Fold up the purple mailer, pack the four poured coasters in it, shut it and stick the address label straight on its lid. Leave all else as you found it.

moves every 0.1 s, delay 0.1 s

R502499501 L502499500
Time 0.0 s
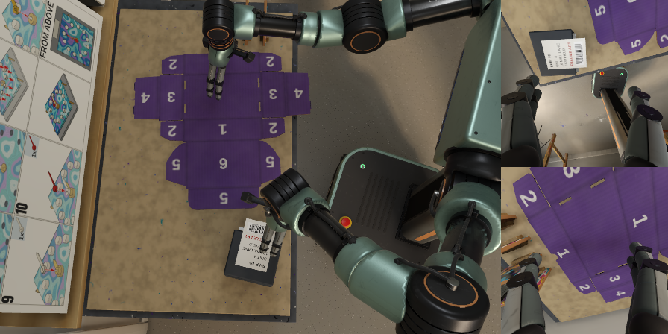C574 R484801401500600500467500406126t500425646i512574647m488574647e564750402 L517772299500600500533500594126t500575645i512426647m488426647e564669250

R502496501 L502496500
R502489500e499489501 L502489500e499490502
R503481500e499481500 L501481501e499481503
R503476500e499476501 L502476501e498476503
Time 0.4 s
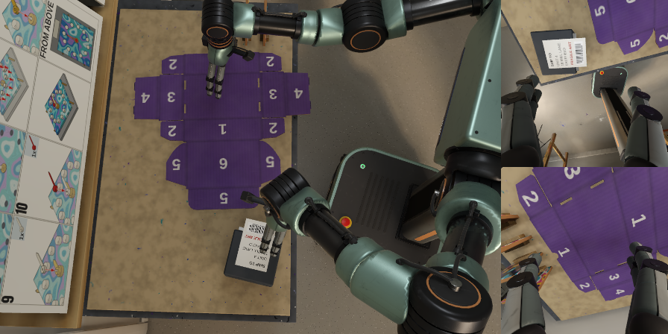C574 R484797401500600500467500406126t500425646i512574647m488574647e563746402 L517768299500600500533500594126t500575645i512426647m488426647e564666250

R503478501e499476501 L502477501e498477502
R502483501e499479501 L502483500e496481502
L501492500
R502498500
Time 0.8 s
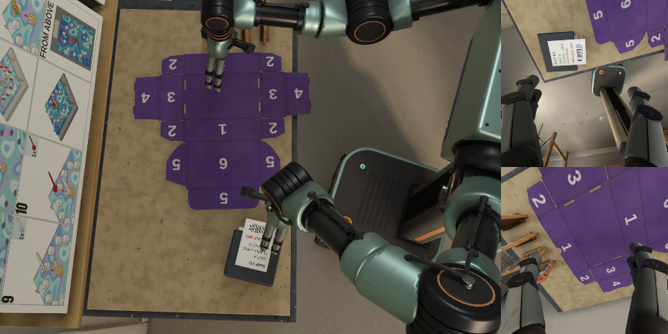C574 R484791401500600500467500406126t500425646i512574647m488574647e564739402 L518761299500600500533500594126t500575645i512426647m488426647e564658251

hold
hold
hold
B501501501
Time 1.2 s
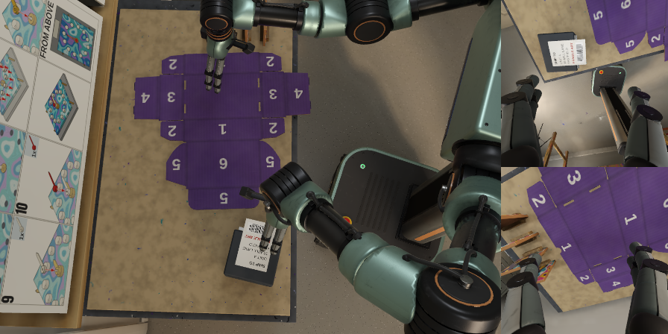C574 R484791401500600500467500406126t500425646i512574647m488574647e564739402 L517761299500600500533500594126t500575645i512426647m488426647e564659250

B509505508
B522512520
B534520531
R495502499 B540524536
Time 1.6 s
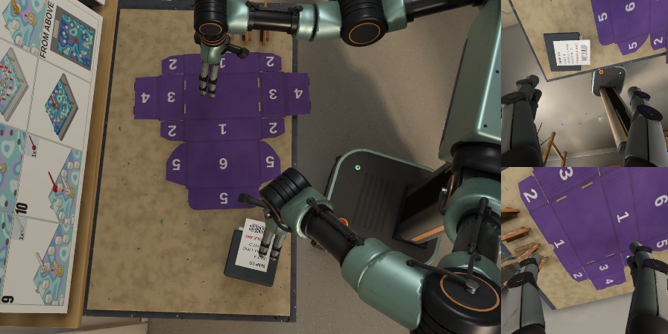C574 R475790392500600500472500404126t500425646i512574647m488574647e552738397 L513760292499600500528500596126t500575645i512426647m488426647e560658246

B538522534
B527515524
B510506510
hold
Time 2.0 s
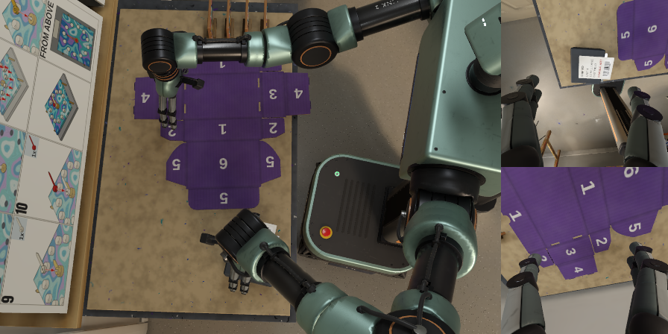C574 R454792376502600501479501402126t500425646i512574647m488574647e536740388 L500763279501600501521499598126t500575645i512426647m488426647e555659237

hold
hold
hold
hold
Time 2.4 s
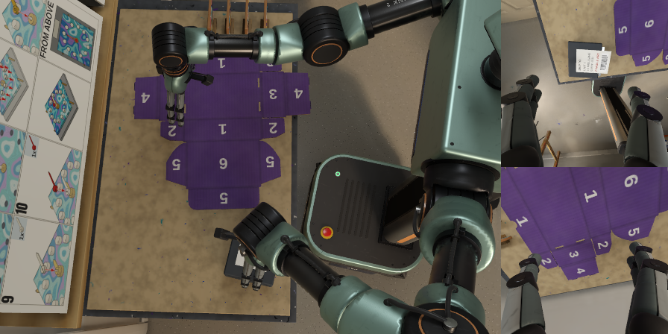C574 R460790378500600500479500402126t500425646i512574647m488574647e537739389 L505760281500600500521500598126t500575645i512426647m488426647e555658238

hold
hold
hold
hold
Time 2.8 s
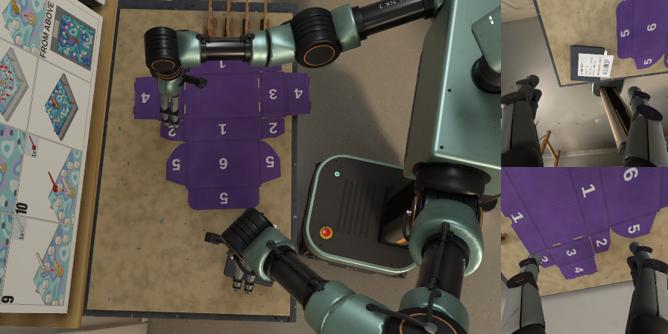C574 R458791378500600500479500402126t500425646i512574647m488574647e537739389 L503761280500600500521500598126t500575645i512426647m488426647e555659238

R509498512497491501500t500501500i500499500m500499500 Lt500498500i500502500m500502500
R513499522494481502500t500510500i500490500m500490500 Lt500495500i500505500m500505500
R520500529492475504500t500512500i500488500m500488500 Lt500495500i500505500m500505500
R525498531493473506500t500511500i500489500m500489500 Lt500495500i500505500m500505500
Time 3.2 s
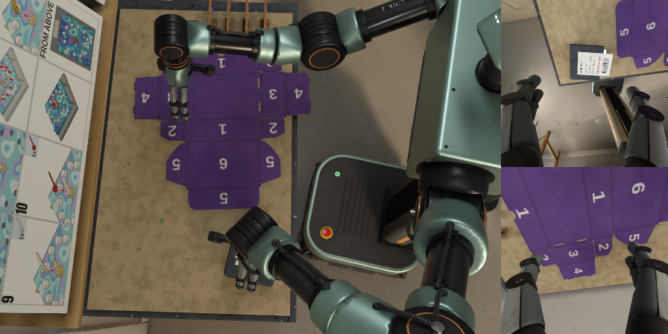C574 R462790384498600493500493400115t500433646i512565647m488565647e541750391 L503761280500600500521500598123t500571646i512430647m488430647e555659238

R529497531495473510500t500508499i500490499m500490499 Lt500496500i500504500m500504500
R532496530496472514500t500507500i500489500m500489500 Lt500496500i500505500m500505500
R534496529498472517500t500506500i500489500m500489500 Li500504500m500504500
R534496528500472520500t500506500i500488500m500488500 Lt500497500i500504500m500504500
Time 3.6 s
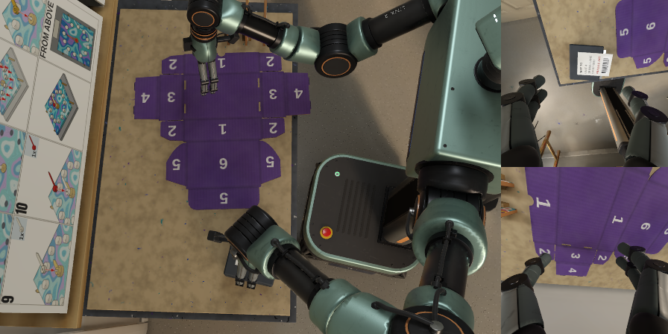C574 R474789396484597483540491409094t500442646i512553647m488553647e554768395 L504761280500600500521500598113t500566646i512436647m488436647e555659238

R538496528502471522500t500507500i500489500m500489500 Li500504500m500504500
R541495526504471524500t500507500i500489500m500489500 Lt500497500i500504500m500504500
R543493524507471524500t500508500i500495500m500495500 Lt500497500i500504500m500504500
R545493521510471523500t500509500i500495500m500495500 Lt500497500i500504500m500504500
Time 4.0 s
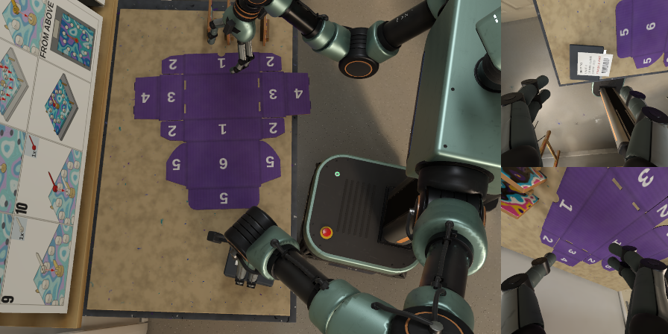C574 R490788407461589477573515433074t500450646i512541647m488541647e574784405 L503761280500600500521500598105t500563646i512440647m488440647e555659238

R545492518512471520500t500509500 Lt500497500i500504500m500504500
R545492517514471518500t500499500i500499500m500499500 Lt500497500i500504500m500504500
R543491515515472514500t500506499i500492499m500492499 Lt500497500i500504500m500504500
R541492513516474511500t500503500i500499500m500499500 Lt500497500i500504500m500504500
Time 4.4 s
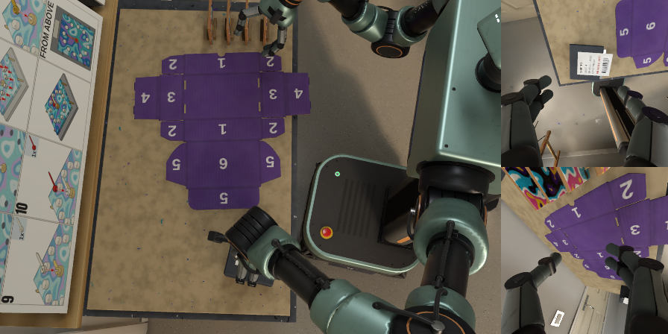C574 R507784414448582475585545472066t500455646i512539647m488539647e597789426 L503761280500600500521500598097t500559646i512445647m488445647e555659238

R536492510515476508500 Lt500497500i500504500m500504500
R531493507514478506500t500502500 Lt500496500i500504500m500504500
R523494504511483504500 Lt500496500i500505500m500505500
R512497502506491502500 Lt500496500i500505500m500505500
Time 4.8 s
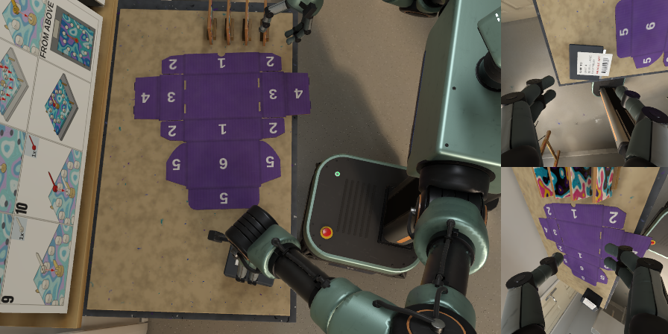C574 R520782417448582475583555508061t500460646i512538647m488538647e612781447 L504761280500600500521500598089t500555646i512449647m488449647e555659238

Rt500501500 Lt500496500i500505500m500505500
Lt500496500i500505500m500505500
R501499500 Lt500496500i500505500m500505500
Lt500496500i500505500m500505500
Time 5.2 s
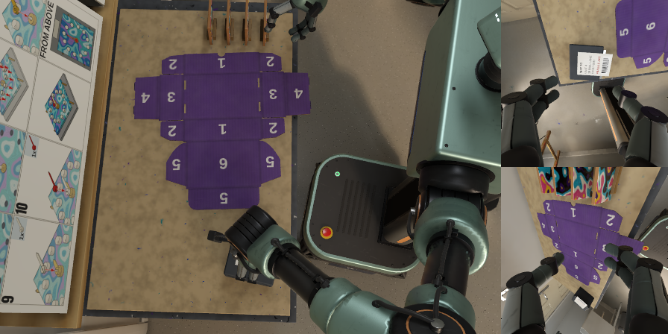C574 R520781417448582475583555511060t500461646i512538647m488538647e613780449 L503761280500600500521500598079t500551646i512455647m488455647e555658238

Lt500496500i500505500m500505500
Lt500496500i500505500m500505500
Lt500496500i500505500m500505500
L502499499t500496500i500505500m500505500
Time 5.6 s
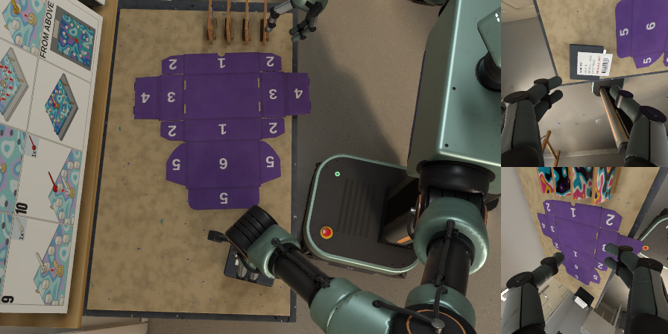C574 R521781417448582475583555511060t500461646i512538647m488538647e613780449 L504761280500600500521500598069t500546646i512460647m488460647e555659238

Lt500496500i500505500m500505500
R502499500 Lt500496500i500505500m500505500
Lt500495500i500505500m500505500
Lt500495500i500505500m500505500
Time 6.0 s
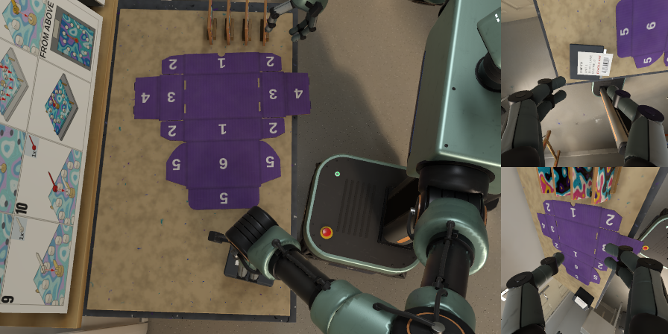C574 R521781417448582475583555511060t500461646i512538647m488538647e613780450 L504761280500600500521500598059t500542646i512466647m488466647e555659237

Lt500495500i500505500m500505500
Lt500495500i500505500m500505500
Lt500495500i500505500m500505500
Lt500495500i500505500m500505500
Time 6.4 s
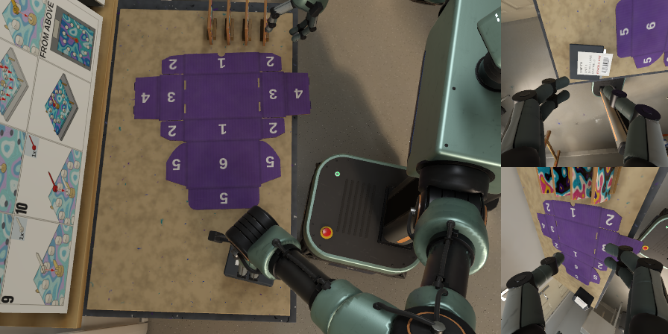C574 R521781417448582475583555511060t500461646i512538647m488538647e613780450 L504761280500600500521500598048t500536646i512471647m488471647e555659237

L501498500t500495500i500505500m500505500
L500498500t500494500i500505500m500505500
L498498499501500501500t500494500i500505500m500505500
L497498498502501502500t500494500i500505500m500505500
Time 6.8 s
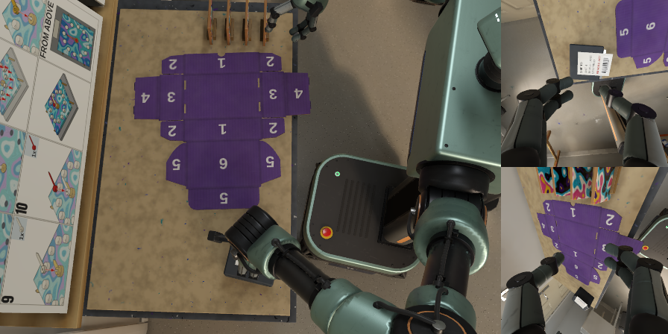C574 R521781417448582475583555511060t500461646i512538647m488538647e613780450 L503761280500600501522499598036t500530646i512477647m488477647e555659237

R501499500 L495497497502501502500t500494500i500505500m500505500
L493496496502501502500t500494500i500505500m500505500
L492495496502501503500t500494500i500505500m500505500
L491495496503501504500t500494500i500505500m500505500
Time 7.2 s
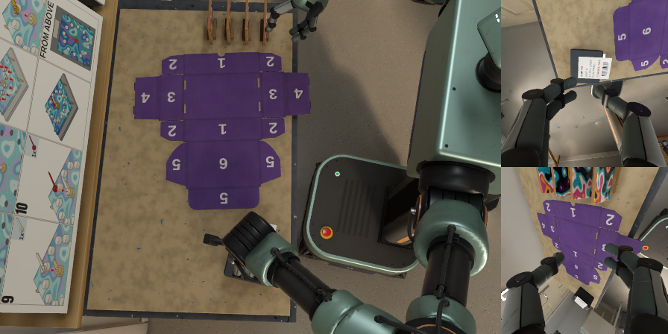C574 R521781417448582475583555511060t500461646i512538647m488538647e613780450 L500759279497600504523497597023t500523646i512482647m488482647e557663233

L490495495504501504500t500494500i500506500m500506500
L488495494504501504500t500494500i500506500m500506500
L487496493504501504500t500494500i500506500m500506500
L487496493504501504500t500494500i500506500m500506500
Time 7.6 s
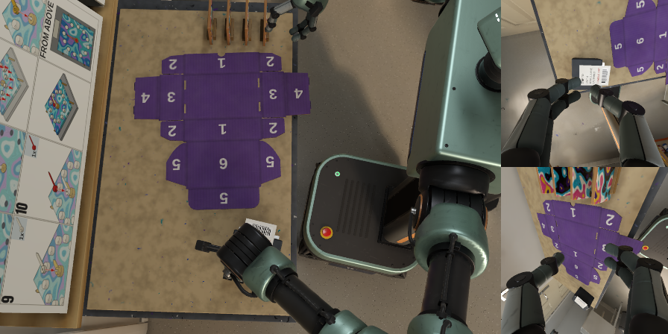C574 R521781417448582475583555511060t500461646i512538647m488538647e613780450 L495758277491599510525493597010t500516646i512489647m488489647e559670226

L486496492504501505500t500494500i500506500m500506500
L486496491504501505500t500494500i500506500m500506500
L484496490505501506500t500494500
L485498490505501506500t500497499i500502499m500502499
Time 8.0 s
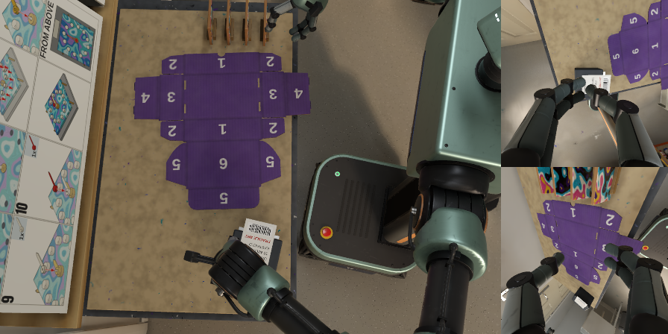C574 R521781417448582475583555511060t500461646i512538647m488538647e613780450 L488756273484597516527488596000t500509646i512495647m488495647e561682219

L484499490505501505500t500490495i500508496m500508496
L484501490505500505500t500484491i500513493m500513493
L484502490505499505500t500474483i500521488m500521488
L484504491506499505500t500481489i500515492m500515492
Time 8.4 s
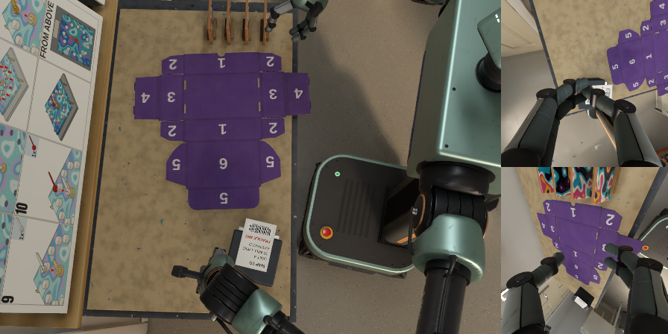C574 R521781417448582475583555511060t500461646i512538647m488538647e613780450 L480757269477594524528483594000t500503643i512499645m488499645e562696214

L484506490506499505500t500489494i500509496m500509496e499550492
L485509492507499504500t500496498i500503499m500503499e497554497
L485511494507499503500t500502501i500498501m500498501e496552500
L486513496506498502500t500502500
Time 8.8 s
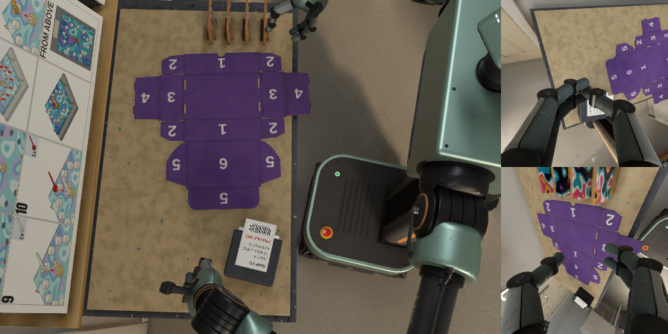C574 R521781417448582475583555511060t500461646i512538647m488538647e613780450 L473761266472590532528475593000t500504644i512498646m488498646e561716212

L486515500506498502500t500501500
L486518503506499502500
L487520506507500501500
L488521511507500500500
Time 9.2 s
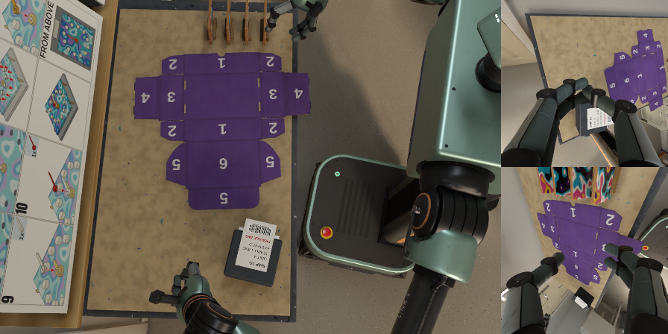C574 R521781417448582475583555511060t500461646i512538647m488538647e613780450 L467768266470586541527467590000t500506644i512497646m488497646e558735217

L488522516507500499500
L489522520507501499500
L490523525507502498500
L491522529507502497500
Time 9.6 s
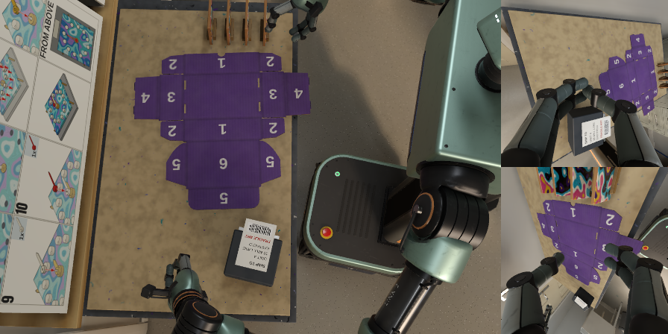C574 R521781417448582475583555511060t500461646i512538647m488538647e613780450 L461778274472582550528457586000t500506644i512497646m488497646e552753228

L492522535507503497500
L493521539506504497500
L495519543506504496500
L497517547507504494500t500499500
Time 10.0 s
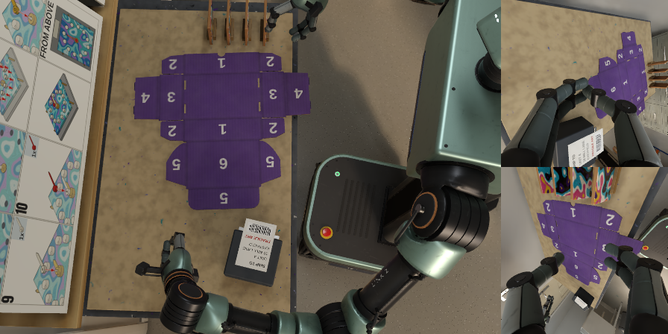C574 R521781417448582475583555511060t500461646i512538647m488538647e613780450 L458787290480578559530447580000t500506644i512497646m488497646e545766245

L499514549507504493500
L501512551507504493500
L503510553506504492500
L506508556506505492500
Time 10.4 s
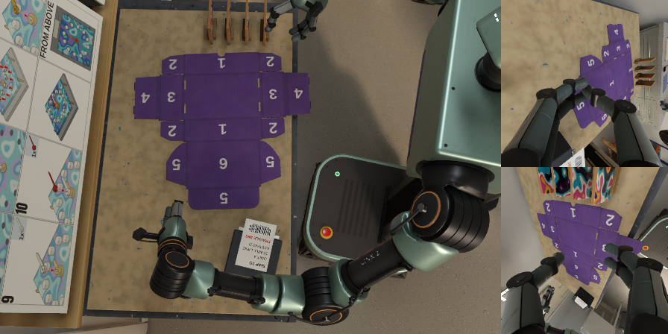C574 R521781417448582475583555511060t500461646i512538647m488538647e613780450 L458793312491573568528437572000t500505644i512497646m488497646e539773263

L508505556506506492500
L510502555505506492500i500501500m500501500
L511499554504507492500
L514497554504507493500
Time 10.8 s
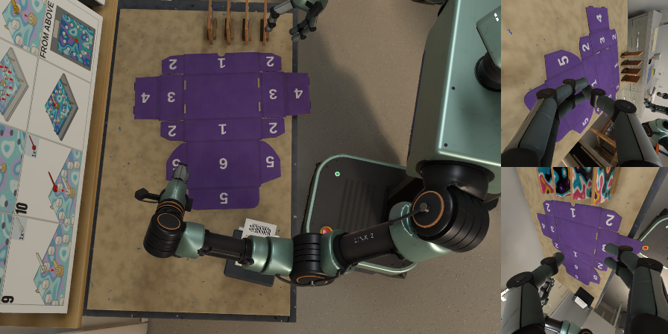C574 R521781418448582475583555511060t500461646i512538647m488538647e613780450 L461794335506568573526428565000t500505644i512497646m488497646e534774282

L515495551503507494500
L517493549503508494500
L517492546503508494500
L518491543502507495500
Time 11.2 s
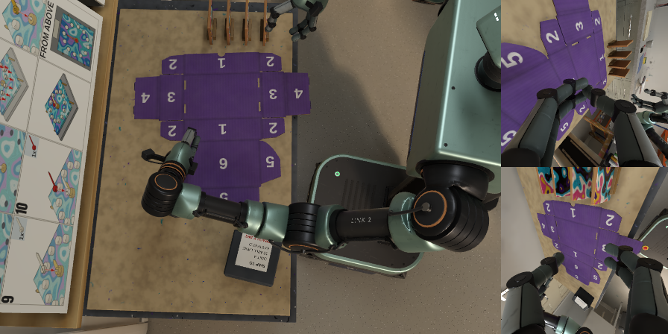C574 R521781418448582475583555511060t500461646i512538647m488538647e613780450 L468792356520563575526423558000t500505644i512497646m488497646e532772297

L518491539501507496500
L517490535501507496500
L516491531501507497500
L516490528501506497500
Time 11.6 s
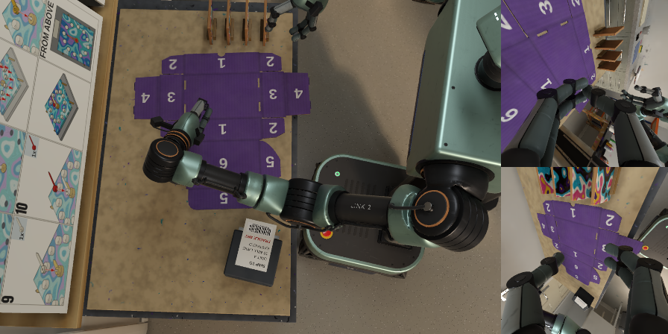C574 R521781418448582475583555511060t500461646i512538647m488538647e613780450 L474789371531561573528421555000t500505644i512497646m488497646e532769308

L515491524501505498500
L513492519501504498500
L511493516501504498500
L509494512500503499500
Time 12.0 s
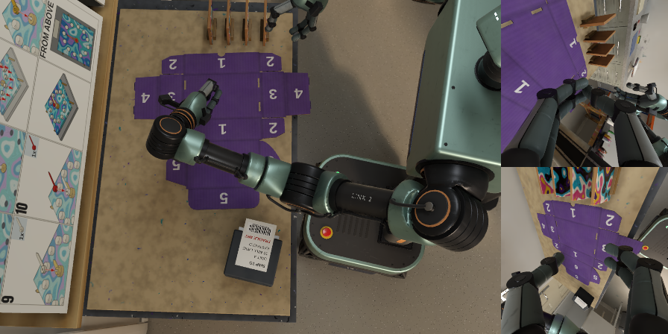C574 R521781418448582475583555511060t500461646i512538647m488538647e613780450 L480786380538559571528419552000t500505644i512497646m488497646e532767315

L507496508500502499500
L505497505
L503498501500501500500
hold
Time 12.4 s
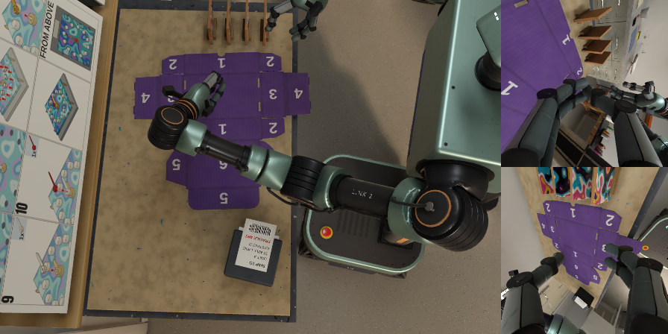C574 R521781418448582475583555511060t500461646i512538647m488538647e613780450 L482785383540559570529419551000t500505644i512497646m488497646e532766317

hold
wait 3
L500499498
hold
hold
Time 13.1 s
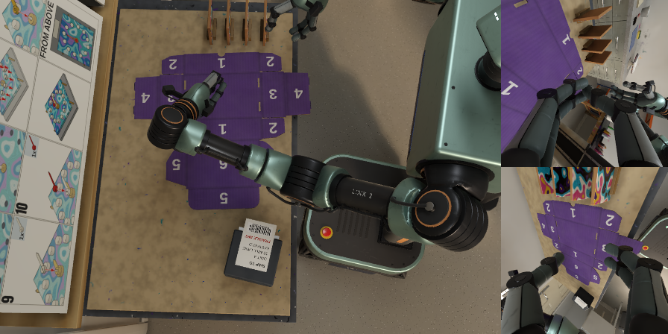C574 R521781418448582475583555511060t500461646i512538647m488538647e613780450 L481785383540559570529419551000t500505644i512497646m488497646e532766317

hold
R501501499493511497500 L496518493503501497500
R501503498485523494500 L492537489505501495500
R500505497480530492500 L494549491502500498500
R500505496479532492500 L500548498499499502500
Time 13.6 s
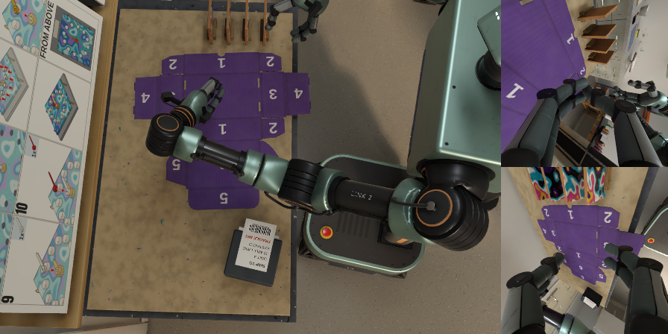C574 R521783417448581475585550486060t500461646i512538647m488538647e615780449 L479795381543554572526416548000t500505644i512497646m488497646e530765313

R501505497478533491500 L507548503497499503500
R502505498476535491500 L509546505498499503500
R501506498475538490500 L506536504
R501507498474539490500 L503525501
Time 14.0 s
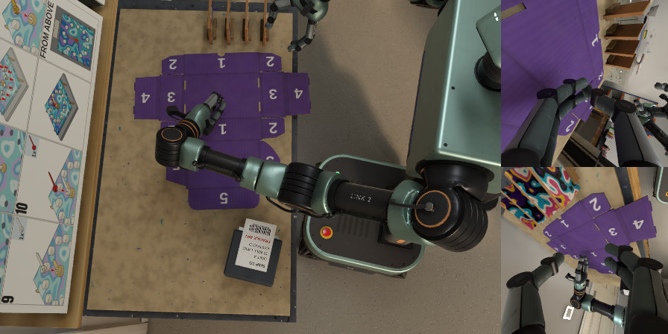C574 R521785417446580474570526434060t500461646i512538647m488538647e618781446 L481815382541558571528418550000t500505644i512497646m488497646e531766314

R500507497473540490500 L500517499t500499500
R501507497472541489500 L500515498
R501507497471542489500 L501510499499500501500
R500508498470544489500 Lt500498499
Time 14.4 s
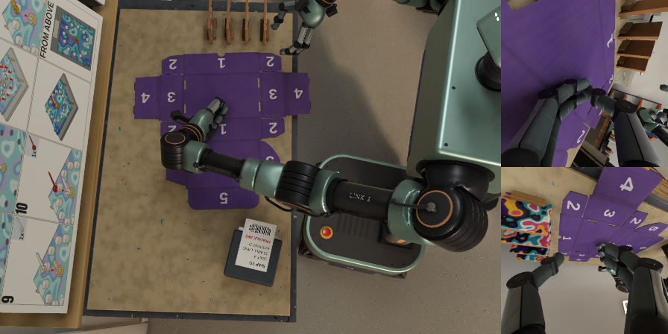C574 R521788415444579475522486404060t500461646i512538647m488538647e621783442 L481820382540558571529418550000t500507645i512501645m488501645e529763314

R499509499470544490500 Li500496501m500496501
R499508499468545490500
R500508498467545490500 Lt500497499m500495501
R500508498467545490500
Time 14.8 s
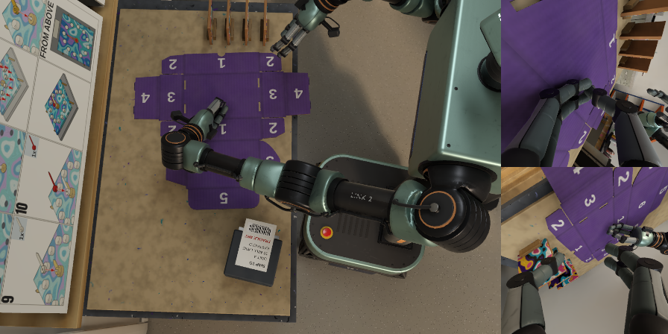C574 R521792415440577477460447425060t500461646i512538647m488538647e625785437 L481821382540559570530419551000t500508645i512502645m488502644e529763314

R500508498467546490500
R500507499468544490500 Li500495501
R500504500480527494500
R499502500493511498500 Lt500498499m500494502
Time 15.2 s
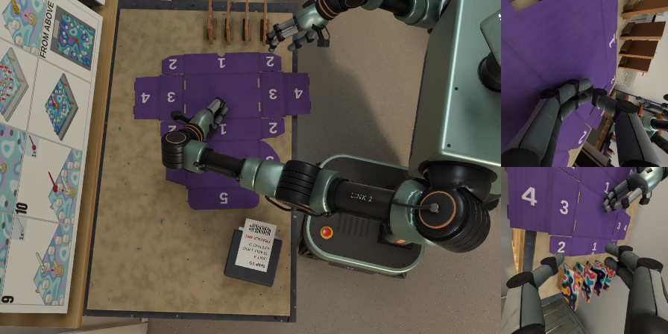C574 R521795414438576480424436490060t500461646i512538647m488538647e627787430 L481821382540559570530419551000t500508645i512502644m488502644e529764314

R499500500499502500500 Li500494502
R499500500
Lt500498499
hold
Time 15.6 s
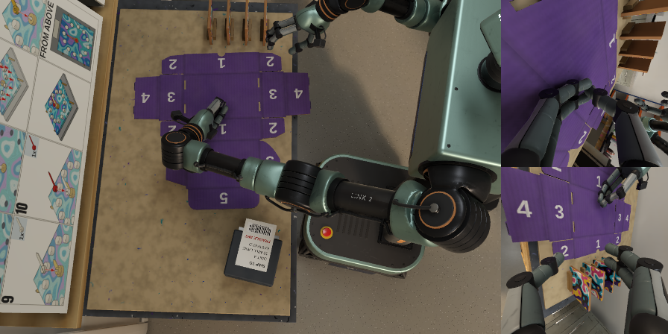C574 R521795414438576481423436495060t500461646i512538647m488538647e627788430 L481821382540559570530419551000t500509645i512502644m488502644e529764314

Lm500493502
Lt500498499i500493502
R498500500
R497500500
Lt500499499
hold
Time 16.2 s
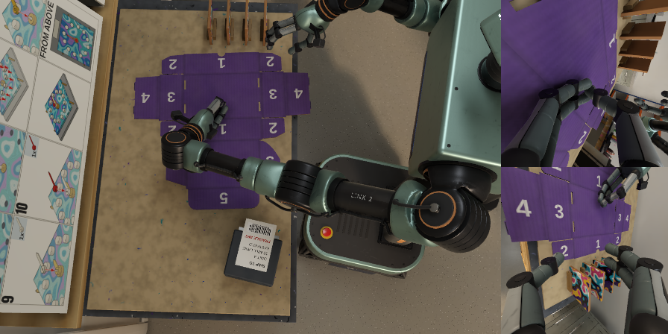C574 R521795414438576481423436495060t500461646i512538647m488538647e627788429 L481821382540559570530419551000t500509644i512502644m488502644e529764314

hold
Lm500492502
R498502499494508498500 Li500492502
R497506498481525495500
R496509498470540492500 Lt500499500
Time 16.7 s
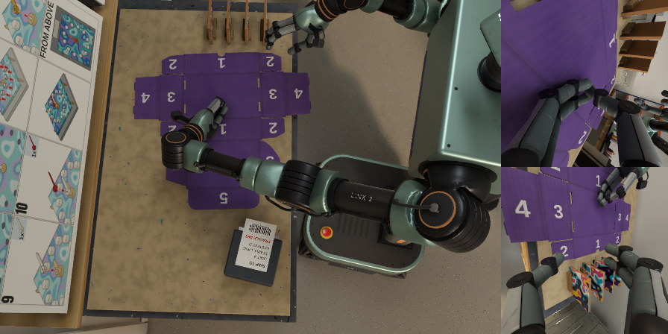C574 R520796414438576481422437504060t500461646i512538647m488538647e626789426 L481821382540559570530419551000t500509644i512502643m488502643e529764314

R498509499466546491500
R499509500466545492500 Li500492503
R500509501466545492500 Lm500491503
R500509502467544492500
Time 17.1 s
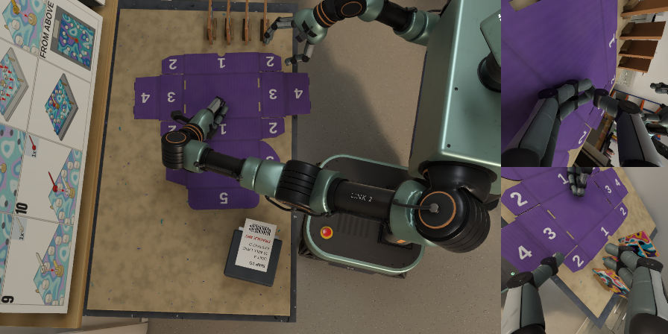C574 R520799414436576485442465574060t500461646i512538647m488538647e628790418 L481821382540559570530419551000t500509644i512502643m488502643e529764314

R499509502467545492500
R499509502469543493500
R499508502469543493500 Lt500500499i500492503
R499508502470541494500
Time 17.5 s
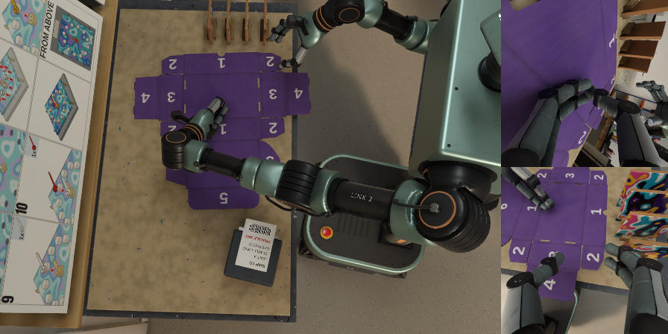C574 R520803415437577490498511599060t500461646i512538647m488538647e628791411 L481821382540559570530419551000t500509644i512502643m488502643e529764314

R498508503471540494500 Li500491503
R498509503473539494500
R497508503474539495500
R498507502476536496500
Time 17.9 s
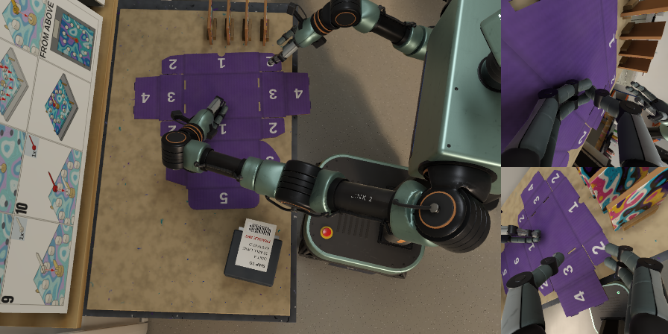C574 R519807416439579494551545573060t500461646i512538647m488538647e626792407 L481821382540559570530419551000t500510643i512502643m488502643e529764314

R498507503477535496500 Lm500490503
R498507503478533496500
R498506503479531497500
R498505502484525498500
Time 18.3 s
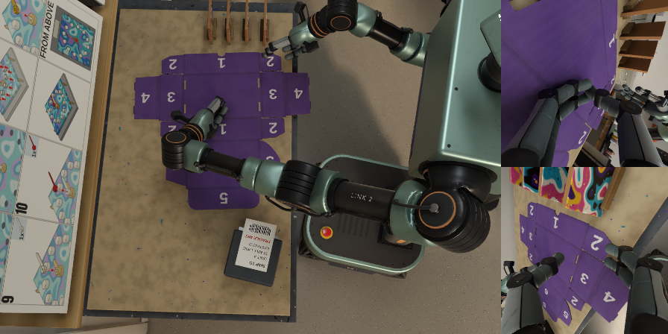C574 R519810417442581497578557523060t500461646i512538647m488538647e625792405 L481821382540559570530419551000t500510643i512502643m488502642e529764314

R499503501491514498500 Lm500490504
Lt500500501
hold
hold
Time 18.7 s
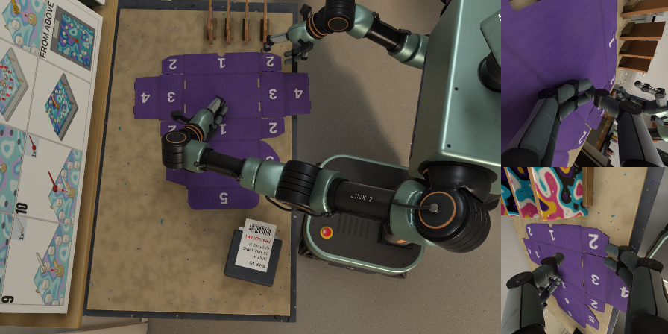C574 R519811417443582498582557503060t500461646i512538647m488538647e624792404 L481821382539559570530419551000t500510644i512502643m488502643e529764314

R499506500
R498512500
R498515500
R497514501 Lt500501500i500490503
R495509500
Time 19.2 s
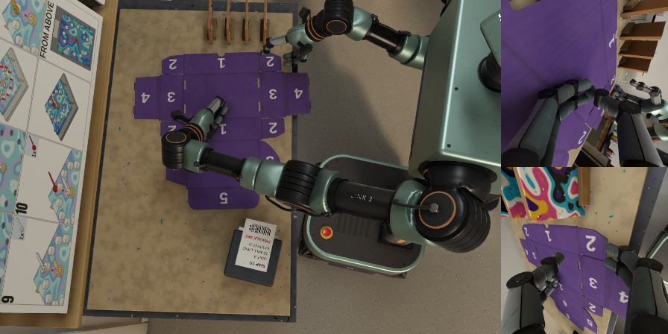C574 R518815417443582498582557503060t500461646i512538647m488538647e625792403 L481821382540559570530419551000t500510644i512502643m488502643e529764314

R493503500 Lm500490504
R491501500
R491501500
R490501500
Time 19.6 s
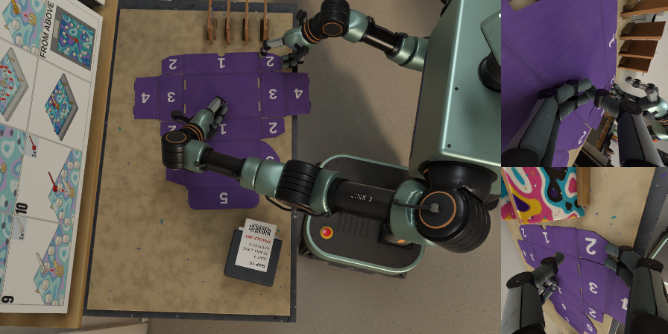C574 R516816417443582498582557503062t500461646i512540647m488540647e623792402 L481821382539559570530419551000t500510643i512502643m488502643e529763314

R489501500500500501500i500498500m500498500 Lm500490503
R490500500i500496500m500496500
R492498500i500494500m500493500
R494496500i500492500m500492500
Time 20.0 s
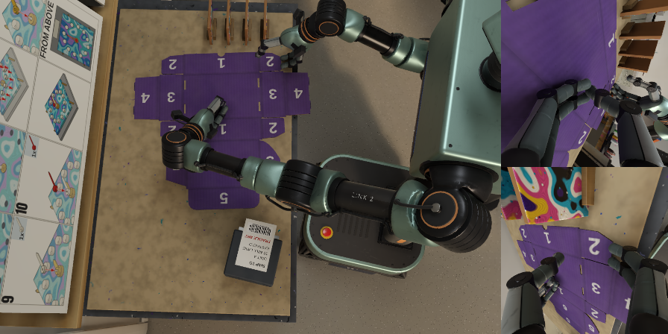C574 R515816417444583498583556503066t500461646i512544646m488544646e620793402 L481820382539559570530419551000t500510643i512501643m488502643e528763314

R495494500i500491500m500490500
R495491499i500489500m500489500 Li500491504
R495490499i500489500m500488500
R494489499i500488500m500488500
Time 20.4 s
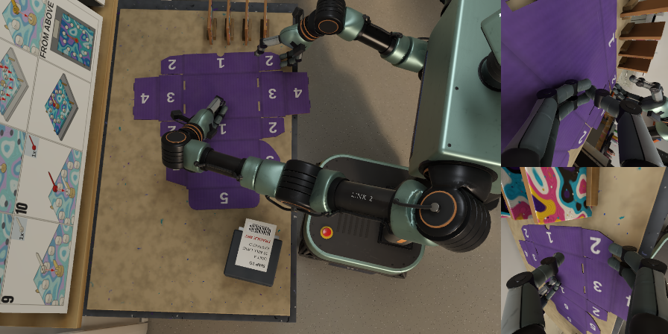C574 R515813417444583498583556503065t500461646i512542647m488543647e619793402 L481820382539559570530420551000t500510643i512501643m488502642e529763314

R492489499i500488500m500488500
R489487499m500488499 Li500492503
R488487499i500489499m500488499
R489491498
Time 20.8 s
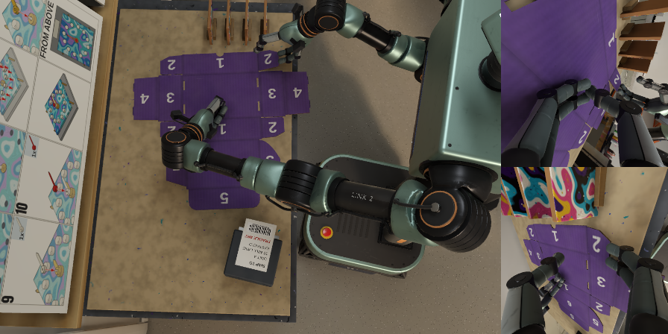C574 R513808417444583498583556503061t500461646i512539647m488539647e615793402 L481820382539559570530420551000t500510643i512501643m488502642e528763314

Lm500491504
Rm500494500
Ri500498500m500497500 Lt500500501
Ri500500501m500499501 Lt500500501
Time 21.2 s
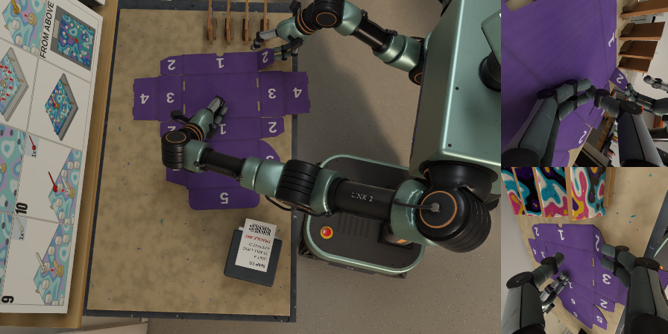C574 R512806417444583498583556503053t500461646i512531646m488531645e614793402 L481820382539559570530420551000t500510643i512501643m488501643e528763314

Ri500502501m500501501 Lt500499500
R497504499t500504500i500495501m500495501
R502507499499498503500t500505500i500495501m500496501
R507509500499496504500t500505500i500496501
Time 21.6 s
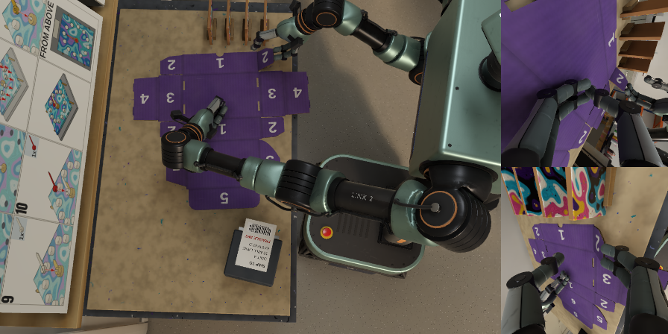C574 R512806417443582498582557504052t500462646i512531646m488531646e615793403 L481820382539559570530420551000t500510644i512501643m488501643e528763314

R510511501499494504500t500505500i500496501m500496501
R511509502500494504500t500505500i500496500m500496500
R512508503500494505500t500505500i500495500m500495500 Lt500501500
R512507502499495504500t500505500i500494500m500495500 Li500492503
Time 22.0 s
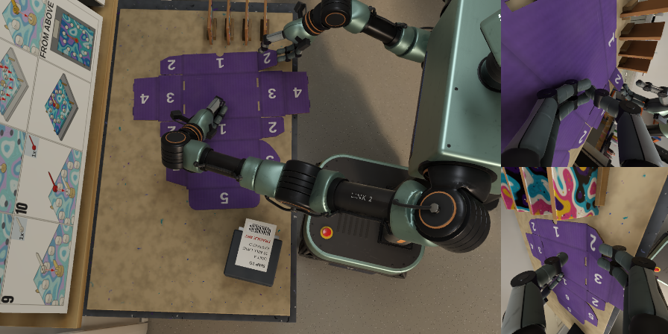C574 R517810418440580493579561510041t500468646i512527647m488526647e627791413 L481821382539559570530419551000t500510644i512502643m488502643e529764314

R509510502499498504500t500505500i500495500m500495500
R504513502499501504500t500505500i500495500m500495500 Lt500499500
R501515502499502504500t500505500i500495500m500495500
R499514503500502503500t500505500i500495500m500495500
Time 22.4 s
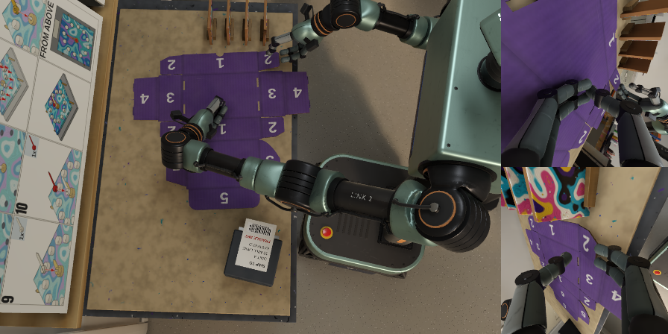C574 R520814419435576491575565510030t500474646i512521647m488521647e635789417 L481821382539559570530419551000t500510643i512502643m488502643e529763314

R494509503500502502500t500505500i500495500m500495500
R489504503500502502500t500505500i500501500m500499500
R484501502500503502500t500505500i500501500m500501500
R484501501500503502500t500505500 Li500493503
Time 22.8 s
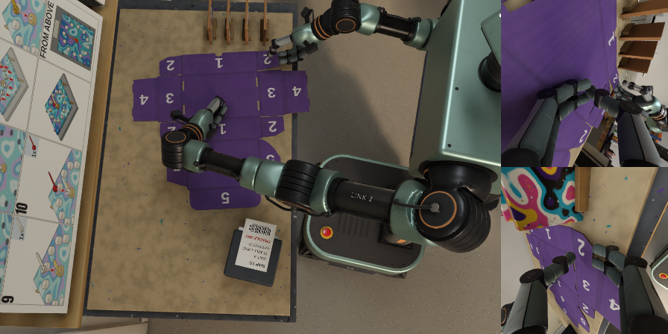C574 R518818420433574492574567508023t500480646i512521647m488519647e634789415 L480820382539559570530420551000t500510644i512501643m488502643e528763314

R487500500501503501500t500505500
R491498499503504500500t500505500i500498500m500498500
R492497498504505499500t500505500i500498500m500498500
R493496497503506499500t500505500i500498499m500498499 L505506499
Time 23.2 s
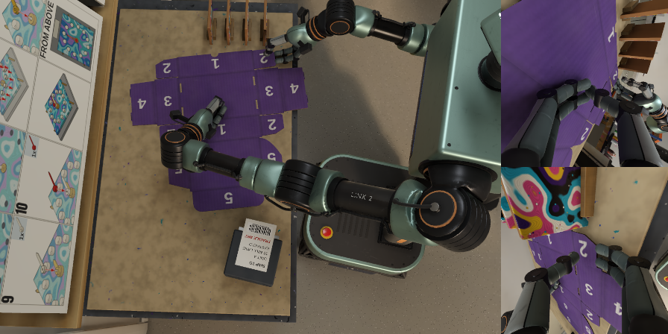C574 R516818421434575498575566506022t500485646i512524648m488525647e630791408 L480820382539560570531420551000t500510644i512501643m488501643e528763314

R494496497503506499500t500505500 L505502499
R495497498503505499500t500505500m500497499 L505496500
R496498498502503500500t500505500m500498500 L505491500
Rt500503498i500497499m500497499 L504486500m500495502
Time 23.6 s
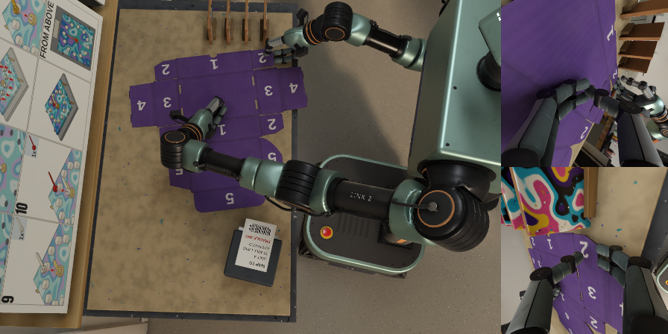C574 R514817420436576506577564504017t500491646i512523647m488526647e627792399 L480819382540559570530420552000t500509643i512497645m488497645e530765314

Rt500504498i500496499m500496499 L503479499t500489495i500507497m500507497
Rt500504498i500494499m500494499 L502472499t500478488i500517491m500517491
R501499499500500499500 L502471499t500503502i500498501m500499501
R499499499500499499500t500503499 L501473500t500506504
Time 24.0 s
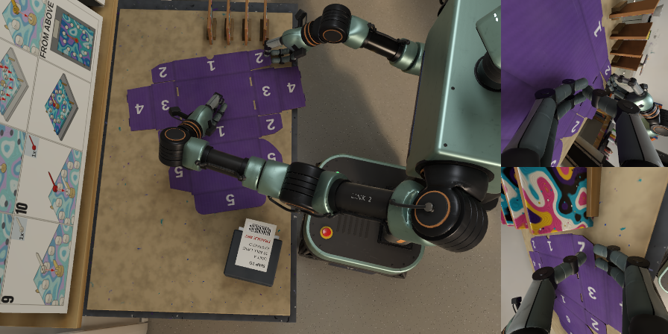C574 R514817420435576506576565504008t500496644i512519646m488522646e626791398 L481811382540559570529419551000t500503641i512498644m488498644e533768314

R496498500500498498500 L500483500m500495503
R493498500501497497500t500502500i500499500m500498500 L501493499t500503502
R491498500501496495500i500499500 L501499499t500499501i500500501m500499501
R489497500501495494500t500501500i500499500 Li500498501m500501500
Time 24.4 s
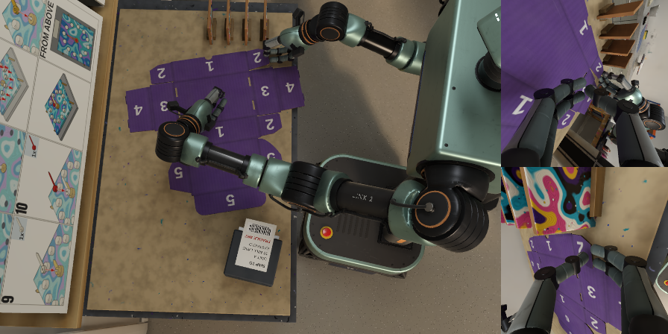C574 R512816420438578505579561507003t500498643i512517645m488520646e621792400 L481805382540559570529419551000t500509645i512494646m488493647e533768315

R488497500500494494500t500501500i500498500m500498500 Lt500498500i500499500m500501499
R486496499501492493500t500501500 Lt500489494i500509496m500511495
R485497499501491493500 Lt500479487i500518491m500519490
R483496499501491493500t500501500i500499500m500498500 Lt500475483i500522488m500522488
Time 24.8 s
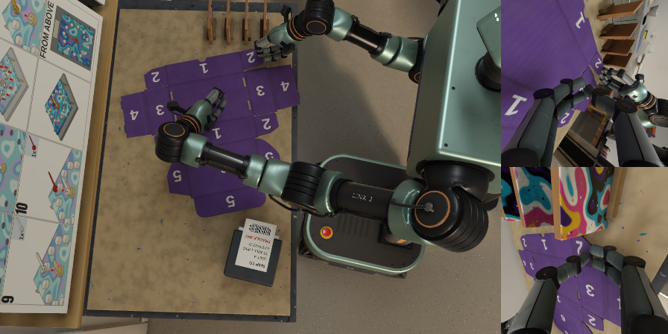C574 R506815420446584500583554516000t500499643i512515645m488518646e610793403 L481805382540559570529419551000t500505644i512496645m488497645e533768315

R481497499502491492500t500501500i500499500 Lt500482489i500515492m500515492
R480497498502490492500 Lt500490494i500509495m500509495
R480497497502489493500t500501500i500499500m500498500 Lt500497498i500503498m500504498
R479496496503489494500t500501500i500498500 Lt500503501i500498501m500499501
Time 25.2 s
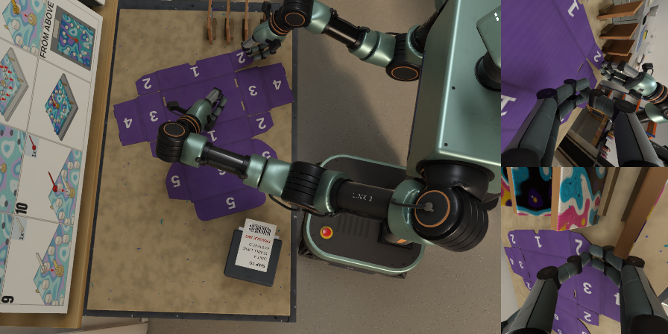C574 R498815420456590495585544528000t500500643i512515646m488517646e595791406 L481805382540559570529419551000t500503642i512499644m488499645e533768315

R479497496503489495500t500502500 Lt500505501i500496501m500497501
R478497496502488495500m500499500 Lt500504501i500497501m500497501
R479498495502487495500t500502499i500498499m500498499 Li500498501
R479498494502487496500t500502499i500497499m500498499
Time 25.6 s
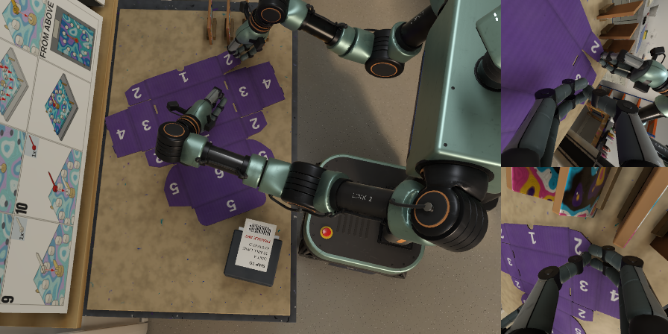C574 R489814418464593492582536544000t500502643i512514646m488516646e581787406 L481805382540559570529419551000t500507643i512496645m488497646e533768315

R479498494502487498500t500503498m500497499 Lt500490496i500508497m500508497
R480498494502487499500i500496499 Lt500480488i500517491m500516491
R481498493501487499500t500503498m500497499 Lt500475484i500520488m500520488
R481498493500487500500t500492503i500500501m500500501 Lt500483490i500514492m500514492
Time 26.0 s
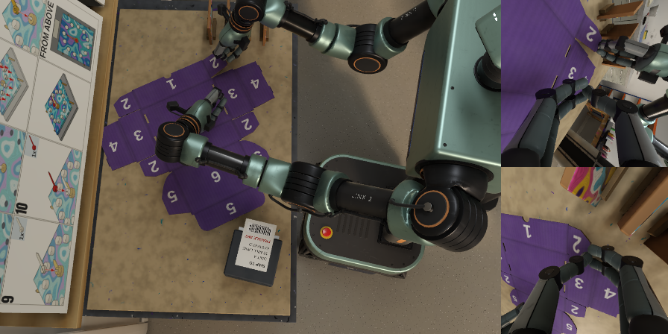C574 R481814415470595488574531560000t500503642i512513645m488514645e572783407 L481805382540559570529419551000t500503642i512499644m488499645e533768315

R481499493499486501500i500502501m500498501 Lt500491495i500508496m500509496
R482500493499486502500 Lt500498499i500502499m500503499
R483500492498487502500m500497501 Lt500504502i500498501m500498501
R484500492497487503500m500496501 Lt500506503i500496502m500496502
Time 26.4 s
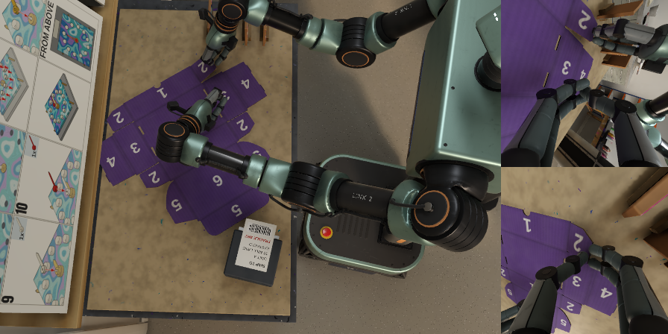C574 R473814412472594481560533573001t500496645i512515647m488512646e564778409 L481805382540559570529419551000t500503641i512498644m488499645e533768315

R486500493496488503500m500496500 Lt500505502
R487500493495488503500m500495500 Li500497501
R487500493494488504500m500494500
R489501493494489504500t500505497i500495498m500496498 Lt500496498i500503498m500504498
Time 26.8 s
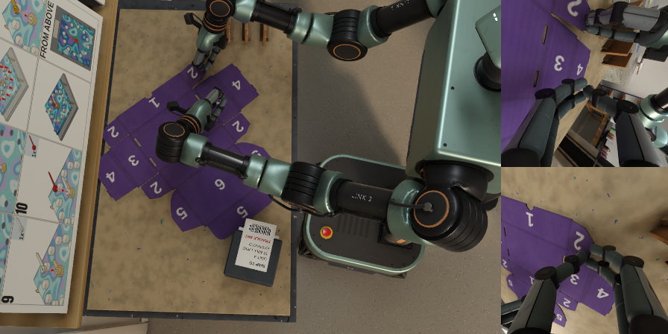C574 R466814409473592471545539580000t500495645i512515647m488509647e559774412 L481805382540559570529419551000t500507643i512495646m488496646e533768315

R489501492493489504500t500505498 Lt500485492i500512494m500513493
R486503490493489504500i500494499 Lt500476485i500520489m500520488
R484506488492490504500 Lt500479488i500517491m500518490
R482508486491490504500t500499500i500496501m500499499 Lt500487493i500511495m500511494
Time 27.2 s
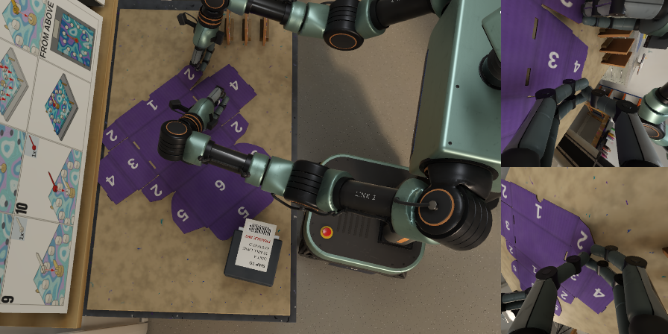C574 R464814409474587459532548582000t500499644i512517645m488508646e555769416 L483805383540559570530419551000t500502641i512499644m488500644e533768315

R487507487492491502500 Lt500495498i500505498m500506498
R494502490493492502500i500496500 Lt500501500i500501500m500501500
R497499491493492503500t500502499i500494499m500496499 Lt500507503i500496502m500496502
R497500490493493503500 Lt500506502
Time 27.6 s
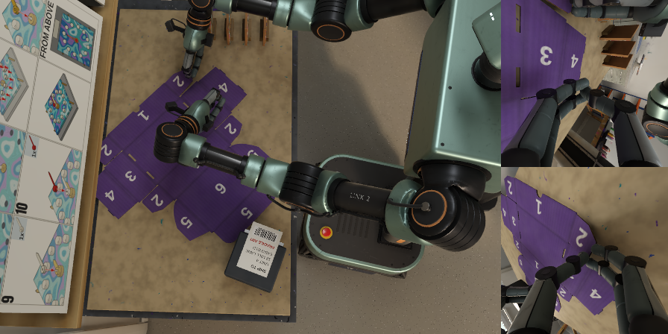C574 R459816405477582447521557580000t500498644i512519646m488509646e550763419 L481805382540559570529419551000t500503642i512498645m488499645e533768315

R495502489494494502500
R494503488495496501500t500500501i500493499m500499500
R494501487496497501500 L498500497t500496498i500503498m500503498
R499501492497498500500 Lt500485492i500512494m500512494
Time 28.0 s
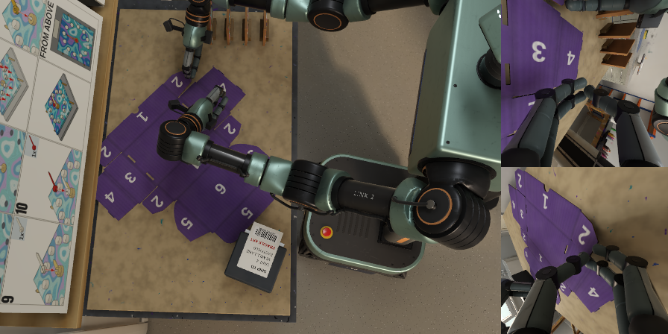C574 R457817404479578441514563577000t500498644i512519646m488508646e546758421 L481805382540559570529419551000t500508643i512495646m488496646e533768315

Rt500502499i500492499m500497499 Lt500475485i500520488m500520488
Lt500479487i500517490m500518490
Lt500487493i500511494m500511494
Rt500499500i500493499m500499499 Lt500495498i500505498m500506498
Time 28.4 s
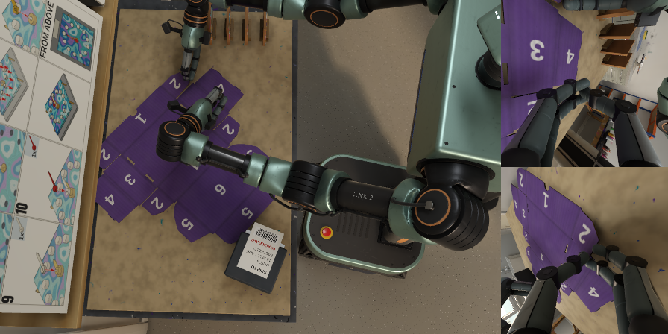C574 R457817404480577439514564576000t500499644i512519647m488507646e546757421 L481805382540559570529419551000t500501640i512499644m488500644e533768315

Lt500501500i500500501m500501500
Lt500507503i500496502m500496502
Rt500503499i500492499m500497499 Lt500506502
Rt500503499 L500499497i500497501
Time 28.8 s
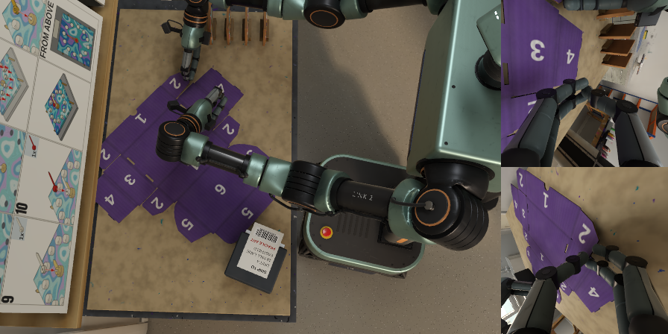C574 R457817404480577439514564576000t500498644i512519647m488507646e546757421 L481805382540559570529419551000t500505642i512497646m488497646e533768315

R500499492
Rt500499500i500493499m500499500 L500499498t500496498i500503498m500503498
Rt500499500 Lt500485492i500512494m500512494
Lt500476485i500520489m500520488
R500496493t500498500i500494499m500501500 L498500495500502502500t500484490i500512493m500513493
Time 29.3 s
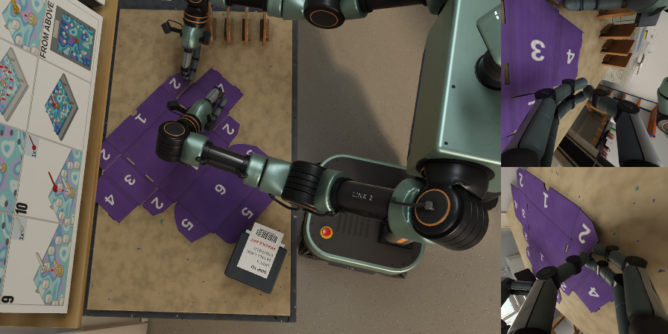C574 R457817404480577439514564576000t500498644i512519647m488507646e546757421 L481805382540559570529419551000t500504641i512498645m488498645e533768315

R501491495t500490501i500498499m500507500 L495501490500505506500t500513503i500484503m500484503
R502488497t500481502i500503500m500514501 L492501485500508510500t500543506i500452505m500452505
R503486500t500480501i500505500m500515500 L491501483500510512500t500556505i500444503m500446504
R504485503500499500500i500506500 L491501482500510513500
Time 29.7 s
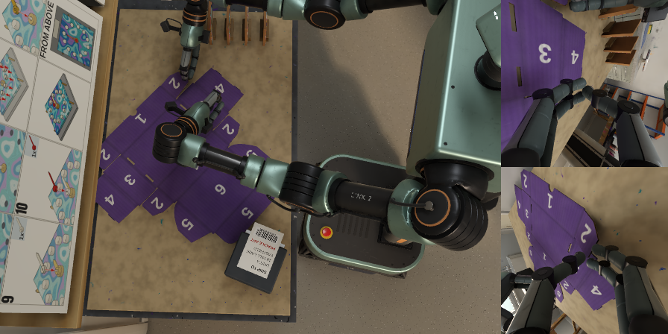C574 R457814403480576439513564576015t500486646i512520646m488515647e546758421 L478806378540563567541423549030t500523646i512476649m488476649e531766313

R505482505m500506500 L491502483499511513500t500527498i500476497m500475497
R505478504t500497500i500501500 L490502483499511513500t500511499
R504474503 L489502481499512514500
R503474505498500500500 L488503480499513514500t500501500m500498499
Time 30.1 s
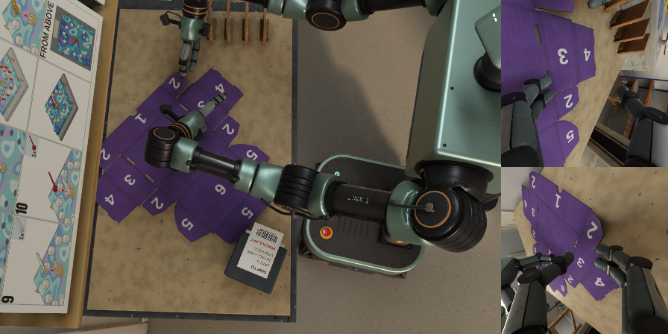C574 R458806405480576439512564576031t500475645i512524646m488523646e548759422 L474807371537571560561432541101t500560645i512442647m488442648e528764311

R503475510496501500500 L487502480499514514500
R503479517494501501500 L487503480499514514500t500499500i500500499m500501499
R504483523492502501500 L488504479499514515500
R505485526491502501500 L487503479499514516500
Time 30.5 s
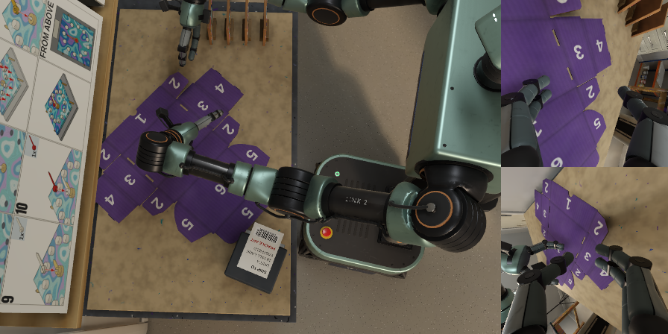C574 R459797410479572434513569571031t500475645i512524646m488523647e548758428 L468809362533579552580447528101t500560645i512442647m488442647e525762309

R506486525491502500500 L487503480499514515500
R504488519493501500500 L487503479499515515500
R503493509 L487503478499515515500
R502498500499500501500 L487504478498515515500
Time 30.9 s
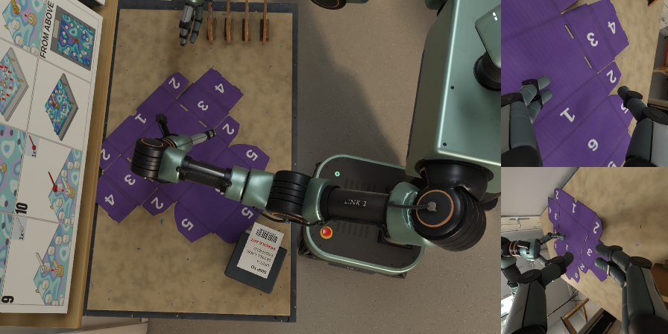C574 R460792420477564427514576563031t500475645i512524646m488523647e548754434 L462811354525586545594467510100t500559645i512442646m488442646e525762307

L486504477498515515500
L486503479498515514500
L487503479499515514500
L487503480498515514500
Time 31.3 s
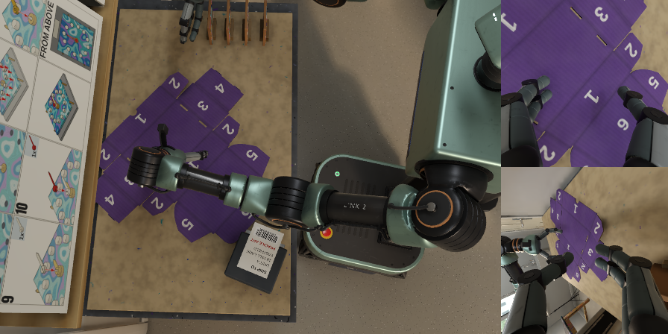C574 R460792420476564427514577563031t500475645i512524646m488523647e549754434 L456813345516591538599487490100t500559645i512442646m488442646e524762304

L487504479498515514500
L490504484498511511500
L496507492499505505500
L500509498
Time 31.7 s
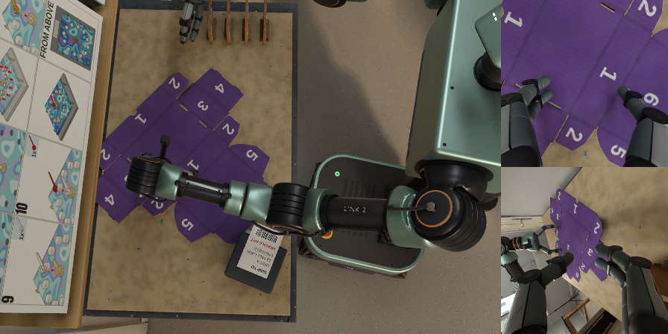C574 R460792420476564427514577563031t500475645i512524646m488523647e549754434 L450815338507594533596503472100t500559645i512442646m488442646e525764301

L501510500
L502509500
L502506500
L502504499
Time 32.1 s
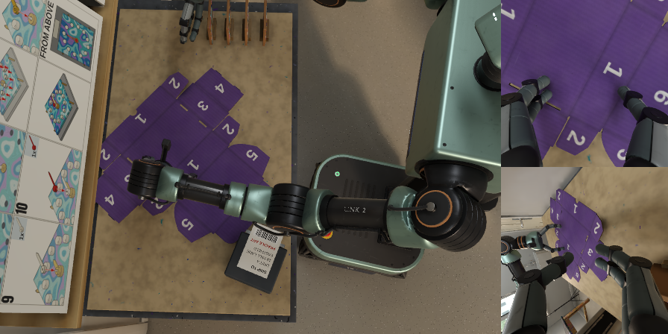C574 R460792420476564427514577563031t500475645i512524646m488523647e549754434 L450820338507594533596503472100t500559645i512442646m488442646e525764302

L501504499
L502504499
L502504499500500500500
hold
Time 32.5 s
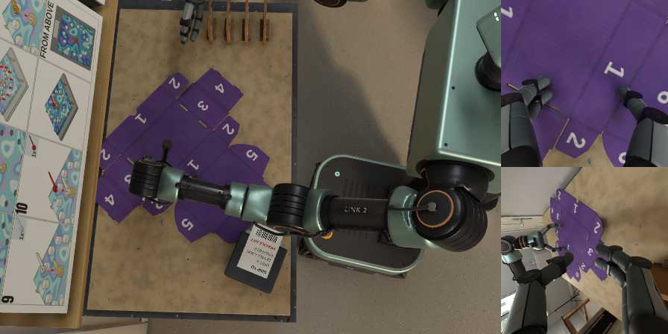C574 R460792420476564427514577563031t500475645i512524646m488523647e549754434 L450820338506594533596503472100t500559645i512442646m488442646e524763302

hold
Lt500499500m500499501
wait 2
R502498498
hold
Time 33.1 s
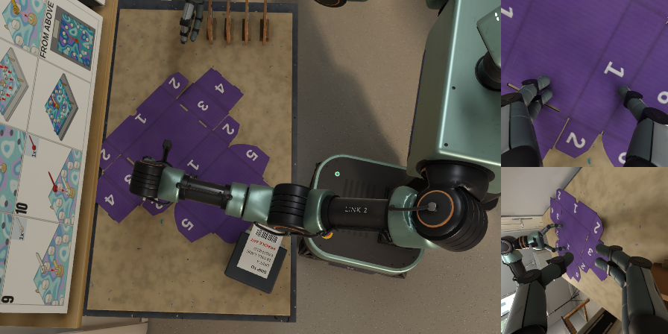C574 R460792420476564427514577563031t500475645i512524646m488523647e549754434 L450820338506594533596504472100t500559645i512442646m488442647e525764301

Lt500499501
hold
Lm500498500
hold
L503504503500499499500
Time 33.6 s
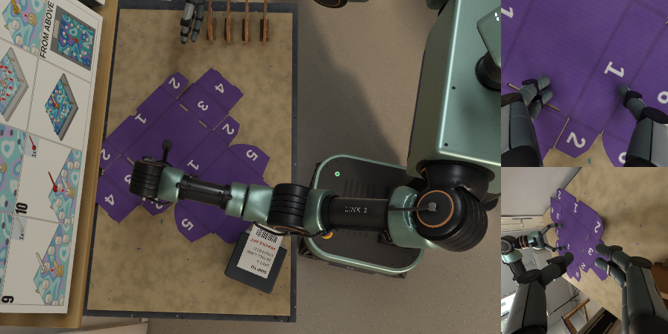C574 R460792419476564427514577563031t500475645i512524646m488523647e549755434 L450820338506594533596504472100t500560646i512442646m488443647e524763301

L505504508500497499500
L508504512501496500500
L510504515501495500500t500498500
L512504515500494500500
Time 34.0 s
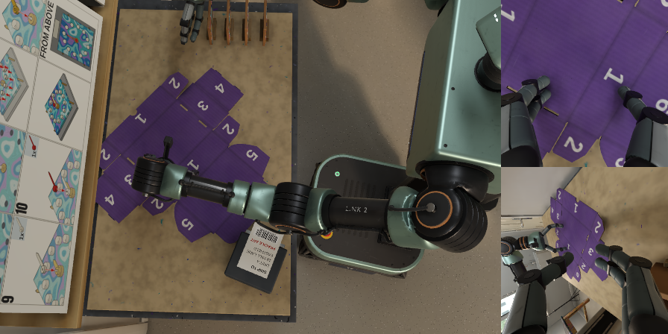C574 R460792419476564427514577563031t500475645i512524646m488523647e549755434 L451820341505594534597503477102t500560646i512442646m488440647e527766303

L513504514500493500500m500501500
L513504511501492500500m500502500
L513504507501492500500m500503500
L512504505500493500500
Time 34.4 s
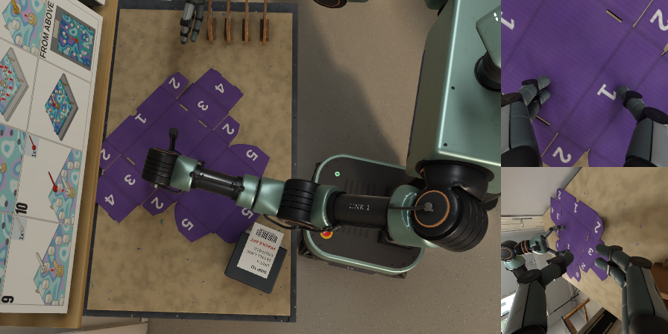C574 R460792419476564427514577563031t500475645i512524646m488523647e549755434 L455820345502594534599503487100t500558645i512442646m488440646e532770306

L512504503500494500500m500504501
L511504502500494500500t500501500
L509504500500495500500m500504501
L507504500t500502500m500505501
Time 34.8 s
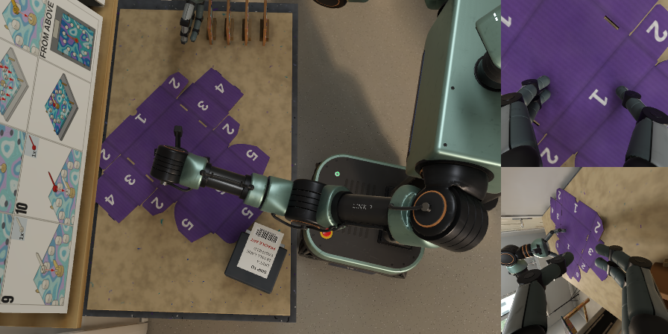C574 R460792419476564427514577563031t500475645i512524646m488523647e549755434 L458820346499594534600503494099t500556646i512442646m488440646e536773306

Lt500503500
Lt500504500m500506501
hold
Lt500505500
L504498499m500506501
L503492498t500505500
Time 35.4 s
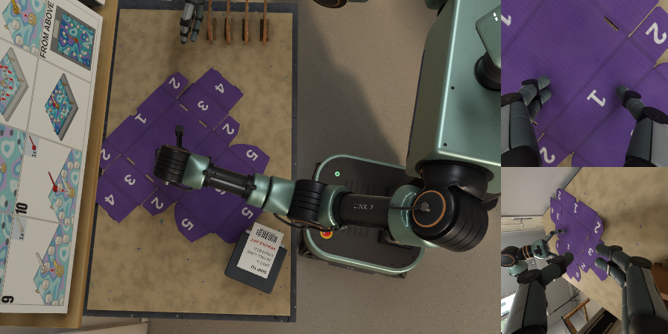C574 R460792419476564427514577563031t500475645i512524646m488523647e549755434 L459820346499594534600503495100t500558646i512442646m488441646e536774306

L500488492499501501500t500501500
L496487484496504501500t500499500m500499500
R502499499 L492490472493507501500t500498500m500497500
L488492463491510502500t500498500
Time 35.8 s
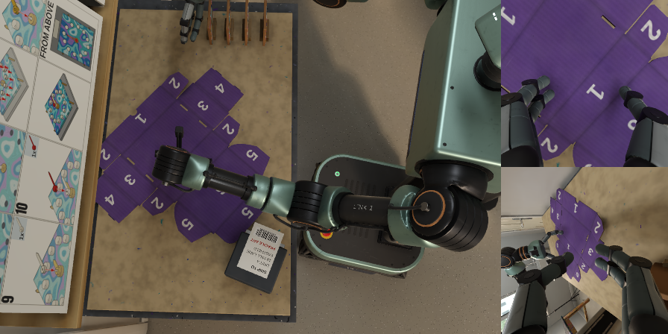C574 R460792419476564427514577563031t500475645i512524646m488523647e549755434 L458816342499595530600503491100t500561646i512442646m488445647e534773304

L486494458489511502500
L486494457489511502500m500498499
L487496459489511502500
L488499461489511502500
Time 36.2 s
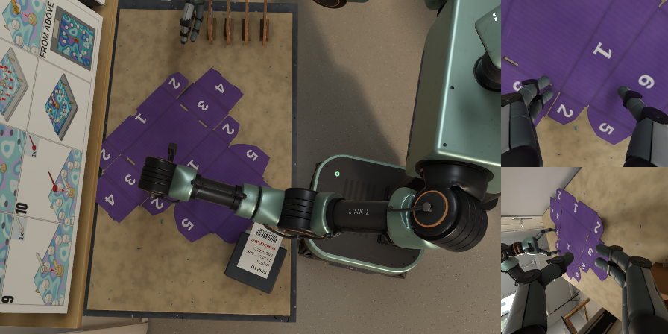C574 R460792419476564427514577563031t500475645i512524646m488523647e549755434 L452814325501599516597503475100t500559646i512442646m488443647e529769299

L489502462489510502500
L489503462490510503500
L489504462490510502500
L489503463490510502500
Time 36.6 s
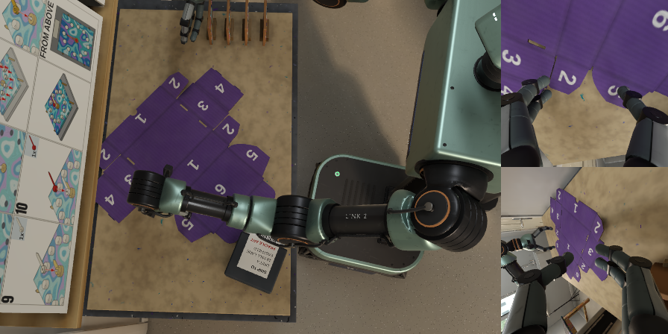C574 R460792419476564427514577563031t500475645i512524646m488523647e549755434 L447815309499600501592502461101t500559646i512442646m488442646e526766294

L493507476494506502500
L498512490497503501500
L502512499
L501507501
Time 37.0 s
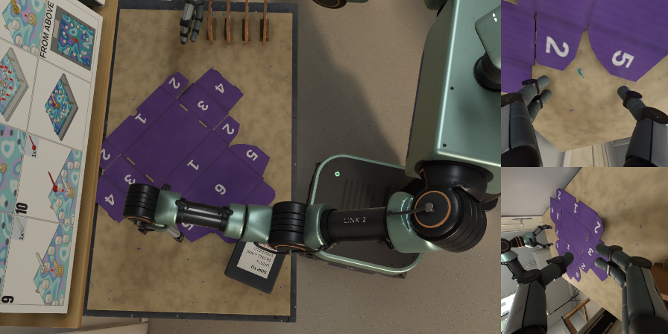C574 R460792419476564427514577563031t500475645i512524646m488523647e549755434 L444819300498600494589499454101t500559646i512442646m488442646e525765293

L502505500
L502504500
L503503502
L505502503i500500501
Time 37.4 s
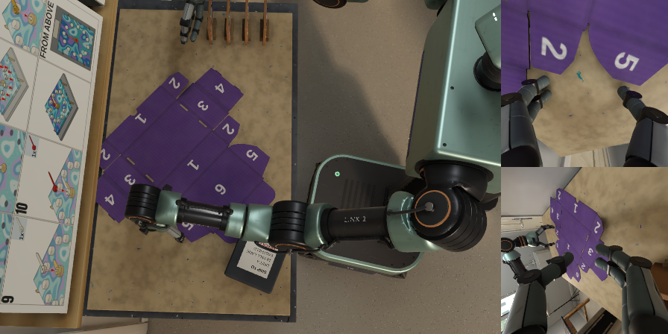C574 R460792419476564427514577563031t500475645i512524646m488523647e549755434 L444821300497600494589500454101t500559646i512441646m488442646e525766293

L507502505500499499500i500501501
L509502505500498499500
L512502505500496499500i500503501
L514501506500495499500i500504501
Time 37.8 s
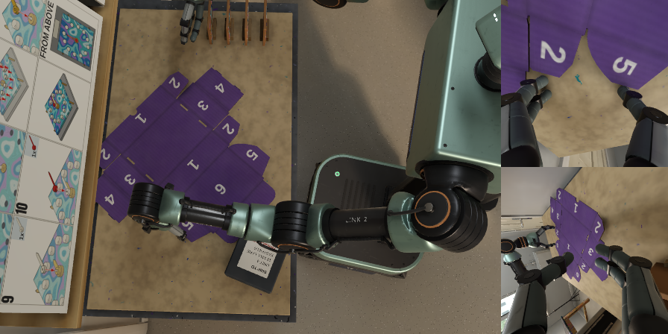C574 R460792419476564427514577563031t500475645i512524646m488523647e549755434 L446821302496600494590501456102t500559646i512439646m488442646e528768293

L516501507500495499500i500505501
L517502508500494499500i500506501
L518502509500493499500
L519502510500493499500i500506501
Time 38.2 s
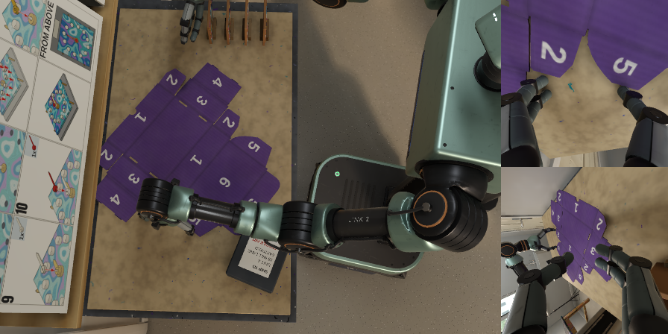C574 R460792419476564427514577563031t500475645i512524646m488523647e549755434 L451821305497600494593501464101t500559646i512440646m488442646e532773294

L519502511499493499500i500506502
L519502512500493499500
L518502511500493499500i500507501
L517502511500493498500i500507501
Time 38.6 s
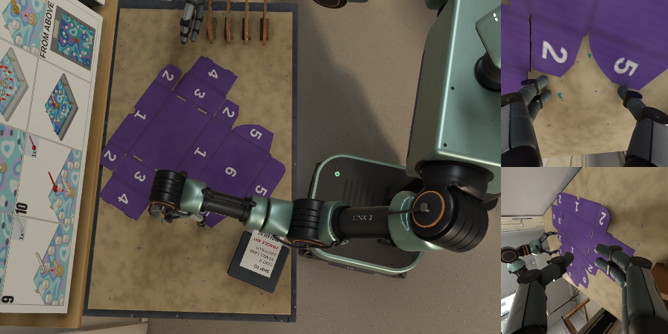C574 R460792419476564427514577563031t500475645i512524646m488523647e549755434 L458821309497600494596501473101t500559646i512440647m488442646e537777297

L516502511500494498500i500507501
L515502510500495498500i500507501
L512502508500496499500
L510502506500497499500
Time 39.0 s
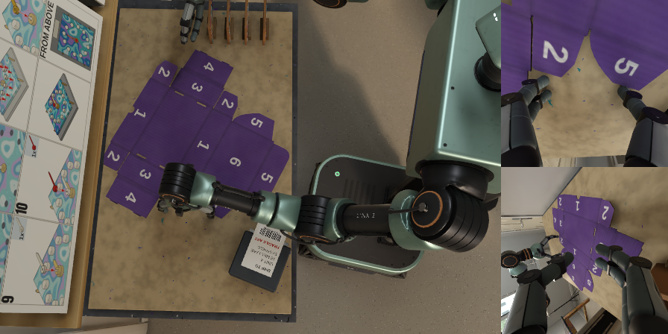C574 R460792419476564427514577563031t500475645i512524646m488523647e549755434 L463821313498600494598501481101t500559646i512441647m488442646e541779300

L507502504500498498500i500507501
hold
hold
hold
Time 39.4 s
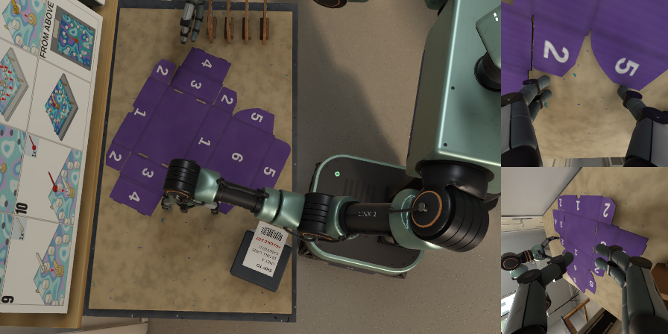C574 R460792419476564427514577563031t500475645i512524646m488523647e549755434 L464821314498600494599501484100t500559646i512442647m488442646e542779300

L503502500
hold
hold
hold
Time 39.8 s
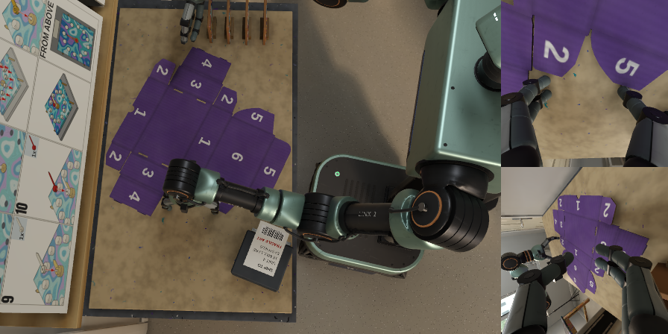C574 R460792419476564427514577563031t500475645i512524646m488523647e549755434 L464821314498600494599501484100t500559646i512442647m488442646e542779300

hold
Li500505501
hold
hold
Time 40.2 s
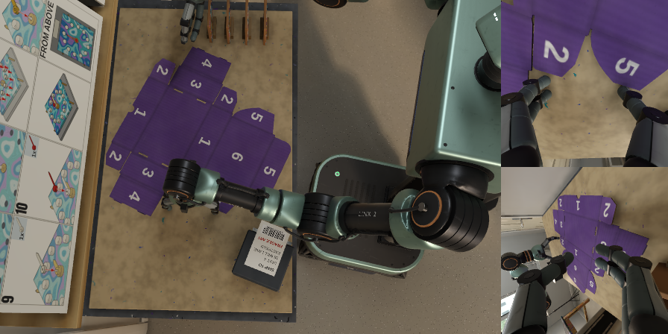C574 R460792419476564427514577563031t500475645i512524646m488523647e549755434 L464821314498600494599501484100t500559646i512443647m488442646e542779300

hold
hold
hold
hold
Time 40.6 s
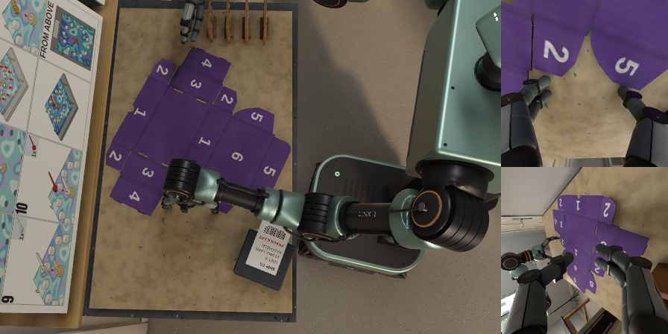C574 R460792419476564427514577563031t500475645i512524646m488523647e549755434 L464821314498600494599501484100t500559646i512443647m488442646e542779300

Li500504501
hold
hold
hold
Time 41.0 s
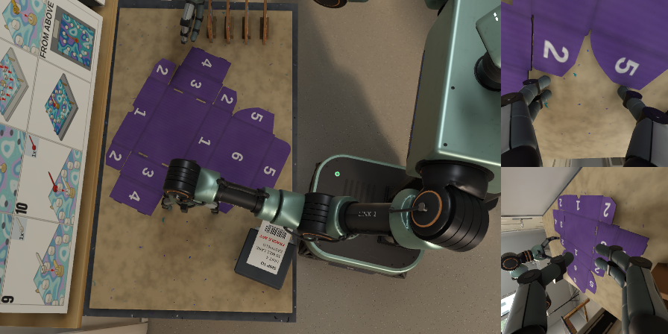C574 R460792419476564427514577563031t500475645i512524646m488523647e549755434 L464821314498600494599501484100t500559646i512443647m488442646e542779300

hold
hold
hold
hold
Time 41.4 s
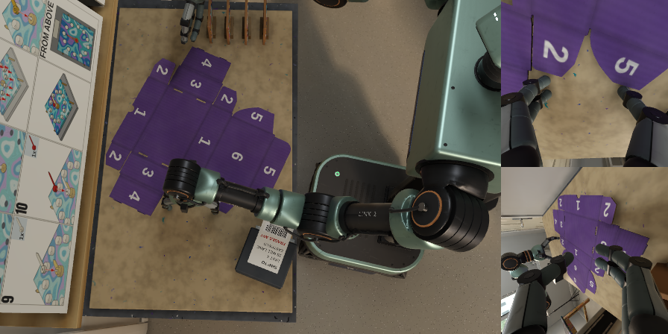C574 R460792419476564427514577563031t500475645i512524646m488523647e549755434 L464821314498600494599501484100t500559646i512442647m488442646e542779300

hold
Li500503501
hold
hold
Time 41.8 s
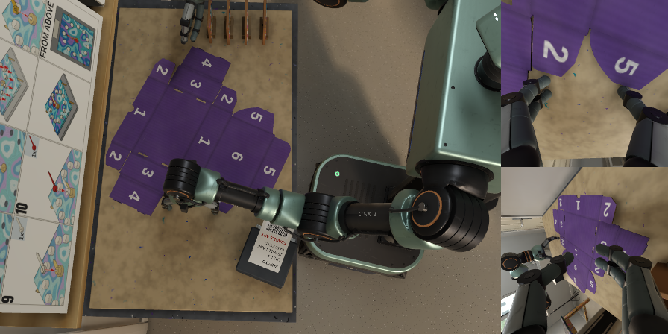C574 R460792419476564427514577563031t500475645i512524646m488523647e549755434 L464821314498600494599501484100t500559646i512442647m488442646e542779300

hold
hold
hold
hold
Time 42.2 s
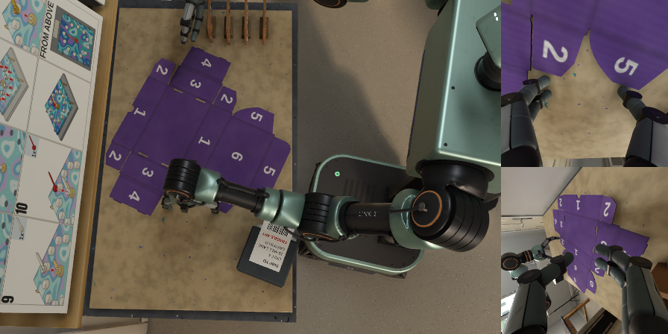C574 R460792419476564427514577563031t500475645i512524646m488523647e549755434 L464821314498600494599501484100t500559646i512442647m488442646e542779300

hold
Li500503500
hold
hold
L502502499499500499500
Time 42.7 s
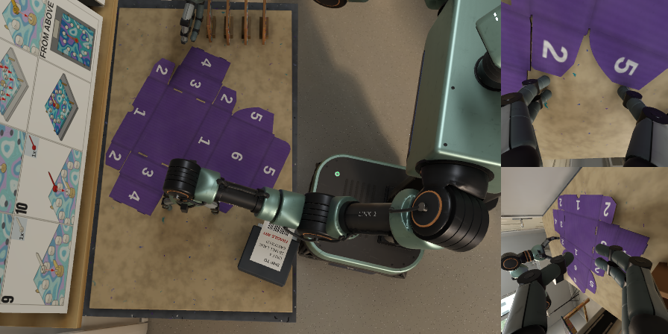C574 R460792419476564427514577563031t500475645i512524646m488523647e549755434 L464821314498600494599501484100t500559646i512442646m488442646e542779300

hold
hold
Li500503501
hold
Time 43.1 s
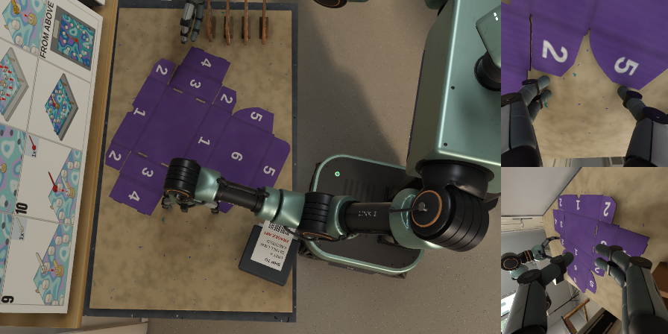C574 R460792419476564427514577563031t500475645i512524646m488523647e549755434 L464821314498600493599501483100t500559646i512442646m488442646e542779301

hold
hold
hold
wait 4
Li500504501
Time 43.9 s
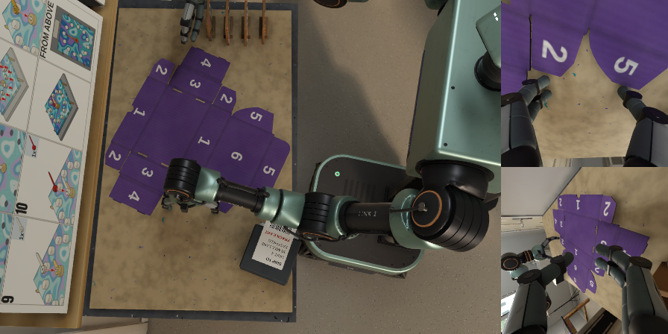C574 R460792419476564427514577563031t500475645i512524646m488523647e549755434 L464821314498600493599501483100t500559646i512442646m488442646e542779301

hold
Li500504502
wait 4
Li500503500
hold
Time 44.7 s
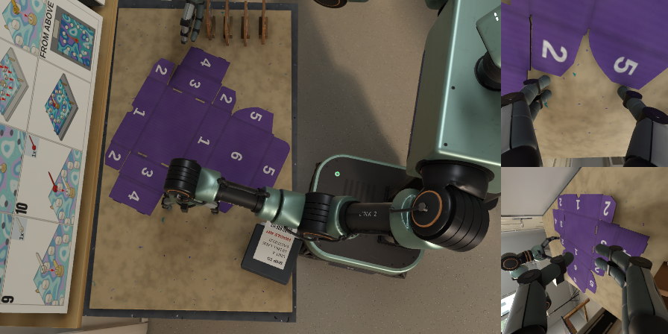C574 R460792419476564427514577563031t500475645i512524646m488523647e549755434 L464821314498600494599501483100t500559646i512442647m488442646e542779301

hold
hold
hold
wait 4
Li500504501
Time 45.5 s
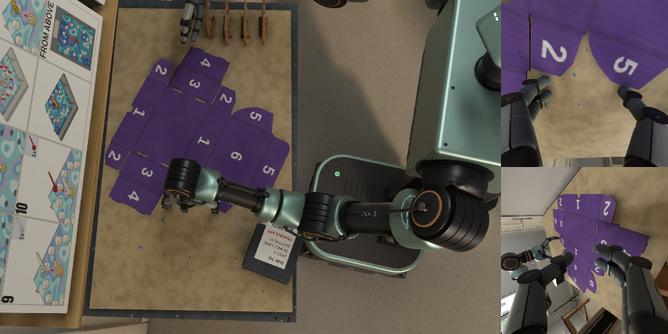C574 R460792419476564427514577563031t500475645i512524646m488523647e549755434 L464821314498600493599501483101t500559646i512442647m488442646e542779301

hold
hold
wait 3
Li500504500
hold
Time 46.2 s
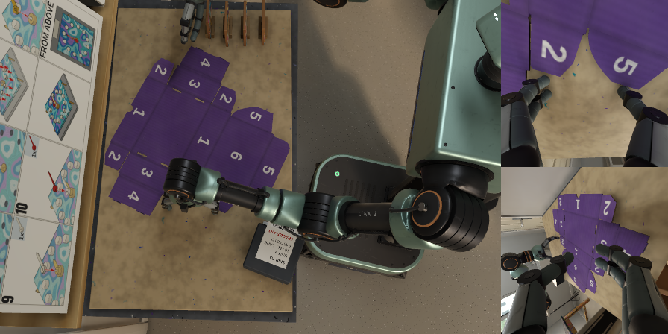C574 R460792419476564427514577563031t500475645i512524646m488523647e549755434 L464821314498600493599501483101t500559646i512442647m488442646e542779301

hold
hold
Li500505501
hold
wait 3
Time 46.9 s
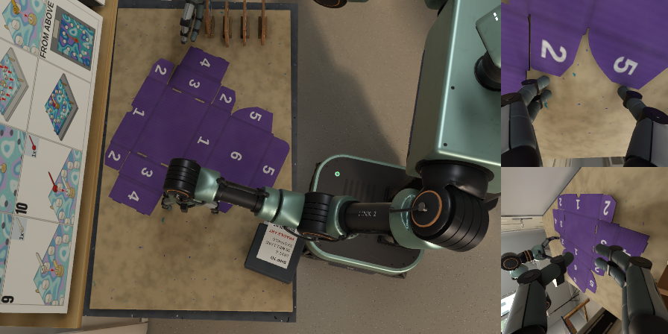C574 R460792419476564427514577563031t500475645i512524646m488523647e549755434 L464821314498600493599501484101t500559646i512442646m488442646e542779301

Li500505502
hold
hold
hold
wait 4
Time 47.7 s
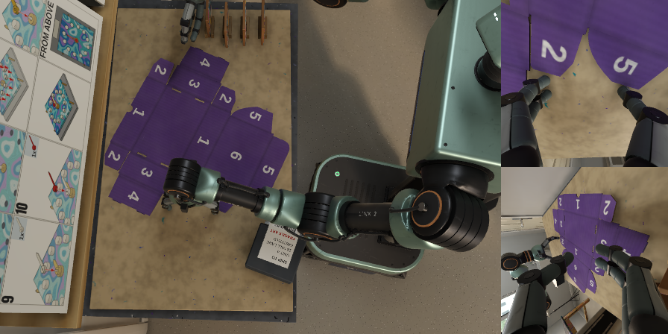C574 R460792419476564427514577563031t500475645i512524646m488523647e549755434 L464821314498600493599501483100t500559646i512442647m488442646e542779301

hold
hold
hold
Li500505500
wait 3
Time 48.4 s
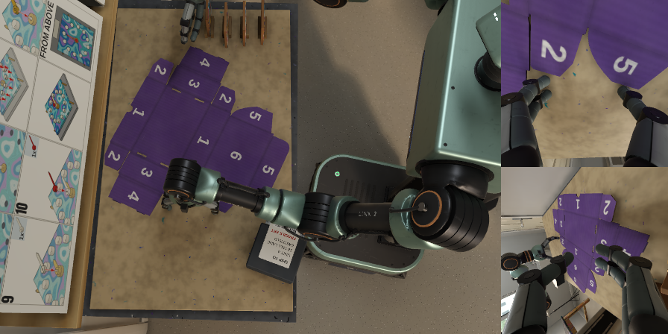C574 R460792419476564427514577563031t500475645i512524646m488523647e549755434 L464821314498600493599501484100t500559646i512442646m488442646e542779301

hold
hold
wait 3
Li500504501
hold
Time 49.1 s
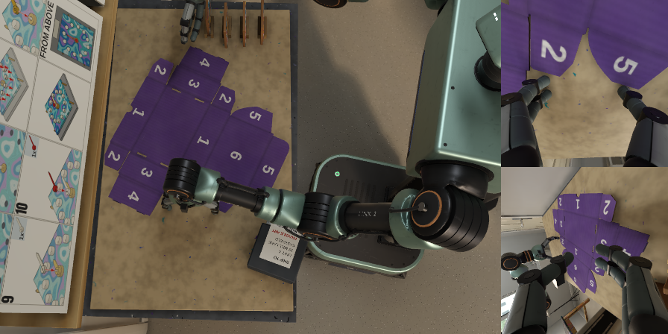C574 R460792419476564427514577563031t500475645i512524646m488523647e549755434 L464821314498600493599501484100t500559646i512442646m488442646e542779301

hold
Li500504502
hold
L503501499
L503493499
L502482500
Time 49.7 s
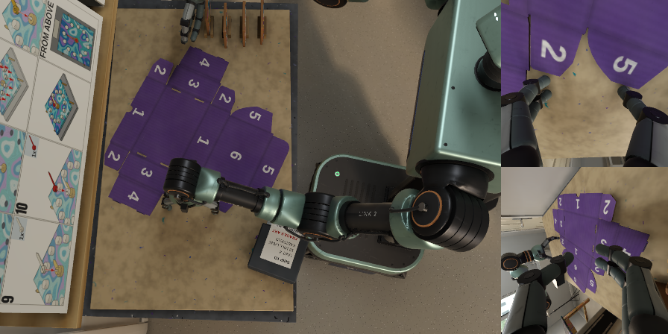C574 R460792419476564427514577563031t500475645i512524646m488523647e549755434 L464821314498600493599501483101t500559646i512442647m488442646e542779301

L501473500i500501500
L501471500i500498499
L502480500i500497499
Li500497499
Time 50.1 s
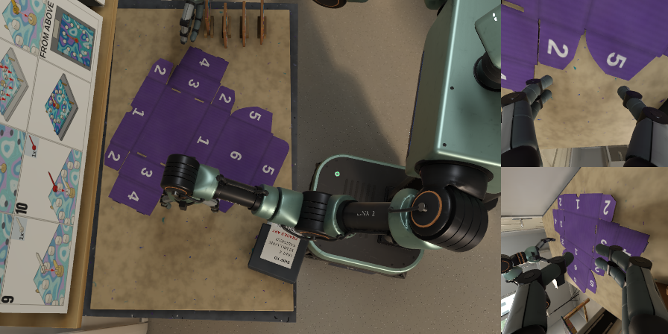C574 R460792419476564427514577563031t500475645i512524646m488523647e549755434 L464811314499600493599500484099t500559646i512444648m488442646e539777301

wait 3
L501499499
L501499500
hold
hold
L502499500
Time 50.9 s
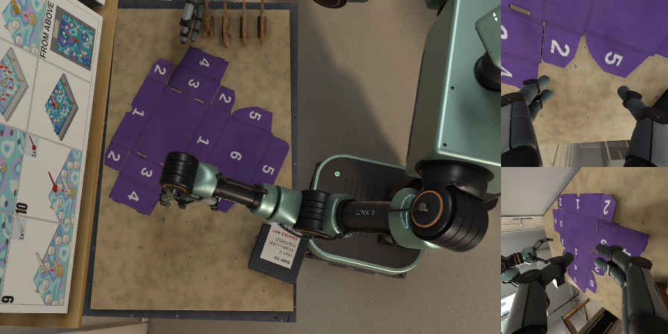C574 R460792419476564427514577563031t500475645i512524646m488523647e549755434 L465811314499600493599500484100t500559646i512442647m488442646e539777302

hold
hold
L505493490507500508500t500507500i500493500m500493500
L511485481514501515500t500516500i500484500m500484500
L522475472517502517500
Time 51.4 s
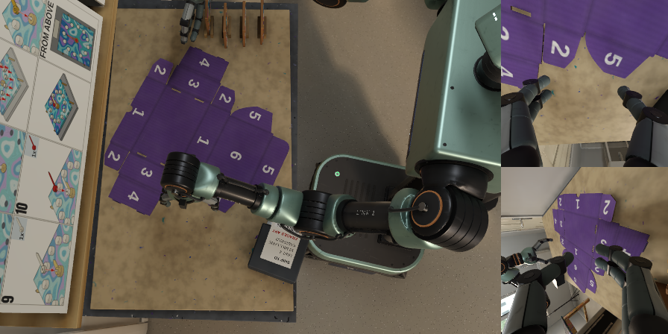C574 R460792420477564427514577563031t500475645i512524646m488523647e549755434 L466809313492600499598507484107t500563646i512439647m488439647e545782294

R503497498500500500500 L531467470517503514500m500491500
L539465469513504506500
R501499499 L542468470509505498500
L547475471505506491500
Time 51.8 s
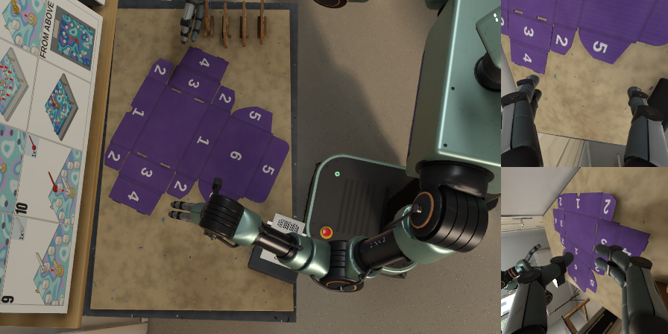C574 R461792419477564427514577563031t500475645i512524646m488523647e549755434 L479796301477595520595526483126t500575646i512426647m488426647e555782262

L555483472500507487500
L559496473496507487500
L559511475494506489500
L553521479494505492500
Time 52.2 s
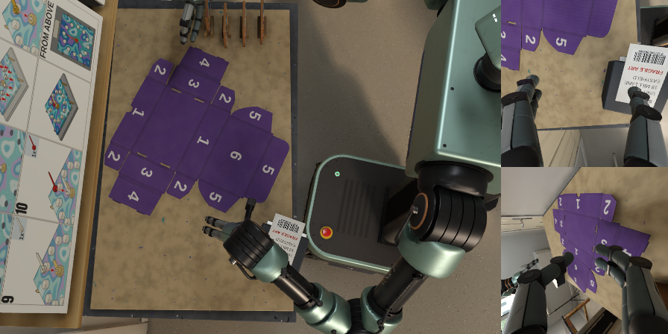C574 R460792419477564427514577563031t500475645i512524646m488523647e549755434 L501792291494598520596511473126t500575646i512426647m488426647e564766233

L546525483494505494500
L532519488495504496500
L516510494
hold
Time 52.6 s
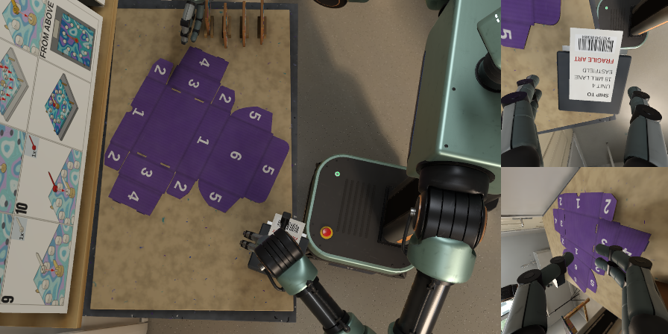C574 R460792419477564427514577563031t500475645i512524646m488523647e549754434 L518801284502599512594502467126t500575646i512426647m488426647e572755222

L501499500
hold
L503503499
L506511498
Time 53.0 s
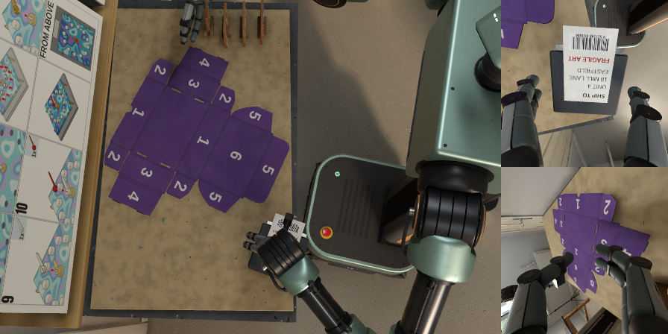C574 R460792419477564427514577563031t500475645i512524646m488523647e549755434 L518801284503599512594502467126t500575646i512426647m488426647e573755222

L506516499
L504515499
L502514500
L501513500
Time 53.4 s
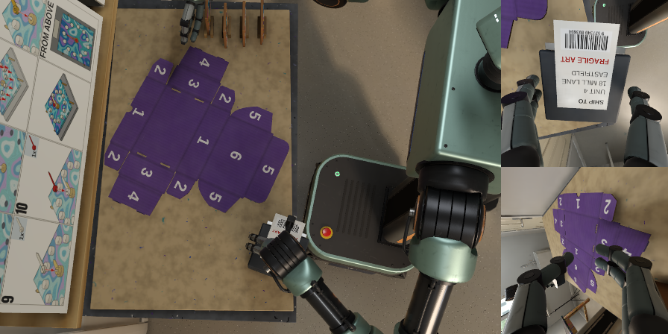C574 R460792419477564427514577563031t500475645i512524646m488523647e549755434 L519808284503599512594502467126t500575646i512426647m488426647e577760224

L501510500
hold
L502501499
Li500501500
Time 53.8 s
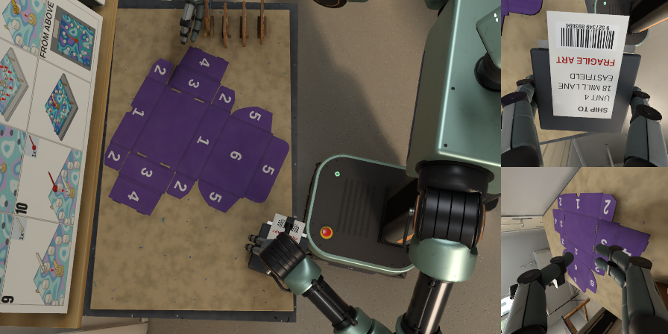C574 R460792419477564427514577563031t500475645i512524646m488523647e549755434 L519811284502599512594502467126t500576645i512425647m488425646e579763227

hold
Lt500490503i500508502m500509503
Lt500480506i500515505m500516505
Lt500471506i500522505m500523506
Li500520505m500522505
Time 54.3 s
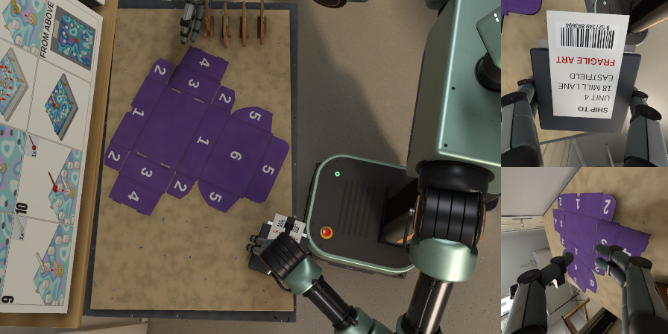C574 R460792419477564427514577563031t500475645i512524646m488523647e549755434 L519811284502599512594502467122t500569647i512431648m488429647e579763227

Li500520504m500522505
hold
hold
hold
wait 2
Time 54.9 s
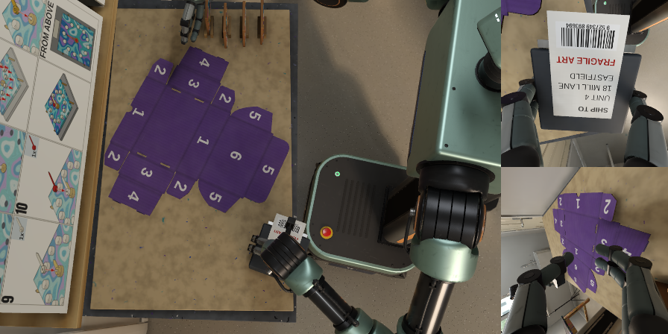C574 R460792419477564427514577563031t500475645i512524646m488523647e549754434 L520811284502599512594502467120t500569647i512433648m488431647e579763226

L500499500
L500498500
L498497499500499499500
L494497499
L488497498499498499500
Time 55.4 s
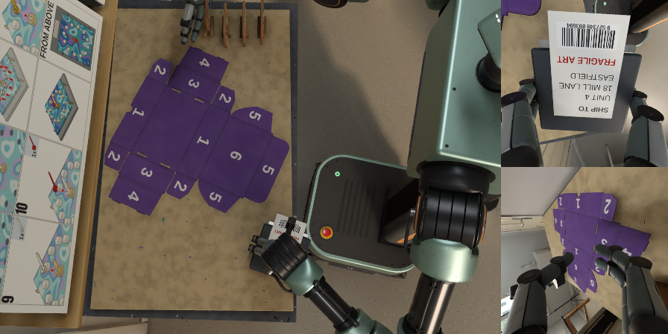C574 R461792419477564427514577563031t500475645i512524646m488523647e549754434 L520811284502599513595502468120t500570646i512434648m488432648e579763226

L482497496499497499500t500475505i500515504m500516504
L476497495500495500500
L471498493500495500500i500515504m500516504
L470499492500495500500
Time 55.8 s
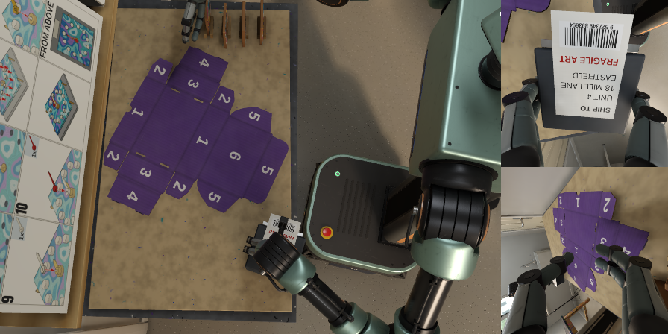C574 R461792420476564427514577562031t500475645i512524646m488523647e548754434 L514810284503599512596501472120t500573645i512437649m488436649e576768231

L471500491500496501500
L474500491500497501500
L479500492500498501500
L485501493
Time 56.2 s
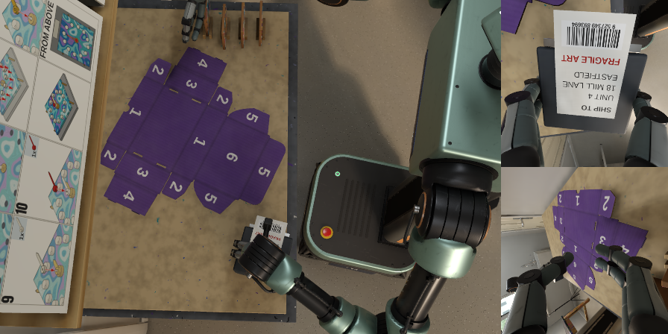C574 R461792420476564427514577562031t500475645i512524646m488523647e548754434 L507810283502599512597501477120t500574645i512438650m488437649e572771235

L489502495500499500500
L492502496
L494502496
hold
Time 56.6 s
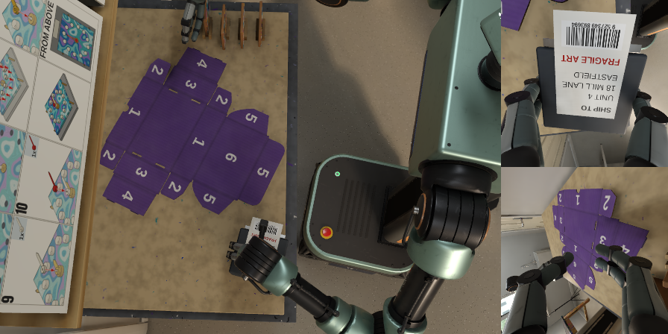C574 R461792419476564427514577562031t500475645i512524646m488523647e548754434 L506810282501599512597502477120t500574645i512437650m488436649e572771236

hold
L498501499500500500500
hold
hold
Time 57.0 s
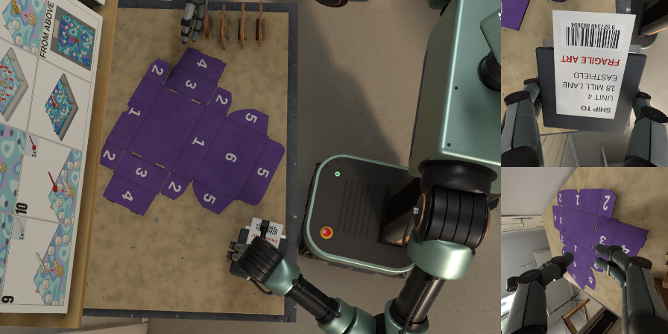C574 R461792419477564427514577563031t500475645i512524646m488523647e548754434 L507811282499599512597504477120t500573645i512437650m488436649e573770234

hold
Lt500475507i500512503m500513503
L494500499t500489504i500505502m500506502
L492501498500499497500t500501500i500500501m500499500
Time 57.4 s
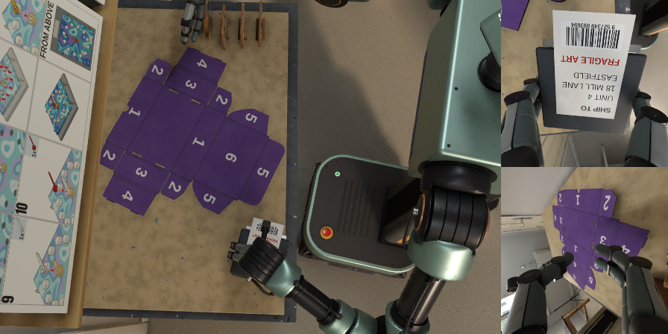C574 R461792419477564427514577563031t500475645i512524646m488523647e548754434 L507811282499599513597504477121t500575644i512436650m488436649e573770234

L491502498t500501500i500499500m500498500
Lt500499501i500499500
hold
hold
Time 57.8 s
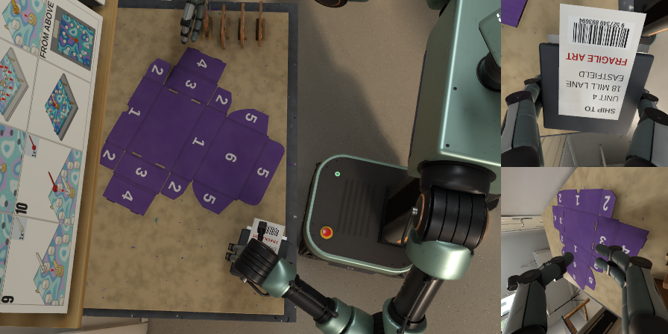C574 R460792419477564427514577563031t500475645i512524646m488523647e548754434 L505812281501599513597502478126t500585640i512435650m488434649e572771236

L497497500t500490505
Lt500489506
Lt500488506
Lt500487507
L497493501t500486507
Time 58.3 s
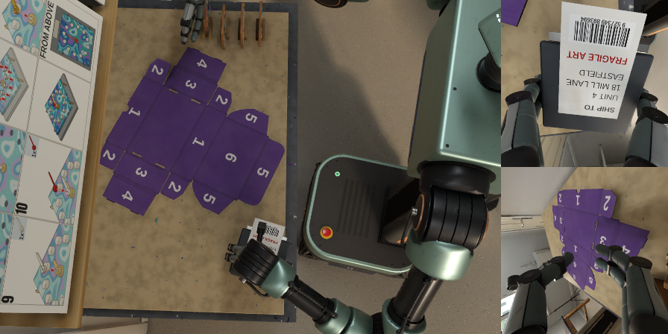C574 R461792419477564427514577563031t500475645i512524646m488523647e548754434 L505811281502599512597501477126t500582642i512435650m488434649e571771235

L497486501t500486507
L496481501t500486506m500500501
L497480501t500487505
L498479501
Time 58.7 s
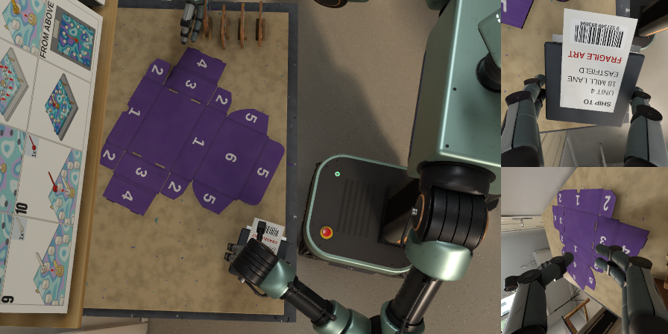C574 R460792419477564427514577563031t500475645i512524646m488523647e548754434 L505807281502599512597501477125t500577645i512435650m488433649e569768233

L498479501
L497480513505493497500t500492503
L495483530512482492500t500501500i500499500
L493485544517475488500t500507497i500495498m500496498
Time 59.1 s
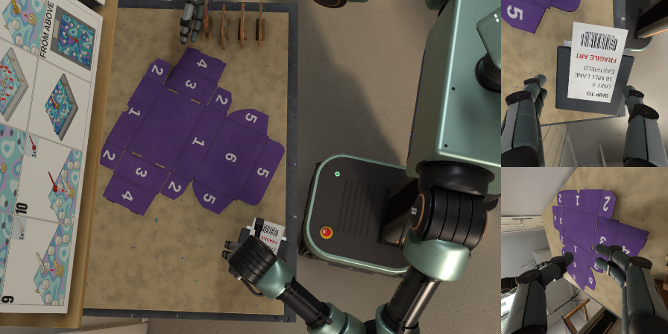C574 R460792419477564427514577563031t500475645i512524646m488523647e549755434 L503799285504598517599499484116t500567649i512435650m488433650e564769235

L491487550519474487500t500508497i500494498m500495498
L489490556519473485500i500493497m500494497
L486494558517473484500
L484498560515473483500
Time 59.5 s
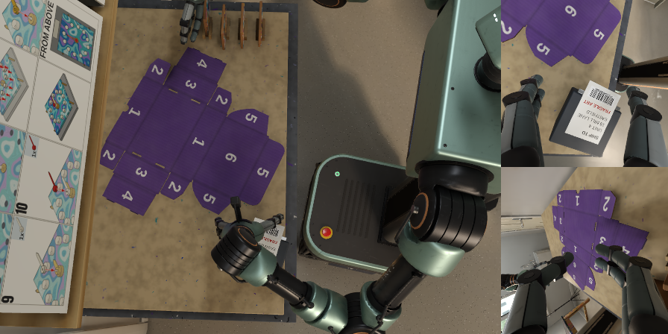C574 R460792419477564427514577563031t500475645i512524646m488523647e549755434 L499795306511589545596479519126t500575646i512429648m488429648e557779254

L482502562513473481500i500498499m500498499
L482504563510475479500
L483503563507477478500i500499500
L483502563505479477500
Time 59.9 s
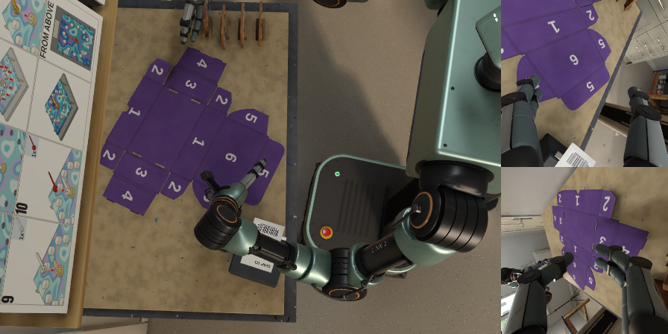C574 R460792419477564427514577563031t500475645i512524646m488523647e549755434 L491796333514576564573449545126t500576646i512426646m488426647e552785280

L483501560504480478500
L484501556504482480500
L485501552503483481500
L486501549502483482500
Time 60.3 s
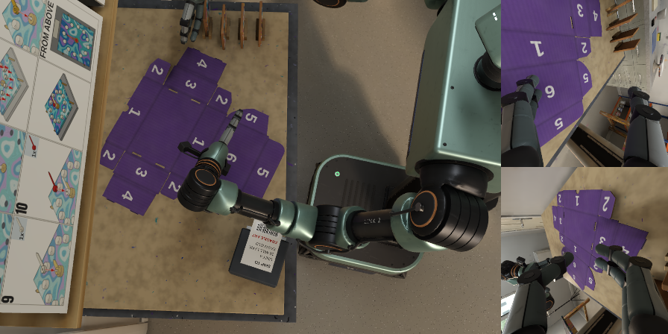C574 R460792419477564427514577563031t500475645i512524646m488523647e549755434 L483796357518566573539427557126t500576646i512426647m488426647e546782300

L488501545501484484500
L493500530501489490500
L498499513
hold
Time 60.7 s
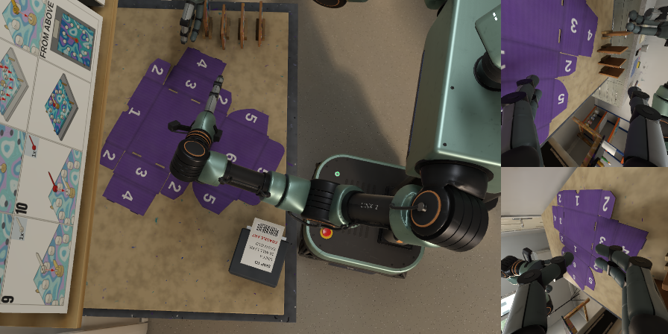C574 R460792420477564427514577562031t500475645i512524646m488523647e549755434 L479797374517562577513421560126t500576646i512426647m488426647e544779309

L501499498500500500500
hold
hold
hold
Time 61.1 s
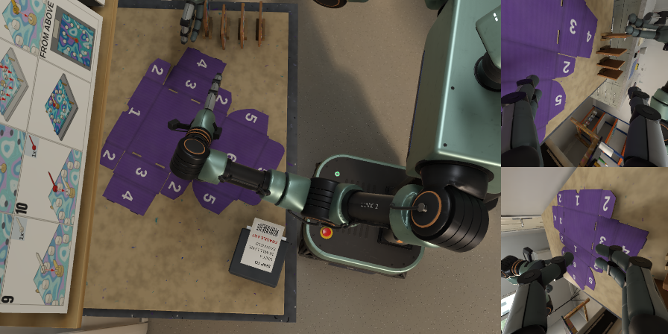C574 R460792419477564427514577563031t500475645i512524646m488523647e549755434 L479797373517562577513421560126t500576646i512426647m488426647e544779309

B505500507
B516500523
L500500498 B528500542
B537500553
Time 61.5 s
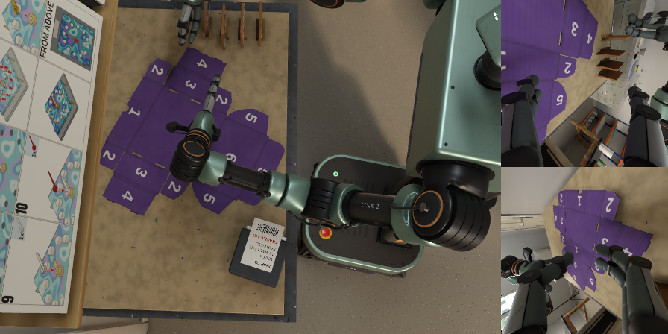C574 R455791414479564426511577563031t500475645i512524646m488523647e538754431 L475796369513562577511421561126t500576646i512426647m488426647e541779306

B539500556
B536501551
B524500536
hold
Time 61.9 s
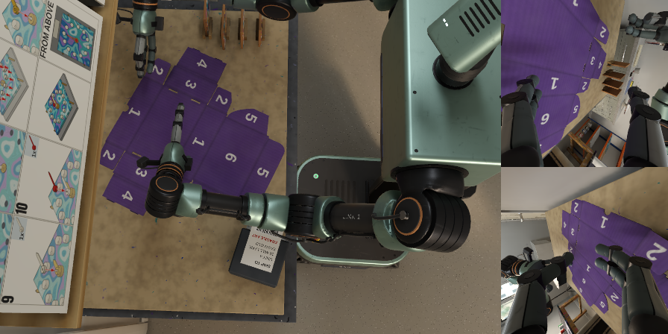C574 R428793391492564424502577564031t500475645i512524646m488523647e513755422 L455798350503562579501421562126t500576646i512426647m488426647e533779298

hold
hold
hold
hold
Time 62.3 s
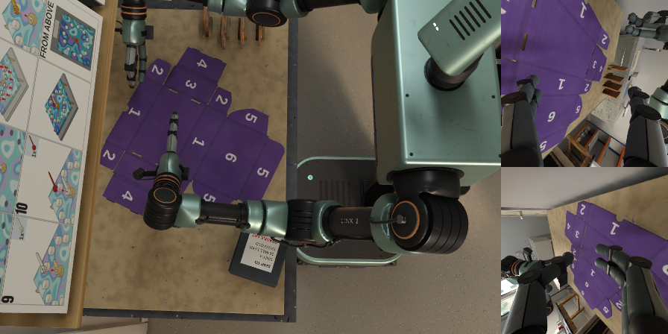C574 R430791390492564424500577564031t500475646i512524646m488523647e513755422 L458796348501562579501421562126t500576646i512426647m488426647e534779298

hold
hold
hold
hold
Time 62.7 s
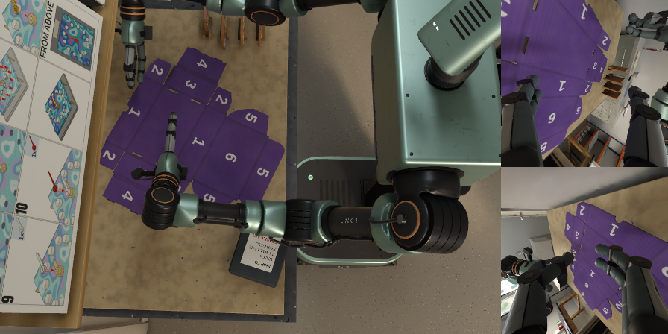C574 R428792389492564424501577564031t500475646i512524646m488523647e512755421 L455797348501562579501421562126t500576646i512426647m488426647e533779298

hold
Lt500501499i500502500m500501500
Lt500502497i500504500m500505500
Lt500492502i500519505m500520505
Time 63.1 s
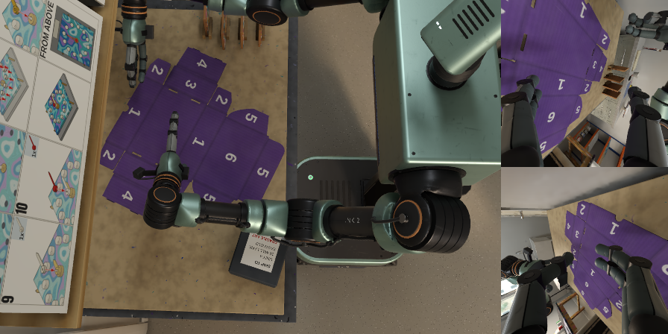C574 R429792389492564423501577564031t500475646i512524646m488523647e512755421 L456797348501562579501421562126t500576645i512427647m488427647e533779298

Lt500472508i500523505m500523505
Lt500472508i500523504m500523504
Lt500471506i500523502m500523502
Lt500471502i500523500m500523500
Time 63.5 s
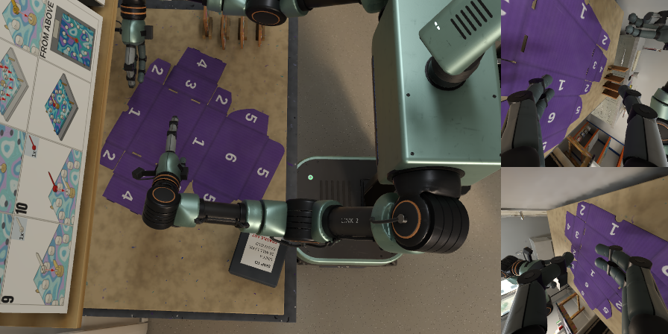C574 R428792389492564423501577564031t500475646i512524646m488523647e512755421 L456797348501562579501421562085t500552652i512450652m488451651e533779298

Lt500473500i500523499m500523499
Lt500478498i500522497m500522497
Lt500484496i500522496m500521496
Lt500487495i500519496m500518496
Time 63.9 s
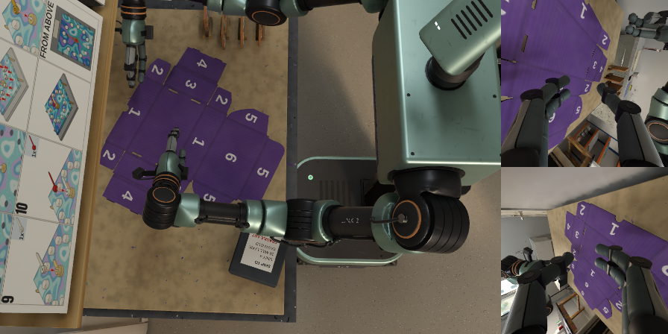C574 R428792389492564424501577564031t500475646i512524646m488523647e512755421 L456797348501562579501421562030t500523652i512476650m488477650e533779298

Lt500488494
hold
R503499501t500496500i500504500m500505500 L499501500t500491497i500506499m500506499
R507503511502503499500t500493500i500507500m500507500 L488511502499500499500t500493497i500504498m500504498
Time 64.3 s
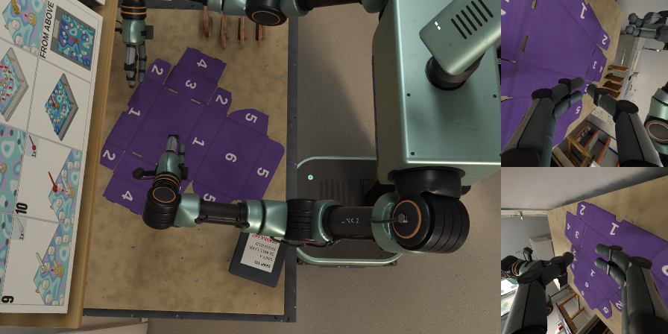C574 R428792389492564423501577564031t500475646i512524646m488523647e512755422 L456797348501562579501421562002t500510646i512491647m488491647e533779298

R511508523503507497500i500506500 L477522505t500485493i500510495m500509495
R514513532504511497500 L471528509498500498500t500478487i500517491m500516491
R516515536505513497500 L471530514497499499500t500477486i500518491m500518491
R518516536505514497500 L476528519494497501500t500485492i500512494m500512495
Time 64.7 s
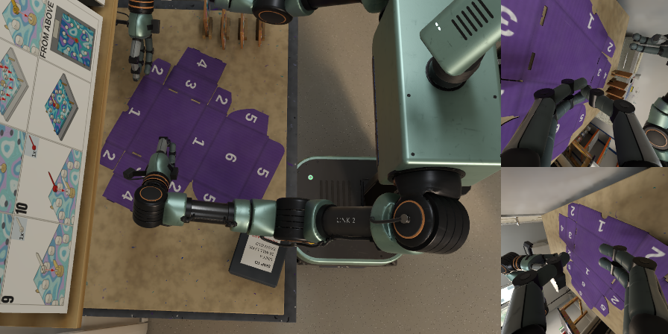C574 R432796399486568428511573567044t500469646i512530646m488530647e521763428 L446806351503563578499422563000t500501643i512497645m488496644e523770299

R519517535506515497500 L482527522492495503500t500492496i500507497m500506498
R518519531506516497500 L491522515494496503500t500499500i500501500m500501500
R515522527506517497500 L498519506497498502500t500503501i500498501m500498501
R510525516504517498500 L501517499
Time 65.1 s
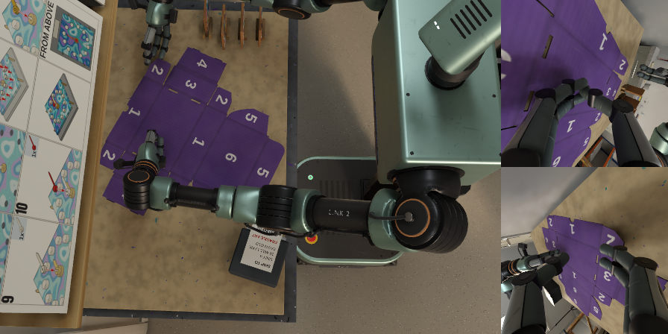C574 R439804414474574438529567568045t500468646i512530646m488530647e533772436 L439817358498569572498428569000t500502644i512496646m488496645e518765303

R506525506502516499500 L501516498
R503516501501510500500 L501511498
Lm500496501
hold
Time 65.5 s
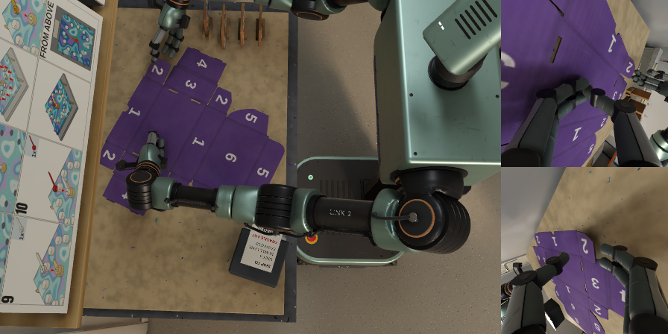C574 R441812417464576446542565564045t500468646i512530646m488530647e540776436 L439821358497569572498428569000t500506645i512499645m488499644e517763302

hold
R499500499 Li500495501
hold
R499500499 Lm500494502
R498501499
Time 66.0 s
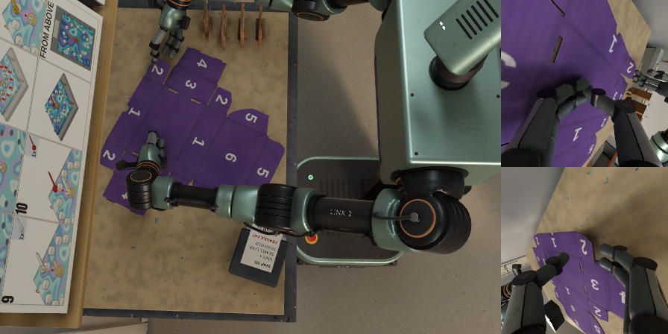C574 R441813417464576446542564564045t500468646i512530646m488530647e539776436 L439821358497570572498428570000t500506645i512499644m488499644e517763302

Lt500499499
Li500494502
hold
Lm500493502
R499504500t500505500i500495500m500495500
R500511499501500499500
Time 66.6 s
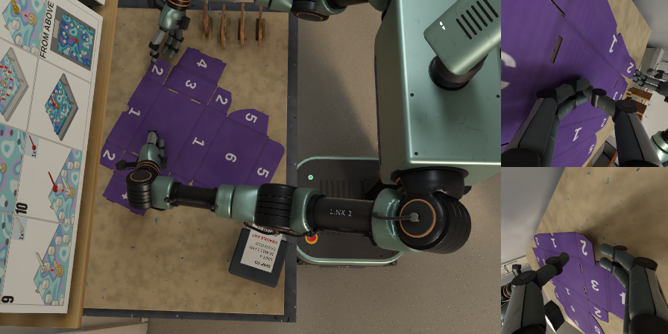C574 R440813417464576446542565564045t500468646i512530646m488530647e539776436 L439821358497570571498428570000t500506644i512499644m488499644e517763302

R499513498t500505500m500495500
R497509499498500501500t500505500i500495500m500495500
R495503498496500503500t500505500i500495500m500495500
R494502495t500505500m500495500 Lt500499499i500493502
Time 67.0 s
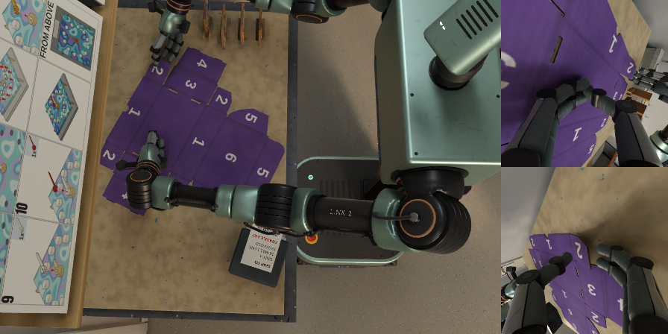C574 R440817417464576445541566563033t500475646i512524646m488524647e539776435 L439821358497570571498428570000t500506644i512499644m488499644e517763302

R492501491498500501500t500505500i500495500m500495500
R491501489t500505500i500495500m500495500
R494500491500500501500t500505500m500495500 Lt500499500m500492503
R497499494502499502500t500505500i500495500m500495500
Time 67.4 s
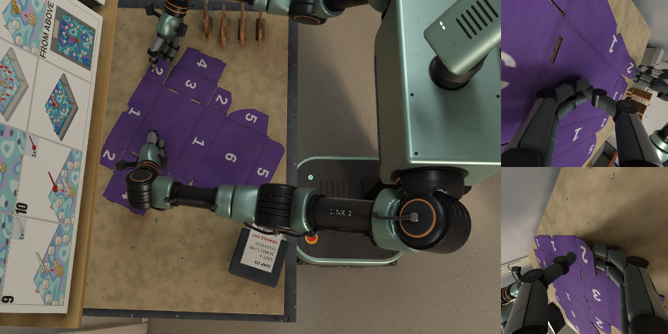C574 R437818413463573443540568561021t500481645i512519646m488519647e537776432 L439821358497570571498428570000t500507644i512499644m488499643e517763302

R499498497504498503500t500505500i500495500m500495500
R499498498505498503500t500505500i500495500m500500499 Lt500499500
R499498498505498503500t500505500i500495500m500501500
R499498497504498503500t500505500i500499500
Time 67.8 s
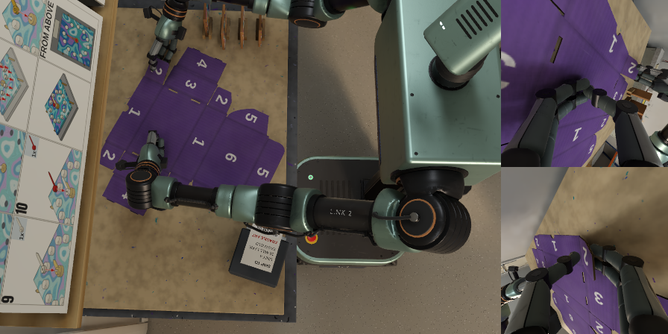C574 R437817412461575446536566566011t500486645i512514647m488516646e538777431 L439821358497570571498429570000t500507644i512499644m488499644e517763302

R499499498503498502500t500505500
R500500499502499501500t500505500i500501500 Lt500500499
Rt500505500 L502505499
Rt500506497i500493498m500494498 L502498499i500492503
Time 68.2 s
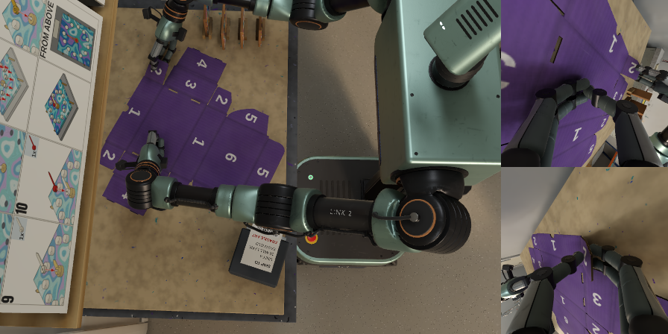C574 R437817412460576449533564569007t500492646i512515647m488517647e538777431 L439821358497570571498428570000t500507644i512499644m488499644e517763303

Rt500514492i500485494m500486495 L502492499
Rt500522485i500478490m500479491 L502486499i500494502m500493502
Rt500523484i500478489m500481491 L505485498t500495498i500501499m500501499
R501498498500499501500i500477489m500481491 L509489496502501500500t500484492i500512494m500512494
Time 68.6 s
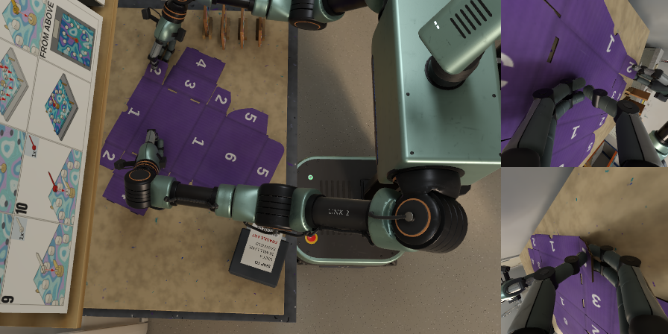C574 R436817412460576448533564569000t500497643i512511646m488511645e539778431 L439817358497570572498428570000t500507643i512493646m488492646e519766303

R499498495500497501500 L512494494t500505502i500500501m500500501
R496499492500494500500t500522486 L512497493502501500500t500505504i500499502m500499502
R495499489500492500500 L511497493502501500500
R494499487500491500500 L511497493502501500500i500500501m500500501
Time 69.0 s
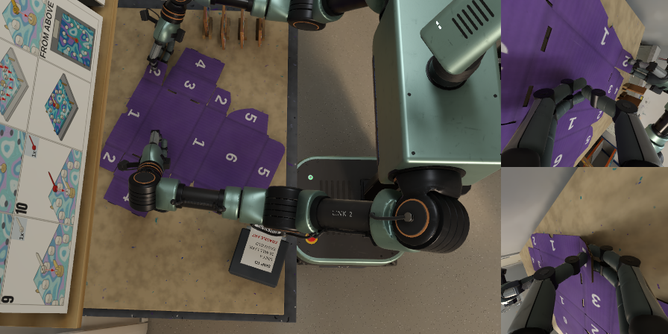C574 R435817410463576446529565571000t500497643i512511646m488511645e535776429 L443815356498568573498427568000t500507644i512494646m488494646e524770302

R494499485501490500500 L512497493502501500500t500498499i500503499m500502499
R493499483501490500500 L512497493502501500500t500486492i500512494m500512494
R493499481500489500500 L512497493502501500500t500476485i500520489m500520489
R493499480500489500500 L512497493502501500500t500475483i500521488m500521488
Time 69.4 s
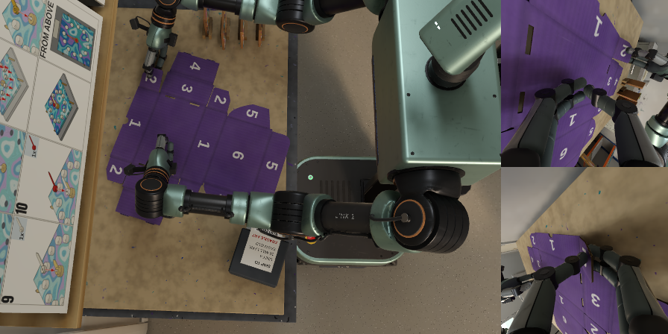C574 R432817403471576442519564574000t500497643i512511646m488511645e527771425 L447814353499566575499425566000t500504643i512497645m488497645e528774301

R493498480500489500500 L511497493502501500500t500483489i500515492m500514492
R494498480500490500500 L511497494502501500500t500490495i500509496m500508496
R495498481500491500500 L511496494502500500500t500497498i500503498m500503498
R496499483501492500500 L512497494502501500500t500503501i500498501m500498501
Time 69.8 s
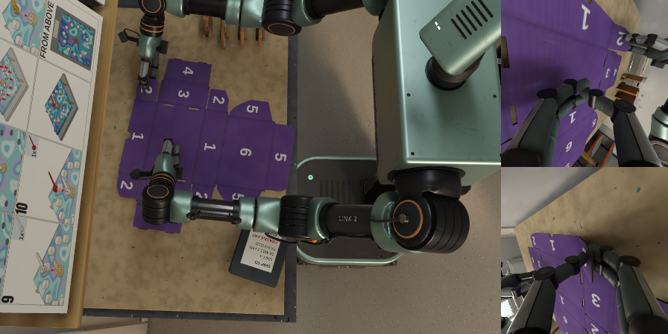C574 R429817395480575437508565576000t500497643i512511646m488511645e519764420 L451813351500564577500423564000t500502642i512499645m488499644e532778299

R498499487501494501500 L512496494502501500500t500505501i500496501m500496501
R499498490500495501500 L512497494502501500500t500505501i500497501m500497501
R501499495 L509497495m500498501
R501498498 L505498497501500500500t500502501
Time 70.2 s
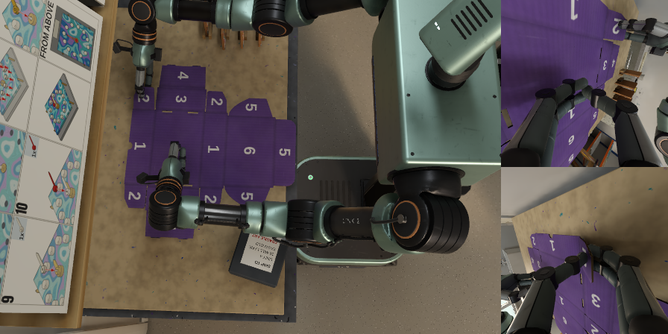C574 R428817390485576436501565576000t500497643i512511646m488511645e515760417 L456812348501562578501422562000t500506643i512496646m488495645e536781298

Lt500496499i500503499m500503499
Lt500484492i500512494m500512494
Lt500475485i500520489m500520489
Lt500479487i500518490m500518490
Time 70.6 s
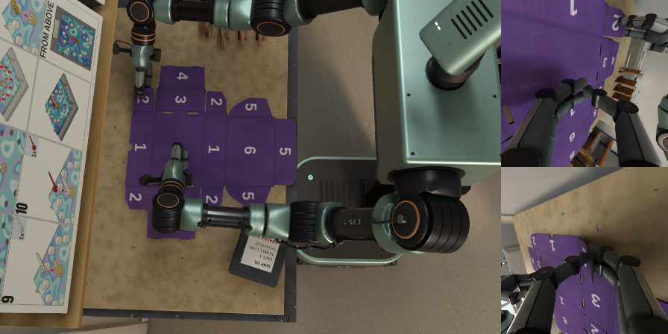C574 R427817390485576436501565576000t500497643i512511646m488511645e515760417 L456812348500562579501421562000t500504642i512498645m488497645e536781297

Lt500487492i500512494m500511494
R504497500 Lt500495497i500506497m500506497
Lt500501500i500501500m500501500
R504498500t500521487 Lt500506502i500496502m500496502
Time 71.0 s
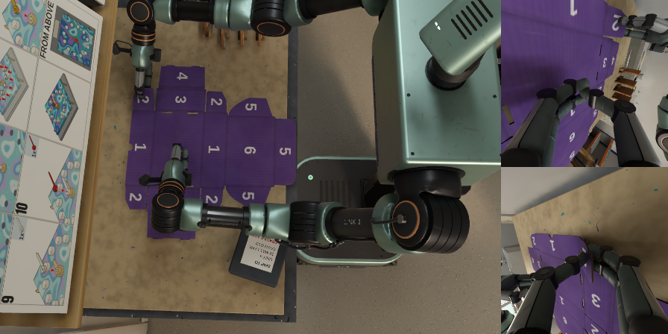C574 R428817390485576436501565576000t500497643i512511646m488511645e516761417 L456812348500562579501421562000t500502641i512499645m488498644e536781297

hold
hold
hold
R502498493 L501502500t500496499i500503499m500503499
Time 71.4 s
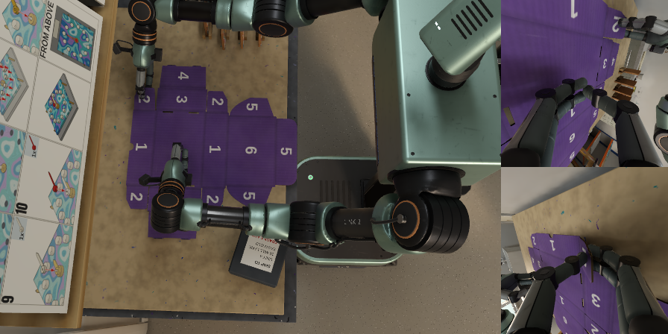C574 R428817390485576436501565576000t500497643i512511646m488511645e516761417 L456812348500562579501421562000t500507643i512495646m488495646e536781297

R503498486500499500500 L501505500t500485493i500512494m500512494
R504499481 L502507499t500476485i500520488m500520488
R503499483 L502507499t500479487i500518490m500518490
R503498489500499500500 L502511499t500487492i500512493m500511494
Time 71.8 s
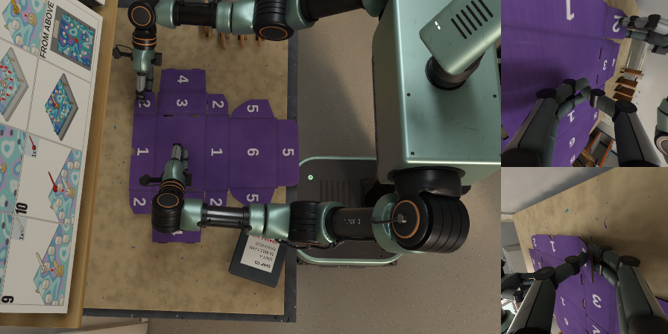C574 R429817385486576436500565576000t500497643i512511646m488511645e516763414 L456814348500562579501421562000t500501641i512499644m488499644e536781297

L501515500t500495497i500506497m500505497
L501517500t500501500i500501500m500501500
L501516500t500507503i500496502m500496502
L501510499
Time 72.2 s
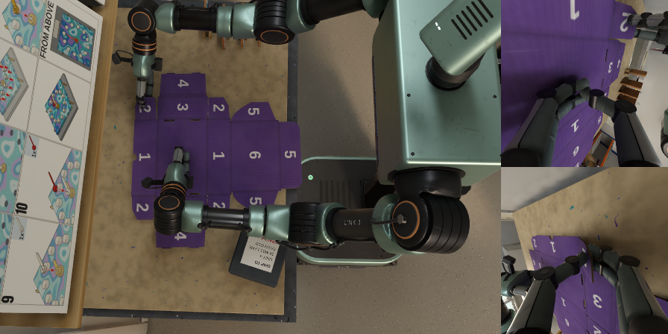C574 R429817383486576436500565576000t500497643i512510646m488511645e516763414 L456820348501561579501421561000t500504642i512499645m488499644e536781297

Li500495502
Lt500502501i500494502
Lm500493503
Lt500502501
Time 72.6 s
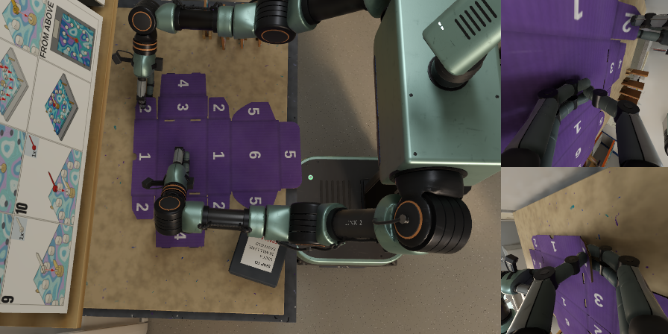C574 R429816383486576436500565576000t500497643i512510646m488511645e516762414 L456821348500562579501421562000t500507643i512501644m488501644e535780297

Li500493502
R501499500500500503500 L501509499m500492502
R502498500500500507500 L501512499t500502500
R505497500500500514500 L501514499
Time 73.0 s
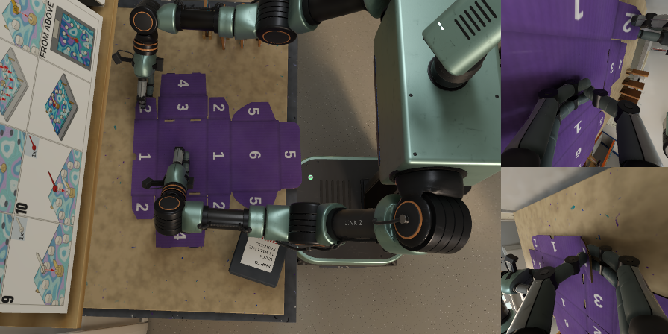C574 R430816383483575436497564576000t500497643i512510646m488511645e519765414 L456821348500562579501421562000t500508643i512502644m488502643e535780297

R508495500500500520500 L500516499t500502500i500491503
R510495500500500526500 L500517499t500502501
R512496501499500529500 Lm500488505
R513497501499500531500 Lm500487505
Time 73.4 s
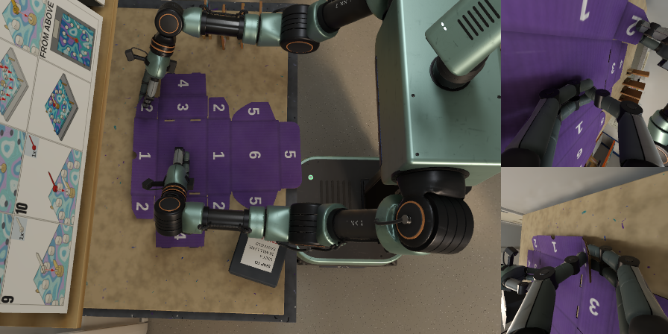C574 R433814383459565436475560576000t500496644i512510646m488510645e536780416 L456821348500562579501421562000t500510642i512504643m488505642e535780296

R514499501499500532500 Li500488504
R513499502499500525500 Lt500501500
R512500502500500513500 Li500487504
R510500502
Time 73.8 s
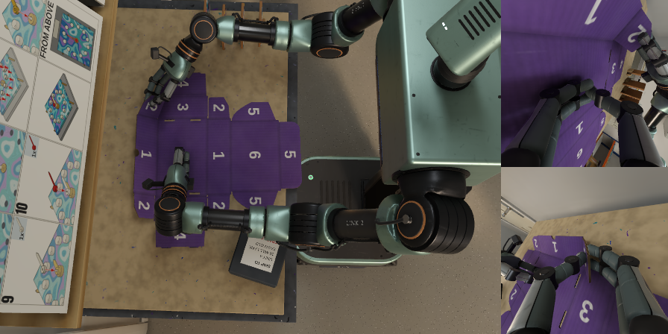C574 R438812383439546435457549576000t500496644i512510646m488510645e552788417 L456821348500562578501422562000t500510642i512505642m488505642e535780296

R508501502 Lt500501501m500486505
R507502502m500481490 Lt500501501i500486505m500485505
R506502503
Lt500502501
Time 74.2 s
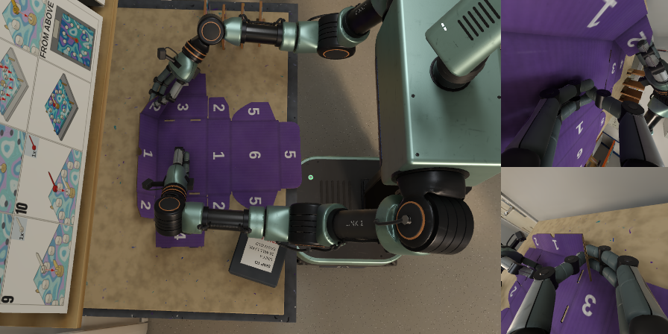C574 R441812382439546436456548576000t500496644i512508645m488511646e555789417 L456821348500562578501422562000t500511642i512505642m488505642e535780296

Ri500481490m500479489
hold
hold
hold
hold
hold
Rt500523485i500482491m500479488
hold
hold
hold
Li500485505
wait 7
Ri500483492m500478488
hold
hold
hold
hold
R501502503
hold
hold
hold
hold
hold
hold
Ri500484493m500477487
hold
Li500485505
hold
hold
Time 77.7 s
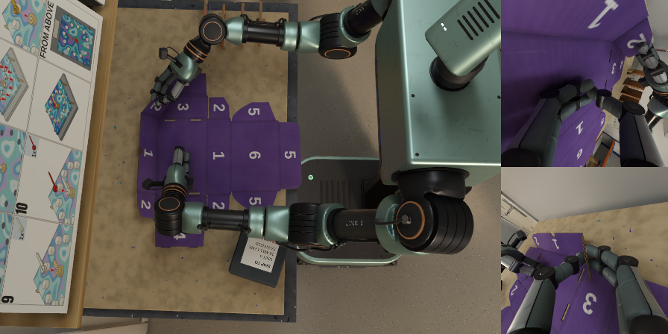C574 R441812383439545435456548576000t500496644i512508645m488511646e556789418 L456822348500562578501422562000t500512642i512505642m488506641e535780296

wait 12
Ri500485493m500476486
hold
hold
hold
hold
R496504502498501491500t500513493i500491497m500486493 L501515500
R491505501496503483500t500501500i500499500m500499500 L501516499m500484505
R488507500496504478500t500499500i500501500m500501500 L502517499
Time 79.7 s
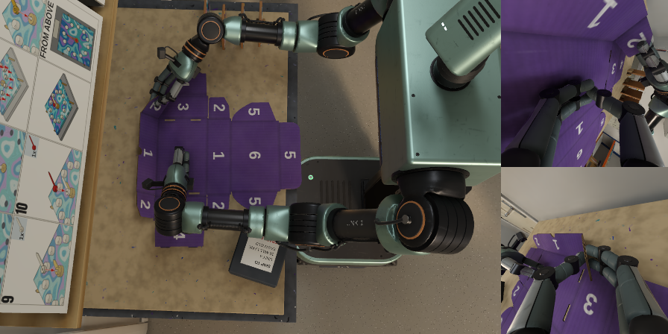C574 R439812383442549435462554575000t500495644i512509646m488512646e552787417 L456822348500562578501422562000t500512642i512505642m488505641e534780296

R487508499496505478500t500498500i500503500m500503500 L502518499
R485508498496505478500t500497499i500504499m500503499
R484505498496505479500t500490500i500507500m500507500 Lm500484506
R483503498496504479500t500480500i500517500m500516500
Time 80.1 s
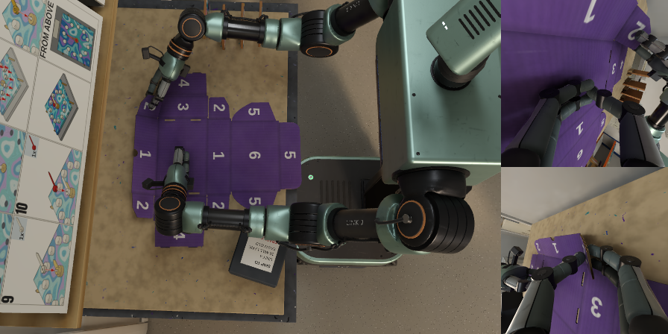C574 R435815382454561436485566573006t500491644i512513645m488516646e540782416 L456822348500562578502422562000t500512642i512505641m488506641e535780296

R482503498496504479500t500474501i500523501m500527500
R482503499496505480500t500476501i500521501m500524500
R482504499497505481500m500513500
R482503497497504482500m500504500
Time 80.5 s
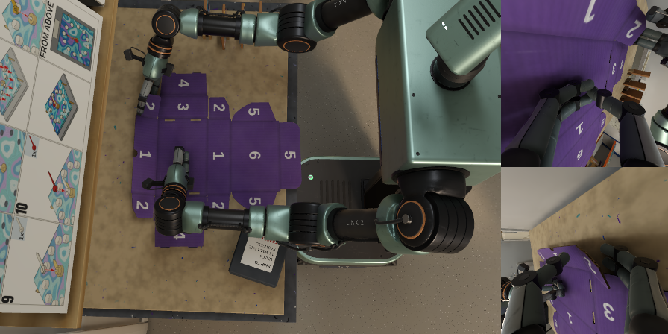C574 R429815382469569434510571570055t500464646i512535647m488536646e525772414 L456822348500562578502422562000t500512642i512505641m488506641e535780297

R483503493497503484500i500503500m500503501
R487502485498502490500
R490501478m500502501
R494500474
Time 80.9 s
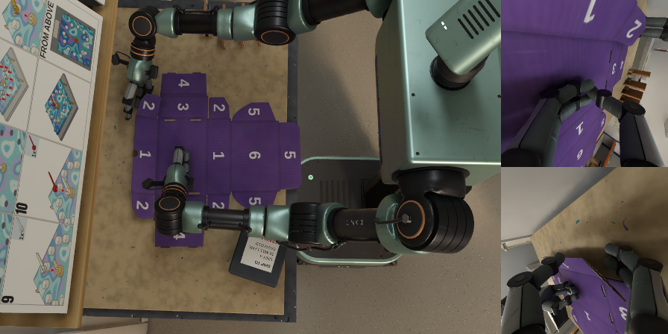C574 R424815376478571433523570567059t500461646i512538647m488538646e514760411 L456822348500562578502422562000t500512642i512506641m488506641e535780297

R495499472
R497498475499499501500
R498496480497498502500
R502491491491493506500
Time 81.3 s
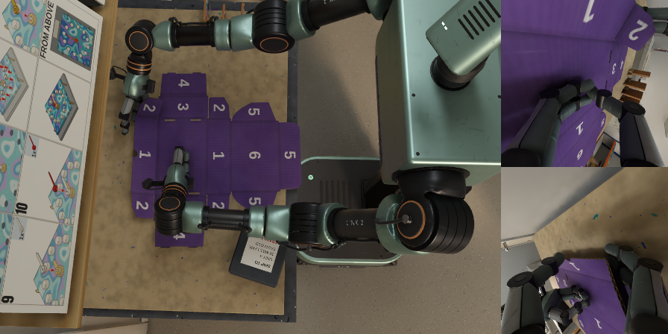C574 R423814367478570432521572566061t500461646i512538647m488541647e514760406 L456822348500562578502422562000t500512642i512506641m488506641e535780297

R505485499486488509500 Lt500501502
R509481503488486507500m500495500
R511480501495485502500m500494500
R514483497501485497500m500493500
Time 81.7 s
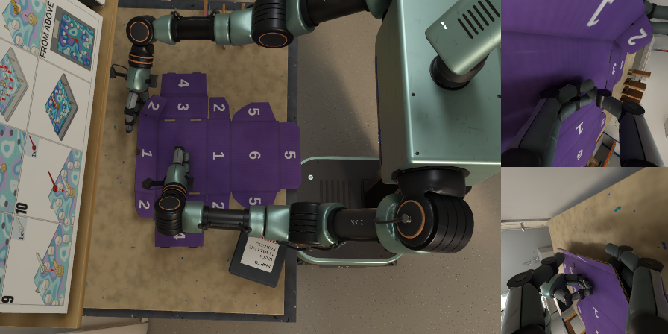C574 R428807366486557419503582558062t500461646i512538647m488544647e513758410 L456822348500562578501422562000t500512643i512506641m488506640e535780296

R517485497505486495500m500491500
R519490497506488495500m500490500
R520495497506490496500m500490500
R520499497505492496500m500491499
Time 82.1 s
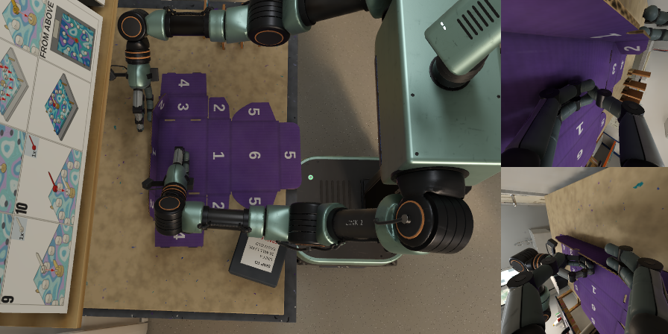C574 R435802365503563422495578563060t500461646i512538647m488539647e512757408 L456822348500563578501422563000t500513644i512506641m488506640e535780297

R518503498504494497500m500493499
R514505499503496497500 Lt500499500
R507505500501499497500
R494504502499504498500m500496500 Lm500482507
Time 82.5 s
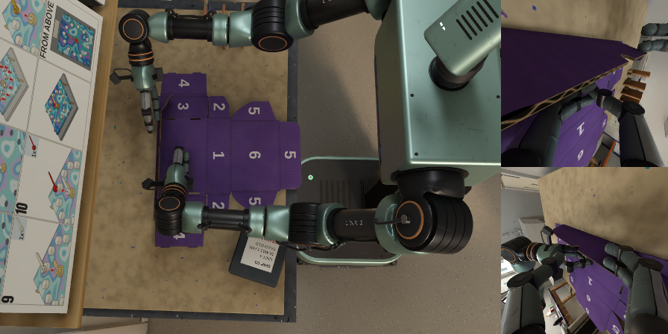C574 R439802365507566425490575565058t500461646i512538647m488536646e513759407 L456821348500562578501422562000t500514644i512508640m488508639e535780297

R482504505498508499500
R475506511498512499500m500497500
R473509517499516500500
R473513523500519501500
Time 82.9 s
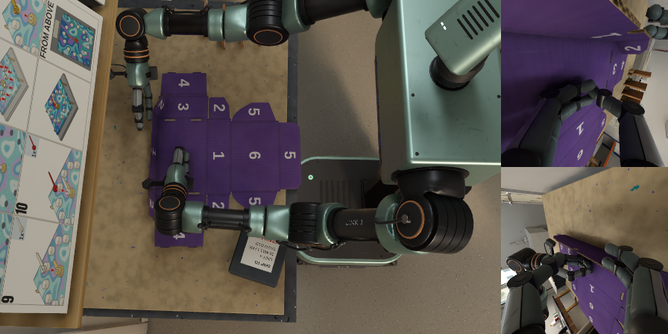C574 R430803368496564423499577564057t500461646i512538647m488534647e510754410 L456822348500563578502422563000t500514644i512507640m488507640e535780297

R475515523501519501500m500501500
R483511516501512501500m500503500
Rm500504500
R497502501500502500500
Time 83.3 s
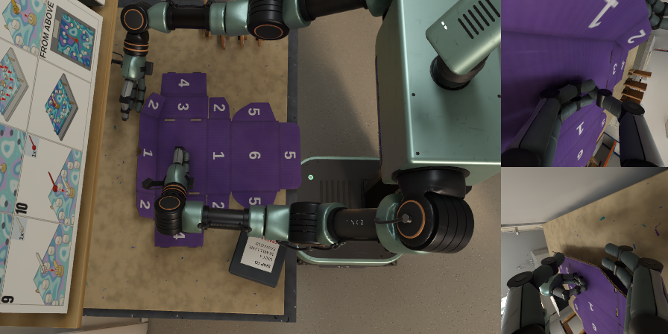C574 R423807375482564425509577563058t500461646i512538647m488535647e511755412 L456822348500563578502422563000t500514644i512507640m488507640e535780297

hold
hold
Rm500501500
hold
R503503507502499501500 L502512499
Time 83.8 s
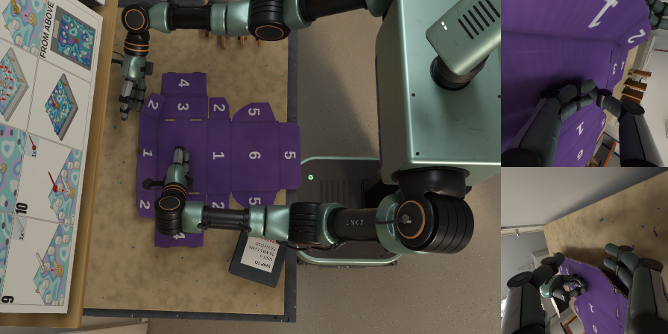C574 R423807375481564425509577563059t500461646i512538647m488537647e512756412 L456822348500563578502422563000t500514644i512507640m488507640e535780297

R511507520505497502500 L502504499
R522510530508496502500 L502495499i500484506
R532508530508496500500 L502488498
R544505525508496498500 L500482501501503500500
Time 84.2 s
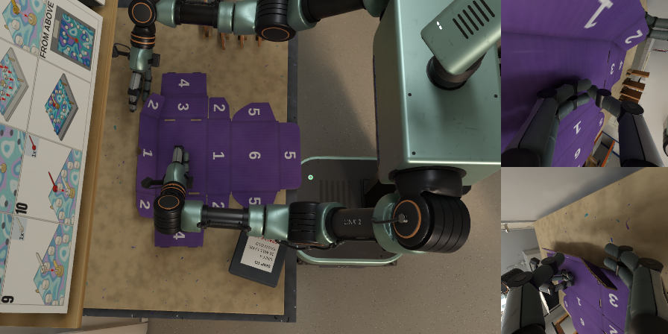C574 R430811385483570431505571570059t500461646i512538647m488538647e520767417 L456819348501563578500422563000t500512644i512496645m488496644e536781297

R552501518508496497500 L496477508501507500500t500489495i500504498m500503498
R555500511507496497500 L492481517501511500500t500478488i500516492m500516492
R553500504505496496500 L490496522501513500500t500473484i500522488m500522488
R551500499504497496500 L491509520500511500500t500482489i500516491m500516491
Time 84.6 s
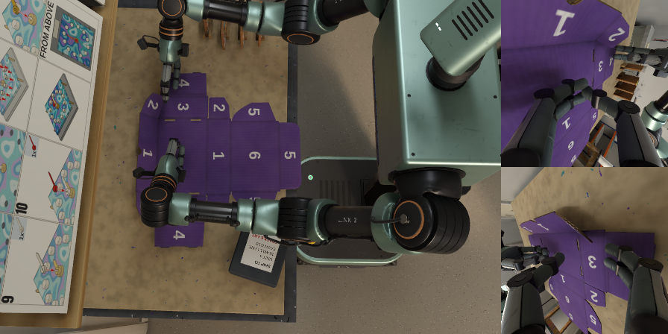C574 R452812391489577438504563577059t500461646i512538647m488538647e537779422 L453814354511562578509421561000t500501639i512499643m488498643e526773300

R551499494504497496500 L495515511500506500500t500490495i500509495m500509495
R551497492504497497500 L500517502t500497499i500504499m500504499
R547496491503497497500 L503517498t500503502i500499501m500499501
R538497492503498497500 L502514498t500509504i500495503m500495503
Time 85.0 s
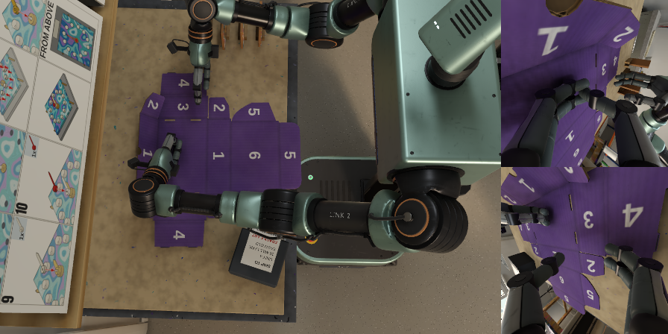C574 R473811389495581442504558581059t500461646i512538647m488538647e552787423 L451820357516561577512421560000t500502640i512499644m488499643e520767300

R520498496 L502510499t500509504i500494503m500493503
Li500493503
hold
hold
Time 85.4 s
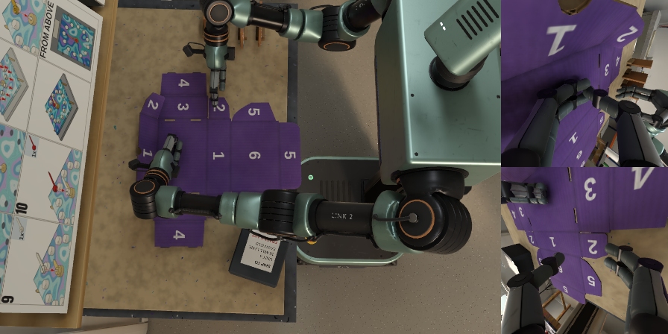C574 R478811388497582443505557582059t500461646i512538647m488538647e555788422 L451820356515562577512421561000t500507641i512501644m488501643e519766300

R499500499
Lt500505502i500491503
R498501499
R497501499 Lm500490504
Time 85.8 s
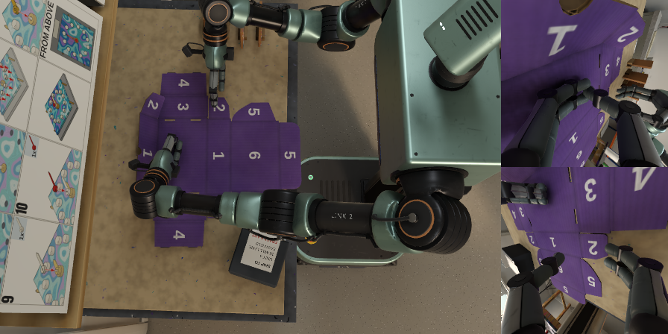C574 R478811388497582443505557582059t500461646i512538647m488538647e555788422 L451821356515562577512422561000t500507641i512501644m488501643e519766300

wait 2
Lm500490503
Li500490503
R500502500 L503508500
R501508501 L504510500
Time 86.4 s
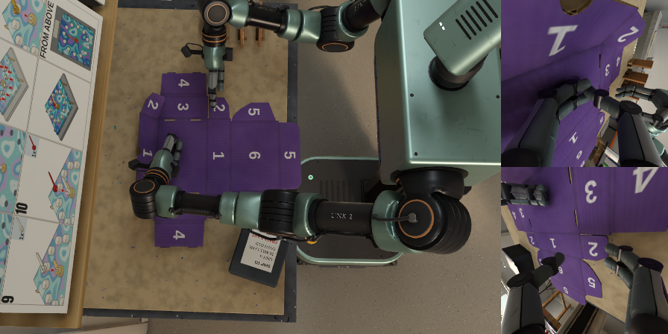C574 R477811388497582443505557582059t500461646i512538647m488538647e555788422 L451821356515562577512422561000t500508642i512501643m488501643e519766300

R502513501 L505512500t500504502m500489504
R502514500 L506514500
R501512497499499500500 L506515500
R499507495 L506515500t500504501
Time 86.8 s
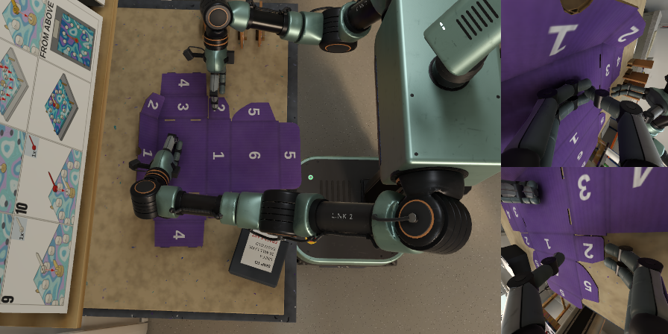C574 R478816388497582443504557582059t500461646i512538647m488538647e556788421 L451821356514562577513422561000t500509642i512502643m488502642e519766300

R499502493 L506515500
R499501492
R499501491 L506514500501500498500
R499502491
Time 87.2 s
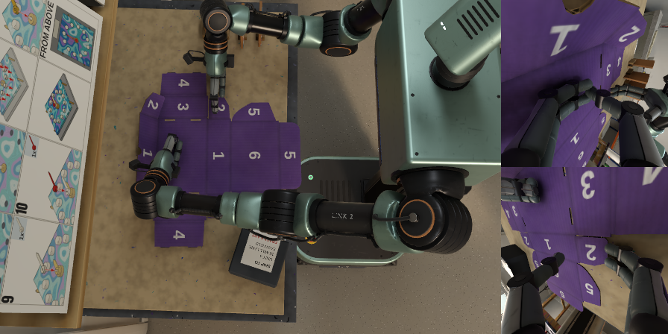C574 R478816385497582443504557582060t500461646i512538647m488540646e556789418 L451821356514563577514422561000t500510641i512503642m488503642e519766300

R500501490
R500499492m500497501
R500497493 L506514501
R500496495i500496500m500493501
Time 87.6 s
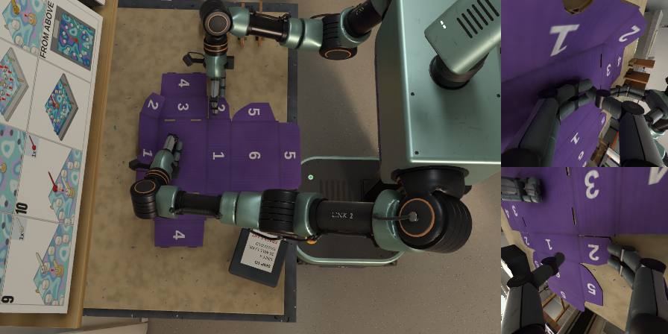C574 R478816384497583444504556583065t500461646i512542647m488544646e556789417 L451821356515563577514422561000t500510641i512503642m488503642e519766300

R499494495i500494500m500491501
R499492496i500492500m500489501
R499490495i500491500m500488500
R499489494i500490499m500486499
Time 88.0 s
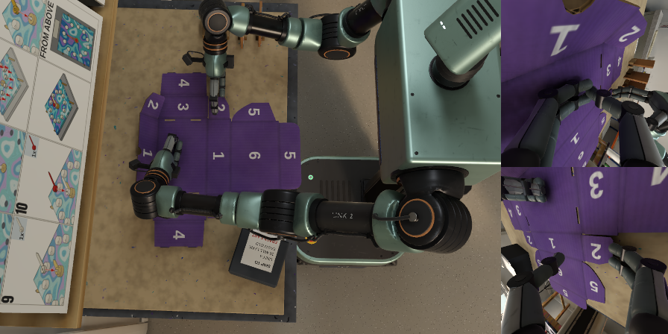C574 R478813384497583444504556582065t500461646i512543647m488544647e555789417 L451821356514563577513422561000t500510641i512503642m488503642e519766300

R499488492i500490499m500486499
R499487490i500489499m500485499
R499488489m500485499
R499493490i500491499m500485499
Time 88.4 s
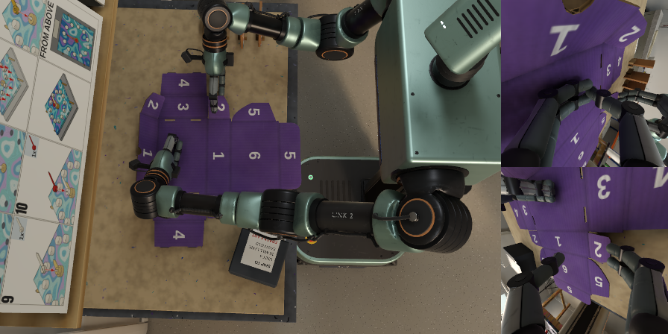C574 R478808383497583444504556583060t500461646i512538646m488540647e553788416 L451821356514563577514422561000t500510641i512503642m488503642e519766300

Rm500486499
R499502494
R499503495498501500500i500498500
Ri500501501m500493501
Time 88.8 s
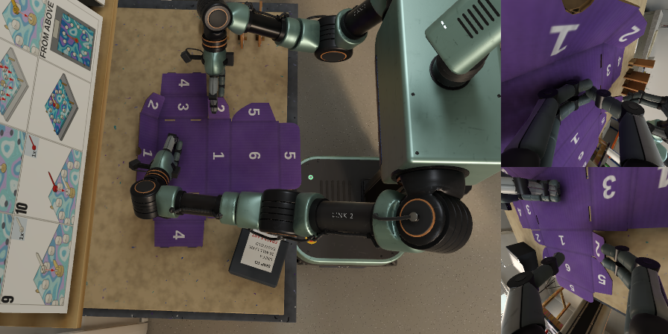C574 R478806382497583444504556583054t500461646i512531646m488533645e553788415 L451821356514563577514422561000t500510641i512503642m488503642e519766300

Ri500503501m500495501
Ri500505501m500497502
Ri500506501m500499502
Rm500500502
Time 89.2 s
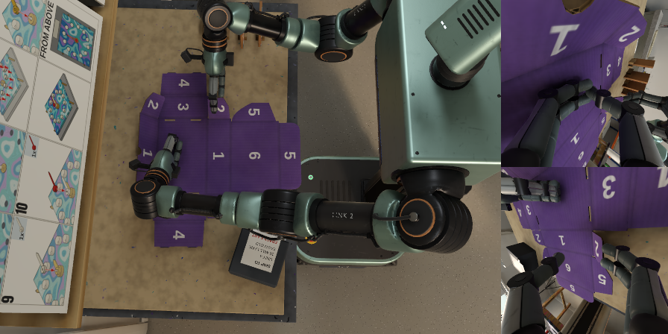C574 R478806382497583444504556583055t500461646i512535647m488532645e553788415 L451821356514563577514422561000t500510641i512503642m488503642e519766300

Ri500503500m500501502
Rm500501502
Rm500500502
hold
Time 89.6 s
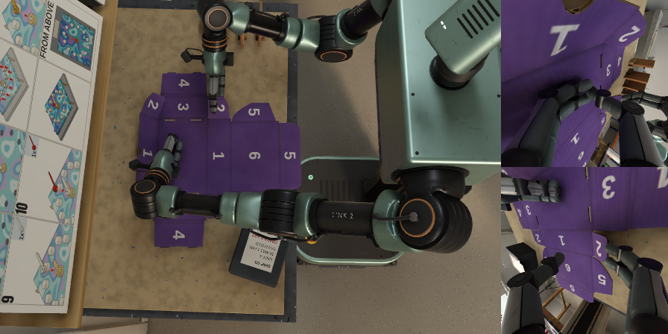C574 R478807382497583444504556583061t500461646i512538647m488541647e553788415 L451821356514563577514422561000t500510642i512503642m488503642e519766300

hold
Rm500491500
Rm500489499
Rm500488499
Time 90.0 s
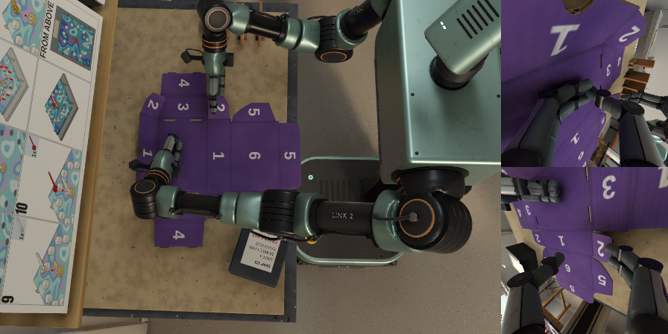C574 R478807382497583444504556583063t500461646i512538647m488544648e553788415 L451821356514563577514422561000t500510642i512503642m488503642e519766300

Rm500487499
Rm500486499
Rm500486499
Rm500486499
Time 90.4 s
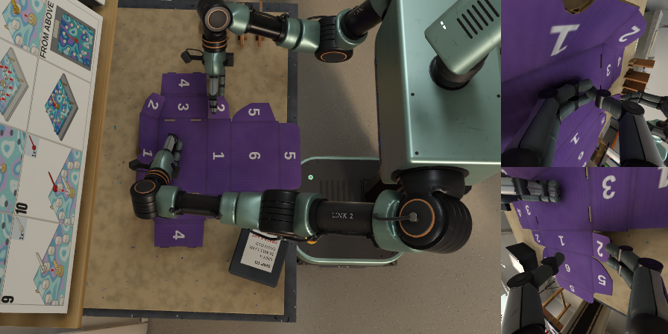C574 R478807382497583444504556583061t500461646i512538647m488541647e553788415 L451821356514563577514422561000t500510642i512503642m488503642e519766300

R499503498497505500500t500505500i500495500m500491500
R497506506496517501500i500495500m500494500 L507515500
R497509513496528502500t500505500i500495500 L507516500
R498509516495533502500t500505500i500495500m500495500 L508517499
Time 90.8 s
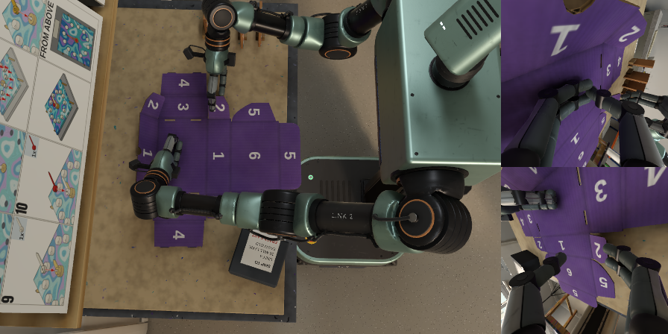C574 R477809385485582444520558579053t500466646i512533647m488538646e560790420 L451821356514562577514422561000t500511642i512504642m488504642e519766300

R498507518495534502500t500505500i500495500m500495500 L508517499
R498506519496533501500t500505500i500495500m500495500
R500508516497528501500t500505500i500495500m500495500 L508517499i500486505
R502511509497516502500t500505500i500495500m500495500
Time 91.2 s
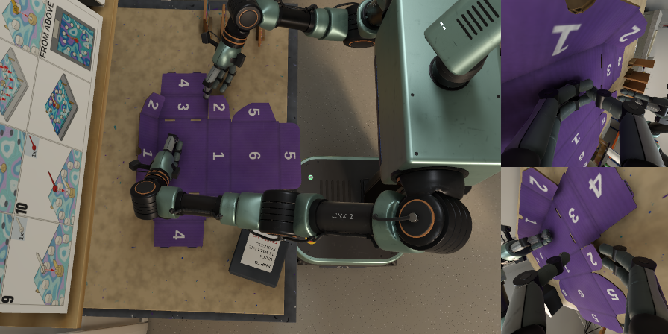C574 R476811392460578452551563559042t500471646i512528647m488532646e575790427 L451821356514562577514422561000t500511642i512504642m488505641e519766300

R503514503497506503500t500506500i500495500m500495500
R503515500497501503500t500506500i500495500m500495500
R504513498498500502500t500505500i500495500m500495500
R504508493t500505500i500495500m500495500
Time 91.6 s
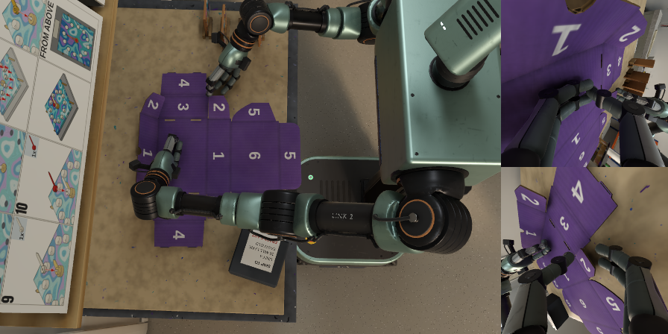C574 R478817393454574451551567554030t500478646i512523647m488527646e582790428 L451821356514562577514422561000t500511642i512504642m488505641e519766300

R504504488499499501500t500505500i500495500m500495500
R503501486t500505500i500495500m500495500
R504501487501499504500t500505500i500495500m500495500
R504501491504496510500t500505500i500495500m500495500
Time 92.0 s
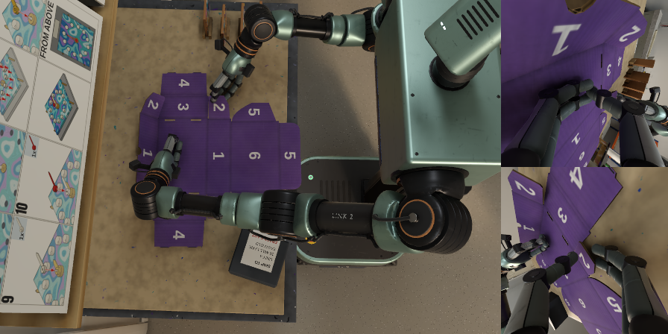C574 R480818388453573451549568554019t500483646i512517647m488522647e585791422 L451821356514562577514422561000t500511642i512504642m488505641e519766300

R505501494507493515500t500505500i500495500m500495500
R504500496509492517500t500505500i500495500m500495500
R503500496509492518500t500505500i500494500m500495500
R502500496509491518500t500505500i500494500m500495500
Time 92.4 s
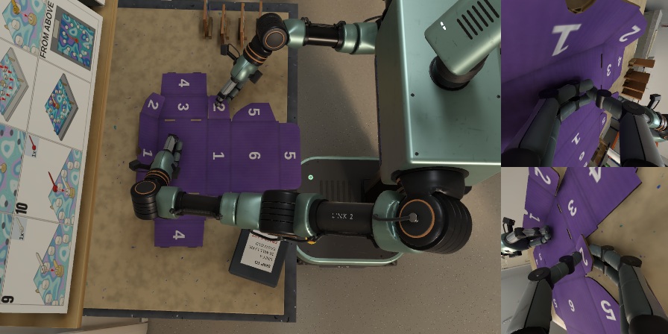C574 R482818386442566453526570566008t500489646i512512647m488516647e594791417 L451821356514562577514422561000t500511642i512504642m488505641e519766300

R502500497509491518500t500505500i500499500m500495500
R502499496509492517500t500504500m500495500
R501499496507493513500t500501500m500495500 Lt500501502
R498497497504496502500i500499499m500495500
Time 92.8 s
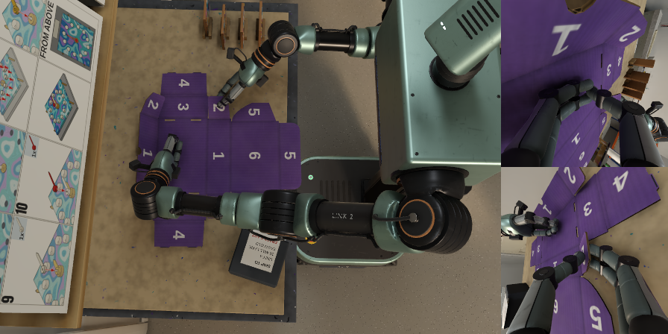C574 R482817384433557453502565576002t500493646i512513648m488511647e600790415 L451821356514562577514422561000t500511642i512504642m488505641e519766300

R495495499501498490500m500495500 Lm500485505
R491493499500500480500t500504498i500495498m500498499 Lt500501501
R488492500500500474500t500516492i500487495m500489495
R486491500500500470500t500525485i500480491m500481490
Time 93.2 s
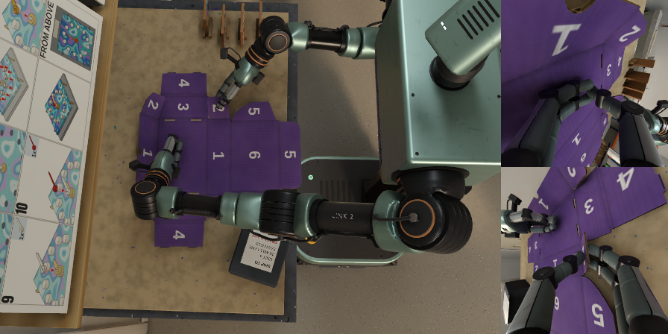C574 R480815384448571452515562577000t500494645i512510646m488510647e587792415 L451821356514562577514422561000t500512643i512504642m488505641e519766300

R484491501500500467500t500528481i500477488m500476486
R482492501501501466500t500527482
R482493501501500471500t500526483i500478489m500475486
R483494501501500483500
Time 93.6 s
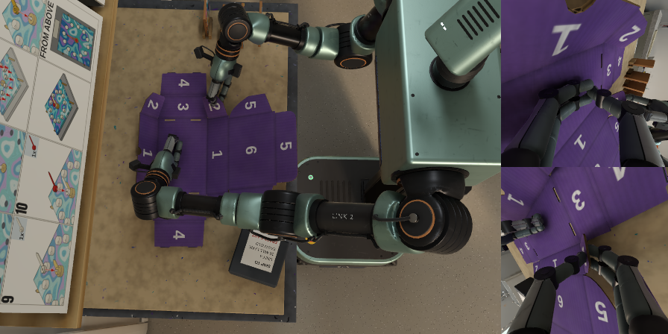C574 R476813384484587453540549577000t500496644i512509646m488510647e559790412 L451821356514562577514422561000t500512643i512505641m488505641e519766300

R485496501
R488498501500501499500
R489500502
R490500502
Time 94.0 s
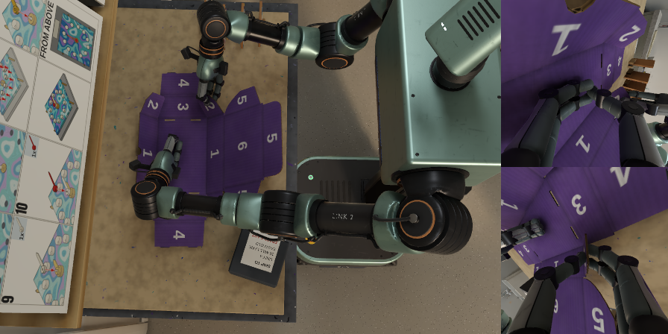C574 R472812384489588453543547577000t500496644i512510647m488508646e552788411 L451821356514562577514422561000t500512643i512505641m488505641e519766300

R491501502i500477488m500478488
hold
hold
hold
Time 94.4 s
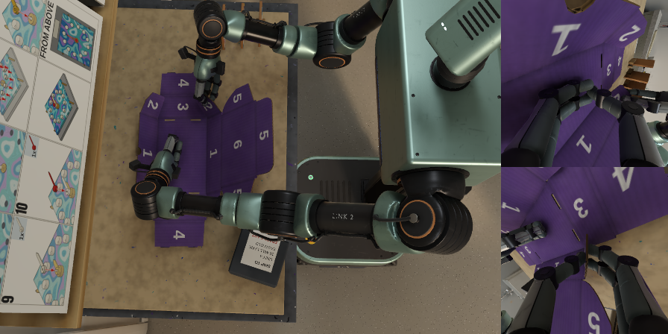C574 R471812384490588453543547577000t500495644i512510647m488508645e551788411 L451821356514562577514422561000t500512643i512505641m488505641e519766300

hold
hold
hold
hold
Ri500476487m500479490
hold
hold
hold
hold
hold
hold
hold
hold
hold
hold
hold
Rt500526484i500475486
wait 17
Ri500474485m500480491
hold
R497501501500500501500t500519489i500481490m500486494
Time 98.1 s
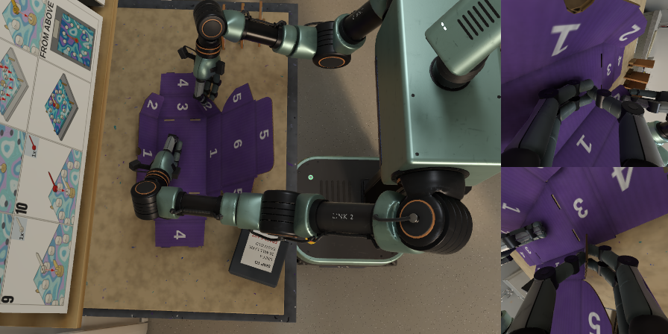C574 R471812384489588453543547577000t500495645i512510647m488508645e551788411 L451821356514562577514422561000t500512643i512505641m488505641e519766300

R501503501498496503500t500506498i500494498m500496499 L508518499
R505505501495492505500t500499500i500501500m500501500 L508519499
R508507501494489505500t500498500i500502500m500502500 L508520499
R509509500493489505500t500497500i500503500m500503500 L508521500
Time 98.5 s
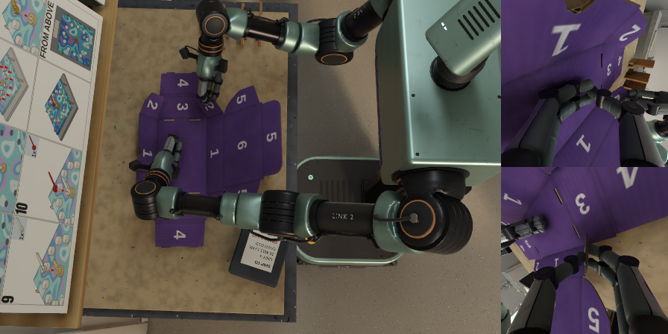C574 R474813384490584447533553578001t500493645i512512647m488510646e554789415 L451822356514562577514422561000t500512643i512505641m488506640e519766300

R509508499493489505500t500495500i500504500m500504500
R510506499493489504500t500484500i500512500m500514500
R510505500493489504500t500477500i500519500m500524499
R511505500493489504500t500472500i500526499m500529499
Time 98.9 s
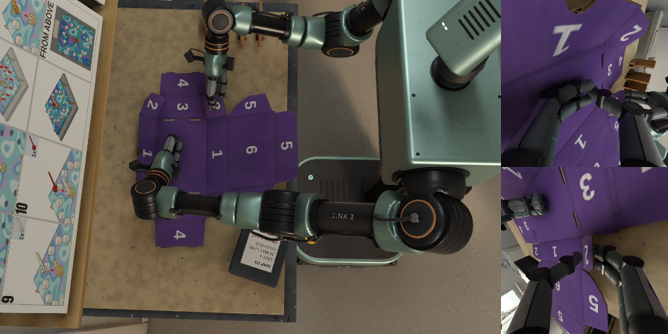C574 R478815383494578438517562576024t500480645i512522647m488522646e558789420 L451822356514563577514422561000t500513643i512506641m488507640e519766300

R512505500493488504500t500471500i500529499m500529500
R511505498494489504500t500473500i500526499m500525500
R510504494495491503500i500516500m500514501
R511506490496493501500i500515500m500514501
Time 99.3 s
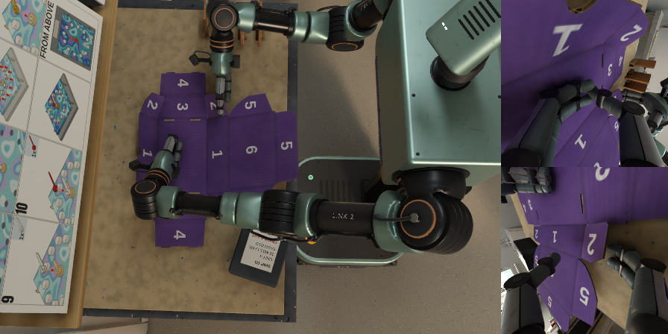C574 R483815382499572431500569572079t500449646i512544646m488544646e560789423 L451822356514563577514422561000t500513643i512506641m488507640e519766300

R512507481i500515500m500514500
R510507474i500515500m500515500
R507507469i500514499m500515499
R504508468496501497500i500513499m500513499 L508521500
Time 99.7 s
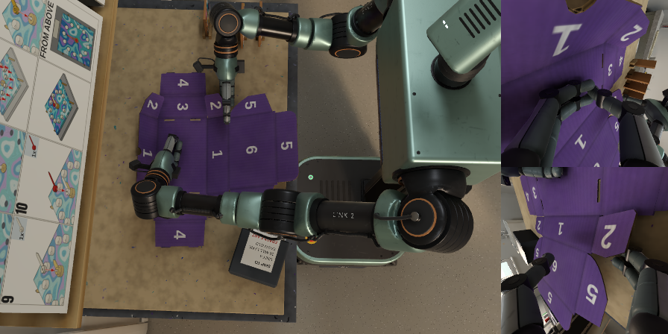C574 R486813376500573432497568573091t500445646i512554646m488553646e562791416 L451822356514563576514423562000t500513643i512506641m488507640e518766300

R502507471492502497500m500511500
R500504478486503498500m500507501
R497500487477505499500i500502502
R495495494471507500500i500499502m500500502
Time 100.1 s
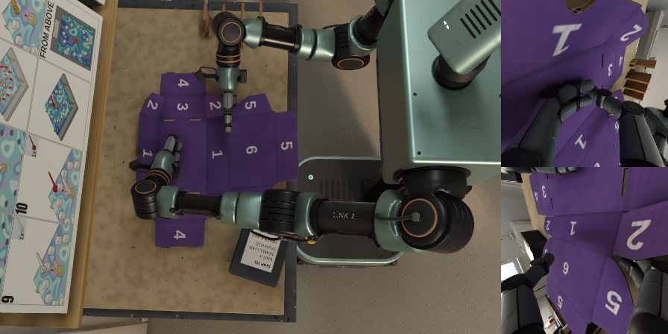C574 R487811369498564423499577564100t500445646i512563645m488561646e564791414 L451822356514563576514422561000t500513643i512506641m488507640e518765300

R490489498476507500500i500497502m500499501
R485483498485505500500i500495501m500497501
R480481496495503500500i500492501m500494501
R477483496500502501500i500489502m500494500
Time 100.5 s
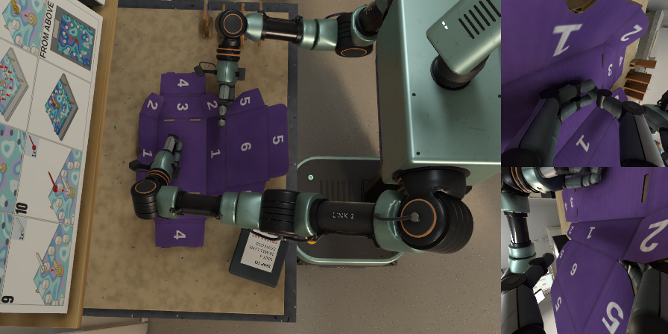C574 R482805368492547412503588547100t500445646i512564645m488560647e565791420 L451822356514563576514422562000t500513643i512506641m488507640e519766300

R475485495502502501500i500487502m500495500
R474490495502502501500i500485502
R474493494503503502500i500483502m500498500
R475494494503503503500i500481502
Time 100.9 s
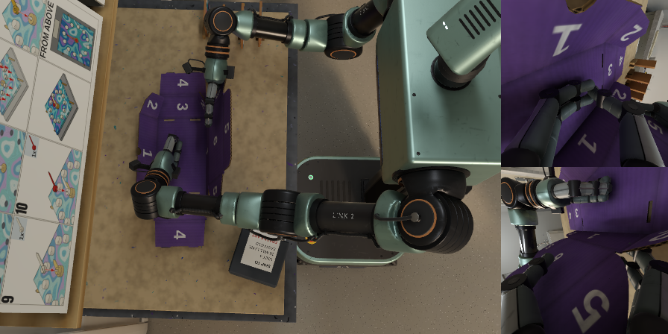C574 R475801367490550414507587549098t500445646i512564645m488555647e557789417 L451822356513563576514423562000t500513643i512506641m488507640e518766300

R481494494i500479502
R489493495i500477502m500499500
R503493496500500506500t500503501i500487503m500495500
R515493498i500490503
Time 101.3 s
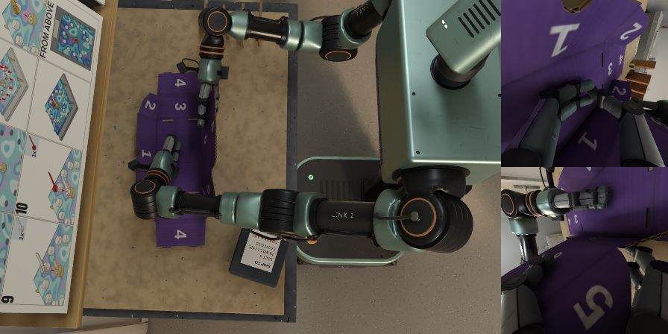C574 R474800367488551415509586550095t500445646i512560646m488554647e557789416 L451822356513563577514422561000t500513643i512506641m488507640e518765300

R522499505i500495502
R523504512501498503500
R523510519501497501500t500502500i500497500m500497501
R521511523501496500500t500503500m500497501
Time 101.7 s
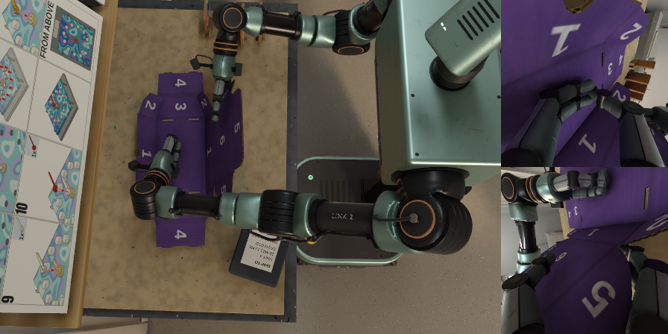C574 R483801371489550414504587549088t500448647i512556648m488550647e567790424 L451822356513563577514422561000t500513643i512506641m488507640e518766300

R512506531t500503500i500497500m500497501 Li500484506
R503499538t500496499i500499499m500505500
R499496543
R498495539
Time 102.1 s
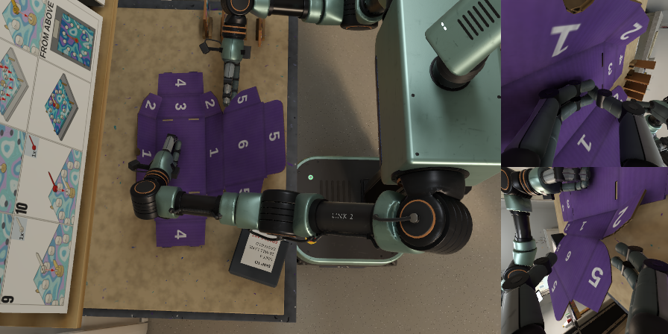C574 R487802386491550414503586550089t500447646i512553647m488552647e570785440 L451822356513563577514422561000t500513643i512506640m488507640e518766300

R498497524
R498499508
hold
hold
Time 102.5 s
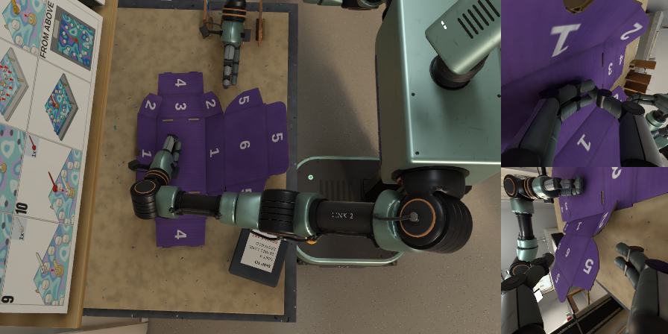C574 R487801392491550414503586550092t500445646i512554647m488554647e570782446 L451822356513563576514422561000t500513643i512506640m488507640e518766300

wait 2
R498501500 Lt500499501
R498502500
hold
Lt500499500
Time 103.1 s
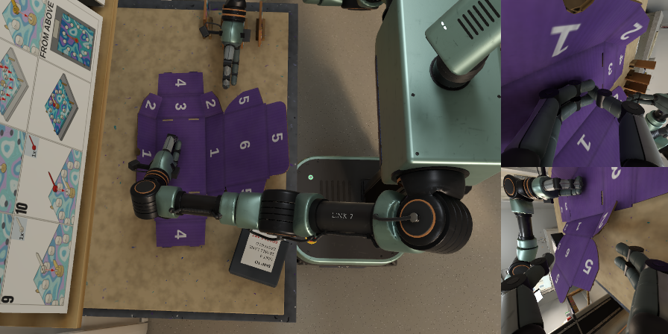C574 R486801392491550414503586550092t500445646i512554647m488554647e570782446 L451822356513563576514422562000t500513644i512506640m488507640e518766300

hold
Rt500502500i500499500m500498500
Rt500523500i500479500m500479500 Li500484506
Rt500524502i500482502m500480501
Rt500521502m500484502
Rt500518501i500488502m500487502
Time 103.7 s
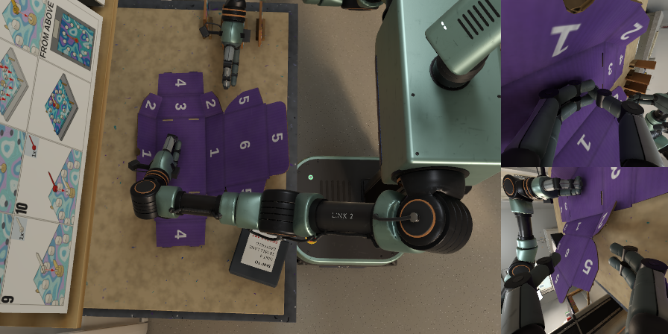C574 R486801392491550414503586550057t500464647i512538648m488538648e570782446 L451822356513563576514423562000t500514644i512506640m488507640e518766300

Rt500519499i500487501m500487501
Rt500520498i500486500m500485500
Rt500515498i500485499m500484499
Ri500485499m500484498
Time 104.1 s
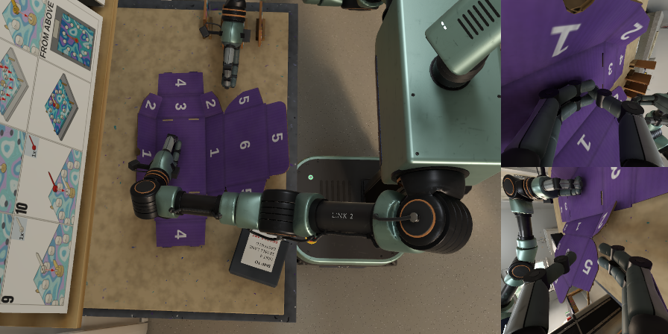C574 R486801392491550414503586550022t500485646i512525649m488524649e570782446 L451822356513563576514423562000t500514644i512506640m488507640e518766300

Ri500485498m500487498
Rm500491498
hold
hold
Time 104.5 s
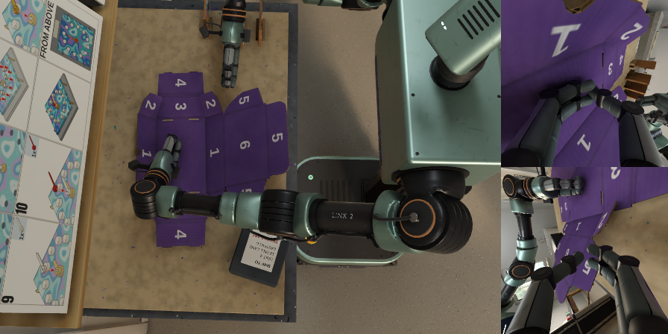C574 R486801392491550414503586550002t500491646i512510647m488509647e570782446 L451822356513563576514423562000t500514644i512506640m488507640e518766300

R498502500501500500500t500501500i500498500
R497510501507497500500t500503499i500497499m500497499
R496519502514494499500t500512494i500490496m500491496
R494524501518492498500t500521488i500483492m500483492
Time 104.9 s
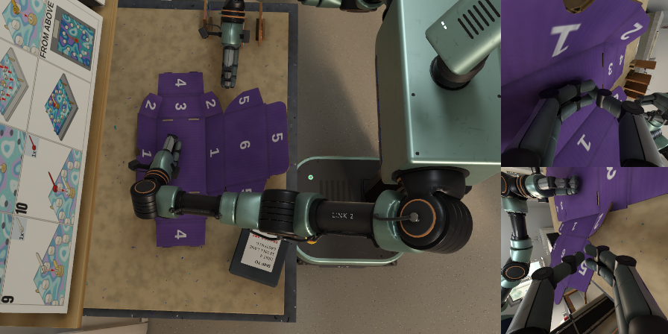C574 R486805393494558419501581558000t500494644i512506646m488506646e567783443 L451822356513563576514423562000t500514644i512506640m488507640e518766300

R493525500518493498500t500526483i500479488m500479488
R489528498518494498500t500518489i500485492m500485492
R486529496516496499500t500511494i500491495m500491495
R487520493510497499500t500504498i500496499m500496499
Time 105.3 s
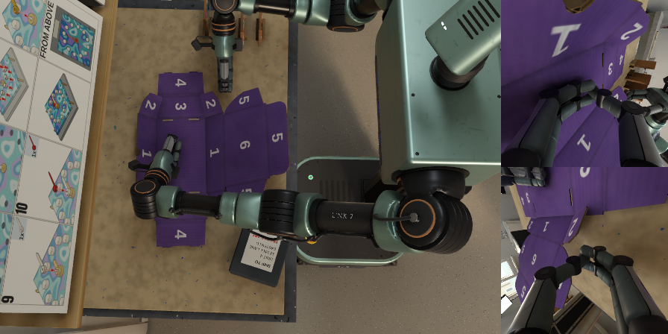C574 R482817393502576435497565576000t500499642i512502644m488502644e559787430 L451822356513563576514423562000t500514644i512506640m488507640e518766300

R490507492t500498501i500501501m500501501
R488492492t500495501i500503501m500503501
R485484491t500497501m500502501
R482481487
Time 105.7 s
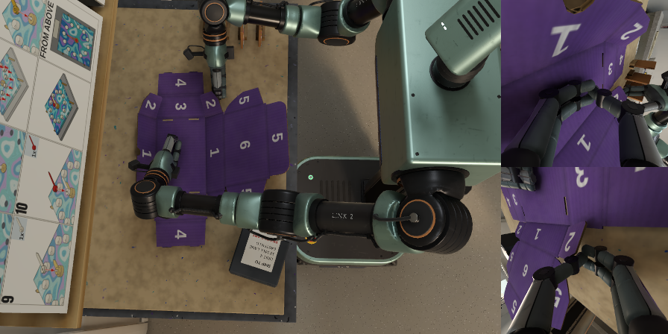C574 R478816390503578438496562578000t500495643i512505646m488505645e553787424 L451822356513563576514423562000t500514644i512506640m488507640e518766300

R483484482
R486490477t500503499i500497499m500497499
R489494474t500514492i500488494m500488494 Li500484506
R492499473t500523485i500480489m500480489
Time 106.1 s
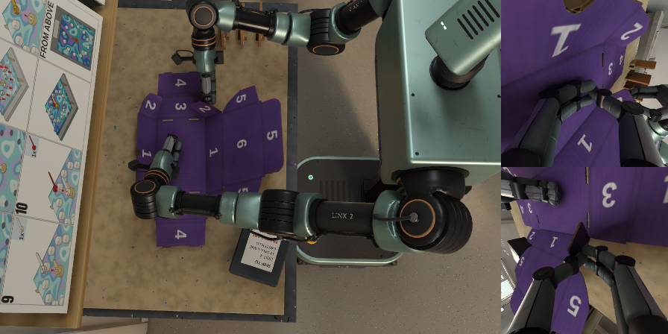C574 R473811381503578438496562578000t500497643i512504645m488504645e547786416 L451822356513563576514423562000t500514644i512507640m488507640e518766300

R495501472t500520487i500482490m500483490
R496502473t500512492i500489494m500489494
R497503475500501500500t500505497i500494497m500494497
R501506481t500499500i500499500m500499500
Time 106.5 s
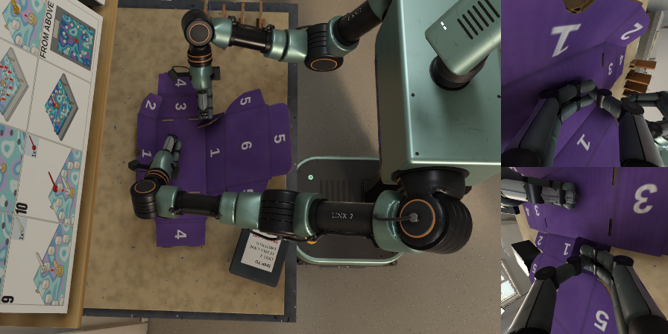C574 R471811370503578438496562578000t500500641i512502644m488502644e546786406 L451822356513563576514423562000t500514644i512507640m488507640e518766300

R505509486t500494503i500504502m500504502
R504508493t500494502
R500503497i500503501
R493495499500500501500 Li500485507
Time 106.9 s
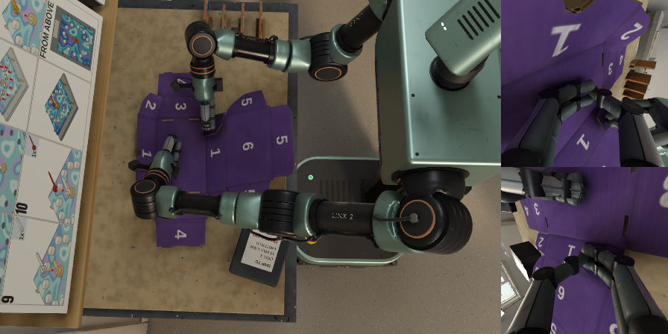C574 R473813366502578438497562578000t500495643i512505646m488505646e548787402 L451822356513563576514423562000t500514644i512507640m488507640e518766300

R488489498
R483485498499500500500t500510495i500492496m500493496
R480483499t500520488i500484491m500484491
R478480502499501500500t500521488i500483491m500483491
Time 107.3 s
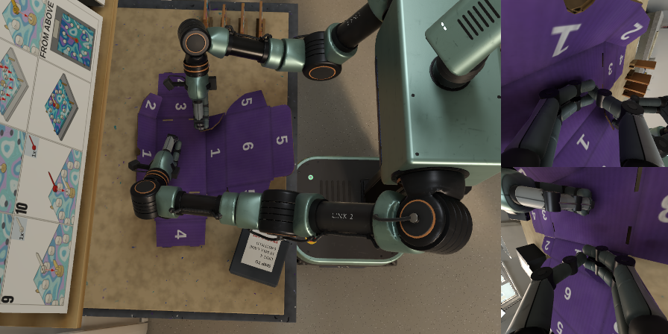C574 R467808365502578437496563578000t500497642i512503645m488503644e542784402 L451822356513563576514422562000t500514644i512507640m488507640e518766300

R476478505t500513493i500489495m500489495
R474475508t500505497i500495498m500495498
R474476509500500501500t500499501i500500501m500500501
R482483507t500494503i500503502m500504502
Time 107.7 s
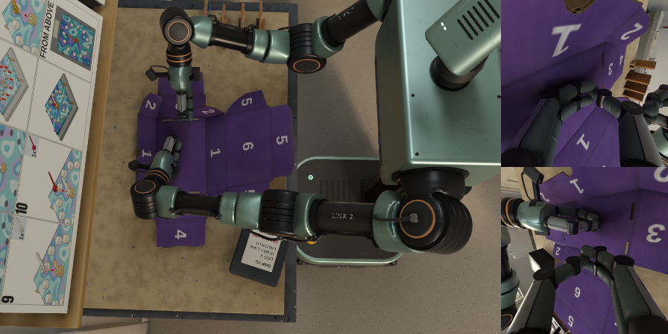C574 R457797368501578437496563577000t500498642i512503645m488503645e531777405 L451822356513563576514423562000t500514644i512507640m488507640e519766300

Rt500495502i500503501
Lm500482506
R499501500m500501500
R496502502t500510495i500492496m500492496
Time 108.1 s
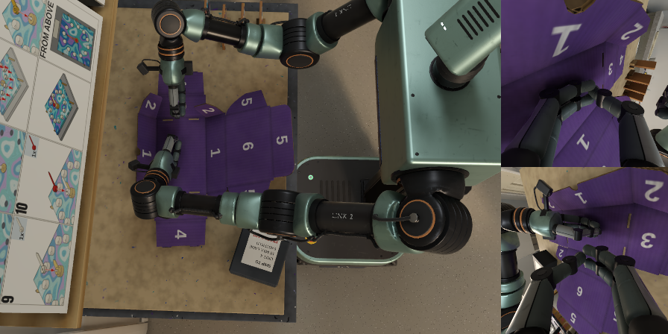C574 R456796369501578437496563578000t500493644i512506646m488506646e530776405 L451822356513563576514423562000t500514644i512507640m488508639e519766300

R484505514500502500500t500521488i500484491m500483491
R470509529501503501500t500525484i500480489m500480489
R459514540502503502500t500517490i500486493m500486493
R454518545503503502500t500509495i500492496m500492496
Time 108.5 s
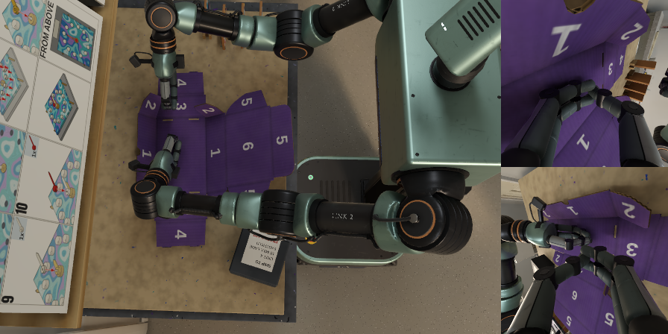C574 R445799379498578438498562578000t500501640i512502644m488501644e523771412 L451822356513563576514423562000t500514644i512507640m488508639e519766300

R457522542502505503500t500502499i500498499m500498499
R462525537502507504500t500496501i500502501m500503501
R473531526502504503500t500493502i500504502m500504502
R487536512502499502500t500494502
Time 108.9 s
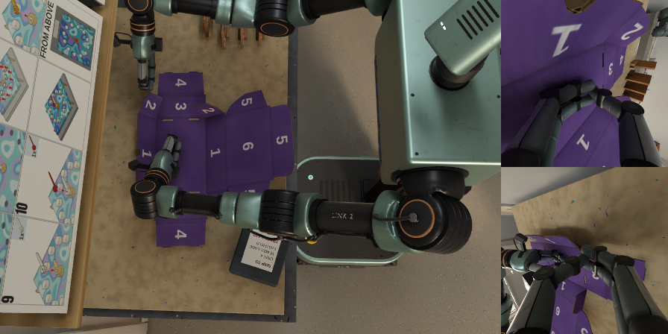C574 R430809394491579440501560580000t500497641i512504645m488504645e513758418 L451822356513563576514423562000t500514644i512507640m488508639e519766300

R497537499503496501500
R501523486
R502507478501499499500t500510495i500492496m500492496
R510496481499498497500t500521488i500483491m500483491
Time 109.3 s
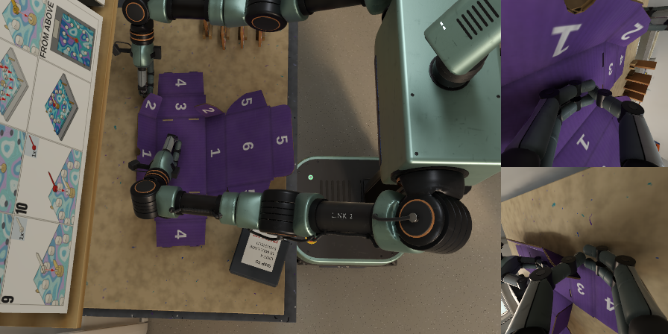C574 R430819390493581441497559581000t500494642i512505646m488505646e511755415 L451822356513563576514423562000t500514644i512507640m488508639e519766300

R517490488498496495500t500525485i500480489m500480489
R522490489498496494500t500516491i500487493m500487493
R520491485499497495500t500507497i500493497m500493497
R516495479499498497500t500500499i500498499m500498499
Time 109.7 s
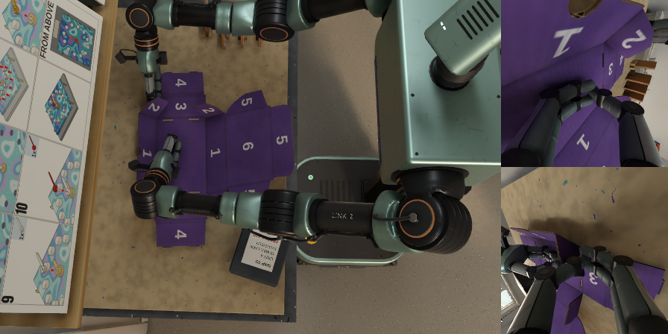C574 R439814384501580440497560580000t500501640i512502644m488502644e516763413 L451822356513563576514423562000t500514644i512507640m488508639e519766300

R511498474t500494502i500503501m500503501
R507501472t500493503i500504502m500504502
R504501472
R501501474m500503501
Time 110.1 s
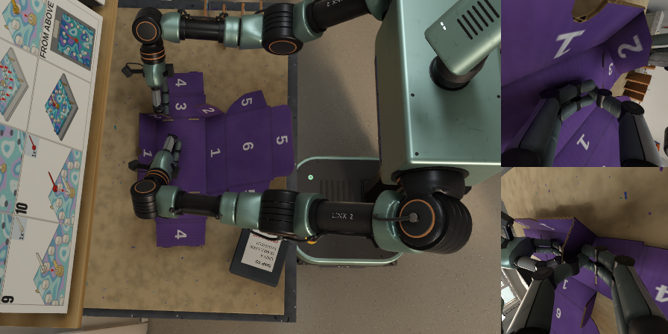C574 R443814374502579439497561579000t500495642i512506646m488505646e520767407 L451822356513563576514423562000t500514644i512507640m488508639e519766300

R499502476
R495505481t500503499i500496499m500498499
R492507487t500504498i500495498m500496498
R493505493t500505498i500495498m500495498
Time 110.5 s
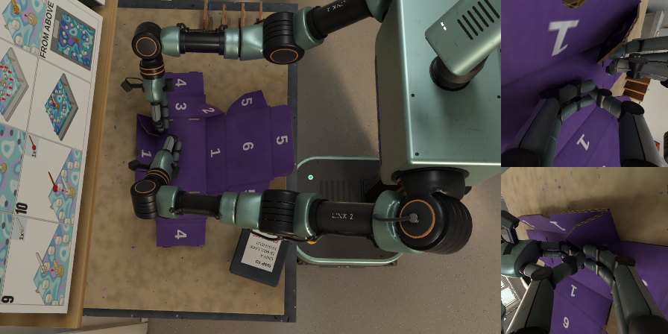C574 R442815365503579439497561579000t500495643i512505646m488505646e519766403 L451822356513563576514423562000t500514644i512507640m488508639e519766300

R497501498t500505498i500496498m500495498
R504495499t500499501i500501500m500500501
R509489498t500499501
R513485499
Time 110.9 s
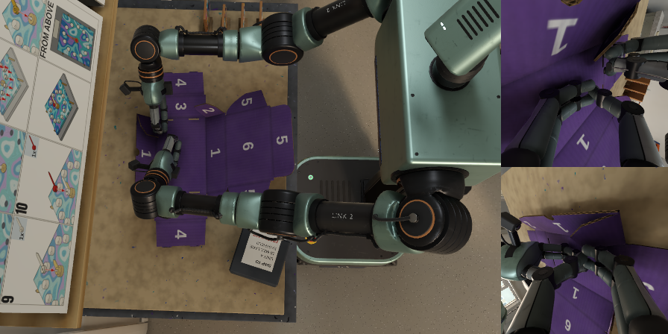C574 R443813364502579439497561579000t500495643i512505646m488505646e521768402 L451822356513563576514423562000t500514644i512507640m488508639e519766300

R515482501i500499500
R516479504t500510495i500491496m500492495
R515475506499500499500t500511495i500490496m500491495
R512471509t500511495m500491496
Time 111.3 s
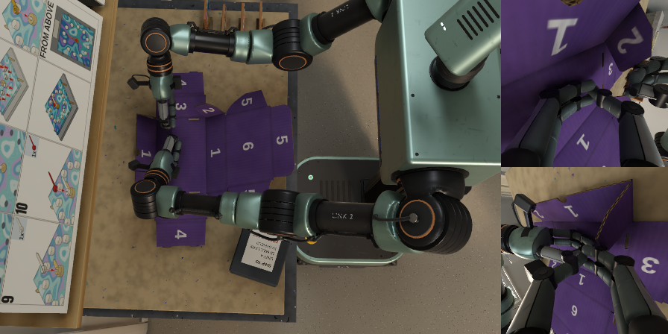C574 R450804366502579439498561579000t500497643i512503645m488503645e526773402 L451822356513563576514423562000t500514644i512507640m488508639e519766300

R510471510499500500500t500503499i500497499m500497499
R505481508t500498501i500501500m500501500
R501494503i500501500m500501500
L510520499
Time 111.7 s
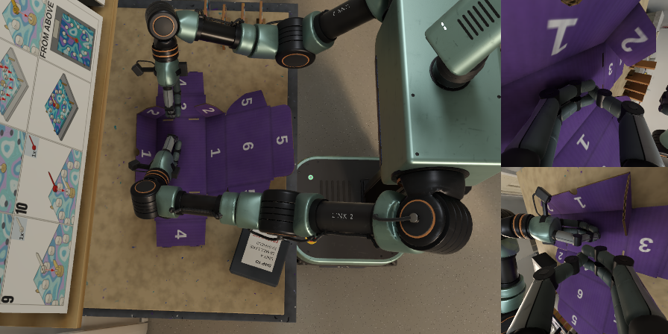C574 R453796369502579439498562579000t500496643i512505646m488505646e527774404 L451822356513563576514423562000t500514644i512507640m488508639e519766300

hold
R500501501t500499501 L510518499
R504502504t500490502i500509501m500509501 L510513499
R508504508499500500500t500476503i500523502m500523502 L510507499
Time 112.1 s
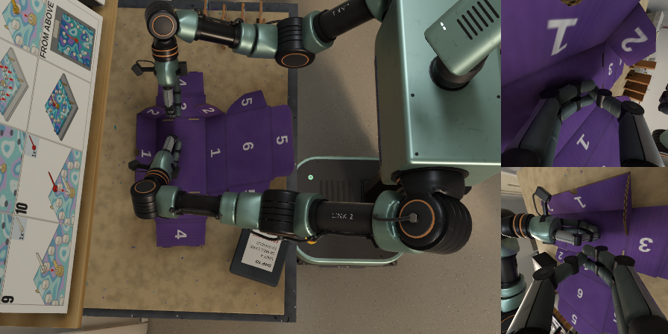C574 R453796369502579438497562579000t500494644i512506646m488506646e527775405 L451822356513563576514423562000t500514644i512506640m488507639e519766300

R511505510t500469502i500529501m500529501 L510501499i500486506
R513504511498499500500t500474500i500526500m500526500 L510495499
R515503509 L508491499m500487505
R516505510t500493499 L505488499t500492497i500498500m500496502
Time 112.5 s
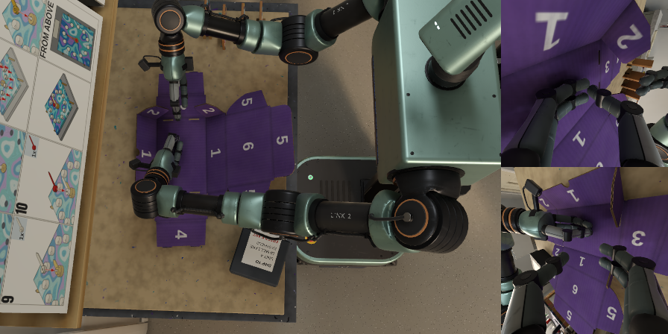C574 R458798374503577437497563577054t500464646i512535647m488535647e532778409 L452819356515562577512422561000t500513644i512495645m488495644e522769301

R517506510499500500500 L499487501501498500500t500481491i500512494m500510496
R517506510498500500500 L495490502501497500500t500472484i500521489m500521490
R517507510498500500500 L496501502
R518508510498500500500 L499511500500499500500t500487492i500512494m500511494
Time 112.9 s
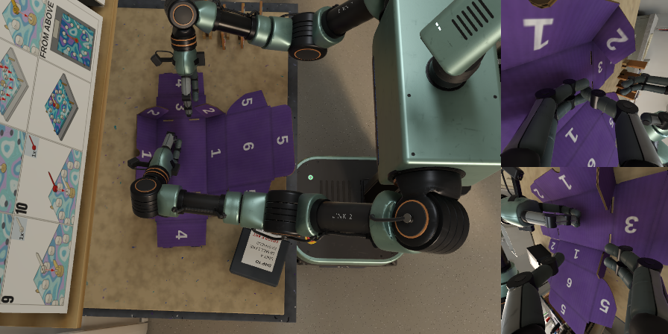C574 R464801378502576435497565576060t500461645i512538647m488538647e539782414 L451816357513561578511421561000t500501640i512500643m488499643e522769301

R519508509498500500500 L501518499t500495497i500506498m500505498
R519508507497499500500 L502517499t500501500i500501500m500500501
R519508506 L502510500t500506503i500496502m500495503
R518509507498500500500 Lt500506503i500493503m500492504
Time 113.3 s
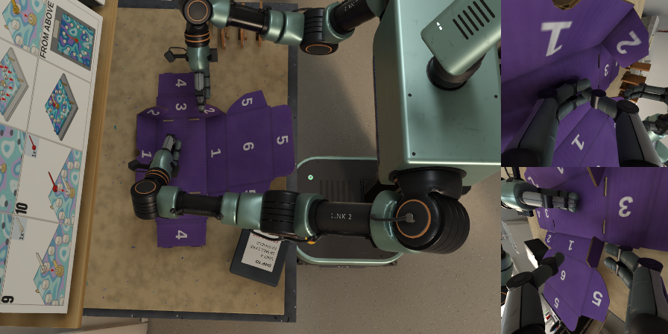C574 R472804381503574433496567574060t500461645i512538647m488538647e546785419 L451820356513562578511421561000t500506642i512501644m488501643e520767300

R515509507498500499500 Lm500491503
R515509506498500499500
R514507505498500500500 Lt500503501m500491503
R514507504498500500500
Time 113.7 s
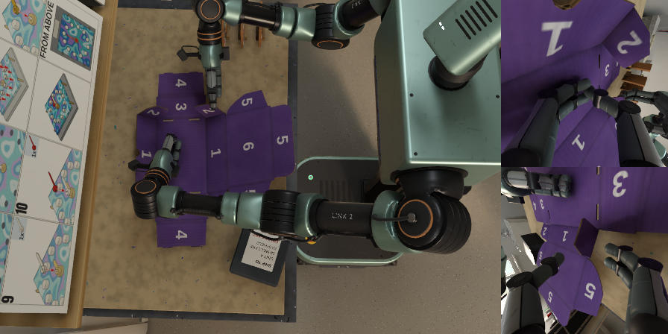C574 R479807384503572431497569572060t500461645i512538647m488538647e553787424 L451821356513562577511422561000t500508643i512501644m488501643e520767300

R514507504 Lt500503501m500490503
R512506504499500499500 Li500492502
R507503503
R502501501499500500500 Li500492503
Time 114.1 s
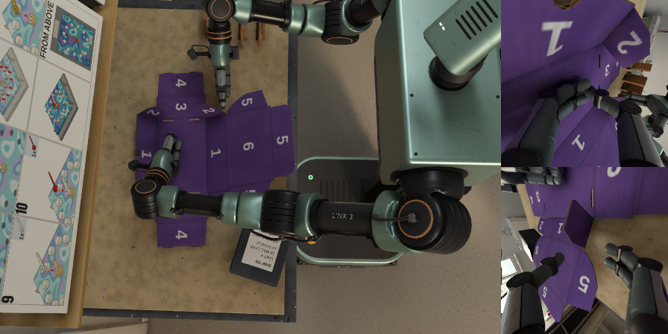C574 R484810385503571430497570571060t500461645i512538647m488538647e558788427 L451821357513562577511422561000t500509642i512501643m488501643e520767300

R500500500
Lt500503501
R499501499t500495500i500505500m500505500
R498505495t500487500i500514500m500513500 L504510500
R497508490t500485500i500516500m500516500 L505513500
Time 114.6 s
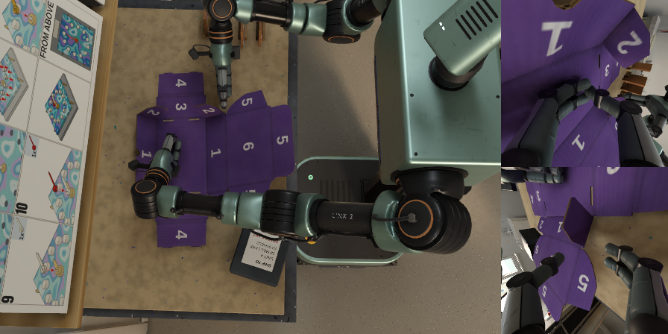C574 R483810385503571429497571571064t500459645i512540647m488540647e558788426 L451821357513562577511422561000t500510642i512501644m488501642e520767300

R498509487t500488500 L506516500i500491503
R499508485500499500500 L507517500
R502505482
R505502477
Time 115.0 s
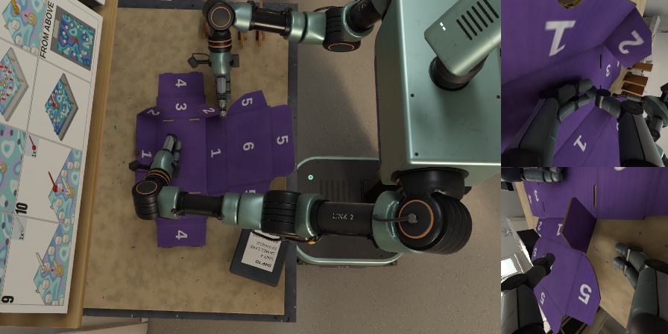C574 R483813380503571430496571571090t500445646i512553647m488553647e558789420 L451821356512562577512422561000t500511643i512504642m488504641e520767300

R505501473
R504500472i500502500m500502500
R502499474 Lm500486506
R501497478496501500500
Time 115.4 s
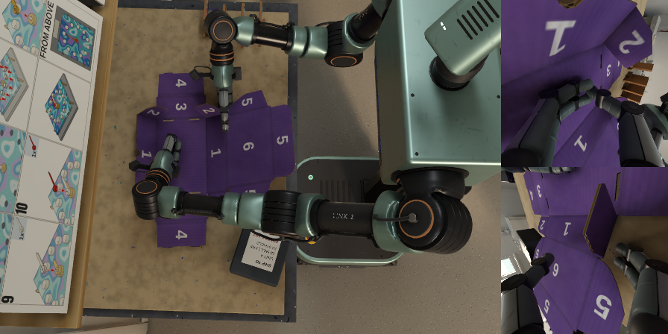C574 R485813369504571430496570571091t500445646i512554647m488554647e560791409 L451821356512562577512422561000t500512643i512504642m488505641e520767300

R499491491487504501500
R497485503479506501500
R496482508478507501500m500496501 L507515501
R493480507481508501500i500499500m500495501
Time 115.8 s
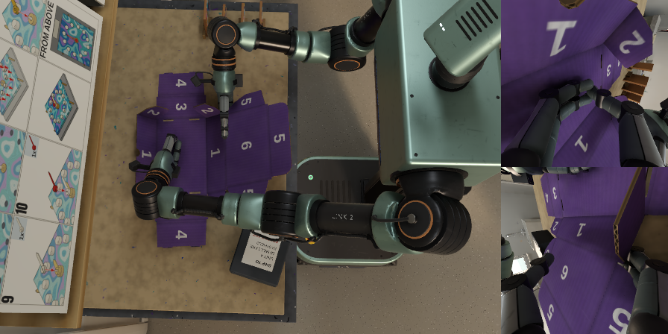C574 R484808366499557418499582557095t500445646i512555647m488558646e563791416 L451821356512562577512422561000t500512643i512504642m488505641e520767300

R489481503490507500500m500494501 Lt500500501
R485484500498505500500i500497500 Lm500485506
R482487498501503501500i500496500
R482490498501503501500i500494501 Li500487505
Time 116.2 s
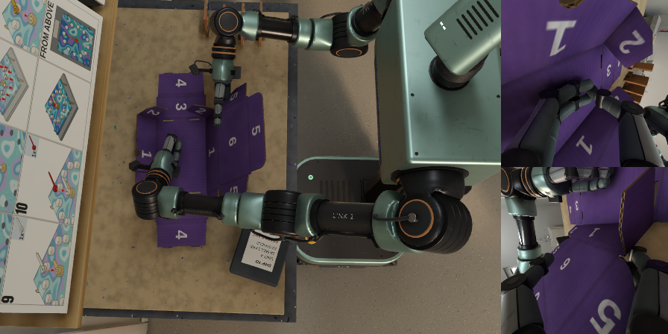C574 R480802367492547412503589546094t500445646i512559646m488553647e561790419 L451821356512562577512422561000t500512644i512505642m488505641e520767300

R482492499501503501500i500492501
R483493499502503502500i500491501
R487495499i500489501
R494496500i500487501m500500501
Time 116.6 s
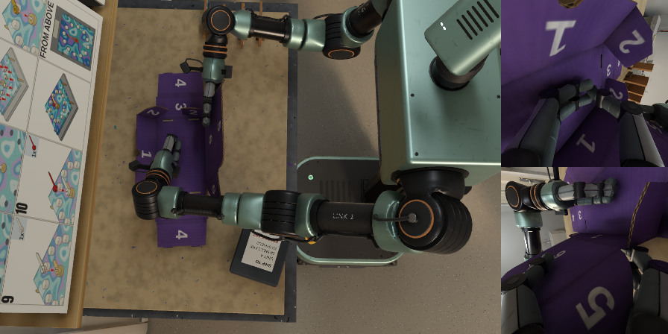C574 R474800367490548413505588547095t500445646i512560646m488553647e557789417 L450821356511562577512422561000t500512644i512504642m488505641e520767300

R507497501501501503500t500503500i500493501m500497500
R518500503t500505500i500492501m500495500
R522505510501499502500i500495501
R522510516501498501500
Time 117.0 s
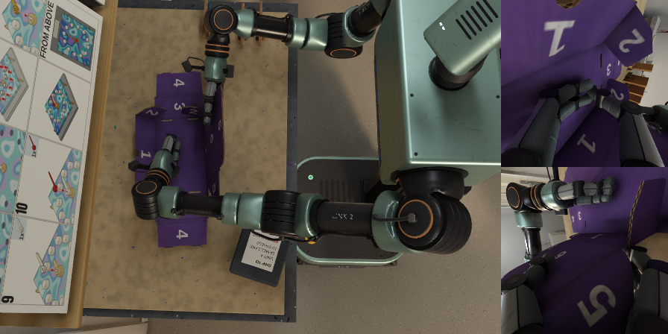C574 R478800368488547413505588547088t500448646i512556646m488551647e563790421 L450821356511562577512422561000t500513644i512504642m488505641e520767300

R521514521502497501500t500496500m500504500
R518514524502497500500m500506500 Li500488505
R509506532501498500500m500505500
R502499539500499500500m500502500
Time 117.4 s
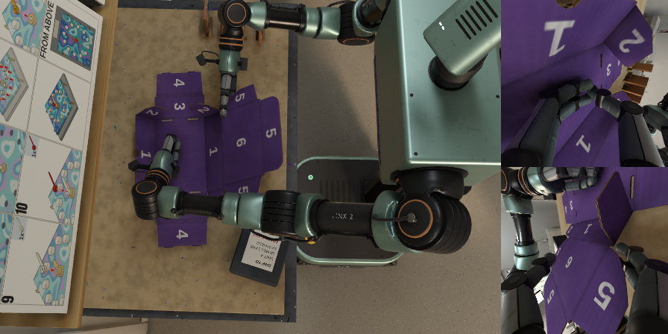C574 R486805377492549413502587549091t500446646i512554647m488553647e569788432 L450821356511562577512422561000t500513644i512504642m488505641e520767300

R499495543
R498495538
R498496524
hold
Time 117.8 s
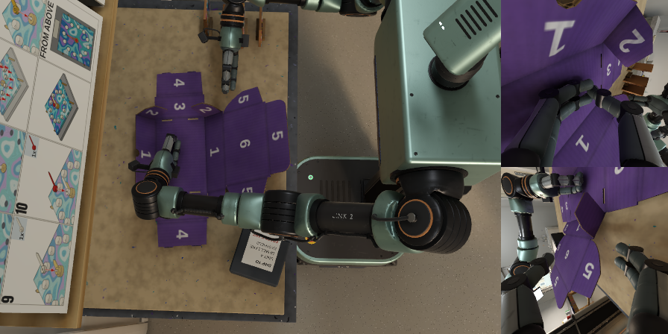C574 R486803393492548413502587548092t500445646i512554647m488554647e569782446 L450821356511562577512422561000t500513644i512504642m488505641e520767300

hold
hold
hold
R500500500
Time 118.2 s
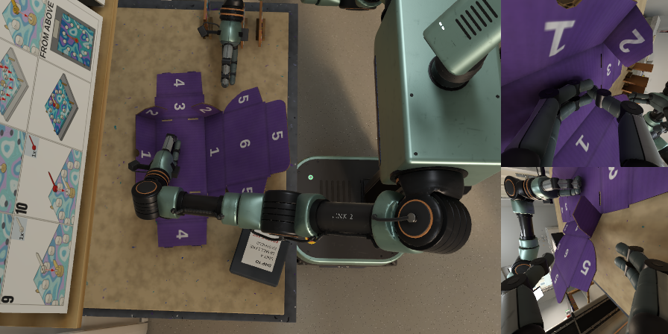C574 R486803394492548413502587548092t500445646i512554647m488554647e569782446 L450821356511562577512422561000t500513644i512504642m488505641e520767300

R501500500
hold
hold
R498499500501500500500t500502500m500499500
R488500502506499500500t500510500i500492500m500491500
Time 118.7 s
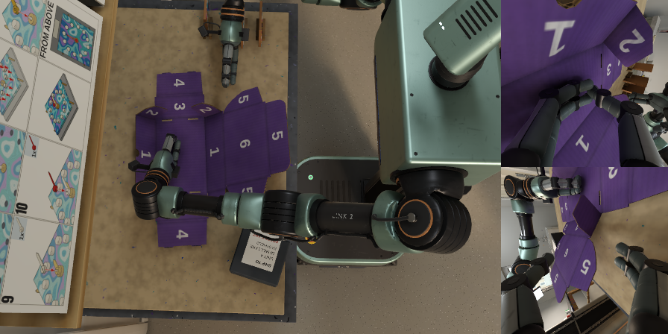C574 R486803394492549413502587549092t500445646i512554647m488554647e569782446 L450821356511562577512422561000t500513644i512504642m488505641e520767300

R477501505511497500500t500513500i500489500m500488500
R467503509514496500500i500489500m500488500
R464505511514496499500i500490500m500490500
R463508512513496499500t500503500i500495500m500495500
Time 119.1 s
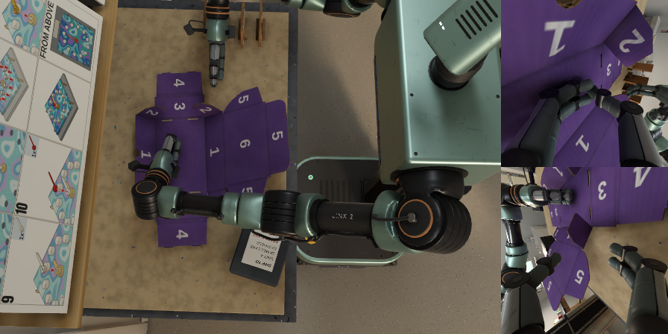C574 R474804398496563422499578563068t500457646i512542647m488542647e554782439 L450821356511562577512422561000t500513644i512504642m488505641e520767300

R463509512513496499500t500503500i500496500m500496500
R463510513513496498500t500500499i500495500m500495500
R465509512513496498500t500509499i500489499m500489499
R467509512512496499500t500503500i500498500m500498500
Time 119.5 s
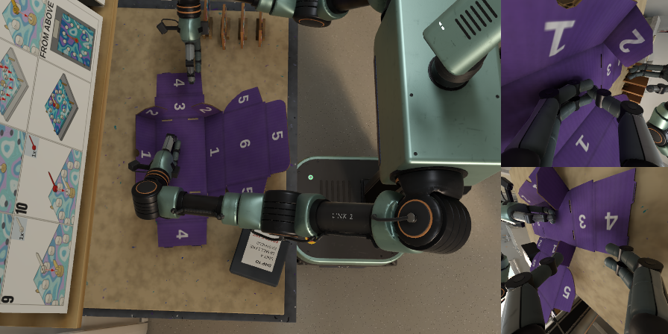C574 R459809403502576434497566575059t500460645i512536647m488535647e536776431 L450821356511562577512422561000t500513644i512504642m488505641e520767300

R472508510511497500500t500501501i500502500m500503500 Lm500485506
R483505506
R494502502503500500500t500498500
R500500501
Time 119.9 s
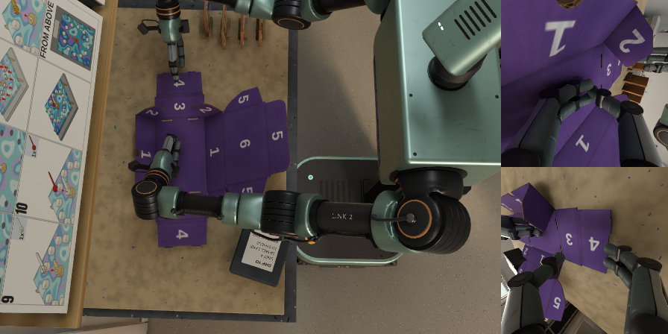C574 R451811406504581442495558581059t500461646i512537647m488538647e527770428 L450821356511562577512422561000t500513644i512505642m488505640e520768300

hold
hold
hold
R500506500
R500512500
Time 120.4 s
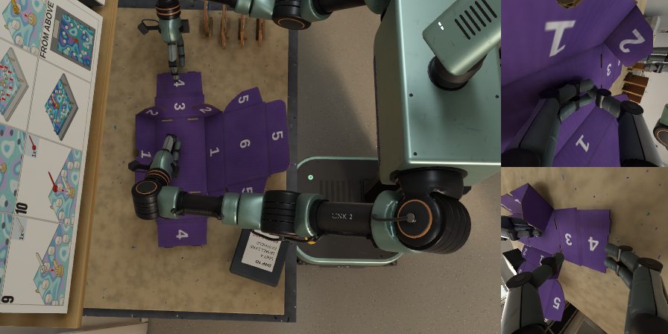C574 R451812406504582442495558582060t500461645i512538647m488538647e527770428 L450821356511562577512422561000t500513644i512505642m488505640e520768300

R500515498
R500513497
R500509495
R500504493
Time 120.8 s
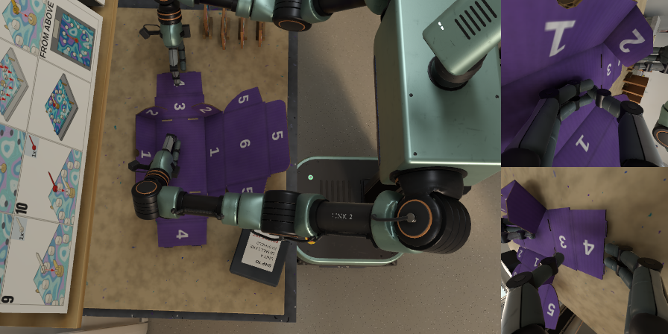C574 R452817405504582443495558582060t500461645i512537647m488538646e528771426 L450821356511562577512422561000t500513644i512505642m488505640e520768300

R500502491
R500502490i500501500
R501502490
R501502490
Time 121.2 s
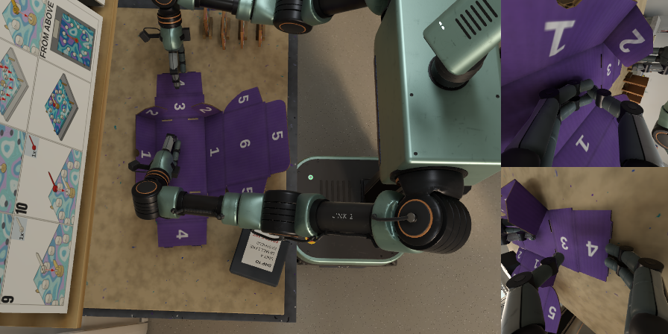C574 R452816403504582443495557582062t500461645i512540646m488540646e528772425 L450821356511563577512422561000t500513644i512505642m488505640e520767300

R501500491
R501498492m500497501
R501496494i500496501m500495501
R500495495i500494500 Li500488505
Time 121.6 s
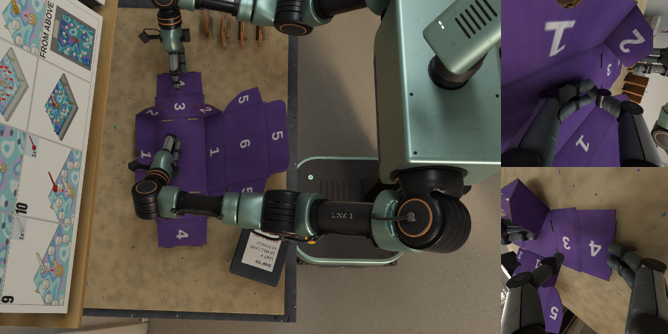C574 R452815402504583444495556582065t500461645i512543647m488543647e528772424 L450821356511563577512422561000t500513644i512505642m488505640e520768300

R500493495i500492500m500492500
R500490495i500491500m500490500
R500489494i500490499m500489499
R500488492i500489499m500488499
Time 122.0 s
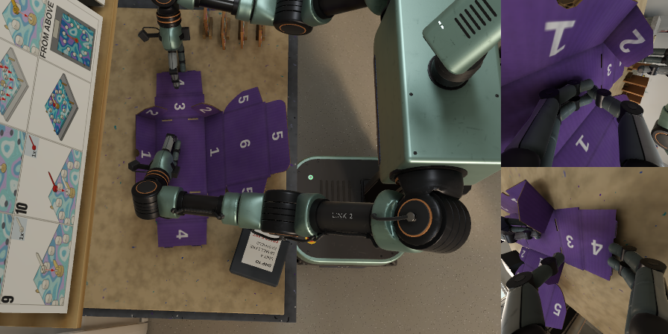C574 R452812402504583444495557582065t500461645i512543647m488543647e528772425 L450821356511563577512422561000t500513644i512505642m488505640e520768300

R500487489i500489499m500488499
R501486486i500489499m500488499
R501487484i500489499m500488499
R501490482i500489499m500488499
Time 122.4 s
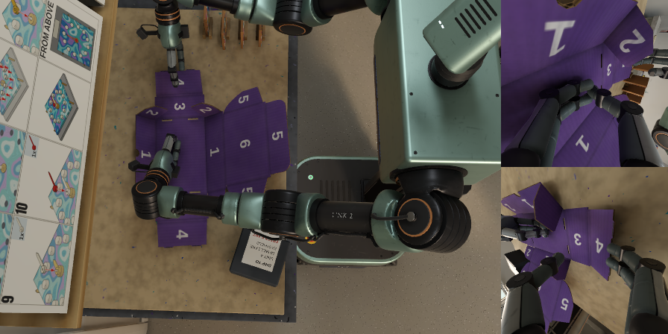C574 R452806400503583444495556583061t500461645i512539646m488539646e527772424 L450821356511563577512422562000t500513644i512505642m488505640e520768300

R500495485
Rm500492500
Ri500497501m500496501
R500504495i500500501m500500501
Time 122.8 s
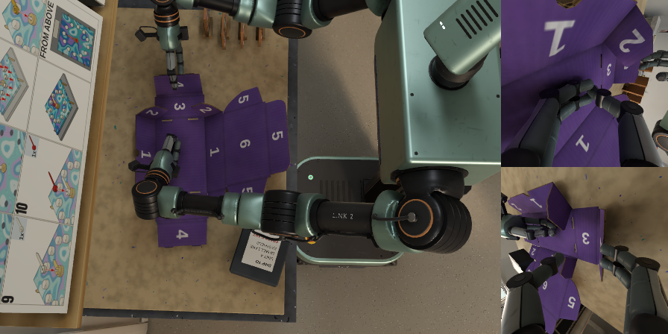C574 R452804397504583444495556582051t500461645i512529645m488529645e527772422 L450821356511562577512422561000t500513644i512505642m488505640e520767300

Ri500503502m500503502
Ri500506502m500505502
Ri500508502m500507502
Ri500509502m500508502
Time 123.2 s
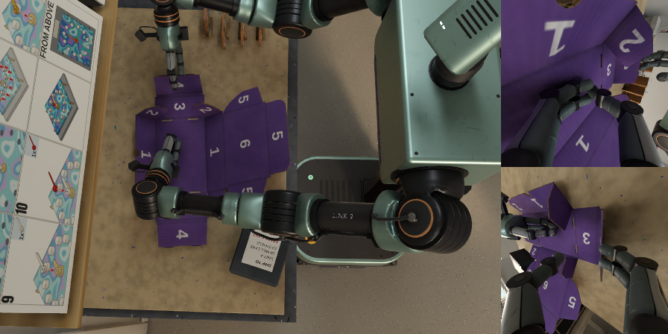C574 R452804397504582444495557582053t500461645i512531646m488531646e527772422 L450821356511562577512422561000t500513644i512505642m488505640e520767300

Ri500509502m500508502
Ri500508502m500507502 Li500489505
Ri500506501m500505501
hold
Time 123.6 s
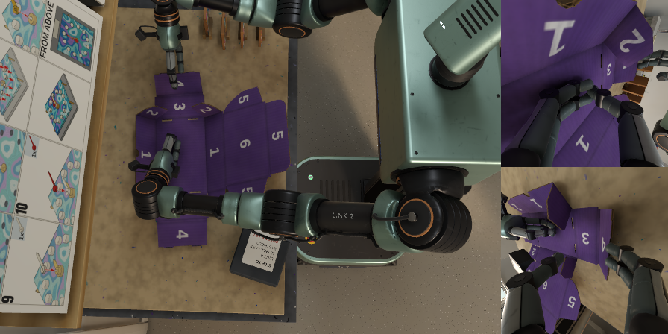C574 R452804397504583444495556583064t500461645i512542647m488542647e527772422 L450821356511563577512422561000t500513644i512505642m488505640e520767300

Rm500499500 Lt500499499
Ri500497500m500496500 Li500489504
Ri500495500m500494500
Ri500493500m500492500
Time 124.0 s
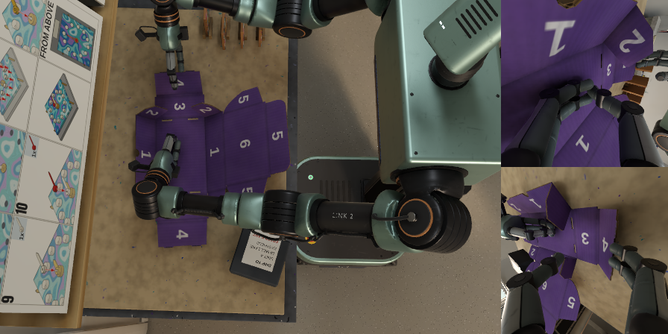C574 R452804397504583444495556583066t500461645i512544647m488544647e527772422 L450821356511563577512422561000t500513644i512505642m488505640e520767300

Ri500492500m500491500 Lt500499500
Ri500492500m500491500
Ri500492500m500491500
Ri500493500m500492500
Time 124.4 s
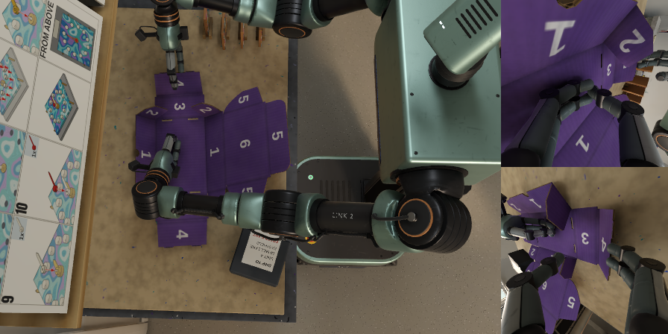C574 R452804397504583444495556583061t500461645i512539646m488539646e527772422 L450821356511563577512422561000t500513644i512505642m488505640e520767300

Rm500493500
Ri500496501
Ri500498501
Rm500498501
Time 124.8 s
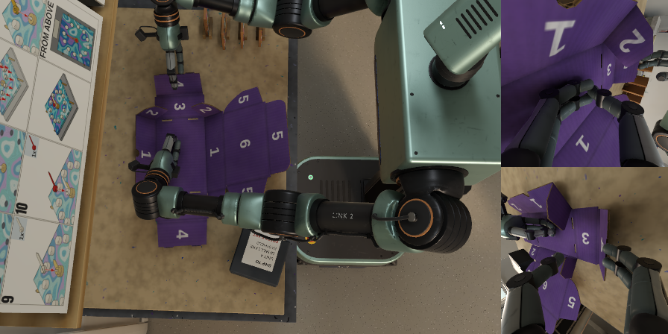C574 R452804397504583444495556583056t500461645i512534646m488534646e527772422 L450821356511563577512422561000t500513644i512505642m488505640e520767300

Ri500501501m500500501
Ri500502501m500501501
R500504497i500503501m500502501
R499503504497500500500i500504501m500503501
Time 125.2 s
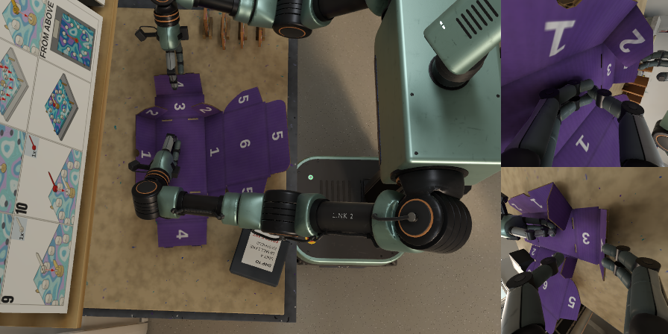C574 R452804397504583444495556582056t500461645i512534646m488534646e527772422 L450821356511563577512422561000t500513644i512505642m488505640e520767300

R499502512496500500500i500505501m500503501
R499503517495500500500m500502501
R499506520495500500500i500502500m500502500
R499513520494500500500i500500499
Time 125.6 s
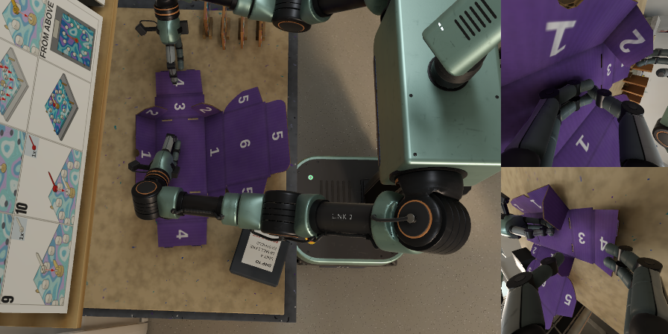C574 R452806403504579439495561579060t500461645i512539647m488537647e527770428 L450821356511562577512422561000t500513644i512505642m488506640e520768300

R499519517494500500500
R499523509495500499500
R500523499496500499500
R501514485
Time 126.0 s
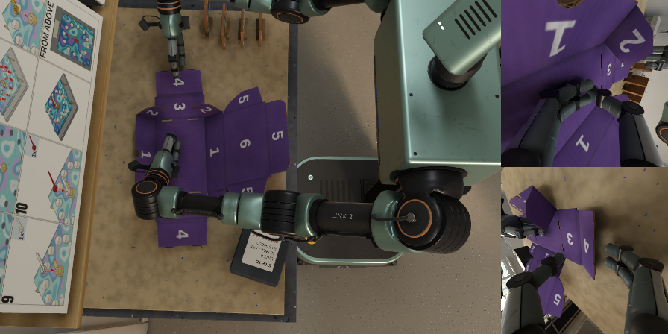C574 R451814407505574433495567574060t500461645i512538646m488538647e526768430 L450821356511562577512422561000t500513644i512505642m488506640e520768300

R501504477
R501499473
R501498473
R502498473
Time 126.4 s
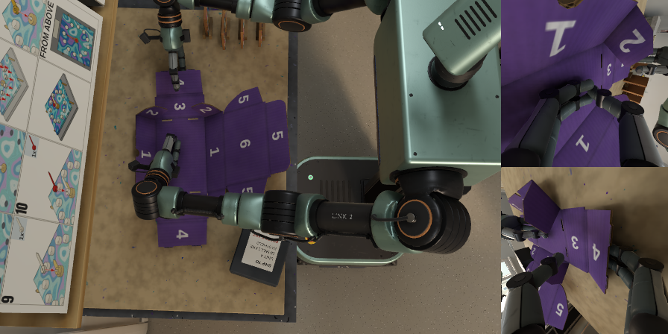C574 R452815397505574433495567574060t500461645i512538646m488538647e528772425 L450821356511562577512422561000t500513644i512505642m488506640e520768300

R501497474
R501494476
R501492479
R501491481m500498499
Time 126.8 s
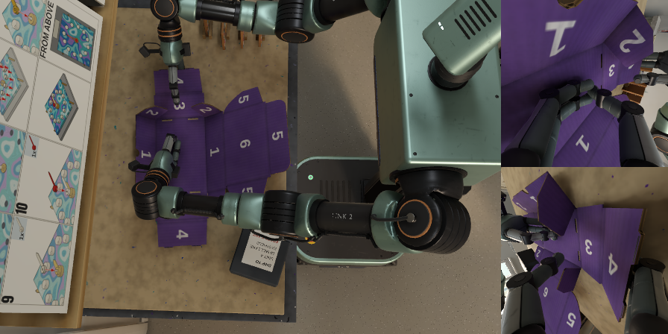C574 R453813388505574433496567574062t500461645i512540646m488540647e529774419 L450821356512562577512422561000t500513644i512505642m488506640e520768300

R501490481i500497501
R500489482m500497499
R500489483i500496501m500496500
R500490482i500496500 Li500489505
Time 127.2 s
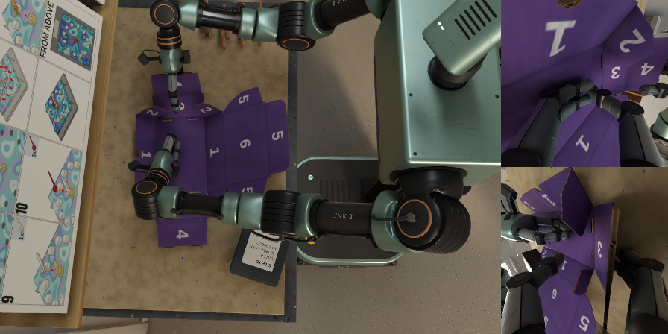C574 R453809381505574433496567574062t500461645i512540647m488540646e529775415 L450821356511562577512422561000t500513644i512505642m488506640e520768300

R501491483
R501493483i500496500
R501493489m500497500
R500490501
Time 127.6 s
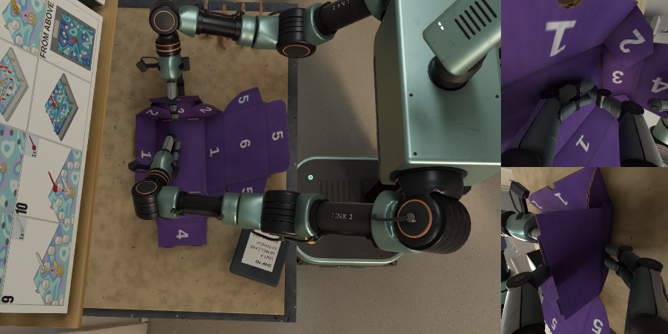C574 R453806375505574433495567574060t500461645i512538647m488538646e529775411 L450821356511562577512422561000t500513644i512505642m488506640e520768300

R499486514i500497499
R498481522
R498479527
R498479532498500500500m500501500
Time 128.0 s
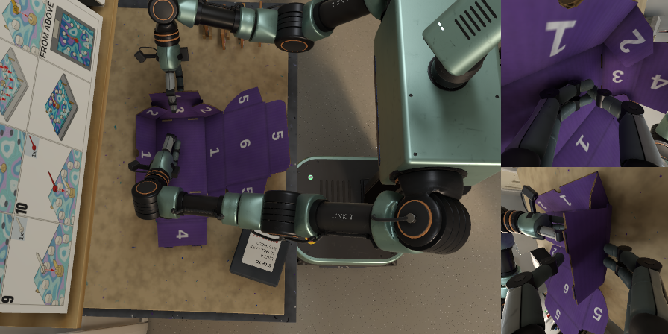C574 R453798382505574433495567574058t500461645i512536646m488536646e527773417 L450821356511562577512422561000t500513644i512505642m488506640e520768300

R498484537497500500500i500501500
R498492542495500500500i500502500
R498503544493500499500
R497514540492500499500m500501500
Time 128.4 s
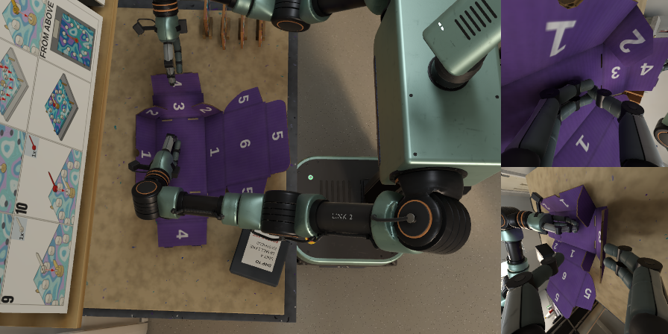C574 R452795399505569428496572569059t500461645i512537646m488537646e526769429 L450821356511562577512422561000t500513644i512505642m488506640e520768300

R498525533491500500500
R498534525491500500500
R499534519492500500500
R499521509
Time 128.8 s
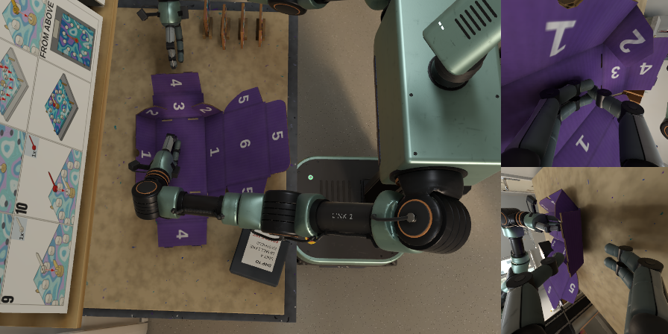C574 R451806410505559420496581559060t500461645i512537646m488538646e524764435 L450822356511562577512422561000t500513644i512505642m488506640e520768300

R500508503499500500500
hold
R500500499
hold
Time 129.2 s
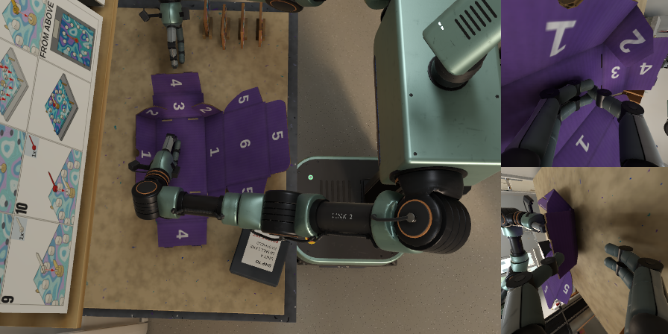C574 R451808411505558419496581558060t500461645i512537646m488538646e523763435 L450822356511562577512422561000t500513644i512505642m488506640e520768300

R498498499502499501500t500505500i500495500m500495500
R495491499506494507500 L509510500
R490484498511489512500t500505500 L509506500
R486477496516489512500t500505500i500495500m500495500 L508502500
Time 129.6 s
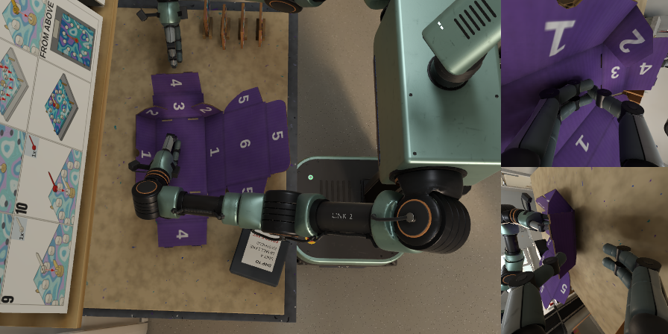C574 R449806411506565425484575564051t500465645i512533646m488534646e522762434 L450821356512563577512422561000t500513644i512504643m488504641e521768300

R485473491519495508500t500505500i500495500m500495500 L508498500
R486472485520506500500t500505500m500495500 L508495499i500492503
R489476480517517493500t500505500i500495500m500495500 L506493498t500492497i500500499m500497501
R491481477513524489500t500505500i500495500m500495500 L502491497t500480490i500512494m500509495
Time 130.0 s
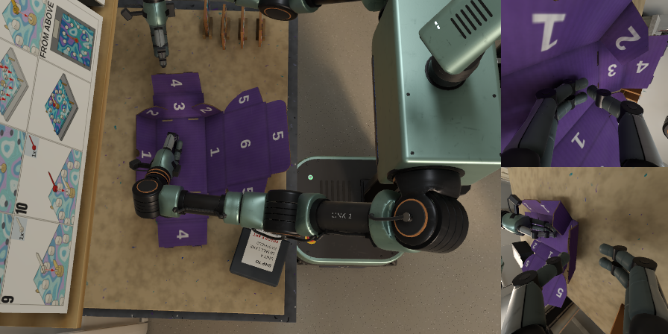C574 R443796406501583444487556582041t500470645i512529646m488529647e519763427 L452819356513562577511422561000t500511643i512496646m488495645e523770301

R494485474509527488500t500505500m500495500 L498489495500499500500t500473484i500520489m500519490
R498487470506529489500t500505500i500495500m500495500 L494489489498498501500t500479487i500517491m500517491
R502489462503527491500t500505500i500495500m500495500 L491489484497498501500t500487493i500511494m500510495
R509493452499515497500t500505500m500495500 L489489481497498501500t500511506i500493504m500493504
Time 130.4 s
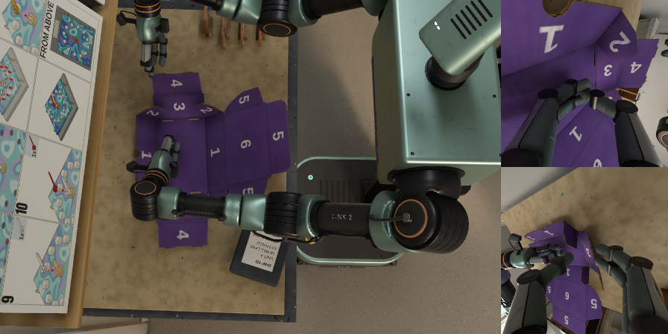C574 R441791394494588453528547584030t500476645i512523646m488523646e519766417 L449815353511564576510423563000t500502640i512501643m488499643e522770299

R515498448496499503500t500505500i500496500m500495500 L488488479497497501500t500511505
R516502456495483510500t500505500i500496500m500495500 L487487478496497501500
R514505469496472514500t500505500i500496500m500495500 L486487477495497500500t500505502
R512507479497467517500t500505500i500496500m500495500 L485488477494497500500m500500501
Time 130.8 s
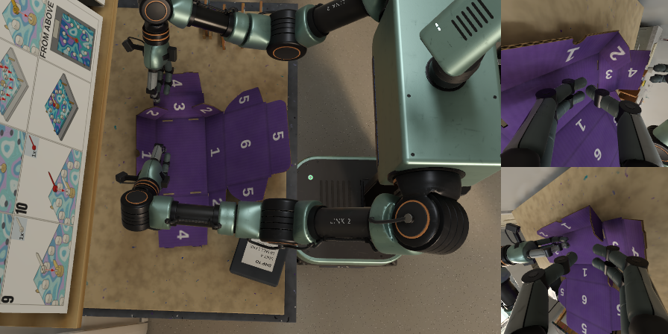C574 R446791376493585447508553584019t500482645i512519646m488517647e524771406 L443810343507568573508427568001t500512644i512495647m488493647e519767295

R511508484497467518500t500505500i500496500m500495500 L484489477494497500500
R510508486497467518500t500505500i500496500m500495500 L483489475494497500500t500499501i500501500m500499500
R509508487497468519500t500505500i500496500m500495500 L483490473493497500500
R509509487497467519500t500505500i500496500m500495500 L483492473493496501500t500501500i500502499m500502499
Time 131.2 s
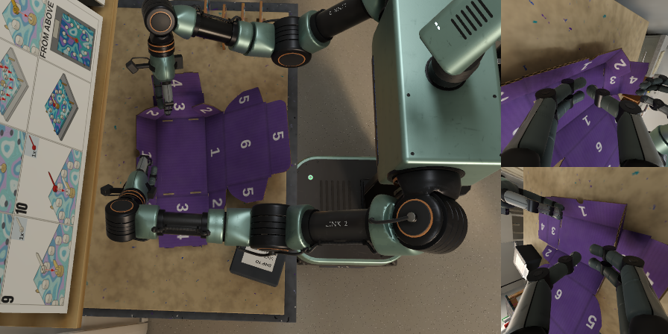C574 R450794370498581442455551573008t500488645i512514646m488512647e527774404 L436806333505574567505433574000t500511645i512495647m488493647e513761291

R508509489497468519500t500505500i500496500m500495500 L483496474494495502500t500489494i500511495m500512495
R507510490497468520500t500505500i500495500m500495500 L482499475495495503500t500479487i500519489m500520490
R507511491497468520500t500504500i500495500m500495500 L482501475495495504500t500474484i500521487m500523487
R507513490497469520500i500495500 L486505476495495504500t500482489i500515491m500515492
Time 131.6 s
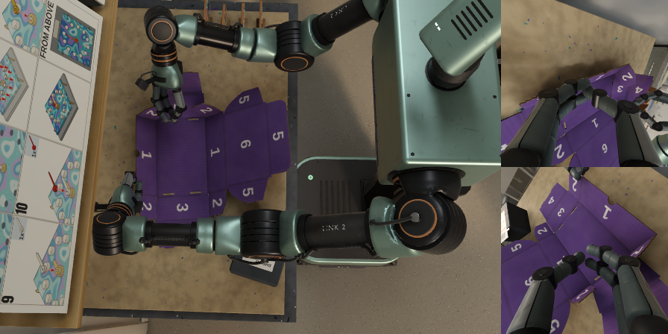C574 R453799366503579439416536541000t500494645i512509646m488507647e528775402 L428806322498579561501439579000t500505641i512501644m488501644e509755287

R506515489497469520500i500495500 L490510476495495504500t500490494i500509495m500509495
R506518488498468519500t500502499i500499499m500498499 L492513476495495503500t500496498i500504498m500504498
R505521487499468518500t500510495i500494497m500492496 L495515478495496502500t500502501i500499501m500499501
R505527484501469516500t500520489i500486493m500484492 L501514481496497499500t500506502i500496502m500495502
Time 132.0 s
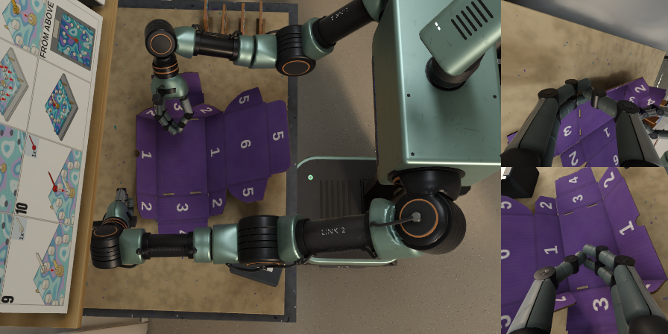C574 R455806361510578439401512499000t500495645i512506646m488505646e528774399 L423811312491583555498445583000t500506642i512500644m488500644e509754283

R506530484502472513500t500526483i500480490m500478488 L508514484497498497500t500506502
R504525490502483508500t500519489i500486493m500484492 L511513486497498496500i500497501
R502518497t500510494i500493497m500490496 L513513489497499495500t500501500i500499500m500500501
R501514501t500503498i500499499m500496498 L510508499t500488495i500509496m500510496
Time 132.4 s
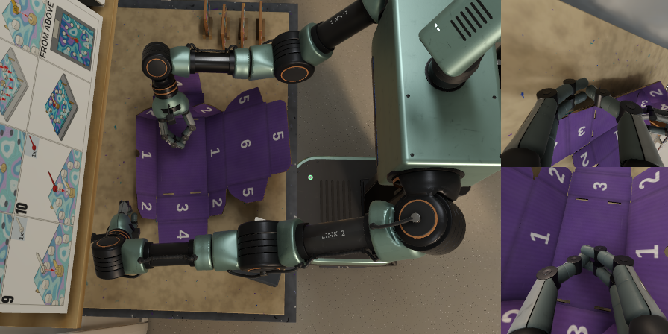C574 R456817356516581444404500473000t500499643i512503645m488502646e527773395 L427818306494586551493448585000t500511644i512497646m488496646e509754281

R502514502t500497500i500503501m500501500 L507504509499500498500t500478487i500517490m500518490
R501514501t500498500 L506503515t500476485i500519488m500519488
R502516502 L507501514t500483490i500514492m500514492
R503516503 L513497506502500500500t500491495i500509495m500508495
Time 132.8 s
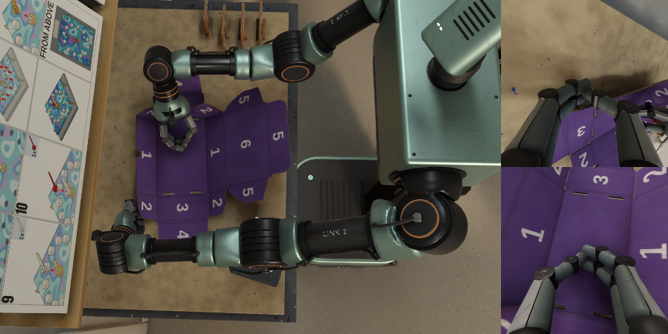C574 R456820355515581443404498473000t500495644i512505645m488500643e526772395 L429819310495586551492449586000t500503640i512502643m488501643e510756283

Rm500504503 L520492500503501500500t500498499i500503499m500503499
Rt500501500 L524489498504501500500t500504502i500499501m500498501
Rt500500499 L524487503504501500500t500508503i500495502m500495502
L521488510504501500500
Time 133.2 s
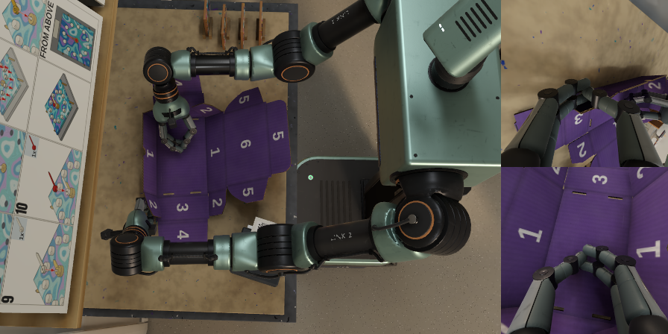C574 R456820355515581443404498473000t500495644i512506646m488499642e526772395 L438815310495584555493445583000t500506642i512500645m488499645e520768282

Rm500506504 L518490518504501500500
Ri500499500 L512494525503501500500t500502501i500499501m500499501
Rm500506505 L508497528502501500500t500489495i500509496m500509496
Rt500500501m500506505 L505499530502501500500t500479488i500518490m500518490
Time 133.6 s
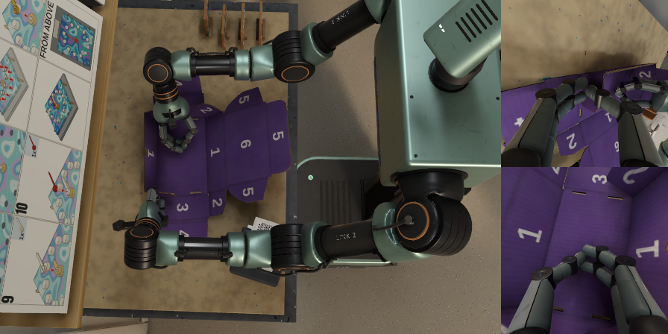C574 R456820355515581443404498473000t500494643i512505646m488499641e526772395 L444813318496581558494442581000t500508642i512498646m488497645e525773285

L502500530t500478486i500520488m500520488
Rm500507505 L500501527501500500500t500484491i500516491m500514492
Rt500499500 L498502525t500492497i500509496m500508496
L494505519t500499500i500503499m500503499
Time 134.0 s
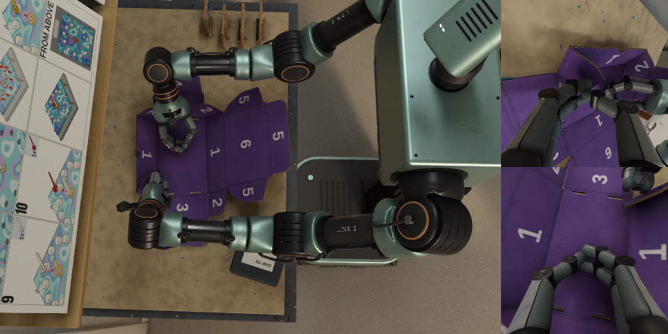C574 R456820355515581443404498473000t500494644i512505646m488500641e526772395 L444813329496580560495440580000t500503640i512501644m488501643e525774292

L491506513t500504502i500498501m500498501
Rm500507505 L494505507t500508503i500495502m500495502
L499500503500500500500t500508503
Rm500508505 L505493503
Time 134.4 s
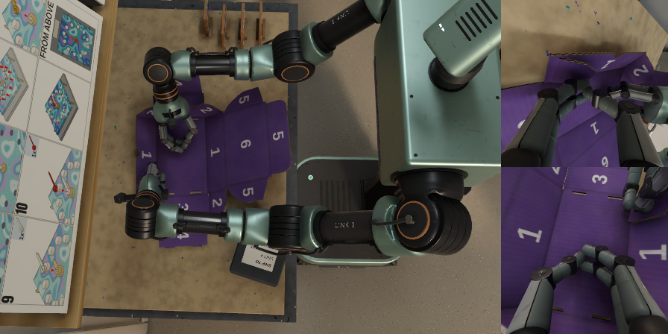C574 R456820355515581443404498473000t500493644i512505646m488499641e526772395 L442814333496580560495440580000t500508642i512498645m488497645e524772294

L511487504501500500500t500503501i500499501m500499501
Rt500499500 L515484504t500489495i500509496m500509496
L517482502t500478488i500518490m500518490
L517478499t500476486i500520488m500520488
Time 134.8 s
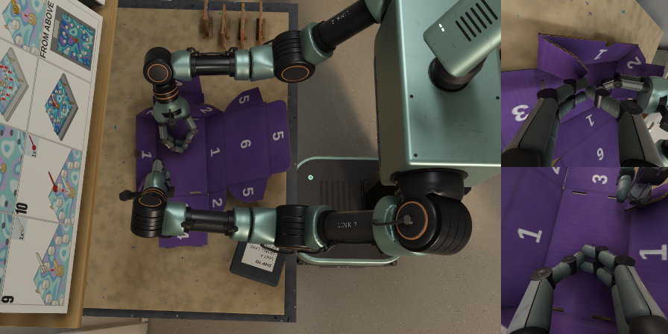C574 R456820355515581443404498473000t500493643i512505646m488500641e526772395 L448808333495579561495439579000t500506641i512501645m488500644e528776295

L517474496t500483491i500514492m500514492
L516471493t500491495i500508495m500508495
L514472493t500498499i500503499m500503499
Rt500499500m500508506 L508482496t500504501i500498501m500498501
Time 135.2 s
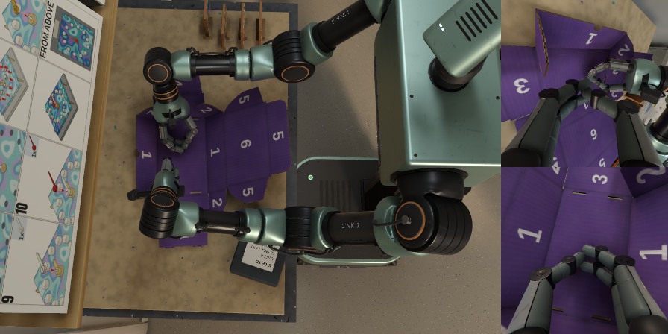C574 R456820355515581443404498473000t500493643i512505646m488500641e526772395 L454797331495579561495439579000t500504640i512501644m488501644e531778294

Lt500508503i500495502m500495502
Lm500495502
Rm500509506
Lt500501500i500499500m500499500
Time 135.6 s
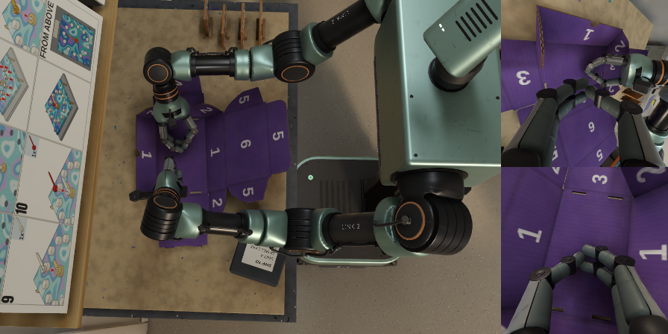C574 R456820355515581443404498473000t500492643i512505646m488499641e526772395 L455796330496579561495439579000t500512643i512497646m488496646e531778293

Lt500488495i500509496m500510496
L499500502t500477488i500518490m500518490
L498500503t500476487i500520489m500520489
Lt500483491i500514492m500514492
L499500503t500491495i500509495m500508495
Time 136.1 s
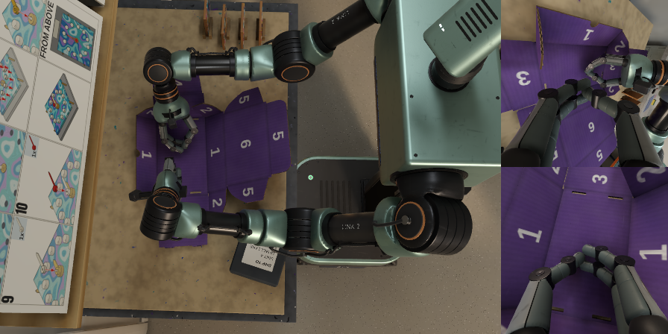C574 R456820355515581443404498473000t500492643i512505646m488500641e526772395 L455796330496579561495439579000t500503640i512502644m488501644e531778294

Lt500498498i500503498m500503498
Lt500504501i500498501m500498501
R504510505 L500501499t500508503i500495502m500495502
R504501505 L502502491498500501500
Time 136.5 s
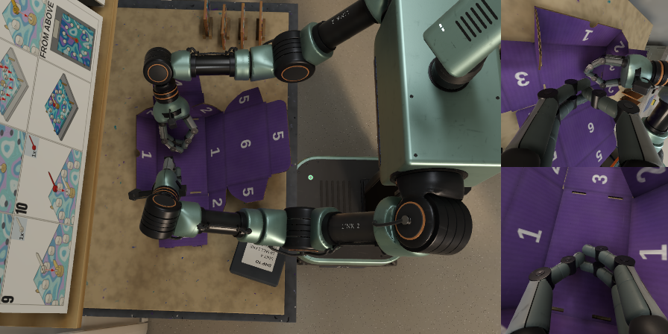C574 R456820355515581443404498473000t500492643i512505646m488500641e526772395 L455796331496579561495439579000t500506641i512500645m488500645e531778294

R501494502500500499500 L505503483496501502500
R489494493498500504500 L507503480495501503500t500501500i500500501m500499500
R478496484496500509500t500506497i500495498m500501500 L509504479495500503500t500488495i500509496m500509496
R474498479496500511500t500518490i500487493m500487493 L510505476495500503500t500478488i500518490m500518490
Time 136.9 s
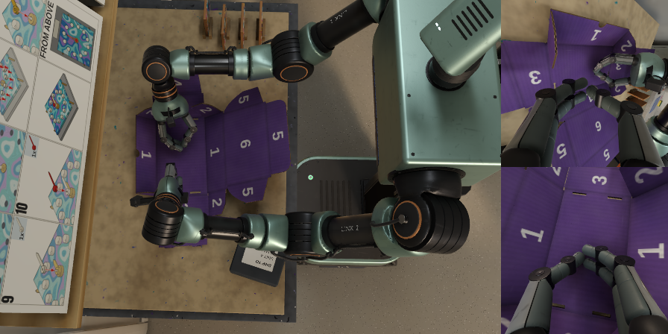C574 R453819354513581442404496473000t500492643i512505646m488507646e524771394 L456797324494582556497443582000t500511643i512497646m488496646e534780289

R475499480496500510500t500496502i500502501m500504501 L510506473495501502500t500476486i500520488m500520489
R479499487498500507500i500501502m500504503 L509506473495501502500t500483490i500514491m500514492
R482500495 L509507473495500502500t500491495i500509495m500508495
R485499499t500496502i500500501m500500501 L510507474494501503500t500498499i500503499m500503499
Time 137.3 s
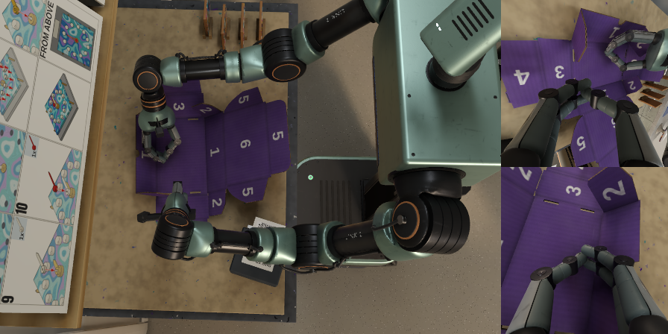C574 R442819347504579439405483473000t500491644i512504646m488508646e518764392 L460800313491586550500449586000t500503640i512502644m488501644e538783282

R488499501t500499501m500499500 L512507473494501503500t500504502i500498501m500498501
Rt500501501m500498500 L513507472494501503500t500508503i500495502m500495502
R502499502500501500500t500502499i500496499m500498499 L513506475494501503500
R514498507501505496500t500513493i500488494m500489494 L508503485
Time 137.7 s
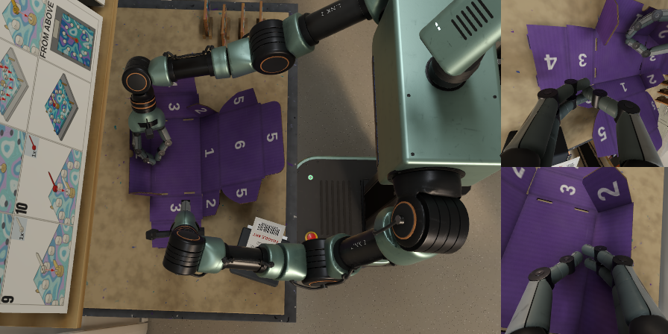C574 R438819347503579439405483473000t500489645i512504647m488506647e514759393 L464803301488589543503457590000t500508642i512498645m488498645e544785273

R524498513502509493500t500523485i500480489m500481489 Lt500501500i500500501m500500501
R530498518502512491500t500524484i500480487m500480488 Lt500488495i500510496m500509496
R533497520502513489500t500516490i500486492m500487494 Lt500478488i500518490m500518490
R528501517502511491500t500509495i500492495m500493497 Lt500476486i500520488m500520488
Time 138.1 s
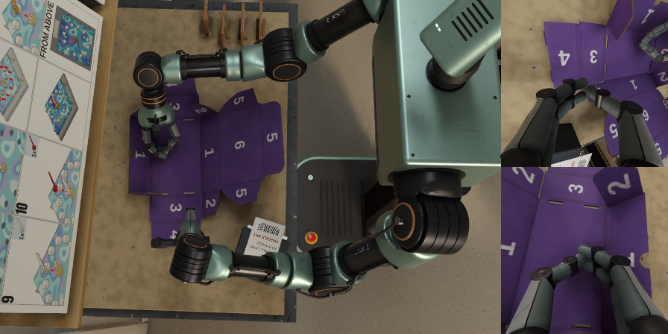C574 R447818352503580441401493486000t500497641i512498644m488500643e526772394 L466804299488590541503459591000t500507642i512499645m488499645e545785272

R516507508501506495500t500502499i500497499m500499500 Lt500485492i500513492m500513493
R505512502t500496502i500502501m500503502 Lt500493496i500507496m500507496
R500513500t500494502i500504502m500505502 Lt500499500i500502499m500502499
R502515501 L500500500t500506502i500497501m500497501
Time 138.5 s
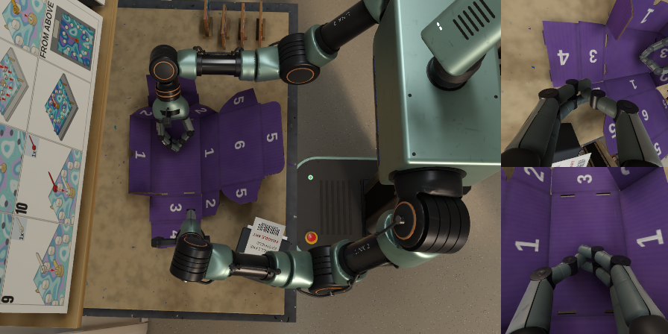C574 R452820355503581441400499493000t500493642i512500645m488499642e529775395 L466804299488590541503459591000t500504640i512501644m488501644e545785272

Rm500507504 Lt500508503i500495502m500495502
Rm500508505 Lm500496502
R503513502
Lt500497499i500503499m500502499
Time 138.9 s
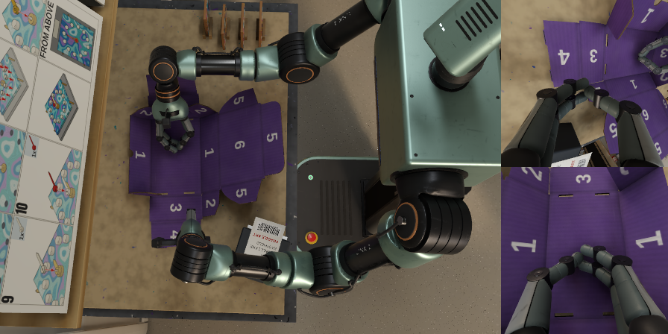C574 R452820355503581441400499493000t500490643i512503646m488498640e529775395 L466804299488590541503459591000t500511643i512497646m488496646e545785272

Ri500499500 Lt500485493i500512494m500512494
Lt500475486i500520489m500520489
Lt500478487i500518489m500518489
L500499501t500486492i500512493m500512493
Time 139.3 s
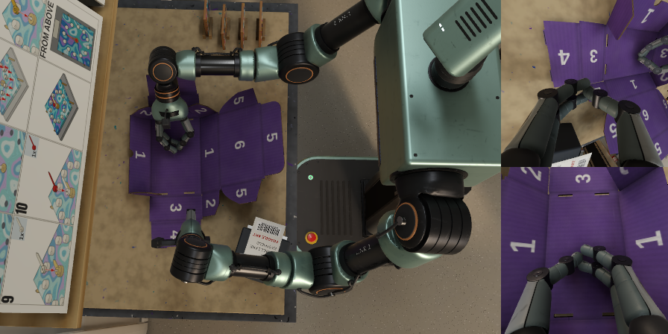C574 R451821355503581441400499493000t500489643i512502646m488497640e529775395 L466804299487590541503459591000t500504640i512501644m488501644e545785272

Lt500493496i500507496m500507496
Lt500499499i500502499m500502499
Lt500505502i500497502m500497502
Lt500508503i500495502m500495502
L501501499
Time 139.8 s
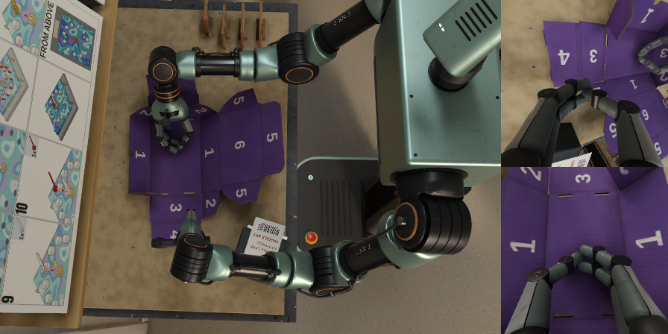C574 R451821355503581441400499493000t500489643i512502646m488497640e529775395 L466804299487590541503459591000t500506641i512499645m488499645e545785272

Rm500508506 L507509492499499498500t500505502m500497501
L514517486497499497500t500497499i500503499m500503499
L526521488497505497500t500484493i500512494m500512494
L535521498499511497500t500475486i500520489m500520489
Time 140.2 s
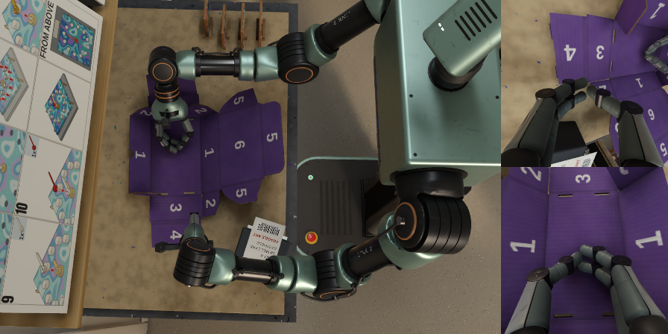C574 R451821355503581441400499493000t500489643i512502646m488497640e529775395 L470808295490591539502461592000t500510643i512497646m488497645e550786268

Rt500501500 L536520517501507495500t500478486i500518489m500518489
L529518534503497493500t500486491i500513493m500512493
L521515541504489492500t500493496i500507496m500507496
L514512538504487492500t500499500i500502500m500501500
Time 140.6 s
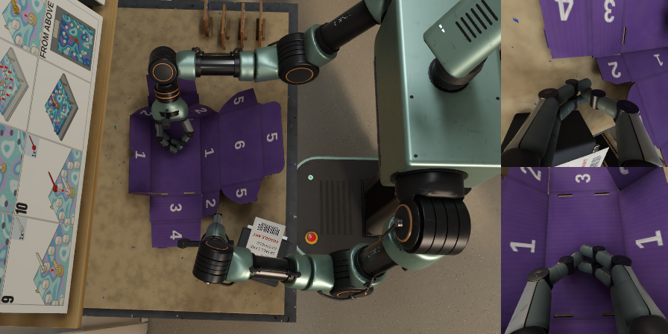C574 R451821355503581441400499493000t500489644i512502646m488497640e529775395 L483817303498591542503458591000t500503640i512502644m488501643e560791277

L504509529502491495500t500505503i500497502m500496502
L496506519501496498500t500508503i500495503m500495503
L488497506503500500500i500496501
L483488497506501501500m500497501
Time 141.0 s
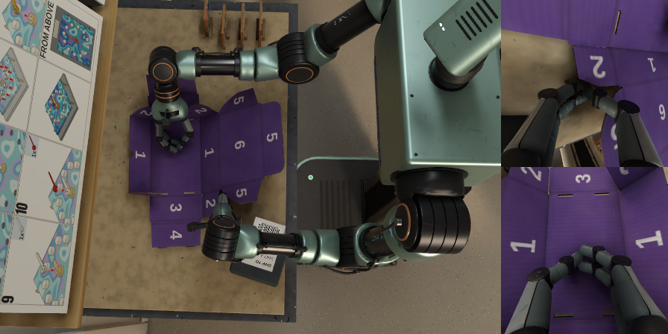C574 R452821355503581441400499493000t500490644i512502646m488497640e529775395 L485820313499589545490455589000t500508643i512498646m488498646e560791285

L481483496507501502500t500497498i500502498m500503498
L481482501508501502500t500484493i500512494m500512494
L483484510508501501500t500475486i500520489m500520489
L484486517507501501500t500478487i500518489m500518489
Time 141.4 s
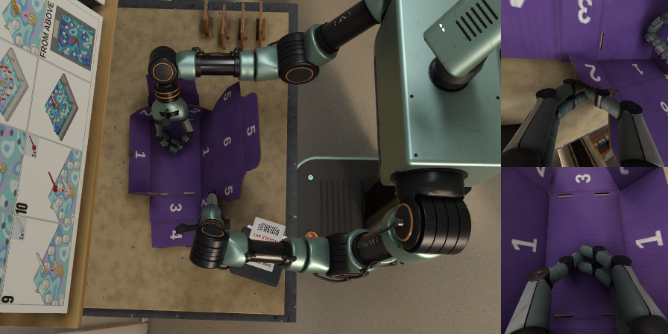C574 R451821355503581441400499493000t500490644i512502646m488497640e529775395 L477813313498584554493446584000t500506641i512500644m488500644e553789280

L487491523506501501500t500485492i500514493m500513493
L489495525506501501500t500493497i500509496m500507496
Rt500501500m500507506 L492498527505501500500t500497499i500505498m500504498
L493500527505500500500
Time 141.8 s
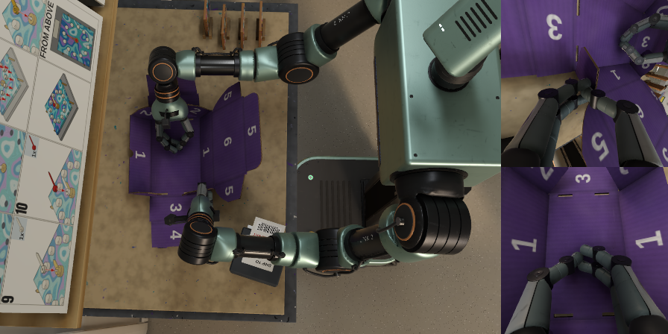C574 R451821355503581441400499493000t500490644i512502646m488497640e529775395 L472810321498579561495439579000t500504641i512501644m488500644e549788286

L495502528504500500500t500498500i500504498m500504498
L497504524504500500500
L501506519504500500500t500496499i500505498m500505498
L504509513504500500500t500495498i500506497m500506497
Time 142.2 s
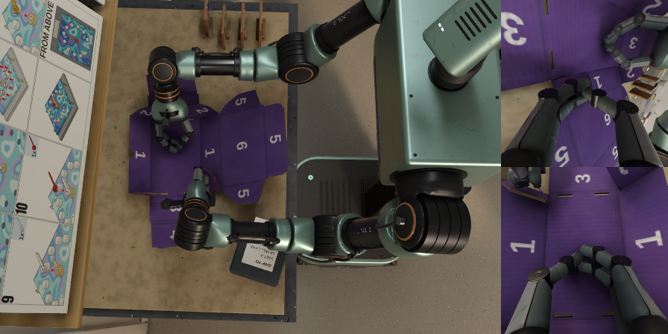C574 R451821355503581441400499493000t500490644i512502646m488497640e529775395 L470811332498575566495434575000t500505642i512500645m488500644e548787293

L505507507t500494497i500507496m500507497
L501501503501500500500t500493497
L495494502501500500500t500499500i500503498m500503499
L488489502t500505502i500498501m500498501
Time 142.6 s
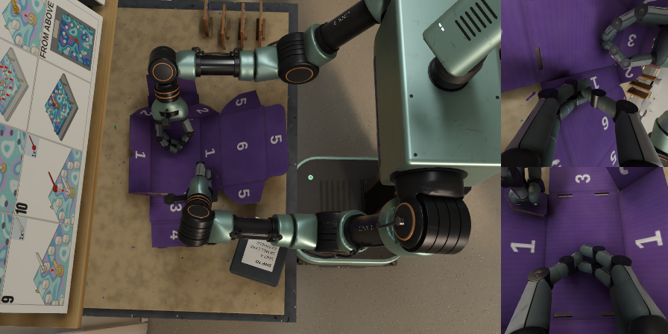C574 R451821355503581441400499493000t500490644i512502646m488497640e529775395 L471813334498573568495432573000t500504642i512500645m488500645e549788293

L484484501i500498501m500498501
L481481500t500505502m500498501
L479479497499500500500
L477477494
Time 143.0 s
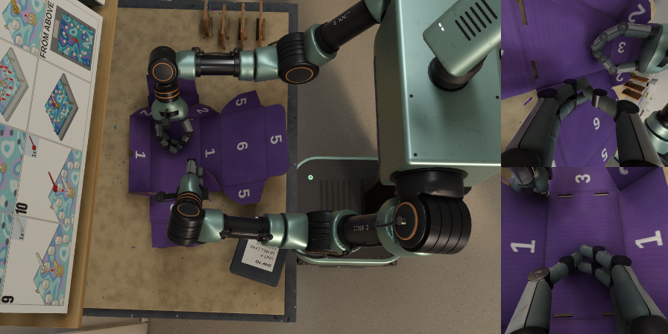C574 R451821355503581441400499493000t500490644i512502646m488497640e529775395 L464806334498573569495431572000t500507643i512498646m488499646e541784293

L475474491499500501500t500502501m500499500
L475475491499500501500
L484483494t500490495i500508496m500508496
L494493498t500481489i500515491m500515491
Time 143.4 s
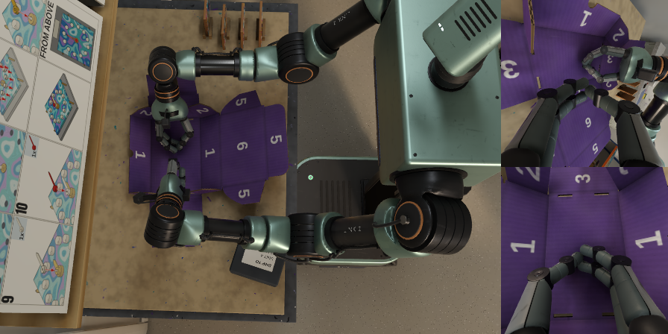C574 R451821355503581441400499493000t500490644i512502646m488497640e529775395 L454796331498574568496432573000t500509644i512498646m488498646e531778290

Lt500481489i500515491m500516491
Rt500502500 Lt500488494i500509495m500509495
L500501500500501501500t500496498i500504498m500504498
L501504496501505507500t500502501i500499501m500499501
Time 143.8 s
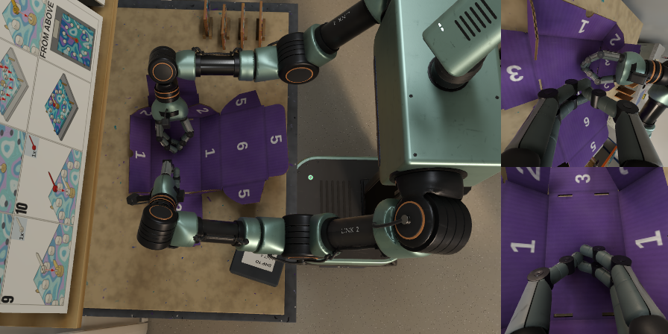C574 R451821355503581441400499493000t500490644i512502646m488497640e529775395 L454796330498574568496432573000t500505642i512501644m488501644e531778289

Rm500507506 L502508491502510514500t500505502i500497502m500497502
L503511486502514521500m500497501
L504512484502516524500
L504513483502517526500i500499500m500499500
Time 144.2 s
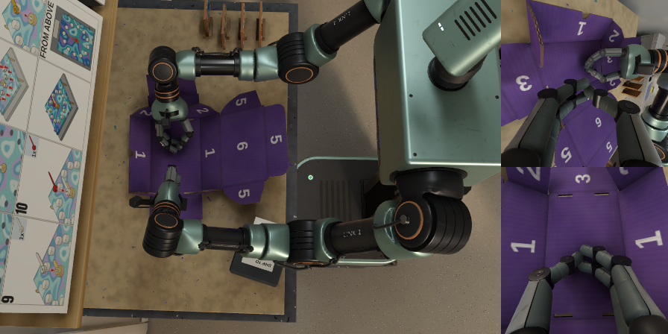C574 R451820355503581441400499493000t500490644i512502646m488497640e529775395 L455799326492571570522433571000t500509644i512498646m488498646e536782284

L504514484502518527500t500490495i500507496m500508496
L505515483502519528500t500480489i500516491m500516491
L505514482502518529500t500475485i500520488m500520488
L505514482502518529500t500483490i500514492m500514492
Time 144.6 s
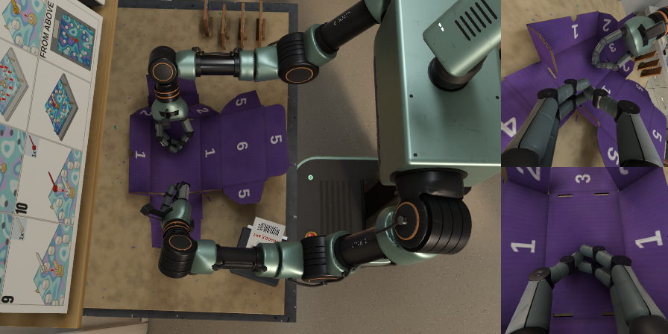C574 R451820355503581441400499493000t500490644i512502646m488497640e529775395 L457805319485565575563448558000t500505642i512501644m488501644e544785274

L505514483502518528500t500491495i500508496m500508496
L505513484502516527500t500497499i500503499m500503499
Rm500507506 L506513484501515526500t500503501i500498501m500498501
L506511486500513524500t500505502i500496502m500496502
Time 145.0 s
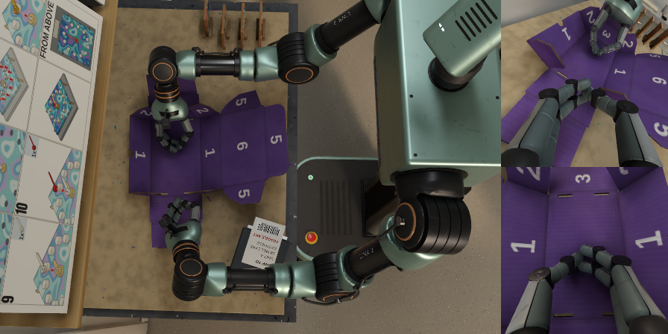C574 R451820355503581441400499493000t500490644i512502646m488497640e529775395 L459810311479555581589477539000t500506642i512500645m488500645e551786266

L505509488500512521500t500505501i500497501
L502505494500507513500
hold
L500500501t500490496i500507496m500508496
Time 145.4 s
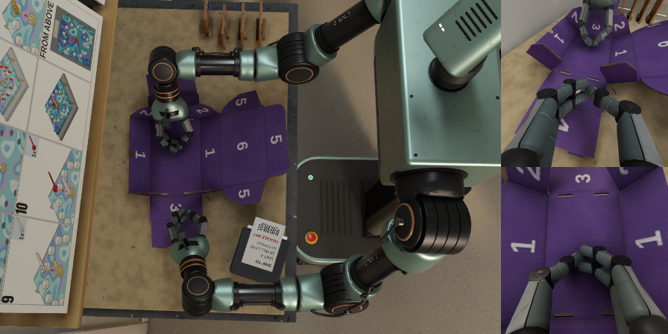C574 R451820355503581441400499493000t500490644i512502646m488497640e529775395 L461813307477550584597500526000t500510643i512497646m488497646e553785263

Lt500479489i500516491m500516491
Lt500479488i500518489m500518489
Lt500494498i500501500m500501500
Lt500532509i500466508m500466508
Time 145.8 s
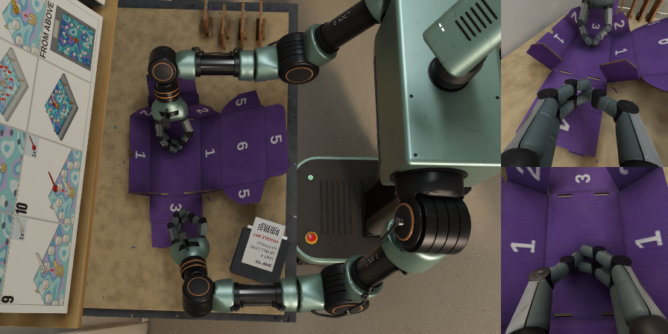C574 R451820355503581441400499493000t500490644i512502646m488497640e529775395 L461813307477550584597500526000t500504641i512501644m488501644e553785263

Lt500575501i500424502m500424502
Lt500589488i500408489m500408489
Lt500568479m500430482
Lt500538478i500463482m500463482
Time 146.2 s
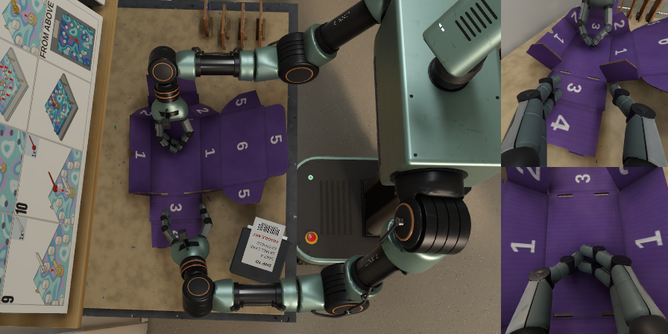C574 R451820355503581441400499493000t500490644i512502646m488497640e529775395 L461813307477550584596500526126t500577643i512426647m488426647e553785263

Li500487490m500486490
Li500493494m500489491
Li500492493
Lt500502497m500495495
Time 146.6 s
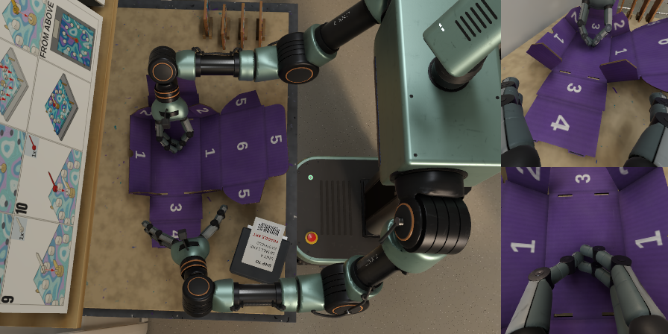C574 R451820355503581441400499493000t500490644i512502646m488497640e529775395 L461813307477550584596500526126t500601627i512403633m488401632e553785263

L500501502
L500510507
L499519514
L499520519
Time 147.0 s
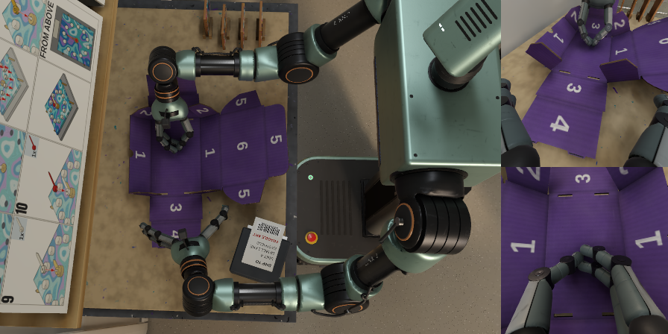C574 R451820355503581441400499493000t500490644i512502646m488497640e529775395 L461816309477550584597500526126t500602626i512398629m488399629e553786265

L499515522
L499508522
L499503521500500500500
L499500521
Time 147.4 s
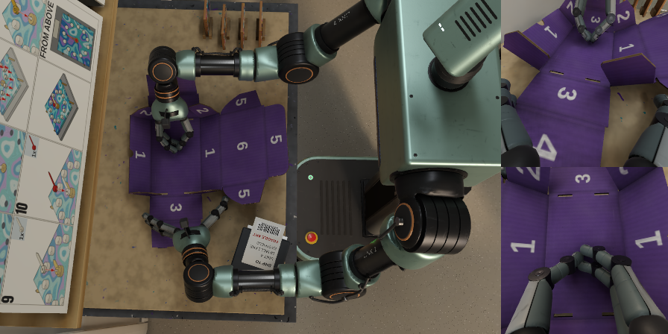C574 R451820355503581441400499493000t500490644i512502646m488497640e529775395 L460821317477550584597500526126t500602626i512398629m488399629e552788273

L498500519
L494500513
L489499507500501500500
L486499503
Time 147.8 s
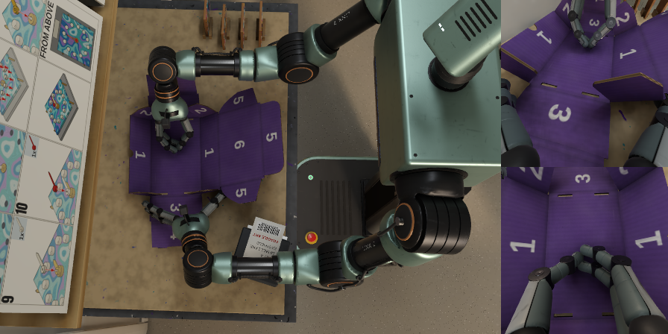C574 R451820355503581441400499493000t500490644i512502646m488497640e529775395 L458821323477550584597500526126t500602626i512398629m488399629e550788277

L485499502500502500500
L486499502
L487499502500502500500
L491499505499504500500
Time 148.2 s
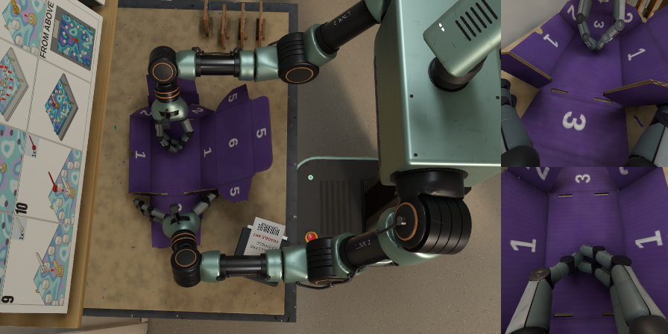C574 R451820355503581441400499493000t500490644i512502646m488497640e529775395 L453821324480549585597500523126t500602625i512398629m488399629e543785278

L495499507499506500500
L497499509500507500500
L498500509500507499500
L497499510500508500500
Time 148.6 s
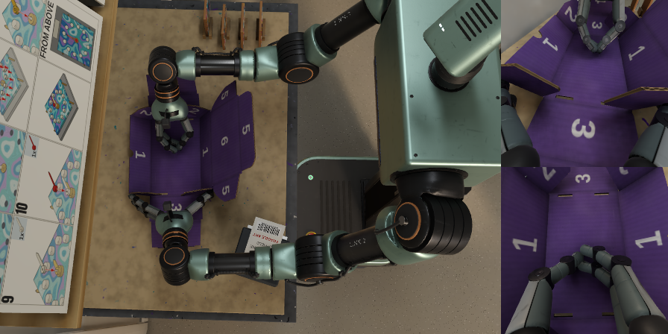C574 R451820355503581441400499493000t500490644i512502646m488497640e529775395 L451821326487549586599500514126t500602625i512396627m488399629e537781279

L498499511499508500500i500503502
L499499509499506500500
Li500504503
Rt500501499 L501499507i500504503
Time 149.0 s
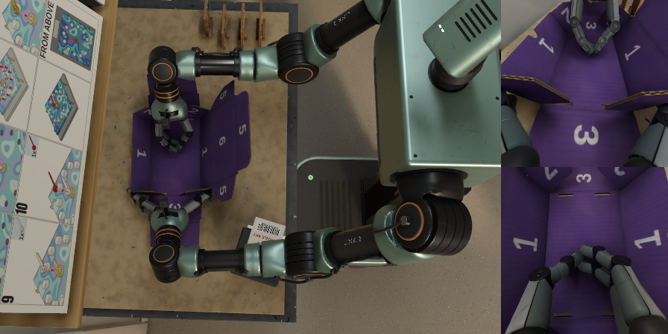C574 R451821355503581442400499493000t500490644i512502646m488496640e529775395 L451821327494550587600500507126t500602625i512396627m488399629e533779280

hold
hold
L501498506i500502501m500505503
L502497505i500501500m500513508
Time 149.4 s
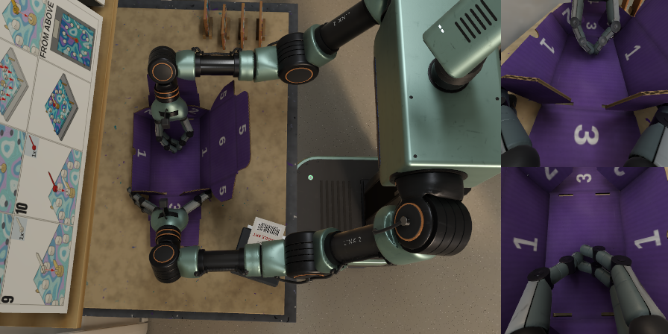C574 R451820355503581442400499493000t500490644i512502646m488497640e529775395 L450821327493550587600501508126t500602625i512397628m488399629e533779280

L502496505m500513508
L502496505i500499499m500512508
L501496504m500511507
L501496504m500512508
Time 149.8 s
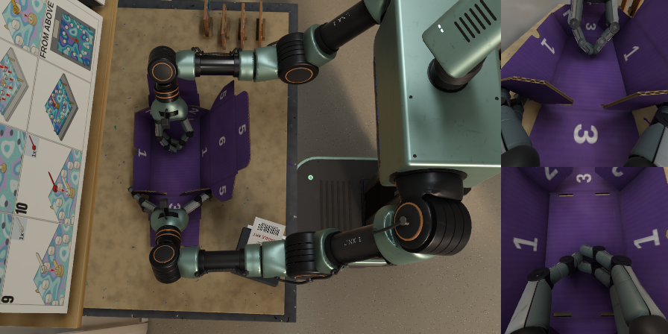C574 R451820355503581442400499493000t500490644i512502646m488497640e529775395 L451820327493550587600500507126t500602625i512399629m488413638e533780280

L501496503m500512507
L501496503t500499501i500501501m500499500
L501496503t500495504i500504503m500501500
L501496503t500491507i500508506m500506502
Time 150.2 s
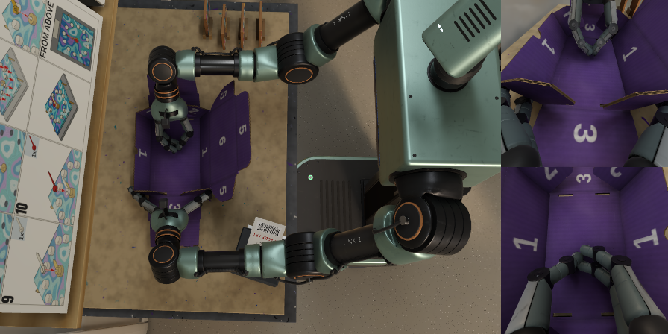C574 R451820355503581441400499493000t500490644i512502646m488497640e529775395 L451820326494550586600500507126t500602626i512399629m488418642e533779280

L501495502t500488508i500510507m500511504
Lt500490507m500511504
Rt500501500m500508506 L500496502t500490507i500508505m500512505
L500497502m500511505
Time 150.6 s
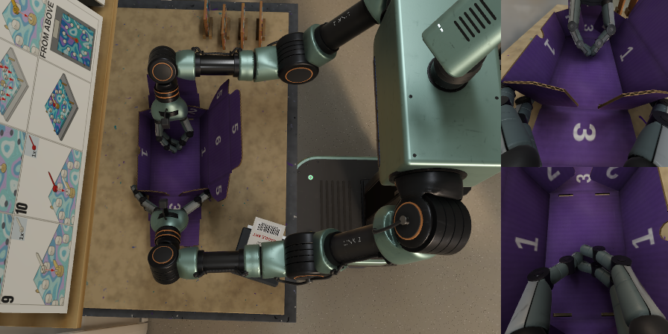C574 R451820355503581441400499493000t500490644i512502646m488497640e529775395 L451819326495550587600500506126t500595631i512407635m488422643e533779279

L500497502i500503502m500511505
L501497502t500489507i500511505m500515506
L501497502m500515506
Li500509504m500515505
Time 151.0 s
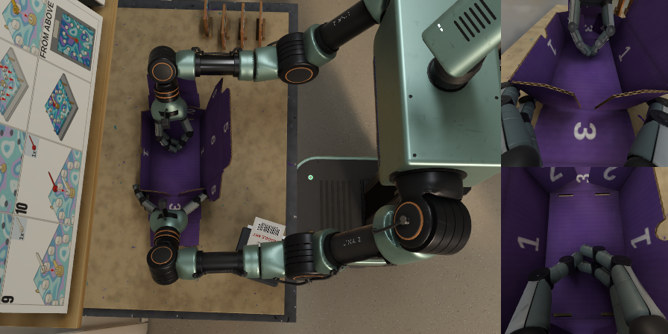C574 R451821355503581441400499493000t500489644i512502646m488497640e529775395 L451818326496550586600500505126t500591634i512414639m488425646e533779279

Li500505502m500514505
Lt500493504m500514504
L501499503i500502501m500514505
Lm500515505
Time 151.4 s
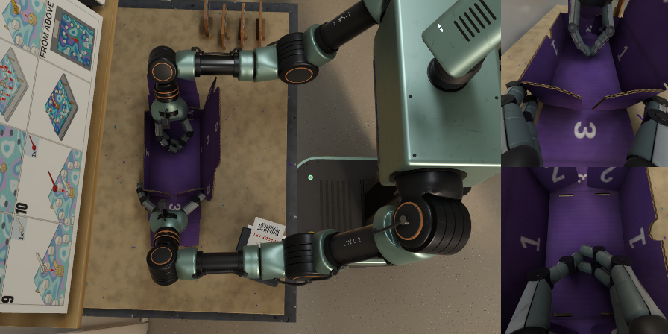C574 R451821355503581441400499493000t500489644i512502646m488497640e529775395 L451818325496550586600500505126t500588636i512421642m488428647e533779279

L501500503t500489507i500507504m500520504
L501502503m500520503
L502503503m500520503
L502504503t500488507i500505503m500520503
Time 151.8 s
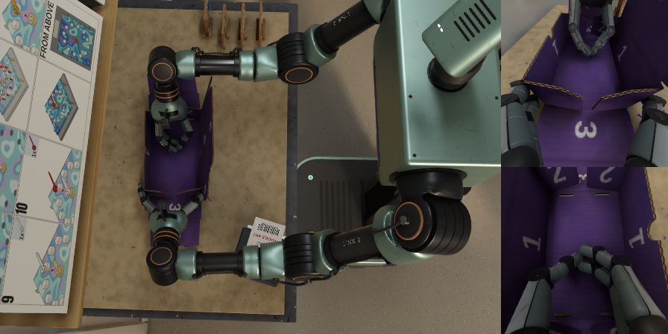C574 R451821355503581441400499493000t500489644i512502646m488497640e529775395 L451818325496550587600500505126t500586638i512426645m488431647e532779279

L502504503i500505502
Li500506503m500520503
Li500506502
hold
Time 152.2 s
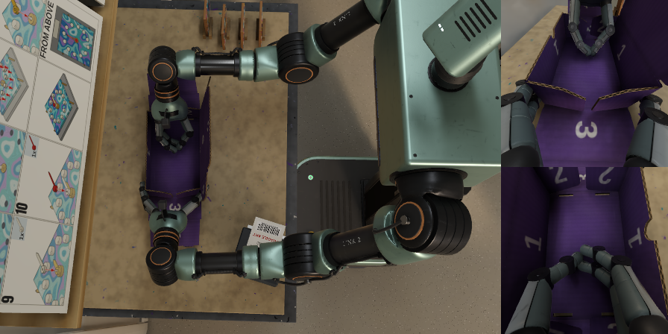C574 R451820355503581441400499493000t500489644i512502646m488497640e529775395 L451818325496550587600500504126t500586639i512429647m488432647e532778279

hold
Rm500507506
R505511502m500508506
R505506502t500498500i500505500m500512507 Li500505502
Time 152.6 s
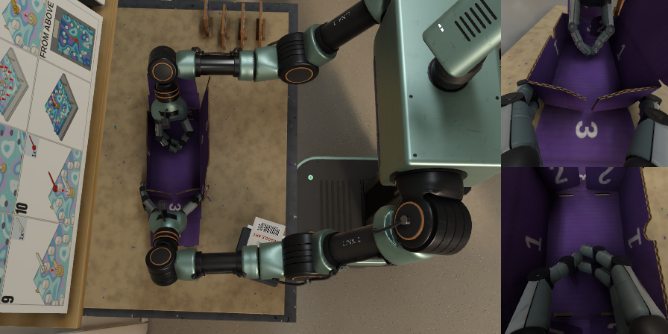C574 R451820355503581441400499493000t500489644i512502646m488497640e529775395 L451818325496550587600500504126t500586639i512430647m488432647e532778279

R505500502t500491501i500514501m500520507
R504493501t500486501i500520501m500522506
R501486502500500500500i500517501m500523506
R497475513503504500500i500511500m500520503
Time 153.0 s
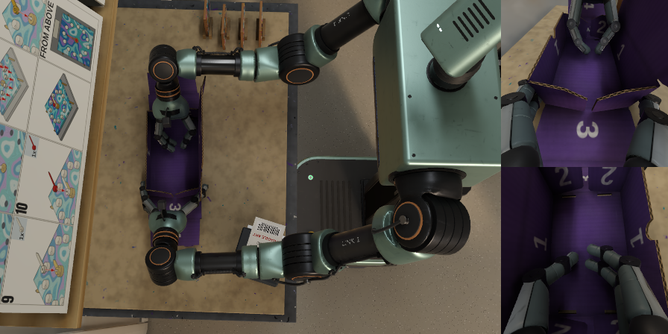C574 R452818356504581442400500494022t500478645i512518647m488516646e530775395 L451818325496550587600500504126t500585639i512431647m488433647e532779279

R493466526506509499500m500509501
R490458537508514498500m500503499
R488456543509519495500m500499499
R484459549508525491500
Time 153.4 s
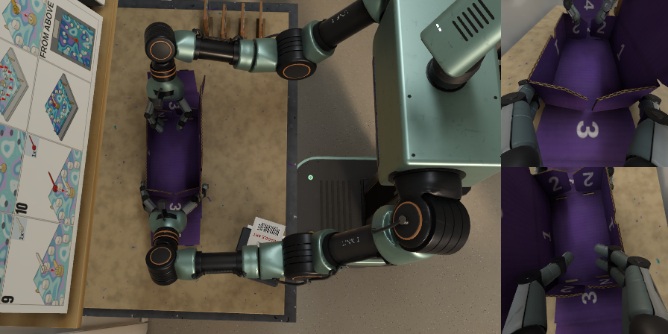C574 R448802369497587451401503513031t500476645i512523647m488524647e527773399 L451818326496550587600500505126t500585639i512431647m488433647e532779279

R480466552506530487500m500499500
R480479552502531482500
R483489550497532478500 Li500505501m500519503
R491499547492530475500
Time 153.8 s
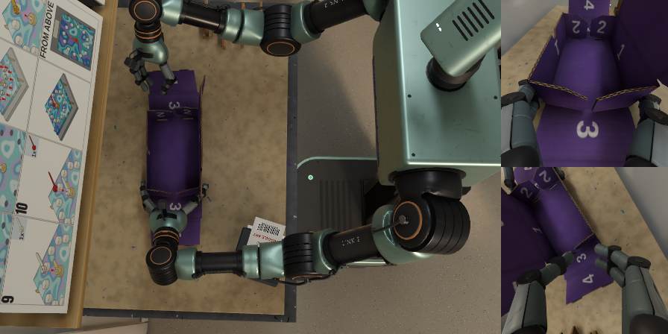C574 R440792390498590456419525553030t500476645i512523647m488523647e517764412 L451818326496550587600500505126t500585639i512432647m488433647e533779279

R500506542488528474500
R508511535484525475500 Li500503501m500519503
R513514528482523477500
R517518521481522479500
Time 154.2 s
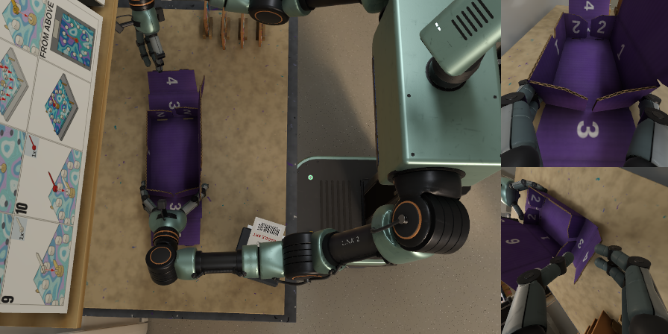C574 R441796404510577437458561567030t500476645i512523647m488523647e514756426 L451818326496550587600500505126t500585639i512432647m488434647e533779279

R519524515482521481500
R518534505486520484500
R516538497490518487500
R510526494495511492500
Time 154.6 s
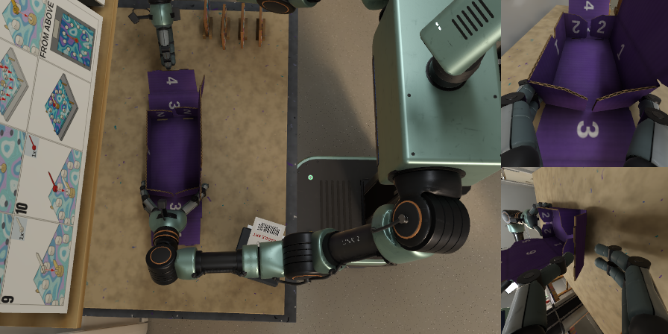C574 R448808407505560420493580559030t500476645i512523647m488523647e521762432 L451818326496550586600500505126t500585640i512432647m488434647e533779279

R505510497
Rt500500501
hold
hold
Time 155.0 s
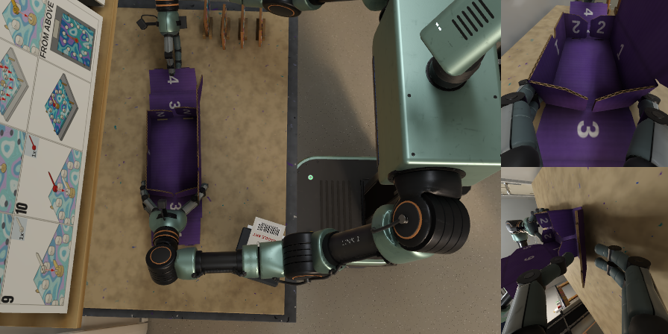C574 R449811406504559419498581559030t500476646i512523647m488523647e522763432 L451818326496550587600500505126t500585640i512432647m488434647e533779279

hold
R502498500
R502497500
hold
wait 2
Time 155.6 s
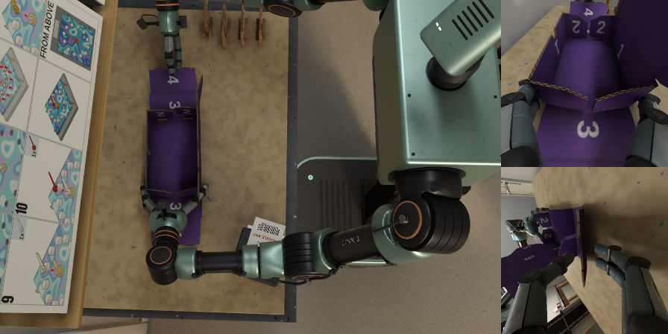C574 R449811406504559419497581559030t500476646i512523647m488523647e523764432 L451818326496550587600500505126t500585640i512432647m488434647e533779279

L501499500500500500500
hold
hold
hold
hold
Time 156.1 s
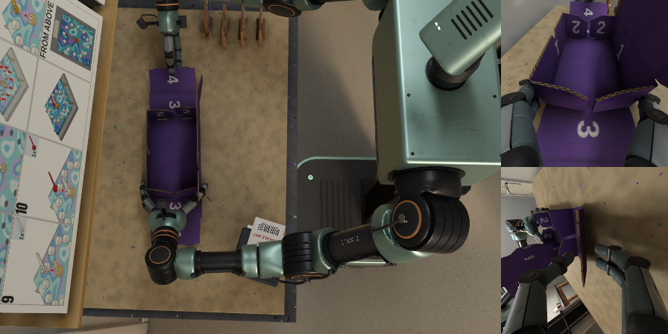C574 R449811406504559419497581559030t500476646i512523647m488523647e523764432 L451818326496550587600500505126t500585640i512433647m488434647e532779279

R499499504502500501500 Lt500492504i500502501m500513503
R495499508504499501500 Lt500498501i500501500m500504501
R493498510505498500500 Lt500501500i500499500m500499500
R494498509505498500500 Lt500502499i500498500m500498500
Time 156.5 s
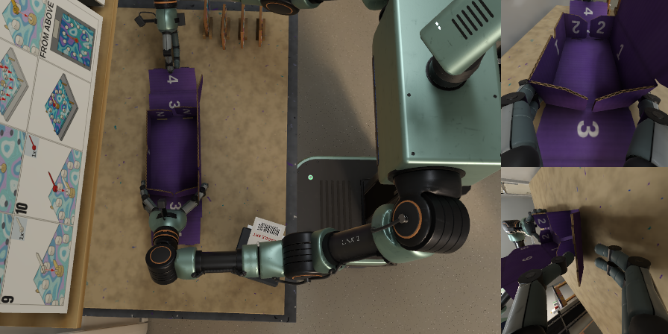C574 R447811409505562422496578562030t500476646i512523647m488523647e519760432 L451818326496550587600500505126t500586639i512432647m488433647e533779279

R494499510505498500500 Lt500502499i500497500m500498500
R495499509505498501500 Li500499501
R498498505
R501499501 Li500503502
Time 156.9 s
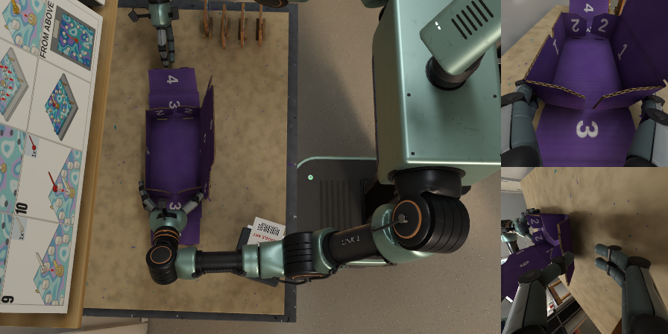C574 R444811413507566426494575566030t500476646i512523647m488523647e514753432 L451818326496550586600500505126t500591637i512425646m488430646e533779279

Lt500497502i500505502
Lt500496503m500501501
Lt500495503i500507503
Lt500486508i500503501
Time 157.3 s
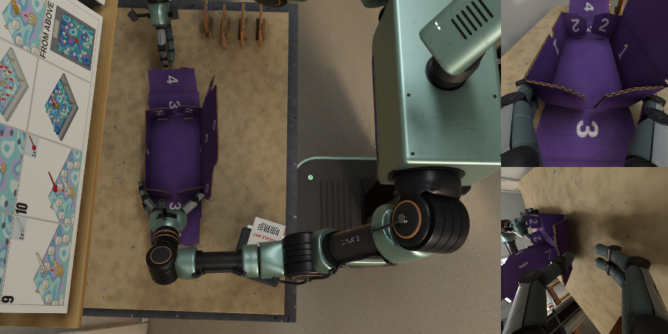C574 R444811413507567426494575566030t500476646i512523647m488523647e514752432 L451818326496550587600500505126t500591637i512426646m488430647e533779279

R504498499 L502499499t500484508i500504501m500505501
R504498498 L502499499500499500500t500482509i500508503m500509502
L502499499t500483508i500513505m500514503
Lt500487506
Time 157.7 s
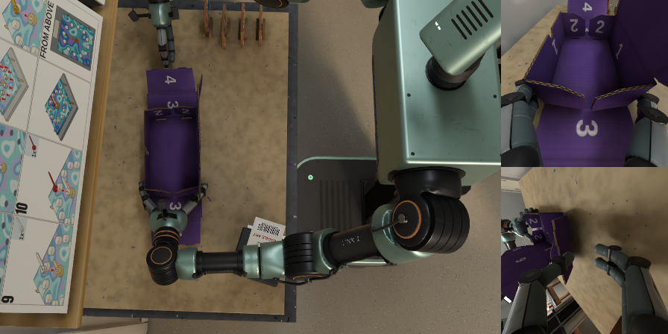C574 R445811413507567426494575566030t500476646i512523647m488523647e515754432 L451818325495550586600500505126t500583641i512426646m488431647e533779279

R502498499 L501499500500500500500t500490505i500509503m500509502
Lt500492504i500505502m500506502
Lt500494502i500503501m500505501
R504502501502500500500 Lt500495502i500502501m500503501
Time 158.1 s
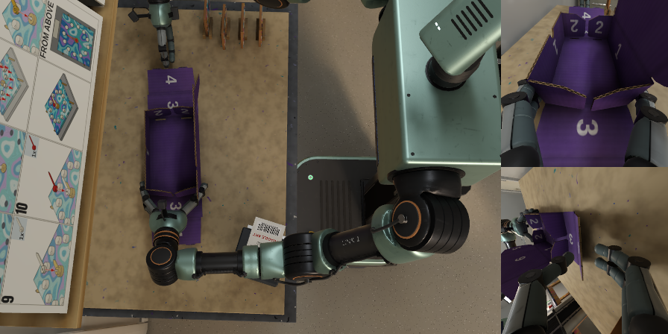C574 R444811413507567426494575566030t500476646i512523647m488523647e515754432 L451818325496550587600500505126t500583642i512428647m488431647e533779279

R507507502505501500500 Li500501501m500503501
R509512501508501500500 Li500501501m500502501
R508513497512501501500 L502499500i500502501
R505509493510501501500 Li500503501
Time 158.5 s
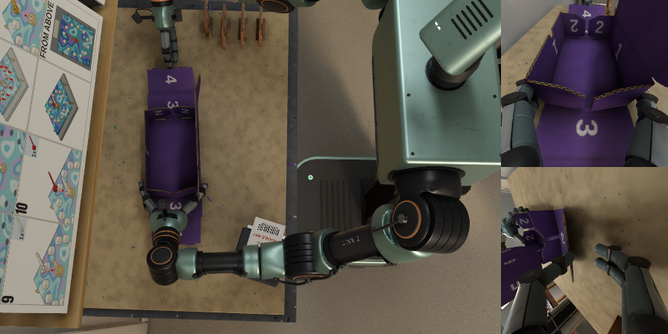C574 R447815414505574433495567574029t500477645i512523647m488523647e520761432 L451818326495550586600500505126t500583641i512424646m488430647e533779279

R503503489 Lt500496503i500503501m500502501
R502498489498500500500t500498500 Lt500496502
R501494491495500500500 Li500502501
R502492491492500500500
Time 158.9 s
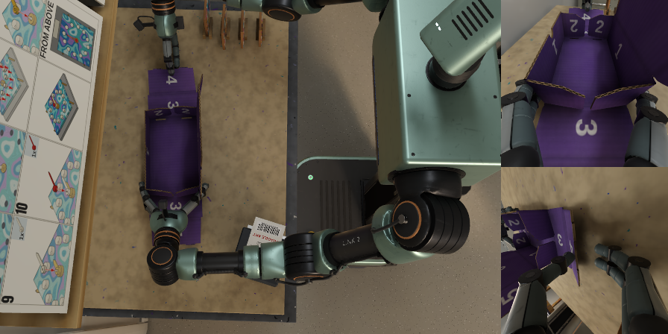C574 R447816409505575434495566575030t500476646i512523647m488523647e522764430 L451818325496550587600500505126t500583641i512425646m488429647e533779279

R502491490489500499500
R502494489487500499500 Lm500503500
R502497489486500499500
R502501489488500500500
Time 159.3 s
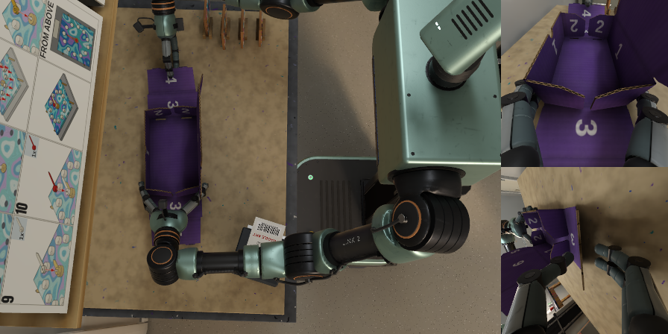C574 R447813405506562422496578562030t500475645i512523647m488523647e520762430 L451818326496550587600500505126t500583641i512424646m488429646e533779279

R502503491493500500500 Lm500502501
R503503493
hold
hold
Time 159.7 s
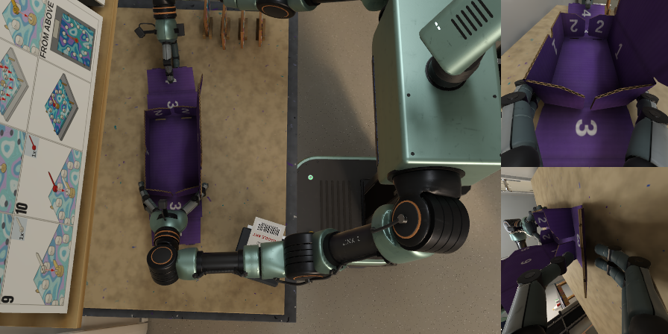C574 R448815402506557418496582557030t500475645i512523647m488523647e519761429 L451818326496550587600500505126t500583641i512424646m488429646e533779279

hold
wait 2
R501499500
hold
hold
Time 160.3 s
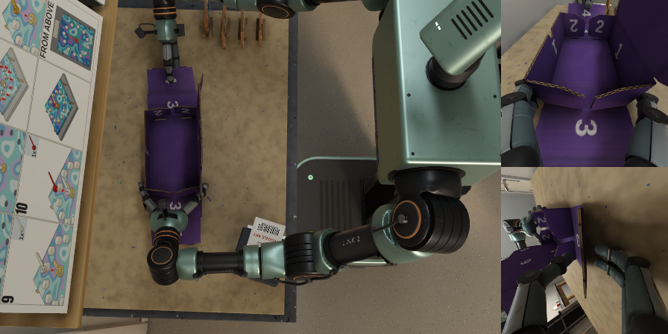C574 R447815403506557418496582557030t500475645i512523647m488523647e518760429 L451818326495550586600500505126t500583641i512424646m488429646e533779279

hold
R502498497503500500500t500496500i500505500m500505500
R502497494506500501500t500488500i500513500m500513500
R502496492507500501500t500486500i500515500m500515500
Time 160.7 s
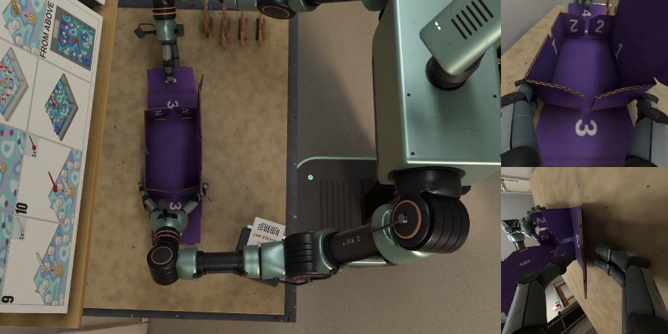C574 R447815402506560421496580560038t500472646i512527647m488527647e520762429 L451818326496550586600500505126t500583641i512424646m488429646e533779279

R502496492507500500500i500511500m500511500
R502496493507500500500
R502496493507500501500
R502496493507500501500
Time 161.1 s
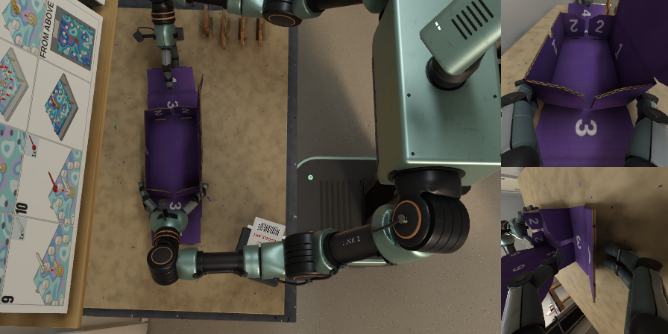C574 R448814399505568427495573568059t500461645i512537647m488537647e523767426 L451818326496550586600500505126t500583641i512424646m488429646e533779279

R501496492507500500500
R501496489505500500500
R502496486503500500500
R503496485502500500500
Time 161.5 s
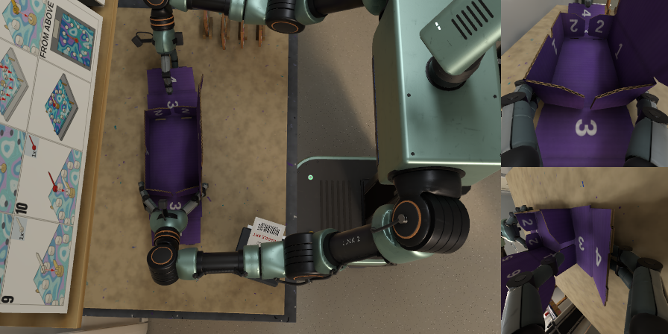C574 R448813395505574432495568573059t500461645i512537647m488537647e524769423 L451818326496550587600500505126t500583641i512424646m488429646e533779279

R502494485
R502494486
R502493485
R502493485
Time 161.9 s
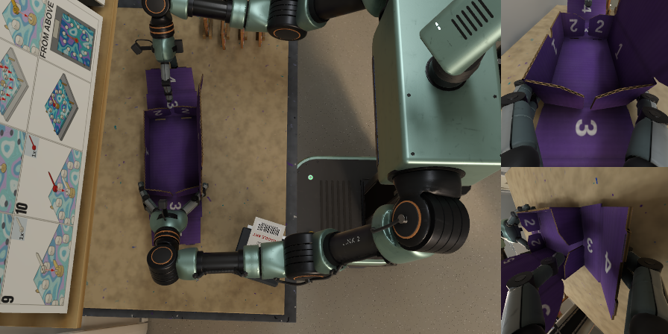C574 R448811389505574433495567574060t500461645i512538647m488538647e525771420 L451818326495550586600500505126t500583641i512423645m488428646e533779279

R502493485
R503493485
R502493486 L501499500
R502493485
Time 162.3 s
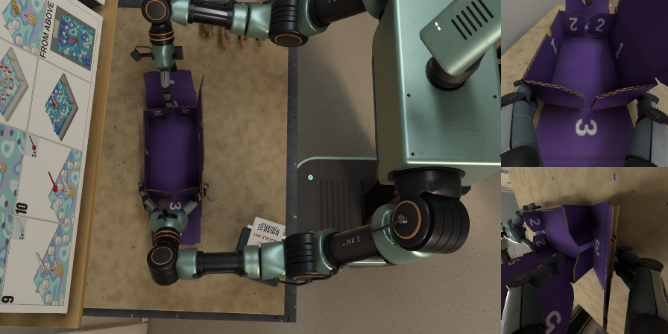C574 R449808383505574433495567574060t500461645i512538647m488538647e525772416 L451818325495550587600500505126t500584641i512423645m488428646e533779279

R502493485
R502495486
R502496486
R502497486
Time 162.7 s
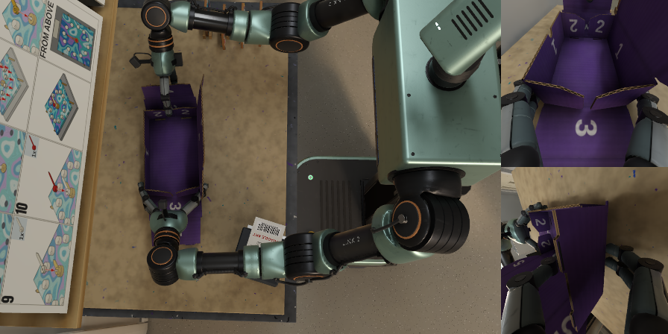C574 R449806377505574433495567574060t500461645i512539647m488539647e525772412 L451818325495550587600500505126t500584641i512423645m488428646e533779279

R502497488
hold
Ri500499500
R501502507m500498500
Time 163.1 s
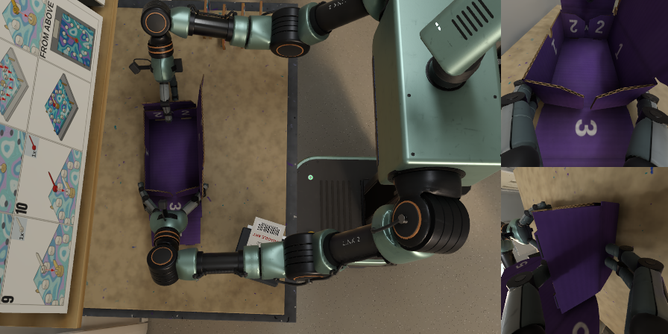C574 R449806374505574433495567574060t500461645i512539647m488539647e525773411 L451818325495550587600500505126t500584641i512423645m488428646e533779279

R501504515i500498500
R500505520
R500505521
R500503523i500499500
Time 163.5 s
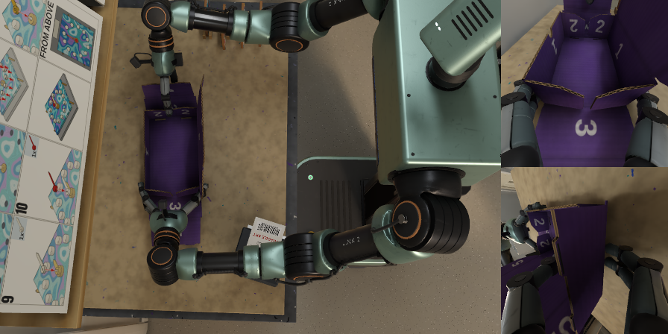C574 R449808381505574433495567574059t500461645i512538647m488538647e525772415 L451818325495550587600500505126t500584641i512423645m488428646e533779279

R500500525i500500499m500500499
R499493526i500501500m500501500
R499488529499500500500i500501500m500501500
R500484530497500500500
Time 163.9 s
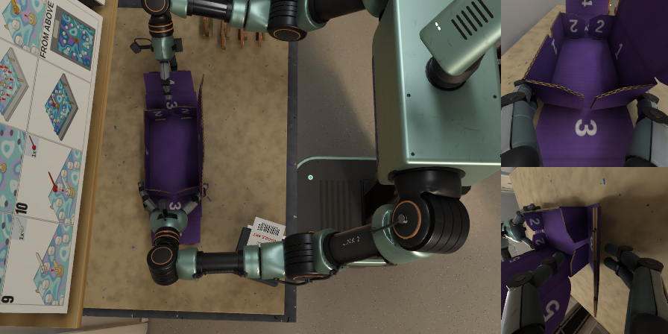C574 R448806392505574433495568574060t500461645i512538647m488538646e524769422 L451818325495550587600500505126t500584641i512423645m488428646e533779279

R500483532494500500500
R499488535491500500500
R499494538489500500500
R499503534489500499500
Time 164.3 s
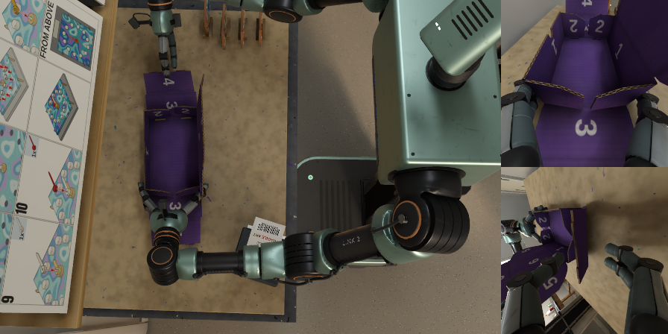C574 R447802406505566425495576565060t500461645i512538647m488538647e522763432 L451818325495550586600500505126t500584641i512423645m488428646e533779279

R499509527491500499500
R501514511495500500500
R502516498
R503511494
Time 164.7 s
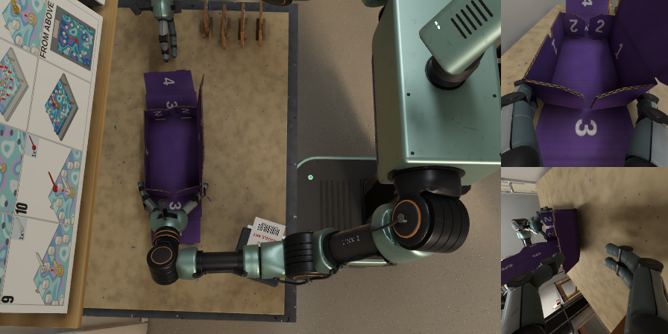C574 R446807413506558419496581558060t500461645i512538647m488538647e517755434 L451818326495550586600500505126t500584641i512423645m488428646e533779279

R502503497
R502500498500500500500
R502499499
R502498499
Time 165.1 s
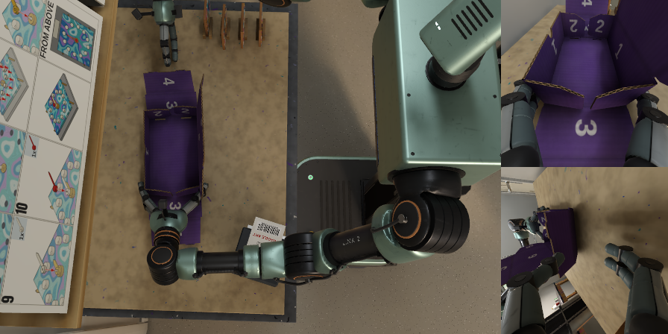C574 R446808412506558419496581558060t500461645i512538647m488538647e516755434 L451818326495550586600500505126t500584641i512423645m488428646e533779279

hold
hold
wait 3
R503498498t500492500i500485500m500486500
Rm500483498
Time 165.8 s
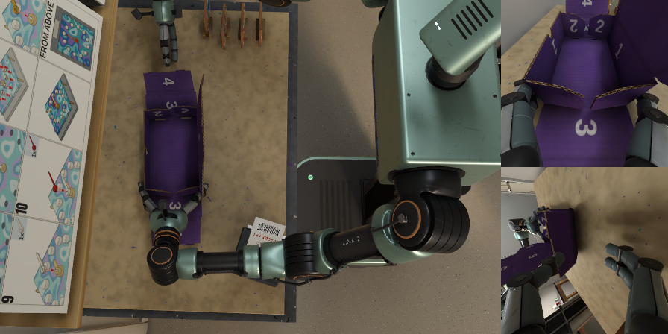C574 R446808412506559419496581558059t500460646i512536647m488536647e517755434 L451818326495550586600500505126t500584641i512423645m488428646e533779279

Ri500485500m500479496
Ri500490500m500480494
Rm500481493
Ri500497500m500481492
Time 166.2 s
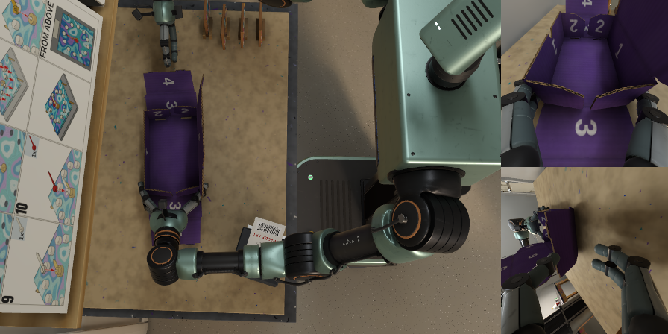C574 R447808412506559419496581558046t500453645i512521647m488512641e517756434 L451818326495550586600500505126t500584641i512423645m488428646e533779279

Rm500482490
Rm500483489
Rm500484488
Rm500485487
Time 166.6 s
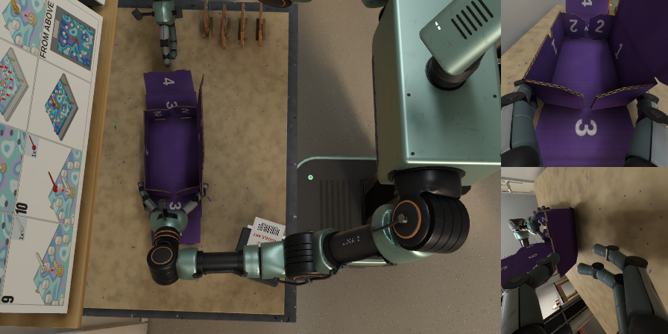C574 R447808412506559419496581558035t500453645i512520647m488492630e517756434 L451818326495550586600500505126t500584641i512423645m488428646e533779279

Rm500487486
Rm500490488
R502500500501500500500m500494490
R501506503505500500500m500497492
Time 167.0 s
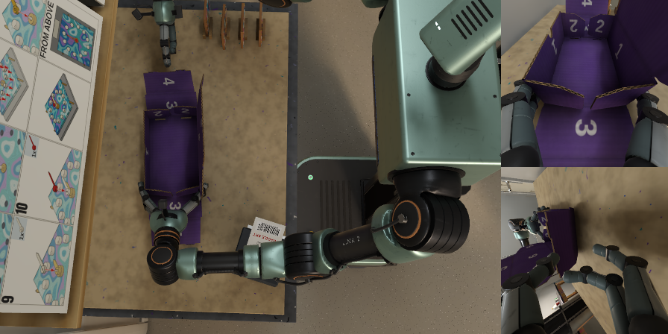C574 R447808412506559419496581559029t500453646i512520647m488478615e517756434 L451818326495550586600500505126t500584641i512423645m488428646e533779279

R500514505509500501500m500499493
R501518507512500501500m500500493
R501518505512500501500t500504499m500500494
R502510496508500501500t500505498m500500493
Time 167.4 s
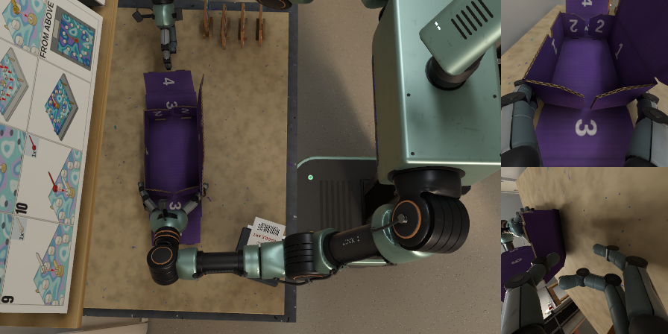C574 R446816415505570429495571570028t500454645i512520647m488477606e517757433 L451818326495550586600500505126t500584641i512423645m488428646e533779279

R503503485503500500500m500501494
R503499479500500500500t500503498m500501493
R503498477498500500500t500503498
R503498477494500500500t500503498
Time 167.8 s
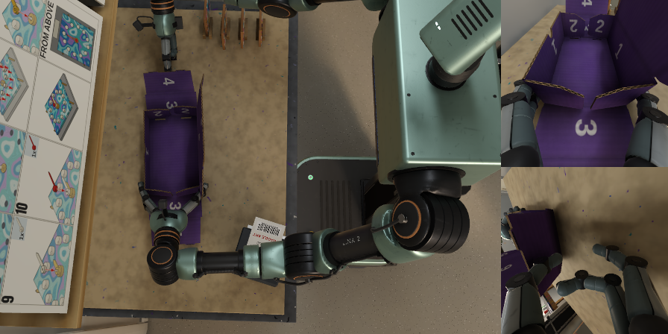C574 R446817408505571430495570571023t500459643i512520647m488478599e520762429 L451818326495550586600500505126t500584641i512423645m488428646e533779279

R503497476490500499500t500504498
R503496476488500499500
R503495474488500499500t500502498
R503495474491500500500t500499497
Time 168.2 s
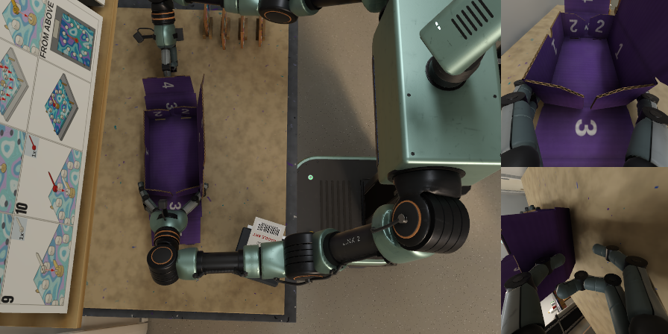C574 R447816398507560420496580559019t500463641i512520647m488478598e520763427 L451818326495550586600500505126t500584641i512423645m488428646e533779279

R503493474495500500500t500497497
R504492475498500500500t500497497
R504491477t500500497
R503490480t500505498
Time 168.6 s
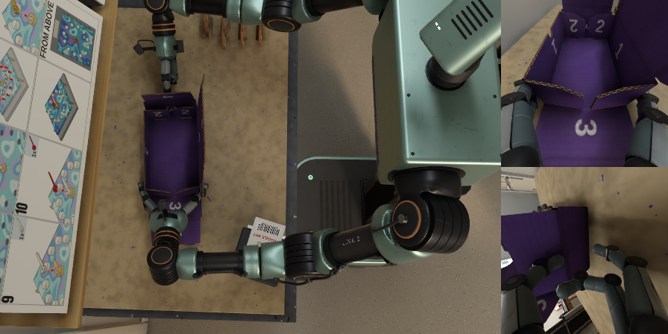C574 R448813387507556417496583556020t500462637i512520647m488478598e522767423 L451818325495550586600500505126t500584641i512423645m488428646e533779279

R502489483502500500500t500506499
R502489485504500501500
R502491485507500501500t500502500
R503493485511500501500
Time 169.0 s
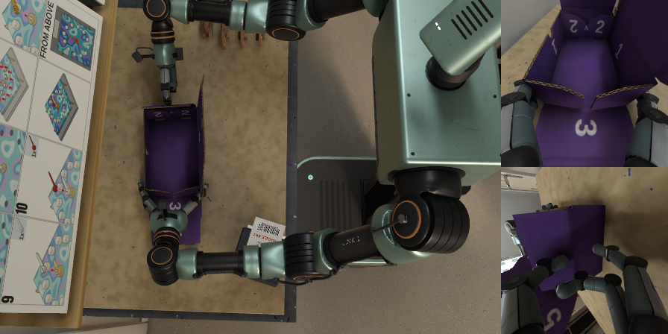C574 R448809381506560420495580560013t500469635i512520647m488478598e524770419 L451818325495550586600500505126t500584641i512423645m488428646e533779279

R503495485515500501500
R503498486522500501500
R502501486528500501500
R502503487531500502500
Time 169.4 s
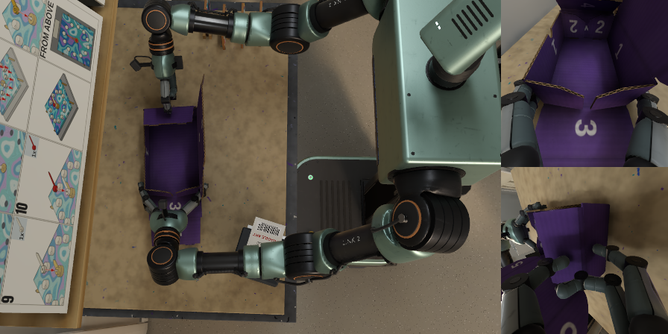C574 R449809376505580441494559580012t500470634i512520647m488478598e525773409 L451818325495550586600500505126t500583641i512423645m488428646e533779279

R502504489530500502500
R502504493519500501500
Ri500497499
Ri500494499
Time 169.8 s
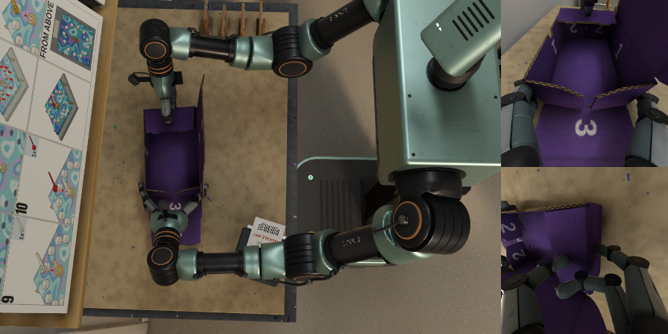C574 R449810374502594465493535594014t500469635i512522647m488478598e526772397 L451818325495550587600500505126t500584641i512423645m488428646e533779279

R501502500i500492498
Ri500491498
Rt500503502i500488498
Rt500513502i500486498
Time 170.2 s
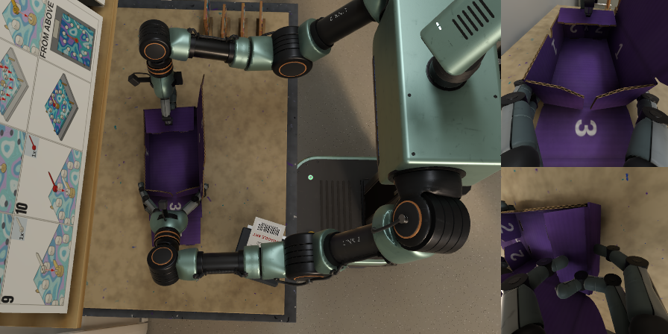C574 R449810374502594465493535594013t500469635i512520647m488478598e526772397 L451818325495550586600500505126t500584641i512423645m488428646e533779279

hold
Rt500511500i500486498
Ri500484496
Ri500483495
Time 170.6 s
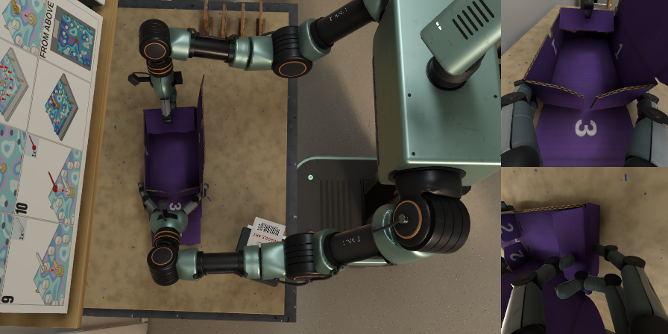C574 R449810375502594466494534594004t500478638i512518648m488478598e525772397 L451818325495550586600500505126t500584641i512423645m488428646e533779279

R502502497500499499500i500481493
hold
hold
hold
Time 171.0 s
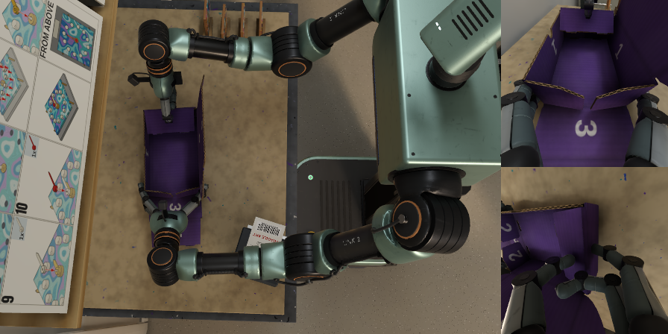C574 R449810375503594466494534594002t500478638i512517647m488478598e525772397 L451818325495550586600500505126t500584641i512423645m488428646e533779279

hold
Rt500506502i500500499
Rt500514503
Rt500513502i500499497
Ri500495497
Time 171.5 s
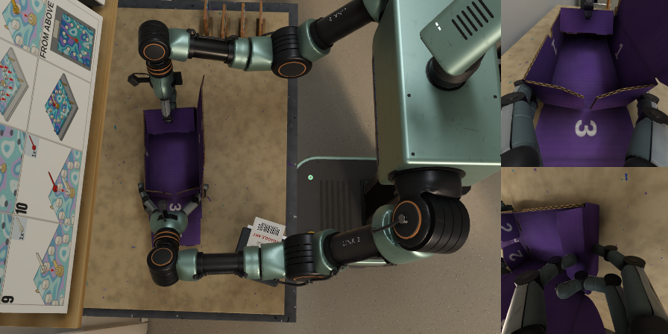C574 R449810374503594466494534594000t500484641i512520647m488478598e525772397 L451818325495550587600500505126t500584641i512423645m488428646e533779279

Ri500490496
Ri500485496
Ri500485497
hold
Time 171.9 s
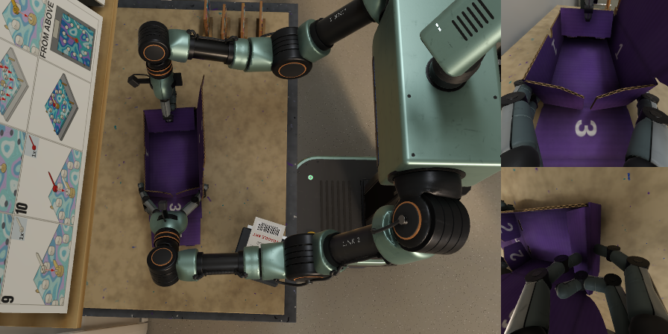C574 R449810374503594466494534594000t500488642i512520646m488478598e525772397 L451818325495550587600500505126t500584641i512423645m488428646e533779279

hold
hold
Rt500512497i500496500
Rt500521490i500494499
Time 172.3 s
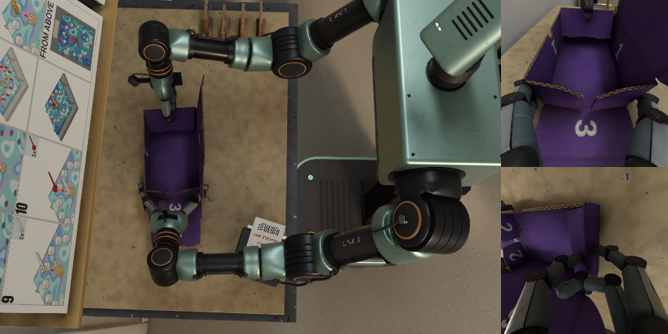C574 R449810374503594466494534594000t500487642i512519647m488478598e525772397 L451818325495550587600500505126t500584641i512423645m488428646e533779279

Rt500521490i500491499
Ri500486497
Ri500483496
Ri500481495
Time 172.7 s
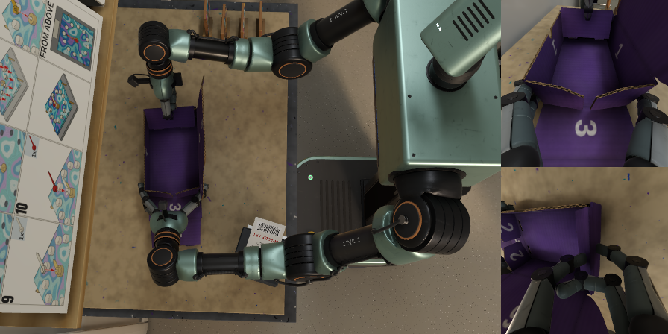C574 R449809374503594466493534594000t500496640i512523648m488478598e525772397 L451818325495550587600500505126t500584641i512423645m488428646e533779279

Ri500482495
hold
hold
hold
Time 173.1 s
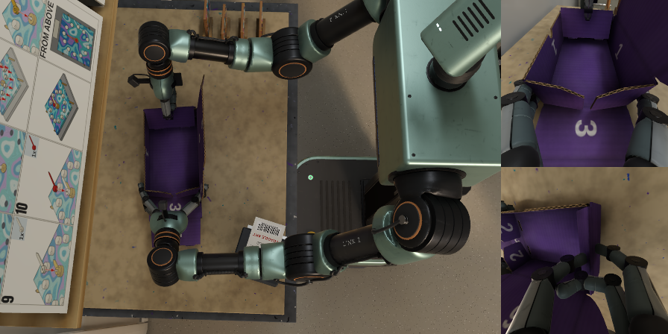C574 R449809374502594466494534594000t500496640i512522648m488478598e525772397 L451818325495550587600500505126t500584641i512423645m488428646e533779279

hold
R502506500500499500500 Lt500494503i500508503m500507502
R502509499501499500500 Lt500493503i500510503m500509502
R502511498502499500500
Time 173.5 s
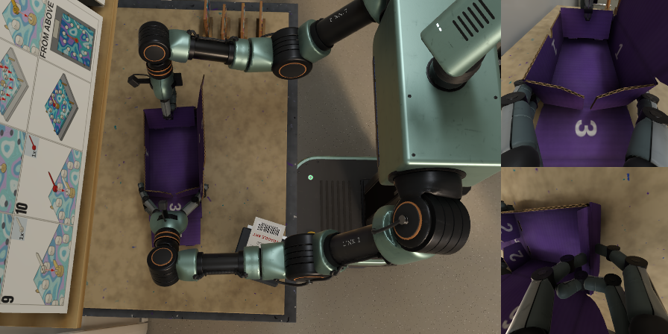C574 R449810374502594467493533594000t500496640i512521647m488478598e526772396 L451818325495550587600500505126t500583641i512424646m488429646e533779279

R502514497 Lt500493504i500508503m500509503
R502517498
R502519499500499498500 Li500506503m500508503
R502522499 Li500506502m500507502
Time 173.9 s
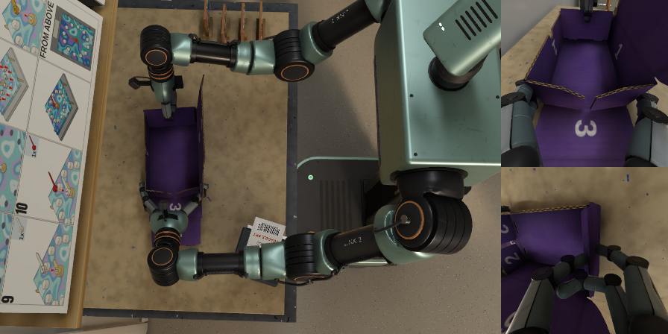C574 R449811373500595470493530595000t500497638i512522647m488478598e526772395 L451818325495550587600500505126t500583641i512426646m488429646e533779279

R502524499 Lt500494503i500505502
R502526500 Li500506502
R502526501 Li500505502m500507502
R503525501 Li500504502m500506502
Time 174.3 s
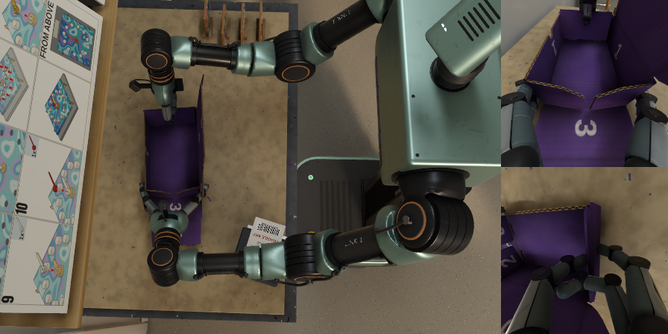C574 R449813373500596471493529595000t500498637i512524647m488477596e526772395 L452818325495550587600500505126t500583641i512426646m488429646e532779279

Rm500502504 Lt500495502m500505501
Rm500504509 Li500503501
Rm500507514 Li500507502m500508502
R503519500m500507515 Lt500494503i500506503
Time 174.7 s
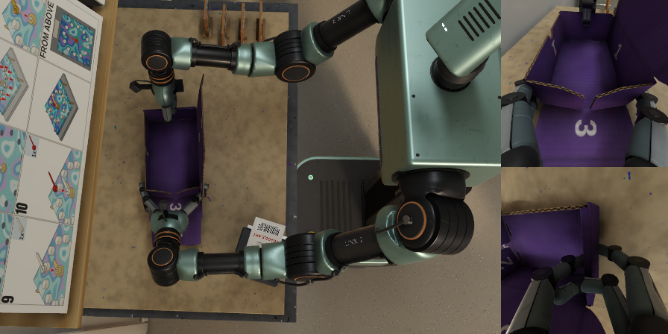C574 R449814373500596471493529596000t500499637i512523647m488476592e526772395 L452818325495550587600500505126t500583641i512425646m488429646e532779279

Li500507503m500509503
Rm500507515 Li500505502m500506502
R503519500 Lt500496502i500503501m500503501
R503521500 Lt500499500i500501500m500501500
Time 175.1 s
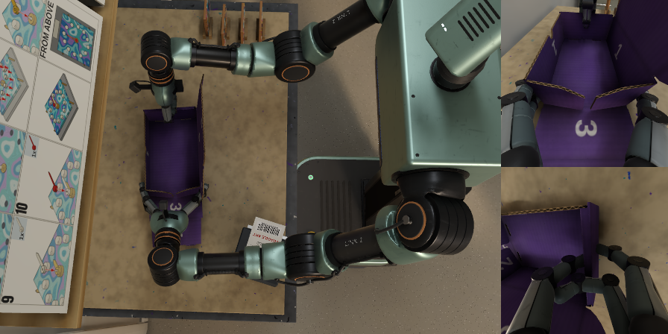C574 R449814373501596471493529596000t500499637i512523647m488476593e526772395 L452818325495550587600500506126t500583641i512426646m488429646e533779279

R503524500 Lt500501499i500499499m500499500
R503526500 Lm500499500
R503527500
Rm500504508 Li500501501
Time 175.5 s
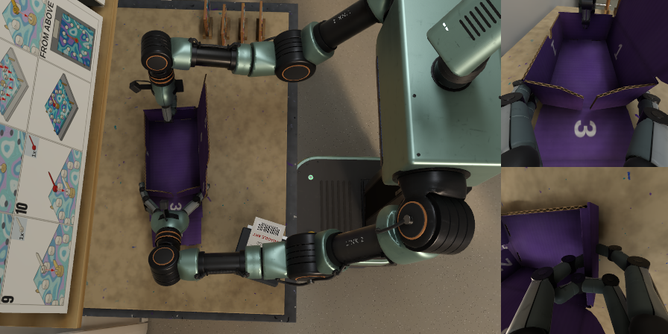C574 R449814373500596471493529596000t500499637i512523647m488476593e525772395 L452818325495550587600500506126t500584640i512423645m488426645e533779279

Rm500506512 Lm500502501
Rm500508515 Lt500498501
Rm500507515 Li500503501m500503501
R503525500 L497502501
R503521500 L497504502t500495503m500505502
R503517500 L497505502t500491505i500505502m500507503
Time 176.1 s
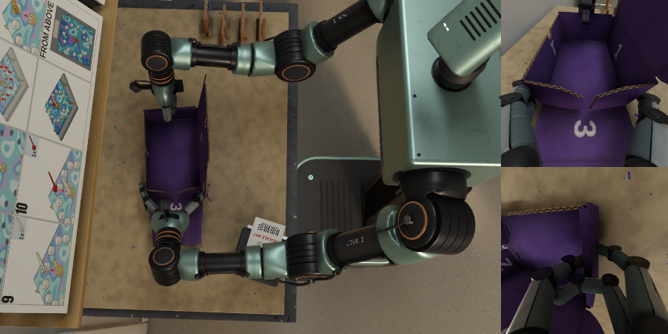C574 R449814373500596471493529596000t500499637i512523647m488476592e525772395 L452818325495550587600500505126t500583640i512423645m488427646e533779279

R503512500 L497504502t500487506i500507503m500510503
R503508500 Lt500486506i500508503m500510503
R503504500m500502506 Lt500488505i500505502m500508502
R503501500m500503508 Lt500491504i500501501m500504502
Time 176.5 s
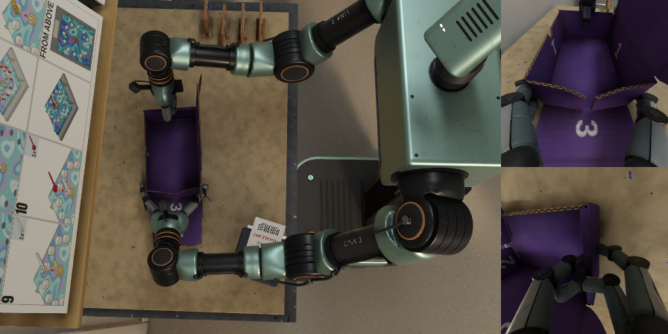C574 R449814373502596471494529596000t500499638i512524648m488478595e525772394 L451819325496550587600500505126t500581642i512427646m488430647e532779279

Rm500503510 Lt500494503i500499500m500503501
R503502500m500504511 Lt500495503i500498500m500502501
Rm500505512 Lt500495503m500501500
Rm500506512
Lt500496502m500501500
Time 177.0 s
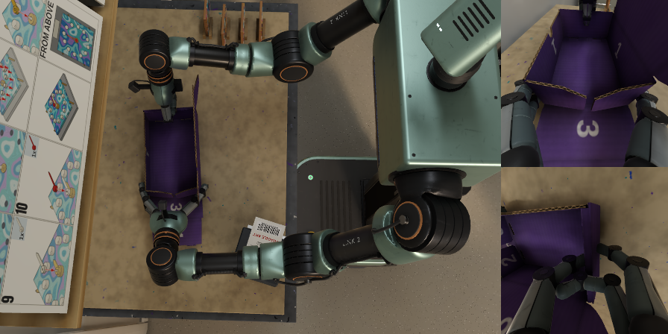C574 R449813373502596470493530595000t500500638i512525649m488478598e526772395 L451819325496550587600500505126t500583641i512424646m488430647e533779279

R503502501 Lt500499500i500501500m500501500
R503501501 Lt500501499i500500499m500499500
R503500501 Lt500502499i500498499m500497501
R503499501 Li500497498
Lt500501500
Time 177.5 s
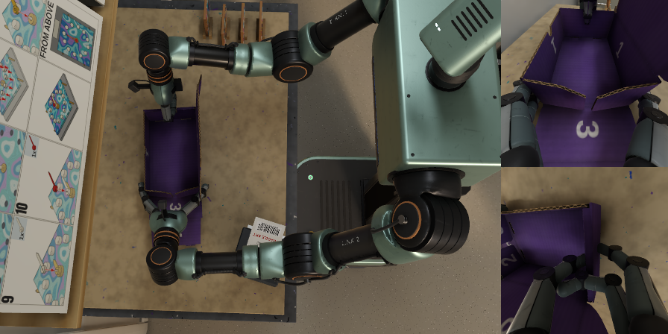C574 R449813373503595470493530595000t500500638i512526649m488478600e526772395 L451819326496550587600500505126t500587639i512422645m488426647e533779279

hold
Li500501501m500501500
Lt500498501i500502502
Lt500497501
Li500502501
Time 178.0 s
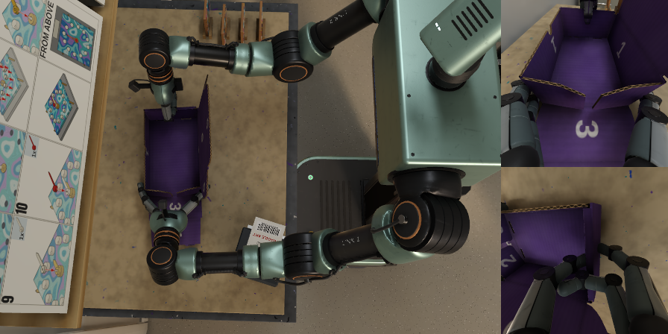C574 R449813373503595470493530595000t500500638i512526649m488478600e526772395 L451819326496550587600500505126t500588639i512422645m488427647e533779279

L501500501t500497501
Lt500495502i500504501m500497498
Lt500492504i500506502m500502500
Lt500489506i500508503m500506502
L501499501t500486507i500511504m500510504
Lt500488506i500510504m500507503
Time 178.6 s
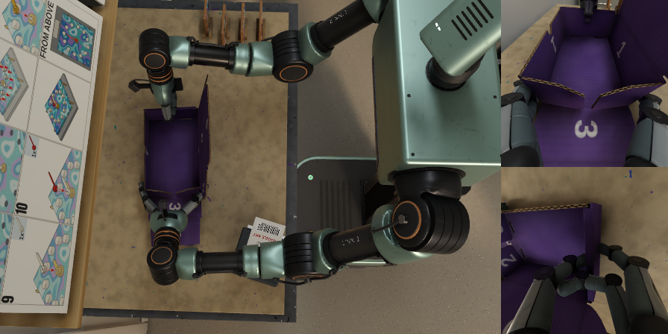C574 R449813373503595470493530595000t500500638i512526649m488478600e526772395 L451820326496550587600500505126t500584640i512425645m488428647e533779279

R502503500 Lt500491504i500507503m500504502
R502507500 L500498502t500494503i500503502m500502501
R502511500 Lt500496502i500502501m500501500
R502514500m500500496 Lt500497501i500502501m500501500
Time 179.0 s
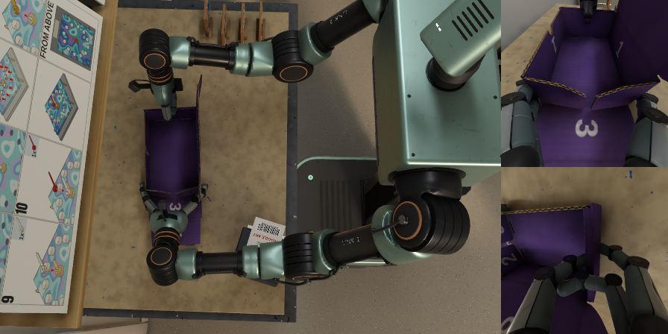C574 R449813373502595470493530595000t500500638i512526649m488478600e526772395 L451819325496550587600499505126t500583641i512426646m488428648e532779279

R502517500m500500494 L500499502t500497501m500500499
R503520500m500500494 Lt500498501i500503501
R503520499m500500498 Li500503501
Rm500500505 Lm500500501
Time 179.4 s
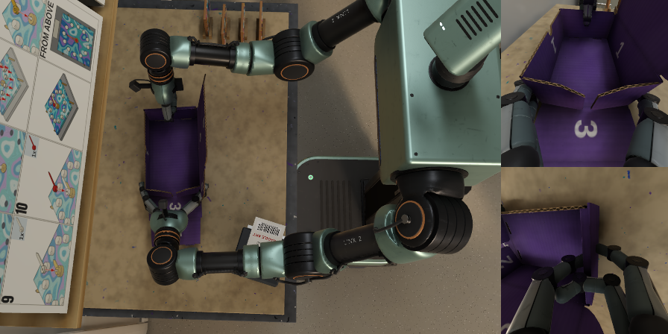C574 R449814374501595470493530595000t500498638i512522647m488478591e526772395 L451819326496550586600499505126t500584640i512424645m488427646e532778279

Rm500501509 Li500503501
R503517497
hold
R503520497
R503524497 Lm500501500
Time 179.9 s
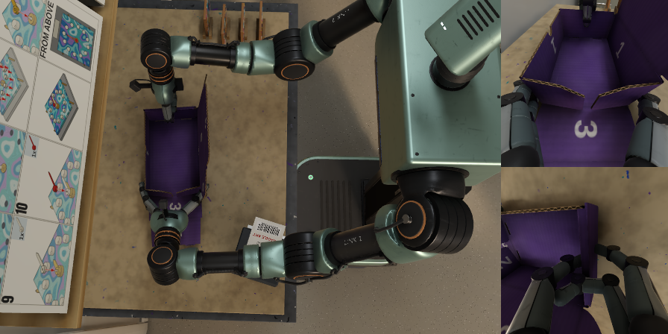C574 R449815374501595470493530595000t500497638i512521647m488477590e526772395 L451819326495550586600500505126t500584640i512424645m488426647e532778279

R503526497m500502510
Rm500504512 Lt500498501
Rm500507515
hold
Rm500507515 Lm500502501
R503521496 L496500501t500499501i500501501m500501501
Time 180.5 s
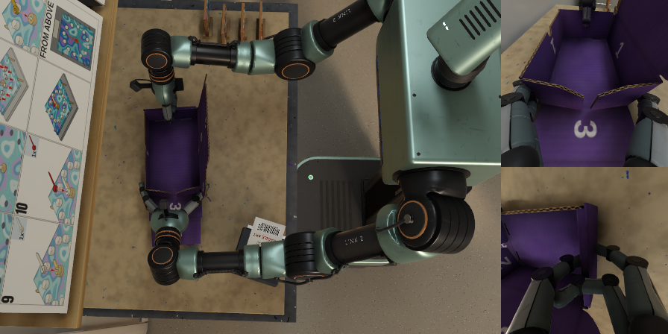C574 R449815374501595470493530595000t500497638i512520646m488477589e525772396 L452819326495550586600500505126t500584640i512423645m488426646e532778279

R503516496 L494500501t500501500i500499500m500499500
R503511497 L494499501t500502499i500498499m500498499
R503506497 Lt500501499i500497498m500497498
R503502497 Li500498499m500497498
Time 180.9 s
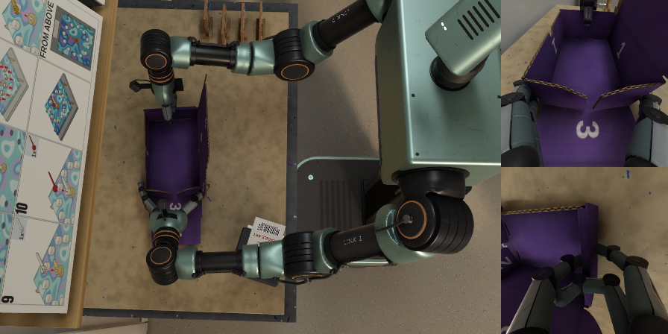C574 R449814374502596471493529595000t500498639i512522647m488478591e526772395 L451819326496550587600500505126t500588638i512422645m488425646e531778279

R503497497m500500508 Li500499499
R503496498m500500508 Lt500497501
Ri500481494m500500507 Lt500496502
Ri500480494m500500508 Lt500495503m500498499
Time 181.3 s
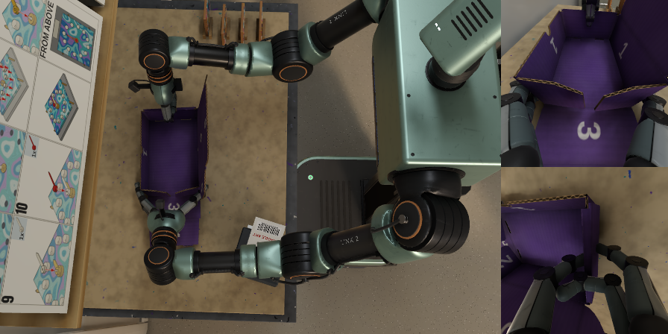C574 R449813373503595470493530595000t500499639i512524649m488478596e526772395 L450819325496550587600500505126t500589637i512421643m488422645e531778279

Rm500501508 L502499501t500493505i500503502m500504502
Rm500501509 Lt500487507i500509504m500510504
R501503500 L500500501t500481509i500516506m500516506
R501507499 Lt500484507i500513505m500512504
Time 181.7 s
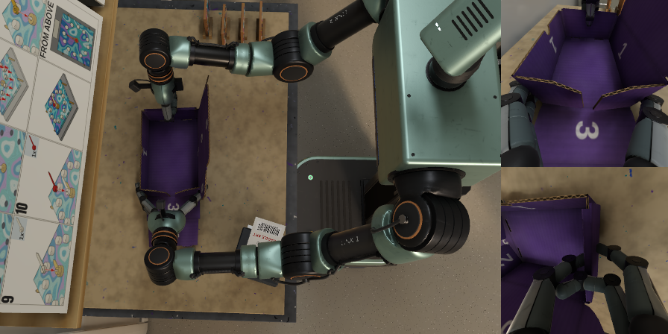C574 R449813373503595470493530595000t500499639i512524649m488477598e526772395 L450819325496550587600500505126t500586639i512421644m488427647e531778279

R502510499 L499499502t500490504i500506502m500505501
R502513500499500500500m500503500 Lt500497502i500499500m500500499
R502517500m500504499 Lt500500501i500496498m500499499
R502520499m500506500 Lt500501500i500496499m500498500
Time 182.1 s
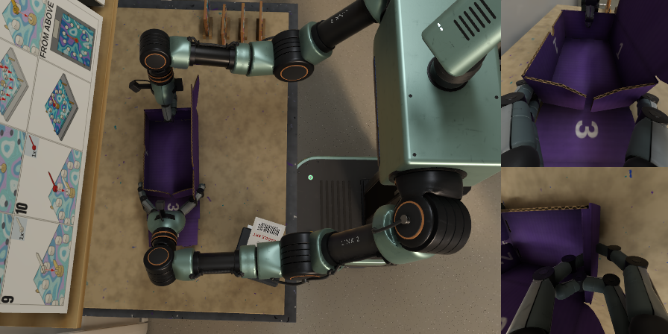C574 R449814373502595470493530595000t500498639i512523648m488477595e526772395 L450819325496550587600499505126t500582641i512426646m488429647e531777279

R502520499m500506505 Lt500501500i500497499m500498500
Rm500506511 Lt500501499
Rm500506514 Lm500499499
Lt500493504i500507503m500505501
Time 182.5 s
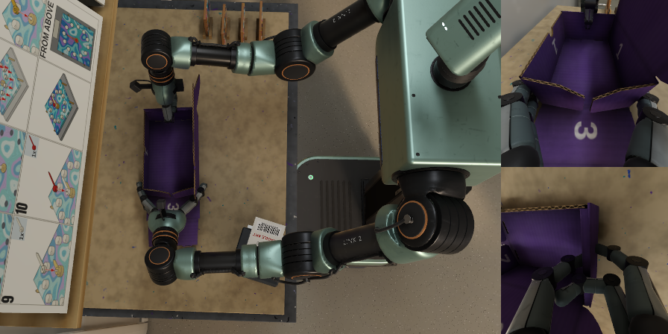C574 R449815373501596470493530595000t500498638i512522647m488478591e526772395 L450818326495550587600500505126t500584640i512423645m488426646e530777279

Li500506502
Li500505502
Rt500489502i500511500m500500508 L498501501m500502500
Rt500484503i500513500m500501509
Rt500488500i500512499m500502510 Li500503501
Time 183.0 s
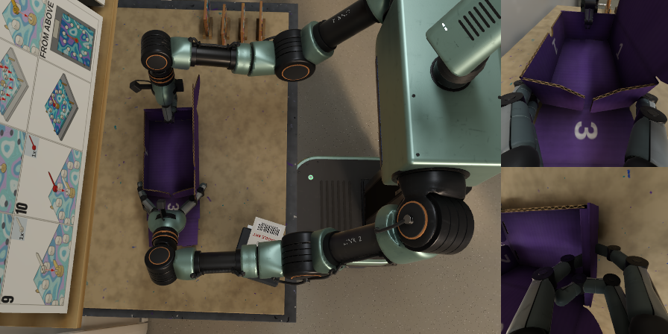C574 R449815373501596471493529595000t500494639i512524647m488477589e526772395 L450819325496550587600500505126t500583641i512425645m488428646e530777279

R503516498t500488499i500510499m500506515
Rt500485500i500501500m500506515
Ri500498500
Rt500492501
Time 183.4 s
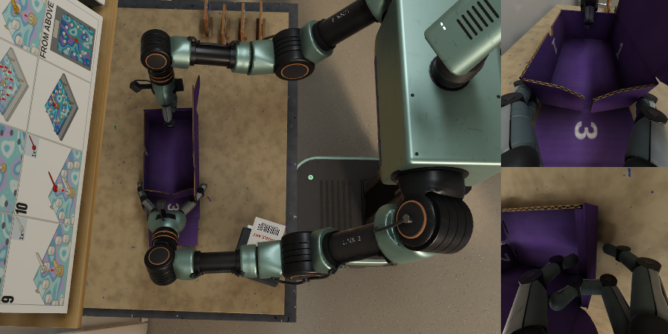C574 R449816374502595469493531595011t500477640i512534647m488475587e526772396 L450819325496550587600500505126t500583641i512425645m488429646e530777279

Ri500497500
hold
Rt500499501
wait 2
R503508498 Lt500497502i500501501
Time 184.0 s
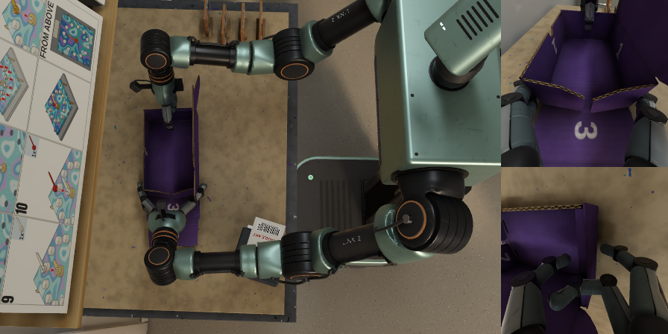C574 R449816374502595469493531595015t500471641i512531647m488475587e526772396 L450819325496550587600500505126t500583641i512425645m488428646e530777279

R503501499500501499500 Lt500499500i500501500m500501500
R503495500500502499500m500506515 Lt500501499i500499500m500499500
R503490502499502500500m500507514 L500499500t500501499i500498499m500497500
R503484504497501501500m500508514 L501497492t500503498i500496498m500495499
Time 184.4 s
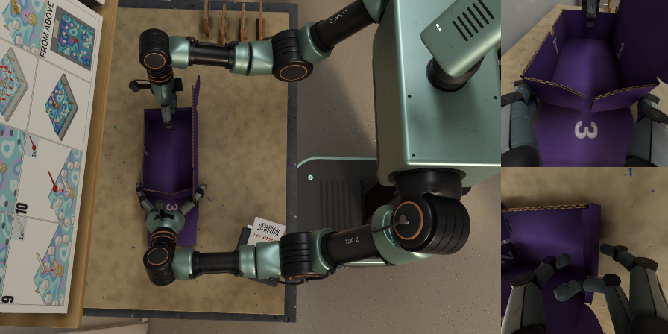C574 R449813373503595469495531595017t500471641i512531647m488480600e526772395 L449819325496550587600500505126t500585640i512424645m488427646e531778279

R502479505494501501500m500505510 L503495482t500504497i500493496m500493497
R502475506489501500500t500501500m500498498 L503491475t500503498i500493496m500491495
R501473508484500499500t500502499m500495491 L503488473t500499500
R500472512478500499500 L502485472t500497502i500498499
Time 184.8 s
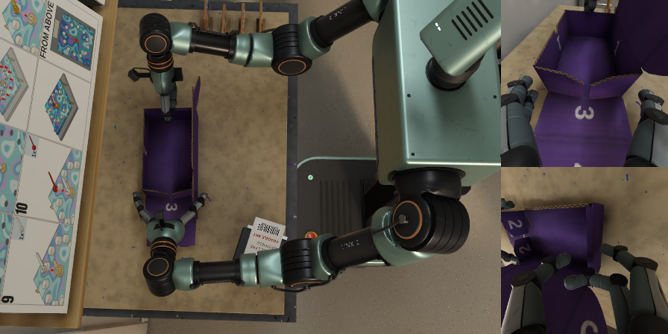C574 R449804375503590455496545589018t500472641i512531647m488482604e525772402 L450816316495550586600500505126t500588638i512417641m488419642e532777273

R500473513475500499500t500502499m500497493 L502485474m500498499
R500481510482500499500m500498497 L502489484
Lt500498501
L502499499
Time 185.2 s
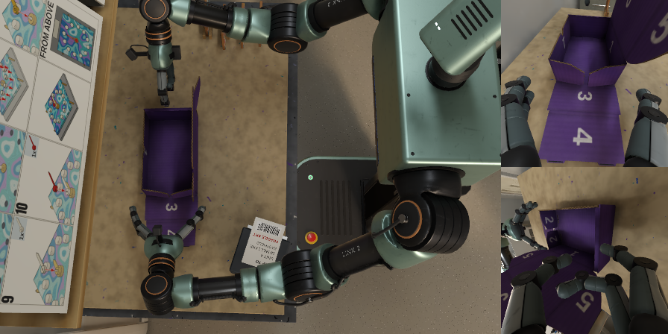C574 R449796379504576436496564576014t500473640i512531647m488479598e524771413 L450812310495550586600500505126t500585640i512417641m488417641e532776269

R502500499
hold
hold
R501500502 L501499501
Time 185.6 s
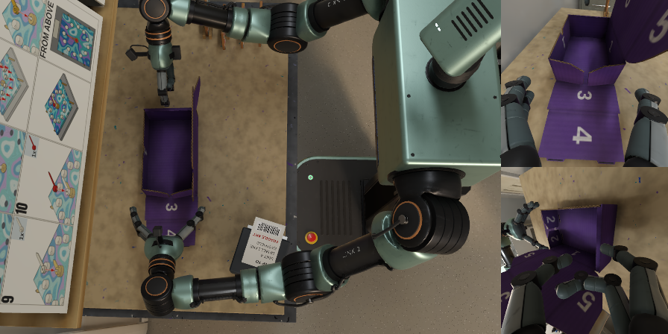C574 R449796378504576436496564576014t500474640i512531647m488478598e524771413 L450812309495550587600500505126t500584640i512417641m488417641e532776268

R501501502
hold
hold
hold
R500499497500493506500t500468505i500495500m500517536 L501499499499497497500t500493504i500507504m500507504
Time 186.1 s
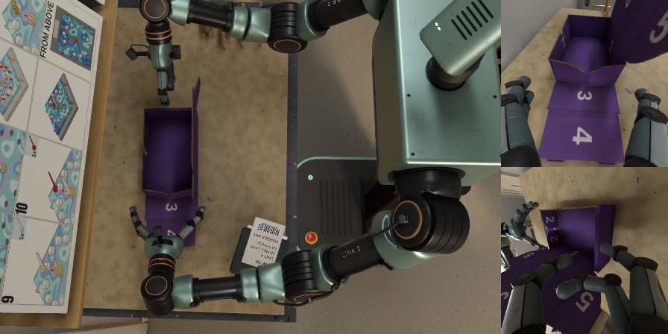C574 R449796379504576436497564576014t500474640i512531647m488478598e524771413 L450812309495550587600500505126t500584640i512417641m488417641e532776269

R499499493500486511500m500535549 L501498497498495493500t500488505i500512505m500511505
R499499489500481514500i500495500m500534543 L501499496498494491500i500512505m500511505
R499499488500479515500t500487500i500495500m500523521 L501499496498494492500t500492502i500510503m500510503
R499500488499477516500t500493500i500495500m500506506 L501499496497493491500t500496501i500512501m500511501
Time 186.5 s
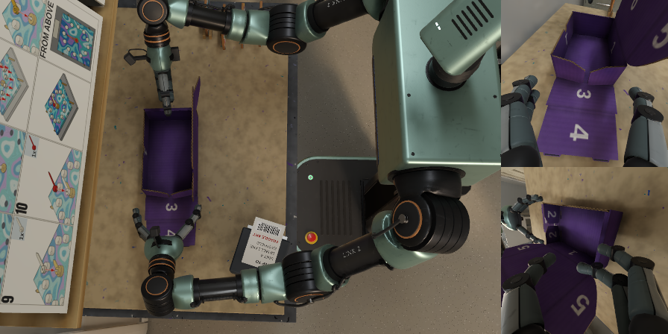C574 R448796376505577436472562573056t500443645i512526647m488507644e523770410 L450812308495552585599491512126t500573645i512427646m488427646e533777268

R499501488499476517500t500491500i500495500m500498501 L501498496497492490500i500513500m500513500
R500502487499476517500t500492500i500495500m500495500 L501498496497492490500t500497500i500512500m500512500
R500502486499475518500i500495500m500495500 L501498496497491490500t500490500i500512500m500512500
R500503486499473519500i500495500m500496500 L502498495497491490500t500489500i500512500m500513500
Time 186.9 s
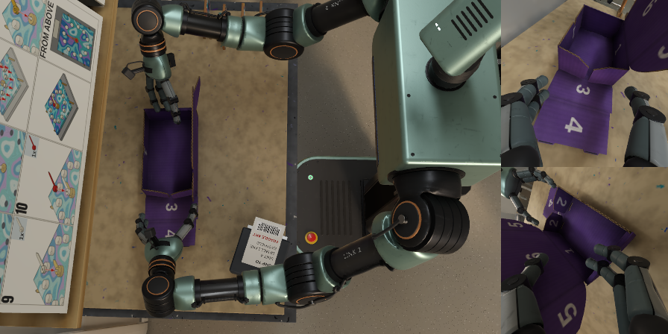C574 R448797370508578438435552556063t500433645i512520647m488507647e521768406 L450812306493557582595478524111t500569646i512442646m488441646e534777267

R500503486500472520500i500495500 L502498495497491489500t500490500i500512500m500513500
R501506486501473520500i500495500 L501499495497491489500t500492500i500512500m500512500
R502509485501473519500i500495500 L501498496497490489500t500492500i500511500m500511500
R505515486500473518500i500495500 L501498495497490489500t500491500i500505500m500505500
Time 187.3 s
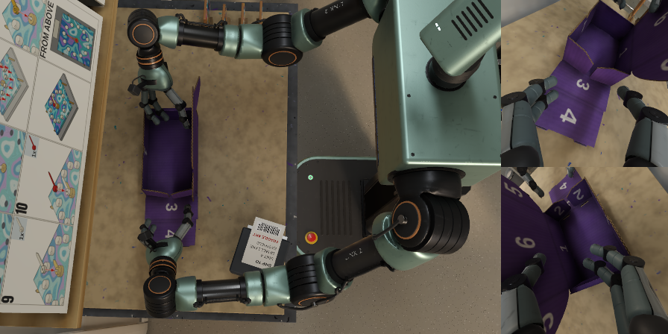C574 R447800364510580441408530525060t500432645i512515647m488504647e520767400 L450812304491561579586465537084t500557646i512456647m488455646e535778266

R507522486499472518500i500495500 L501498495497490488500t500490500i500505500m500505500
R511531486497472517500i500495500 L501498495497490488500t500490500
R512534486496474515500i500495500 L502498495496490488500t500490500
R509529491497483510500i500495500 L502498495496489488500t500498500i500504500m500503500
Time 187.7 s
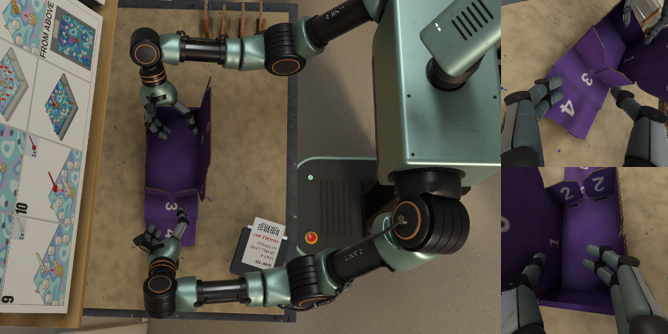C574 R450808357514581443401506485063t500427644i512510647m488504647e521768396 L450811302491566575573453550066t500546646i512461647m488463646e535777266

R505534501t500513504i500499500 L501503495496489487500t500488499i500511499m500507500
R501538505t500532504i500492496m500493496 L498506496496490487500t500497499i500499500m500493501
R500544505t500546503i500484492m500486492 L496504497497490487500i500497500m500490501
R495502502499500500500t500555501i500479488m500482489 L495502503501503503500t500502500m500487501
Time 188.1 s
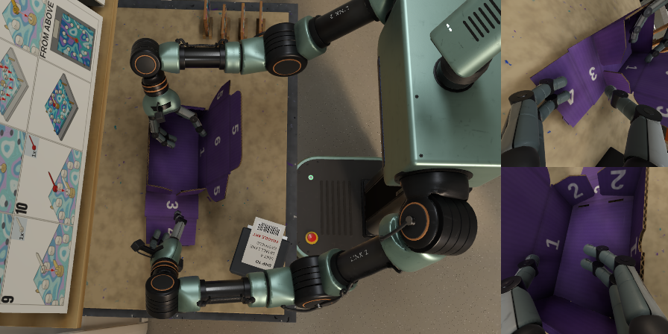C574 R452810355519581444403507477059t500425641i512504645m488498644e518764395 L452810299491571570556445563051t500537645i512467646m488471645e534777266

Rt500555501i500483491 Lm500487501
Rt500536495i500489495m500493496 Lm500493501
Rt500520493i500495499m500499500 L501496501m500501500
Rt500515495
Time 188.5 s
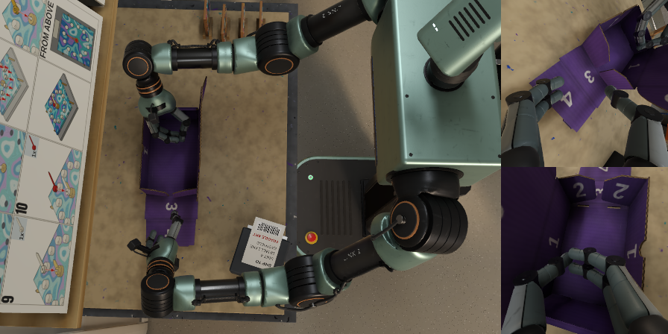C574 R449812356521580444403509477000t500477642i512486636m488484636e519765395 L449812300492570571560447560062t500539645i512462646m488458647e534777266

hold
Rt500490504i500518509m500518509 Lm500502500
Rt500498503m500518509
Rt500499503 L499500501
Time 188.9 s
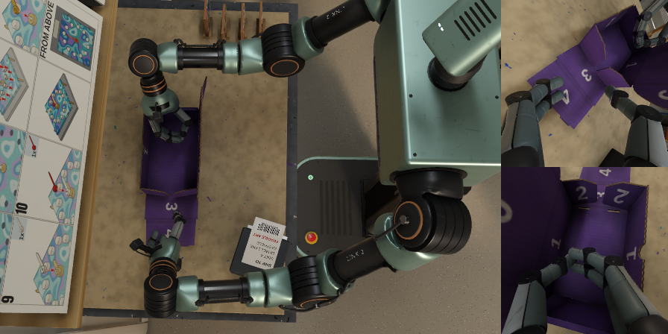C574 R451810356519580444403506477000t500478643i512492641m488492640e520766395 L451811300491570571561447560061t500539645i512462646m488461646e535777266

hold
Rt500504501
Rt500505500i500501501m500501501
Rt500505500
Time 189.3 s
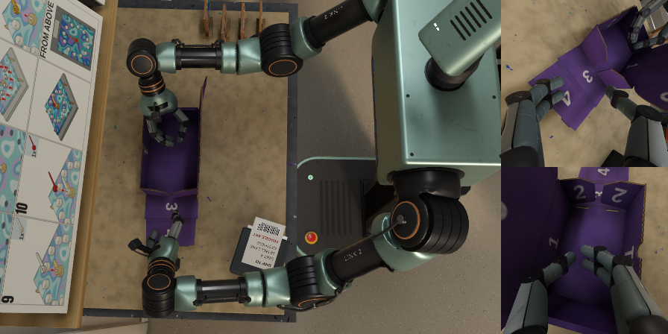C574 R451810356519580444403506477007t500480646i512504646m488504646e520766395 L450811300491570571561447559061t500539645i512462646m488462647e535777266

Rt500505500
R501500501501500501500t500501500i500511500m500511500 L501498499499497497500
R503501501502500502500 L502492496496490489500
R505502501502500503500 L503488492493483482500
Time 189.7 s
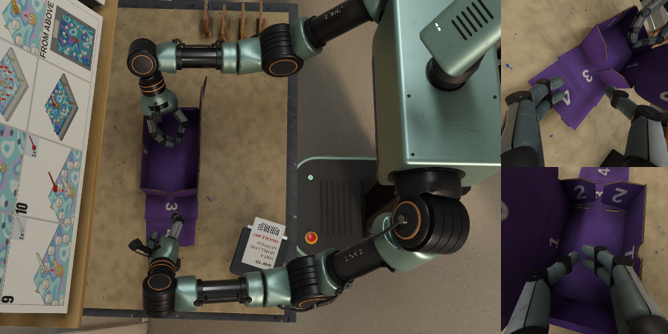C574 R451811356518581444403505477006t500484645i512508647m488508647e520767395 L450811299491571570557446562061t500539645i512462646m488462647e535777266

R505503501502500504500 L504491491493480479500
R505503501502501504500 L505498491493480478500
R504503501502501504500 L505503491493479477500
R504503501502500504500 L504505493494481481500
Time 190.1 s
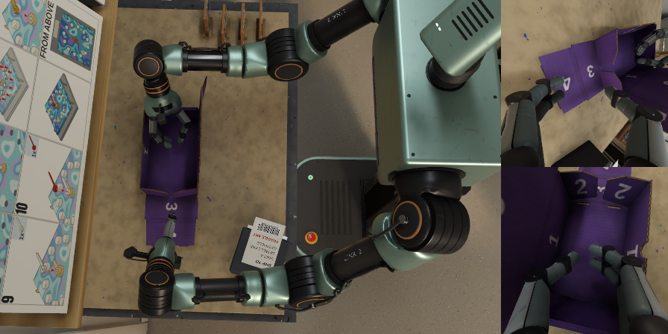C574 R452812356513584447402501478014t500484645i512515647m488515647e524770394 L452808295496579561519441578061t500539645i512462646m488462647e532776266

R504503502502500504500 L502502496496489489500
R505502502502500504500 L502500499
hold
hold
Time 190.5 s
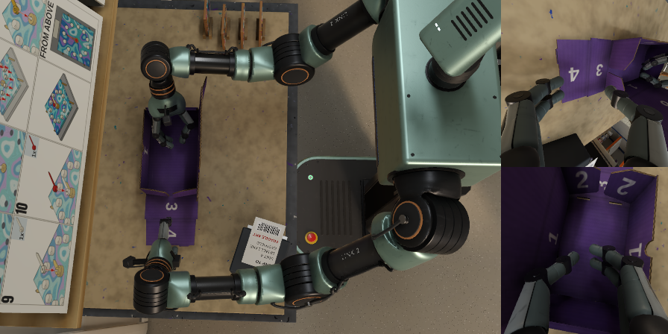C574 R453814357508586449403496478014t500484645i512515647m488515647e528773392 L452810293499582557500443582061t500539645i512462646m488462647e531775267

hold
hold
hold
Rt500502500i500498500m500498500
R501501500t500505500i500495500m500495500
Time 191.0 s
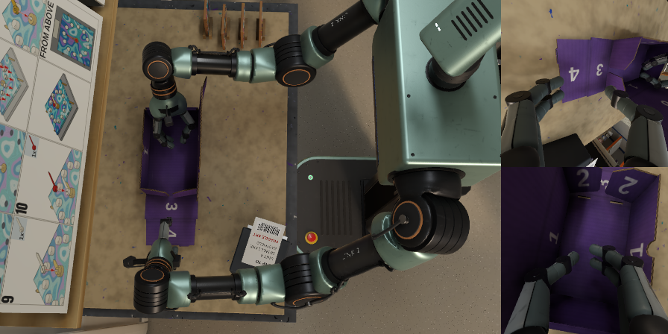C574 R453814357508586449403496478014t500484645i512515647m488515647e528773392 L452810293499582557500443582061t500539645i512462646m488462647e531775267

R501503500
R500505500t500505500i500495500m500495500
R500505501t500505500i500495500m500495500
R500505501501501499500t500505500i500495500m500495500
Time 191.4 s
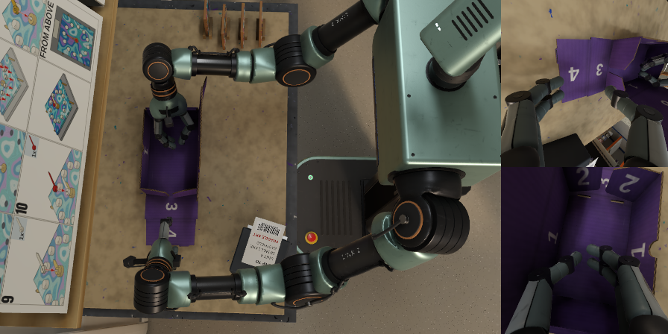C574 R453815356508586449403496478004t500489645i512510647m488510647e527773392 L452810293499582557500443582061t500539645i512462646m488462647e531775267

R501505501t500505500i500495500m500495500
R501504500t500505498i500496498m500496498
R501505501t500514493i500489495m500489495
R500505501t500523486i500481490m500481490
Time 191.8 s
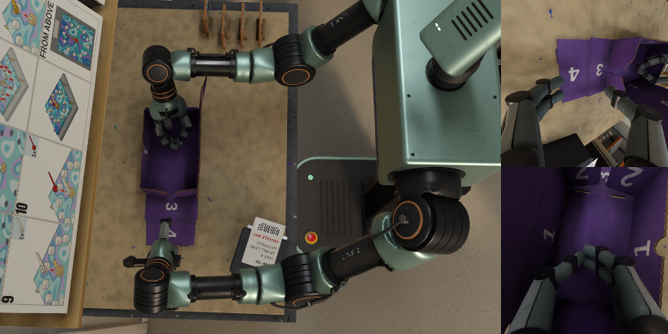C574 R453818356509586450402498478000t500494645i512505646m488505646e527773393 L452810293499582557500443582061t500539645i512462646m488462647e531775267

R500505501500500499500
R500504500t500514492i500488494m500488494
R501505500t500507497i500494498m500494498
R501506501t500500499i500499500m500500501
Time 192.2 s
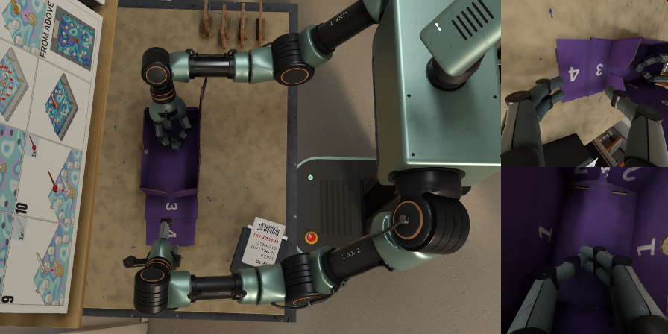C574 R452820356510586450402498478000t500498643i512502645m488501644e526772393 L452810293499582557500443582061t500539645i512462646m488462647e531775267

R501508501500500499500t500498501i500502501m500503502
R501511501t500499500
R501513501m500504502
R502513502t500500499
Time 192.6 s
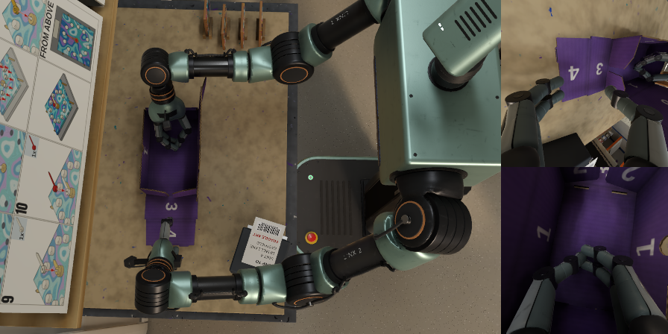C574 R452820356510586449402498478000t500494644i512503646m488499643e525771393 L453810293499582557500443582061t500539645i512462646m488462647e531775267

R503512502501501498500
Rm500507504
hold
Rt500501500i500499500
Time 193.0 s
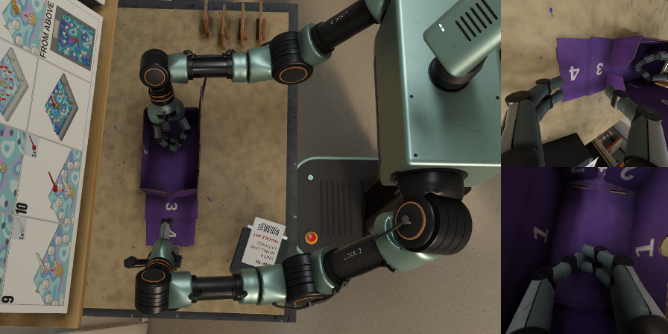C574 R451820356510586450402499479000t500493644i512504646m488498641e525771393 L453810293499582557500443582061t500539645i512462646m488462647e531775267

R504511503 L498505502500499500500
Rt500501500 L495513502501499499500
Rt500500499m500508505 L495517502
L497515503
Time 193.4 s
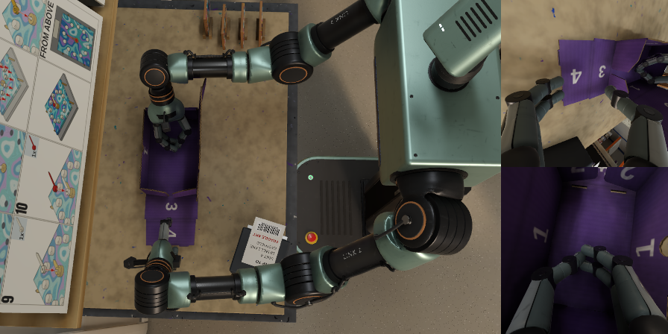C574 R451820356510586450402499479000t500493644i512503646m488499641e525771393 L451814293500582558499442582061t500539645i512462646m488462647e530775268

L499509506
L500503508
L500500509
L500500509
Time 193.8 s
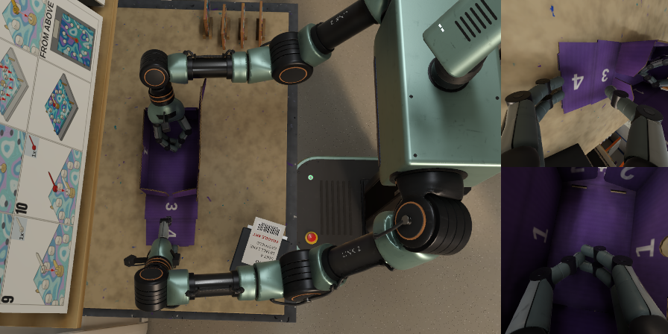C574 R451820356510586450402499479000t500493643i512503646m488499641e525771393 L451816295499582557499443582061t500539645i512461646m488462646e530775269

Rt500500501m500509505 L500500510
L500501511i500502500
L500499511m500503500
L500497509i500505501m500505501
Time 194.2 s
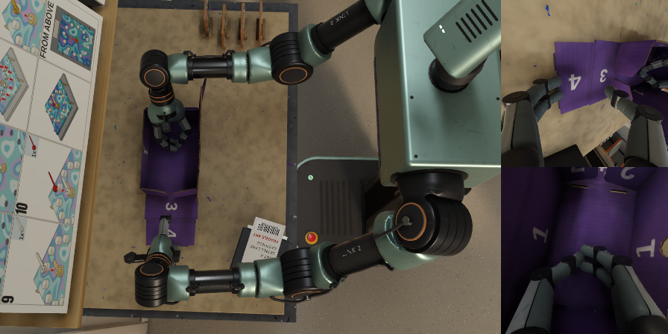C574 R451821356510586450402499479000t500492644i512503646m488499640e525771393 L451816297499583556499444583065t500539645i512458646m488457646e530776271

Rt500499500 L500496508i500506501
Rt500507496i500495497m500503504 L500494506i500508500m500508500
Rt500518490i500486493m500495500 L500492506i500510500m500510500
Rt500527483i500480488m500488495 L500490506i500512500m500512500
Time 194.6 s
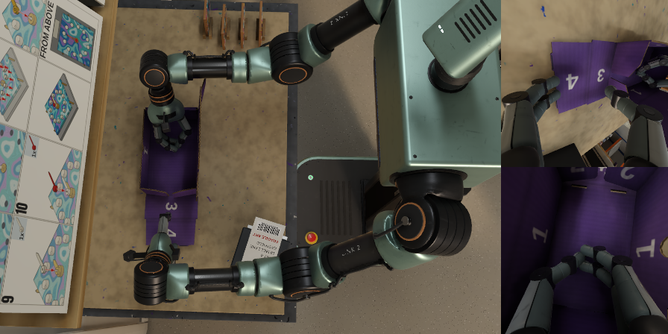C574 R451821356510586450402499479000t500494643i512501645m488498640e525771393 L451814297499583556499444583066t500539645i512456647m488456647e530775271

Rt500525484 L501489507i500512499m500512499
Rt500524485i500483490m500488496 L501488509i500513499m500513499
Rt500522486 L500487512i500513499m500513499
Rt500522486 L500486514i500513499m500513499
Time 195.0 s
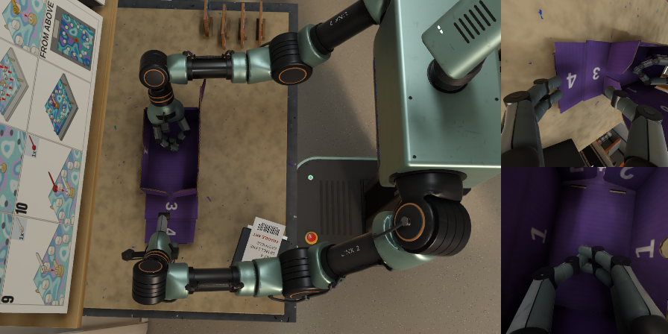C574 R451821356510586450402499479000t500498642i512500644m488498639e525771393 L451810298499583556499444583063t500539645i512460647m488459647e530775271

Rt500522486m500488496 L500486516
Rt500519489i500486492m500490498 L500488517i500498500m500515499
Rt500513493i500491495m500495500 L500492516i500493501
Rt500507497i500496498m500500503 Li500492501m500515499
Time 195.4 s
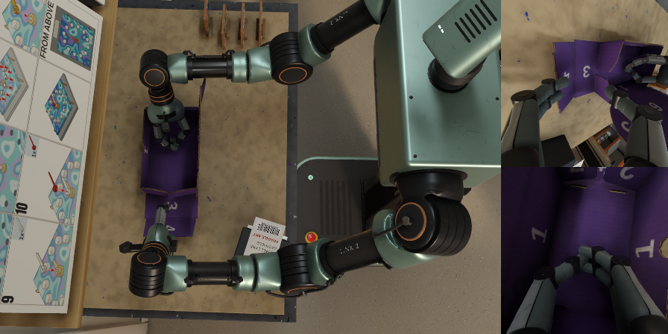C574 R451821356510586450402499479000t500498642i512500644m488498640e525771393 L451804302499583556499444583058t500539645i512467646m488462646e528775273

Rt500501499i500501500m500504504
Rt500497501i500504501m500508506 L500500502m500497501
R505510503500500499500t500497501 Lm500491501
Rm500509506 Lm500490501
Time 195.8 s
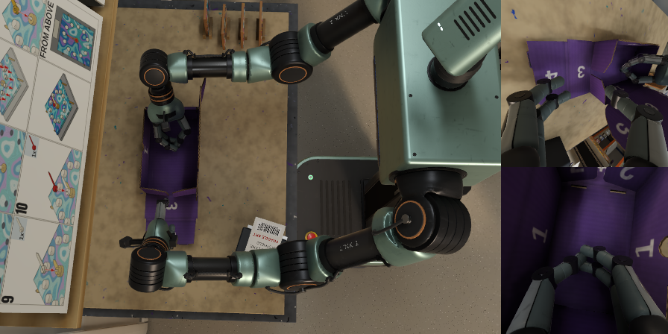C574 R451821356510586450402499479000t500494644i512503645m488498640e525771393 L451805304500582558499442582057t500540645i512463647m488468646e528775274

Rt500499500
L500499500
Rt500499500
hold
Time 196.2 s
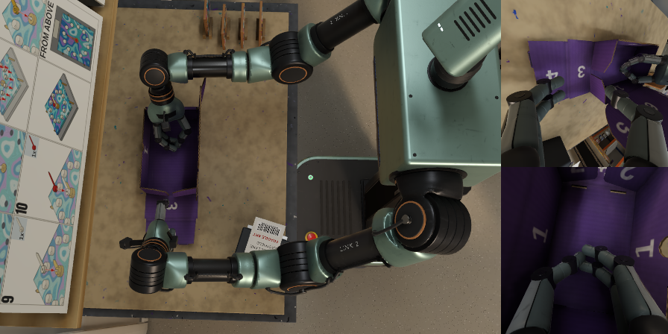C574 R451821356510586450402499479000t500493644i512504646m488498640e525771393 L451805303499582558499442582060t500540645i512462647m488463647e529775274

Ri500499500m500510506
Rt500499500
R504511502 L500501499
R504512502 L500507490
R504514502t500499500 L500512482
R504515502t500507497i500494498m500505504 L500515478
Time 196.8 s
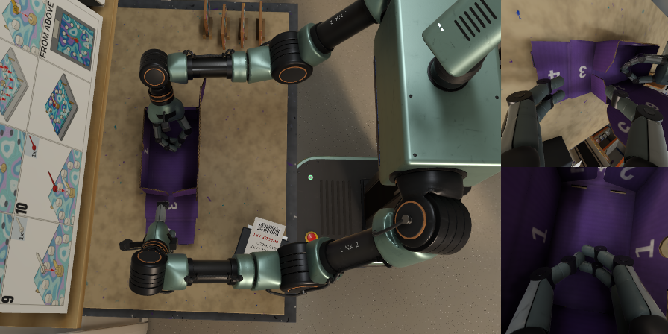C574 R451821356510586450402498479000t500492644i512504646m488497640e525770393 L451806300499582558499442582060t500540645i512462647m488463647e529775271

R505516503t500518490i500486493m500497500 L500512481
R505516503t500526483i500480488m500490496 L499507489
Rt500525485
Ri500483490m500490498
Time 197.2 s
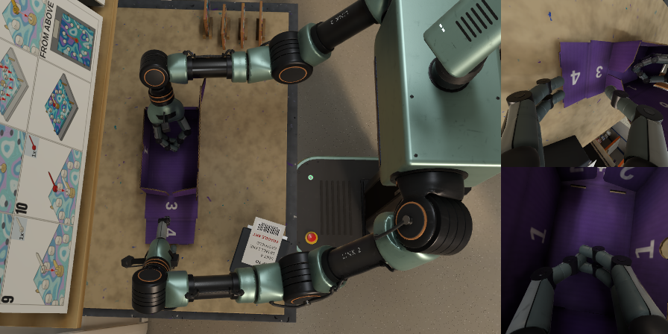C574 R451821356509586450402498479000t500497641i512500644m488497638e524770393 L451811293500582558499442582060t500540645i512462647m488462647e529774267

L500499503
Rm500490499
Rt500522487
Rm500489498 L500500503
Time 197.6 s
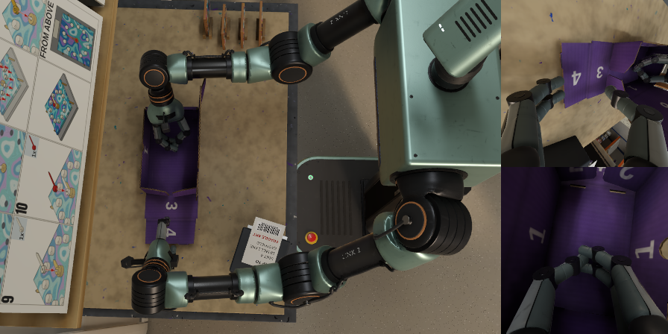C574 R451821356509586450402498479000t500498641i512500644m488496638e524770393 L451811294499582558499442582060t500540645i512462647m488463647e530774268

R506515504 L499500504
Rt500522486m500488498
hold
L500500501
hold
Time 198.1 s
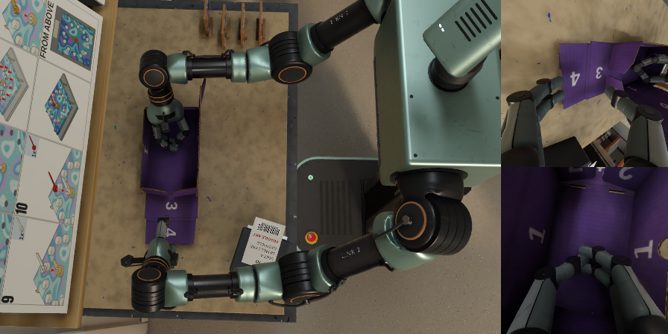C574 R450821356509586450402498479000t500499642i512500644m488495638e524770393 L451811294499582558499442582060t500540645i512462647m488463647e529774268

L500501501
L500505502
L500508502
L500509502
Rt500520487i500484491m500491498 L500507503
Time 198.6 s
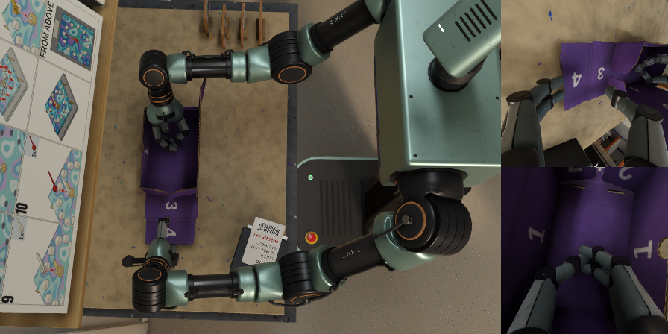C574 R450821356509586450402498479000t500499642i512500644m488495638e524770393 L451813294499582558499442582060t500540645i512462647m488463647e530775268

Rt500514492i500489494m500496501 L500504506
Rt500508496i500494497m500500503 L500500509
Rt500502499i500499499m500505505 L500499509
Rt500496501i500503501m500510507 L500499509
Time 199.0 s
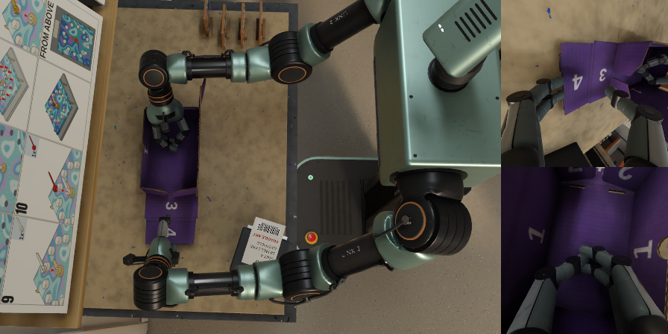C574 R451821356509586450402498479000t500498642i512501645m488495639e524770393 L451815296499582557499443582062t500540645i512461647m488461647e530775270

Rt500505497i500496497m500503504 L500500510
Rt500516491i500486493m500495501 L500500510m500503500
Rt500523486i500481489m500490498 L500500509501500500500i500505499m500505500
Rt500522486 Li500507499m500507500
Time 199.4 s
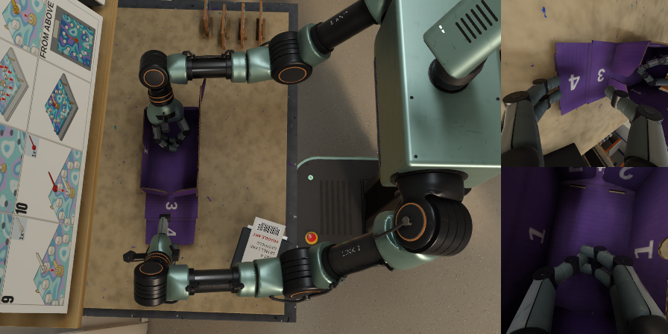C574 R451821356509586450402498479000t500499642i512501644m488496638e524770393 L451815297499582557499443582066t500540645i512457647m488457647e530775271

Rm500490498 Li500509499m500508500
Ri500483490 L500500507i500510500m500510500
Rt500521486m500489498 L500499507i500510500m500511500
L500496508i500511500
Ri500483490 L500493510i500511500m500512499
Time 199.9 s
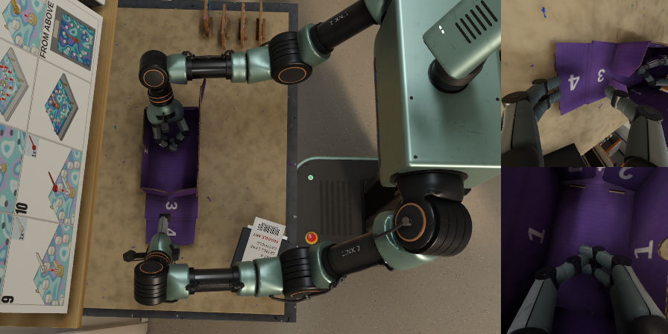C574 R451821356509586450402498479000t500500642i512500644m488495638e524770393 L451814297499583556499444583065t500539645i512458646m488458647e530775271

L500491511i500512500m500512499
Rt500518488i500484491m500492499 L500491512m500513499
Rt500513492i500489494m500496501 L500491513i500512499
Rt500507496i500494497m500501504 L500491514
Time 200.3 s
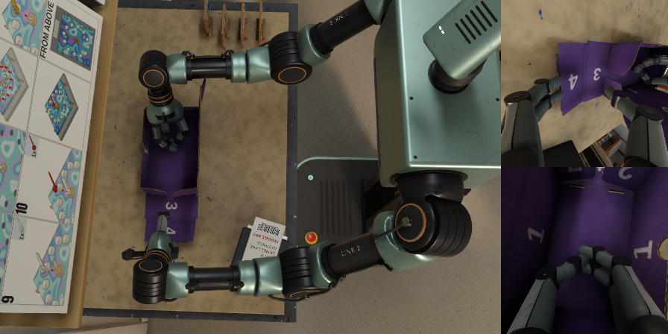C574 R450821356509586450402498479000t500501641i512501644m488495638e524770393 L451811298499583556499444583061t500539645i512461646m488461646e529775272

Rt500501500i500499500m500505506 L500491515m500510500
Rt500495503i500503502m500510508 L500491516i500508500
Rt500495502i500503501 L500492518i500506501m500506501
Rt500499500i500499499m500507506 L500494516i500503501m500503501
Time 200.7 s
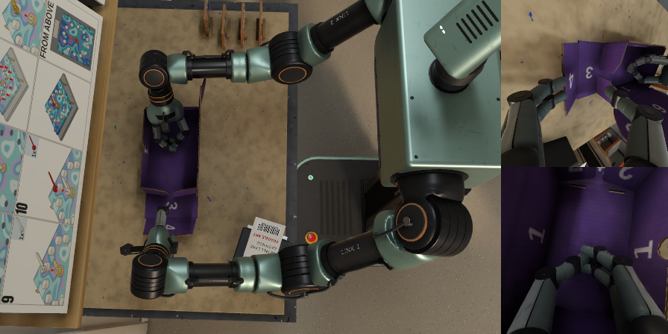C574 R451821356509586450402498479000t500498643i512504646m488496639e524770393 L451806301499583556499444583054t500539645i512468646m488468646e528775274

Rt500511494i500489495m500499503 L500499511i500500501m500500501
Rt500520487i500482490m500491498 Li500497501m500497501
Rt500522486i500481489m500490498 Li500495501m500495501
Rm500490497 Li500493501m500493501
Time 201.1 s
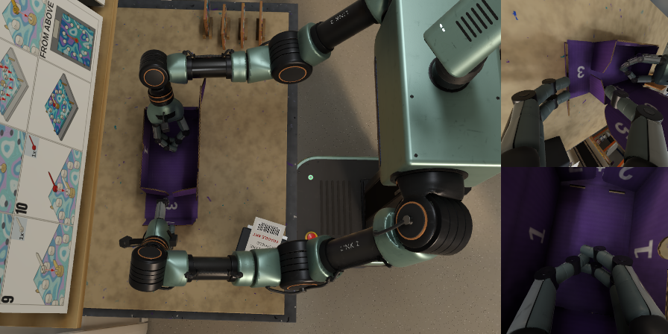C574 R451821356509586450402498479000t500500642i512501645m488495638e524770393 L451804304499582557499443582052t500540645i512470646m488470646e528775274

Ri500483490 Li500492501m500492501
Li500492501m500492501
Ri500482490m500490498 Li500493501m500493501
Li500494501m500494501
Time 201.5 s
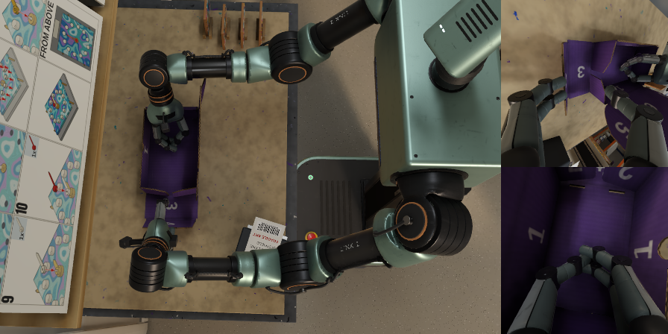C574 R451821356509586450402498479000t500501641i512501644m488495638e524770393 L451804303499582557499443582059t500540645i512464646m488464646e528775274

Rt500516489i500486492m500493499
Rt500511494i500491495m500497502
Rt500505497i500495497m500502504 Lm500499501
Rt500499500i500500501m500506506 Li500501501m500501501
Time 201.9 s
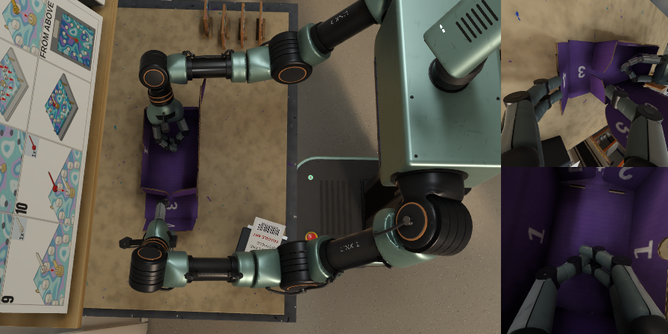C574 R451821356509586450402498479000t500501642i512501645m488495638e524770393 L451804303499582557499443582064t500540645i512458647m488458647e528775274

Rt500494503i500503502m500510508 Li500502501m500502501
Rt500494502i500503501 L500502501502500500500i500503501m500503501
Rt500501499i500497498m500505506 L499501493504500500500i500504501m500504501
Rt500512493i500488493m500498502 L499501486505500500500i500504500m500504500
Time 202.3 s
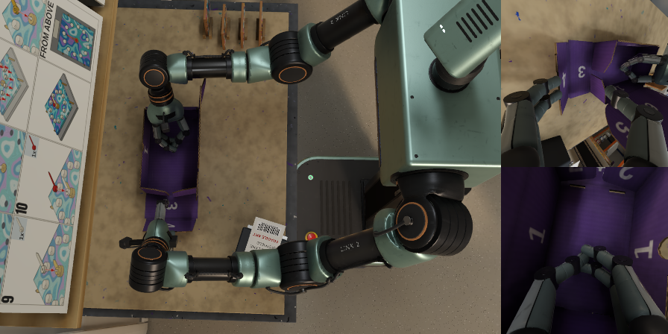C574 R451821356509586450402498479000t500498642i512503646m488496638e524770393 L451804303499582557499443582064t500539645i512459647m488459647e528775273

Rt500522486i500481489m500490498 L499503482505500500500i500504500m500504500
L500508481505500500500
Ri500483490 L500515482505500500500i500501499m500501499
Ri500483490 L500521488505500500500i500500499m500500499
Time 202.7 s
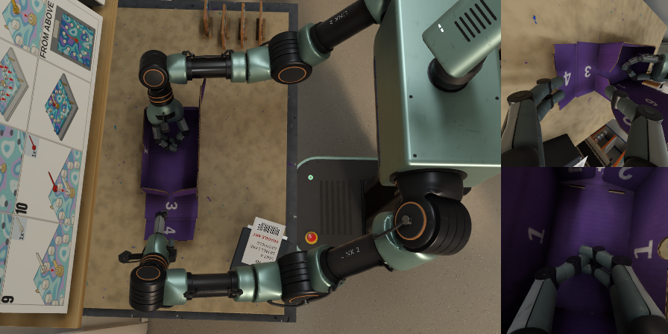C574 R450821356509586450402498479000t500501641i512500644m488495638e524770393 L450806295499578563499437578060t500539645i512463647m488463647e529773266

L500525496504500500500
Rt500520487m500490498 L500520508503500500500i500499500m500499500
Ri500483490 L500509520
Rt500514491i500488493m500495500 L500501527
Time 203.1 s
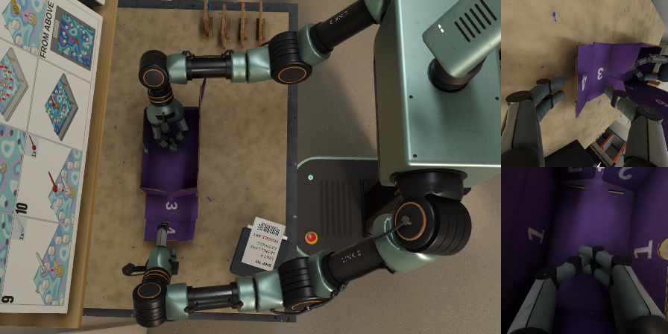C574 R450821356509586450402498479000t500501641i512500644m488495638e524770393 L450815294499574567499433574060t500539645i512462647m488462647e530774267

Rt500508495i500492496m500499503 L500498529
Rt500502499i500497499m500504505 L500498528
Rt500496502i500502501m500508507 L500496528
Rt500494503i500503502m500510508 L500495526
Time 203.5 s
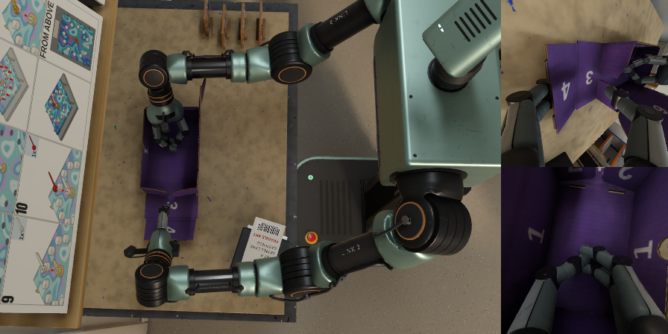C574 R450821356509586450402498479000t500500641i512502645m488495638e524770393 L450815305499574567499433574061t500539645i512462647m488462647e530776273

Rm500510508 L500493524
Rt500501499i500497498m500506506 L500491522
Rt500512493i500488493m500498502 L500490521
Rt500521486i500480488m500491498 L500490520i500503500m500503500
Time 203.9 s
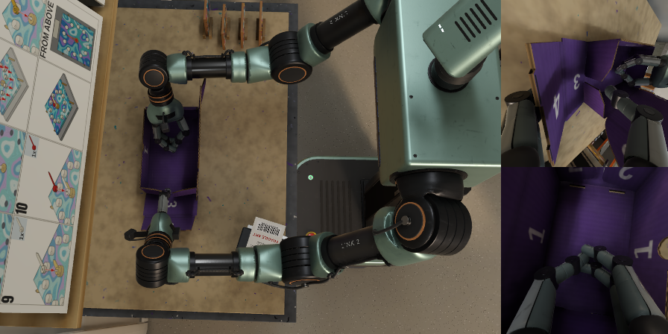C574 R451821356509586450402498479000t500499642i512503646m488495638e524770393 L450812314499574567499433574062t500540645i512460647m488460647e530777279

L500489519
Rm500491498 L500489519i500504499
Rm500491498 L500489519m500504499
L500490519
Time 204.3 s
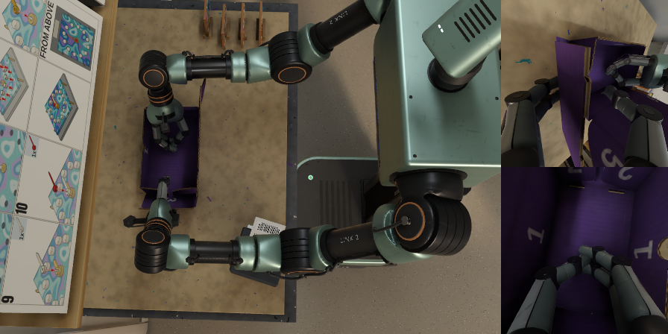C574 R450821356509586450402498479000t500501641i512500644m488495638e524770393 L450808321499574567499433574062t500540645i512461647m488460647e529777284

Rt500519487m500490498 L500492517i500503500
L500491508i500503500m500503500
Rt500514492i500488493m500495501 L500488495
Rt500508496i500493497m500499504 L500484483i500503500m500503500
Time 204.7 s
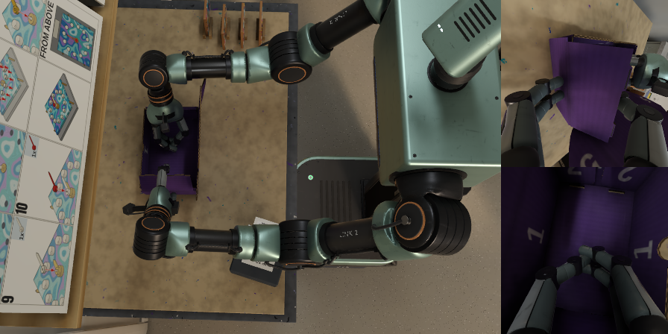C574 R450821356509586450402498479000t500501641i512500644m488495638e524770393 L450804325499574567499433574060t500540645i512462646m488462646e529777285

Rt500502499i500498499m500504506 L500480477
Rt500496502i500502501m500508507 L500478473501500500500m500502500
Rt500494503i500503501m500510508 L500480468502500499500i500499500m500500501
L500487462504500499500m500499500
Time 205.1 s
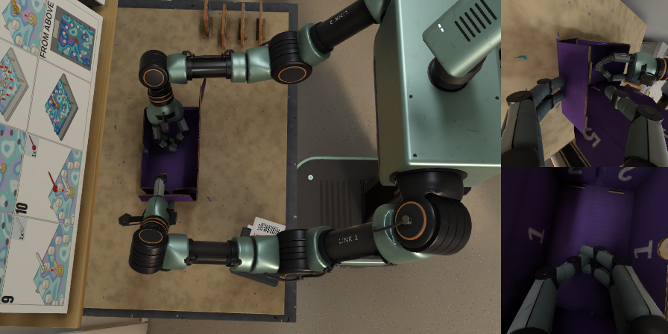C574 R451821356509586450402498479000t500499642i512503645m488495638e524770393 L450796315498573568499432573058t500540645i512464646m488464646e527775276

Rt500495502i500502501m500510508 L499496458506500500500m500498500
Ri500502501m500511508 L499507458507500500500
Rt500506496i500493496m500502504 L500518463508500500500i500499500
Rt500516489i500485491m500495500 L500529471509500500500
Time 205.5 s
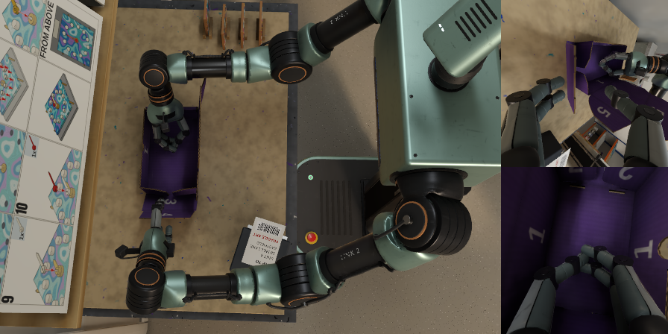C574 R451821356509586450402498479000t500498642i512503646m488495638e524770393 L450796298499567574499426567060t500540645i512463646m488462647e529772262

Rt500521486i500481489m500491498 L500536479509500500500
Rt500520487m500491498 L500529487507500500500
Rt500519488 L500514495
hold
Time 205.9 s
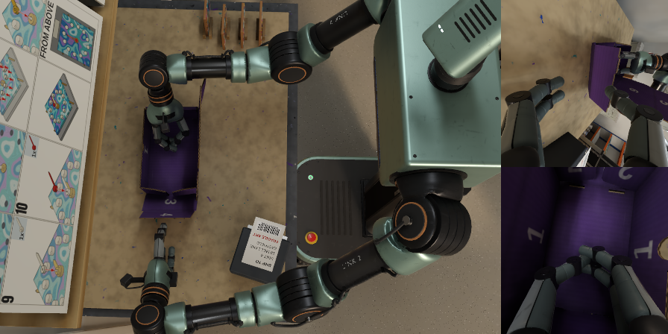C574 R450821356509586450402498479000t500501640i512500644m488495637e524770393 L450808290499558582499418558060t500540645i512462646m488462646e529770259

Rm500491499 L501500502
Lt500503500i500502500m500502500
Rt500513492i500488494m500495501 Lt500508500i500514501m500514501
Rt500508496i500493496m500499503 L500499502m500520497
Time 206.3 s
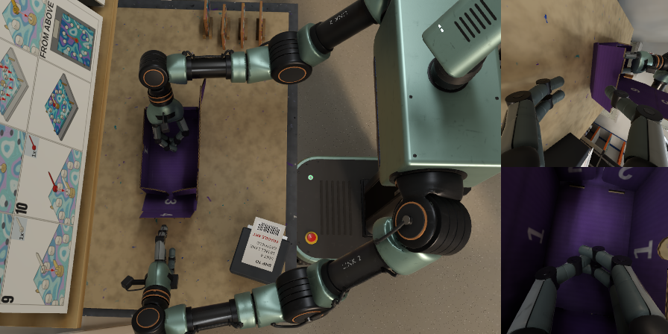C574 R450821356509586450402498479000t500501640i512500644m488495638e524770393 L451808289499558581499419558061t500541645i512463646m488463647e529770259

Rt500502499i500498499m500504505 Lt500505500i500514500m500521495
Rt500496502i500502501m500509507 Li500509499m500520494
Rt500493503i500503502m500510508 Lm500519492
Rm500510508 Li500503500m500518491
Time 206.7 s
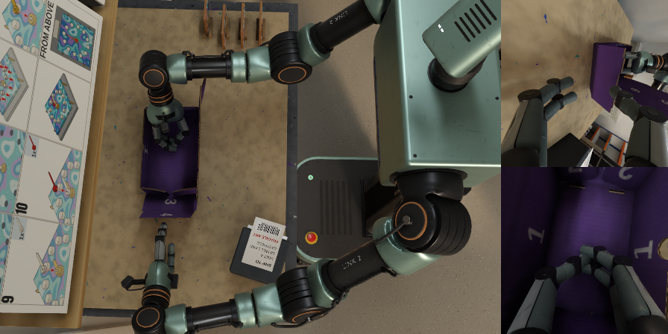C574 R451821356509586450402498479000t500500641i512503645m488495638e524770393 L451808290499558581499419558047t500547645i512478647m488486642e529770259

Rt500494503i500502501m500510508 Lm500518490
Rm500511508 Lm500516489
Rt500495502 Lm500515488
Rt500506497i500493497m500503505 Lm500514487
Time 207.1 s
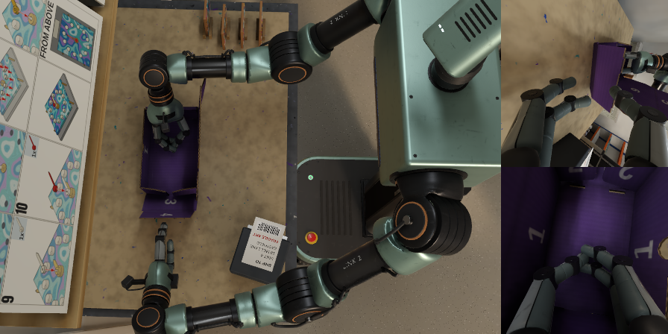C574 R451821356509586450402498479000t500498642i512503646m488496638e524770393 L451808290499558581499419558036t500547645i512480647m488507630e529770259

Rt500516490i500485491m500495500 Lm500513486
Rt500520486i500481488m500491498 Lm500509488
Rt500520487i500483489 Lm500506490
L500504501497500500500m500503492
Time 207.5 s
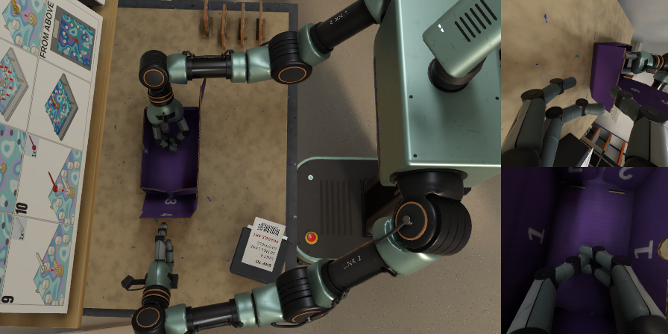C574 R450821356509586450402498479000t500501640i512500644m488495637e524770393 L451808290499558581499419558029t500547645i512480647m488521615e529770259

Ri500484491m500491499 L500512500493500500500m500501493
L499518500490500500500m500500493
L499519501489500500500t500496499m500500494
Rt500513493i500488494m500495502 L500514508491501500500t500495499m500499494
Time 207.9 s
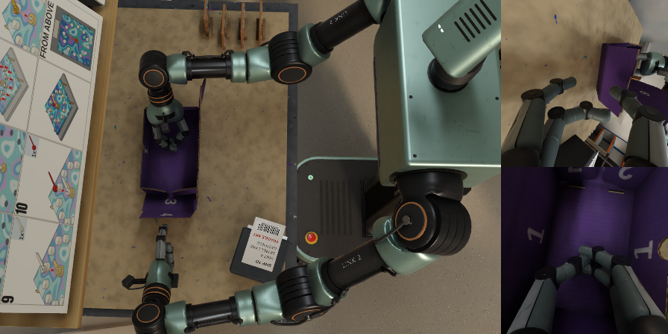C574 R450821356509586450402498479000t500502640i512500644m488495637e524770393 L450814289499566575499425566028t500547645i512480647m488523606e529771261

Rt500507497i500493497m500499504 L500507518t500496499m500499494
Rt500502500i500498499m500504506 L500500525501500500500t500497498m500499494
Rt500496502i500503501m500509507 L500498527505500500500t500498498
Rt500493503i500504502m500510508 L500498527509500500500t500498498
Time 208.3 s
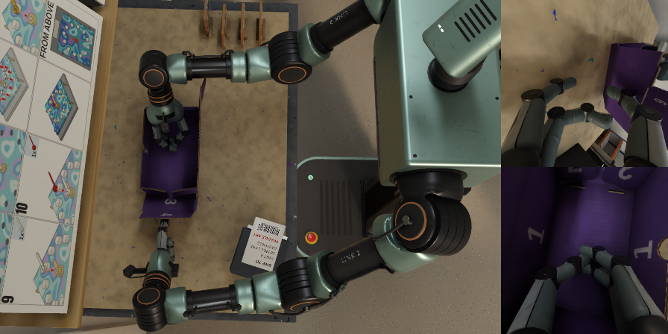C574 R450821356509586450402498479000t500501641i512502645m488495638e524770393 L450816296499569572499428569023t500541644i512480647m488522599e529773266

Ri500503501m500511508 L500497528512500500500t500500498m500500499
L500496528511500500500t500502497
Rt500495502 L500495528508500500500t500504497
Rt500494502i500503501m500511508 L500494526t500503497
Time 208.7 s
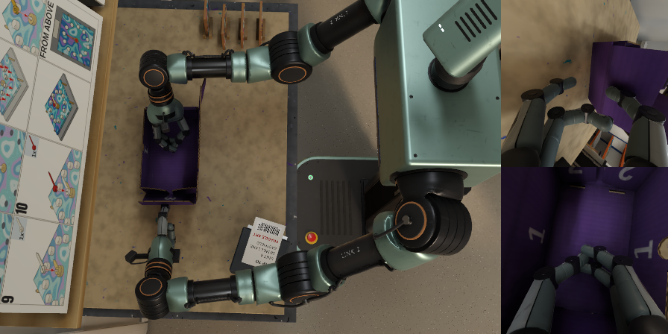C574 R451821356509586450402498479000t500498642i512503646m488495638e524770393 L450815307499557582500418557023t500541641i512480647m488522598e529775270

Rm500512508 L500492525t500500497
Rt500494502 L500491523
Rt500494502m500513508 L500490519
Rt500494502 L500490517497500500500
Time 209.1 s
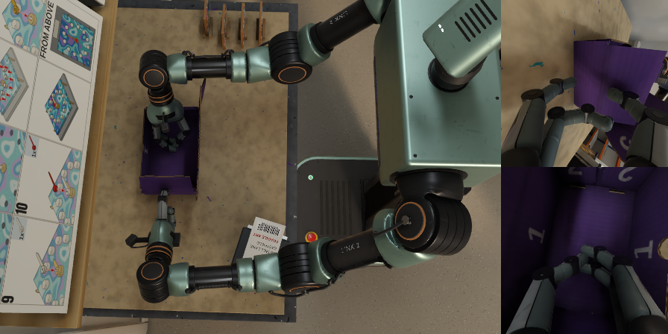C574 R451821356509586450402498479000t500497642i512504646m488495638e524770393 L450812316499556583500417556022t500540637i512480647m488522598e530776275

Rt500494502 L500491516494500500500
Rt500506497i500492496m500505505 L500493517491500500500
Rt500516491i500483491m500497501 L500495516487500500500
Rt500521487i500479488m500493499 L500498515481500500500
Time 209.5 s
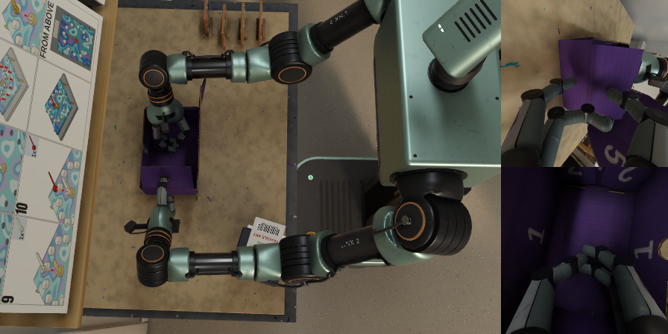C574 R451821356509586450402498479000t500498641i512504646m488495637e524770393 L450809322499563577500423563022t500540637i512480647m488522598e530777281

Rm500492499 L500500514474500500500
L500503514469500500500
Rt500518489m500491499 L500505514468500500500i500502500
L500505511475500500500i500503500
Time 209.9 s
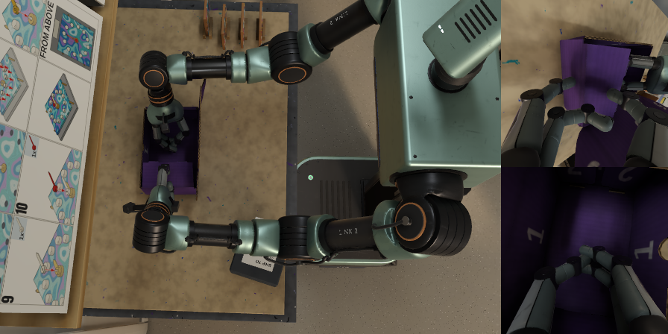C574 R450821356509586450402498479000t500501640i512501644m488495637e524770393 L450809325499587550499450587023t500541637i512479647m488522598e528775296

Li500506499
Rt500515490i500485491m500493500 Li500509499
Rt500510495i500490495m500497503 Li500512498
Rt500504498i500495498m500502505
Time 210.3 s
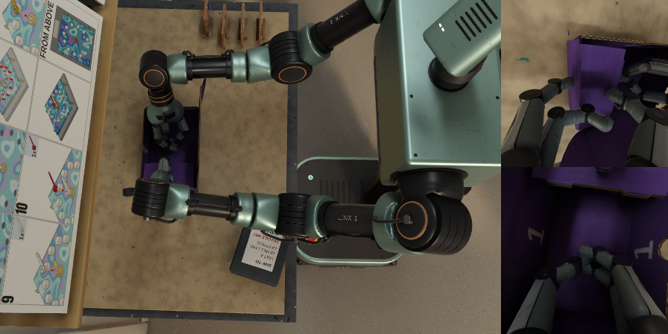C574 R451821356509586450402498479000t500502640i512501644m488495637e524770393 L450810326499594535499465594024t500541637i512478647m488522598e527774301

Rt500498501i500499500m500506507 L501502505
Rt500493503i500503501m500510508 L501502505500501499500t500500502i500501500
Rt500493503m500511508 Lt500483502i500508499
Li500513498
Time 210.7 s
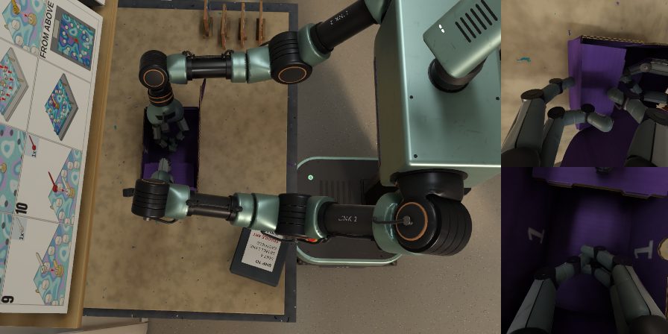C574 R451821356509586450402498479000t500499641i512504646m488495638e524770393 L450810326499594534499466594024t500542638i512478647m488522598e527774301

Rt500501500i500497499m500507507 Li500516497
Rt500512494i500488494m500498503 Li500517496
Rt500521486i500480488m500491498 L500503505i500519494
Li500520493
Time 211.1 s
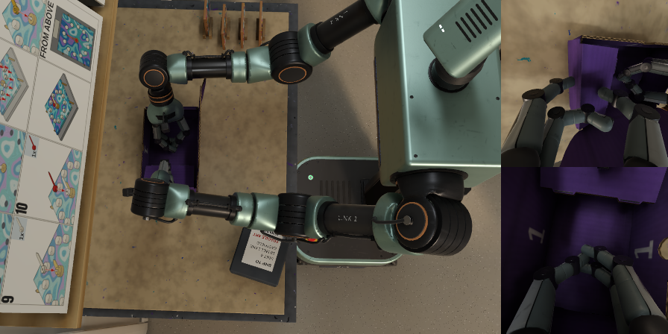C574 R451821356509586450402498479000t500500641i512502645m488495638e524770393 L450810326499594534499466594010t500528640i512480648m488522598e527774301

Rt500519487
Rt500518488i500483490m500491499
hold
hold
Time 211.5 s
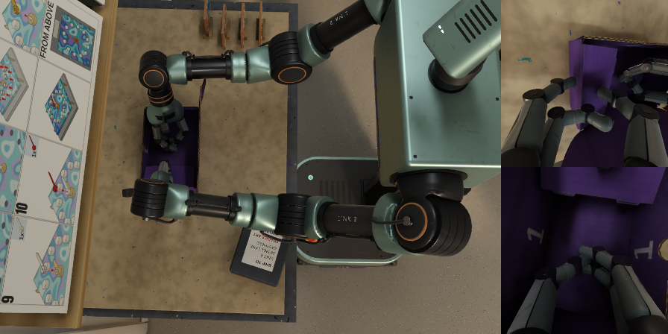C574 R450821356509586450402498479000t500502640i512500644m488495637e524770393 L450810325499594534499466594009t500527640i512481647m488522598e527774301

Rt500516490i500485492m500493500 Lt500489500i500504499
Rt500510494i500490495m500497503 Lt500483500i500506498
Rt500505498i500494498m500501505 Li500509498
Rt500499501i500499500m500506507 Li500515496
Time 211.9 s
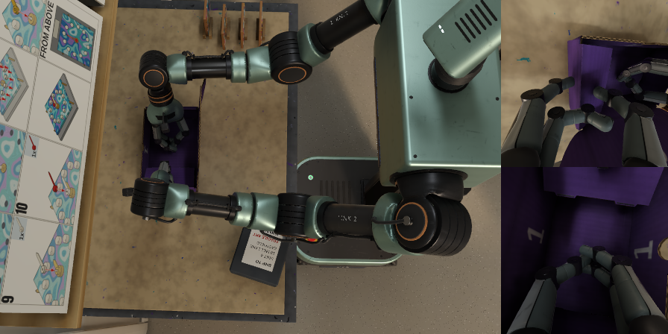C574 R451821356509586450402498479000t500501641i512501645m488495638e524770393 L450810326499594534499466594000t500517641i512478647m488522598e527774301

Rt500493503i500503501m500510508 Li500518496
Ri500503501 Li500518495
Rm500511508 Li500519494
Rt500495502
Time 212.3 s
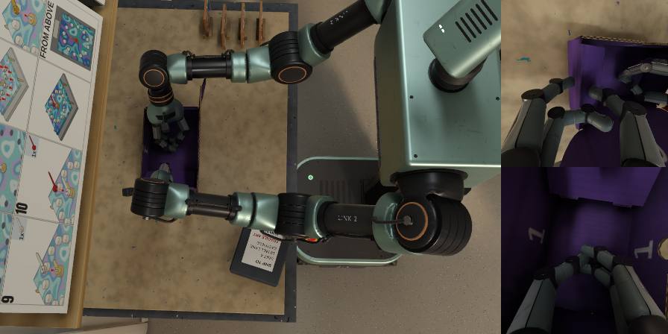C574 R451821356509586450402498479000t500498642i512503646m488495638e524770393 L450810326499594534499466594000t500515641i512479647m488522598e527774301

Rt500495502
Rt500494502m500512508
hold
Rt500494502m500513508
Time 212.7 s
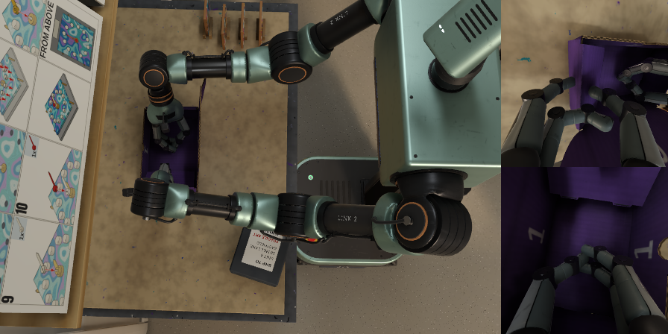C574 R451821356509586450402498479000t500497641i512504646m488495638e524770393 L450810326499594534499466594000t500515641i512480647m488522598e527774301

Rt500499501i500498499m500509507 Lt500488498i500505499
Rt500510494i500489494m500500503 Lt500478492i500508499
Rt500520488i500481489m500493499 Li500512498
Rt500520488i500481489m500492499 Li500516497
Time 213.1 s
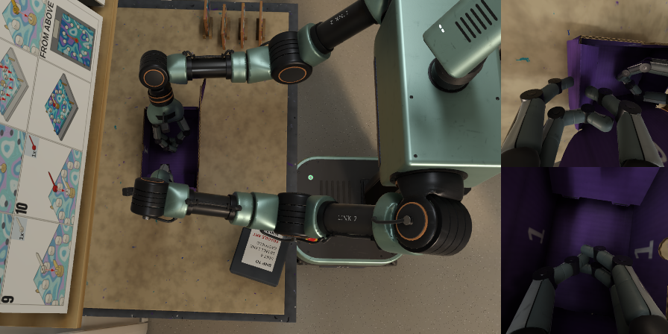C574 R451821356509586450402498479000t500500640i512501645m488495637e524770393 L450810326499594534499466594000t500504640i512477648m488522598e527774301

Rt500519488m500491499 Li500518496
Lt500491494
Rt500518489m500491499
Ri500483490m500491499
hold
Rt500513492i500487493m500494501
Rt500508496i500492496m500499504
Rt500502499i500497498m500503505
Rt500496502i500501500m500508507
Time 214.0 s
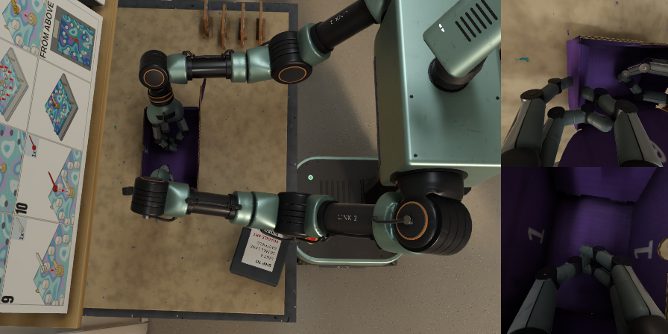C574 R451821356509586450402498479000t500501641i512503645m488495638e524770393 L450810326499594534499466594000t500502639i512477648m488522598e527774301

Rt500493503i500503501m500510508 L501504503
Rt500493503 L501507504500501500500
Rt500493503m500511508 L501510504498501499500
L501513505498501499500
Rt500494502m500511508 L501515505499501499500
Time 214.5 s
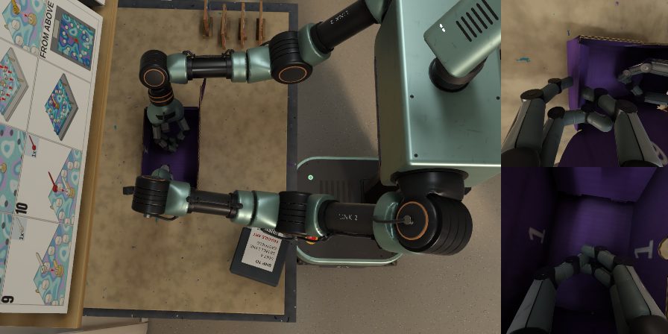C574 R451821356509586450402498479000t500498642i512504646m488496638e524770393 L450810326499595532499468595000t500502639i512477648m488522598e527773303

L501518504
Rt500494502m500511507 L501521504501501498500
Rm500512508 L501523504
Rt500494503 L501525503
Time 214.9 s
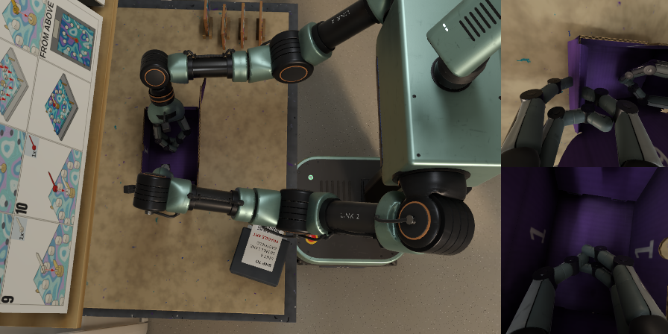C574 R451821356509586450402498479000t500498641i512504646m488497638e524770393 L450811327497595530499470595000t500502637i512477647m488522598e527773303

L501527503
Rt500493503 L501528502
Rt500493502
Lm500498504
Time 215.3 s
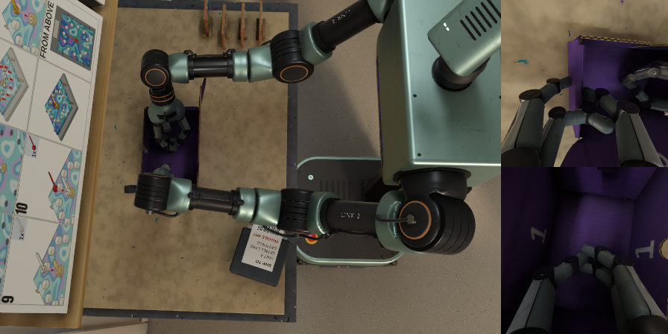C574 R451821356509586450402497479000t500497642i512504646m488497639e524770393 L450813327497595530499470595000t500503637i512476648m488524593e528774303

Lm500496509
L502521503m500493514
Rm500512508 Lm500493515
hold
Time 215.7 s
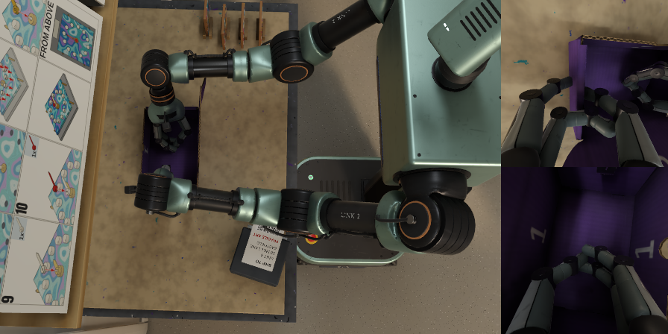C574 R451821356509586450402497479000t500496641i512505646m488497638e524770393 L450814327497595530499470595000t500502637i512476648m488524592e528774303

hold
L502523502
L502526502
L502528502
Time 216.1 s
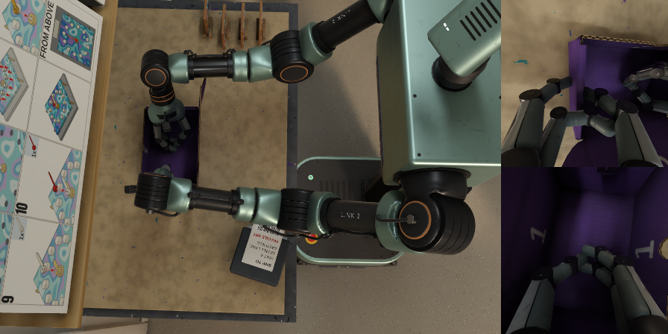C574 R451821356509586450402497479000t500496641i512505646m488497638e524770393 L450814327497596529499471596000t500502637i512476648m488524593e528774303

L502529502
Lm500496507
Ri500499500 L502526503m500494511
Lm500493514
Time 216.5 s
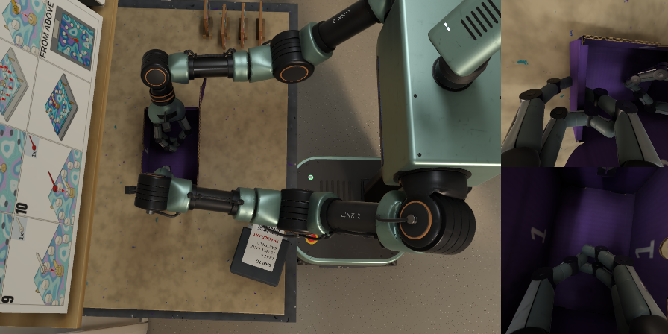C574 R451821356509586450402497479000t500496641i512505646m488497638e524770393 L450815327497596529499471596000t500501637i512476648m488524592e527774303

hold
hold
Lt500506501i500498500
Lt500515502i500486500
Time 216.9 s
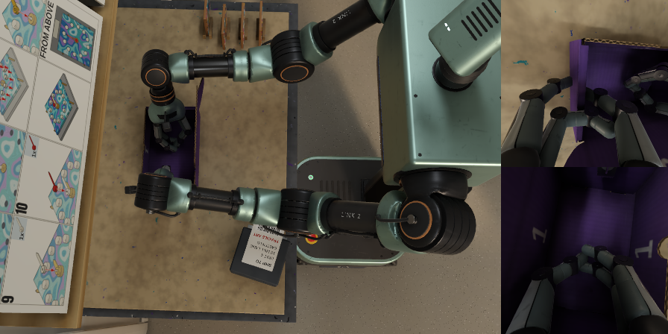C574 R451821356508586450402497479000t500496641i512504646m488497638e524770393 L450815327497596529499471596000t500502637i512476648m488524591e527774303

Lt500513501i500488499
Lt500515502i500489498
Lt500517502i500498499m500493515
Ri500499500 Li500503500
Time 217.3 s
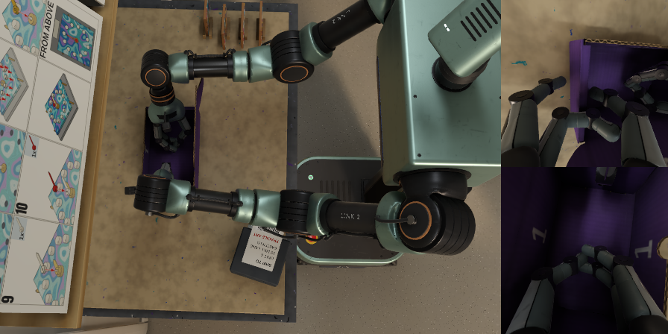C574 R451821356509586450402497479000t500496641i512504646m488497638e524770393 L450815327498595530499470595008t500520640i512464646m488526588e527774302

Lt500509502i500505501m500493516
Lm500494515
hold
hold
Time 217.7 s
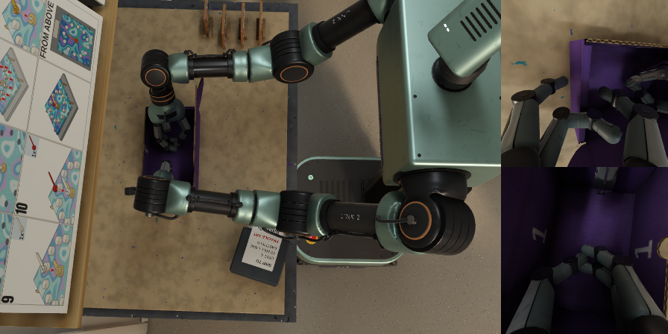C574 R451821356509586450402497479000t500496641i512504646m488497638e524770393 L450816326499595531499469595015t500529642i512468647m488526586e527774302

Lt500499500
Lm500494516
Ri500499499 L502521504t500499499
L502515504m500494515
L502507503
Rm500513508 L502500503m500494515
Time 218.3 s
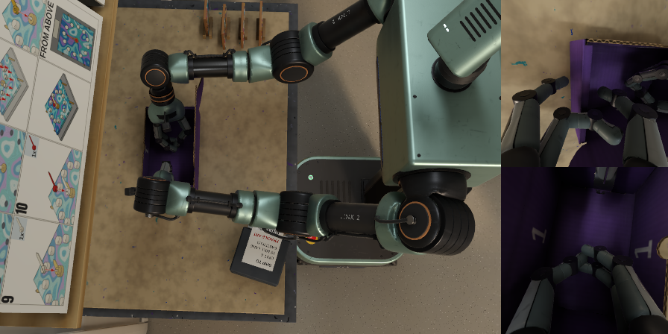C574 R451821356509586450402498479000t500496642i512503646m488496638e524770393 L450815326499595531499469595013t500528641i512469647m488526587e527774302

R506514503t500500501i500495498m500509507 L501494501m500494515
R506507504t500511494i500487493m500501503 L501488500502500500500m500493515
R506499504t500521487i500480489m500493499 L501482498505500500500m500492513
R505491503t500521487i500480489m500491498 L501477496508500500500m500498502
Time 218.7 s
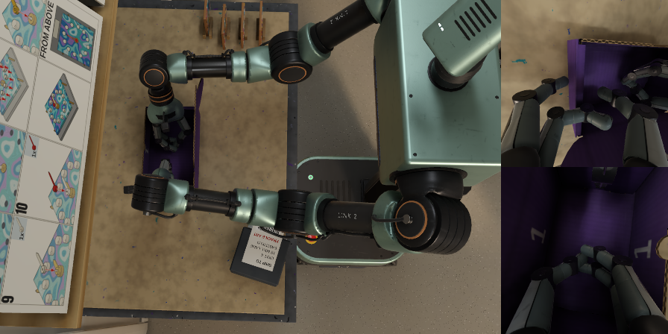C574 R451821356510586450402499479000t500498641i512501645m488496638e525771393 L450811327500594533499467594016t500528641i512469647m488519604e527774301

R504484501i500482489m500491497 L501474494512500501500m500502494
R503479499t500519488 L502471490520500501500t500499500m500505491
R502479500499500500500t500519488m500491496 L503472483526500500500i500500499
R500477507496504500500 L502478470527500499500t500499499m500502496
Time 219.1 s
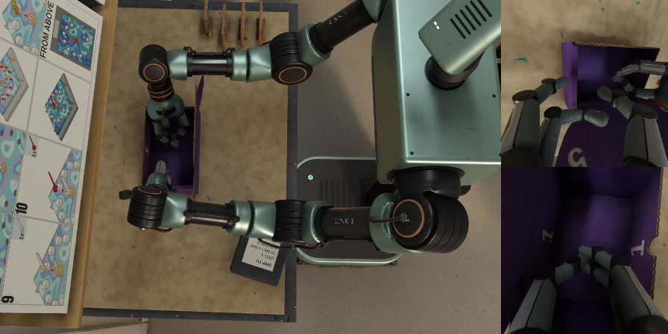C574 R452815357511586450402500479000t500500641i512500644m488495640e525771393 L450800325499585552499448585016t500527641i512469647m488520601e527775289

R498477516493507499500t500520488m500490496 L500486460524500499500
R498477522492509499500t500515491i500487493m500494498 L500492453522500500500
R498476523491510499500t500509495i500492496m500499501 L501494454520500500500
R499475523491510499500t500503498i500497498m500503502 L502497469513500500500
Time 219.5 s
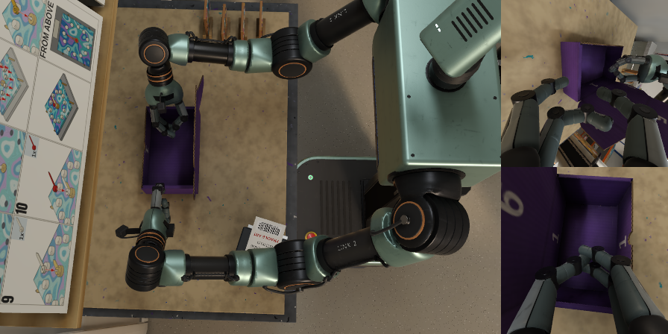C574 R451805363506581442401499489000t500500642i512500645m488495641e526773401 L450794308499564577499423564014t500527640i512469646m488521598e529773267

R499477521491509499500t500497501i500501500m500508504 L502498488
R500485514494505499500t500495502i500503501m500510505
Rt500495501m500510505
hold
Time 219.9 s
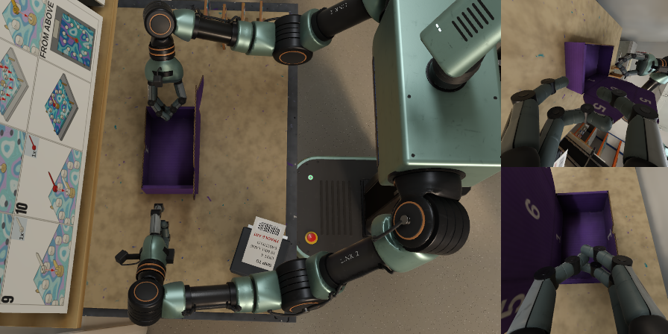C574 R450797370501575433400500499000t500498643i512503646m488496641e527774407 L450794303499557582499418557014t500527640i512469646m488521598e529772264

Rt500495501m500510505
Ri500502500m500511505
Rt500495501
Rm500512505 L502499501
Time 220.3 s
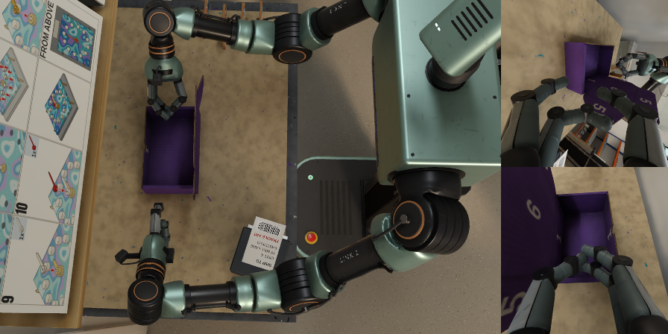C574 R450797369501575433400500499000t500496642i512504646m488496641e527774407 L450794303499557582499418557014t500527640i512469646m488521598e529772264

Rt500495501 L502499500
Rm500513506 L502499499
Ri500499500 L502499499
hold
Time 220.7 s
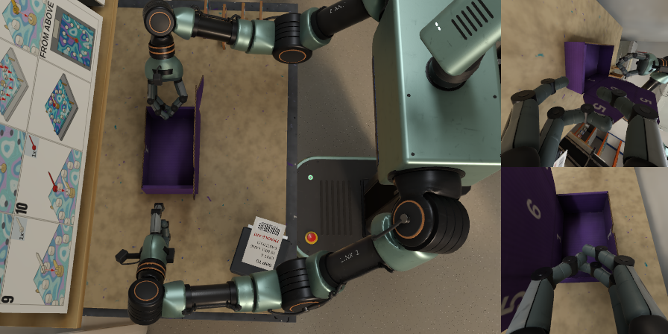C574 R450797369501575433400500499000t500495642i512505646m488496640e527774407 L450794302499557582499418557014t500527640i512469646m488521598e529773264

hold
R493501496t500495501i500500499m500514506
R486503492500501500500t500489502i500506500m500520507
R481503489t500482503i500513501m500527507
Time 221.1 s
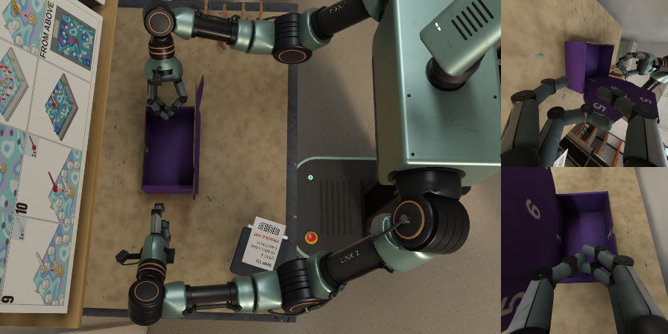C574 R448798368501575433400500499000t500495642i512505646m488496640e524772406 L451793303499557582499418557014t500527640i512469646m488521598e529773264

R482504489t500479503i500515501m500528507
R482503490500500501500t500487502m500518503
R483504490m500507500
R482503490t500499500m500502500
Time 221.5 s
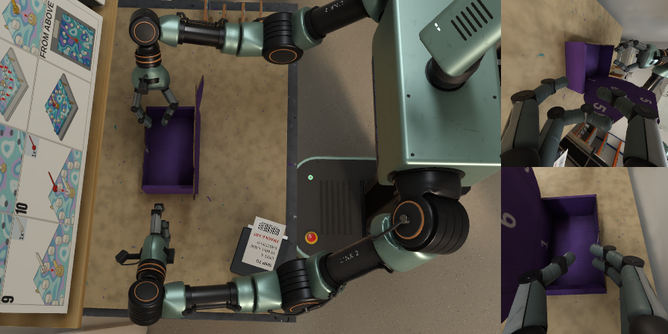C574 R440800364500575433400500499028t500475645i512519647m488523647e518765403 L450794302499557582499418557014t500527640i512469646m488521598e529773264

R483504491t500501500m500499500
R490509495t500502500
R497514498t500502500m500498500
R502517500t500502500
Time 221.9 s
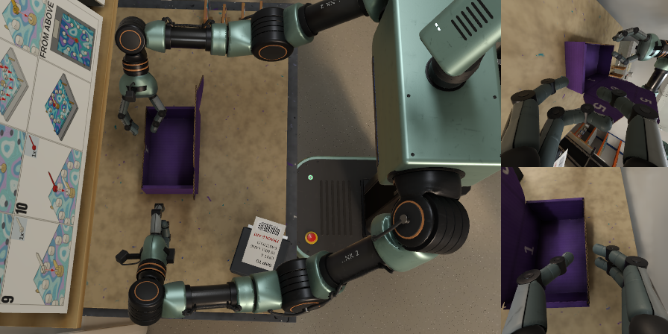C574 R434803360500575433400500499028t500476645i512520647m488523647e514760402 L450794302499557582499418557014t500527640i512469646m488521598e529773264

R502517501
R502518501t500501500m500499500
R501516501
R502510500m500499500
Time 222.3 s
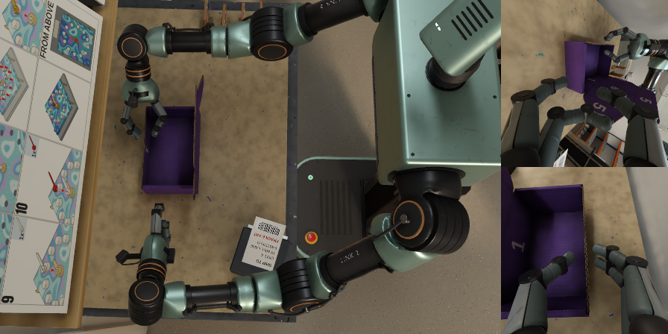C574 R434811360500574433400500499026t500478645i512520647m488522647e513759402 L450794302499557582499418557014t500527640i512469646m488521598e529773264

Rt500501501m500499500
R502499501
Rt500501500
hold
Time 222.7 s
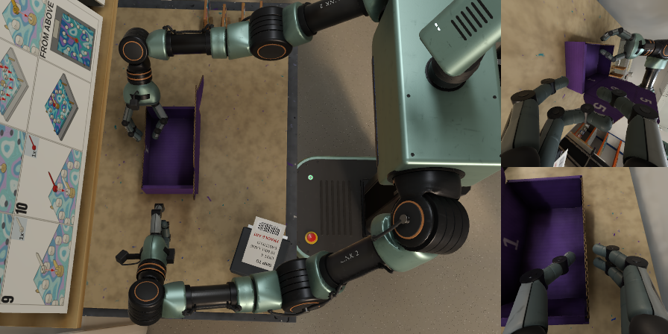C574 R434813360500575433400500500024t500479645i512520647m488521647e513759402 L450794302499557582499418557014t500527640i512469646m488521598e529773264

hold
hold
R502498500
hold
R502498500
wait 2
Rt500505500i500494500m500494500
hold
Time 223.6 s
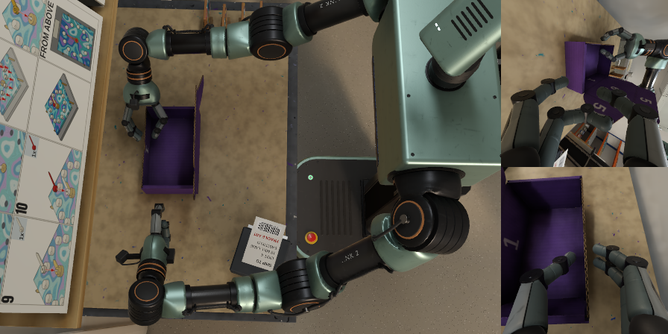C574 R434812360500575433400500500024t500479645i512520647m488520647e513759402 L450794302499557582499418557014t500527640i512469646m488521598e529773264

Rm500494500
Rt500505500i500494500m500494500
Rt500505500i500494500m500494500
Ri500494500m500494500
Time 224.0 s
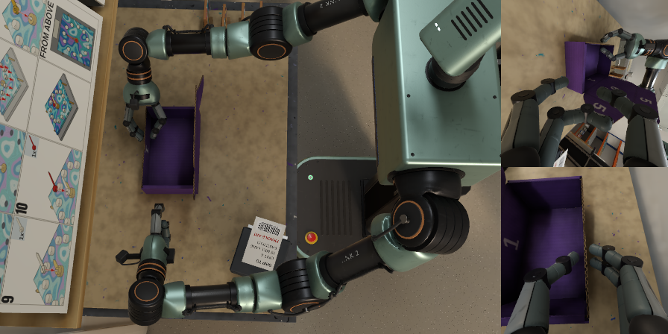C574 R434812360500575433400500500011t500485645i512513647m488513647e513759402 L450794302499557582499418557014t500527640i512469646m488521598e529773264

Rt500505500i500494499m500494499
Rt500505500i500494499m500494499
hold
Rt500501500i500499500m500499500
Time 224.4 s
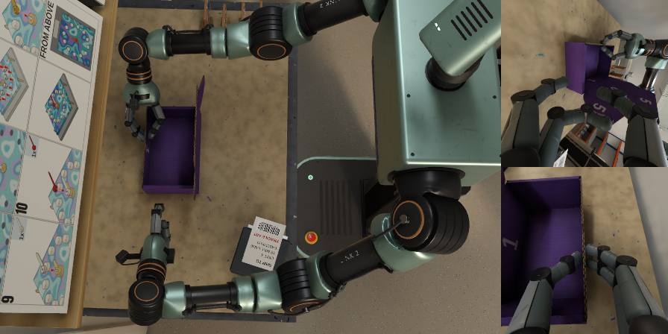C574 R434812360500575433400500500000t500490646i512508647m488507647e513759402 L450794302499557582499418557014t500527640i512469646m488521598e529773264

Rt500506497i500495498m500496498
Rt500511494i500491496m500492496
Rt500514492i500488494m500489494
Rt500513493
Rt500513494
hold
Rm500490496
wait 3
R505498502
R512498505
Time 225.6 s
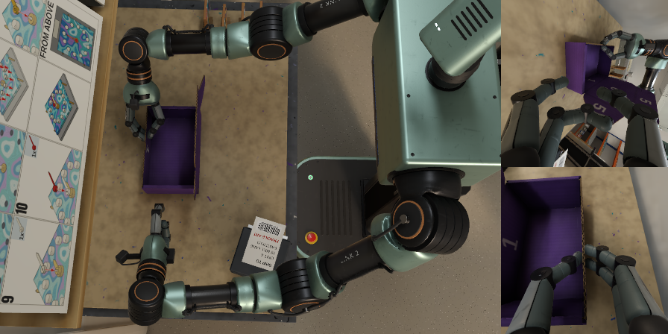C574 R434812360500575433400500500000t500491645i512506646m488506646e514760402 L450794302499557582499418557014t500527640i512469646m488521598e529773264

R520499509500501500500
R527499513
R528499513
R524499511
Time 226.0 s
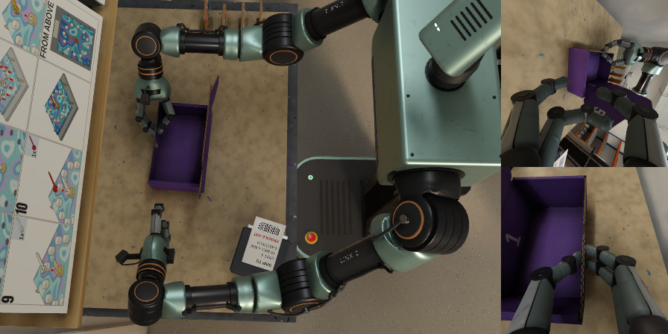C574 R443812365499575434400499501000t500491645i512507646m488506646e524771404 L450794302499557582499418557014t500527640i512469646m488521598e529773264

R516499507500500500500
hold
hold
hold
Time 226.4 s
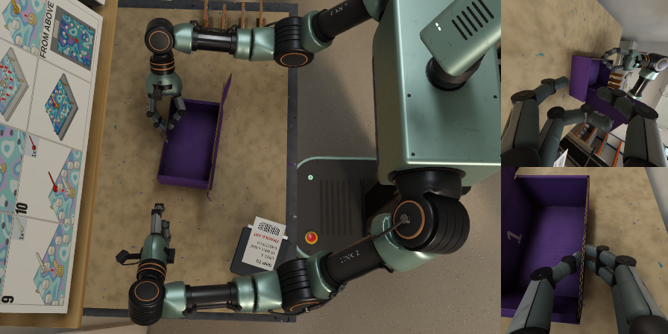C574 R447812367499575434400499501000t500491645i512507646m488506646e527774405 L450794302499557582499418557014t500527640i512469646m488521598e529773264

hold
Rt500511495i500491496m500493497
Rt500504499i500497499m500498499
Rt500499500i500501500m500501500
Rt500498500i500502500m500502500
Rt500497500i500503500m500503500
Rt500496500i500504500m500504500
Rt500490500i500511500m500511500
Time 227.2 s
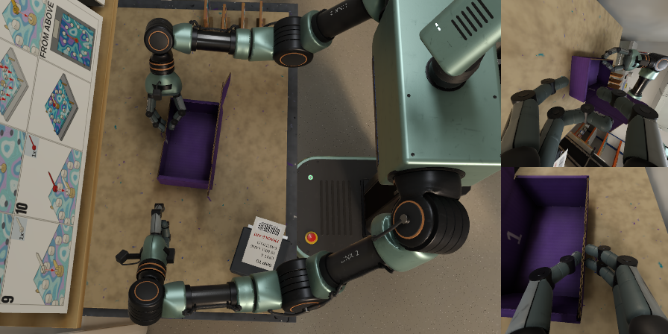C574 R447812367499575434400500501004t500488645i512510647m488508646e527774405 L450794302499557582499418557014t500527640i512469646m488521598e529773264

Rm500511500
Rt500494500
hold
hold
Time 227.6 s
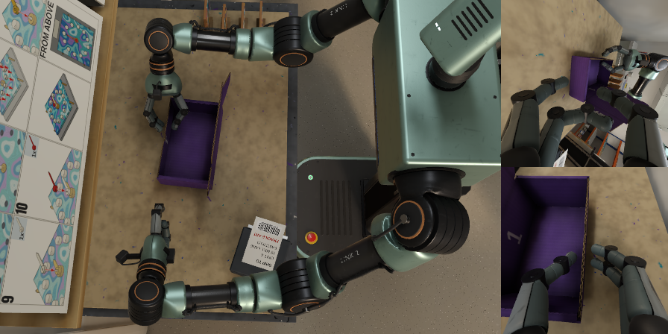C574 R447812367499575434400500501022t500479646i512519647m488519646e527774405 L450794302499557582499418557014t500527640i512469646m488521598e529773264

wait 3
R501498500 L501497500
R501493500e498491500 L501493500e499491501
R501486500e499483501 L501486501e499484501
R502478501e499477501 L502479501e499478501
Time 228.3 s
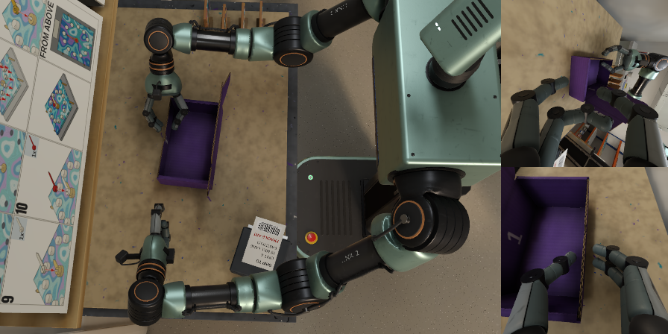C574 R447810367499575434400500501023t500479646i512520647m488520646e527771405 L450792302499557582499418557014t500527640i512469646m488521598e529770264

R502474501e498476501 L502474501e498476500
R502472501e498476501 L502471500e498475500
R501473500e498476500 L501472500e497476500
R501476500e498477500 L501476500e498477501
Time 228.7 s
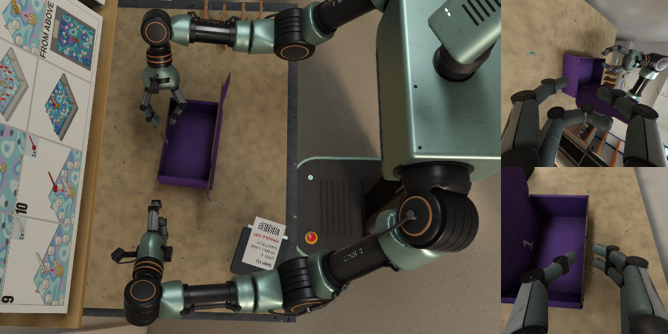C574 R447800367499575434400499501023t500479646i512520647m488520646e527762405 L451781302499557582499418557014t500527640i512469646m488521598e529760263

R501477500e498476500 L501477501e498477501
R501478501e498476501 L501478501e498477501
R502479501e498477501 L502478501e498478501
R501478501e498477501 L501478501e498478501
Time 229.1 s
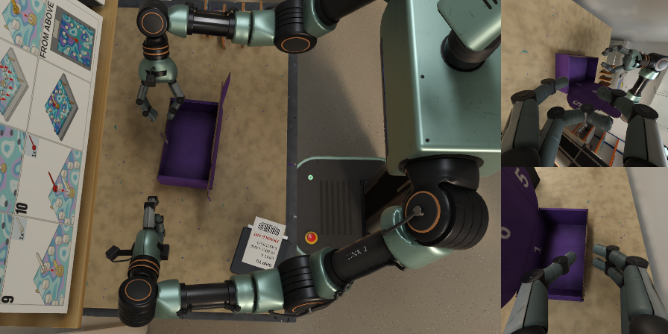C574 R447791367499575434400500501023t500479646i512520647m488520646e527753405 L450772302499557582499418557014t500527640i512469646m488521598e529751263

R501478500e498477500 L501478500e498478501
R501478500e498477500 L501479500e498478501
R502479500e498478500 L502479500e499478501
R502480500e498477500 L502480501e499478501
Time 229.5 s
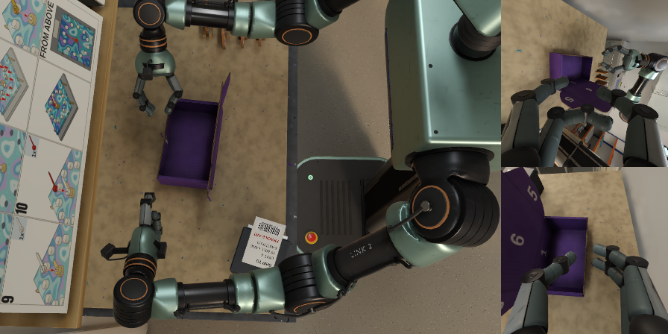C574 R447782367499575434400500501023t500479646i512520647m488520646e527745405 L450764302499557582499418557014t500527640i512469646m488521598e529743263

R502484500e498477501 L501483501e499478502
R501490501e498484501 L501490501e499485502
hold
R501499501
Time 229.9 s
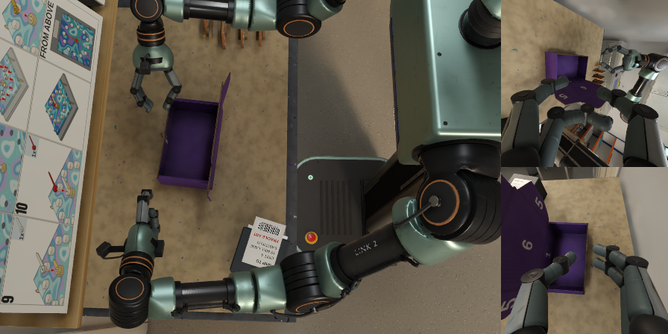C574 R447777367499575434400500501023t500479646i512520647m488520646e527739405 L450759302499557582499418557014t500527640i512469646m488521598e529737264

hold
hold
R504498502t500499500m500501500 L502498500
R513501514503500500500t500496500i500504500m500504500
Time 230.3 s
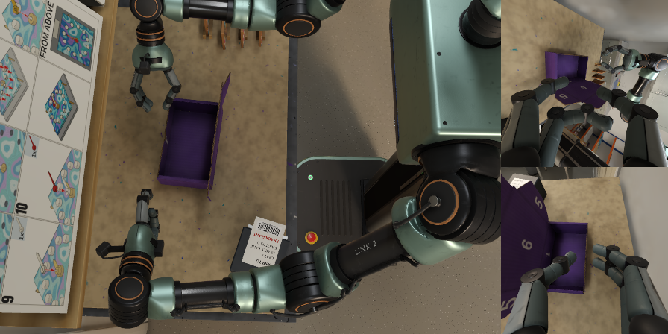C574 R447777367499575434400500501023t500479646i512520647m488520646e528739405 L450759302499557582499418557014t500527640i512469646m488521598e529737264

R523504528507500499500
R532505539509501499500
R536505543510501500500t500498500
R539507545511500500500
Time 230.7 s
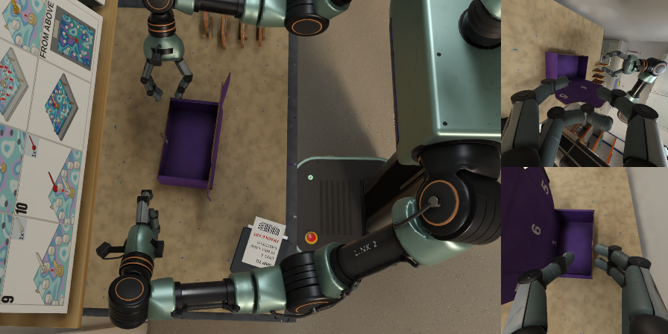C574 R456779379499581441400500502031t500476646i512524647m488523646e538746412 L450759302499557582499418557014t500527640i512469646m488521598e529737264

R541507547512500500500
R543508550513501500500
R544508551513501500500
R545508552514501500500
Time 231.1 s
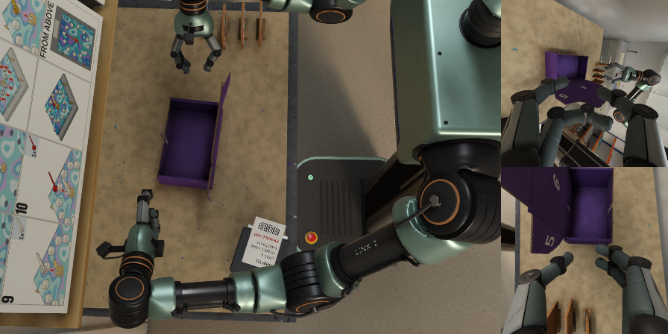C574 R473783399498590456400499503032t500475646i512524647m488524646e554751426 L450759302499557582499418557014t500527640i512469646m488521598e529737264

R546508551515501500500
R544508549516501500500
R544509548516501499500
R541510545516501499500
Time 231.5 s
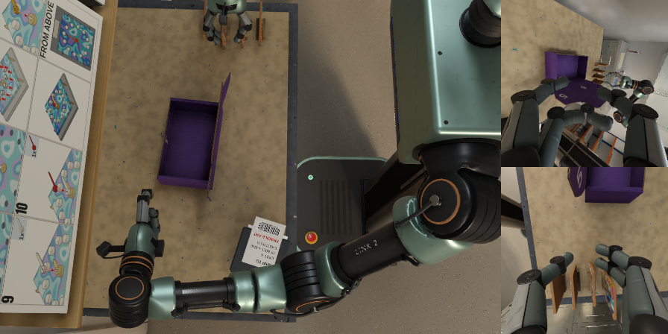C574 R490787420496597477400497504032t500475646i512524647m488524646e572748444 L450758303499557582499418557014t500527640i512469646m488521598e529737264

R537511541514500498500
R534511538513500497500
R528509532510500497500
R518505520506500498500
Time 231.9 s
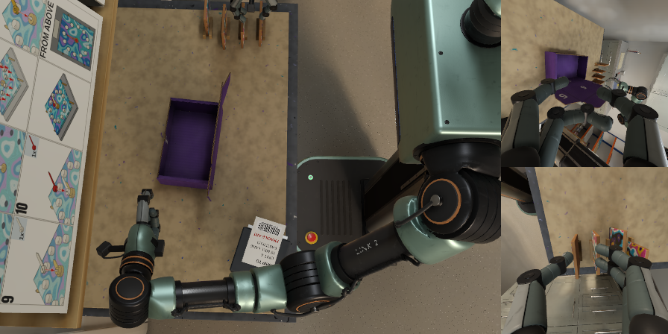C574 R505792438499600496400499504032t500475646i512524647m488524646e584739457 L450758303499557582499418557014t500527640i512469646m488521598e529737264

hold
hold
hold
hold
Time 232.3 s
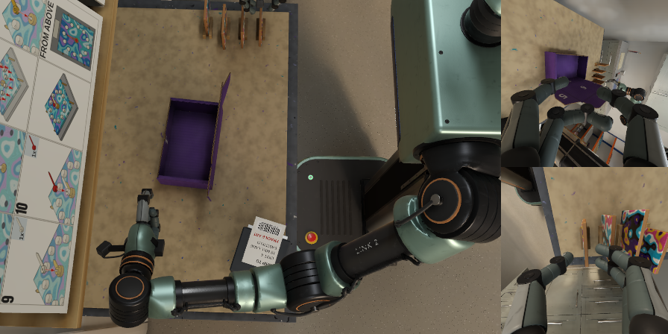C574 R508793441500600499400500504032t500475646i512524647m488524646e585738459 L450759303499557582499418557014t500527640i512469646m488521598e529737264

hold
R501499499
hold
hold
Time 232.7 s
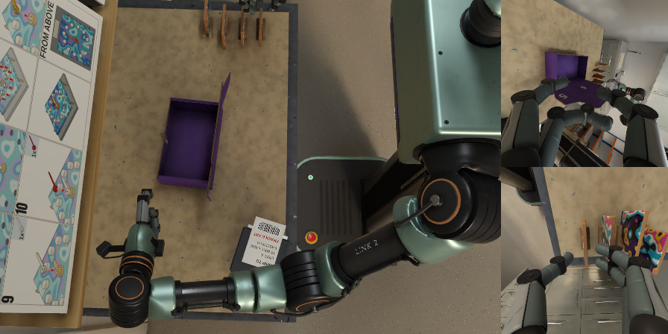C574 R508793441500600499400500504032t500475646i512524647m488524646e585738459 L450758303499557582499418557014t500527640i512469646m488521598e529737264

hold
R501510501500498501500t500505500i500495500m500496500
R501520503500497501500
R502523502t500505500i500495500
R501519501t500505500i500495500m500496500
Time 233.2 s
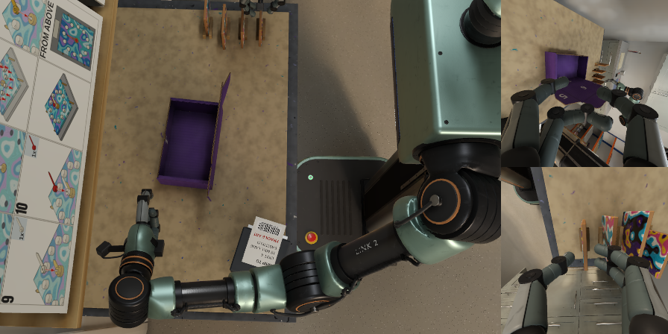C574 R508798442500600499400500502025t500479646i512520647m488521646e587740455 L450759303499557582499418557014t500527640i512469646m488521598e529737264

R501516500t500505500i500495500m500496500
R501512499t500505500i500495500m500496500
R501507499t500505500i500495500m500496500
Rt500505500i500495500m500496500
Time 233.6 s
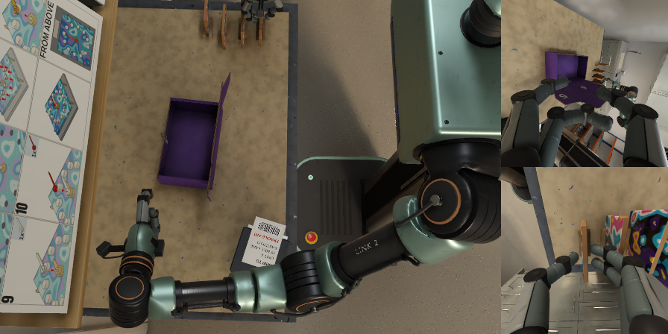C574 R508804442500600499400500502015t500484646i512515647m488517646e587743452 L450759303499557582499418557014t500527640i512469646m488521598e529737264

Rt500505500i500495500m500496500
Rt500505500i500495500m500496500
Rt500505500i500494500m500496500
Rt500500499i500500499m500496500
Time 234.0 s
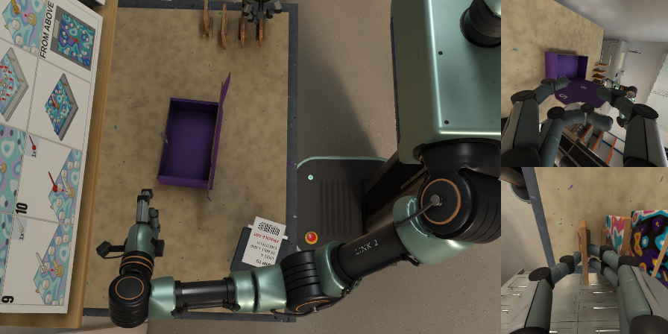C574 R508805442500600499400500502006t500489646i512511647m488512646e587743452 L450758303499557582499418557014t500527640i512469646m488521598e529737264

Rt500500499i500500499m500498500
R501499500t500513494i500490495m500493497
R501494500t500524488i500481492m500486493
R501488500t500531482i500475488m500479489
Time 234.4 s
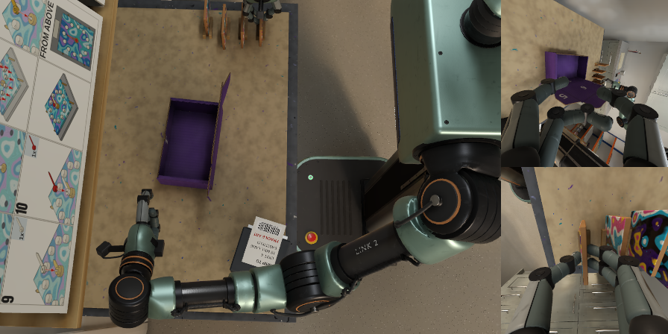C574 R508804442500600499400500502003t500491645i512510646m488511646e587743452 L450759303499557582499418557014t500527640i512469646m488521598e529737264

R502482500
R502479500m500479489
R502484500t500528483
R501492499m500478489
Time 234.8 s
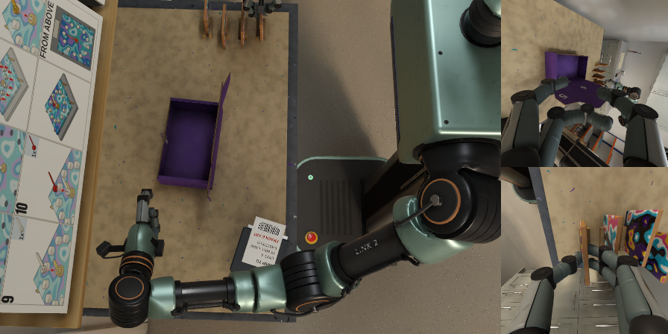C574 R508797442500600499400500502002t500492645i512510647m488510646e587739457 L450758303499557582499418557014t500527640i512469646m488521598e529737264

hold
hold
R499495490497507498500
R497491480494514496500
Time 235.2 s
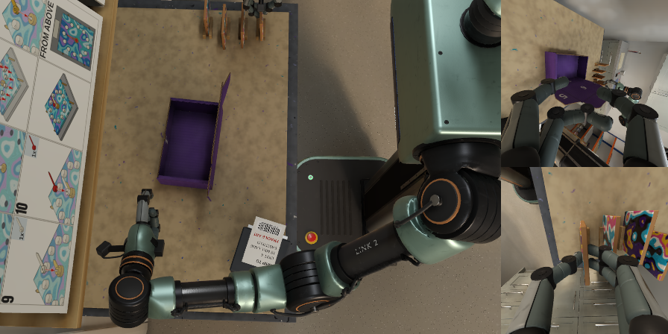C574 R508797440501600498400501505002t500492645i512510647m488510646e586740456 L450758303499557582499418557014t500527640i512469646m488521598e529737264

R494488472492518496500
R492487469491520496500
R488485466491522495500
R484484464490523495500
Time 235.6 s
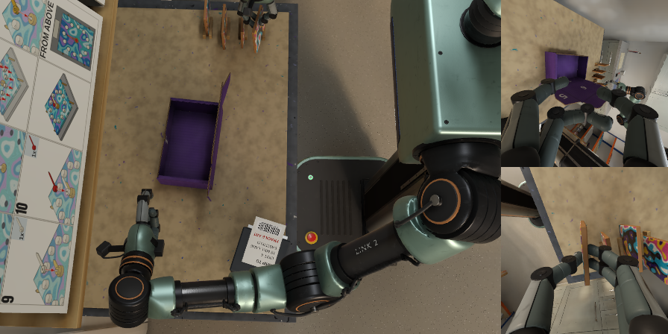C574 R504792428505599485406509532002t500492645i512510647m488510646e579746448 L450758303499557582499418557014t500527640i512469646m488521598e529737264

R476484464490523497500
R469485466491523499500
R462486466491523501500
R459489467492522501500
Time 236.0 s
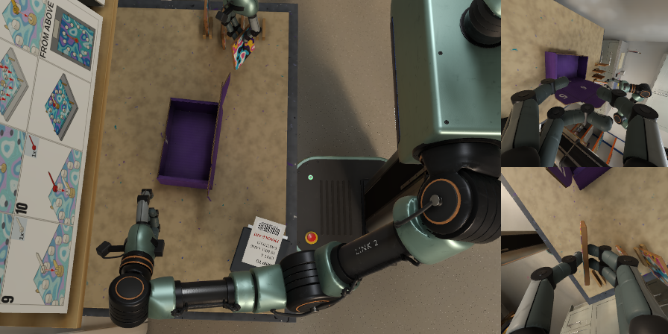C574 R492786413500596471421518559002t500492645i512510647m488510646e568751436 L450759303499557582499418557014t500527640i512469646m488521598e529737264

R458491466491522499500
R459492463490522497500
R464495459489521493500
R467496454487521490500
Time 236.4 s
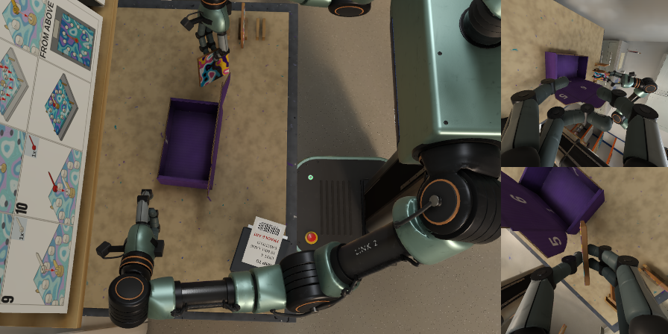C574 R474783397494591459444531577002t500492645i512510647m488510646e554752421 L450759303499557582499418557014t500527640i512469646m488521598e529737264

R474499451486520488500
R480502448485520487500
R486507446485519486500
R490509447486519486500
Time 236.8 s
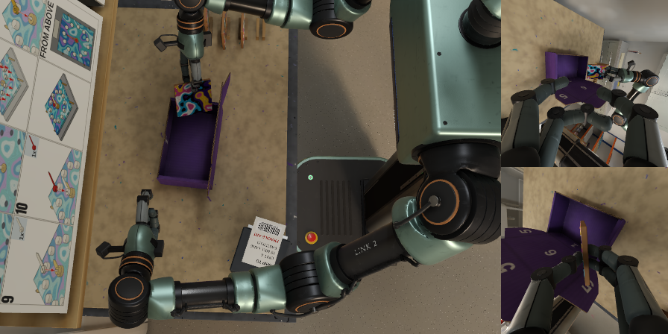C574 R465784376497582443475555580001t500492645i512510647m488510646e546751408 L450759302499557582499418557014t500527640i512469646m488521598e529737264

R492511448486518486500
R495514452487516487500
R498524465490511492500
R500534482492504498500
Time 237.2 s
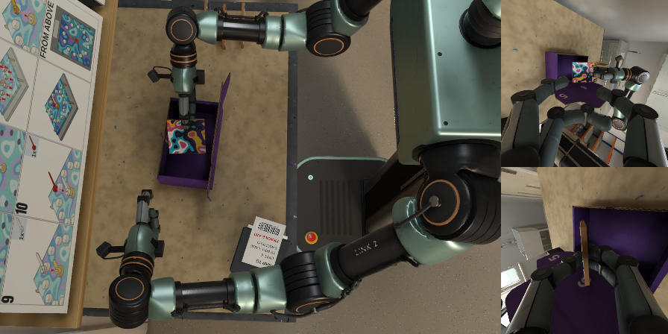C574 R462791355497571430503570571001t500492645i512510647m488510646e544749399 L450759302499557582499418557014t500527640i512469646m488521598e529737264

R501536492493501500500
R501533495494500501500
R501527497495500501500
R501524498496500501500t500527484m500477488
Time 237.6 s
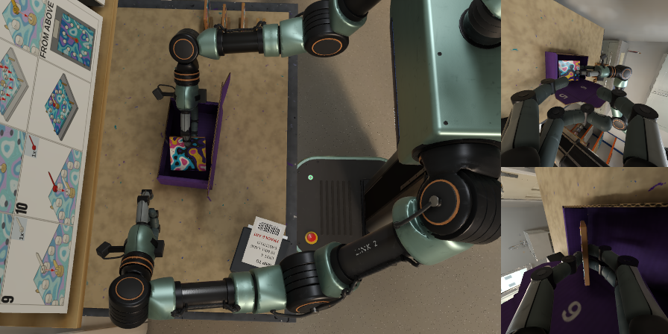C574 R462805352497565424503576564001t500492645i512510647m488510646e542749400 L450759302499557582499418557014t500527640i512469646m488521598e529737264

R501518499497500501500
R501512500497500501500
R502505501
R502501502500501500500
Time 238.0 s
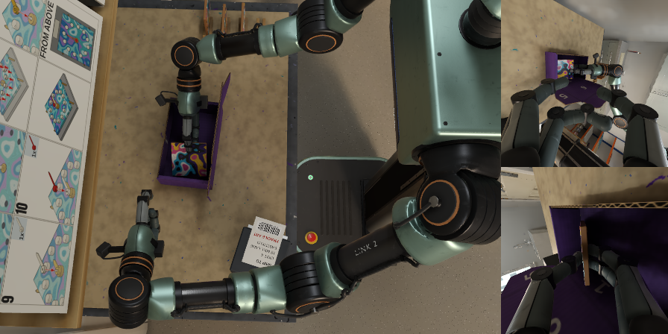C574 R462811352497561421503579561001t500492645i512510647m488510646e539747401 L450759302499557582499418557014t500527640i512469646m488521598e529737264

hold
hold
R501497501501500500500t500521488i500481491m500483491
R501496502502499500500t500507497i500493498m500494498
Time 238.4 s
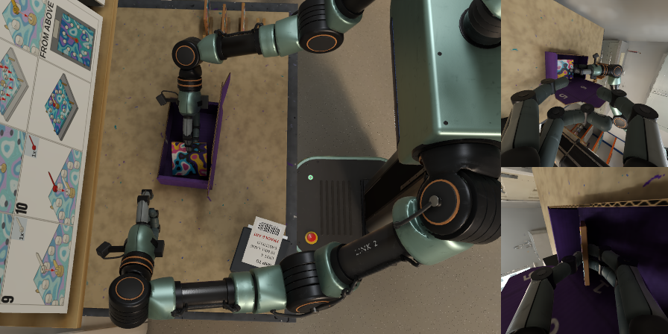C574 R462811352496562422503578562002t500491645i512510647m488510646e540748401 L450759302499557582499418557014t500527640i512469646m488521598e529737264

R501499503504499500500t500499500i500501500m500501500
R501503504506500500500t500498500i500502500m500502500
R502506504507500500500t500497500i500503500m500503500
R502507503507500500500t500496500i500504500m500504500
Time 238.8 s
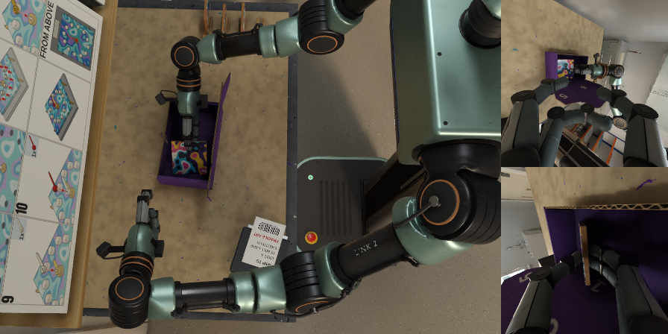C574 R462812353497568427503573568007t500489645i512513647m488513646e540748400 L450759302499557582499418557014t500527640i512469646m488521598e529737264

R502507503507500500500t500486500i500512499m500513500
R501507502508500500500
R501507502508500499500m500509500
R501505502507500499500i500504500m500503500
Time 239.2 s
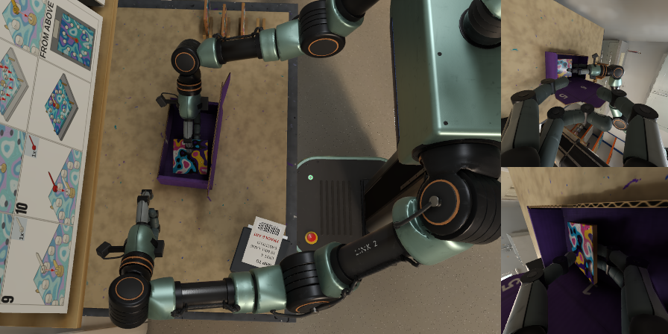C574 R462816354497575434503566575031t500476645i512524646m488524647e540747398 L450759302499557582499418557014t500527640i512469646m488521598e529737264

R502503506506500500500m500499500
R502501510505500500500m500499500
R502500512505500500500
R502498512505500500500i500499500
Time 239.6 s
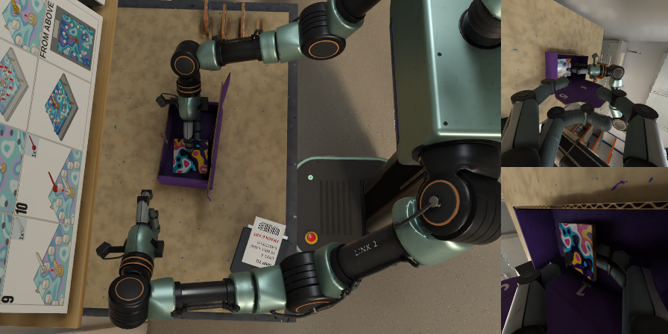C574 R463817357497580440504560580033t500475645i512525647m488525647e541748397 L450759302499557582499418557014t500527640i512469646m488521598e529737264

R502492508
R501484505
R501479504498500500500
R502476506495500500500
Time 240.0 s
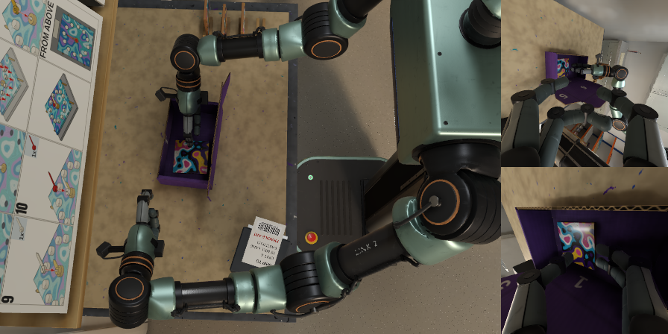C574 R463812360497581442504558581032t500475645i512524647m488524647e543749398 L450759302499557582499418557014t500527640i512469646m488521598e529737264

R502475507492500500500
R502473509491498501500
R506471520498489505500
R511469533507480509500
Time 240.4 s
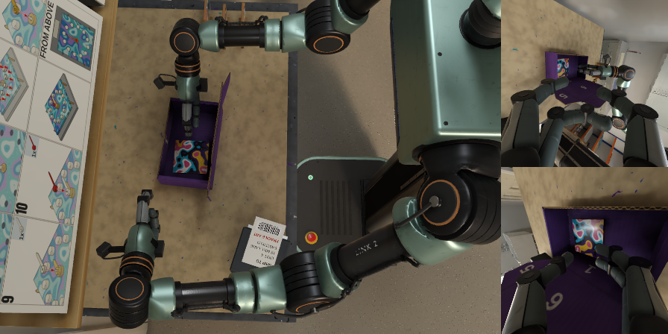C574 R464801365499576435497565576032t500475645i512524647m488524647e544750403 L450759302499557582499418557014t500527640i512469646m488521598e529737264

R516472544511474511500
R519476551512471512500
R520483555511471512500
R520488558510471513500
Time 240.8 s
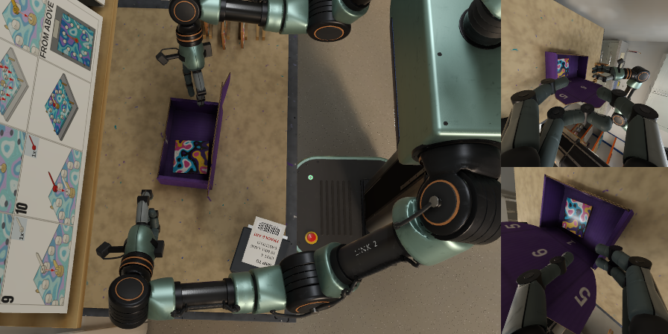C574 R470792385507586450457548577032t500475645i512524647m488524647e546750412 L450759302499557582499418557014t500527640i512469646m488521598e529737264

R522493559510471513500
R524495557511471513500
R525497552512472512500
R525498549513473511500
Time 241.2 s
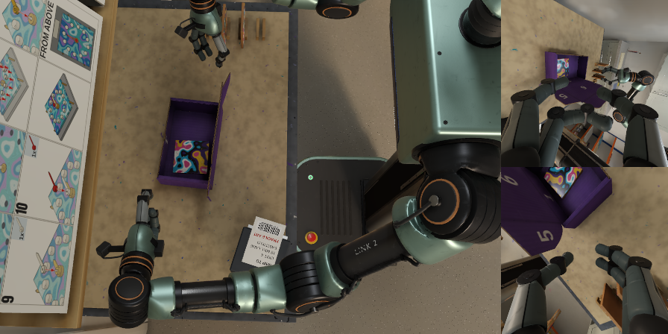C574 R479790408507594467423526558032t500475645i512524647m488524647e553751426 L450758303499557582499418557014t500527640i512469646m488521598e529737264

R526500547513473510500
R525501544513474509500
R525503542513475507500
R523504538512477506500
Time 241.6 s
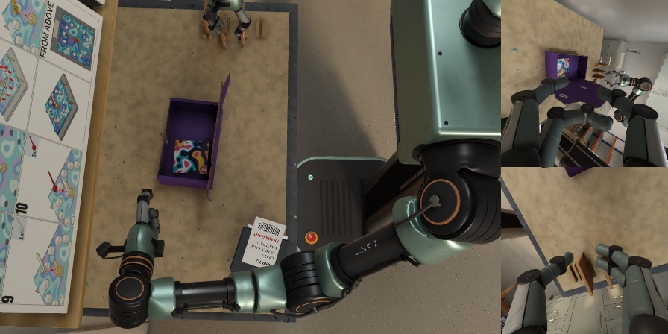C574 R489790427503599486404507528032t500475645i512524647m488524647e565749439 L450758302499557582499418557014t500527640i512469646m488521598e529737264

R521505536511478504500
R517505530509480503500
R511503518505488501500
R505500507502495500500
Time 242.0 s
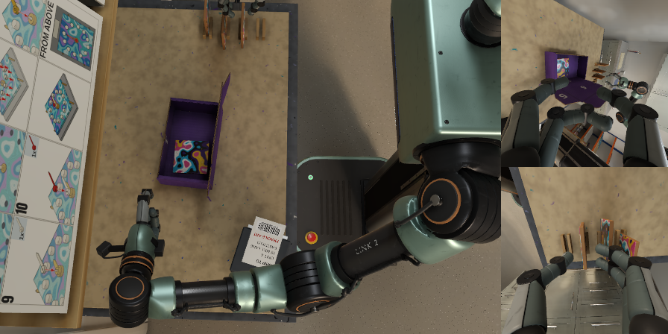C574 R495793440500600499400500502032t500475645i512524647m488524647e574746448 L450758303499557582499418557014t500527640i512469646m488521598e529737264

R501499500
hold
R501501499t500504500i500496500m500496500
R502510503t500505500i500495500m500495500
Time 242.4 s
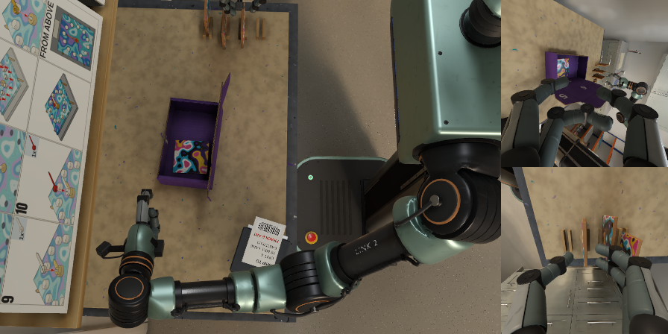C574 R495793440500600499400500501031t500475645i512523647m488524647e574746448 L450759302499557582499418557014t500527640i512469646m488521598e529737264

R504519506i500495500m500495500
R503522505t500505500i500495500m500495500
R501519502t500505500i500495500m500495500
R501516500t500505500i500495500m500495500
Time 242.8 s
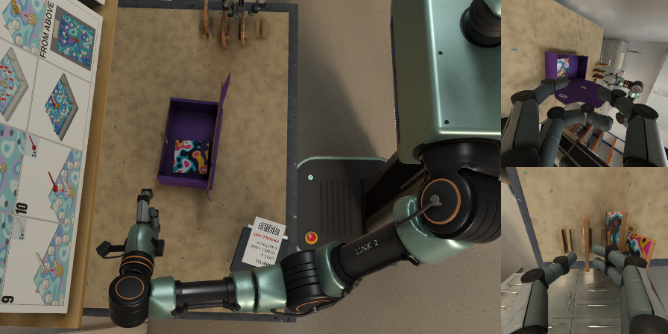C574 R496801442500600499400501501019t500482645i512517647m488518647e575747446 L450758303499557582499418557014t500527640i512469646m488521598e529737264

R501512499t500505500i500495500m500495500
R501506499t500505500i500495500m500495500
Rt500505500i500495500m500495500
Rt500505500i500495500m500495500
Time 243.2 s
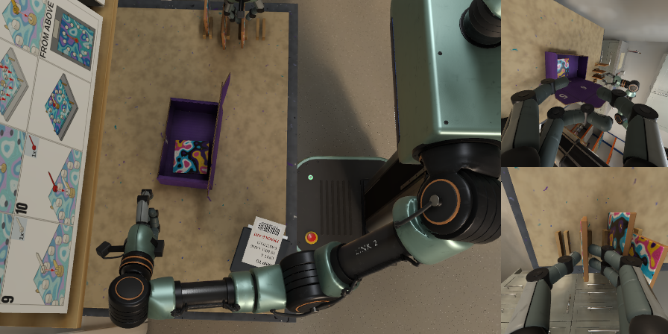C574 R496805442500600499400500501008t500487645i512512647m488512647e576748445 L450759302499557582499418557014t500527640i512469646m488521598e529737264

Rt500505500i500495500m500495500
Rt500501500i500499500m500499500
R501500500t500511495i500491496m500491496
Rt500522487i500482491m500483491
R501499500t500529481i500477487m500477487
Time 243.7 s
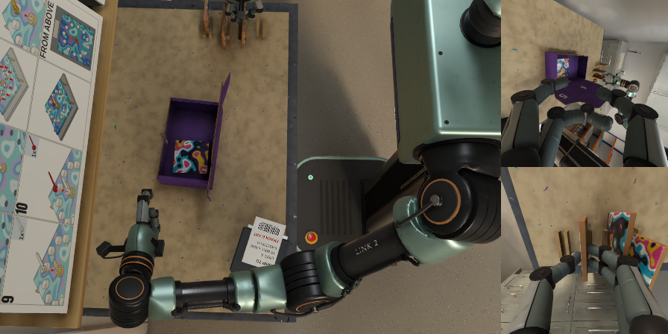C574 R496805442500600499400500501004t500489646i512510647m488510647e575748445 L450759302499557582499418557014t500527640i512469646m488521598e529737264

R501494500t500528482m500478488
R502488500i500477488
R502482500t500527483m500478489
R502479500
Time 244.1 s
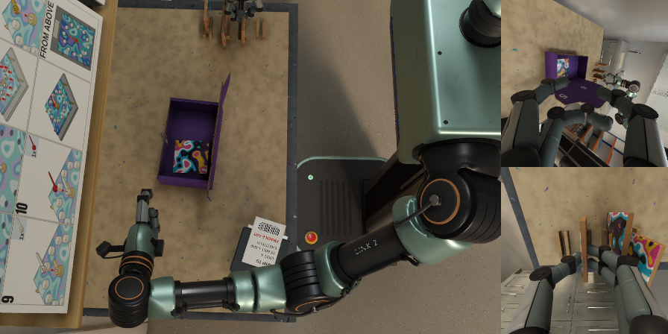C574 R496802442500600499400500501002t500491645i512510646m488509646e576747447 L450759303499557582499418557014t500527640i512469646m488521598e529737264

R501484499
hold
hold
R501499500
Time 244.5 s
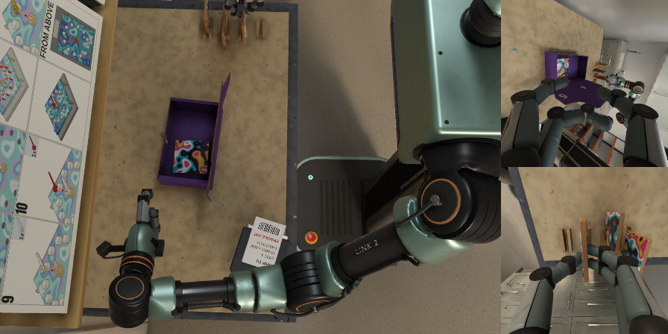C574 R496797442500600499400500501001t500491644i512510646m488510646e575746448 L450759303499557582499418557014t500527640i512469646m488521598e529737264

R500497498500501500500
R498492487496506500500
R494486473492512499500
R491482465490516497500
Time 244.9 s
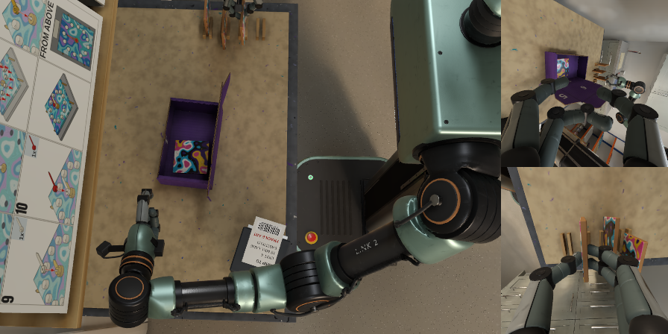C574 R495795437501600494400501509001t500491644i512510646m488510646e573747446 L450758303499557582499418557014t500527640i512469646m488521598e529737264

R488481460489518496500
R484482459488520496500
R480483458487522495500
R476486459487523494500
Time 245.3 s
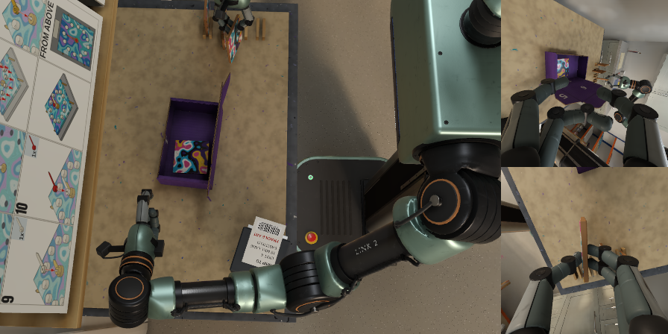C574 R488787420503597477407511536001t500491644i512510646m488510646e564750437 L450759302499557582499418557014t500527640i512469646m488521598e529737264

R472489457486525493500
R469492457487525492500
R468493455487526491500
R470494454487526490500
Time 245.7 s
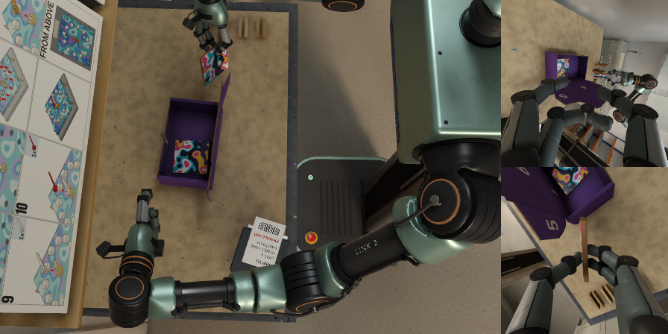C574 R476784401503591459427530562001t500491644i512510646m488510646e551751424 L450759303499557582499418557014t500527640i512469646m488521598e529737264

R473496453486526488500
R479500454486524487500
R483503452486525486500
R488507451486524485500
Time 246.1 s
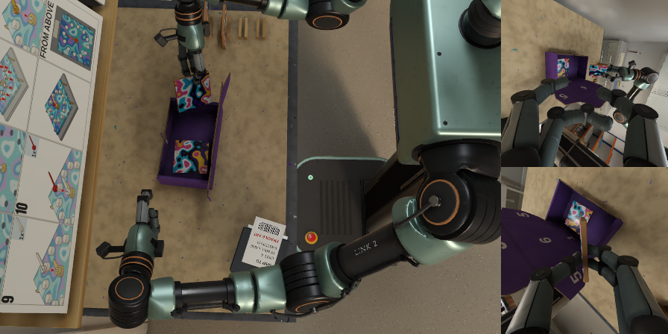C574 R466784381501581441461555574001t500491644i512510646m488510646e544749413 L450759302499557582499418557014t500527640i512469646m488521598e529737264

R492510452487523485500
R495512452487522484500
R498515456487520485500
R500524467489513490500
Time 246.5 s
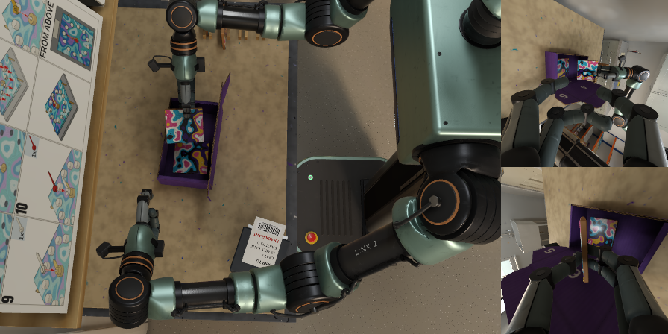C574 R463789361498569427498573569001t500491644i512510646m488510646e544750403 L450759302499557582499418557014t500527640i512469646m488521598e529737264

R501533480491505497500
R501534490493501501500
R501529495494500501500
R501524497495500501500
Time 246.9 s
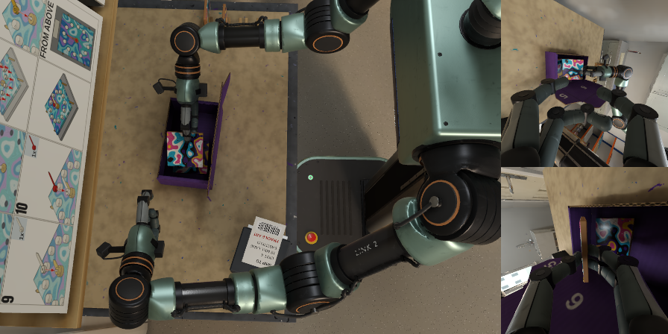C574 R463802354497560420503580560001t500491644i512510646m488510646e543749402 L450759302499557582499418557014t500527640i512469646m488521598e529737264

R501520498496500501500
R501516499497500501500
R501511501498500500500
R501506501
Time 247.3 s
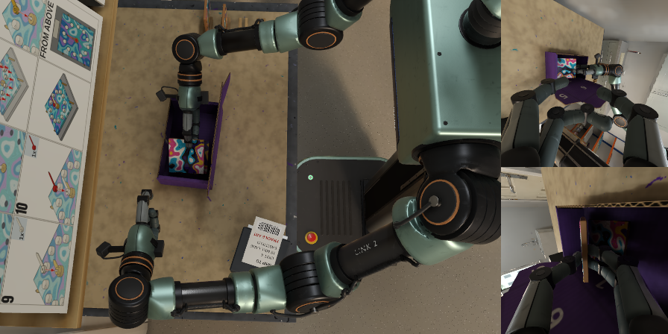C574 R462809353496556417503583556001t500491644i512510646m488510646e539747403 L450759302499557582499418557014t500527640i512469646m488521598e529737264

hold
hold
hold
R502497502t500520489i500482491m500482491
R502496503502500500500t500507497i500494498m500494498
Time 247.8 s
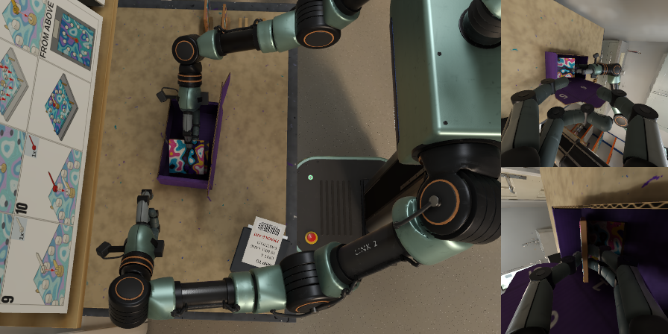C574 R462810353496556417503583556001t500491644i512510646m488510646e539747403 L450759302499557582499418557014t500527640i512469646m488521598e529737264

R502498503505500500500t500499500i500501500m500501500
R502502502508500500500t500498500i500502500m500502500
R502505502510500500500t500497500i500503500m500503500
R501506502510500500500t500496500i500504500m500504500
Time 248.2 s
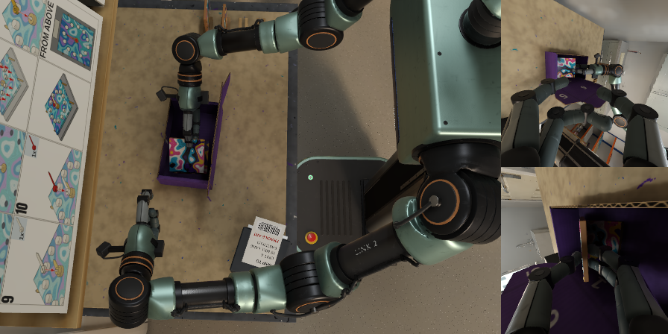C574 R463811355496563422503578563006t500489645i512512647m488512647e541748402 L450759302499557582499418557014t500527640i512469646m488521598e529737264

R501505501509500499500t500487500i500513499m500513499
R501505501510500499500i500511500m500511500
R501505501510500500500t500491500i500508500m500508500
R501505502509500500500
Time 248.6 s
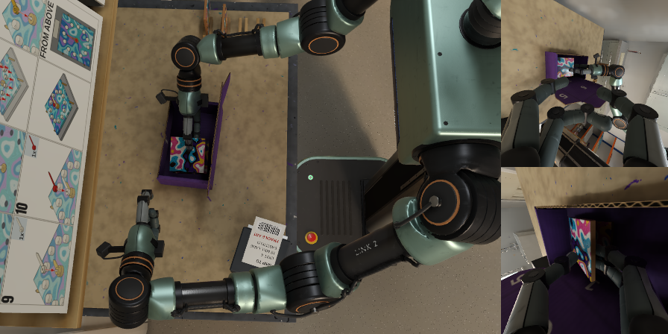C574 R463814355497573432504568573028t500477645i512522646m488522646e541748398 L450759302499557582499418557014t500527640i512469646m488521598e529737264

R501502505507500500500
R501501508506500500500
R502501510506500500500
R502500510505500500500
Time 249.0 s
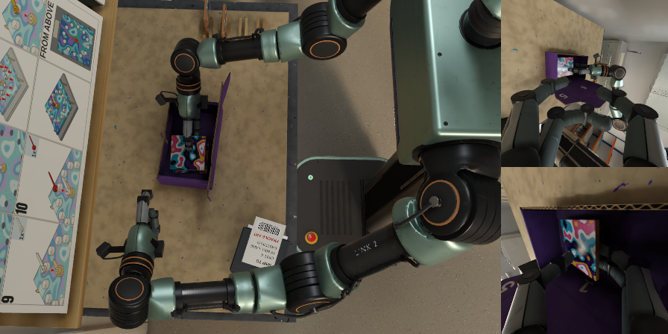C574 R463816357497580440504560580031t500476645i512524647m488524647e542748397 L450759302499557582499418557014t500527640i512469646m488521598e529737264

R502500504
R501500498
R501500494
R501497494
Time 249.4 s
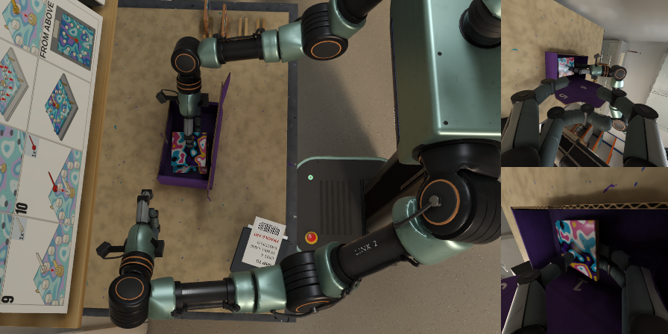C574 R463816358497582443504557582031t500476645i512524647m488524647e542748397 L450759302499557582499418557014t500527640i512469646m488521598e529737264

R501491499
R501484504
R502479509498500500500
R503478510495500500500
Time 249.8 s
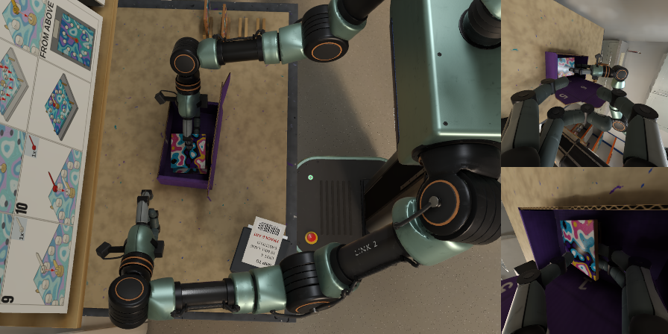C574 R462812358497582443504558582031t500476645i512524647m488524647e543749397 L450759302499557582499418557014t500527640i512469646m488521598e529737264

R502475511492500500500
R502474513491498501500
R505473521498489505500
R510475529507479509500
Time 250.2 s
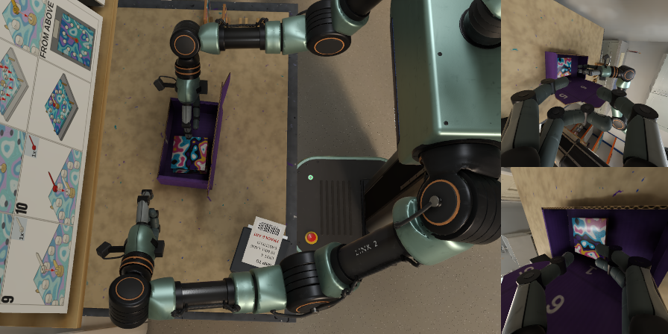C574 R463802363497576435501565576031t500475645i512524647m488524647e544750403 L450759302499557582499418557014t500527640i512469646m488521598e529737264

R513477537512474511500
R514481542512472512500
R515486548512471512500
R516491551511471512500
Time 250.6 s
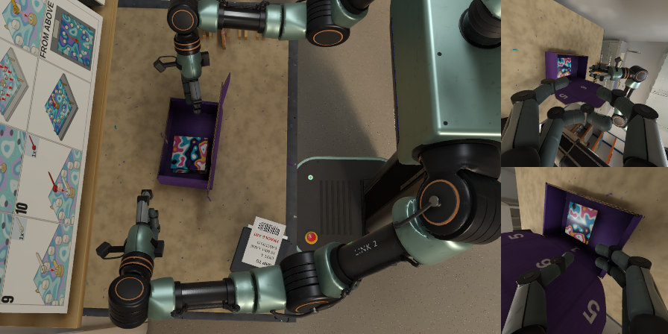C574 R468794379506585448463550578031t500475645i512524647m488524647e545750409 L450759302499557582499418557014t500527640i512469646m488521598e529737264

R516494554511471512500
R516496554512471512500
R516497554513471511500
R516498552512472510500
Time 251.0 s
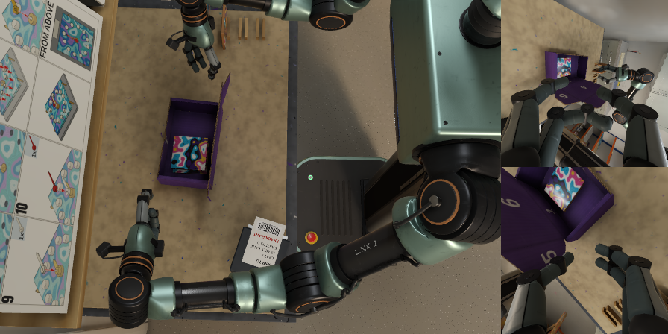C574 R474792401508594466426528561031t500475645i512524647m488524647e549751420 L450759303499557582499418557014t500527640i512469646m488521598e529737264

R515498552512473510500
R514500551512474509500
R513501548512476507500
R512501546511476506500
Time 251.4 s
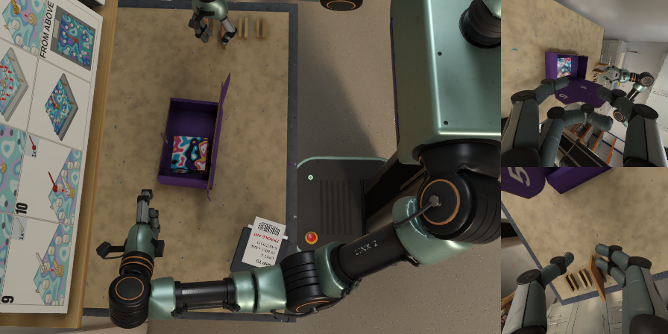C574 R479792423504599485406508532031t500475645i512524647m488524647e556750432 L450759302499557582499418557014t500527640i512469646m488521598e529737264

R511501541510477504500
R509501536509480503500
R506501522505488502500
R503500508
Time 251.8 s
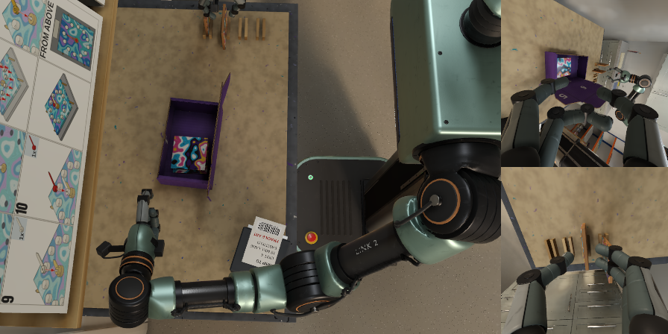C574 R483792440500600499400500503031t500475645i512524647m488524647e562748441 L450758303499557582499418557014t500527640i512469646m488521598e529737264

hold
hold
hold
R500509497500503500500t500503501i500496500m500496500
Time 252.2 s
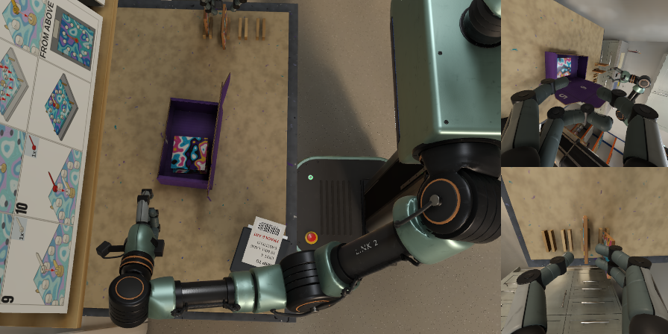C574 R483793441500600499400500501031t500475645i512524647m488524647e562748441 L450759302499557582499418557014t500527640i512469646m488521598e529737264

R499520495500505500500t500504501i500495500m500495500
R500523496500504500500t500504500i500495500m500495500
R500519498t500506500i500495500m500495500
R501515500t500506500i500495500m500495500
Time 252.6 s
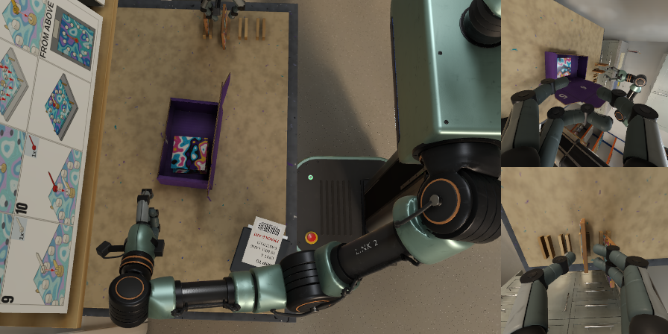C574 R482800440500600499400500506023t500479646i512519647m488519647e562749437 L450758303499557582499418557014t500527640i512469646m488521598e529737264

R502513500i500495500m500495500
R502507500t500505500i500495500m500495500
Rt500506500i500495500m500495500
R501499500t500506500i500495500m500495500
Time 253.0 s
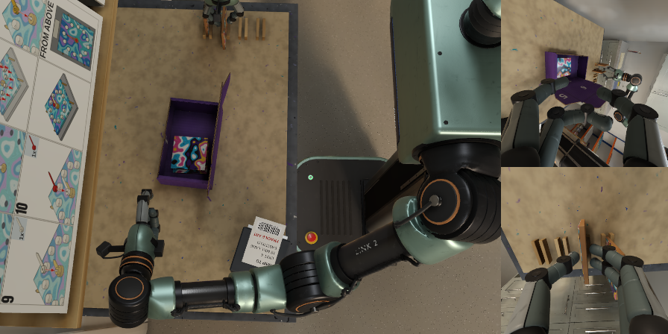C574 R482805439500600499400500506011t500485646i512514647m488514647e562750436 L450758303499557582499418557014t500527640i512469646m488521598e529737264

Rt500506500i500495500m500495500
Rt500501500i500494500m500494500
Rt500507497i500495498m500495498
Rt500518490i500487493m500487493
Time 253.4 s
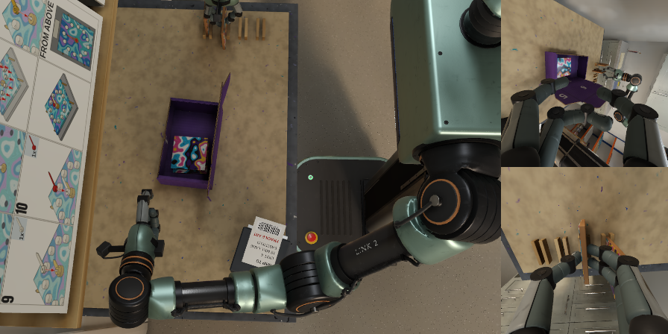C574 R482805439500600499400500506005t500488647i512510648m488511648e562750436 L450759302499557582499418557014t500527640i512469646m488521598e529737264

R501499500t500528483i500481489m500480489
R501494500t500530481i500478488m500478488
R501488500
R501481500t500528483
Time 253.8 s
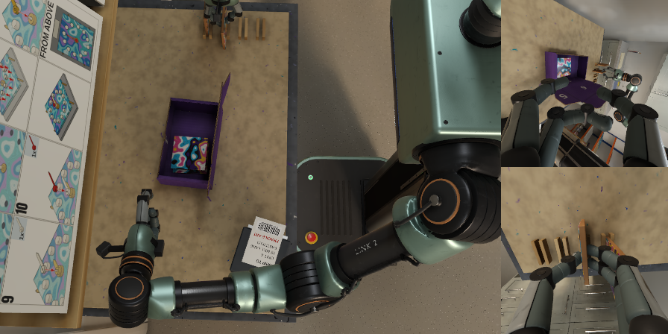C574 R482804439500600499400500506002t500491645i512509646m488510646e562750437 L450759303499557582499418557014t500527640i512469646m488521598e529737264

R501478500
R501484499
R501493499
hold
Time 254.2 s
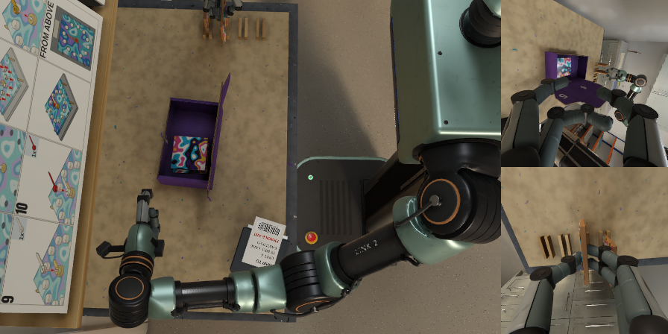C574 R482797439500600499400500506002t500491645i512509646m488510646e562749439 L450758303499557582499418557014t500527640i512469646m488521598e529737264

R501499500
R501498498500501500500
R498493489496507499500
R494488478493513498500
R491485470490518497500
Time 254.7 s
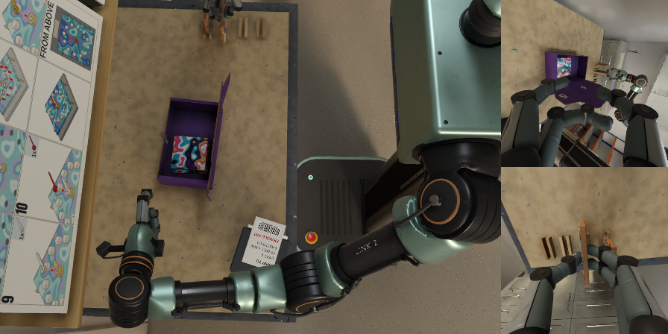C574 R482796437501600496401501512002t500491645i512509646m488510646e559749437 L450758303499557582499418557014t500527640i512469646m488521598e529737264

R490485466489520496500
R489485464488520495500
R488485464487520494500
R487486462486522492500
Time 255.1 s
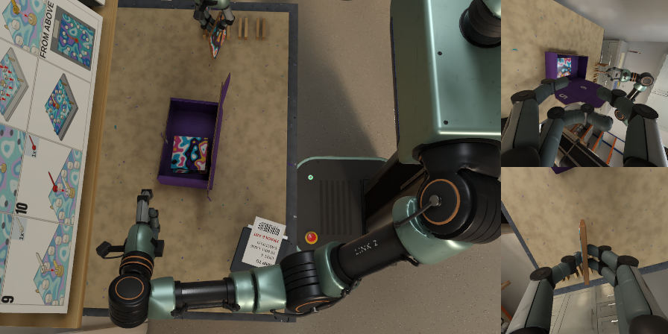C574 R477790422504598480408511538002t500491645i512509646m488510646e552749431 L450759302499557582499418557014t500527640i512469646m488521598e529737264

R487488461485522490500
R487491460485522490500
R486492458485523490500
R486494457486523489500
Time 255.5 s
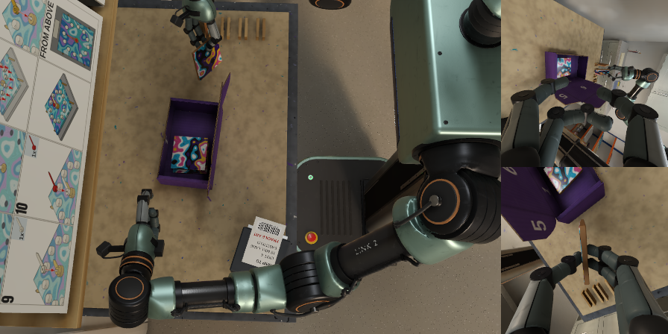C574 R471786405508591459427533560002t500491645i512509646m488510646e545748425 L450759303499557582499418557014t500527640i512469646m488521598e529737264

R486495454486524488500
R488498453486524487500
R491502453487524487500
R493505453488523487500
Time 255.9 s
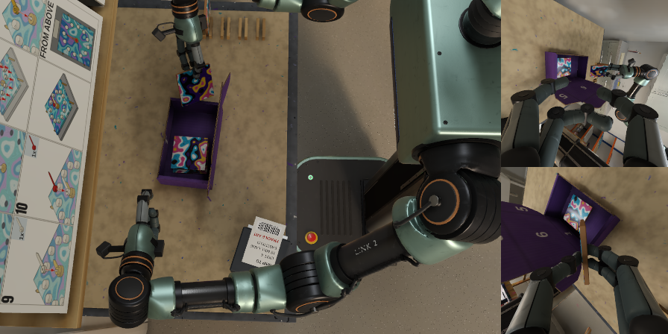C574 R466784386506579439458557571002t500491645i512509646m488510646e542748416 L450759302499557582499418557014t500527640i512469646m488521598e529737264

R494509452488523486500
R496512453488522486500
R498515455488520487500
R500523466489513491500
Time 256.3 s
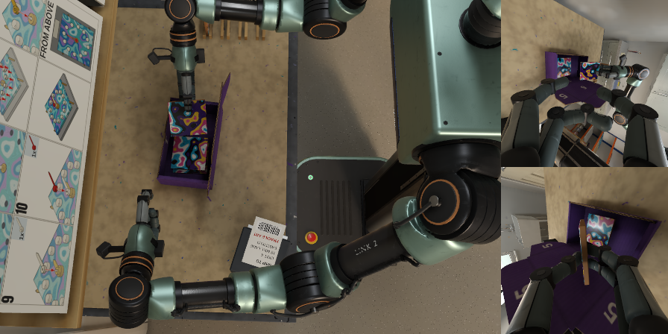C574 R463789366499568426494573568002t500491645i512509646m488510646e544750406 L450759302499557582499418557014t500527640i512469646m488521598e529737264

R501530479491505497500
R501531490493501500500
R500525495494500501500
R501521498495500501500
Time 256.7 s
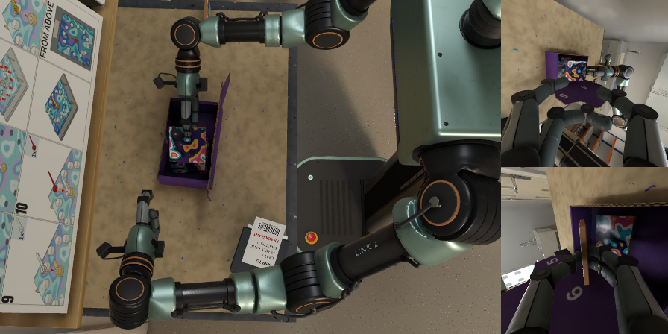C574 R463800357497558419503581558002t500491645i512509646m488510646e542749405 L450759302499557582499418557014t500527640i512469646m488521598e529737264

R502519498496500501500
R501514499497500501500
R501511500
R501505501499500500500
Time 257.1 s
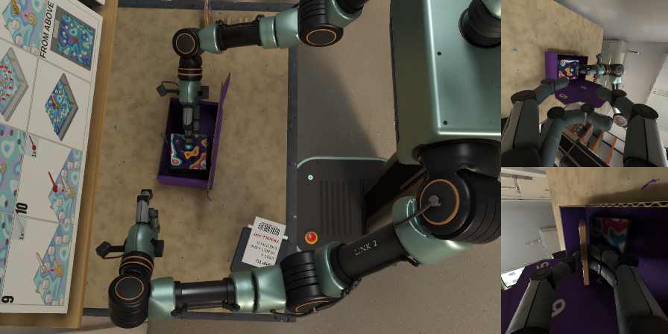C574 R463808356496553415502585553002t500491645i512509646m488510646e539747405 L450759302499557582499418557014t500527640i512469646m488521598e529737264

hold
hold
hold
hold
hold
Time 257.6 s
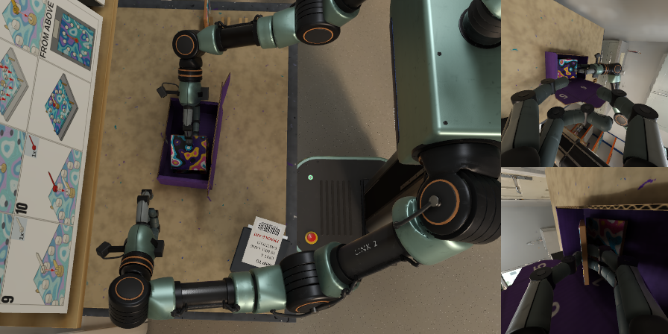C574 R463809356497553415503585553002t500491645i512509646m488510646e539747405 L450759302499557582499418557014t500527640i512469646m488521598e529737264

R502497501501500500500t500515493i500488495m500488495
R502496502503500500500t500501500i500499500m500499500
R502498502507500500500t500499500i500501500m500501500
R501502501511500500500t500497500i500503500m500503500
R501504501514500499500t500497499i500503499m500504499
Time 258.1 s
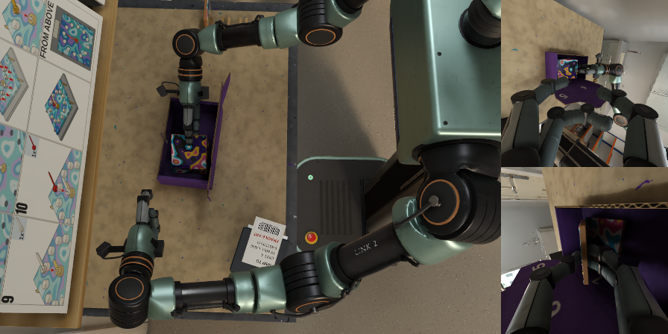C574 R463809356497559419503581559006t500489646i512511647m488511647e541748404 L450759302499557582499418557014t500527640i512469646m488521598e529737264

R501504500515500499500t500492499i500508499m500508499
R501504500515500499500t500487500i500512500m500512500
R501505500515500500500m500510500
R501505500515500500500
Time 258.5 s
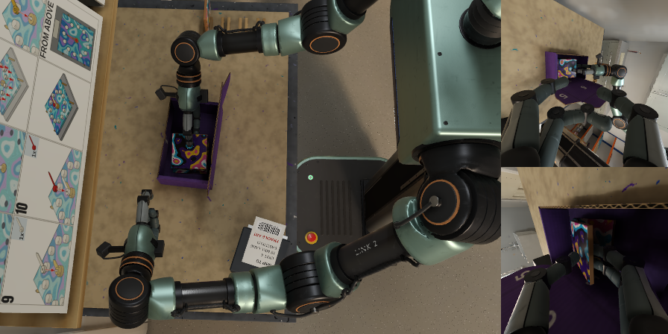C574 R463811357497574433504567574024t500479645i512520646m488520646e542748398 L450759302499557582499418557014t500527640i512469646m488521598e529737264

R502505500514500499500i500502500m500502500
R502504504510500499500
R501502507507500500500
R501502510505500500500
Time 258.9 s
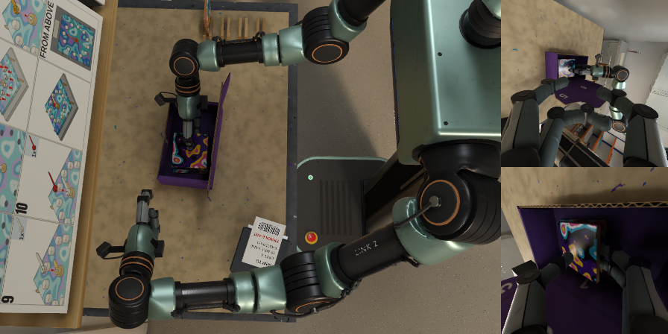C574 R463814358498585447504553585033t500475645i512524647m488525646e542748395 L450759302499557582499418557014t500527640i512469646m488521598e529737264

R502502509505500500500
R502501503
R502500495
R501499492
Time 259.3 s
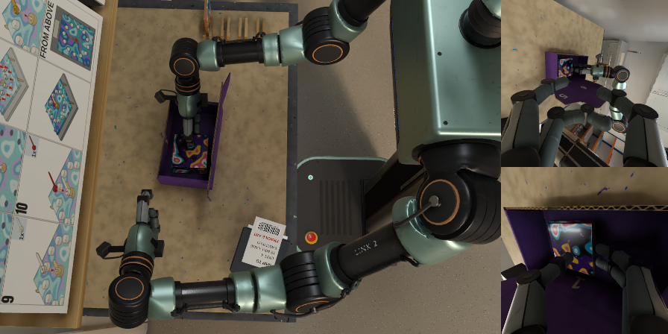C574 R463815360498588452504548587032t500475645i512524647m488524646e543748394 L450759302499557582499418557014t500527640i512469646m488521598e529737264

R500499492
R500499495
R501498499
R502491504
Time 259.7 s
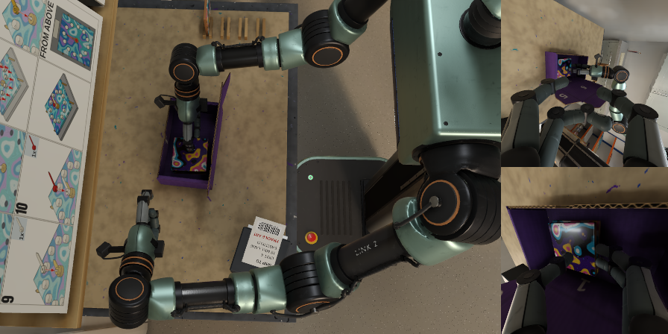C574 R463815357498588452504548587032t500475645i512524647m488524646e542748392 L450759302499557582499418557014t500527640i512469646m488521598e529737264

R502484508
R502480510496500500500
R502479511492500500500
R501476514486500501500
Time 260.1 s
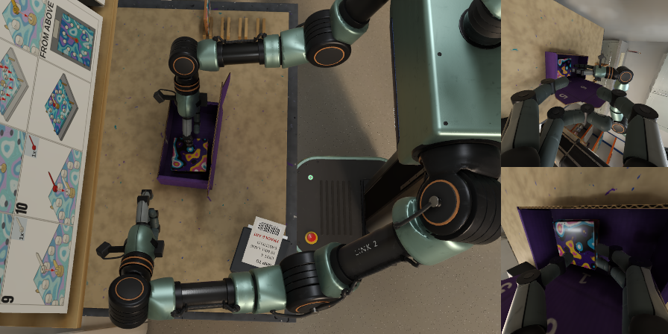C574 R463809360498586449504551586032t500475645i512524647m488524646e544749395 L450759302499557582499418557014t500527640i512469646m488521598e529737264

R501473518483498502500
R503471527492488505500
R504469537505476509500
R504471547513469512500
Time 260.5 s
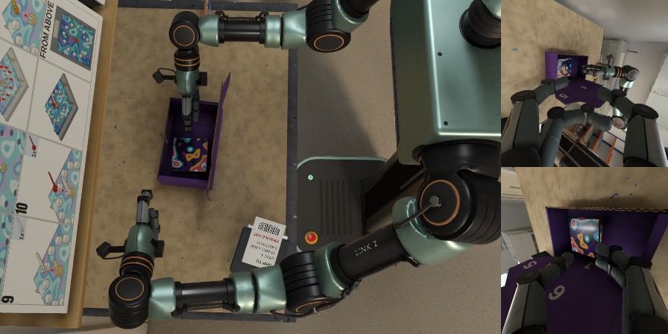C574 R463798368500578437493563578032t500475645i512524647m488524646e543749406 L450759302499557582499418557014t500527640i512469646m488521598e529737264

R505478555515468513500
R506487562514467513500
R507493568513466513500
R508497571513466512500
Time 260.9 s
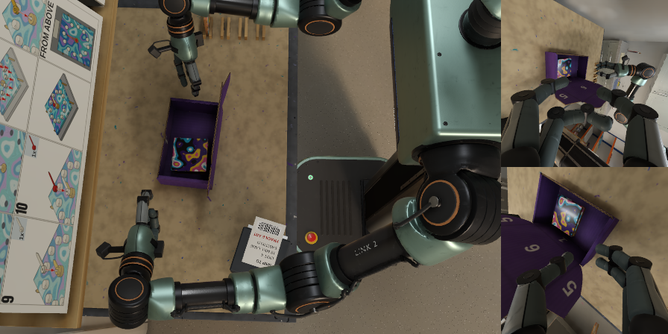C574 R465790392509590457446541574032t500475645i512524647m488524646e539747416 L450759302499557582499418557014t500527640i512469646m488521598e529737264

R508500569513468511500
R508501568513469511500
R508502565513470510500
R508502561513472509500
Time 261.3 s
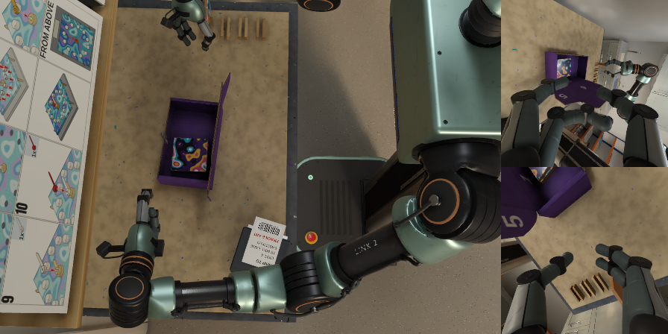C574 R468791422509597478413518547032t500475645i512524647m488524646e542745429 L450759303499557582499418557014t500527640i512469646m488521598e529737264

R508503557512474508500
R507503552511476507500
R507503547510478506500
R504501529506487504500
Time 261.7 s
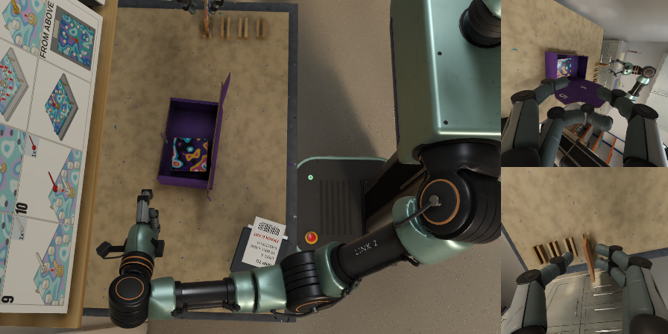C574 R470792445502600496401503514032t500475645i512524647m488524646e548743440 L450759303499557582499418557014t500527640i512469646m488521598e529737264

R502499510502495502500
R501498500
hold
R501501500t500504500i500496500m500496500
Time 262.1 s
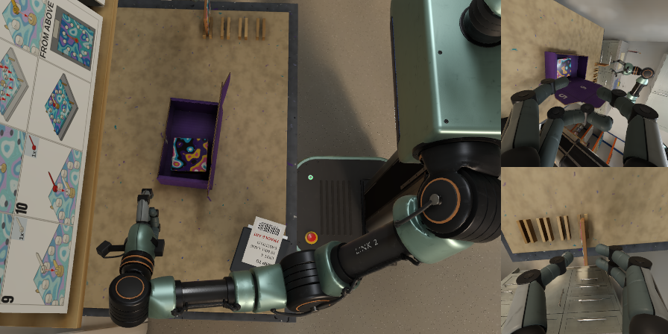C574 R470792450500600499400500506032t500475645i512524647m488524646e549743442 L450759303499557582499418557014t500527640i512469646m488521598e529737264

R501510502500498500500i500495500m500495500
R501519505500495500500t500505500
R501522504t500505500i500495500m500495500
R501520502t500504500i500495500m500495500
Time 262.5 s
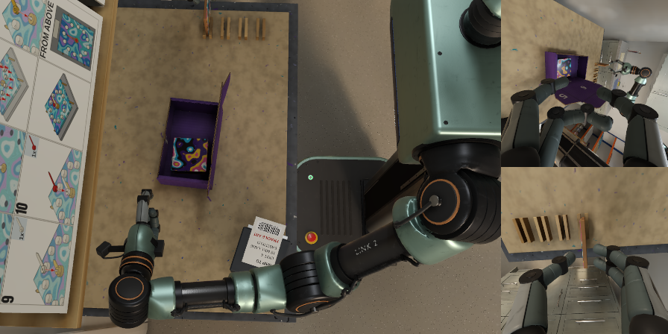C574 R470798452500600499400500502024t500479645i512520647m488520646e549744441 L450758303499557582499418557014t500527640i512469646m488521598e529737264

R501516499t500504500i500495500
R502512499t500504500i500495500m500495500
R502507499t500504500i500495500m500495500
Rt500504500i500495500m500495500
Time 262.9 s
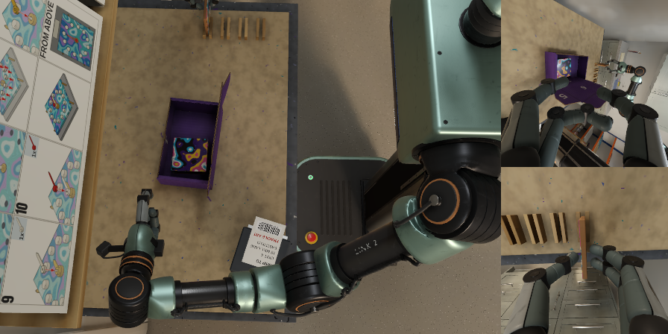C574 R470804452500600499400500502014t500484645i512514647m488515646e549744439 L450759303499557582499418557014t500527640i512469646m488521598e529737264

Rt500504500i500495500m500495500
Rt500504500i500495500m500495500
Rt500504500i500495500m500495500
Rt500501500i500499500m500499500
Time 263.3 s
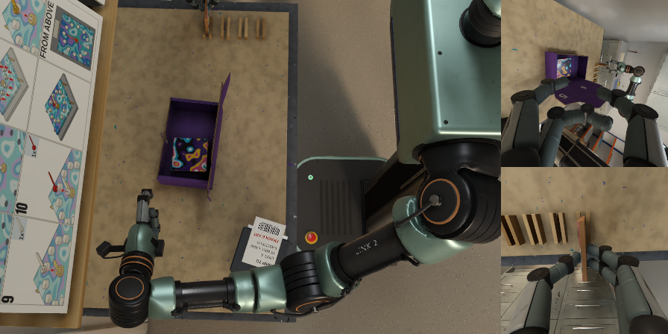C574 R470805452500600499400500502005t500487646i512510647m488510647e549744439 L450759303499557582499418557014t500527640i512469646m488521598e529737264

Rt500511495i500491496m500492496
R501498500t500522488i500483491m500484492
R501494500t500529482i500477487m500478488
R501488500
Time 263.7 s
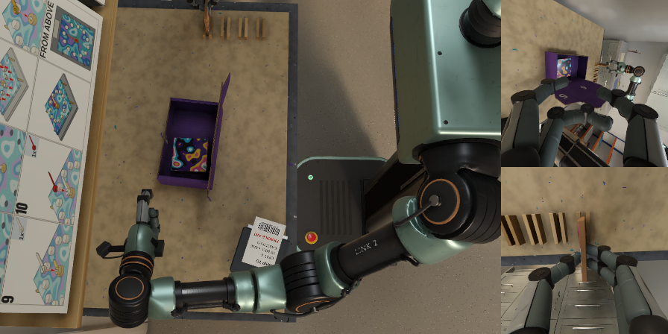C574 R470804452500600499400500502002t500489645i512509646m488508646e549744439 L450759303499557582499418557014t500527640i512469646m488521598e529737264

R501482500i500477488m500478489
R501478500
R501484499
hold
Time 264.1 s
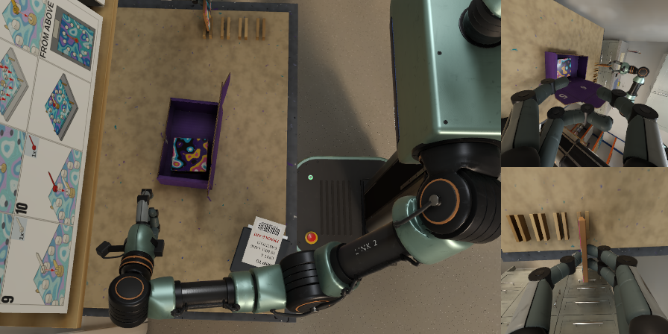C574 R470797452500600500400500502001t500490644i512508646m488509646e549743441 L450758303499557582499418557014t500527640i512469646m488521598e529737264

hold
R501499500
R501498498
R499493486497507499500
R496489472493514497500
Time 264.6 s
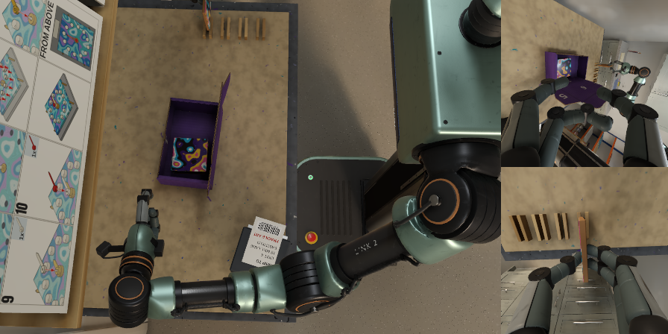C574 R470796450501600498400501505001t500490644i512508646m488509646e549744440 L450759303499557582499418557014t500527640i512469646m488521598e529737264

R493486463491518495500
R494486460490520494500
R495487459488521492500
R496489457487522491500
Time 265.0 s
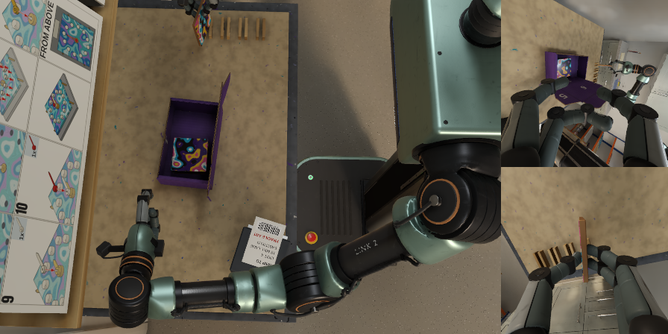C574 R467791433507598483406512531001t500490644i512508646m488509646e543743434 L450759302499557582499418557014t500527640i512469646m488521598e529737264

R495490456486522489500
R496491455486522488500
R496491454486523487500
R496492453486524487500
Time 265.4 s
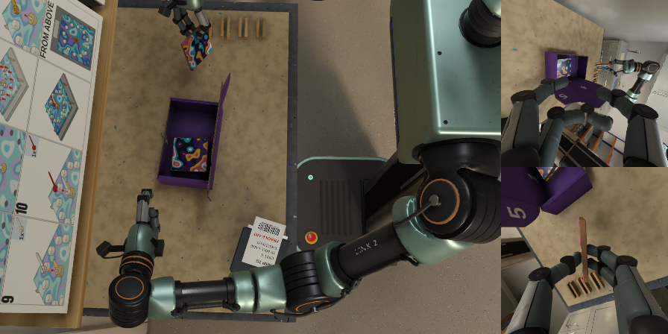C574 R465788414514591461424535554001t500490644i512508646m488509646e537742428 L450759303499557582499418557014t500527640i512469646m488521598e529737264

R496493450485525487500
R496495449485525488500
R497498448486525488500
R498500447487525488500
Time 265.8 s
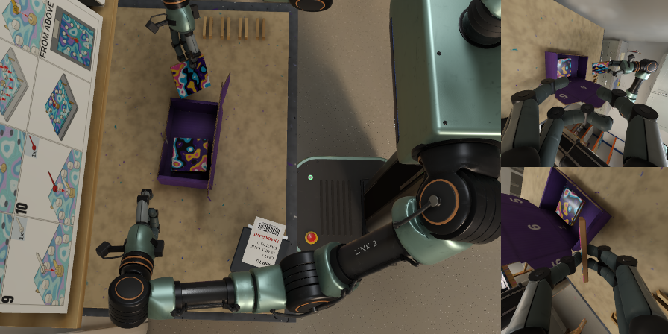C574 R463786392512578439455559567001t500490644i512509646m488509646e536744421 L450759302499557582499418557014t500527640i512469646m488521598e529737264

R499504446487525488500
R500508445487525487500
R501511444487524487500
R501513449488521488500
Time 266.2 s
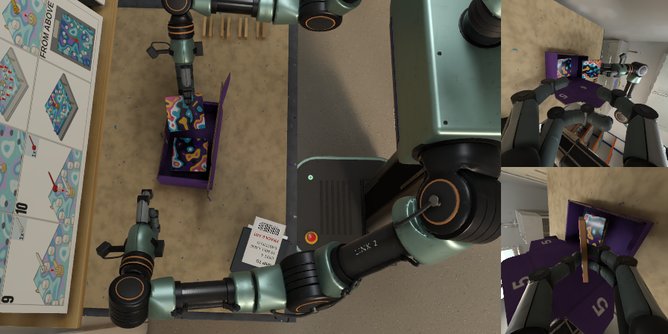C574 R463789369501565424491576564001t500490644i512509646m488509646e542749411 L450759302499557582499418557014t500527640i512469646m488521598e529737264

R501521462489513493500
R501528476490505498500
R501527490492501500500t500526485i500477487m500478488
R501523496494500501500
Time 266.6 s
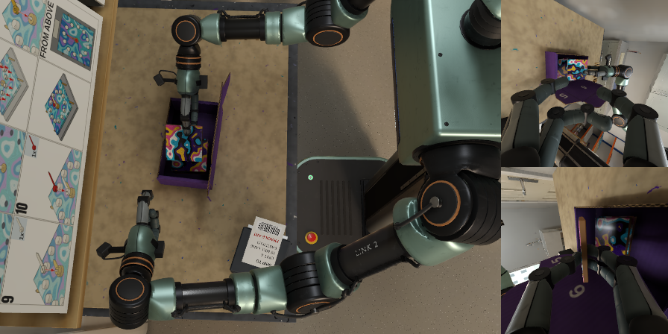C574 R463799357496553416504585553001t500490644i512509646m488509646e543749406 L450759302499557582499418557014t500527640i512469646m488521598e529737264

R500518499496500501500
R501517498496500501500
R502513499
R502510500498500500500
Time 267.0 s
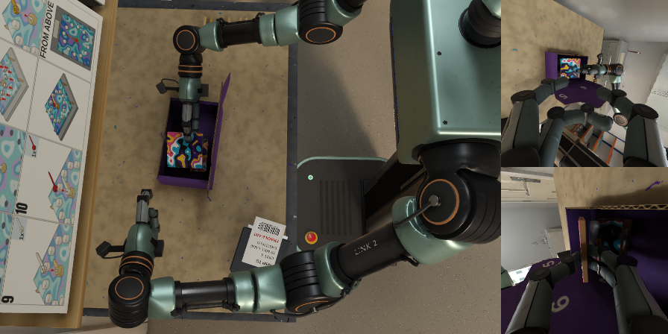C574 R462806356495548413503587548001t500490644i512508646m488509646e539747406 L450759302499557582499418557014t500527640i512469646m488521598e529737264

R501505501
R501501501
hold
hold
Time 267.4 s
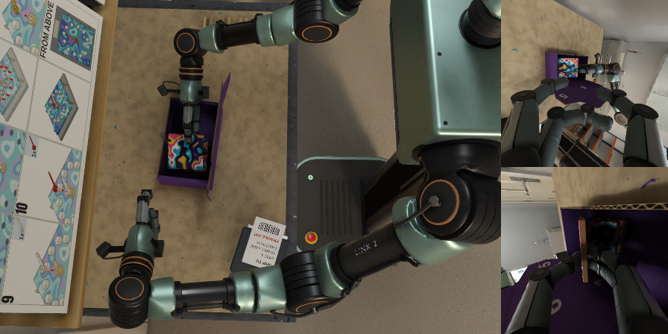C574 R462808356495548412503588548001t500490644i512508646m488509646e538747407 L450759302499557582499418557014t500527640i512469646m488521598e529737264

hold
hold
R501496501501500500500t500514494i500488495m500488495
R501495502503500500500t500501500i500499500m500499500
R502497501508500500500t500499500i500501500m500501500
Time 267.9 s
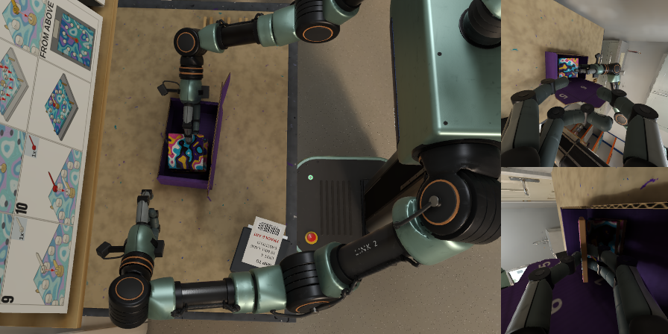C574 R462807356496550413503587549003t500489645i512509647m488509646e539747406 L450759302499557582499418557014t500527640i512469646m488521598e529737264

R502501500513500500500t500498500i500503500m500503500
R501503500515500499500t500497499i500503499m500504499
R501503500516500499500t500492499i500509499m500509499
R501503499516500499500t500487500i500513500m500513500
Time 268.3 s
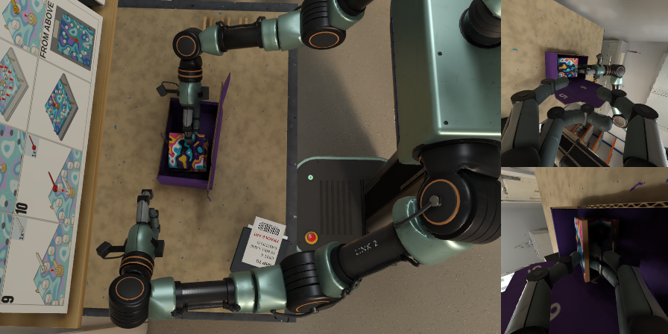C574 R463809357496566425504575566011t500485645i512513646m488514646e542749402 L450758302499557582499418557014t500527640i512469646m488521598e529737264

R501503499516500499500t500490500i500511500m500511500
R501503499516500499500t500494501m500506501
R501504500515500499500m500502500
R502504503512500500500
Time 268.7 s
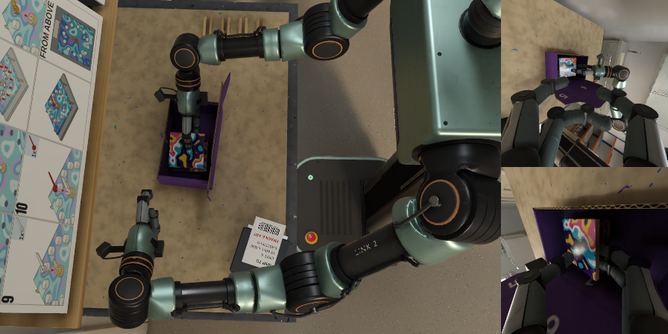C574 R462811357497581441505559581032t500475645i512524646m488524647e543749396 L450759302499557582499418557014t500527640i512469646m488521598e529737264

R502503507508500500500
R502504509505500500500
R501503508504500500500
R501501503503500500500
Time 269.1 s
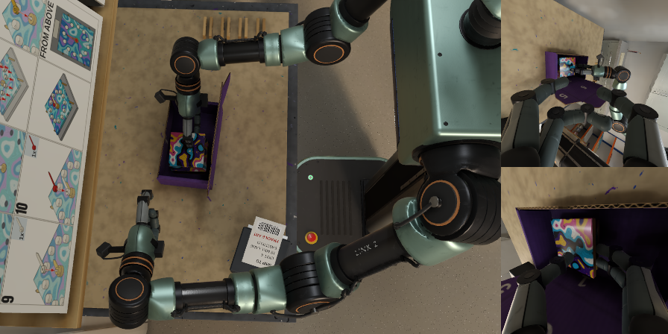C574 R463813359497586449505551586032t500475645i512524646m488524646e543749395 L450759302499557582499418557014t500527640i512469646m488521598e529737264

R501499497
R501498493
R501498493
hold
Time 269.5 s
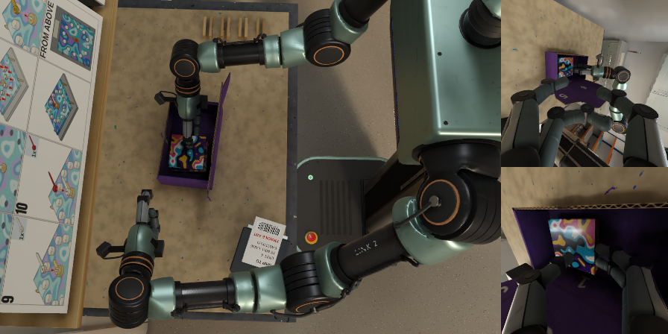C574 R463813357497587450505550587032t500475645i512524646m488524646e543748393 L450759302499557582499418557014t500527640i512469646m488521598e529737264

R501498500
R501490504
R501482507499500500500
R502476511494500500500
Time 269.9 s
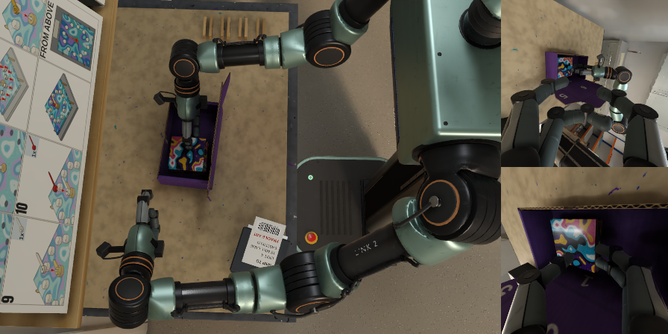C574 R462810358497587450505550586032t500475645i512524646m488524646e544748393 L450759302499557582499418557014t500527640i512469646m488521598e529737264

R503474514488500501500
R505475523483502501500
R507479532482503501500
R507482544485504501500
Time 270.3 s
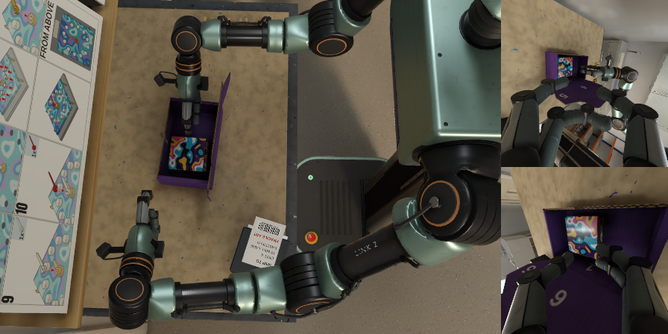C574 R464800366495575434506566575032t500475645i512524646m488524646e547751405 L450759302499557582499418557014t500527640i512469646m488521598e529737264

R506485554488505501500
R503487560490503501500
R501488561490501501500
R500488562491500501500
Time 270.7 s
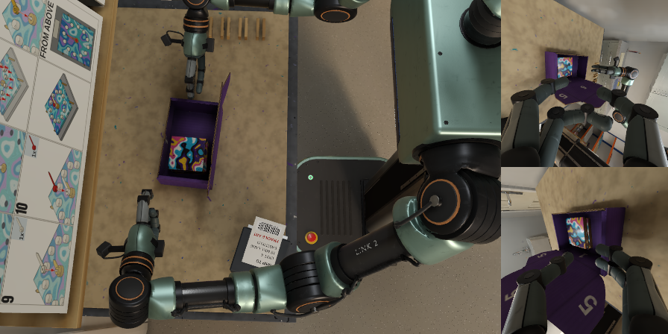C574 R465794390491564423508577563032t500475645i512524646m488524646e549749426 L450758302499557582499418557014t500527640i512469646m488521598e529737264

R499489558492500501500
R500492538495500501500
R501496514
hold
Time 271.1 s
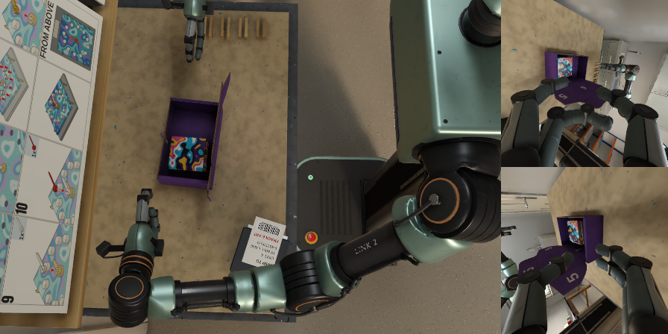C574 R464791406490557419507582557032t500475645i512524646m488524646e547744437 L450758303499558582499418558014t500527640i512469646m488521598e529737264

hold
hold
hold
B499499495
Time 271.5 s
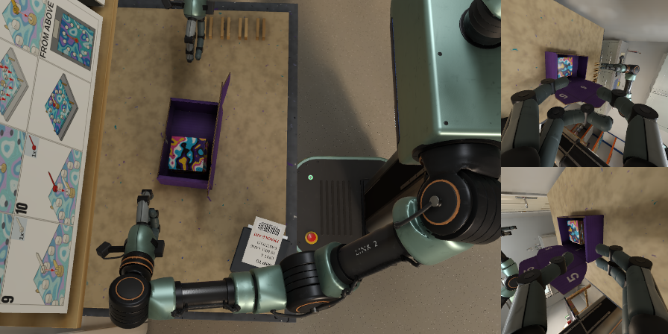C574 R464791406490558419507582557032t500475645i512524646m488524646e547744437 L450759302499557582499418557014t500527640i512469646m488521598e529737264

B497496482
B494493467
B493492462
B494494469
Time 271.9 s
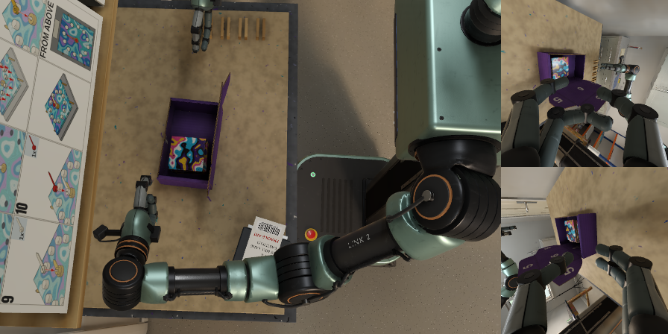C574 R471791417484558420512581557032t500475645i512524646m488524646e556745442 L449759315506557582503418557014t500527640i512469646m488521598e525737271

hold
hold
R498498494500500500500 L498501494501500500500
hold
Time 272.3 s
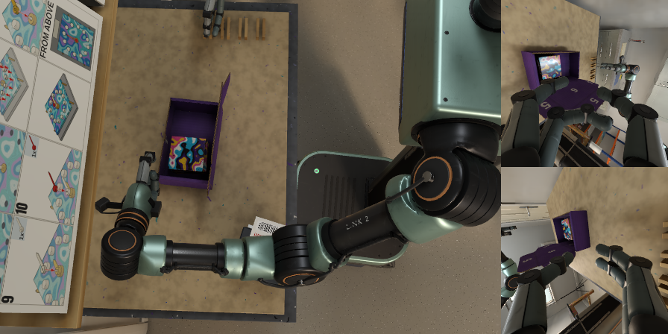C574 R473791422482557420513582556032t500475645i512524646m488524646e559744444 L450758320508557582505418557014t500527640i512469646m488521598e524737274

hold
hold
hold
hold
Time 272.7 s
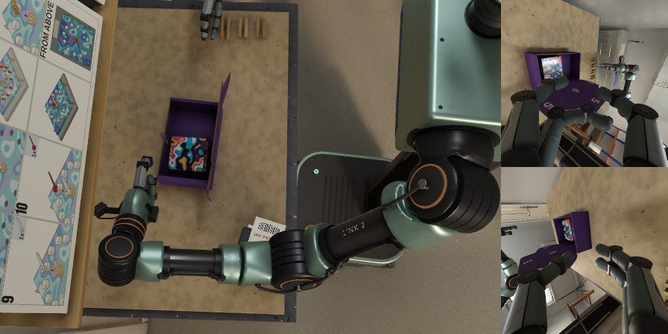C574 R473791421482557420513582556032t500475645i512524646m488524646e559745444 L449758320508557582505418557014t500527640i512469646m488521598e524737273

hold
hold
hold
R501502500e498503500 L501502500e499502501
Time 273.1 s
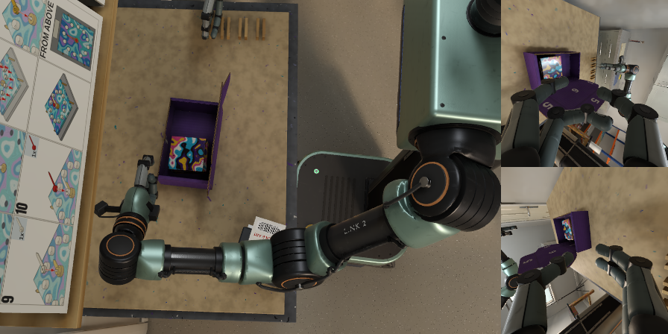C574 R473791421482557420513582556032t500475645i512524646m488524646e559744444 L449759320508557582505418557014t500527640i512469646m488521598e524737274

R502509500e498510500 L502509500e499509501
R502518500e498517499 L502518500e499517501
R502525500e497521498 L502525500e499521501
R501525500e496521499 L501525500e499521502
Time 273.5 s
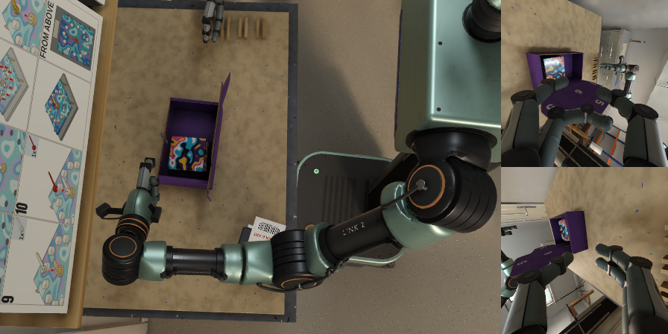C574 R474798421482557420513582556032t500475645i512524646m488524646e559751444 L450765320507557582505418557014t500527640i512469646m488521598e524743274

R500523499e497521499 L501523499e499521501
R501520499e498521499 L501520499e498521501
R501515500e499521501 L502515500e498520500
R502507500e500515501 L502508500e497513500
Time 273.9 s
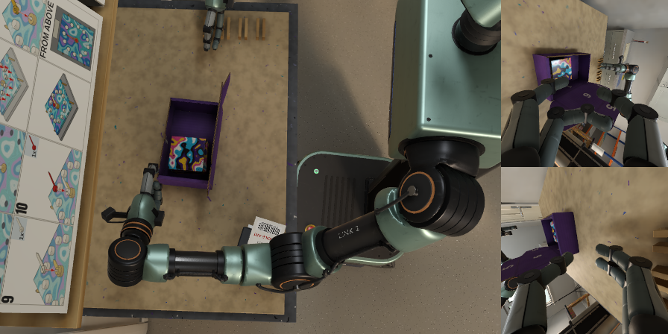C574 R473807421482557420513582556032t500475645i512524646m488524646e559760444 L449775320508557582505418557014t500527640i512469646m488521598e524753274

hold
hold
hold
hold
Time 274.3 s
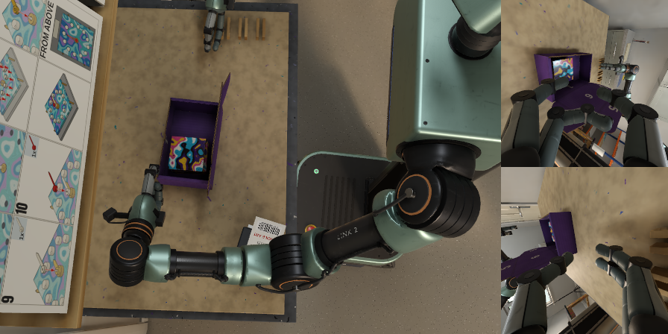C574 R474807421482557420513582556032t500475645i512524646m488524646e559761444 L449775320508557582505418557014t500527640i512469646m488521598e524754273

R502494494499496508500 L501499500
R504487487497492516500t500504499i500498500m500498500
R506483483496490522500t500501500i500501500m500501500
R507481482496489524500t500504499i500497499m500498499
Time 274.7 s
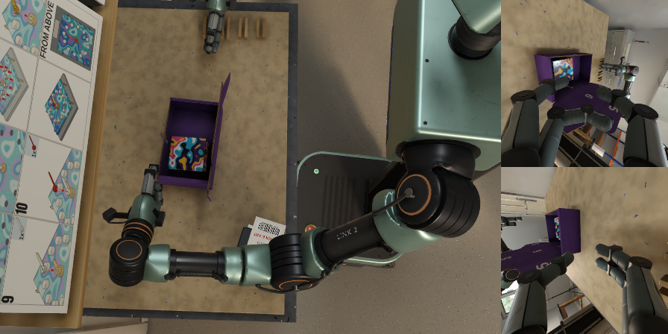C574 R474803417479551416493584553029t500477645i512524646m488523646e563763444 L449775320508557582505418557014t500527640i512469646m488521598e524754273

R507479480496489526500t500499500i500499500m500499500
R507477478496489527500m500499500
R508476477495489529500
R508476477495489531500
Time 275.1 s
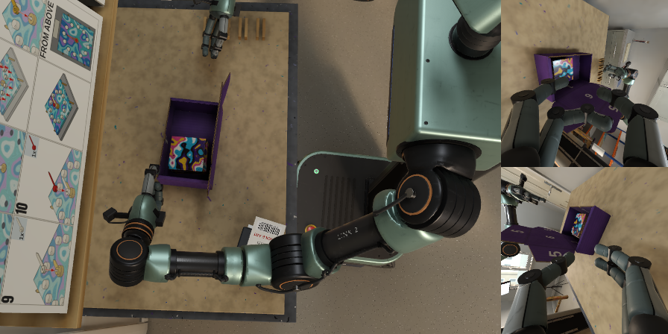C574 R477794408476537410453577544029t500476645i512523646m488523646e569765443 L449775320508557582505418557014t500527640i512469646m488521598e524754273

R509476476495489532500
R510474475496489532500
R510474475496489532500
R510474475495489533500
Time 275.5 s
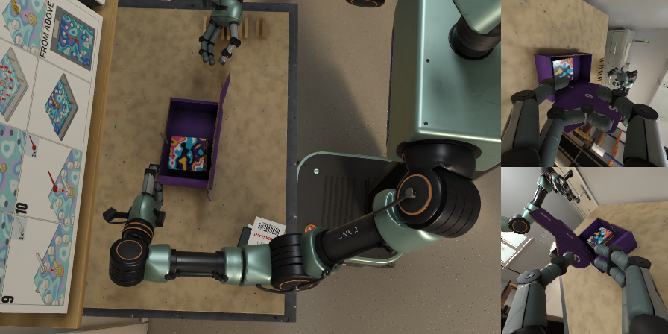C574 R481784398477521405418549530029t500476645i512523646m488523646e572767439 L449775320508557582505418557014t500527640i512469646m488521598e524754274

R510474474495489533500
R510473474495490533500
R511474475495491532500
R510477477496492529500
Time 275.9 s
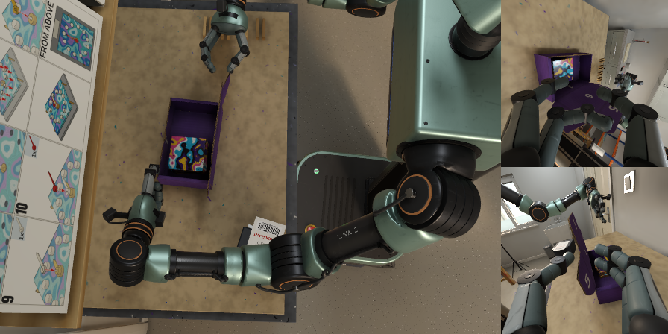C574 R485773388486504401401508515029t500476645i512523646m488523646e572769433 L449775320508557582505418557014t500527640i512469646m488521598e524754274

R506485478497495519500
R501493479499498508500
R499499480
R499499481
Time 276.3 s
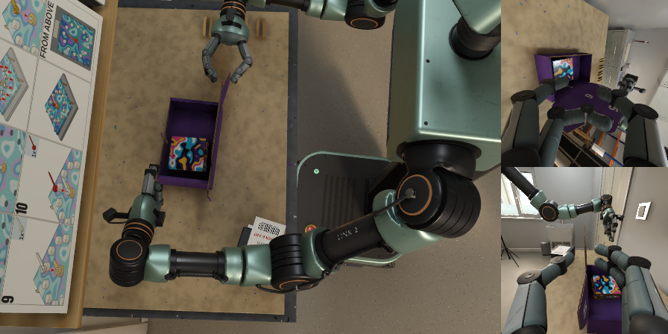C574 R486769379490500401401491510029t500476645i512523646m488523646e571771427 L449775320508557582505418557014t500527640i512469646m488521598e524754274

R500499488
hold
hold
hold
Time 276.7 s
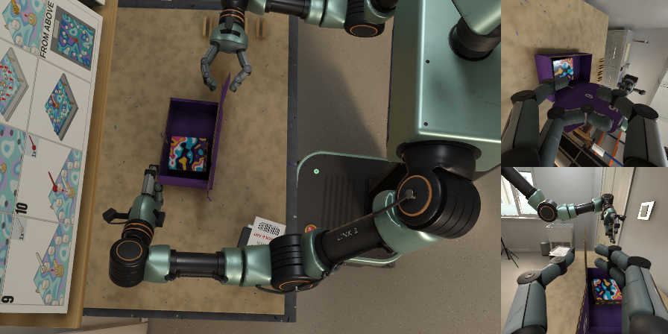C574 R485769376490500401401491510029t500476645i512523646m488523646e571771424 L449775320508557582505418557014t500527640i512469646m488521598e524754274

hold
hold
R501500501
hold
hold
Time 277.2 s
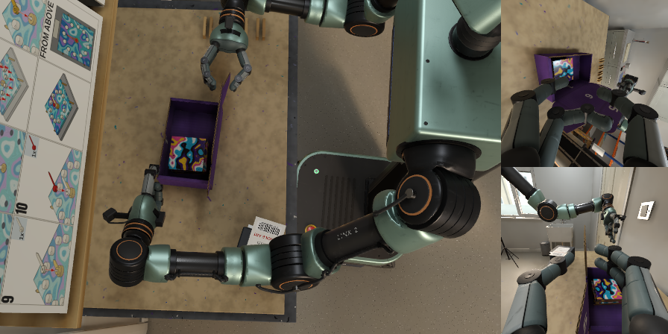C574 R485769376490500401401491510029t500476645i512523646m488523646e571771424 L449775320508557582505418557014t500527640i512469646m488521598e524754274

hold
R501499497t500504500i500496500m500496500
R500499494
R500499493i500496500m500496500
R500499494t500504500i500496500m500496500
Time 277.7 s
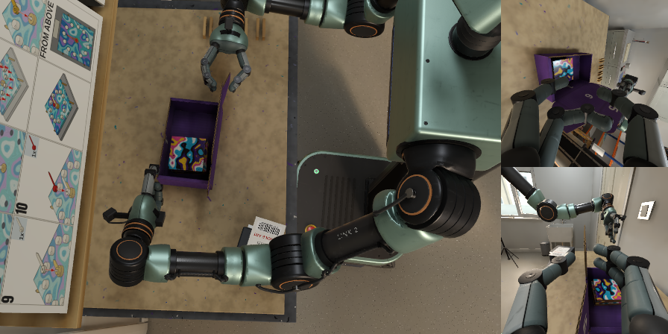C574 R485769375490500401401491510023t500479645i512520646m488520646e570772422 L449775320508557582505418557014t500527640i512469646m488521598e524754274

R501499496t500504500i500496500m500496500
Ri500496500m500496500
Rt500504500i500496500m500496500
R501499500500500498500t500504500i500496500m500496500
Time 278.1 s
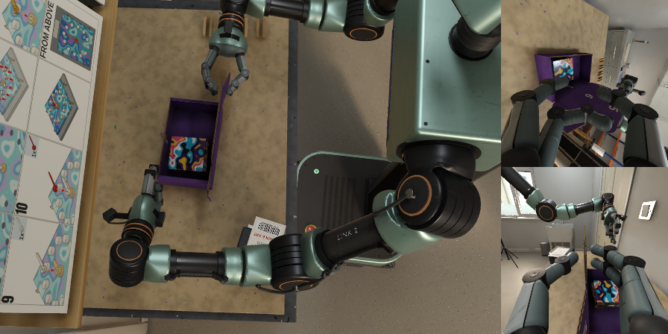C574 R485769373490500401401491510015t500483645i512516646m488516646e570772422 L449775320508557582505418557014t500527640i512469646m488521598e524754274

R498499500499500488500i500496500m500496500
R495499501497500477500t500504500i500496500m500496500
R494500501496500470500t500504500i500496500m500496500
R494500501496500469500i500495500m500496500
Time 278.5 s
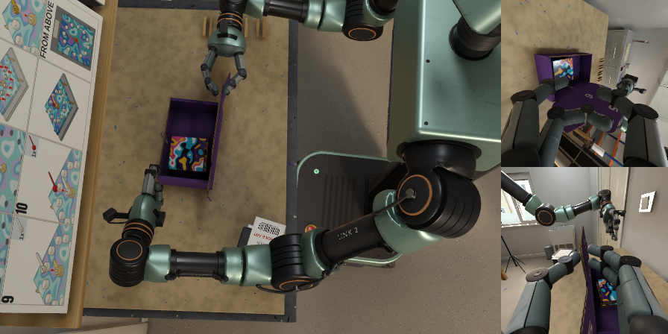C574 R483769373490500401401513510007t500487645i512511646m488511646e568771421 L449775320508557582505418557014t500527640i512469646m488521598e524754274

R494501501497500469500t500502500i500495500m500496500
R494501501497500469500t500499500i500495500m500501500
R494503501497500469500t500505498i500497499m500495498
R493504501496500469500t500517492i500490495m500486494
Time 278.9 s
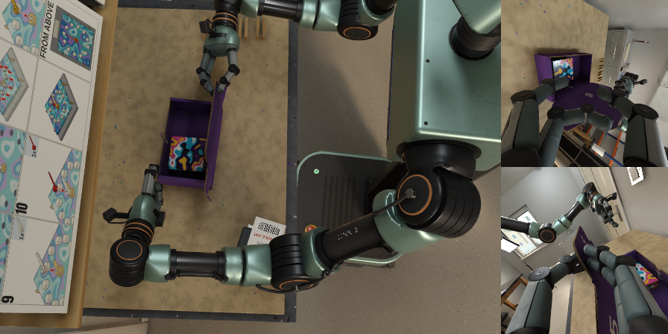C574 R480770374490500401417555509006t500486646i512506647m488512647e565770421 L449775320508557582505418557014t500527640i512469646m488521598e524754274

R493504500496500469500t500528484i500483490m500477489
R494506501497500469500t500531481i500482489m500474487
R494509501497500469500t500529483i500488493
R494511501497500469500
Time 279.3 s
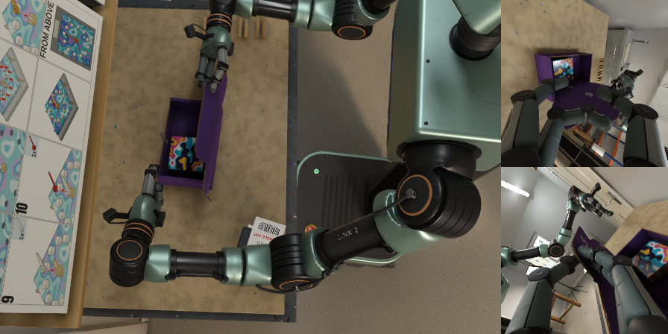C574 R477771374490499401448585505000t500489645i512499642m488511647e562769421 L449775320508557582505418557014t500527640i512469646m488521598e524754274

R494513502497500471500
R495515501498500475500m500478488
R497517501499500481500
R499519501499500485500t500529483i500486492m500483491
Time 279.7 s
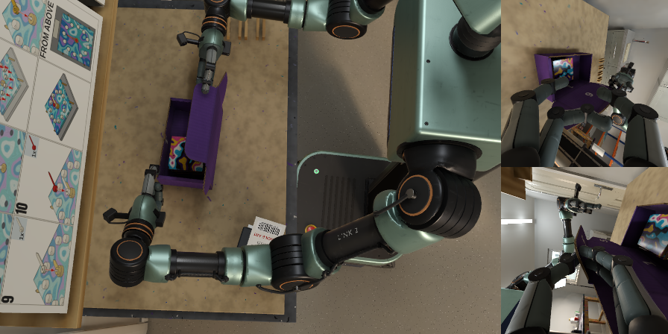C574 R474775374490499401483599501000t500489645i512501643m488505645e558768421 L450775320507557582505418557014t500527640i512469646m488521598e524754274

R503520500499500483500i500484491m500486493
R506520500499500480500i500482490m500490495
R506515500500500486500t500530482m500493496
Ri500480489m500496498
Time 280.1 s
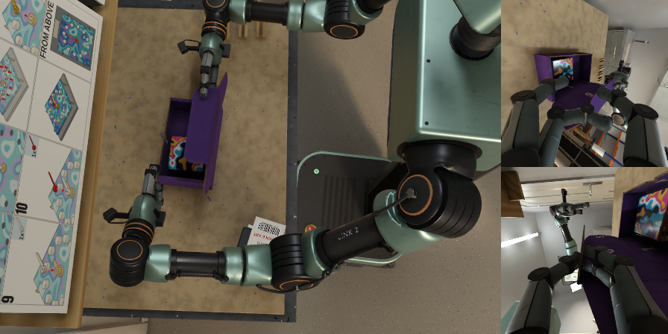C574 R474781374489499401507600498000t500487646i512503644m488499643e558768421 L450775320507557582505418557014t500527640i512469646m488521598e524754274

hold
hold
R499501501503500514500t500517492i500489495m500499499
R498494502504500527500t500501500i500499500m500500499
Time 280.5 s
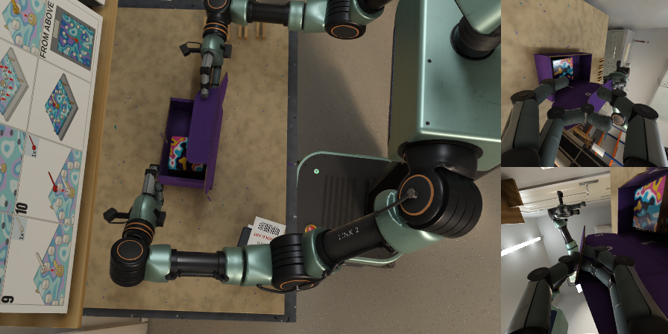C574 R475781374489499401509600498000t500487646i512504644m488499643e558768421 L450775320507557582505418557014t500527640i512469646m488521598e524754274

R501489503505500533500t500499500i500501500m500501500
R505487505504500530500t500498500i500503500m500503500
R508486508503500527500t500498499i500504500m500504501
R509486511503500523500t500494499i500511501m500513502
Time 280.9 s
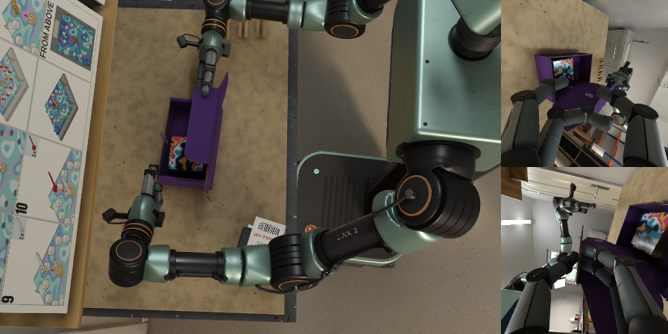C574 R474777375489500401468595503003t500483647i512505644m488501643e560769422 L449775320508557582505418557014t500527640i512469646m488521598e524754273

R510488517502500518500t500492499i500513502m500516503
R510491523501500513500t500494499i500512502m500515503
R510495531501500511500t500499499i500508501m500511502
R510496534501500510500
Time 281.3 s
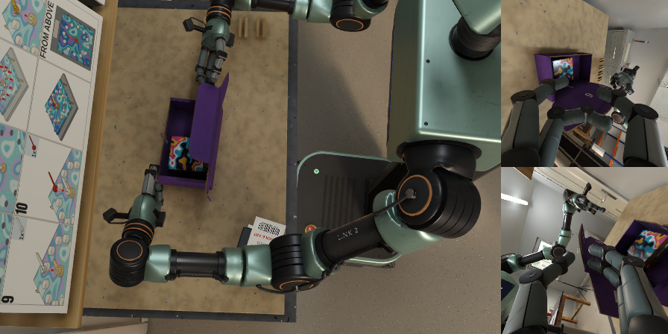C574 R478773383489500401447585506024t500476646i512517646m488516646e563768430 L449775320508557582505418557014t500527640i512469646m488521598e524754273

R507497524t500502500
R504499509500499502500
Ri500501500
R500499499500500501500
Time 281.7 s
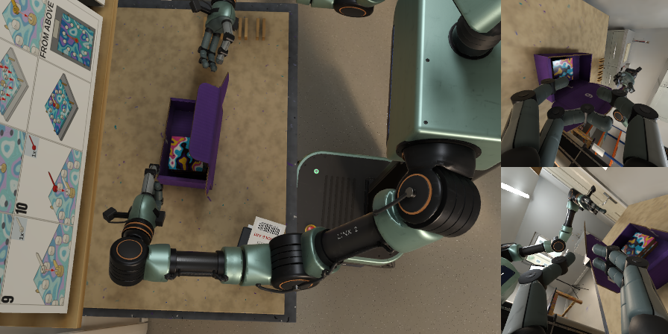C574 R480772392490500401441580506025t500478645i512520646m488520646e564767434 L449775320508557582505418557014t500527640i512469646m488521598e524754273

hold
R501499500
L502499500500501501500t500522506i500504500m500492522
R503501501502499502500t500504499i500498500m500498500 L504501498500503505500t500525506i500511500m500459549
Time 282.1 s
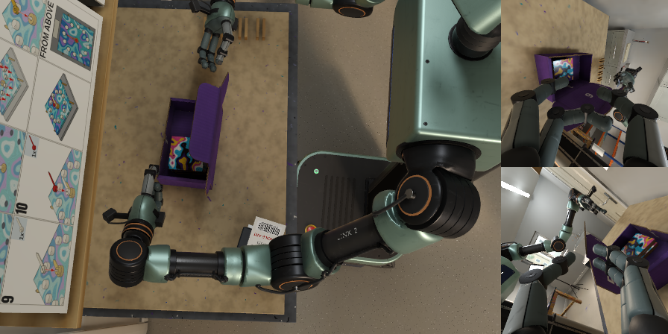C574 R480772391490500401440580506025t500478645i512521646m488520646e564767434 L449775320508557582505418557015t500527640i512469646m488521598e524754273

R504503502505499505500t500500501i500501500m500501500 L507503496501506509500
R505503502506499507500t500503499i500498499m500498499 L509504494502508511500t500512501i500505500
R506503502506498507500t500499500i500500501m500501500 L509503494502508512500t500507500i500504500
R505504502507498507500 L509503494501509513500t500505500i500502500
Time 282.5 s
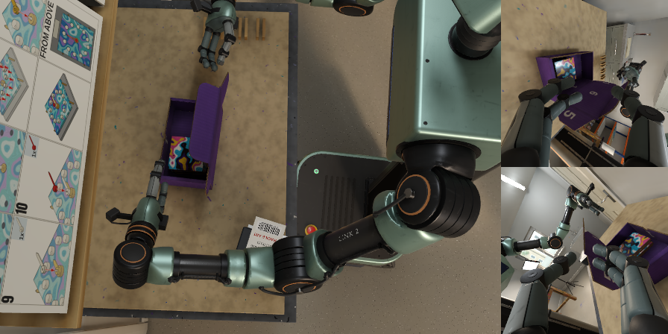C574 R481774392491505401435575510023t500480645i512520646m488519646e565767435 L452776318508557582520419555054t500552646i512478647m488483646e527755271

R505504502507498508500i500500501m500501501 L510504494501509513500t500510500i500503499m500501499
R505504502507498508500 L510505494502510514500t500492501i500511497m500509497
R506504503507497508500 L511505494502510515500t500492499i500500501m500499500
R506505503508497508500 L511504494502510515500t500483499i500498501
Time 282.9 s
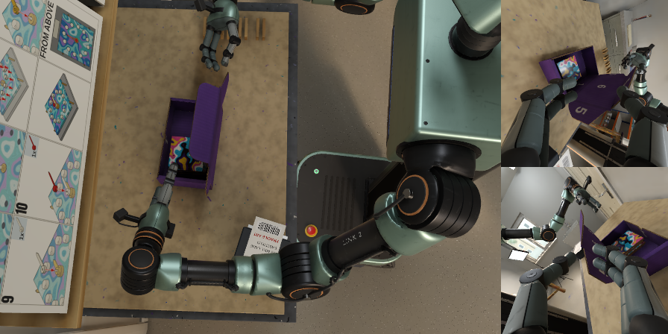C574 R483776393493514401427566515024t500479645i512520647m488520647e566767436 L455779316507557582543424549053t500555647i512484645m488485645e531757268

R506505503508498509500 L511505493502510515500t500487499
R506505503508498509500 L511505493502511516500t500488499
R506506503508497509500 L512505493502511516500t500488500
R505506503508497509500 L512505493502512517500t500488500
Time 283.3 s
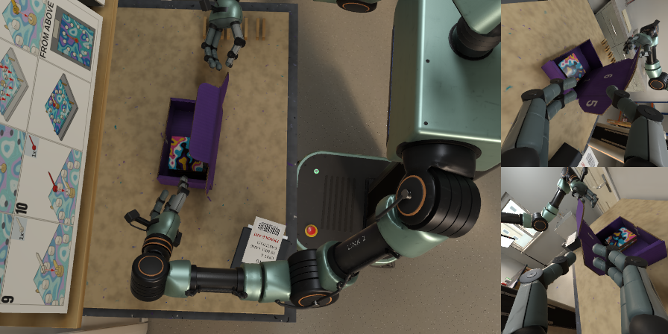C574 R485779394494524403418555519024t500479645i512520647m488520647e567767438 L459781313507556582565435539041t500539646i512480647m488481646e535759265

R505506503508497509500 L512506493501511517500t500488500
R505506503509497509500 L512505494502512517500t500488500
R506506503509497509500 L513505494502512517500t500490497i500508497m500507497
R506506503508497509500 L513505494502512517500t500497500i500500499m500499500
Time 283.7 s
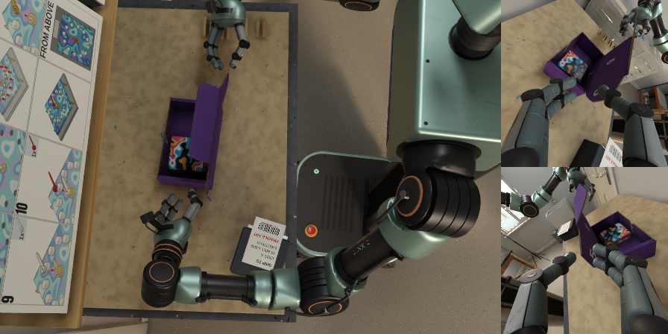C574 R486782396494535407411541521024t500479645i512520647m488520647e569767438 L464783311507556582585453525027t500525646i512480647m488481646e540760261

R505507503508497510500 L513505495502511516500t500495498i500504499m500503499
R505507503508497510500 L513506495502511516500t500488496i500507498m500507498
R505506503508497509500 L512506495502511517500t500499500i500499501m500500501
R505507503508497509500 L513505496502512517500t500503502i500496502m500496502
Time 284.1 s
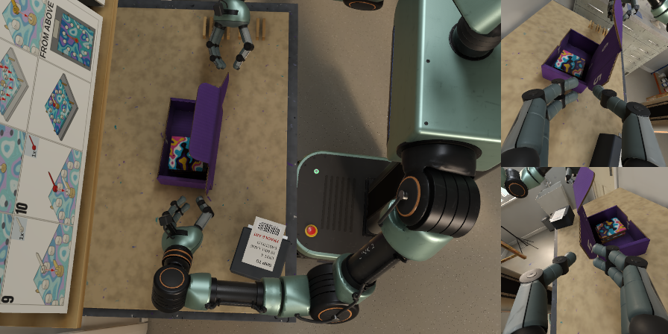C574 R488785397493545411406526521024t500479645i512520647m488520647e571767439 L469786308507556583596474509013t500516643i512486645m488486645e545761258

R505507503509497509500 L513505496502512517500i500493502m500493502
R505507503508497509500 L513505496501511516500m500496501
R504506502507497508500 L513505498501510515500
R500504494505498505500 L510502507501506510500
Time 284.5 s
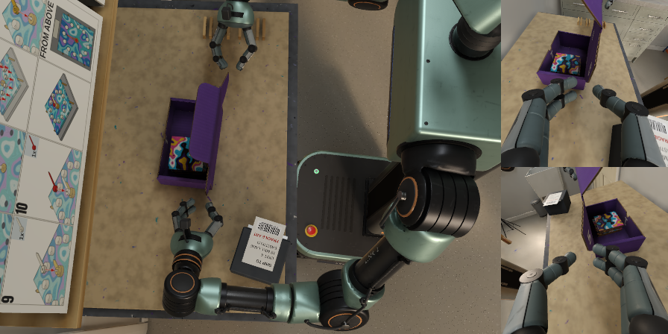C574 R490789398490553416402511519024t500479645i512520647m488520647e574768439 L474789307507556582600497493024t500521645i512480647m488480647e550761255

R496501486502499502500 L506500516
R494499481 L503499521
R494499482 L502500519
R496499488 L502499512
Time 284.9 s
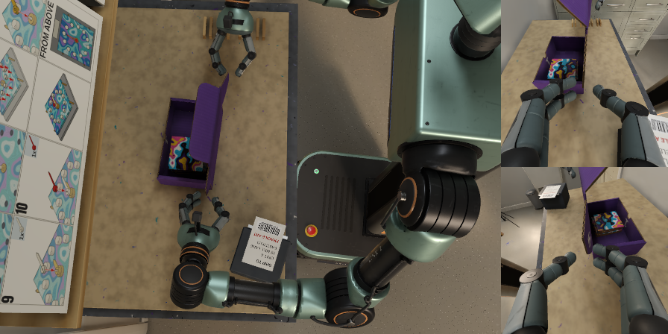C574 R488790393490556418402508518024t500479645i512520647m488520647e572770432 L476789313507556583599503490024t500521646i512480647m488480647e551764260

hold
hold
L502499500
R501499500t500503501i500495500m500496500 L502499501t500496500i500504500m500505500
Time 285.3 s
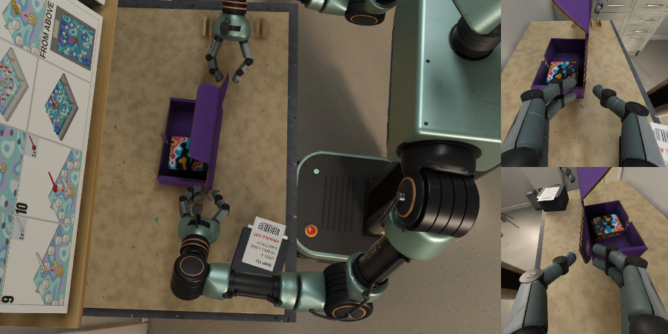C574 R487789391489556418402508518024t500479645i512520647m488520647e571770431 L476789315507556583599503490024t500521646i512480647m488480647e551764260

R499499495t500504501i500494500m500495500 L502499506t500495500i500505500
R498499491t500504500i500494499m500495500 L502499511t500495500i500505500m500506500
R498499492t500506500i500494500m500495500 Lt500495500i500505500m500506500
Rt500506500i500494500m500495500 L501499503t500495500i500505500m500506500
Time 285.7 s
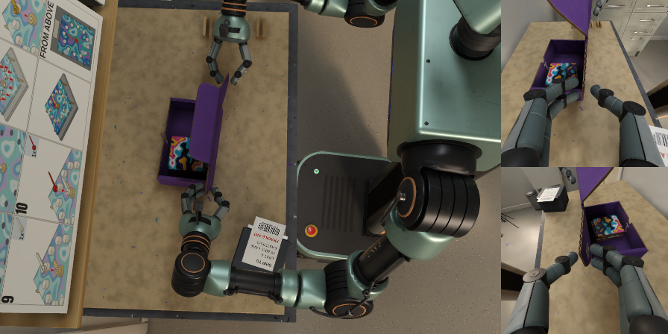C574 R486789388489556418402508518016t500483646i512515647m488516647e570771428 L476789318507556583599503490015t500517646i512484647m488485647e551765263

Ri500495500m500495500 Lt500495500i500505500m500506500
R502499500t500505500i500494500m500495500 Lt500495500i500505500m500506500
Rt500506500i500494500m500495500 Lt500495500i500505500m500506500
R501499500500499502500t500506500i500495500m500495500 L501499500500502501500t500495500i500505500
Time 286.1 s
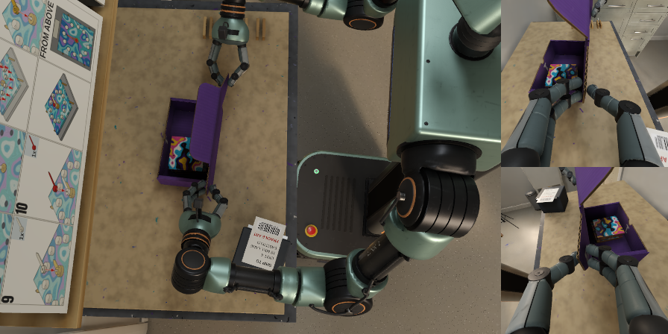C574 R486789388489556418402508518004t500489646i512509647m488511647e570771428 L476789318507556583599503490003t500511646i512490647m488492647e551765263

R498499501502493510500t500501500i500499500m500495500 L499499501501507509500t500499500i500505500m500501499
R495499502503487518500t500506497i500493497m500496498 L496499502502513516500t500494497i500504498m500506497
R490499501503483522500t500518490i500484492m500488494 L492499503500516519500t500483491i500512494m500515493
R487499500504482521500t500528483i500476487m500482490 L490499505498517519500t500473483i500520488m500521489
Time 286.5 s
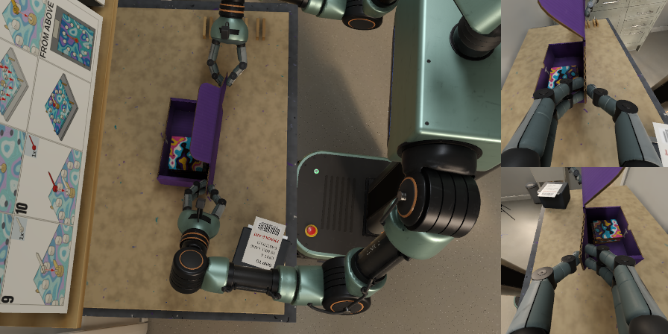C574 R485789388490556418401491506000t500490646i512508648m488506647e567770428 L475789318509556583596518478000t500510646i512492647m488494646e548765265

R485499499507479523500t500529481i500474485m500482490 L490498507497519521500t500471481i500523487m500521488
R485498496510475526500i500473485m500482490 L490498508497522524500m500520489
R486498493511470530500t500527483 L491498510497525527500t500472483
R487498491511466533500m500481489 L492498512498528529500t500473483i500524487
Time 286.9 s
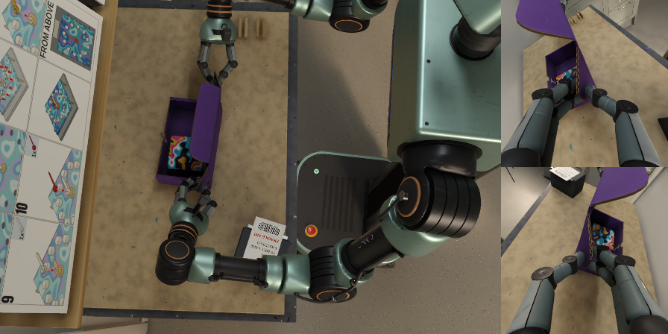C574 R479789387496562421413459472000t500493644i512508647m488506646e557767423 L471789320513563577576544451000t500508644i512491646m488496646e541764272

R488499489511462537500t500526484i500472484 L493499513499531531500
R489499487510459539500 L494499514499533532500
R492499485509465531500t500524486i500470483m500479488 L496499513497526524500t500475485i500527485m500522487
R494499484507473523500t500523487i500468482m500478487 L497500513496518516500
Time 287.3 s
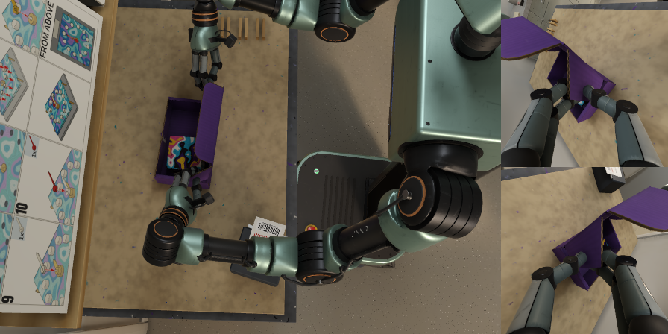C574 R475788383503572430467435431000t500495643i512511648m488507647e549764414 L469788325518570569526564428000t500505643i512489647m488494647e535763280

R496501483503470526500 L498501514499520517500t500477487i500529485m500524486
R498502484499465531500 L499501513503525522500i500528485m500526485
R499502489497475524500t500523487i500470484m500476485 L499501509503518517500
R498503495496491510500
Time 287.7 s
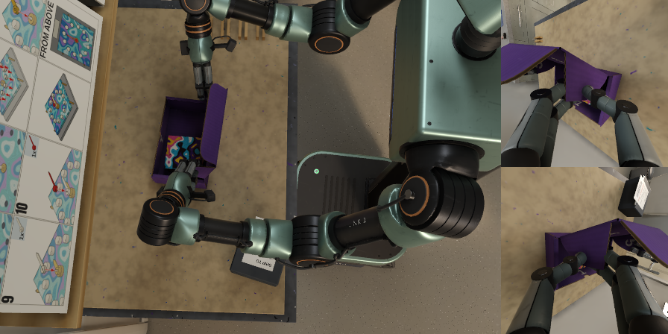C574 R474788377507578438520438424000t500494643i512514648m488508648e546763406 L469788329519576562488564424000t500505643i512489647m488492648e534763287

R494505503496511489500 L495504504501498498500t500479488i500530484m500527483
R490507508495523474500 L492506503501493493500
R487510507495520472500i500467483 L488509504501493489500
R487512504495511478500 L488511503501494487500
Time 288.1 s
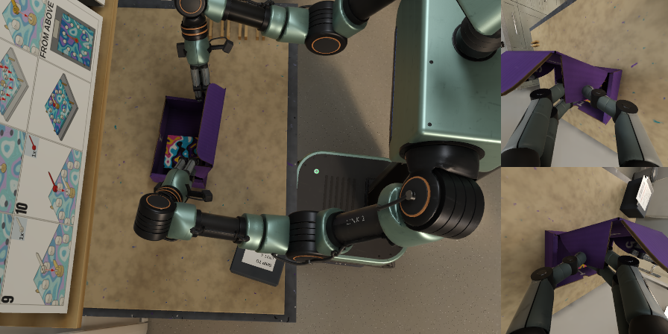C574 R471789379511577437494437422000t500495643i512511647m488509647e541759410 L466789329521577561494563422000t500505642i512489647m488492648e529760288

R490512501495504483500 L492512503501496488500
R492512500495501485500t500522488m500474485 L495511503501497491500t500480490i500528485
R494513499496500486500 L497512504501497494500
R494513499496500486500t500525485i500472487m500476487 L497512504502497494500
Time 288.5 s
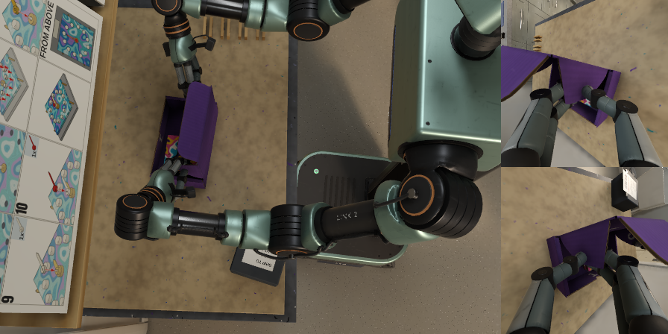C574 R467791380525571434477438425000t500495643i512511647m488509647e530750412 L461791330532574560509560421000t500504642i512490646m488491648e521754290

R495513500497501488500 L498512504502498494500t500477487i500525488m500527485
R496513500498504491500 L497513504502498492500
R497514500500507494500 L498515504502499491500
R497515499501508495500 L498516504502499491500
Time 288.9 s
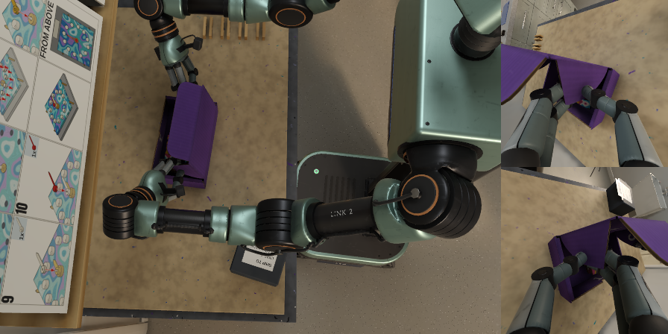C574 R465793380534566433468441426000t500495643i512511647m488509648e522741414 L459793330541570559519556420000t500504642i512489647m488491648e513746292

R497516498502510495500 L498516504501497493500
R496517498504512497500 L498517504499492497500
R496517497505512498500 L499517504497490501500
L502515504499492502500
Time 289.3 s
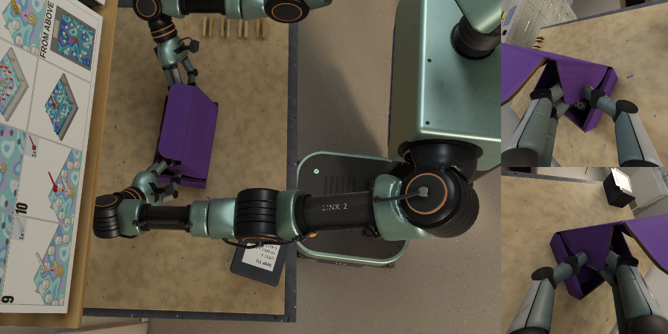C574 R463797381531568433456448427000t500496642i512510647m488510648e522741414 L457796330546568558529550418000t500504642i512490647m488491648e508739293

R501506496498502501500 L503508505504498503500
R505498498493495502500i500472486m500481489 L505499505509505503500
R507493500491491503500i500471485m500488493 L506494504510508505500
R508492500492493503500 L507493503508504508500
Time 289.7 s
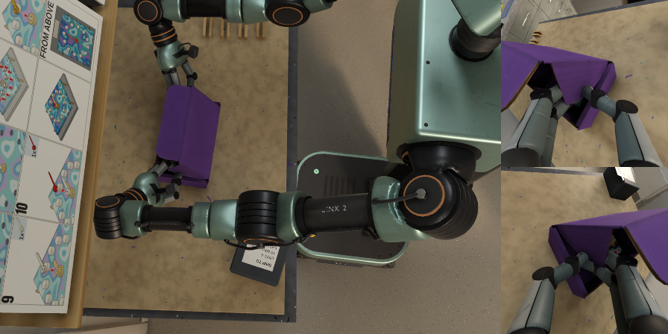C574 R463798380533567434459447426000t500497642i512510647m488502644e521739414 L458797330548566557525552419000t500504642i512489647m488491648e508739294

R509492499495497503500m500490495 L507493500506499510500
R510492498496498503500 L508493499505497511500
R509493499496498503500 L508493499505497512500
R507494500495498503500i500471485m500492496 L507494500505497512500
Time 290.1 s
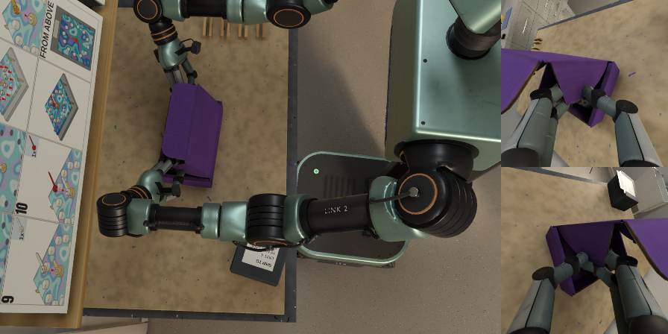C574 R464795380533568434469442425000t500496642i512510647m488501644e525744413 L460795331541570558517557419000t500505642i512489647m488491648e517750292

R507495500496500504500 L505494500505497511500
R508494499498502507500 L505493500505498511500
R509494499498503509500t500524485m500493497 L506494500505499511500
R507495499497502506500i500469484 L505495500505499508500
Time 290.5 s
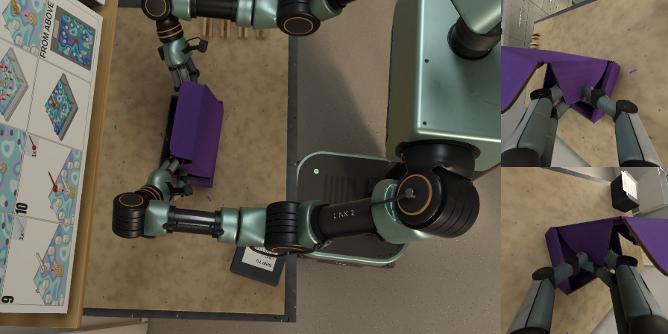C574 R466793380525572435476440424000t500496642i512511647m488501644e533753411 L462793330530575559510559420000t500505642i512489647m488492648e525757290

hold
Ri500470484m500494497 L500499501505500502500t500476485m500526485
L500500501
hold
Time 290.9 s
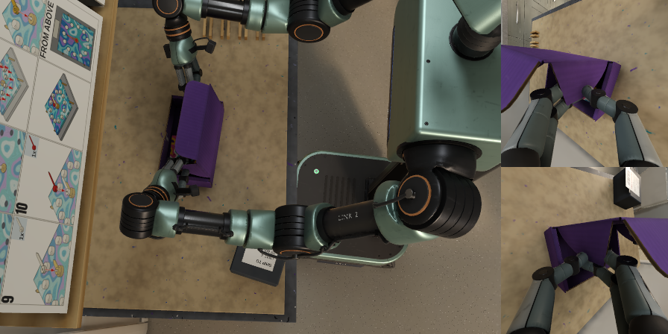C574 R467792379521573435478439424000t500496642i512511647m488501644e535754411 L462792330527576560508560420000t500505642i512489647m488492648e526758290

Rt500524484m500495498
hold
R504499499
R504498498i500469483m500496499
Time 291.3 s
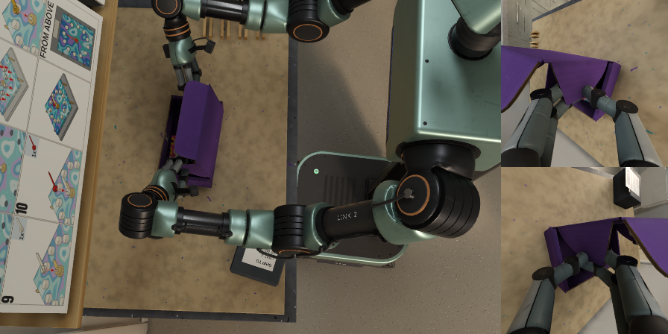C574 R467792379521573435478439424000t500496642i512511647m488501644e535755411 L462792330527575560508560420000t500505642i512489647m488492648e526758290

hold
hold
hold
R502499503497509489500t500513493i500483493m500498500 L501499498501490495500t500487494i500513495m500514494
R501499507497517480500t500500499i500499500m500499500 L500499495498480488500t500499500i500501500m500501500
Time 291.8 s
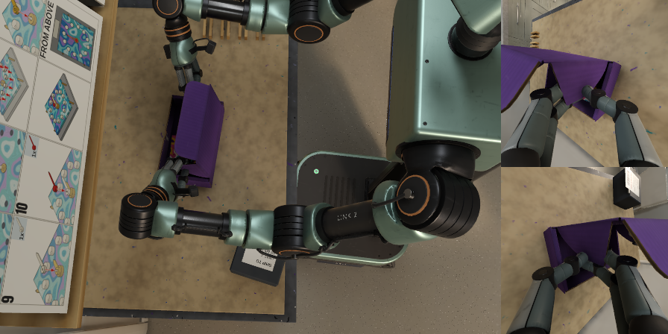C574 R468792379521573435477439424000t500496642i512511647m488501644e535755411 L462792330527575560509560420000t500505642i512490647m488491648e526758289

R501500509497521476500t500498500i500501500m500501500 L500499493497476484500t500502500i500499500m500499500
R502500509497521476500t500497500i500502500m500503500 L500499492497476483500t500503500i500498500m500498500
R503499510498522477500t500497500i500503500m500505500 L500500490498477481500t500504500i500497499m500497499
R503499512500523478500t500492501i500507499m500512501 L500501489498478479500t500509501i500492499m500489498
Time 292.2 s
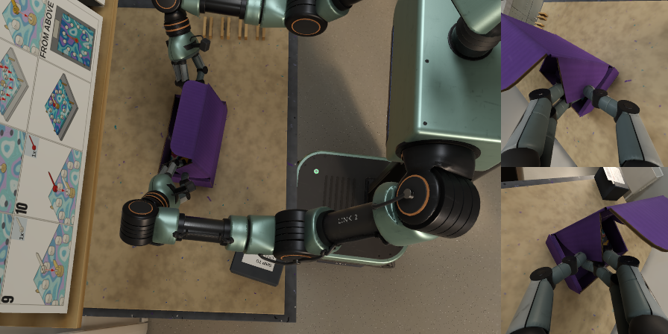C574 R468792382523565428438452438000t500493642i512513648m488503645e534754417 L462792327525574563548547426003t500508643i512488647m488489649e527758285

R504500511501523479500t500488502i500508499m500515501 L500500488498480478500t500514502m500489498
R504500511502522480500t500486502i500506499 L500500489498481478500t500514502m500492499
R501500513501518483500t500489502m500509501 L497501487499485481500t500507502m500497500
R497501516500513488500t500495501i500501500 L493501486500489486500t500501501
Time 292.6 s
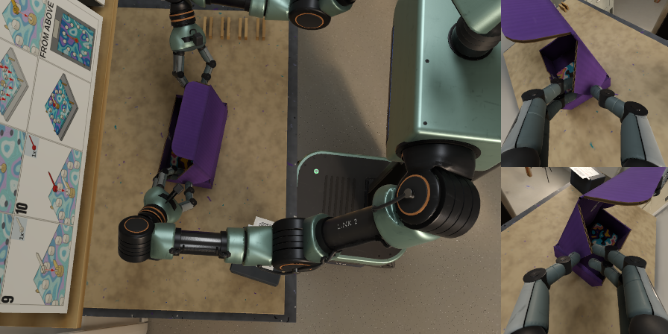C574 R468792387517561422411476461020t500481644i512520647m488516646e537756421 L461792323528567569578526443024t500521644i512480646m488479647e524756281

R495502518500510491500t500500501 L490502484501492489500
R495502518499509493500 L490502485502492491500
R501499513494513493500 L499499488506487491500
R511496507489518492500 L509496491510482490500
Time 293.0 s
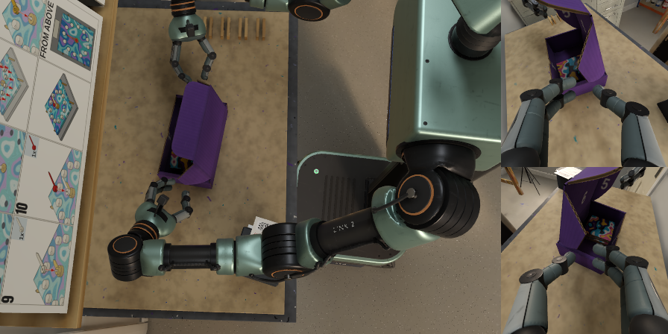C574 R466793394513557419404488476024t500479646i512520647m488519646e538755427 L457793317529560574588514455024t500521645i512480646m488479647e521752276

R519494502485521492500 L518494494513479489500
R522492500484523493500 L521492495515477489500
R521493500483524493500 L522493495516476489500
R520493499482524492500 L520493496516476489500
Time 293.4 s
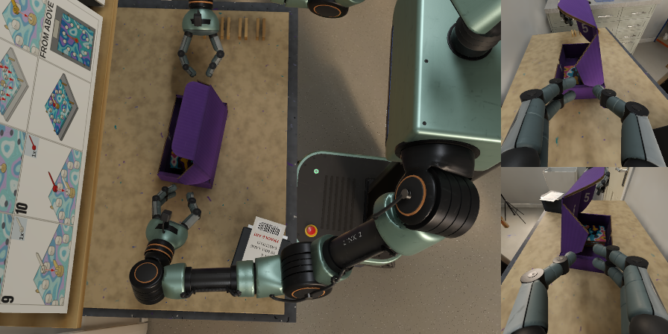C574 R472791395492539408400497508024t500479646i512520647m488519646e558765433 L463791314511541590599505486024t500521645i512480646m488479647e539761265

R519494499482524492500 L518494497515476488500
R519494499482524492500 L519494497515476488500
R520493499482524493500 L520493497515476489500
R519493499483522493500 L519493498514478490500
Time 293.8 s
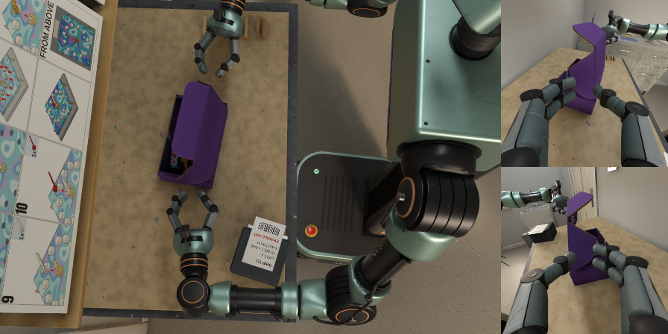C574 R479788394463519409409515539024t500479646i512520647m488520646e582770436 L470788313484522596597487519024t500521645i512480646m488479647e562764255

R513496499489514496500 L512495499510486493500
R505498500496506499500 L504498499504494497500
hold
hold
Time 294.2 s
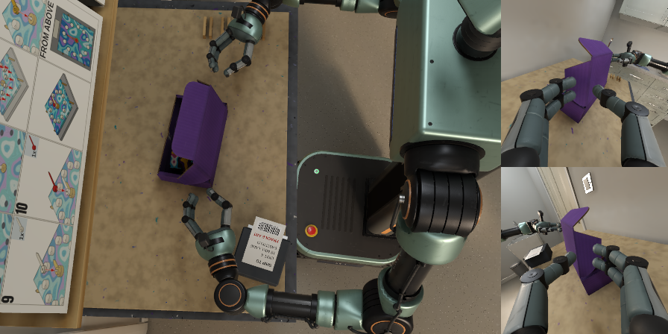C574 R483786394449510415418525552024t500479646i512520647m488520646e591770435 L474786312469513594591477534024t500521645i512480646m488479647e570764252

R500500500
hold
L504498500
L503498501
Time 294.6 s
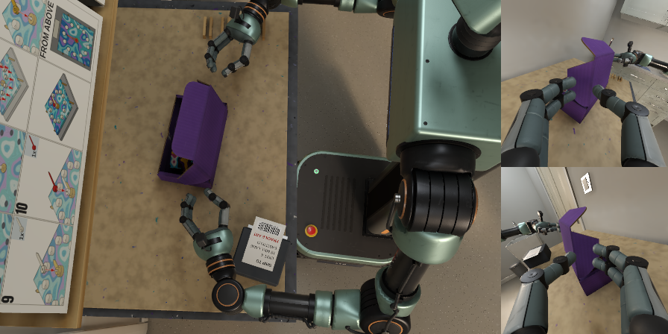C574 R482786394449510415418525552024t500479646i512520647m488520646e591770435 L473786313469513594591477534024t500521645i512480646m488479647e570764252

hold
hold
hold
hold
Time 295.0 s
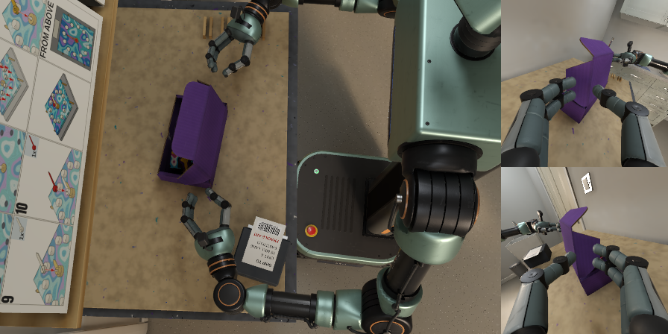C574 R482786394449510415418525552024t500479646i512520647m488520646e591770435 L473786313469513594591477534024t500521645i512480646m488479647e570764252

R500500489500501501500t500499500i500501500m500502501 L500500511502504501500t500501500i500499500
R498502480500502501500 L499501521503507502500
R495503478m500501500 L496501524503507501500
R493503482501502499500 L494502520501505500500t500501500
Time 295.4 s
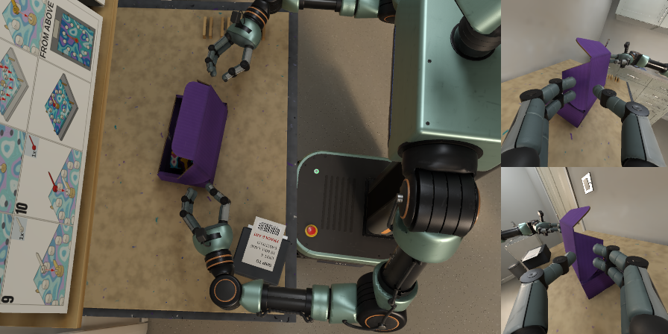C574 R482787389447510415419524553025t500478646i512521647m488521647e591772429 L473786318474510596594477527025t500521645i512479646m488479647e565767260

R492502486500501498500 L493502516500502499500
R492501488500500498500 L493502514
R494501489500500498500 L493502513499500497500
R495500489500500498500 L493501514499500496500
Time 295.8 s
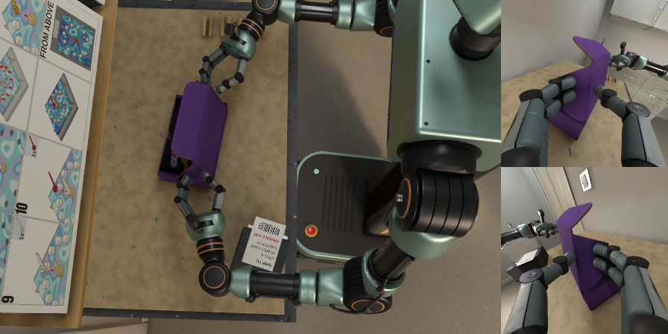C574 R478788383447511416420526554026t500478646i512522647m488521646e588774423 L470788325477510597594476524026t500522645i512479646m488479647e561769266

R494501491499500496500i500499500 L497500514m500499499
R492502493498500492500 L500500514
R490505497498500487500 L496503510499500493500
R488507500497500482500 L490506507497500483500
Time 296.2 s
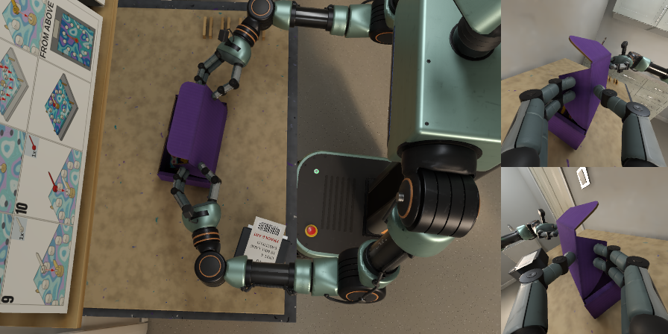C574 R475789380448514416423534554026t500478646i512521647m488521646e584774420 L468789330478512597593472525027t500522645i512478647m488478646e559770270

R487508502496500479500m500500501 L486508504496500477500i500502500m500501500
R487509502496500479500 L485509504496500477500
R488509502497500480500 L486510504496500477500
R489509502497500481500 L488510503496500478500
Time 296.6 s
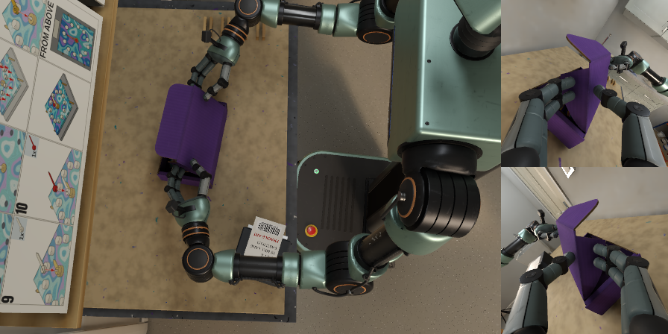C574 R470793380453524415436557551027t500477646i512521647m488521647e575773420 L462792332483522596580447527026t500522645i512479646m488478646e550768274

R490509502497500482500 L489510502496501479500
R492508502497500484500 L491509502496501482500
R495505502498500490500t500501499 L494506501497500488500
R498502501
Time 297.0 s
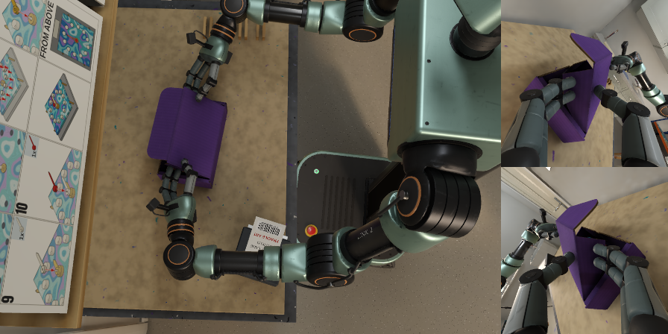C574 R466797381460531414452573549027t500477646i512521647m488521647e567771421 L458797332491531595563428529027t500523645i512479646m488479646e541766277

Rt500502499 Lt500499500
Li500500501
R501499500500500500500 Lt500498500
Rm500499499
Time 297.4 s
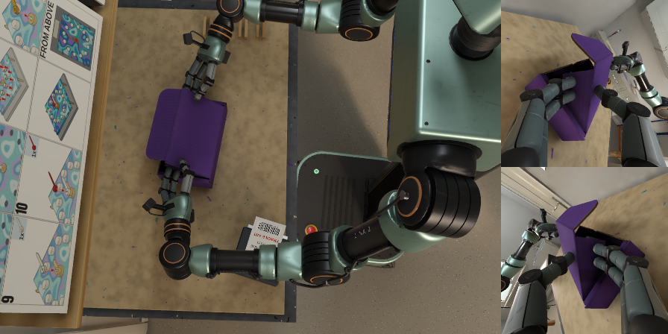C574 R466797381461532414452573549027t500477645i512521647m488522647e567771421 L457797332491532594561427530027t500523646i512479647m488479646e541766277

L501499500t500503500i500495500m500496500
Rt500503500 L502497495500500502500t500513500i500485500m500487500
Rm500499499 L503495489501500504500t500518499i500481499m500486500
L504494485501500505500t500512499i500481499
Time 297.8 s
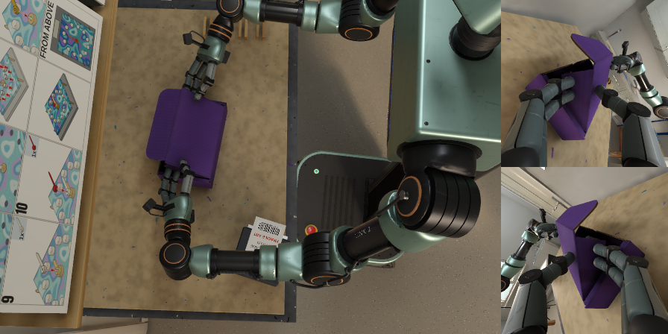C574 R466797382461532414453574548027t500477646i512521647m488521646e567771421 L458797331491531594563428530040t500529646i512472647m488472646e542766275

L503493486501501506500i500493499
Rm500499500 L494488493500506514500t500499500i500501500
L484482503498512523500
Ri500499499 L478479509497514528500
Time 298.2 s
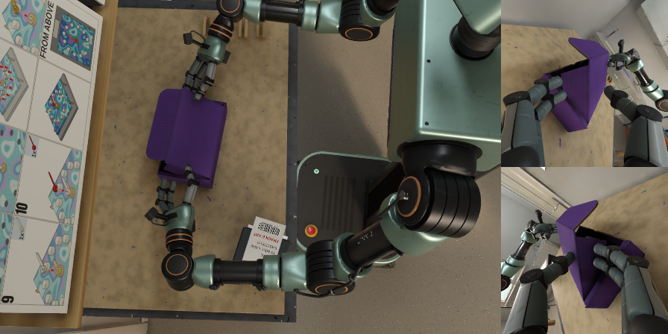C574 R466797381461532414453573549027t500478646i512522647m488521646e567771421 L456793326491530595574439526058t500538645i512462646m488465646e539764273

L480479513497515529500
Rt500503499 L486481516496514529500
Rm500499501 L491483521495514529500
L499488530493514528500
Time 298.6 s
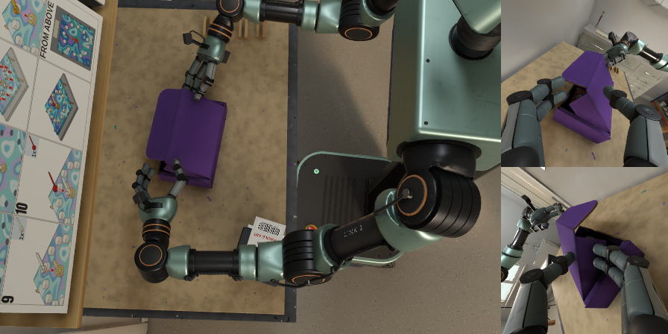C574 R466797382461532414453574548026t500477646i512521646m488521646e567771421 L449785332498533594596476511056t500537645i512464646m488464646e529759279

Ri500500501m500499501 L506493539491514528500
L513499548490515526500
Rt500503499 L517503551490515524500
L513503533494509515500
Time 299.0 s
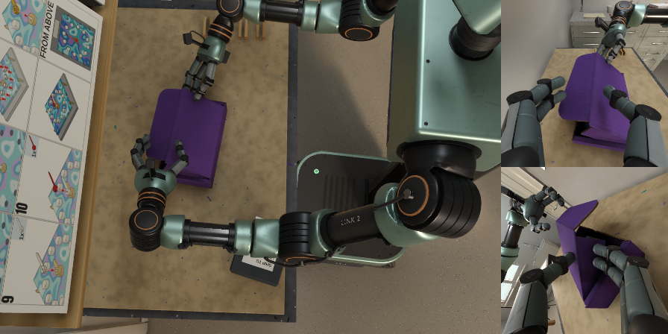C574 R466797382461532414453573549026t500478646i512521647m488520647e567771421 L452784349503545589598514490056t500537645i512464646m488464646e530761293

L506501512
Rm500500499 L501500500500501500500
hold
hold
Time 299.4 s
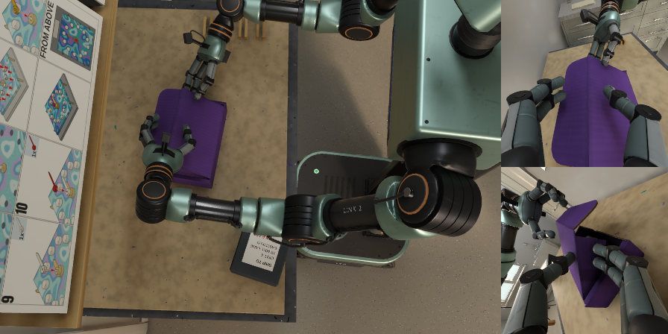C574 R466797382461532414453573549025t500478645i512521647m488521647e567771421 L454785355504548587596522483056t500537645i512464646m488464646e530761296

L501499499
Rt500502499
Ri500500499
L500500499
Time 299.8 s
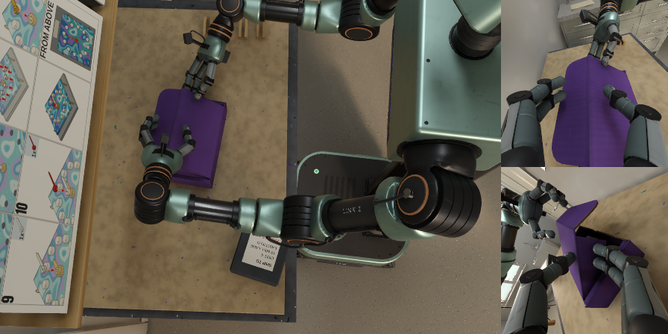C574 R466797382461532414453574548026t500478645i512521647m488521646e567771421 L454785355504548587596522483056t500537645i512464646m488464646e530761295

hold
Rm500501500 L500499499
Rm500501501
Rt500502500i500500501
hold
R502498502500500501500t500492500i500510500m500510500 L501500500
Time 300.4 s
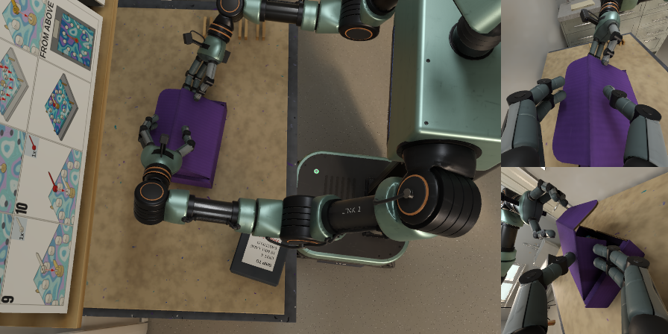C574 R466797382461532414453574548026t500478645i512521646m488522647e567771421 L453785355504548587596522483056t500537645i512464646m488464646e530761295

R505496507501500503500t500483500i500517500m500518500 L501502500
R508494512501500504500t500481499i500519499m500515499 L501504500
R509494514501500505500t500485499m500509500 L502504500
R512495510503498511500t500496500i500504500m500502500 L502504500
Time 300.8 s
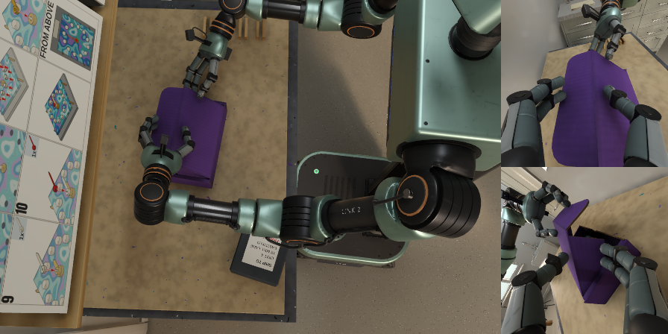C574 R467796385460531414450571549057t500462645i512536646m488536647e571771425 L453786355504548588596522483056t500537645i512464646m488464646e530761295

R514496500508495521500t500502500i500498500 L502505499
R516497494513494528500t500505501m500499500 L501505499t500501500
R516496491514494531500 L501504499499500498500
R516497491514494530500 L502503499499500497500
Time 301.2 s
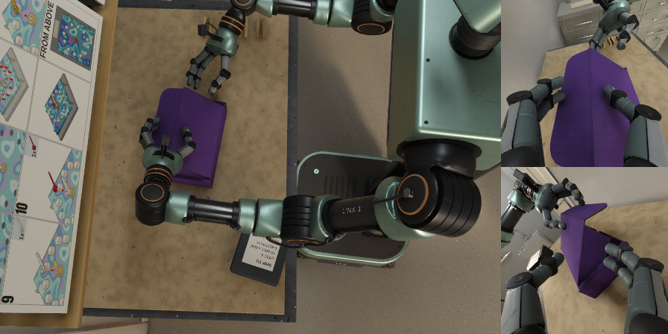C574 R473795386456529415429546553058t500462645i512537646m488537647e579773424 L453788355504548587596522483056t500537645i512464646m488463646e530761295

R516498491515494531500 L502504499499500497500
R516499490516494531500 L502504500500500497500t500500501m500501501
R515500489516494531500 L502504500499500497500m500502501
R513501488515495530500 L502504499499500496500
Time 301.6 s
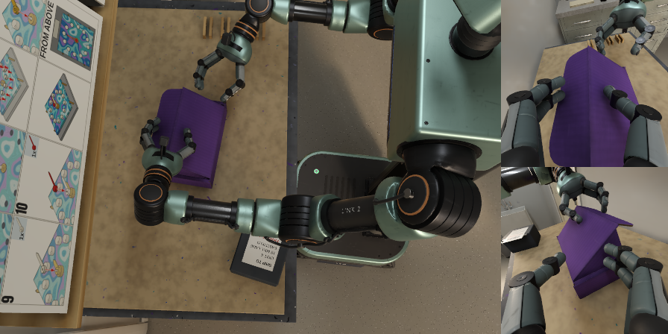C574 R479794382451526417414499551056t500463646i512537646m488537647e588774421 L454789355507549587597517483057t500537645i512464646m488462647e529760295

R512503487516494531500 L503504499499500496500m500503500
R511505486516494531500 L503504500499500496500m500504500
R509508484516493530500 L503503500499500496500m500504499
R507510482517493530500 L502503500499500496500m500505499
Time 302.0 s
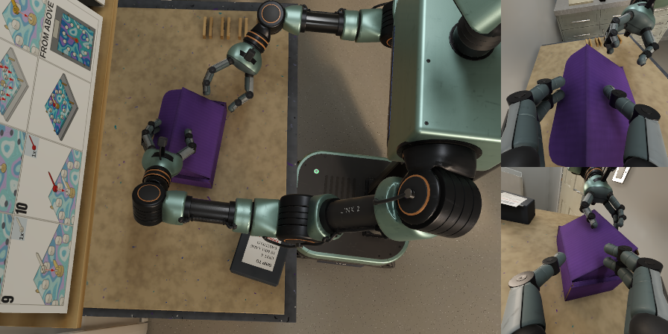C574 R483796376447522418421452539056t500463646i512537646m488537647e594774415 L454791354509550586598511483057t500537646i512464646m488462647e528759296

R506511481517493530500 L502503500500500496500
R505512480517494530500 L503504500500500496500t500500499m500505499
R504513480517494529500 L504504499499500496500m500505499
R502511483514495523500 L503504499499500496500
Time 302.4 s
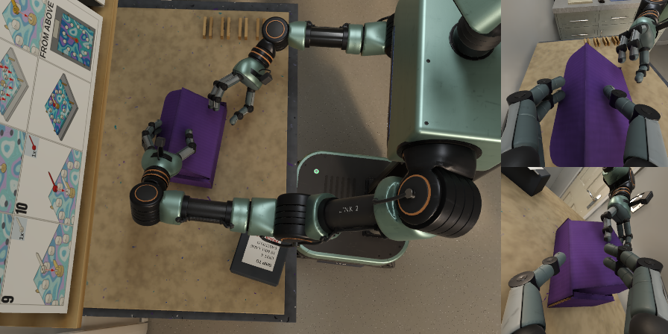C574 R485801368445518418447417517056t500463646i512536646m488537647e595774407 L455792354512549586598506483057t500537646i512464646m488463647e527759296

R497508489507497512500 L503504500499500496500m500505499
R493506494 L503504500499500496500
R491505496 L503503499499500497500
R493503497 L504504499499500497500m500505500
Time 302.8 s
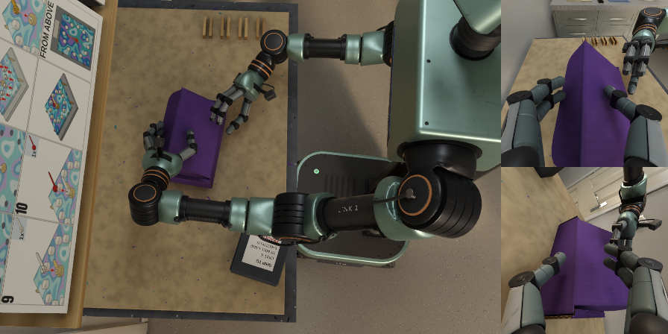C574 R484804364446517418461408507056t500463646i512536646m488537647e591774404 L455793354515549586599500483056t500537645i512464646m488464646e526758296

L507506499
L509508498500500498500
L510508498500500498500t500500501
L508508498499500496500
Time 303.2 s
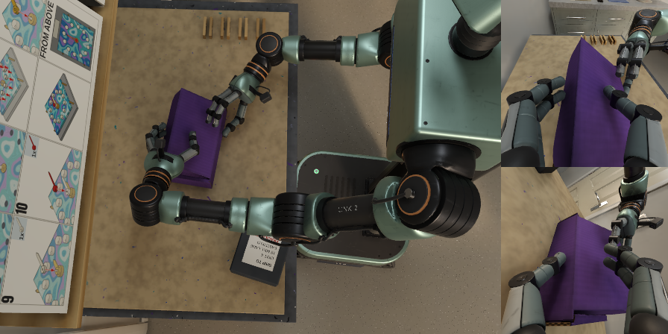C574 R482805364446517418461408507056t500463646i512536646m488537647e591774404 L457796354516549586598497483056t500537645i512464646m488463647e527759296

R501500500 L504509499498500493500
L500510500498500492500
L498510501499500494500
L498509501
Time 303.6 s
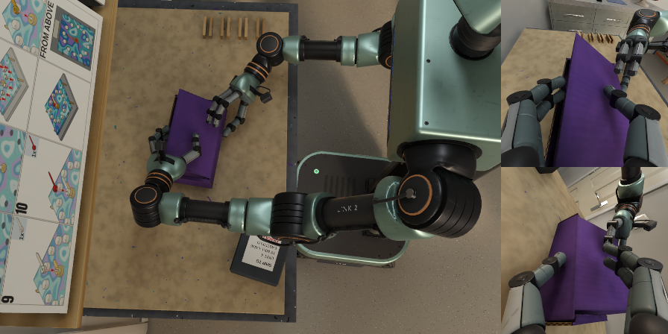C574 R482805364446517418461408507056t500463646i512536646m488537647e591774404 L457799354520549585598489483057t500537646i512464646m488463647e523756296

L497508501t500499499
L498507501m500506499
Lm500507499
Lt500496500i500502500m500504500
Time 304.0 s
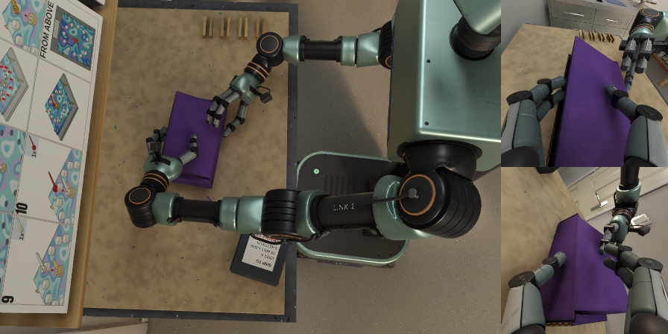C574 R482805364446517418461408507056t500463646i512536646m488537647e591774404 L456802354521549585598487483059t500540645i512464646m488463647e520753297

Lt500492499i500505499m500506499
Lt500487499i500508499m500509499
L502501500500500502500i500508499m500510498
R500499500
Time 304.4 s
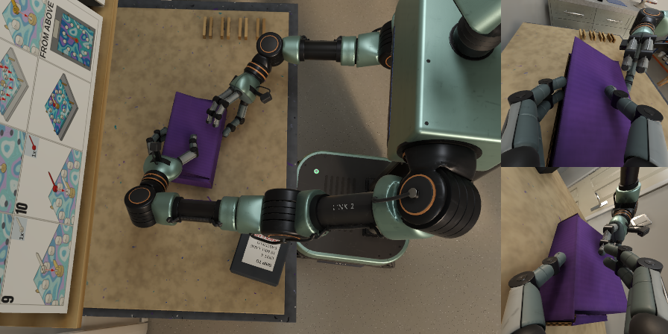C574 R482805364446517418461408507056t500463646i512536646m488537647e591774404 L456802354521549585598487483056t500538645i512467646m488463647e520753297

R499500501 Lt500492499i500504500m500507499
R498500501 Lt500495500i500502500m500505500
R499500501 Lt500496500i500501500m500503500
Lt500497500i500501500
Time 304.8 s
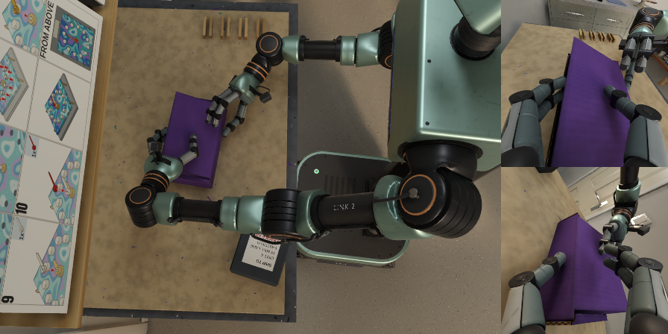C574 R482805364446517418461408507056t500463646i512536646m488537647e590774404 L456802354521549585598487483055t500538645i512467646m488464647e521753297

Lt500497500i500501500m500503500
L501501500t500497500i500501500
hold
Lt500494499i500502499m500506499
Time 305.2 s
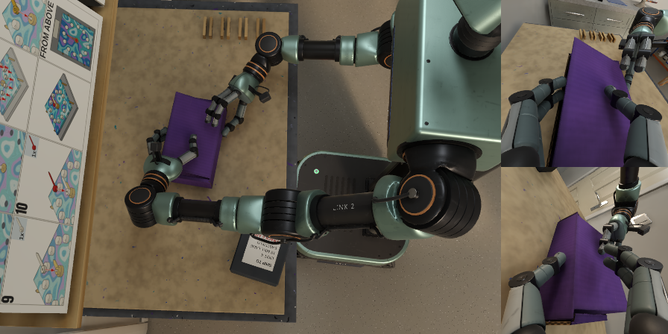C574 R482805364446517418461408507056t500463646i512536646m488537647e590774404 L456802354521549585598488483058t500539646i512466647m488462647e520753297

Li500503499
L501501500t500493499m500507499
L497501501t500493499
L493501502i500503500
L489500502i500503500
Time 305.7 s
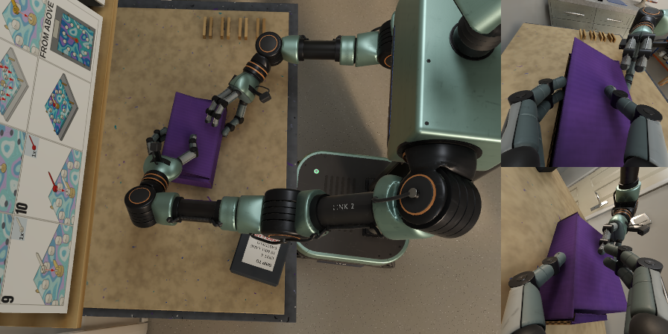C574 R482805364446517418461408507056t500463646i512536646m488537647e590774404 L455802354521549585598488483058t500539645i512467646m488463647e518751297

L488500503t500492499
L488500502500499502500i500499500m500501500
R501499501 L489501502500497502500t500500501i500495500m500496500
R506496503501500501500 L490502501500495502500t500501501i500495501
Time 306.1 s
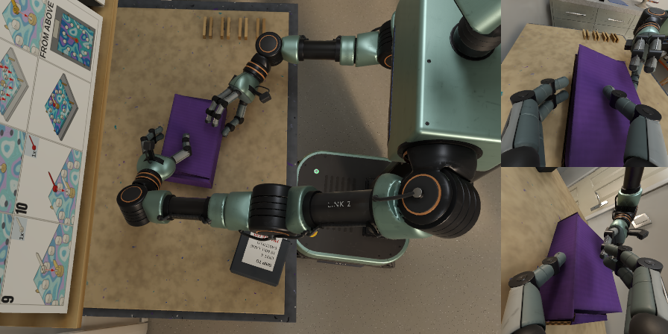C574 R482806364446517418461408507056t500463646i512536646m488537647e590774404 L450802355520549585598489484050t500536645i512469646m488468646e513745298

R507495502 L495501500500496502500
R504497501 L499500500
hold
hold
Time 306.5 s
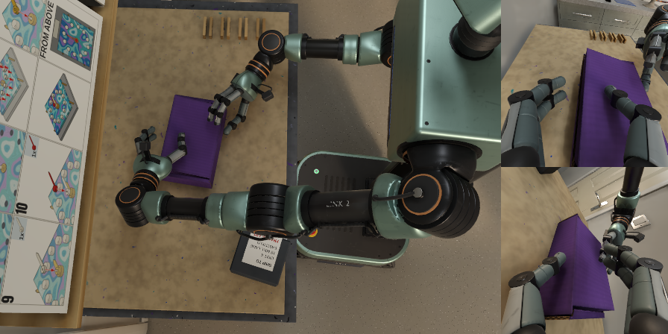C574 R483804365446517418461408506056t500463646i512536646m488537647e592774405 L448803355516549586599490488058t500539646i512464647m488464646e512745298

L501499500500500500500t500497499
L501499500t500496499
Lt500496499
Lt500496499
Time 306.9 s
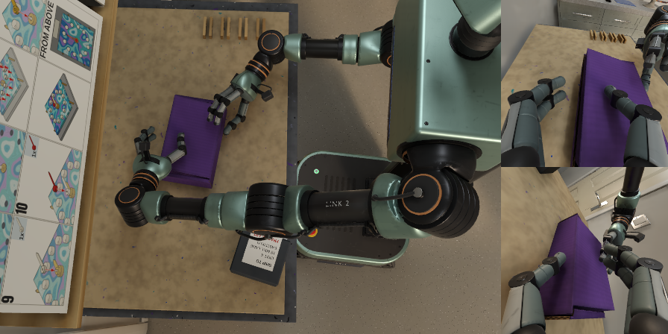C574 R483804365446517418461408506056t500463646i512536646m488537647e592774405 L448803355516549586599490488057t500538645i512464647m488464646e512745298

hold
hold
R502498501 L500500500500499501500t500497500
R505496502 L500501501499497502500
R508494504 L498504501499496503500
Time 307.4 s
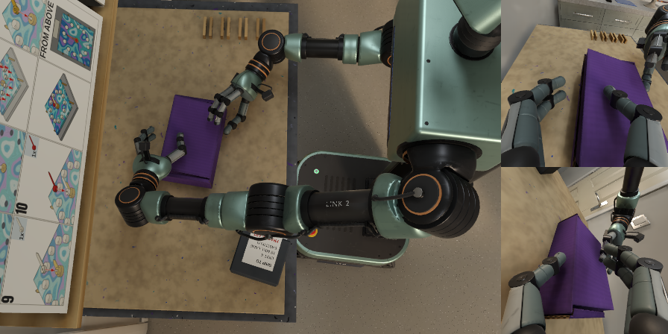C574 R484804365446517418461408506056t500463646i512536646m488537647e592774405 L447803355514550586599491489056t500537645i512464647m488464646e514746298

R511492505 L497506500500495504500
R509491508495501493500 L496508500501496504500t500497500
R505492511487503484500 L498510500500497504500
R501492513482504478500 L498510500500497503500
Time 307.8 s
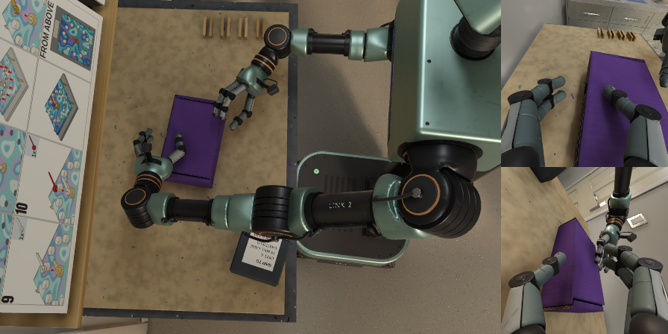C574 R487801368446517418452413514056t500463646i512536646m488537647e596774408 L446806355507550586600495495056t500537645i512464647m488464646e515748297

R500493514480504476500 L499510500500497503500
R501492514480504476500 L500508499
R501493515480504475500
R500493515480503474500 L501503501499501501500
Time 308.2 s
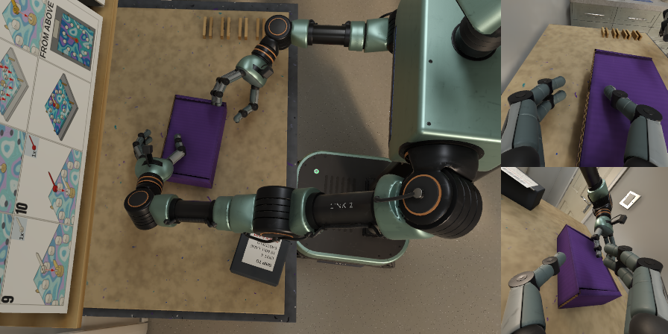C574 R487798374446513417428442538056t500463646i512536646m488537647e596774414 L445807355504549587600497497057t500538645i512464647m488464646e515748297

R499493514479503474500 L500497501499504502500
R500492514479504474500 L502489496499505503500t500496501
R501491514479504474500 L505481489500505504500
R503491514479504474500 L511477477501505506500t500501500
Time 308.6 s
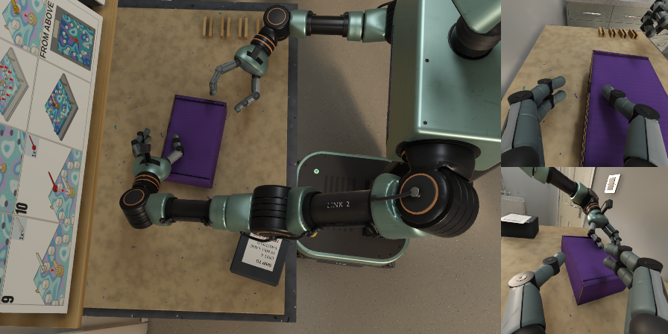C574 R486795380446508416416486553056t500463646i512536646m488537647e596774420 L445804353508550586600499491053t500534646i512464647m488464646e517750296

R504491513479504475500 L514474467501504508500t500503500
R503492513479504474500 L516474461501504508500
R501492513480503474500 L516475461502504508500
R500493514480503475500 L521478464502503506500
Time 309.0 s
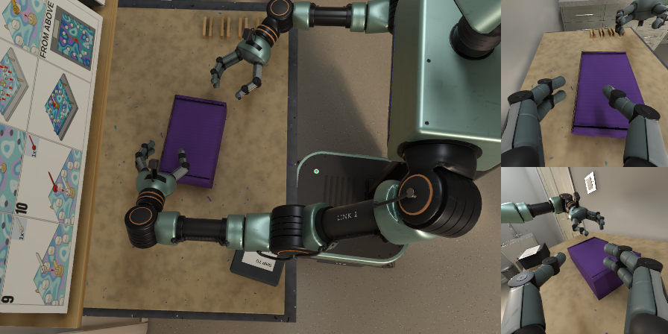C574 R487792386444505417422532554056t500463646i512536646m488537647e597772425 L451794339507550586599510486055t500537646i512464647m488464646e526758286

R500493514480504475500 L530481469501502504500
R502493513480504476500 L544485477501502501500
R503492513481503477500 L556490483501501498500
R502493513481503477500 L564493486501500495500
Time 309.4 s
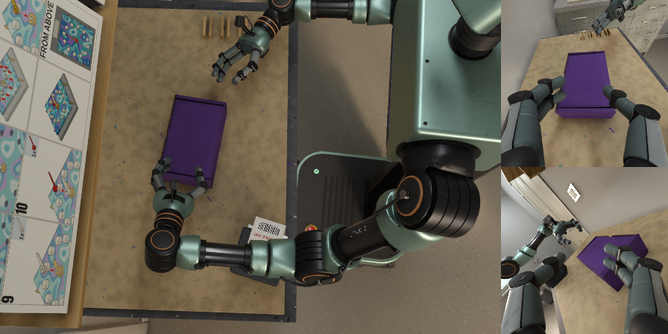C574 R487789391441502419443570543056t500463646i512536646m488537647e599771430 L468788329508550586598512484055t500537646i512464647m488464646e543766274

R502493513482503478500 L565493487501500494500
R501494512483502479500 L563493488501501495500
R500494512483502479500 L564493487501501495500
R500494511483503480500 L564493487501501495500
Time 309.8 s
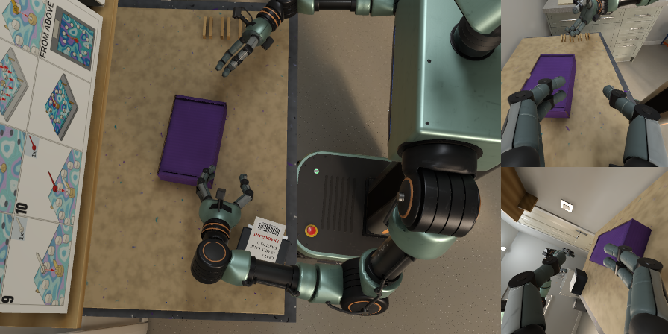C574 R487787397439501421470592524056t500463646i512536646m488537647e600770435 L494786324511549587599505484055t500537646i512464647m488464646e566767259

R502494510484503482500 L563494487501501495500
R502494509485502483500 L547495491501501496500
R501494509487502484500 L521497496
R500496507490501488500
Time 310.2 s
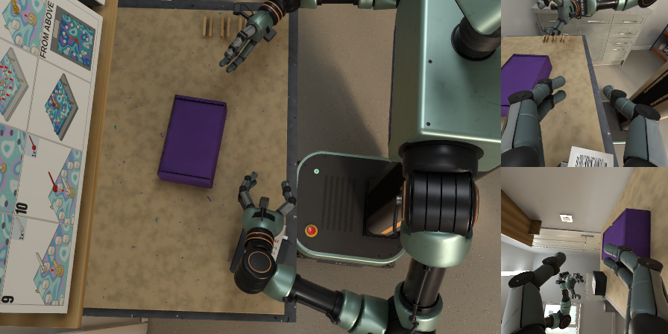C574 R488784401437500423495600504056t500463646i512536646m488537647e602768439 L513784320514547587599500484056t500537646i512464647m488464646e580758244

hold
hold
hold
hold
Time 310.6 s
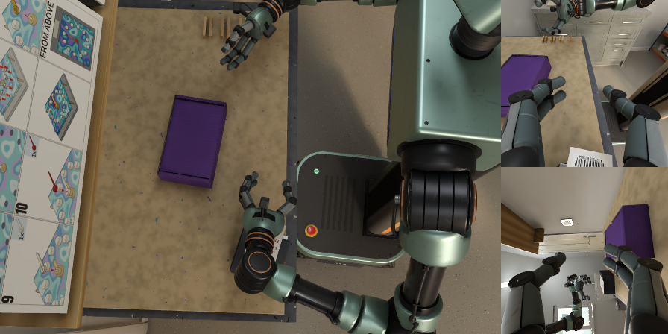C574 R487784402437500423500600500056t500463646i512536646m488537647e602768439 L512784320514547587599500484056t500537646i512464647m488464646e580758244

L502499500
hold
R501500500
hold
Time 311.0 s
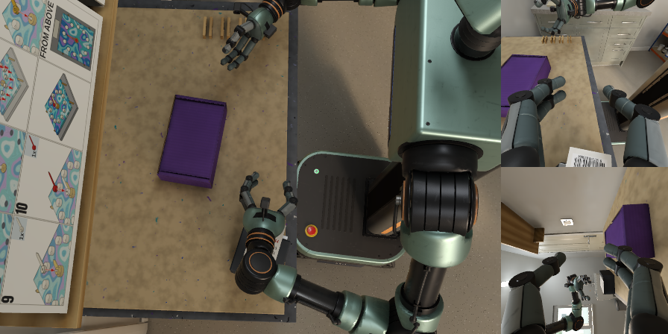C574 R487784401437500423500600500056t500463646i512536646m488537647e602768439 L513784320514547587599500484056t500537646i512464647m488464646e580758244

hold
hold
B500502501
B498510506
B495524514
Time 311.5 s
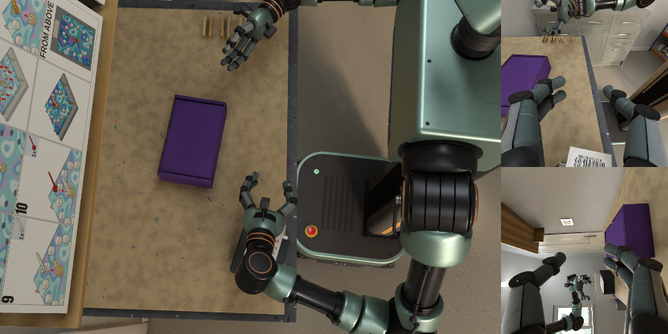C574 R487784400437500422500600500056t500463646i512536646m488537647e601768438 L513784319514547587599500484056t500537646i512464647m488464646e580759243

B491539523
B489551529
B487558533
R502498496 B486561535
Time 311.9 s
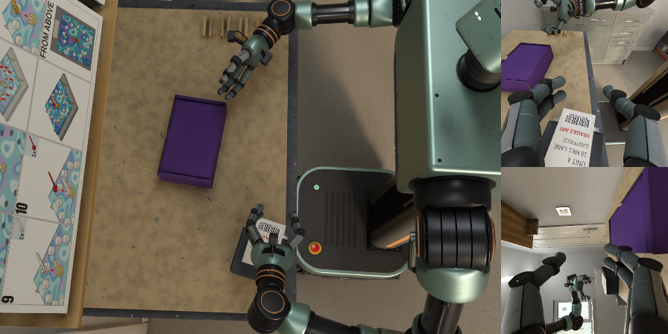C574 R486784371443500418500600500056t500463646i512536646m488537647e597768418 L518784292507547588600500492056t500537646i512464647m488464646e591758221

B487558534
B488551531
B491541525
B494526516
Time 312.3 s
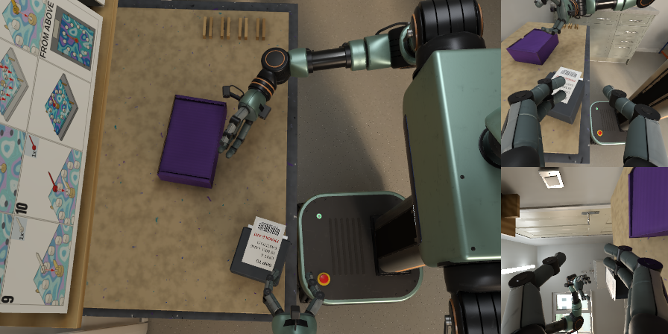C574 R488784338451500413500600500056t500463646i512536646m488537647e594768396 L526784262499547588600500501056t500537646i512464647m488464646e605759200

B497513508
hold
hold
hold
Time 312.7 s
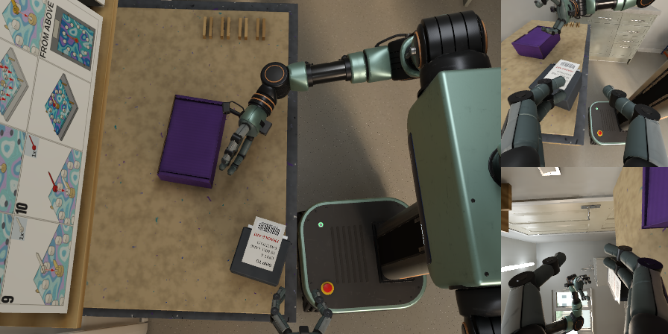C574 R488784334452500412500600500056t500463646i512536646m488537647e593767393 L528784260498547588600500502056t500537646i512464647m488464646e608759197

hold
hold
hold
hold
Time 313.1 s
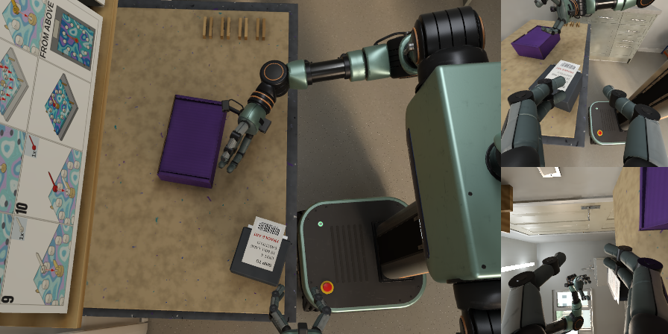C574 R488784334452500412500600500056t500463646i512536646m488537647e593768393 L528784259498547588600500502056t500537646i512464647m488464646e608758197

hold
hold
hold
R515509492t500508500i500493500m500492500
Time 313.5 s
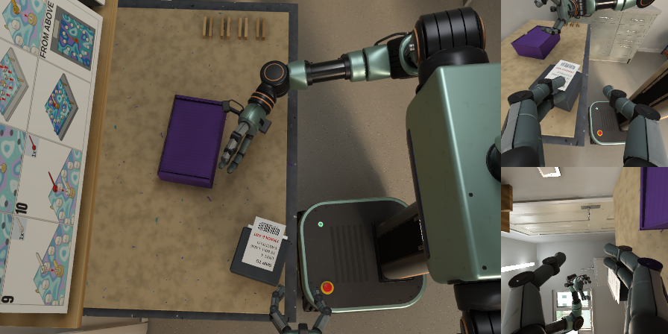C574 R488784334452500412500600500056t500463646i512536646m488537647e593768393 L528784259498547588600500502056t500537646i512464647m488464646e607759197

R529519483t500512500i500488500m500488500
R540526476499499500500t500512500i500488500m500488500
R543528474t500506500i500489500m500493500
R544529474t500505500i500495500m500495500
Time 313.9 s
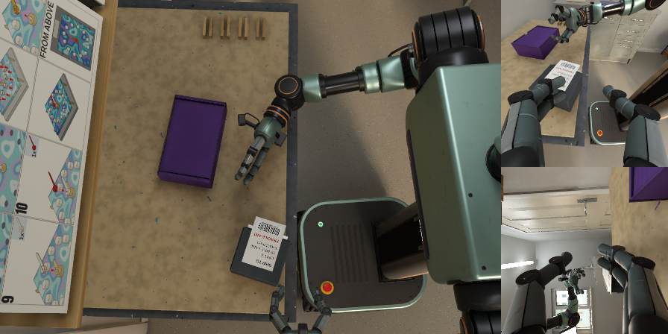C574 R502794326452499412500600499033t500475646i512525646m488525647e604769384 L528784259498547588600500502056t500537646i512464647m488464646e608758197

R544530474t500502500i500501500m500499500
R542528476501499500500t500507498i500498499m500495499
R535523480t500501500i500498500m500498500
R522513488t500505498i500496499m500496499
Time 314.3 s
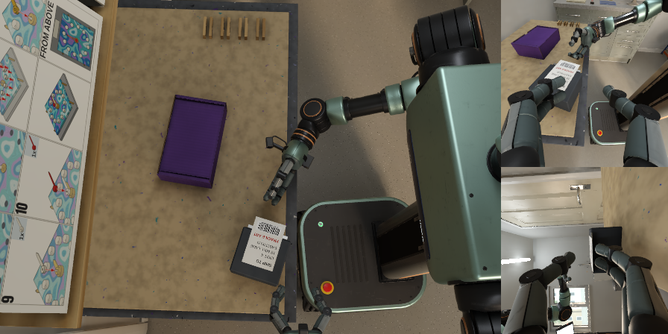C574 R519805316453500412500600500025t500480645i512522646m488522646e616767373 L528784259498547588600500502056t500537646i512464647m488464646e607759197

R508504496t500508497i500493498m500494498
Rt500499500i500500501m500500501
Ri500501501m500501501
Rt500494502
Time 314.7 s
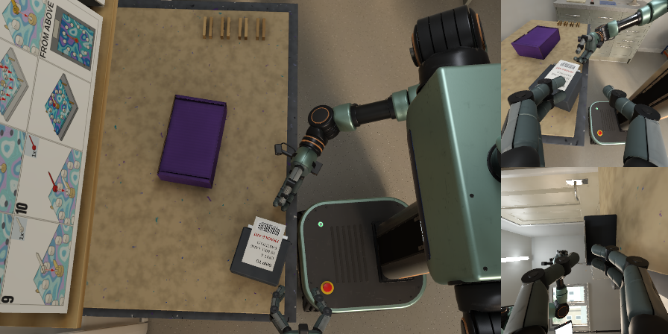C574 R520807315453500412500600500022t500481644i512520646m488520647e617767372 L528784259498547588600500502056t500537646i512464647m488464646e607759197

hold
R500499501
R499499501
hold
hold
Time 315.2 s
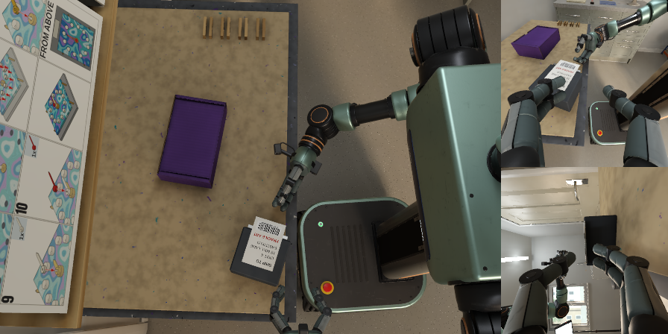C574 R520806315453500412500600500025t500478645i512521646m488520647e616767372 L528784259498547588600500502056t500537646i512464647m488464646e607759197

hold
R494499486
R488499474
R487499473
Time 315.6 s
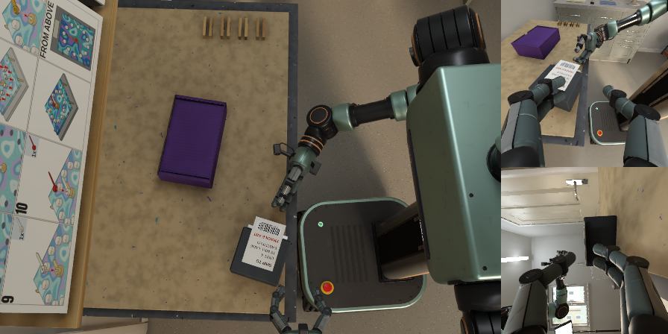C574 R518806311453500412500600500025t500478645i512521646m488520647e615769367 L528784259498547588600500502056t500537646i512464647m488464646e607759197

R491500481
R494499487
R495499490
R497499494
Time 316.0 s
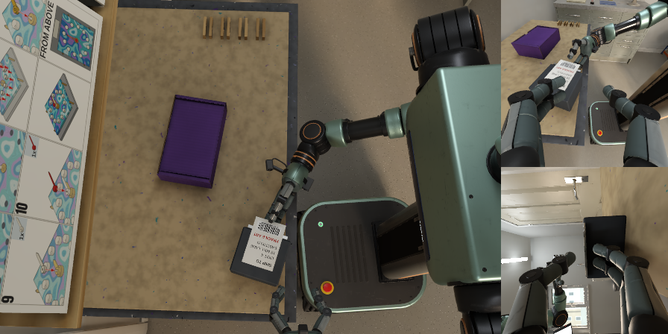C574 R514806303453500412500600500025t500478645i512521646m488520647e612770360 L528784259498547588600500502056t500537646i512464647m488464646e607759197

hold
hold
hold
Rt500504500i500496500m500495500
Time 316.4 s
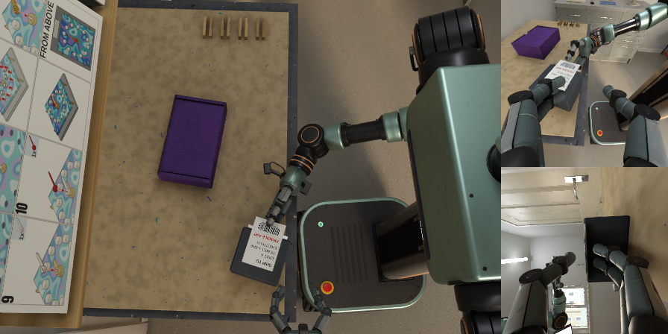C574 R514806302453500412500600500025t500478645i512521646m488520647e612770359 L528784259498547588600500502056t500537646i512464647m488464646e607759197

hold
Rt500504500i500496500m500495500
Rt500504500i500496500m500494500
Rt500504500i500496500m500495500
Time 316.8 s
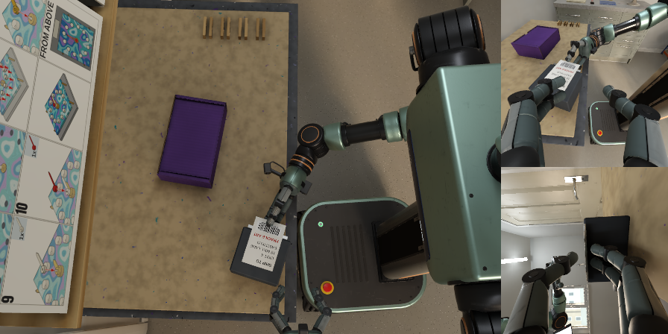C574 R514806302453500412500600500016t500483645i512516646m488515647e612770359 L528784259498547588600500502056t500537646i512464647m488464646e607759197

Rt500504500i500496500m500495500
Rt500504500i500495500m500494500
Rt500504500i500495500m500494500
Rt500504500i500495500m500494499
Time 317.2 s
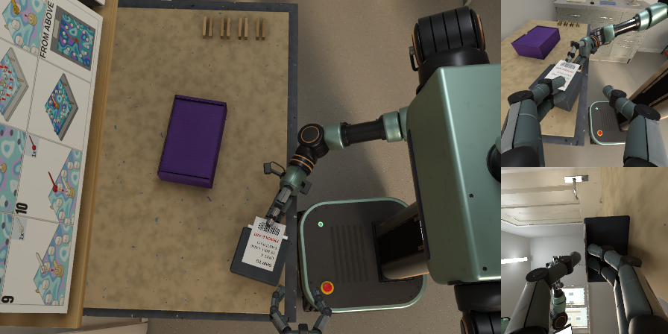C574 R514806302453500412500600500006t500487645i512511646m488509647e612770359 L528784259498547588600500502056t500537646i512464647m488464646e607759197

Rt500504500i500495500
Rt500504500i500495500m500497500
Rt500499500i500495500
Rt500510495i500493496m500492496
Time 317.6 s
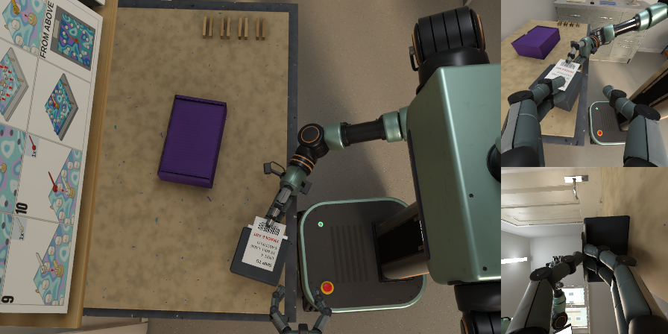C574 R514806302453500412500600500000t500490646i512506647m488506647e612770360 L528784259498547588600500502056t500537646i512464647m488464646e607759197

Rt500520488i500486492m500484491
Rt500528482i500481488m500478487
hold
Rt500525485
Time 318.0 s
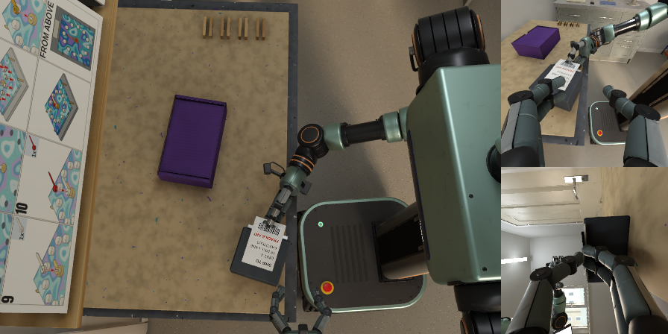C574 R514806302453500412500600500000t500493644i512504645m488504646e612770359 L528784259498547588600500502056t500537646i512464647m488464646e607759197

hold
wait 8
R501498502
R501495502
R501493502
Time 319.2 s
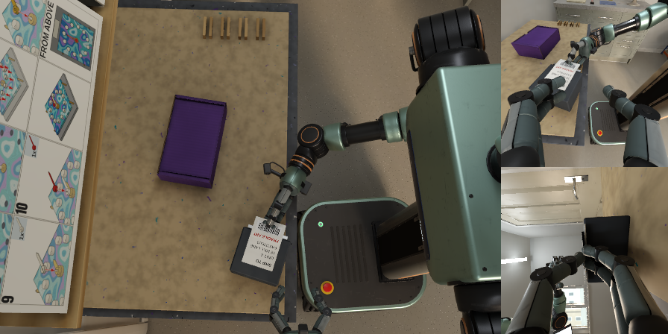C574 R514806302453500412500600500000t500493644i512504645m488504646e612770359 L528784259498547588600500502056t500537646i512464647m488464646e607759197

R501492502
R501491501
R501491500
R500491500
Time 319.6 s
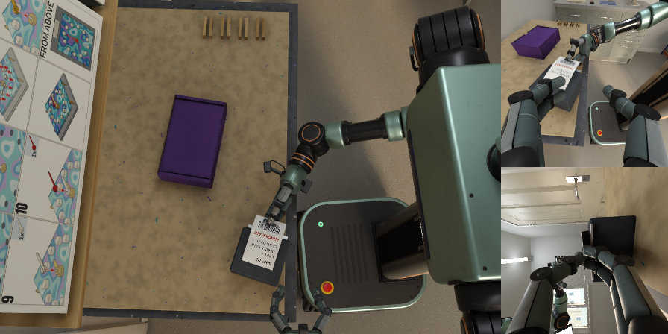C574 R514803302453500412500600500000t500493644i512504645m488504646e613769359 L528784259498547588600500502056t500537646i512464647m488464646e607759197

R500491500
R500490500
R501488499
R501486499
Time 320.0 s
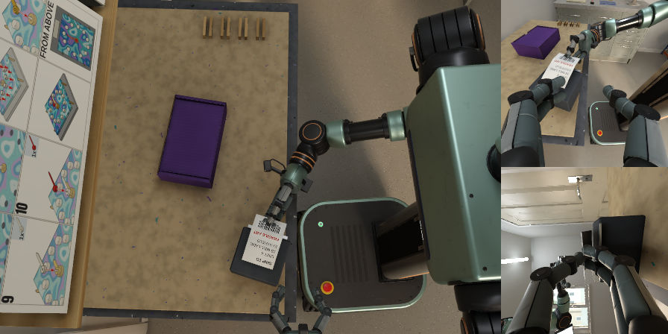C574 R514799302453500412500600500000t500493644i512504645m488504646e615769359 L528784259498547588600500502056t500537646i512464647m488464646e607759197

R500485499
R500482499
R500477501
R501473502
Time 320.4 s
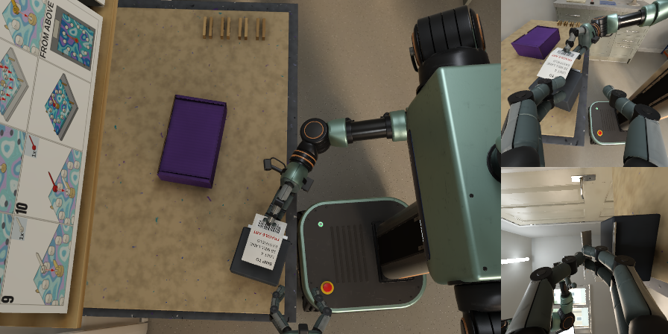C574 R513793301453500412500600500000t500493644i512504645m488504646e617768358 L528784259498547588600500502056t500537646i512464647m488464646e607759197

R502472503
R502477503
R501488502
hold
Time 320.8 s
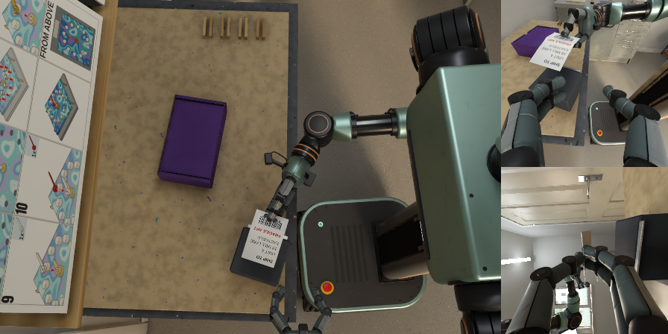C574 R514783302453500412500600500000t500493644i512504645m488504646e619767358 L528784259498547588600500502056t500537646i512464647m488464646e607759197

hold
Rm500479488 B500499499
B500494489
B501485472
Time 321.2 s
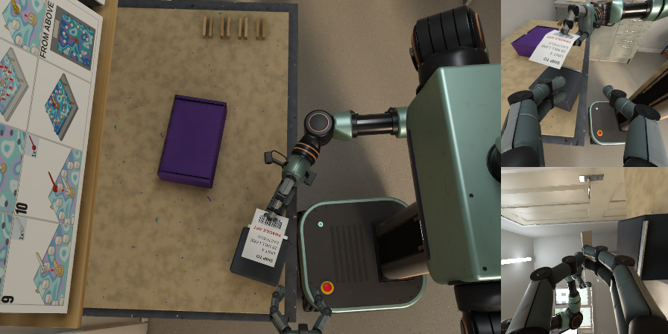C574 R514783302453500412500600500000t500493644i512504645m488504646e619767359 L528784259498547588600500502056t500537646i512464647m488464646e606758197

B501475454
B501468442
R500500507 B500467440
B500470446
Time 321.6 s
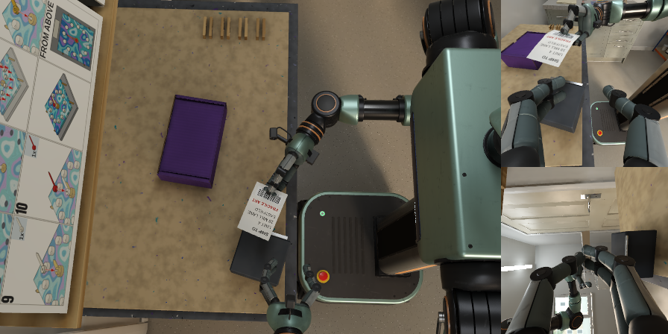C574 R513783325441500419500600500000t500493644i512504645m488504646e626767368 L521784281510547588599500488056t500537646i512464647m488464646e590759211

B500477459
B500489480
hold
hold
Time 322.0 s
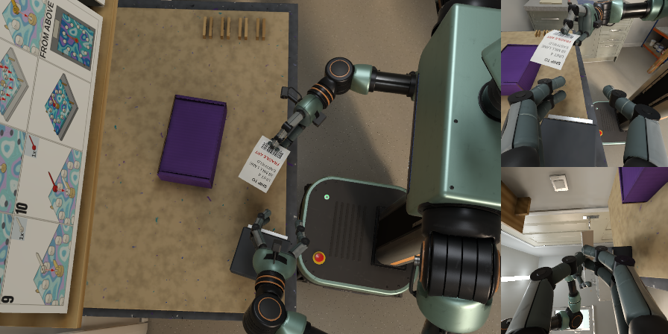C574 R516783344434500425500600500000t500493644i512504645m488504646e631767372 L520783299519548586598500479056t500537646i512464647m488464646e582758218

hold
hold
hold
hold
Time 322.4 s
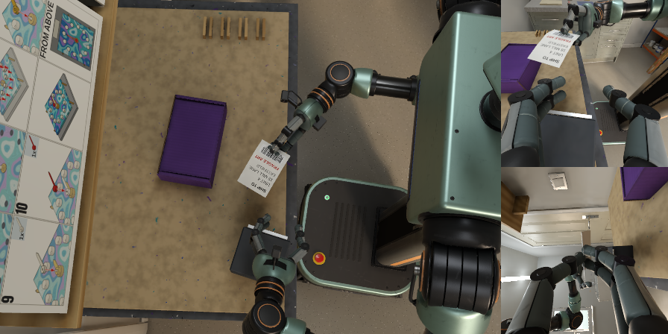C574 R516783341434500425500600500000t500493644i512504645m488504646e631767372 L519784296519547586598500479056t500537646i512464647m488464646e582759217

hold
hold
hold
hold
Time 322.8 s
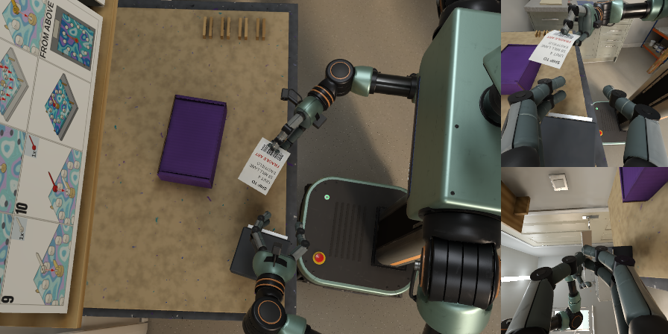C574 R516783342434500425500600500000t500493644i512504645m488504646e631767372 L519784297519547586598500479056t500537646i512464647m488464646e582759218

R484501507503496500500 L486502509501499502500t500493500i500507500m500506501
R467502514506493499500 L470506519501498504500t500488500i500512500m500512501
R453503521508490498500 L456508527501497504500t500488500i500512500
R448504524509489497500 L451509530501497504500t500498500i500503500m500504500
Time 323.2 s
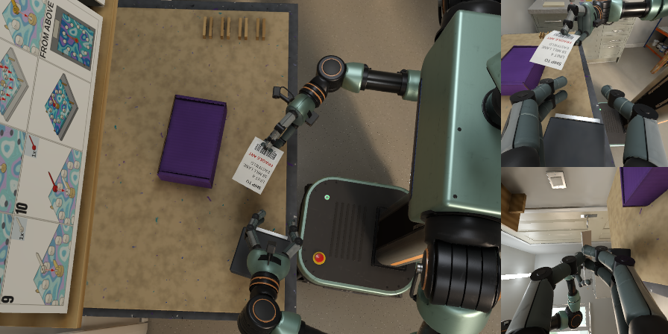C574 R507783345439505421500600506000t500493644i512504645m488504646e617772381 L512785301515546587598504481041t500529646i512471647m488471647e576766231

R444503525511487496500t500524486m500478487 L449509532501498504500t500490497i500508498m500507498
R443502525512487495500 L448509532t500496500i500504500m500505500
R445501524512488495500 L448509532499500503500t500490497i500508498m500508498
R448500523512489495500 L448509533499500504500t500484494i500513496m500513496
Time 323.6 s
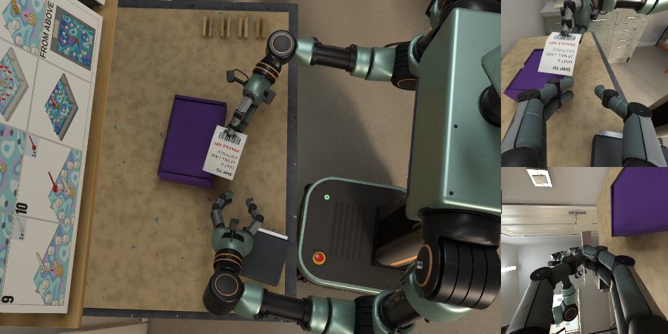C574 R484786355455520413504598521000t500493644i512504645m488504645e586773394 L490790314512546588598508483026t500521645i512478646m488478646e559770252

R453499522512491495500 L450508533499499504500t500501501i500500501m500500501
R461498519511494495500 L454507530498498504500i500497501m500497501
R478498511507496497500 L459505527497498504500
R493497503 L465504524498498504500
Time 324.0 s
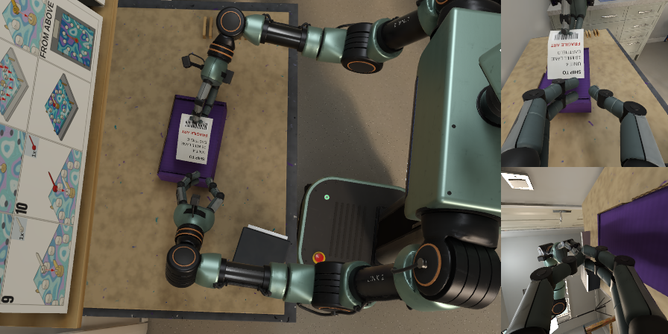C574 R466786363468536413507593536000t500493644i512504645m488504645e562764398 L468794327509548587598513483021t500519645i512481646m488481646e541764267

L481502514
L494500505499499501500t500501500
L501499499
hold
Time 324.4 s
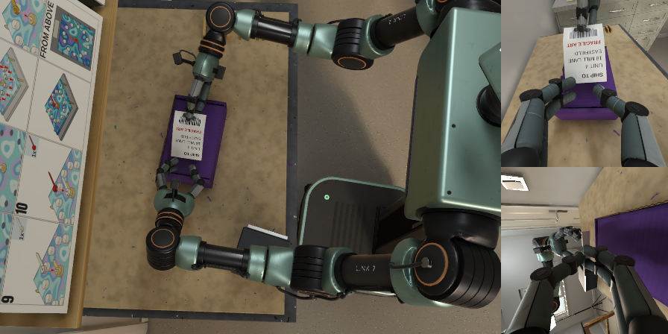C574 R465786363468537413507593537000t500493644i512504645m488504645e562764398 L461795332507549587598515484025t500522646i512479646m488479646e536761270

hold
hold
L500499500
hold
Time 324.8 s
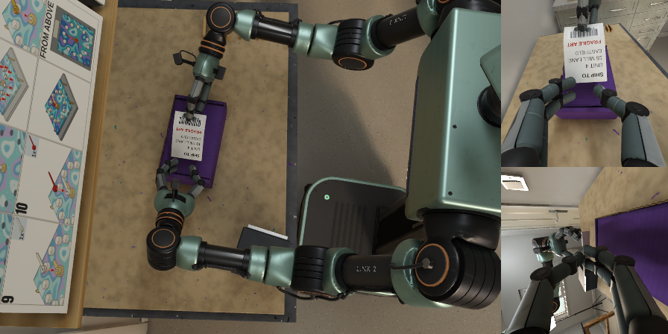C574 R465786363468537413507593537000t500493644i512504645m488504645e562764398 L461795332507550587598515484026t500522646i512479646m488479646e536761270

hold
hold
R501504501500501500500 L502501503
R502510503501501499500 L502503507
R502513505501501498500 L503503510
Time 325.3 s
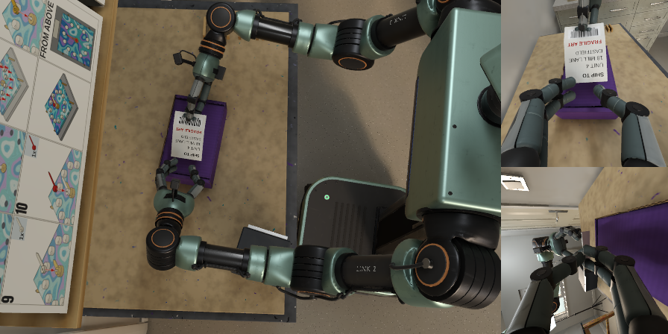C574 R465787363468537413507593537000t500493644i512504645m488504645e563764398 L461795333507550587598515484026t500522646i512479646m488479646e536761271

R501512505501501499500 L503503510
R501511503501501499500 L503503510
R502510501502500499500 L503503509
R502509500502500500500 L503503509
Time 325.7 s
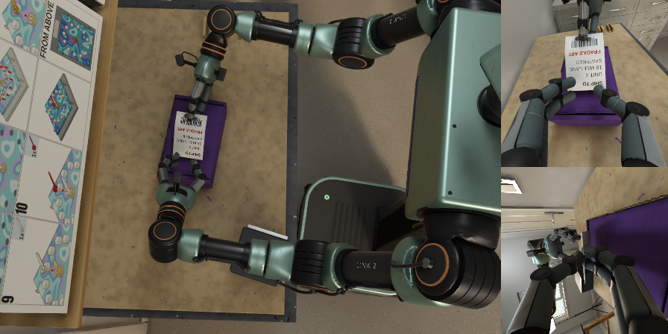C574 R465793365468539414510592538000t500493644i512504645m488504645e562764399 L461797337507550587598515484026t500522646i512479646m488479646e536761274

R501508501502500500500 L503504509
R502508502502500500500 L503503509
R501507503 L503503509
R502509503502500500500 L503506509
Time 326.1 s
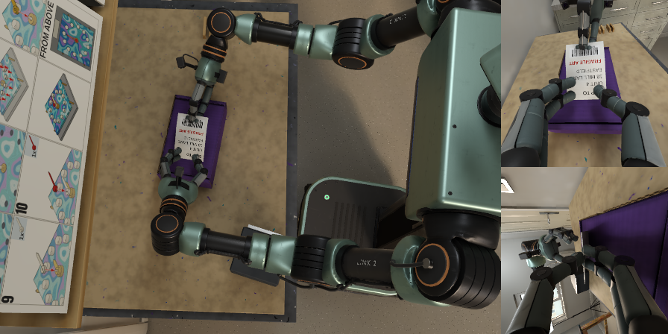C574 R466797366468542415509591541000t500493644i512504645m488504645e562764399 L462799341507550587598515484026t500522646i512479646m488479646e537761276

R502508502 L503509509
R502505501 L502510508
L502510506
L502509504
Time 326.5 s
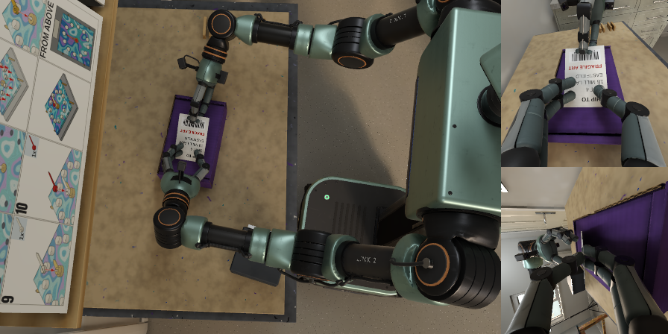C574 R466800367468543416510590542000t500493644i512504645m488504645e562764399 L463803345507549587598515484026t500522646i512479646m488479646e536760278

L502508502501500500500
L501507500
L501508499
L502509499m500499501
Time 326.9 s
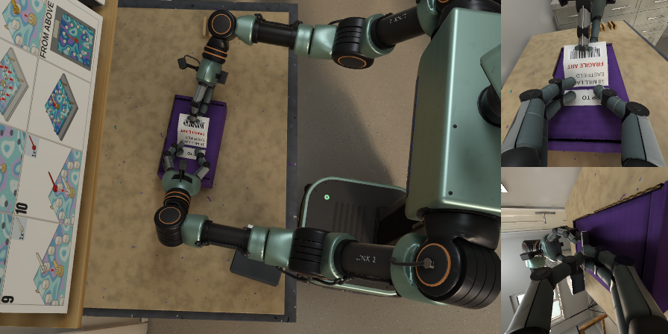C574 R466800367468543416510590542000t500493644i512504645m488504646e562764399 L463805346506548588597516484025t500522646i512479646m488480645e535759279

Lm500498502
hold
hold
Rt500512494i500490496m500488494 Lm500497503
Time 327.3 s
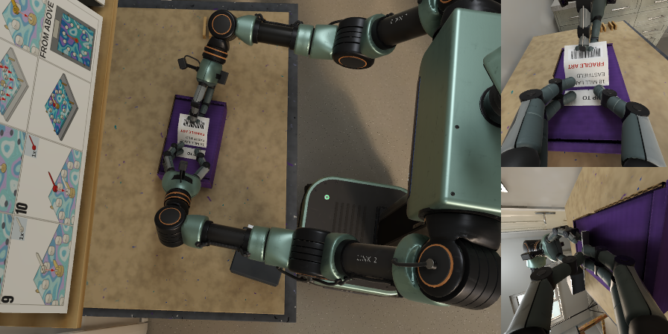C574 R466800367468543416510590542000t500493644i512504645m488504645e562764399 L462805346506548588597516484025t500522646i512479646m488481645e535759279

Rt500500501i500499500m500499500
Rt500499500i500501500m500502500 Lm500496503
Rt500497500i500503500m500503500
Rt500497499i500503499m500504499 Lm500495503
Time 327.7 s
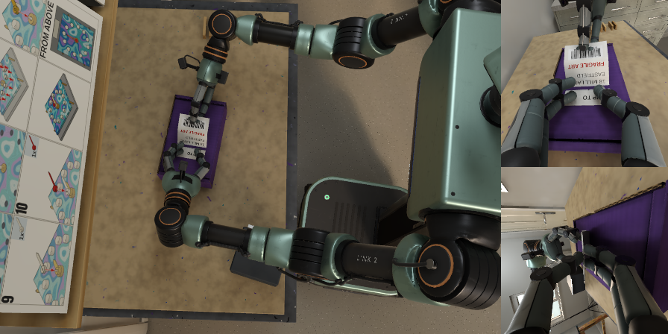C574 R466800367468543416510590542000t500491644i512507646m488505646e562764399 L462805346506548588597517485025t500522646i512479646m488481646e535759279

Rt500491500i500509500m500512500
Rt500489501i500515501m500518501 Lm500494503
Ri500516501m500519501
Ri500513500m500516501 Lm500493503
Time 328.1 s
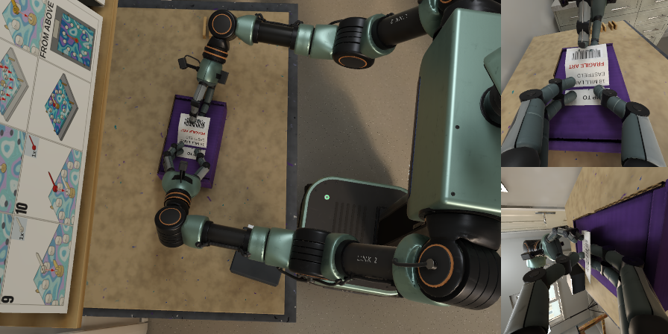C574 R466800367468543416510590542022t500481645i512520647m488519646e562764399 L462805346506548588597517485025t500522646i512479646m488481646e535759279

Ri500508499m500512500
Ri500502500
Rt500499500i500499500m500507501 Lm500493503
R500502504501500499500i500497501m500505501 Lm500493502
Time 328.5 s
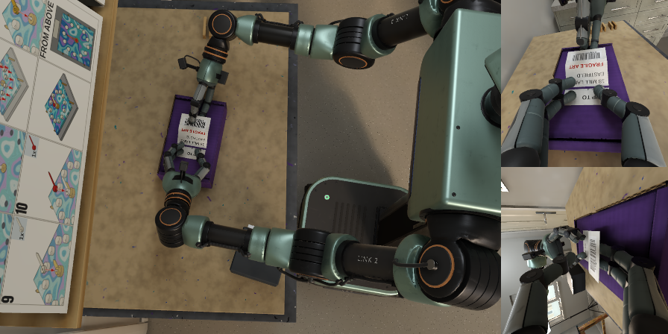C574 R466799366468543416509590542029t500479645i512526646m488524645e562764399 L463805346506548588597517484025t500522646i512479646m488480647e535759279

R501503508502500499500i500496501m500505502 Lm500492502
R501504511i500495500m500504502
R501504512502500500500
R502504515502500500500m500505502
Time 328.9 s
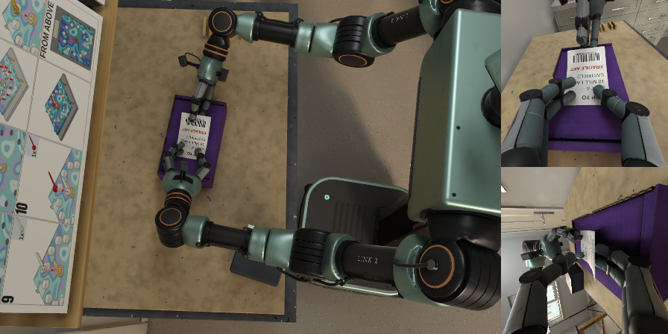C574 R467800369468545416510589544026t500478645i512522647m488521646e561763400 L463805346506548588597517484025t500522645i512479646m488479646e535759279

R502503517i500499500 Lm500492503
R503503519
R503503520m500506501
R504502525m500507501 L502509505500499498500
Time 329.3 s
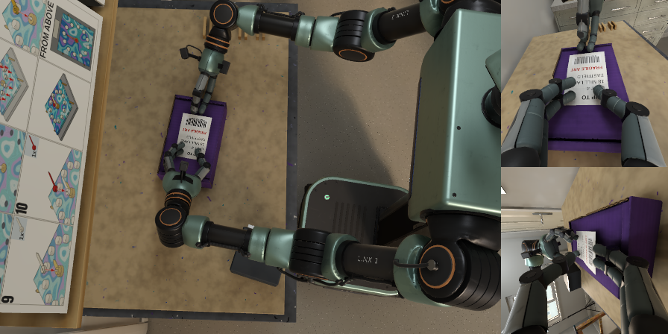C574 R467800376468546417510589545024t500478645i512519646m488519647e562762404 L463805346506547588597517484025t500522645i512479646m488479646e535759279

R505500531m500508501 L504509515503499498500t500501500
R506495537m500509501 L506509524506499498500
R506489538500500500500m500501500 L508509528507499498500
R507483540m500496499 L509509529507499498500m500498501
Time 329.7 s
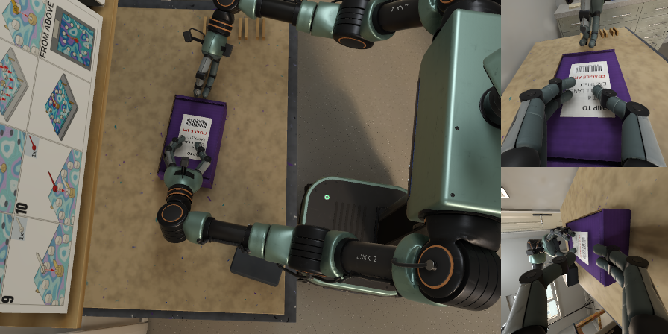C574 R469798389468546417510588545028t500478645i512521646m488526648e563760412 L463805353505540592598518488027t500520644i512479646m488472648e534759281

R508475542m500495499 L510508529507499498500t500504501m500501500
R508469544 L509507528507499498500t500504502m500504500
R508467544 L509507527507499498500t500505502m500506499
R506474535 L506507514503500498500t500501501i500501500m500506498
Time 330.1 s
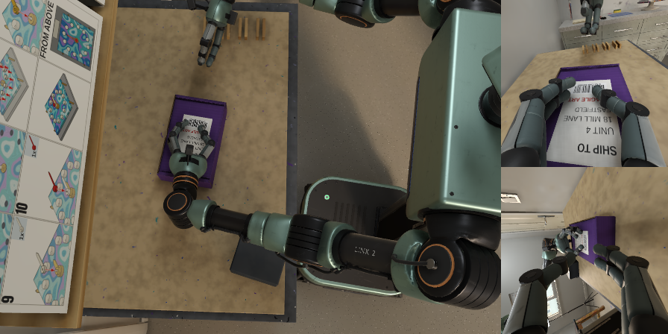C574 R472787407468546417510588546026t500478645i512521647m488522647e564754424 L465806364503529596598518491028t500520645i512479646m488471649e532755286

R503487517 L502506490496501499500t500496499i500504499m500509497
L499505471490501500500t500494498i500505499m500510497
L497505460488501500500t500495498
L496505456488501499500t500499500i500501500m500508498
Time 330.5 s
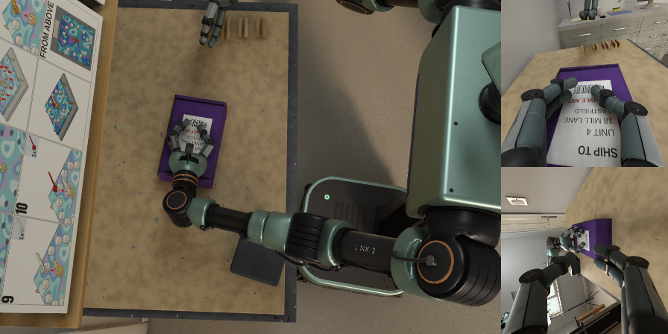C574 R473783412468546417510589545026t500478645i512521647m488522647e564752427 L464806358505537593598518488020t500516643i512483645m488474647e534758283

L495505457488501498500t500506502i500496501m500506499
L496502463489501498500t500507502m500506499
L497496471492500498500m500507499
L498487474m500507499
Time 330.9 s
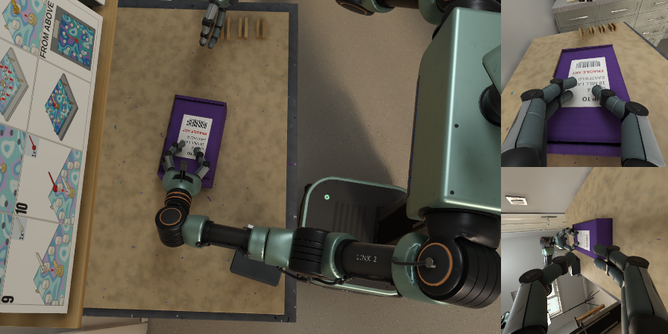C574 R473784411468546417510589545026t500478645i512521647m488522647e564752426 L462805344506548587597516485026t500521645i512480646m488477647e535760277

L498475472m500506499
L496466466m500501500
L496462461m500498500
L495462459
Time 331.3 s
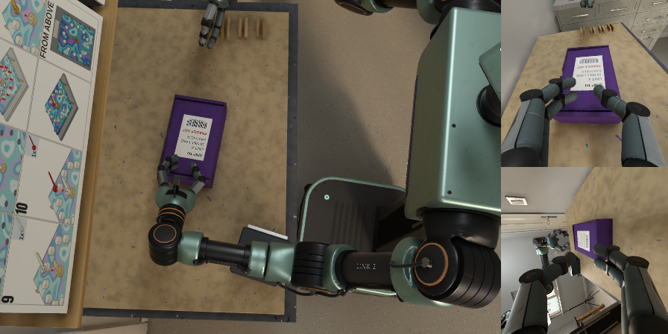C574 R473783411468546417510589545026t500478645i512521647m488522647e564752426 L460793331506549587598515485025t500522645i512479646m488481646e536762269

L494462458
L495469467
L498484482
L501496496500501500500
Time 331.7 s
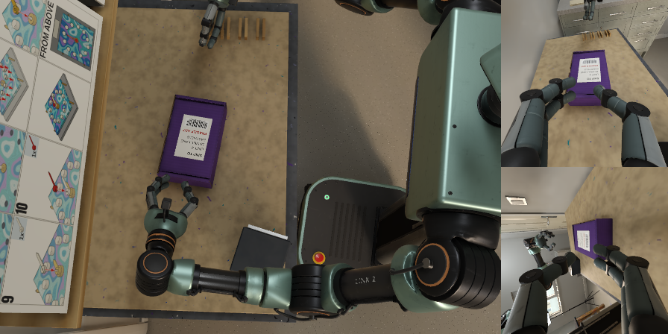C574 R473783411468546417510589545026t500478645i512521647m488522647e564752426 L458781318506549587598515485026t500522645i512479646m488479646e534760259

hold
L501499501
hold
hold
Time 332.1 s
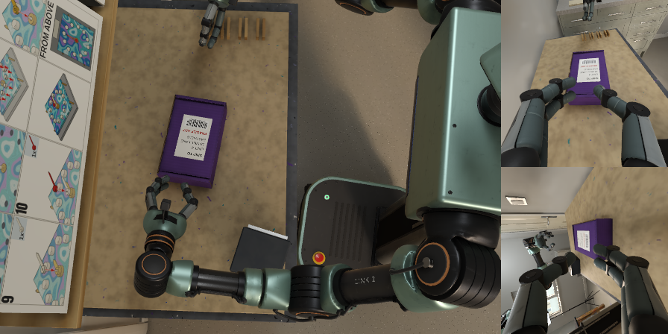C574 R473784411468546417510589545026t500478645i512521647m488522647e564752426 L458781318507550587598515484026t500522645i512479646m488479646e534760260

R502499498
hold
hold
hold
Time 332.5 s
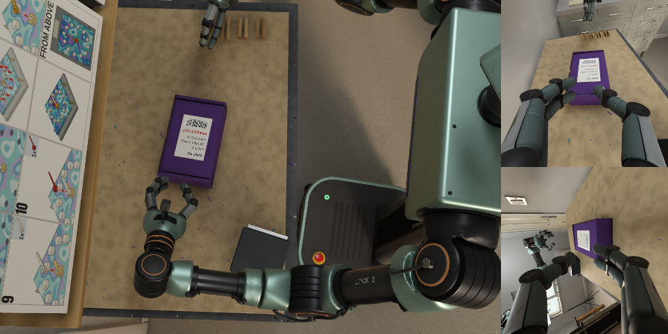C574 R473784411468546417510589545026t500478645i512521647m488522647e564752426 L458781318507550587598515484026t500522645i512479646m488479646e534760260

hold
hold
hold
hold
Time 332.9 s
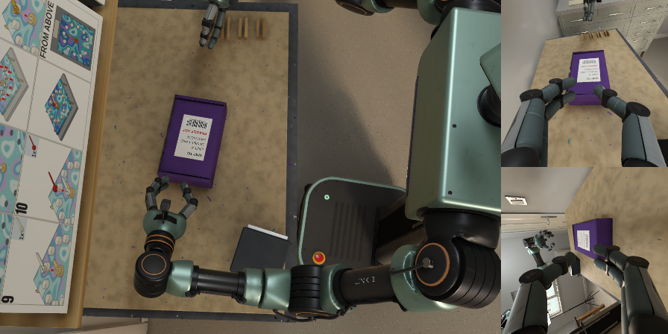C574 R473784411468546417510589545026t500478645i512521647m488522647e564752426 L458781318507550587598515484026t500522645i512479646m488479646e534760260

hold
hold
hold
hold
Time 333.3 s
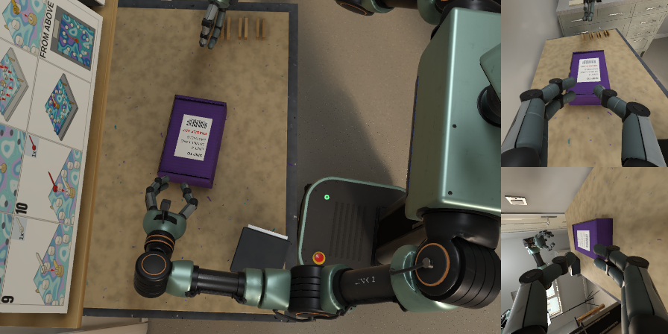C574 R473784411468546417510589545026t500478645i512521647m488522647e564752426 L458781318507550587598515484026t500522645i512479646m488479646e534760260

done
